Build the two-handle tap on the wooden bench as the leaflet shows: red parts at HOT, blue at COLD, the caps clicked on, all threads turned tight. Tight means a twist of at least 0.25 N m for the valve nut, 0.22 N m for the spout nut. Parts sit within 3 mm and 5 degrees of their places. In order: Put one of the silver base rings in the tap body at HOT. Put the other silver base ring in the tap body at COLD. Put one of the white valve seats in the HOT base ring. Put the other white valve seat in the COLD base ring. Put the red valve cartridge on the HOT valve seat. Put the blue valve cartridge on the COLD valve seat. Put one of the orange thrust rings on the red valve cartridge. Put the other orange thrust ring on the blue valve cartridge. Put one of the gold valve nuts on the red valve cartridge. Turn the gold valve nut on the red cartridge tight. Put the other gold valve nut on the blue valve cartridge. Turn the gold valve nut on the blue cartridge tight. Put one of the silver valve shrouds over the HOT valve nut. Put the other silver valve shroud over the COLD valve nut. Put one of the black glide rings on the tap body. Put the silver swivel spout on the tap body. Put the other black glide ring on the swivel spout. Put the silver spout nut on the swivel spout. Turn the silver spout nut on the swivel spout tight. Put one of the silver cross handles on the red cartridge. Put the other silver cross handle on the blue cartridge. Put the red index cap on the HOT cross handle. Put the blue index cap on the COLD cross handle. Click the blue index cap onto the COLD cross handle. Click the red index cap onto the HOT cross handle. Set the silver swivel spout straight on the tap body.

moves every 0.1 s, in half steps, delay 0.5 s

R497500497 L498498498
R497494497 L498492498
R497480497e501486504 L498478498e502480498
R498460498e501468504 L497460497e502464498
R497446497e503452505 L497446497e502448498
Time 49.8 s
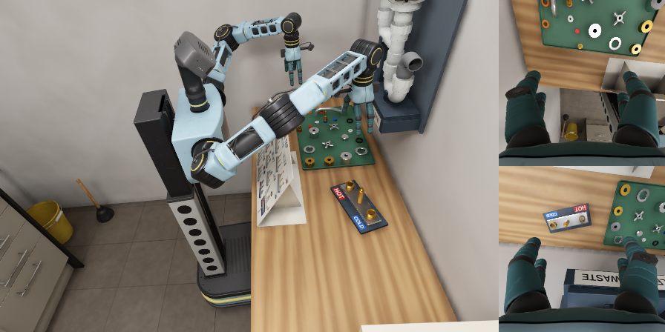C543 R564655455500600500491500600112t519434631i519566631m481566631r481434631e501614413 L523666562500600500509500400112t519566631i519434631m481434631r481566631e454627590

R497444497e503450505 L497444497e502444498
R497450497e502450502 L498450498e502446498
R498464498e502462500 L498464498e502458500
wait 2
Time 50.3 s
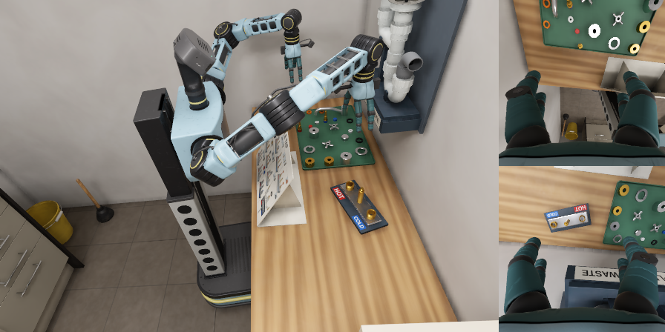C543 R564651455500600500491500600112t519434631i519566631m481566631r481434631e501612413 L523662562500600500509500400112t519566631i519434631m481434631r481566631e454625590

hold
hold
R482510480500502500500 L492520498500506500500t500489500i500511500m500511500r500489500
R465524462500504500500 L486548499500514500500t500488500i500512500m500512500r500488500
R446538439500506500500 L477580501500526500500t500489500i500511500m500511500r500489500
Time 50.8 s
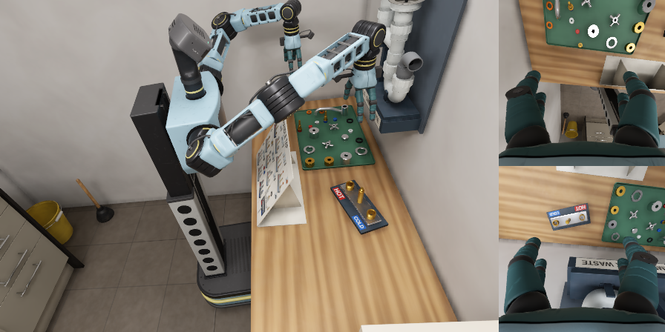C543 R564643455500600500491500600112t519434631i519566631m481566631r481434631e501602413 L523654562500600500509500400112t519566631i519434631m481434631r481566631e454615590

R431548422 L471602502500538498500t500489500i500511500m500511500r500489500
R420556413502500500500 L467616503500548498500t500489500i500511500m500511500r500489500
R417558411502492500500e459518377 L464622505500556500500t500489500i500511500m500511500r500489500e474572525
R417558411500490502500 L460622504500566500500t500491500i500511500m500511500r500489500
R419556411500490502500e457544386 L458620505500576500500t500496500i500506500m500506500r500494500
R419552409e452552391 L456606507500586498500t500486499i500521498m500521498r500479498
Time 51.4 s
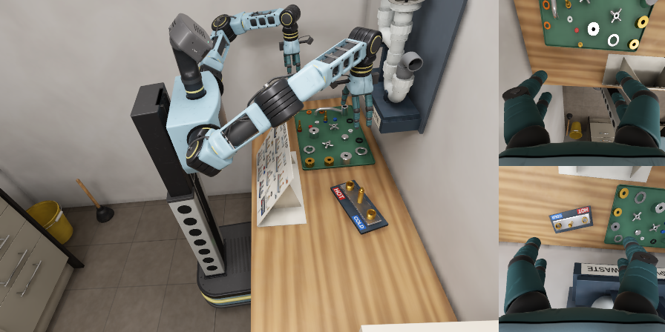C543 R560646450500600499493501600112t519434631i519566631m481566631r481434631e499599404 L522661562499600500502500400094t519555631i519445631m481445631r481555631e452619592

R417552409500498502500e447568393 L453590508500590498500t500497500i500505500m500504500r500495500
R416548406500504502500e440578399 L451560508500590500500t500486497i500520496m500520496r500480496
R416546406500508502500 L451534508500584500500t500505500i500493500m500493500r500507500
R416542406500512502500 L456514507500570500500
R416538404498516502500e416602427 L462506506500554500500
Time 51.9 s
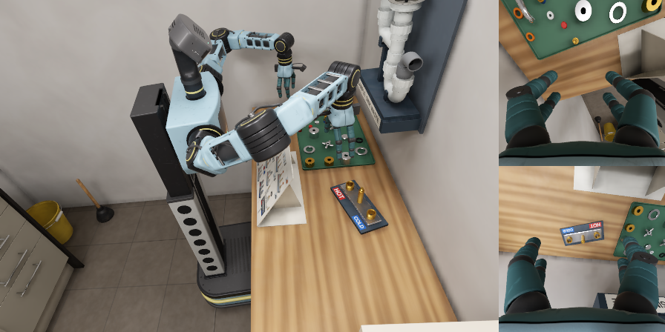C543 R543659431501600500489500599112t519434631i519566631m481566631r481434631e488602377 L514688563500600500458500409065t519540631i519459632m481459632r481541631e445633597

R414532404498522502500e409616437 L474502505500534500500
R415528402497530503500
R415524402497536503500
R414520404497540503500e395618486
R416514406498542502500e395598502
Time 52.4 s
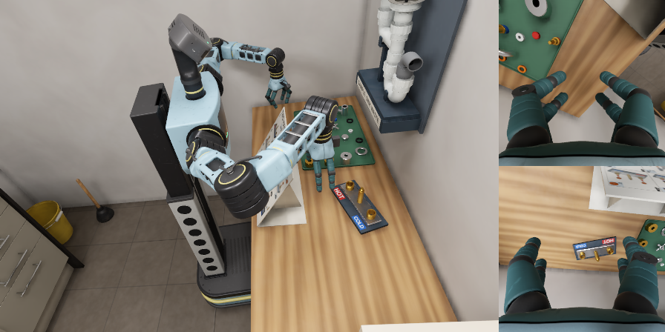C543 R525669412501600501492499600112t519434631i519566631m481566631r481434631e474619354 L504701565501600500412500452052t519535631i519467631m481467631r481533631e435642598

R419508411497544503500e388566507 L498498500
R424502414497546503500e389532513
R425500418497546503500e389508519
R425498418497536503500e388498525
R425500418497526503500e391492532
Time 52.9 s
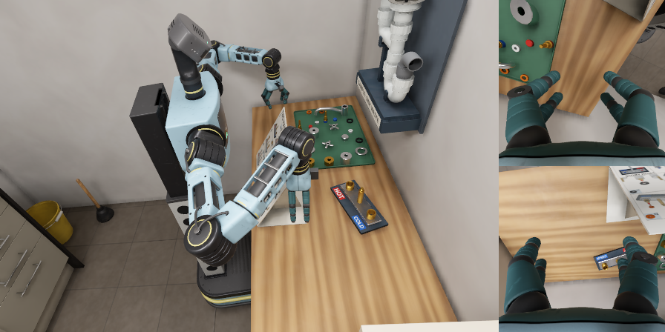C543 R508675391501600501513499599112t519434631i519566631m481566631r481434631e452646344 L502701566500600500406500466060t519538631i519462631m481462631r481538631e432644598

R436498427498516502500e405486533
R447498442498510502500e428482530
R467498464e455484519
hold
hold
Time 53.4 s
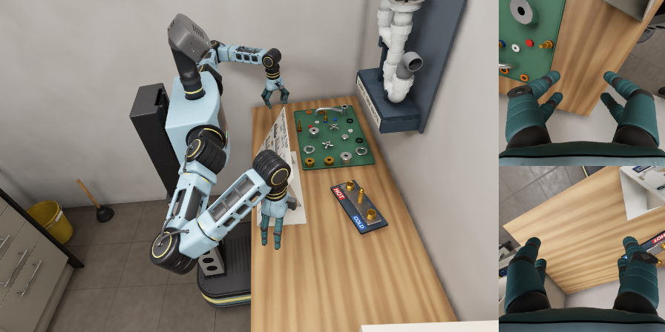C543 R492676373501600501544499590112t519434631i519566631m481566631r481434631e427655347 L502701566500600500406500465060t519538631i519462631m481462631r481538631e432644598

R498500498
hold
hold
hold
hold
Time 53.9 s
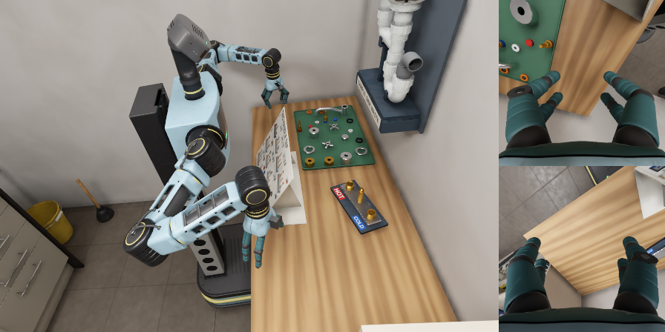C543 R482676362501600500550500586112t519434631i519566631m481566631r481434631e413653352 L501701566500600500406500465060t519538631i519462631m481462631r481538631e432644598

hold
L498498502
hold
hold
L498500500
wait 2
E509500
E533500
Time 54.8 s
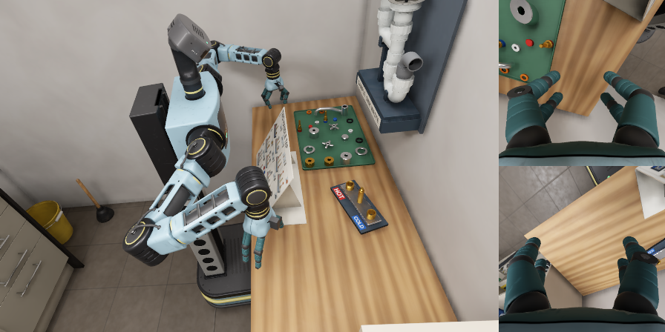C543 R482676362500600500550500586112t519434631i519566631m481566631r481434631e412652352 L501701566500600500406500465060t519538631i519462631m481462631r481538631e432644598

E565500
E594500
E607500
E600501
E574501
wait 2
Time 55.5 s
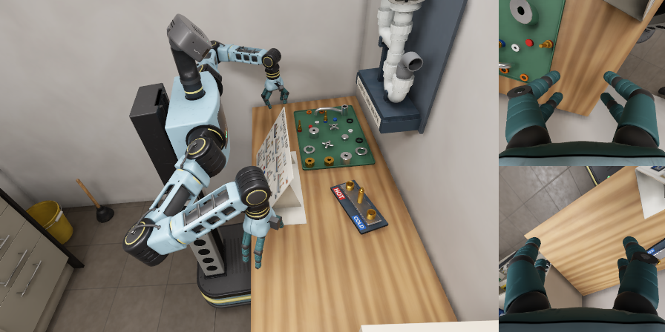C543 R482676362500600500550500586112t519434631i519566631m481566631r481434631e412652352 L501701566500600500406500465060t519538631i519462631m481462631r481538631e432644598

hold
hold
hold
hold
hold
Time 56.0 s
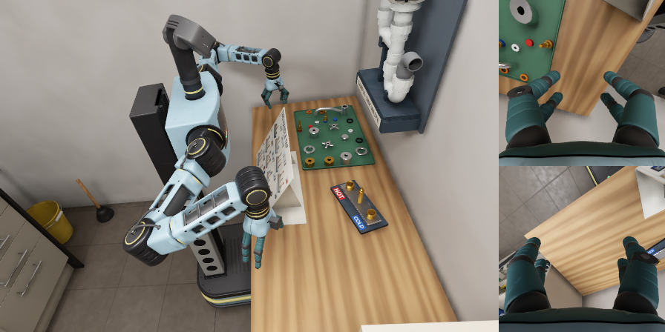C543 R482676362500600500550500586112t519434631i519566631m481566631r481434631e412652352 L501701566500600500406500465060t519538631i519462631m481462631r481538631e432644598

B501500496
B504499486
B509499471
B514498457
B517497445
B519496437
B521496431
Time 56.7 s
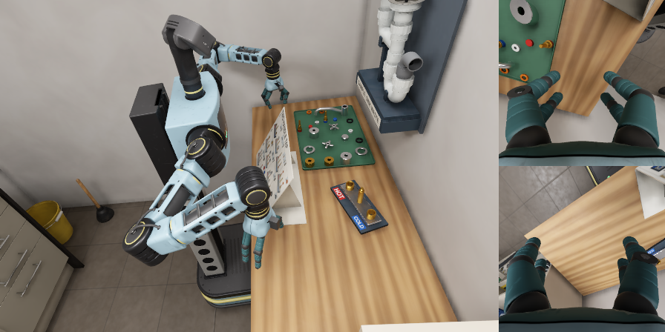C543 R481676362500600500551500586112t519434631i519566631m481566631r481434631e412652353 L502701566500600500406500466060t519538631i519462631m481462631r481538631e432644598

B522496429
B521496431
B519496437
B516497446
B513498457
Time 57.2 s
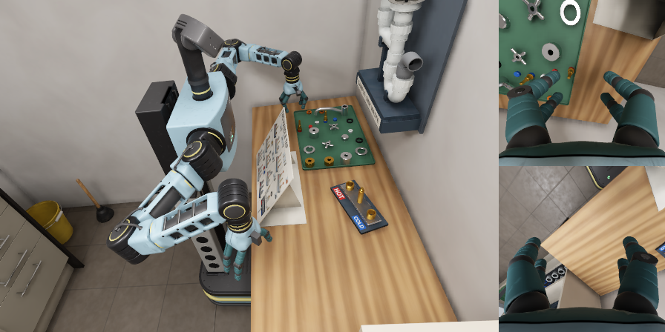C543 R470676352500600500565500576112t519434631i519566631m481566631r481434631e400652355 L525701550500600499402500482060t519538631i519462631m481462631r481538631e462644594

B509498471
B504499486
hold
hold
L497498501500500500500
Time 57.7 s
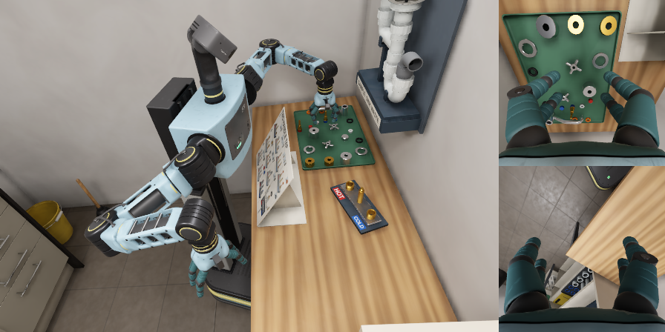C543 R451676342500600500582500558112t519434631i519566631m481566631r481434631e383653362 L553701520500600500400500507060t519538631i519462631m481462631r481538631e502644578

L500500500
hold
hold
hold
L487500508500518500500
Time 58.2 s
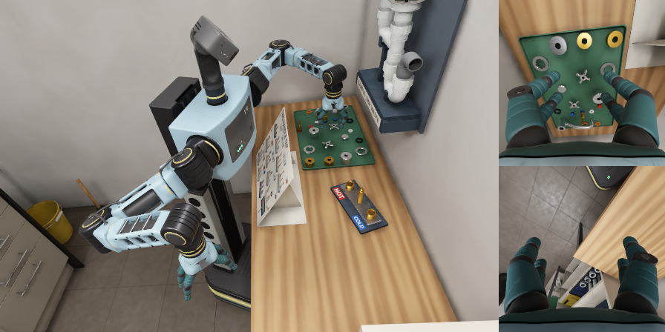C543 R445676341500600500585500553112t519434631i519566631m481566631r481434631e380653365 L557701513500600500401500513060t519538631i519462631m481462631r481538631e510644574

L475502517501536498500
L465508526501560498500
L460512528501578498500
L458518530503588499500
L458524530503592499500
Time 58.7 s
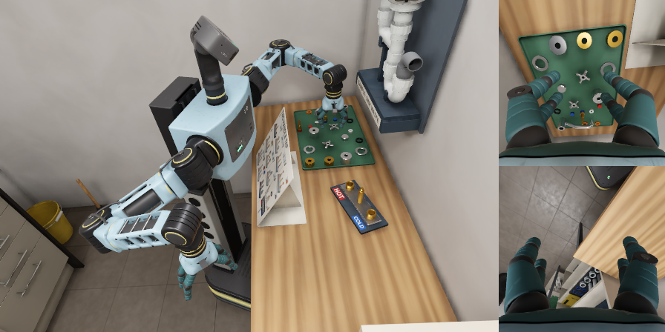C543 R445676341500600500585500553112t519434631i519566631m481566631r481434631e380652364 L557701513500600500401500513060t519538631i519462631m481462631r481538631e511644573

L458536528503592499500
L460546528502590501500
L460564528502580501500
L464578525502568501500
L473576518503546499500e477484505
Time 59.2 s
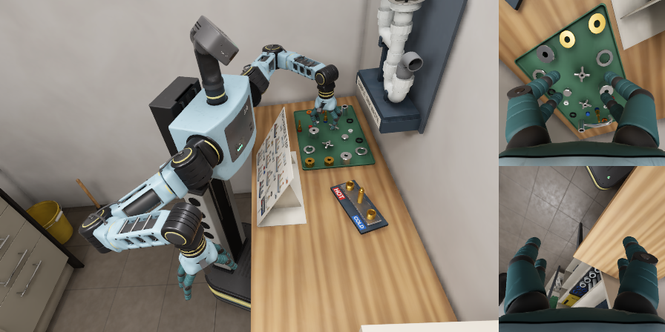C543 R445676341500600500585500553112t519434631i519566631m481566631r481434631e380652364 L550703517501600500416501554060t519538631i519462631m481462631r481538631e501650577

L483564511503524497500e492480506
L492540504e503484503
L497518501501502498500
hold
hold
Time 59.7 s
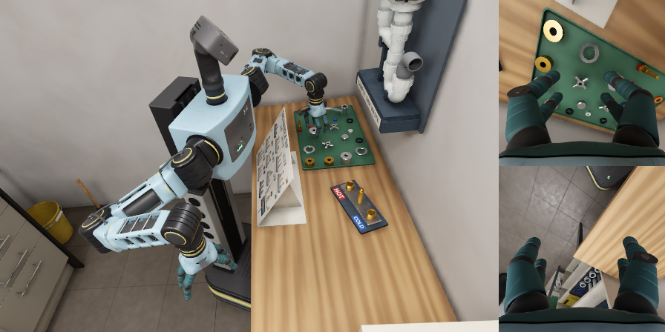C543 R445676341500600500585500553112t519434631i519566631m481566631r481434631e380652364 L542714523502600500465501593060t519538631i519462631m481462631r481538631e489653579

hold
L499510504
L499524508e504490501
L499550510e524478498
L498572506e544472496
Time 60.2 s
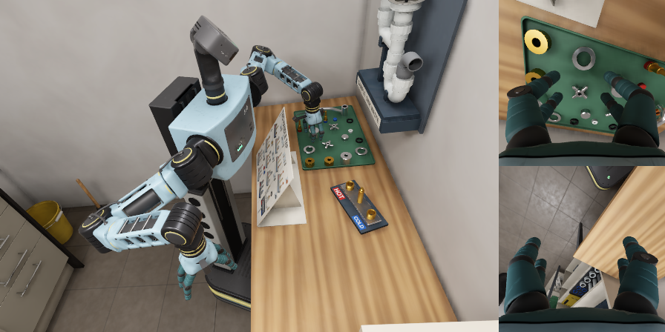C543 R445676341500600500585500553112t519434631i519566631m481566631r481434631e380652364 L540723525503600501475500597060t519538631i519462631m481462631r481538631e488650579

L499578502e556476492
L500568500e552484491
L500552500e539490492
L498538499e530496492
L498526499e521498495
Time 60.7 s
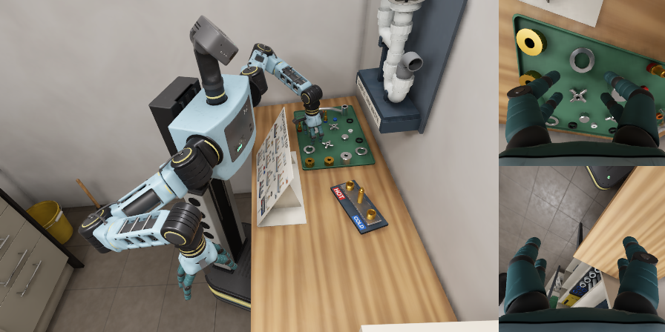C543 R445676341500600500585500553112t519434631i519566631m481566631r481434631e380652364 L540728526503600501475500597060t519538631i519462631m481462631r481538631e489648579

L497520501e517498495
L499516502
L500514500
hold
hold
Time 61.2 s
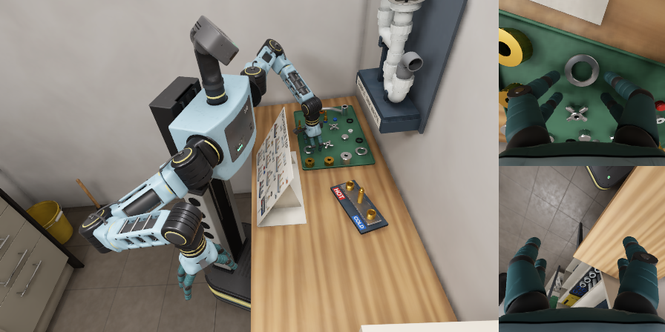C543 R445676341500600500585500553112t519434631i519566631m481566631r481434631e380652364 L540741526503600501475500597060t519538631i519462631m481462631r481538631e500645577

hold
L499504502
hold
hold
L500502500
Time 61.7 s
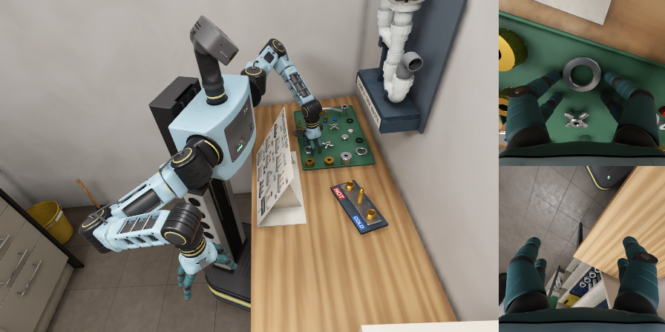C543 R445676341500600500585500553112t519434631i519566631m481566631r481434631e380652364 L540744526503600501475500597060t519539631i519462631m481462631r481538631e503645577

L500500500i500499500
hold
L502502501
hold
Lt500495500i500505500m500505500r500495500
hold
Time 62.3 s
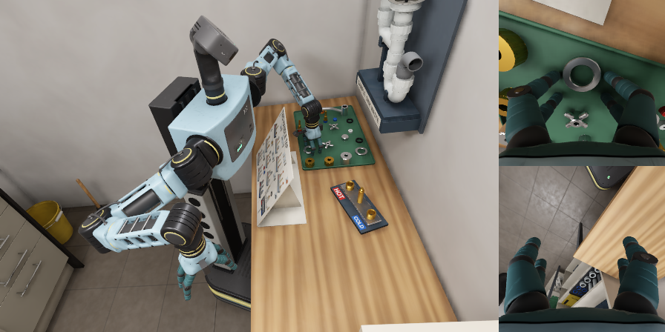C543 R445676341500600500585500553112t519434631i519566631m481566631r481434631e380652364 L540744526503600501475500597060t519538631i519462631m481462631r481538631e503645577

L499502502m500505500r500495500
Lt500495500i500505500m500505500r500495500
Lt500495500i500505500m500505500r500495500
Lt500495500i500505500
Lt500499500i500501500m500501500r500499500
Lt500497499i500505499m500504499r500496499
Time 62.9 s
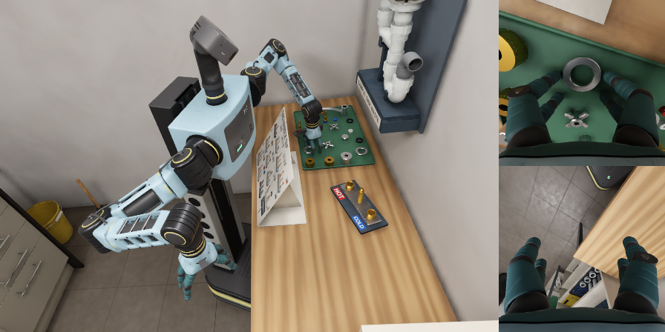C543 R445676341500600500585500553112t519434631i519566631m481566631r481434631e380652364 L540744526503600501475500597057t519536631i519463631m481464631r481536631e503645576

hold
L500496500i500506500
L499486502t500497500m500503500r500497500
L500466500
L500450500
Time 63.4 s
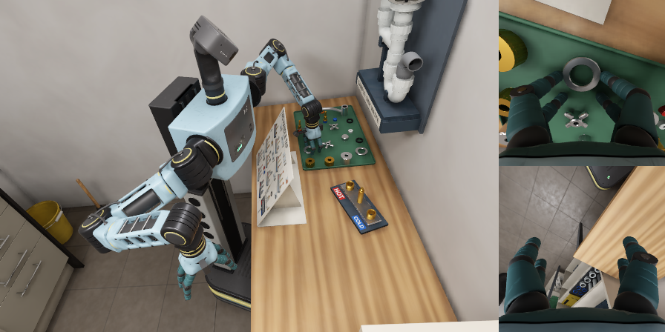C543 R445676341500600500585500553112t519434631i519566631m481566631r481434631e380652364 L540744526503600501475500597050t519533631i519466631m481470631r481530631e503645577

L498430499
L498420499
L498426499
L500442500
L500466500
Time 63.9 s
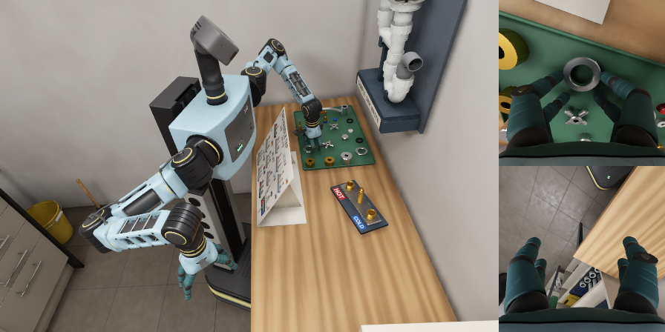C543 R445676341500600500585500553112t519434631i519566631m481566631r481434631e380652364 L540742526503600501475500597049t519532631i519467631m481474630r481526630e501644577

L500484500
hold
hold
hold
hold
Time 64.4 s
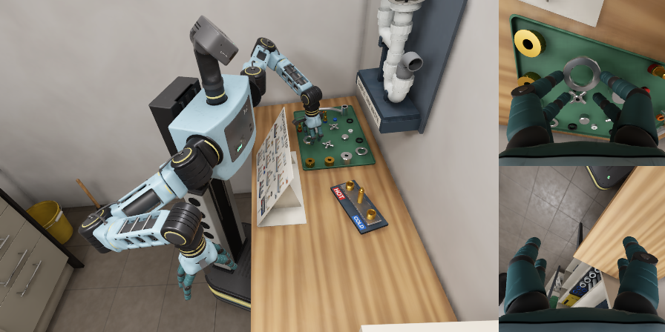C543 R445676341500600500585500553112t519434631i519566631m481566631r481434631e380652364 L540727526503600501475500597049t519532631i519467631m481475630r481525630e492643579

hold
L502500501
hold
hold
L500500500
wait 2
L499486496500498500500
L503470486500494500500
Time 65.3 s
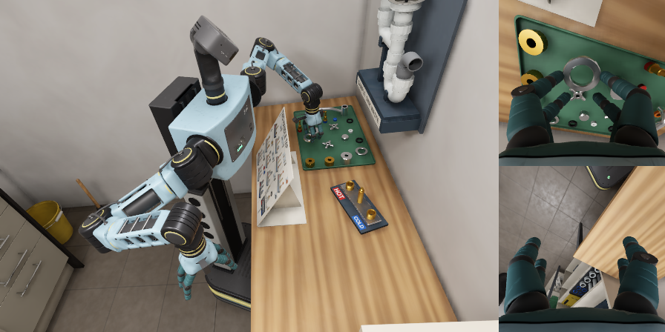C543 R445676341500600500585500553112t519434631i519566631m481566631r481434631e380652364 L540725526503600501475500597049t519532631i519467631m481475630r481525630e492643579

L512454466500482500500
L521448442499468502500
L529450417499450502500
L536460398497434501500
L539472389498420499500
L539484389498412499500
Re500498500 L537492390500408500500e619492421
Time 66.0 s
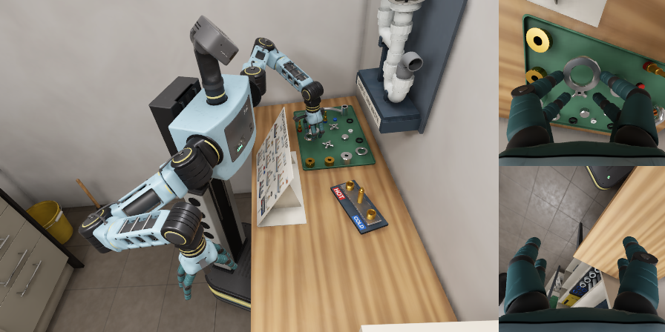C543 R445676341500600500585500553112t519434631i519566631m481566631r481434631e380652364 L541721524503600501471500596049t519532631i519467631m481475630r481525630e493643579

L536496392498408499500e606490414
L536498392498406499500
L538500392498406499500
L537502390500408500500
L537504388500412500500
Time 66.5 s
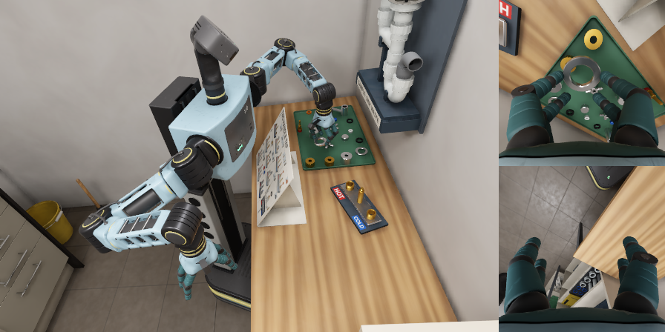C543 R446676341500600500585500553112t519434631i519566631m481566631r481434631e380652364 L548713503502600502429500570049t519532631i519467631m481475630r481525630e517643570

L537508390499422497500e556504390
L533512399499434497500e543502401
L526516426499454497500e527506425
L516518455499472497500
L507514479499486497500
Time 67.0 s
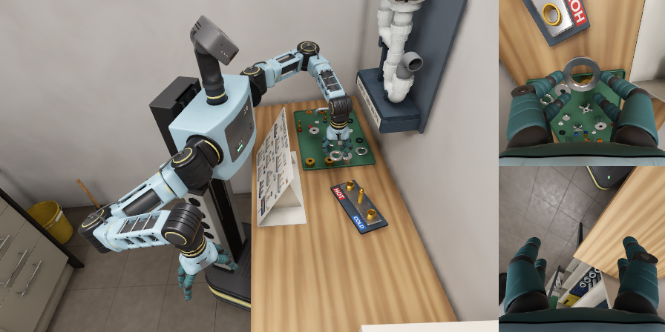C543 R446676341500600500585500553112t519434631i519566631m481566631r481434631e380652365 L557713479499600504400499508049t519532631i519467631m481475630r481525630e538642550

hold
L500502500
hold
hold
hold
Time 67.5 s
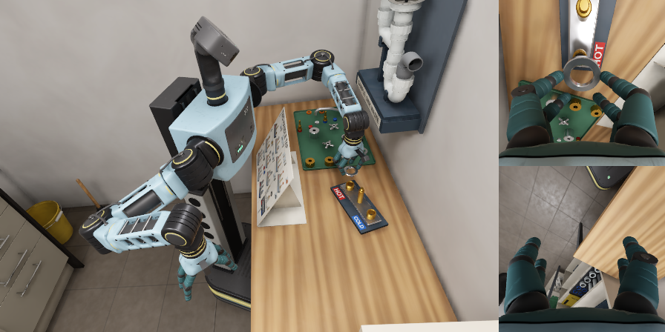C543 R446676340500600500585500553112t519434631i519566631m481566631r481434631e380652365 L563715459498600504407500464049t519532631i519467631m481475630r481525630e547643530

hold
L499498504
hold
L499498504
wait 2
L500514506
L500530511
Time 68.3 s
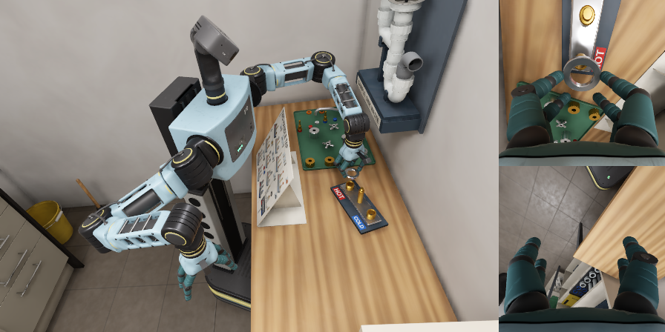C543 R445676340500600500585500553112t519434631i519566631m481566631r481434631e380652365 L564716458499600504408500461049t519532631i519467631m481475630r481525630e548644529

L500550511
L500560506
L499558502
L499548502
L499528502
L499512504
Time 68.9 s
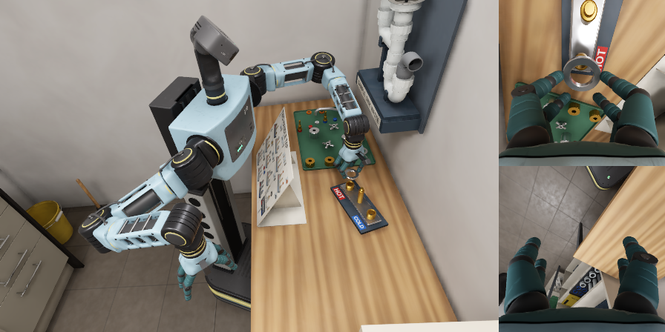C543 R445676340500600500585500553112t519434631i519566631m481566631r481434631e380652365 L564720459499600504408500461049t519532631i519467631m481475630r481525630e547645529

hold
hold
hold
L497502501
L497504501
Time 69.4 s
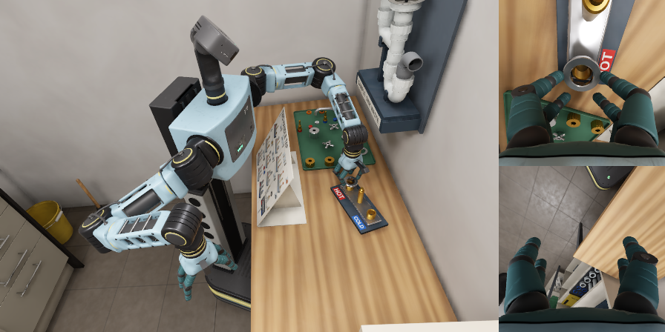C543 R446676340500600500585500553112t519434631i519566631m481566631r481434631e380652365 L564730460499600504408500461049t519532631i519467631m481475630r481525630e547650528

L497508501
L499510502
L499516502
L499522502
L499526502
L499526502
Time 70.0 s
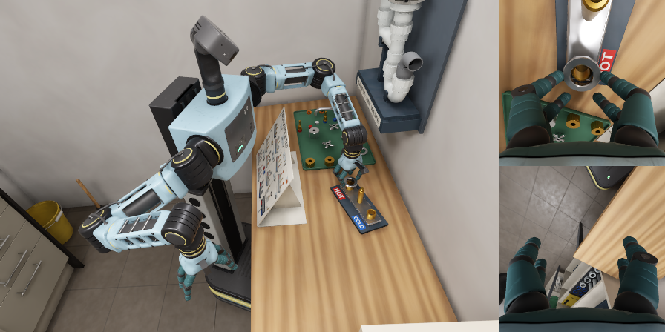C543 R445676340500600500585500553112t519434631i519566631m481566631r481434631e380652365 L564731460499600504408500461049t519532631i519467631m481475630r481525630e547650528

L499522502e501506490
L499516502e501498496
Le501500496
hold
hold
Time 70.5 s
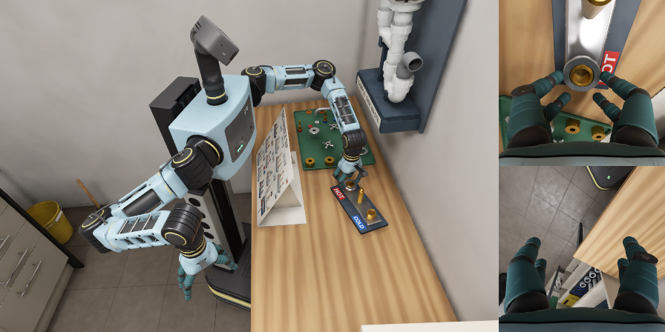C543 R445676340500600500585500553112t519434631i519566631m481566631r481434631e380652365 L564735460499600504408500461049t519532631i519467631m481475630r481525630e547652527

hold
Lt500498500i500503500
Lt500501500i500501500
Lt500502500i500498500m500498500r500502500
Lt500504500i500496500m500495500r500505500
Lt500507500i500492500m500488500r500512500
Lt500505500i500495500
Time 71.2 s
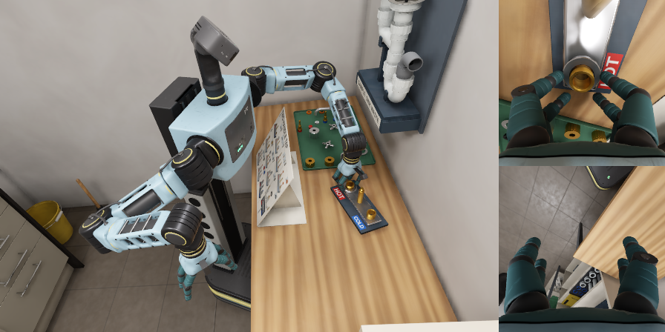C543 R445676340500600500585500553112t519434631i519566631m481566631r481434631e380653364 L564738460499600504408500461049t519532631i519467631m481475630r481525630e547653526

Lt500502500m500491500r500509500
hold
L499486502
L499462502
L499428502
L497396501
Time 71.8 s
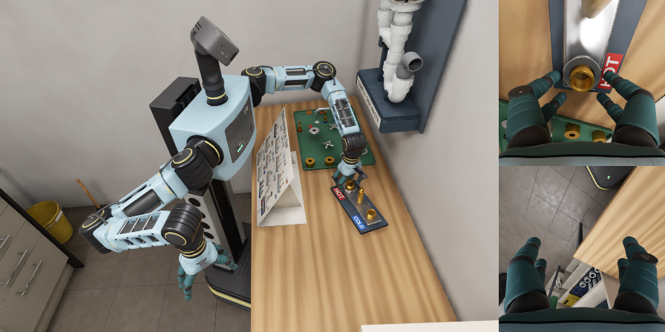C543 R445676340500600500585500553112t519434631i519566631m481566631r481434631e380653364 L564738460499600503408500461061t519539631i519461631m481466631r481534631e547653526

L501384509500498500500e498452523
L507392524501494498500e494450534
L516416550498482493500
L528440582499466485500
L538462609495452477500
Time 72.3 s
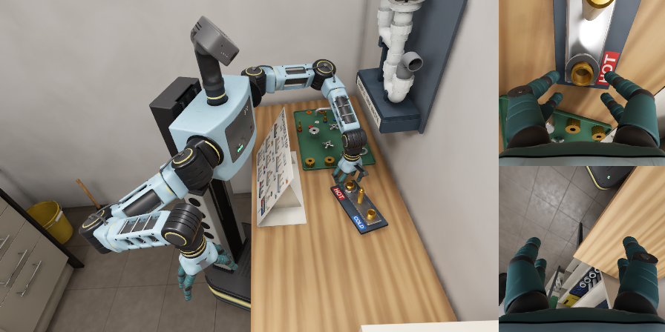C543 R446676340500600500585500553112t519434631i519566631m481566631r481434631e380653364 L564732460499600503408500461062t519539631i519461631m481462631r481538631e547651528

L545480624493440472500
L548494629490434469500
L550506628486430468500e426504595
L551518626484432467500
L555530621482438468500
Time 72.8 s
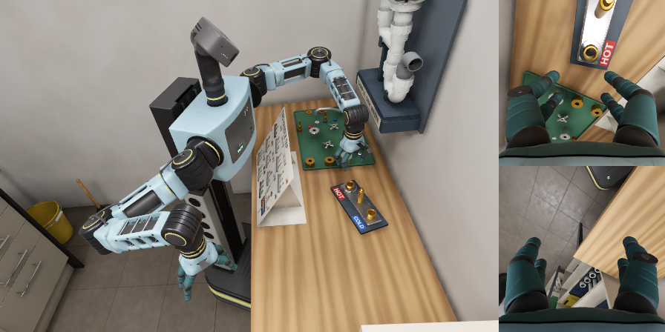C543 R445676340500600500585500553112t519434631i519566631m481566631r481434631e380653364 L567712467503600502412504453062t519539631i519461631m481462631r481538630e545642538

L552544612484448473500
L546554592486460478500
L534556567490474486500
L522550540494486492500
L510536519
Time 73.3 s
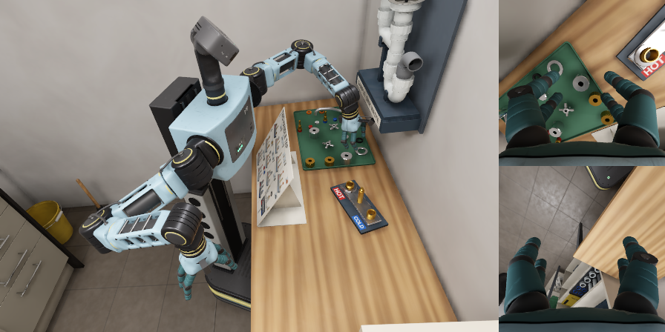C543 R446676341500600500585500553112t519434631i519566631m481566631r481434631e380652364 L578710494525597500447514417062t519539631i519461631m481462631r481538631e530642560

hold
L499506502500498500500
hold
hold
hold
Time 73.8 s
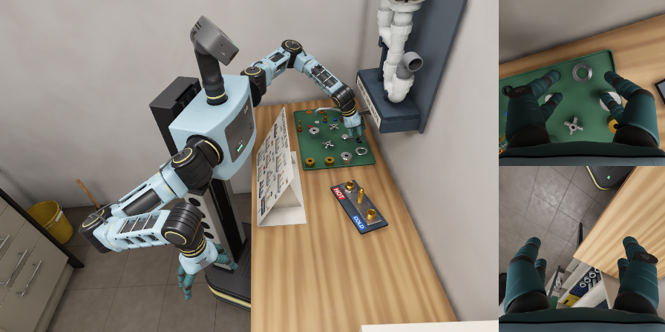C543 R445676341500600500585500553112t519434631i519566631m481566631r481434631e380652364 L588721512539592500474511404062t519539631i519461631m481462631r481538631e521645568

hold
hold
L499498497
hold
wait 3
L499502504501502492500
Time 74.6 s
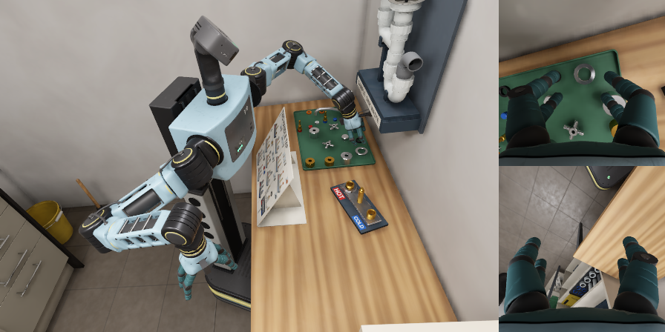C543 R446676341500600500585500553112t519434631i519566631m481566631r481434631e380652364 L588723513539592501476511404062t519539631i519461631m481462631r481538630e521645567

L498508506500502487500
L500528506501502498500
L500552506500500517500
L502570505501498540500
L505574504500498555500e565510442
L504564499499498557500
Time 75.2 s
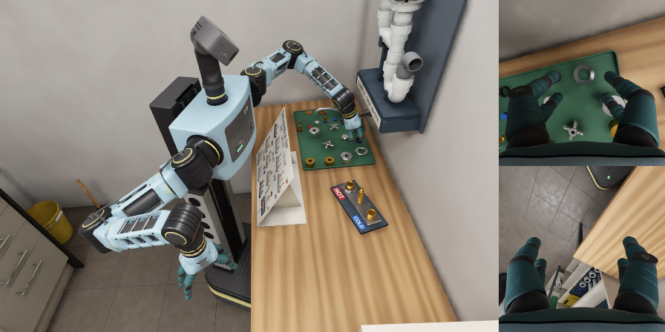C543 R446676341500600500585500553112t519434631i519566631m481566631r481434631e380652364 L588723512540592501476511404062t519539631i519461631m481462631r481538630e521645567

L504550499500500549500
L503536499500500536500
L501528498500500525500
L498520499499500515500
L498516499t500495500i500506499m500505500r500495500
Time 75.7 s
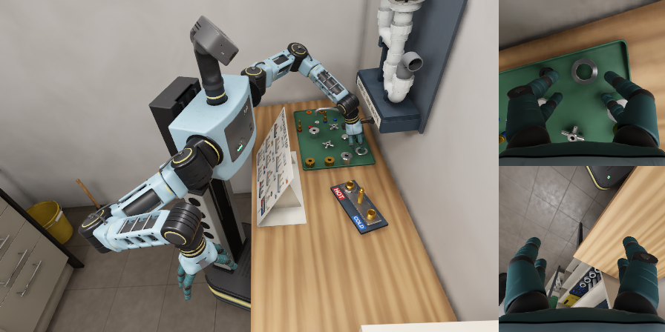C543 R445676341500600500585500553112t519434631i519566631m481566631r481434631e380652364 L588735514524597501474508404062t519539631i519461631m481462631r481538631e527647562

Li500510499
Lt500495500i500505500m500505501r500495501
Lt500495500i500505500m500505500r500495500
Lt500495500i500505500m500505500r500495500
Lt500498500i500504500m500503500r500497500
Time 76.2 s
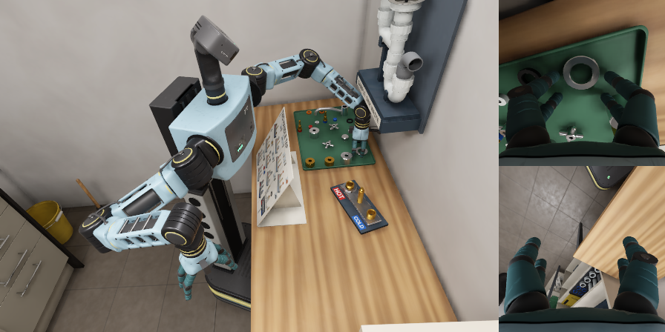C543 R446676341500600500585500553112t519434631i519566631m481566631r481434631e380652365 L589743513497600501473500404062t519539631i519461631m481462631r481538631e536650552

Li500505500m500503500r500497500
L499496502t500497500i500507500m500503500r500497500
L497488501501500498500
L497472501500500483500t500496500m500503500r500497500
L495454502500500464500
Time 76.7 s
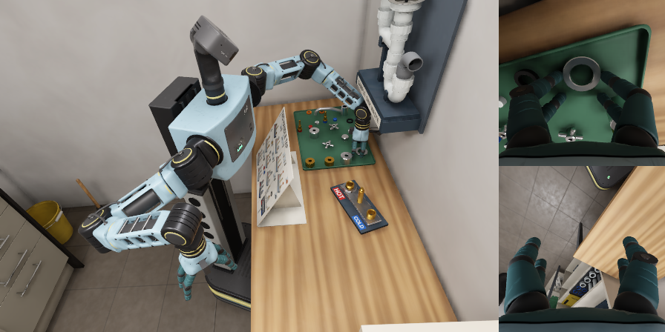C543 R445676340500600500585500553112t519434631i519566631m481566631r481434631e380652364 L589744513497600501473500404051t519533631i519466631m481468631r481532631e536651551

L492436504500500445500
L491424501500500434500
L492424497497500442500
L495434496496500456500
L497456497498500476500
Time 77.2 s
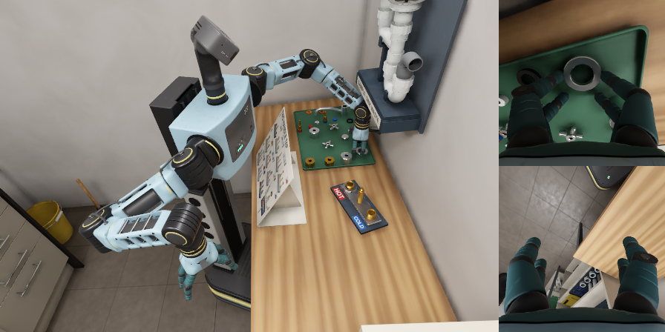C543 R446676341500600500585500553112t519434631i519566631m481566631r481434631e380652364 L589743513499600501473501404050t519534631i519467631m481472631r481528631e535650553

L498478499500500489500
L500494500
hold
hold
hold
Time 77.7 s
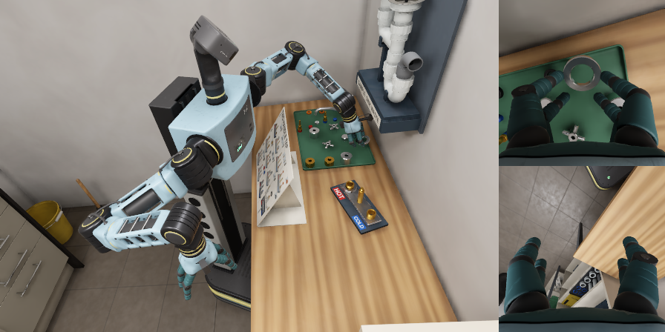C543 R445676341500600500585500553112t519434631i519566631m481566631r481434631e380652364 L588728514539592501476511404050t519533631i519467631m481473631r481527631e522646566

hold
L497484497501506496500
L493468489505510493500
L487450466508514496500
L480442438509516503500
L472444410511520512500
L469454389509522518500e566486445
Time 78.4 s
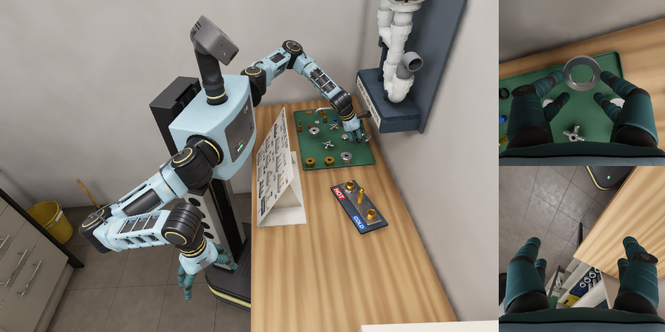C543 R446676341500600500585500553112t519434631i519566631m481566631r481434631e380652364 L588725513543590501476512404050t519533631i519467631m481473631r481527631e521645568

L467470378509522522500e578486428
L465482375508520524500e582486412
L466490374507518524500e577490402
L469494372505516523500
L469496370505520523500
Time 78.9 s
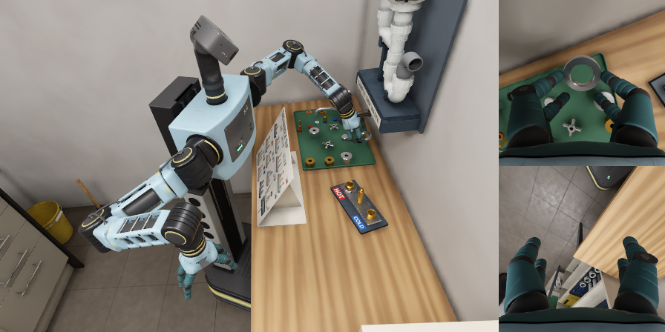C543 R445676341500600500585500553112t519434631i519566631m481566631r481434631e380652364 L586716504543590501466517407050t519533631i519467631m481473631r481527631e523644566

L469498370505526521500
L474498370505530517500
L476498371504530514500e533502376
L481500374502528518500e522504376
L486500378501526522500e513506373
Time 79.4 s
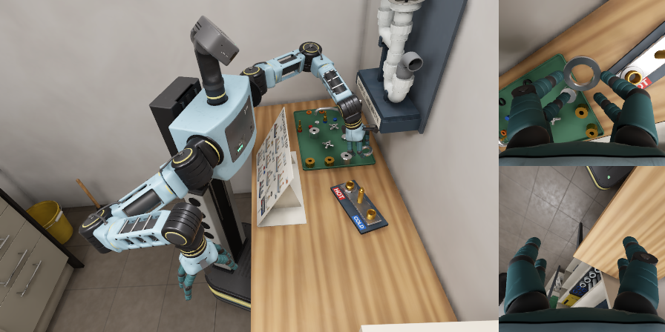C543 R446676340500600500585500553112t519434631i519566631m481566631r481434631e380652364 L579712477527596501450515414050t519533631i519467631m481473631r481527631e540642547

L494506379501524522500
L499514381500520519500
L503534401500516513500
L506554430497510508500
L504566463497506503500
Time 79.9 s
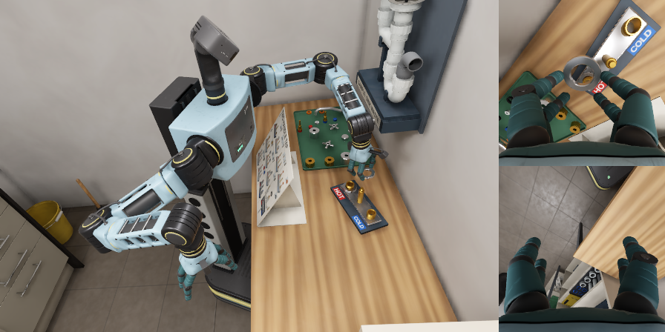C543 R445676340500600500585500553112t519434631i519566631m481566631r481434631e380652365 L573712448513599502432510427050t519533631i519467631m481473631r481527631e549642521

L505570487
L504562501
L501550504499500497500
L501530504
hold
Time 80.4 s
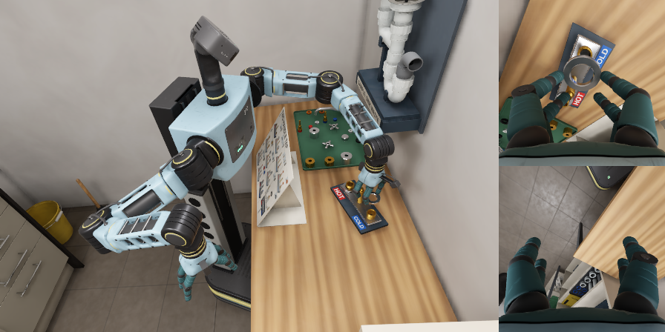C543 R445676340500600500585500553112t519434631i519566631m481566631r481434631e380652365 L572717424499600503422501438050t519533631i519467631m481473631r481527631e547648494

hold
hold
hold
hold
hold
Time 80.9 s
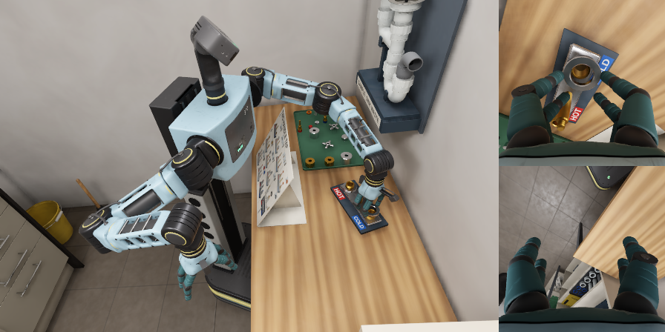C543 R445676340500600500585500553112t519434631i519566631m481566631r481434631e380652365 L573730422499600502421500438050t519533631i519467631m481473631r481527631e545655490

L499500504
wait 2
L501500504
L502504505
L502506505
L501510504
L499516502
L499522502
L499526502
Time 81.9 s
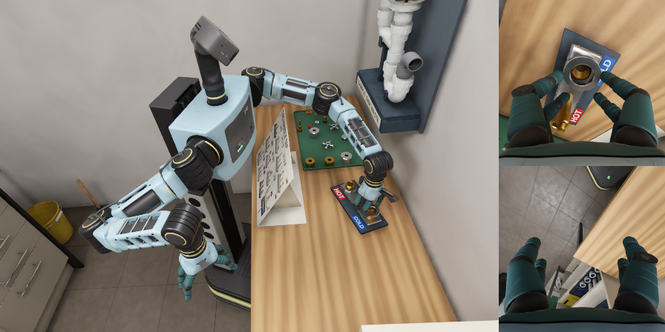C543 R445676340500600500585500553112t519434631i519566631m481566631r481434631e380652365 L573730423499600502421500438050t519533631i519467631m481473631r481527631e545655490

L499526504
L499522504
L501516504
L501510504
hold
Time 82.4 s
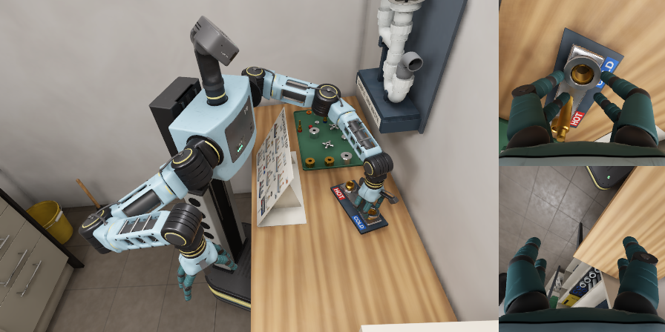C543 R445676340500600500585500553112t519434631i519566631m481566631r481434631e380652365 L573733423499600501421500438047t519533631i519470631m481473631r481527631e545657490

Lt500496499
hold
hold
Lt500498500i500501500
Lt500500501i500500501
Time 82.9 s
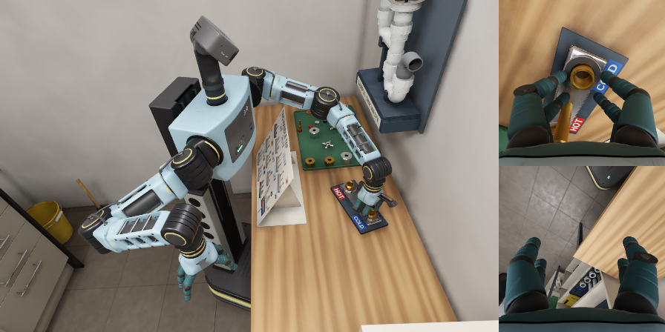C543 R445676340500600500585500553112t519434631i519566631m481566631r481434631e380652365 L573737423500600501421501438046t519533631i519471631m481473631r481527631e544659489

Lt500502500i500498500m500498500r500502500
Lt500504500i500496500m500495500r500505500
Lt500507500i500491500m500489500r500511500
Lt500506500i500491500m500490500r500510500
L497498501t500501500i500494500r500508500
Li500498500m500496500
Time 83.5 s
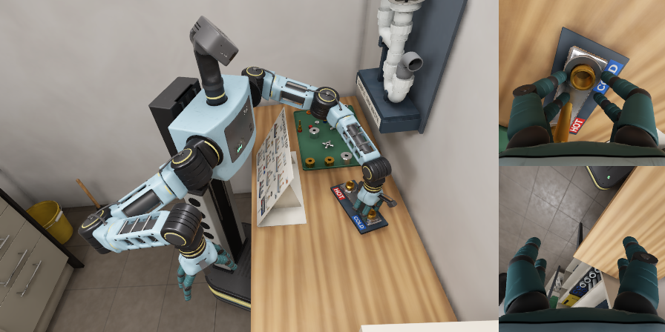C543 R445676340500600500585500553112t519434631i519566631m481566631r481434631e380652364 L574737423500600502421501438047t519534631i519471631m481473631r481527631e544659489

Lt500497500
hold
hold
L499474502e506480502
L499446502
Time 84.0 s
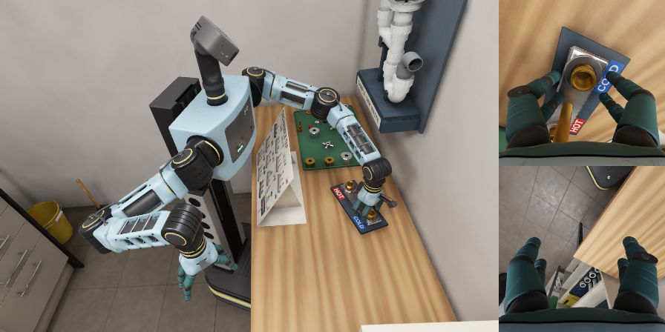C543 R445676340500600500585500553112t519434631i519566631m481566631r481434631e380652365 L574738423499600502421501438064t519541632i519462631m481463631r481537631e544659489

L499416504
L497402503
L499408504
L499426502
L499454502
hold
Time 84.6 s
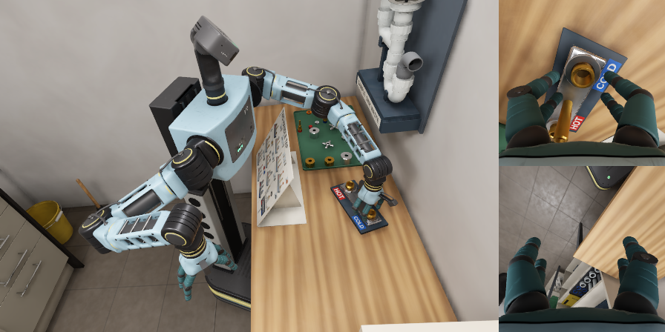C543 R445676340500600500585500553112t519434631i519566631m481566631r481434631e380652365 L574734423500600502421501438061t519539632i519461631m481462631r481538631e544657489

hold
hold
hold
Lt500501500i500499501m500498501r500502501
Lt500508501i500492502m500492502r500508502
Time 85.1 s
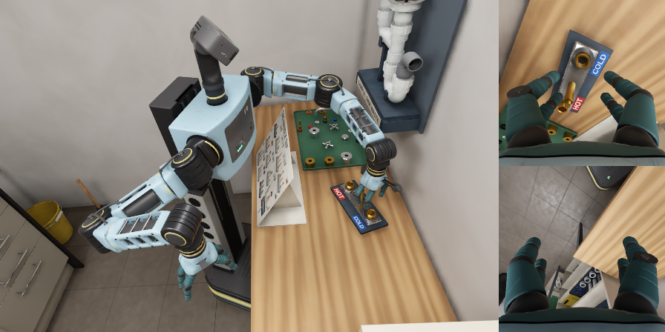C543 R445676340500600500585500553112t519434631i519566631m481566631r481434631e380652365 L574717423500600501421501438061t519539632i519461631m481462631r481538631e547649493

Lt500518502i500482502m500482502r500518502
Lt500521500i500477500m500477500r500523500
Lt500519498i500480498m500480498r500520498
L499498504
Lt500506499
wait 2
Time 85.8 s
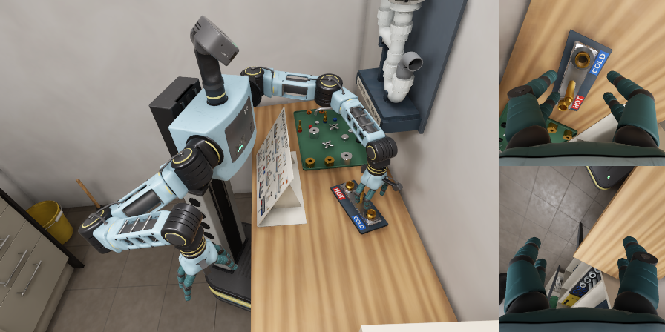C543 R445676340500600500585500553112t519434631i519566631m481566631r481434631e380652365 L574716423499600502421500438076t519547633i519454633m481454633r481546633e547648493

L498498525500498500500t500488500i500512500m500512500r500488500
L497498552501496498500e512490549
Re501502498 L498500584500494489500t500489500i500511500m500511500r500488500e518482589
L496500607498492480500t500490499i500511499m500511499r500489499
L493500623499490478500t500489498i500511498m500511498r500489498
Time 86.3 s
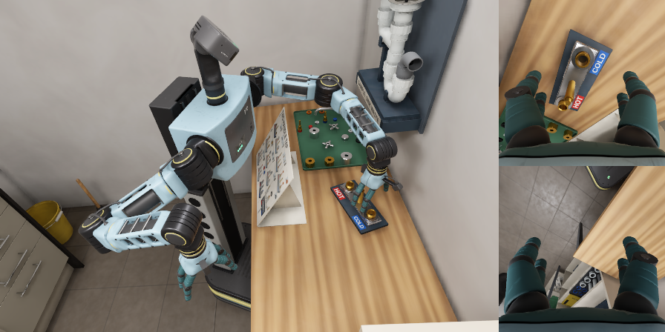C543 R445676340500600500585500553112t519434631i519566631m481566631r481434631e380652365 L574716423499600502421500438112t519566631i519435631m481435631r481565631e547648493

L494498627500490483500t500489495i500511494m500511494r500488493
L497498630499488491500t500486486i500514486m500514486r500486486
L499498629498488495500t500484483i500516483m500516483r500484483e477486621
L499500629499486497500t500487485i500514485m500514485r500487485
L499500629499486496500t500491490i500510489m500510489r500490489
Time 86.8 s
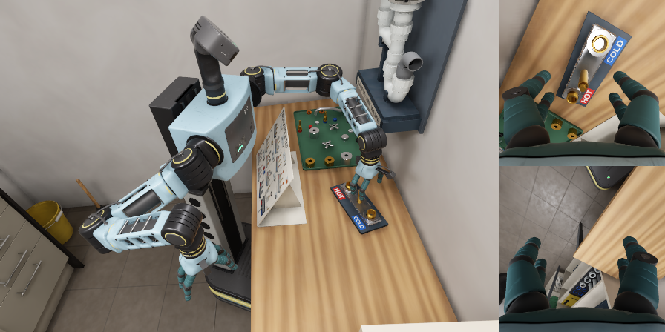C543 R445676340500600500585500553112t519434631i519566631m481566631r481434631e380652365 L573716437507600501424506435084t519550631i519450631m481450631r481550631e550646506

L501500630498484493500t500492495i500508494m500508494r500491494
L502500632499484491500t500499500i500502499m500502499r500498499
L503500630499484491500t500499499i500502499m500502499r500498499
L505500629499486491500t500498499i500502499m500502499r500497499
L506500627496486492500t500498499r500498499
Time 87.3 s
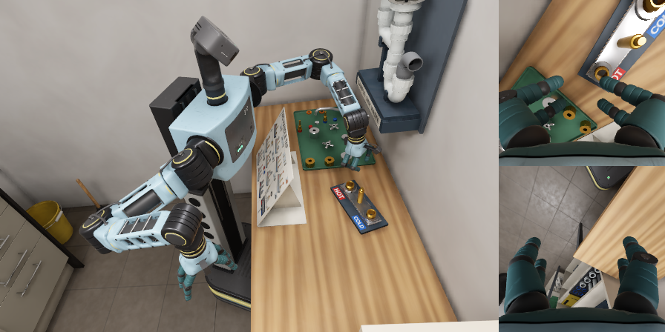C543 R445676340500600500585500553112t519434631i519566631m481566631r481434631e380653364 L573716465514599500431510429041t519528613i519471614m481471614r481529613e546643534

L508500628496486492500t500497500i500503499m500502499r500498500
L510500629498484495500t500499499i500503498m500503498r500497498
L512498627498484493500t500498499i500503499m500504499
L515500626498486493500t500499500i500501500m500501500r500499500
L518500625497488490500t500500501
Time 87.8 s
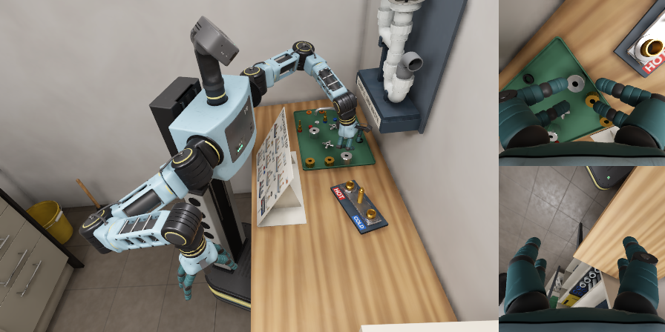C543 R445676341500600500585500553112t519434631i519566631m481566631r481434631e380653364 L574716493521598500440513421030t519523609i519476610m481476610r481523610e532643557

L521502626496488492500r500501501
L526504624498488495500
L530512619498488506500
L534518607500490519500
L532520583501492539500
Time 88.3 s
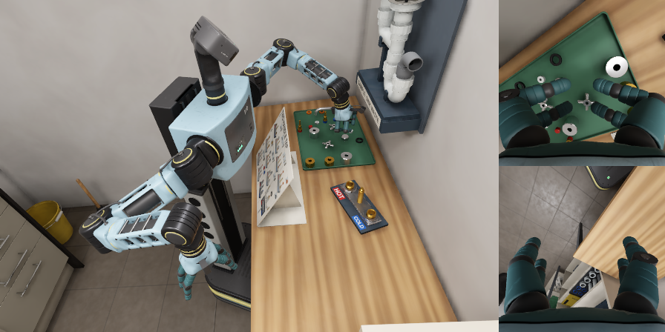C543 R445676341500600500585500553112t519434631i519566631m481566631r481434631e380653364 L577716520526597500450513415025t519520609i519479609m481480609r481520608e513644572

L527518556501496551500
L518518532501498540500
L511520517
L503514510
hold
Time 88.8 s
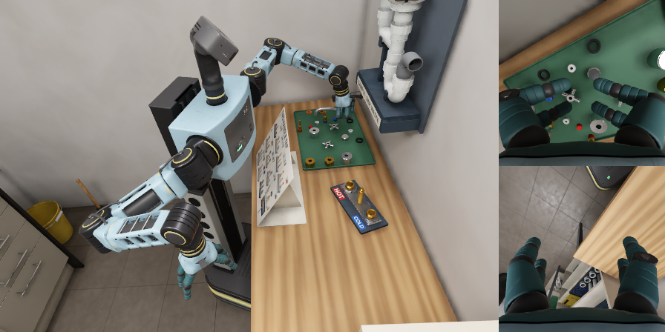C543 R445676341500600500585500553112t519434631i519566631m481566631r481434631e380653364 L583719546522598499456509410026t519521610i519479609m481479609r481521609e503643576

hold
hold
L500500500
hold
L500510500
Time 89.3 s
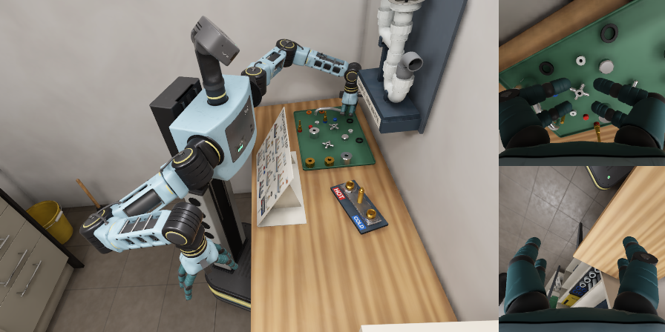C543 R446676341500600500585500553112t519434631i519566631m481566631r481434631e380653364 L586723553500600499457500410026t519521610i519479609m481479609r481521609e515644571

L500526500
L499552502
L499582502
L499594502
L500586500500500500500
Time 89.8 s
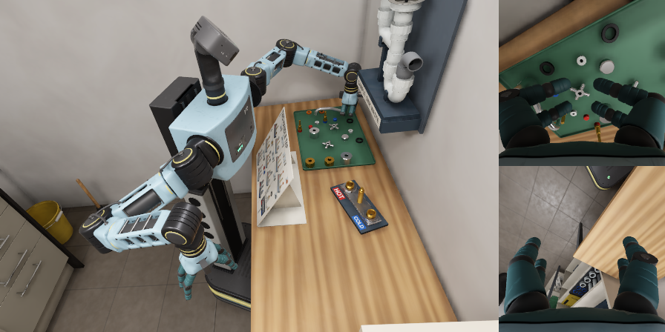C543 R446676341500600500585500553112t519434631i519566631m481566631r481434631e380653364 L586723553500600500457500410026t519521610i519479609m481479609r481521609e515644571

L497568501
L498550499
L498536499
L498524499
L497516501
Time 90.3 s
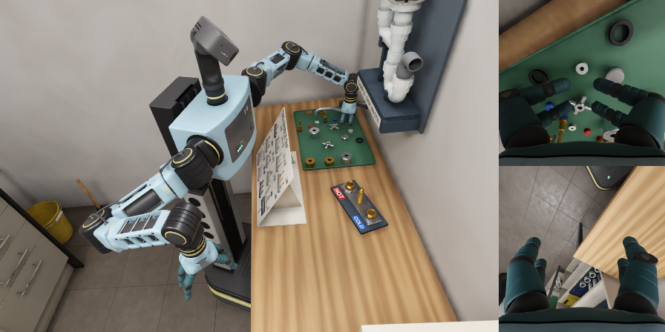C543 R446676341500600500585500553112t519434631i519566631m481566631r481434631e380653364 L586738553500600500457500410026t519521610i519479609m481479609r481521609e520647568

hold
hold
L498498499
Lt500495499i500505500m500505500r500495500
hold
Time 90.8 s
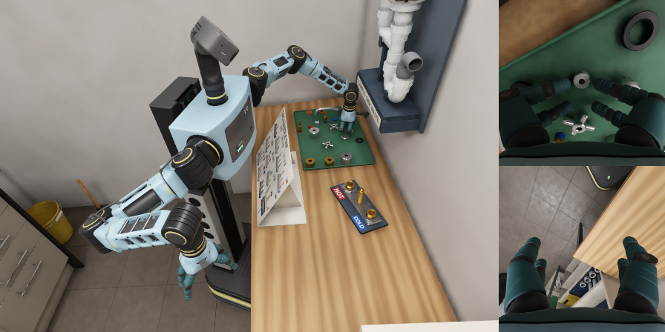C543 R446676341500600500585500553112t519434631i519566631m481566631r481434631e380653364 L586748553500600500457500410026t519521610i519479609m481479609r481521609e524650565

Lt500495500i500505500m500505500r500495500
Lt500495500i500505500m500505500r500495500
Lt500495500i500505500m500505500r500495500
Lt500495500i500505500m500505500r500495500
Lt500501500i500499500m500505500r500495500
Lt500501500i500499500m500505500r500495500
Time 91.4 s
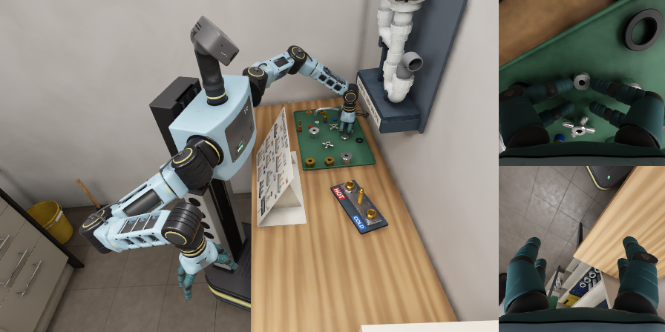C543 R446676341500600500585500553112t519434631i519566631m481566631r481434631e380653364 L586748553500600500457500410018t519517609i519483609m481483609r481517609e524650565

Lm500505500r500495500
Lm500505500r500495500
Lt500499500i500501500m500500499r500500499
Lt500498498i500503498m500501498r500499498
L498496499t500498499
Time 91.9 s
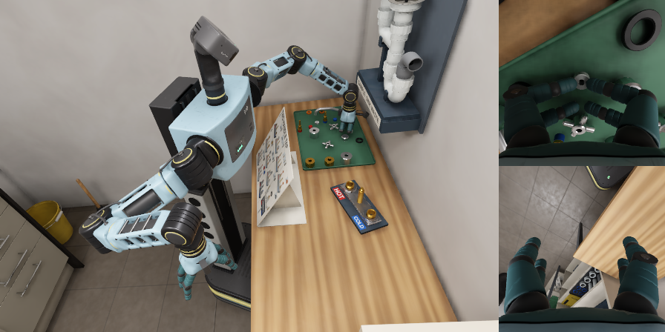C543 R445676341500600500585500553112t519434631i519566631m481566631r481434631e380653364 L586748553500600500457500410011t519513609i519486609m481489609r481510609e524650565

L498490499m500502499r500498499
L500476500i500503499
L499460502
L497442501t500498499
L498424499
L498420499
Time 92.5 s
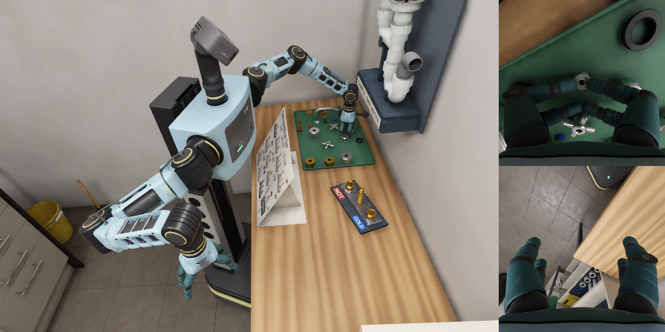C543 R446676341500600500585500553112t519434631i519566631m481566631r481434631e380653364 L586748553500600500457500410010t519513608i519486609m481493608r481507608e524650565

L498430499
L497452501
L500474500
hold
hold
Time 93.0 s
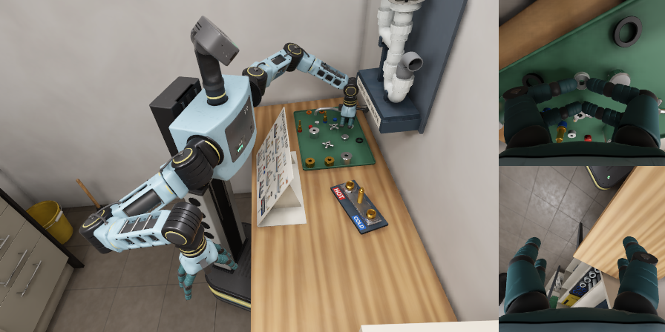C543 R446676341500600500585500553112t519434631i519566631m481566631r481434631e380653364 L586739553500600500457500410010t519513609i519487609m481493608r481507608e520647568

hold
hold
hold
L497498497
hold
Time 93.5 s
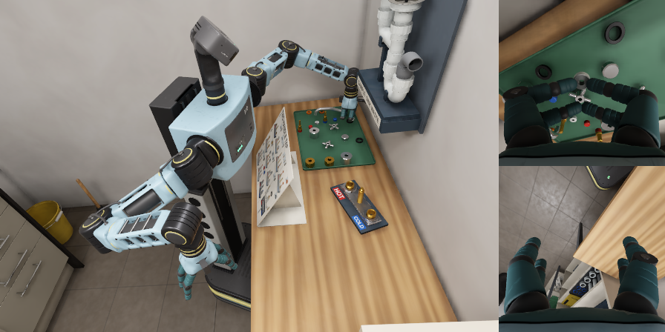C543 R445676341500600500585500553112t519434631i519566631m481566631r481434631e380653364 L586729553500600500457500410010t519513609i519487609m481493608r481507608e517645570

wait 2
L495486496
L490472492501500496500
L482460485501502479500
L471456473501506462500
L458452445499512460500
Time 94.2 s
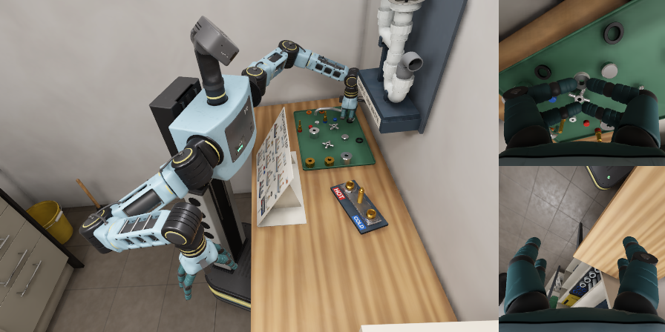C543 R446676341500600500585500553112t519434631i519566631m481566631r481434631e380653364 L586729552500600500457500410010t519513609i519487609m481493608r481507608e517645570

Re500502500 L446452419501516468500e431494527
L445462398503522486500
L451474387503524503500
L460486380504528512500
L465494377505530517500
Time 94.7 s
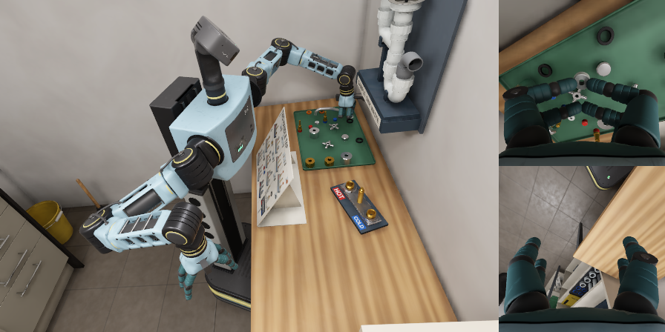C543 R446676341500600500585500553112t519434631i519566631m481566631r481434631e380653364 L583722549514599501455507411010t519513609i519487609m481493608r481507608e510643574

L467500376505532517500
L470500375505532517500
L474500374504532514500
L479498374502532511500e588508436
L481498373503532510500e587504427
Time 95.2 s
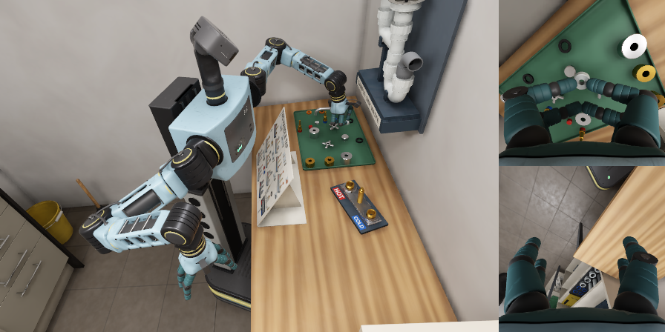C543 R445676341500600500585500553112t519434631i519566631m481566631r481434631e380653364 L573716526520598500441512420010t519513609i519487609m481493608r481507608e505643576

L483498373501532509500e585502415
L487500375500530513500
L487502375499528515500
L489508373500526511500
L490516378500522506500
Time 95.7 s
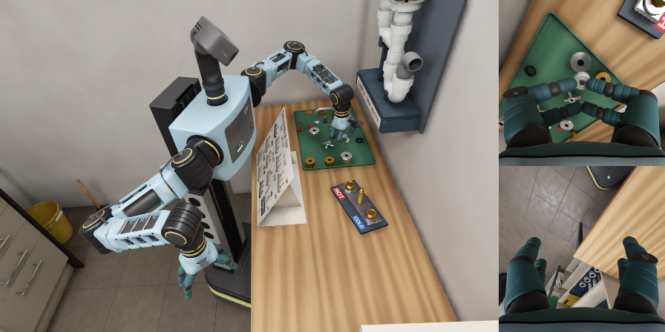C543 R446676341500600500585500553112t519434631i519566631m481566631r481434631e380653364 L567716499509600500423507437010t519513609i519487609m481493608r481507608e524645565

L492536402499516502500
L493554434498510499500
L497568467498506499500
L500570489e504524478
L500562500
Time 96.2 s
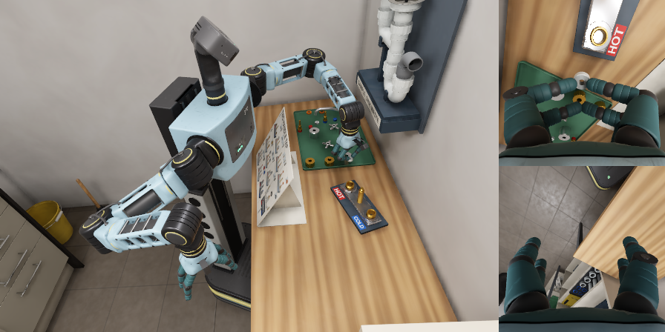C543 R446676341500600500585500553112t519434631i519566631m481566631r481434631e380653364 L565717471501600501411501455010t519513609i519487609m481493608r481507608e541647545

L499546504
L499528502
hold
hold
hold
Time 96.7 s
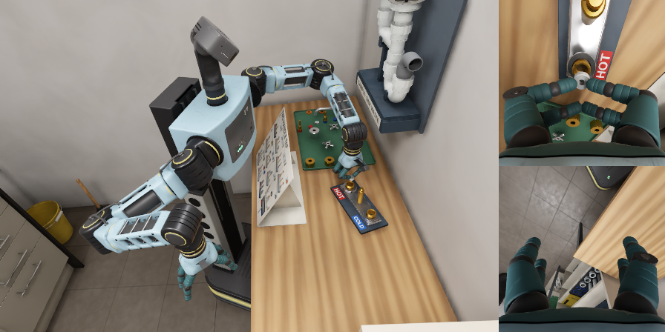C543 R445676340500600500585500553112t519434631i519566631m481566631r481434631e380653364 L564729459500600501408500461010t519513609i519487609m481493608r481507608e546652530

hold
hold
hold
L499498504
hold
hold
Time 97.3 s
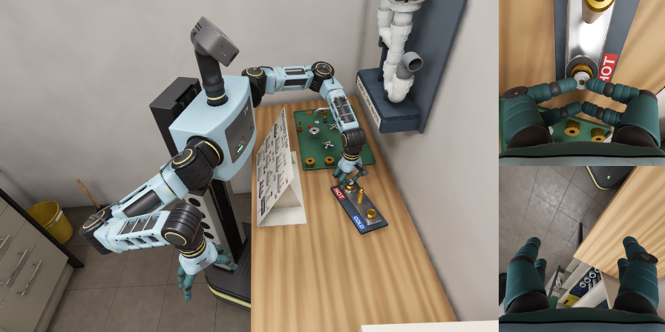C543 R445676340500600500585500553112t519434631i519566631m481566631r481434631e380653364 L564734459500600500408500461010t519513609i519487609m481493608r481507608e546655529

hold
L499502504
L497506503
L497506503
L497504501
L499502502
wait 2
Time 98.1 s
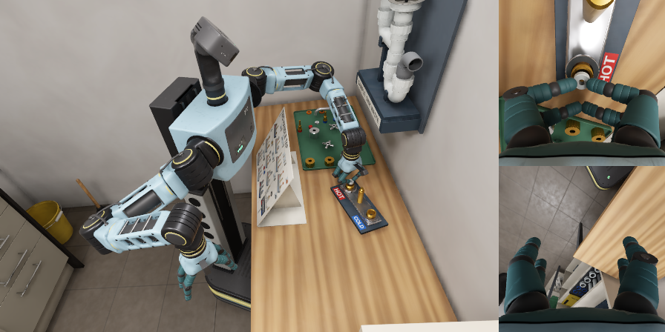C543 R445676340500600500585500553112t519434631i519566631m481566631r481434631e380653364 L564734459500600500408500461010t519513609i519487609m481493608r481507608e546654530

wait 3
Li500504497
hold
hold
L498500499
hold
hold
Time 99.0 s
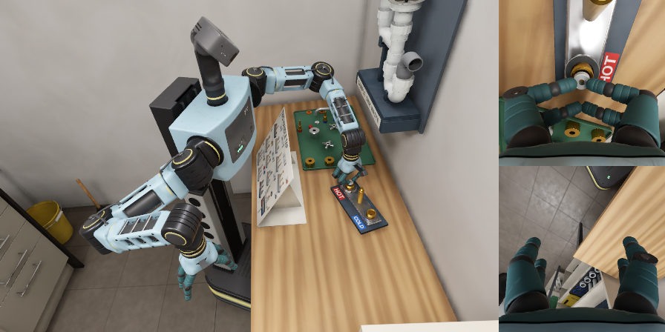C543 R445676340500600500585500553112t519434631i519566631m481566631r481434631e380653364 L564735460500600500408500461010t519513609i519487609m481493608r481507608e546655530

hold
L499502502
L497506501
hold
hold
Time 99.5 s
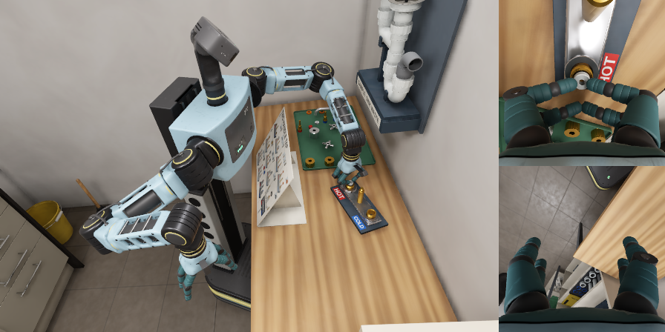C543 R445676340500600500585500553112t519434631i519566631m481566631r481434631e380653364 L564735459500600500408500461010t519513609i519487609m481493608r481507608e546655529

hold
L500506500
L500510500
L500512500
L500510500t500499500i500503498
Lt500499500i500501500m500501500r500499500
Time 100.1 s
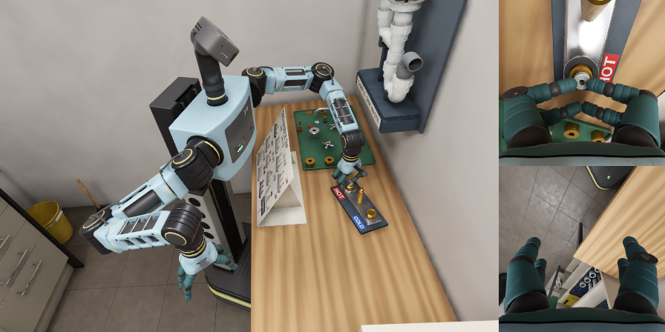C543 R445676340500600500585500553112t519434631i519566631m481566631r481434631e380653364 L564736459500600500408500461010t519513609i519487609m481493608r481507608e546655529

Lt500501500i500499500m500499500r500501500
Lt500503500i500496500m500497500r500503500
Lt500506500i500494500m500494500r500506500
Lt500507500i500493500m500491500r500509500
Lt500507501i500493501
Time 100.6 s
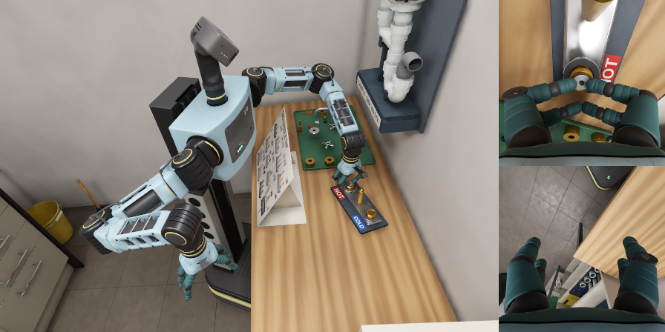C543 R446676340500600500585500553112t519434631i519566631m481566631r481434631e380653364 L564737459500600500408500461010t519513609i519486609m481493608r481507608e546656529

Lt500504501
L499496502i500495501m500494500r500506500
L499474502i500500501
L499448502i500501500
L499420502
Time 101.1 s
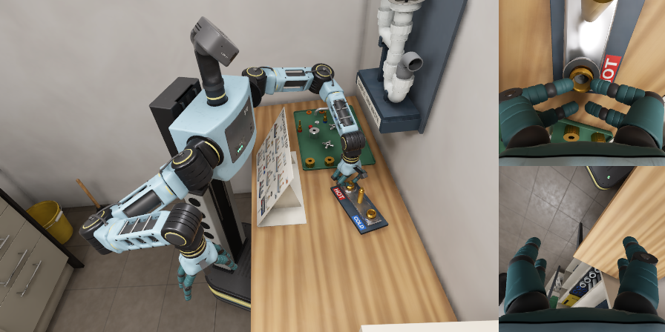C543 R445676340500600500585500553112t519434631i519566631m481566631r481434631e380653364 L564738459500600500408500461020t519518608i519482608m481486609r481513609e546656529

L497406503
L499410502e502458513
L497428501
L497454501
hold
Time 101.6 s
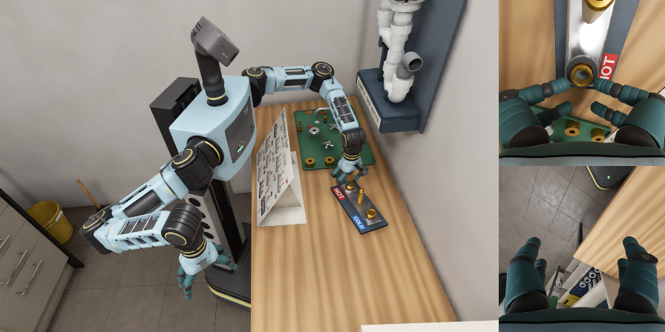C543 R445676340500600500585500553112t519434631i519566631m481566631r481434631e380653364 L564732459500600500408500461026t519521609i519478609m481480609r481520609e546655529

hold
hold
L499500502
hold
L497500516498496499500
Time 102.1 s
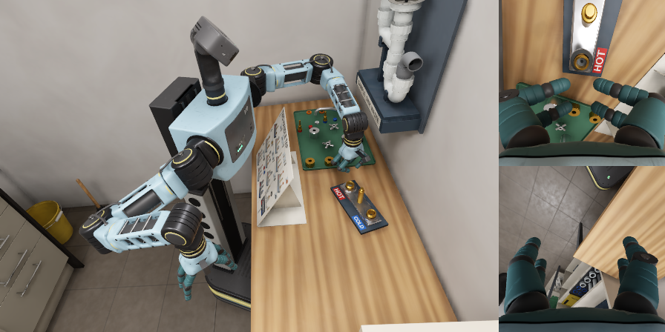C543 R445676340500600500585500553112t519434631i519566631m481566631r481434631e380653364 L564717459500600500408500461026t519521609i519479609m481479609r481520609e546648532

L494500540497488501500
L491500573497474501500
L488500606497460503500
L485500628498448506500
L481498638497440508500
L481498639497434509500
L481500638497428509500
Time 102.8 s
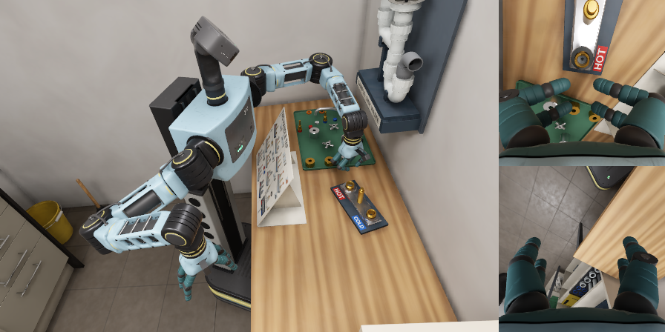C543 R446676340500600500585500553112t519434631i519566631m481566631r481434631e380653364 L564716461500600500409500459026t519521609i519479609m481479609r481520609e546647535

L483500638499424510500
L483500638500422513500
L483500640502420513500
L483498640502420513500
L483500640502420513500e403486542
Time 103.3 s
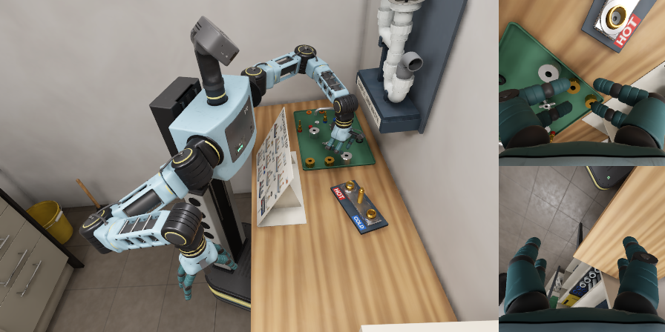C543 R445676341500600500585500553112t519434631i519566631m481566631r481434631e380653364 L561716487497600496431495428026t519521609i519479609m481479609r481520609e532646558

L483500638502420513500e410490534
L481500638503424516500e419494525
L481500638503426516500
L481502638505430517500
L483506638505436515500
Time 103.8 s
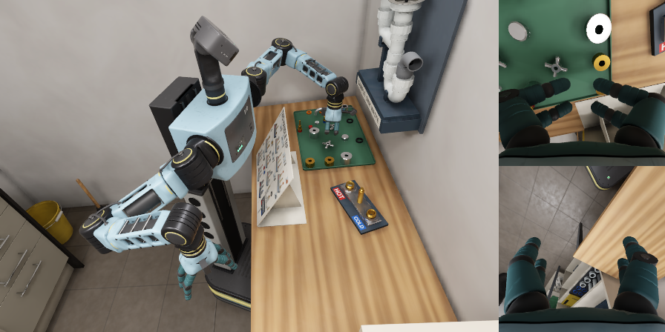C543 R445676341500600500585500553112t519434631i519566631m481566631r481434631e380653364 L557716517492599492483490402026t519521609i519479609m481479609r481520609e509643574

L484512630506444513500
L485522620505452510500e482500502
L488528595506464508500e491504501
L493532563504478506500
L497526533503490503500
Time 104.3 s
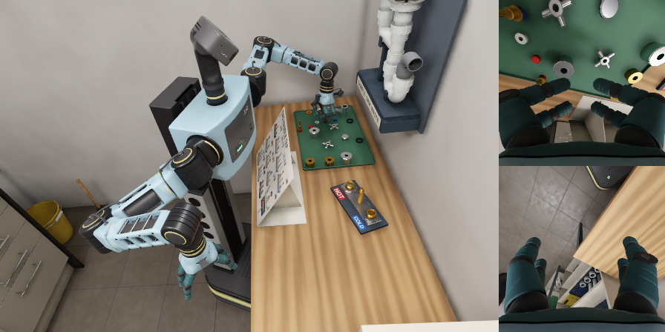C543 R445676341500600500585500553112t519434631i519566631m481566631r481434631e380653364 L553716547487598486540492409026t519521609i519479609m481479609r481520609e491641579

hold
L499504504
hold
hold
L500500500
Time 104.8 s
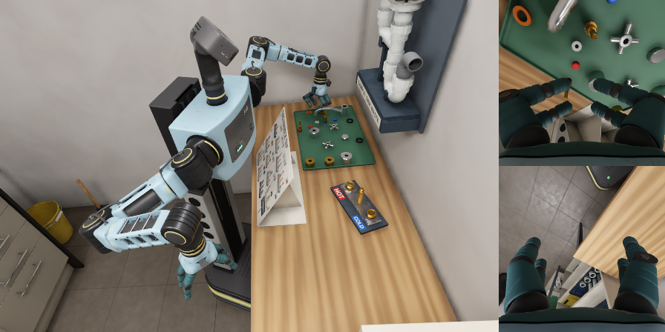C543 R445676341500600500585500553112t519434631i519566631m481566631r481434631e380653364 L550721571484597484569499428026t519521609i519479609m481479609r481520609e487640580

L500502500
L498516499503500497500
L498534499504500495500
L498564499504500495500
L498586499
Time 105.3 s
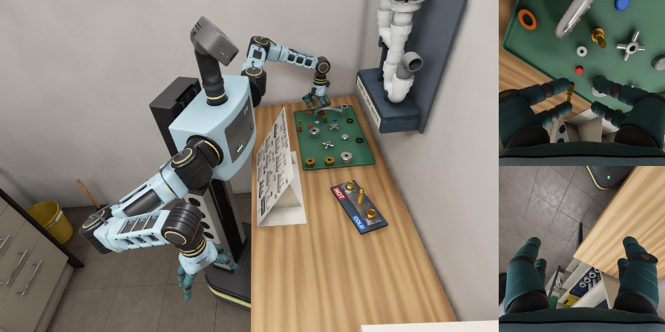C543 R445676341500600500585500553112t519434631i519566631m481566631r481434631e380653364 L550723573484597484570500429026t519521609i519479609m481479609r481520609e488640580

L498590499
L500576500
L500558500
L498542499
L497530501
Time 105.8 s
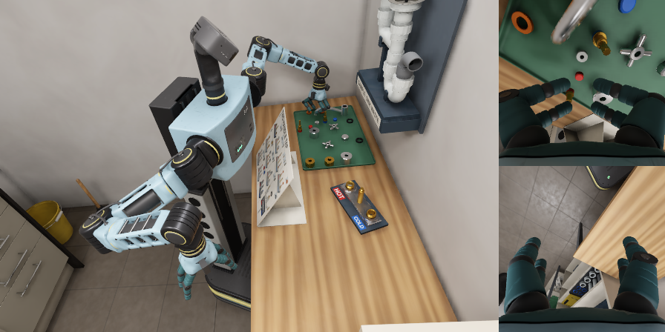C543 R445676341500600500585500553112t519434631i519566631m481566631r481434631e380653364 L549731573486598486570500429026t519521609i519479609m481479609r481520609e489641580

L498518499
L500510500
hold
hold
Lt500495500i500505500m500505500r500495500
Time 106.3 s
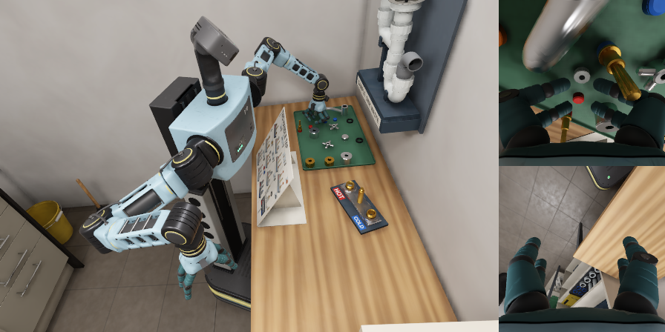C543 R445676341500600500585500553112t519434631i519566631m481566631r481434631e380653364 L549745573486598486570500429026t519521609i519479609m481479609r481520609e497643578

hold
Lt500495500i500505500
Lt500495500i500505500m500505500r500495500
Lt500495500i500505500m500505500r500496500
Lt500495500i500505500r500496500
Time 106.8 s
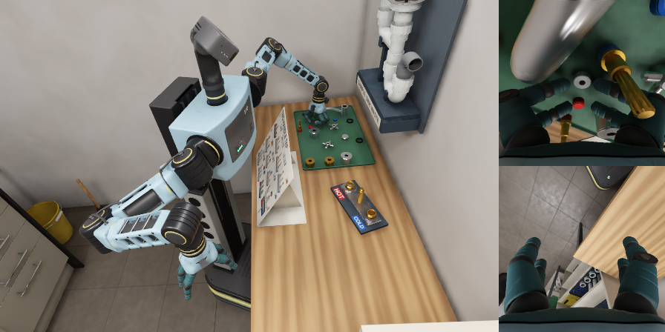C543 R445676341500600500585500553112t519434631i519566631m481566631r481434631e380653364 L549747573486598486570500429026t519521609i519479609m481479609r481520609e499643578

Lt500501500i500499500m500505500r500496500
Lt500501500i500499500m500505501r500496501
Lr500496501
Lm500505500r500495500
Lm500505500r500495500
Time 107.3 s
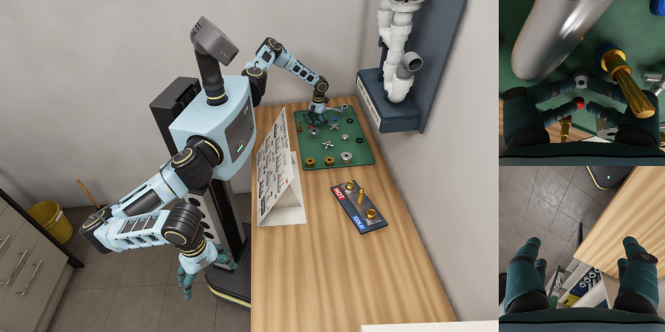C543 R445676341500600500585500553112t519434631i519566631m481566631r481434631e380653364 L549747573487598486570500429011t519513609i519486609m481487609r481513609e499643578

Lt500499499i500502499m500501499r500499499
Lt500498499i500503499m500501498r500499498
L500494500m500502498
L500484500r500498498
L500468500t500498499
L498450499
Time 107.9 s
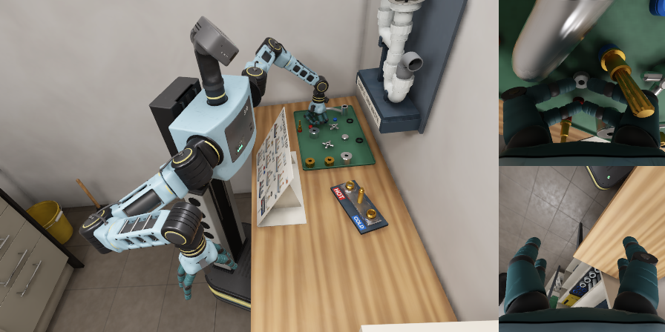C543 R445676341500600500585500553112t519434631i519566631m481566631r481434631e380653364 L549747573487598487570500429012t519513609i519485609m481493609r481507609e499643578

L498432499i500503498m500501499e456492510
L498422499e454494509
L498426499
L498440499
L500462500
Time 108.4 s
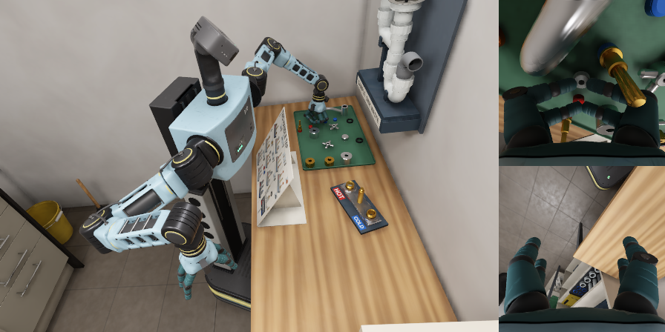C543 R445676341500600500585500553112t519434631i519566631m481566631r481434631e380653364 L550745573487598487570500429010t519512609i519486609m481494609r481507608e497643578

L501482498
hold
hold
hold
hold
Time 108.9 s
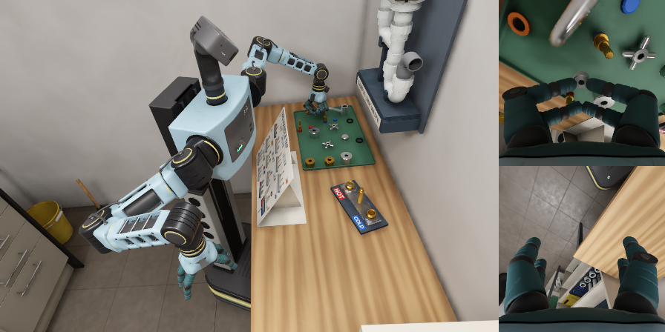C543 R445676341500600500585500553112t519434631i519566631m481566631r481434631e380653364 L549730573487598487570500429010t519512609i519486609m481494609r481507608e489641580

hold
L499500497
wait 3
L500484494
L502468484501504498500
L504450459501514498500
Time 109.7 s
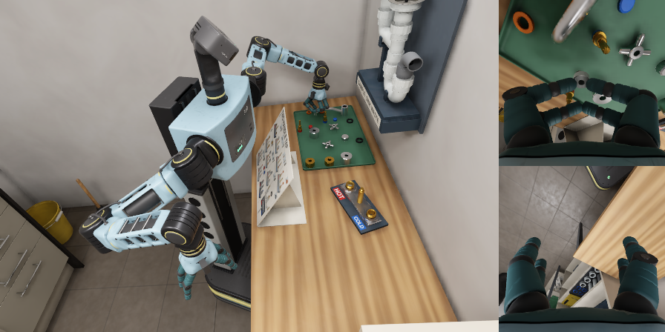C543 R445676341500600500585500553112t519434631i519566631m481566631r481434631e380653364 L549728572487598486570500429010t519512609i519486609m481494609r481507608e488641580

L507442431499526496500
L512446405498538493500
L514458386499548491500
L515474374500556489500e535512497
L517486368500562489500
L517492368498568489500
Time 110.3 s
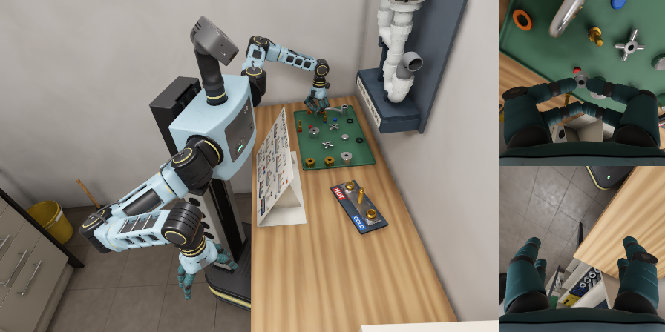C543 R445676341500600500585500553112t519434631i519566631m481566631r481434631e380653364 L550723570487598487568499427010t519512609i519486609m481494609r481507608e486640580

L517496368498572489500
L517498368500576489500
L517500366501578490500
L517500366501582490500
L517500366503584492500
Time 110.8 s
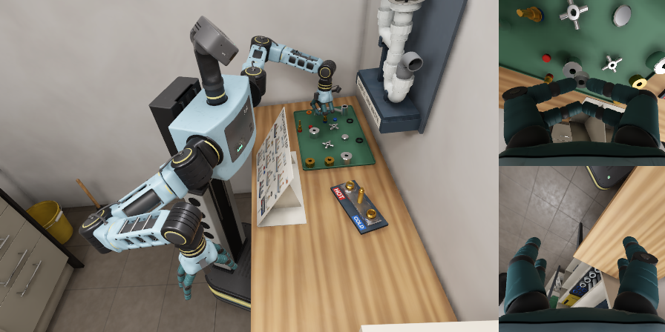C543 R445676341500600500585500553112t519434631i519566631m481566631r481434631e380653364 L553715546490599492537496407010t519512609i519486609m481494609r481507608e491641579

L517500368503584492500
L519500369505584493500
L520498369505584493500e600514408
L520498369506586496500e597506394
L520498369508584496500
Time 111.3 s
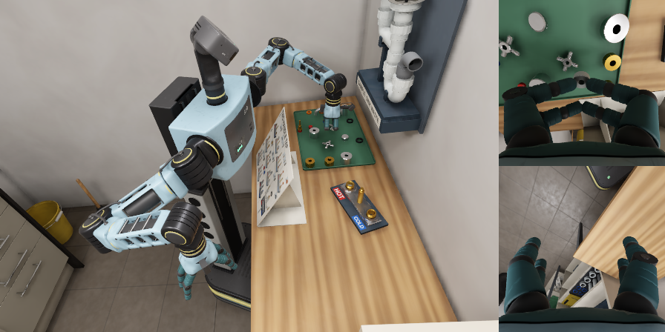C543 R445676341500600500585500553112t519434631i519566631m481566631r481434631e380653364 L557715517494600498480497402010t519512609i519486609m481494609r481507608e511643573

L522498370508584496500
L522498370507582498500
L524500371509580499500
L526500371509576499500
L526500371509572499500
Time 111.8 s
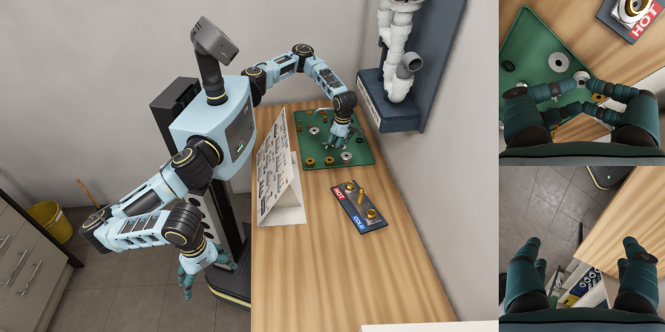C543 R446676341500600500585500553112t519434631i519566631m481566631r481434631e380653364 L562715488499600504425502434010t519512609i519486609m481494609r481507608e534646555

L528498372508568501500
L532500373509566503500e500496356
L536506375509560503500
L538516380508554503500
L532534403506542502500
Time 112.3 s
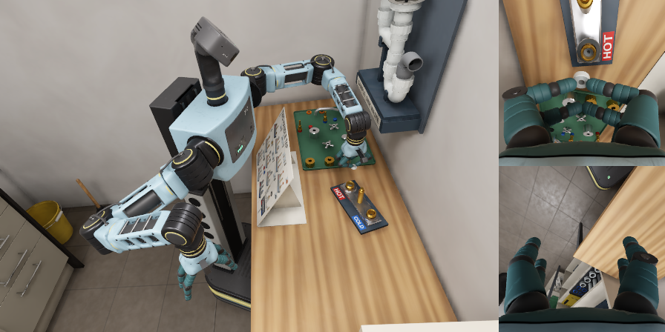C543 R446676340500600500585500553112t519434631i519566631m481566631r481434631e380653364 L568715460504599511401505490010t519512609i519486609m481494609r481507608e548648527

L523552434503528499500
L514566467501516498500
L508572488
L504564501
L502550505
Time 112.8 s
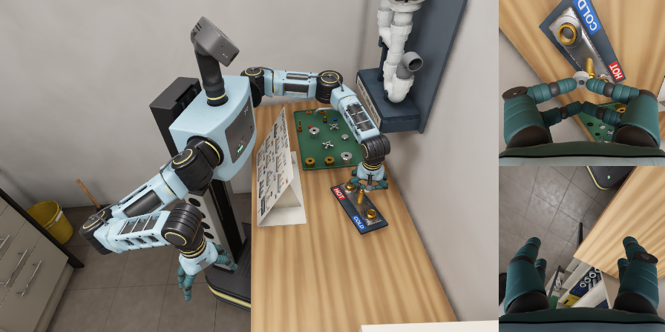C543 R445676340500600500585500553112t519434631i519566631m481566631r481434631e380653364 L575716431507598516407501537010t519512609i519486609m481494609r481507608e547648494

L501530504
hold
hold
hold
hold
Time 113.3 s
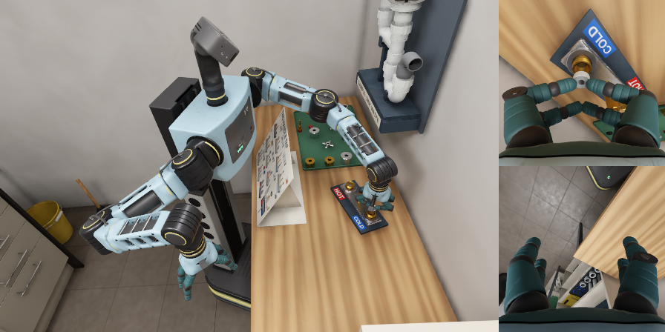C543 R445676340500600500585500553112t519434631i519566631m481566631r481434631e380653364 L578729422509598517413499550010t519512609i519486609m481494609r481507608e540656480

hold
hold
L500498506t500499500i500504497
hold
hold
hold
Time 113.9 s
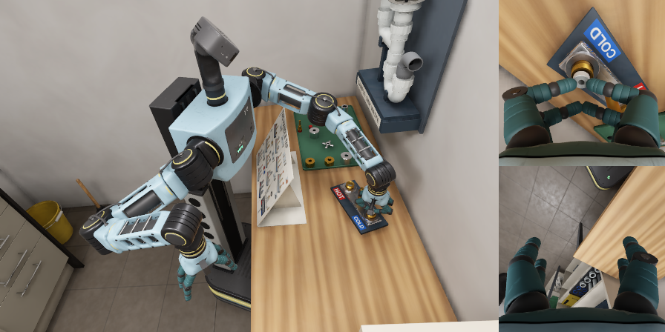C543 R445676340500600500585500553112t519434631i519566631m481566631r481434631e380653364 L578733422509598517413500549010t519512609i519486609m481494609r481507608e540658479

hold
L499502504
L499504504
L498504506
L499504504
hold
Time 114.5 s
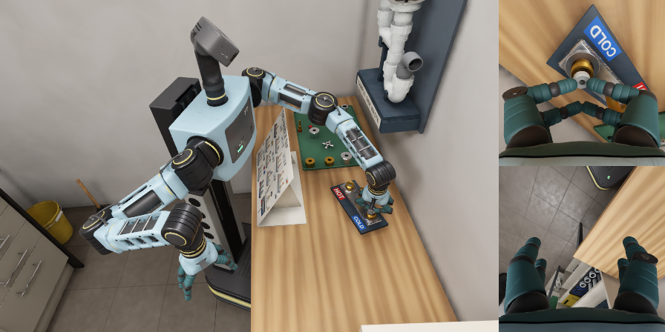C543 R445676340500600500585500553112t519434631i519566631m481566631r481434631e380653364 L579733423509598517413500549010t519513610i519487608m481494609r481507608e540658480

hold
Lt500498498i500502499
hold
hold
L497498501
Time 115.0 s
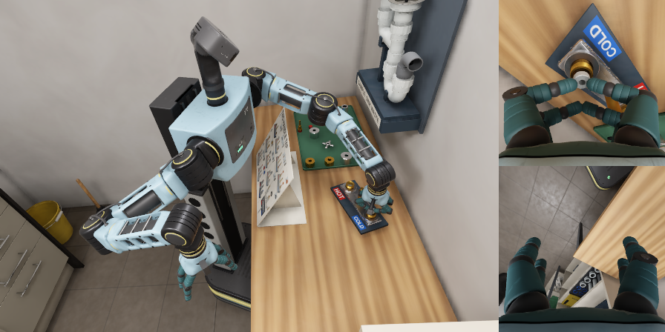C543 R445676340500600500585500553112t519434631i519566631m481566631r481434631e380653364 L578734423509598517413500549010t519513610i519487608m481494609r481507608e540658480

hold
hold
hold
L499502502
L499506502
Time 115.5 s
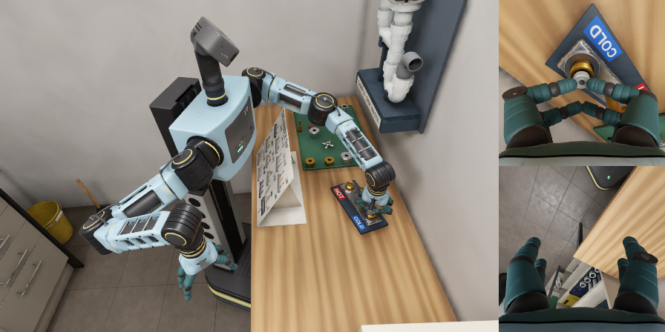C543 R445676340500600500585500553112t519434631i519566631m481566631r481434631e380653364 L579734423509598517413500549010t519513609i519487609m481494609r481507608e540659480

hold
hold
hold
L499504504
L499508504
L497510501
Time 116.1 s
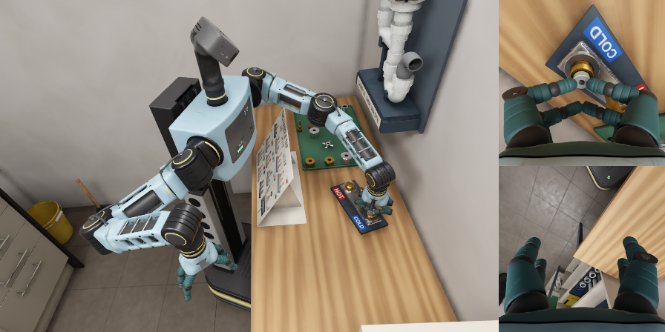C543 R445676340500600500585500553112t519434631i519566631m481566631r481434631e380653364 L578735423509598517413500549010t519513609i519487609m481494609r481507608e539659479

L497508501i500502499r500499499
Lt500499500i500501500m500501500r500499500
Lt500501500i500499500m500499500r500501500
Lt500504500i500497500m500496500r500503500
Lt500506500i500494500m500494500r500506500
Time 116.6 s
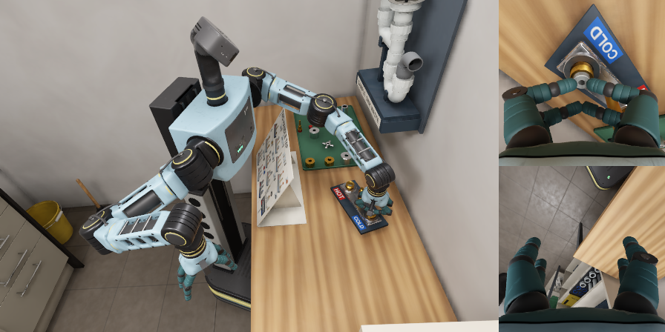C543 R445676340500600500585500553112t519434631i519566631m481566631r481434631e380653364 L578736423509598517413500549010t519513609i519487609m481494609r481507608e539659479

Lt500507501i500492501m500490500r500509500
Lt500507501i500492501
L499500504t500505501i500498501
L499496504i500499500m500494500r500506500
L499476504t500501500
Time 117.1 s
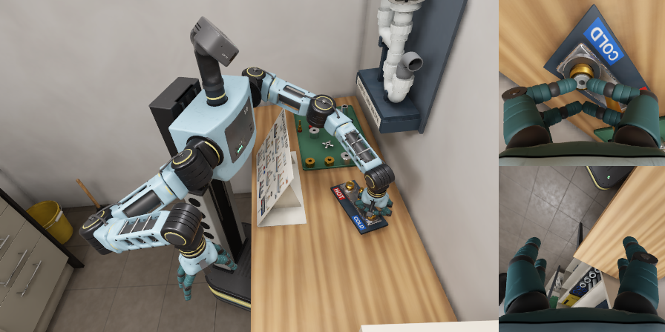C543 R445676340500600500585500553112t519434631i519566631m481566631r481434631e380653364 L578736423509598516413500549011t519513608i519486608m481493609r481508609e539660478

L499450504t500499500
L499422504t500499500e521456520
L499406502e519448517
L499412502e515452512
L499430504
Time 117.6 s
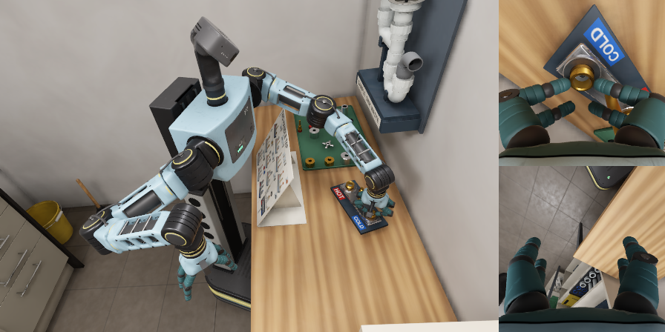C543 R445676340500600500585500553112t519434631i519566631m481566631r481434631e380653364 L578737423509598517413500549026t519522609i519479609m481482609r481517609e539660478

L499456504
hold
hold
hold
hold
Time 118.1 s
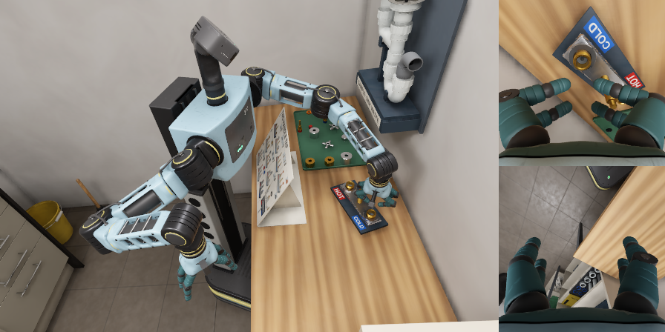C543 R445676340500600500585500553112t519434631i519566631m481566631r481434631e380653364 L578722423510598516413500549026t519521609i519479609m481479609r481521609e543652483

Lt500502503i500498503m500498503r500502503
Lt500511513i500489513m500489513r500511513
Lt500526520i500472521m500472521r500528521
Lt500538518i500462519m500462519r500538519
Lt500533510i500466511m500466511r500533511
Li500481503m500481503r500519503
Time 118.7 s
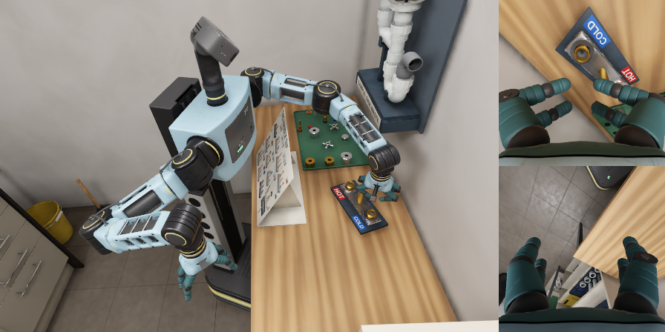C543 R445676340500600500585500553112t519434631i519566631m481566631r481434631e380653364 L578716423509598517413500549026t519521609i519479609m481479609r481521609e543649483

Lt500508500i500490500m500490500r500510500
hold
hold
L491498526498496499500t500488500i500512500m500511500r500488500
L482498551498492499500i500512500r500488500
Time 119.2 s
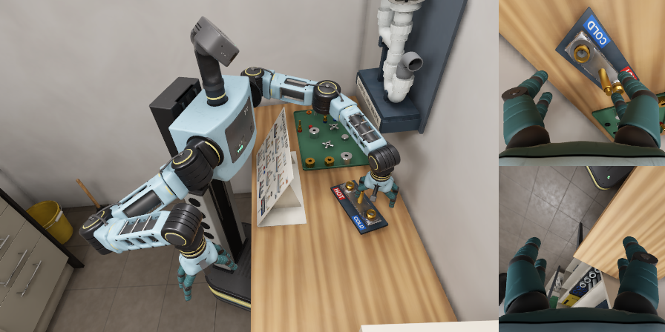C543 R445676340500600500585500553112t519434631i519566631m481566631r481434631e380653364 L578716423509598517413500549105t519562632i519440632m481440632r481559632e543649483

L470498585496486499500t500490499i500511499m500510499r500489499
L462500609496482499500t500491499i500510499m500509499r500490499
L456500625496476501500t500490499i500511499m500510499r500489499
L453500628496474501500t500489500i500512500m500511500r500488500e510490635
L453498628494472500500t500488500i500513500m500511500r500488500e498488633
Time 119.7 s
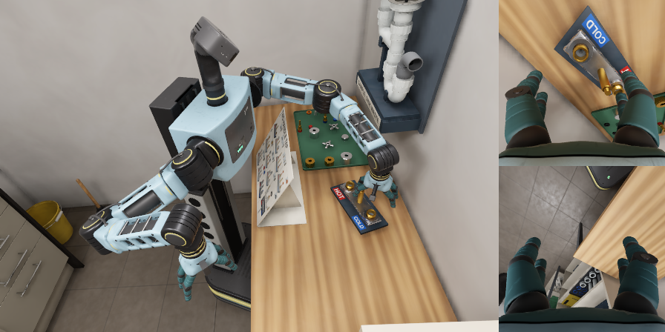C543 R445677340500600500585500553112t519434631i519566631m481566631r481434631e380653364 L578716425509598516412500548104t519560632i519440632m481439632r481560632e544649485

L453498628494470500500t500488500i500513500m500512500r500487500
L453498628494468500500t500488500i500512500m500511500r500488500
L453500628496468501500t500488500i500512500m500512500r500488500
L455500628496466501500t500488500i500512500m500512500r500488500
L455500628495466502500t500489500i500511500m500512500r500489500
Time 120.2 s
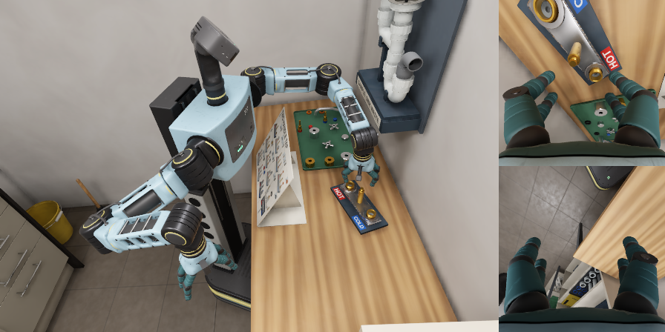C543 R445676341500600500585500553112t519434631i519566631m481566631r481434631e380653364 L569716448509599514406504535071t519544631i519456631m481455631r481544631e550648511

L455500628495464502500t500495500i500505500m500511500r500495500
L453500628495464502500t500496500i500505500m500506500r500495500
L453500628496464501500m500503499r500497499
L453500628496464501500t500495499i500506499m500504499r500494499
L453500628496464501500t500499500i500501500m500501500r500499500
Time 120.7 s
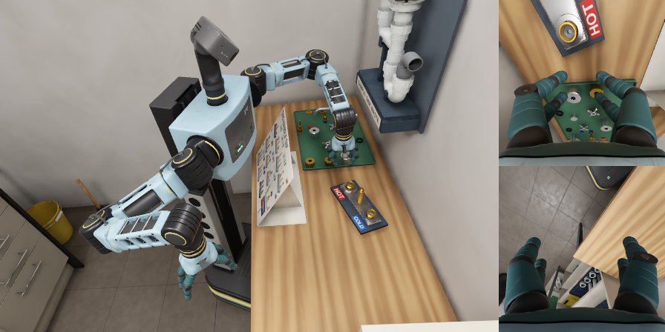C543 R445676340500600500585500553112t519434631i519566631m481566631r481434631e380653364 L560716475507599510401506512036t519525631i519474631m481471631r481526631e543646540

L453500628495464502500t500501500
L454500626495466502500e352482567
L456500626494466504500t500501500e349486551
L454500626496468505500e349486532
L454500626497468503500e350486515
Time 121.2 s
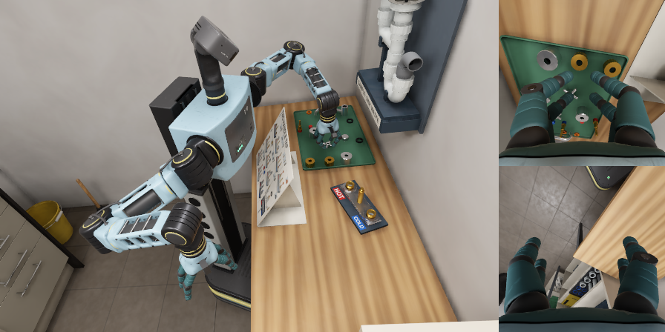C543 R446676341500600500585500553112t519434631i519566631m481566631r481434631e380653364 L550716502505600507401506485021t519518631i519481631m481480631r481519630e523645566

L454500626497470501500
L454500626498470499500
L456504625498472499500
L457510623497474501500e406484478
L460520613499478502500e429494479
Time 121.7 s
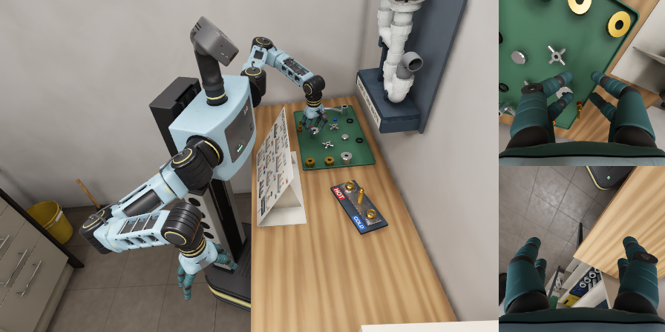C543 R445676341500600500585500553112t519434631i519566631m481566631r481434631e380653364 L540716529501600503408502461023t519520631i519480631m481480631r481520631e491641580

L465526600499482502500e447496483
L475530572e472502490
L485528543501494503500
L493520519
hold
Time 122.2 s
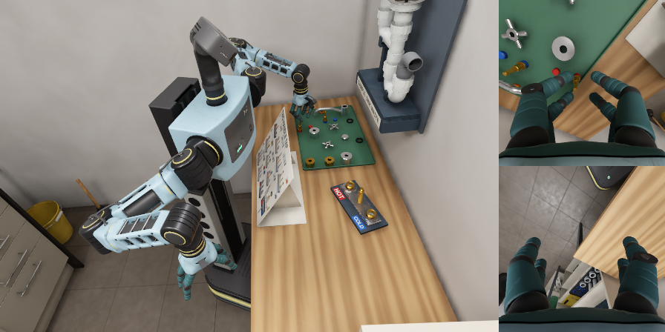C543 R445676341500600500585500553112t519434631i519566631m481566631r481434631e380653364 L530717556501600500419501442023t519520631i519480631m481480631r481520631e462637577

hold
hold
hold
hold
L501500498
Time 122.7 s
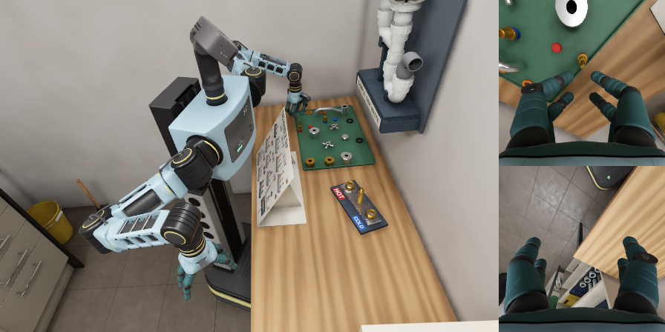C543 R445676341500600500585500553112t519434631i519566631m481566631r481434631e380653364 L526723568500600500423500436023t519520631i519480631m481480631r481520631e456637575

L501500496
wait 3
L502508494
L503520492
L503540492
L503556497499500497500
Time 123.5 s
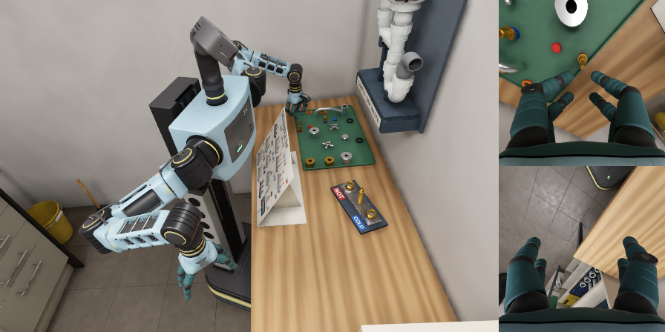C543 R445676341500600500585500553112t519434631i519566631m481566631r481434631e380653364 L526723568500600500423500436023t519520631i519480631m481480631r481520631e456637575

L503560499
L501554498e519518507
L500542500500500500500
L500532500
L500522500
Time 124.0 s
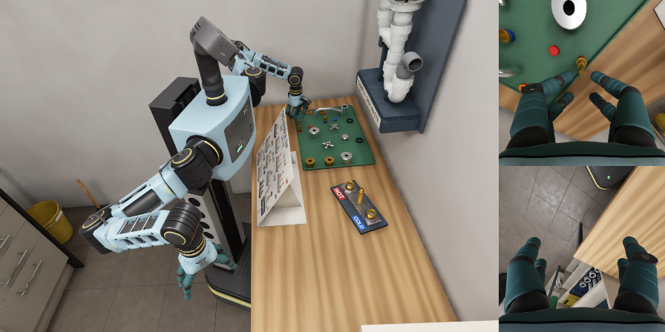C543 R445676341500600500585500553112t519434631i519566631m481566631r481434631e380653364 L526727567500600500423500436023t519520631i519480631m481480631r481520631e458638576

L501516498
hold
L500504500
hold
Lt500495500i500505500m500505500r500495500
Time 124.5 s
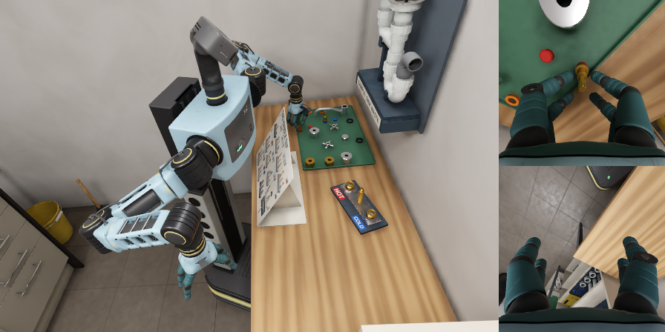C543 R445676341500600500585500553112t519434631i519566631m481566631r481434631e380653364 L526738567500600500423500436023t519520631i519480631m481480631r481520631e463641578

hold
Lt500495500m500505500
Lt500495500i500505500m500505500r500495500
Lt500495500i500505500m500505500r500495500
Lt500501500i500499500m500505500
Lt500498499i500503499m500503499r500498499
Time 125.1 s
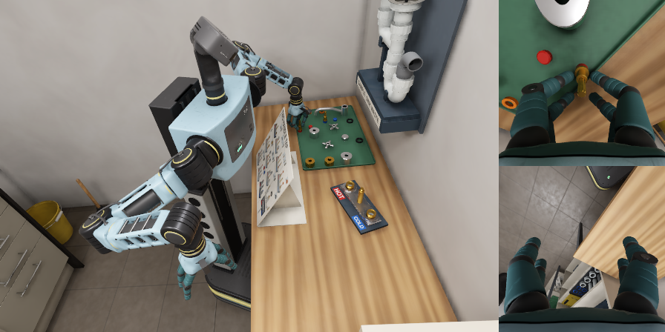C543 R445676341500600500585500553112t519434631i519566631m481566631r481434631e380653364 L526739567500600500423500436019t519518631i519482631m481482631r481518631e464641578

Lt500496498i500506497m500504498r500497498
Li500507498
L500494500
L500484500
L500468500r500499500
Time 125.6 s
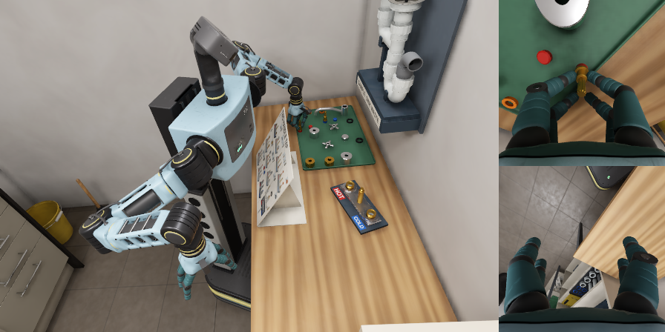C543 R445676341500600500585500553112t519434631i519566631m481566631r481434631e380653364 L526739567500600500423500436013t519514631i519485632m481489631r481511631e464641578

L500452500
L501432498e465486490
L501420498
L501426498
L500440500
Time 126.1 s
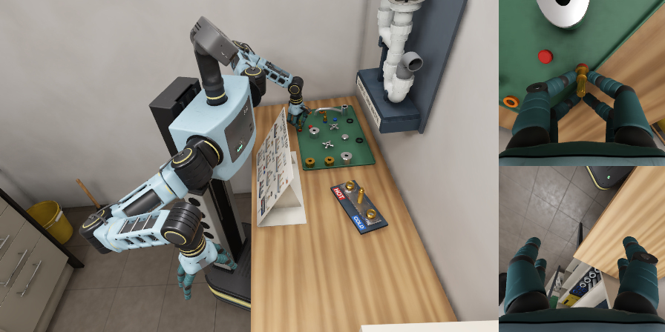C543 R445676341500600500585500553112t519434631i519566631m481566631r481434631e380653364 L526738567500600500423500436011t519513631i519486631m481492629r481509629e463641578

L500464500
hold
hold
hold
L502484494
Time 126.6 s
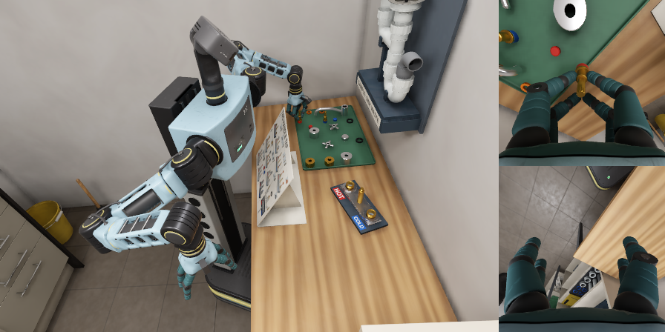C543 R445676341500600500585500553112t519434631i519566631m481566631r481434631e380653364 L526723567500600500423500436011t519513631i519486631m481492629r481508629e457638576

L505468487
L513452464500504500500e500502500
L524444438500508500500
L533448412500512500500
L539458395500516500500
L543474384499520502500
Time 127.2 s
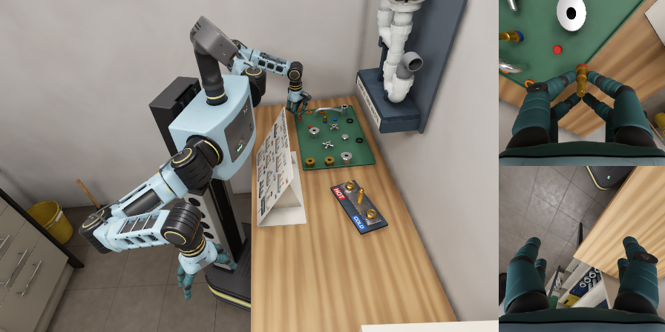C543 R445676341500600500585500553112t519434631i519566631m481566631r481434631e380653364 L526720567500600500423500436011t519513631i519486631m481492629r481508629e456636575

L544484380497522503500
L545494378497522503500
L545498378497524501500
L543500377501526498500
L543500377500526494500
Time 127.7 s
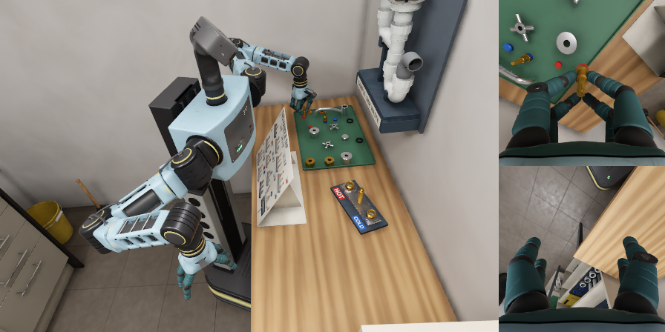C543 R445676341500600500585500553112t519434631i519566631m481566631r481434631e380653364 L531709553500600500419501441011t519513631i519486631m481492629r481508629e461636577

L543500377500526494500
L545498378499526496500
L543498377499526497500
L545500378499526497500e628518426
L543500377499526497500e617514414
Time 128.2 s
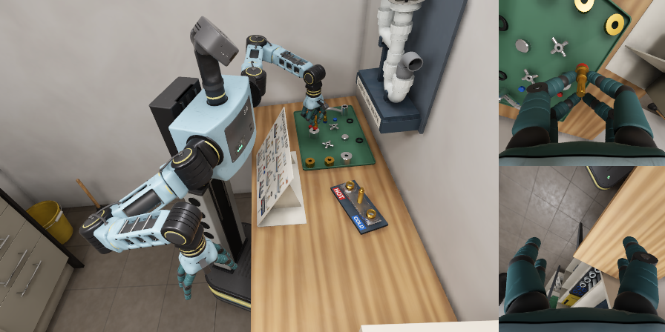C543 R445676341500600500585500553112t519434631i519566631m481566631r481434631e380653364 L541707527499600500410499456011t519513631i519486631m481492629r481508629e489639580

L545500378499526497500e607508406
L543500377499524497500e598504397
Re500500500 L545500378499522497500e585506392
L544506380501520498500e573508388
L542516386499518497500
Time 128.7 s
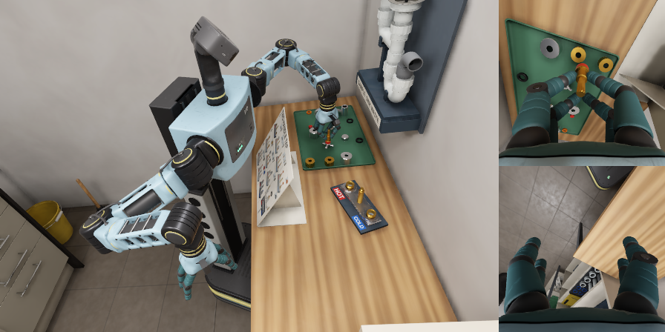C543 R445676341500600500585500553112t519434631i519566631m481566631r481434631e380653364 L551707500501600501403501475011t519513631i519486631m481492629r481508629e519644569

L532536408499514497500
L523554434
L514566467498504499500
L508570488
L504562501
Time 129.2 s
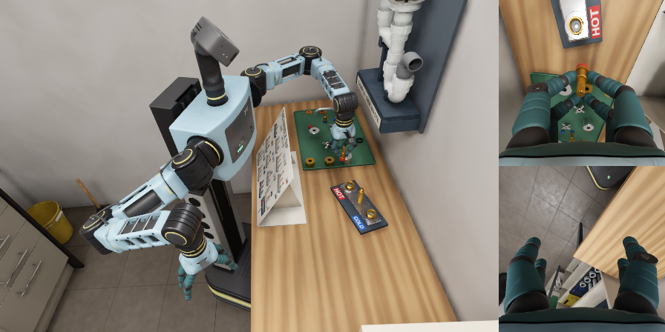C543 R446676340500600500585500553112t519434631i519566631m481566631r481434631e380653364 L561707473502600502400502492011t519513631i519486631m481492629r481508629e540646546

L501550504
L499530504
hold
hold
hold
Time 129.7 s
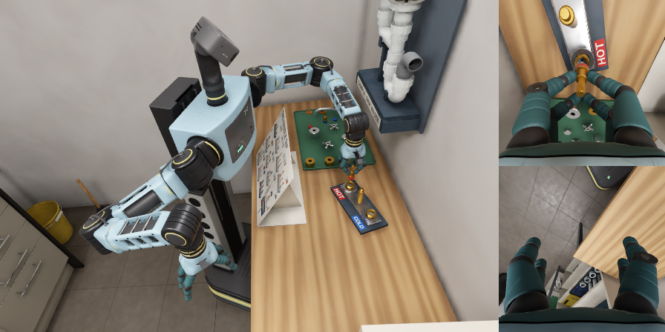C543 R445676340500600500585500553112t519434631i519566631m481566631r481434631e380653364 L566719459502600501400502499011t519513631i519486631m481492629r481508629e546651532

hold
hold
hold
L499498504
hold
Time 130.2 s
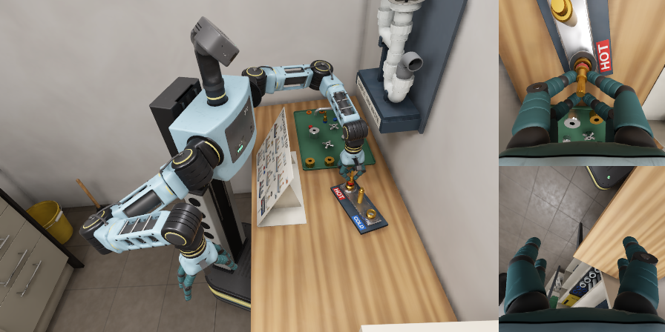C543 R445676340500600500585500553112t519434631i519566631m481566631r481434631e380653364 L566725459502600501400502499011t519513631i519486631m481492629r481508629e546654531

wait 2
L497502503
L497504503
L497508503
L499510502
L499516502
L499522502
L499520502
L499516502
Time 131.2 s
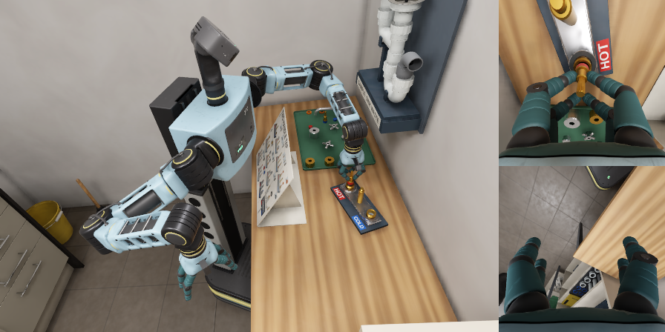C543 R445676340500600500585500553112t519434631i519566631m481566631r481434631e380653364 L566726460502600501400502499011t519513631i519486631m481492629r481508629e546654532

hold
hold
hold
hold
Lt500498500i500503499
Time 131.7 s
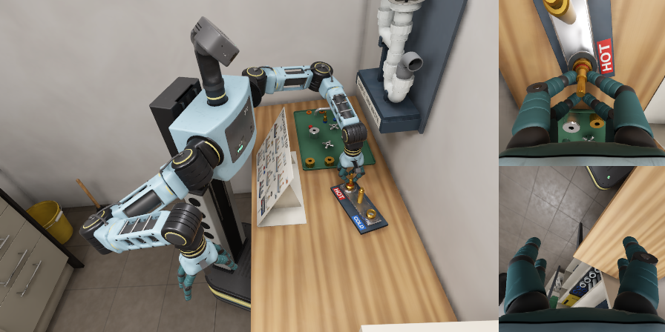C543 R445676340500600500585500553112t519434631i519566631m481566631r481434631e380653364 L566730460502600501400502499011t519513631i519486631m481492629r481508629e546655531

Lt500501500i500501500
Lt500502500i500498500m500498500r500502500
Lt500504500i500496500m500495500r500505500
L497500501t500506500i500494500m500491501r500508501
Lt500504500m500491501r500508501
Lr500507502
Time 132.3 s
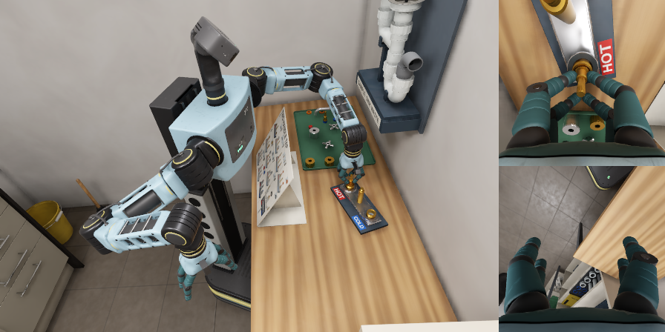C543 R445676340500600500585500553112t519434631i519566631m481566631r481434631e380653364 L566731460502600501400502499012t519514631i519486631m481492629r481508629e546656531

Lm500496501r500505501
L499486502
L499460502e502478505
L499430504m500499500e502466511
L497406508500498500500m500499500e501460515
L496406530500488500500e493460538
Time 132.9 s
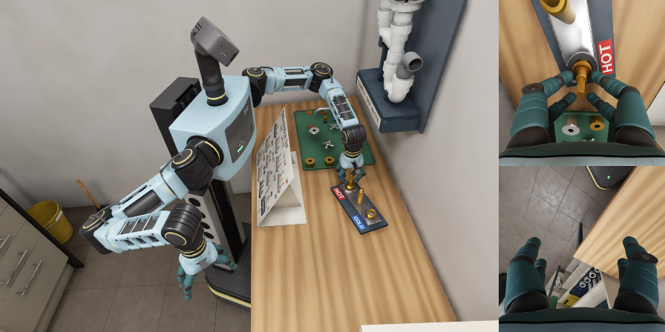C543 R445676340500600500585500553112t519434631i519566631m481566631r481434631e380653364 L566731460502600501400502499024t519520631i519480632m481483630r481517630e546656531

L493422563500472500500
L487446597500452500500
L485466622497434501500
L485482634497420501500
L484492641499410502500
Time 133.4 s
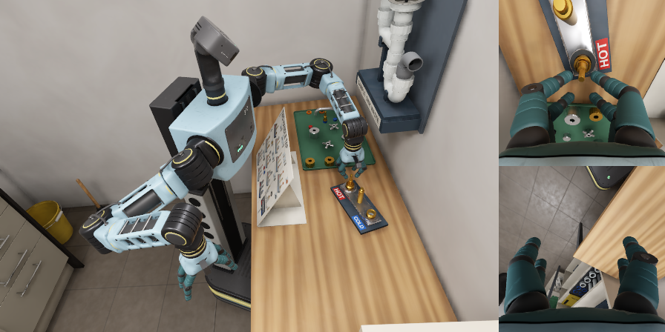C543 R446676340500600500585500553112t519434631i519566631m481566631r481434631e380653364 L566721460502600501400502498024t519520631i519479632m481481631r481520631e546651533

L486498641499404502500
L487500640499400502500
L490502636499396502500
L491500635499396502500
L493500633500396500500
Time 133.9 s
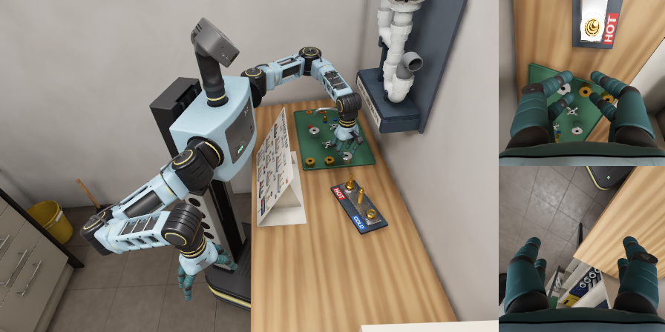C543 R445676341500600500585500553112t519434631i519566631m481566631r481434631e380654364 L564709480503600500407503463024t519520631i519479632m481480631r481520631e537646552

L494500631500396500500
L495500634499396502500
L497500635499398502500
L498504637501400503500
L498508637502406501500e435492515
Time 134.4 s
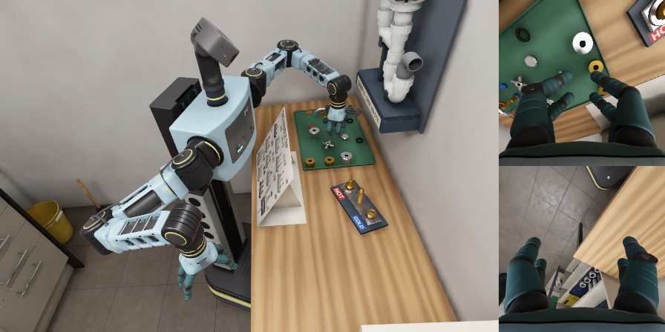C543 R445676341500600500585500553112t519434631i519566631m481566631r481434631e380654364 L561709509502600500457500410024t519520631i519479632m481480631r481520631e516644571

L501518636502414501500e450500510
L504530635502424501500
L503542624502436501500
L505552606502446501500
L503554577502458501500
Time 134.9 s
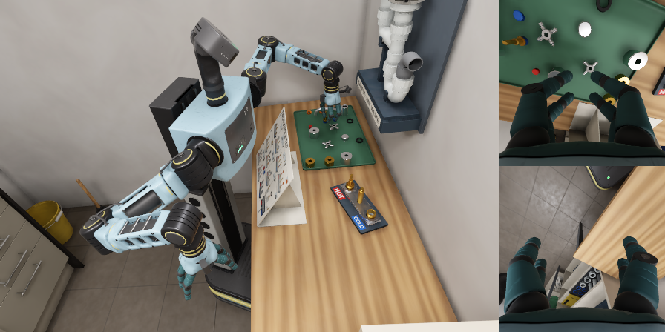C543 R445676341500600500585500553112t519434631i519566631m481566631r481434631e380654364 L560709539501600499533499406024t519520631i519479632m481480631r481520631e496640578

L503550546503472499500
L501536522503484499500
hold
L499506502
hold
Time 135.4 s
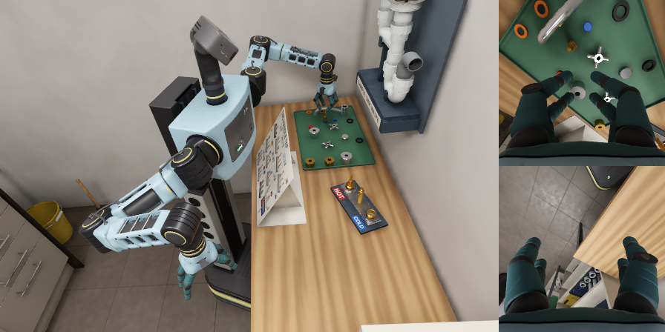C543 R445676341500600500585500553112t519434631i519566631m481566631r481434631e380653364 L561716566500600499579500438024t519520631i519479632m481480631r481520631e489640580

hold
hold
hold
L501500496
hold
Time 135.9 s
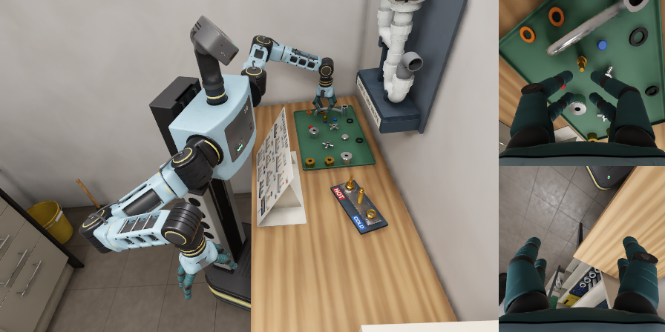C543 R445676341500600500585500553112t519434631i519566631m481566631r481434631e380653364 L561723573500600500586500450024t519520631i519479632m481480631r481520631e490640580

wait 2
L498520499
L497540501
L497558501
L499564502
L498558499
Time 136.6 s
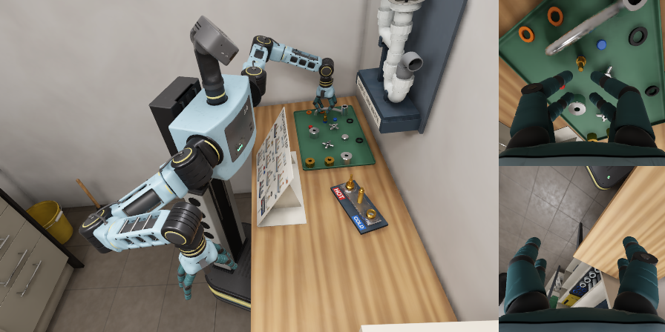C543 R445676341500600500585500553112t519434631i519566631m481566631r481434631e380653364 L562723572500600500586500449024t519520631i519479632m481480631r481520631e491640579

L498548499
L498532499
L498520499
L498510499
hold
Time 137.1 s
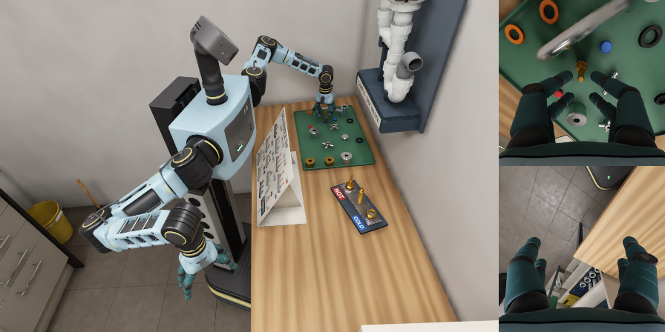C543 R445676341500600500585500553112t519434631i519566631m481566631r481434631e380653364 L561733572500600500586500449024t519520631i519479632m481480631r481520631e494641579

hold
L500500500t500495500i500506499m500505500r500496500
hold
Lt500495500i500506499r500496500
Lt500495500i500505500m500505500r500496500
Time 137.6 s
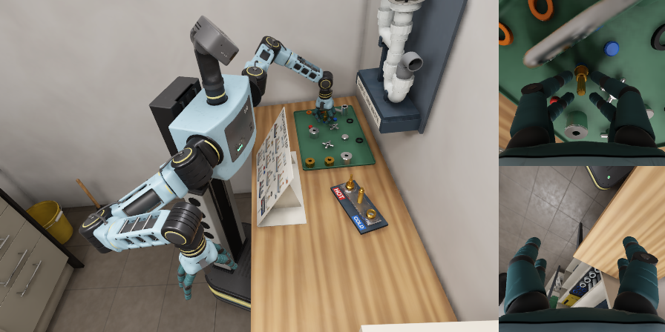C543 R445676341500600500585500553112t519434631i519566631m481566631r481434631e380653364 L561739572500600500586500449024t519520631i519479632m481480631r481520631e498642578

Lt500495500i500505500m500505500r500496500
Lt500499500i500499500r500496500
Lm500504500r500496500
Lt500496498i500506498m500503499r500497499
L500498500t500495498i500508497m500503498r500497498
L498492499i500507498
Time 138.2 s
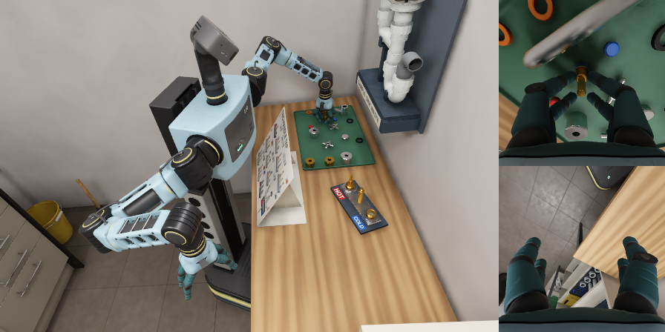C543 R445676341500600500585500553112t519434631i519566631m481566631r481434631e380653364 L561739572500600500586500449013t519514631i519485631m481485631r481515631e498642578

L498482499r500499499
L498468499
L498452499e476500508
L500432500
L500422500
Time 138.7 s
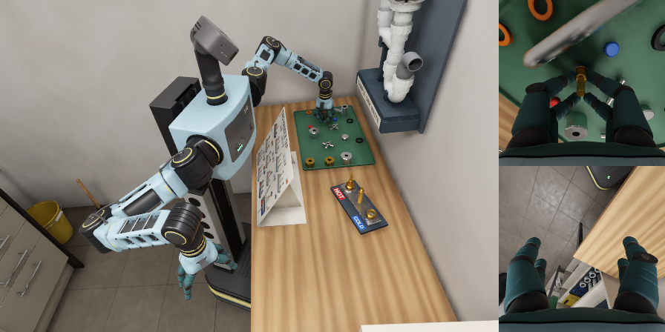C543 R445676341500600500585500553112t519434631i519566631m481566631r481434631e380653364 L561739572500600500586500449011t519513631i519485631m481491630r481510630e498642578

L500426500
L498440499
L499462497
L500482500
hold
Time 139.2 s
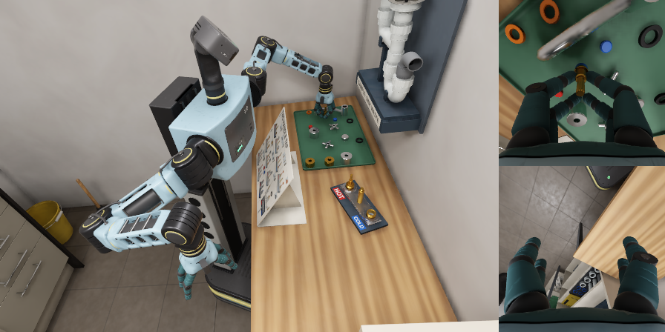C543 R445676341500600500585500553112t519434631i519566631m481566631r481434631e380653364 L561730572500600500586500449011t519512631i519485631m481492629r481509629e494641579

hold
hold
hold
L498484493500504500500
L499468485500510500500
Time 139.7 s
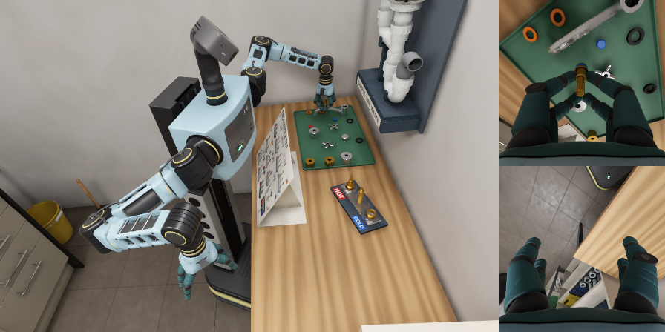C543 R445676341500600500585500553112t519434631i519566631m481566631r481434631e380653364 L561720572500600500586500449011t519512631i519485631m481492629r481509629e489640580

L498450459500524500500
L496442433500536500500
L493446404500546500500e504502499
L494456385500552500500e515508499
L493472375499556502500
L493484368499558502500
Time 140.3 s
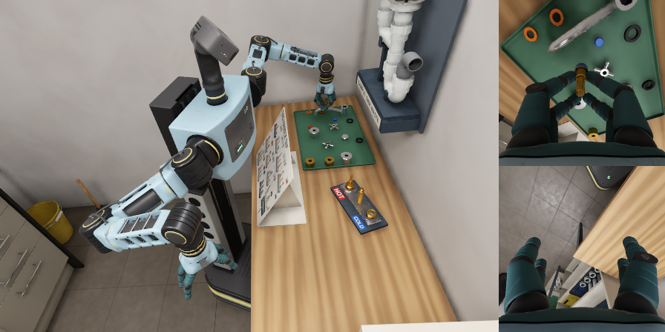C543 R445676341500600500585500553112t519434631i519566631m481566631r481434631e380653364 L561717571500600500584500446011t519512631i519485631m481492629r481509629e489640580

L494494366499558502500
L494498366498558499500
L496500367498558499500
L496500367498556499500
L498498366497556501500
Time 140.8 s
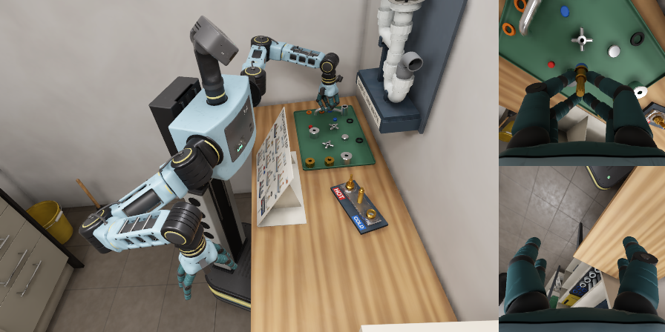C543 R445676341500600500585500553112t519434631i519566631m481566631r481434631e380653364 L560707549500600501560501420011t519512631i519485631m481492629r481509629e491640579

L498500366499554502500
L500500367500552500500
L500500367498548499500
L502498367498546499500e593512422
L503498370498542499500e589510410
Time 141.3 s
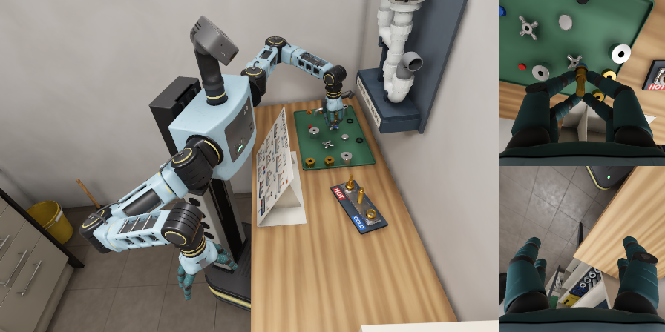C543 R445676341500600500585500553112t519434631i519566631m481566631r481434631e380653364 L560707520501600501520501402011t519512631i519485631m481492629r481509629e506641576

L505498370498538499500e584504400
L508498369498534499500
L508498369498534499500
L510498368498538499500
L514498369498542499500
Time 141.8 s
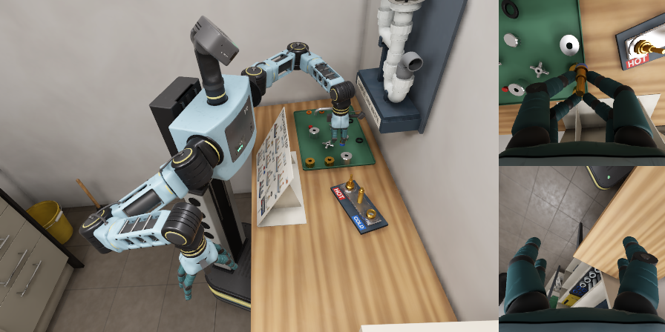C543 R446676341500600500585500553112t519434631i519566631m481566631r481434631e380653364 L560707491500600501483501402011t519512631i519485631m481492629r481509629e528645562

L518498371498546499500
L522500372499546497500
L525502373499544497500
L531506375499542497500e503502365
L535516381498538499500e491504368
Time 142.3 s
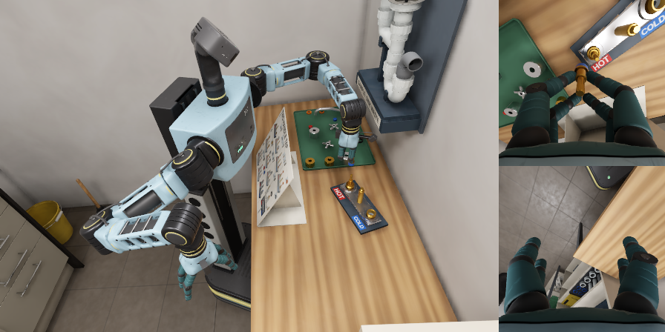C543 R446676340500600500585500553112t519434631i519566631m481566631r481434631e380653364 L563707462500600501456501410011t519512631i519485631m481492629r481509629e544646538

L533534406498528499500e484512388
L526554433497518497500e482524419
L516566465497510497500e485530452
L508570488
L506562502
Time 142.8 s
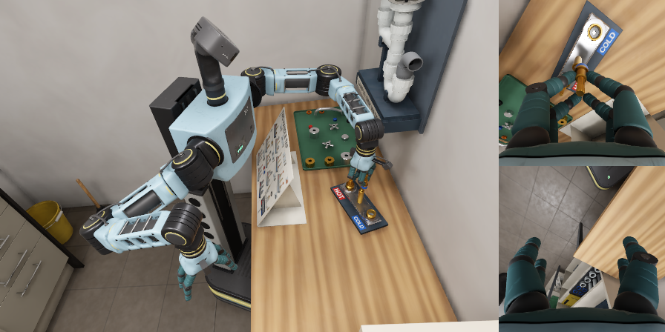C543 R445676340500600500585500553112t519434631i519566631m481566631r481434631e380653364 L568708433500600502429501430011t519512631i519485631m481492629r481509629e550648510

L502550505
L501530504
hold
hold
hold
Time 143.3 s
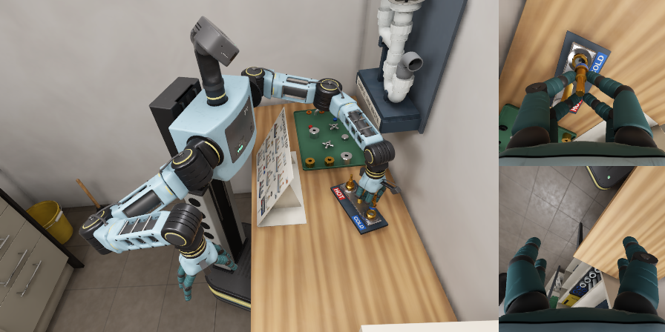C543 R445676340500600500585500553112t519434631i519566631m481566631r481434631e380653364 L572720422500600501421501439011t519512631i519485631m481492629r481509629e546652492

hold
hold
hold
L500498506
hold
hold
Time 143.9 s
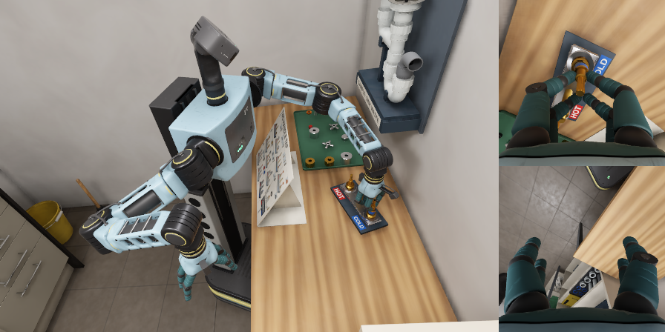C543 R445676340500600500585500553112t519434631i519566631m481566631r481434631e380653364 L573726422501600501421501439011t519512631i519485631m481492629r481509629e546656492

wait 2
L499500502
L501502503
L501506503
L501510504
L499516504
L499522504
L497520501
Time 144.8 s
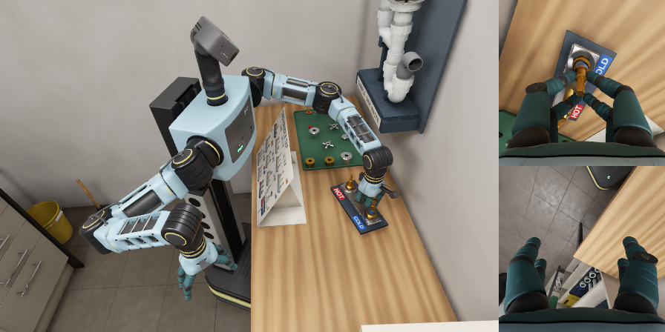C543 R445676340500600500585500553112t519434631i519566631m481566631r481434631e380653364 L573726422501600501421501438011t519512631i519485631m481492629r481509629e546656492

L499516502
L499508502
hold
hold
hold
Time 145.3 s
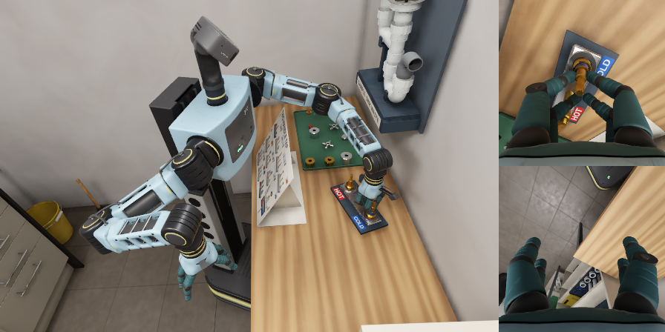C543 R445676340500600500585500553112t519434631i519566631m481566631r481434631e380653364 L573728422501600501421501438011t519512631i519485631m481492629r481509629e545657492

Lt500498500i500504499
Lt500501500i500501500
Lt500502500i500498500m500498500r500502500
Lt500504499i500496499m500495500r500505500
Lt500506500i500493500m500492501r500507501
Li500496500m500491501r500508501
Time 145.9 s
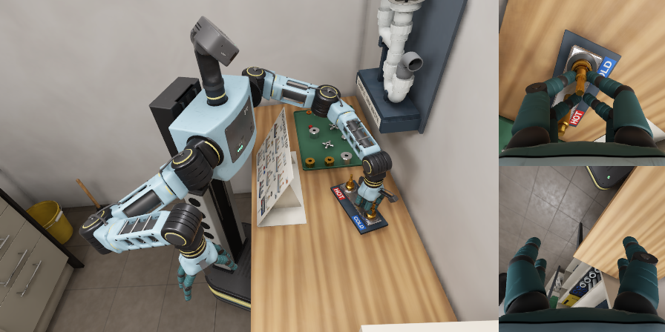C543 R445676340500600500585500553112t519434631i519566631m481566631r481434631e380653364 L573731422501600501421501439011t519512631i519485631m481492629r481509629e545658491

Lm500493501r500506501
Lm500495501r500504501
L499486504m500497501r500503501
L499462504
L499432504t500506500i500495500m500493501r500507501
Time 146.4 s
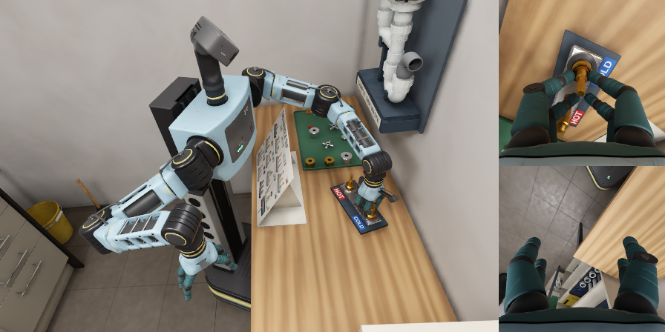C543 R445676340500600500585500553112t519434631i519566631m481566631r481434631e380653364 L573731422501600501421501438019t519517631i519482631m481488629r481513629e545658491

L495406507e514456515
L489404526500502500500r500505500e518450540
L478420556500504500500
L469446589501506503500i500499500
L464466615501508503500
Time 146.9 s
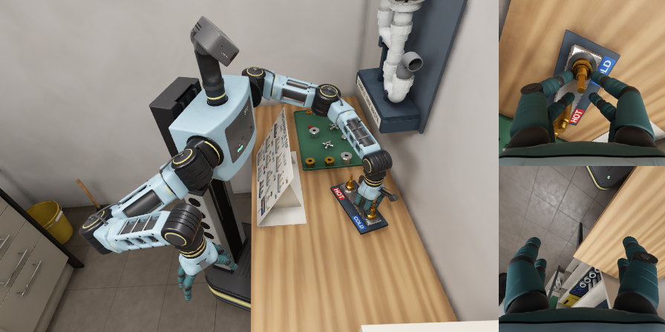C543 R445676340500600500585500553112t519434631i519566631m481566631r481434631e380653364 L573728422501600501421501438024t519520631i519480631m481481631r481519631e545657492

L466480628501510503500
L467490635502512501500
L471496636502514501500
L475500637503514503500e468488627
L479500639503514503500
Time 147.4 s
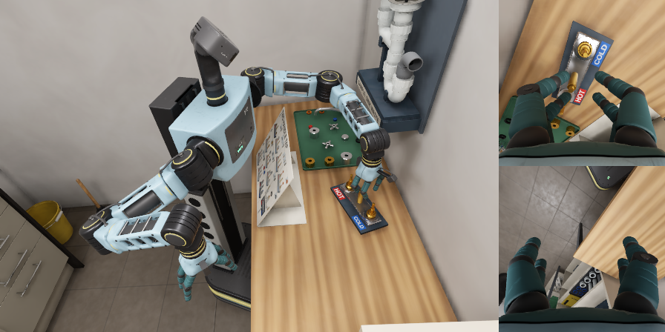C543 R445676340500600500585500553112t519434631i519566631m481566631r481434631e380653364 L570711430502600500420501440035t519526631i519475631m481475631r481525631e549649504

L483500640503514503500
L484502641503516503500
L487502640501516503500
L489502640502516501500
L491500639502516501500
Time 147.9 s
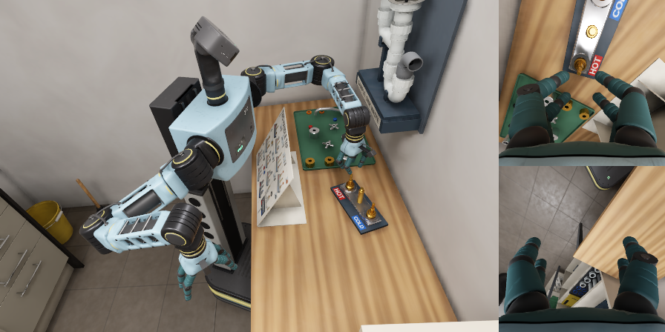C543 R445676340500600500585500553112t519434631i519566631m481566631r481434631e380653364 L564709458502600500415502448035t519526631i519475631m481475631r481525631e546647532

L493500640504518501500
L493500640503518503500
L495500640503518503500
L497500641502518501500
L500500640502516501500
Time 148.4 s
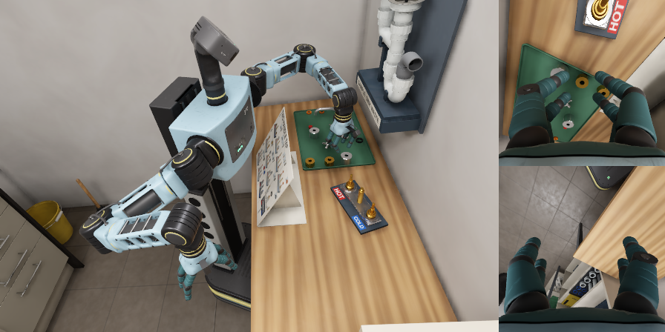C543 R445676341500600500585500553112t519434631i519566631m481566631r481434631e380653364 L561709488501600500409501458035t519526631i519475631m481475631r481525631e532645558

L500500640502516501500e412492535
L500500638504516501500e421496525
L502500639504516501500
L503500637502516501500
L505500637502516501500
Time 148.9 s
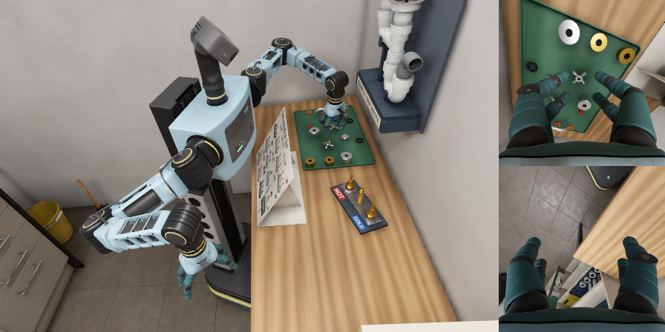C543 R445676341500600500585500553112t519434631i519566631m481566631r481434631e380653364 L560709518500600501405501470035t519526631i519475631m481475631r481525631e510642574

L505500637503516499500
L505502637504514499500e473500503
L507504638504514501500e482504502
L507510636502514501500
L508520634502512501500
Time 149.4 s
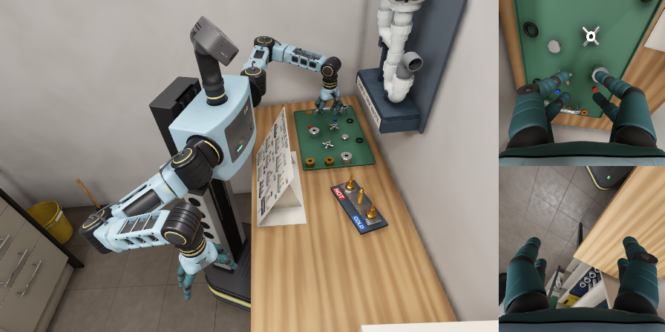C543 R445676341500600500585500553112t519434631i519566631m481566631r481434631e380653364 L560709548500600502402500482035t519526631i519475631m481475631r481525631e493641579

L509530630503512499500
L509542620503510499500
L508552603504508499500
L508554575
L506548544
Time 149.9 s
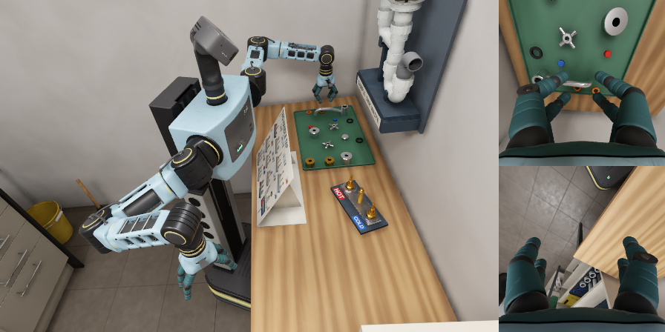C543 R445676341500600500585500553112t519434631i519566631m481566631r481434631e380653364 L561709577500600502400500493035t519526631i519475631m481475631r481525631e487640580

L503534522
L499518508
hold
hold
L501500498
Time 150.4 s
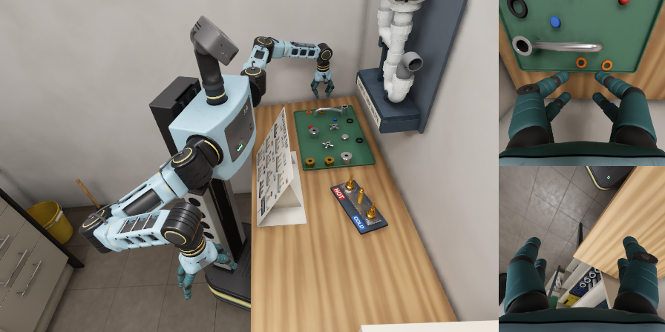C543 R445676341500600500585500553112t519434631i519566631m481566631r481434631e380653364 L563719602500600502400500500035t519526631i519475631m481475631r481525631e493641579

hold
L501502498
L499512496
L498528493
L498554495
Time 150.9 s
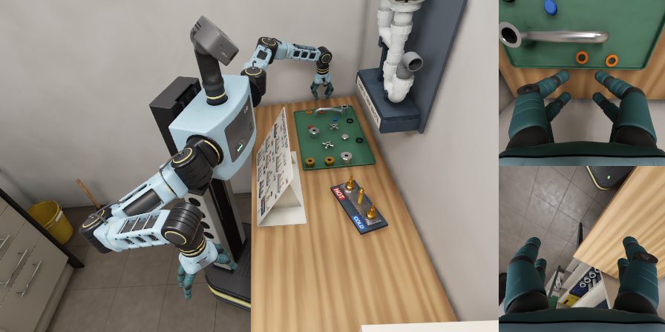C543 R445676341500600500585500553112t519434631i519566631m481566631r481434631e380653364 L563723605500600504400500500035t519526631i519475631m481475631r481525631e496642579

L499576497
L501578498
L500568500500502500500
L500550500
L498538499
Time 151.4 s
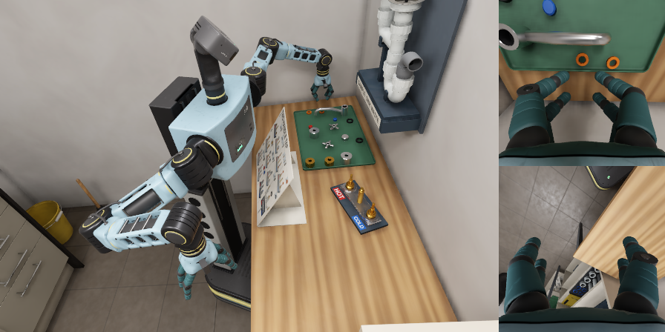C543 R445676341500600500585500553112t519434631i519566631m481566631r481434631e380653364 L563726604500600504400500500035t519526631i519475631m481475631r481525631e496642578

L498526499
L498518499
hold
hold
hold
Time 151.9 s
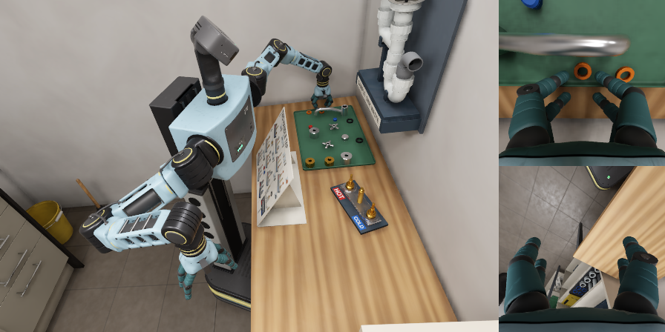C543 R446676341500600500585500553112t519434631i519566631m481566631r481434631e380653364 L564741604500600503400500501035t519526631i519475631m481475631r481525631e504645576

Lt500495500i500505500m500506500r500495500
hold
Lt500495500m500506500
Lt500495500i500505500m500506500r500495500
Lt500495500i500505500r500495500
Lt500495500i500505500
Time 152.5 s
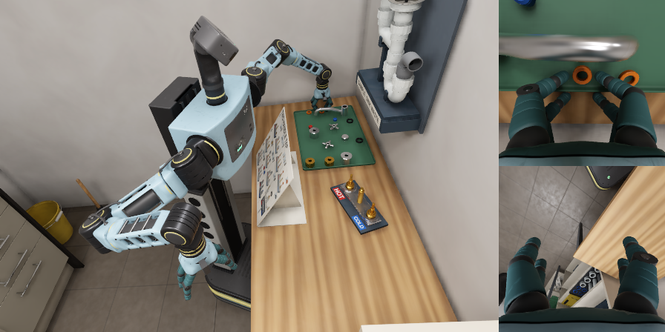C543 R445676341500600500585500553112t519434631i519566631m481566631r481434631e380653364 L563744604500600503400500501035t519526631i519475631m481475631r481525631e507645575

L500502500t500499499i500502499m500501499r500500499
L500498500r500501500
L500488500
L500470500
L500452500t500499500
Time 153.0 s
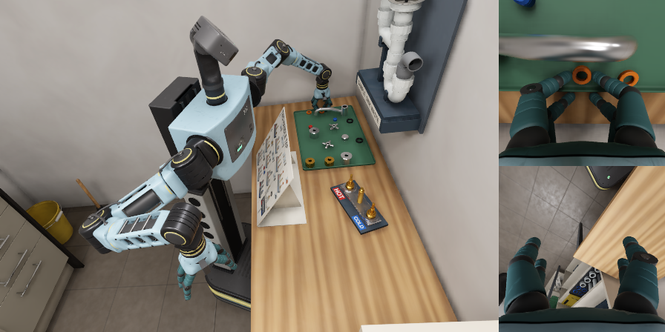C543 R445676341500600500585500553112t519434631i519566631m481566631r481434631e380653364 L563744604500600503400500501025t519520631i519479631m481483631r481519631e507645575

L498432499e459494513
L498420499
L498426499
L498440499
L498464499
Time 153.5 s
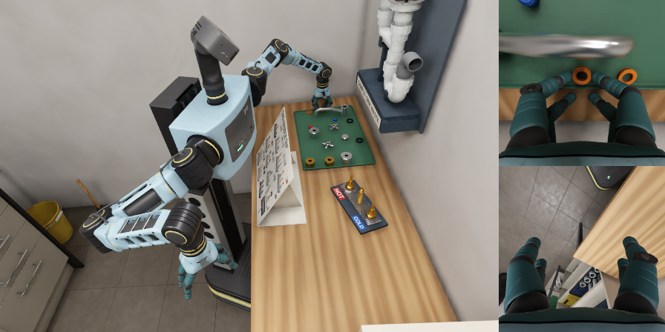C543 R446676341500600500585500553112t519434631i519566631m481566631r481434631e380653364 L564741604500600504400500501025t519520631i519479631m481484630r481518631e505645576

hold
hold
L500498500
hold
hold
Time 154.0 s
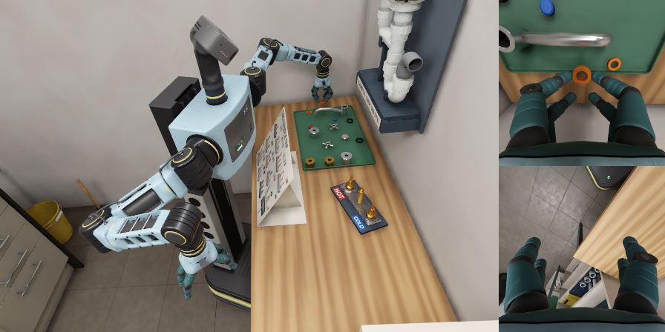C543 R445676341500600500585500553112t519434631i519566631m481566631r481434631e380653364 L563727604500600504400500501025t519520631i519479631m481484630r481518631e497643578

hold
L499498497
L499500496
L498500493
L499500496
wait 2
L498482495
L497466484500498500500
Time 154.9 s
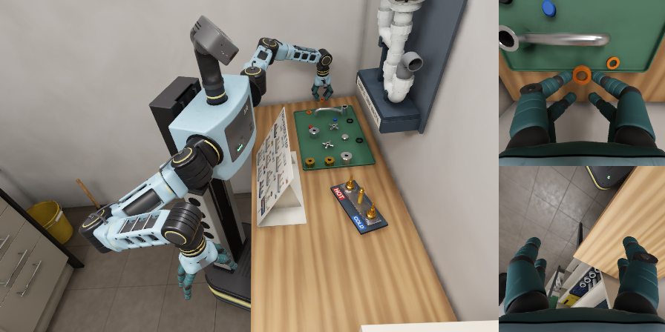C543 R445676341500600500585500553112t519434631i519566631m481566631r481434631e380653364 L563726604500600504400500501025t519520631i519479631m481484630r481518631e496643578

L494448456500496500500
L492440425500492500500
L490444397500490500500
L488456377500486500500e466498505
L488472364498484499500
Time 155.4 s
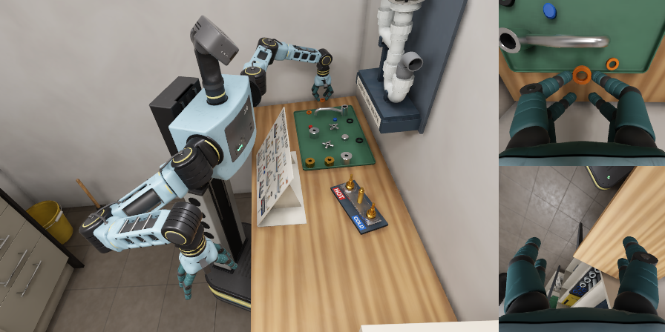C543 R445676341500600500585500553112t519434631i519566631m481566631r481434631e380653364 L563724603500600504400500501025t519520631i519479631m481484630r481518631e496643579

L490486361498482499500
L492494359497482501500
L493498358497482501500
L493500356497480501500
L493500356497478501500
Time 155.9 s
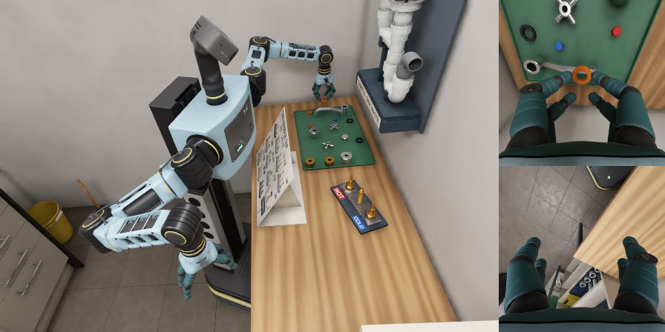C543 R445676341500600500585500553112t519434631i519566631m481566631r481434631e380653364 L562714584500600504400500494025t519520631i519479631m481484630r481518631e488641580

L493502358497478501500
L495500358498478499500
L497500357498478499500
L499500358498478499500
L499500358497478501500
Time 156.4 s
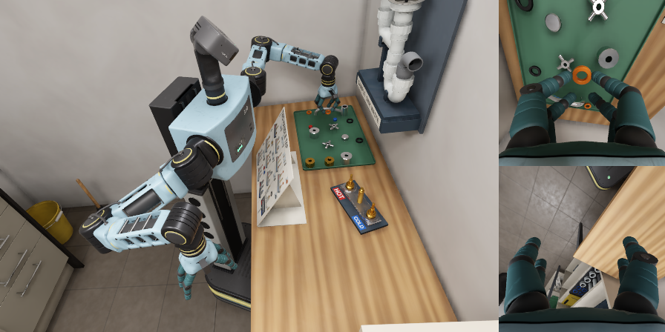C543 R445676341500600500585500553112t519434631i519566631m481566631r481434631e380653364 L560712554500600504402500480025t519520631i519479631m481484630r481518631e491640580

L501500358497478501500
L501500358498478499500
L503500359498480499500e602508426
L503500359498480499500
L507498360498482499500
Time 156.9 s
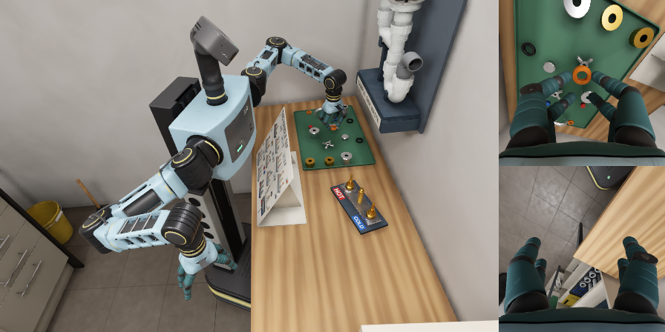C543 R445676341500600500585500553112t519434631i519566631m481566631r481434631e380653364 L560712523499600504407501464025t519520631i519479631m481484630r481518631e506642575

L507500360498482499500
L506502362498484499500
L506508369498486499500
L508514382498488499500
L506518411498490499500
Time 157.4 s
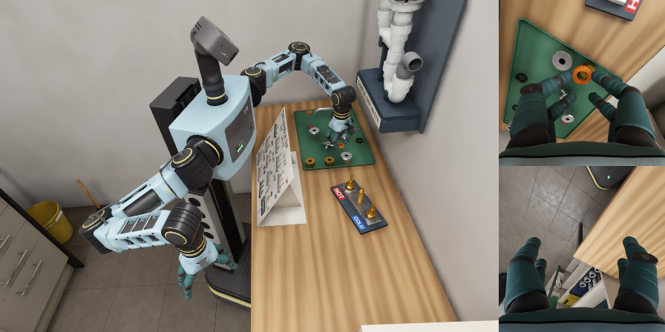C543 R446676341500600500585500553112t519434631i519566631m481566631r481434631e380653364 L561713492498600504414500449025t519520631i519479631m481484630r481518631e529645561

L503520444
L503516473
L501508492
Le501496496
hold
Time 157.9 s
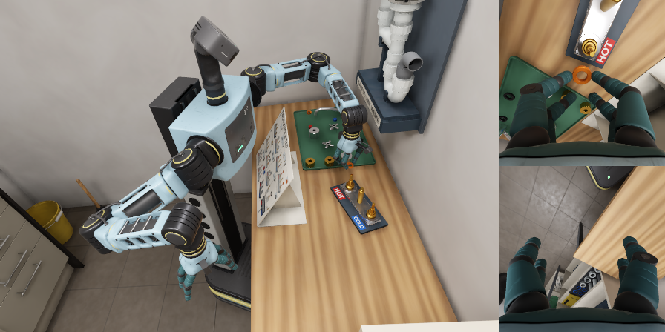C543 R446676340500600500585500553112t519434631i519566631m481566631r481434631e380653364 L563714464497600504420500440025t519520631i519479631m481484630r481518631e544648537

hold
hold
L499502504
L499504504
L499508504
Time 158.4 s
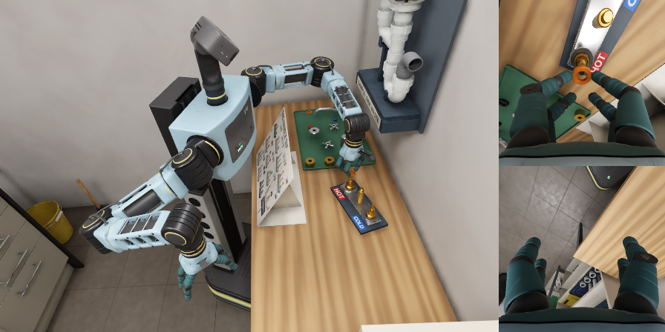C543 R445676340500600500585500553112t519434631i519566631m481566631r481434631e380653364 L563717459498600503421500439025t519520631i519479631m481484630r481518631e547650530

L497512503
L497518501
L497526501
L499540502
L499550504
L499548502
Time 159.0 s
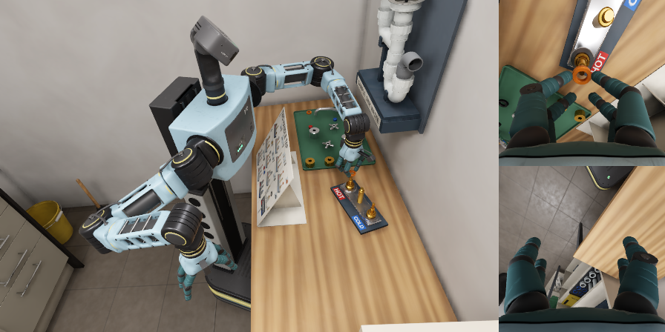C543 R445676340500600500585500553112t519434631i519566631m481566631r481434631e380653364 L564717459498600503421500439025t519520631i519479631m481484630r481518631e547649530

L499538502
L499526502
L497518503i500501500
L499510504
L499504502
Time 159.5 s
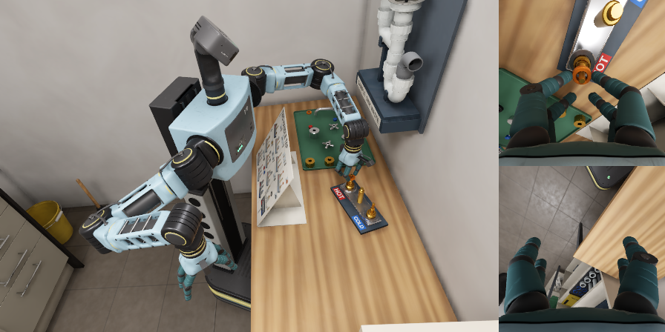C543 R445676340500600500585500553112t519434631i519566631m481566631r481434631e380653364 L563724459498600503421500439025t519520631i519479631m481484630r481518631e547652530

hold
hold
Li500502500
hold
L499500504
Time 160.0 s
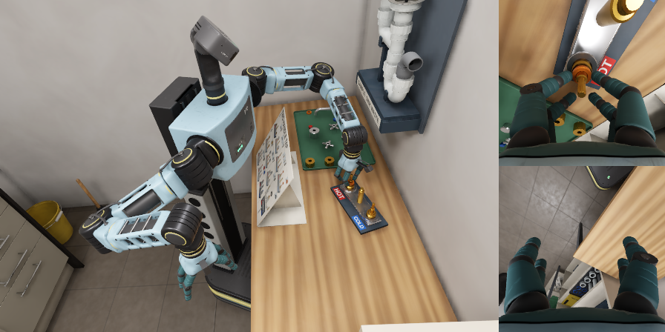C543 R445676340500600500585500553112t519434631i519566631m481566631r481434631e380653364 L563730459498600503421500439025t519520631i519479631m481484630r481518631e546655529

hold
hold
L499498504
Li500502499
hold
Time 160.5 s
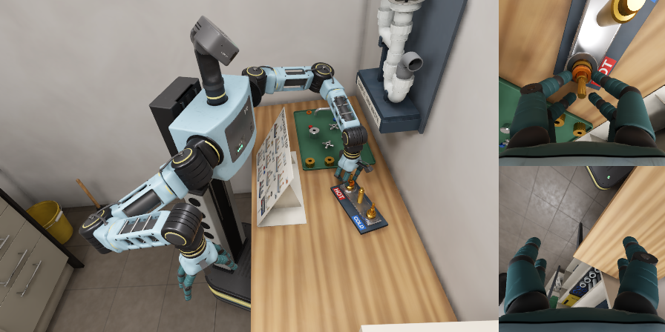C543 R445676340500600500585500553112t519434631i519566631m481566631r481434631e380653364 L563731459498600503421500439025t519520631i519479631m481484630r481518631e546655529

hold
Lt500499500i500501500
Lt500499500i500500501
Lt500502500i500497500m500498500r500502500
Lt500505500i500495500m500495500r500505500
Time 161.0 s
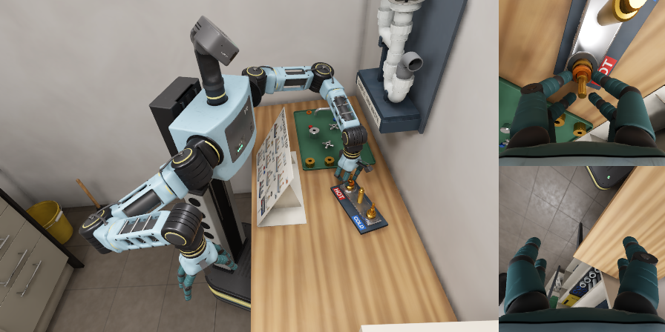C543 R445676340500600500585500553112t519434631i519566631m481566631r481434631e380653364 L563731459498600503421500439025t519520631i519479631m481484630r481518631e546655529

Lt500505500m500494500r500506500
Lt500503500m500493500r500505500
hold
Lr500502500
L499486502
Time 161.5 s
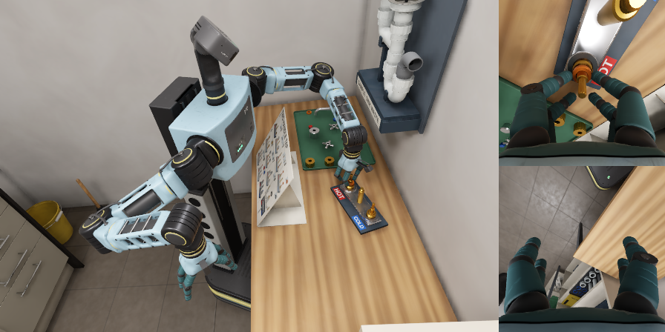C543 R445676340500600500585500553112t519434631i519566631m481566631r481434631e380653364 L563731459498600503421500439026t519521631i519479632m481483630r481518631e546655529

L499462502m500499501e503480503
L499432504e503468510
L497408508e502456520
L494404528500502500500e494460534
L492420559500506500500
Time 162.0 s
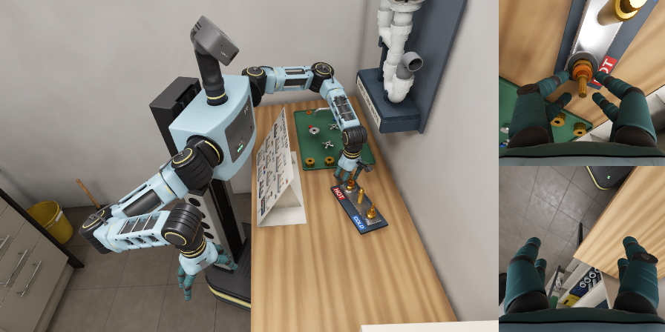C543 R445676340500600500585500553112t519434631i519566631m481566631r481434631e380653364 L563731459498600503421500439035t519525631i519474631m481476631r481525631e546655529

L489444592500508500500
L486466618500512500500
L485482633502514501500
L483492638501516503500
L483498640501516503500
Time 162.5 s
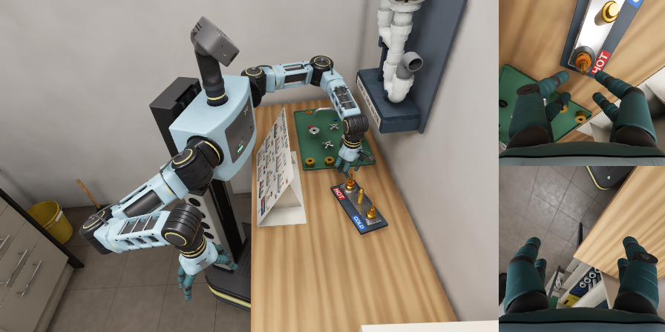C543 R445676340500600500585500553112t519434631i519566631m481566631r481434631e380653364 L563717460498600502421500439035t519525631i519474631m481475631r481525631e546649533

L483500640501518503500
L481502639502518501500
L481500638502520501500
L483500638502520501500
L483500640502522501500
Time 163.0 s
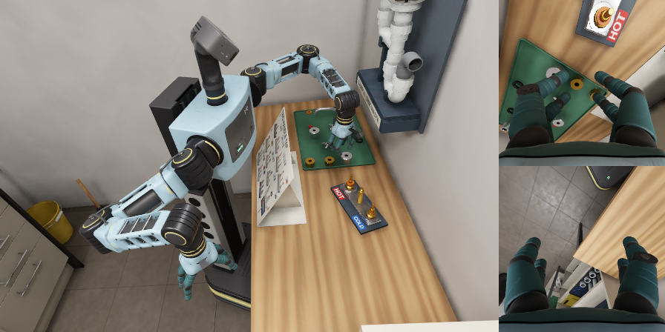C543 R445676341500600500585500553112t519434631i519566631m481566631r481434631e380653364 L561709484499600502416500446035t519525631i519474631m481475631r481525631e535645554

L483500640502522501500e387492543
L483500638502522501500e393494534
L483500638502520501500e401498522
L483500638502520501500
L483502638502520501500
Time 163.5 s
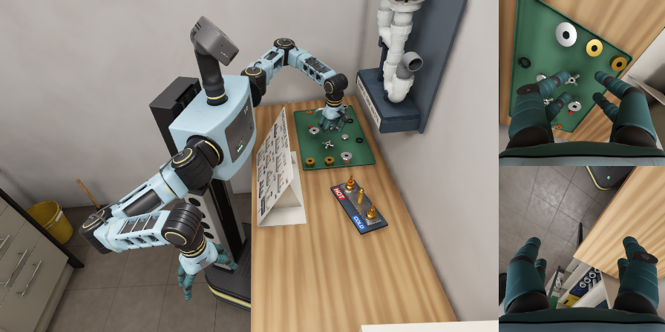C543 R445676341500600500585500553112t519434631i519566631m481566631r481434631e380653364 L557709514499600502409500458035t519525631i519474631m481475631r481525631e512643573

L481500638502520501500
L483500638502520501500e438498502
L484500636503520499500
L484504636503520499500
L484510636503518499500
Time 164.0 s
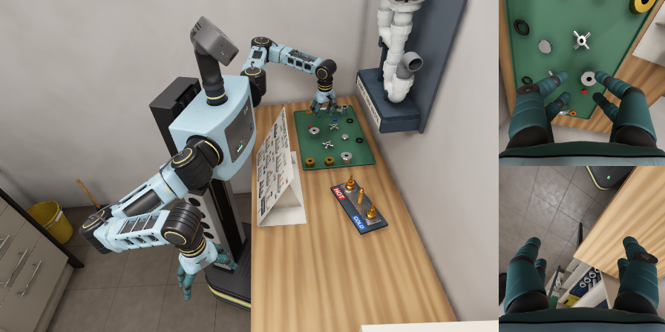C543 R445676341500600500585500553112t519434631i519566631m481566631r481434631e380653364 L554709544499600502404500473035t519525631i519474631m481475631r481525631e489641580

L485520634502516501500
L485530633502514501500e502508501
L485542620502512501500
L489554602503510499500
L492556576
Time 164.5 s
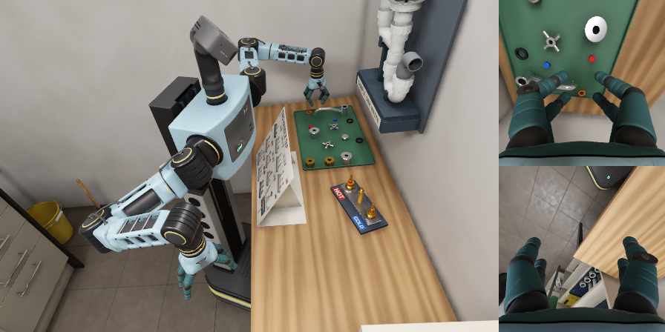C543 R445676341500600500585500553112t519434631i519566631m481566631r481434631e380653364 L550709573500600502401500488035t519525631i519474631m481475631r481525631e475640580

L495548545504504499500
L498534523
hold
hold
hold
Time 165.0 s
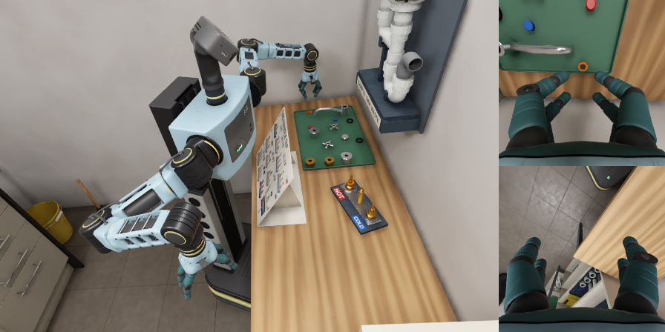C543 R445676341500600500585500553112t519434631i519566631m481566631r481434631e380653364 L547716601500600502400500499035t519525631i519474631m481475631r481525631e476641580

L499500497500500500500
hold
L499502497
L499510496
L500526494
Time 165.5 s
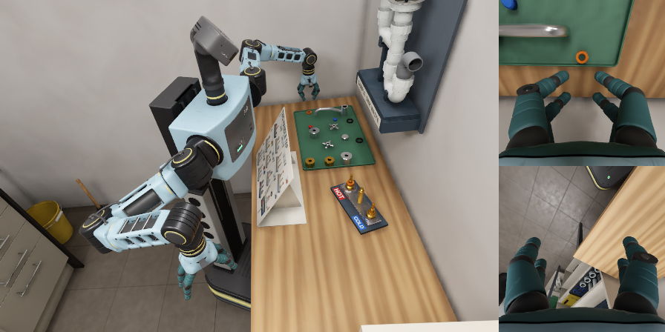C543 R445676341500600500585500553112t519434631i519566631m481566631r481434631e380653364 L546723607500600503400500501035t519525631i519474631m481475631r481525631e478643580

L500552494
L501576496
L501580498
L500570500e530518498
L498552499e520520498
L501538498e520512498
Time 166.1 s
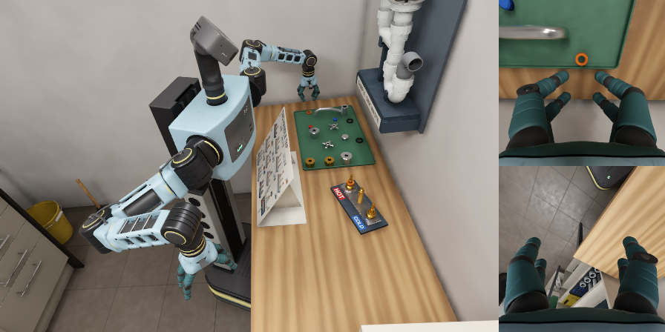C543 R445676341500600500585500553112t519434631i519566631m481566631r481434631e380653364 L546726606500600503400500501035t519525631i519474631m481475631r481525631e479643580

L499526497e515506499
L499518497e511506500
L498510499
hold
hold
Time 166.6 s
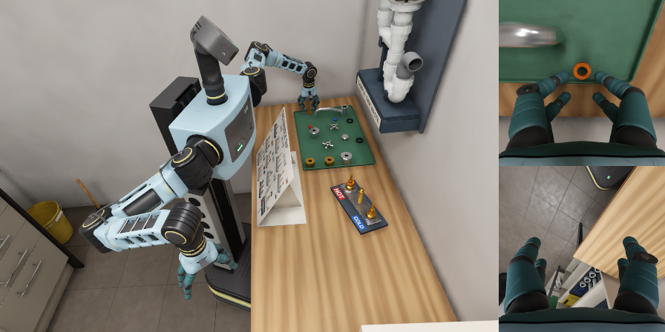C543 R445676341500600500585500553112t519434631i519566631m481566631r481434631e380653364 L546741606500600503400500501035t519525631i519474631m481475631r481525631e485646580

Lt500495500i500505500m500506500r500495500
hold
Lt500495500i500505500m500506500
Lt500495500i500505500m500506500r500495500
Lt500495500i500505500r500495500
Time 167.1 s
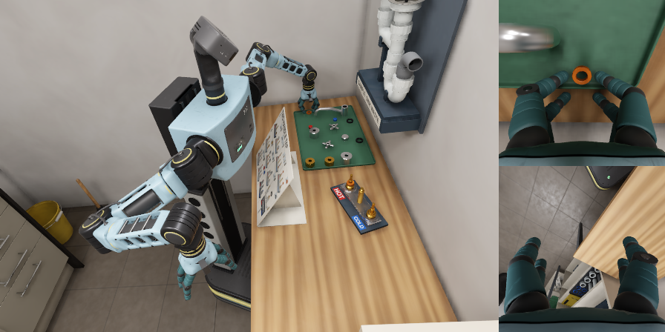C543 R445676341500600500585500553112t519434631i519566631m481566631r481434631e380653364 L546744606500600503400500501035t519525631i519474631m481475631r481525631e487647580

Lt500498500i500502500
L500502500t500500499i500502499m500501499r500500499
L500496500
L500488500r500502500
L500470500t500499500
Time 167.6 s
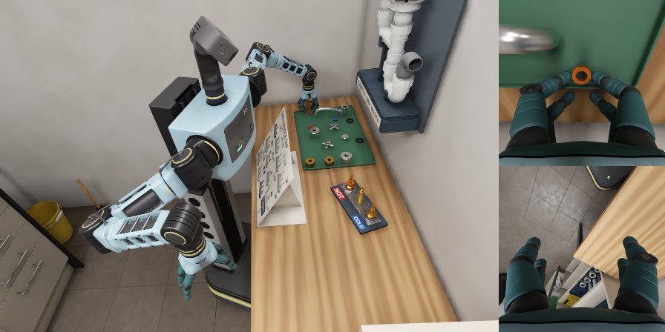C543 R445676341500600500585500553112t519434631i519566631m481566631r481434631e380653364 L546744606500600503400500501025t519520631i519479631m481482631r481519631e487647580

L500452500i500501500
L498432499
L498422499
L499426497
L501440498
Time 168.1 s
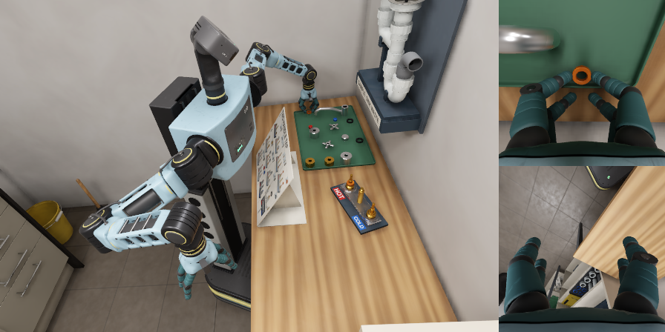C543 R445676341500600500585500553112t519434631i519566631m481566631r481434631e380653364 L546743606500600503400500501025t519520631i519479631m481484631r481518630e486647580

L500462500
hold
hold
hold
hold
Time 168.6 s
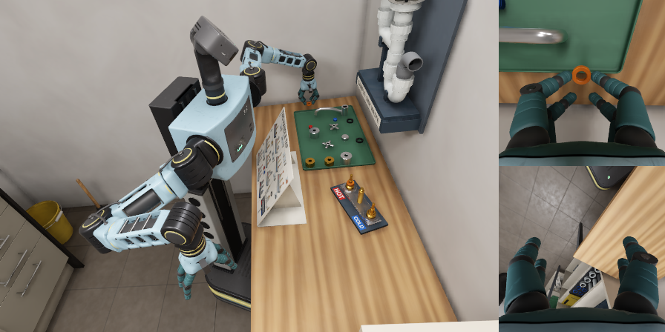C543 R445676341500600500585500553112t519434631i519566631m481566631r481434631e380653364 L546729606500600504400500501025t519520631i519479631m481484631r481519631e480644580

hold
L501500496
hold
hold
L499500497
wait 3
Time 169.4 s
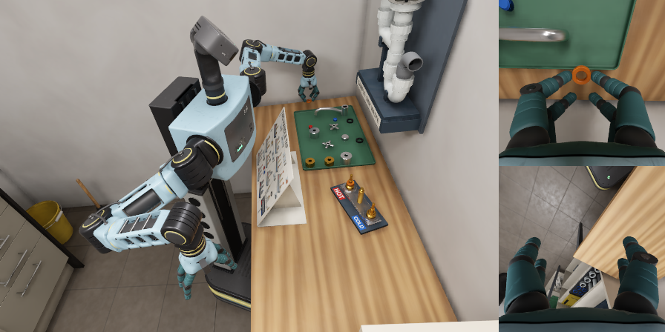C543 R445676341500600500585500553112t519434631i519566631m481566631r481434631e380653364 L546725606500600503400500501025t519520631i519479631m481484631r481519631e479643580

L500482494
L502466484500502500500
L503448456500508500500e475492498
L502442427500514500500e472490496
L505446396500518500500e473490497
L507458377499524502500i500502499e484492498
L508474367497528501500
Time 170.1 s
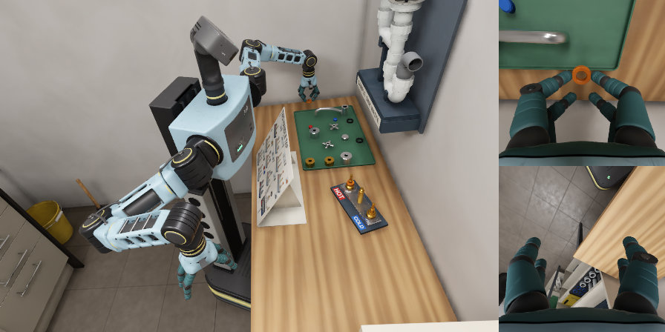C543 R445676341500600500585500553112t519434631i519566631m481566631r481434631e380653364 L546724605500600503400500501025t519520631i519479631m481484631r481519631e479642580

L508486363497530501500
L509494361497532501500
L509498359497534501500e533502503
L510500357497536501500e548506502
L512500358497538501500e559508502
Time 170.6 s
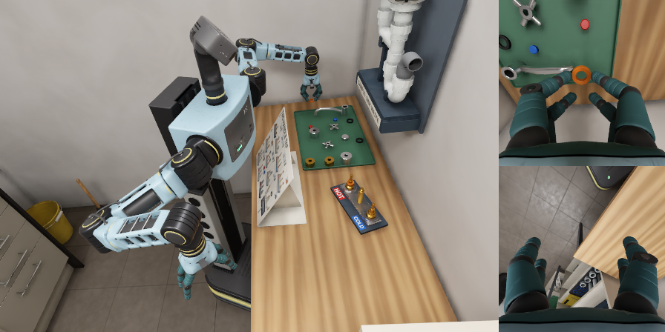C543 R445676341500600500585500553112t519434631i519566631m481566631r481434631e380653364 L547714586500600504401500513025t519520631i519479631m481484631r481519631e473640580

L511500360497538501500e570508499
L513500360497540501500e585510494
L513500360498540499500
L514500359498542499500
L516500359496542501500
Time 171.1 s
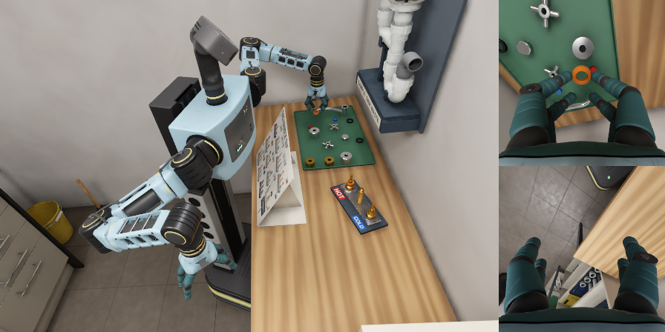C543 R445676341500600500585500553112t519434631i519566631m481566631r481434631e380653364 L549712556501600504407499537025t519520631i519479631m481484631r481519631e478640580

L516500359497542501500
L517500362497542501500i500501500
L517500362498542499500
L519500362498542499500
L521500363498542499500e608508409
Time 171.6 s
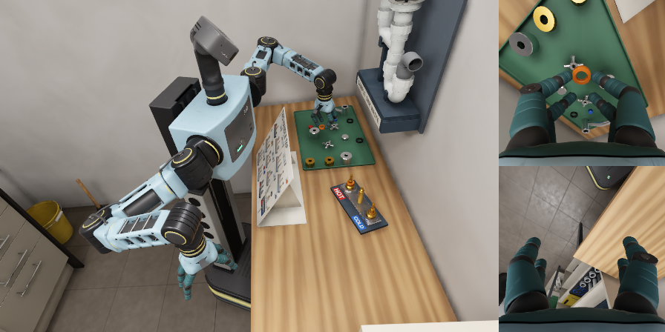C543 R445676341500600500585500553112t519434631i519566631m481566631r481434631e380653364 L553712526501600503422499563025t519520631i519479631m481484631r481519631e497642578

L521500361498542499500i500502500
L523500362498540499500
L524500364498540499500
L528498366496540499500
L530498366497538497500
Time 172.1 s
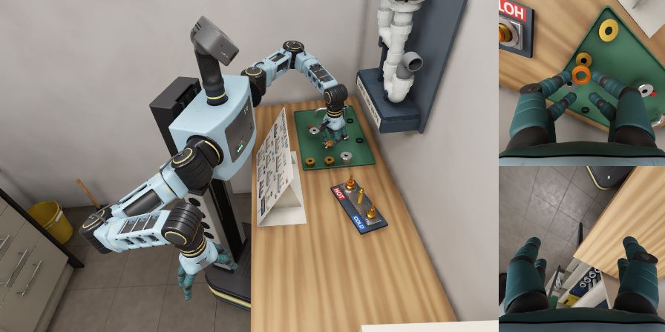C543 R445676341500600500585500553112t519434631i519566631m481566631r481434631e380653364 L557712496501600502446499584025t519520631i519479631m481484631r481519631e523645566

L533498365497536497500e544500375
Re500498500 L534500366498534495500
L538500367498534493500
L544500369499532496500
L549502373498530499500
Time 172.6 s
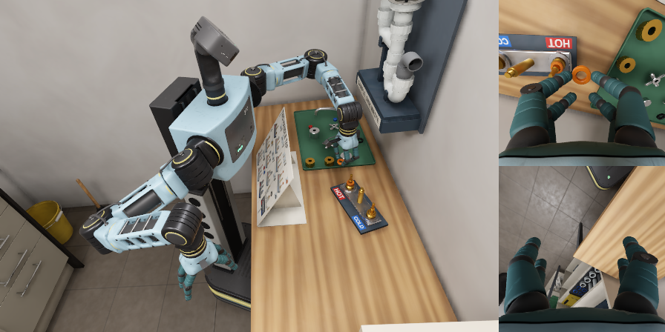C543 R446676340500600500585500553112t519434631i519566631m481566631r481434631e380653364 L563712466502600501473499596025t519520631i519479631m481484631r481519631e543646542

L550506382497526501500
L550514395498522499500
L540520423499516497500
L527520452499510497500
L516514480
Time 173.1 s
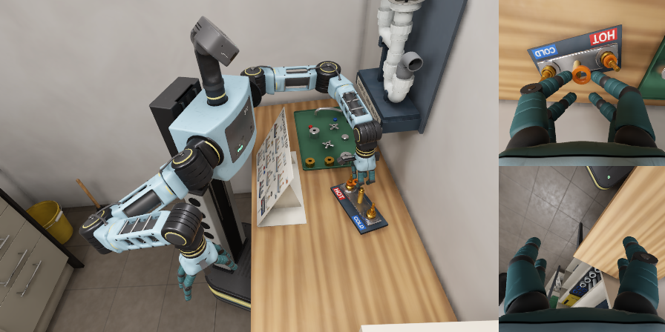C543 R445676340500600500585500553112t519434631i519566631m481566631r481434631e380653364 L571713437504600501498499600025t519520631i519479631m481484631r481519631e550647513

hold
hold
L501500503
hold
hold
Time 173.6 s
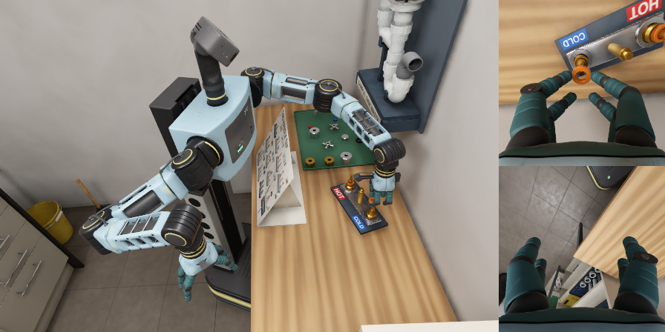C543 R445676340500600500585500553112t519434631i519566631m481566631r481434631e380653364 L580716418502600500512499599025t519520631i519479631m481484631r481519631e545650487

L501500504
L500500506
L500502506
L500504506
L499506504
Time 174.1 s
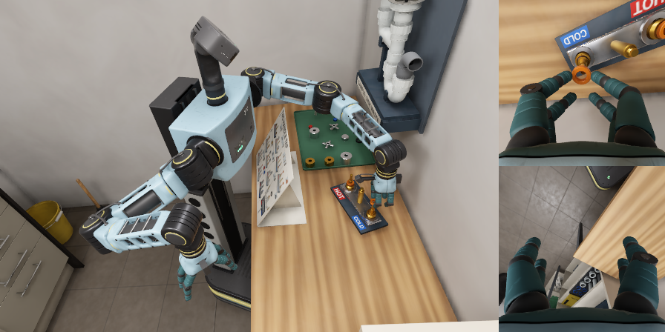C543 R445676340500600500585500553112t519434631i519566631m481566631r481434631e380653364 L581717418503600500512500599025t519520631i519479631m481484631r481519631e544651486

L499510504
L499518502
L499526502
L499538504
L497548503
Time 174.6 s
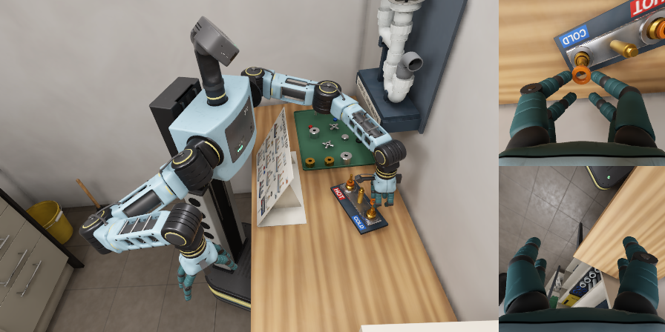C543 R445676340500600500585500553112t519434631i519566631m481566631r481434631e380653364 L581717418503600500512500599025t519520631i519479631m481484631r481519631e544651486

L497548501
L497540501
L499526502
L499518504
hold
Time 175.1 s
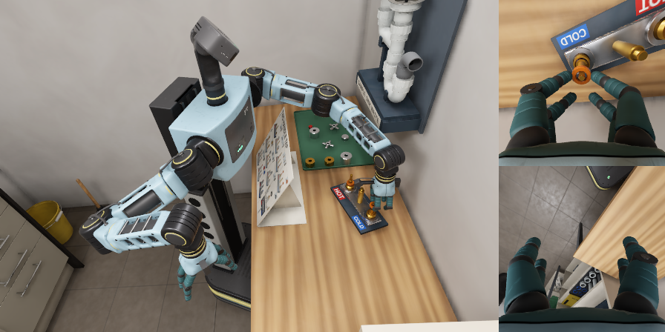C543 R445676340500600500585500553112t519434631i519566631m481566631r481434631e380653364 L581723418503600500512500599025t519520631i519479631m481484631r481519631e544653485

hold
L499500502
hold
hold
hold
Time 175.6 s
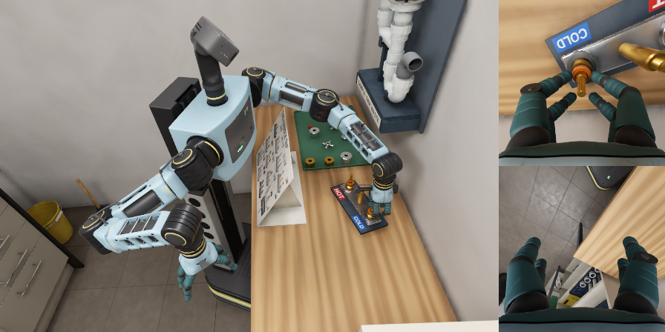C543 R445676340500600500585500553112t519434631i519566631m481566631r481434631e380653364 L581731418503600500512500599025t519520631i519479631m481484631r481519631e542657483

hold
hold
L498498506
hold
hold
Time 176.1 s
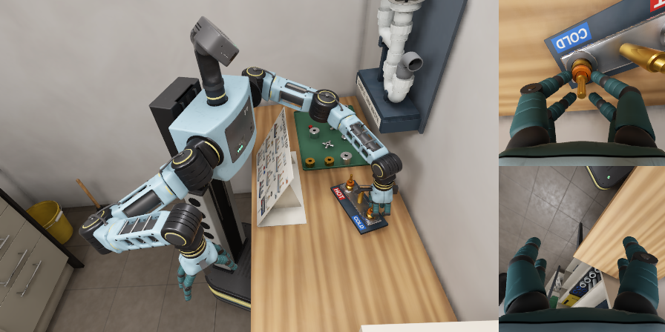C543 R445676340500600500585500553112t519434631i519566631m481566631r481434631e380653364 L581731418503600500512500599025t519520631i519479631m481484631r481519631e542658483

L499498504
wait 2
Li500501500
Lt500501500i500499500
Lt500502500i500498500m500498500r500502500
Lt500505500i500496500m500495500r500505500
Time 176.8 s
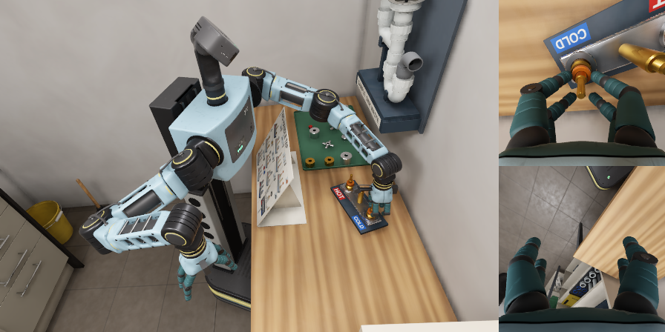C543 R445676340500600500585500553112t519434631i519566631m481566631r481434631e380653364 L581731419503600500512500599025t519520631i519479631m481484631r481519631e542658484

Li500495500m500494500r500506500
Li500497500m500493500
Lt500502500
Lm500496500
L499484502r500501500
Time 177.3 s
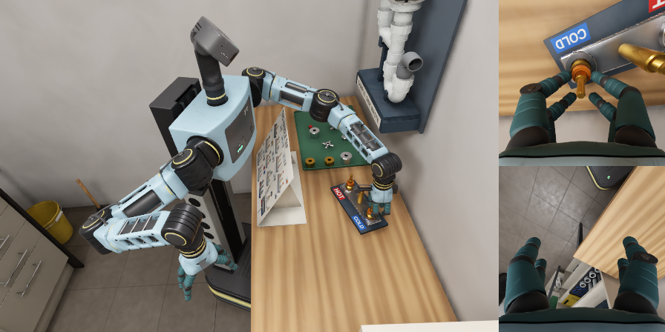C543 R445676340500600500585500553112t519434631i519566631m481566631r481434631e380653364 L581731419503600500512500599026t519521631i519478631m481484631r481519631e542658484

L499460502
L499432504t500501500i500499499m500498500r500502500e514462515
L495408507
L483404524500492500500t500501500i500499500
L468420548499478502500
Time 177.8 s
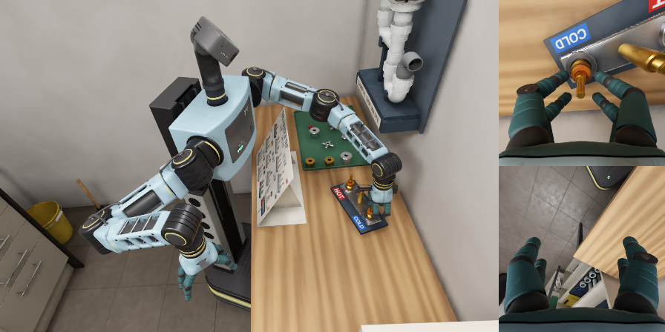C543 R445676340500600500585500553112t519434631i519566631m481566631r481434631e380653364 L581731419503600500512500599035t519525631i519474631m481476631r481525631e542658484

L453444579499460502500
L446464604499446504500
L444480618499432504500e513486632
L445490625499424504500e502488634
L450498629499416504500
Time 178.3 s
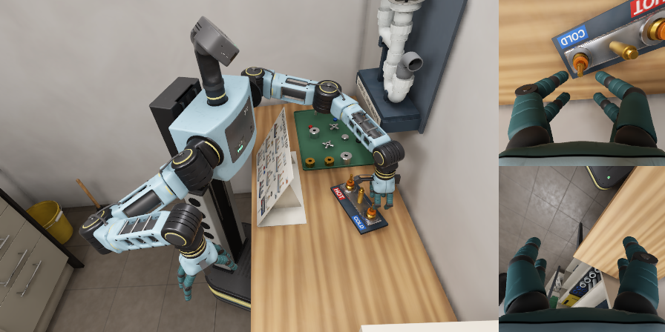C543 R445676340500600500585500553112t519434631i519566631m481566631r481434631e380653364 L580717420504600500511500599037t519526631i519474631m481473631r481527631e545650489

L454500632499412504500
L457502633499410504500
L459502634501410504500
L464506634501410504500
L466512634501412504500
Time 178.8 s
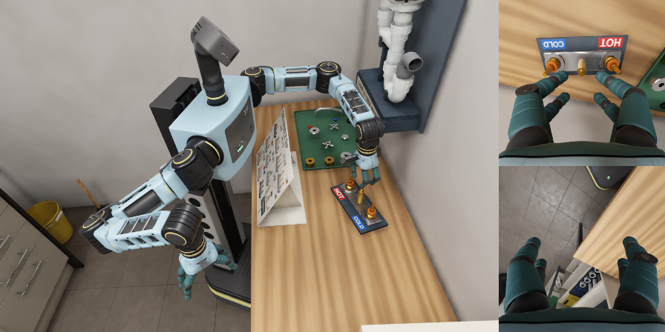C543 R445676341500600500585500553112t519434631i519566631m481566631r481434631e380653364 L569708440503600499471502596038t519527631i519473631m481473631r481527631e550646515

L468522633501418504500
L469532631501426504500e417496602
L471544619501438504500e421492585
L478554600501452503500e431496565
L483556572501468503500
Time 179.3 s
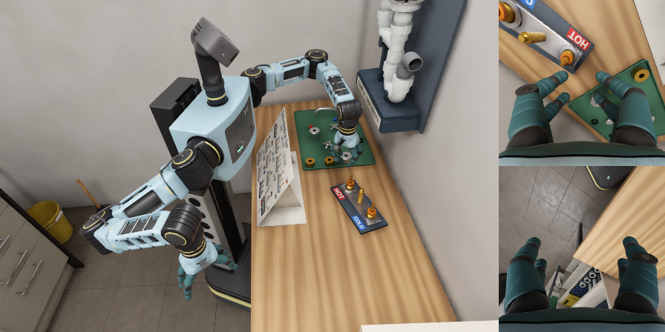C543 R445676341500600500585500553112t519434631i519566631m481566631r481434631e380653364 L560709468502600499418502558038t519527631i519473631m481473631r481527631e542646543

L489548543502482501500
L495534521
hold
hold
hold
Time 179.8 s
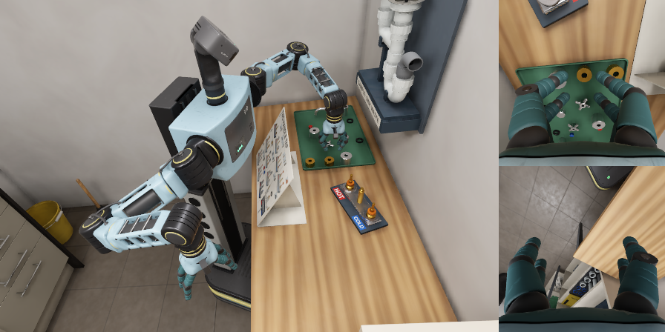C543 R445676341500600500585500553112t519434631i519566631m481566631r481434631e380653364 L554716494500600499400500509038t519527631i519473631m481473631r481527631e525645564

hold
hold
hold
L498500499
hold
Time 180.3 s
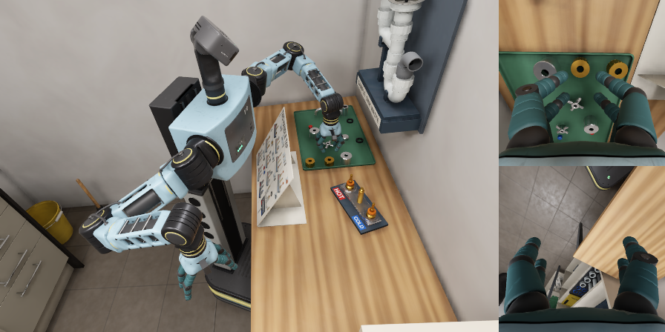C543 R445676341500600500585500553112t519434631i519566631m481566631r481434631e380653364 L553723500500600500400500501038t519527631i519473631m481473631r481527631e522646567

hold
L500500500
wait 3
L503508499
L506520496
L506544496
L503564497
L500568500
L497562501
L497548501
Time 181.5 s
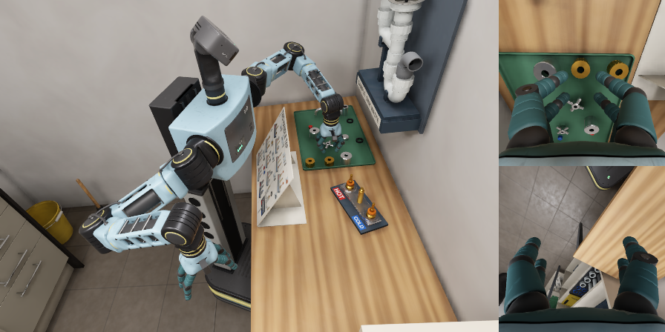C543 R445676341500600500585500553112t519434631i519566631m481566631r481434631e380653364 L553724500500600500400500501038t519527631i519473631m481473631r481527631e522646566

L497536501
L499524502
L499518502
hold
hold
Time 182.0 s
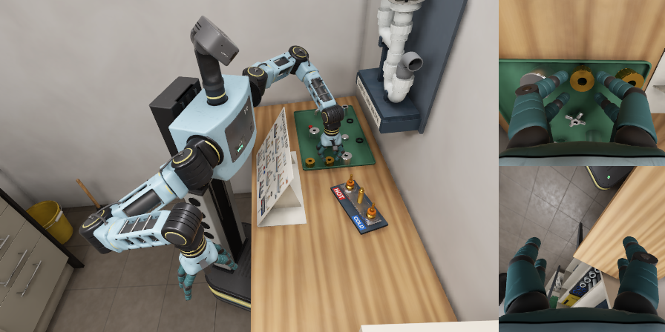C543 R446676341500600500585500553112t519434631i519566631m481566631r481434631e380653364 L554737499500600500400500501038t519527631i519473631m481473631r481527631e526650563

hold
Lt500494500i500506500m500505500r500495500
Lt500488500i500512500m500511500r500488500
Lt500488500i500512500m500511500
Lt500499500i500503499m500502500r500497500
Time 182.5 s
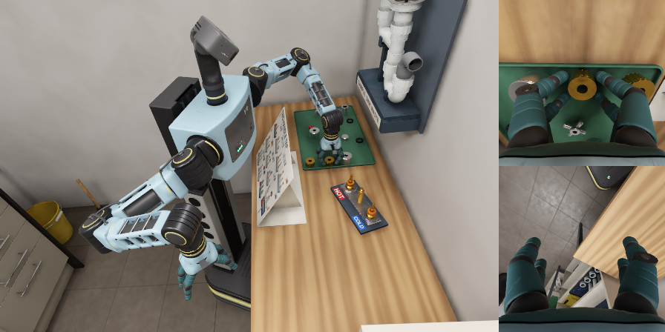C543 R445676341500600500585500553112t519434631i519566631m481566631r481434631e380653364 L554742499500600500400500501038t519527631i519473631m481473631r481527631e527652562

Lt500499498i500506497m500505498r500495498
Lt500496497i500510495m500509496r500491496
L498498499
L498492499i500508497
L498482499
L499468502t500495499r500491497
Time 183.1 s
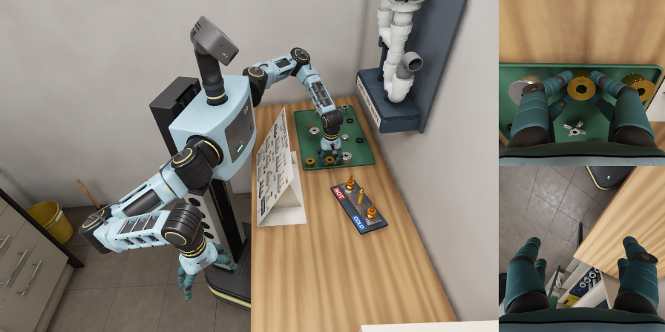C543 R445676341500600500585500553112t519434631i519566631m481566631r481434631e380653364 L554741499500600500400500501022t519518632i519480632m481480631r481520632e527652562

L497452501i500508498
L497432501t500495498i500509497m500508497r500490496
L498420499
L499426502
L499440502
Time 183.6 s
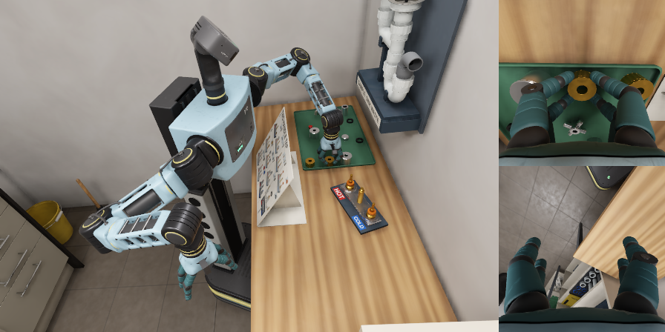C543 R446676341500600500585500553112t519434631i519566631m481566631r481434631e380653364 L554741499500600500400500501021t519519630i519482630m481481630r481519631e527652562

L499464502
hold
hold
L498498499
hold
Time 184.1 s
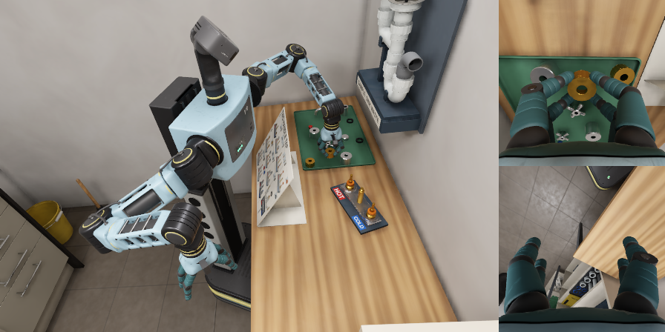C543 R445676341500600500585500553112t519434631i519566631m481566631r481434631e380653364 L554727499500600500400500501020t519518630i519482630m481481630r481519630e524648565

hold
L499484496500496500500
L503468486500492500500
L510450459500476500500
L518442430500456500500e552494455
L526448401500432500500e574492428
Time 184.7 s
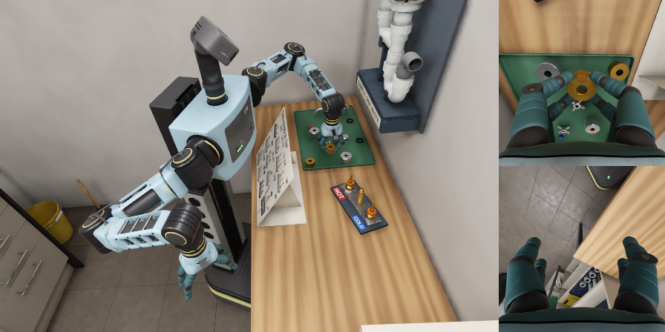C543 R446676341500600500585500553112t519434631i519566631m481566631r481434631e380653364 L554722499500600500400500501020t519518630i519482630m481481630r481519630e523647566

L530460383501416498500
L533476376499404497500
L531490375499400497500
L529504381497408497500
L526514390497422497500
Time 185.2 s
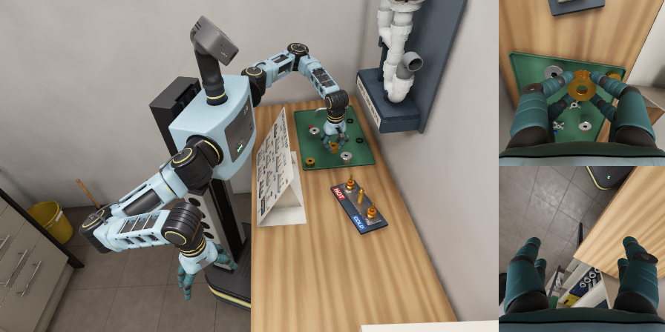C543 R445676341500600500585500553112t519434631i519566631m481566631r481434631e380653364 L556714491500600500401500483020t519518630i519482630m481481630r481519630e527646562

L518520417498446499500
L512520449497468501500
L506514477
L502508494498494499500
hold
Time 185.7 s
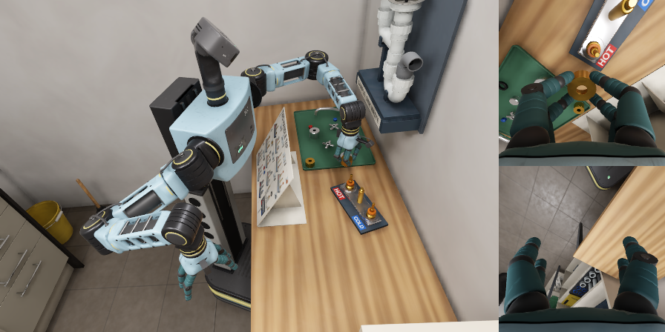C543 R446676340500600500585500553112t519434631i519566631m481566631r481434631e380653364 L564711464501600501435501424020t519518630i519482630m481481630r481519630e543647540

hold
hold
L499500502t499496499i501510497m501509497r501491497
L499502502
L499506502
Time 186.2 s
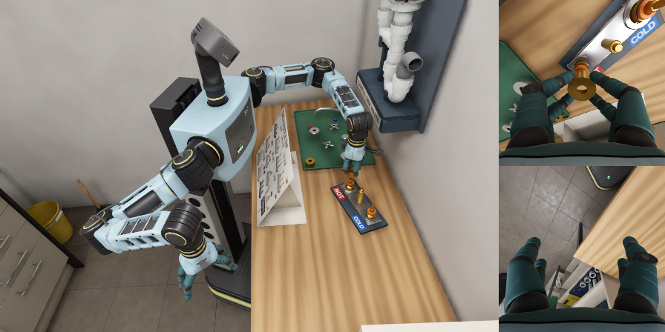C543 R445676340500600500585500553112t519434631i519566631m481566631r481434631e380653364 L566715455500600500451500413020t519518630i519482630m481481630r481519630e547650529

L497510501
L497514501
L499520502
L499532502
L499542502
L499548504
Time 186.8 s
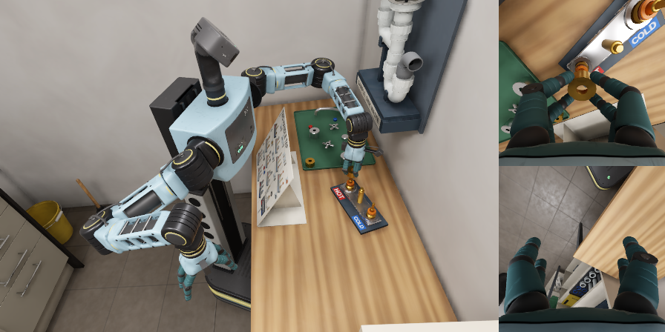C543 R445676340500600500585500553112t519434631i519566631m481566631r481434631e380653364 L566716455500600500451500413020t519518630i519482630m481481630r481519630e547650529

L499548504
L497542503e499512491
L497532501
L497522501
L499516502
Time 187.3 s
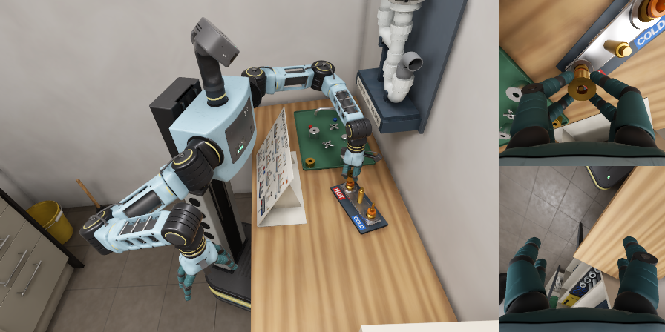C543 R445676340500600500585500553112t519434631i519566631m481566631r481434631e380653364 L566722455500600500451500413020t519518630i519482630m481481630r481519630e547653528

hold
Li501509497m501509497r501491497
hold
hold
L500500500500546500500
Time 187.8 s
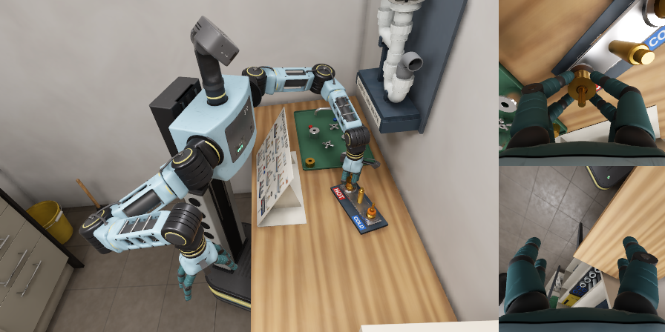C543 R445676340500600500585500553112t519434631i519566631m481566631r481434631e380653364 L566730455500600500451500413020t519518630i519482630m481481630r481519630e547655527

L500500500500592500500
L500500500500624500500e503490497
L500500500500634500500
L500498500500638500500
L500498500500638500500
L500500500500638500500i501509497m501509497r501490497e501492496
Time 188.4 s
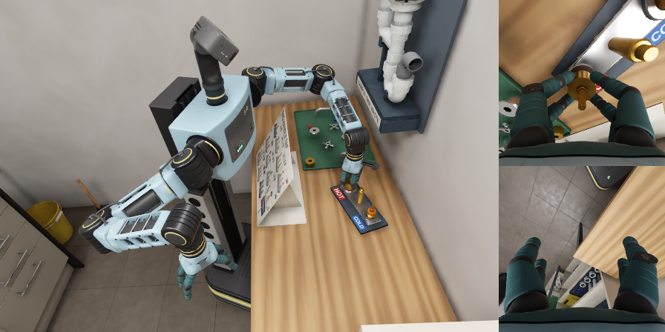C543 R445676341500600500585500553112t519434631i519566631m481566631r481434631e380653364 L566731455500600500439500420020t519518630i519482630m481481630r481519630e547656527

L500500500500638500500i501509497m501508497r501490497
L500500500500640500500i501508497m501508497r501490497
L500498500500640500500i501508497m501508498r501490497e503488497
L500498500500638500500i501508497m501508498r501490497
L500500500500638500500i501508498m501508498r501490497
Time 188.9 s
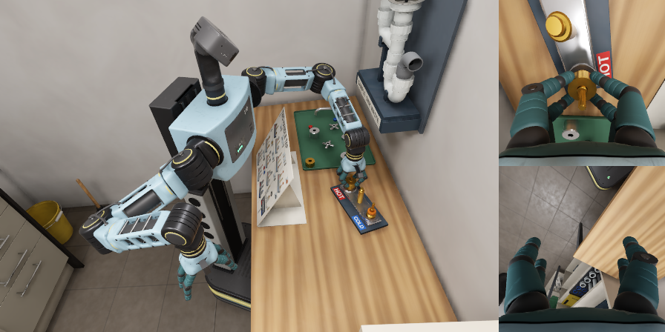C543 R445676341500600500585500553112t519434631i519566631m481566631r481434631e380653364 L566731455500600500400500508020t519518630i519482630m481482630r481519630e547655526

L500500500500638500500i501508498m501508498r501490497e502492494
L500500500500638500500i501508498m501507498r501490497
L502500501500638500500i501508497m501507497r501490496
L502500501500638500500i501508497m501507497r501490497e501494496
L502500501500640500500i501508497m501507497r501490497
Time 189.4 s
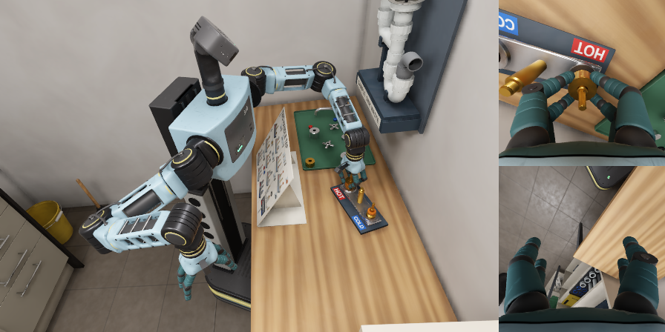C543 R445676340500600500585500553112t519434631i519566631m481566631r481434631e380653364 L566731455500600500455500589020t519519630i519483630m481482630r481519630e547653526

L502498501500640500500i501508497m501507498r501490497
L502498501500638500500i501509497m501508498r501490497e503488499
L500500500500638500500i501509497m501508498r501491497
L500500500500638500500i501509497m501508497r501491497
L500498500500638500500i501509497m501509497r501491497
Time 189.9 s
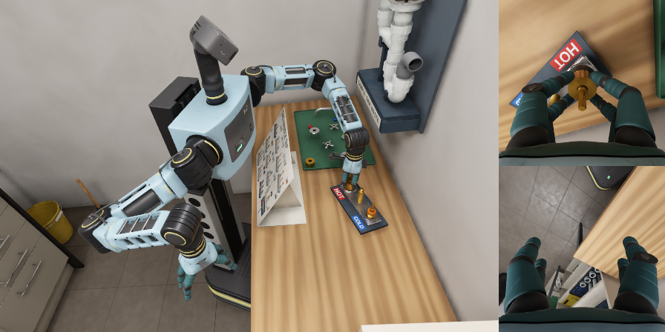C543 R445676340500600500585500553112t519434631i519566631m481566631r481434631e380652364 L566731455500600500554500584020t519519630i519482630m481482630r481519630e548651525

L500498500500638500500i501509497m501509497r501491497e501492496
L500500500498638499500i501509497m501509497r501491497
L500500500498638499500i501509497m501509497r501491497
L500498500498632499500i501510497m501509497r501491497e502494494
L500498500500594500500i501510497m501509497r501491497
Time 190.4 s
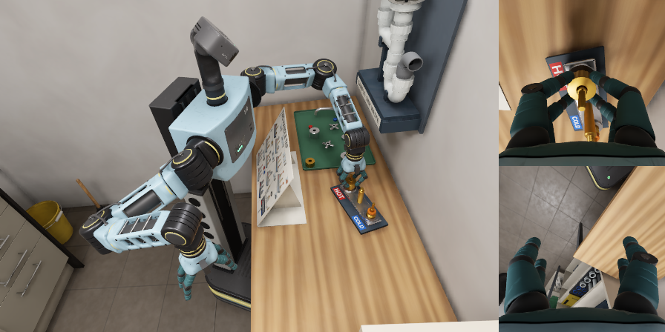C543 R445676341500600500585500553112t519434631i519566631m481566631r481434631e380653364 L566731455500600500600500497020t519518630i519482630m481482630r481518630e548650525

Li501510497m501509497r501491497
Li501510497m501509497r501491497
Li501510497m501509497r501491497
Li502510497m501509497r502491497
Li502510497m502509497r502491497
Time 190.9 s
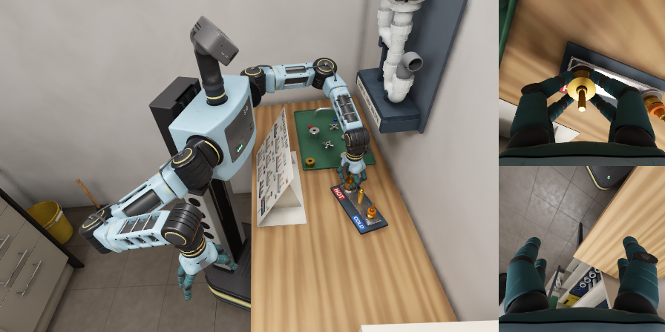C543 R445676341500600500585500553112t519434631i519566631m481566631r481434631e380653364 L566731455500600500552500414020t519518630i519482630m481482630r481518630e548649525

L500500500t500498500i501505499m501505499r501496499
Lt500501500i500500499m500501500r500501500
Lt500502500i500498500m500498500r500502500
Lt500504500i500496500m500496500r500504500
Lt500504500i500496500m500496500r500504500
hold
Lt500502500
Li500498500
L499498502500478500500t500502500m500499500r500502500
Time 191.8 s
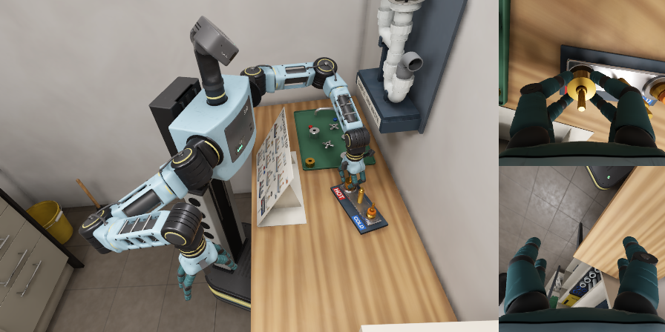C543 R445676340500600500585500553112t519434631i519566631m481566631r481434631e380653364 L566731455500600500540500408023t519519630i519480630m481480630r481520630e548648524

L499498502500436500500t500502501i500498501m500498501r500502501
L499500502500398500500t500502501r500502501
L499500502501378498500t500502501r500502501e499502502
L499500502501372498500i500499500m500499500
L497498501500370500500
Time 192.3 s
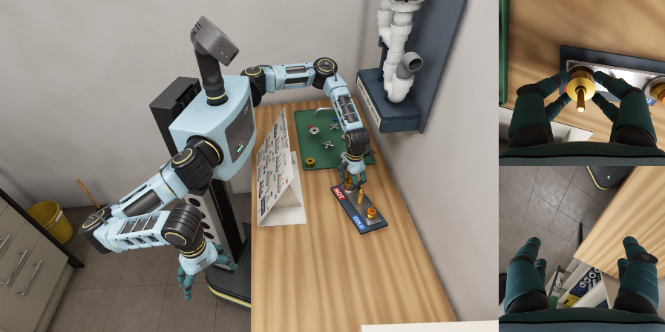C543 R445676340500600500585500553112t519434631i519566631m481566631r481434631e380653364 L566731455500600500541500409032t519523630i519476630m481476630r481523630e548648524

L497498501500370500500e499502504
L499498502498370499500
L499500502500370500500
L499500502500370500500e499502502
L499500502500370500500
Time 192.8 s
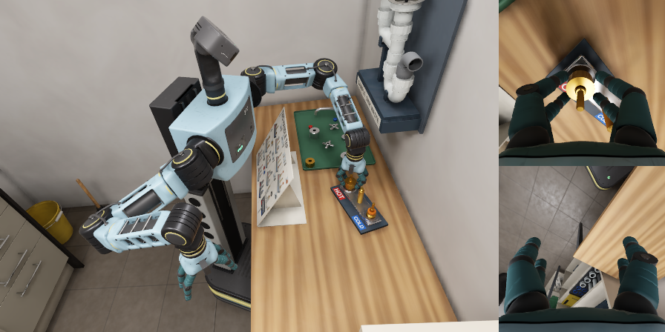C543 R445676340500600500585500553112t519434631i519566631m481566631r481434631e380653364 L566731455500600501593500464036t519526631i519474631m481474631r481526631e548649524

L499500502500370500500
L497500501500370500500
L499500502500370500500e499502504
L499498502500370500500
L499498502498370499500
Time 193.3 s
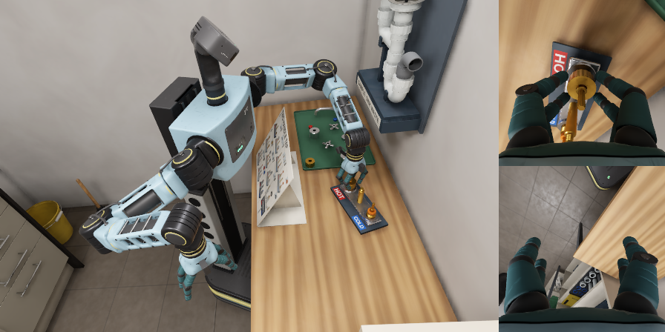C543 R445676340500600500585500553112t519434631i519566631m481566631r481434631e380653364 L566731455500600500582500557037t519526631i519473631m481474631r481526631e548650525

L497498501500370500500
L497500501500370500500
L499500504500370500500e499502504
L499500502500370500500
L499498502498370499500
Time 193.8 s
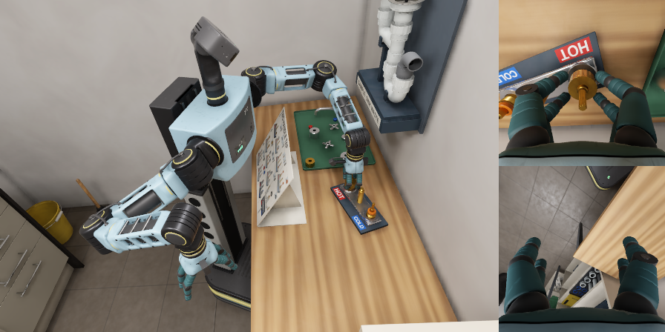C543 R445676340500600500585500553112t519434631i519566631m481566631r481434631e380653364 L566731455500600500498500600037t519526631i519473631m481474631r481526631e548651525

L499498502500370500500
L499500502501370498500
L499500502500370500500e498508499
L497500501500370500500
L499498504500370500500
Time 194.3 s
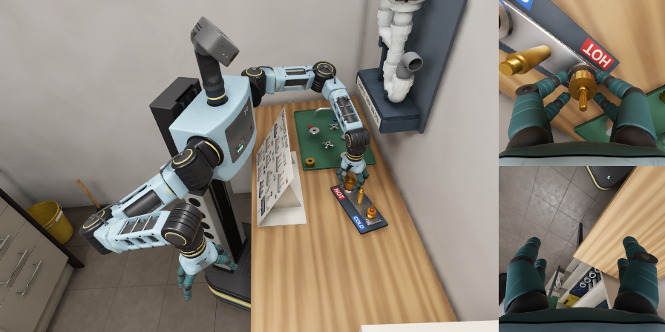C543 R445676340500600500585500553112t519434631i519566631m481566631r481434631e380653364 L566731455499600500416499554037t519526631i519473631m481474631r481526631e547653526

L499500504501394498500e499502504
L499500502501436498500
hold
L497498501498492499500
Lt500488500i500512500m500512500r500488500
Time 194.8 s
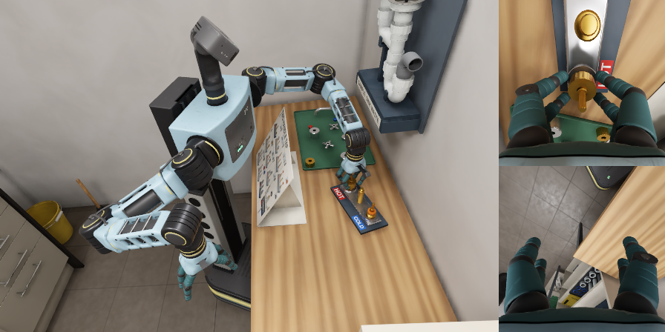C543 R445676340500600500585500553112t519434631i519566631m481566631r481434631e380653364 L566731455499600500408499460037t519526631i519473631m481474631r481526631e547655526

L499498502
Lt500496500i500503500m500503500r500497500
Lt500501499i500503498m500504498r500496498
Lt500499498i500505497m500508496r500492496
Lt500499499i500504498m500506498r500494498
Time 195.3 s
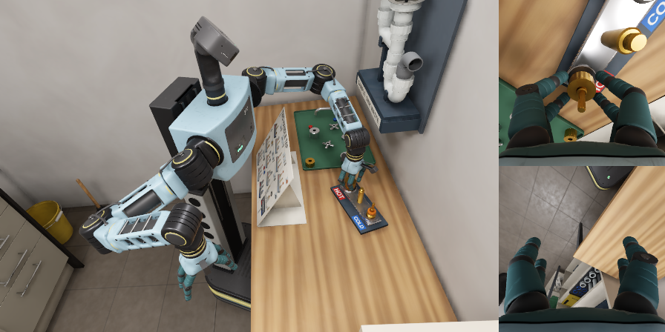C543 R445676340500600500585500553112t519434631i519566631m481566631r481434631e380653364 L566731455500600500430500429036t519526631i519474631m481474631r481526631e547655526

L499498502500524500500i500502499m500504498r500496498
L499498502500566500500t500499499i500503499m500505498r500494498
L499498502500602500500t500498499i500504499m500506498r500493498
L500498500500622500500e504488495
L500498500500628500500t499497499i500506498m500507498r500491497
L499498502500630500500t499496499i500507498m500508498r500490497
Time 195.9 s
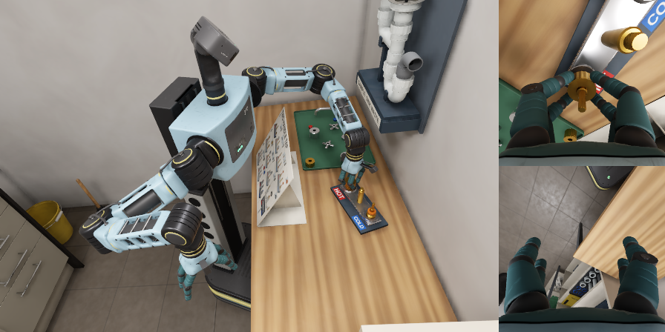C543 R446676340500600500585500553112t519434631i519566631m481566631r481434631e380653364 L566732455500600500430500429021t519519630i519482630m481480631r481520631e547656527

L499498502500632500500i500508497m500509497r500488496
L499498502500632500500t500495498
L499498502500632500500e502492494
L499498502500630500500i500506498
L499498502500630500500
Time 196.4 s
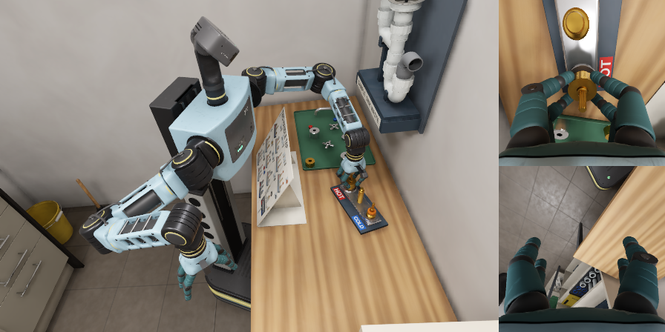C543 R445676341500600500585500553112t519434631i519566631m481566631r481434631e380653364 L566732455500600500401500490020t519519630i519482630m481481630r481520631e547654526

L499498502500630500500e503488499
L502496501500630500500
L502496501500632500500
L502496501500632500500
L502498501500630500500e502490494
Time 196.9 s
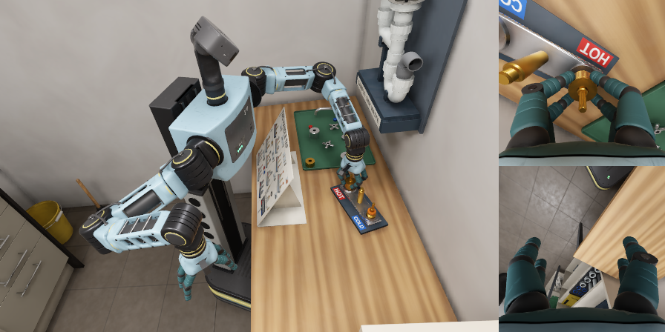C543 R445676340500600500585500553112t519434631i519566631m481566631r481434631e380653364 L566732455500600500437500577019t519518630i519483630m481482630r481520631e547653526

L502498501500630500500
L502496501500630500500
L502496501500632500500t499496499i500508497r500490496
L500496500501632498500e502494494
L500496500501630498500
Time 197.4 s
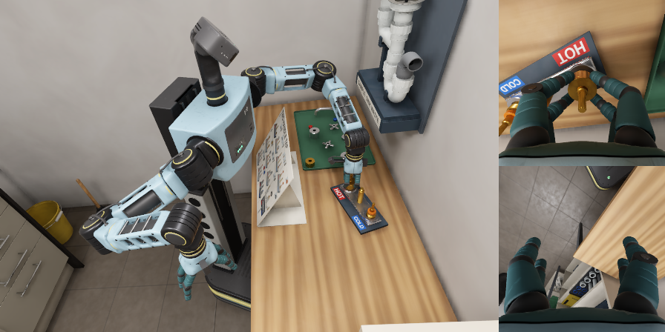C543 R445676340500600500585500553112t519434631i519566631m481566631r481434631e380653364 L566732455500600500530500596020t519518630i519482630m481482630r481519630e548652525

L500496500498630499500
L500498500500630500500e502492494
L500498500500632500500
L500496500500632500500
L500496500498630499500
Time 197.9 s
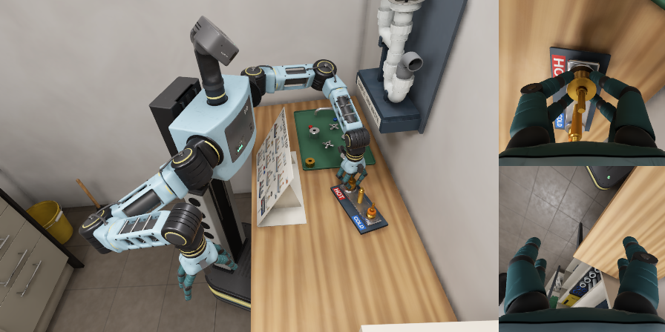C543 R446676340500600500585500553112t519434631i519566631m481566631r481434631e380653364 L566732455500600500596500528020t519518630i519482630m481481630r481518630e548651525

L500496500498606499500e501494496
L500496500498566499500
hold
hold
hold
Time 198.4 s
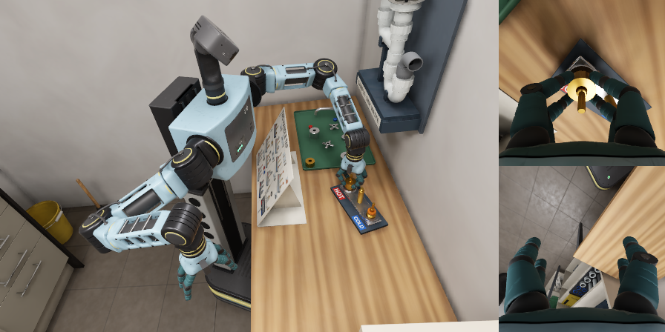C543 R445676340500600500585500553112t519434631i519566631m481566631r481434631e380652365 L566732455500600501577501436020t519518630i519482630m481481630r481518630e548649524

hold
Lt500498499i500507498m500507498r500494498
Lt500499499i500502499m500502499r500498499
Lt500501500i500499500m500499500r500501500
Lt500503500i500497500m500497500r500503500
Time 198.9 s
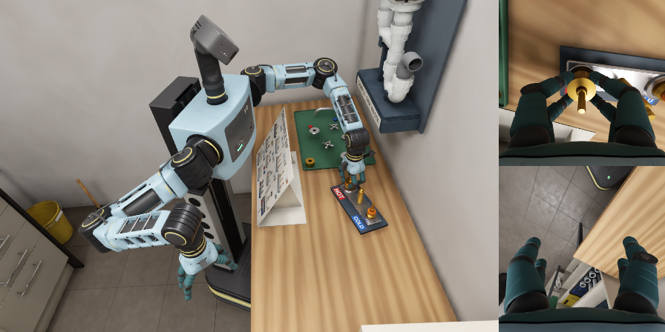C543 R445676341500600500585500553112t519434631i519566631m481566631r481434631e380652365 L566732455500600500538500407020t519518630i519482630m481481630r481518630e548649524

Lt500505500i500496500m500496500r500505500
Lr500504500
Li500498500
Lm500499500
L497500501500492500500
L497500501500456500500
L499500502500416500500t500501501i500499500r500501500
L499500502500388500500e501504498
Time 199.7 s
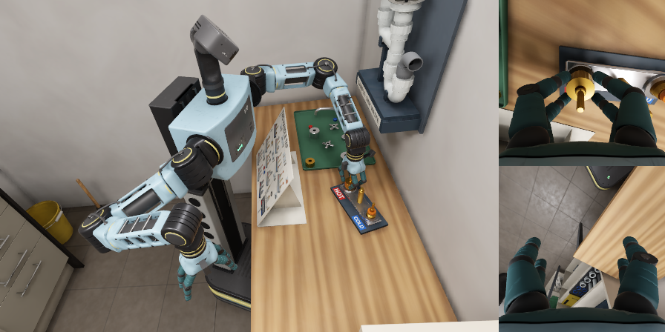C543 R445676340500600500585500553112t519434631i519566631m481566631r481434631e380652365 L566731455500600500538500408030t519523630i519477630m481476630r481523630e548648524

L499500502500376500500
L499498502500374500500t500501500i500499500m500499500r500501500
L499498502500372500500t500502501i500498501r500502501e500502500
L499498502500372500500m500499501
L497500501500372500500m500499501
L497500501500372500500
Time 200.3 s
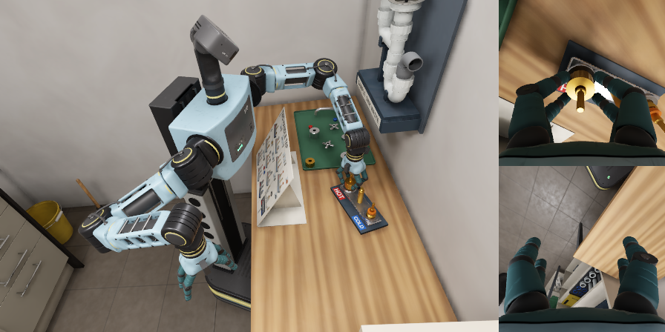C543 R445676340500600500585500553112t519434631i519566631m481566631r481434631e380652365 L566732455500600500571500430032t519524630i519476630m481475630r481524630e548649524

L499500504500372500500e500504500
L499498502500372500500
L499498502500372500500
L499498502500372500500
L499500502500372500500e499502504
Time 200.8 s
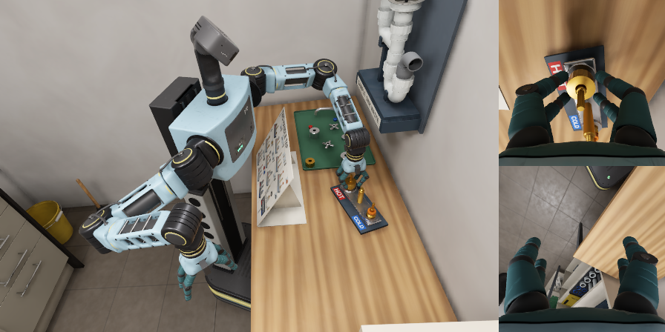C543 R445676340500600500585500553112t519434631i519566631m481566631r481434631e380653364 L566732455500600500598500518036t519526631i519474631m481474631r481526631e548650525

L499500502500372500500
L497500501500372500500
L497500501500372500500
L499500502498372499500e498504506
L499498504498372499500
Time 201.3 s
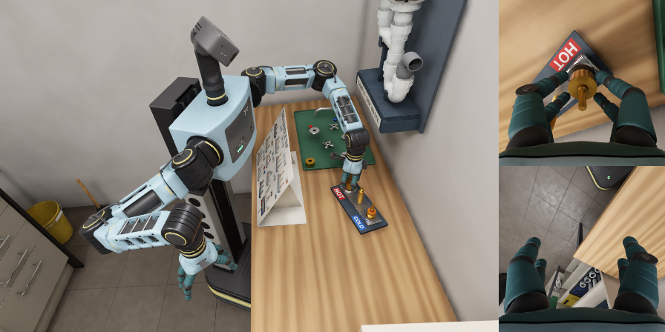C543 R445676340500600500585500553112t519434631i519566631m481566631r481434631e380653364 L566732455500600500541500591037t519526631i519474631m481474631r481527631e548652525

L499498502500372500500
L499498502500372500500
L499500502500372500500e499508497
L499500502500372500500
L499498502500372500500
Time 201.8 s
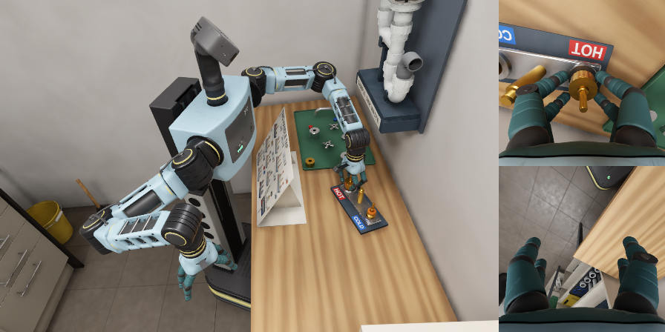C543 R445676340500600500585500553112t519434631i519566631m481566631r481434631e380653364 L566732455500600500449500586037t519526631i519474631m481474631r481527631e548653525

L497500501500372500500e499504504
L497500503501380498500
L499498502501414498500
L499498502
hold
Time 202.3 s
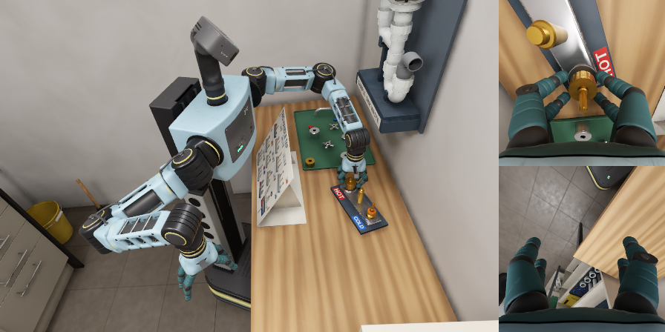C543 R445676340500600500585500553112t519434631i519566631m481566631r481434631e380653364 L566732455500600500400500507037t519526631i519474631m481474631r481527631e547654526

Lt500493500i500506500m500506500r500494500
Lt500488500i500512500m500512500r500488500
Lt500496500i500504500m500504500r500496500
Lt500497498i500506498m500507498r500493498
Lt500495497i500508496m500512495r500489495
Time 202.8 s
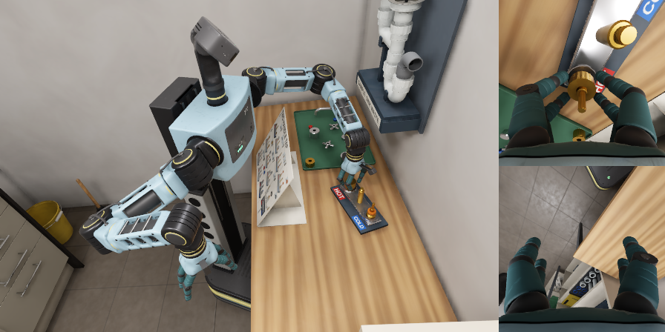C543 R445676340500600500585500553112t519434631i519566631m481566631r481434631e380653364 L566732455500600500423500437037t519526631i519474631m481474631r481527631e547655526

Lt500497498i500505498m500508497r500493497
L499500502498506499500t500497499m500508497r500492497
L499498502498542499500i500504499m500509497r500491497
L499498502500584500500
L499498502500614500500
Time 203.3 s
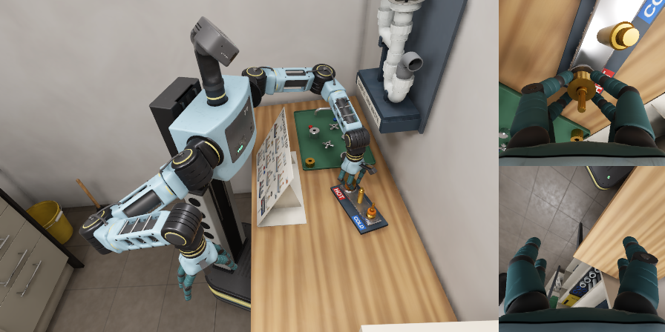C543 R445676340500600500585500553112t519434631i519566631m481566631r481434631e380653364 L566732455500600500423500436023t519519631i519480631m481479632r481522631e547655526

L499498502500624500500r500490497e503486499
L499498502500626500500t499496499i500506499m500510497r500488497
L499498502500628500500t499495499i500507498m500511496r500487496
L499498502500628500500m500512496r500486496
L501498503500628500500
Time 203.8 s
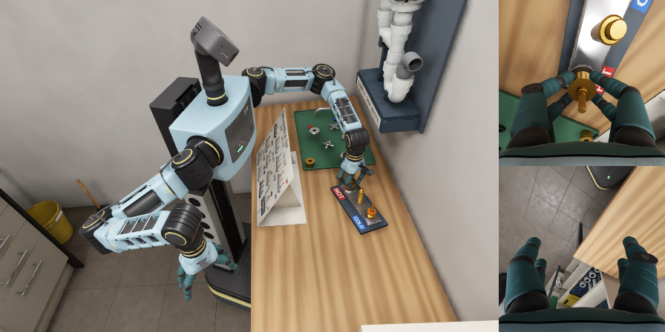C543 R445676340500600500585500553112t519434631i519566631m481566631r481434631e380653364 L566732455500600500411500454019t519518630i519482630m481480631r481521631e547655526

L501498503500628500500e502492494
L501500503500628500500
L501500503500628500500
L502498501500628500500e503488499
L504498501500628500500
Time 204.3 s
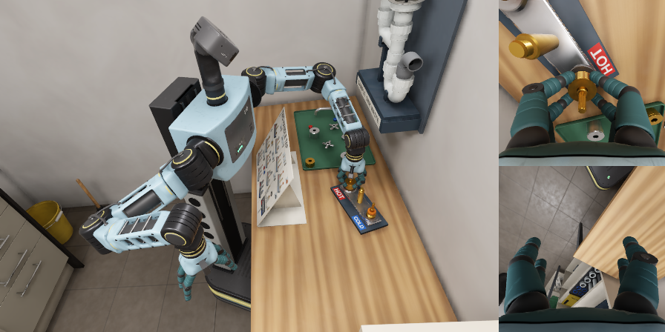C543 R445676340500600500585500553112t519434631i519566631m481566631r481434631e380653364 L566732455500600500411500545018t519518630i519483630m481481631r481521631e547654526

L504498501500628500500
L502498501500628500500
L502498501498628499500e502492494
L503498499498628499500
L503498499498628499500
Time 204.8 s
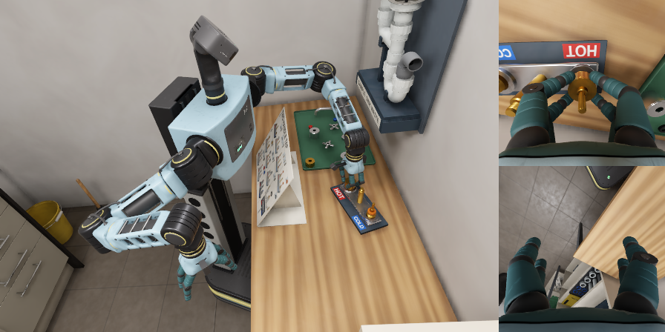C543 R445676340500600500585500553112t519434631i519566631m481566631r481434631e380652364 L566732455500600500486500599019t519518630i519483630m481481631r481521631e548652525

L503498499498628499500
L503498499500628500500e503492492
L501498498501628498500
L501498498499628497500
L499498497498628499500i500509497r500488496
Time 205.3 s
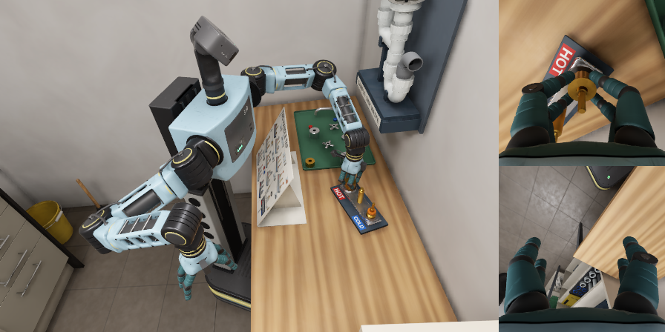C543 R445676341500600500585500553112t519434631i519566631m481566631r481434631e380653364 L566732456499600500573500568019t519518630i519483630m481481631r481520631e548651525

L499498497500628500500e502494494
L499498497500628500500
L499498497500622500500
L498498499500586500500
hold
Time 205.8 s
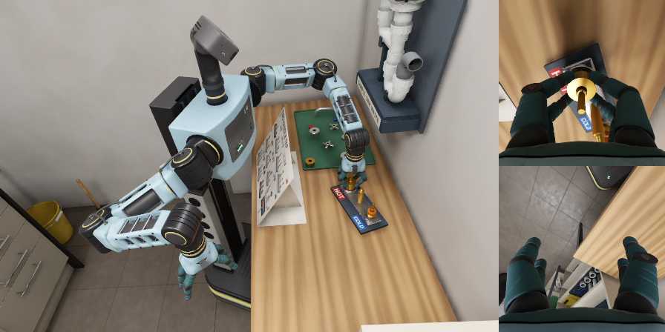C543 R446676341500600500585500553112t519434631i519566631m481566631r481434631e380652364 L566732456500600501598500479019t519517630i519482630m481480631r481520631e548650525

hold
hold
hold
Lt500497499i500507498m500509497r500491497
Lt500499499i500502499m500503499r500497499
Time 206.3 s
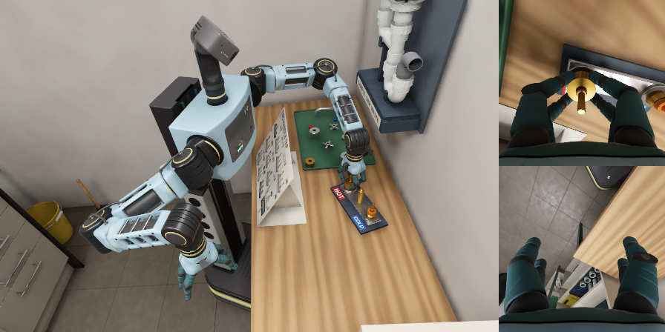C543 R446676341500600500585500553112t519434631i519566631m481566631r481434631e380653364 L566732455500600501545500411019t519517630i519482630m481480631r481520631e548649524

Lt500501500i500499500m500499500r500501500
Lt500503500i500497500m500497500r500503500
Lt500505500i500495500m500495500r500505500
Lt499509501i500493500m500494500r500507500
Lt499507501i500493500m500495500r500504500
Lm500498500
L499500502500494500500i500499500
L499500502498456499500m500501500e501498496
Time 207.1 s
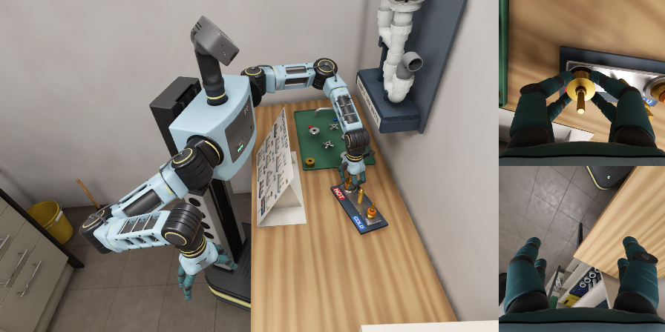C543 R445676340500600500585500553112t519434631i519566631m481566631r481434631e380653364 L566732455500600501539500408023t519519630i519479630m481477631r481522631e548649524

L499500502498412499500
L499500502500380500500
L499500502500368500500e499502502
L499500502500364500500
L499498502500364500500
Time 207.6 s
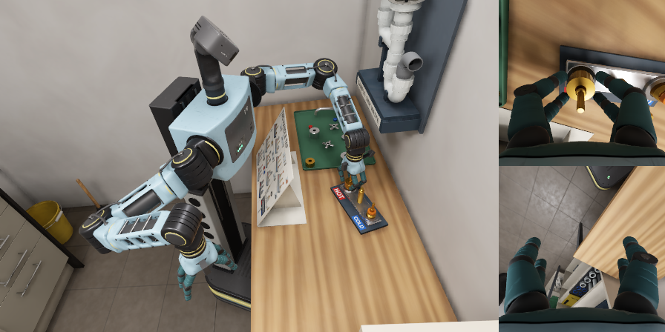C543 R445676340500600500585500553112t519434631i519566631m481566631r481434631e380653364 L566732455500600501542500409038t518526631i519473631m481473631r481526631e548649524

L497498501500364500500
L499498502498364499500e499502502
L499500502498364499500
L499500502500364500500
L499500502500364500500
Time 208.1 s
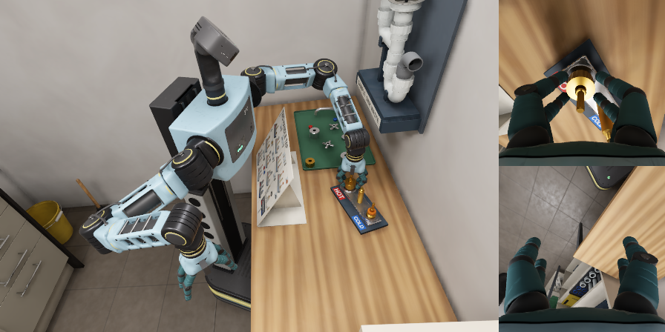C543 R445676340500600500585500553112t519434631i519566631m481566631r481434631e380653364 L566732455500600500597500476037t518527631i519473631m481473631r481526631e548649524

L499498502500364500500e499502502
L499498502500364500500
L497498501500364500500
L497500501500364500500
L499500502498364499500e498504506
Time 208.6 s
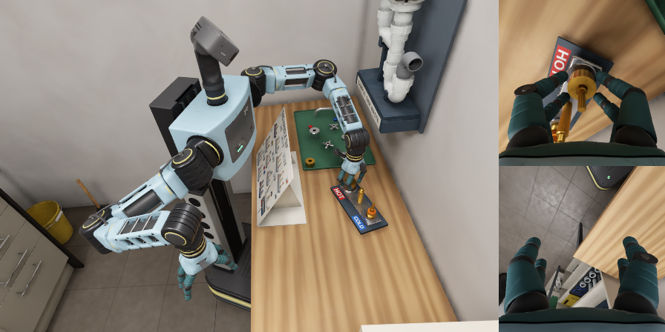C543 R445676340500600500585500553112t519434631i519566631m481566631r481434631e380653364 L566732455500600500571500571037t518527631i519473631m481473631r481526631e548651525

L499500504498364499500
L499498504500364500500
L499500502500364500500
L499500502500364500500e498508499
L499500502500364500500
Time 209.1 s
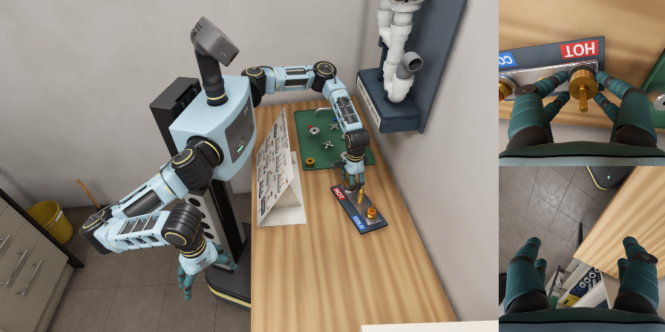C543 R445676340500600500585500553112t519434631i519566631m481566631r481434631e380653364 L566732455500600501476499597037t518527631i519473631m481473631r481526631e548652525

L499498502498364499500
L499498502499364497500e499506502
L497500501501364498500
L497498501500364500500
L497500501500372500500
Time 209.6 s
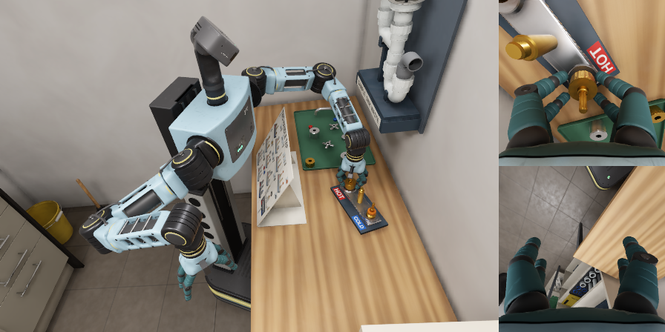C543 R445676340500600500585500553112t519434631i519566631m481566631r481434631e380653364 L566732455500600500405499530037t518527631i519473631m481473631r481526631e547654526

L499500502500410500500e499500504
L499500502500454500500
L499498502
L499498502500496500500t500494500i500505500m500506500r500494500
Lt500488500i500511500m500512500r500488500
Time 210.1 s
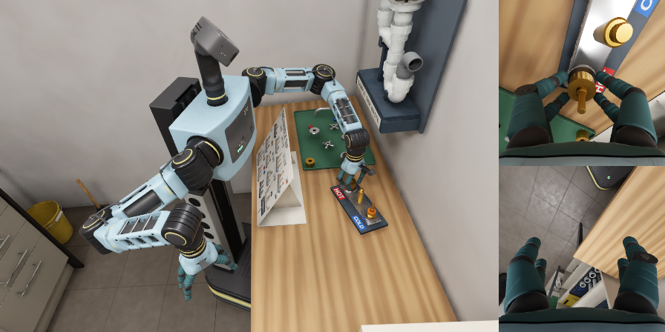C543 R445676340500600500585500553112t519434631i519566631m481566631r481434631e380653364 L566732455500600500425500434037t518527631i519473631m481473631r481526631e547656526

Lm500512500
Lt500495500i500509500m500500499r500495500
Lt500497499i500502499m500506498r500495498
Lt500492497i500509497m500515495r500487495
L499500504500508500500t500489496i500514494m500520493r500482493
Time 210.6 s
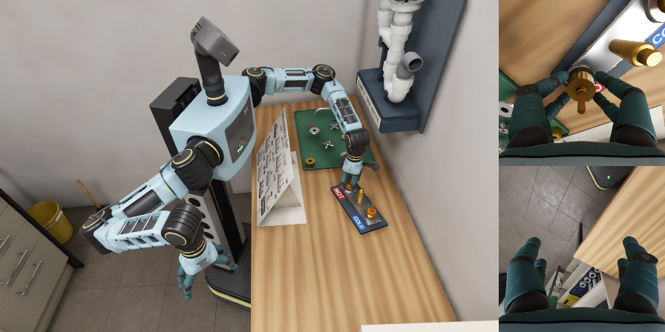C543 R445676340500600500585500553112t519434631i519566631m481566631r481434631e380653364 L566732455500600500448500415032t518524631i519475631m481476631r481524631e547656526

L499500504500542500500r500482493
L497500503500582500500i500513495r500483494
L497500501498612499500t500491496i500513495m500519493r500482493
L499500504498624499500t499490496i500515494m500521492r500479492
L499500504500628500500t499489495i500518493m500523491r500477491e502488501
L499500504500628500500t499489495i500518492m500524490r500476490
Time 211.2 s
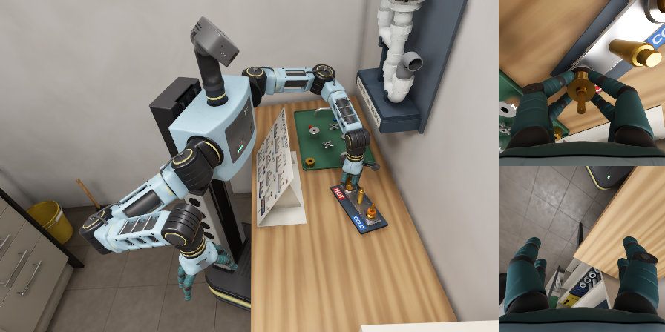C543 R445676340500600500585500553112t519434631i519566631m481566631r481434631e380653364 L566732455500600500447500415016t519515631i519483630m481479631r481520631e547656526

L501500504500628500500
L501498503500626500500
L501498503500626500500e501492496
L503498503500626500500
L503498503498628499500
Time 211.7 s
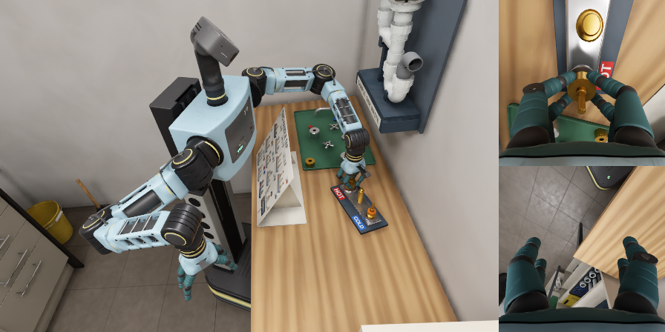C543 R445676340500600500585500553112t519434631i519566631m481566631r481434631e380653364 L566732455500600500403500476013t519514630i519484630m481480631r481520631e547655526

L503498503497628501500e503488499
L504498501500628500500
L504498501500626500500
L504498501500626500500
L504498499500626500500
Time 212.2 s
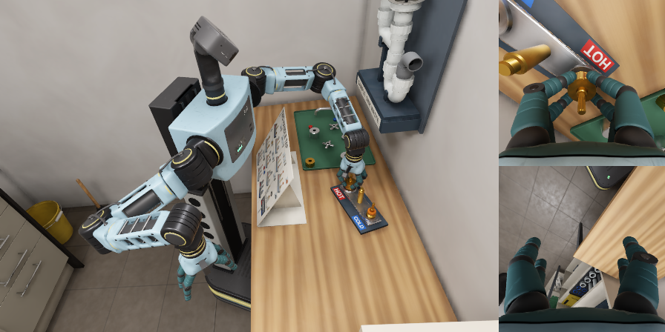C543 R445676340500600500585500553112t519434631i519566631m481566631r481434631e380652364 L566732455500600501424500565013t519514630i519485630m481480631r481520631e547654525

L504498499500628500500e503492492
L504498499500628500500
L505498498499628502500
L503498497499626502500e503494492
L503498497500626500500
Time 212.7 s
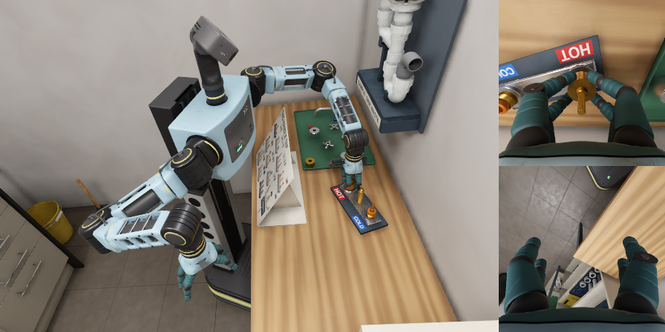C543 R445676340500600500585500553112t519434631i519566631m481566631r481434631e380653364 L565732456500600501510499600013t519514630i519485630m481480631r481520631e548652525

L501498496498626499500
L501498496498628499500e503494492
L501498496500622500500
L499498496500586500500
hold
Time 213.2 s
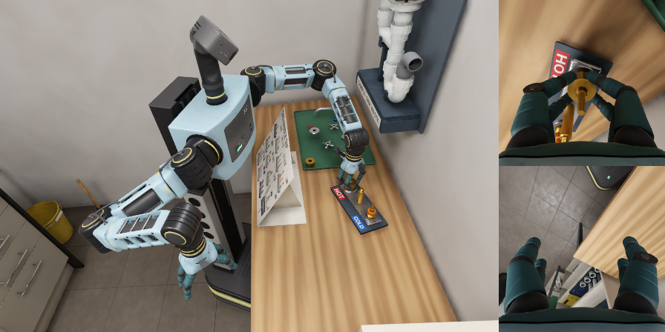C543 R445676341500600500585500553112t519434631i519566631m481566631r481434631e380652364 L566732456500600500587500549013t519514630i519485630m481480631r481520631e548651525

L499498497501516498500
hold
hold
hold
Lt499493497i500516493m500519492r500479491
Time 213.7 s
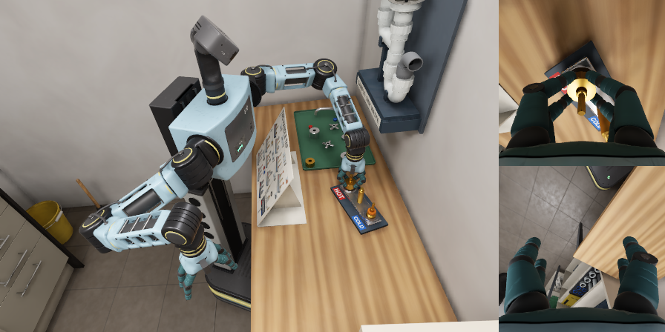C543 R446676341500600500585500553112t519434631i519566631m481566631r481434631e380652364 L566732456500600500594500465012t520512629i519484630m481481631r481519631e548650525

Lt499501500i500506498m500508497r500490496
Lt499511502i500494501m500496500r500503500
Lt498514502i500490501m500491501r500507500
Lt498515502i500489501m500491501r500508500
Lt498508501i500491501m500492501r500506500
Lt499503500i500496500m500497500r500503500
L499498502t499500500i500499500
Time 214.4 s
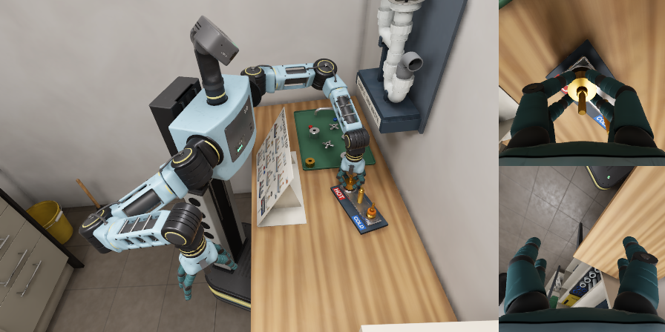C543 R445676341500600500585500553112t519434631i519566631m481566631r481434631e380652364 L566732456500600501591500459013t522513629i519483630m481482630r481519631e548650524

L499486502t500499500i500501500m500501500
L499462502499500497500r500499500
L499432502r500499500
L497404503499498497500r500500499e499454521
L489400513500482500500r500501500
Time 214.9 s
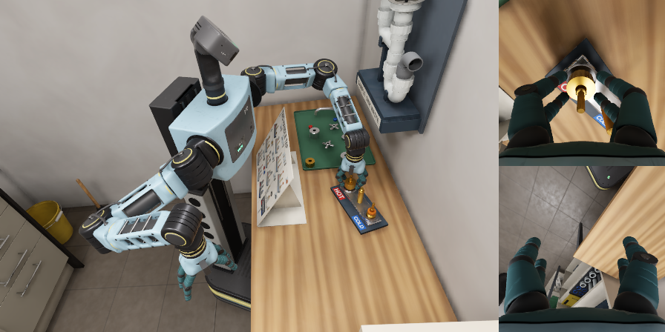C543 R445676340500600500585500553112t519434631i519566631m481566631r481434631e380653365 L566732455500600501591500458040t519528631i519472631m481472631r481527631e548650524

L476418532499456502500r500501500
L466444548501430503500
L462466554501414504500
L462478554501404504500
L464486553501400504500e479492548
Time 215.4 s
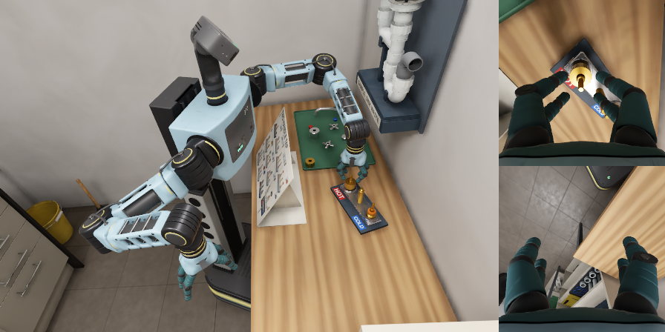C543 R445676340500600500585500553112t519434631i519566631m481566631r481434631e380653364 L566720455502600500591498459038t519527631i519473631m481473631r481527631e548645527

L466492549501400503500
L466496548503400503500
L465498545502400505500
L468500544502400505500
L468502542503400503500
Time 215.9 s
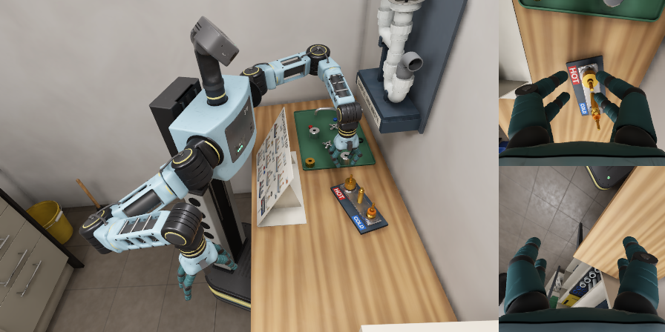C543 R445676341500600500585500553112t519434631i519566631m481566631r481434631e380653364 L559709465500600500599500514038t519527631i519473631m481473631r481527631e545640537

L470504543505400504500e476502538
L470504543505400504500e475502536
L468506542505402504500e472502537
L468508542506402502500e470504536
L468508544506402502500e468504537
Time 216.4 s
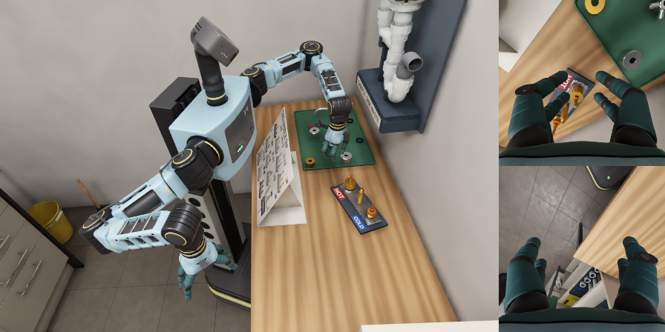C543 R445676340500600500585500553112t519434631i519566631m481566631r481434631e380653364 L552709475498600500563501578038t519527631i519473631m481473631r481527631e540640548

L468510544506400502500
L467514546506400502500
L466518548508400503500
L463524551508400503500
L462532553508406503500
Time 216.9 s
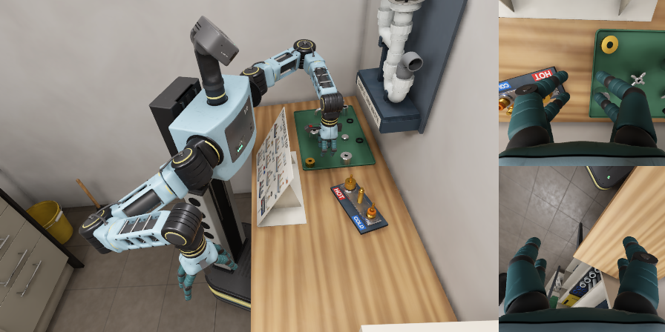C543 R445676341500600500585500553112t519434631i519566631m481566631r481434631e380653364 L545710484495600501493498600038t519527631i519473631m481473631r481527631e534641556

L461542552509416503500
L468546544508434503500
L477544528504458501500
L488532515501480498500
L495518507
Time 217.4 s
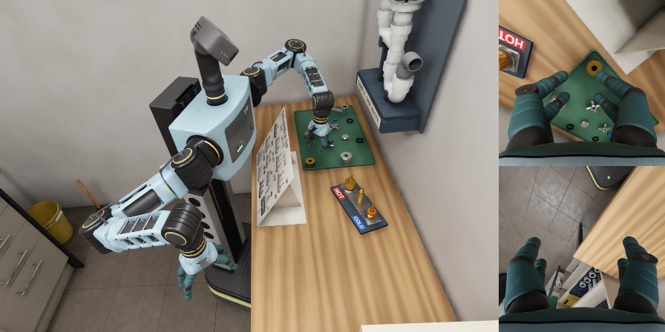C543 R445676341500600500585500553112t519434631i519566631m481566631r481434631e380653364 L538714494493600501427494568038t519527631i519473631m481473631r481527631e525643564

hold
L500502500500500500500
L500500500
hold
L500500500
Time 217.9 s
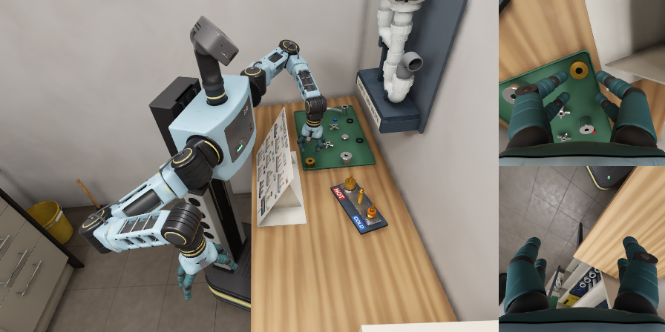C543 R445676341500600500585500553112t519434631i519566631m481566631r481434631e380653364 L533723501491600502407491535038t519527631i519473631m481473631r481527631e517645570

L498508499501500498500
L498522499499500496500
L496546501498500489500
L497564501495500483500
L496568501496500486500
L497558501
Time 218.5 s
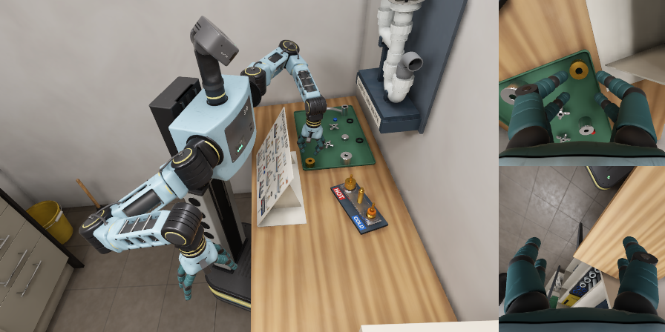C543 R445676341500600500585500553112t519434631i519566631m481566631r481434631e380653364 L533723501491600502407491535038t519527631i519473631m481473631r481527631e517645570

L497546501
L499534502
L500524500
L500516500
L500510500
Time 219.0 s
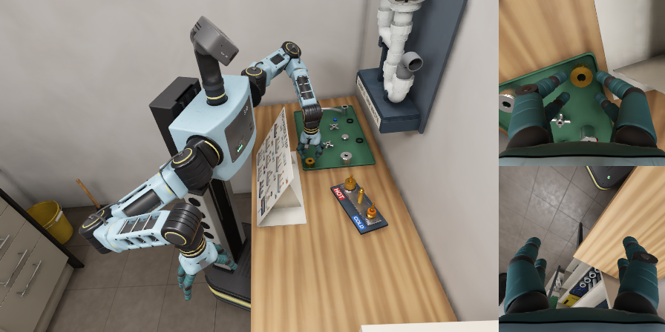C543 R445676341500600500585500553112t519434631i519566631m481566631r481434631e380653364 L533733500499600500406499535038t519527631i519473631m481473631r481527631e519647569

hold
hold
Lt500493500i500506500m500507500r500494500
Lt500487500i500512500m500513500r500488500
Li500512500r500488500
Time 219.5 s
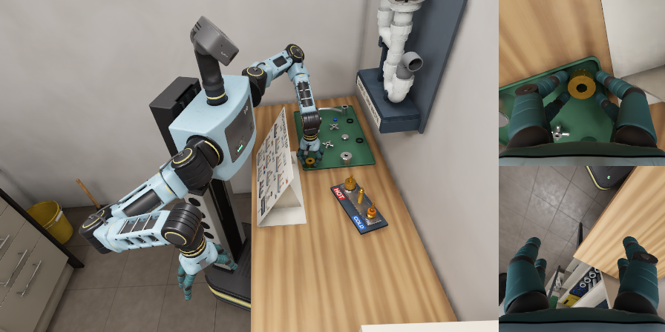C543 R445676341500600500585500553112t519434631i519566631m481566631r481434631e380653364 L533741500500600500406500535038t519527631i519473631m481473631r481527631e521649567

Lt500494500i500505500m500506500r500495500
Lt500497499i500502499m500505498r500498499
Lt499494497i500507497m500510496r500493497
Lt499491496i500513495m500515494r500488495
Lt499490496i500514495m500516494r500487495
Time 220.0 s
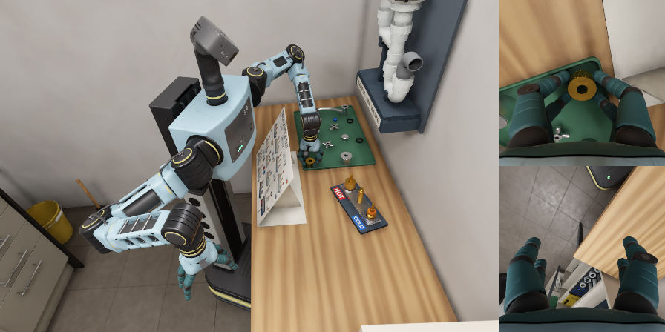C543 R445676341500600500585500553112t519434631i519566631m481566631r481434631e380653364 L533742500500600500406500535027t519521631i519477631m481478632r481523631e522650566

L497498501i500513496
L497492501i500512496r500488496
L497484501
L500468500
L500452500
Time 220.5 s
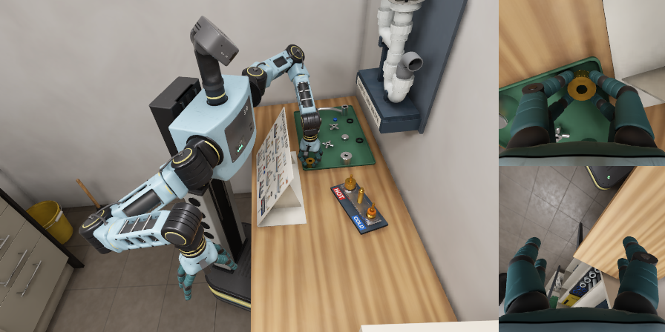C543 R445676341500600500585500553112t519434631i519566631m481566631r481434631e380653364 L533742500500600500406500535019t519517631i519482631m481481632r481519631e522650566

L500432500502500507500
L500422500502500513500
L500426500503500516500
L500440500504500514500
L500464500
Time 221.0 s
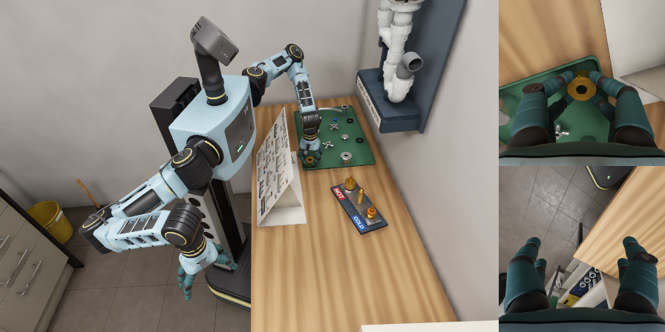C543 R445676341500600500585500553112t519434631i519566631m481566631r481434631e380653364 L533739501500600500406500535018t519517631i519482631m481482632r481518631e521649567

hold
hold
hold
L501482496501498503500
L507466487501496503500
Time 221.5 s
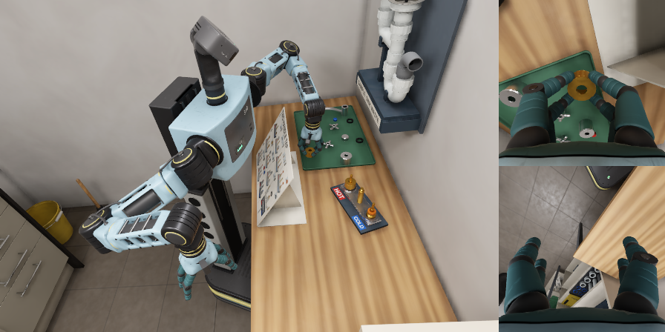C543 R445676341500600500585500553112t519434631i519566631m481566631r481434631e380653364 L533724501492600501407492535018t519517631i519482631m481481632r481518631e517646570

L520450462500486500500e535488478
L531446437501474496500e563482454
L546450412502460494500
L554460396504450495500
L559474387504440495500
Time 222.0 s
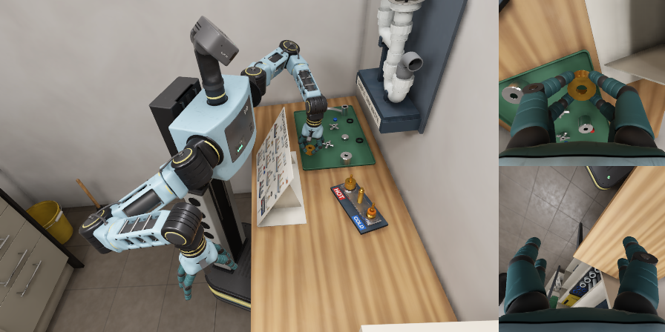C543 R445676341500600500585500553112t519434631i519566631m481566631r481434631e380653364 L533721500490599502407490534018t519517631i519482631m481482632r481518631e518645569

L561486381504434495500
L559494381502430494500
L559498381501426492500
L559498381501424492500e546494382
L561500381501422492500
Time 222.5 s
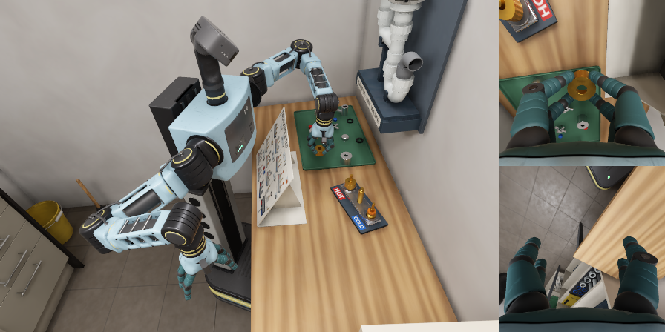C543 R445676341500600500585500553112t519434631i519566631m481566631r481434631e380653364 L542711484492600502401491509018t519517631i519482631m481481632r481518631e531642559

L561500380501424492500
L561500381500426494500
L561500381498430493500
L562502384498434493500
L557508391498442493500
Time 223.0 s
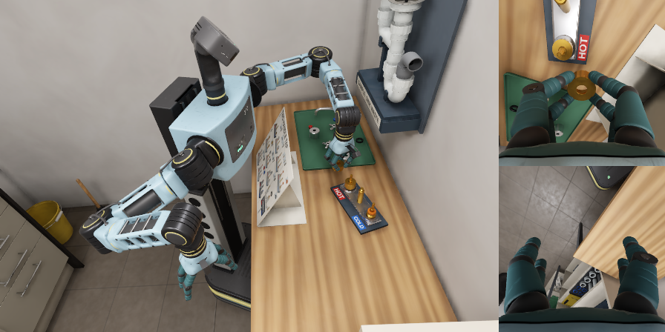C543 R446676340500600500585500553112t519434631i519566631m481566631r481434631e380653364 L555710458494600502410496456018t519517631i519482631m481482632r481518631e546641534

L552516402498452493500
L539522427498466495500
L527522454498480495500
L513516481
L506508496
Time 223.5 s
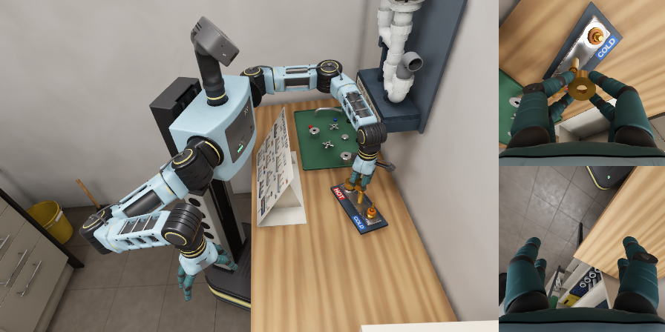C543 R445676340500600500585500553112t519434631i519566631m481566631r481434631e380653364 L569710432497600501445500417018t519517631i519482631m481482632r481518631e550642507

hold
hold
hold
hold
hold
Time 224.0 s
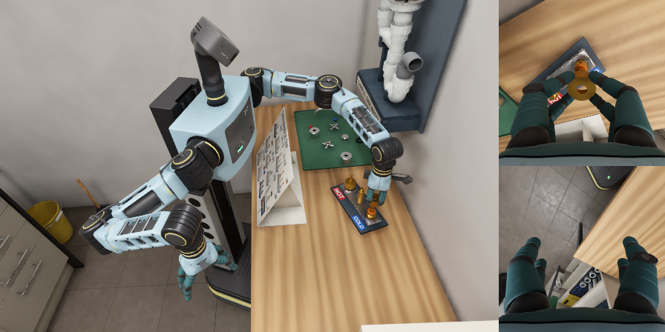C543 R445676340500600500585500553112t519434631i519566631m481566631r481434631e380653364 L576714418500600500462500407018t519517631i519482631m481482632r481518631e546646488

L500498506
hold
hold
hold
hold
L499500504
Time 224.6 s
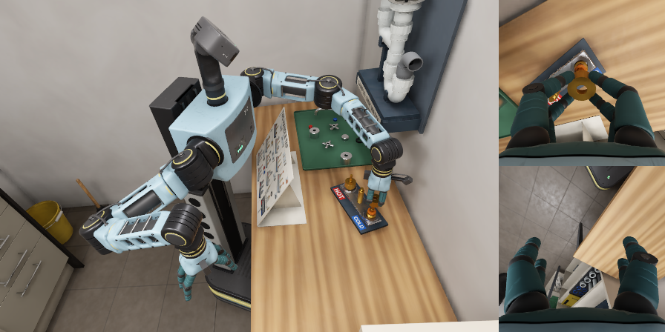C543 R445676340500600500585500553112t519434631i519566631m481566631r481434631e380653364 L576715418500600500462500407018t519517631i519482631m481482632r481518631e546647488

L499504504
L499506504
L499508502
L499514502
L499520502
L499532504e496508492
L499542504
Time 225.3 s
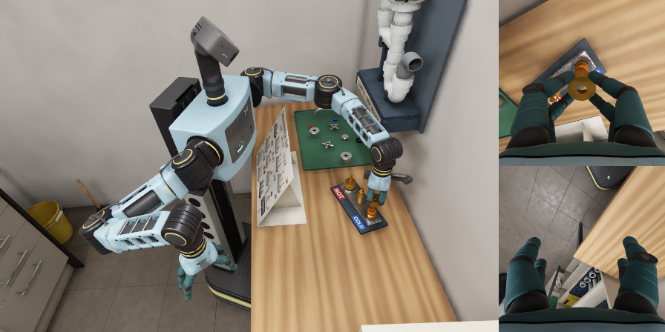C543 R445676340500600500585500553112t519434631i519566631m481566631r481434631e380653364 L576715419500600500462500407018t519517631i519482631m481482632r481518631e546647488

L499548504
L499548502
L499540502
L499532502
L497522503
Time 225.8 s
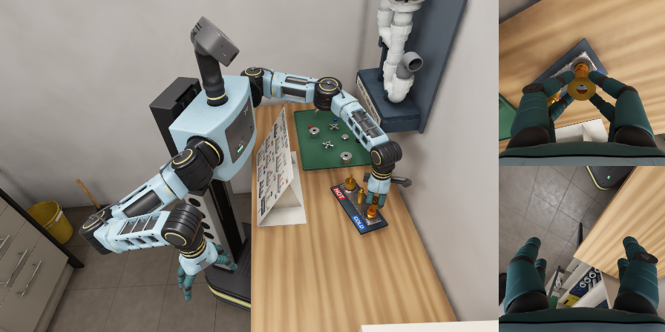C543 R445676340500600500585500553112t519434631i519566631m481566631r481434631e380653364 L576719419500600500462500407018t519517631i519482631m481482632r481518631e545649487

L497514503
L499508504
hold
hold
hold
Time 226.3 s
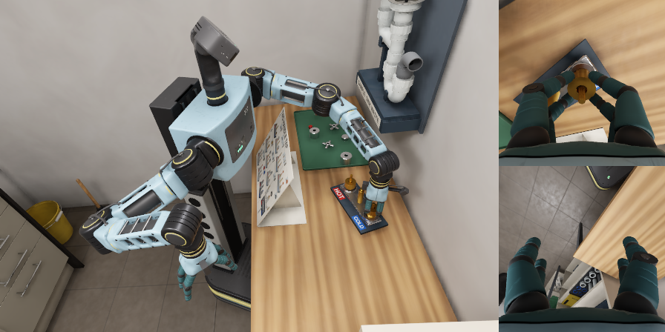C543 R445676340500600500585500553112t519434631i519566631m481566631r481434631e380653364 L577729419500600500462500407018t519517631i519482631m481481632r481518631e544653485

L499500502500544500500
L499500502500590500500
L499500504500622500500
L499500504500632500500e500500500
L499500504500634500500
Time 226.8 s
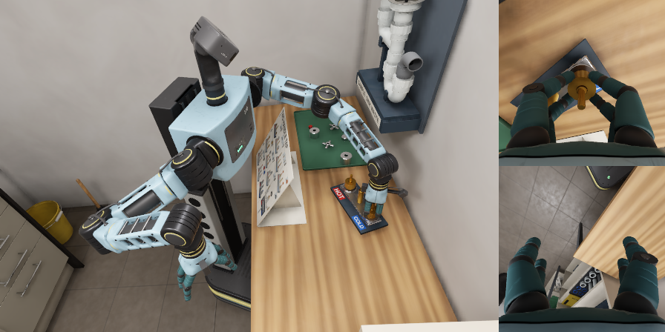C543 R445676340500600500585500553112t519434631i519566631m481566631r481434631e380653364 L576731419500600500462500407018t519517631i519482631m481482631r481519631e543654485

L501500504500636500500
L501500504500636500500e500500494
L501500504500636500500t500492497i500512495m500515494r500489496
L501500504500636500500
L501500503500634500500
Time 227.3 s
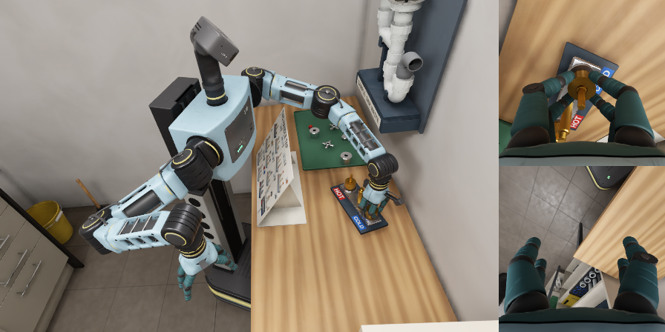C543 R445676340500600500585500553112t519434631i519566631m481566631r481434631e380653364 L576731419500600500416500446018t519517631i519482631m481482631r481519631e543655485

L501500504500634500500e500500494
L499500504500634500500
L499500504500636500500
L501500504500636500500
L501500504500636500500e499498496
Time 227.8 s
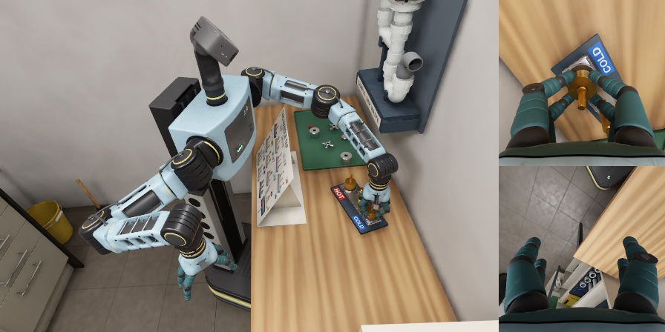C543 R445676340500600500585500553112t519434631i519566631m481566631r481434631e380653364 L576731419500600500410500543018t520517631i519482630m481482631r481519631e543655485

L501500504500636500500
L501500503501634498500
L501500503501634498500
L501500503500634500500e498500495
L501500503500636500500
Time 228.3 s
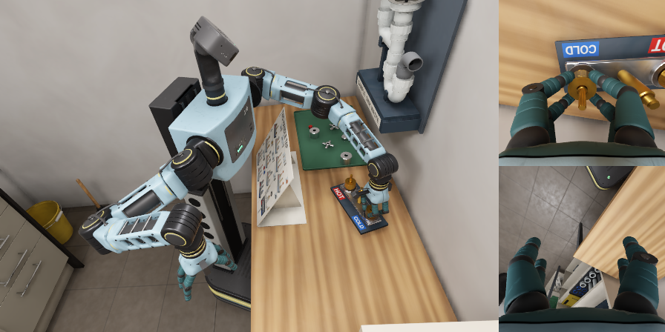C543 R445676340500600500585500553112t519434631i519566631m481566631r481434631e380653364 L576731419500600500489500599018t520517631i519482630m481483631r481519630e543655485

L501500503500636500500
L501500503500636500500
L501500503500634500500e498498495
L501500503501634498500
L501500503499636497500
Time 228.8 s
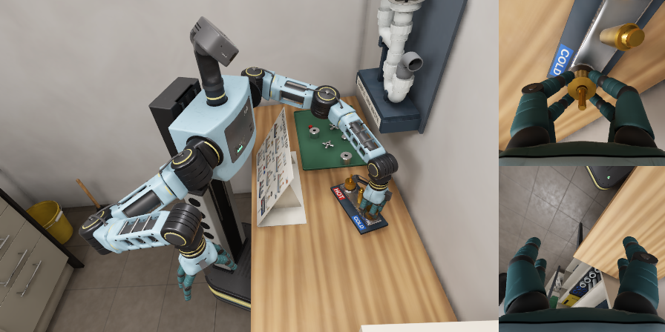C543 R445676340500600500585500553112t519434631i519566631m481566631r481434631e380653364 L576731419500600500579500562018t520516631i519482630m481482631r481518630e543655485

L501500503498628499500
L501500503500590500500
L501500503500546500500
hold
hold
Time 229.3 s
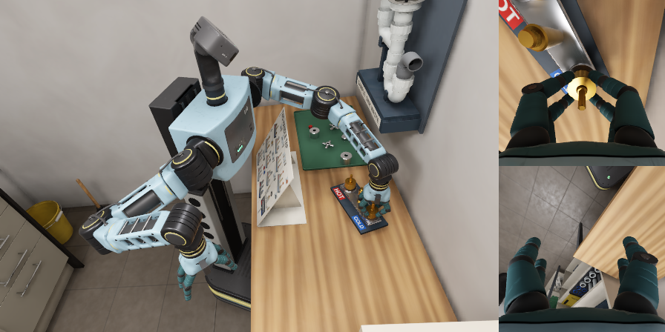C543 R445676340500600500585500553112t519434631i519566631m481566631r481434631e380653364 L576731419500600500594500466018t520516631i519482630m481482631r481518630e543655485

hold
hold
L499500502500500500500t499496499i500506498m500507498r500494499
Lt499500500i500500501m500499500r500501500
Lt500502500i500498500m500498500r500502500
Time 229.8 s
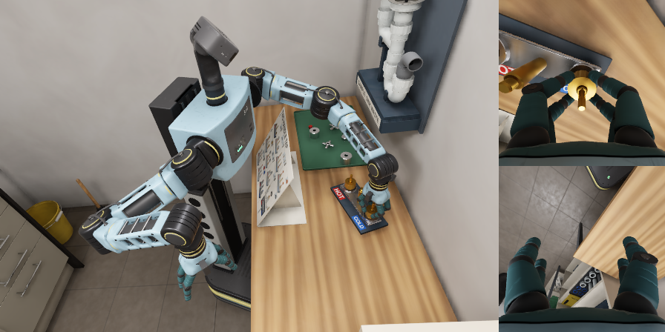C543 R445676340500600500585500553112t519434631i519566631m481566631r481434631e380653364 L576731419500600500558500418018t520516631i519482630m481482631r481518630e543656485

Lt500504500i500496500m500496500r500504500
Lt500509500i500492500m500493500r500508500
Lt499510500i500491500m500492500r500509500
Lt499506500i500495500m500494500r500504500
Lt499501500i500499500m500498500
L499498504500476500500e500494500
L499498502500434500500m500501500
L499498502500396500500
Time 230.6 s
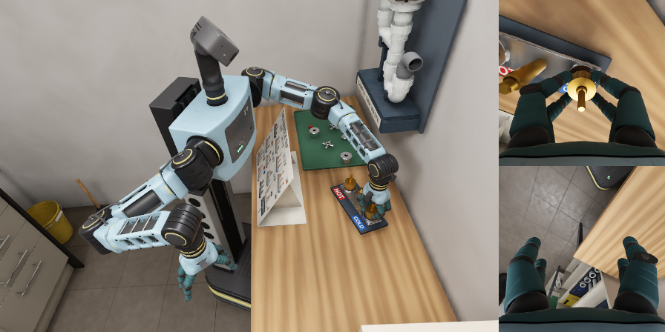C543 R445676340500600500585500553112t519434631i519566631m481566631r481434631e380653364 L576731419500600500557500418027t520521631i519478631m481478631r481523631e543656485

L499500502500376500500
L499500504500370500500e499496497
L499500504500370500500
L499498504500370500500
L499498502500370500500
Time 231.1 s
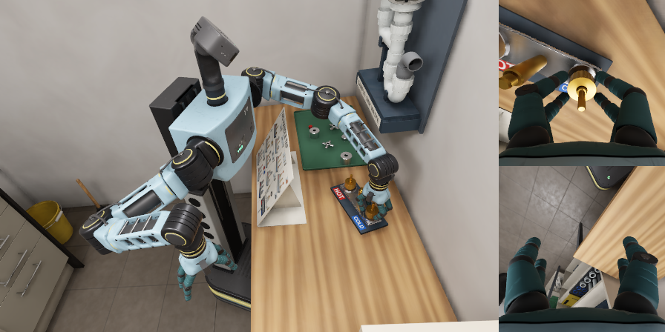C543 R445676340500600500585500553112t519434631i519566631m481566631r481434631e380653364 L576731419500600500568500427037t518526631i519473631m481473631r481527631e543655485

L499498502500368500500
L499498502500368500500e499498497
L499500504500368500500
L499498504500370500500
L499498504500370500500
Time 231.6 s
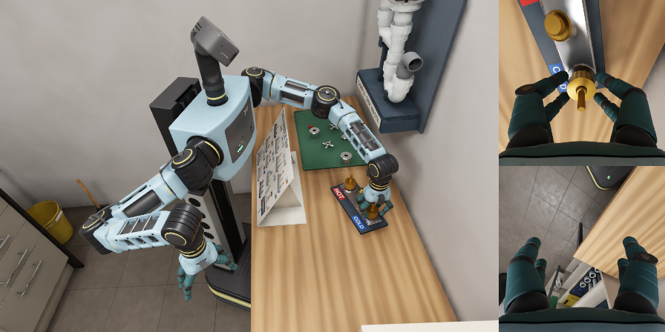C543 R445676340500600500585500553112t519434631i519566631m481566631r481434631e380653364 L576731419500600500599500514037t518526631i519474631m481473631r481527631e543655485

L499498502500370500500e498496495
L499500502500368500500
L499500502500368500500
L497500503500368500500
L497498503500370500500e501498498
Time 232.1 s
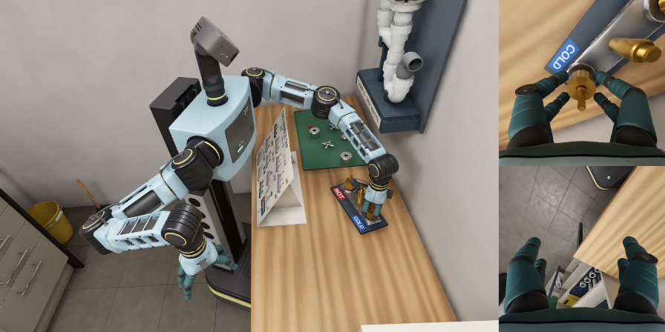C543 R445676340500600500585500553112t519434631i519566631m481566631r481434631e380653364 L576731419500600500543500590037t518526631i519474631m481473631r481527631e543655485

L499498504501370498500
L499498502501368498500
L499498502498368499500
L499498502498368499500e501498503
L499500504500370500500
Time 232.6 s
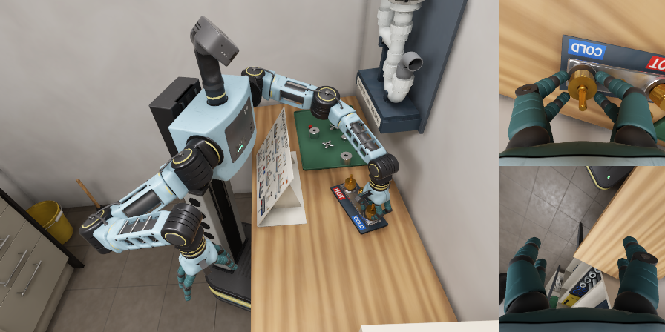C543 R445676340500600500585500553112t519434631i519566631m481566631r481434631e380653365 L576731419499600500448499586037t518526631i519474631m481473631r481527631e543655484

L499498504500370500500
L499498502500368500500
L499498502500368500500e498496499
L499500502500392500500
L499498504501434498500
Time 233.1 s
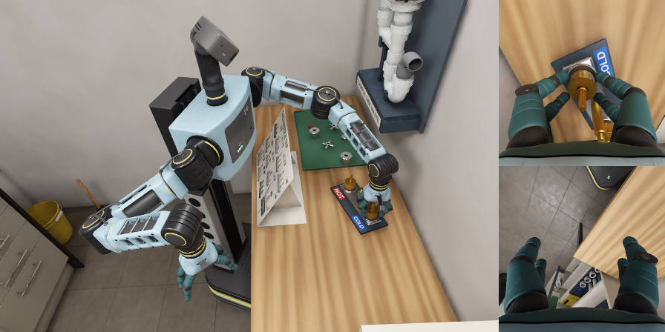C543 R445676340500600500585500553112t519434631i519566631m481566631r481434631e380653364 L576731419500600500400500504037t518526631i519474631m481473631r481527631e543655485

hold
hold
Lt500488500i500511500m500512500r500489500
hold
Li500511500m500511500r500489500
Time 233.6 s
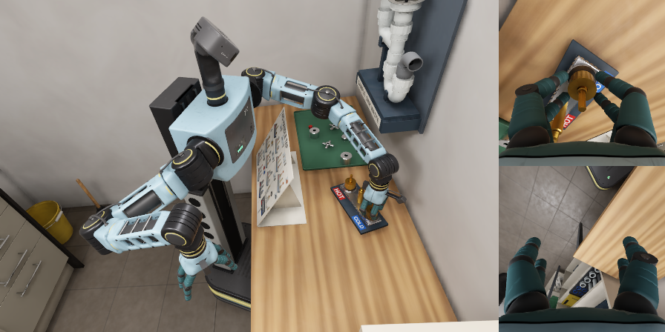C543 R445676340500600500585500553112t519434631i519566631m481566631r481434631e380653364 L576731419499600500439500420037t518526631i519474631m481473631r481527631e543655485

L499500502t500500499i500501499m500502498r500499499
Lt500498497i500505497m500507496r500495497
Lt500497497
L499498502498524499500
L499498502498566499500t500497499i500503499m500506498
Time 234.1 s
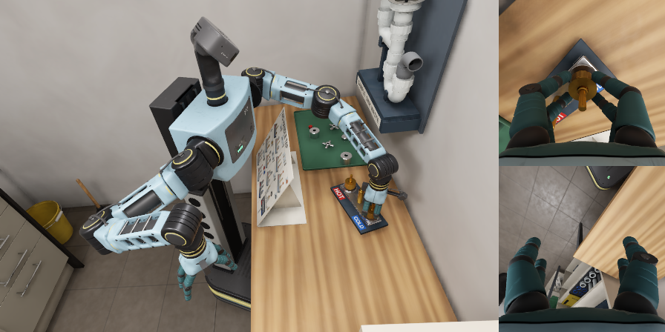C543 R445676340500600500585500553112t519434631i519566631m481566631r481434631e380653364 L576731419500600500450500414023t519519631i519480631m481480632r481521631e543655485

L499498502500604500500
L499498502500624500500e498498493
L499498502499628502500t500496499i500505498m500507498r500493498
L499498504499630502500t500495499i500506498m500508498r500491498
L499498504500630500500i500508498m500509497r500490497
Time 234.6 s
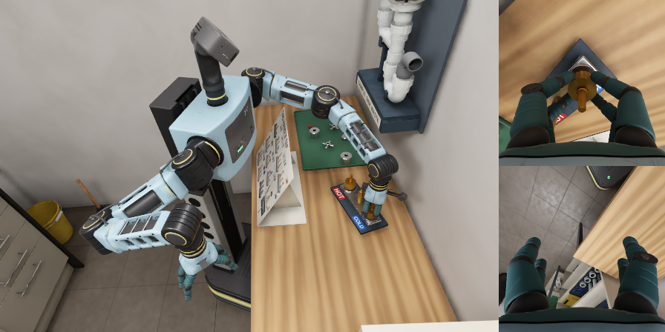C543 R446676340500600500585500553112t519434631i519566631m481566631r481434631e380653364 L576732419500600500447500415021t519519630i519482630m481481630r481520630e543655485

L499498504500632500500
L499498504500632500500e499498496
L499498504500632500500t499495498i500507497
L499498504500632500500
L499498504500632500500
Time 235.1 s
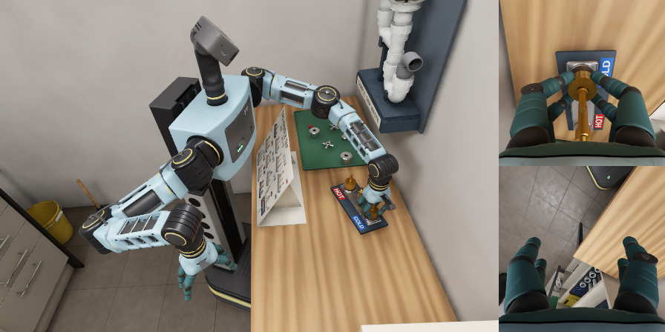C543 R445676340500600500585500553112t519434631i519566631m481566631r481434631e380653365 L576732419500600500401500485021t519519630i519482630m481481630r481520630e543655485

L499498504500630500500
L501498504500630500500e499496496
L501498504500632500500
L501498503500632500500
L501496503500632500500
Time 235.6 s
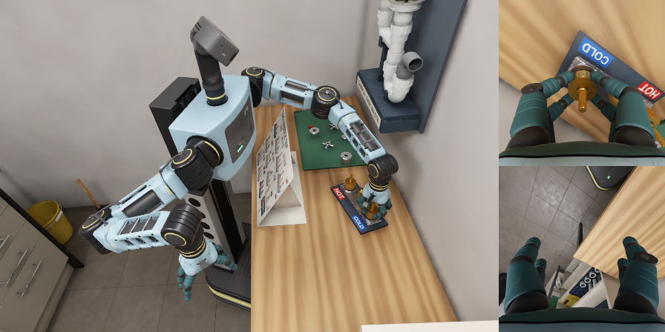C543 R445676340500600500585500553112t519434631i519566631m481566631r481434631e380653365 L576732419500600500434500575021t519519630i519482630m481482630r481519630e543655485

L501496503500630500500
L501498503500630500500e499496497
L501498503500632500500
L501496503500632500500
L499496502500632500500
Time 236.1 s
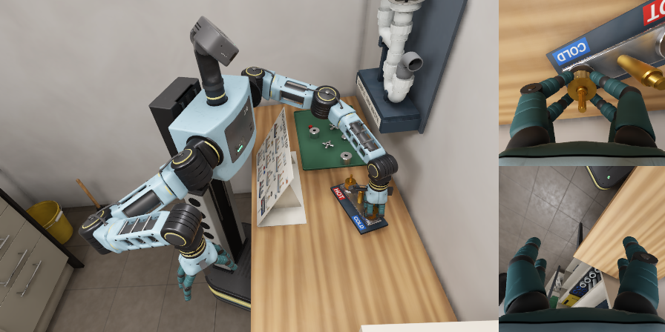C543 R445676340500600500585500553112t519434631i519566631m481566631r481434631e380653364 L576732419500600500526500597021t519518630i519481630m481481630r481519630e543655485

L499498502500630500500e498496495
L499498502500632500500
L499496502499632497500
L499496502498632499500
L499498502498608499500
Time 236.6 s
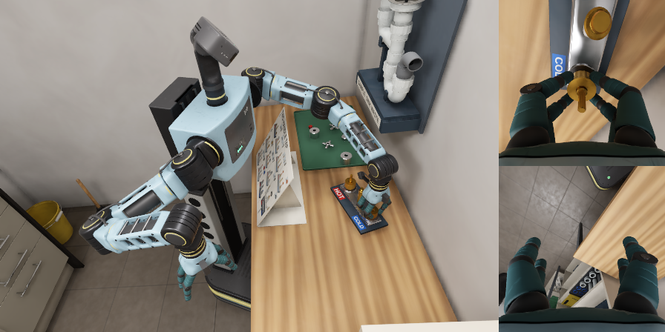C543 R445676340500600500585500553112t519434631i519566631m481566631r481434631e380653364 L576732419500600500595500532021t519518630i519481630m481481630r481519630e543656485

L499498502500566500500
hold
Lt500498500i501507498m501508498r501494498
Lt500499500i501505499m501506498r501496499
Li501505499m501506498r501496499
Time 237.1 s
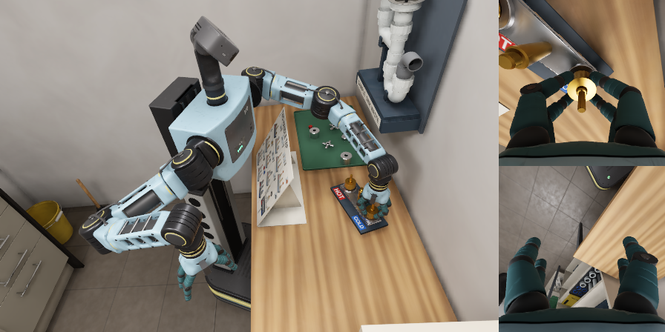C543 R445676340500600500585500553112t519434631i519566631m481566631r481434631e380653364 L576732419500600500579500438021t519518630i519481630m481481630r481519630e543656485

hold
Lt500499500i500502500m500502500r500498500
Lt500501500i500499500m500499500r500501500
Lt500503500i500497500m500497500r500503500
Lt500505500i500496500m500496500r500504500
L499498504
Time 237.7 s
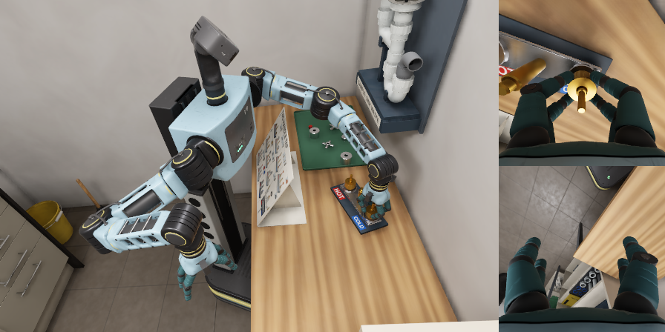C543 R445676340500600500585500553112t519434631i519566631m481566631r481434631e380653364 L576732419500600500558500418022t519519630i519481630m481480631r481519630e543656485

hold
Lm500498500
L499498502500492500500t500502500i500498500m500498500r500502500
L499498502500456500500i500498500m500498500r500502500e499494496
L499498502500416500500t500502501i500497501r500503501
L499500504500388500500
L499500504500376500500m500499500
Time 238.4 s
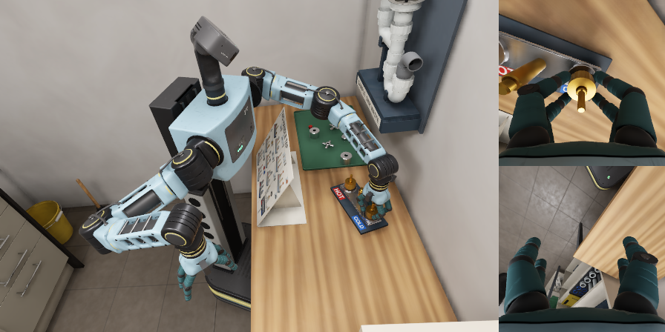C543 R445676340500600500585500553112t519434631i519566631m481566631r481434631e380653364 L576732419500600500558500418031t519524630i519477630m481476631r481523630e543656485

L499500504500372500500
L499498502500372500500e498496495
L499498502500372500500
L499498502500372500500
L497500503500370500500
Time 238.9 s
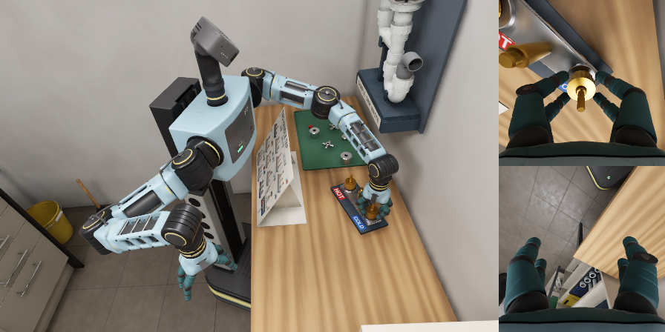C543 R445676340500600500585500553112t519434631i519566631m481566631r481434631e380653364 L576732419500600500590500455036t519526631i519474631m481474631r481526631e543655485

L499500504500370500500
L499498504500372500500e501496498
L499498502500372500500
L499498502500372500500
L497498501500372500500
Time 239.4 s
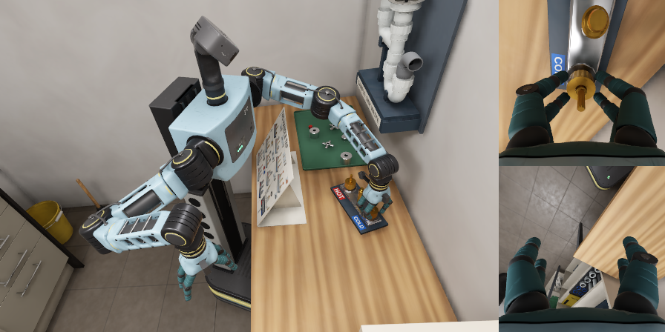C543 R445676340500600500585500553112t519434631i519566631m481566631r481434631e380653365 L576732419500600500588500548037t519526631i519473631m481474631r481527631e543655484

L499498504500372500500e500498500
L499498504500372500500
L499498504500370500500
L499498502500370500500
L499500502500372500500e497498497
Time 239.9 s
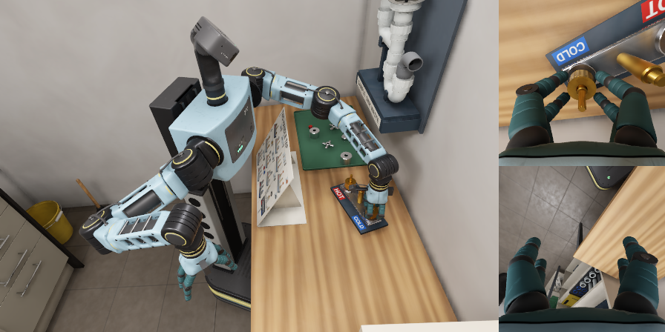C543 R445676340500600500585500553112t519434631i519566631m481566631r481434631e380653364 L576732419500600500510500600037t519526631i519473631m481474631r481527631e543655484

L499500502500372500500
L499500504501372498500
L497498503501372498500
L497498503498372499500e504498501
L499498502498372499500
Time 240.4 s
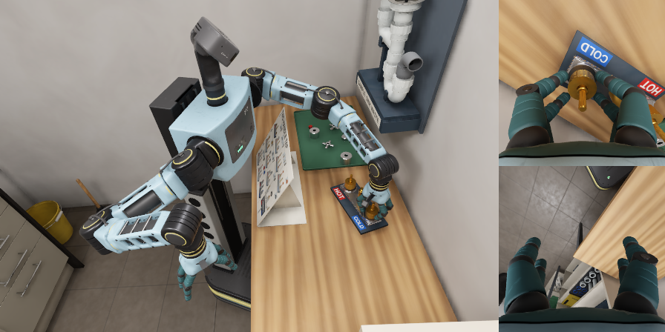C543 R445676340500600500585500553112t519434631i519566631m481566631r481434631e380653364 L576732419499600500423499564037t519526631i519473631m481474631r481527631e543656485

L499498502500370500500
L499498502500378500500
L499500504500414500500
L499500504
hold
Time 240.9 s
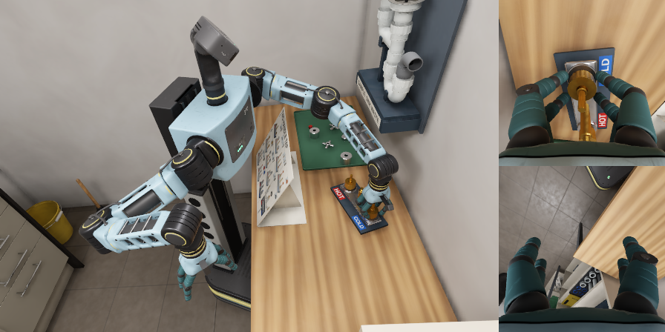C543 R445676340500600500585500553112t519434631i519566631m481566631r481434631e380653365 L576732419500600500404500473037t519526631i519473631m481474631r481527631e543655485

Lt499494500i500507500m500505500r500493500
Lt499488500i500512500m500511500r500487500
Lt500489500m500511500
Lt500498499i500504498m500503499r500496498
Lt500497497i500507496m500506497r500492496
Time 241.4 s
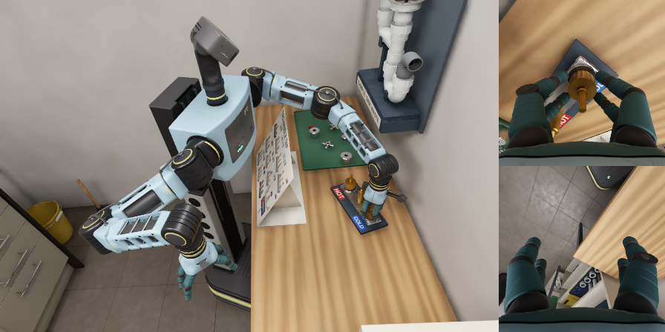C543 R445676340500600500585500553112t519434631i519566631m481566631r481434631e380653364 L576732419500600500441500419037t519526631i519473631m481474631r481527631e543656485

L501500504500498500500t500494496i500512494m500511495r500487494
L499498504500506500500i500511496m500510496r500487495
L499496502500542500500m500509497e499492497
L499496502500584500500i500509497
L499496502498612499500r500489496
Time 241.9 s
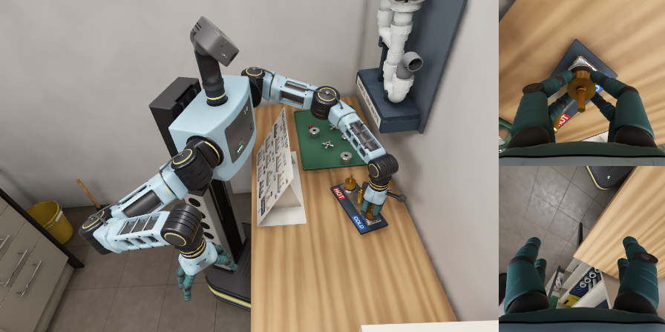C543 R445676340500600500585500553112t519434631i519566631m481566631r481434631e380653364 L576732419500600500441500419023t519519631i519480632m481479631r481520632e543656485

L499496502498624499500
L499496504498628499500e501498496
L499496504500630500500
L499496502500628500500
L499496504500628500500
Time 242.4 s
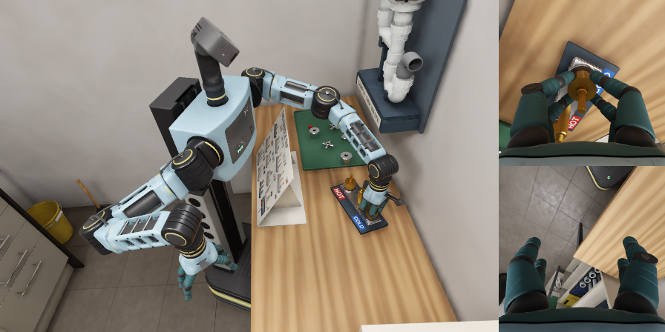C543 R445676340500600500585500553112t519434631i519566631m481566631r481434631e380653364 L576732419499600500420500440020t519518630i519482630m481481630r481519630e543655484

L499496504500628500500
L499496504500630500500e499496496
L499496504500630500500
L501496504500628500500
L501496504500628500500
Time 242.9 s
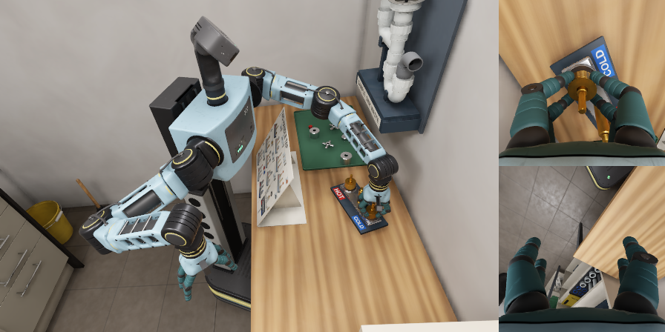C543 R445676340500600500585500553112t519434631i519566631m481566631r481434631e380653364 L576732419500600500405500531020t519518630i519482630m481482630r481519630e543655485

L501496504500628500500
L501496503500628500500e499496497
L501496503500628500500
L501496503500628500500
L499496502500630500500
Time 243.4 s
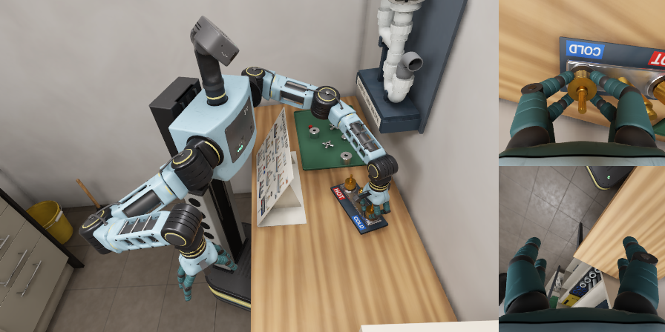C543 R445676340500600500585500553112t519434631i519566631m481566631r481434631e380653365 L576732419500600500472500596020t519518630i519482630m481482630r481519630e543655485

L499496502500630500500e499496497
L501496503500628500500
L501496503500628500500
L499496502500628500500
L499496504500628500500t499496499i501511496m501509497r501490497e499498496
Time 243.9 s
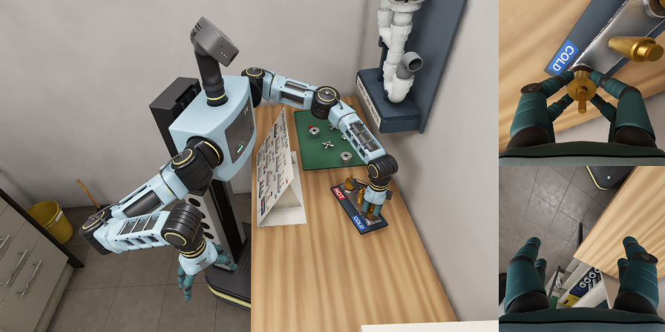C543 R445676340500600500585500553112t519434631i519566631m481566631r481434631e380653364 L576732419500600500563500578020t519518630i519481630m481482630r481518630e543656485

L499496504500628500500
L499496504498630499500
L499496502498622499500
L499496502498586499500
L499496502501544498500
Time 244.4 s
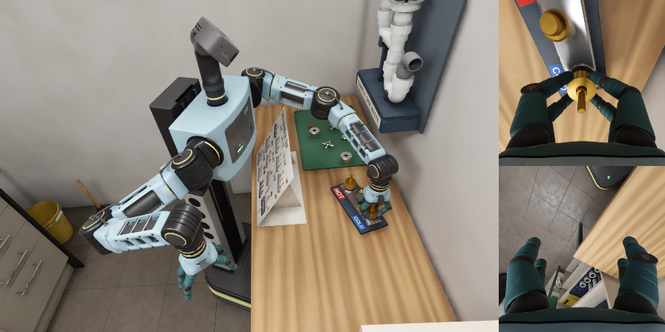C543 R445676340500600500585500553112t519434631i519566631m481566631r481434631e380653364 L576732419500600500600500492020t519518630i519481630m481481630r481518630e543656485

hold
L499496502500504500500
hold
hold
hold
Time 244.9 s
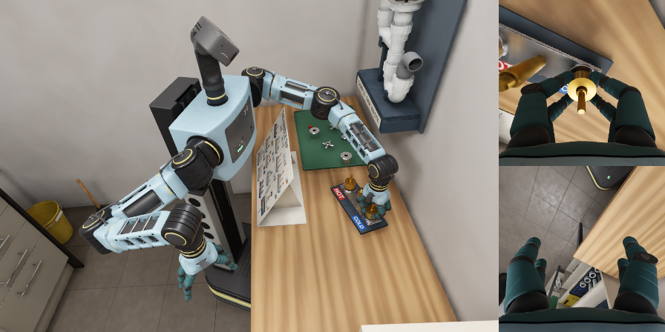C543 R445676340500600500585500553112t519434631i519566631m481566631r481434631e380653365 L576732419500600500561500421020t519518630i519481630m481481630r481518630e543656485

Lt500498500i500505499m500505499r500495499
Lt500499500i500499500m500501500r500501500
Lt500502500i500498500m500498500r500502500
Lt500504500i500496500m500496500r500504500
L499498504t500505500i500496500m500496500r500504500
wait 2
Lt500502500i500498500m500498500r500503500
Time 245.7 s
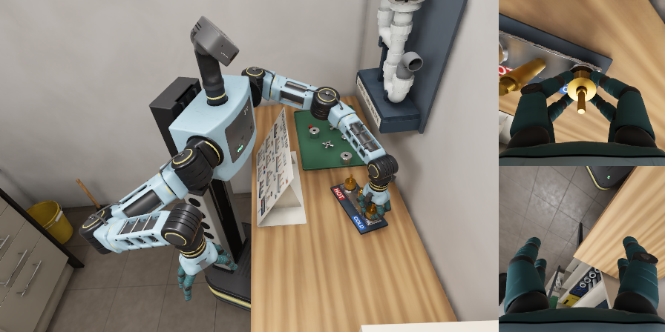C543 R445676340500600500585500553112t519434631i519566631m481566631r481434631e380653364 L576732419500600500558500419022t519518630i519480631m481480630r481519631e543656485

L499498502500476500500e499494496
L499498502500432500500t500502500i500498500m500498500
L499498502500392500500t500502500
L499500504500372500500t500501500r500501500
L499500504500364500500t500501501e499498497
L499500504500364500500
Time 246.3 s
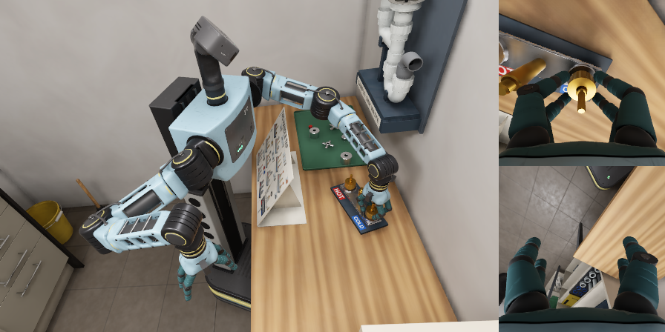C543 R445676340500600500585500553112t519434631i519566631m481566631r481434631e380653364 L576732419500600500558500419032t519524630i519476631m481476631r481524631e543656485

L499498502500364500500
L497498501500364500500
L499498504500362500500e499498496
L499500504500362500500
L499498504500362500500
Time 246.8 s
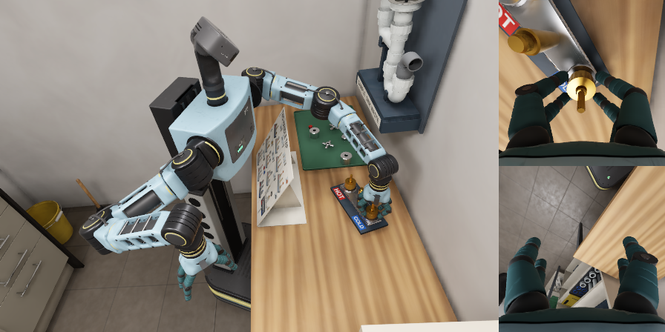C543 R445676340500600500585500553112t519434631i519566631m481566631r481434631e380653364 L576732419500600500598500478036t519526630i519474631m481474631r481526631e543656485

L497498501500364500500
L499498502500364500500e499498496
L499500502500364500500
L499498504500362500500
L499498504500362500500
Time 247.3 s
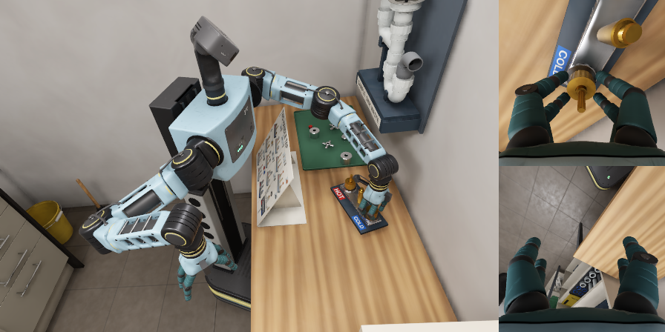C543 R445676340500600500585500553112t519434631i519566631m481566631r481434631e380653365 L576732419500600500569500573037t519527631i519474631m481474631r481526631e543655485

L499498504500364500500e500498500
L499500504500364500500
L499498502501364498500
L499498502501362498500
L499498502498362499500e501496496
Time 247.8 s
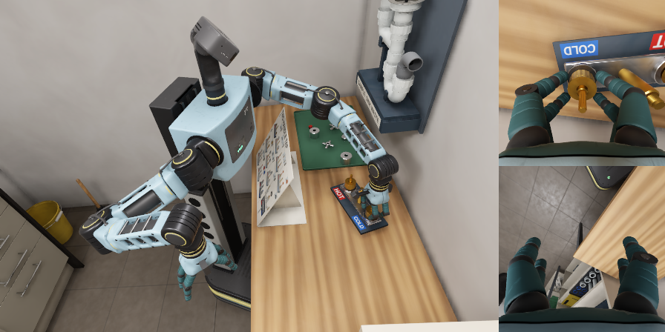C543 R445676340500600500585500553112t519434631i519566631m481566631r481434631e380653364 L576732419500600500473500596037t519527631i519474631m481474631r481526631e543656484

L499500504498364499500
L499498504498364499500
L499498504500364500500
L499498502500362500500
L497500501500362500500e499498496
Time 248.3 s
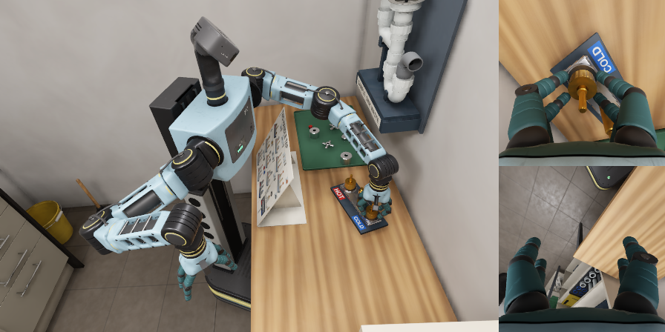C543 R445676340500600500585500553112t519434631i519566631m481566631r481434631e380653364 L576732419500600501404500526037t519527631i519474631m481474631r481526631e543656484

L497500501500388500500
L499498502500432500500
hold
L499498504
Lt500488500i500511501m500511501r500489501
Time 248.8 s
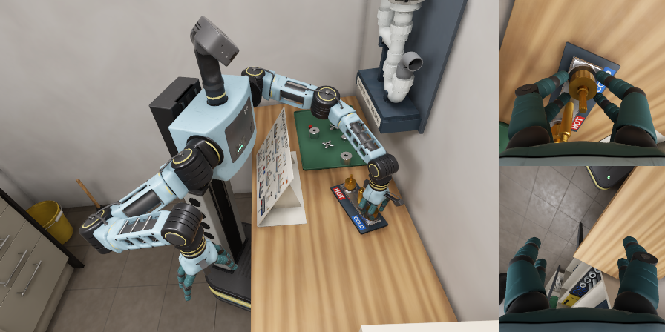C543 R445676340500600500585500553112t519434631i519566631m481566631r481434631e380653365 L576732419500600500428500431037t519527631i519474631m481474631r481526631e543656485

hold
Lt500492500i500508500m500508500r500492500
Lt500497498i500505497m500506497r500494497
Lt499491495i500514493m500515493r500485493
Lt499486493i500522490m500522489r500477489
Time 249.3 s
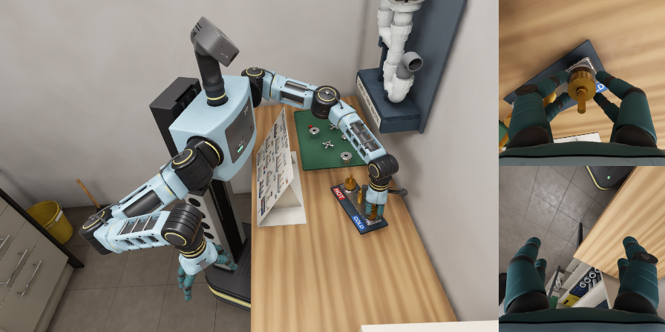C543 R445676340500600500585500553112t519434631i519566631m481566631r481434631e380653364 L576732419500600500471500404037t519527631i519474631m481474631r481526631e543655484

L499498502500522500500i500520492m500521491r500478491
L499496504500564500500
L499496504498600499500i500518492r500479491
L499496504498620499500
L499496504498626499500e501496498
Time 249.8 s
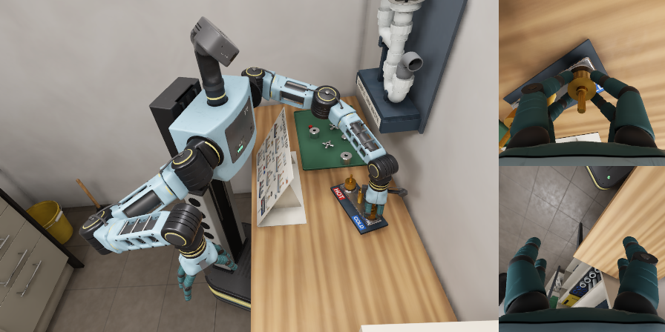C543 R445676340500600500585500553112t519434631i519566631m481566631r481434631e380653364 L576732419500600500470500404021t519519631i519481631m481481631r481520631e543655485

L499496504500628500500
L499496504500628500500
L499496504500628500500
L499496504498628499500
L501496504498628499500e501496498
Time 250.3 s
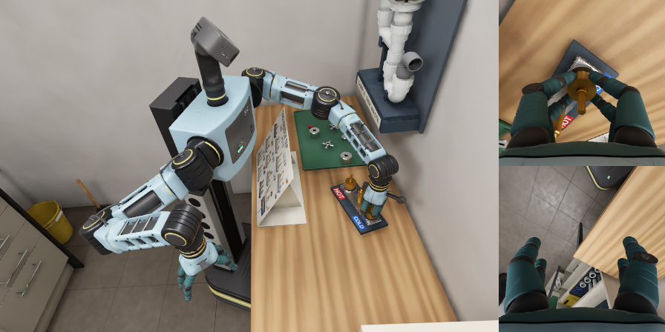C543 R445676340500600500585500553112t519434631i519566631m481566631r481434631e380653364 L576732419500600500429500430017t519517629i519483630m481481630r481519631e543656485

L501496504498626499500
L501496504500626500500
L501496504500628500500
L501496504500628500500
L501496504500628500500e501496498
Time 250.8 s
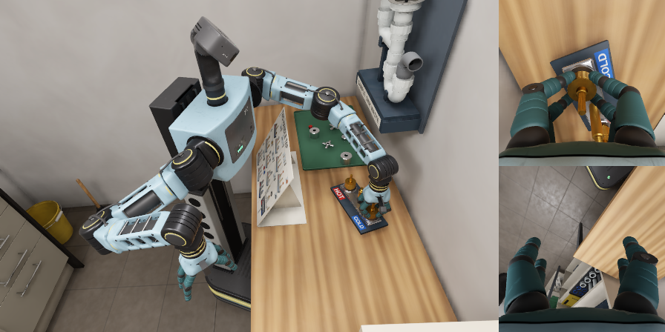C543 R445676340500600500585500553112t519434631i519566631m481566631r481434631e380653364 L576732419500600500402500518017t519517629i519483630m481481630r481519631e543656484

L501496504500628500500
L501496503500628500500
L501496503500628500500
L501496503500628500500e499498497
L501496503500628500500
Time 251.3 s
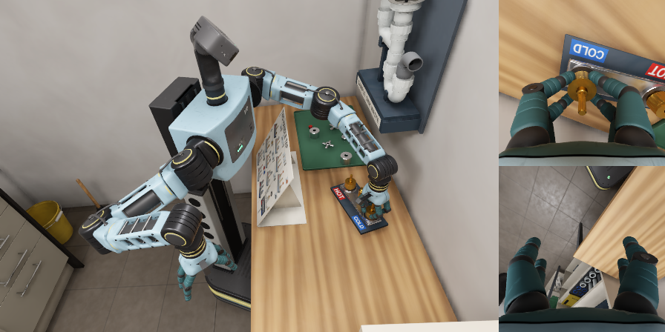C543 R445676340500600500585500553112t519434631i519566631m481566631r481434631e380653365 L576732419500600500458500591017t519517629i519483630m481481630r481519631e543656485

L501496503500626500500
L501496503500626500500
L501496503500628500500e499496496
L501496503500628500500
L500496500500606500500
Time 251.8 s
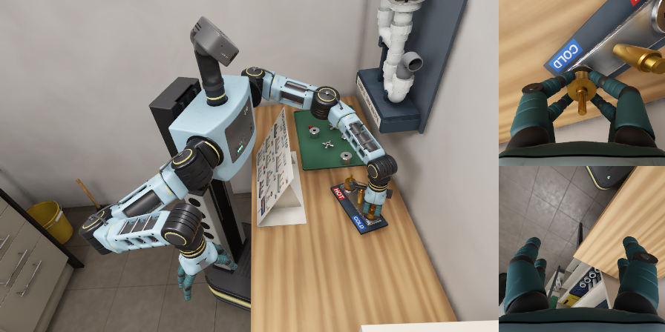C543 R445676340500600500585500553112t519434631i519566631m481566631r481434631e380653364 L576732419500600500551500586017t519517629i519483630m481481630r481519631e543656485

L499496502500564500500
hold
L501496503501510498500
hold
hold
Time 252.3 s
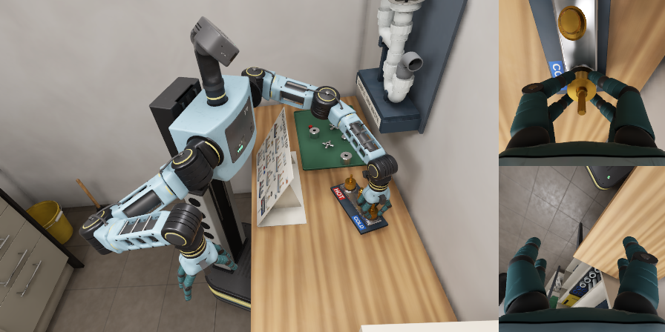C543 R445676340500600500585500553112t519434631i519566631m481566631r481434631e380653364 L576733419500600500600500509017t519516629i519483630m481482630r481518630e543656485

Lt499492497i500515494m500514495r500486495
Lt500497499i500505498m500505498r500495498
Lt500501500i500499500m500499500r500501500
Lt500503500i500497500m500497500r500503500
Lt499505500i500496500m500496500r500505500
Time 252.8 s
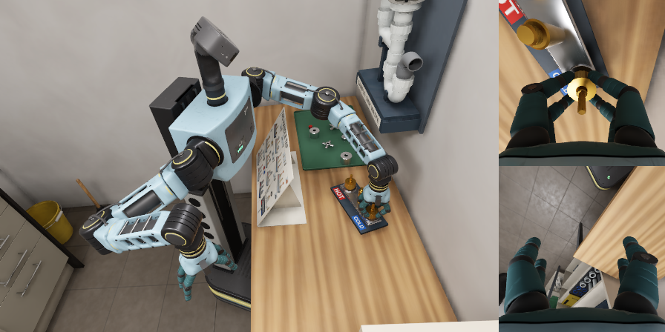C543 R445676340500600500585500553112t519434631i519566631m481566631r481434631e380653364 L576733419500600500598500481017t520516629i519482630m481483630r481518630e543656484

L499498504t499508501i500495500m500494500r500507500
Lt499508501i500494500m500493500
Li500496501r500504501
L497496501t499502501i500498501m500498501
L497474501t499501501
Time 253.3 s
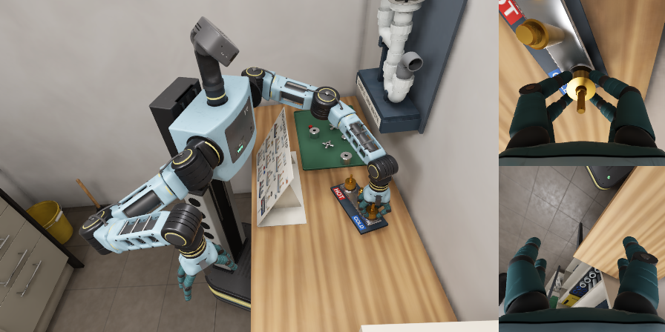C543 R445676340500600500585500553112t519434631i519566631m481566631r481434631e380653364 L576732419500600500598500480023t520518629i519479630m481479630r481520630e543656484

L499448502t499506500i500495500m500495500r500506500
L499416504t500506500m500495500
L495398509r500505500e516446527
L485406531500498500500e523446550
L474426557501498498500e526448577
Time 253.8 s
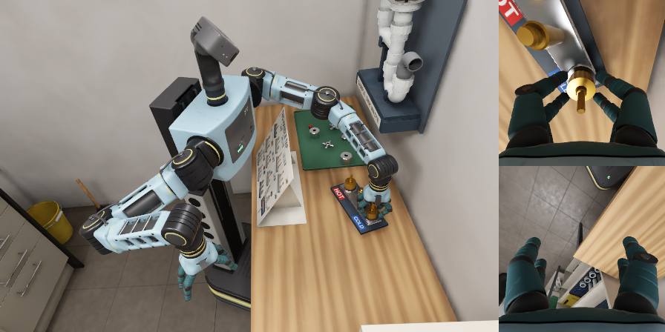C543 R445676340500600500585500553112t519434631i519566631m481566631r481434631e380653364 L576732419500600501598500480037t519526631i519473631m481473631r481526631e543656485

L468450586499496496500
L465468611499494496500
L471482625500492494500
L477492632500490494500
L485498634500490494500
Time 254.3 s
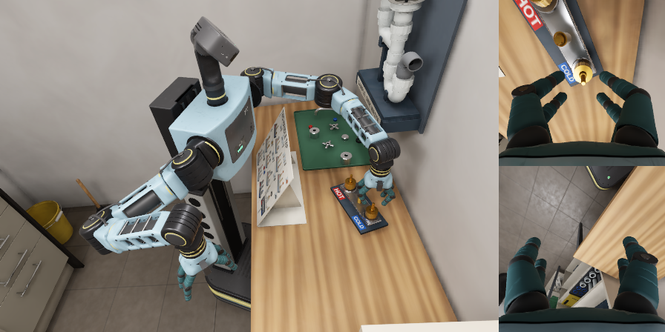C543 R445677340500600500585500553112t519434631i519566631m481566631r481434631e380653364 L575714421501600500598499481047t519532631i519468631m481468631r481532631e546647490

L491500635500488494500e476492629
L497502635501488492500e467494624
Re499494502 L501504636501490492500e454494618
L505510635501490492500
L508518634499490491500
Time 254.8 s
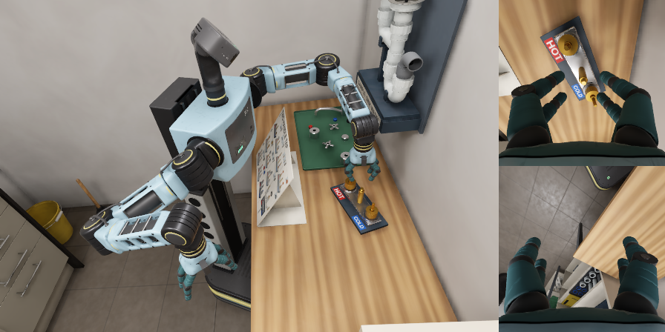C543 R445676340500600500585500553112t519434631i519566631m481566631r481434631e380654364 L570709445507600499599493486048t519532631i519468631m481468631r481532631e550641516

L510526629501490492500
L511538625501492492500
L511548608500494494500
L508554586
L506550555501496498500
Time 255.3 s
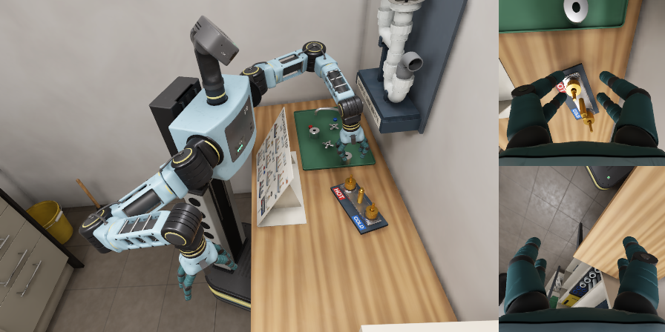C543 R445676341500600500585500553112t519434631i519566631m481566631r481434631e380653365 L570710474514599499599486494048t519532631i519468631m481468631r481532631e542639544

L502542530
L500526513
hold
L499502502
hold
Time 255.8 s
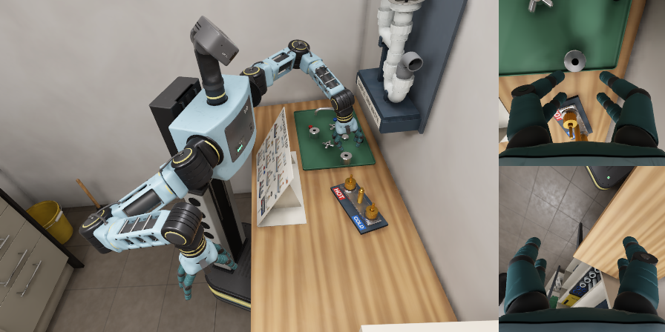C543 R445676341500600500585500553112t519434631i519566631m481566631r481434631e380653364 L572719497518598499598482499048t519532631i519468631m481468631r481532631e528643562

hold
hold
hold
L498498499
L499498497
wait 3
L496514505
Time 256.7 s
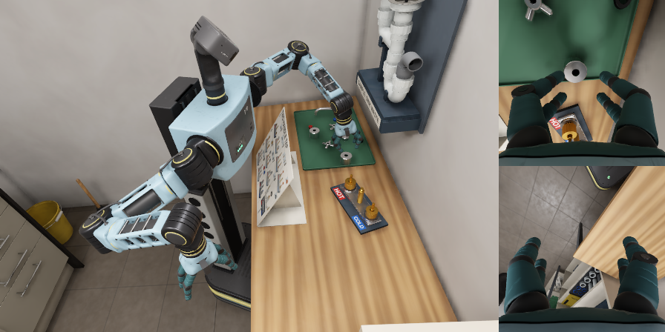C543 R446676341500600500585500553112t519434631i519566631m481566631r481434631e380653364 L573723500519598500598481500048t519532631i519468631m481468631r481532631e527644563

L495530507501500504500
L498550506499500515500
L499558502500500523500
L502552501500502525500e533506465
L502538501500502523500e528504469
L501530503500500517500
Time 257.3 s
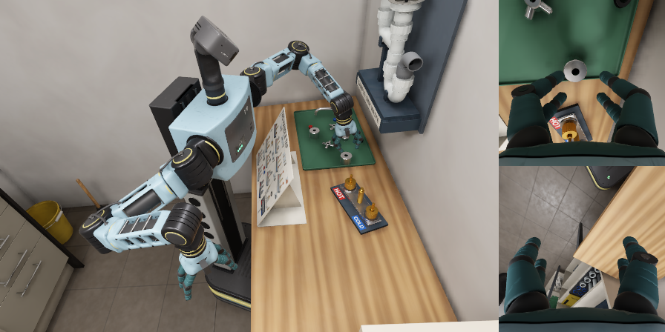C543 R446676341500600500585500553112t519434631i519566631m481566631r481434631e380653364 L573724499519598500598481500048t519532631i519468631m481468631r481532631e527645563

L497528503
L497526501
L497518501
L499510502
hold
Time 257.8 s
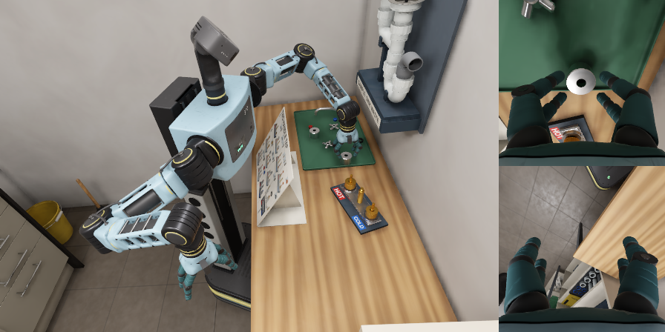C543 R446676341500600500585500553112t519434631i519566631m481566631r481434631e380653364 L573735500504600500600496499048t519532631i519468631m481468631r481532631e532646557

hold
L498500499t500494500i500506500m500506500r500494500
Lt500488500i500512500m500512500r500488500
Lt500488500i500512500m500512500r500488500
Lt500489500i500512500m500512500r500488500
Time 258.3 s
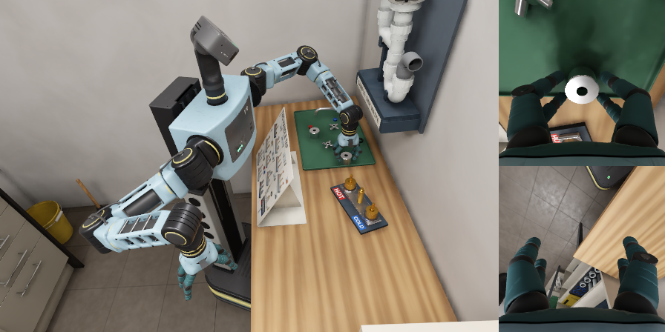C543 R446676341500600500585500553112t519434631i519566631m481566631r481434631e380653364 L572740500500600500600500500048t519532631i519468631m481468631r481532631e534648555

Lt500500499i500503499m500503499r500497499
Lt500497498i500509497m500509497r500492497
Lt500496497i500510496m500510496
L499492502t500495498i500508497m500509497r500491497
L497484501m500507497
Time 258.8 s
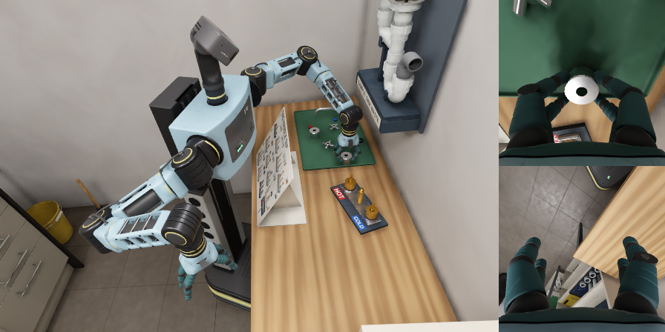C543 R446676341500600500585500553112t519434631i519566631m481566631r481434631e380653364 L573740500500600500600500499031t519523632i519476632m481476632r481524632e534648555

L497472501499500496500
L497466501499500491500m500508498
L497460501500500483500
L496456501500500477500
L496446501500500475500
L497438501499500478500
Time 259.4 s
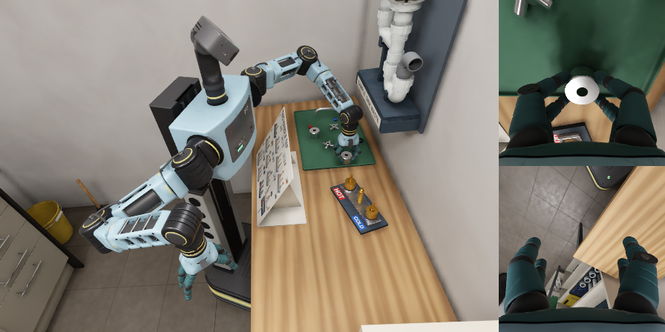C543 R446676341500600500585500553112t519434631i519566631m481566631r481434631e380653364 L573739500500600500600500499031t519524630i519477631m481477631r481524631e534648555

L498440499
L497448501500500494500
L498466499
hold
hold
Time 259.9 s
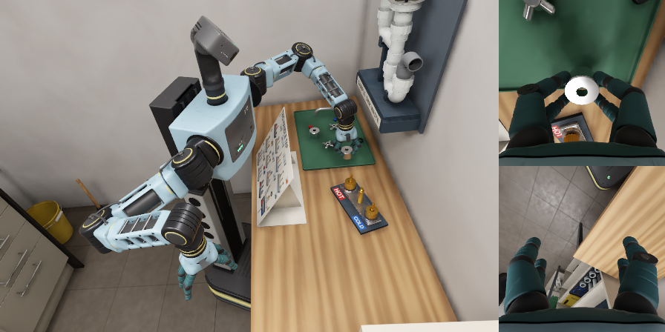C543 R446676341500600500585500553112t519434631i519566631m481566631r481434631e380653364 L572730500513599500599487499031t519523630i519476631m481476631r481524631e529645560

hold
L497484497
L495468485499502502500
L489450458501504504500
L485442429500504506500
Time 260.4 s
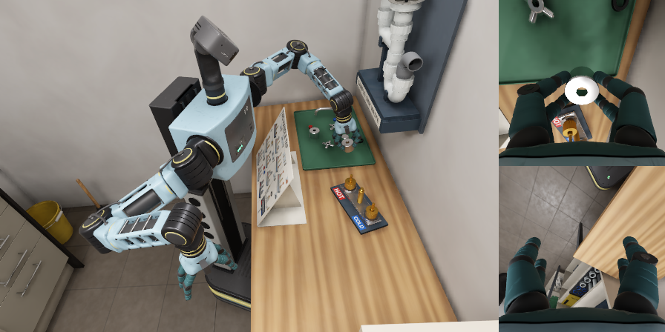C543 R446676341500600500585500553112t519434631i519566631m481566631r481434631e380653364 L572721500519598500598481500031t519523630i519476631m481476631r481524631e526644564

Re500498500 L480448400500506511500e561478435
L479460380502510513500e574478411
Re500502500 L480476370501512515500e573480394
L481490368501512515500
L485504374499510515500
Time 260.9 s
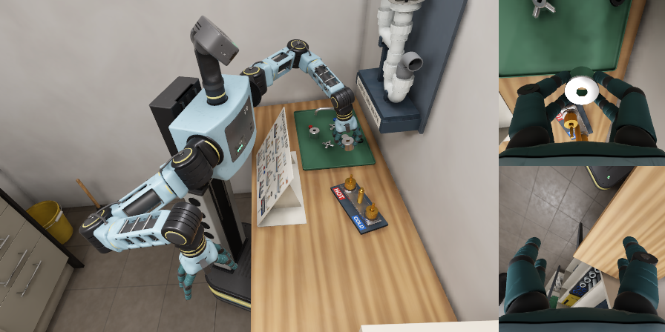C543 R445676341500600500585500553112t519434631i519566631m481566631r481434631e380653364 L571715496517599500599483498031t519523630i519476631m481476631r481524631e527643563

L489514388500508513500
L492520421499506510500
L495520454
L497512480499502504500
L498506495
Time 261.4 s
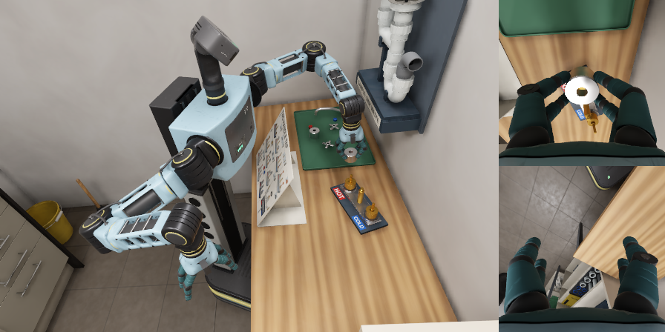C543 R446676340500600500585500553112t519434631i519566631m481566631r481434631e380653364 L568709469507600501599493491031t519523630i519476631m481476631r481524631e542639544

hold
L499500504498500499500
hold
L499498502
L499500502
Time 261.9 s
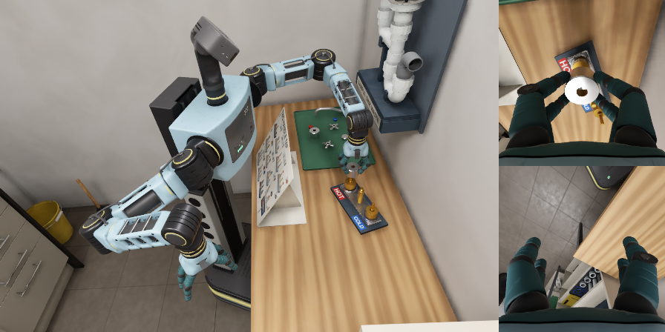C543 R445676340500600500585500553112t519434631i519566631m481566631r481434631e380653364 L566713455500600501599500487031t519523630i519476631m481476631r481524631e548641528

L497502503
L497504503
L497508503
L499514504
L499520502
L499530502
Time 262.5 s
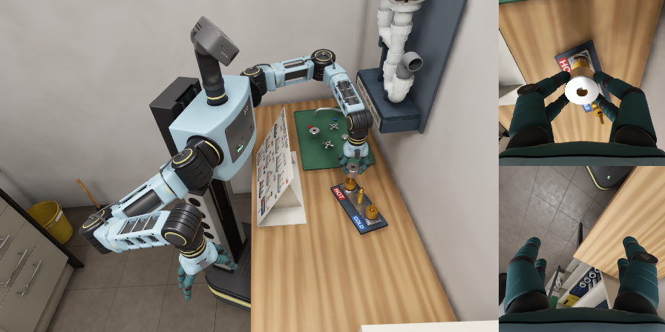C543 R445676340500600500585500553112t519434631i519566631m481566631r481434631e380653364 L566713455500600500599500487031t519523630i519476631m481476631r481524631e548642528

L497542501e502514488
L497552501e502516488
L499556502
L499554504t499496500
L499542504
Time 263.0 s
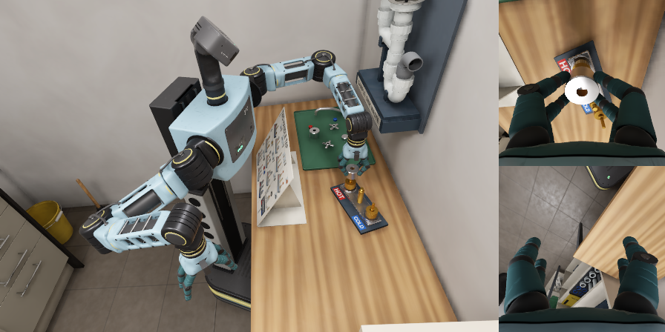C543 R445676340500600500585500553112t519434631i519566631m481566631r481434631e380653364 L566715456500600500599500487031t519523630i519476631m481476631r481524631e548643528

L497532501
L499522502
L499512502
hold
hold
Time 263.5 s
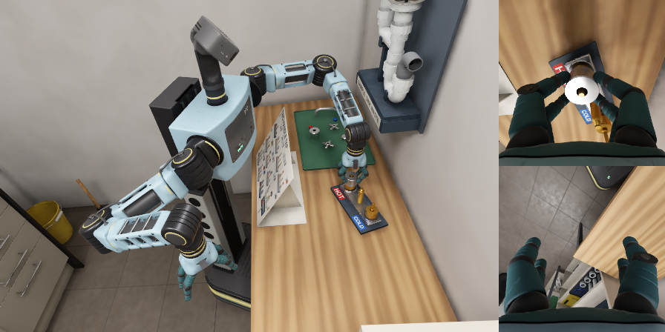C543 R445676340500600500585500553112t519434631i519566631m481566631r481434631e380653364 L566726456500600500599500487031t519523630i519476631m481476631r481524631e548647526

L499500502
hold
hold
hold
hold
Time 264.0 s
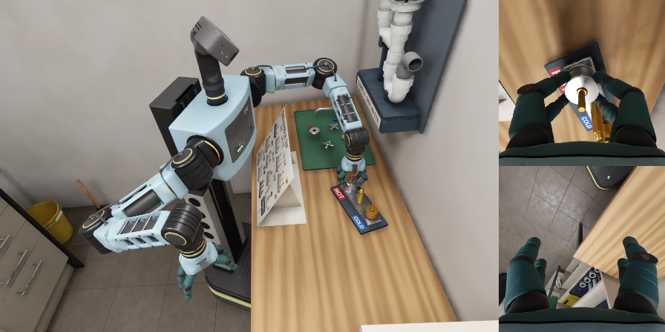C543 R445676340500600500585500553112t519434631i519566631m481566631r481434631e380653364 L566731456500600500599500487031t518524631i519476631m481476631r481524631e548649525

Lt500498499i500504499m500504499r500495499
Lt500501500i500501500m500501500r500501500
Lt500502500i500498500m500498500r500502500
Lt500504500i500496500m500496500r500504500
Lt500506500i500494500m500494500r500506500
hold
Lr500503500
hold
L497486501
L497464501
L499432504501500498500t500501500i500498500m500498500r500502500
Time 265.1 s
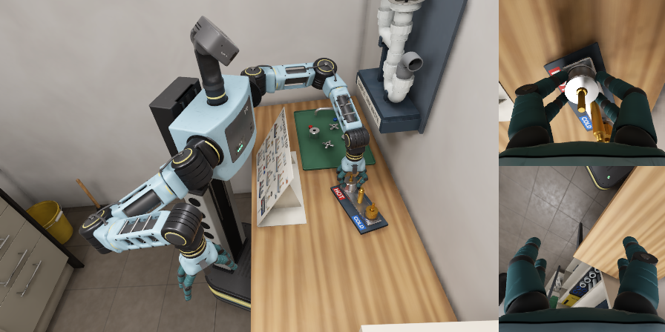C543 R445676340500600500585500553112t519434631i519566631m481566631r481434631e380653364 L566732456500600500599500487039t518528631i519473631m481472631r481528631e548649525

L498406506
L494400523500496500500t500501500e494454534
L489416549500488500500
L482442583500480500500
L476464610500474500500
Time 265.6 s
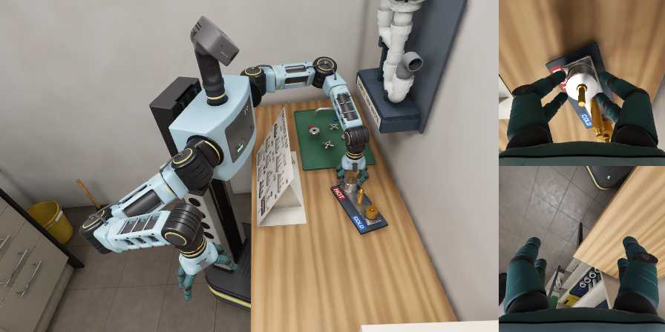C543 R446676340500600500585500553112t519434631i519566631m481566631r481434631e380653364 L566728455500600500599500487045t518531631i519470631m481469631r481530631e548648526

L473480626499468502500
L472490634501462503500
L471496636501458503500
L470500634501454503500
L470500634501454503500
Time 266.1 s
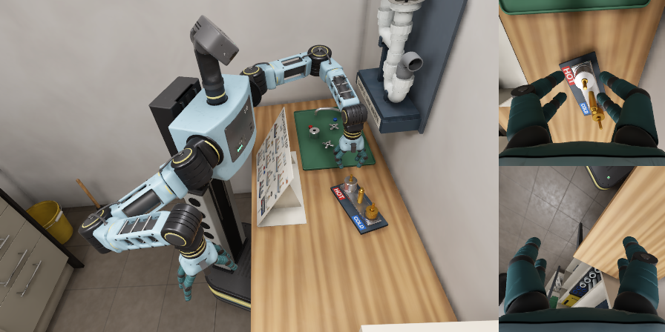C543 R445676340500600500585500553112t519434631i519566631m481566631r481434631e380652365 L564711465502600500600498495047t518532631i519468631m481468631r481532631e546640535

L470502634501454503500
L470502634501454503500
L470502634502452501500e372518563
L470506634502454501500e372520550
L469512631502456501500e372524538
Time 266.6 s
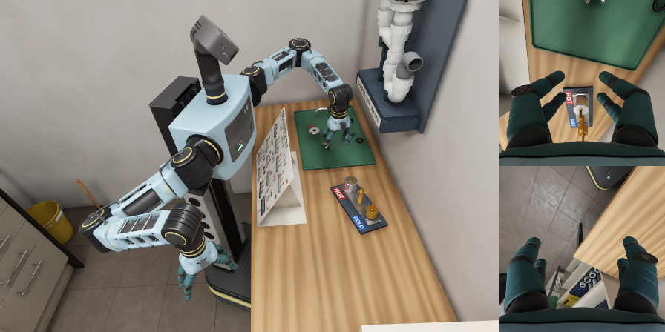C543 R446676341500600500585500553112t519434631i519566631m481566631r481434631e380652365 L558709493501600499597499524047t518532631i519468631m481468631r481532631e529641560

L469520631501458503500
L471532630501462503500
L473544620502468501500
L479554601502476501500
L484556575502484501500e462502499
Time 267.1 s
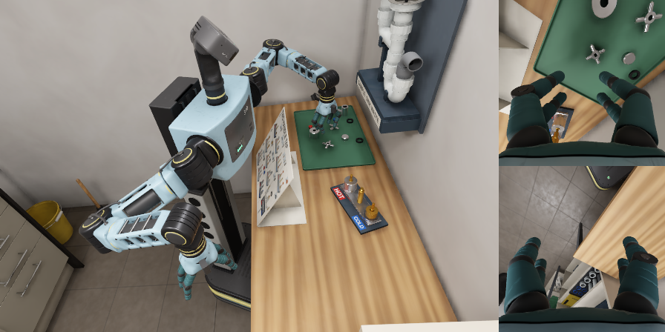C543 R445676341500600500585500553112t519434631i519566631m481566631r481434631e380653364 L552709522501600499583500556047t518532631i519468631m481468631r481532631e503644577

L490550545502490501500e481504500
L495534521
L497518508
hold
hold
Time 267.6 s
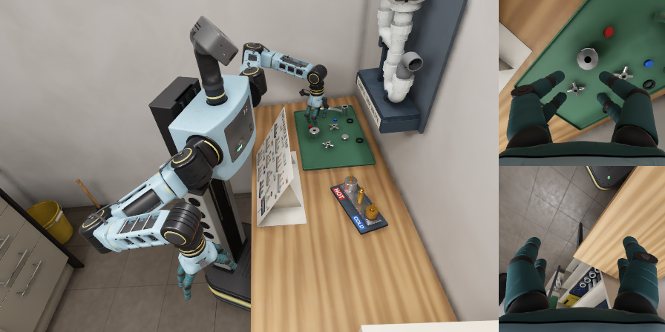C543 R445676341500600500585500553112t519434631i519566631m481566631r481434631e380653364 L546717547500600499567501574047t518532631i519468631m481468631r481532631e481646580

hold
L498520499
L498542499
L498562499
L498566499
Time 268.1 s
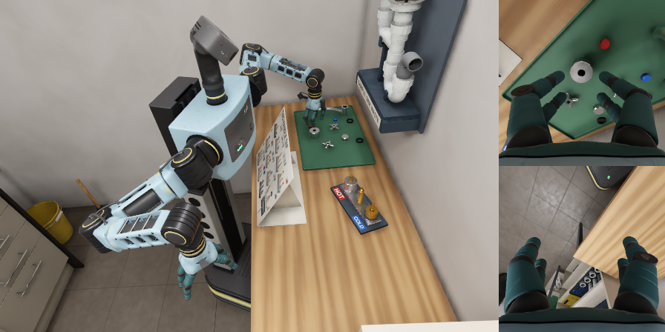C543 R445676341500600500585500553112t519434631i519566631m481566631r481434631e380653364 L546723551500600500565500576047t518532631i519468631m481468631r481532631e478646580

L500560500e523506500
L497548501
L499532502
L498520499
L500510500
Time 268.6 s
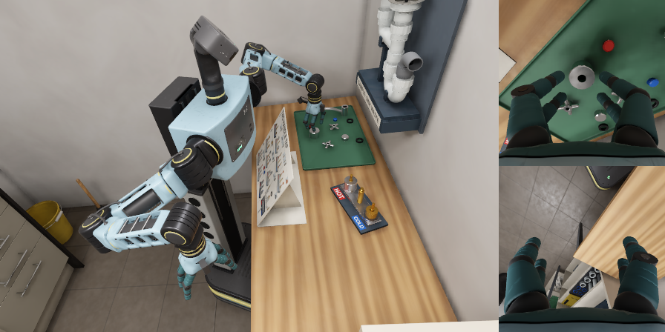C543 R445676341500600500585500553112t519434631i519566631m481566631r481434631e380653364 L545731551500600500565500576047t518532631i519468631m481468631r481532631e481646580

hold
L500502500
Lt500494500i500506500m500506500r500494500
Lt500488500i500512500m500512500r500488500
Lt500488500m500512500r500488500
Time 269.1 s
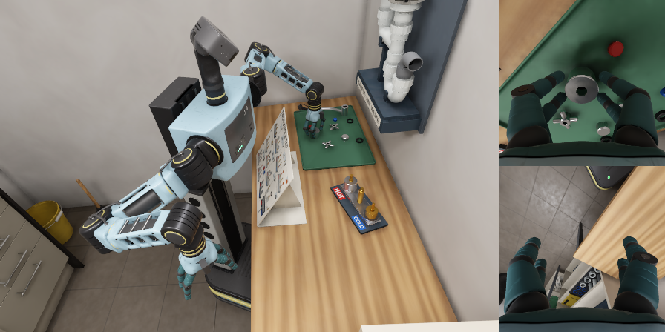C543 R445676341500600500585500553112t519434631i519566631m481566631r481434631e380653364 L545739551500600500565500576047t518532631i519468631m481468631r481532631e485647580

Lt500489500i500512500m500512500r500488500
Lt500499499i500502499m500504499r500497499
Lt500497498i500507497m500509497r500492497
L498500499t500496498i500509497m500511496r500491497
L500492500t500495498i500508497
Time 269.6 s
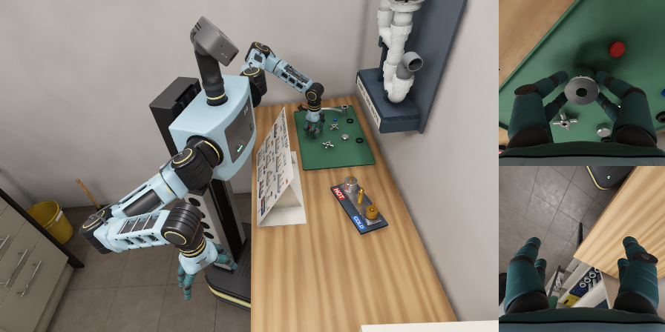C543 R445676341500600500585500553112t519434631i519566631m481566631r481434631e380653364 L545740551500600500565500576033t518524631i519475631m481474631r481526631e486647580

L500484500i500507498m500509497r500491497
L500468500
L498452499
L498432499
L500420500e464502500
L500426500
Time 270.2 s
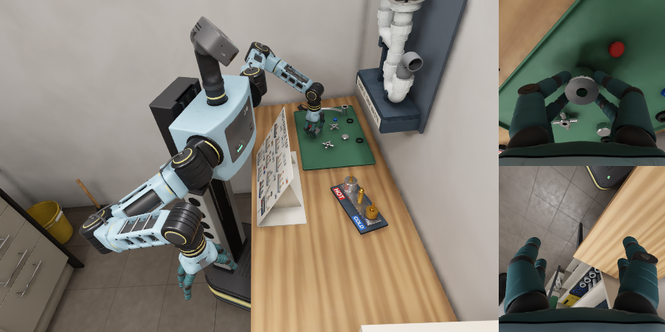C543 R445676341500600500585500553112t519434631i519566631m481566631r481434631e380653364 L545739551500600500565500576030t519523631i519477631m481476631r481524631e485647580

L500440500
L500464500
hold
hold
hold
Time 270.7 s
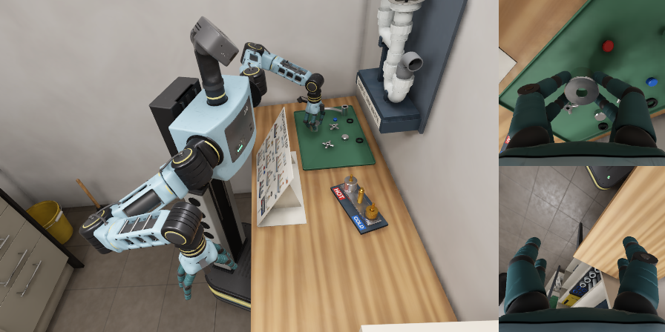C543 R445676341500600500585500553112t519434631i519566631m481566631r481434631e380653364 L545727551500600500565500576030t519523630i519477631m481476631r481524631e480646580

hold
hold
hold
L501500498
hold
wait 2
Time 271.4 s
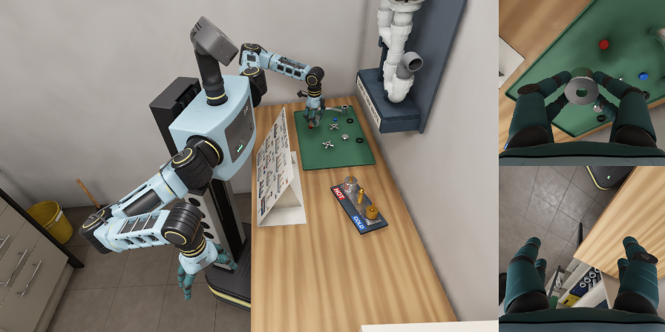C543 R445676341500600500585500553112t519434631i519566631m481566631r481434631e380653364 L545721551500600500565500576030t519523630i519477631m481476631r481524631e477646580

L500484494
L502468484500502500500
L506452460500504500500
L511446432500508500500
L517450404500512500500e559504500
L518460388500514500500
L520474378500516500500
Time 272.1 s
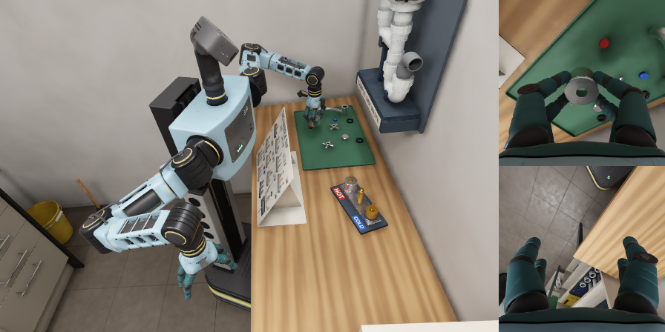C543 R445676341500600500585500553112t519434631i519566631m481566631r481434631e380653364 L545720550500600500565500576030t519523630i519477631m481476631r481524631e478646580

L519486373500518500500
L522494370498520499500
L522498370497522501500
L522500370497522501500
L522500370498522499500
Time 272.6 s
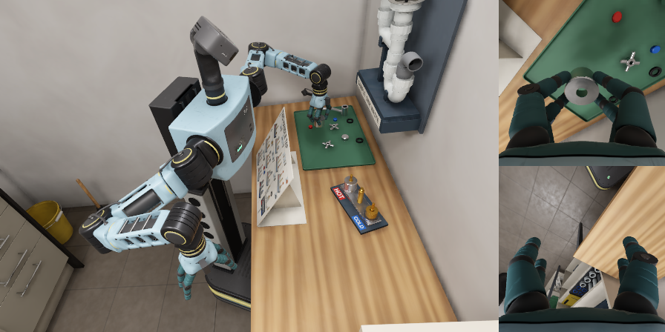C543 R445676341500600500585500553112t519434631i519566631m481566631r481434631e380653364 L548710533500600501570499571030t519523630i519477631m481476631r481524631e487646580

L523498368498524499500e615484413
L525498369498524499500e608484404
L524498371498524499500e596482396
L526500371498524499500e585488392
L526498371498524499500e573490388
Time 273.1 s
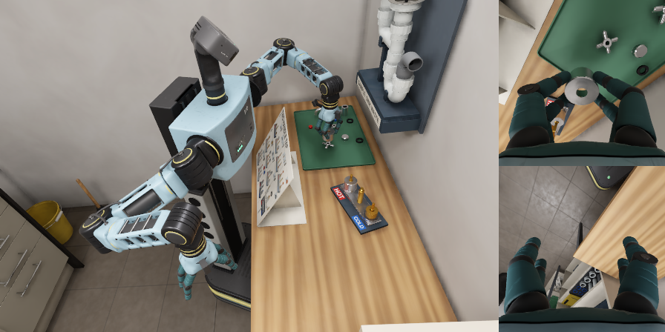C543 R446676341500600500585500553112t519434631i519566631m481566631r481434631e380653364 L554709505500600501580500559030t519523630i519477631m481476631r481524631e514643572

Re500500500 L528498372498524499500e561494381
L528500372496524499500e550500382
L530500373497524497500e539500376
L532498373498522495500
L534496374498520493500
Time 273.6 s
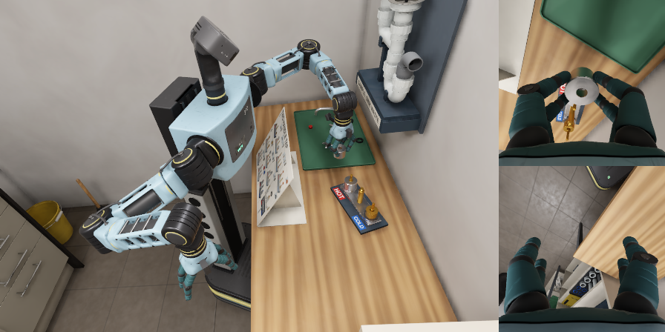C543 R446676341500600500585500553112t519434631i519566631m481566631r481434631e380653364 L559709477500600501590500544030t519523630i519477631m481476631r481524631e537640551

L536498375497520497500
L537502377497518501500
L539510384497516503500
L538514397497514501500
L528520425
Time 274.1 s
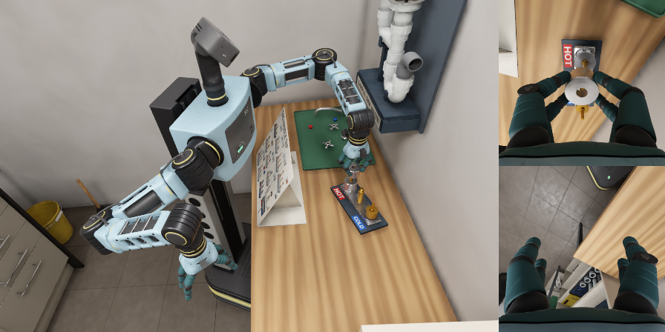C543 R446676340500600500585500553112t519434631i519566631m481566631r481434631e380653364 L566709449500600501596499528030t519523630i519477631m481476631r481524631e549639524

L520520454497506497500
L511514481
hold
hold
hold
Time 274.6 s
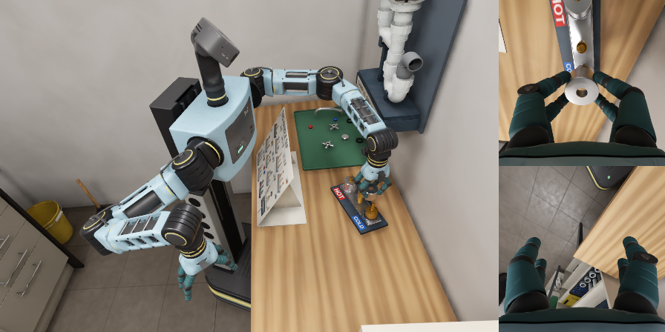C543 R446676340500600500585500553112t519434631i519566631m481566631r481434631e380653364 L574710423499600501599501516030t519523630i519477631m481476631r481524631e548643496

hold
L499498502
hold
L501500504
L500502506
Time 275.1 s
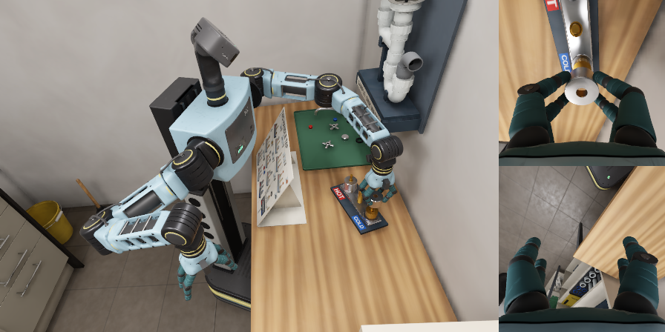C543 R445676340500600500585500553112t519434631i519566631m481566631r481434631e380653364 L576713419500600500599500514030t519523630i519477631m481476631r481524631e546646488

L500506506
L499508504
L499516502
L499524502e496506492
L499536504
L499548504500500500500
L499554504
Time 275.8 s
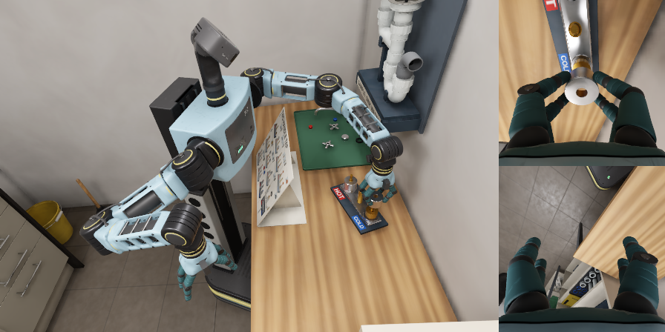C543 R445676340500600500585500553112t519434631i519566631m481566631r481434631e380653364 L576714419500600500599500514030t519523630i519477631m481476631r481524631e546646489

L499556502
L497548501
L499538502
L499526504
L499516504
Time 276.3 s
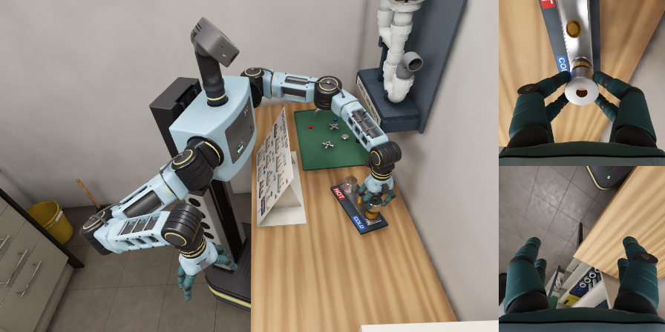C543 R445676340500600500585500553112t519434631i519566631m481566631r481434631e380653364 L576720419500600500599500514030t519523630i519477631m481476631r481524631e545649488

L499508502t500496499i501507498m501510497r501491497
L499502502
hold
hold
hold
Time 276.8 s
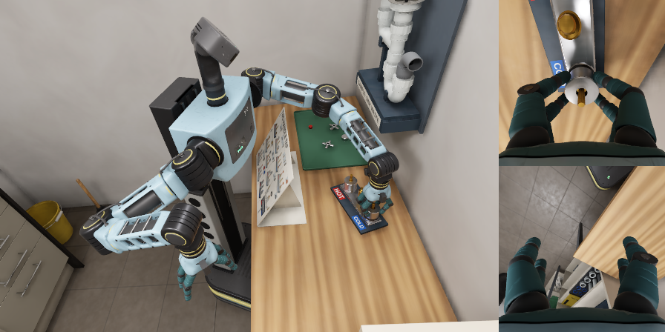C543 R445676340500600500585500553112t519434631i519566631m481566631r481434631e380653364 L576730419500600500599500514030t519523630i519477631m481476631r481524631e544654485

Li501508498m501510497r501491498
L499496504
L498496506
hold
Li501507498m501510497r501491498
Li501507498m501510497r501491498
Li501507498m501510497r501491498
Li501507498m501509498r501491498
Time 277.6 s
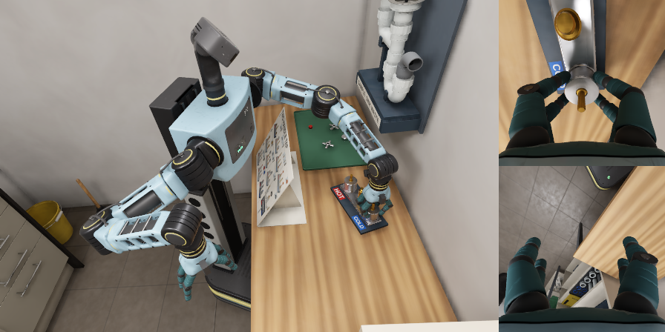C543 R445676340500600500585500553112t519434631i519566631m481566631r481434631e380653364 L576732419500600500599500514030t519523630i519477631m481476631r481524630e543655485

Lt500498500i501504499m501505499r501495499
Lt500499500i500499500m500501500r500500499
Lt500502500i500498500m500498500r500502500
Lt500504500i500496500m500496500r500504500
Lt500505500i500496500m500496500r500504500
hold
L499500502t500503500i500497500
Lm500499500
L499486502t500502500i500498500m500499500
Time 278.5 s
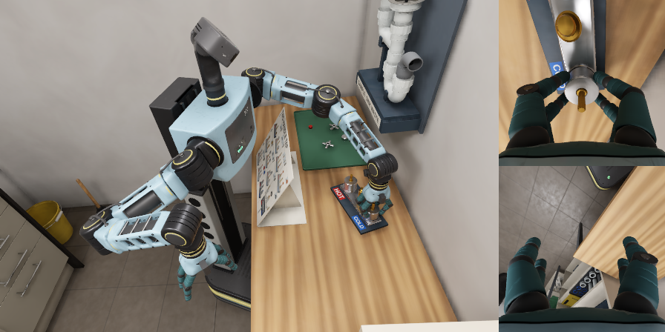C543 R445676340500600500585500553112t519434631i519566631m481566631r481434631e380653364 L576731419500600500599500514032t519524631i519475631m481474631r481526630e544655486

L499460502
L499430504t500498500i500503500m500504500r500497500
L497404508500498500500t500494499i500509499m500509498r500492499e514448522
L493400525500484500500t500499500i500503500m500503500r500498500e519440536
L491416556500464500500t500501501i500498501m500498501r500501501
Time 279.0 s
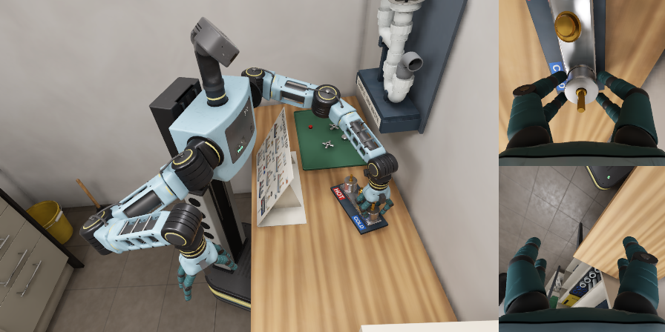C543 R445676340500600500585500553112t519434631i519566631m481566631r481434631e380653364 L576731419500600500599500514042t519529631i519471631m481471631r481530631e544655486

L487442586499442496500i500496501m500496501
L483464609496426486500
L480480616494412481500
L480492618493404485500e499478623
L483498615490400492500e491484609
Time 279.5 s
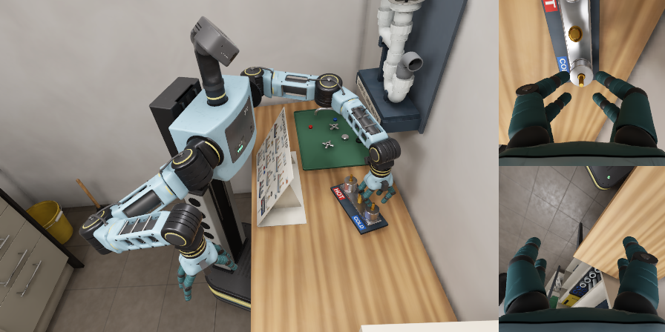C543 R445676340500600500585500553112t519434631i519566631m481566631r481434631e380653364 L576715421501600500598499519035t519527630i519475630m481475630r481525630e546647490

L487500610489398500500
L488500606489398507500
L489500604490398509500
L489500602491398507500
L491502599492396506500e465500583
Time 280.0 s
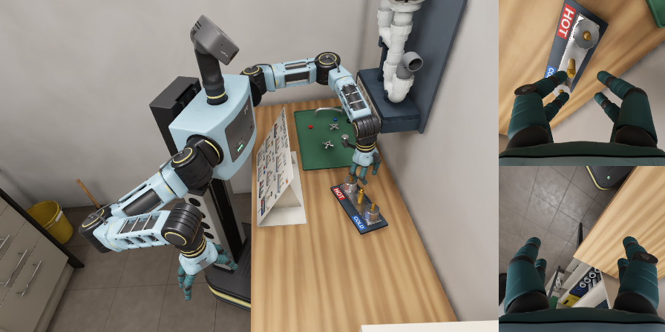C543 R445676341500600500585500553112t519434631i519566631m481566631r481434631e380652365 L573708444512599499570492571041t519529631i519472631m481472631r481528631e550639515

Re500498500 L492502595491396501500
L493500593490398499500
L493498591489398496500
L495502592489398496500
L497500588488402498500
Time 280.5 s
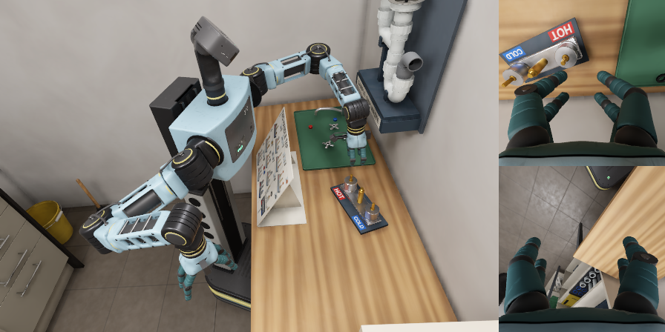C543 R445676340500600500585500553112t519434631i519566631m481566631r481434631e380653364 L571708466510600499501501600041t519529631i519472631m481472631r481528631e545639537

L499500582489406500500
L498500571491418501500
L498500559492434499500
L499500540494454498500
L499498521
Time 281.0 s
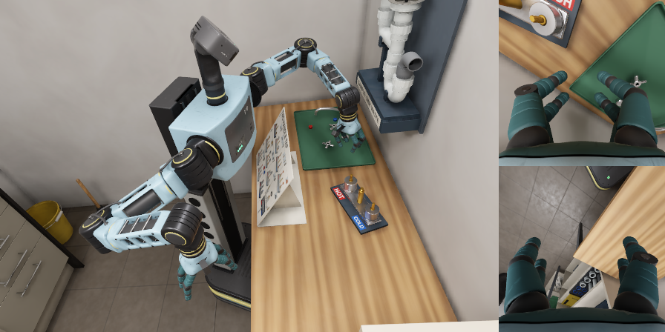C543 R445676341500600500585500553112t519434631i519566631m481566631r481434631e380653364 L570709486512599498431510572041t519529631i519472631m481472631r481528631e535639555

L499498508500490500500
hold
hold
hold
hold
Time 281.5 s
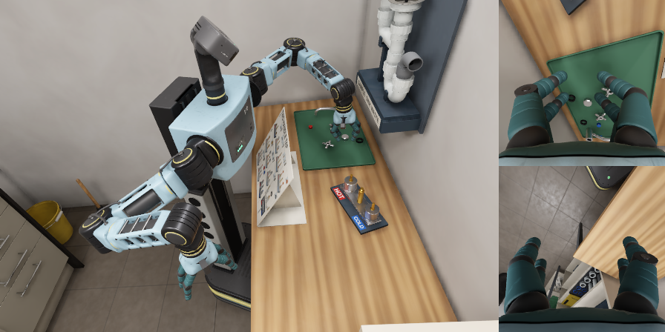C543 R445676341500600500585500553112t519434631i519566631m481566631r481434631e380653364 L569709499513599498405513527041t519529631i519472631m481472631r481528631e524641565

hold
L498500499
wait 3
L498500516497482501500
L499500534496464501500
L502500556492438499500
L503500571488422498500
L504498580485410499500
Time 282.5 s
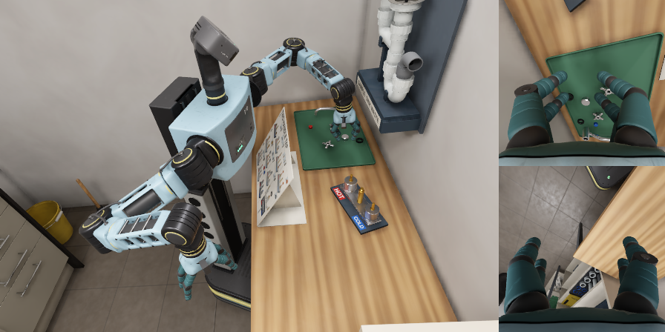C543 R446676341500600500585500553112t519434631i519566631m481566631r481434631e380653364 L570709499513599499404513525041t519529631i519472631m481472631r481528631e524641565

L504498584485406499500
L506500585486406497500
L508500586486406497500
L512500587485406495500e442510520
L514500588485406495500e444510521
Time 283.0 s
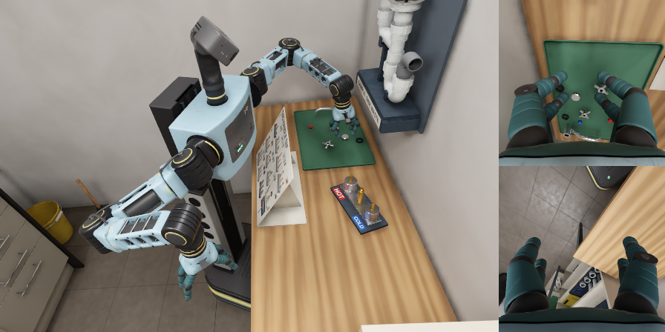C543 R446676341500600500585500553112t519434631i519566631m481566631r481434631e380653364 L570709507514599499401514494041t519529631i519472631m481472631r481528631e518642569

L518500589484406497500e455512514
L521500590484408503500
L525502587486410516500
L530504585490414528500
L534508584494418534500
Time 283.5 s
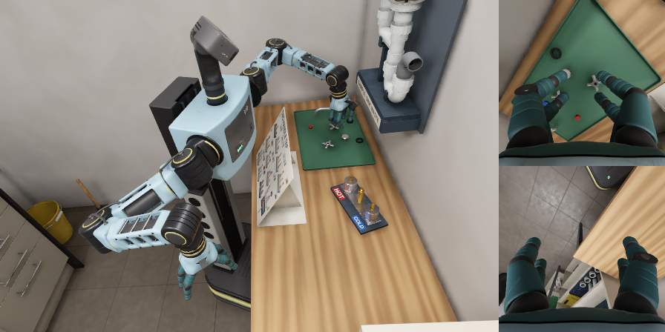C543 R445676341500600500585500553112t519434631i519566631m481566631r481434631e380653364 L572709526517599498430510429041t519529631i519472631m481472631r481528631e505644576

L539514583498420531500
L547524589499418521500
L553534591500418511500
L552546582502428505500
L545552565504444501500
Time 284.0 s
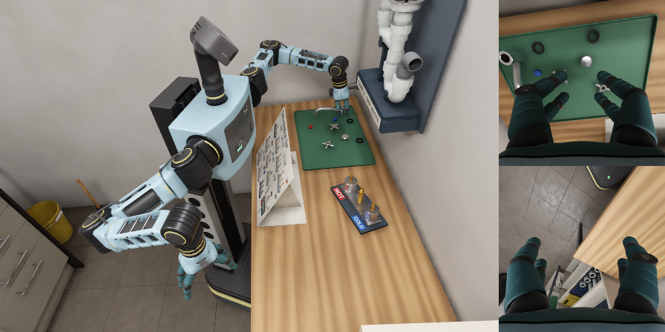C543 R445676341500600500585500553112t519434631i519566631m481566631r481434631e380653364 L576709545512599497492498400041t519529631i519472631m481472631r481528631e501645577

L532550541504466499500
L520540522503482499500
L507524509
hold
L498502499503500499500
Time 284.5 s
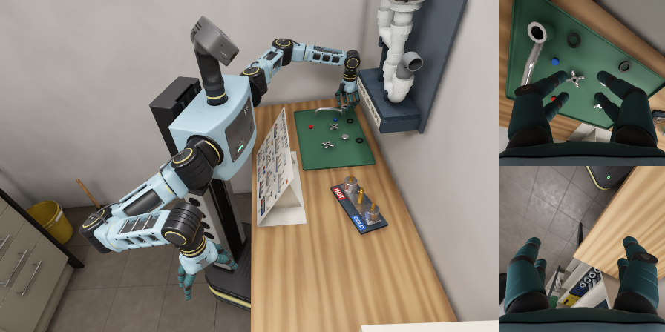C543 R446676341500600500585500553112t519434631i519566631m481566631r481434631e380653364 L586715564497600496550498414041t519529631i519472631m481472631r481528631e514643572

hold
L498500499
hold
L498508499
L499522497
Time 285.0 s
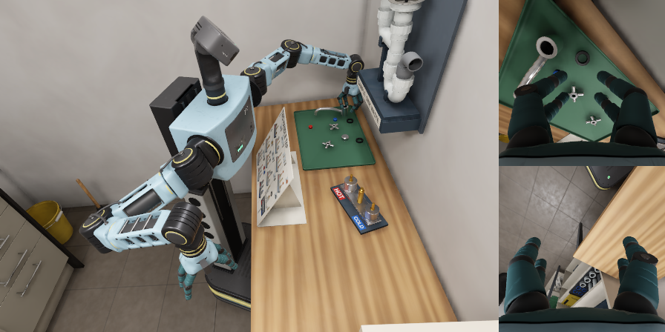C543 R446676341500600500585500553112t519434631i519566631m481566631r481434631e380653364 L591723570497600497564500423041t519529631i519472631m481472631r481528631e520644568

L499546497
L501568498
L498578499
L498572499e527518478
L498558499e520512479
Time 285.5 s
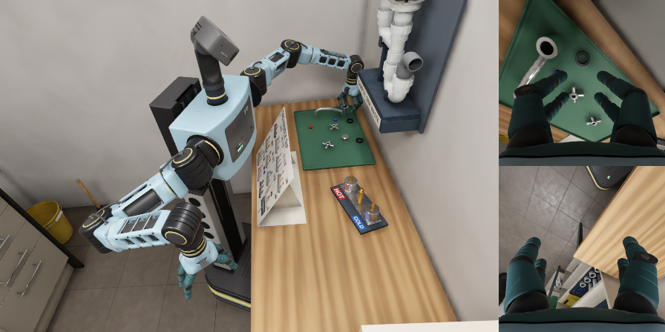C543 R446676341500600500585500553112t519434631i519566631m481566631r481434631e380653364 L591723570497600498564500423041t519529631i519472631m481472631r481528631e520645568

L498542499
L498530499
L498520499
L497514501
hold
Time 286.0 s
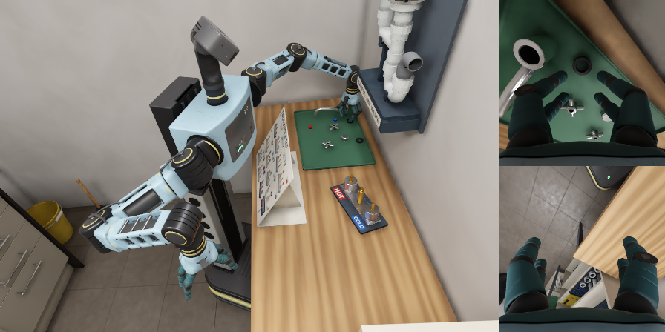C543 R446676341500600500585500553112t519434631i519566631m481566631r481434631e380653364 L591737569497600498564501423041t519529631i519472631m481472631r481528631e525648564

hold
hold
Lt500495500i500505500m500505500r500494500
hold
Lt500495500i500505500m500505500
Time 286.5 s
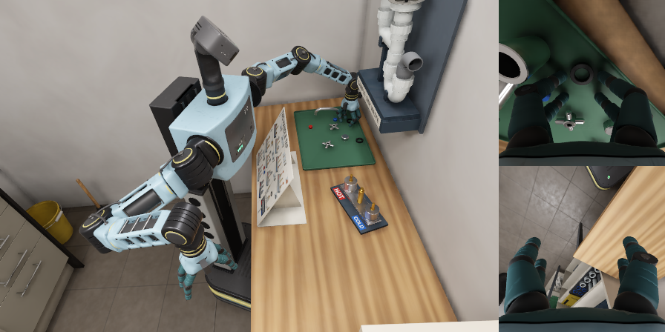C543 R446676341500600500585500553112t519434631i519566631m481566631r481434631e380653364 L591744569497600498564500423041t519529631i519472631m481472631r481528631e527650562

Lt500495500i500505500m500505500r500495500
Lt500495500i500505500m500505500
Lt500498499i500502499m500502499r500498499
L497500501r500499499
L498494499
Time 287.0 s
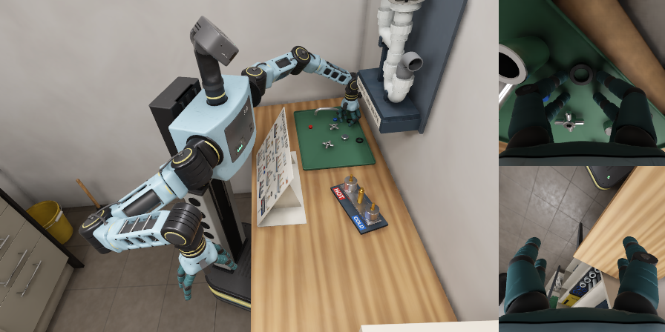C543 R445676341500600500585500553112t519434631i519566631m481566631r481434631e380653364 L591744569498600498564500423036t519526631i519474631m481475631r481524631e527650562

L498478499
L498460499t500499500i500502500
L498440499
L498424499
L497422501
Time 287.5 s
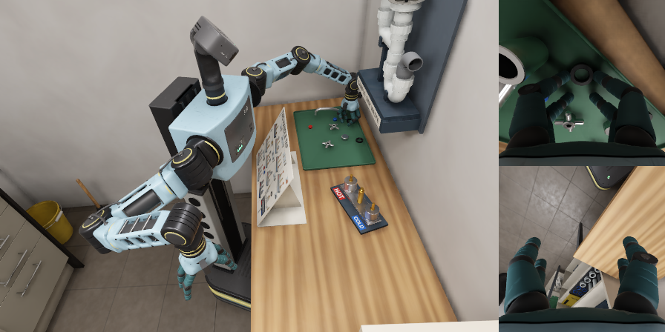C543 R445676341500600500585500553112t519434631i519566631m481566631r481434631e380653364 L591744569498600498564500423030t519523631i519477631m481480631r481520631e527650562

L497432501
L497450501
hold
hold
hold
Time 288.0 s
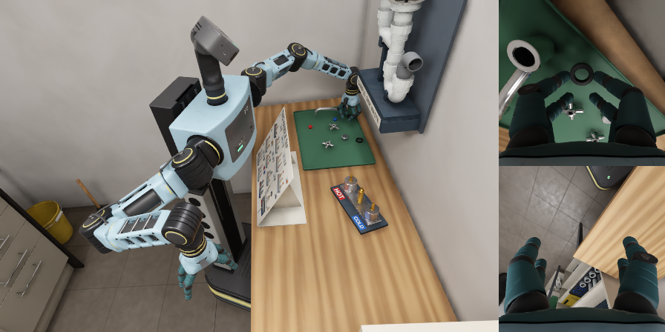C543 R446676341500600500585500553112t519434631i519566631m481566631r481434631e380653364 L591735569497600498564500423030t519523631i519476631m481479630r481520630e524647565

hold
hold
hold
L499498497
hold
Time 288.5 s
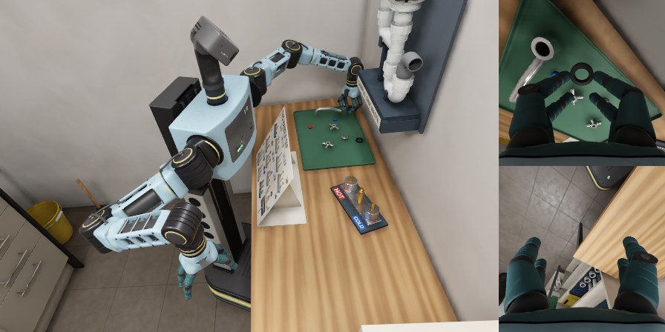C543 R446676341500600500585500553112t519434631i519566631m481566631r481434631e380653364 L591726569497600498564500423030t519523631i519477631m481479630r481520630e521645568

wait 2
L495484496500504500500
L489468488498510499500
L474450465499530497500
L461440442499550497500
L452444420499574497500
L450456406498586495500
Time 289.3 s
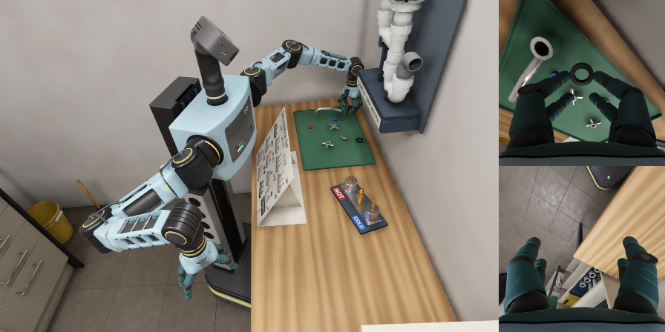C543 R446676341500600500585500553112t519434631i519566631m481566631r481434631e380653364 L591725569497600498564500423030t519523631i519477631m481479630r481520630e521645568

L456474408501588479500
L461486418504582463500e427510527
L466492420506584458500e432512525
L468496417511588463500e450512516
L472498412514594477500
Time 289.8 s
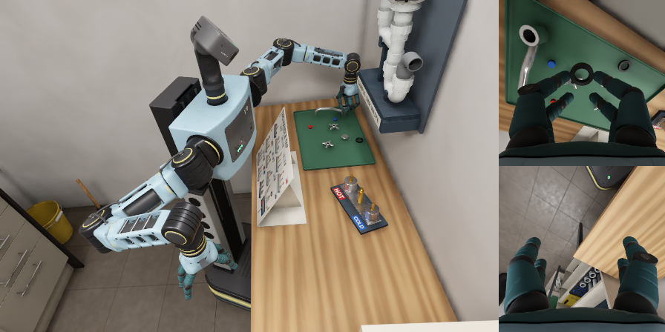C543 R445676341500600500585500553112t519434631i519566631m481566631r481434631e380653364 L585715558498600498535499406030t519523631i519477631m481479630r481520630e513643572

L476500411519598490500
L482500413520598498500
L486500414520598503500
L485500416520598505500
L486500419520598505500
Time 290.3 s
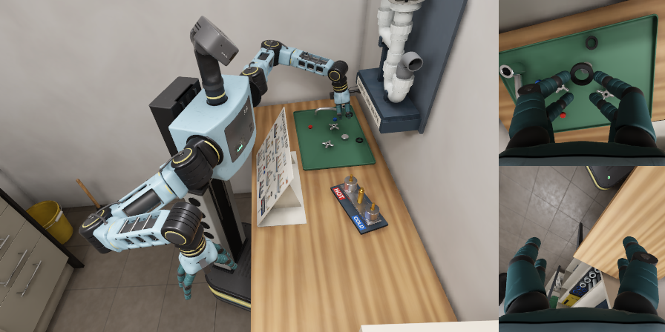C543 R445676341500600500585500553112t519434631i519566631m481566631r481434631e380653364 L578712540522598499471505404030t519523631i519477631m481479630r481520630e501645577

L488500419520598503500
L488500419518598502500
L490498425516594502500
L492498432515588501500
L495500443513572500500e542492472
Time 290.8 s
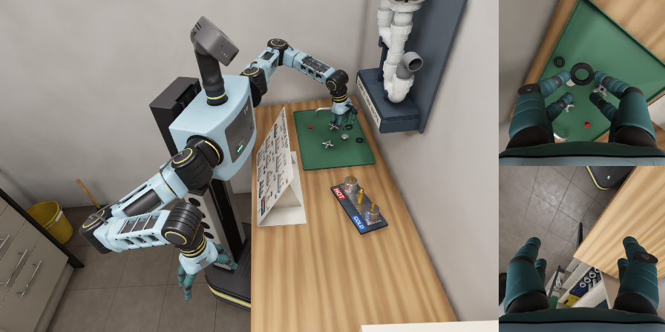C543 R445676341500600500585500553112t519434631i519566631m481566631r481434631e380653364 L574712521521598497415517451030t519523631i519477631m481479630r481520630e507644575

L494500456509556499500e533492478
L497498473504534499500
hold
hold
L497500501
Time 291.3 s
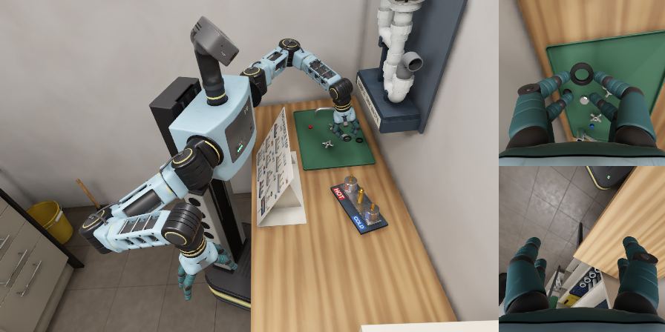C543 R446676341500600500585500553112t519434631i519566631m481566631r481434631e380653364 L572713505517598497404518520030t519523631i519477631m481479630r481520630e519643569

hold
hold
hold
hold
L499498504
hold
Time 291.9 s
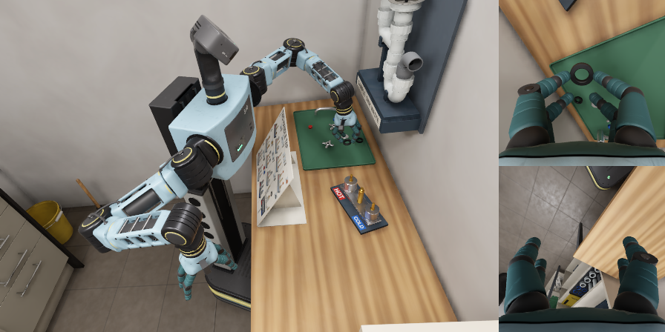C543 R445676341500600500585500553112t519434631i519566631m481566631r481434631e380652365 L572712500517598497410517540030t519523631i519477631m481479630r481520630e524642565

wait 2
L498500487504518499500
L497500471507538498500
L496500450511562498500
Re501500498 L495498435513578498500e544490458
L496498427515588501500
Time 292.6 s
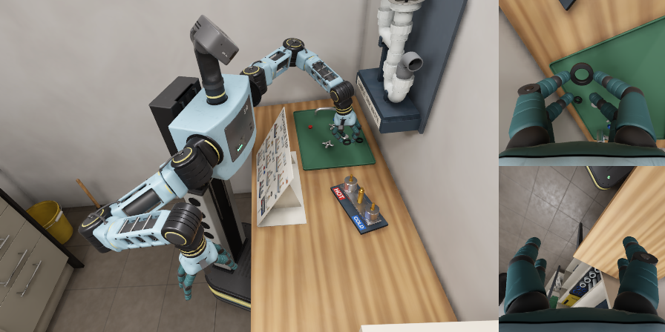C543 R445676341500600500585500553112t519434631i519566631m481566631r481434631e380652365 L572712500517598497410517540030t519523631i519477631m481479630r481520630e523642566

L497498425515592501500
L497498425514594503500
L497498423511594504500
L496498422511594504500e545492433
Re503504499 L496500420511594504500e542490428
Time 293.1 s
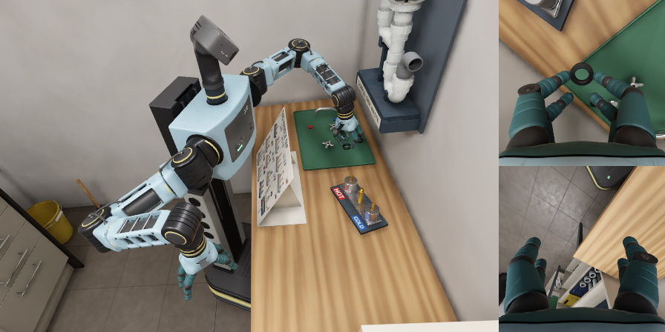C543 R445676341500600500585500553112t519434631i519566631m481566631r481434631e380652365 L571713491517599497431514571030t519523631i519477631m481479630r481520630e529642561

L498500416510594501500e539492427
L498500415509594499500e534492421
L500498411510594497500
L500498409510596495500
L502498405508596494500
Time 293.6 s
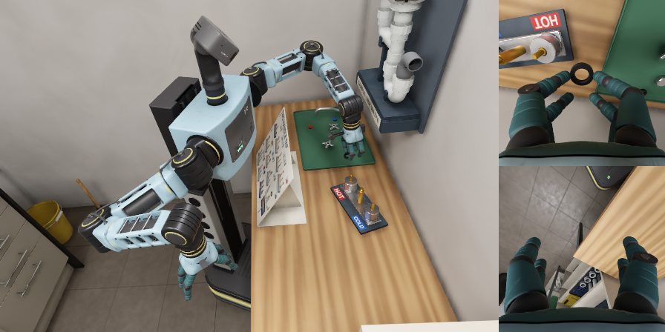C543 R446676340500600500585500553112t519434631i519566631m481566631r481434631e380652365 L571712474512599497494503600030t519523631i519477631m481479630r481520630e539640548

L501502401508594496500
L502508399506588502500
L502512403506578508500
L503518425502558513500
L503518450500538513500
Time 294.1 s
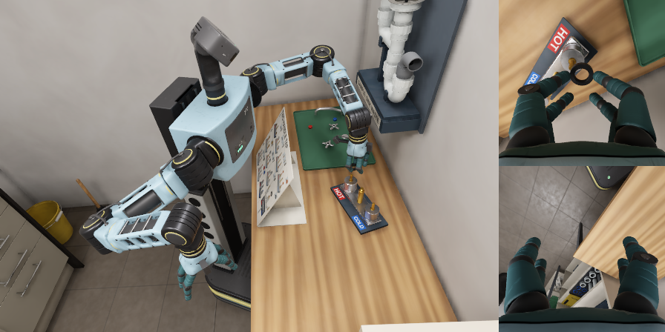C543 R445676340500600500585500553112t519434631i519566631m481566631r481434631e380653364 L572713455511599498561495579030t519523631i519477631m481479630r481520630e547638530

L502514477499518508500
L500506494499508504500
hold
hold
hold
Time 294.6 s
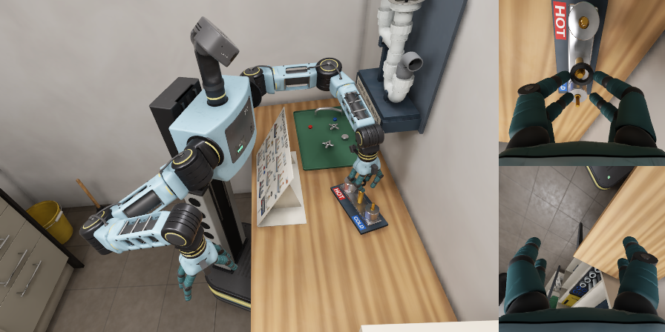C543 R445676340500600500585500553112t519434631i519566631m481566631r481434631e380653364 L572715434504600497595497532030t519523631i519477631m481479630r481520630e550642509

hold
hold
hold
L501500504
hold
hold
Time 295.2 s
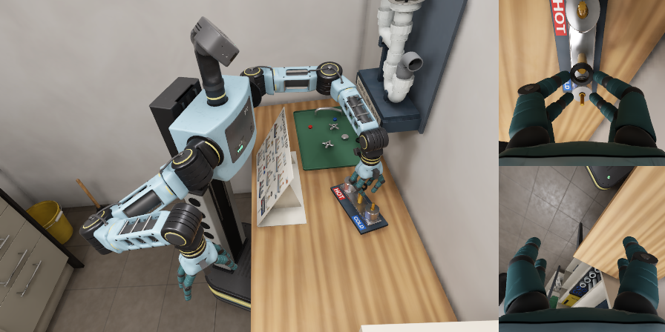C543 R445676340500600500585500553112t519434631i519566631m481566631r481434631e380653364 L572716432501600497596500526030t519523631i519477631m481479630r481520630e550644506

hold
L499500504
L499502504
L499506504
L499510504e500496494
L497516503e499498496
L497522501e499506491
Re501500498 L499534504
L499542502
L499550504
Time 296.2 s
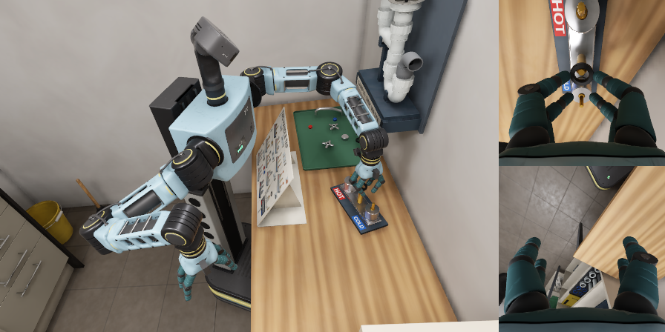C543 R445676340500600500585500553112t519434631i519566631m481566631r481434631e380653364 L573717433501600497596500526030t519523631i519477631m481479630r481520630e550644506

L499550502
L499552504e496520486
L499550504
L499542504
L499532502
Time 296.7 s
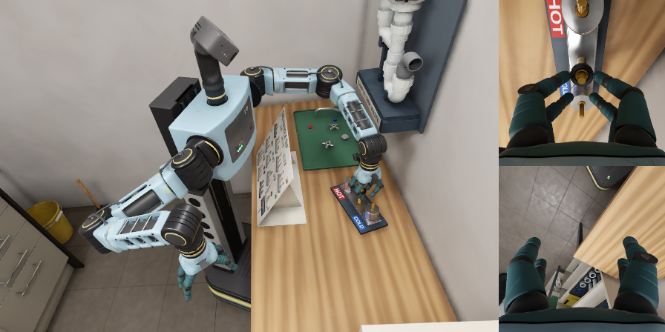C543 R445676340500600500585500553112t519434631i519566631m481566631r481434631e380653365 L572724433501600497596500526030t519523631i519477631m481479630r481520630e549647505

L499524502
L499516502
hold
hold
hold
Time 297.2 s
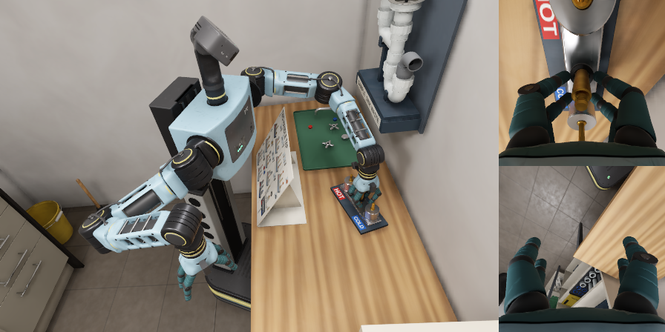C543 R445676340500600500585500553112t519434631i519566631m481566631r481434631e380652365 L572735433501600497596500526030t519523631i519477631m481479630r481520630e549652503

hold
Lt500499500i500501500
Lt500499500i500499500
Lt500502500i500498500m500498500r500502500
Lt500505500i500496500m500495500r500505500
Lt500505500i500496500m500495500r500505500
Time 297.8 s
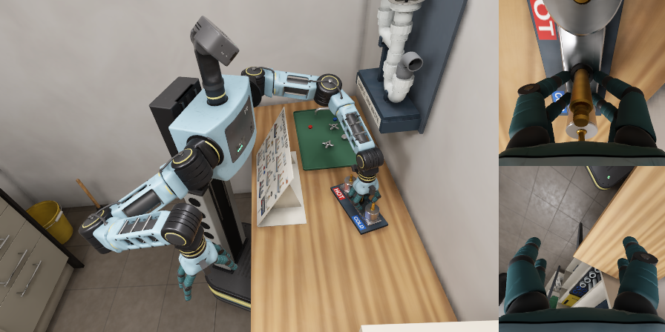C543 R445676340500600500585500553112t519434631i519566631m481566631r481434631e380652365 L572738433501600497596500526030t519523631i519476631m481479630r481520630e548654502

Lm500495500r500506500
Lr500505500
Lm500497501
L499486502
L499460502
L499426502
L499394502501500498500r500501501
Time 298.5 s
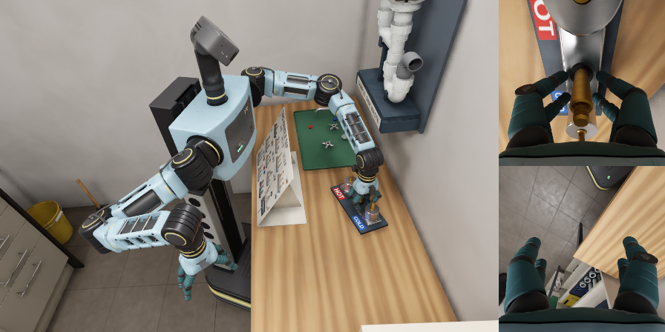C543 R445676340500600500585500553112t519434631i519566631m481566631r481434631e380652365 L572738433501600497596500526039t519528631i519472631m481475630r481524630e548654502

L496384511499496496500t500503500i500497500m500497500r500503501e508438530
L491392526501488492500e506440544
L483416555500470494500r500502500e501444568
L477440589499450497500m500499500
L472464617499430504500
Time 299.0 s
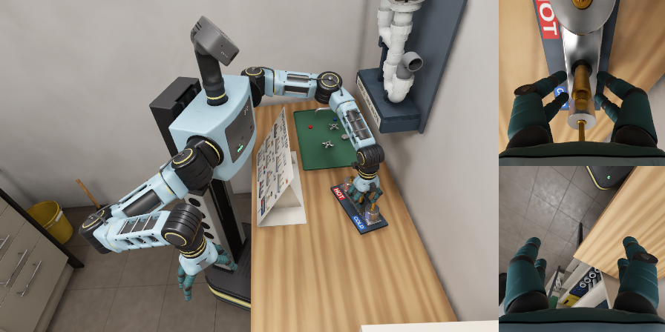C543 R445676340500600500585500553112t519434631i519566631m481566631r481434631e380652365 L572732433501600496596500527040t519528631i519472631m481472631r481528631e549651503

L472480634499414510500
L472490639498404512500
L478498636498398512500
L480500631499396508500e449498614
Re503502497 L485500628500396506500
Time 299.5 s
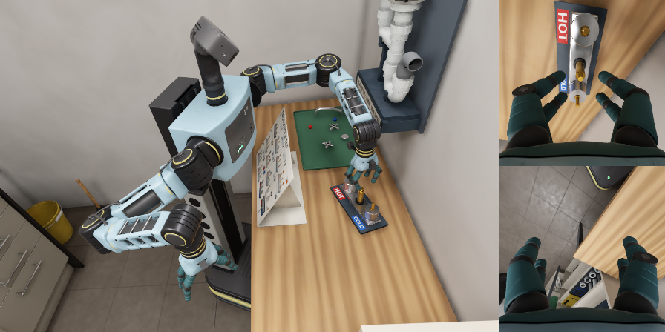C543 R445676340500600500585500553112t519434631i519566631m481566631r481434631e380653365 L570711440506600497591496541045t519531631i519469631m481469631r481531631e550639515

L487500622501396504500
L490500619501396504500
L492502618501394504500
L497502618501394504500
L500500614499394502500
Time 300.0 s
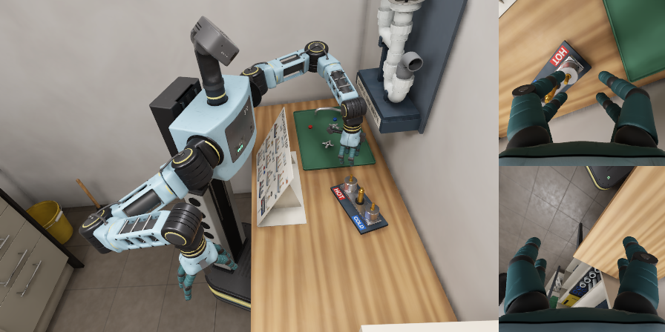C543 R445676341500600500585500553112t519434631i519566631m481566631r481434631e380653364 L565709469502600497544502590046t519531631i519469631m481469631r481531631e542638542

L501500611500396500500
L504500609500396500500
L508500609501398498500
L510500610499398497500
L513500608498398495500
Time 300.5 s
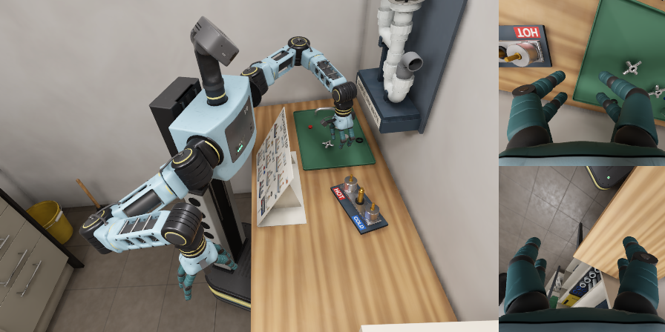C543 R445676341500600500585500553112t519434631i519566631m481566631r481434631e380653364 L563709495501600497467503594046t519531631i519469631m481469631r481531631e527640563

L515500609496396494500
L518500610495396496500e440512519
L521500609497398503500e460512511
L525500610498400512500e486508504
L531500611499400515500e503504499
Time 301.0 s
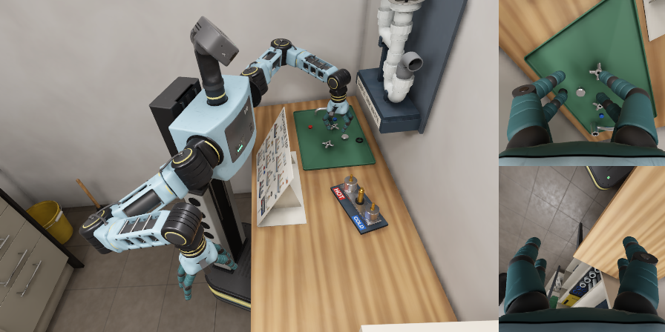C543 R445676341500600500585500553112t519434631i519566631m481566631r481434631e380653364 L565709518504600498410504544046t519531631i519469631m481469631r481531631e510644574

L536500614500398511500
L539504620502398505500
L542508623503400503500
L545518624502404501500
L550528624503410499500
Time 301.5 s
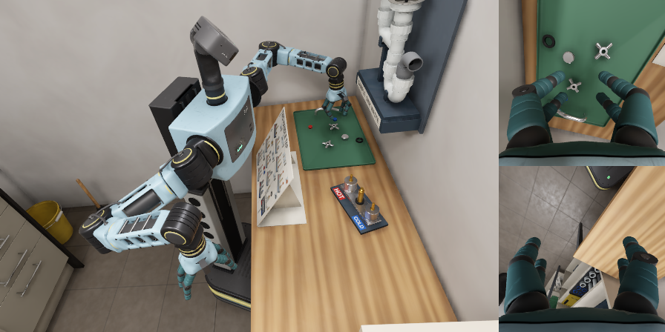C543 R445676341500600500585500553112t519434631i519566631m481566631r481434631e380653364 L569709543504600498405504468046t519531631i519469631m481469631r481531631e499646578

L549542613503422499500
L545552594504438499500
L535554570504456499500
L523548542505476498500
L512534521503490497500
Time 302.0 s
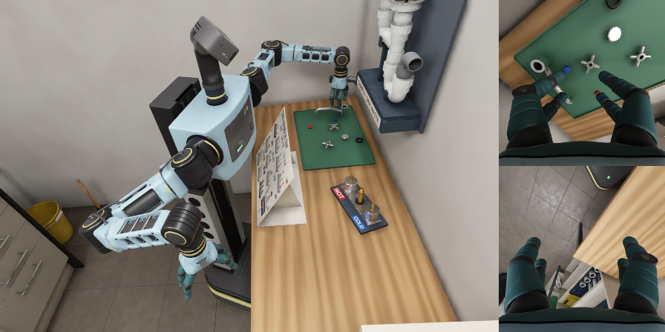C543 R445676341500600500585500553112t519434631i519566631m481566631r481434631e380653364 L577710569499600498454498411046t519531631i519469631m481469631r481531631e502645577

hold
hold
hold
hold
hold
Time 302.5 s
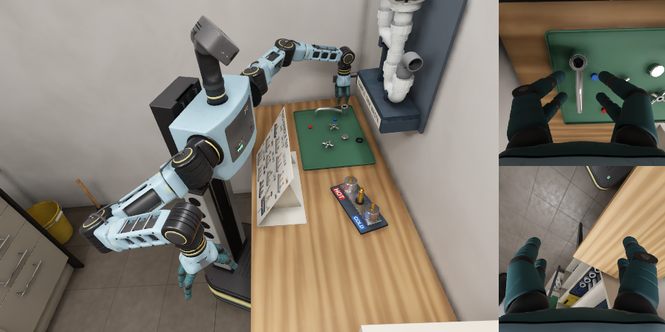C543 R446676341500600500585500553112t519434631i519566631m481566631r481434631e380653364 L586721588499600499497499400046t519531631i519469631m481469631r481531631e515644571

hold
L499498497
L498498495
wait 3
L500520500500498500500
L500540500
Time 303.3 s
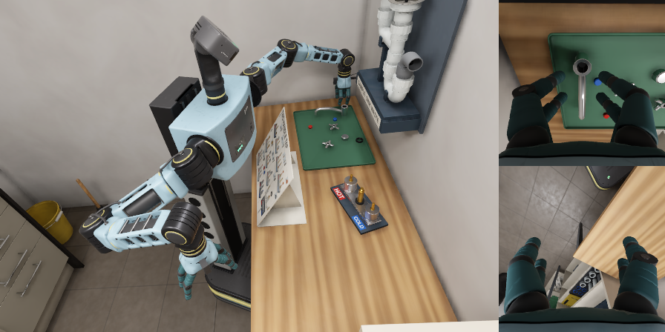C543 R446676341500600500585500553112t519434631i519566631m481566631r481434631e380653364 L586723589500600500498500400046t519531631i519469631m481469631r481531631e516644571

L500558500
L500562500
L498554499
L498544499
L498530499
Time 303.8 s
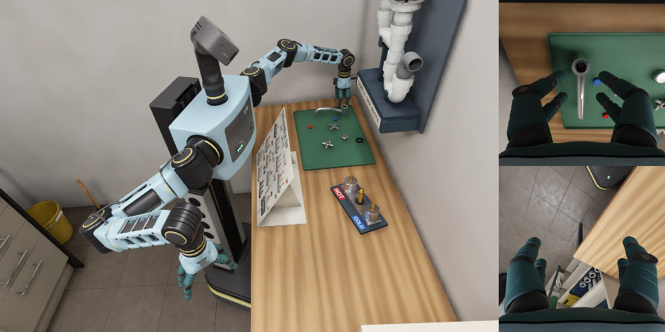C543 R445676341500600500585500553112t519434631i519566631m481566631r481434631e380653364 L586724588500600500498500400046t519531631i519469631m481469631r481531631e516644570

L498520499
hold
hold
hold
Lt500495500i500505500m500505500r500495500
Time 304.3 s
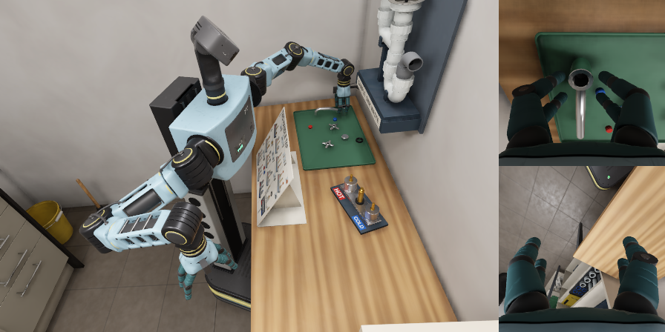C543 R446676341500600500585500553112t519434631i519566631m481566631r481434631e380653364 L586736588500600500499500400046t519531631i519469631m481469631r481531631e521647567

hold
Lt500495500i500505500m500505500r500495500
Lt500495500i500505500m500505500r500495500
Lt500495500i500505500m500505500r500495500
Lt500495500i500505500m500505500r500495500
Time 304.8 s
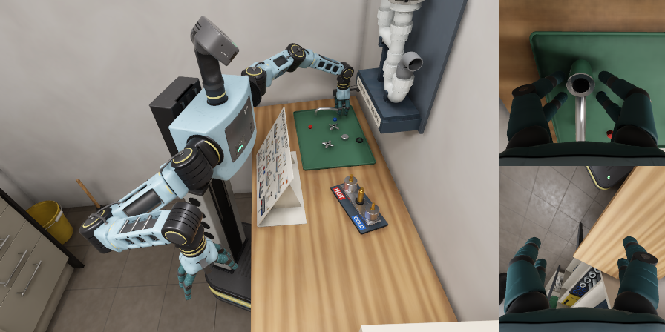C543 R446676341500600500585500553112t519434631i519566631m481566631r481434631e380653364 L586739588500600500499500400046t519531631i519469631m481469631r481531631e523648566

Lt500495500i500500499m500505500r500495500
Lt500501500m500505500r500495500
Lm500505500r500495500
Lm500505500r500495500
Li500499500m500505500r500495500
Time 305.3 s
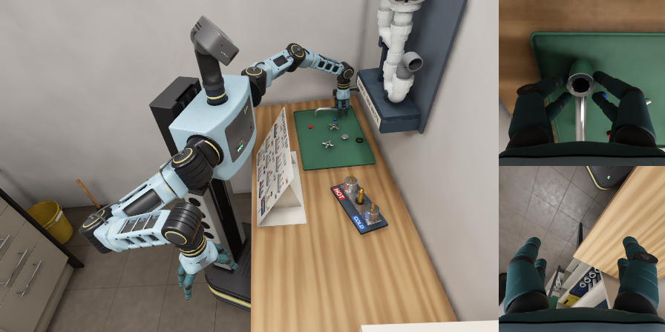C543 R446676341500600500585500553112t519434631i519566631m481566631r481434631e380653364 L586739588500600500499500400032t519523631i519475631m481477631r481523631e523648566

Lm500506500r500495500
Lm500501500r500499500
Lt500490497i500515497m500515494r500485494
Lt500480492i500529489m500529484r500472484
Lt500474488i500538481m500538475r500463475
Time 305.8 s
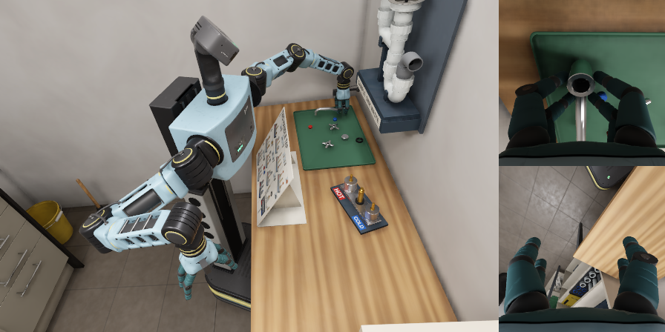C543 R446676341500600500585500553112t519434631i519566631m481566631r481434631e380653364 L586739588500600500499500400033t519523631i519474631m481483631r481516631e523648566

Lt500476489r500464476
L498492499t500482493i500529487m500530483r500471483
L498486499t499485495i500526490m500527486r500474486
L498476499m500527485
L498468499
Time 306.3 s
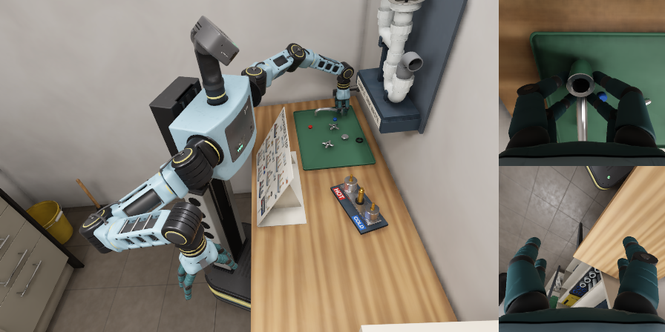C543 R446676341500600500585500553112t519434631i519566631m481566631r481434631e380653364 L586739588500600500499500400027t519520630i519477630m481486631r481514631e523648566

L498460499t500483494i500527489m500529484r500472485
L498454499t500484494i500526489m500527485r500474486
L498450499t500481493i500529487m500530482r500471483
L498454499t500479491i500533484m500533479r500468480
L498468499t500477490i500536482m500536476r500465477
Li500536481
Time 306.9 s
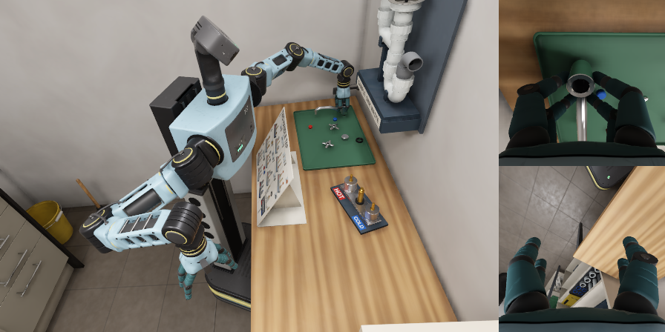C543 R446676341500600500585500553112t519434631i519566631m481566631r481434631e380653364 L587736588500600500499500400027t519520630i519477630m481486631r481514631e521647567

hold
L498496499
hold
hold
hold
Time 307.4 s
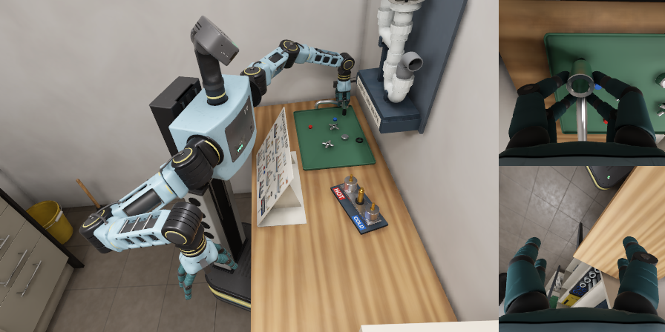C543 R446676341500600500585500553112t519434631i519566631m481566631r481434631e380653364 L587727588500600500499500400027t519520630i519477630m481486631r481513631e517645570

L495478496500502500500
L489460488500508500500
L478436467499526502500
L462424444499546502500
L453426422499568502500
L448438407500586500500
L452454401499596502500e452508515
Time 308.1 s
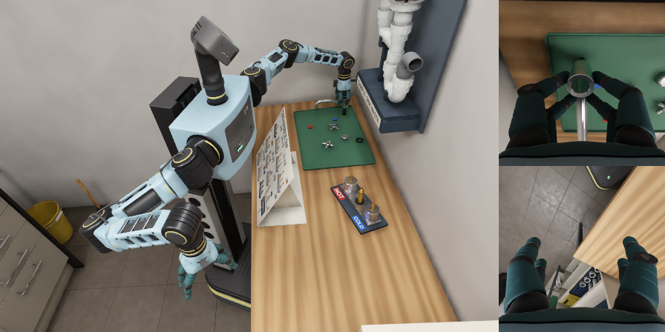C543 R446676341500600500585500553112t519434631i519566631m481566631r481434631e380653364 L586726588500600500499500400026t519520630i519477630m481486631r481513631e517645570

L457468400499602502500e469508510
L465480401499602504500e482510504
L470488405499604504500e495500502
L474494406497604503500e503500499
L475498409498602499500
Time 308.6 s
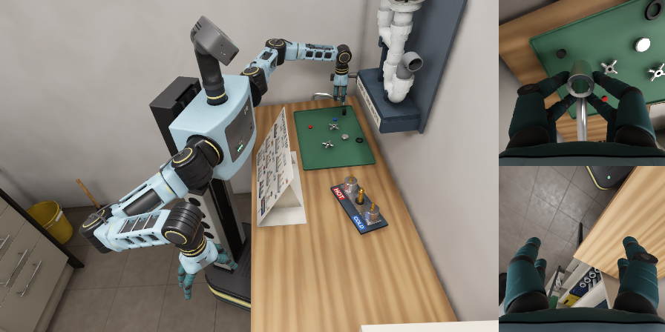C543 R445676341500600500585500553112t519434631i519566631m481566631r481434631e380653364 L579712576500600500463500407026t519520630i519477630m481486631r481513631e504644576

L478500412501600492500
L479500416502600484500
L482498417503600484500
L484498418504600489500
L486498419506600496500
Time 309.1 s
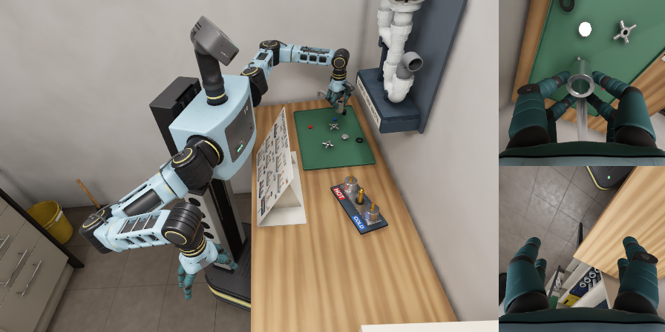C543 R446676341500600500585500553112t519434631i519566631m481566631r481434631e380653364 L572708555500600500409500459026t519520630i519477630m481486631r481513631e500645578

L488500419508602501500
L490498420508602503500
L489498422508600503500
L490498425508596503500
L492498433506586502500
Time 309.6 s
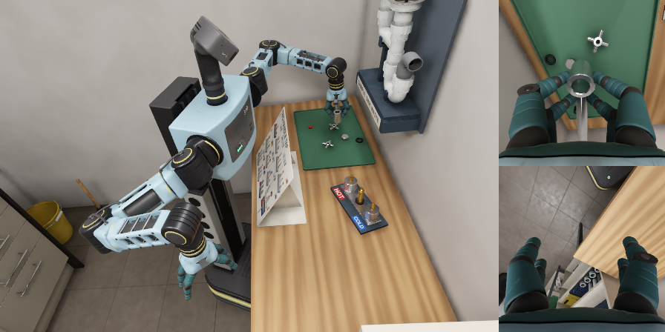C543 R445676341500600500585500553112t519434631i519566631m481566631r481434631e380653364 L568708537509600500406508533026t519520630i519477630m481486631r481513631e500645578

L494498456504558501500
L497498478
L498498493500510500500
L498498499
hold
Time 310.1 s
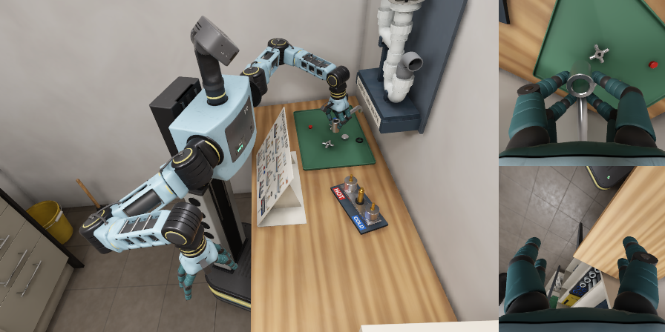C543 R446676341500600500585500553112t519434631i519566631m481566631r481434631e380653364 L566708520507600500455504589026t519520630i519477630m481486631r481513631e509643574

hold
L498498489501514498500
L498498476503530499500
L497498467503544499500
L495498460503552499500
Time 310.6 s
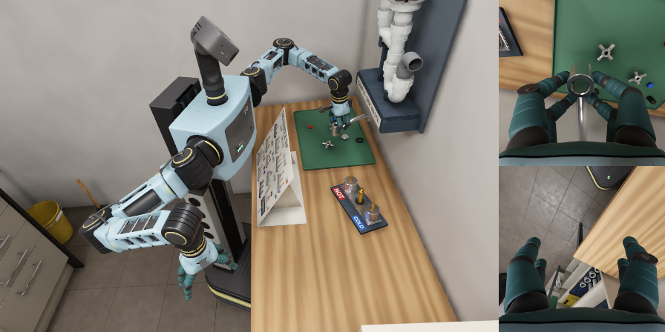C543 R446676341500600500585500553112t519434631i519566631m481566631r481434631e380653364 L566708514506600500479502598026t519520630i519477630m481486631r481513631e514643572

L495498447504566499500
Re500498500 L495498437504582499500e548488466
L495498428504592499500
L497498425504596499500
L497498425504596499500
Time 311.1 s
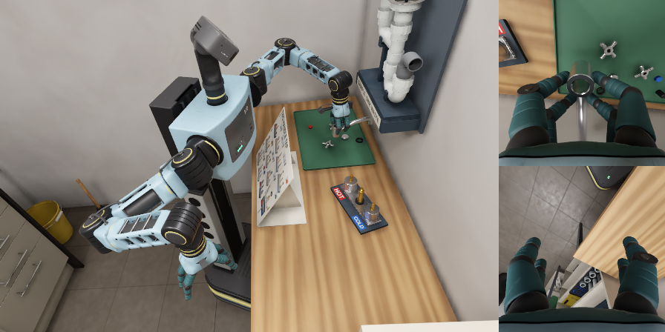C543 R445676341500600500585500553112t519434631i519566631m481566631r481434631e380653364 L566708511506600500494501600026t519520630i519477630m481486631r481513631e516643571

L497498423504596501500
L497496423504596501500
L498496421503596503500e549490439
Re500500500 L499498419502596505500e549490432
L499498417501596504500e546488429
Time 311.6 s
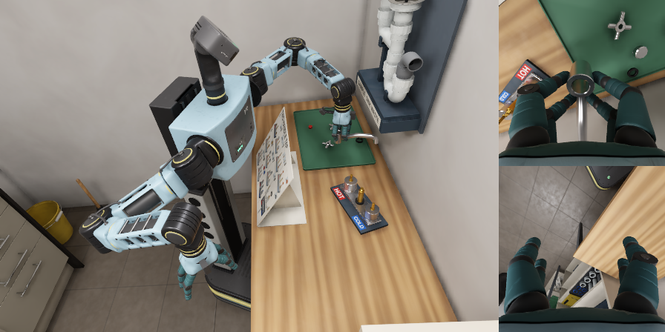C543 R446676341500600500585500553112t519434631i519566631m481566631r481434631e380653364 L565708497506600499551498586026t519520630i519477630m481486631r481513631e526641564

L500498415501598504500
L499498413499598502500i501536480
L500498411498598499500
L501498407499596497500
L501498401498596495500
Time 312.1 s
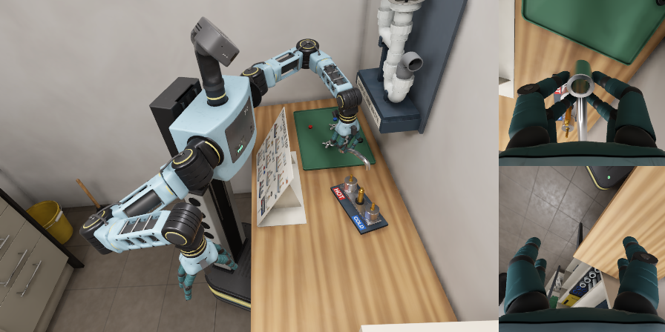C543 R446676341500600500585500553112t519434631i519566631m481566631r481434631e380653364 L565708480503600500596498529026t519520630i519477630m481486631r481513631e538639550

L502500397498596495500e522498402
L503506395498592499500
L505512400498582506500
L504516423497560509500
L503518450497538509500
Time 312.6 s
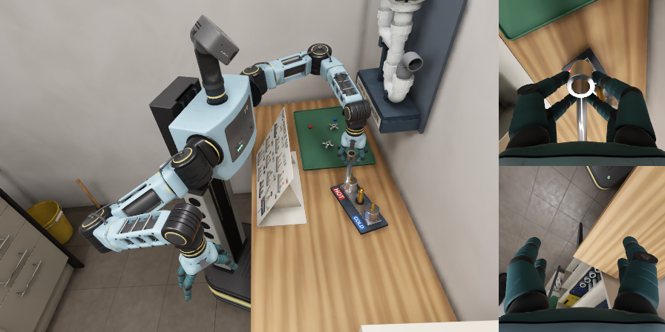C543 R446676340500600500585500553112t519434631i519566631m481566631r481434631e380652365 L566708460500600500590500457026t519520630i519477630m481486631r481513631e546639533

L502512477498520506500
hold
L500500500498502499500
hold
hold
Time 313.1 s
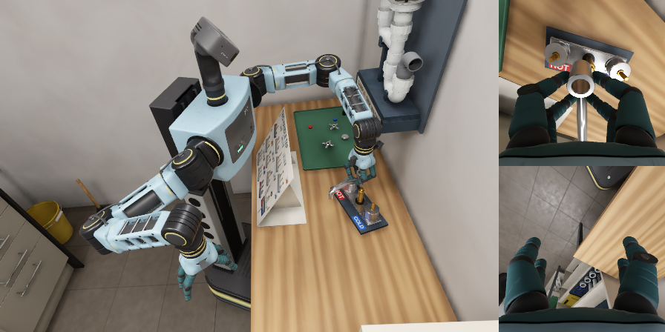C543 R445676340500600500585500553112t519434631i519566631m481566631r481434631e380653364 L567710438498600500547501412026t519520630i519477630m481486631r481513631e550641512

hold
hold
hold
L499498508499500502500
hold
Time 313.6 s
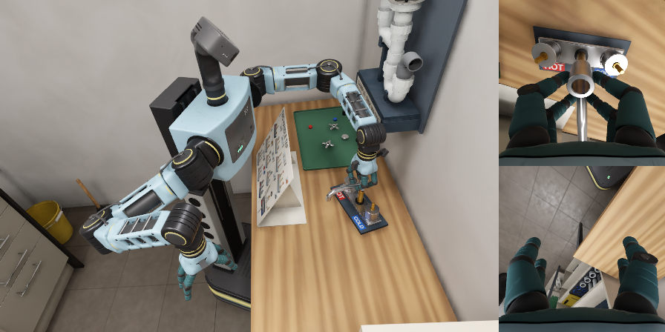C543 R445676340500600500585500553112t519434631i519566631m481566631r481434631e380653364 L567712435496600499539501408026t519520630i519477630m481486631r481513631e550642508

hold
hold
hold
L499500504
L501502504500502500500
L501506503
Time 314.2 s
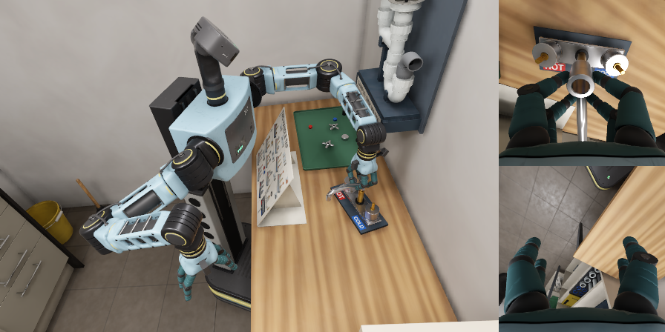C543 R445676340500600500585500553112t519434631i519566631m481566631r481434631e380653364 L567712435495600499539501408026t519520630i519477630m481486631r481513631e550642509

L499508502
L499514502
L497520503
L499530504
L499538502
L499544502
L499546504
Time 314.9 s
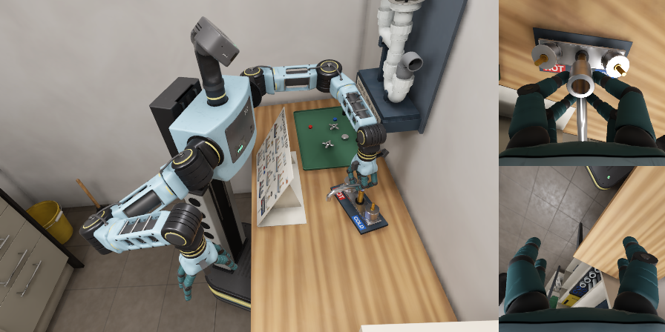C543 R445676340500600500585500553112t519434631i519566631m481566631r481434631e380653364 L568713435495600499538501407026t519520630i519477630m481486631r481513631e550643508

L499546504
L499546504e498520489
L499538504e498516489
L499530504e498510493
L499520504
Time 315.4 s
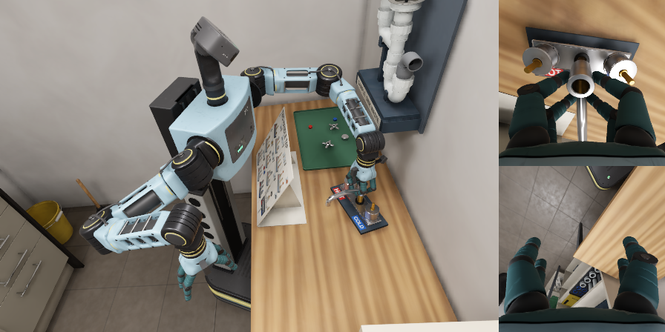C543 R445676340500600500585500553112t519434631i519566631m481566631r481434631e380653364 L568721435495600499538501407026t519520630i519478630m481486631r481513631e550647507

L499514502
hold
L499502504t499478491i501536480m501536477r501465478
hold
hold
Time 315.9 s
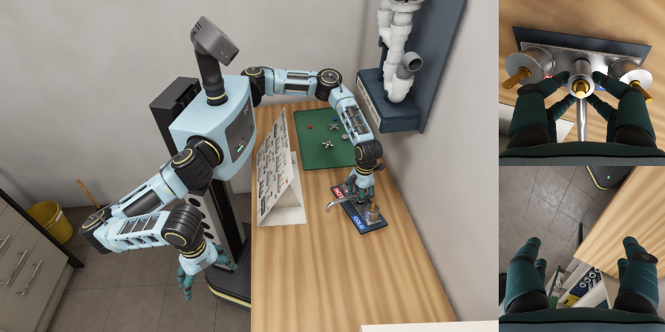C543 R445676340500600500585500553112t519434631i519566631m481566631r481434631e380653365 L567730435495600499538501407026t519520630i519478630m481486631r481514631e549651506

L499502502t500483494i501529487m501528485r501472485
Lt500494498i500510497m500510496r500490496
Lt500501500i500499500m500499500r500501500
Lt500503500i500497500m500497500r500503500
Lt500505500i500495500m500495500r500505500
Lt500508501i500492501m500486500r500514500
hold
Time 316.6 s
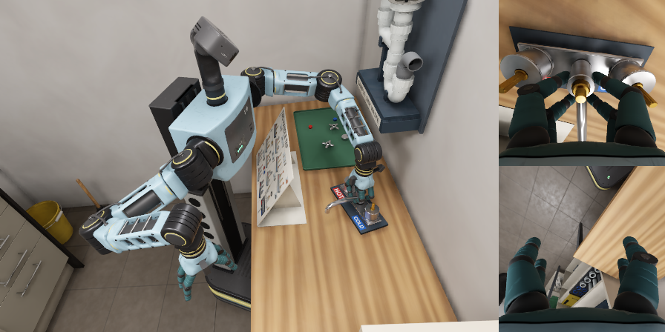C543 R445676340500600500585500553112t519434631i519566631m481566631r481434631e380653364 L567731435495600499538501407026t519520630i519478630m481486631r481514631e549651505

L497498503t500502501i500499501m500492500r500509500
L497494503i500502500
L499474504t500499500
L499450502
L501418503
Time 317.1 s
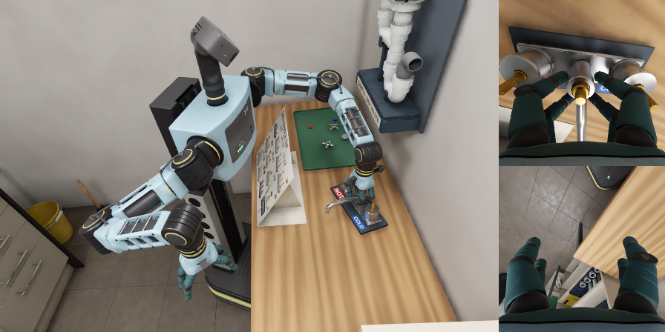C543 R446676340500600500585500553112t519434631i519566631m481566631r481434631e380653364 L568732435495600499538501407038t519526630i519472630m481479631r481520631e549652505

L501400509499496496500
L505408534498484487500e506448544
L512430562499466478500e500448566
L521454592498446476500
L529470612495428477500
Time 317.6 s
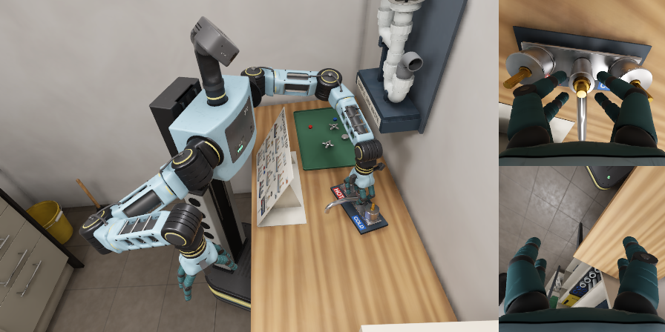C543 R445676340500600500585500553112t519434631i519566631m481566631r481434631e380653364 L567728436495600499538501407041t519528631i519471631m481471631r481529631e549650506

L530484621492414480500
L530494619489408483500
L530500614484406484500
L529500610483406483500
L529500605479408480500e457506587
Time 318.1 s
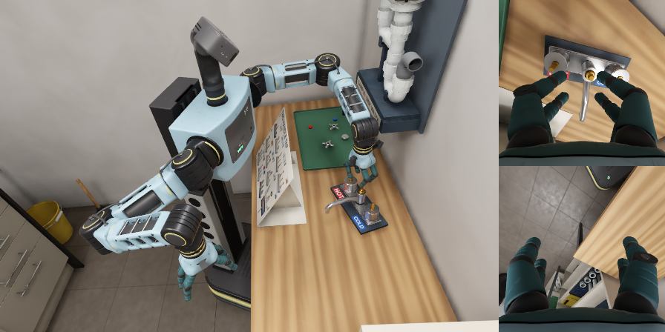C543 R445676340500600500585500553112t519434631i519566631m481566631r481434631e380653364 L570711444506600498553495415041t519528631i519471631m481471631r481529631e550640518

L526500602478408479500e453508581
L526502600474410478500e447508579
L527502598469412479500
L529500599467412480500
L531502600464412481500
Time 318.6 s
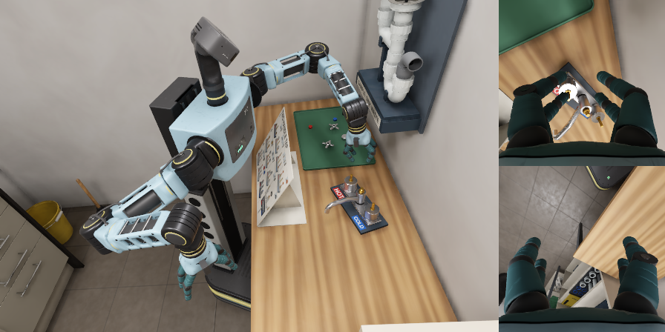C543 R445676340500600500585500553112t519434631i519566631m481566631r481434631e380653364 L577709469522598498592479467041t519528631i519471631m481471631r481529631e543639541

L533504600462414480500
L532508602459414479500
L535514606457418478500
L536524610455420478500
L539536611453426477500
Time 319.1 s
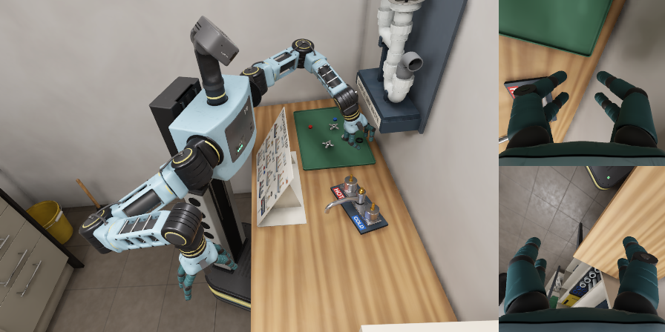C543 R445676341500600500585500553112t519434631i519566631m481566631r481434631e380653364 L583709490538593498586465537041t519528631i519471631m481471631r481529631e531641559

L543546608455434478500
L538556592464448487500
L532560571475462500500
L523556544485478512500
L514542522492488516500
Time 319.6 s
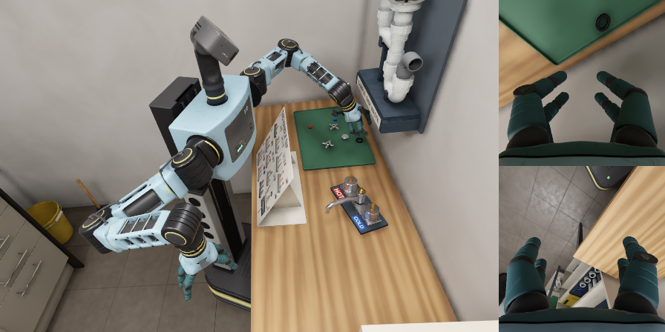C543 R445676341500600500585500553112t519434631i519566631m481566631r481434631e380653364 L591711513552585499540477589041t519528631i519471631m481471631r481529631e516644571

L506524508498496512500
hold
L497502501501500503500
hold
hold
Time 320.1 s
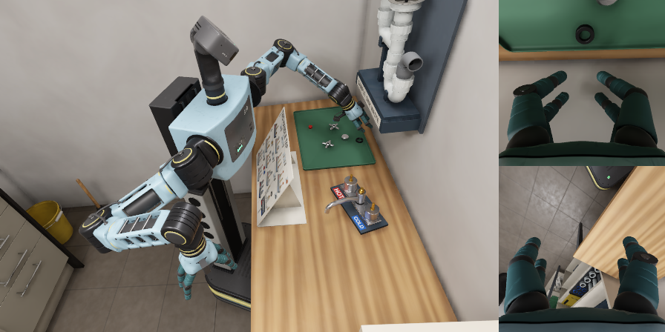C543 R445676341500600500585500553112t519434631i519566631m481566631r481434631e380653364 L599723531558582499503499600041t519528631i519471631m481471631r481529631e512645573

hold
hold
hold
L499498497
hold
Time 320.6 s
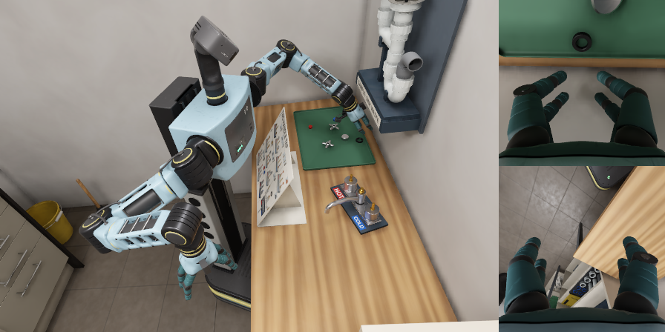C543 R445676341500600500585500553112t519434631i519566631m481566631r481434631e380653364 L600726533553585500501500600041t519528631i519471631m481471631r481529631e515645571

L499500497
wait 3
L497502501499500504500
L497512501499500510500
L499534502500500525500
L501554503501500539500
L502562501501500545500e565508453
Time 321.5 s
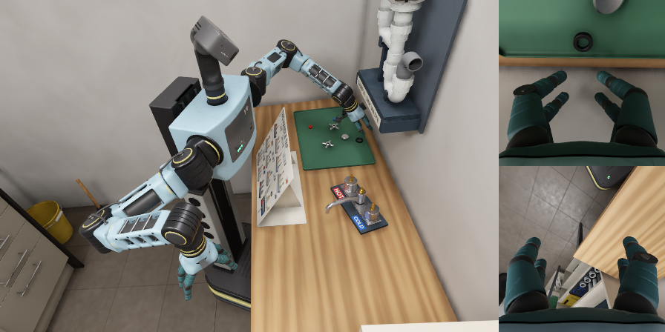C543 R446676341500600500585500553112t519434631i519566631m481566631r481434631e380653364 L600726532553585500501500600041t519528631i519471631m481471631r481529631e515645571

L503558499501500540500e565506449
L500546500501500526500e546506461
L498536499
L497526501
L497518501t500495500i500505500m500506500r500495500
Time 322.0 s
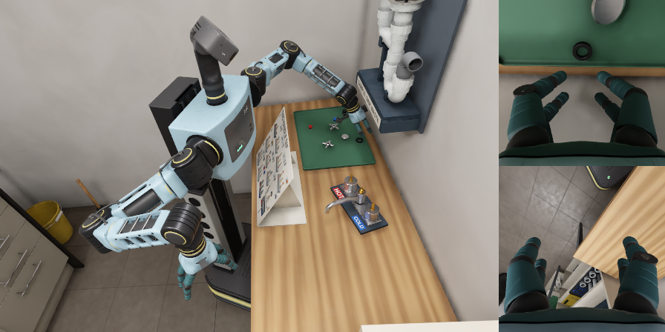C543 R445676341500600500585500553112t519434631i519566631m481566631r481434631e380653364 L600732532542591500501500600041t519528631i519471631m481471631r481529631e519646568

Li500510500
Lt500495500i500505500r500495500
Lt500495500i500504500m500506500r500495500
Lt500500501i500501500r500495500
Lt500499500m500502500r500499500
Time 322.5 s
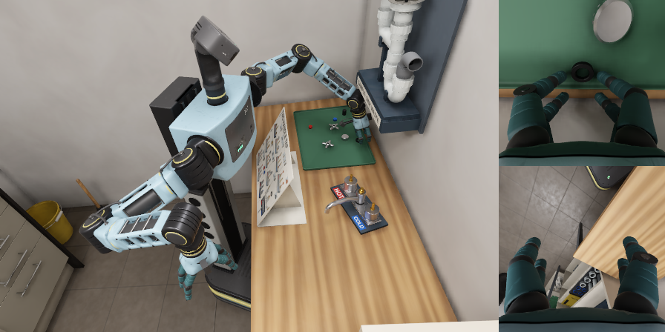C543 R446676341500600500585500553112t519434631i519566631m481566631r481434631e380653364 L600742532524597500501500600041t519528631i519471631m481471631r481529631e528648561

hold
L499498502
L499488502
L499474502499500496500
L498462499499500491500t500498500i500503500m500501500r500498500
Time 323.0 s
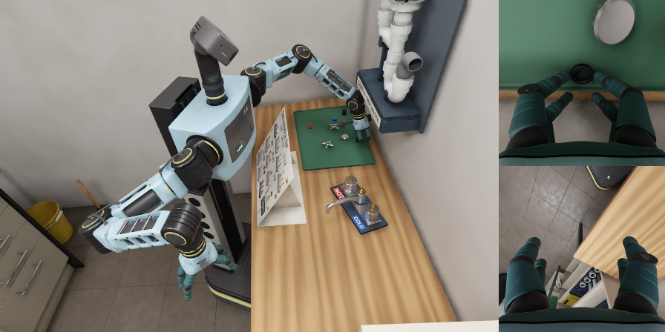C543 R445676341500600500585500553112t519434631i519566631m481566631r481434631e380653364 L600743532524597500501500600031t519523631i519476631m481479631r481522631e529648560

L496456501500500483500
L496454501500500477500m500501499
L496458501499500474500
L498464499499500478500
L498476499
L498488499500500494500
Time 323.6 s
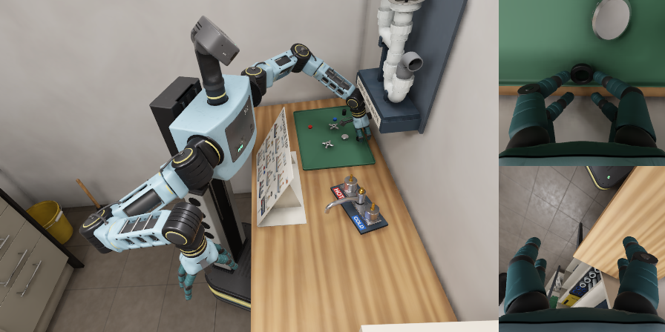C543 R446676341500600500585500553112t519434631i519566631m481566631r481434631e380653364 L600740532526597500501500600031t519523631i519476631m481480631r481523631e527647562

hold
hold
hold
L497490501499500491500
L495478496500500483500
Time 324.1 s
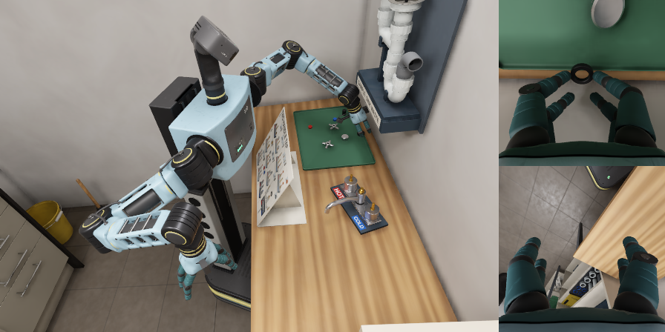C543 R445676341500600500585500553112t519434631i519566631m481566631r481434631e380653364 L600731532541591500501500600030t519523631i519477631m481481630r481521631e520645568

L487456483499502472500
L479436463501506468500
L470426434502510475500
L464426409504512489500
L461440389507516505500
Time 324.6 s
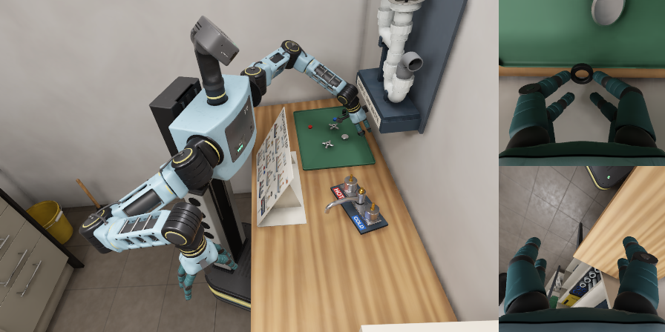C543 R446676341500600500585500553112t519434631i519566631m481566631r481434631e380653364 L600730532544590500501500600030t519523631i519477631m481481630r481521631e519645569

L461454376507520515500
L461472370507524522500
Re500498500 L462484366507526522500e580490441
L464492367507528522500e584486430
L465496369507530522500
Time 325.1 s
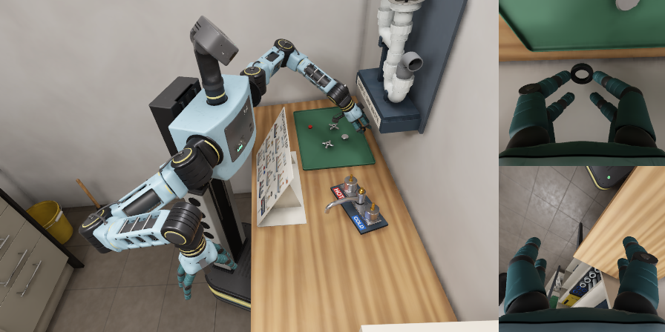C543 R445676341500600500585500553112t519434631i519566631m481566631r481434631e380653364 L595716520558582498506498600030t519523631i519477631m481481630r481521631e513644572

L465498369505530521500
L466498367505530523500
L469498366503530522500
L469498366501530522500e558494395
Re500502500 L469498366500528517500e551494391
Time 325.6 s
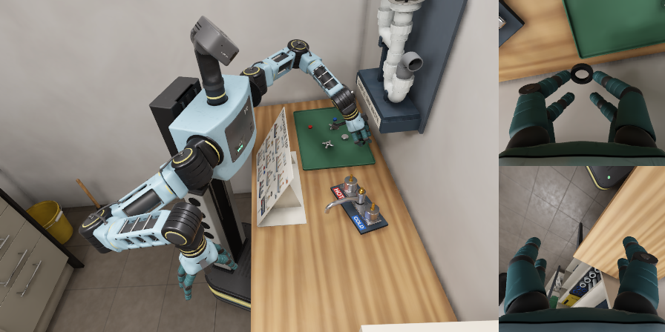C543 R446676341500600500585500553112t519434631i519566631m481566631r481434631e380652364 L587712492544589494525494597030t519523631i519477631m481481630r481521631e527643562

L469500366500526513500e541500389
L470506373499524508500e531504392
L475512385498520506500
L482518413497514503500
L488520445497508501500
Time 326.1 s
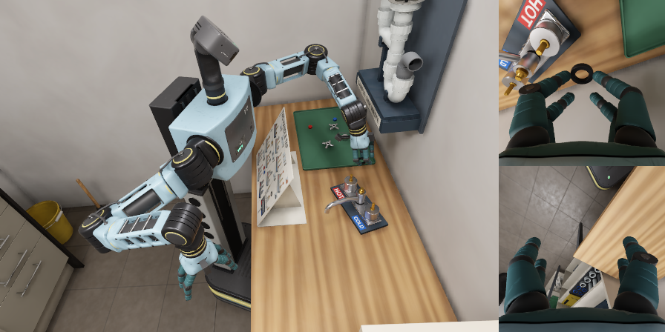C543 R446676340500600500585500553112t519434631i519566631m481566631r481434631e380652364 L580712462527596490546497589030t519523631i519477631m481481630r481521631e543642542

L494514475
hold
hold
hold
hold
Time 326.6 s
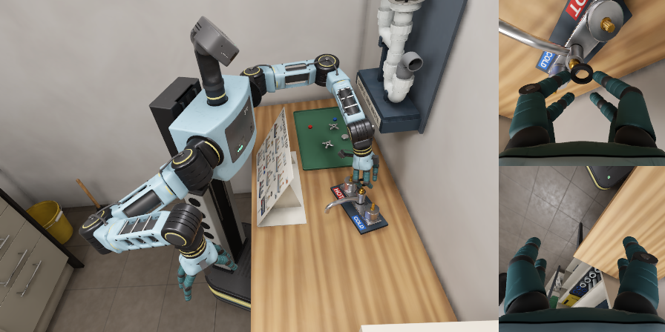C543 R445676340500600500585500553112t519434631i519566631m481566631r481434631e380653364 L575714437519597486559500581030t519523631i519477631m481481630r481521631e549643519

hold
hold
L501498504
hold
hold
L499500504
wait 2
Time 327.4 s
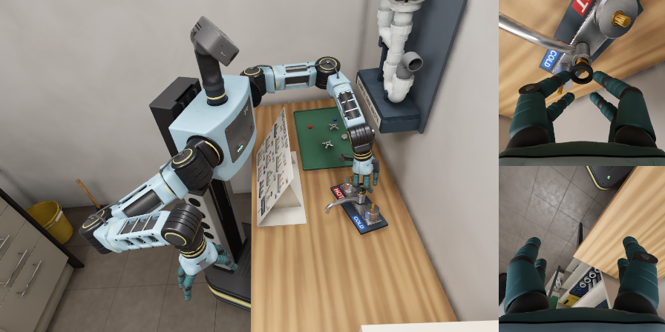C543 R445676340500600500585500553112t519434631i519566631m481566631r481434631e380653364 L574716435519597486560500580030t519523631i519477631m481481630r481521631e550644516

L497500503
L497504503
L497506501
L497508501
L499512502
L499518504
L499520504
L497522503
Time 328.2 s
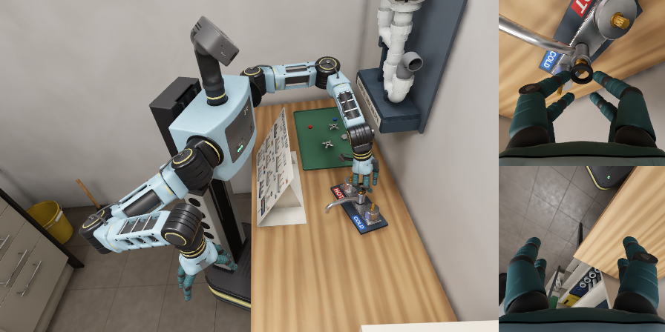C543 R445676340500600500585500553112t519434631i519566631m481566631r481434631e380653364 L574716435519597486560500580030t519523631i519477631m481481630r481521631e550644516

L499518502
L499512502
L499506502
hold
hold
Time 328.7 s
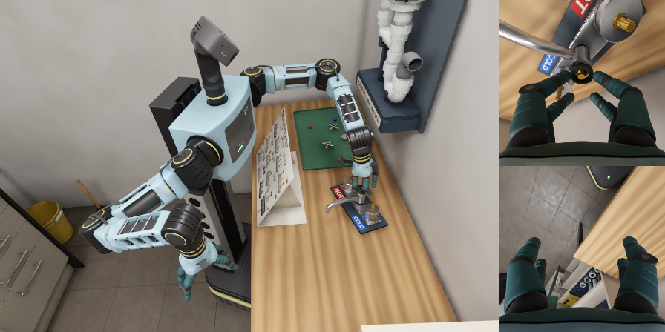C543 R445676340500600500585500553112t519434631i519566631m481566631r481434631e380653364 L574720435519597485560500580030t519523631i519477631m481481630r481521631e550645516

hold
Lt500499500i500501500
Lt500499500i500499500
Lt500502500i500498500m500498500r500502500
Lt500505500i500496500m500495500r500505500
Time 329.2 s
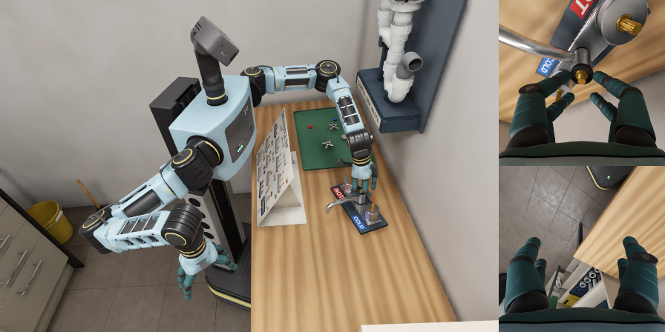C543 R445676340500600500585500553112t519434631i519566631m481566631r481434631e380653364 L574722435519597486560500580031t519523632i519476632m481481630r481521631e550647515

Lt500507500i500494500m500492500r500508500
Lt500504500i500496500
Lm500495501
hold
L499486504t500498499i500503499m500501500r500497499
L499464504
L498446516497492501500i500502500m500501500r500499500
L499440538497480503500t500499500i500502500m500501500r500499500
L499448570494458504500m500501500e494474566
L501460600491436507500t500496500i500503500m500503500r500497500e483480590
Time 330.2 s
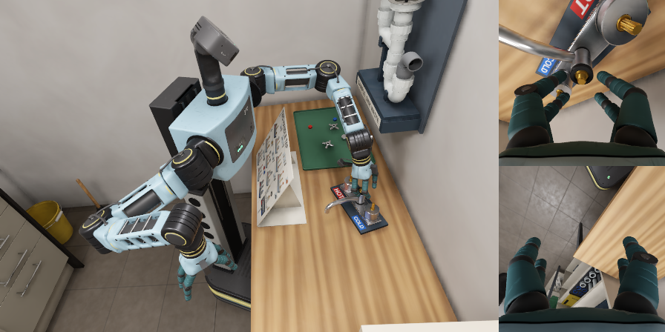C543 R445676340500600500585500553112t519434631i519566631m481566631r481434631e380653364 L574722435519597486560500580042t519529632i519471632m481472631r481529631e550647515

L499474616487418508500t500499500i500502500m500502500r500499500e474488603
L501486619486410510500t500497500i500502500m500503500r500497500e467494601
L500494614484406509500t500499500i500502500r500499500
L500498608483404511500i500501500m500501500r500498500
L500500604484404509500i500502500m500501500
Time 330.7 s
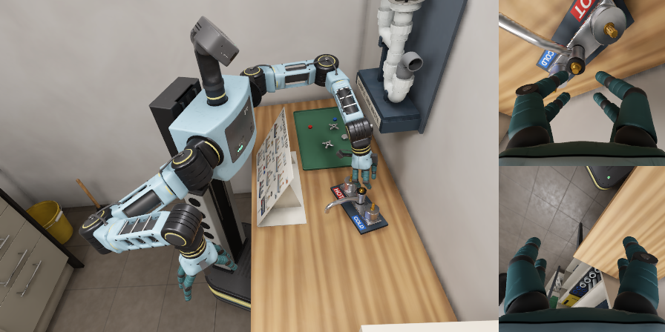C543 R445676340500600500585500553112t519434631i519566631m481566631r481434631e380653364 L574712440520597486551502586036t519526631i519474631m481474631r481526631e549643522

L500500602484404509500i500501500r500501500
L502500598483404507500i500500501m500500501r500500501
L502500596483404507500i500499500m500499500
L500500596483404507500r500499500
L501500594482406504500
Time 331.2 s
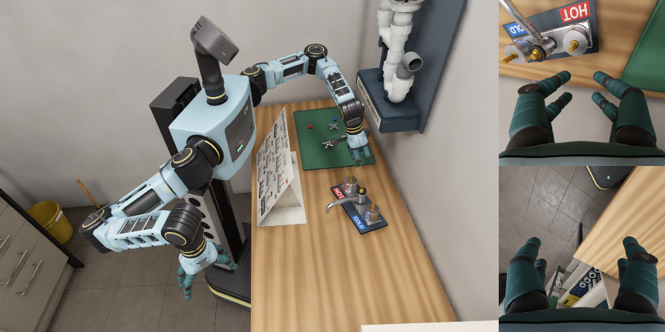C543 R445676341500600500585500553112t519434631i519566631m481566631r481434631e380652365 L574709465522597488487515598031t519523631i519477631m481477631r481524631e542641544

L503500594482406504500
L503500594482406504500
L504502597480404502500
L505506599480404502500
L506512604480406502500m500501500
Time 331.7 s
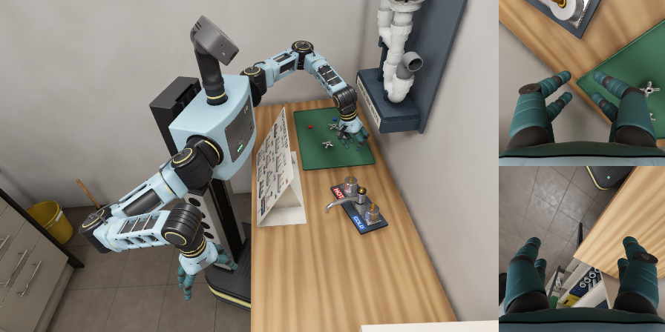C543 R446676341500600500585500553112t519434631i519566631m481566631r481434631e380652364 L575709486524597492425523562030t519523631i519477631m481477631r481523631e531643559

L509516607478406501500
L512528610479408499500e438502527
L515538615480410497500e443506524
L513552606482422496500e454506516
L513560589487440495500e471504509
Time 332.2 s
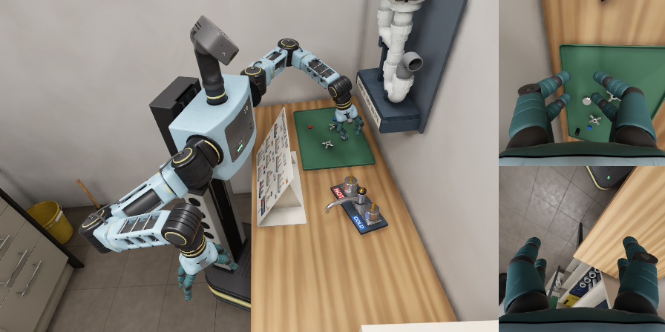C543 R445676341500600500585500553112t519434631i519566631m481566631r481434631e380652364 L576709507526596495404526494031t519523631i519477631m481476631r481523631e517643570

L510560563492460497500
L506550538496478501500
L502534518497490503500
L502518507
hold
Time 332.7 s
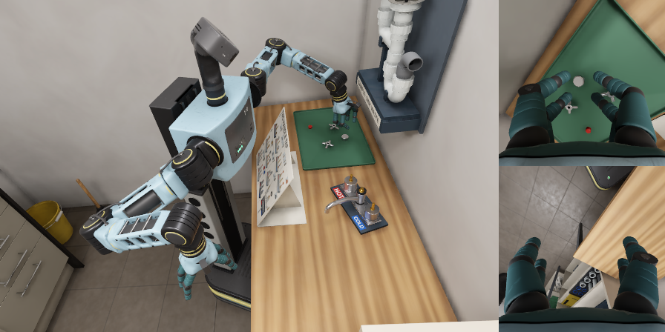C543 R445676341500600500585500553112t519434631i519566631m481566631r481434631e380654364 L579716531529596498430519431031t519523631i519477631m481477631r481523631e504643576

hold
L498500499
hold
hold
L499504497501500503500
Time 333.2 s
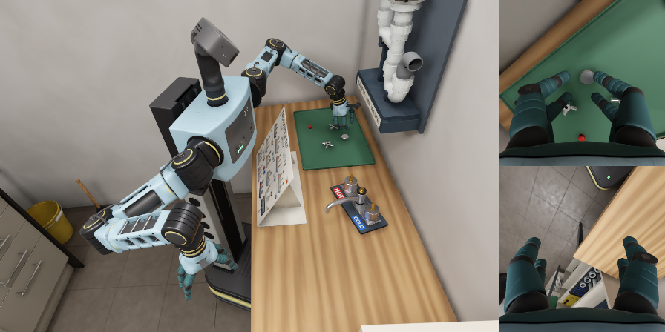C543 R446676341500600500585500553112t519434631i519566631m481566631r481434631e380654364 L580726539528596499445516418031t519523631i519477631m481477631r481523631e504644576

L501514498502500507500
L503536499500500523500
L503556497501500539500
L505562498500500542500e584510460
L503556497500500536500
L503544499501500522500
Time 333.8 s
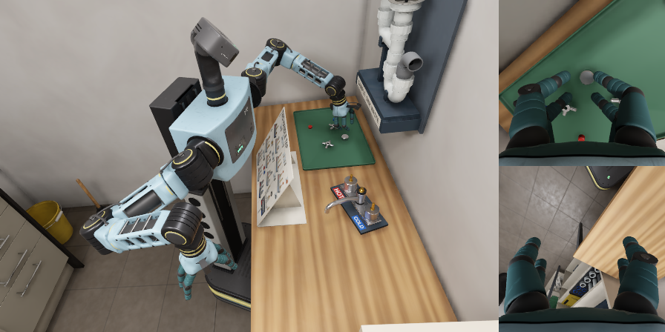C543 R445676341500600500585500553112t519434631i519566631m481566631r481434631e380653364 L580727539527596500444516418031t519523631i519477631m481477631r481523631e505644576

L498536499
L497526501
L497518501t500496500i500505500m500505500r500496500
L497510501
Lt500496500i500505500r500496500
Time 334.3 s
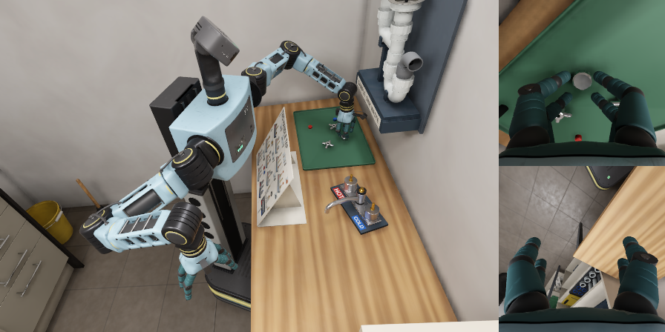C543 R446676341500600500585500553112t519434631i519566631m481566631r481434631e380653364 L581738539502600500442501418031t519523631i519477631m481477631r481523631e518646569

L498500499500500500500t500496500i500505500m500505500r500496500
Lt500496500i500505500m500504500r500496500
Lt500496500i500505500m500504500r500496500
Lt500496500i500505500m500505500r500496500
Lt500496500i500505500r500496500
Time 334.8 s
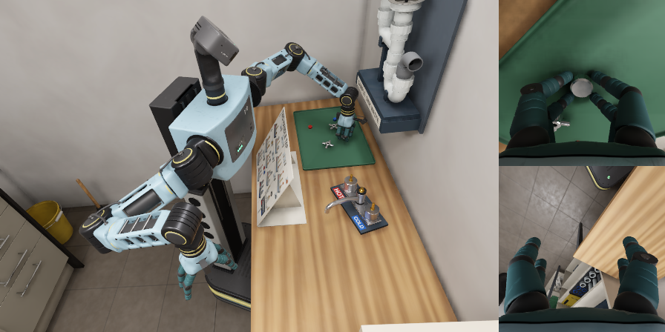C543 R446676341500600500585500553112t519434631i519566631m481566631r481434631e380653364 L580743539500600500442500418024t519520631i519480631m481481631r481520631e522647566

Lt500499500i500502499m500502499r500498499
Lt500497498i500507497m500506497r500493497
Lt500496498i500508496m500508497r500492497
L499492502m500507497
L500484500
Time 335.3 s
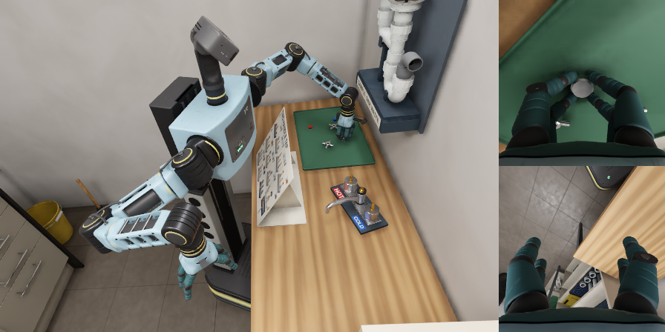C543 R446676341500600500585500553112t519434631i519566631m481566631r481434631e380653364 L580744539500600500442500418013t519515631i519486631m481486631r481515631e522647566

L498470499i500506498
L498460499499500497500m500505498
L496454501500500483500
L495454502501500468500
L494458500500500464500
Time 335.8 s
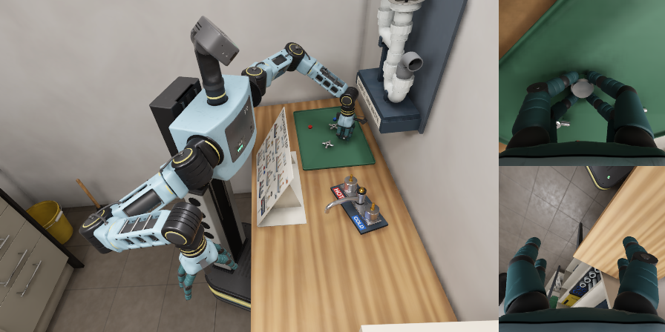C543 R446676341500600500585500553112t519434631i519566631m481566631r481434631e380653364 L580743539500600500442500418010t519514630i519488630m481488630r481514631e522647566

L494464498498500470500
L496476499498500480500
hold
L500496500
hold
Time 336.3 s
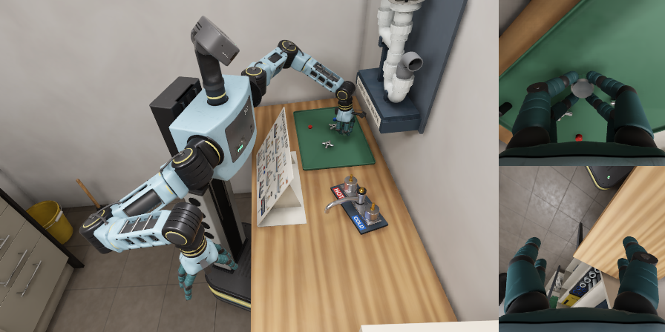C543 R446676341500600500585500553112t519434631i519566631m481566631r481434631e380653364 L580735539511599500443507418010t519514630i519487631m481488630r481513630e516645571

hold
hold
hold
hold
L498500499
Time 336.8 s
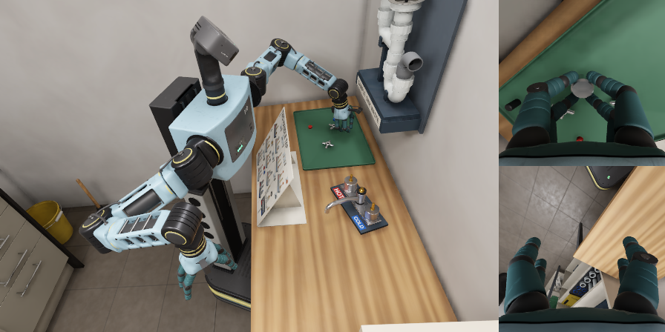C543 R446676341500600500585500553112t519434631i519566631m481566631r481434631e380653364 L580731539523597500444513418010t519514630i519487631m481488630r481513630e509644574

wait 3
L498482495500500494500
L495464490500500487500
L492442470498498487500
L485430446499496491500
L484428420499494497500
L483438399498492506500
L481452385497490509500
L479466378496488511500
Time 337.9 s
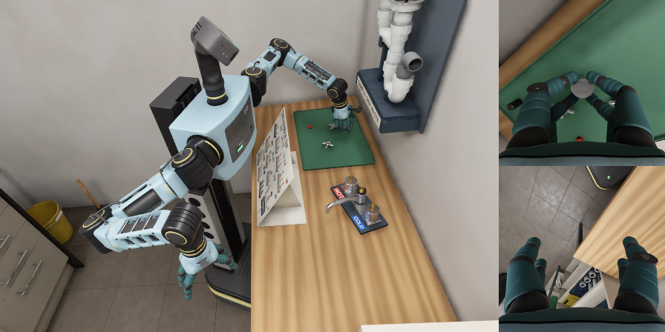C543 R446676341500600500585500553112t519434631i519566631m481566631r481434631e380653364 L580729538526597500444515418010t519514630i519487631m481488630r481513630e507644575

L481478374497488509500
L481486373497486508500e591498441
L483494373497486508500e594494427
L485496374497484509500
L486498372496484511500
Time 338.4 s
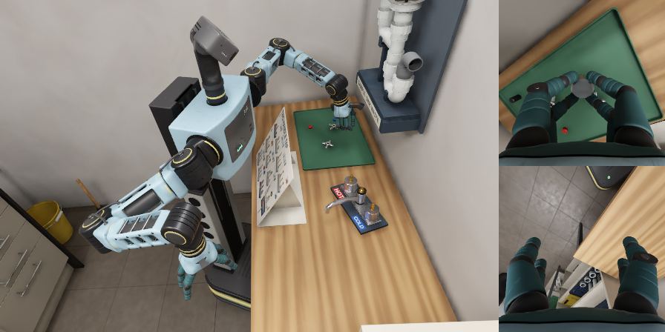C543 R445676341500600500585500553112t519434631i519566631m481566631r481434631e380653364 L577715521527596500448514416010t519514630i519487631m481488630r481513630e510643574

L486498372495484513500
L488498373495486513500m501504499
L490498371496488511500e562498390
L490498371497496508500
L492498372
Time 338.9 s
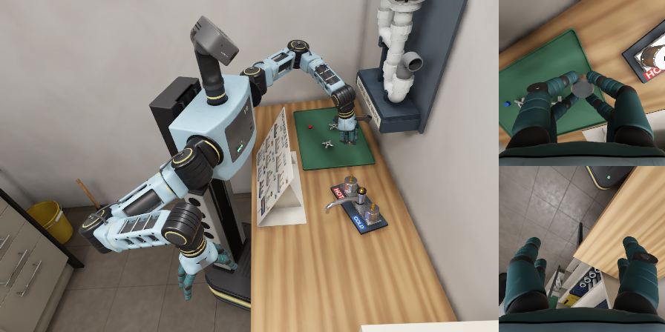C543 R446676341500600500585500553112t519434631i519566631m481566631r481434631e380653364 L574712493520598501457510410010t519514630i519487631m481488630r481513630e530643560

L493502375499502504500
L494508379499498504500
L495512399497490508500
L497516423497482509500
L499516453498482512500
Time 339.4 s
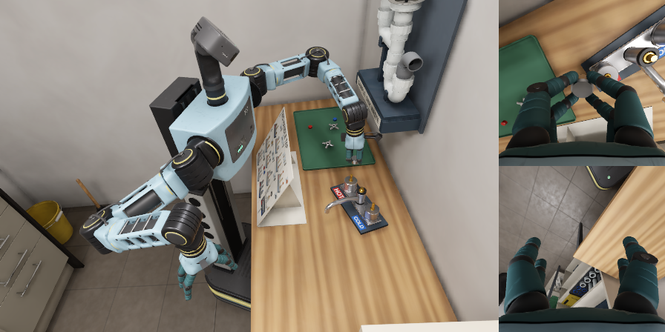C543 R446676341500600500585500553112t519434631i519566631m481566631r481434631e380653364 L571712465511599501465504406010t519514630i519487631m481488630r481513630e545643537

L502512477498488512500
hold
hold
hold
hold
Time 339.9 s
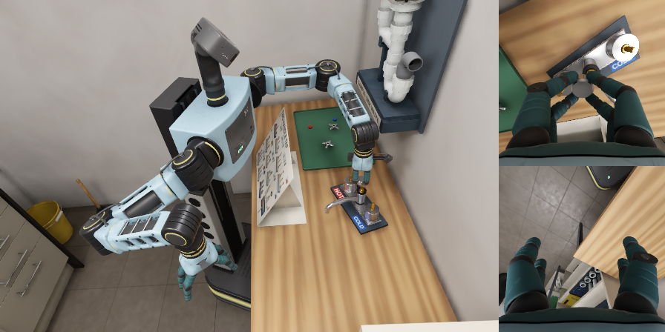C543 R445676340500600500585500553112t519434631i519566631m481566631r481434631e380653364 L570714440506600501470503405010t519514630i519487631m481488630r481513630e550646513

hold
hold
L501500504
hold
hold
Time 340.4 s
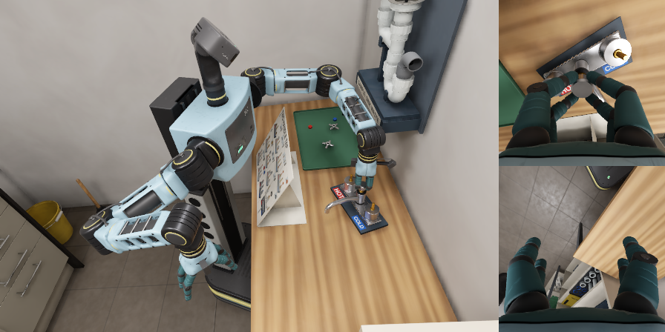C543 R445676340500600500585500553112t519434631i519566631m481566631r481434631e380653364 L571716437500600500475500403010t519514630i519487631m481488630r481513630e550648509

L499498504
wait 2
L501500503
L501504503
L501506503
L499506504i501507498m501504499r501494498
L499508504i501507498m501504499r501494498
L499512504i501507498m501504499r501494498
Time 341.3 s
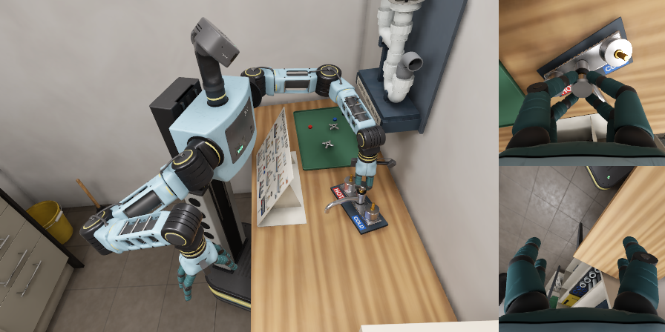C543 R445676340500600500585500553112t519434631i519566631m481566631r481434631e380653364 L571716437500600500475500403010t519514630i519487631m481488630r481513630e550648510

L499512502i501507497m501504498r501494497
L499510502i501507497m501504498r501494497e499498496
hold
hold
Lt499497499i501506497m501504499r501494498
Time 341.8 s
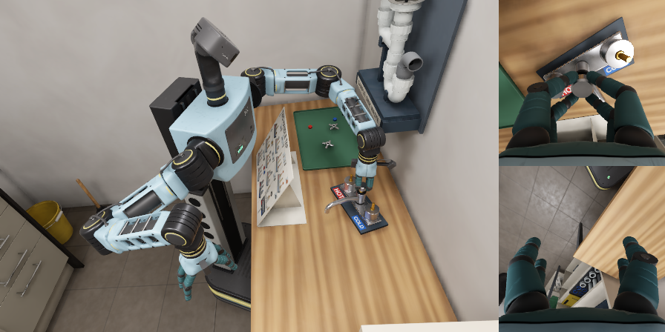C543 R445676340500600500585500553112t519434631i519566631m481566631r481434631e380653364 L571718437500600500475500403010t519514630i519487631m481488631r481513630e550649510

Li501506497m501504499r501494498
Li501506497m501504499r501494498
Li501507498m501505499r501494498
L499498504500522500500t500496498i501508497m501506498r501493497
L499500504500566500500i501508497m501506498r501493497
L499500504500604500500i501508497m501506498r501492497
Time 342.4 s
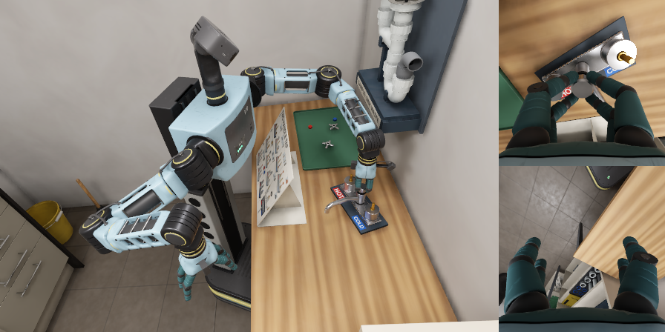C543 R445676340500600500585500553112t519434631i519566631m481566631r481434631e380653364 L571720437500600500474500403010t519514630i519488630m481487630r481513630e549649509

L499498502500624500500i501508497m501505498r501492497e500494500
L499498502500630500500t499497499i501508497m501505498r501493497
L499498502500632500500i501508497m501505498r501493497
L499498504500632500500i501508497m501505498r501493497
L499498504500632500500i501507497m501505498r501493497e501496498
L499498504500632500500i501507497m501505498r501493497
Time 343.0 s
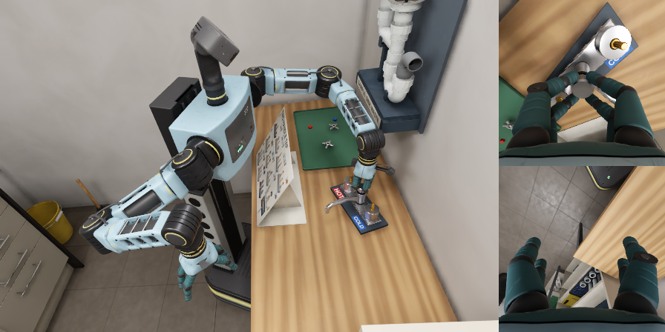C543 R446676340500600500585500553112t519434631i519566631m481566631r481434631e380653364 L571720437500600500438500421009t519513629i519488630m481489630r481512630e549649509

L497498503500634500500i501507497m501505498r501493497
L499498504500634500500i501508497m501505498r501493497
L499498504502634501500i501508497m501505498r501493497e500496494
L499498504502632501500i501508497m501505498r501493498
L499498504500632500500i501508497m501505498r501494498
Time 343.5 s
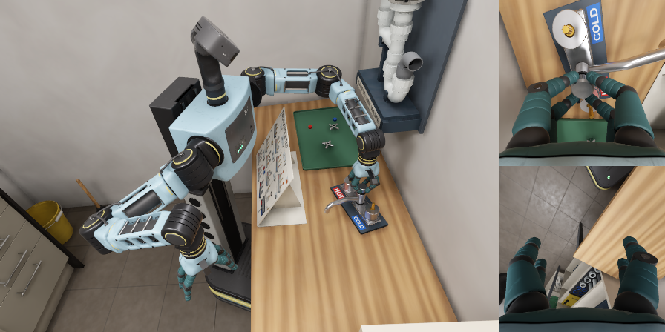C543 R446676340500600500585500553112t519434631i519566631m481566631r481434631e380653364 L571720437501600500400501508009t519513630i519488630m481489630r481512630e549649509

L499498504500632500500i501508497m501506498r501494498
L499498504500632500500i501508497m501506498r501494497e501496496
L499498504502632501500i501508497m501506498r501494498
L499498504502634501500i501508497m501506498r501494498
L499498504500634500500i501508497m501506498r501494498
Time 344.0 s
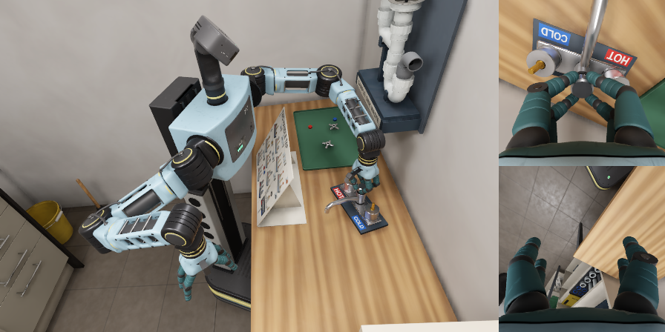C543 R445676340500600500585500553112t519434631i519566631m481566631r481434631e380652365 L571720437500600500453500588009t519513629i519488630m481488630r481512630e549648509

L499498504500634500500i501508497m501506498r501493498e500494500
L499498504500632500500i501508497m501506498r501493498
L499498504500632500500i501508497m501506498r501493498
L501498504500632500500i501508497m501506498r501493497
L501498504500632500500i501508497m501506498r501493497e500496500
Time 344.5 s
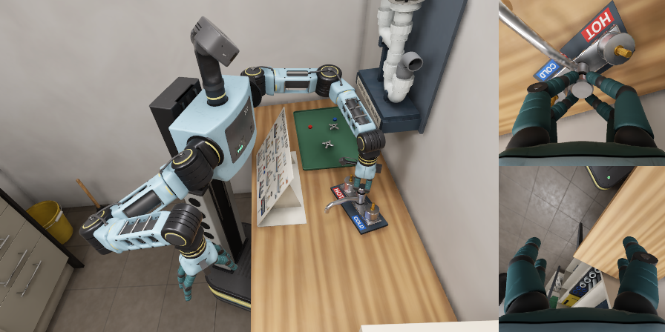C543 R445676340500600500585500553112t519434631i519566631m481566631r481434631e380653364 L571720437500600500549500587009t519513629i519488630m481488630r481512630e550648509

L501498504500632500500i501508497m501506498r501493497
L499498504501634498500i501508497m501506498r501494497
L499498504501634498500i501508497m501506498r501494497e500496500
L499498504500632500500i501508497m501506498r501493497
L501498504500608500500i501507497m501506498r501493497
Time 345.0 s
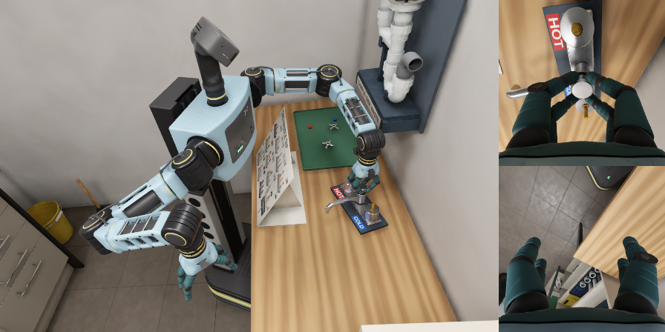C543 R445676340500600500585500553112t519434631i519566631m481566631r481434631e380653364 L571720437500600500600500506008t519513629i519488630m481488630r481512630e550648509

L501498503500566500500i501507497m501505498r501493497
Li501507497m501505498r501493497
Li501507497m501506498r501493497
Li501507497m501506498r501493497
Li501507497m501506498r501493497
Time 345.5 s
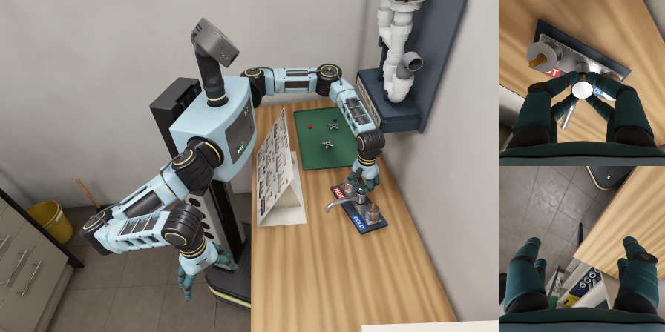C543 R445676340500600500585500553112t519434631i519566631m481566631r481434631e380654364 L571720437500600500560500420008t519513630i519489630m481489630r481512630e550647509

Lt500498500i501505498m501504499r501495498
Lt500499500i500502499m500501499r500498499
Lt500501500i500499500m500499500r500501500
Lt500503500i500497500m500497500r500503500
L499500504t500505500i500495500m500495500r500505500
Lt500508500i500491500m500492500r500507500
L499500504500500500500t500505500i500491500m500492500r500508500
Lt500503501i500495501m500495501r500505501
L499498502500494500500
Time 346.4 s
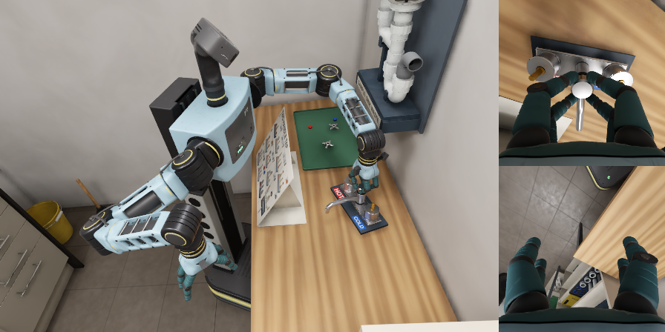C543 R445676340500600500585500553112t519434631i519566631m481566631r481434631e380654364 L571720437500600500543500409011t519514630i519487631m481487630r481514630e550648509

L497498501500456500500r500500501e499492496
L497498501500414500500r500499500
L499500502498386499500
L499500502498374499500
L499498502500372500500
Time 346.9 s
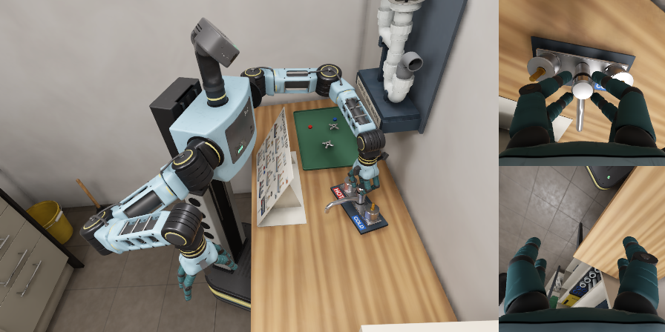C543 R445676340500600500585500553112t519434631i519566631m481566631r481434631e380654364 L571720438500600500543500410027t519521630i519478631m481478631r481522631e550648509

L499498504500370500500e501498498
L499498502500370500500
L499498502500370500500
L499498502500370500500
L499500504500370500500e500498500
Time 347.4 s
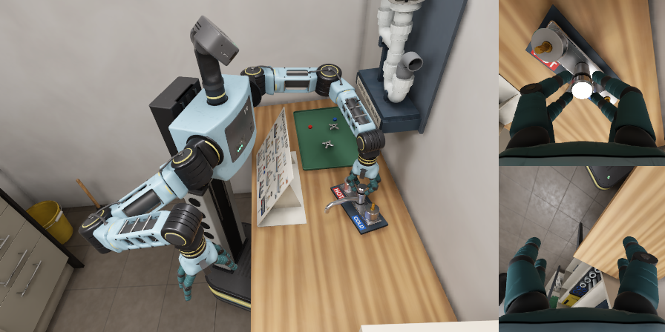C543 R445676340500600500585500553112t519434631i519566631m481566631r481434631e380652365 L571720437500600500591500458027t519521631i519478631m481478631r481522631e550647509

L499500504500370500500
L499500502500370500500
L499498502500370500500
L499498502498370499500e500500500
L499498502498370499500
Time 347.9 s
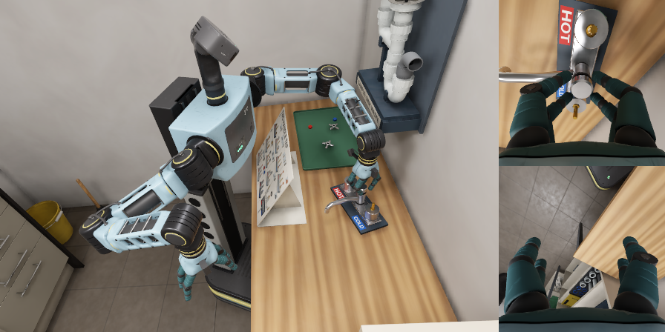C543 R445676340500600500585500553112t519434631i519566631m481566631r481434631e380653364 L571720437500600500586500552027t519521631i519478631m481478631r481522631e550648509

L499500504498370499500
L499500504500370500500
L499500504500370500500e500498500
L499500502500370500500
L499498502500370500500
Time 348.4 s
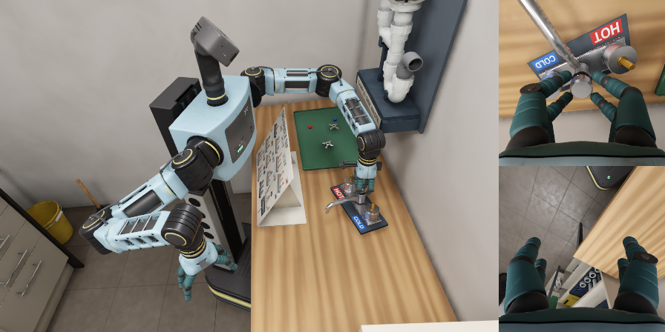C543 R445676340500600500585500553112t519434631i519566631m481566631r481434631e380653364 L571720437500600500505500600027t519521631i519478631m481478631r481522631e550648509

L499498502500370500500
L499498504498370499500e501502498
L499500504498370499500
L497500503498370499500
L497500501500370500500e500498500
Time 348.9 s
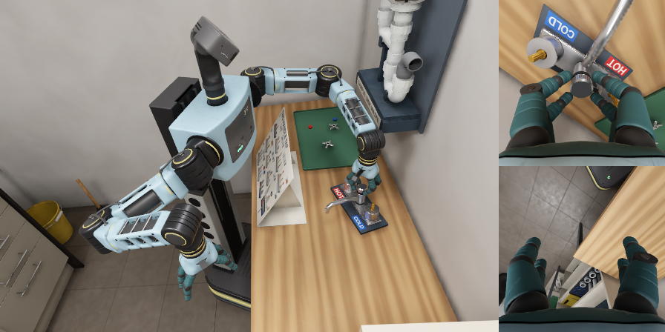C543 R445676340500600500585500553112t519434631i519566631m481566631r481434631e380653364 L571720437500600500420500560027t519521631i519478631m481478631r481522631e550648509

L499498502500378500500
L499498502500414500500
L499498502500454500500
hold
Lt500496500i500506499m500506499r500495500
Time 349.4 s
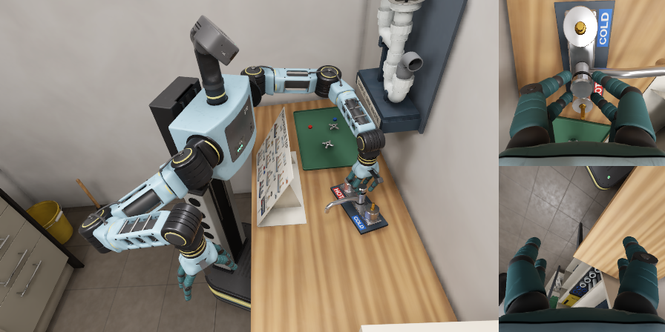C543 R445676340500600500585500553112t519434631i519566631m481566631r481434631e380652365 L571720437500600500406500467027t519521631i519478631m481478631r481522631e549649509

hold
Lt500495500i500506500m500506500r500495500
Lt500495500i500505500m500505500r500495500
Lt500496500i500504500m500504500r500495500
Lt500495500i500505500m500505500r500495500
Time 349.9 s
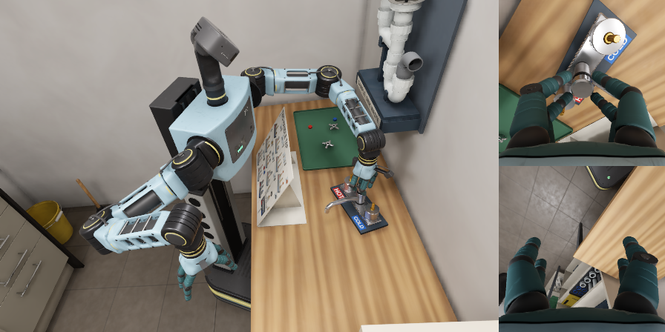C543 R445676340500600500585500553112t519434631i519566631m481566631r481434631e380653364 L571720437500600500432500427027t519521631i519478631m481478631r481522631e550649509

Lt500495500i500500499m500505500r500501500
Lt500499499i500503499m500502499r500497499
L499500504t500497498i500508497m500506497r500491497
Lt500495497i500512496m500509496r500488495
L499498504500508500500i500510496r500490496
L499498502500544500500t499494498
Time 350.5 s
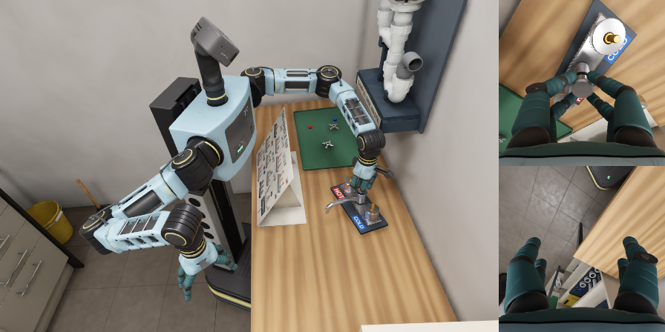C543 R445676340500600500585500553112t519434631i519566631m481566631r481434631e380653364 L571720437500600500432500427012t519514631i519486632m481487631r481515632e549649509

L499498502500584500500
L499498504500614500500i500508497
L499498504500626500500e500492500
L499498504500630500500
L499498504500630500500
L499498504500630500500
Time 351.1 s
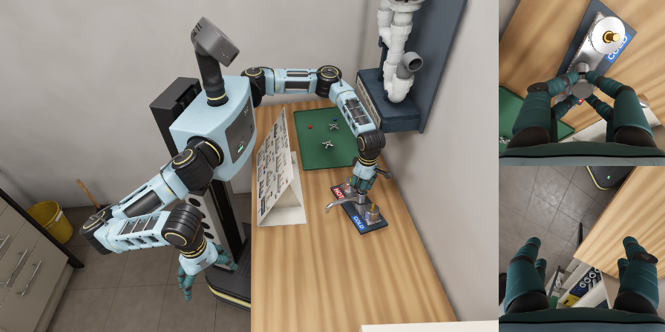C543 R446676340500600500585500553112t519434631i519566631m481566631r481434631e380653364 L571720437500600500426500432007t519512630i519488630m481490630r481512630e549649509

L499498504500630500500e500494500
L499498504500630500500
L499498504500630500500
L499498504500630500500
L499498504500630500500
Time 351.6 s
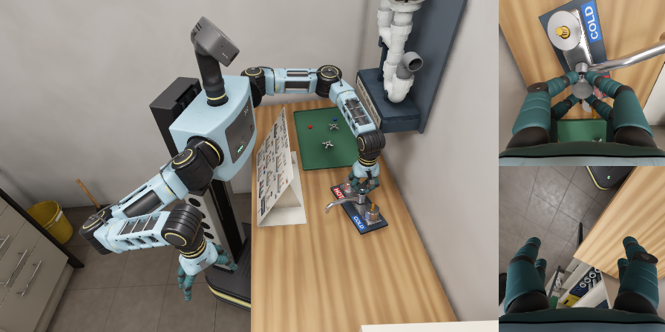C543 R445676340500600500585500553112t519434631i519566631m481566631r481434631e380653364 L571720437500600500401500516007t519511630i519488630m481490630r481511630e550649509

L499498504500630500500e501494498
L499498504500630500500
L499498504502632501500
L499498504502632501500
L499498504500630500500e500496500
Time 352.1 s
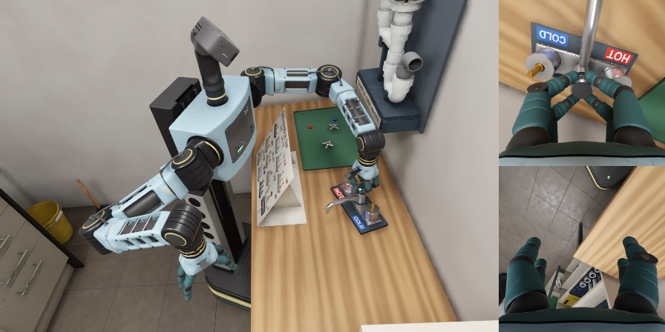C543 R445676340500600500585500553112t519434631i519566631m481566631r481434631e380653364 L571721437500600500458500591006t519511630i519488630m481490630r481511630e550648509

L499498504500630500500
L499498504500630500500
L499498504500630500500
L499498504500630500500e499498497
L499498504500630500500
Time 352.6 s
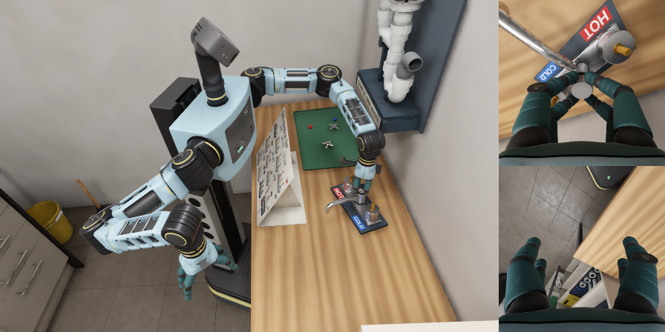C543 R445676340500600500585500553112t519434631i519566631m481566631r481434631e380653364 L571721437500600500553500585006t519511630i519488630m481490630r481511630e550648509

L499498504501630498500
L499498504501630498500e500494500
L499498504500630500500
L501498504500624500500
L501496504500588500500
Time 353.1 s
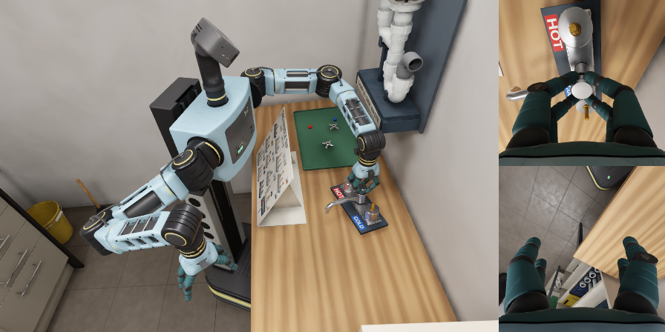C543 R445676340500600500585500553112t519434631i519566631m481566631r481434631e380653364 L571721437500600500600500504006t519511630i519488630m481490630r481511630e550648509

hold
hold
hold
hold
Lt500497499i500506498m500505498r500495498
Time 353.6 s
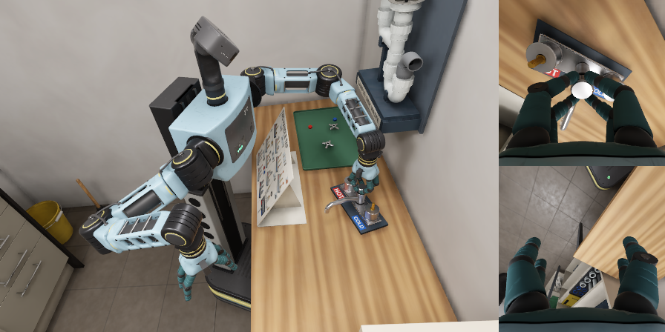C543 R445676340500600500585500553112t519434631i519566631m481566631r481434631e380653364 L571721437500600501560500420006t519511630i519489630m481490630r481511630e550648509

Lt500499499i500502499m500502499r500498499
Lt500501500i500499500m500499500r500501500
Lt500503500i500497500m500497500r500503500
Lt500505500i500495500m500494500r500505500
Lt499509500i500491500m500489500r500509500
Lt499509500i500490500m500489500r500509500
L499500502t499506501i500494501m500492501r500509501
L497500501500494500500t500501501m500497501r500503501
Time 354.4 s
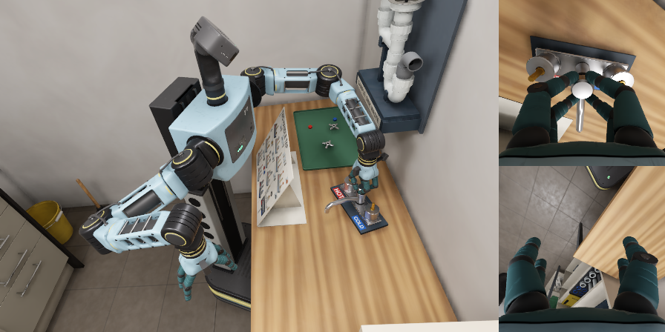C543 R445676340500600500585500553112t519434631i519566631m481566631r481434631e380653364 L571721437500600500542500409008t519512630i519488630m481489630r481513630e550648509

L497500501500458500500m500500501r500500501e500496500
Re503500497 L497498501498418499500i500501500r500498500
L499498502498388499500m500501500
L499498502500376500500
L499500504500374500500
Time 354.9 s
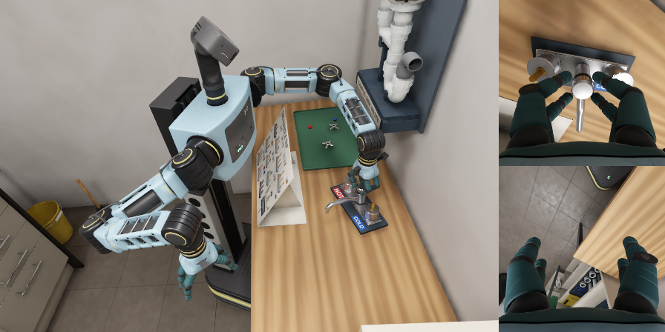C543 R446676340500600500585500553112t519434631i519566631m481566631r481434631e380653364 L571720438500600500543500410029t518523631i519478631m481477631r481523631e550648509

L499500504500372500500
L499500504500372500500e499498502
L499500502500372500500
L499498502498374499500
L499498502498374499500
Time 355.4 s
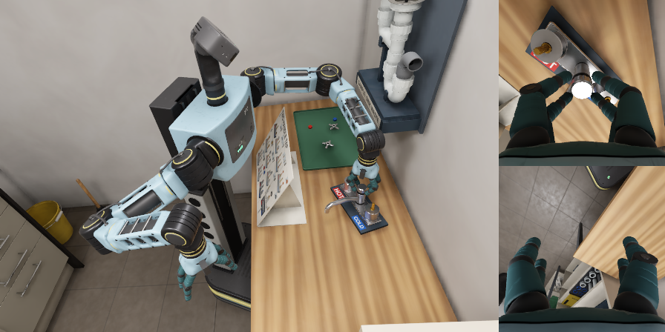C543 R445676340500600500585500553112t519434631i519566631m481566631r481434631e380653364 L571720437500600500590500456027t519521631i519478631m481478631r481522631e550647509

L499498502500372500500e499500502
L499500502500372500500
L499498502500372500500
L499498502500374500500
L499500504498374499500e500498500
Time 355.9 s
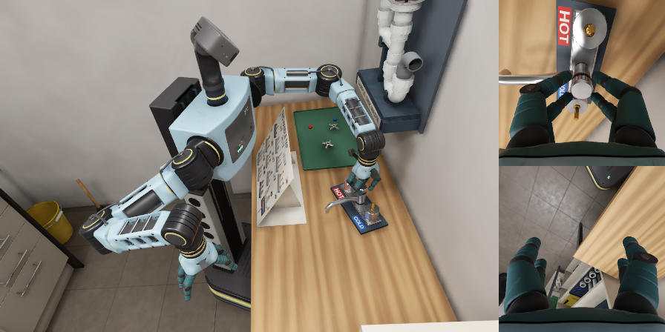C543 R445676340500600500585500553112t519434631i519566631m481566631r481434631e380653364 L571720437500600500588500548027t519521631i519478631m481478631r481522631e550648509

L499500504498372499500
L499498504498372499500
L499500502500372500500
L499498502500372500500e499500496
L499500502500374500500
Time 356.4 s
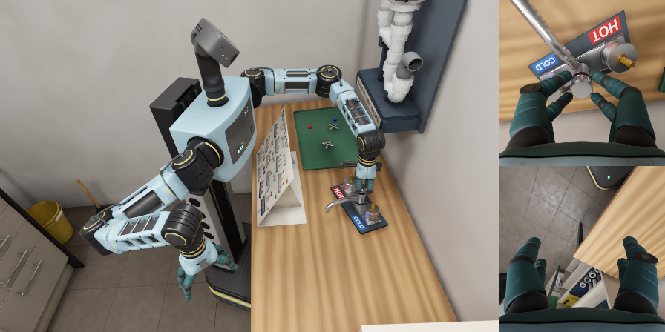C543 R445676340500600500585500553112t519434631i519566631m481566631r481434631e380654364 L571720437500600501511499599027t519521631i519478631m481478631r481522631e550648509

L497500503498374499500
L497500503498374499500
L499498504498372499500e501500503
L499498502500372500500
L499498502500372500500
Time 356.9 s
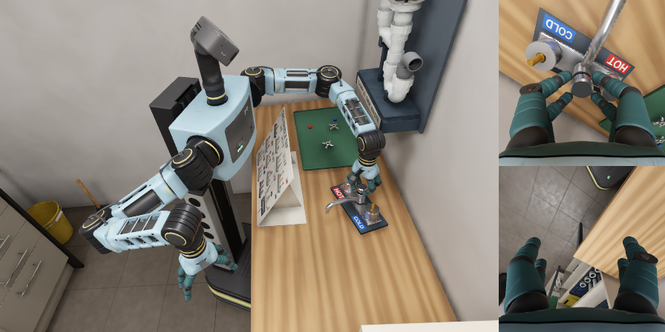C543 R445676340500600500585500553112t519434631i519566631m481566631r481434631e380653364 L571720437500600501424500566027t519521631i519478631m481478631r481522631e549649509

L499498502500380500500
L499500504500416500500
L499498504500456500500
Le500492500
L499500502t500495500i500505500m500505500r500495500
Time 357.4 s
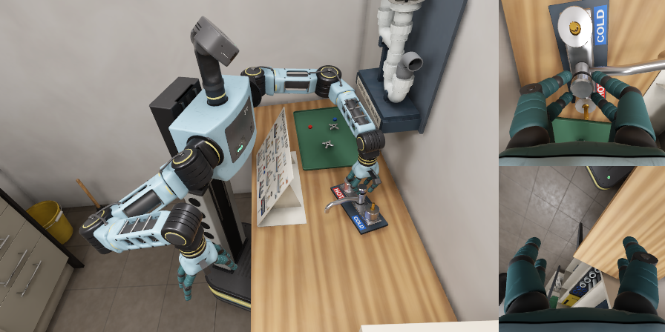C543 R445676340500600500585500553112t519434631i519566631m481566631r481434631e380653364 L571720437500600500403500476027t519521631i519478631m481478631r481522631e549649509

hold
Lt500495500i500505500m500505500r500495500
Lt500495500i500505500m500505500r500495500
Lt500495500i500505500m500505500r500495500
Lt500499500i500505500m500505500r500495500
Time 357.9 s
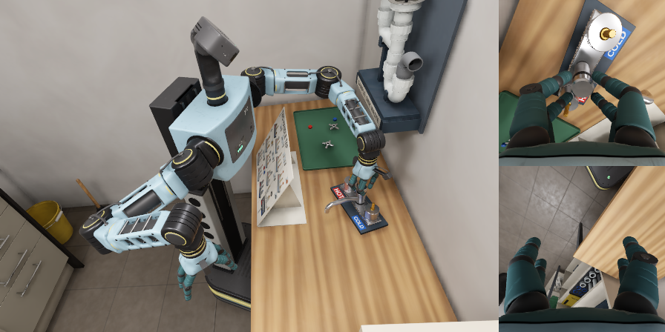C543 R445676340500600500585500553112t519434631i519566631m481566631r481434631e380653364 L571720438500600500424500434027t519521631i519478631m481478631r481522631e549650509

Li500505500m500505500r500495500
Lt500497499i500503499m500503499r500497499
Lt500492498i500508497m500506497r500493497
Lt500493498i500507497
L499498502500506500500m500504498
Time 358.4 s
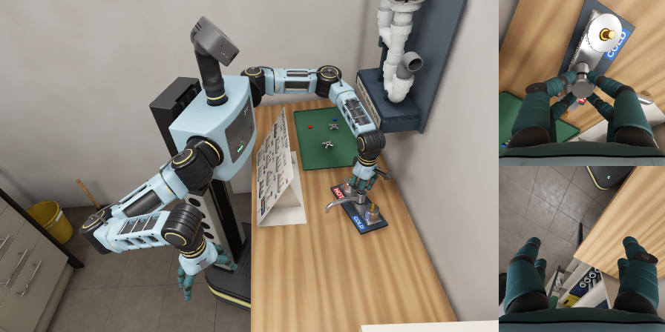C543 R445676340500600500585500553112t519434631i519566631m481566631r481434631e380653364 L571721437500600500424500435013t519514632i519486631m481486631r481515631e549649509

L499498504500542500500i500507497
L499498504500584500500
L499498504500612500500
L499498504500624500500e500496500
L499498504500626500500i500509496m500505498r500493497
L499498504500628500500t500494498i500510496m500506498r500492497
L499498504500628500500m500507497e501496498
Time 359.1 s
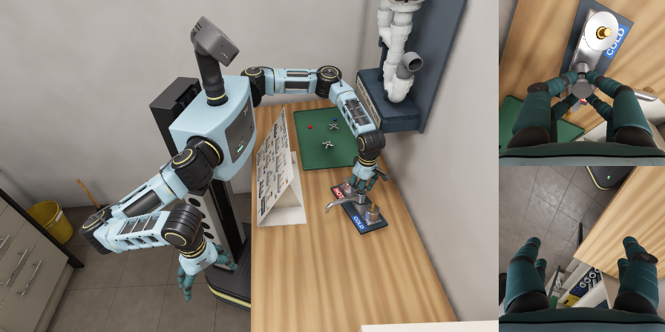C543 R445676340500600500585500553112t519434631i519566631m481566631r481434631e380653364 L571721437500600500416500445009t519512631i519487631m481489630r481513631e549649509

L499498504500628500500r500492497
L499498502500628500500t499495498
L499498502499628502500
L499498504499628502500e500494500
L499498504500626500500
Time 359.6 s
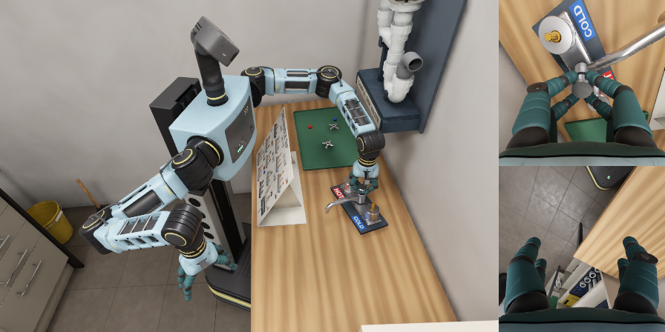C543 R445676340500600500585500553112t519434631i519566631m481566631r481434631e380653364 L571721437500600501406500534009t519512631i519487631m481489630r481512631e549649509

L499498504500626500500
L499498504500628500500
L499498504500628500500e500498494
L499498504500628500500
L497498503501628498500
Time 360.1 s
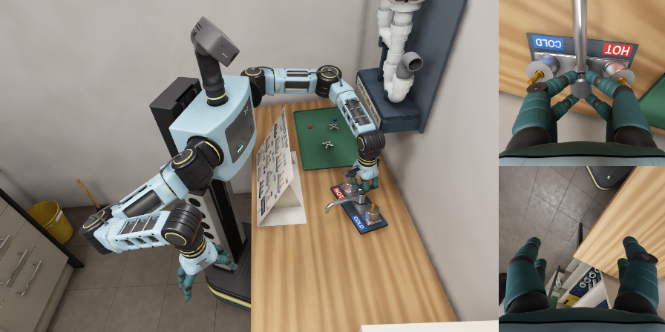C543 R445676340500600500585500553112t519434631i519566631m481566631r481434631e380653364 L571721437500600500474500597009t519511631i519487631m481489630r481512630e549649509

L497498503501628498500
L499498504500628500500i500511495e501496498
L499498504500628500500
L499498504500628500500
L498498506500628500500
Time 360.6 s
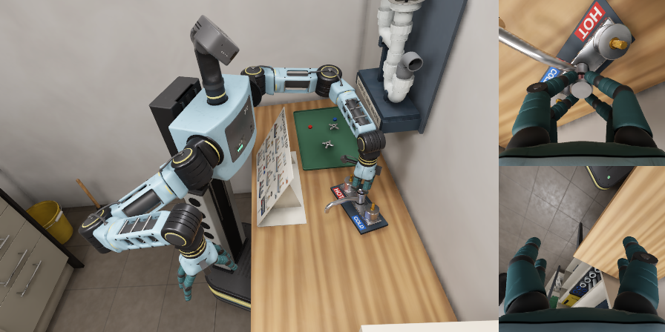C543 R445676340500600500585500553112t519434631i519566631m481566631r481434631e380652365 L571721437500600500564500577009t519511631i519487631m481489630r481512630e549648509

L498498506500626500500e501494498
L499498504500626500500
L499498504501628498500
L501496504501622498500m500506498
L501496504500586500500
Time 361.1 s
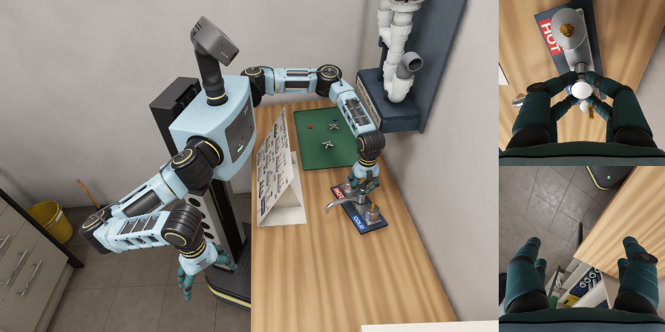C543 R445676340500600500585500553112t519434631i519566631m481566631r481434631e380653365 L571721437500600500600500491008t519511631i519487631m481489630r481512631e550648509

L501498504500544500500
hold
hold
hold
Lt500496498i500508497m500504498r500494497
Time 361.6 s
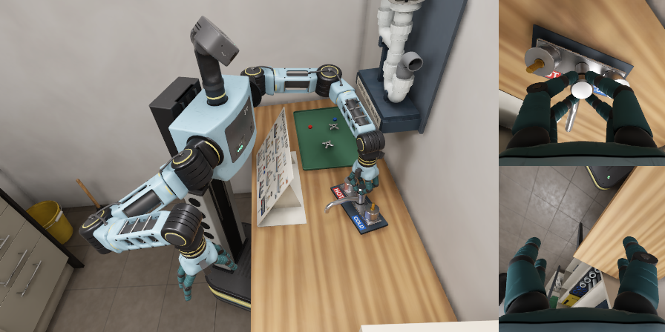C543 R445676340500600500585500553112t519434631i519566631m481566631r481434631e380653365 L571721437500600500552500415008t519512631i519487631m481489630r481512631e550648509

Lt500499499i500503499m500501499r500498499
Lt500501500i500499500m500499500r500501500
Lt500503500i500497500m500497500r500503500
Lt500505500i500495500m500495500r500505500
Lt500509500i500491500m500490500r500509500
Li500494500m500490500r500509500
Lt500504500m500493500r500504500
L497498501500492500500m500498501
L497498501500454500500e500494500
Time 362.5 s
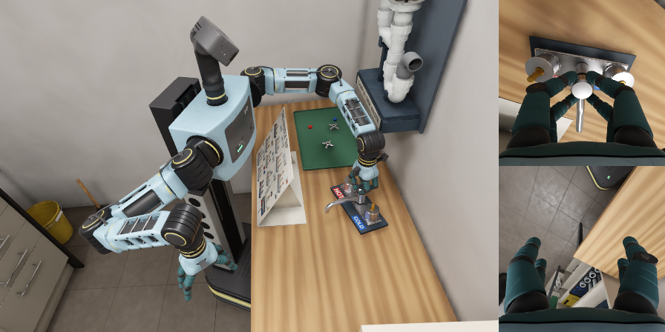C543 R445676340500600500585500553112t519434631i519566631m481566631r481434631e380653364 L571721437500600500542500409012t519513631i519486631m481488630r481514631e550648509

L497498501500412500500
L499498504500380500500m500501500
L499498502500368500500e499500502
Re500496500 L499500504500366500500
L499500502500364500500
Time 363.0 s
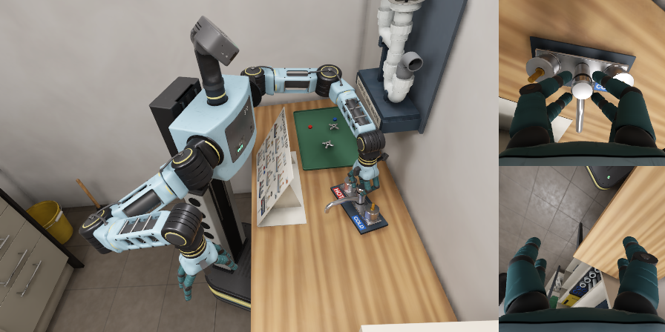C543 R445676340500600500585500553112t519434631i519566631m481566631r481434631e380653365 L571721437500600500543500410027t519522631i519479631m481477630r481523631e550648509

L499498502500364500500
L499500502498364499500
L499498502498364499500
L499500504500364500500e499500502
L499500504500364500500
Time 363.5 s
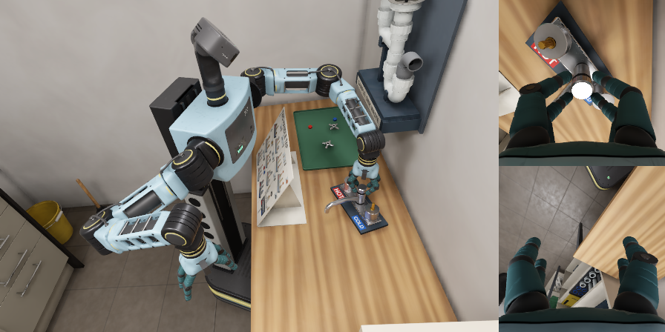C543 R445676340500600500585500553112t519434631i519566631m481566631r481434631e380653364 L571721437500600500595500470027t519522631i519479631m481478631r481522631e550648509

L499498502500364500500
L499498502500364500500e500498500
L499498502500364500500
L499500502500364500500
L499498502500364500500
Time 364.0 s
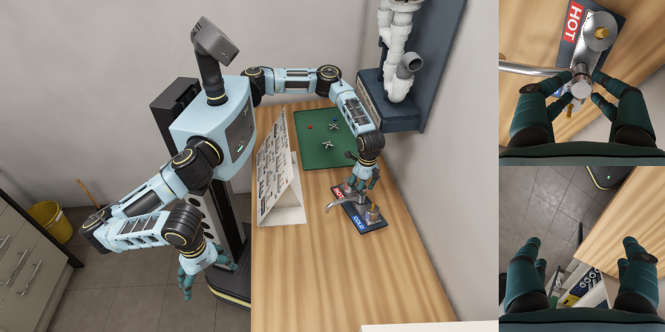C543 R445676340500600500585500553112t519434631i519566631m481566631r481434631e380653364 L571721437500600500575500566027t519522631i519479631m481478631r481522631e550648509

L499500504498364499500e500500500
L499498504498364499500
L499500504498364499500
L499500502500364500500
L499500502500364500500e500498500
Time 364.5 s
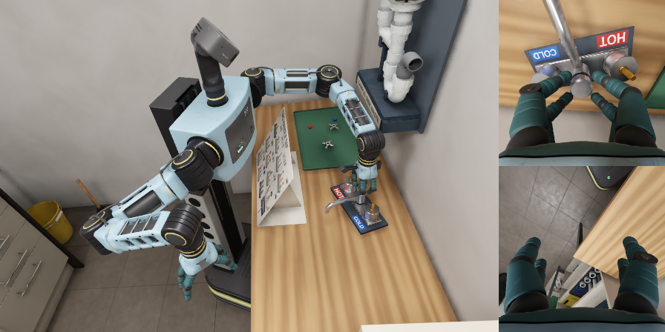C543 R445676340500600500585500553112t519434631i519566631m481566631r481434631e380653364 L571721437500600501483499599027t519522631i519479631m481478631r481522631e550648509

L497498501500364500500
L497498501500364500500
L499498504500364500500
L499500504501364498500
L499500504501372498500e499498502
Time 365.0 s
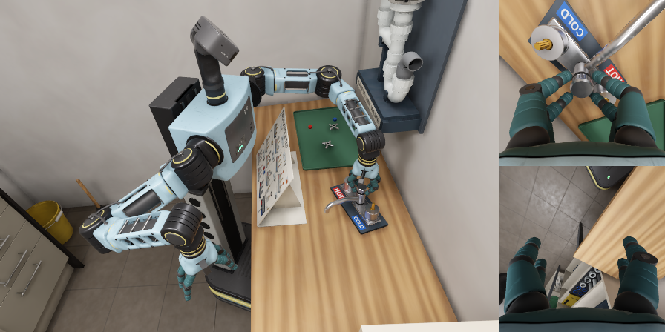C543 R445676340500600500585500553112t519434631i519566631m481566631r481434631e380653365 L571721437500600500407500537027t519522631i519479631m481478631r481522631e549649509

L499498502498410499500
L499498502498452499500
L499500502500484500500
Lt500495500i500504500m500505500r500496500
hold
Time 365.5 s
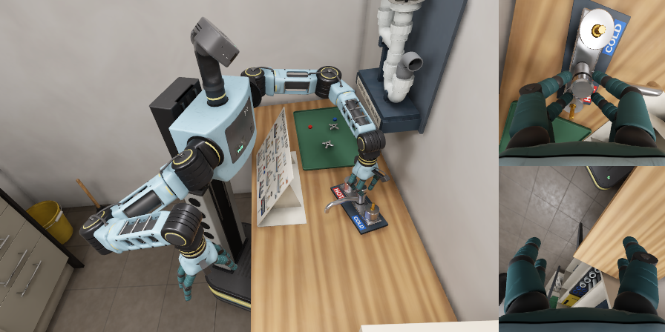C543 R445676340500600500585500553112t519434631i519566631m481566631r481434631e380653364 L571721437500600500420500440027t519522631i519479631m481478631r481522631e549650509

Lt500495500i500504500m500505500r500496500
L499498504t500495500i500504500m500505500r500496500
Lt500495500i500504500m500505500r500496500
Lt500495500i500504500m500505500r500496500
Lt499500500i500504500m500505500r500496500
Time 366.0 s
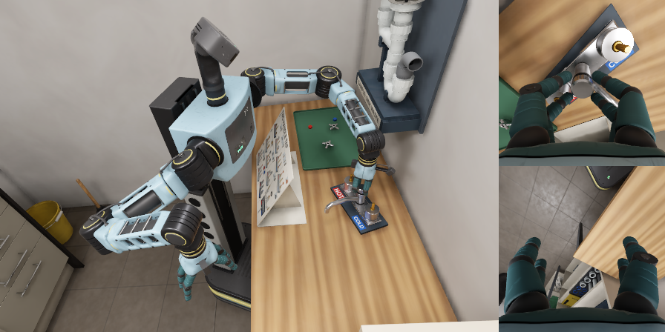C543 R445676340500600500585500553112t519434631i519566631m481566631r481434631e380653364 L571721437500600500451500413026t519521631i519479631m481479631r481522631e549649509

Lt500499500i500501500m500501500r500499500
Lt500494498i500507497m500507497r500493497
Lt500490496i500512495m500512495r500487495
L499500502500506500500t500490496i500513495m500512495r500487495
L499498502500542500500m500512495r500488495
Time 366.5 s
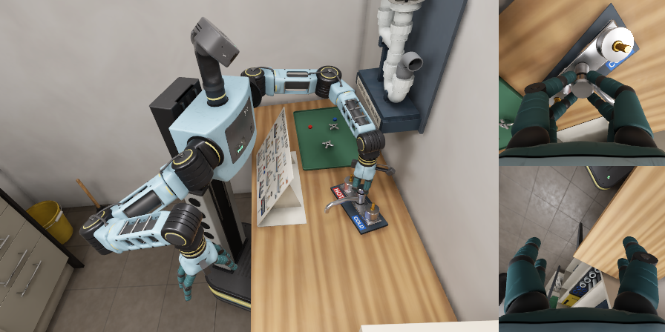C543 R445676340500600500585500553112t519434631i519566631m481566631r481434631e380653364 L571721437500600500450500413013t519514631i519485631m481486631r481516631e549649509

L499498502500582500500t499492497
L499496502500612500500
L499496502500622500500t499492497i500511496m500511495r500489496e499492502
L497496503500626500500t499491496i500513494m500513494r500487495
L497496503500626500500t499490496i500515494m500514493r500485494
L497496503499626502500t499489495i500516493m500515492r500485493
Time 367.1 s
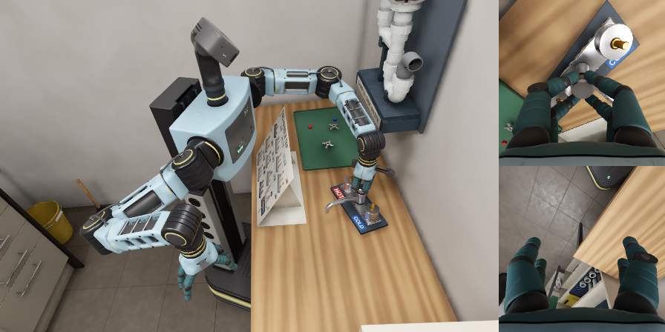C543 R445676340500600500585500553112t519434631i519566631m481566631r481434631e380653364 L571721437500600501439500421005t520510630i519489630m481491630r481512630e549650509

L499496504499626502500e500496500
L499496504500626500500i500516492m500516492
L499496504500628500500m500516492r500485493
L499496504500628500500
L499496504500626500500e500492500
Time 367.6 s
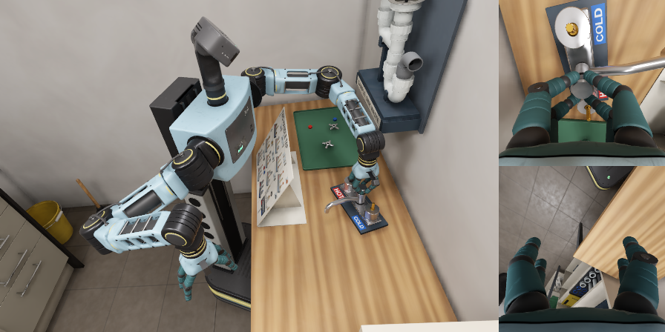C543 R446676340500600500585500553112t519434631i519566631m481566631r481434631e380653364 L571721437500600501400500500004t520509630i519489630m481491630r481510630e549649509

L499496504500626500500
L499496504500626500500
L499496504502628501500
L499496504500626500500
L499496504500626500500e500492500
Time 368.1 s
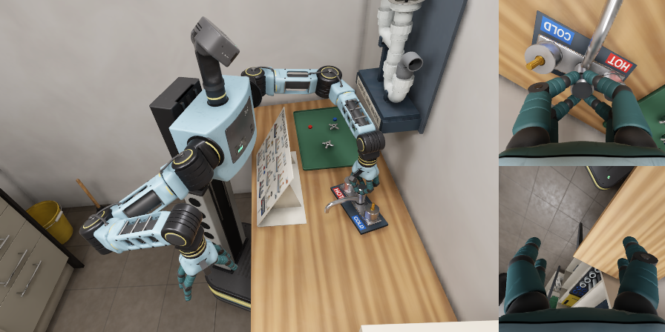C543 R445676340500600500585500553112t519434631i519566631m481566631r481434631e380653365 L571721437500600500442500582003t520509630i519490630m481492630r481510630e549649509

L498496506500626500500
L498496506501628498500
L498496506501628498500
L498496506500626500500e500496500
L499496504500626500500
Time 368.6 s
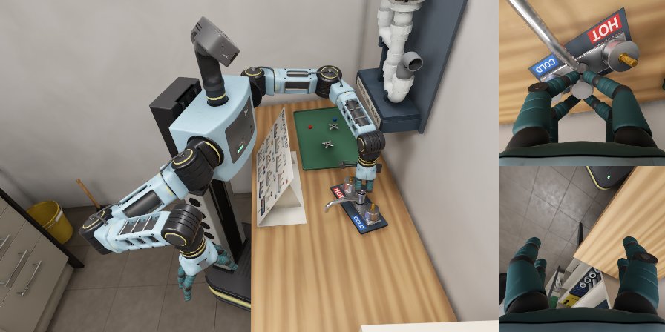C543 R445676340500600500585500553112t519434631i519566631m481566631r481434631e380653365 L571721437500600500533500594003t520508630i519490630m481492630r481510630e549649509

L499496504501626498500
L501496504501620498500
L501496504501586498500
hold
L502494505500516500500
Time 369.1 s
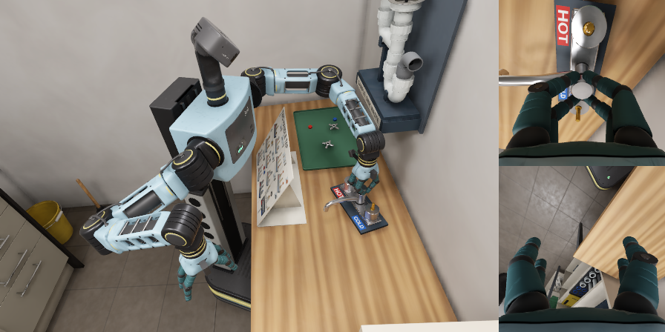C543 R446676340500600500585500553112t519434631i519566631m481566631r481434631e380653364 L571722437500600500596500528002t520508630i519490630m481492630r481510630e550648509

hold
hold
hold
L502494507501524498500e501490498
L502494505501544498500
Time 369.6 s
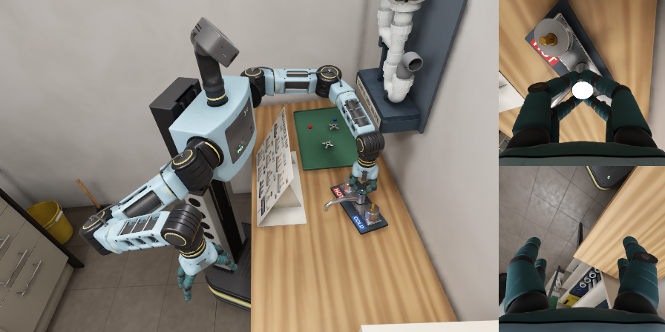C543 R445676340500600500585500553112t519434631i519566631m481566631r481434631e380653364 L571722437500600500593500464001t521506629i519489630m481495629r481510630e550649509

L502494505500542500500
hold
L502494505t497494497m500511494r500486493
Li500516493m500510495r500486494
hold
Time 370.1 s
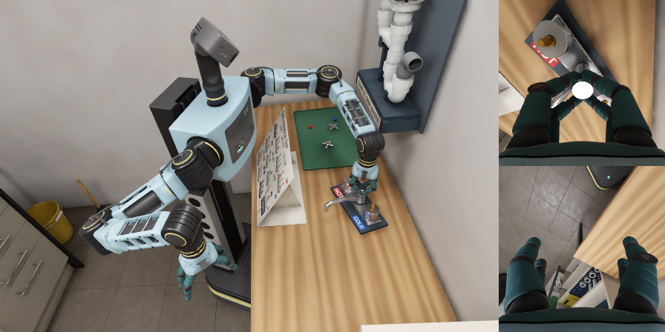C543 R445676340500600500585500553112t519434631i519566631m481566631r481434631e380653364 L571722437500600500590500457001t521506629i519489630m481495629r481510630e550648509

Lt497495498i500515494m500509495r500487494
Lt498497498i500513494m500507496r500489495
Lt498504500i500504497m500497499r500498498
Lt498513502i500494500m500486502r500508501
Lt498516502i500491501m500483502r500511501
Lt498517503i500490501m500480503r500511501
Lt497510501i500492501m500482502r500507501
Lt498503501i500497501m500492501r500503501
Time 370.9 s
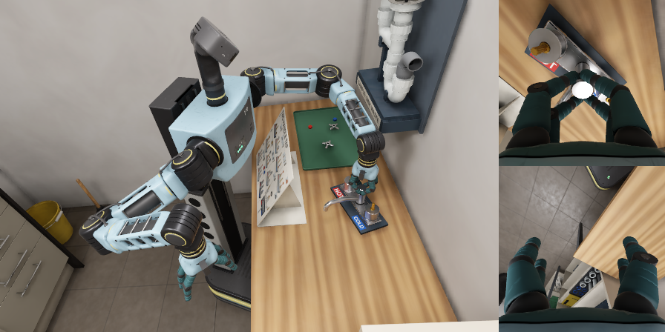C543 R445676340500600500585500553112t519434631i519566631m481566631r481434631e380653364 L571722437499600500584501445001t522505629i519488630m481496629r481510630e550648509

Lt499499500m500499500
L497488501499500497500i500503499m500503499r500498499
L497470501500500494500t500494498i500510497m500510498r500490497
L495452515499496491500t500499500i500503499m500501500r500498499
L487444538499488491500t500495499i500508498m500507499r500492498
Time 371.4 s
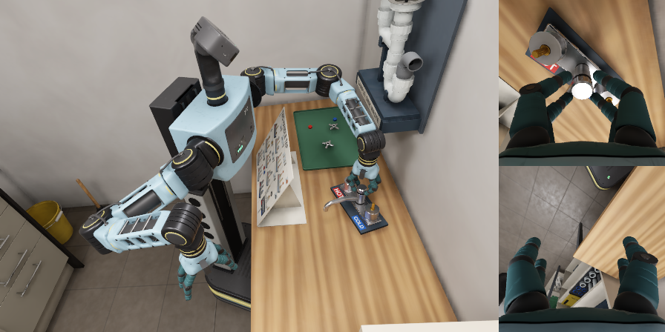C543 R446676341500600500585500553112t519434631i519566631m481566631r481434631e380653364 L571721438500600500583500445030t519523631i519477631m481476631r481522631e550648509

L480448569500474494500t500500501i500498501m500500501r500502501
L474460599499460502500t500497499i500505499m500506499r500495499e491476597
L473472620498448506500t500501501i500496502m500499501r500503502e479480614
L474486629498438506500i500497501r500503501
L476494634498430506500
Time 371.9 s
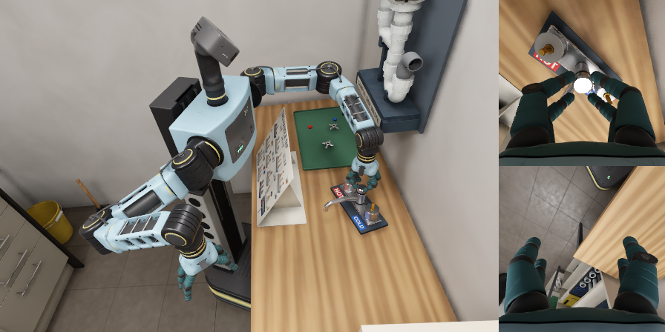C543 R445676340500600500585500553112t519434631i519566631m481566631r481434631e380653364 L571716438504600500584497446021t519520630i519483630m481480630r481517630e550646510

L478498634499426504500
L480500635499422504500
L480500635501422504500m500499500
L483502634501420504500
L483506634501420504500
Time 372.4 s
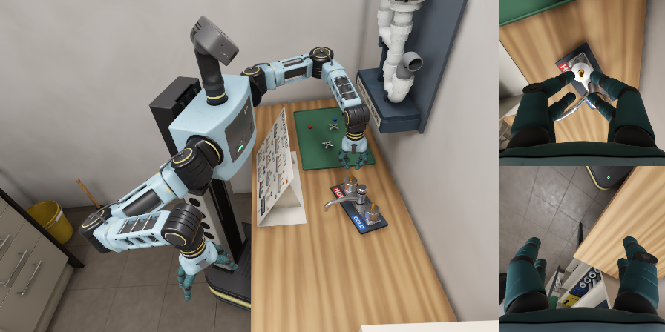C543 R445676340500600500585500553112t519434631i519566631m481566631r481434631e380652365 L566709461504600499597496477021t519519631i519482631m481482631r481518631e547641532

L485512634501422504500
L485520633501426503500
L486530631501432503500
L487542627501440503500
L489552615501450503500e419506537
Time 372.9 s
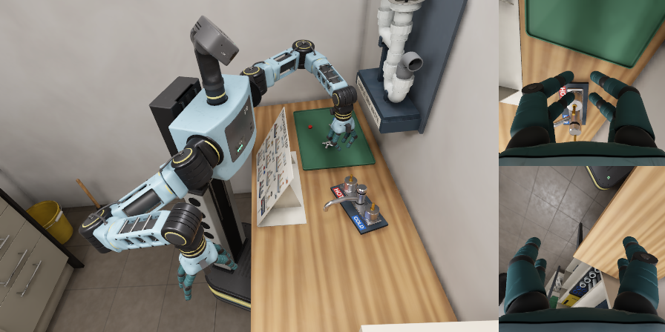C543 R445676341500600500585500553112t519434631i519566631m481566631r481434631e380652364 L562709489502600499594498534022t519519631i519481631m481481631r481519631e533642557

L492560595502462501500e441508524
L494560566502474501500
L495552539
L498536518
hold
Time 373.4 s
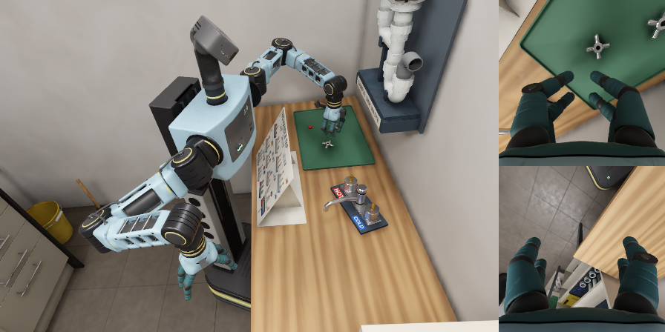C543 R445676341500600500585500553112t519434631i519566631m481566631r481434631e380652364 L559715517500600499565500576022t519519631i519481631m481481631r481519631e512643573

L499506502
hold
hold
hold
hold
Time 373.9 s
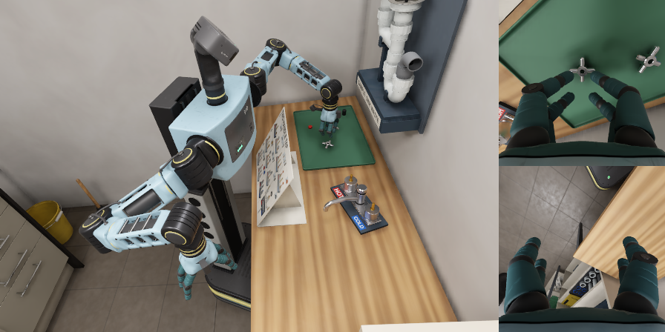C543 R445676341500600500585500553112t519434631i519566631m481566631r481434631e380653364 L558726529500600500553500585022t519519631i519481631m481481631r481519631e504644576

L499500497
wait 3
L498520499500496500500
L498544499
L497562501500496500500
L499566502
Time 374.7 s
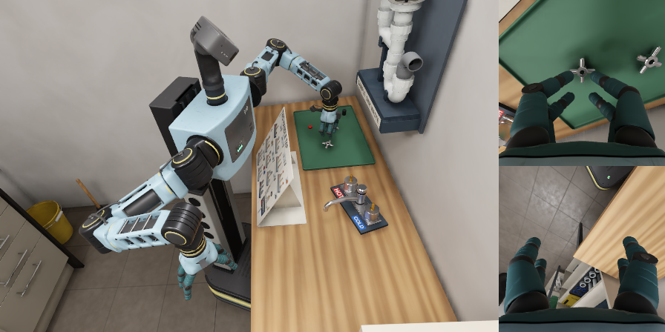C543 R445676341500600500585500553112t519434631i519566631m481566631r481434631e380653364 L558726528500600500553500585022t519519631i519481631m481481631r481519631e505644576

L499558502
L498546499
L498532499
L498520499
L499512502
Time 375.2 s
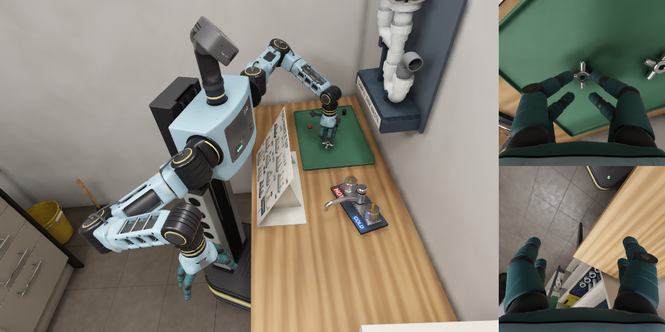C543 R445676341500600500585500553112t519434631i519566631m481566631r481434631e380653364 L558734528499600500551500586022t519519631i519481631m481481631r481519631e507645575

hold
hold
L498498499t500494500i500505500m500505500r500496500
L498498499
Lt500494500r500496500
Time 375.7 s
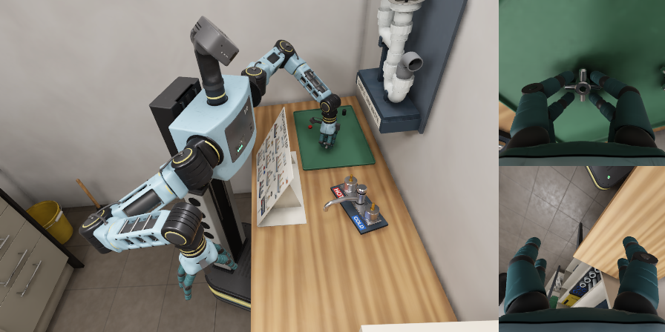C543 R445676341500600500585500553112t519434631i519566631m481566631r481434631e380653364 L558742528500600500551500586022t519519631i519481631m481481631r481519631e512646573

Lt500494500i500505500m500505500r500496500
Lt500494500i500505500m500505500r500496500
Lt500494499i500505500m500505500r500496500
Lt500500499i500500499m500505500r500496500
Lt500496498i500505498m500503499r500497499
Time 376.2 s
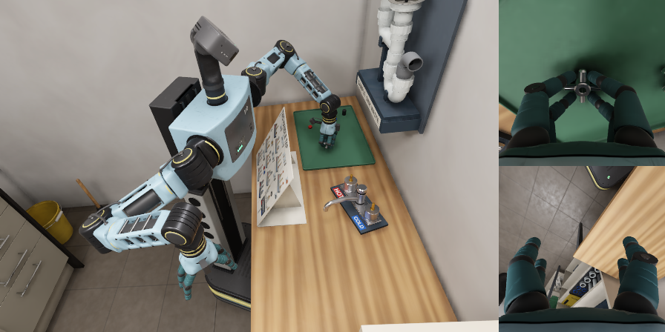C543 R445676341500600500585500553112t519434631i519566631m481566631r481434631e380653364 L558743528500600500551500586013t519514631i519485631m481484631r481516631e512646573

Lt500493497i500510496m500507497r500493497
Lm500508496r500492496
hold
L500492500r500493497
L500484500
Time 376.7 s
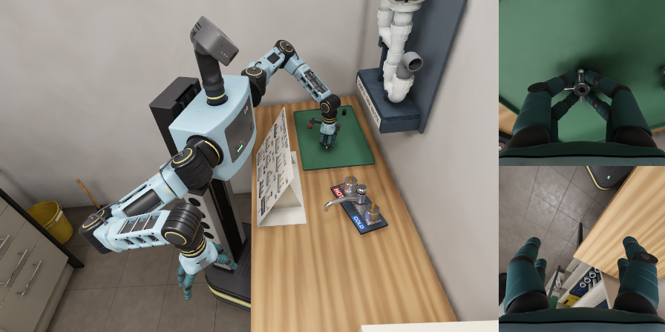C543 R445676341500600500585500553112t519434631i519566631m481566631r481434631e380653364 L558743528500600500551500586008t519511632i519486631m481489632r481513631e512646573

L498464499
L497448501
L499440502
L499444502
L498460499
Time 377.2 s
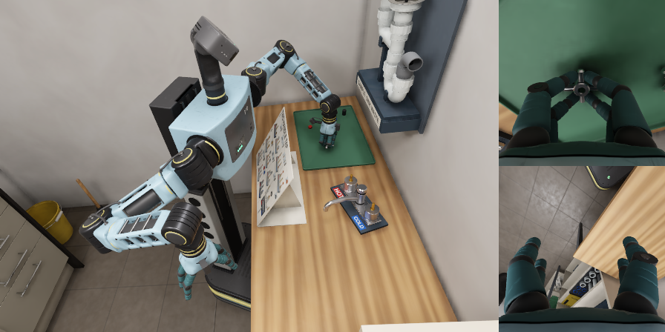C543 R446676341500600500585500553112t519434631i519566631m481566631r481434631e380653364 L558742528500600500551500586006t519510631i519487631m481489631r481512631e512646573

hold
hold
hold
L500500500
hold
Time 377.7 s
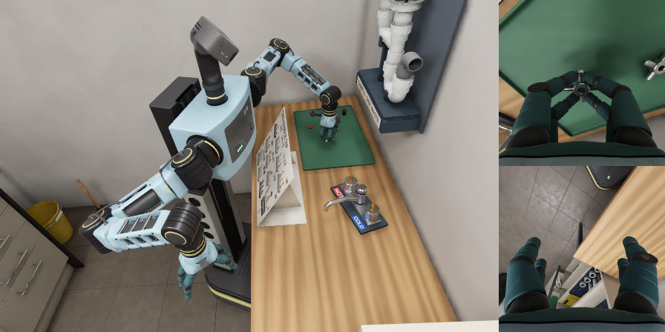C543 R445676341500600500585500553112t519434631i519566631m481566631r481434631e380653364 L558732528500600500551500586006t519510631i519487631m481489631r481512631e507644575

L501490498
L500472494
L502450477500506500500
L504432453500512500500
L508426424500520500500
L510432400500528500500
L511446385501536498500
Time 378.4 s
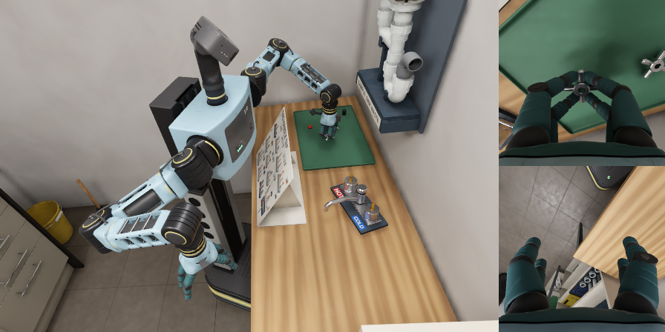C543 R445676341500600500585500553112t519434631i519566631m481566631r481434631e380653364 L558730528500600500551500586006t519510631i519487631m481489631r481512631e506644575

L513462379499542497500e589492445
Re500500500 L513476379498544499500e591488434
L512486381498544499500
L512492381500546500500
L512496381501546498500
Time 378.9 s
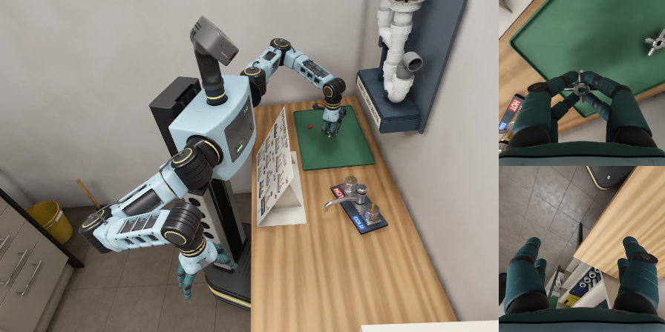C543 R445676341500600500585500553112t519434631i519566631m481566631r481434631e380653364 L559717517500600500560500580006t519510631i519487631m481489631r481512631e511644573

L511498379499546497500
L510500374499544497500
L511506377498540499500e559500393
L509514383498534499500e546502393
L508518405498526499500
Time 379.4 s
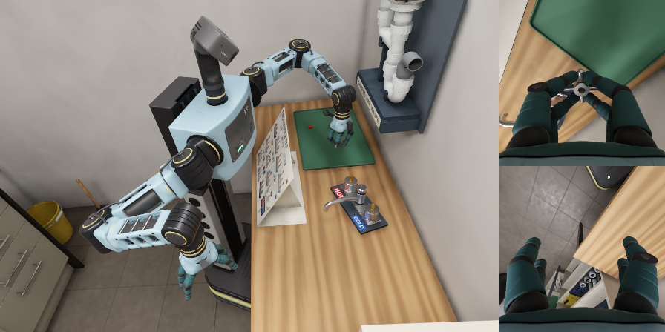C543 R446676341500600500585500553112t519434631i519566631m481566631r481434631e380653364 L562712491500600501582499557006t519510631i519487631m481489631r481512631e531642559

L505520438497516501500
L502516469497508501500
hold
hold
hold
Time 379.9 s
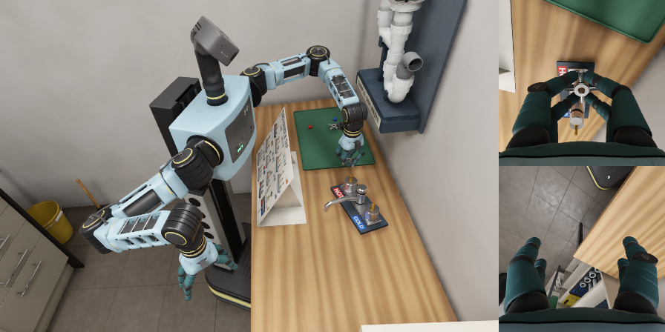C543 R446676340500600500585500553112t519434631i519566631m481566631r481434631e380653364 L565713464501600501596499528006t519510631i519487631m481489631r481512631e545642536

hold
hold
hold
L499498504
L500498506
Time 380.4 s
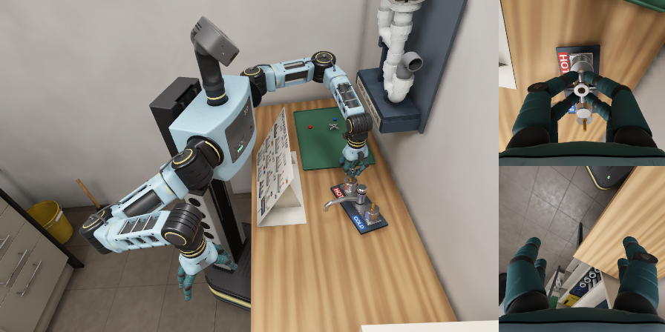C543 R445676340500600500585500553112t519434631i519566631m481566631r481434631e380653364 L566716455500600500598500521006t519510631i519487631m481489631r481512631e548643528

hold
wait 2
L497502503
L497504503500502500500
L497506503
L499508504
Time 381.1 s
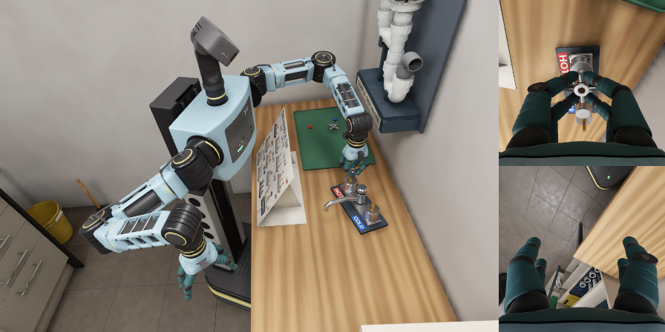C543 R445676340500600500585500553112t519434631i519566631m481566631r481434631e380653364 L566716456500600500598500521006t519510631i519487631m481489631r481512631e548643528

L499510502
L499514502
L497522501
L499530502
L499530502
L499524502
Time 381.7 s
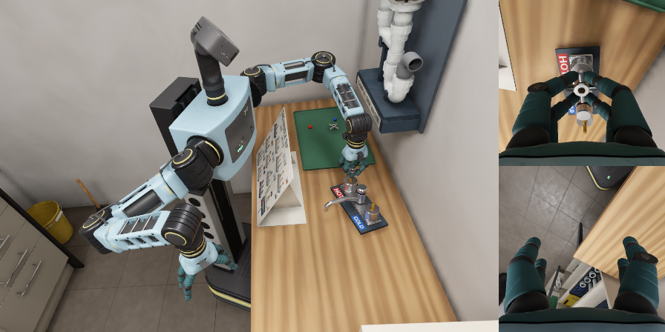C543 R445676340500600500585500553112t519434631i519566631m481566631r481434631e380653364 L566717456500600500598500520006t519510631i519487631m481489631r481512631e548644528

L499516504
L499512504
hold
hold
L499500502
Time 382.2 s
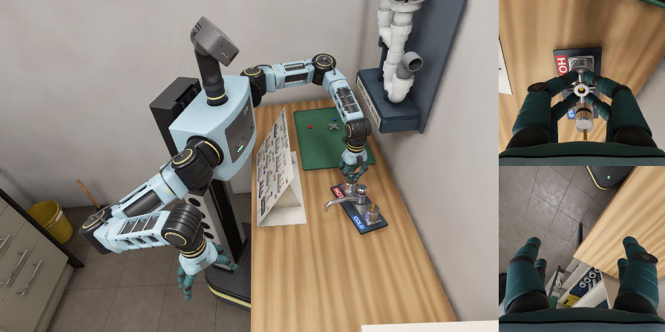C543 R445676340500600500585500553112t519434631i519566631m481566631r481434631e380653364 L566722456500600500598500520006t519509631i519487631m481489631r481512631e548646527

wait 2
Lt500497499i500505498m500504498r500496498
Lt500499500i500499500m500499500r500499500
Lt500502500i500498500m500498500r500502500
Lt500504500i500496500m500496500r500504500
Lt500510500i500493500m500493500r500508500
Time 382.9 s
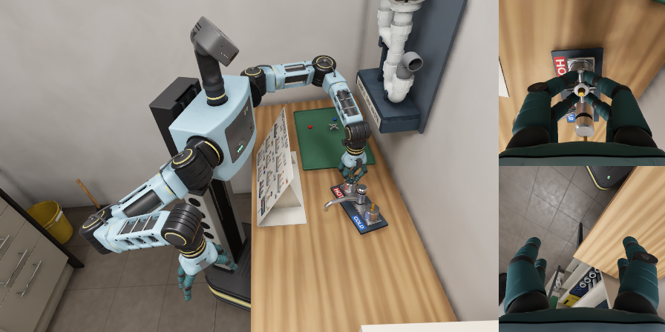C543 R445676340500600500585500553112t519434631i519566631m481566631r481434631e380653364 L566725456500600500598500520007t519510631i519487631m481489631r481512630e548647527

hold
Lt500505500i500498500r500503500
hold
L499488502
L499470502501500498500
L497448508499498496500
L495432520
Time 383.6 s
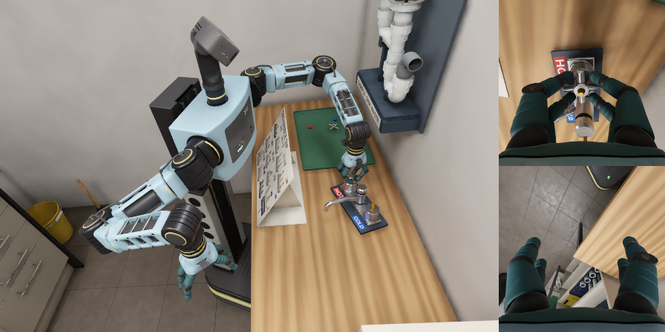C543 R445676340500600500585500553112t519434631i519566631m481566631r481434631e380653364 L566725456500600500598500520023t519519631i519480631m481482631r481519631e548647527

L493432544500496500500e488466547
L488444576500494500500
L487462604500490500500
L485478622499486502500
L485488628501484503500
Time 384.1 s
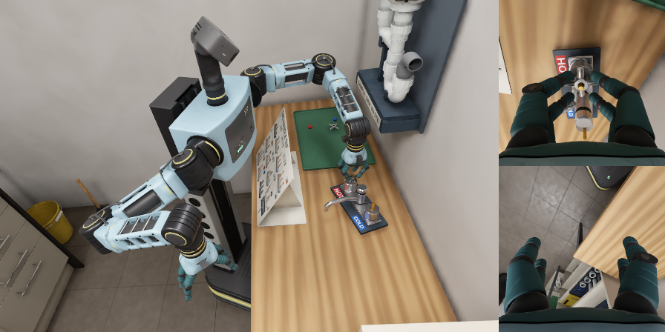C543 R446676340500600500585500553112t519434631i519566631m481566631r481434631e380653364 L566719456502600500598498521022t519519631i519481631m481481631r481519631e548646528

L486496631501482503500
L488498629501482503500
L490500630501480503500
L492500631502480501500
L494502631502480501500
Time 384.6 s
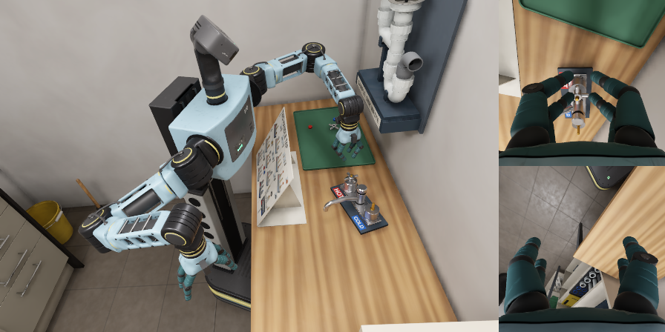C543 R445676340500600500585500553112t519434631i519566631m481566631r481434631e380652365 L564709475502600499596498527022t519519631i519481631m481481631r481519631e541641545

L496500632502480501500
L499500631501478503500e404510549
L503502630501478503500e412512539
L507506630502480501500e422512530
L512512627502482501500e435508522
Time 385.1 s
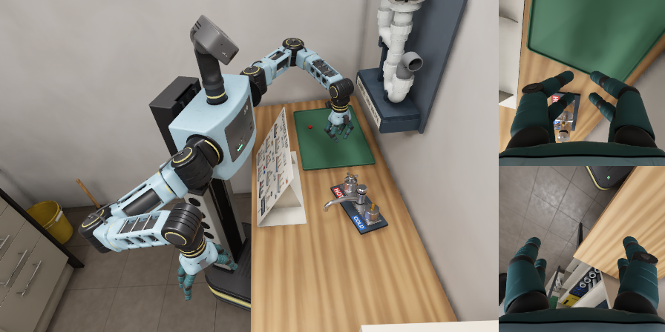C543 R446676341500600500585500553112t519434631i519566631m481566631r481434631e380652365 L562709503501600499591499541022t519519631i519481631m481481631r481519631e523642566

L519522626502482501500e450506514
L525532621502484501500e472504507
L531542617502484501500e489504502
L534552603502488501500
L535560582503490499500
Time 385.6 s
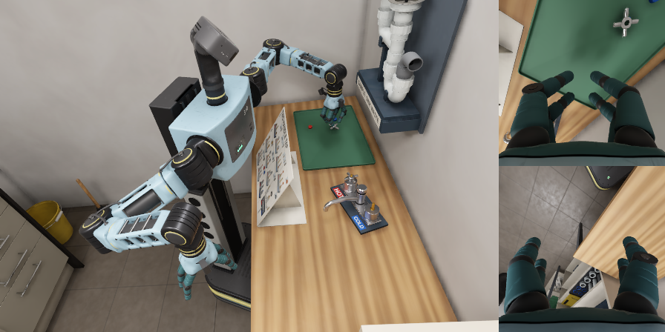C543 R445676341500600500585500553112t519434631i519566631m481566631r481434631e380653364 L562709531501600499584500554022t519519631i519481631m481481631r481519631e503644576

L527558556503494499500
L517550531
L508536513
hold
hold
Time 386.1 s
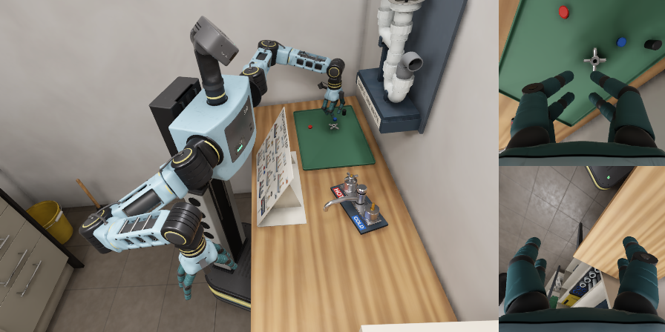C543 R445676341500600500585500553112t519434631i519566631m481566631r481434631e380653364 L568718556499600499577501563022t519519631i519481631m481481631r481519631e497645578

L500500500
hold
hold
hold
hold
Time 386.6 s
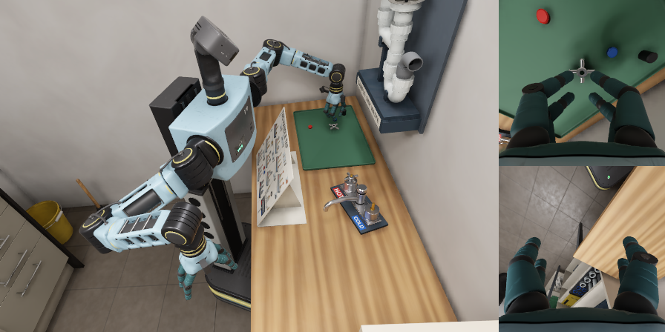C543 R445676341500600500585500553112t519434631i519566631m481566631r481434631e380653364 L571726561500600500576500565022t519519631i519481631m481481631r481519631e501645577

L499500497
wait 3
L498520499500502500500
L498544499500504500500
L498562499
L500566500
L500558500
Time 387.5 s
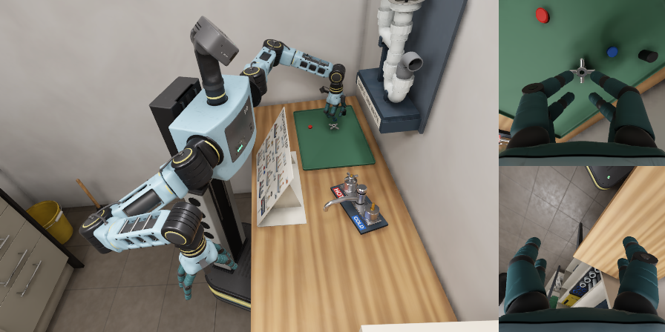C543 R445676341500600500585500553112t519434631i519566631m481566631r481434631e380653364 L571726561500600500576500565022t519519631i519481631m481481631r481519631e502645577

L498546499
L498532499
L498520499
hold
hold
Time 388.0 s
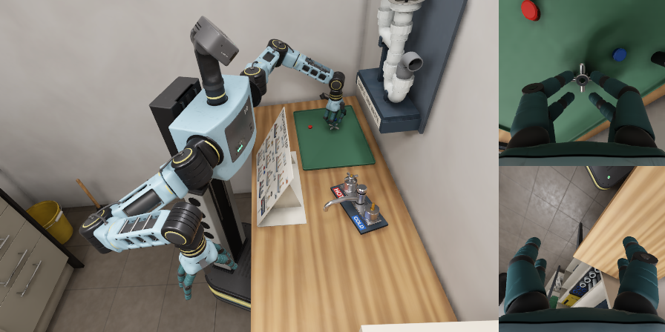C543 R445676341500600500585500553112t519434631i519566631m481566631r481434631e380653364 L571737561499600500577501564022t519519631i519481631m481481631r481519631e506645576

hold
Lt500494500i500506500m500505500r500496500
hold
Lt500494500i500506500m500505500
Lt500494500i500506500m500505500r500496501
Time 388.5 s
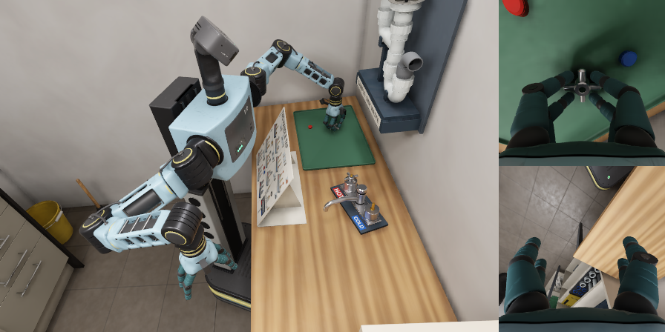C543 R445676341500600500585500553112t519434631i519566631m481566631r481434631e380653364 L571743561500600500577500564022t519519631i519481631m481481631r481519631e509645574

Lt500494500i500506500m500505500r500496501
Lt500499499i500501499m500505500r500496500
Lt500500499m500505500r500494500
Lt500495498i500507497m500503498r500496498
Lt500491497i500512496m500507496r500491496
Lm500508496
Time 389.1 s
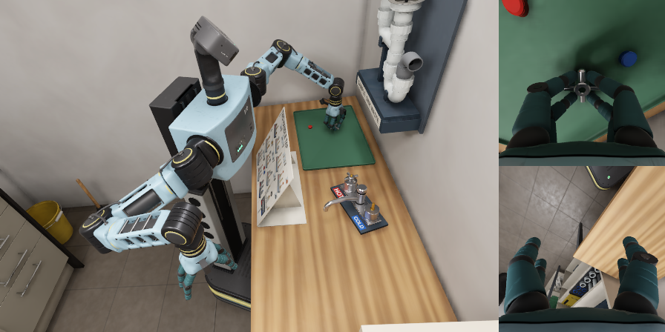C543 R445676341500600500585500553112t519434631i519566631m481566631r481434631e380653364 L571743561500600500577500564009t519512632i519487631m481486631r481515631e509645574

hold
L498492499t500493498r500493497
L498484499
L499464502
L500448500
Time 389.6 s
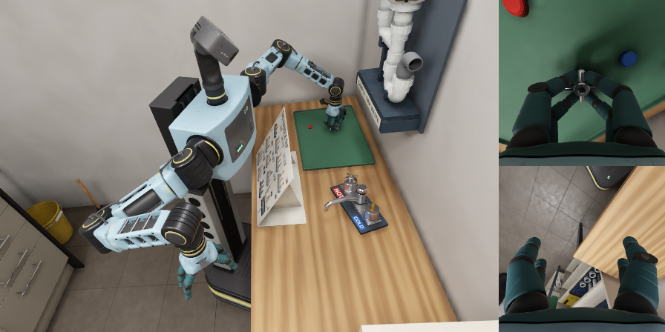C543 R445676341500600500585500553112t519434631i519566631m481566631r481434631e380653364 L571743561500600500577500564007t519510631i519488631m481489631r481512631e509645574

L500438500
L498442499
L498462499
L498480499
hold
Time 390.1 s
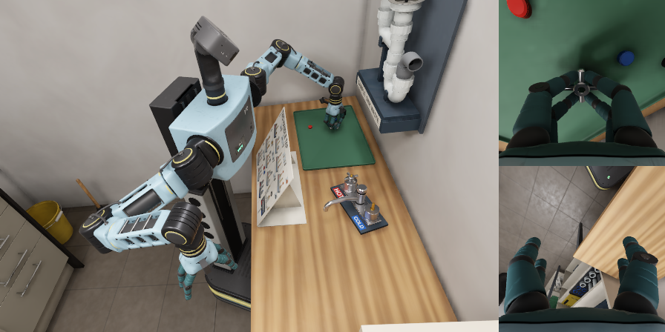C543 R446676341500600500585500553112t519434631i519566631m481566631r481434631e380653364 L571741561500600500577500564006t519510632i519488632m481489631r481512631e508645575

hold
hold
L498482495
L496462488500502500500
L493438466e482504504
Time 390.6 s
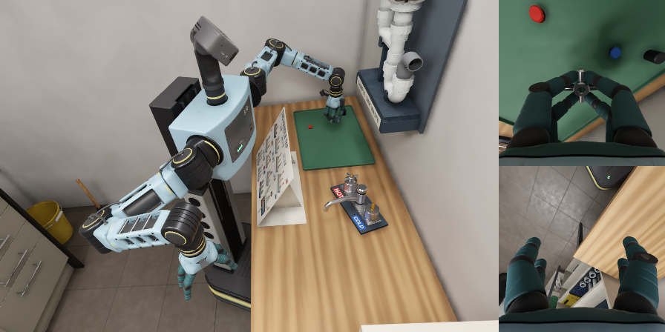C543 R445676341500600500585500553112t519434631i519566631m481566631r481434631e380653364 L571731561500600500577500564006t519510632i519488632m481489631r481512631e503644576

L489426441501504498500e483506505
L487428415500506494500
L485440399500508489500
L484454384500510487500
L484466378500510487500
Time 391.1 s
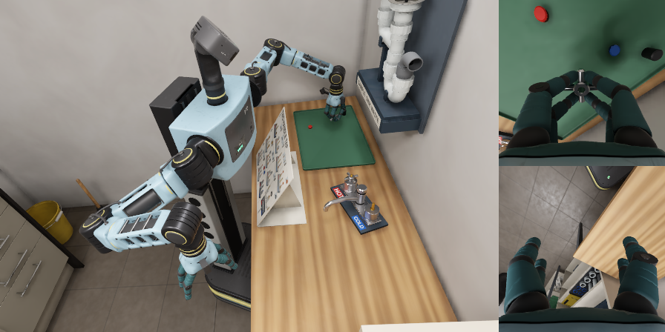C543 R446676341500600500585500553112t519434631i519566631m481566631r481434631e380653364 L571727560500600500578500563006t519510632i519488632m481489631r481512631e502644577

L486480372498512493500
L487488368498512499500
L489496367499512502500
L491498368499514502500
L493500368500514500500
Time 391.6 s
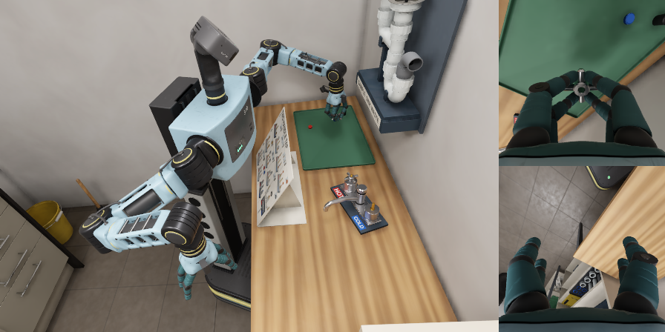C543 R445676341500600500585500553112t519434631i519566631m481566631r481434631e380653364 L569713540507600501581494559006t519510632i519488632m481489631r481512631e500644578

Re500500500 L496500367500514500500e595488434
L498498368499514502500
L501498369499514502500
L503498370499514504500
L503498370499514504500
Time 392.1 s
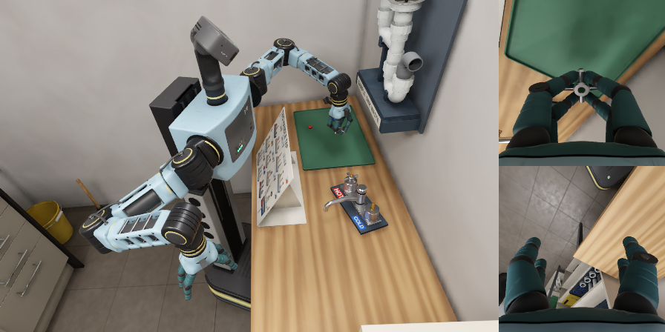C543 R446676341500600500585500553112t519434631i519566631m481566631r481434631e380653364 L567711512508600500586493551006t519510632i519488632m481489631r481512631e514643572

L506498369499514504500
L508498369500514500500e559498385
L510498370499514496500e548494381
L512498371498514493500
L514498369498514493500
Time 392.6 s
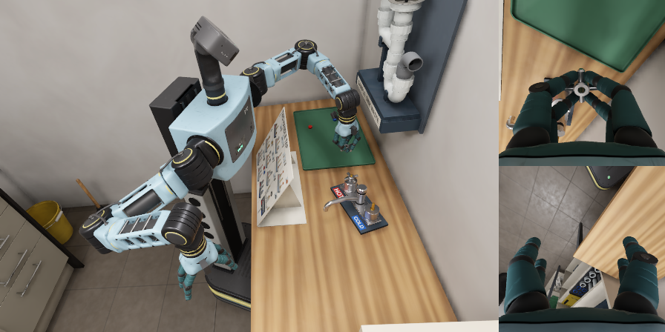C543 R446676341500600500585500553112t519434631i519566631m481566631r481434631e380653364 L567712483506600501591494542006t519510632i519488632m481489631r481512631e535641555

L518498371499512497500
L520500376499512508500
L522502383499510515500
L522508389497508514500
L521514399497508508500
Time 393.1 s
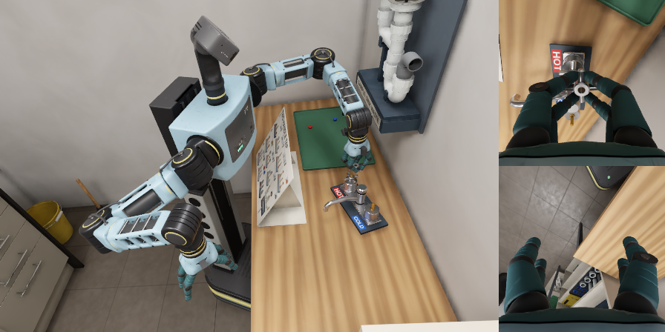C543 R445676340500600500585500553112t519434631i519566631m481566631r481434631e380653365 L570712454507600501594493532006t519510632i519488632m481489631r481512631e548641529

L516518423
L511518451
L508514477
hold
hold
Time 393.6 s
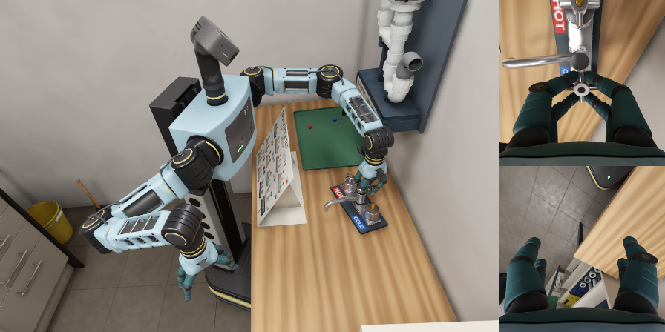C543 R446676340500600500585500553112t519434631i519566631m481566631r481434631e380653365 L574713427500600501597500525006t519510632i519488632m481489631r481512631e549644501

hold
L499498504
hold
hold
L499500504
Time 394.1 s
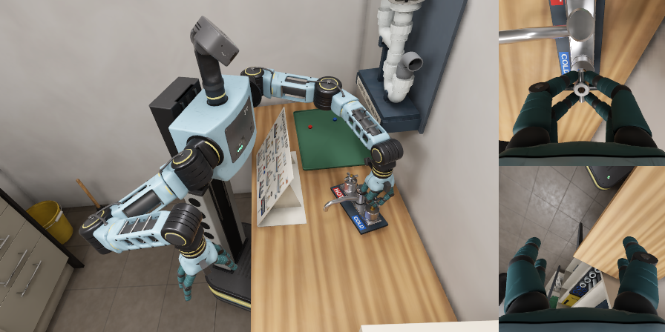C543 R445676340500600500585500553112t519434631i519566631m481566631r481434631e380653365 L576716418499600500597500523006t519510632i519488632m481489631r481512631e545648487

L500502506500502500500
L500506506
L499508504
L499510504
L497514503e498500493
L499522504
L499528502
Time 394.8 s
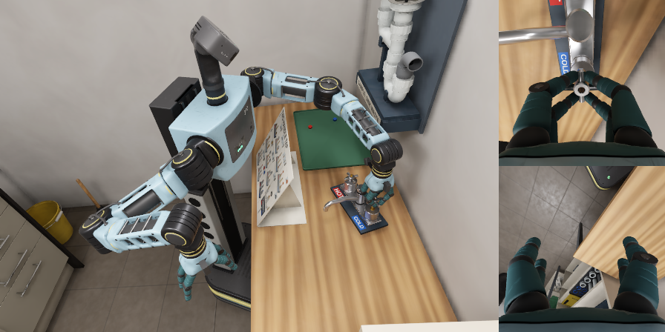C543 R445676340500600500585500553112t519434631i519566631m481566631r481434631e380653365 L576716419500600500597500522006t519510632i519488632m481489631r481512631e545648488

L499528502
L499522502
L497516501
L497512503
hold
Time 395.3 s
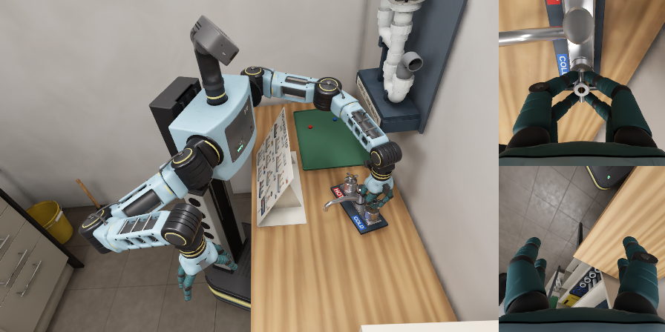C543 R445676340500600500585500553112t519434631i519566631m481566631r481434631e380652365 L576720419500600500598500522006t519510632i519488632m481489631r481512631e545649487

hold
L499498502
hold
hold
hold
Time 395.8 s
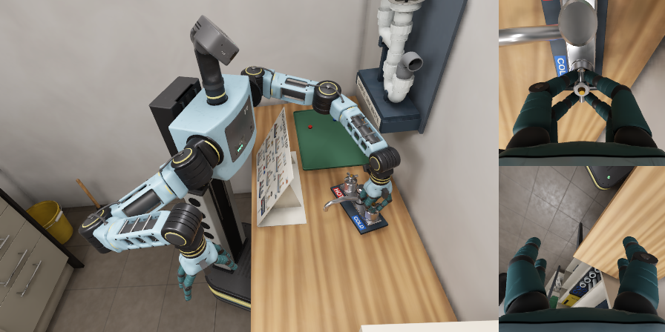C543 R445676340500600500585500553112t519434631i519566631m481566631r481434631e380652365 L576724419500600500598500522006t519510632i519488632m481489631r481512631e544651486

hold
hold
L498498506
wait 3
Lt500495498i500508497m500507497r500495498
Lt500498499i500503499m500502499r500498499
Lt500501500i500499500m500499500r500501500
Lt500503500i500497500m500497500r500503500
Lt500505500i500495500m500495500r500505500
Lt500509499i500492499m500491500r500508500
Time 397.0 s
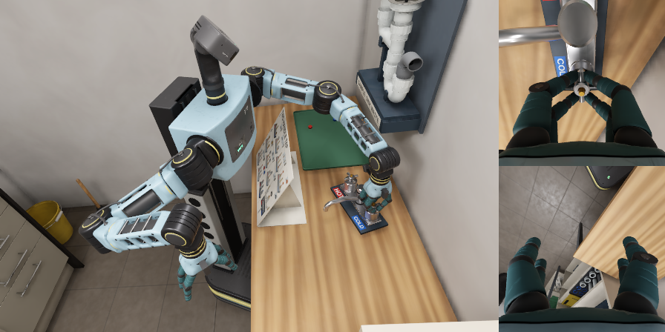C543 R445676340500600500585500553112t519434631i519566631m481566631r481434631e380652365 L576725419500600500598500522006t519510632i519488632m481489631r481512631e544651487

Lt500507499i500495499m500495500r500505500
Lt500503499r500502500
L499496502
L499474502i500501500
L498450506t500502500i500498500m500497500r500502500
L490432518
L479430535500498500500
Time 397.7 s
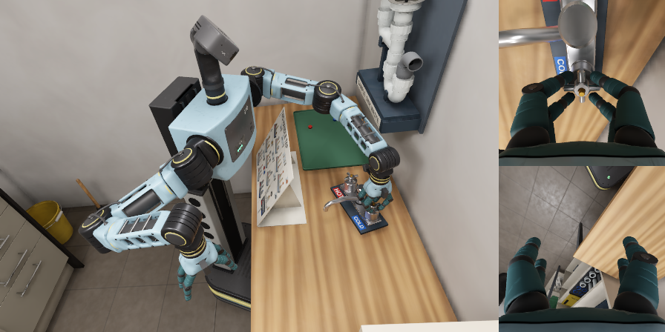C543 R445676340500600500585500553112t519434631i519566631m481566631r481434631e380652365 L576725419500600500598500522023t519520631i519480631m481481631r481519631e544651487

L466440567500496500500e526456583
L454454594500492500500r500501500e525462610
L451472616500490500500e516470624
L449486626501490503500
L454494630501490503500
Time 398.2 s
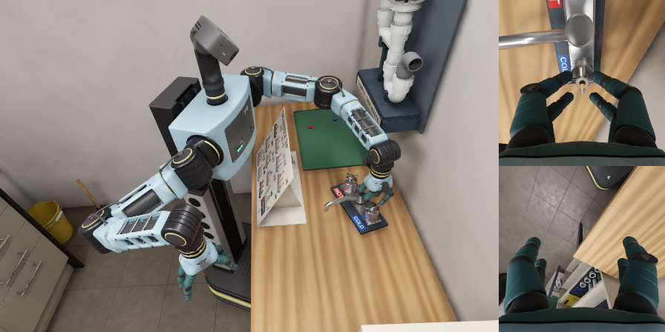C543 R445676340500600500585500553112t519434631i519566631m481566631r481434631e380652365 L575716420500600500598500522026t519521631i519479631m481479631r481521631e546648489

L457500633501488503500
L462500633501486503500
L464500634501486503500
L467500635501486503500
L469500636501486503500
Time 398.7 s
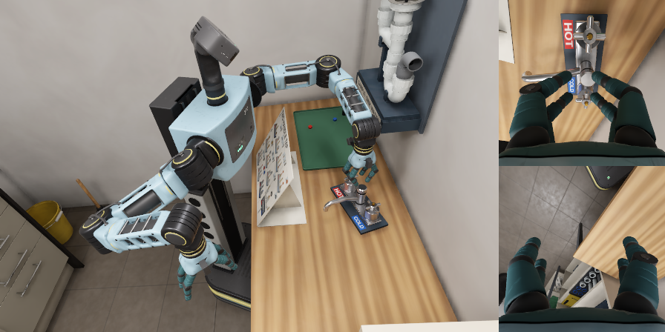C543 R445676340500600500585500553112t519434631i519566631m481566631r481434631e380653364 L566709441501600499596499528027t519521631i519478631m481478631r481522631e550641513

L471502636501486503500
L473502637501486503500
L476502636502486501500
L476500636502486501500
L478500636502486501500
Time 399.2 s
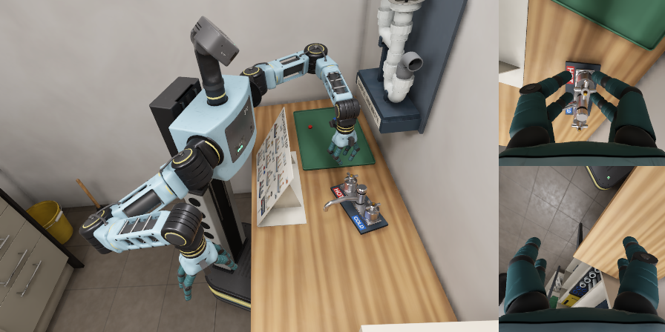C543 R445676340500600500585500553112t519434631i519566631m481566631r481434631e380653364 L559708470501600499593499537027t519521631i519478631m481478631r481522631e543641541

L479500637504486501500
L481502638504484501500e372514557
L481502638502486501500
L482504636501486503500
L484508636501488503500
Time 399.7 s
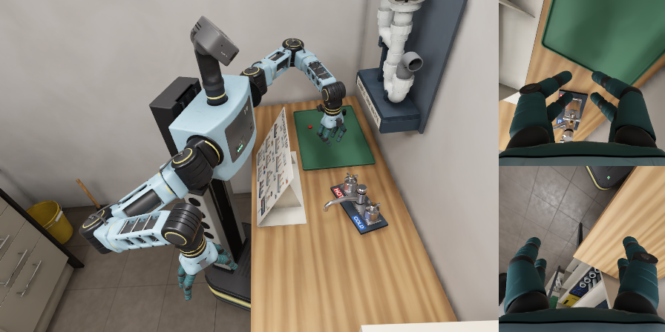C543 R446676341500600500585500553112t519434631i519566631m481566631r481434631e380653364 L553709499501600499589500547027t519521631i519478631m481478631r481522631e523642566

L486514635502488501500
L486524635502488501500e411504505
L488536631502488501500e428506500
L488546625502490501500e441504498
L489558609503492499500e463500498
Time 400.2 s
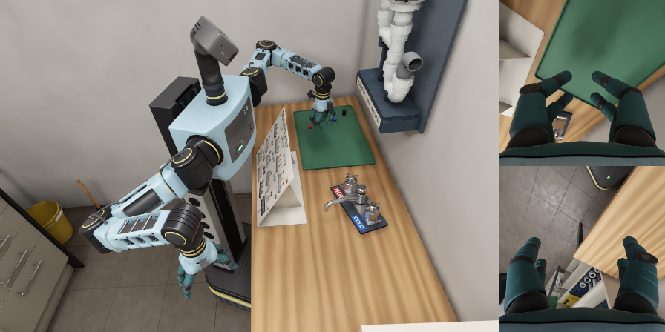C543 R445676341500600500585500553112t519434631i519566631m481566631r481434631e380653364 L549709528500600499583500555027t519521631i519478631m481478631r481522631e495645579

L493564587e482502498
L495560557e496504499
L497548533502498501500
L497528514
hold
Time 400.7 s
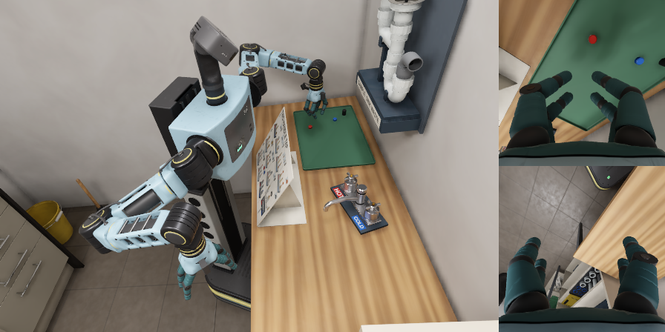C543 R445676341500600500585500553112t519434631i519566631m481566631r481434631e380653364 L547715555500600499578501562027t519521631i519478631m481478631r481522631e477646580

hold
hold
L500500500
hold
L501502498
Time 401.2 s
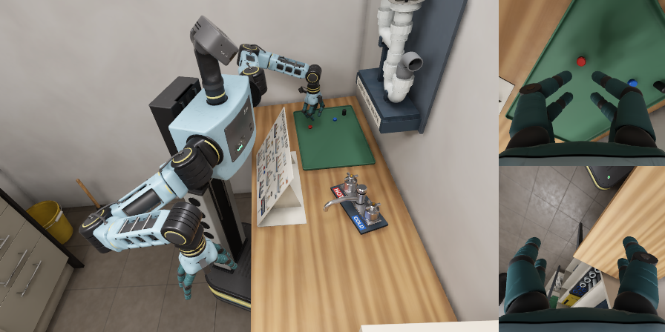C543 R445676341500600500585500553112t519434631i519566631m481566631r481434631e380653364 L546726565500600499577501564027t519521631i519478631m481478631r481522631e475646580

hold
hold
L501500498
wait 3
L500522500
L499546497
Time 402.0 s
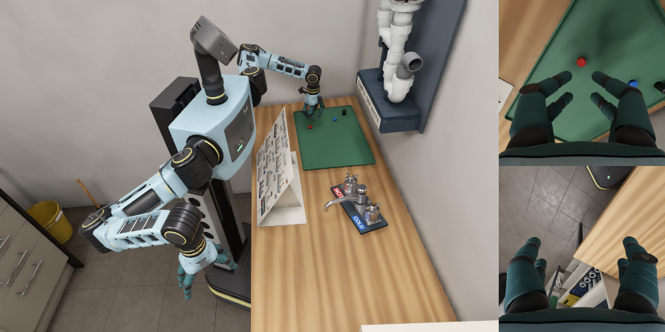C543 R445676341500600500585500553112t519434631i519566631m481566631r481434631e380653364 L546726565500600500577500564027t519521631i519478631m481478631r481522631e475646580

L498566499
L498572499e530510500
L500564500
L500550500
L500534500
L498522499
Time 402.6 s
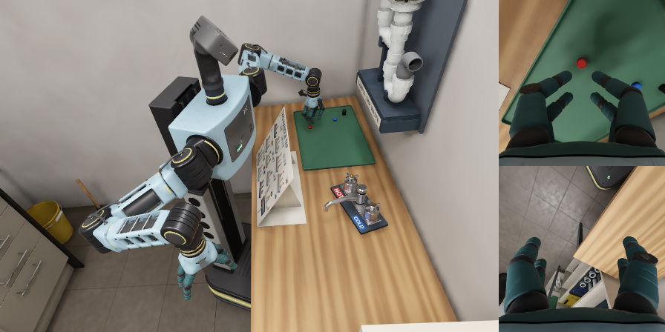C543 R445676341500600500585500553112t519434631i519566631m481566631r481434631e380653364 L546731565500600500577500564027t519521631i519478631m481478631r481522631e477646580

hold
hold
L500500500
Lt500495500i500505500m500505500r500495500
Lt500491500
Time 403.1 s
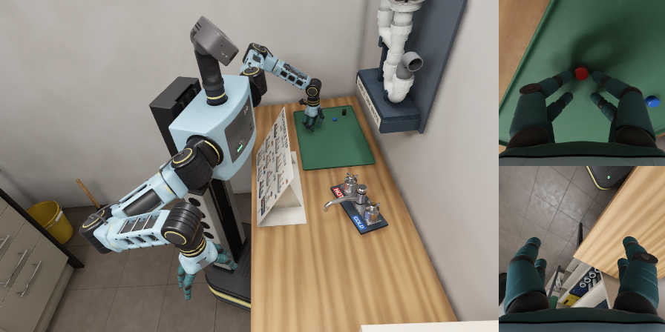C543 R445676341500600500585500553112t519434631i519566631m481566631r481434631e380653364 L546743565500600500577500564027t519521631i519478631m481478631r481522631e483648580

Lt500496500i500505500m500505500r500495500
Lt500496500i500505500m500505500r500495500
Lt500501500i500501500m500505500r500495500
Lt500499500i500502500m500501500r500498500
Lt500498499i500504499m500501499r500498499
L500494500t500496499i500505499m500502499r500498499
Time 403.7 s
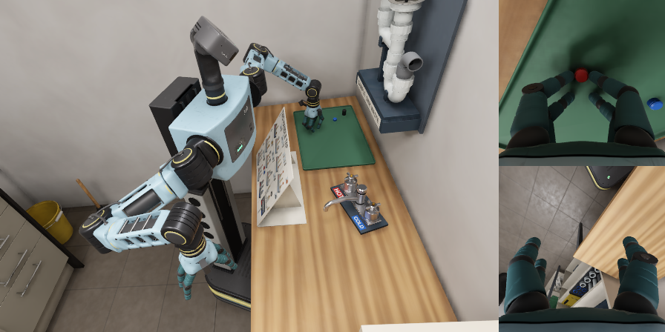C543 R445676341500600500585500553112t519434631i519566631m481566631r481434631e380653364 L546744565500600500577500564018t519516631i519482631m481482631r481518631e484648580

L500484500
L500464500
L498448499i500505498
L498442499e470496500
L498446499e473502499
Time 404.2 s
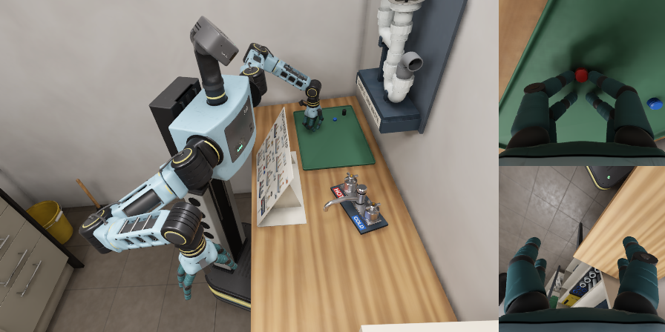C543 R445676341500600500585500553112t519434631i519566631m481566631r481434631e380653364 L546744565500600500577500564017t519516631i519483632m481486631r481513631e484648580

L500462500
hold
hold
hold
hold
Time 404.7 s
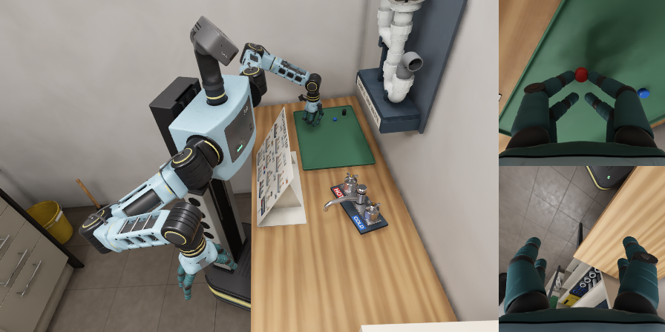C543 R445676341500600500585500553112t519434631i519566631m481566631r481434631e380653364 L546735565500600500577500564016t519515631i519483631m481488630r481512630e480647580

L500482494
L501462485500502500500
L504438463500510500500
L509426439500516500500
L512428411500526500500e521502501
L516440389500534500500
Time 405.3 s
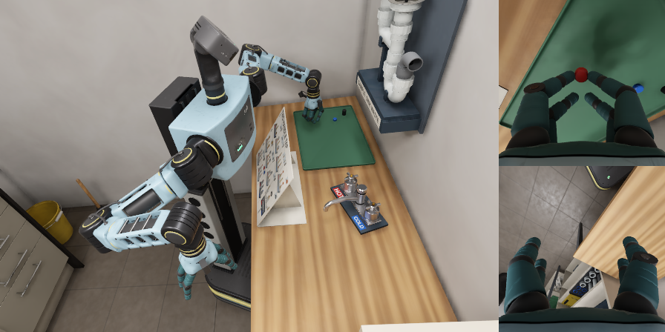C543 R445676341500600500585500553112t519434631i519566631m481566631r481434631e380653364 L546732565500600500577500564016t519515631i519483631m481488630r481512630e477647580

L518454377500542500500
L518468371500546500500
L519482369499550502500
L519492367499554502500
L520498365497558501500
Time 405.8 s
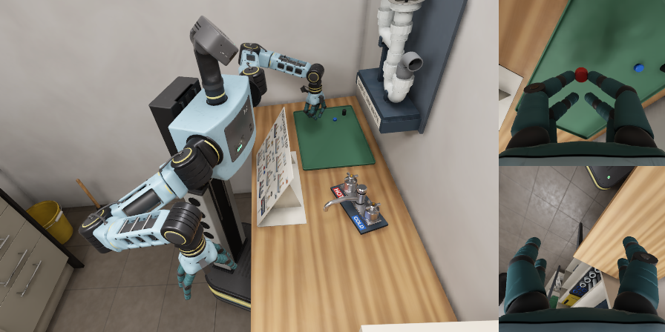C543 R445676341500600500585500553112t519434631i519566631m481566631r481434631e380653364 L547719556500600500582500557016t519515631i519483631m481488630r481512630e477646580

L518500364498560499500
L518500364498560499500
L518500364498560499500
Re500502500 L518500364498558499500e618486418
L518500364498558499500
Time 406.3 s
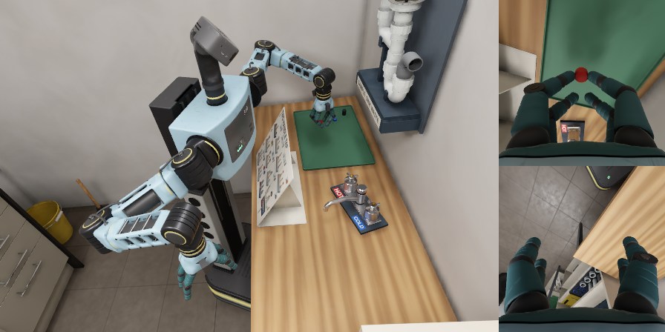C543 R445676341500600500585500553112t519434631i519566631m481566631r481434631e380653364 L552713528500600501597500526016t519515631i519483631m481488630r481512630e496645578

L517498366498556499500
L517498366498556499500
L517500366498552499500
L517502366498548499500e567494377
L517508373498542499500
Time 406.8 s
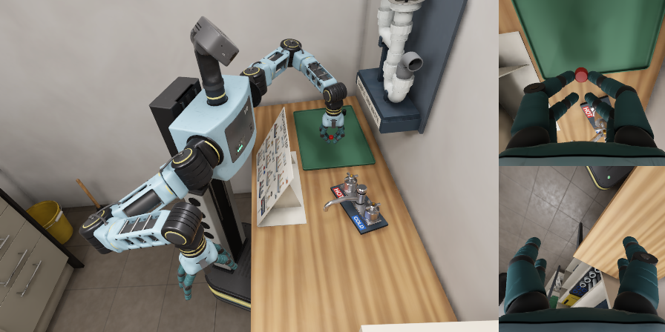C543 R445676341500600500585500553112t519434631i519566631m481566631r481434631e380653364 L556713499500600501598500481016t519515631i519483631m481488630r481512630e523643566

L517514385496534499500
L511520415496524499500
L508520446496516499500
L504514476
L503508492
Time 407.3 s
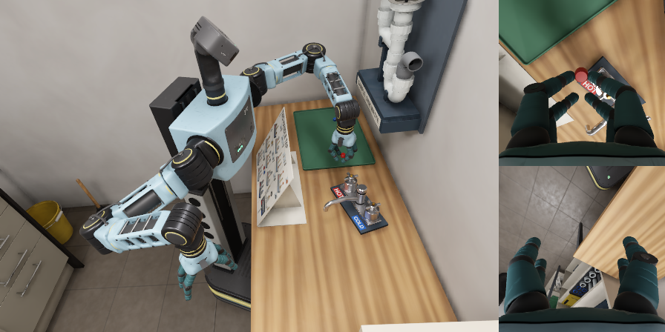C543 R446676341500600500585500553112t519434631i519566631m481566631r481434631e380653364 L560713470499600501583501444016t519515631i519483631m481488630r481512630e543641542

L500502500
hold
hold
hold
hold
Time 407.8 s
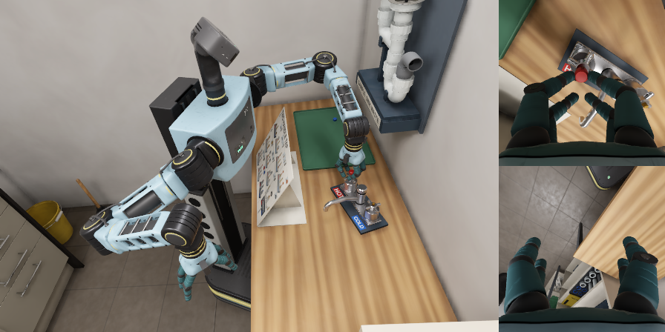C543 R445676340500600500585500553112t519434631i519566631m481566631r481434631e380654364 L563717452499600500571501430016t519515631i519483631m481488630r481512630e549643525

L499498504
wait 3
L499502504
L499504504
L499506504
L499506502
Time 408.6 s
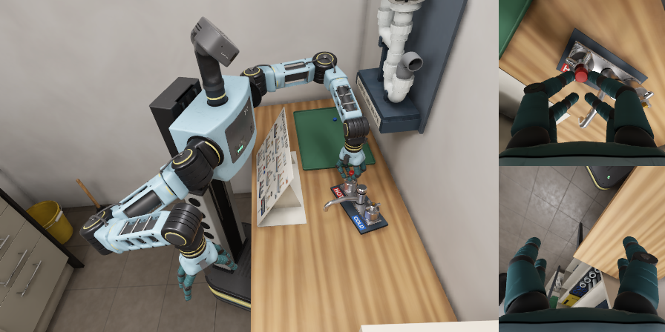C543 R445676340500600500585500553112t519434631i519566631m481566631r481434631e380653364 L563717452500600500571500430016t519515631i519483631m481488630r481512630e549643525

L499510502
L497512501
L497512501
hold
L499504502
hold
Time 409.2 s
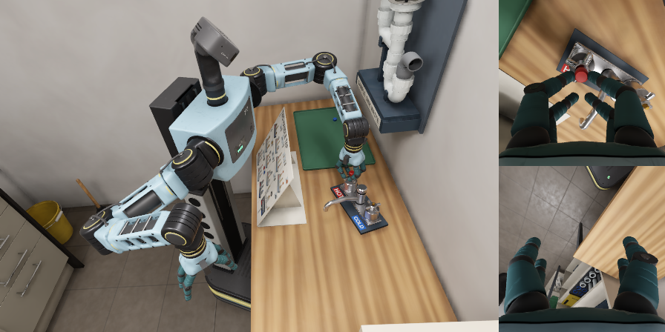C543 R445676340500600500585500553112t519434631i519566631m481566631r481434631e380653364 L563718452500600500571500430016t519515631i519483631m481488630r481512630e549643525

hold
hold
Lt500499500i500502500
Lt500499500i500499500
Lt500502500i500498500m500498500r500502500
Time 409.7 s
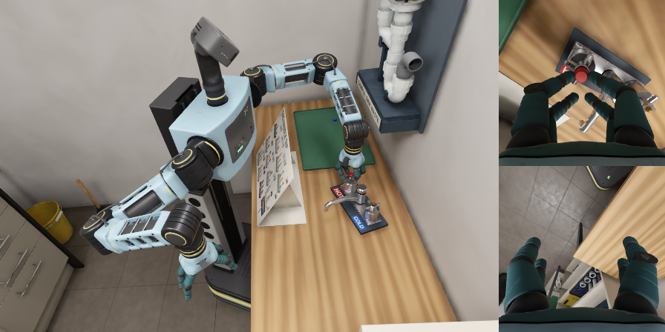C543 R445676340500600500585500553112t519434631i519566631m481566631r481434631e380653364 L563720452500600500571500430016t519515631i519483631m481488630r481512630e549644525

Lt500504500i500496500m500495500r500505500
Lt500505500i500496500m500494500r500506500
Li500498500m500495500r500506500
Lm500496501r500505501
Lm500497501
L499492504
L499482504m500498500
L499476504r500501500
L497476501m500499500
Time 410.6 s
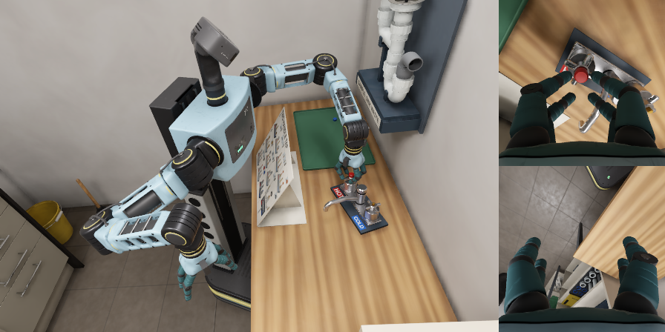C543 R445676340500600500585500553112t519434631i519566631m481566631r481434631e380653364 L563720452500600500571500430026t519521631i519479632m481482630r481519631e549644525

L497484501
L499490502
hold
hold
Lt500494500i500506500m500505500r500495500
hold
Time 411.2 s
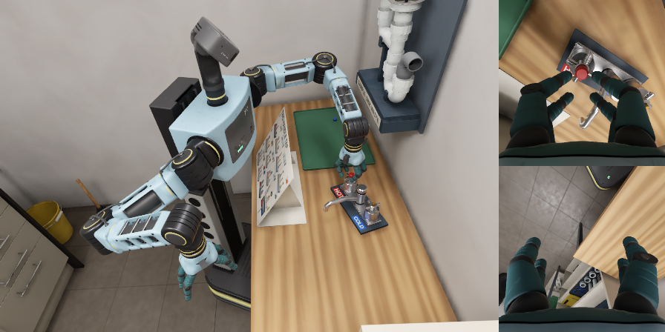C543 R445676340500600500585500553112t519434631i519566631m481566631r481434631e380653364 L563717452500600500571500430026t519521631i519479632m481479631r481521631e548643525

Lt500494500i500506500r500495500
Lt500494500i500506500m500505500r500495500
Lt500494500i500506500m500505500r500495500
Lt500494500i500506500r500495500
Lt500494500i500506500m500505500r500495500
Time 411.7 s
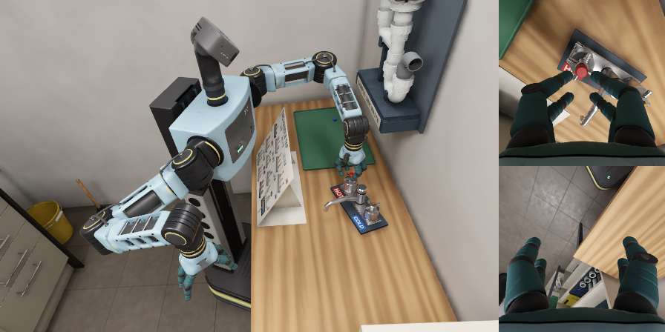C543 R445676340500600500585500553112t519434631i519566631m481566631r481434631e380653364 L563716452500600500571500430021t519518631i519481632m481481631r481519631e548643525

Lt500494500i500506500m500505500r500495500
Li500506500m500505500r500495500
Li500504499m500505500r500495500
L499502502m500505500r500496500
L499508502t500496498i500507497m500503499r500496498
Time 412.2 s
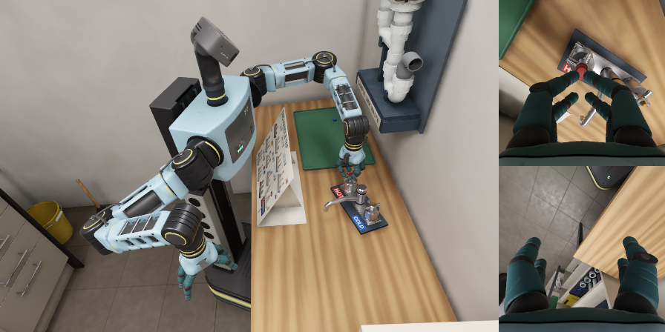C543 R445676340500600500585500553112t519434631i519566631m481566631r481434631e380653364 L563716452500600500571500430003t519509631i519490632m481488631r481512631e548643525

L497510501m500503498
L497510501
Lt500496498i500508497m500504498r500495498
Lt500491496i500515493m500511495r500489495
L499504502500500500500t500481489i500529482m500525485r500474484
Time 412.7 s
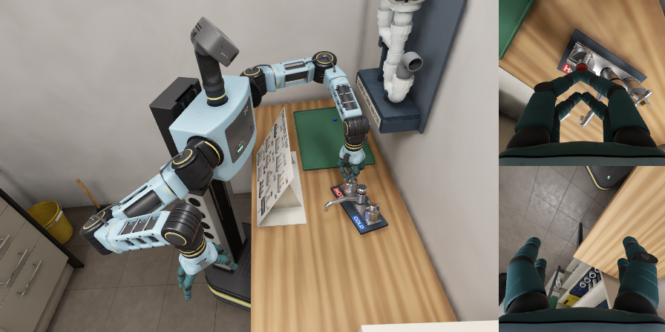C543 R445676340500600500585500553112t519434631i519566631m481566631r481434631e380653364 L563716452500600500571500430000t519506632i519493632m481493632r481507632e548643525

Lt500472481i500540468m500537471r500463471
Lt500472480i500540466m500537470r500463469
Lt500473481i500540467r500464470
hold
L499506502
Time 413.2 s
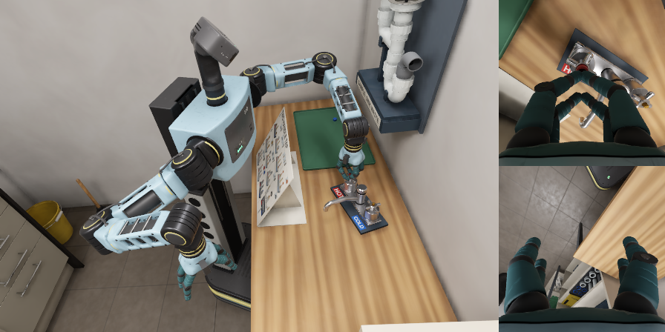C543 R445676340500600500585500553112t519434631i519566631m481566631r481434631e380653364 L563717452500600500571500430000t519505631i519494632m481494630r481505631e548643525

L499508502
L499514502
L499518502t500476484i500537471m500533474r500467474
L499520502t500482488i500529479m500525482r500474481
L501522503i500530479m500526481
L502524501t500475482i500539468m500535471r500465470
L502524501
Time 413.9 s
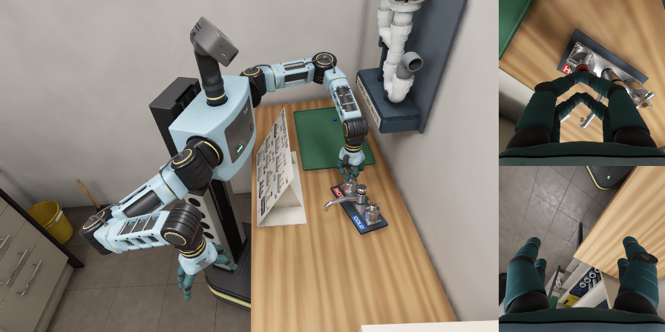C543 R445676340500600500585500553112t519434631i519566631m481566631r481434631e380653364 L563717452500600500571500430000t519503630i519494631m481495630r481504630e549643525

hold
Lt500474483m500536471r500464471
L502516501
L502508501
L502502501e499496502
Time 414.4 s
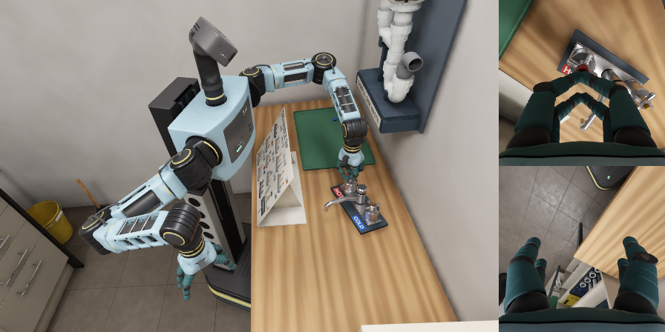C543 R445676341500600500585500553112t519434631i519566631m481566631r481434631e380653364 L562718452501600501571500430000t519504629i519494630m481495630r481504630e549644525

Re497488503 L501500503e499492504
L501500503
hold
hold
hold
L499486508i500539469m500535472r500465471
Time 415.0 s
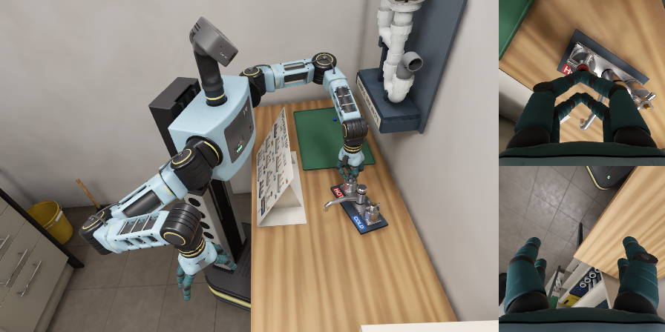C543 R445676341500600500585500553112t519434631i519566631m481566631r481434631e380653364 L562718452501600501571500430000t519504629i519495630m481495630r481504630e549644524

L498470518500496500500t500484490i500529480m500526482r500475482
L498458548500488500500t500503498i500504495m500503496r500498496
L495456581500480500500t500518501i500485500m500484501r500517501
L494466613500472500500t500518501i500482501m500482501r500518501
L493478629500466500500t500514502m500484502r500516502
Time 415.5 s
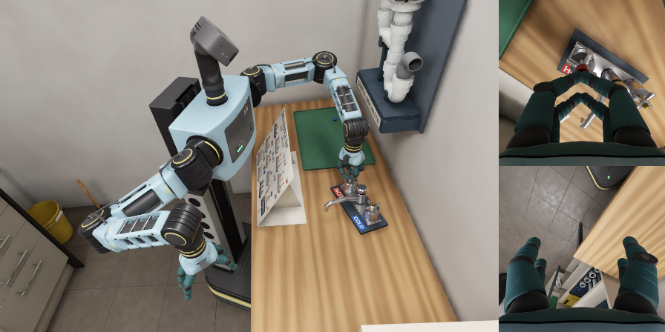C543 R445676340500600500585500553112t519434631i519566631m481566631r481434631e380652364 L563717452500600500571500430000t519503629i519494630m481495630r481504630e549643525

L495490636499460502500i500492501m500492501r500508501
L497496637499456502500
L498500633502454501500
L499500631502452501500
L501500625502452501500t500499500
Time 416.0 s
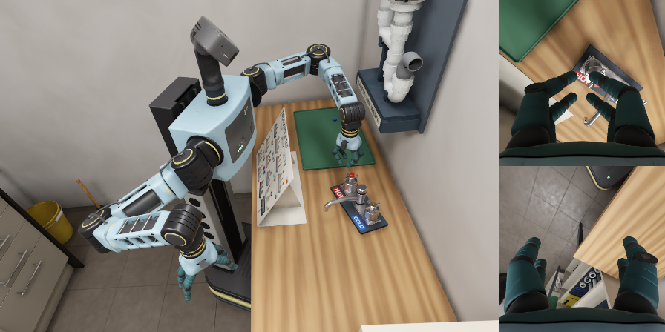C543 R445676340500600500585500553112t519434631i519566631m481566631r481434631e380652365 L562709467501600500580499439021t519520630i519483630m481482630r481518630e545640537

L501500623502452501500i500501500m500501500r500499500
L504500620502454501500
L505500618503454499500
L508500617501454498500
L509500618501454496500e421512532
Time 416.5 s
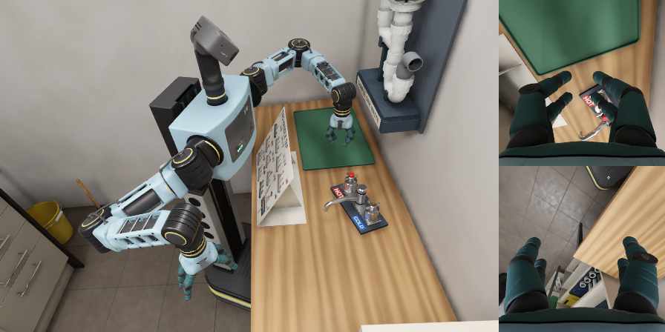C543 R446676341500600500585500553112t519434631i519566631m481566631r481434631e380652364 L562709495500600499595499469029t519523631i519478631m481477631r481522631e529641561

L512500617501454496500e429512528
L514502617501454496500e438512520
L518504617500454500500e453510513
L524506619501456504500
L532514621500456506500
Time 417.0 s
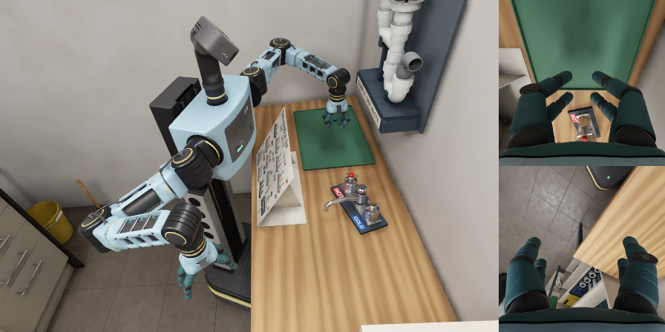C543 R445676341500600500585500553112t519434631i519566631m481566631r481434631e380652364 L563709521501600499600499503027t519522631i519479631m481478631r481521631e510643574

L537522623501458504500
L544534622502460501500
L547546614503464499500
L547558595503472499500
L542562572503480499500
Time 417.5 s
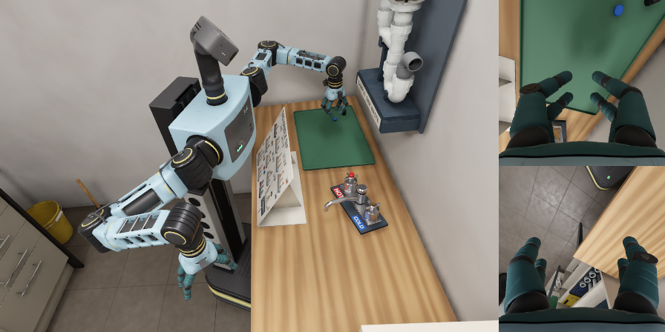C543 R445676341500600500585500553112t519434631i519566631m481566631r481434631e380652364 L567709547501600499593499537027t519522631i519479631m481478631r481521631e498645578

L529558544503488499500
L517546523
L508528507
hold
hold
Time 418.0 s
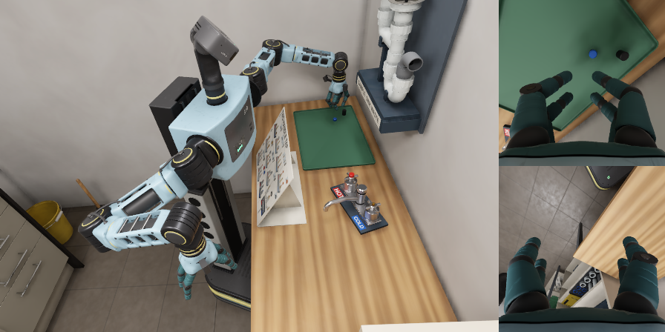C543 R445676341500600500585500553112t519434631i519566631m481566631r481434631e380652364 L576719571499600499580501560027t519522631i519479631m481478631r481521631e502645577

hold
L498498499
hold
L498512499
L498534499
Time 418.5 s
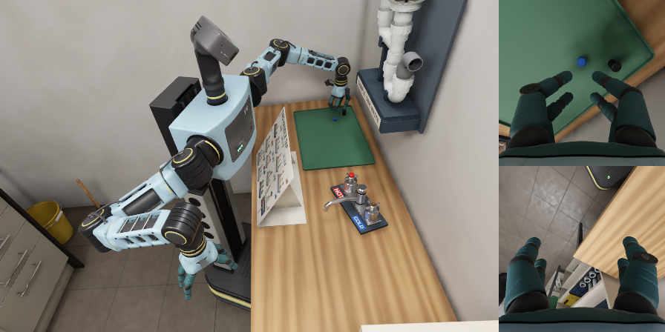C543 R446676341500600500585500553112t519434631i519566631m481566631r481434631e380652364 L580726575500600500577500564027t519522631i519479631m481478631r481521631e508644575

L499556497
L499570497
L498568499
L498556499
L498540499
L498528499
L498516499
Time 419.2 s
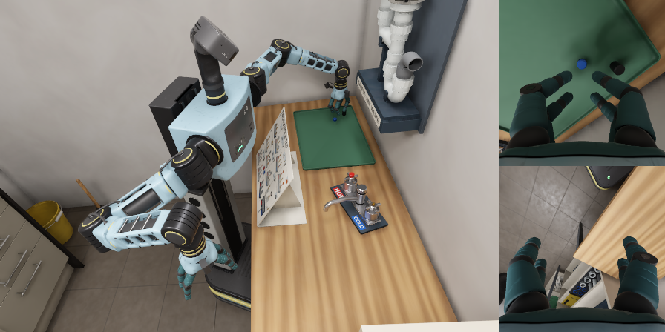C543 R445676341500600500585500553112t519434631i519566631m481566631r481434631e380652364 L580731575500600500577500563027t519522631i519479631m481478631r481521631e510645574

hold
hold
hold
Lt500490500i500505500m500505500r500495500
hold
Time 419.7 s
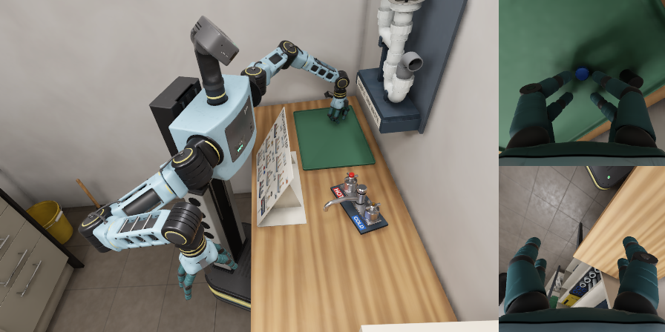C543 R446676341500600500585500553112t519434631i519566631m481566631r481434631e380652364 L580743575500600500577500563027t519522631i519479631m481478631r481521631e516646571

Lt500495500r500495500
Li500499500m500505500r500495500
Lt500501500i500500499m500505500r500495500
Lt500499500i500501500m500502500r500498500
Lt500497499i500505499m500501499r500498499
hold
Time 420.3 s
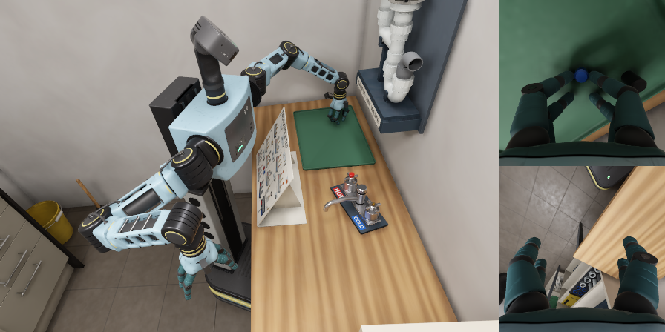C543 R445676341500600500585500553112t519434631i519566631m481566631r481434631e380652364 L579744575500600500577500563018t519515631i519481631m481481631r481518631e516647570

L500496500t500497499i500505499m500501499
L500488500
L500474500
L497456501
L497444501
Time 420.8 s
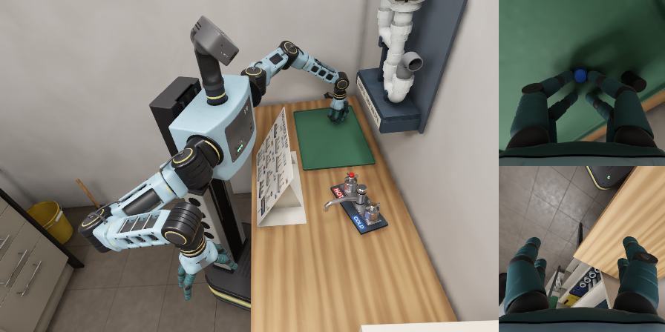C543 R446676341500600500585500553112t519434631i519566631m481566631r481434631e380652364 L579744575500600500577500563018t519515631i519481631m481486631r481513631e516647570

L498440499
L498452499
L498470499
hold
hold
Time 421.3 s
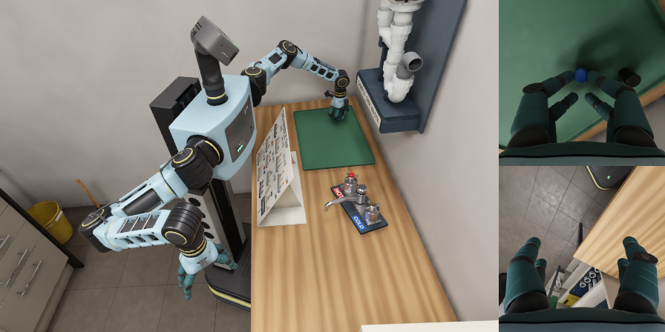C543 R446676341500600500585500553112t519434631i519566631m481566631r481434631e380652364 L580740575500600500577500563017t519515631i519482631m481487630r481512630e514646572

hold
hold
hold
hold
L499500497
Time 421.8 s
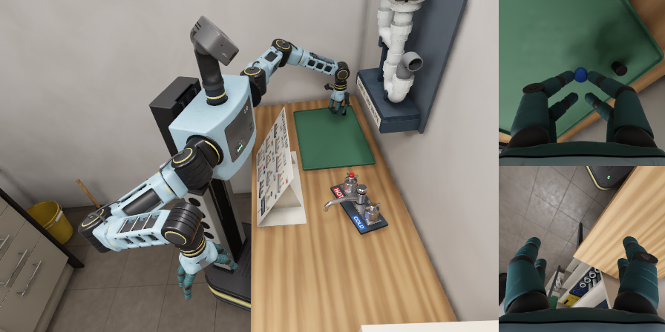C543 R445676341500600500585500553112t519434631i519566631m481566631r481434631e380652364 L579731575500600500577500563016t519515631i519482631m481487630r481512630e510645574

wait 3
L495480496
L491460488
L480436467500504500500
L469424443500510500500
L460426416500514500500e452502515
L456438396500518500500e462506512
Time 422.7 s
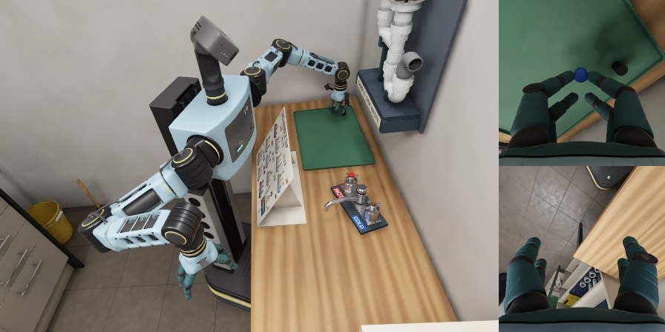C543 R446676341500600500585500553112t519434631i519566631m481566631r481434631e380652364 L579732575500600500577500563016t519515631i519482631m481487630r481512630e510645574

L457454381500522500500
L462468372499526497500
L467482370499528491500
L474492370500528487500
L477498367499530491500
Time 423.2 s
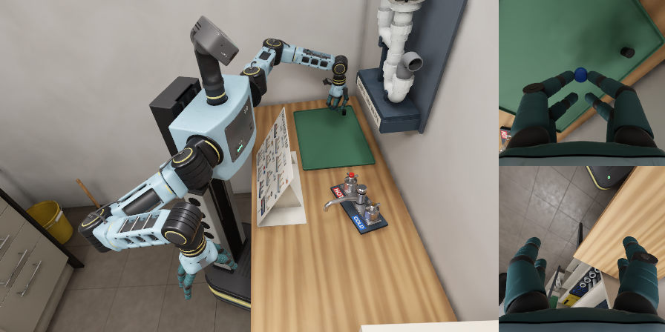C543 R445676341500600500585500553112t519434631i519566631m481566631r481434631e380652364 L574718564501600500581499559016t519515631i519482631m481487630r481512630e502644577

L483500362499532497500
L488500360499534504500
L491500361501534504500
L494500360501534503500
L494500360500534500500e600494433
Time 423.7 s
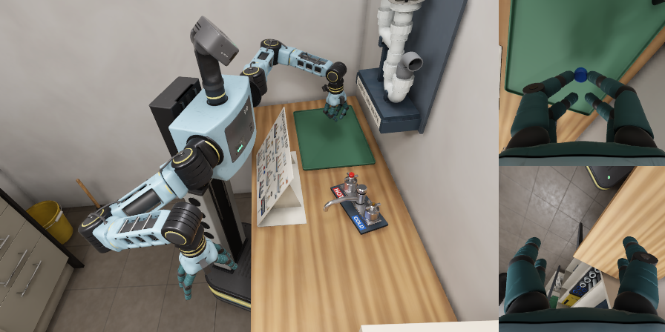C543 R445676341500600500585500553112t519434631i519566631m481566631r481434631e380652364 L567713537507600501590494542016t519515631i519482631m481487630r481512630e500644577

Re500506500 L498500361500534500500e597490422
L500500362500536500500e593490410
L503500363501536503500e591494398
L506500362501536504500e581496391
L508498363499534502500e571498383
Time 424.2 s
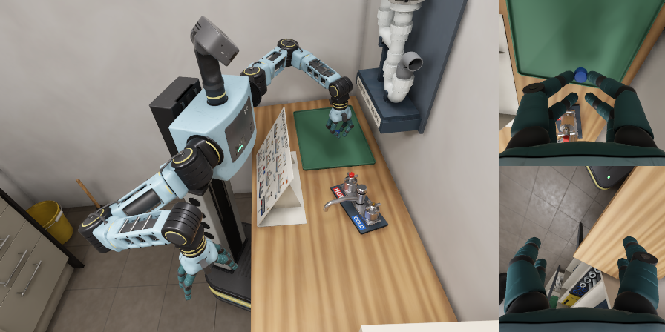C543 R446676341500600500585500553112t519434631i519566631m481566631r481434631e380652364 L566713507506600501598494519016t519515631i519482631m481487630r481512630e518643570

L508498363500534500500e561500381
L508498363499532496500e548498375
L510498364500532494500
L514498365499530497500
L515500366499528502500
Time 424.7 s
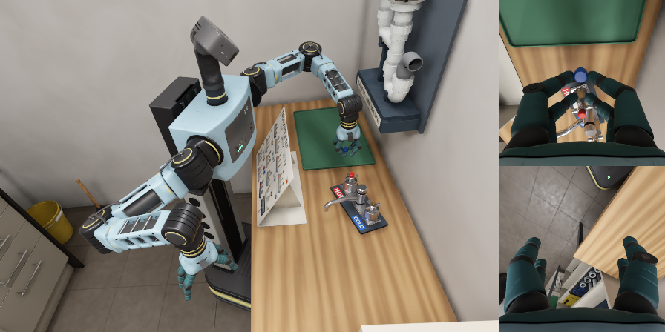C543 R446676341500600500585500553112t519434631i519566631m481566631r481434631e380653364 L567713476504600501600496492016t519515631i519482631m481487630r481512630e538642549

L517500368499526508500
L518502371499524510500
L518508377497522508500
L516514389497520503500
L512520417
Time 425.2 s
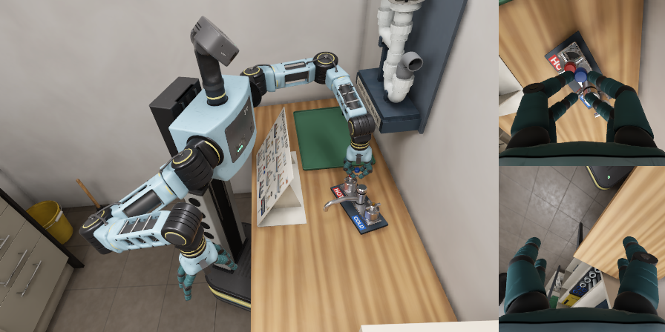C543 R445676340500600500585500553112t519434631i519566631m481566631r481434631e380653364 L569713447505600501595495469016t519515631i519482631m481487630r481512630e549642522

L508520446497508497500
L505514474
hold
hold
L501500504500500500500
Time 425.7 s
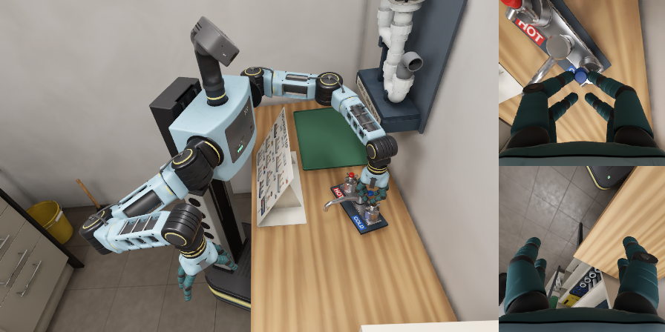C543 R445676340500600500585500553112t519434631i519566631m481566631r481434631e380653364 L573714419499600501588501453016t519515631i519482631m481487630r481512630e547647492

hold
hold
hold
hold
hold
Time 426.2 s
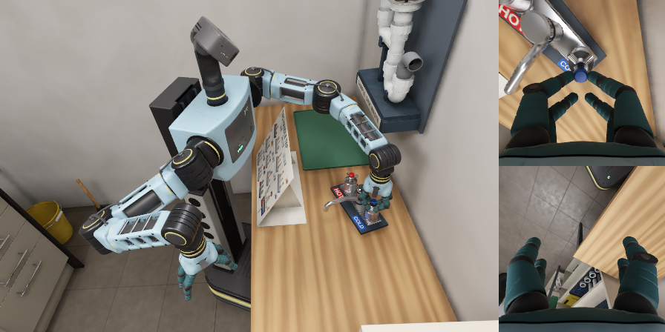C543 R445676340500600500585500553112t519434631i519566631m481566631r481434631e380653364 L574717414500600500587500451016t519515631i519482631m481487630r481512630e544649484

L501498504
hold
hold
L499498504
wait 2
L499502504
L499504504
L499506504
L499506502
L499508502
L499510502
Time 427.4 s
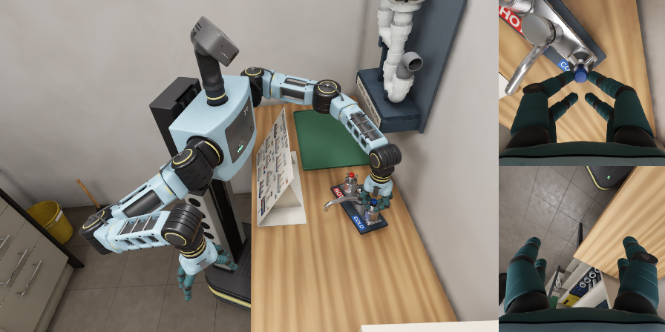C543 R445676340500600500585500553112t519434631i519566631m481566631r481434631e380653364 L574717415500600500587500451016t519515631i519482631m481487630r481512630e544649484

L499510504
L497508503
hold
hold
L499500502
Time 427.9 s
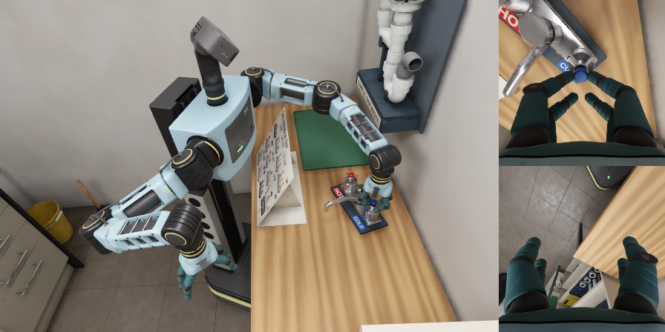C543 R445676340500600500585500553112t519434631i519566631m481566631r481434631e380653364 L574718415500600500587500451016t519515631i519482631m481487630r481512630e543650484

hold
hold
hold
Lt500499500i500502499
Lt500499500i500499500
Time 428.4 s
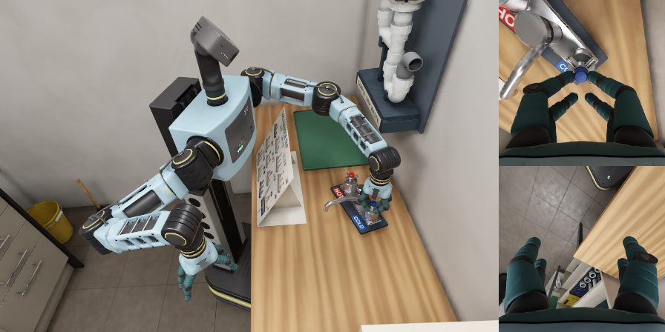C543 R445676340500600500585500553112t519434631i519566631m481566631r481434631e380653364 L574720415500600500587500451016t519515631i519482631m481487630r481512630e543651484

Lt500502500i500498500m500498500r500502500
Lt500504500i500496500m500495500r500505500
Lt500505500i500496500r500505500
Lt500504500i500498500m500496500r500505500
Lt500503500m500497501r500504501
Li500501500m500497501r500503501
L499492504r500503501
L499482504e502484501
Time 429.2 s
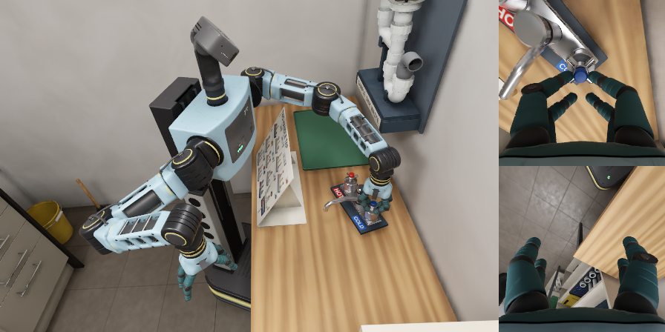C543 R445676340500600500585500553112t519434631i519566631m481566631r481434631e380653364 L574720415500600500587500451022t519517631i519479631m481484630r481515630e543651483

L497474503
L497474503
L498482506
Lm500499500
L499496504
hold
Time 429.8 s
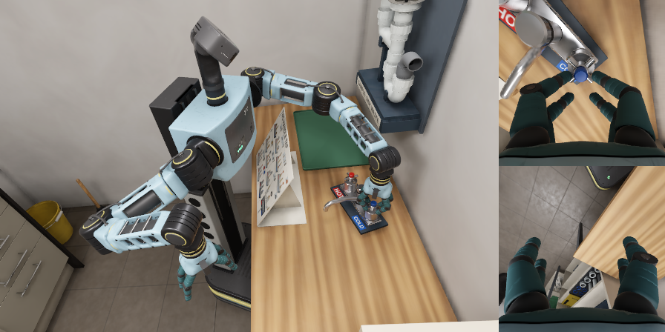C543 R445676340500600500585500553112t519434631i519566631m481566631r481434631e380653364 L574719415500600500587500451026t519521631i519479631m481480631r481520631e543650484

Lt500494500i500505500m500504500r500495500
hold
Lt500494500i500506500m500505500r500495500
Lt500494500i500506500m500504500r500495500
Lt500494500i500505500m500504500r500495500
Lt500494500i500505500m500504500r500495500
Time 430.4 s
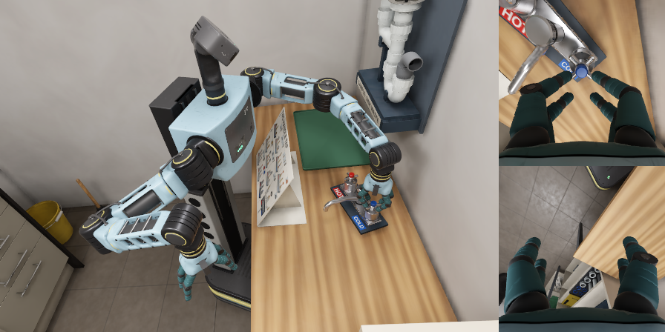C543 R445676340500600500585500553112t519434631i519566631m481566631r481434631e380653364 L574716415500600500587500451026t519521631i519479631m481479631r481521631e544647484

Lt500494500i500505500m500504500r500495500
Lt500494500i500505500m500504500r500495500
Li500506500m500504500r500495500
Li500506500m500502500r500495500
L499502504t500495498i500506497m500505498r500494498
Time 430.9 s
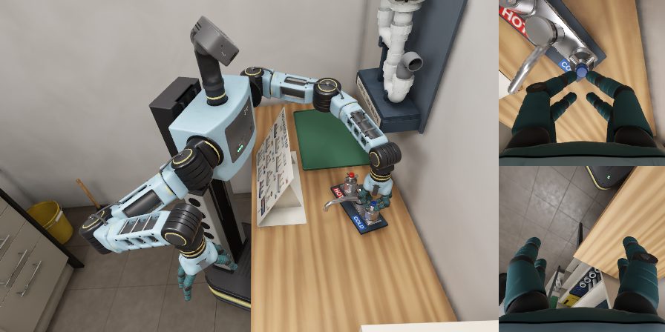C543 R445676340500600500585500553112t519434631i519566631m481566631r481434631e380653364 L574716415500600500587500451010t519512631i519486631m481485631r481514631e544647484

L499506504t500493497i500510495m500508497r500491496
L499508504t500495498i500506497m500505499r500496498
L499508502m500504499
hold
hold
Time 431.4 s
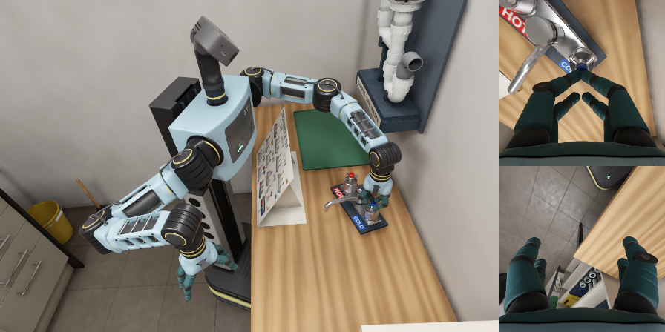C543 R445676340500600500585500553112t519434631i519566631m481566631r481434631e380653364 L574716415500600500587500451000t519506632i519492632m481490631r481507631e544647484

Lt500492496i500513494m500510495r500490495
Lt500482489i500528483m500525485r500476484
Lt500476484i500534475m500531478r500469477
Lt500480488i500529481m500526484r500475483
L499502502t500485492i500524486m500520489r500480488
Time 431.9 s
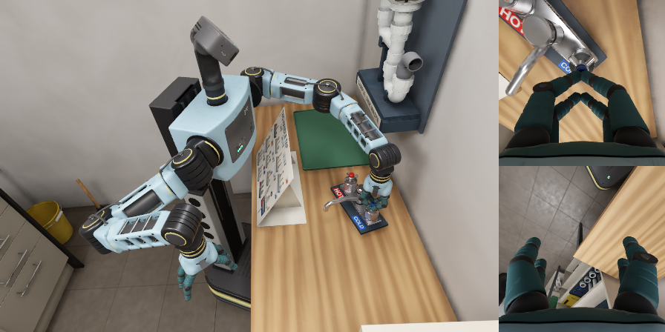C543 R445676340500600500585500553112t519434631i519566631m481566631r481434631e380653364 L574717415500600500587500451000t519505631i519492631m481492631r481505630e544648484

L499504502t500489495i500518491m500514493r500486493
L499508502t500493497i500512494m500508496r500492496
L499512504t500495498i500509496m500505498r500495498
L499516504
L499520504i500511495m500507497r500493497
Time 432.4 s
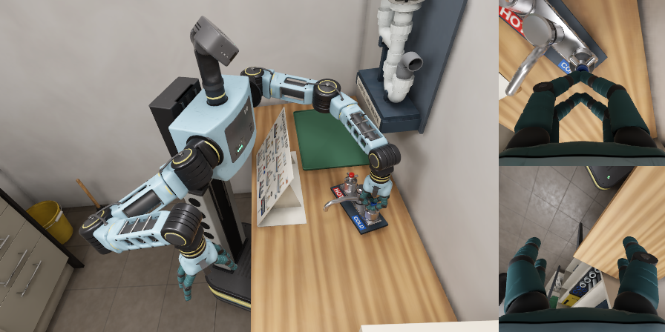C543 R445676340500600500585500553112t519434631i519566631m481566631r481434631e380653364 L574717415500600500587500451000t519503630i519493631m481494630r481504630e544648484

L499522504t500494498i500513495m500509497r500491496
L499522502t500493497i500513494m500509496
L499524504t500495499i500510496m500506498r500494497
Lm500506497
hold
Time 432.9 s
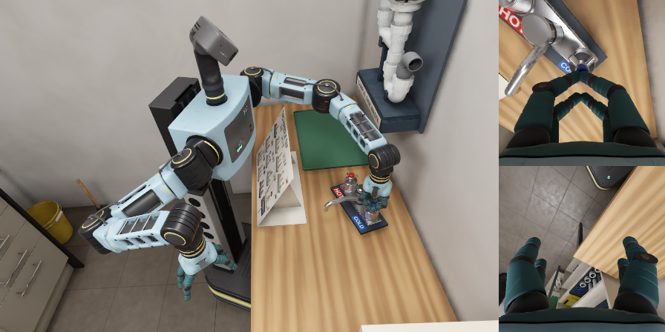C543 R445676340500600500585500553112t519434631i519566631m481566631r481434631e380653364 L574718415501600500587500451000t519503630i519492632m481493630r481505630e544649484

L499516504
L499508504i500511496
L499502504t500496499r500493497
L499500504t500495498i500513495m500508497r500492496
L499500504t500494497i500514494m500509496r500491496
Li500515493m500510495r500490495
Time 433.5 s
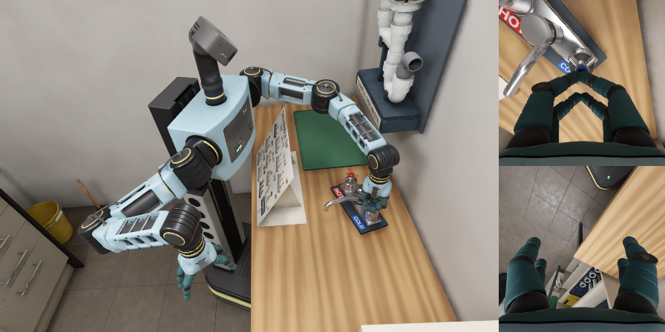C543 R445676341500600500585500553112t519434631i519566631m481566631r481434631e380653364 L574718415501600501587499451000t519502630i519491631m481493630r481505630e543649483

Lt500492496i500516492m500511494r500488494
Li500517492m500513494r500487494
Lt500491495i500518491m500513494r500486493
Lt500490495i500519490m500515493r500485492
L499490504t500489494i500521489m500516492r500484491
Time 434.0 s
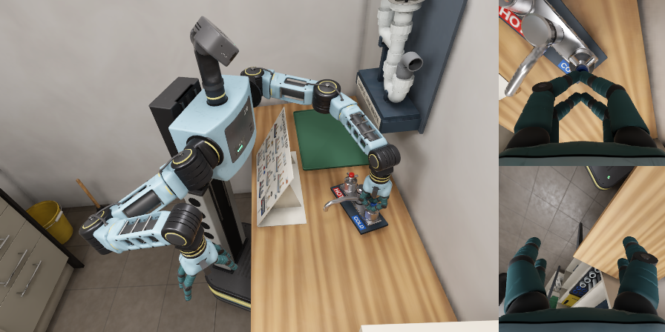C543 R445676340500600500585500553112t519434631i519566631m481566631r481434631e380653364 L574718415500600501587500451000t519503630i519491632m481493630r481505630e544649484

L498474506t500488494i500522489m500517491r500483490
L495458520498502499500t500491495i500518491m500514493r500486492
L488452540500506500500t500497498i500508496m500504498r500496498
L481456567500512500500t500499499i500505498m500501499r500499499e527468581
L473466590500518500500t500499499i500504498m500500499r500499499e528468601
L469480608499522502500m500501499
L466492615501526503500t500498499
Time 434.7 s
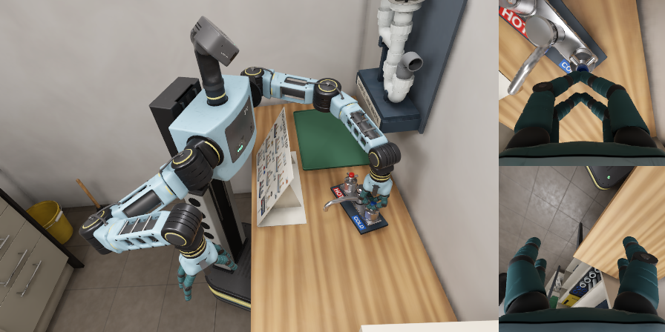C543 R445676340500600500585500553112t519434631i519566631m481566631r481434631e380653364 L574715415500600500587500451000t519503630i519492631m481493630r481504630e544648485

L464508615501526503500m500502499
L466522609501524503500
L472530592501518503500
L479534567502512501500
L488532540t500499499i500504498m500503499
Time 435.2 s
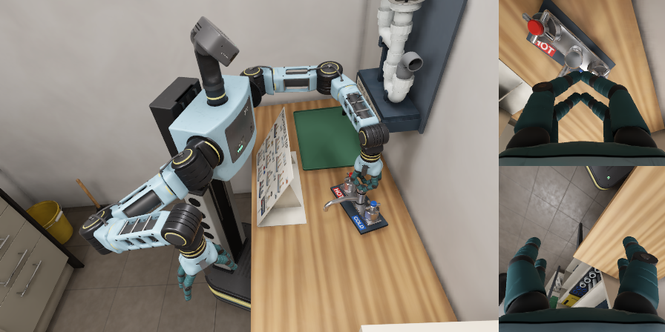C543 R445676340500600500585500553112t519434631i519566631m481566631r481434631e380653364 L569708432501600499581499441000t519505631i519492631m481491630r481505630e549642503

L493530519
L497524508r500497499
L499518504t500498499
L499514502
L499514502
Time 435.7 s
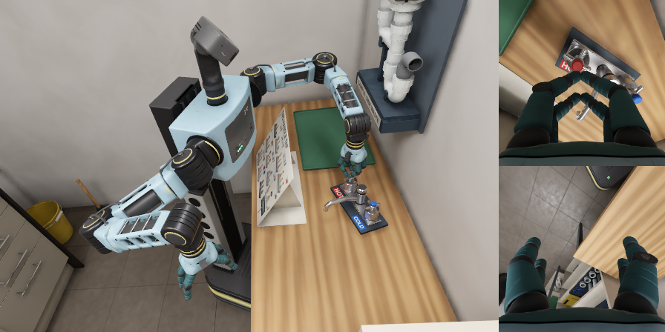C543 R445676341500600500585500553112t519434631i519566631m481566631r481434631e380653364 L563713451501600500572499430000t519505631i519492631m481492630r481505630e549643524

L499514502
L497516503t500495499i500508497m500506498r500494498
L499520504
L499524504t500494499
L499528504m500506498r500494497
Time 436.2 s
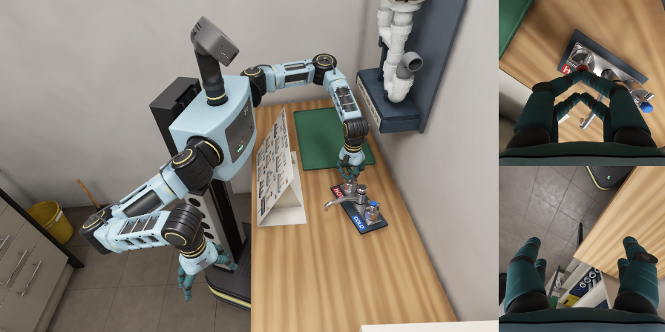C543 R445676340500600500585500553112t519434631i519566631m481566631r481434631e380653364 L563717452500600500572500430000t519505630i519492631m481492630r481505630e548645526

L499528504499500504500i500510496e500502500
Lt500496499i500510496e500502500
Lt500494498
L499522504
L499514504
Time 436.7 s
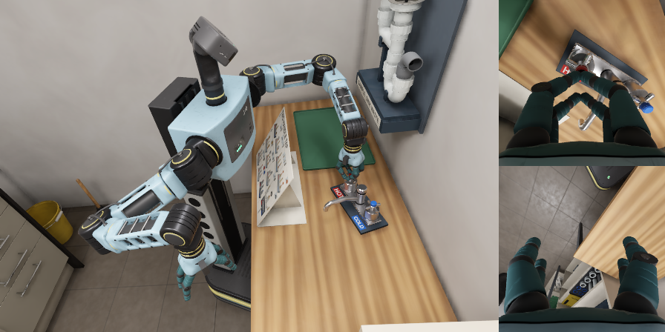C543 R445676340500600500585500553112t519434631i519566631m481566631r481434631e380653364 L563718452502600500572499430000t519504630i519491631m481492630r481505630e548645525

L499506504
L499500504
L499498504
L497498503i500511496
hold
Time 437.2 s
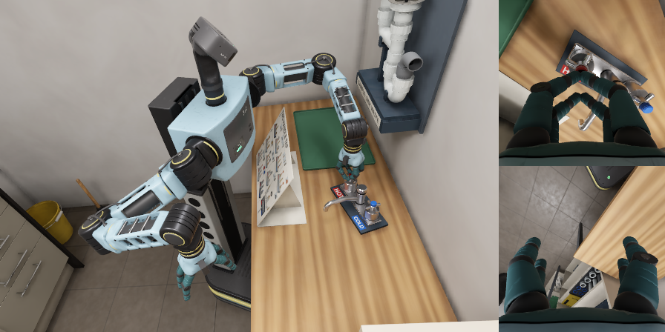C543 R445676340500600500585500553112t519434631i519566631m481566631r481434631e380653364 L563718452502600501571499430000t519504630i519491631m481492630r481504630e549644525

hold
Li500512496m500508497r500493497
Lt500493497i500513495m500509496r500491496
Li500514494m500510496r500490495
Lt500492496i500515493m500511495r500489494
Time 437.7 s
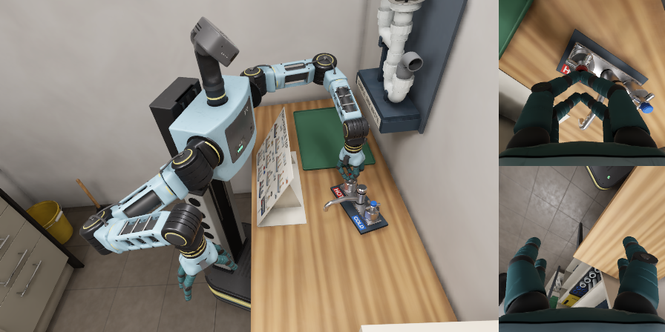C543 R446676340500600500585500553112t519434631i519566631m481566631r481434631e380653364 L563718452500600500572500430000t519503630i519492631m481492630r481504630e548644525

Lt500491496i500516492m500512494r500488494
Lt500490495i500517491m500513493r500487493
Lt500492497i500512494m500509496r500491496
Lt500494498i500509496m500506498r500494497
Lt500495498i500510496
Lt500494497i500512495m500507497r500492496
Lt500493497i500513494m500509496r500491496
L499498502
L498482499500502500500t500500499i500506496m500503498r500498498
L493466495500504500500t500512500i500493499m500491500r500511500
L482452479500512500500t500518500i500484500m500483501r500519501
L472452460500520500500t500519500i500483500r500519501
L462462444500532500500t500512500m500489501
L457478436500538500500i500494500r500506500
L451498430500542500500
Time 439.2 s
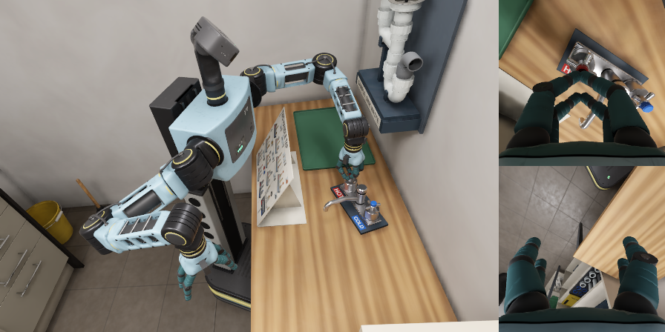C543 R445676340500600500585500553112t519434631i519566631m481566631r481434631e380653364 L563717452500600500571500430000t519504631i519492631m481492630r481505630e548644525

L449514427500542500500
L453534435497538501500e499514430
L462548446497532501500
L475560468498522499500
L486562486
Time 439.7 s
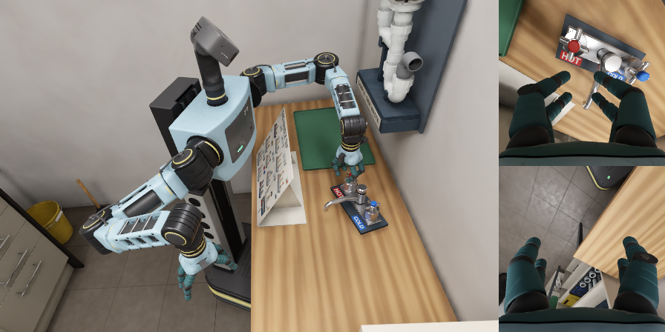C543 R445676340500600500585500553112t519434631i519566631m481566631r481434631e380653364 L557708443500600500558500419033t519524631i519476631m481476631r481524631e550641518

L496556499
L497544501
L499528504
hold
hold
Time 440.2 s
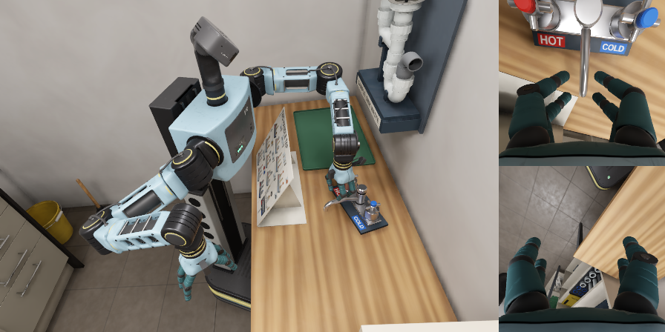C543 R445676340500600500585500553112t519434631i519566631m481566631r481434631e380653364 L548716429500600500535500406034t519525631i519475631m481476631r481525631e549645504

Lt500495500i500506500m500507500r500494500
Lt500489500i500512500m500512500r500488500
Lt500489500i500512500r500488500
Lt500498500i500505499m500505499r500496499
Lt500498499i500505498m500506498r500494498
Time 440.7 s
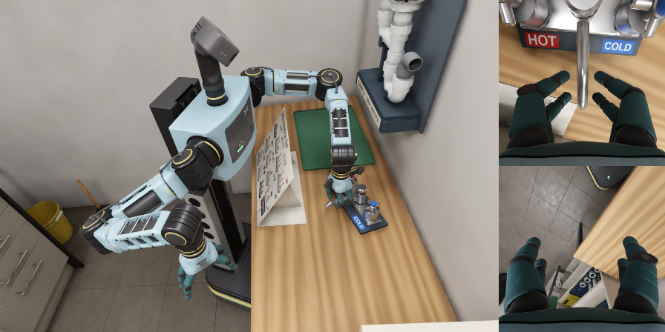C543 R445676340500600500585500553112t519434631i519566631m481566631r481434631e380653364 L547725429500600500533500406034t519525631i519475631m481476631r481525631e549649503

Lm500506497
Lt500495499i500507498m500508498r500492498
L499498504500504500500t500495499m500508498
L498498506500506500500i500505499r500492498
L497498509500508500500
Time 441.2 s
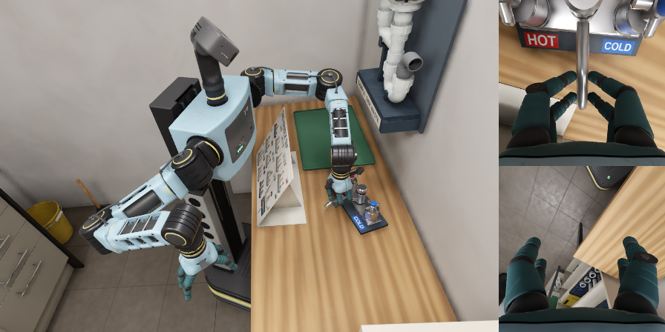C543 R445676340500600500585500553112t519434631i519566631m481566631r481434631e380653364 L547725429500600500533500406015t519516631i519485631m481485631r481517631e549649503

L497500509500508500500
L496500511500508500500
L496500511500508500500
hold
hold
hold
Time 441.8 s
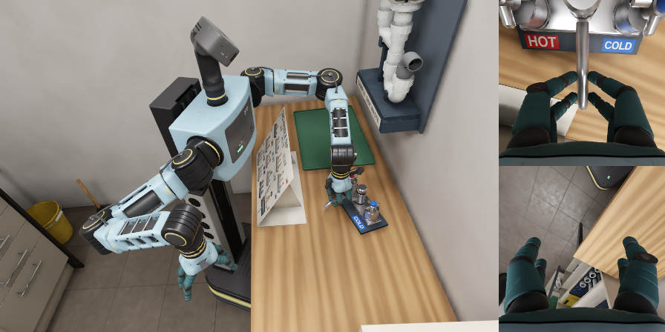C543 R445676340500600500585500553112t519434631i519566631m481566631r481434631e380653364 L547725429500600500530500405012t519515631i519487631m481487631r481517632e549649503

hold
hold
Lt500497499i500503499m500505498r500493498
Lt500499499i500501499m500502499r500498499
Lt500501500i500499500m500499500r500501500
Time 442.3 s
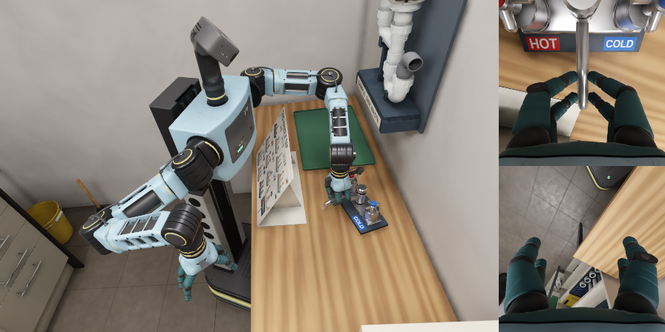C543 R445676340500600500585500553112t519434631i519566631m481566631r481434631e380653364 L547725430500600500526500403012t519515631i519487631m481487631r481517632e549649505

Lt500503500i500497500m500497500r500504500
Lt500505500i500495500m500495500r500505500
Lt500511500i500489500m500489499r500509499
Lt500507500r500506499
Lm500494499
L499494502m500498500r500501500
L499474504
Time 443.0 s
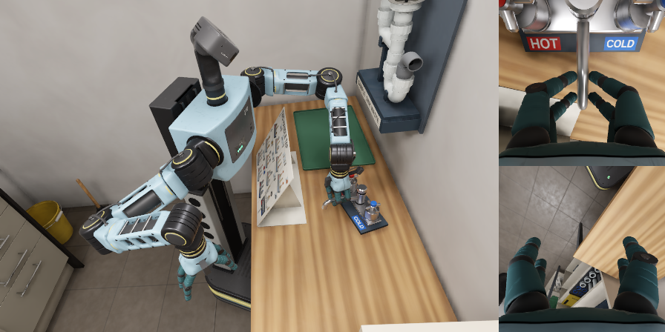C543 R445676340500600500585500553112t519434631i519566631m481566631r481434631e380653364 L547725431500600500526500403016t519517631i519485631m481484631r481519632e549649505

L499448504t500507500i500493500m500493500r500506500
L500416506t500518500i500482500m500482500r500517500e504460514
Re500494500 L498394512r500517500e503448520
L497384527e502444530
L495388545e500448549
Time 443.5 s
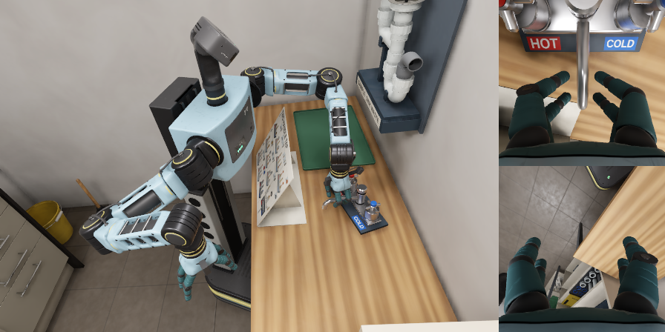C543 R445676340500600500585500553112t519434631i519566631m481566631r481434631e380653364 L547724431500600500526500403034t519525631i519475631m481475631r481526631e549649505

L493406561e497456563
L493428569
L494456566
L496476554
L496492535
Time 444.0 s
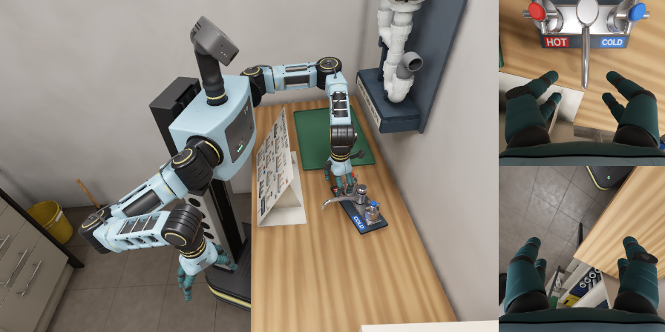C543 R445676340500600500585500553112t519434631i519566631m481566631r481434631e380652365 L547705433501600500526499404068t519542631i519459631m481459631r481542631e550640508

hold
hold
hold
hold
hold
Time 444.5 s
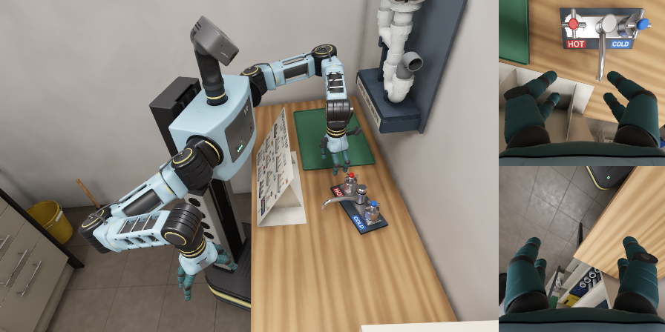C543 R445676341500600500585500553112t519434631i519566631m481566631r481434631e380652365 L546692446501600499526499403069t519543631i519457631m481457631r481543631e549634522

hold
hold
hold
hold
hold
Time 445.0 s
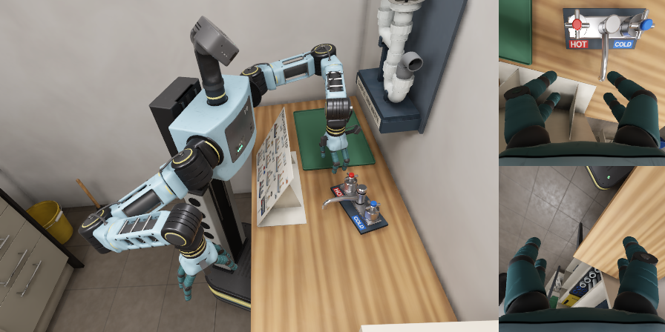C543 R445676340500600500585500553112t519434631i519566631m481566631r481434631e380652364 L545692447500600500526500403069t519543631i519457631m481457631r481543631e548634523

hold
hold
hold
hold
hold
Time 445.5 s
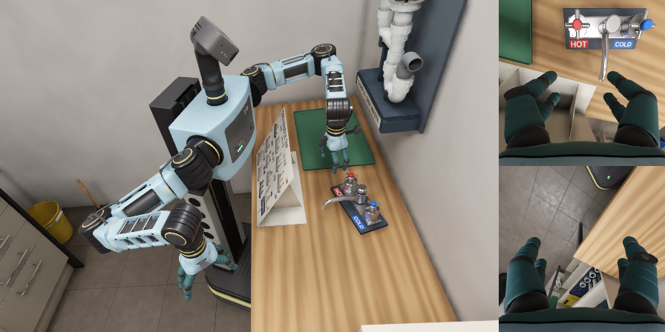C543 R445676340500600500585500553112t519434631i519566631m481566631r481434631e380652365 L545692447500600500526500403069t519543631i519457631m481457631r481543631e548634523

done
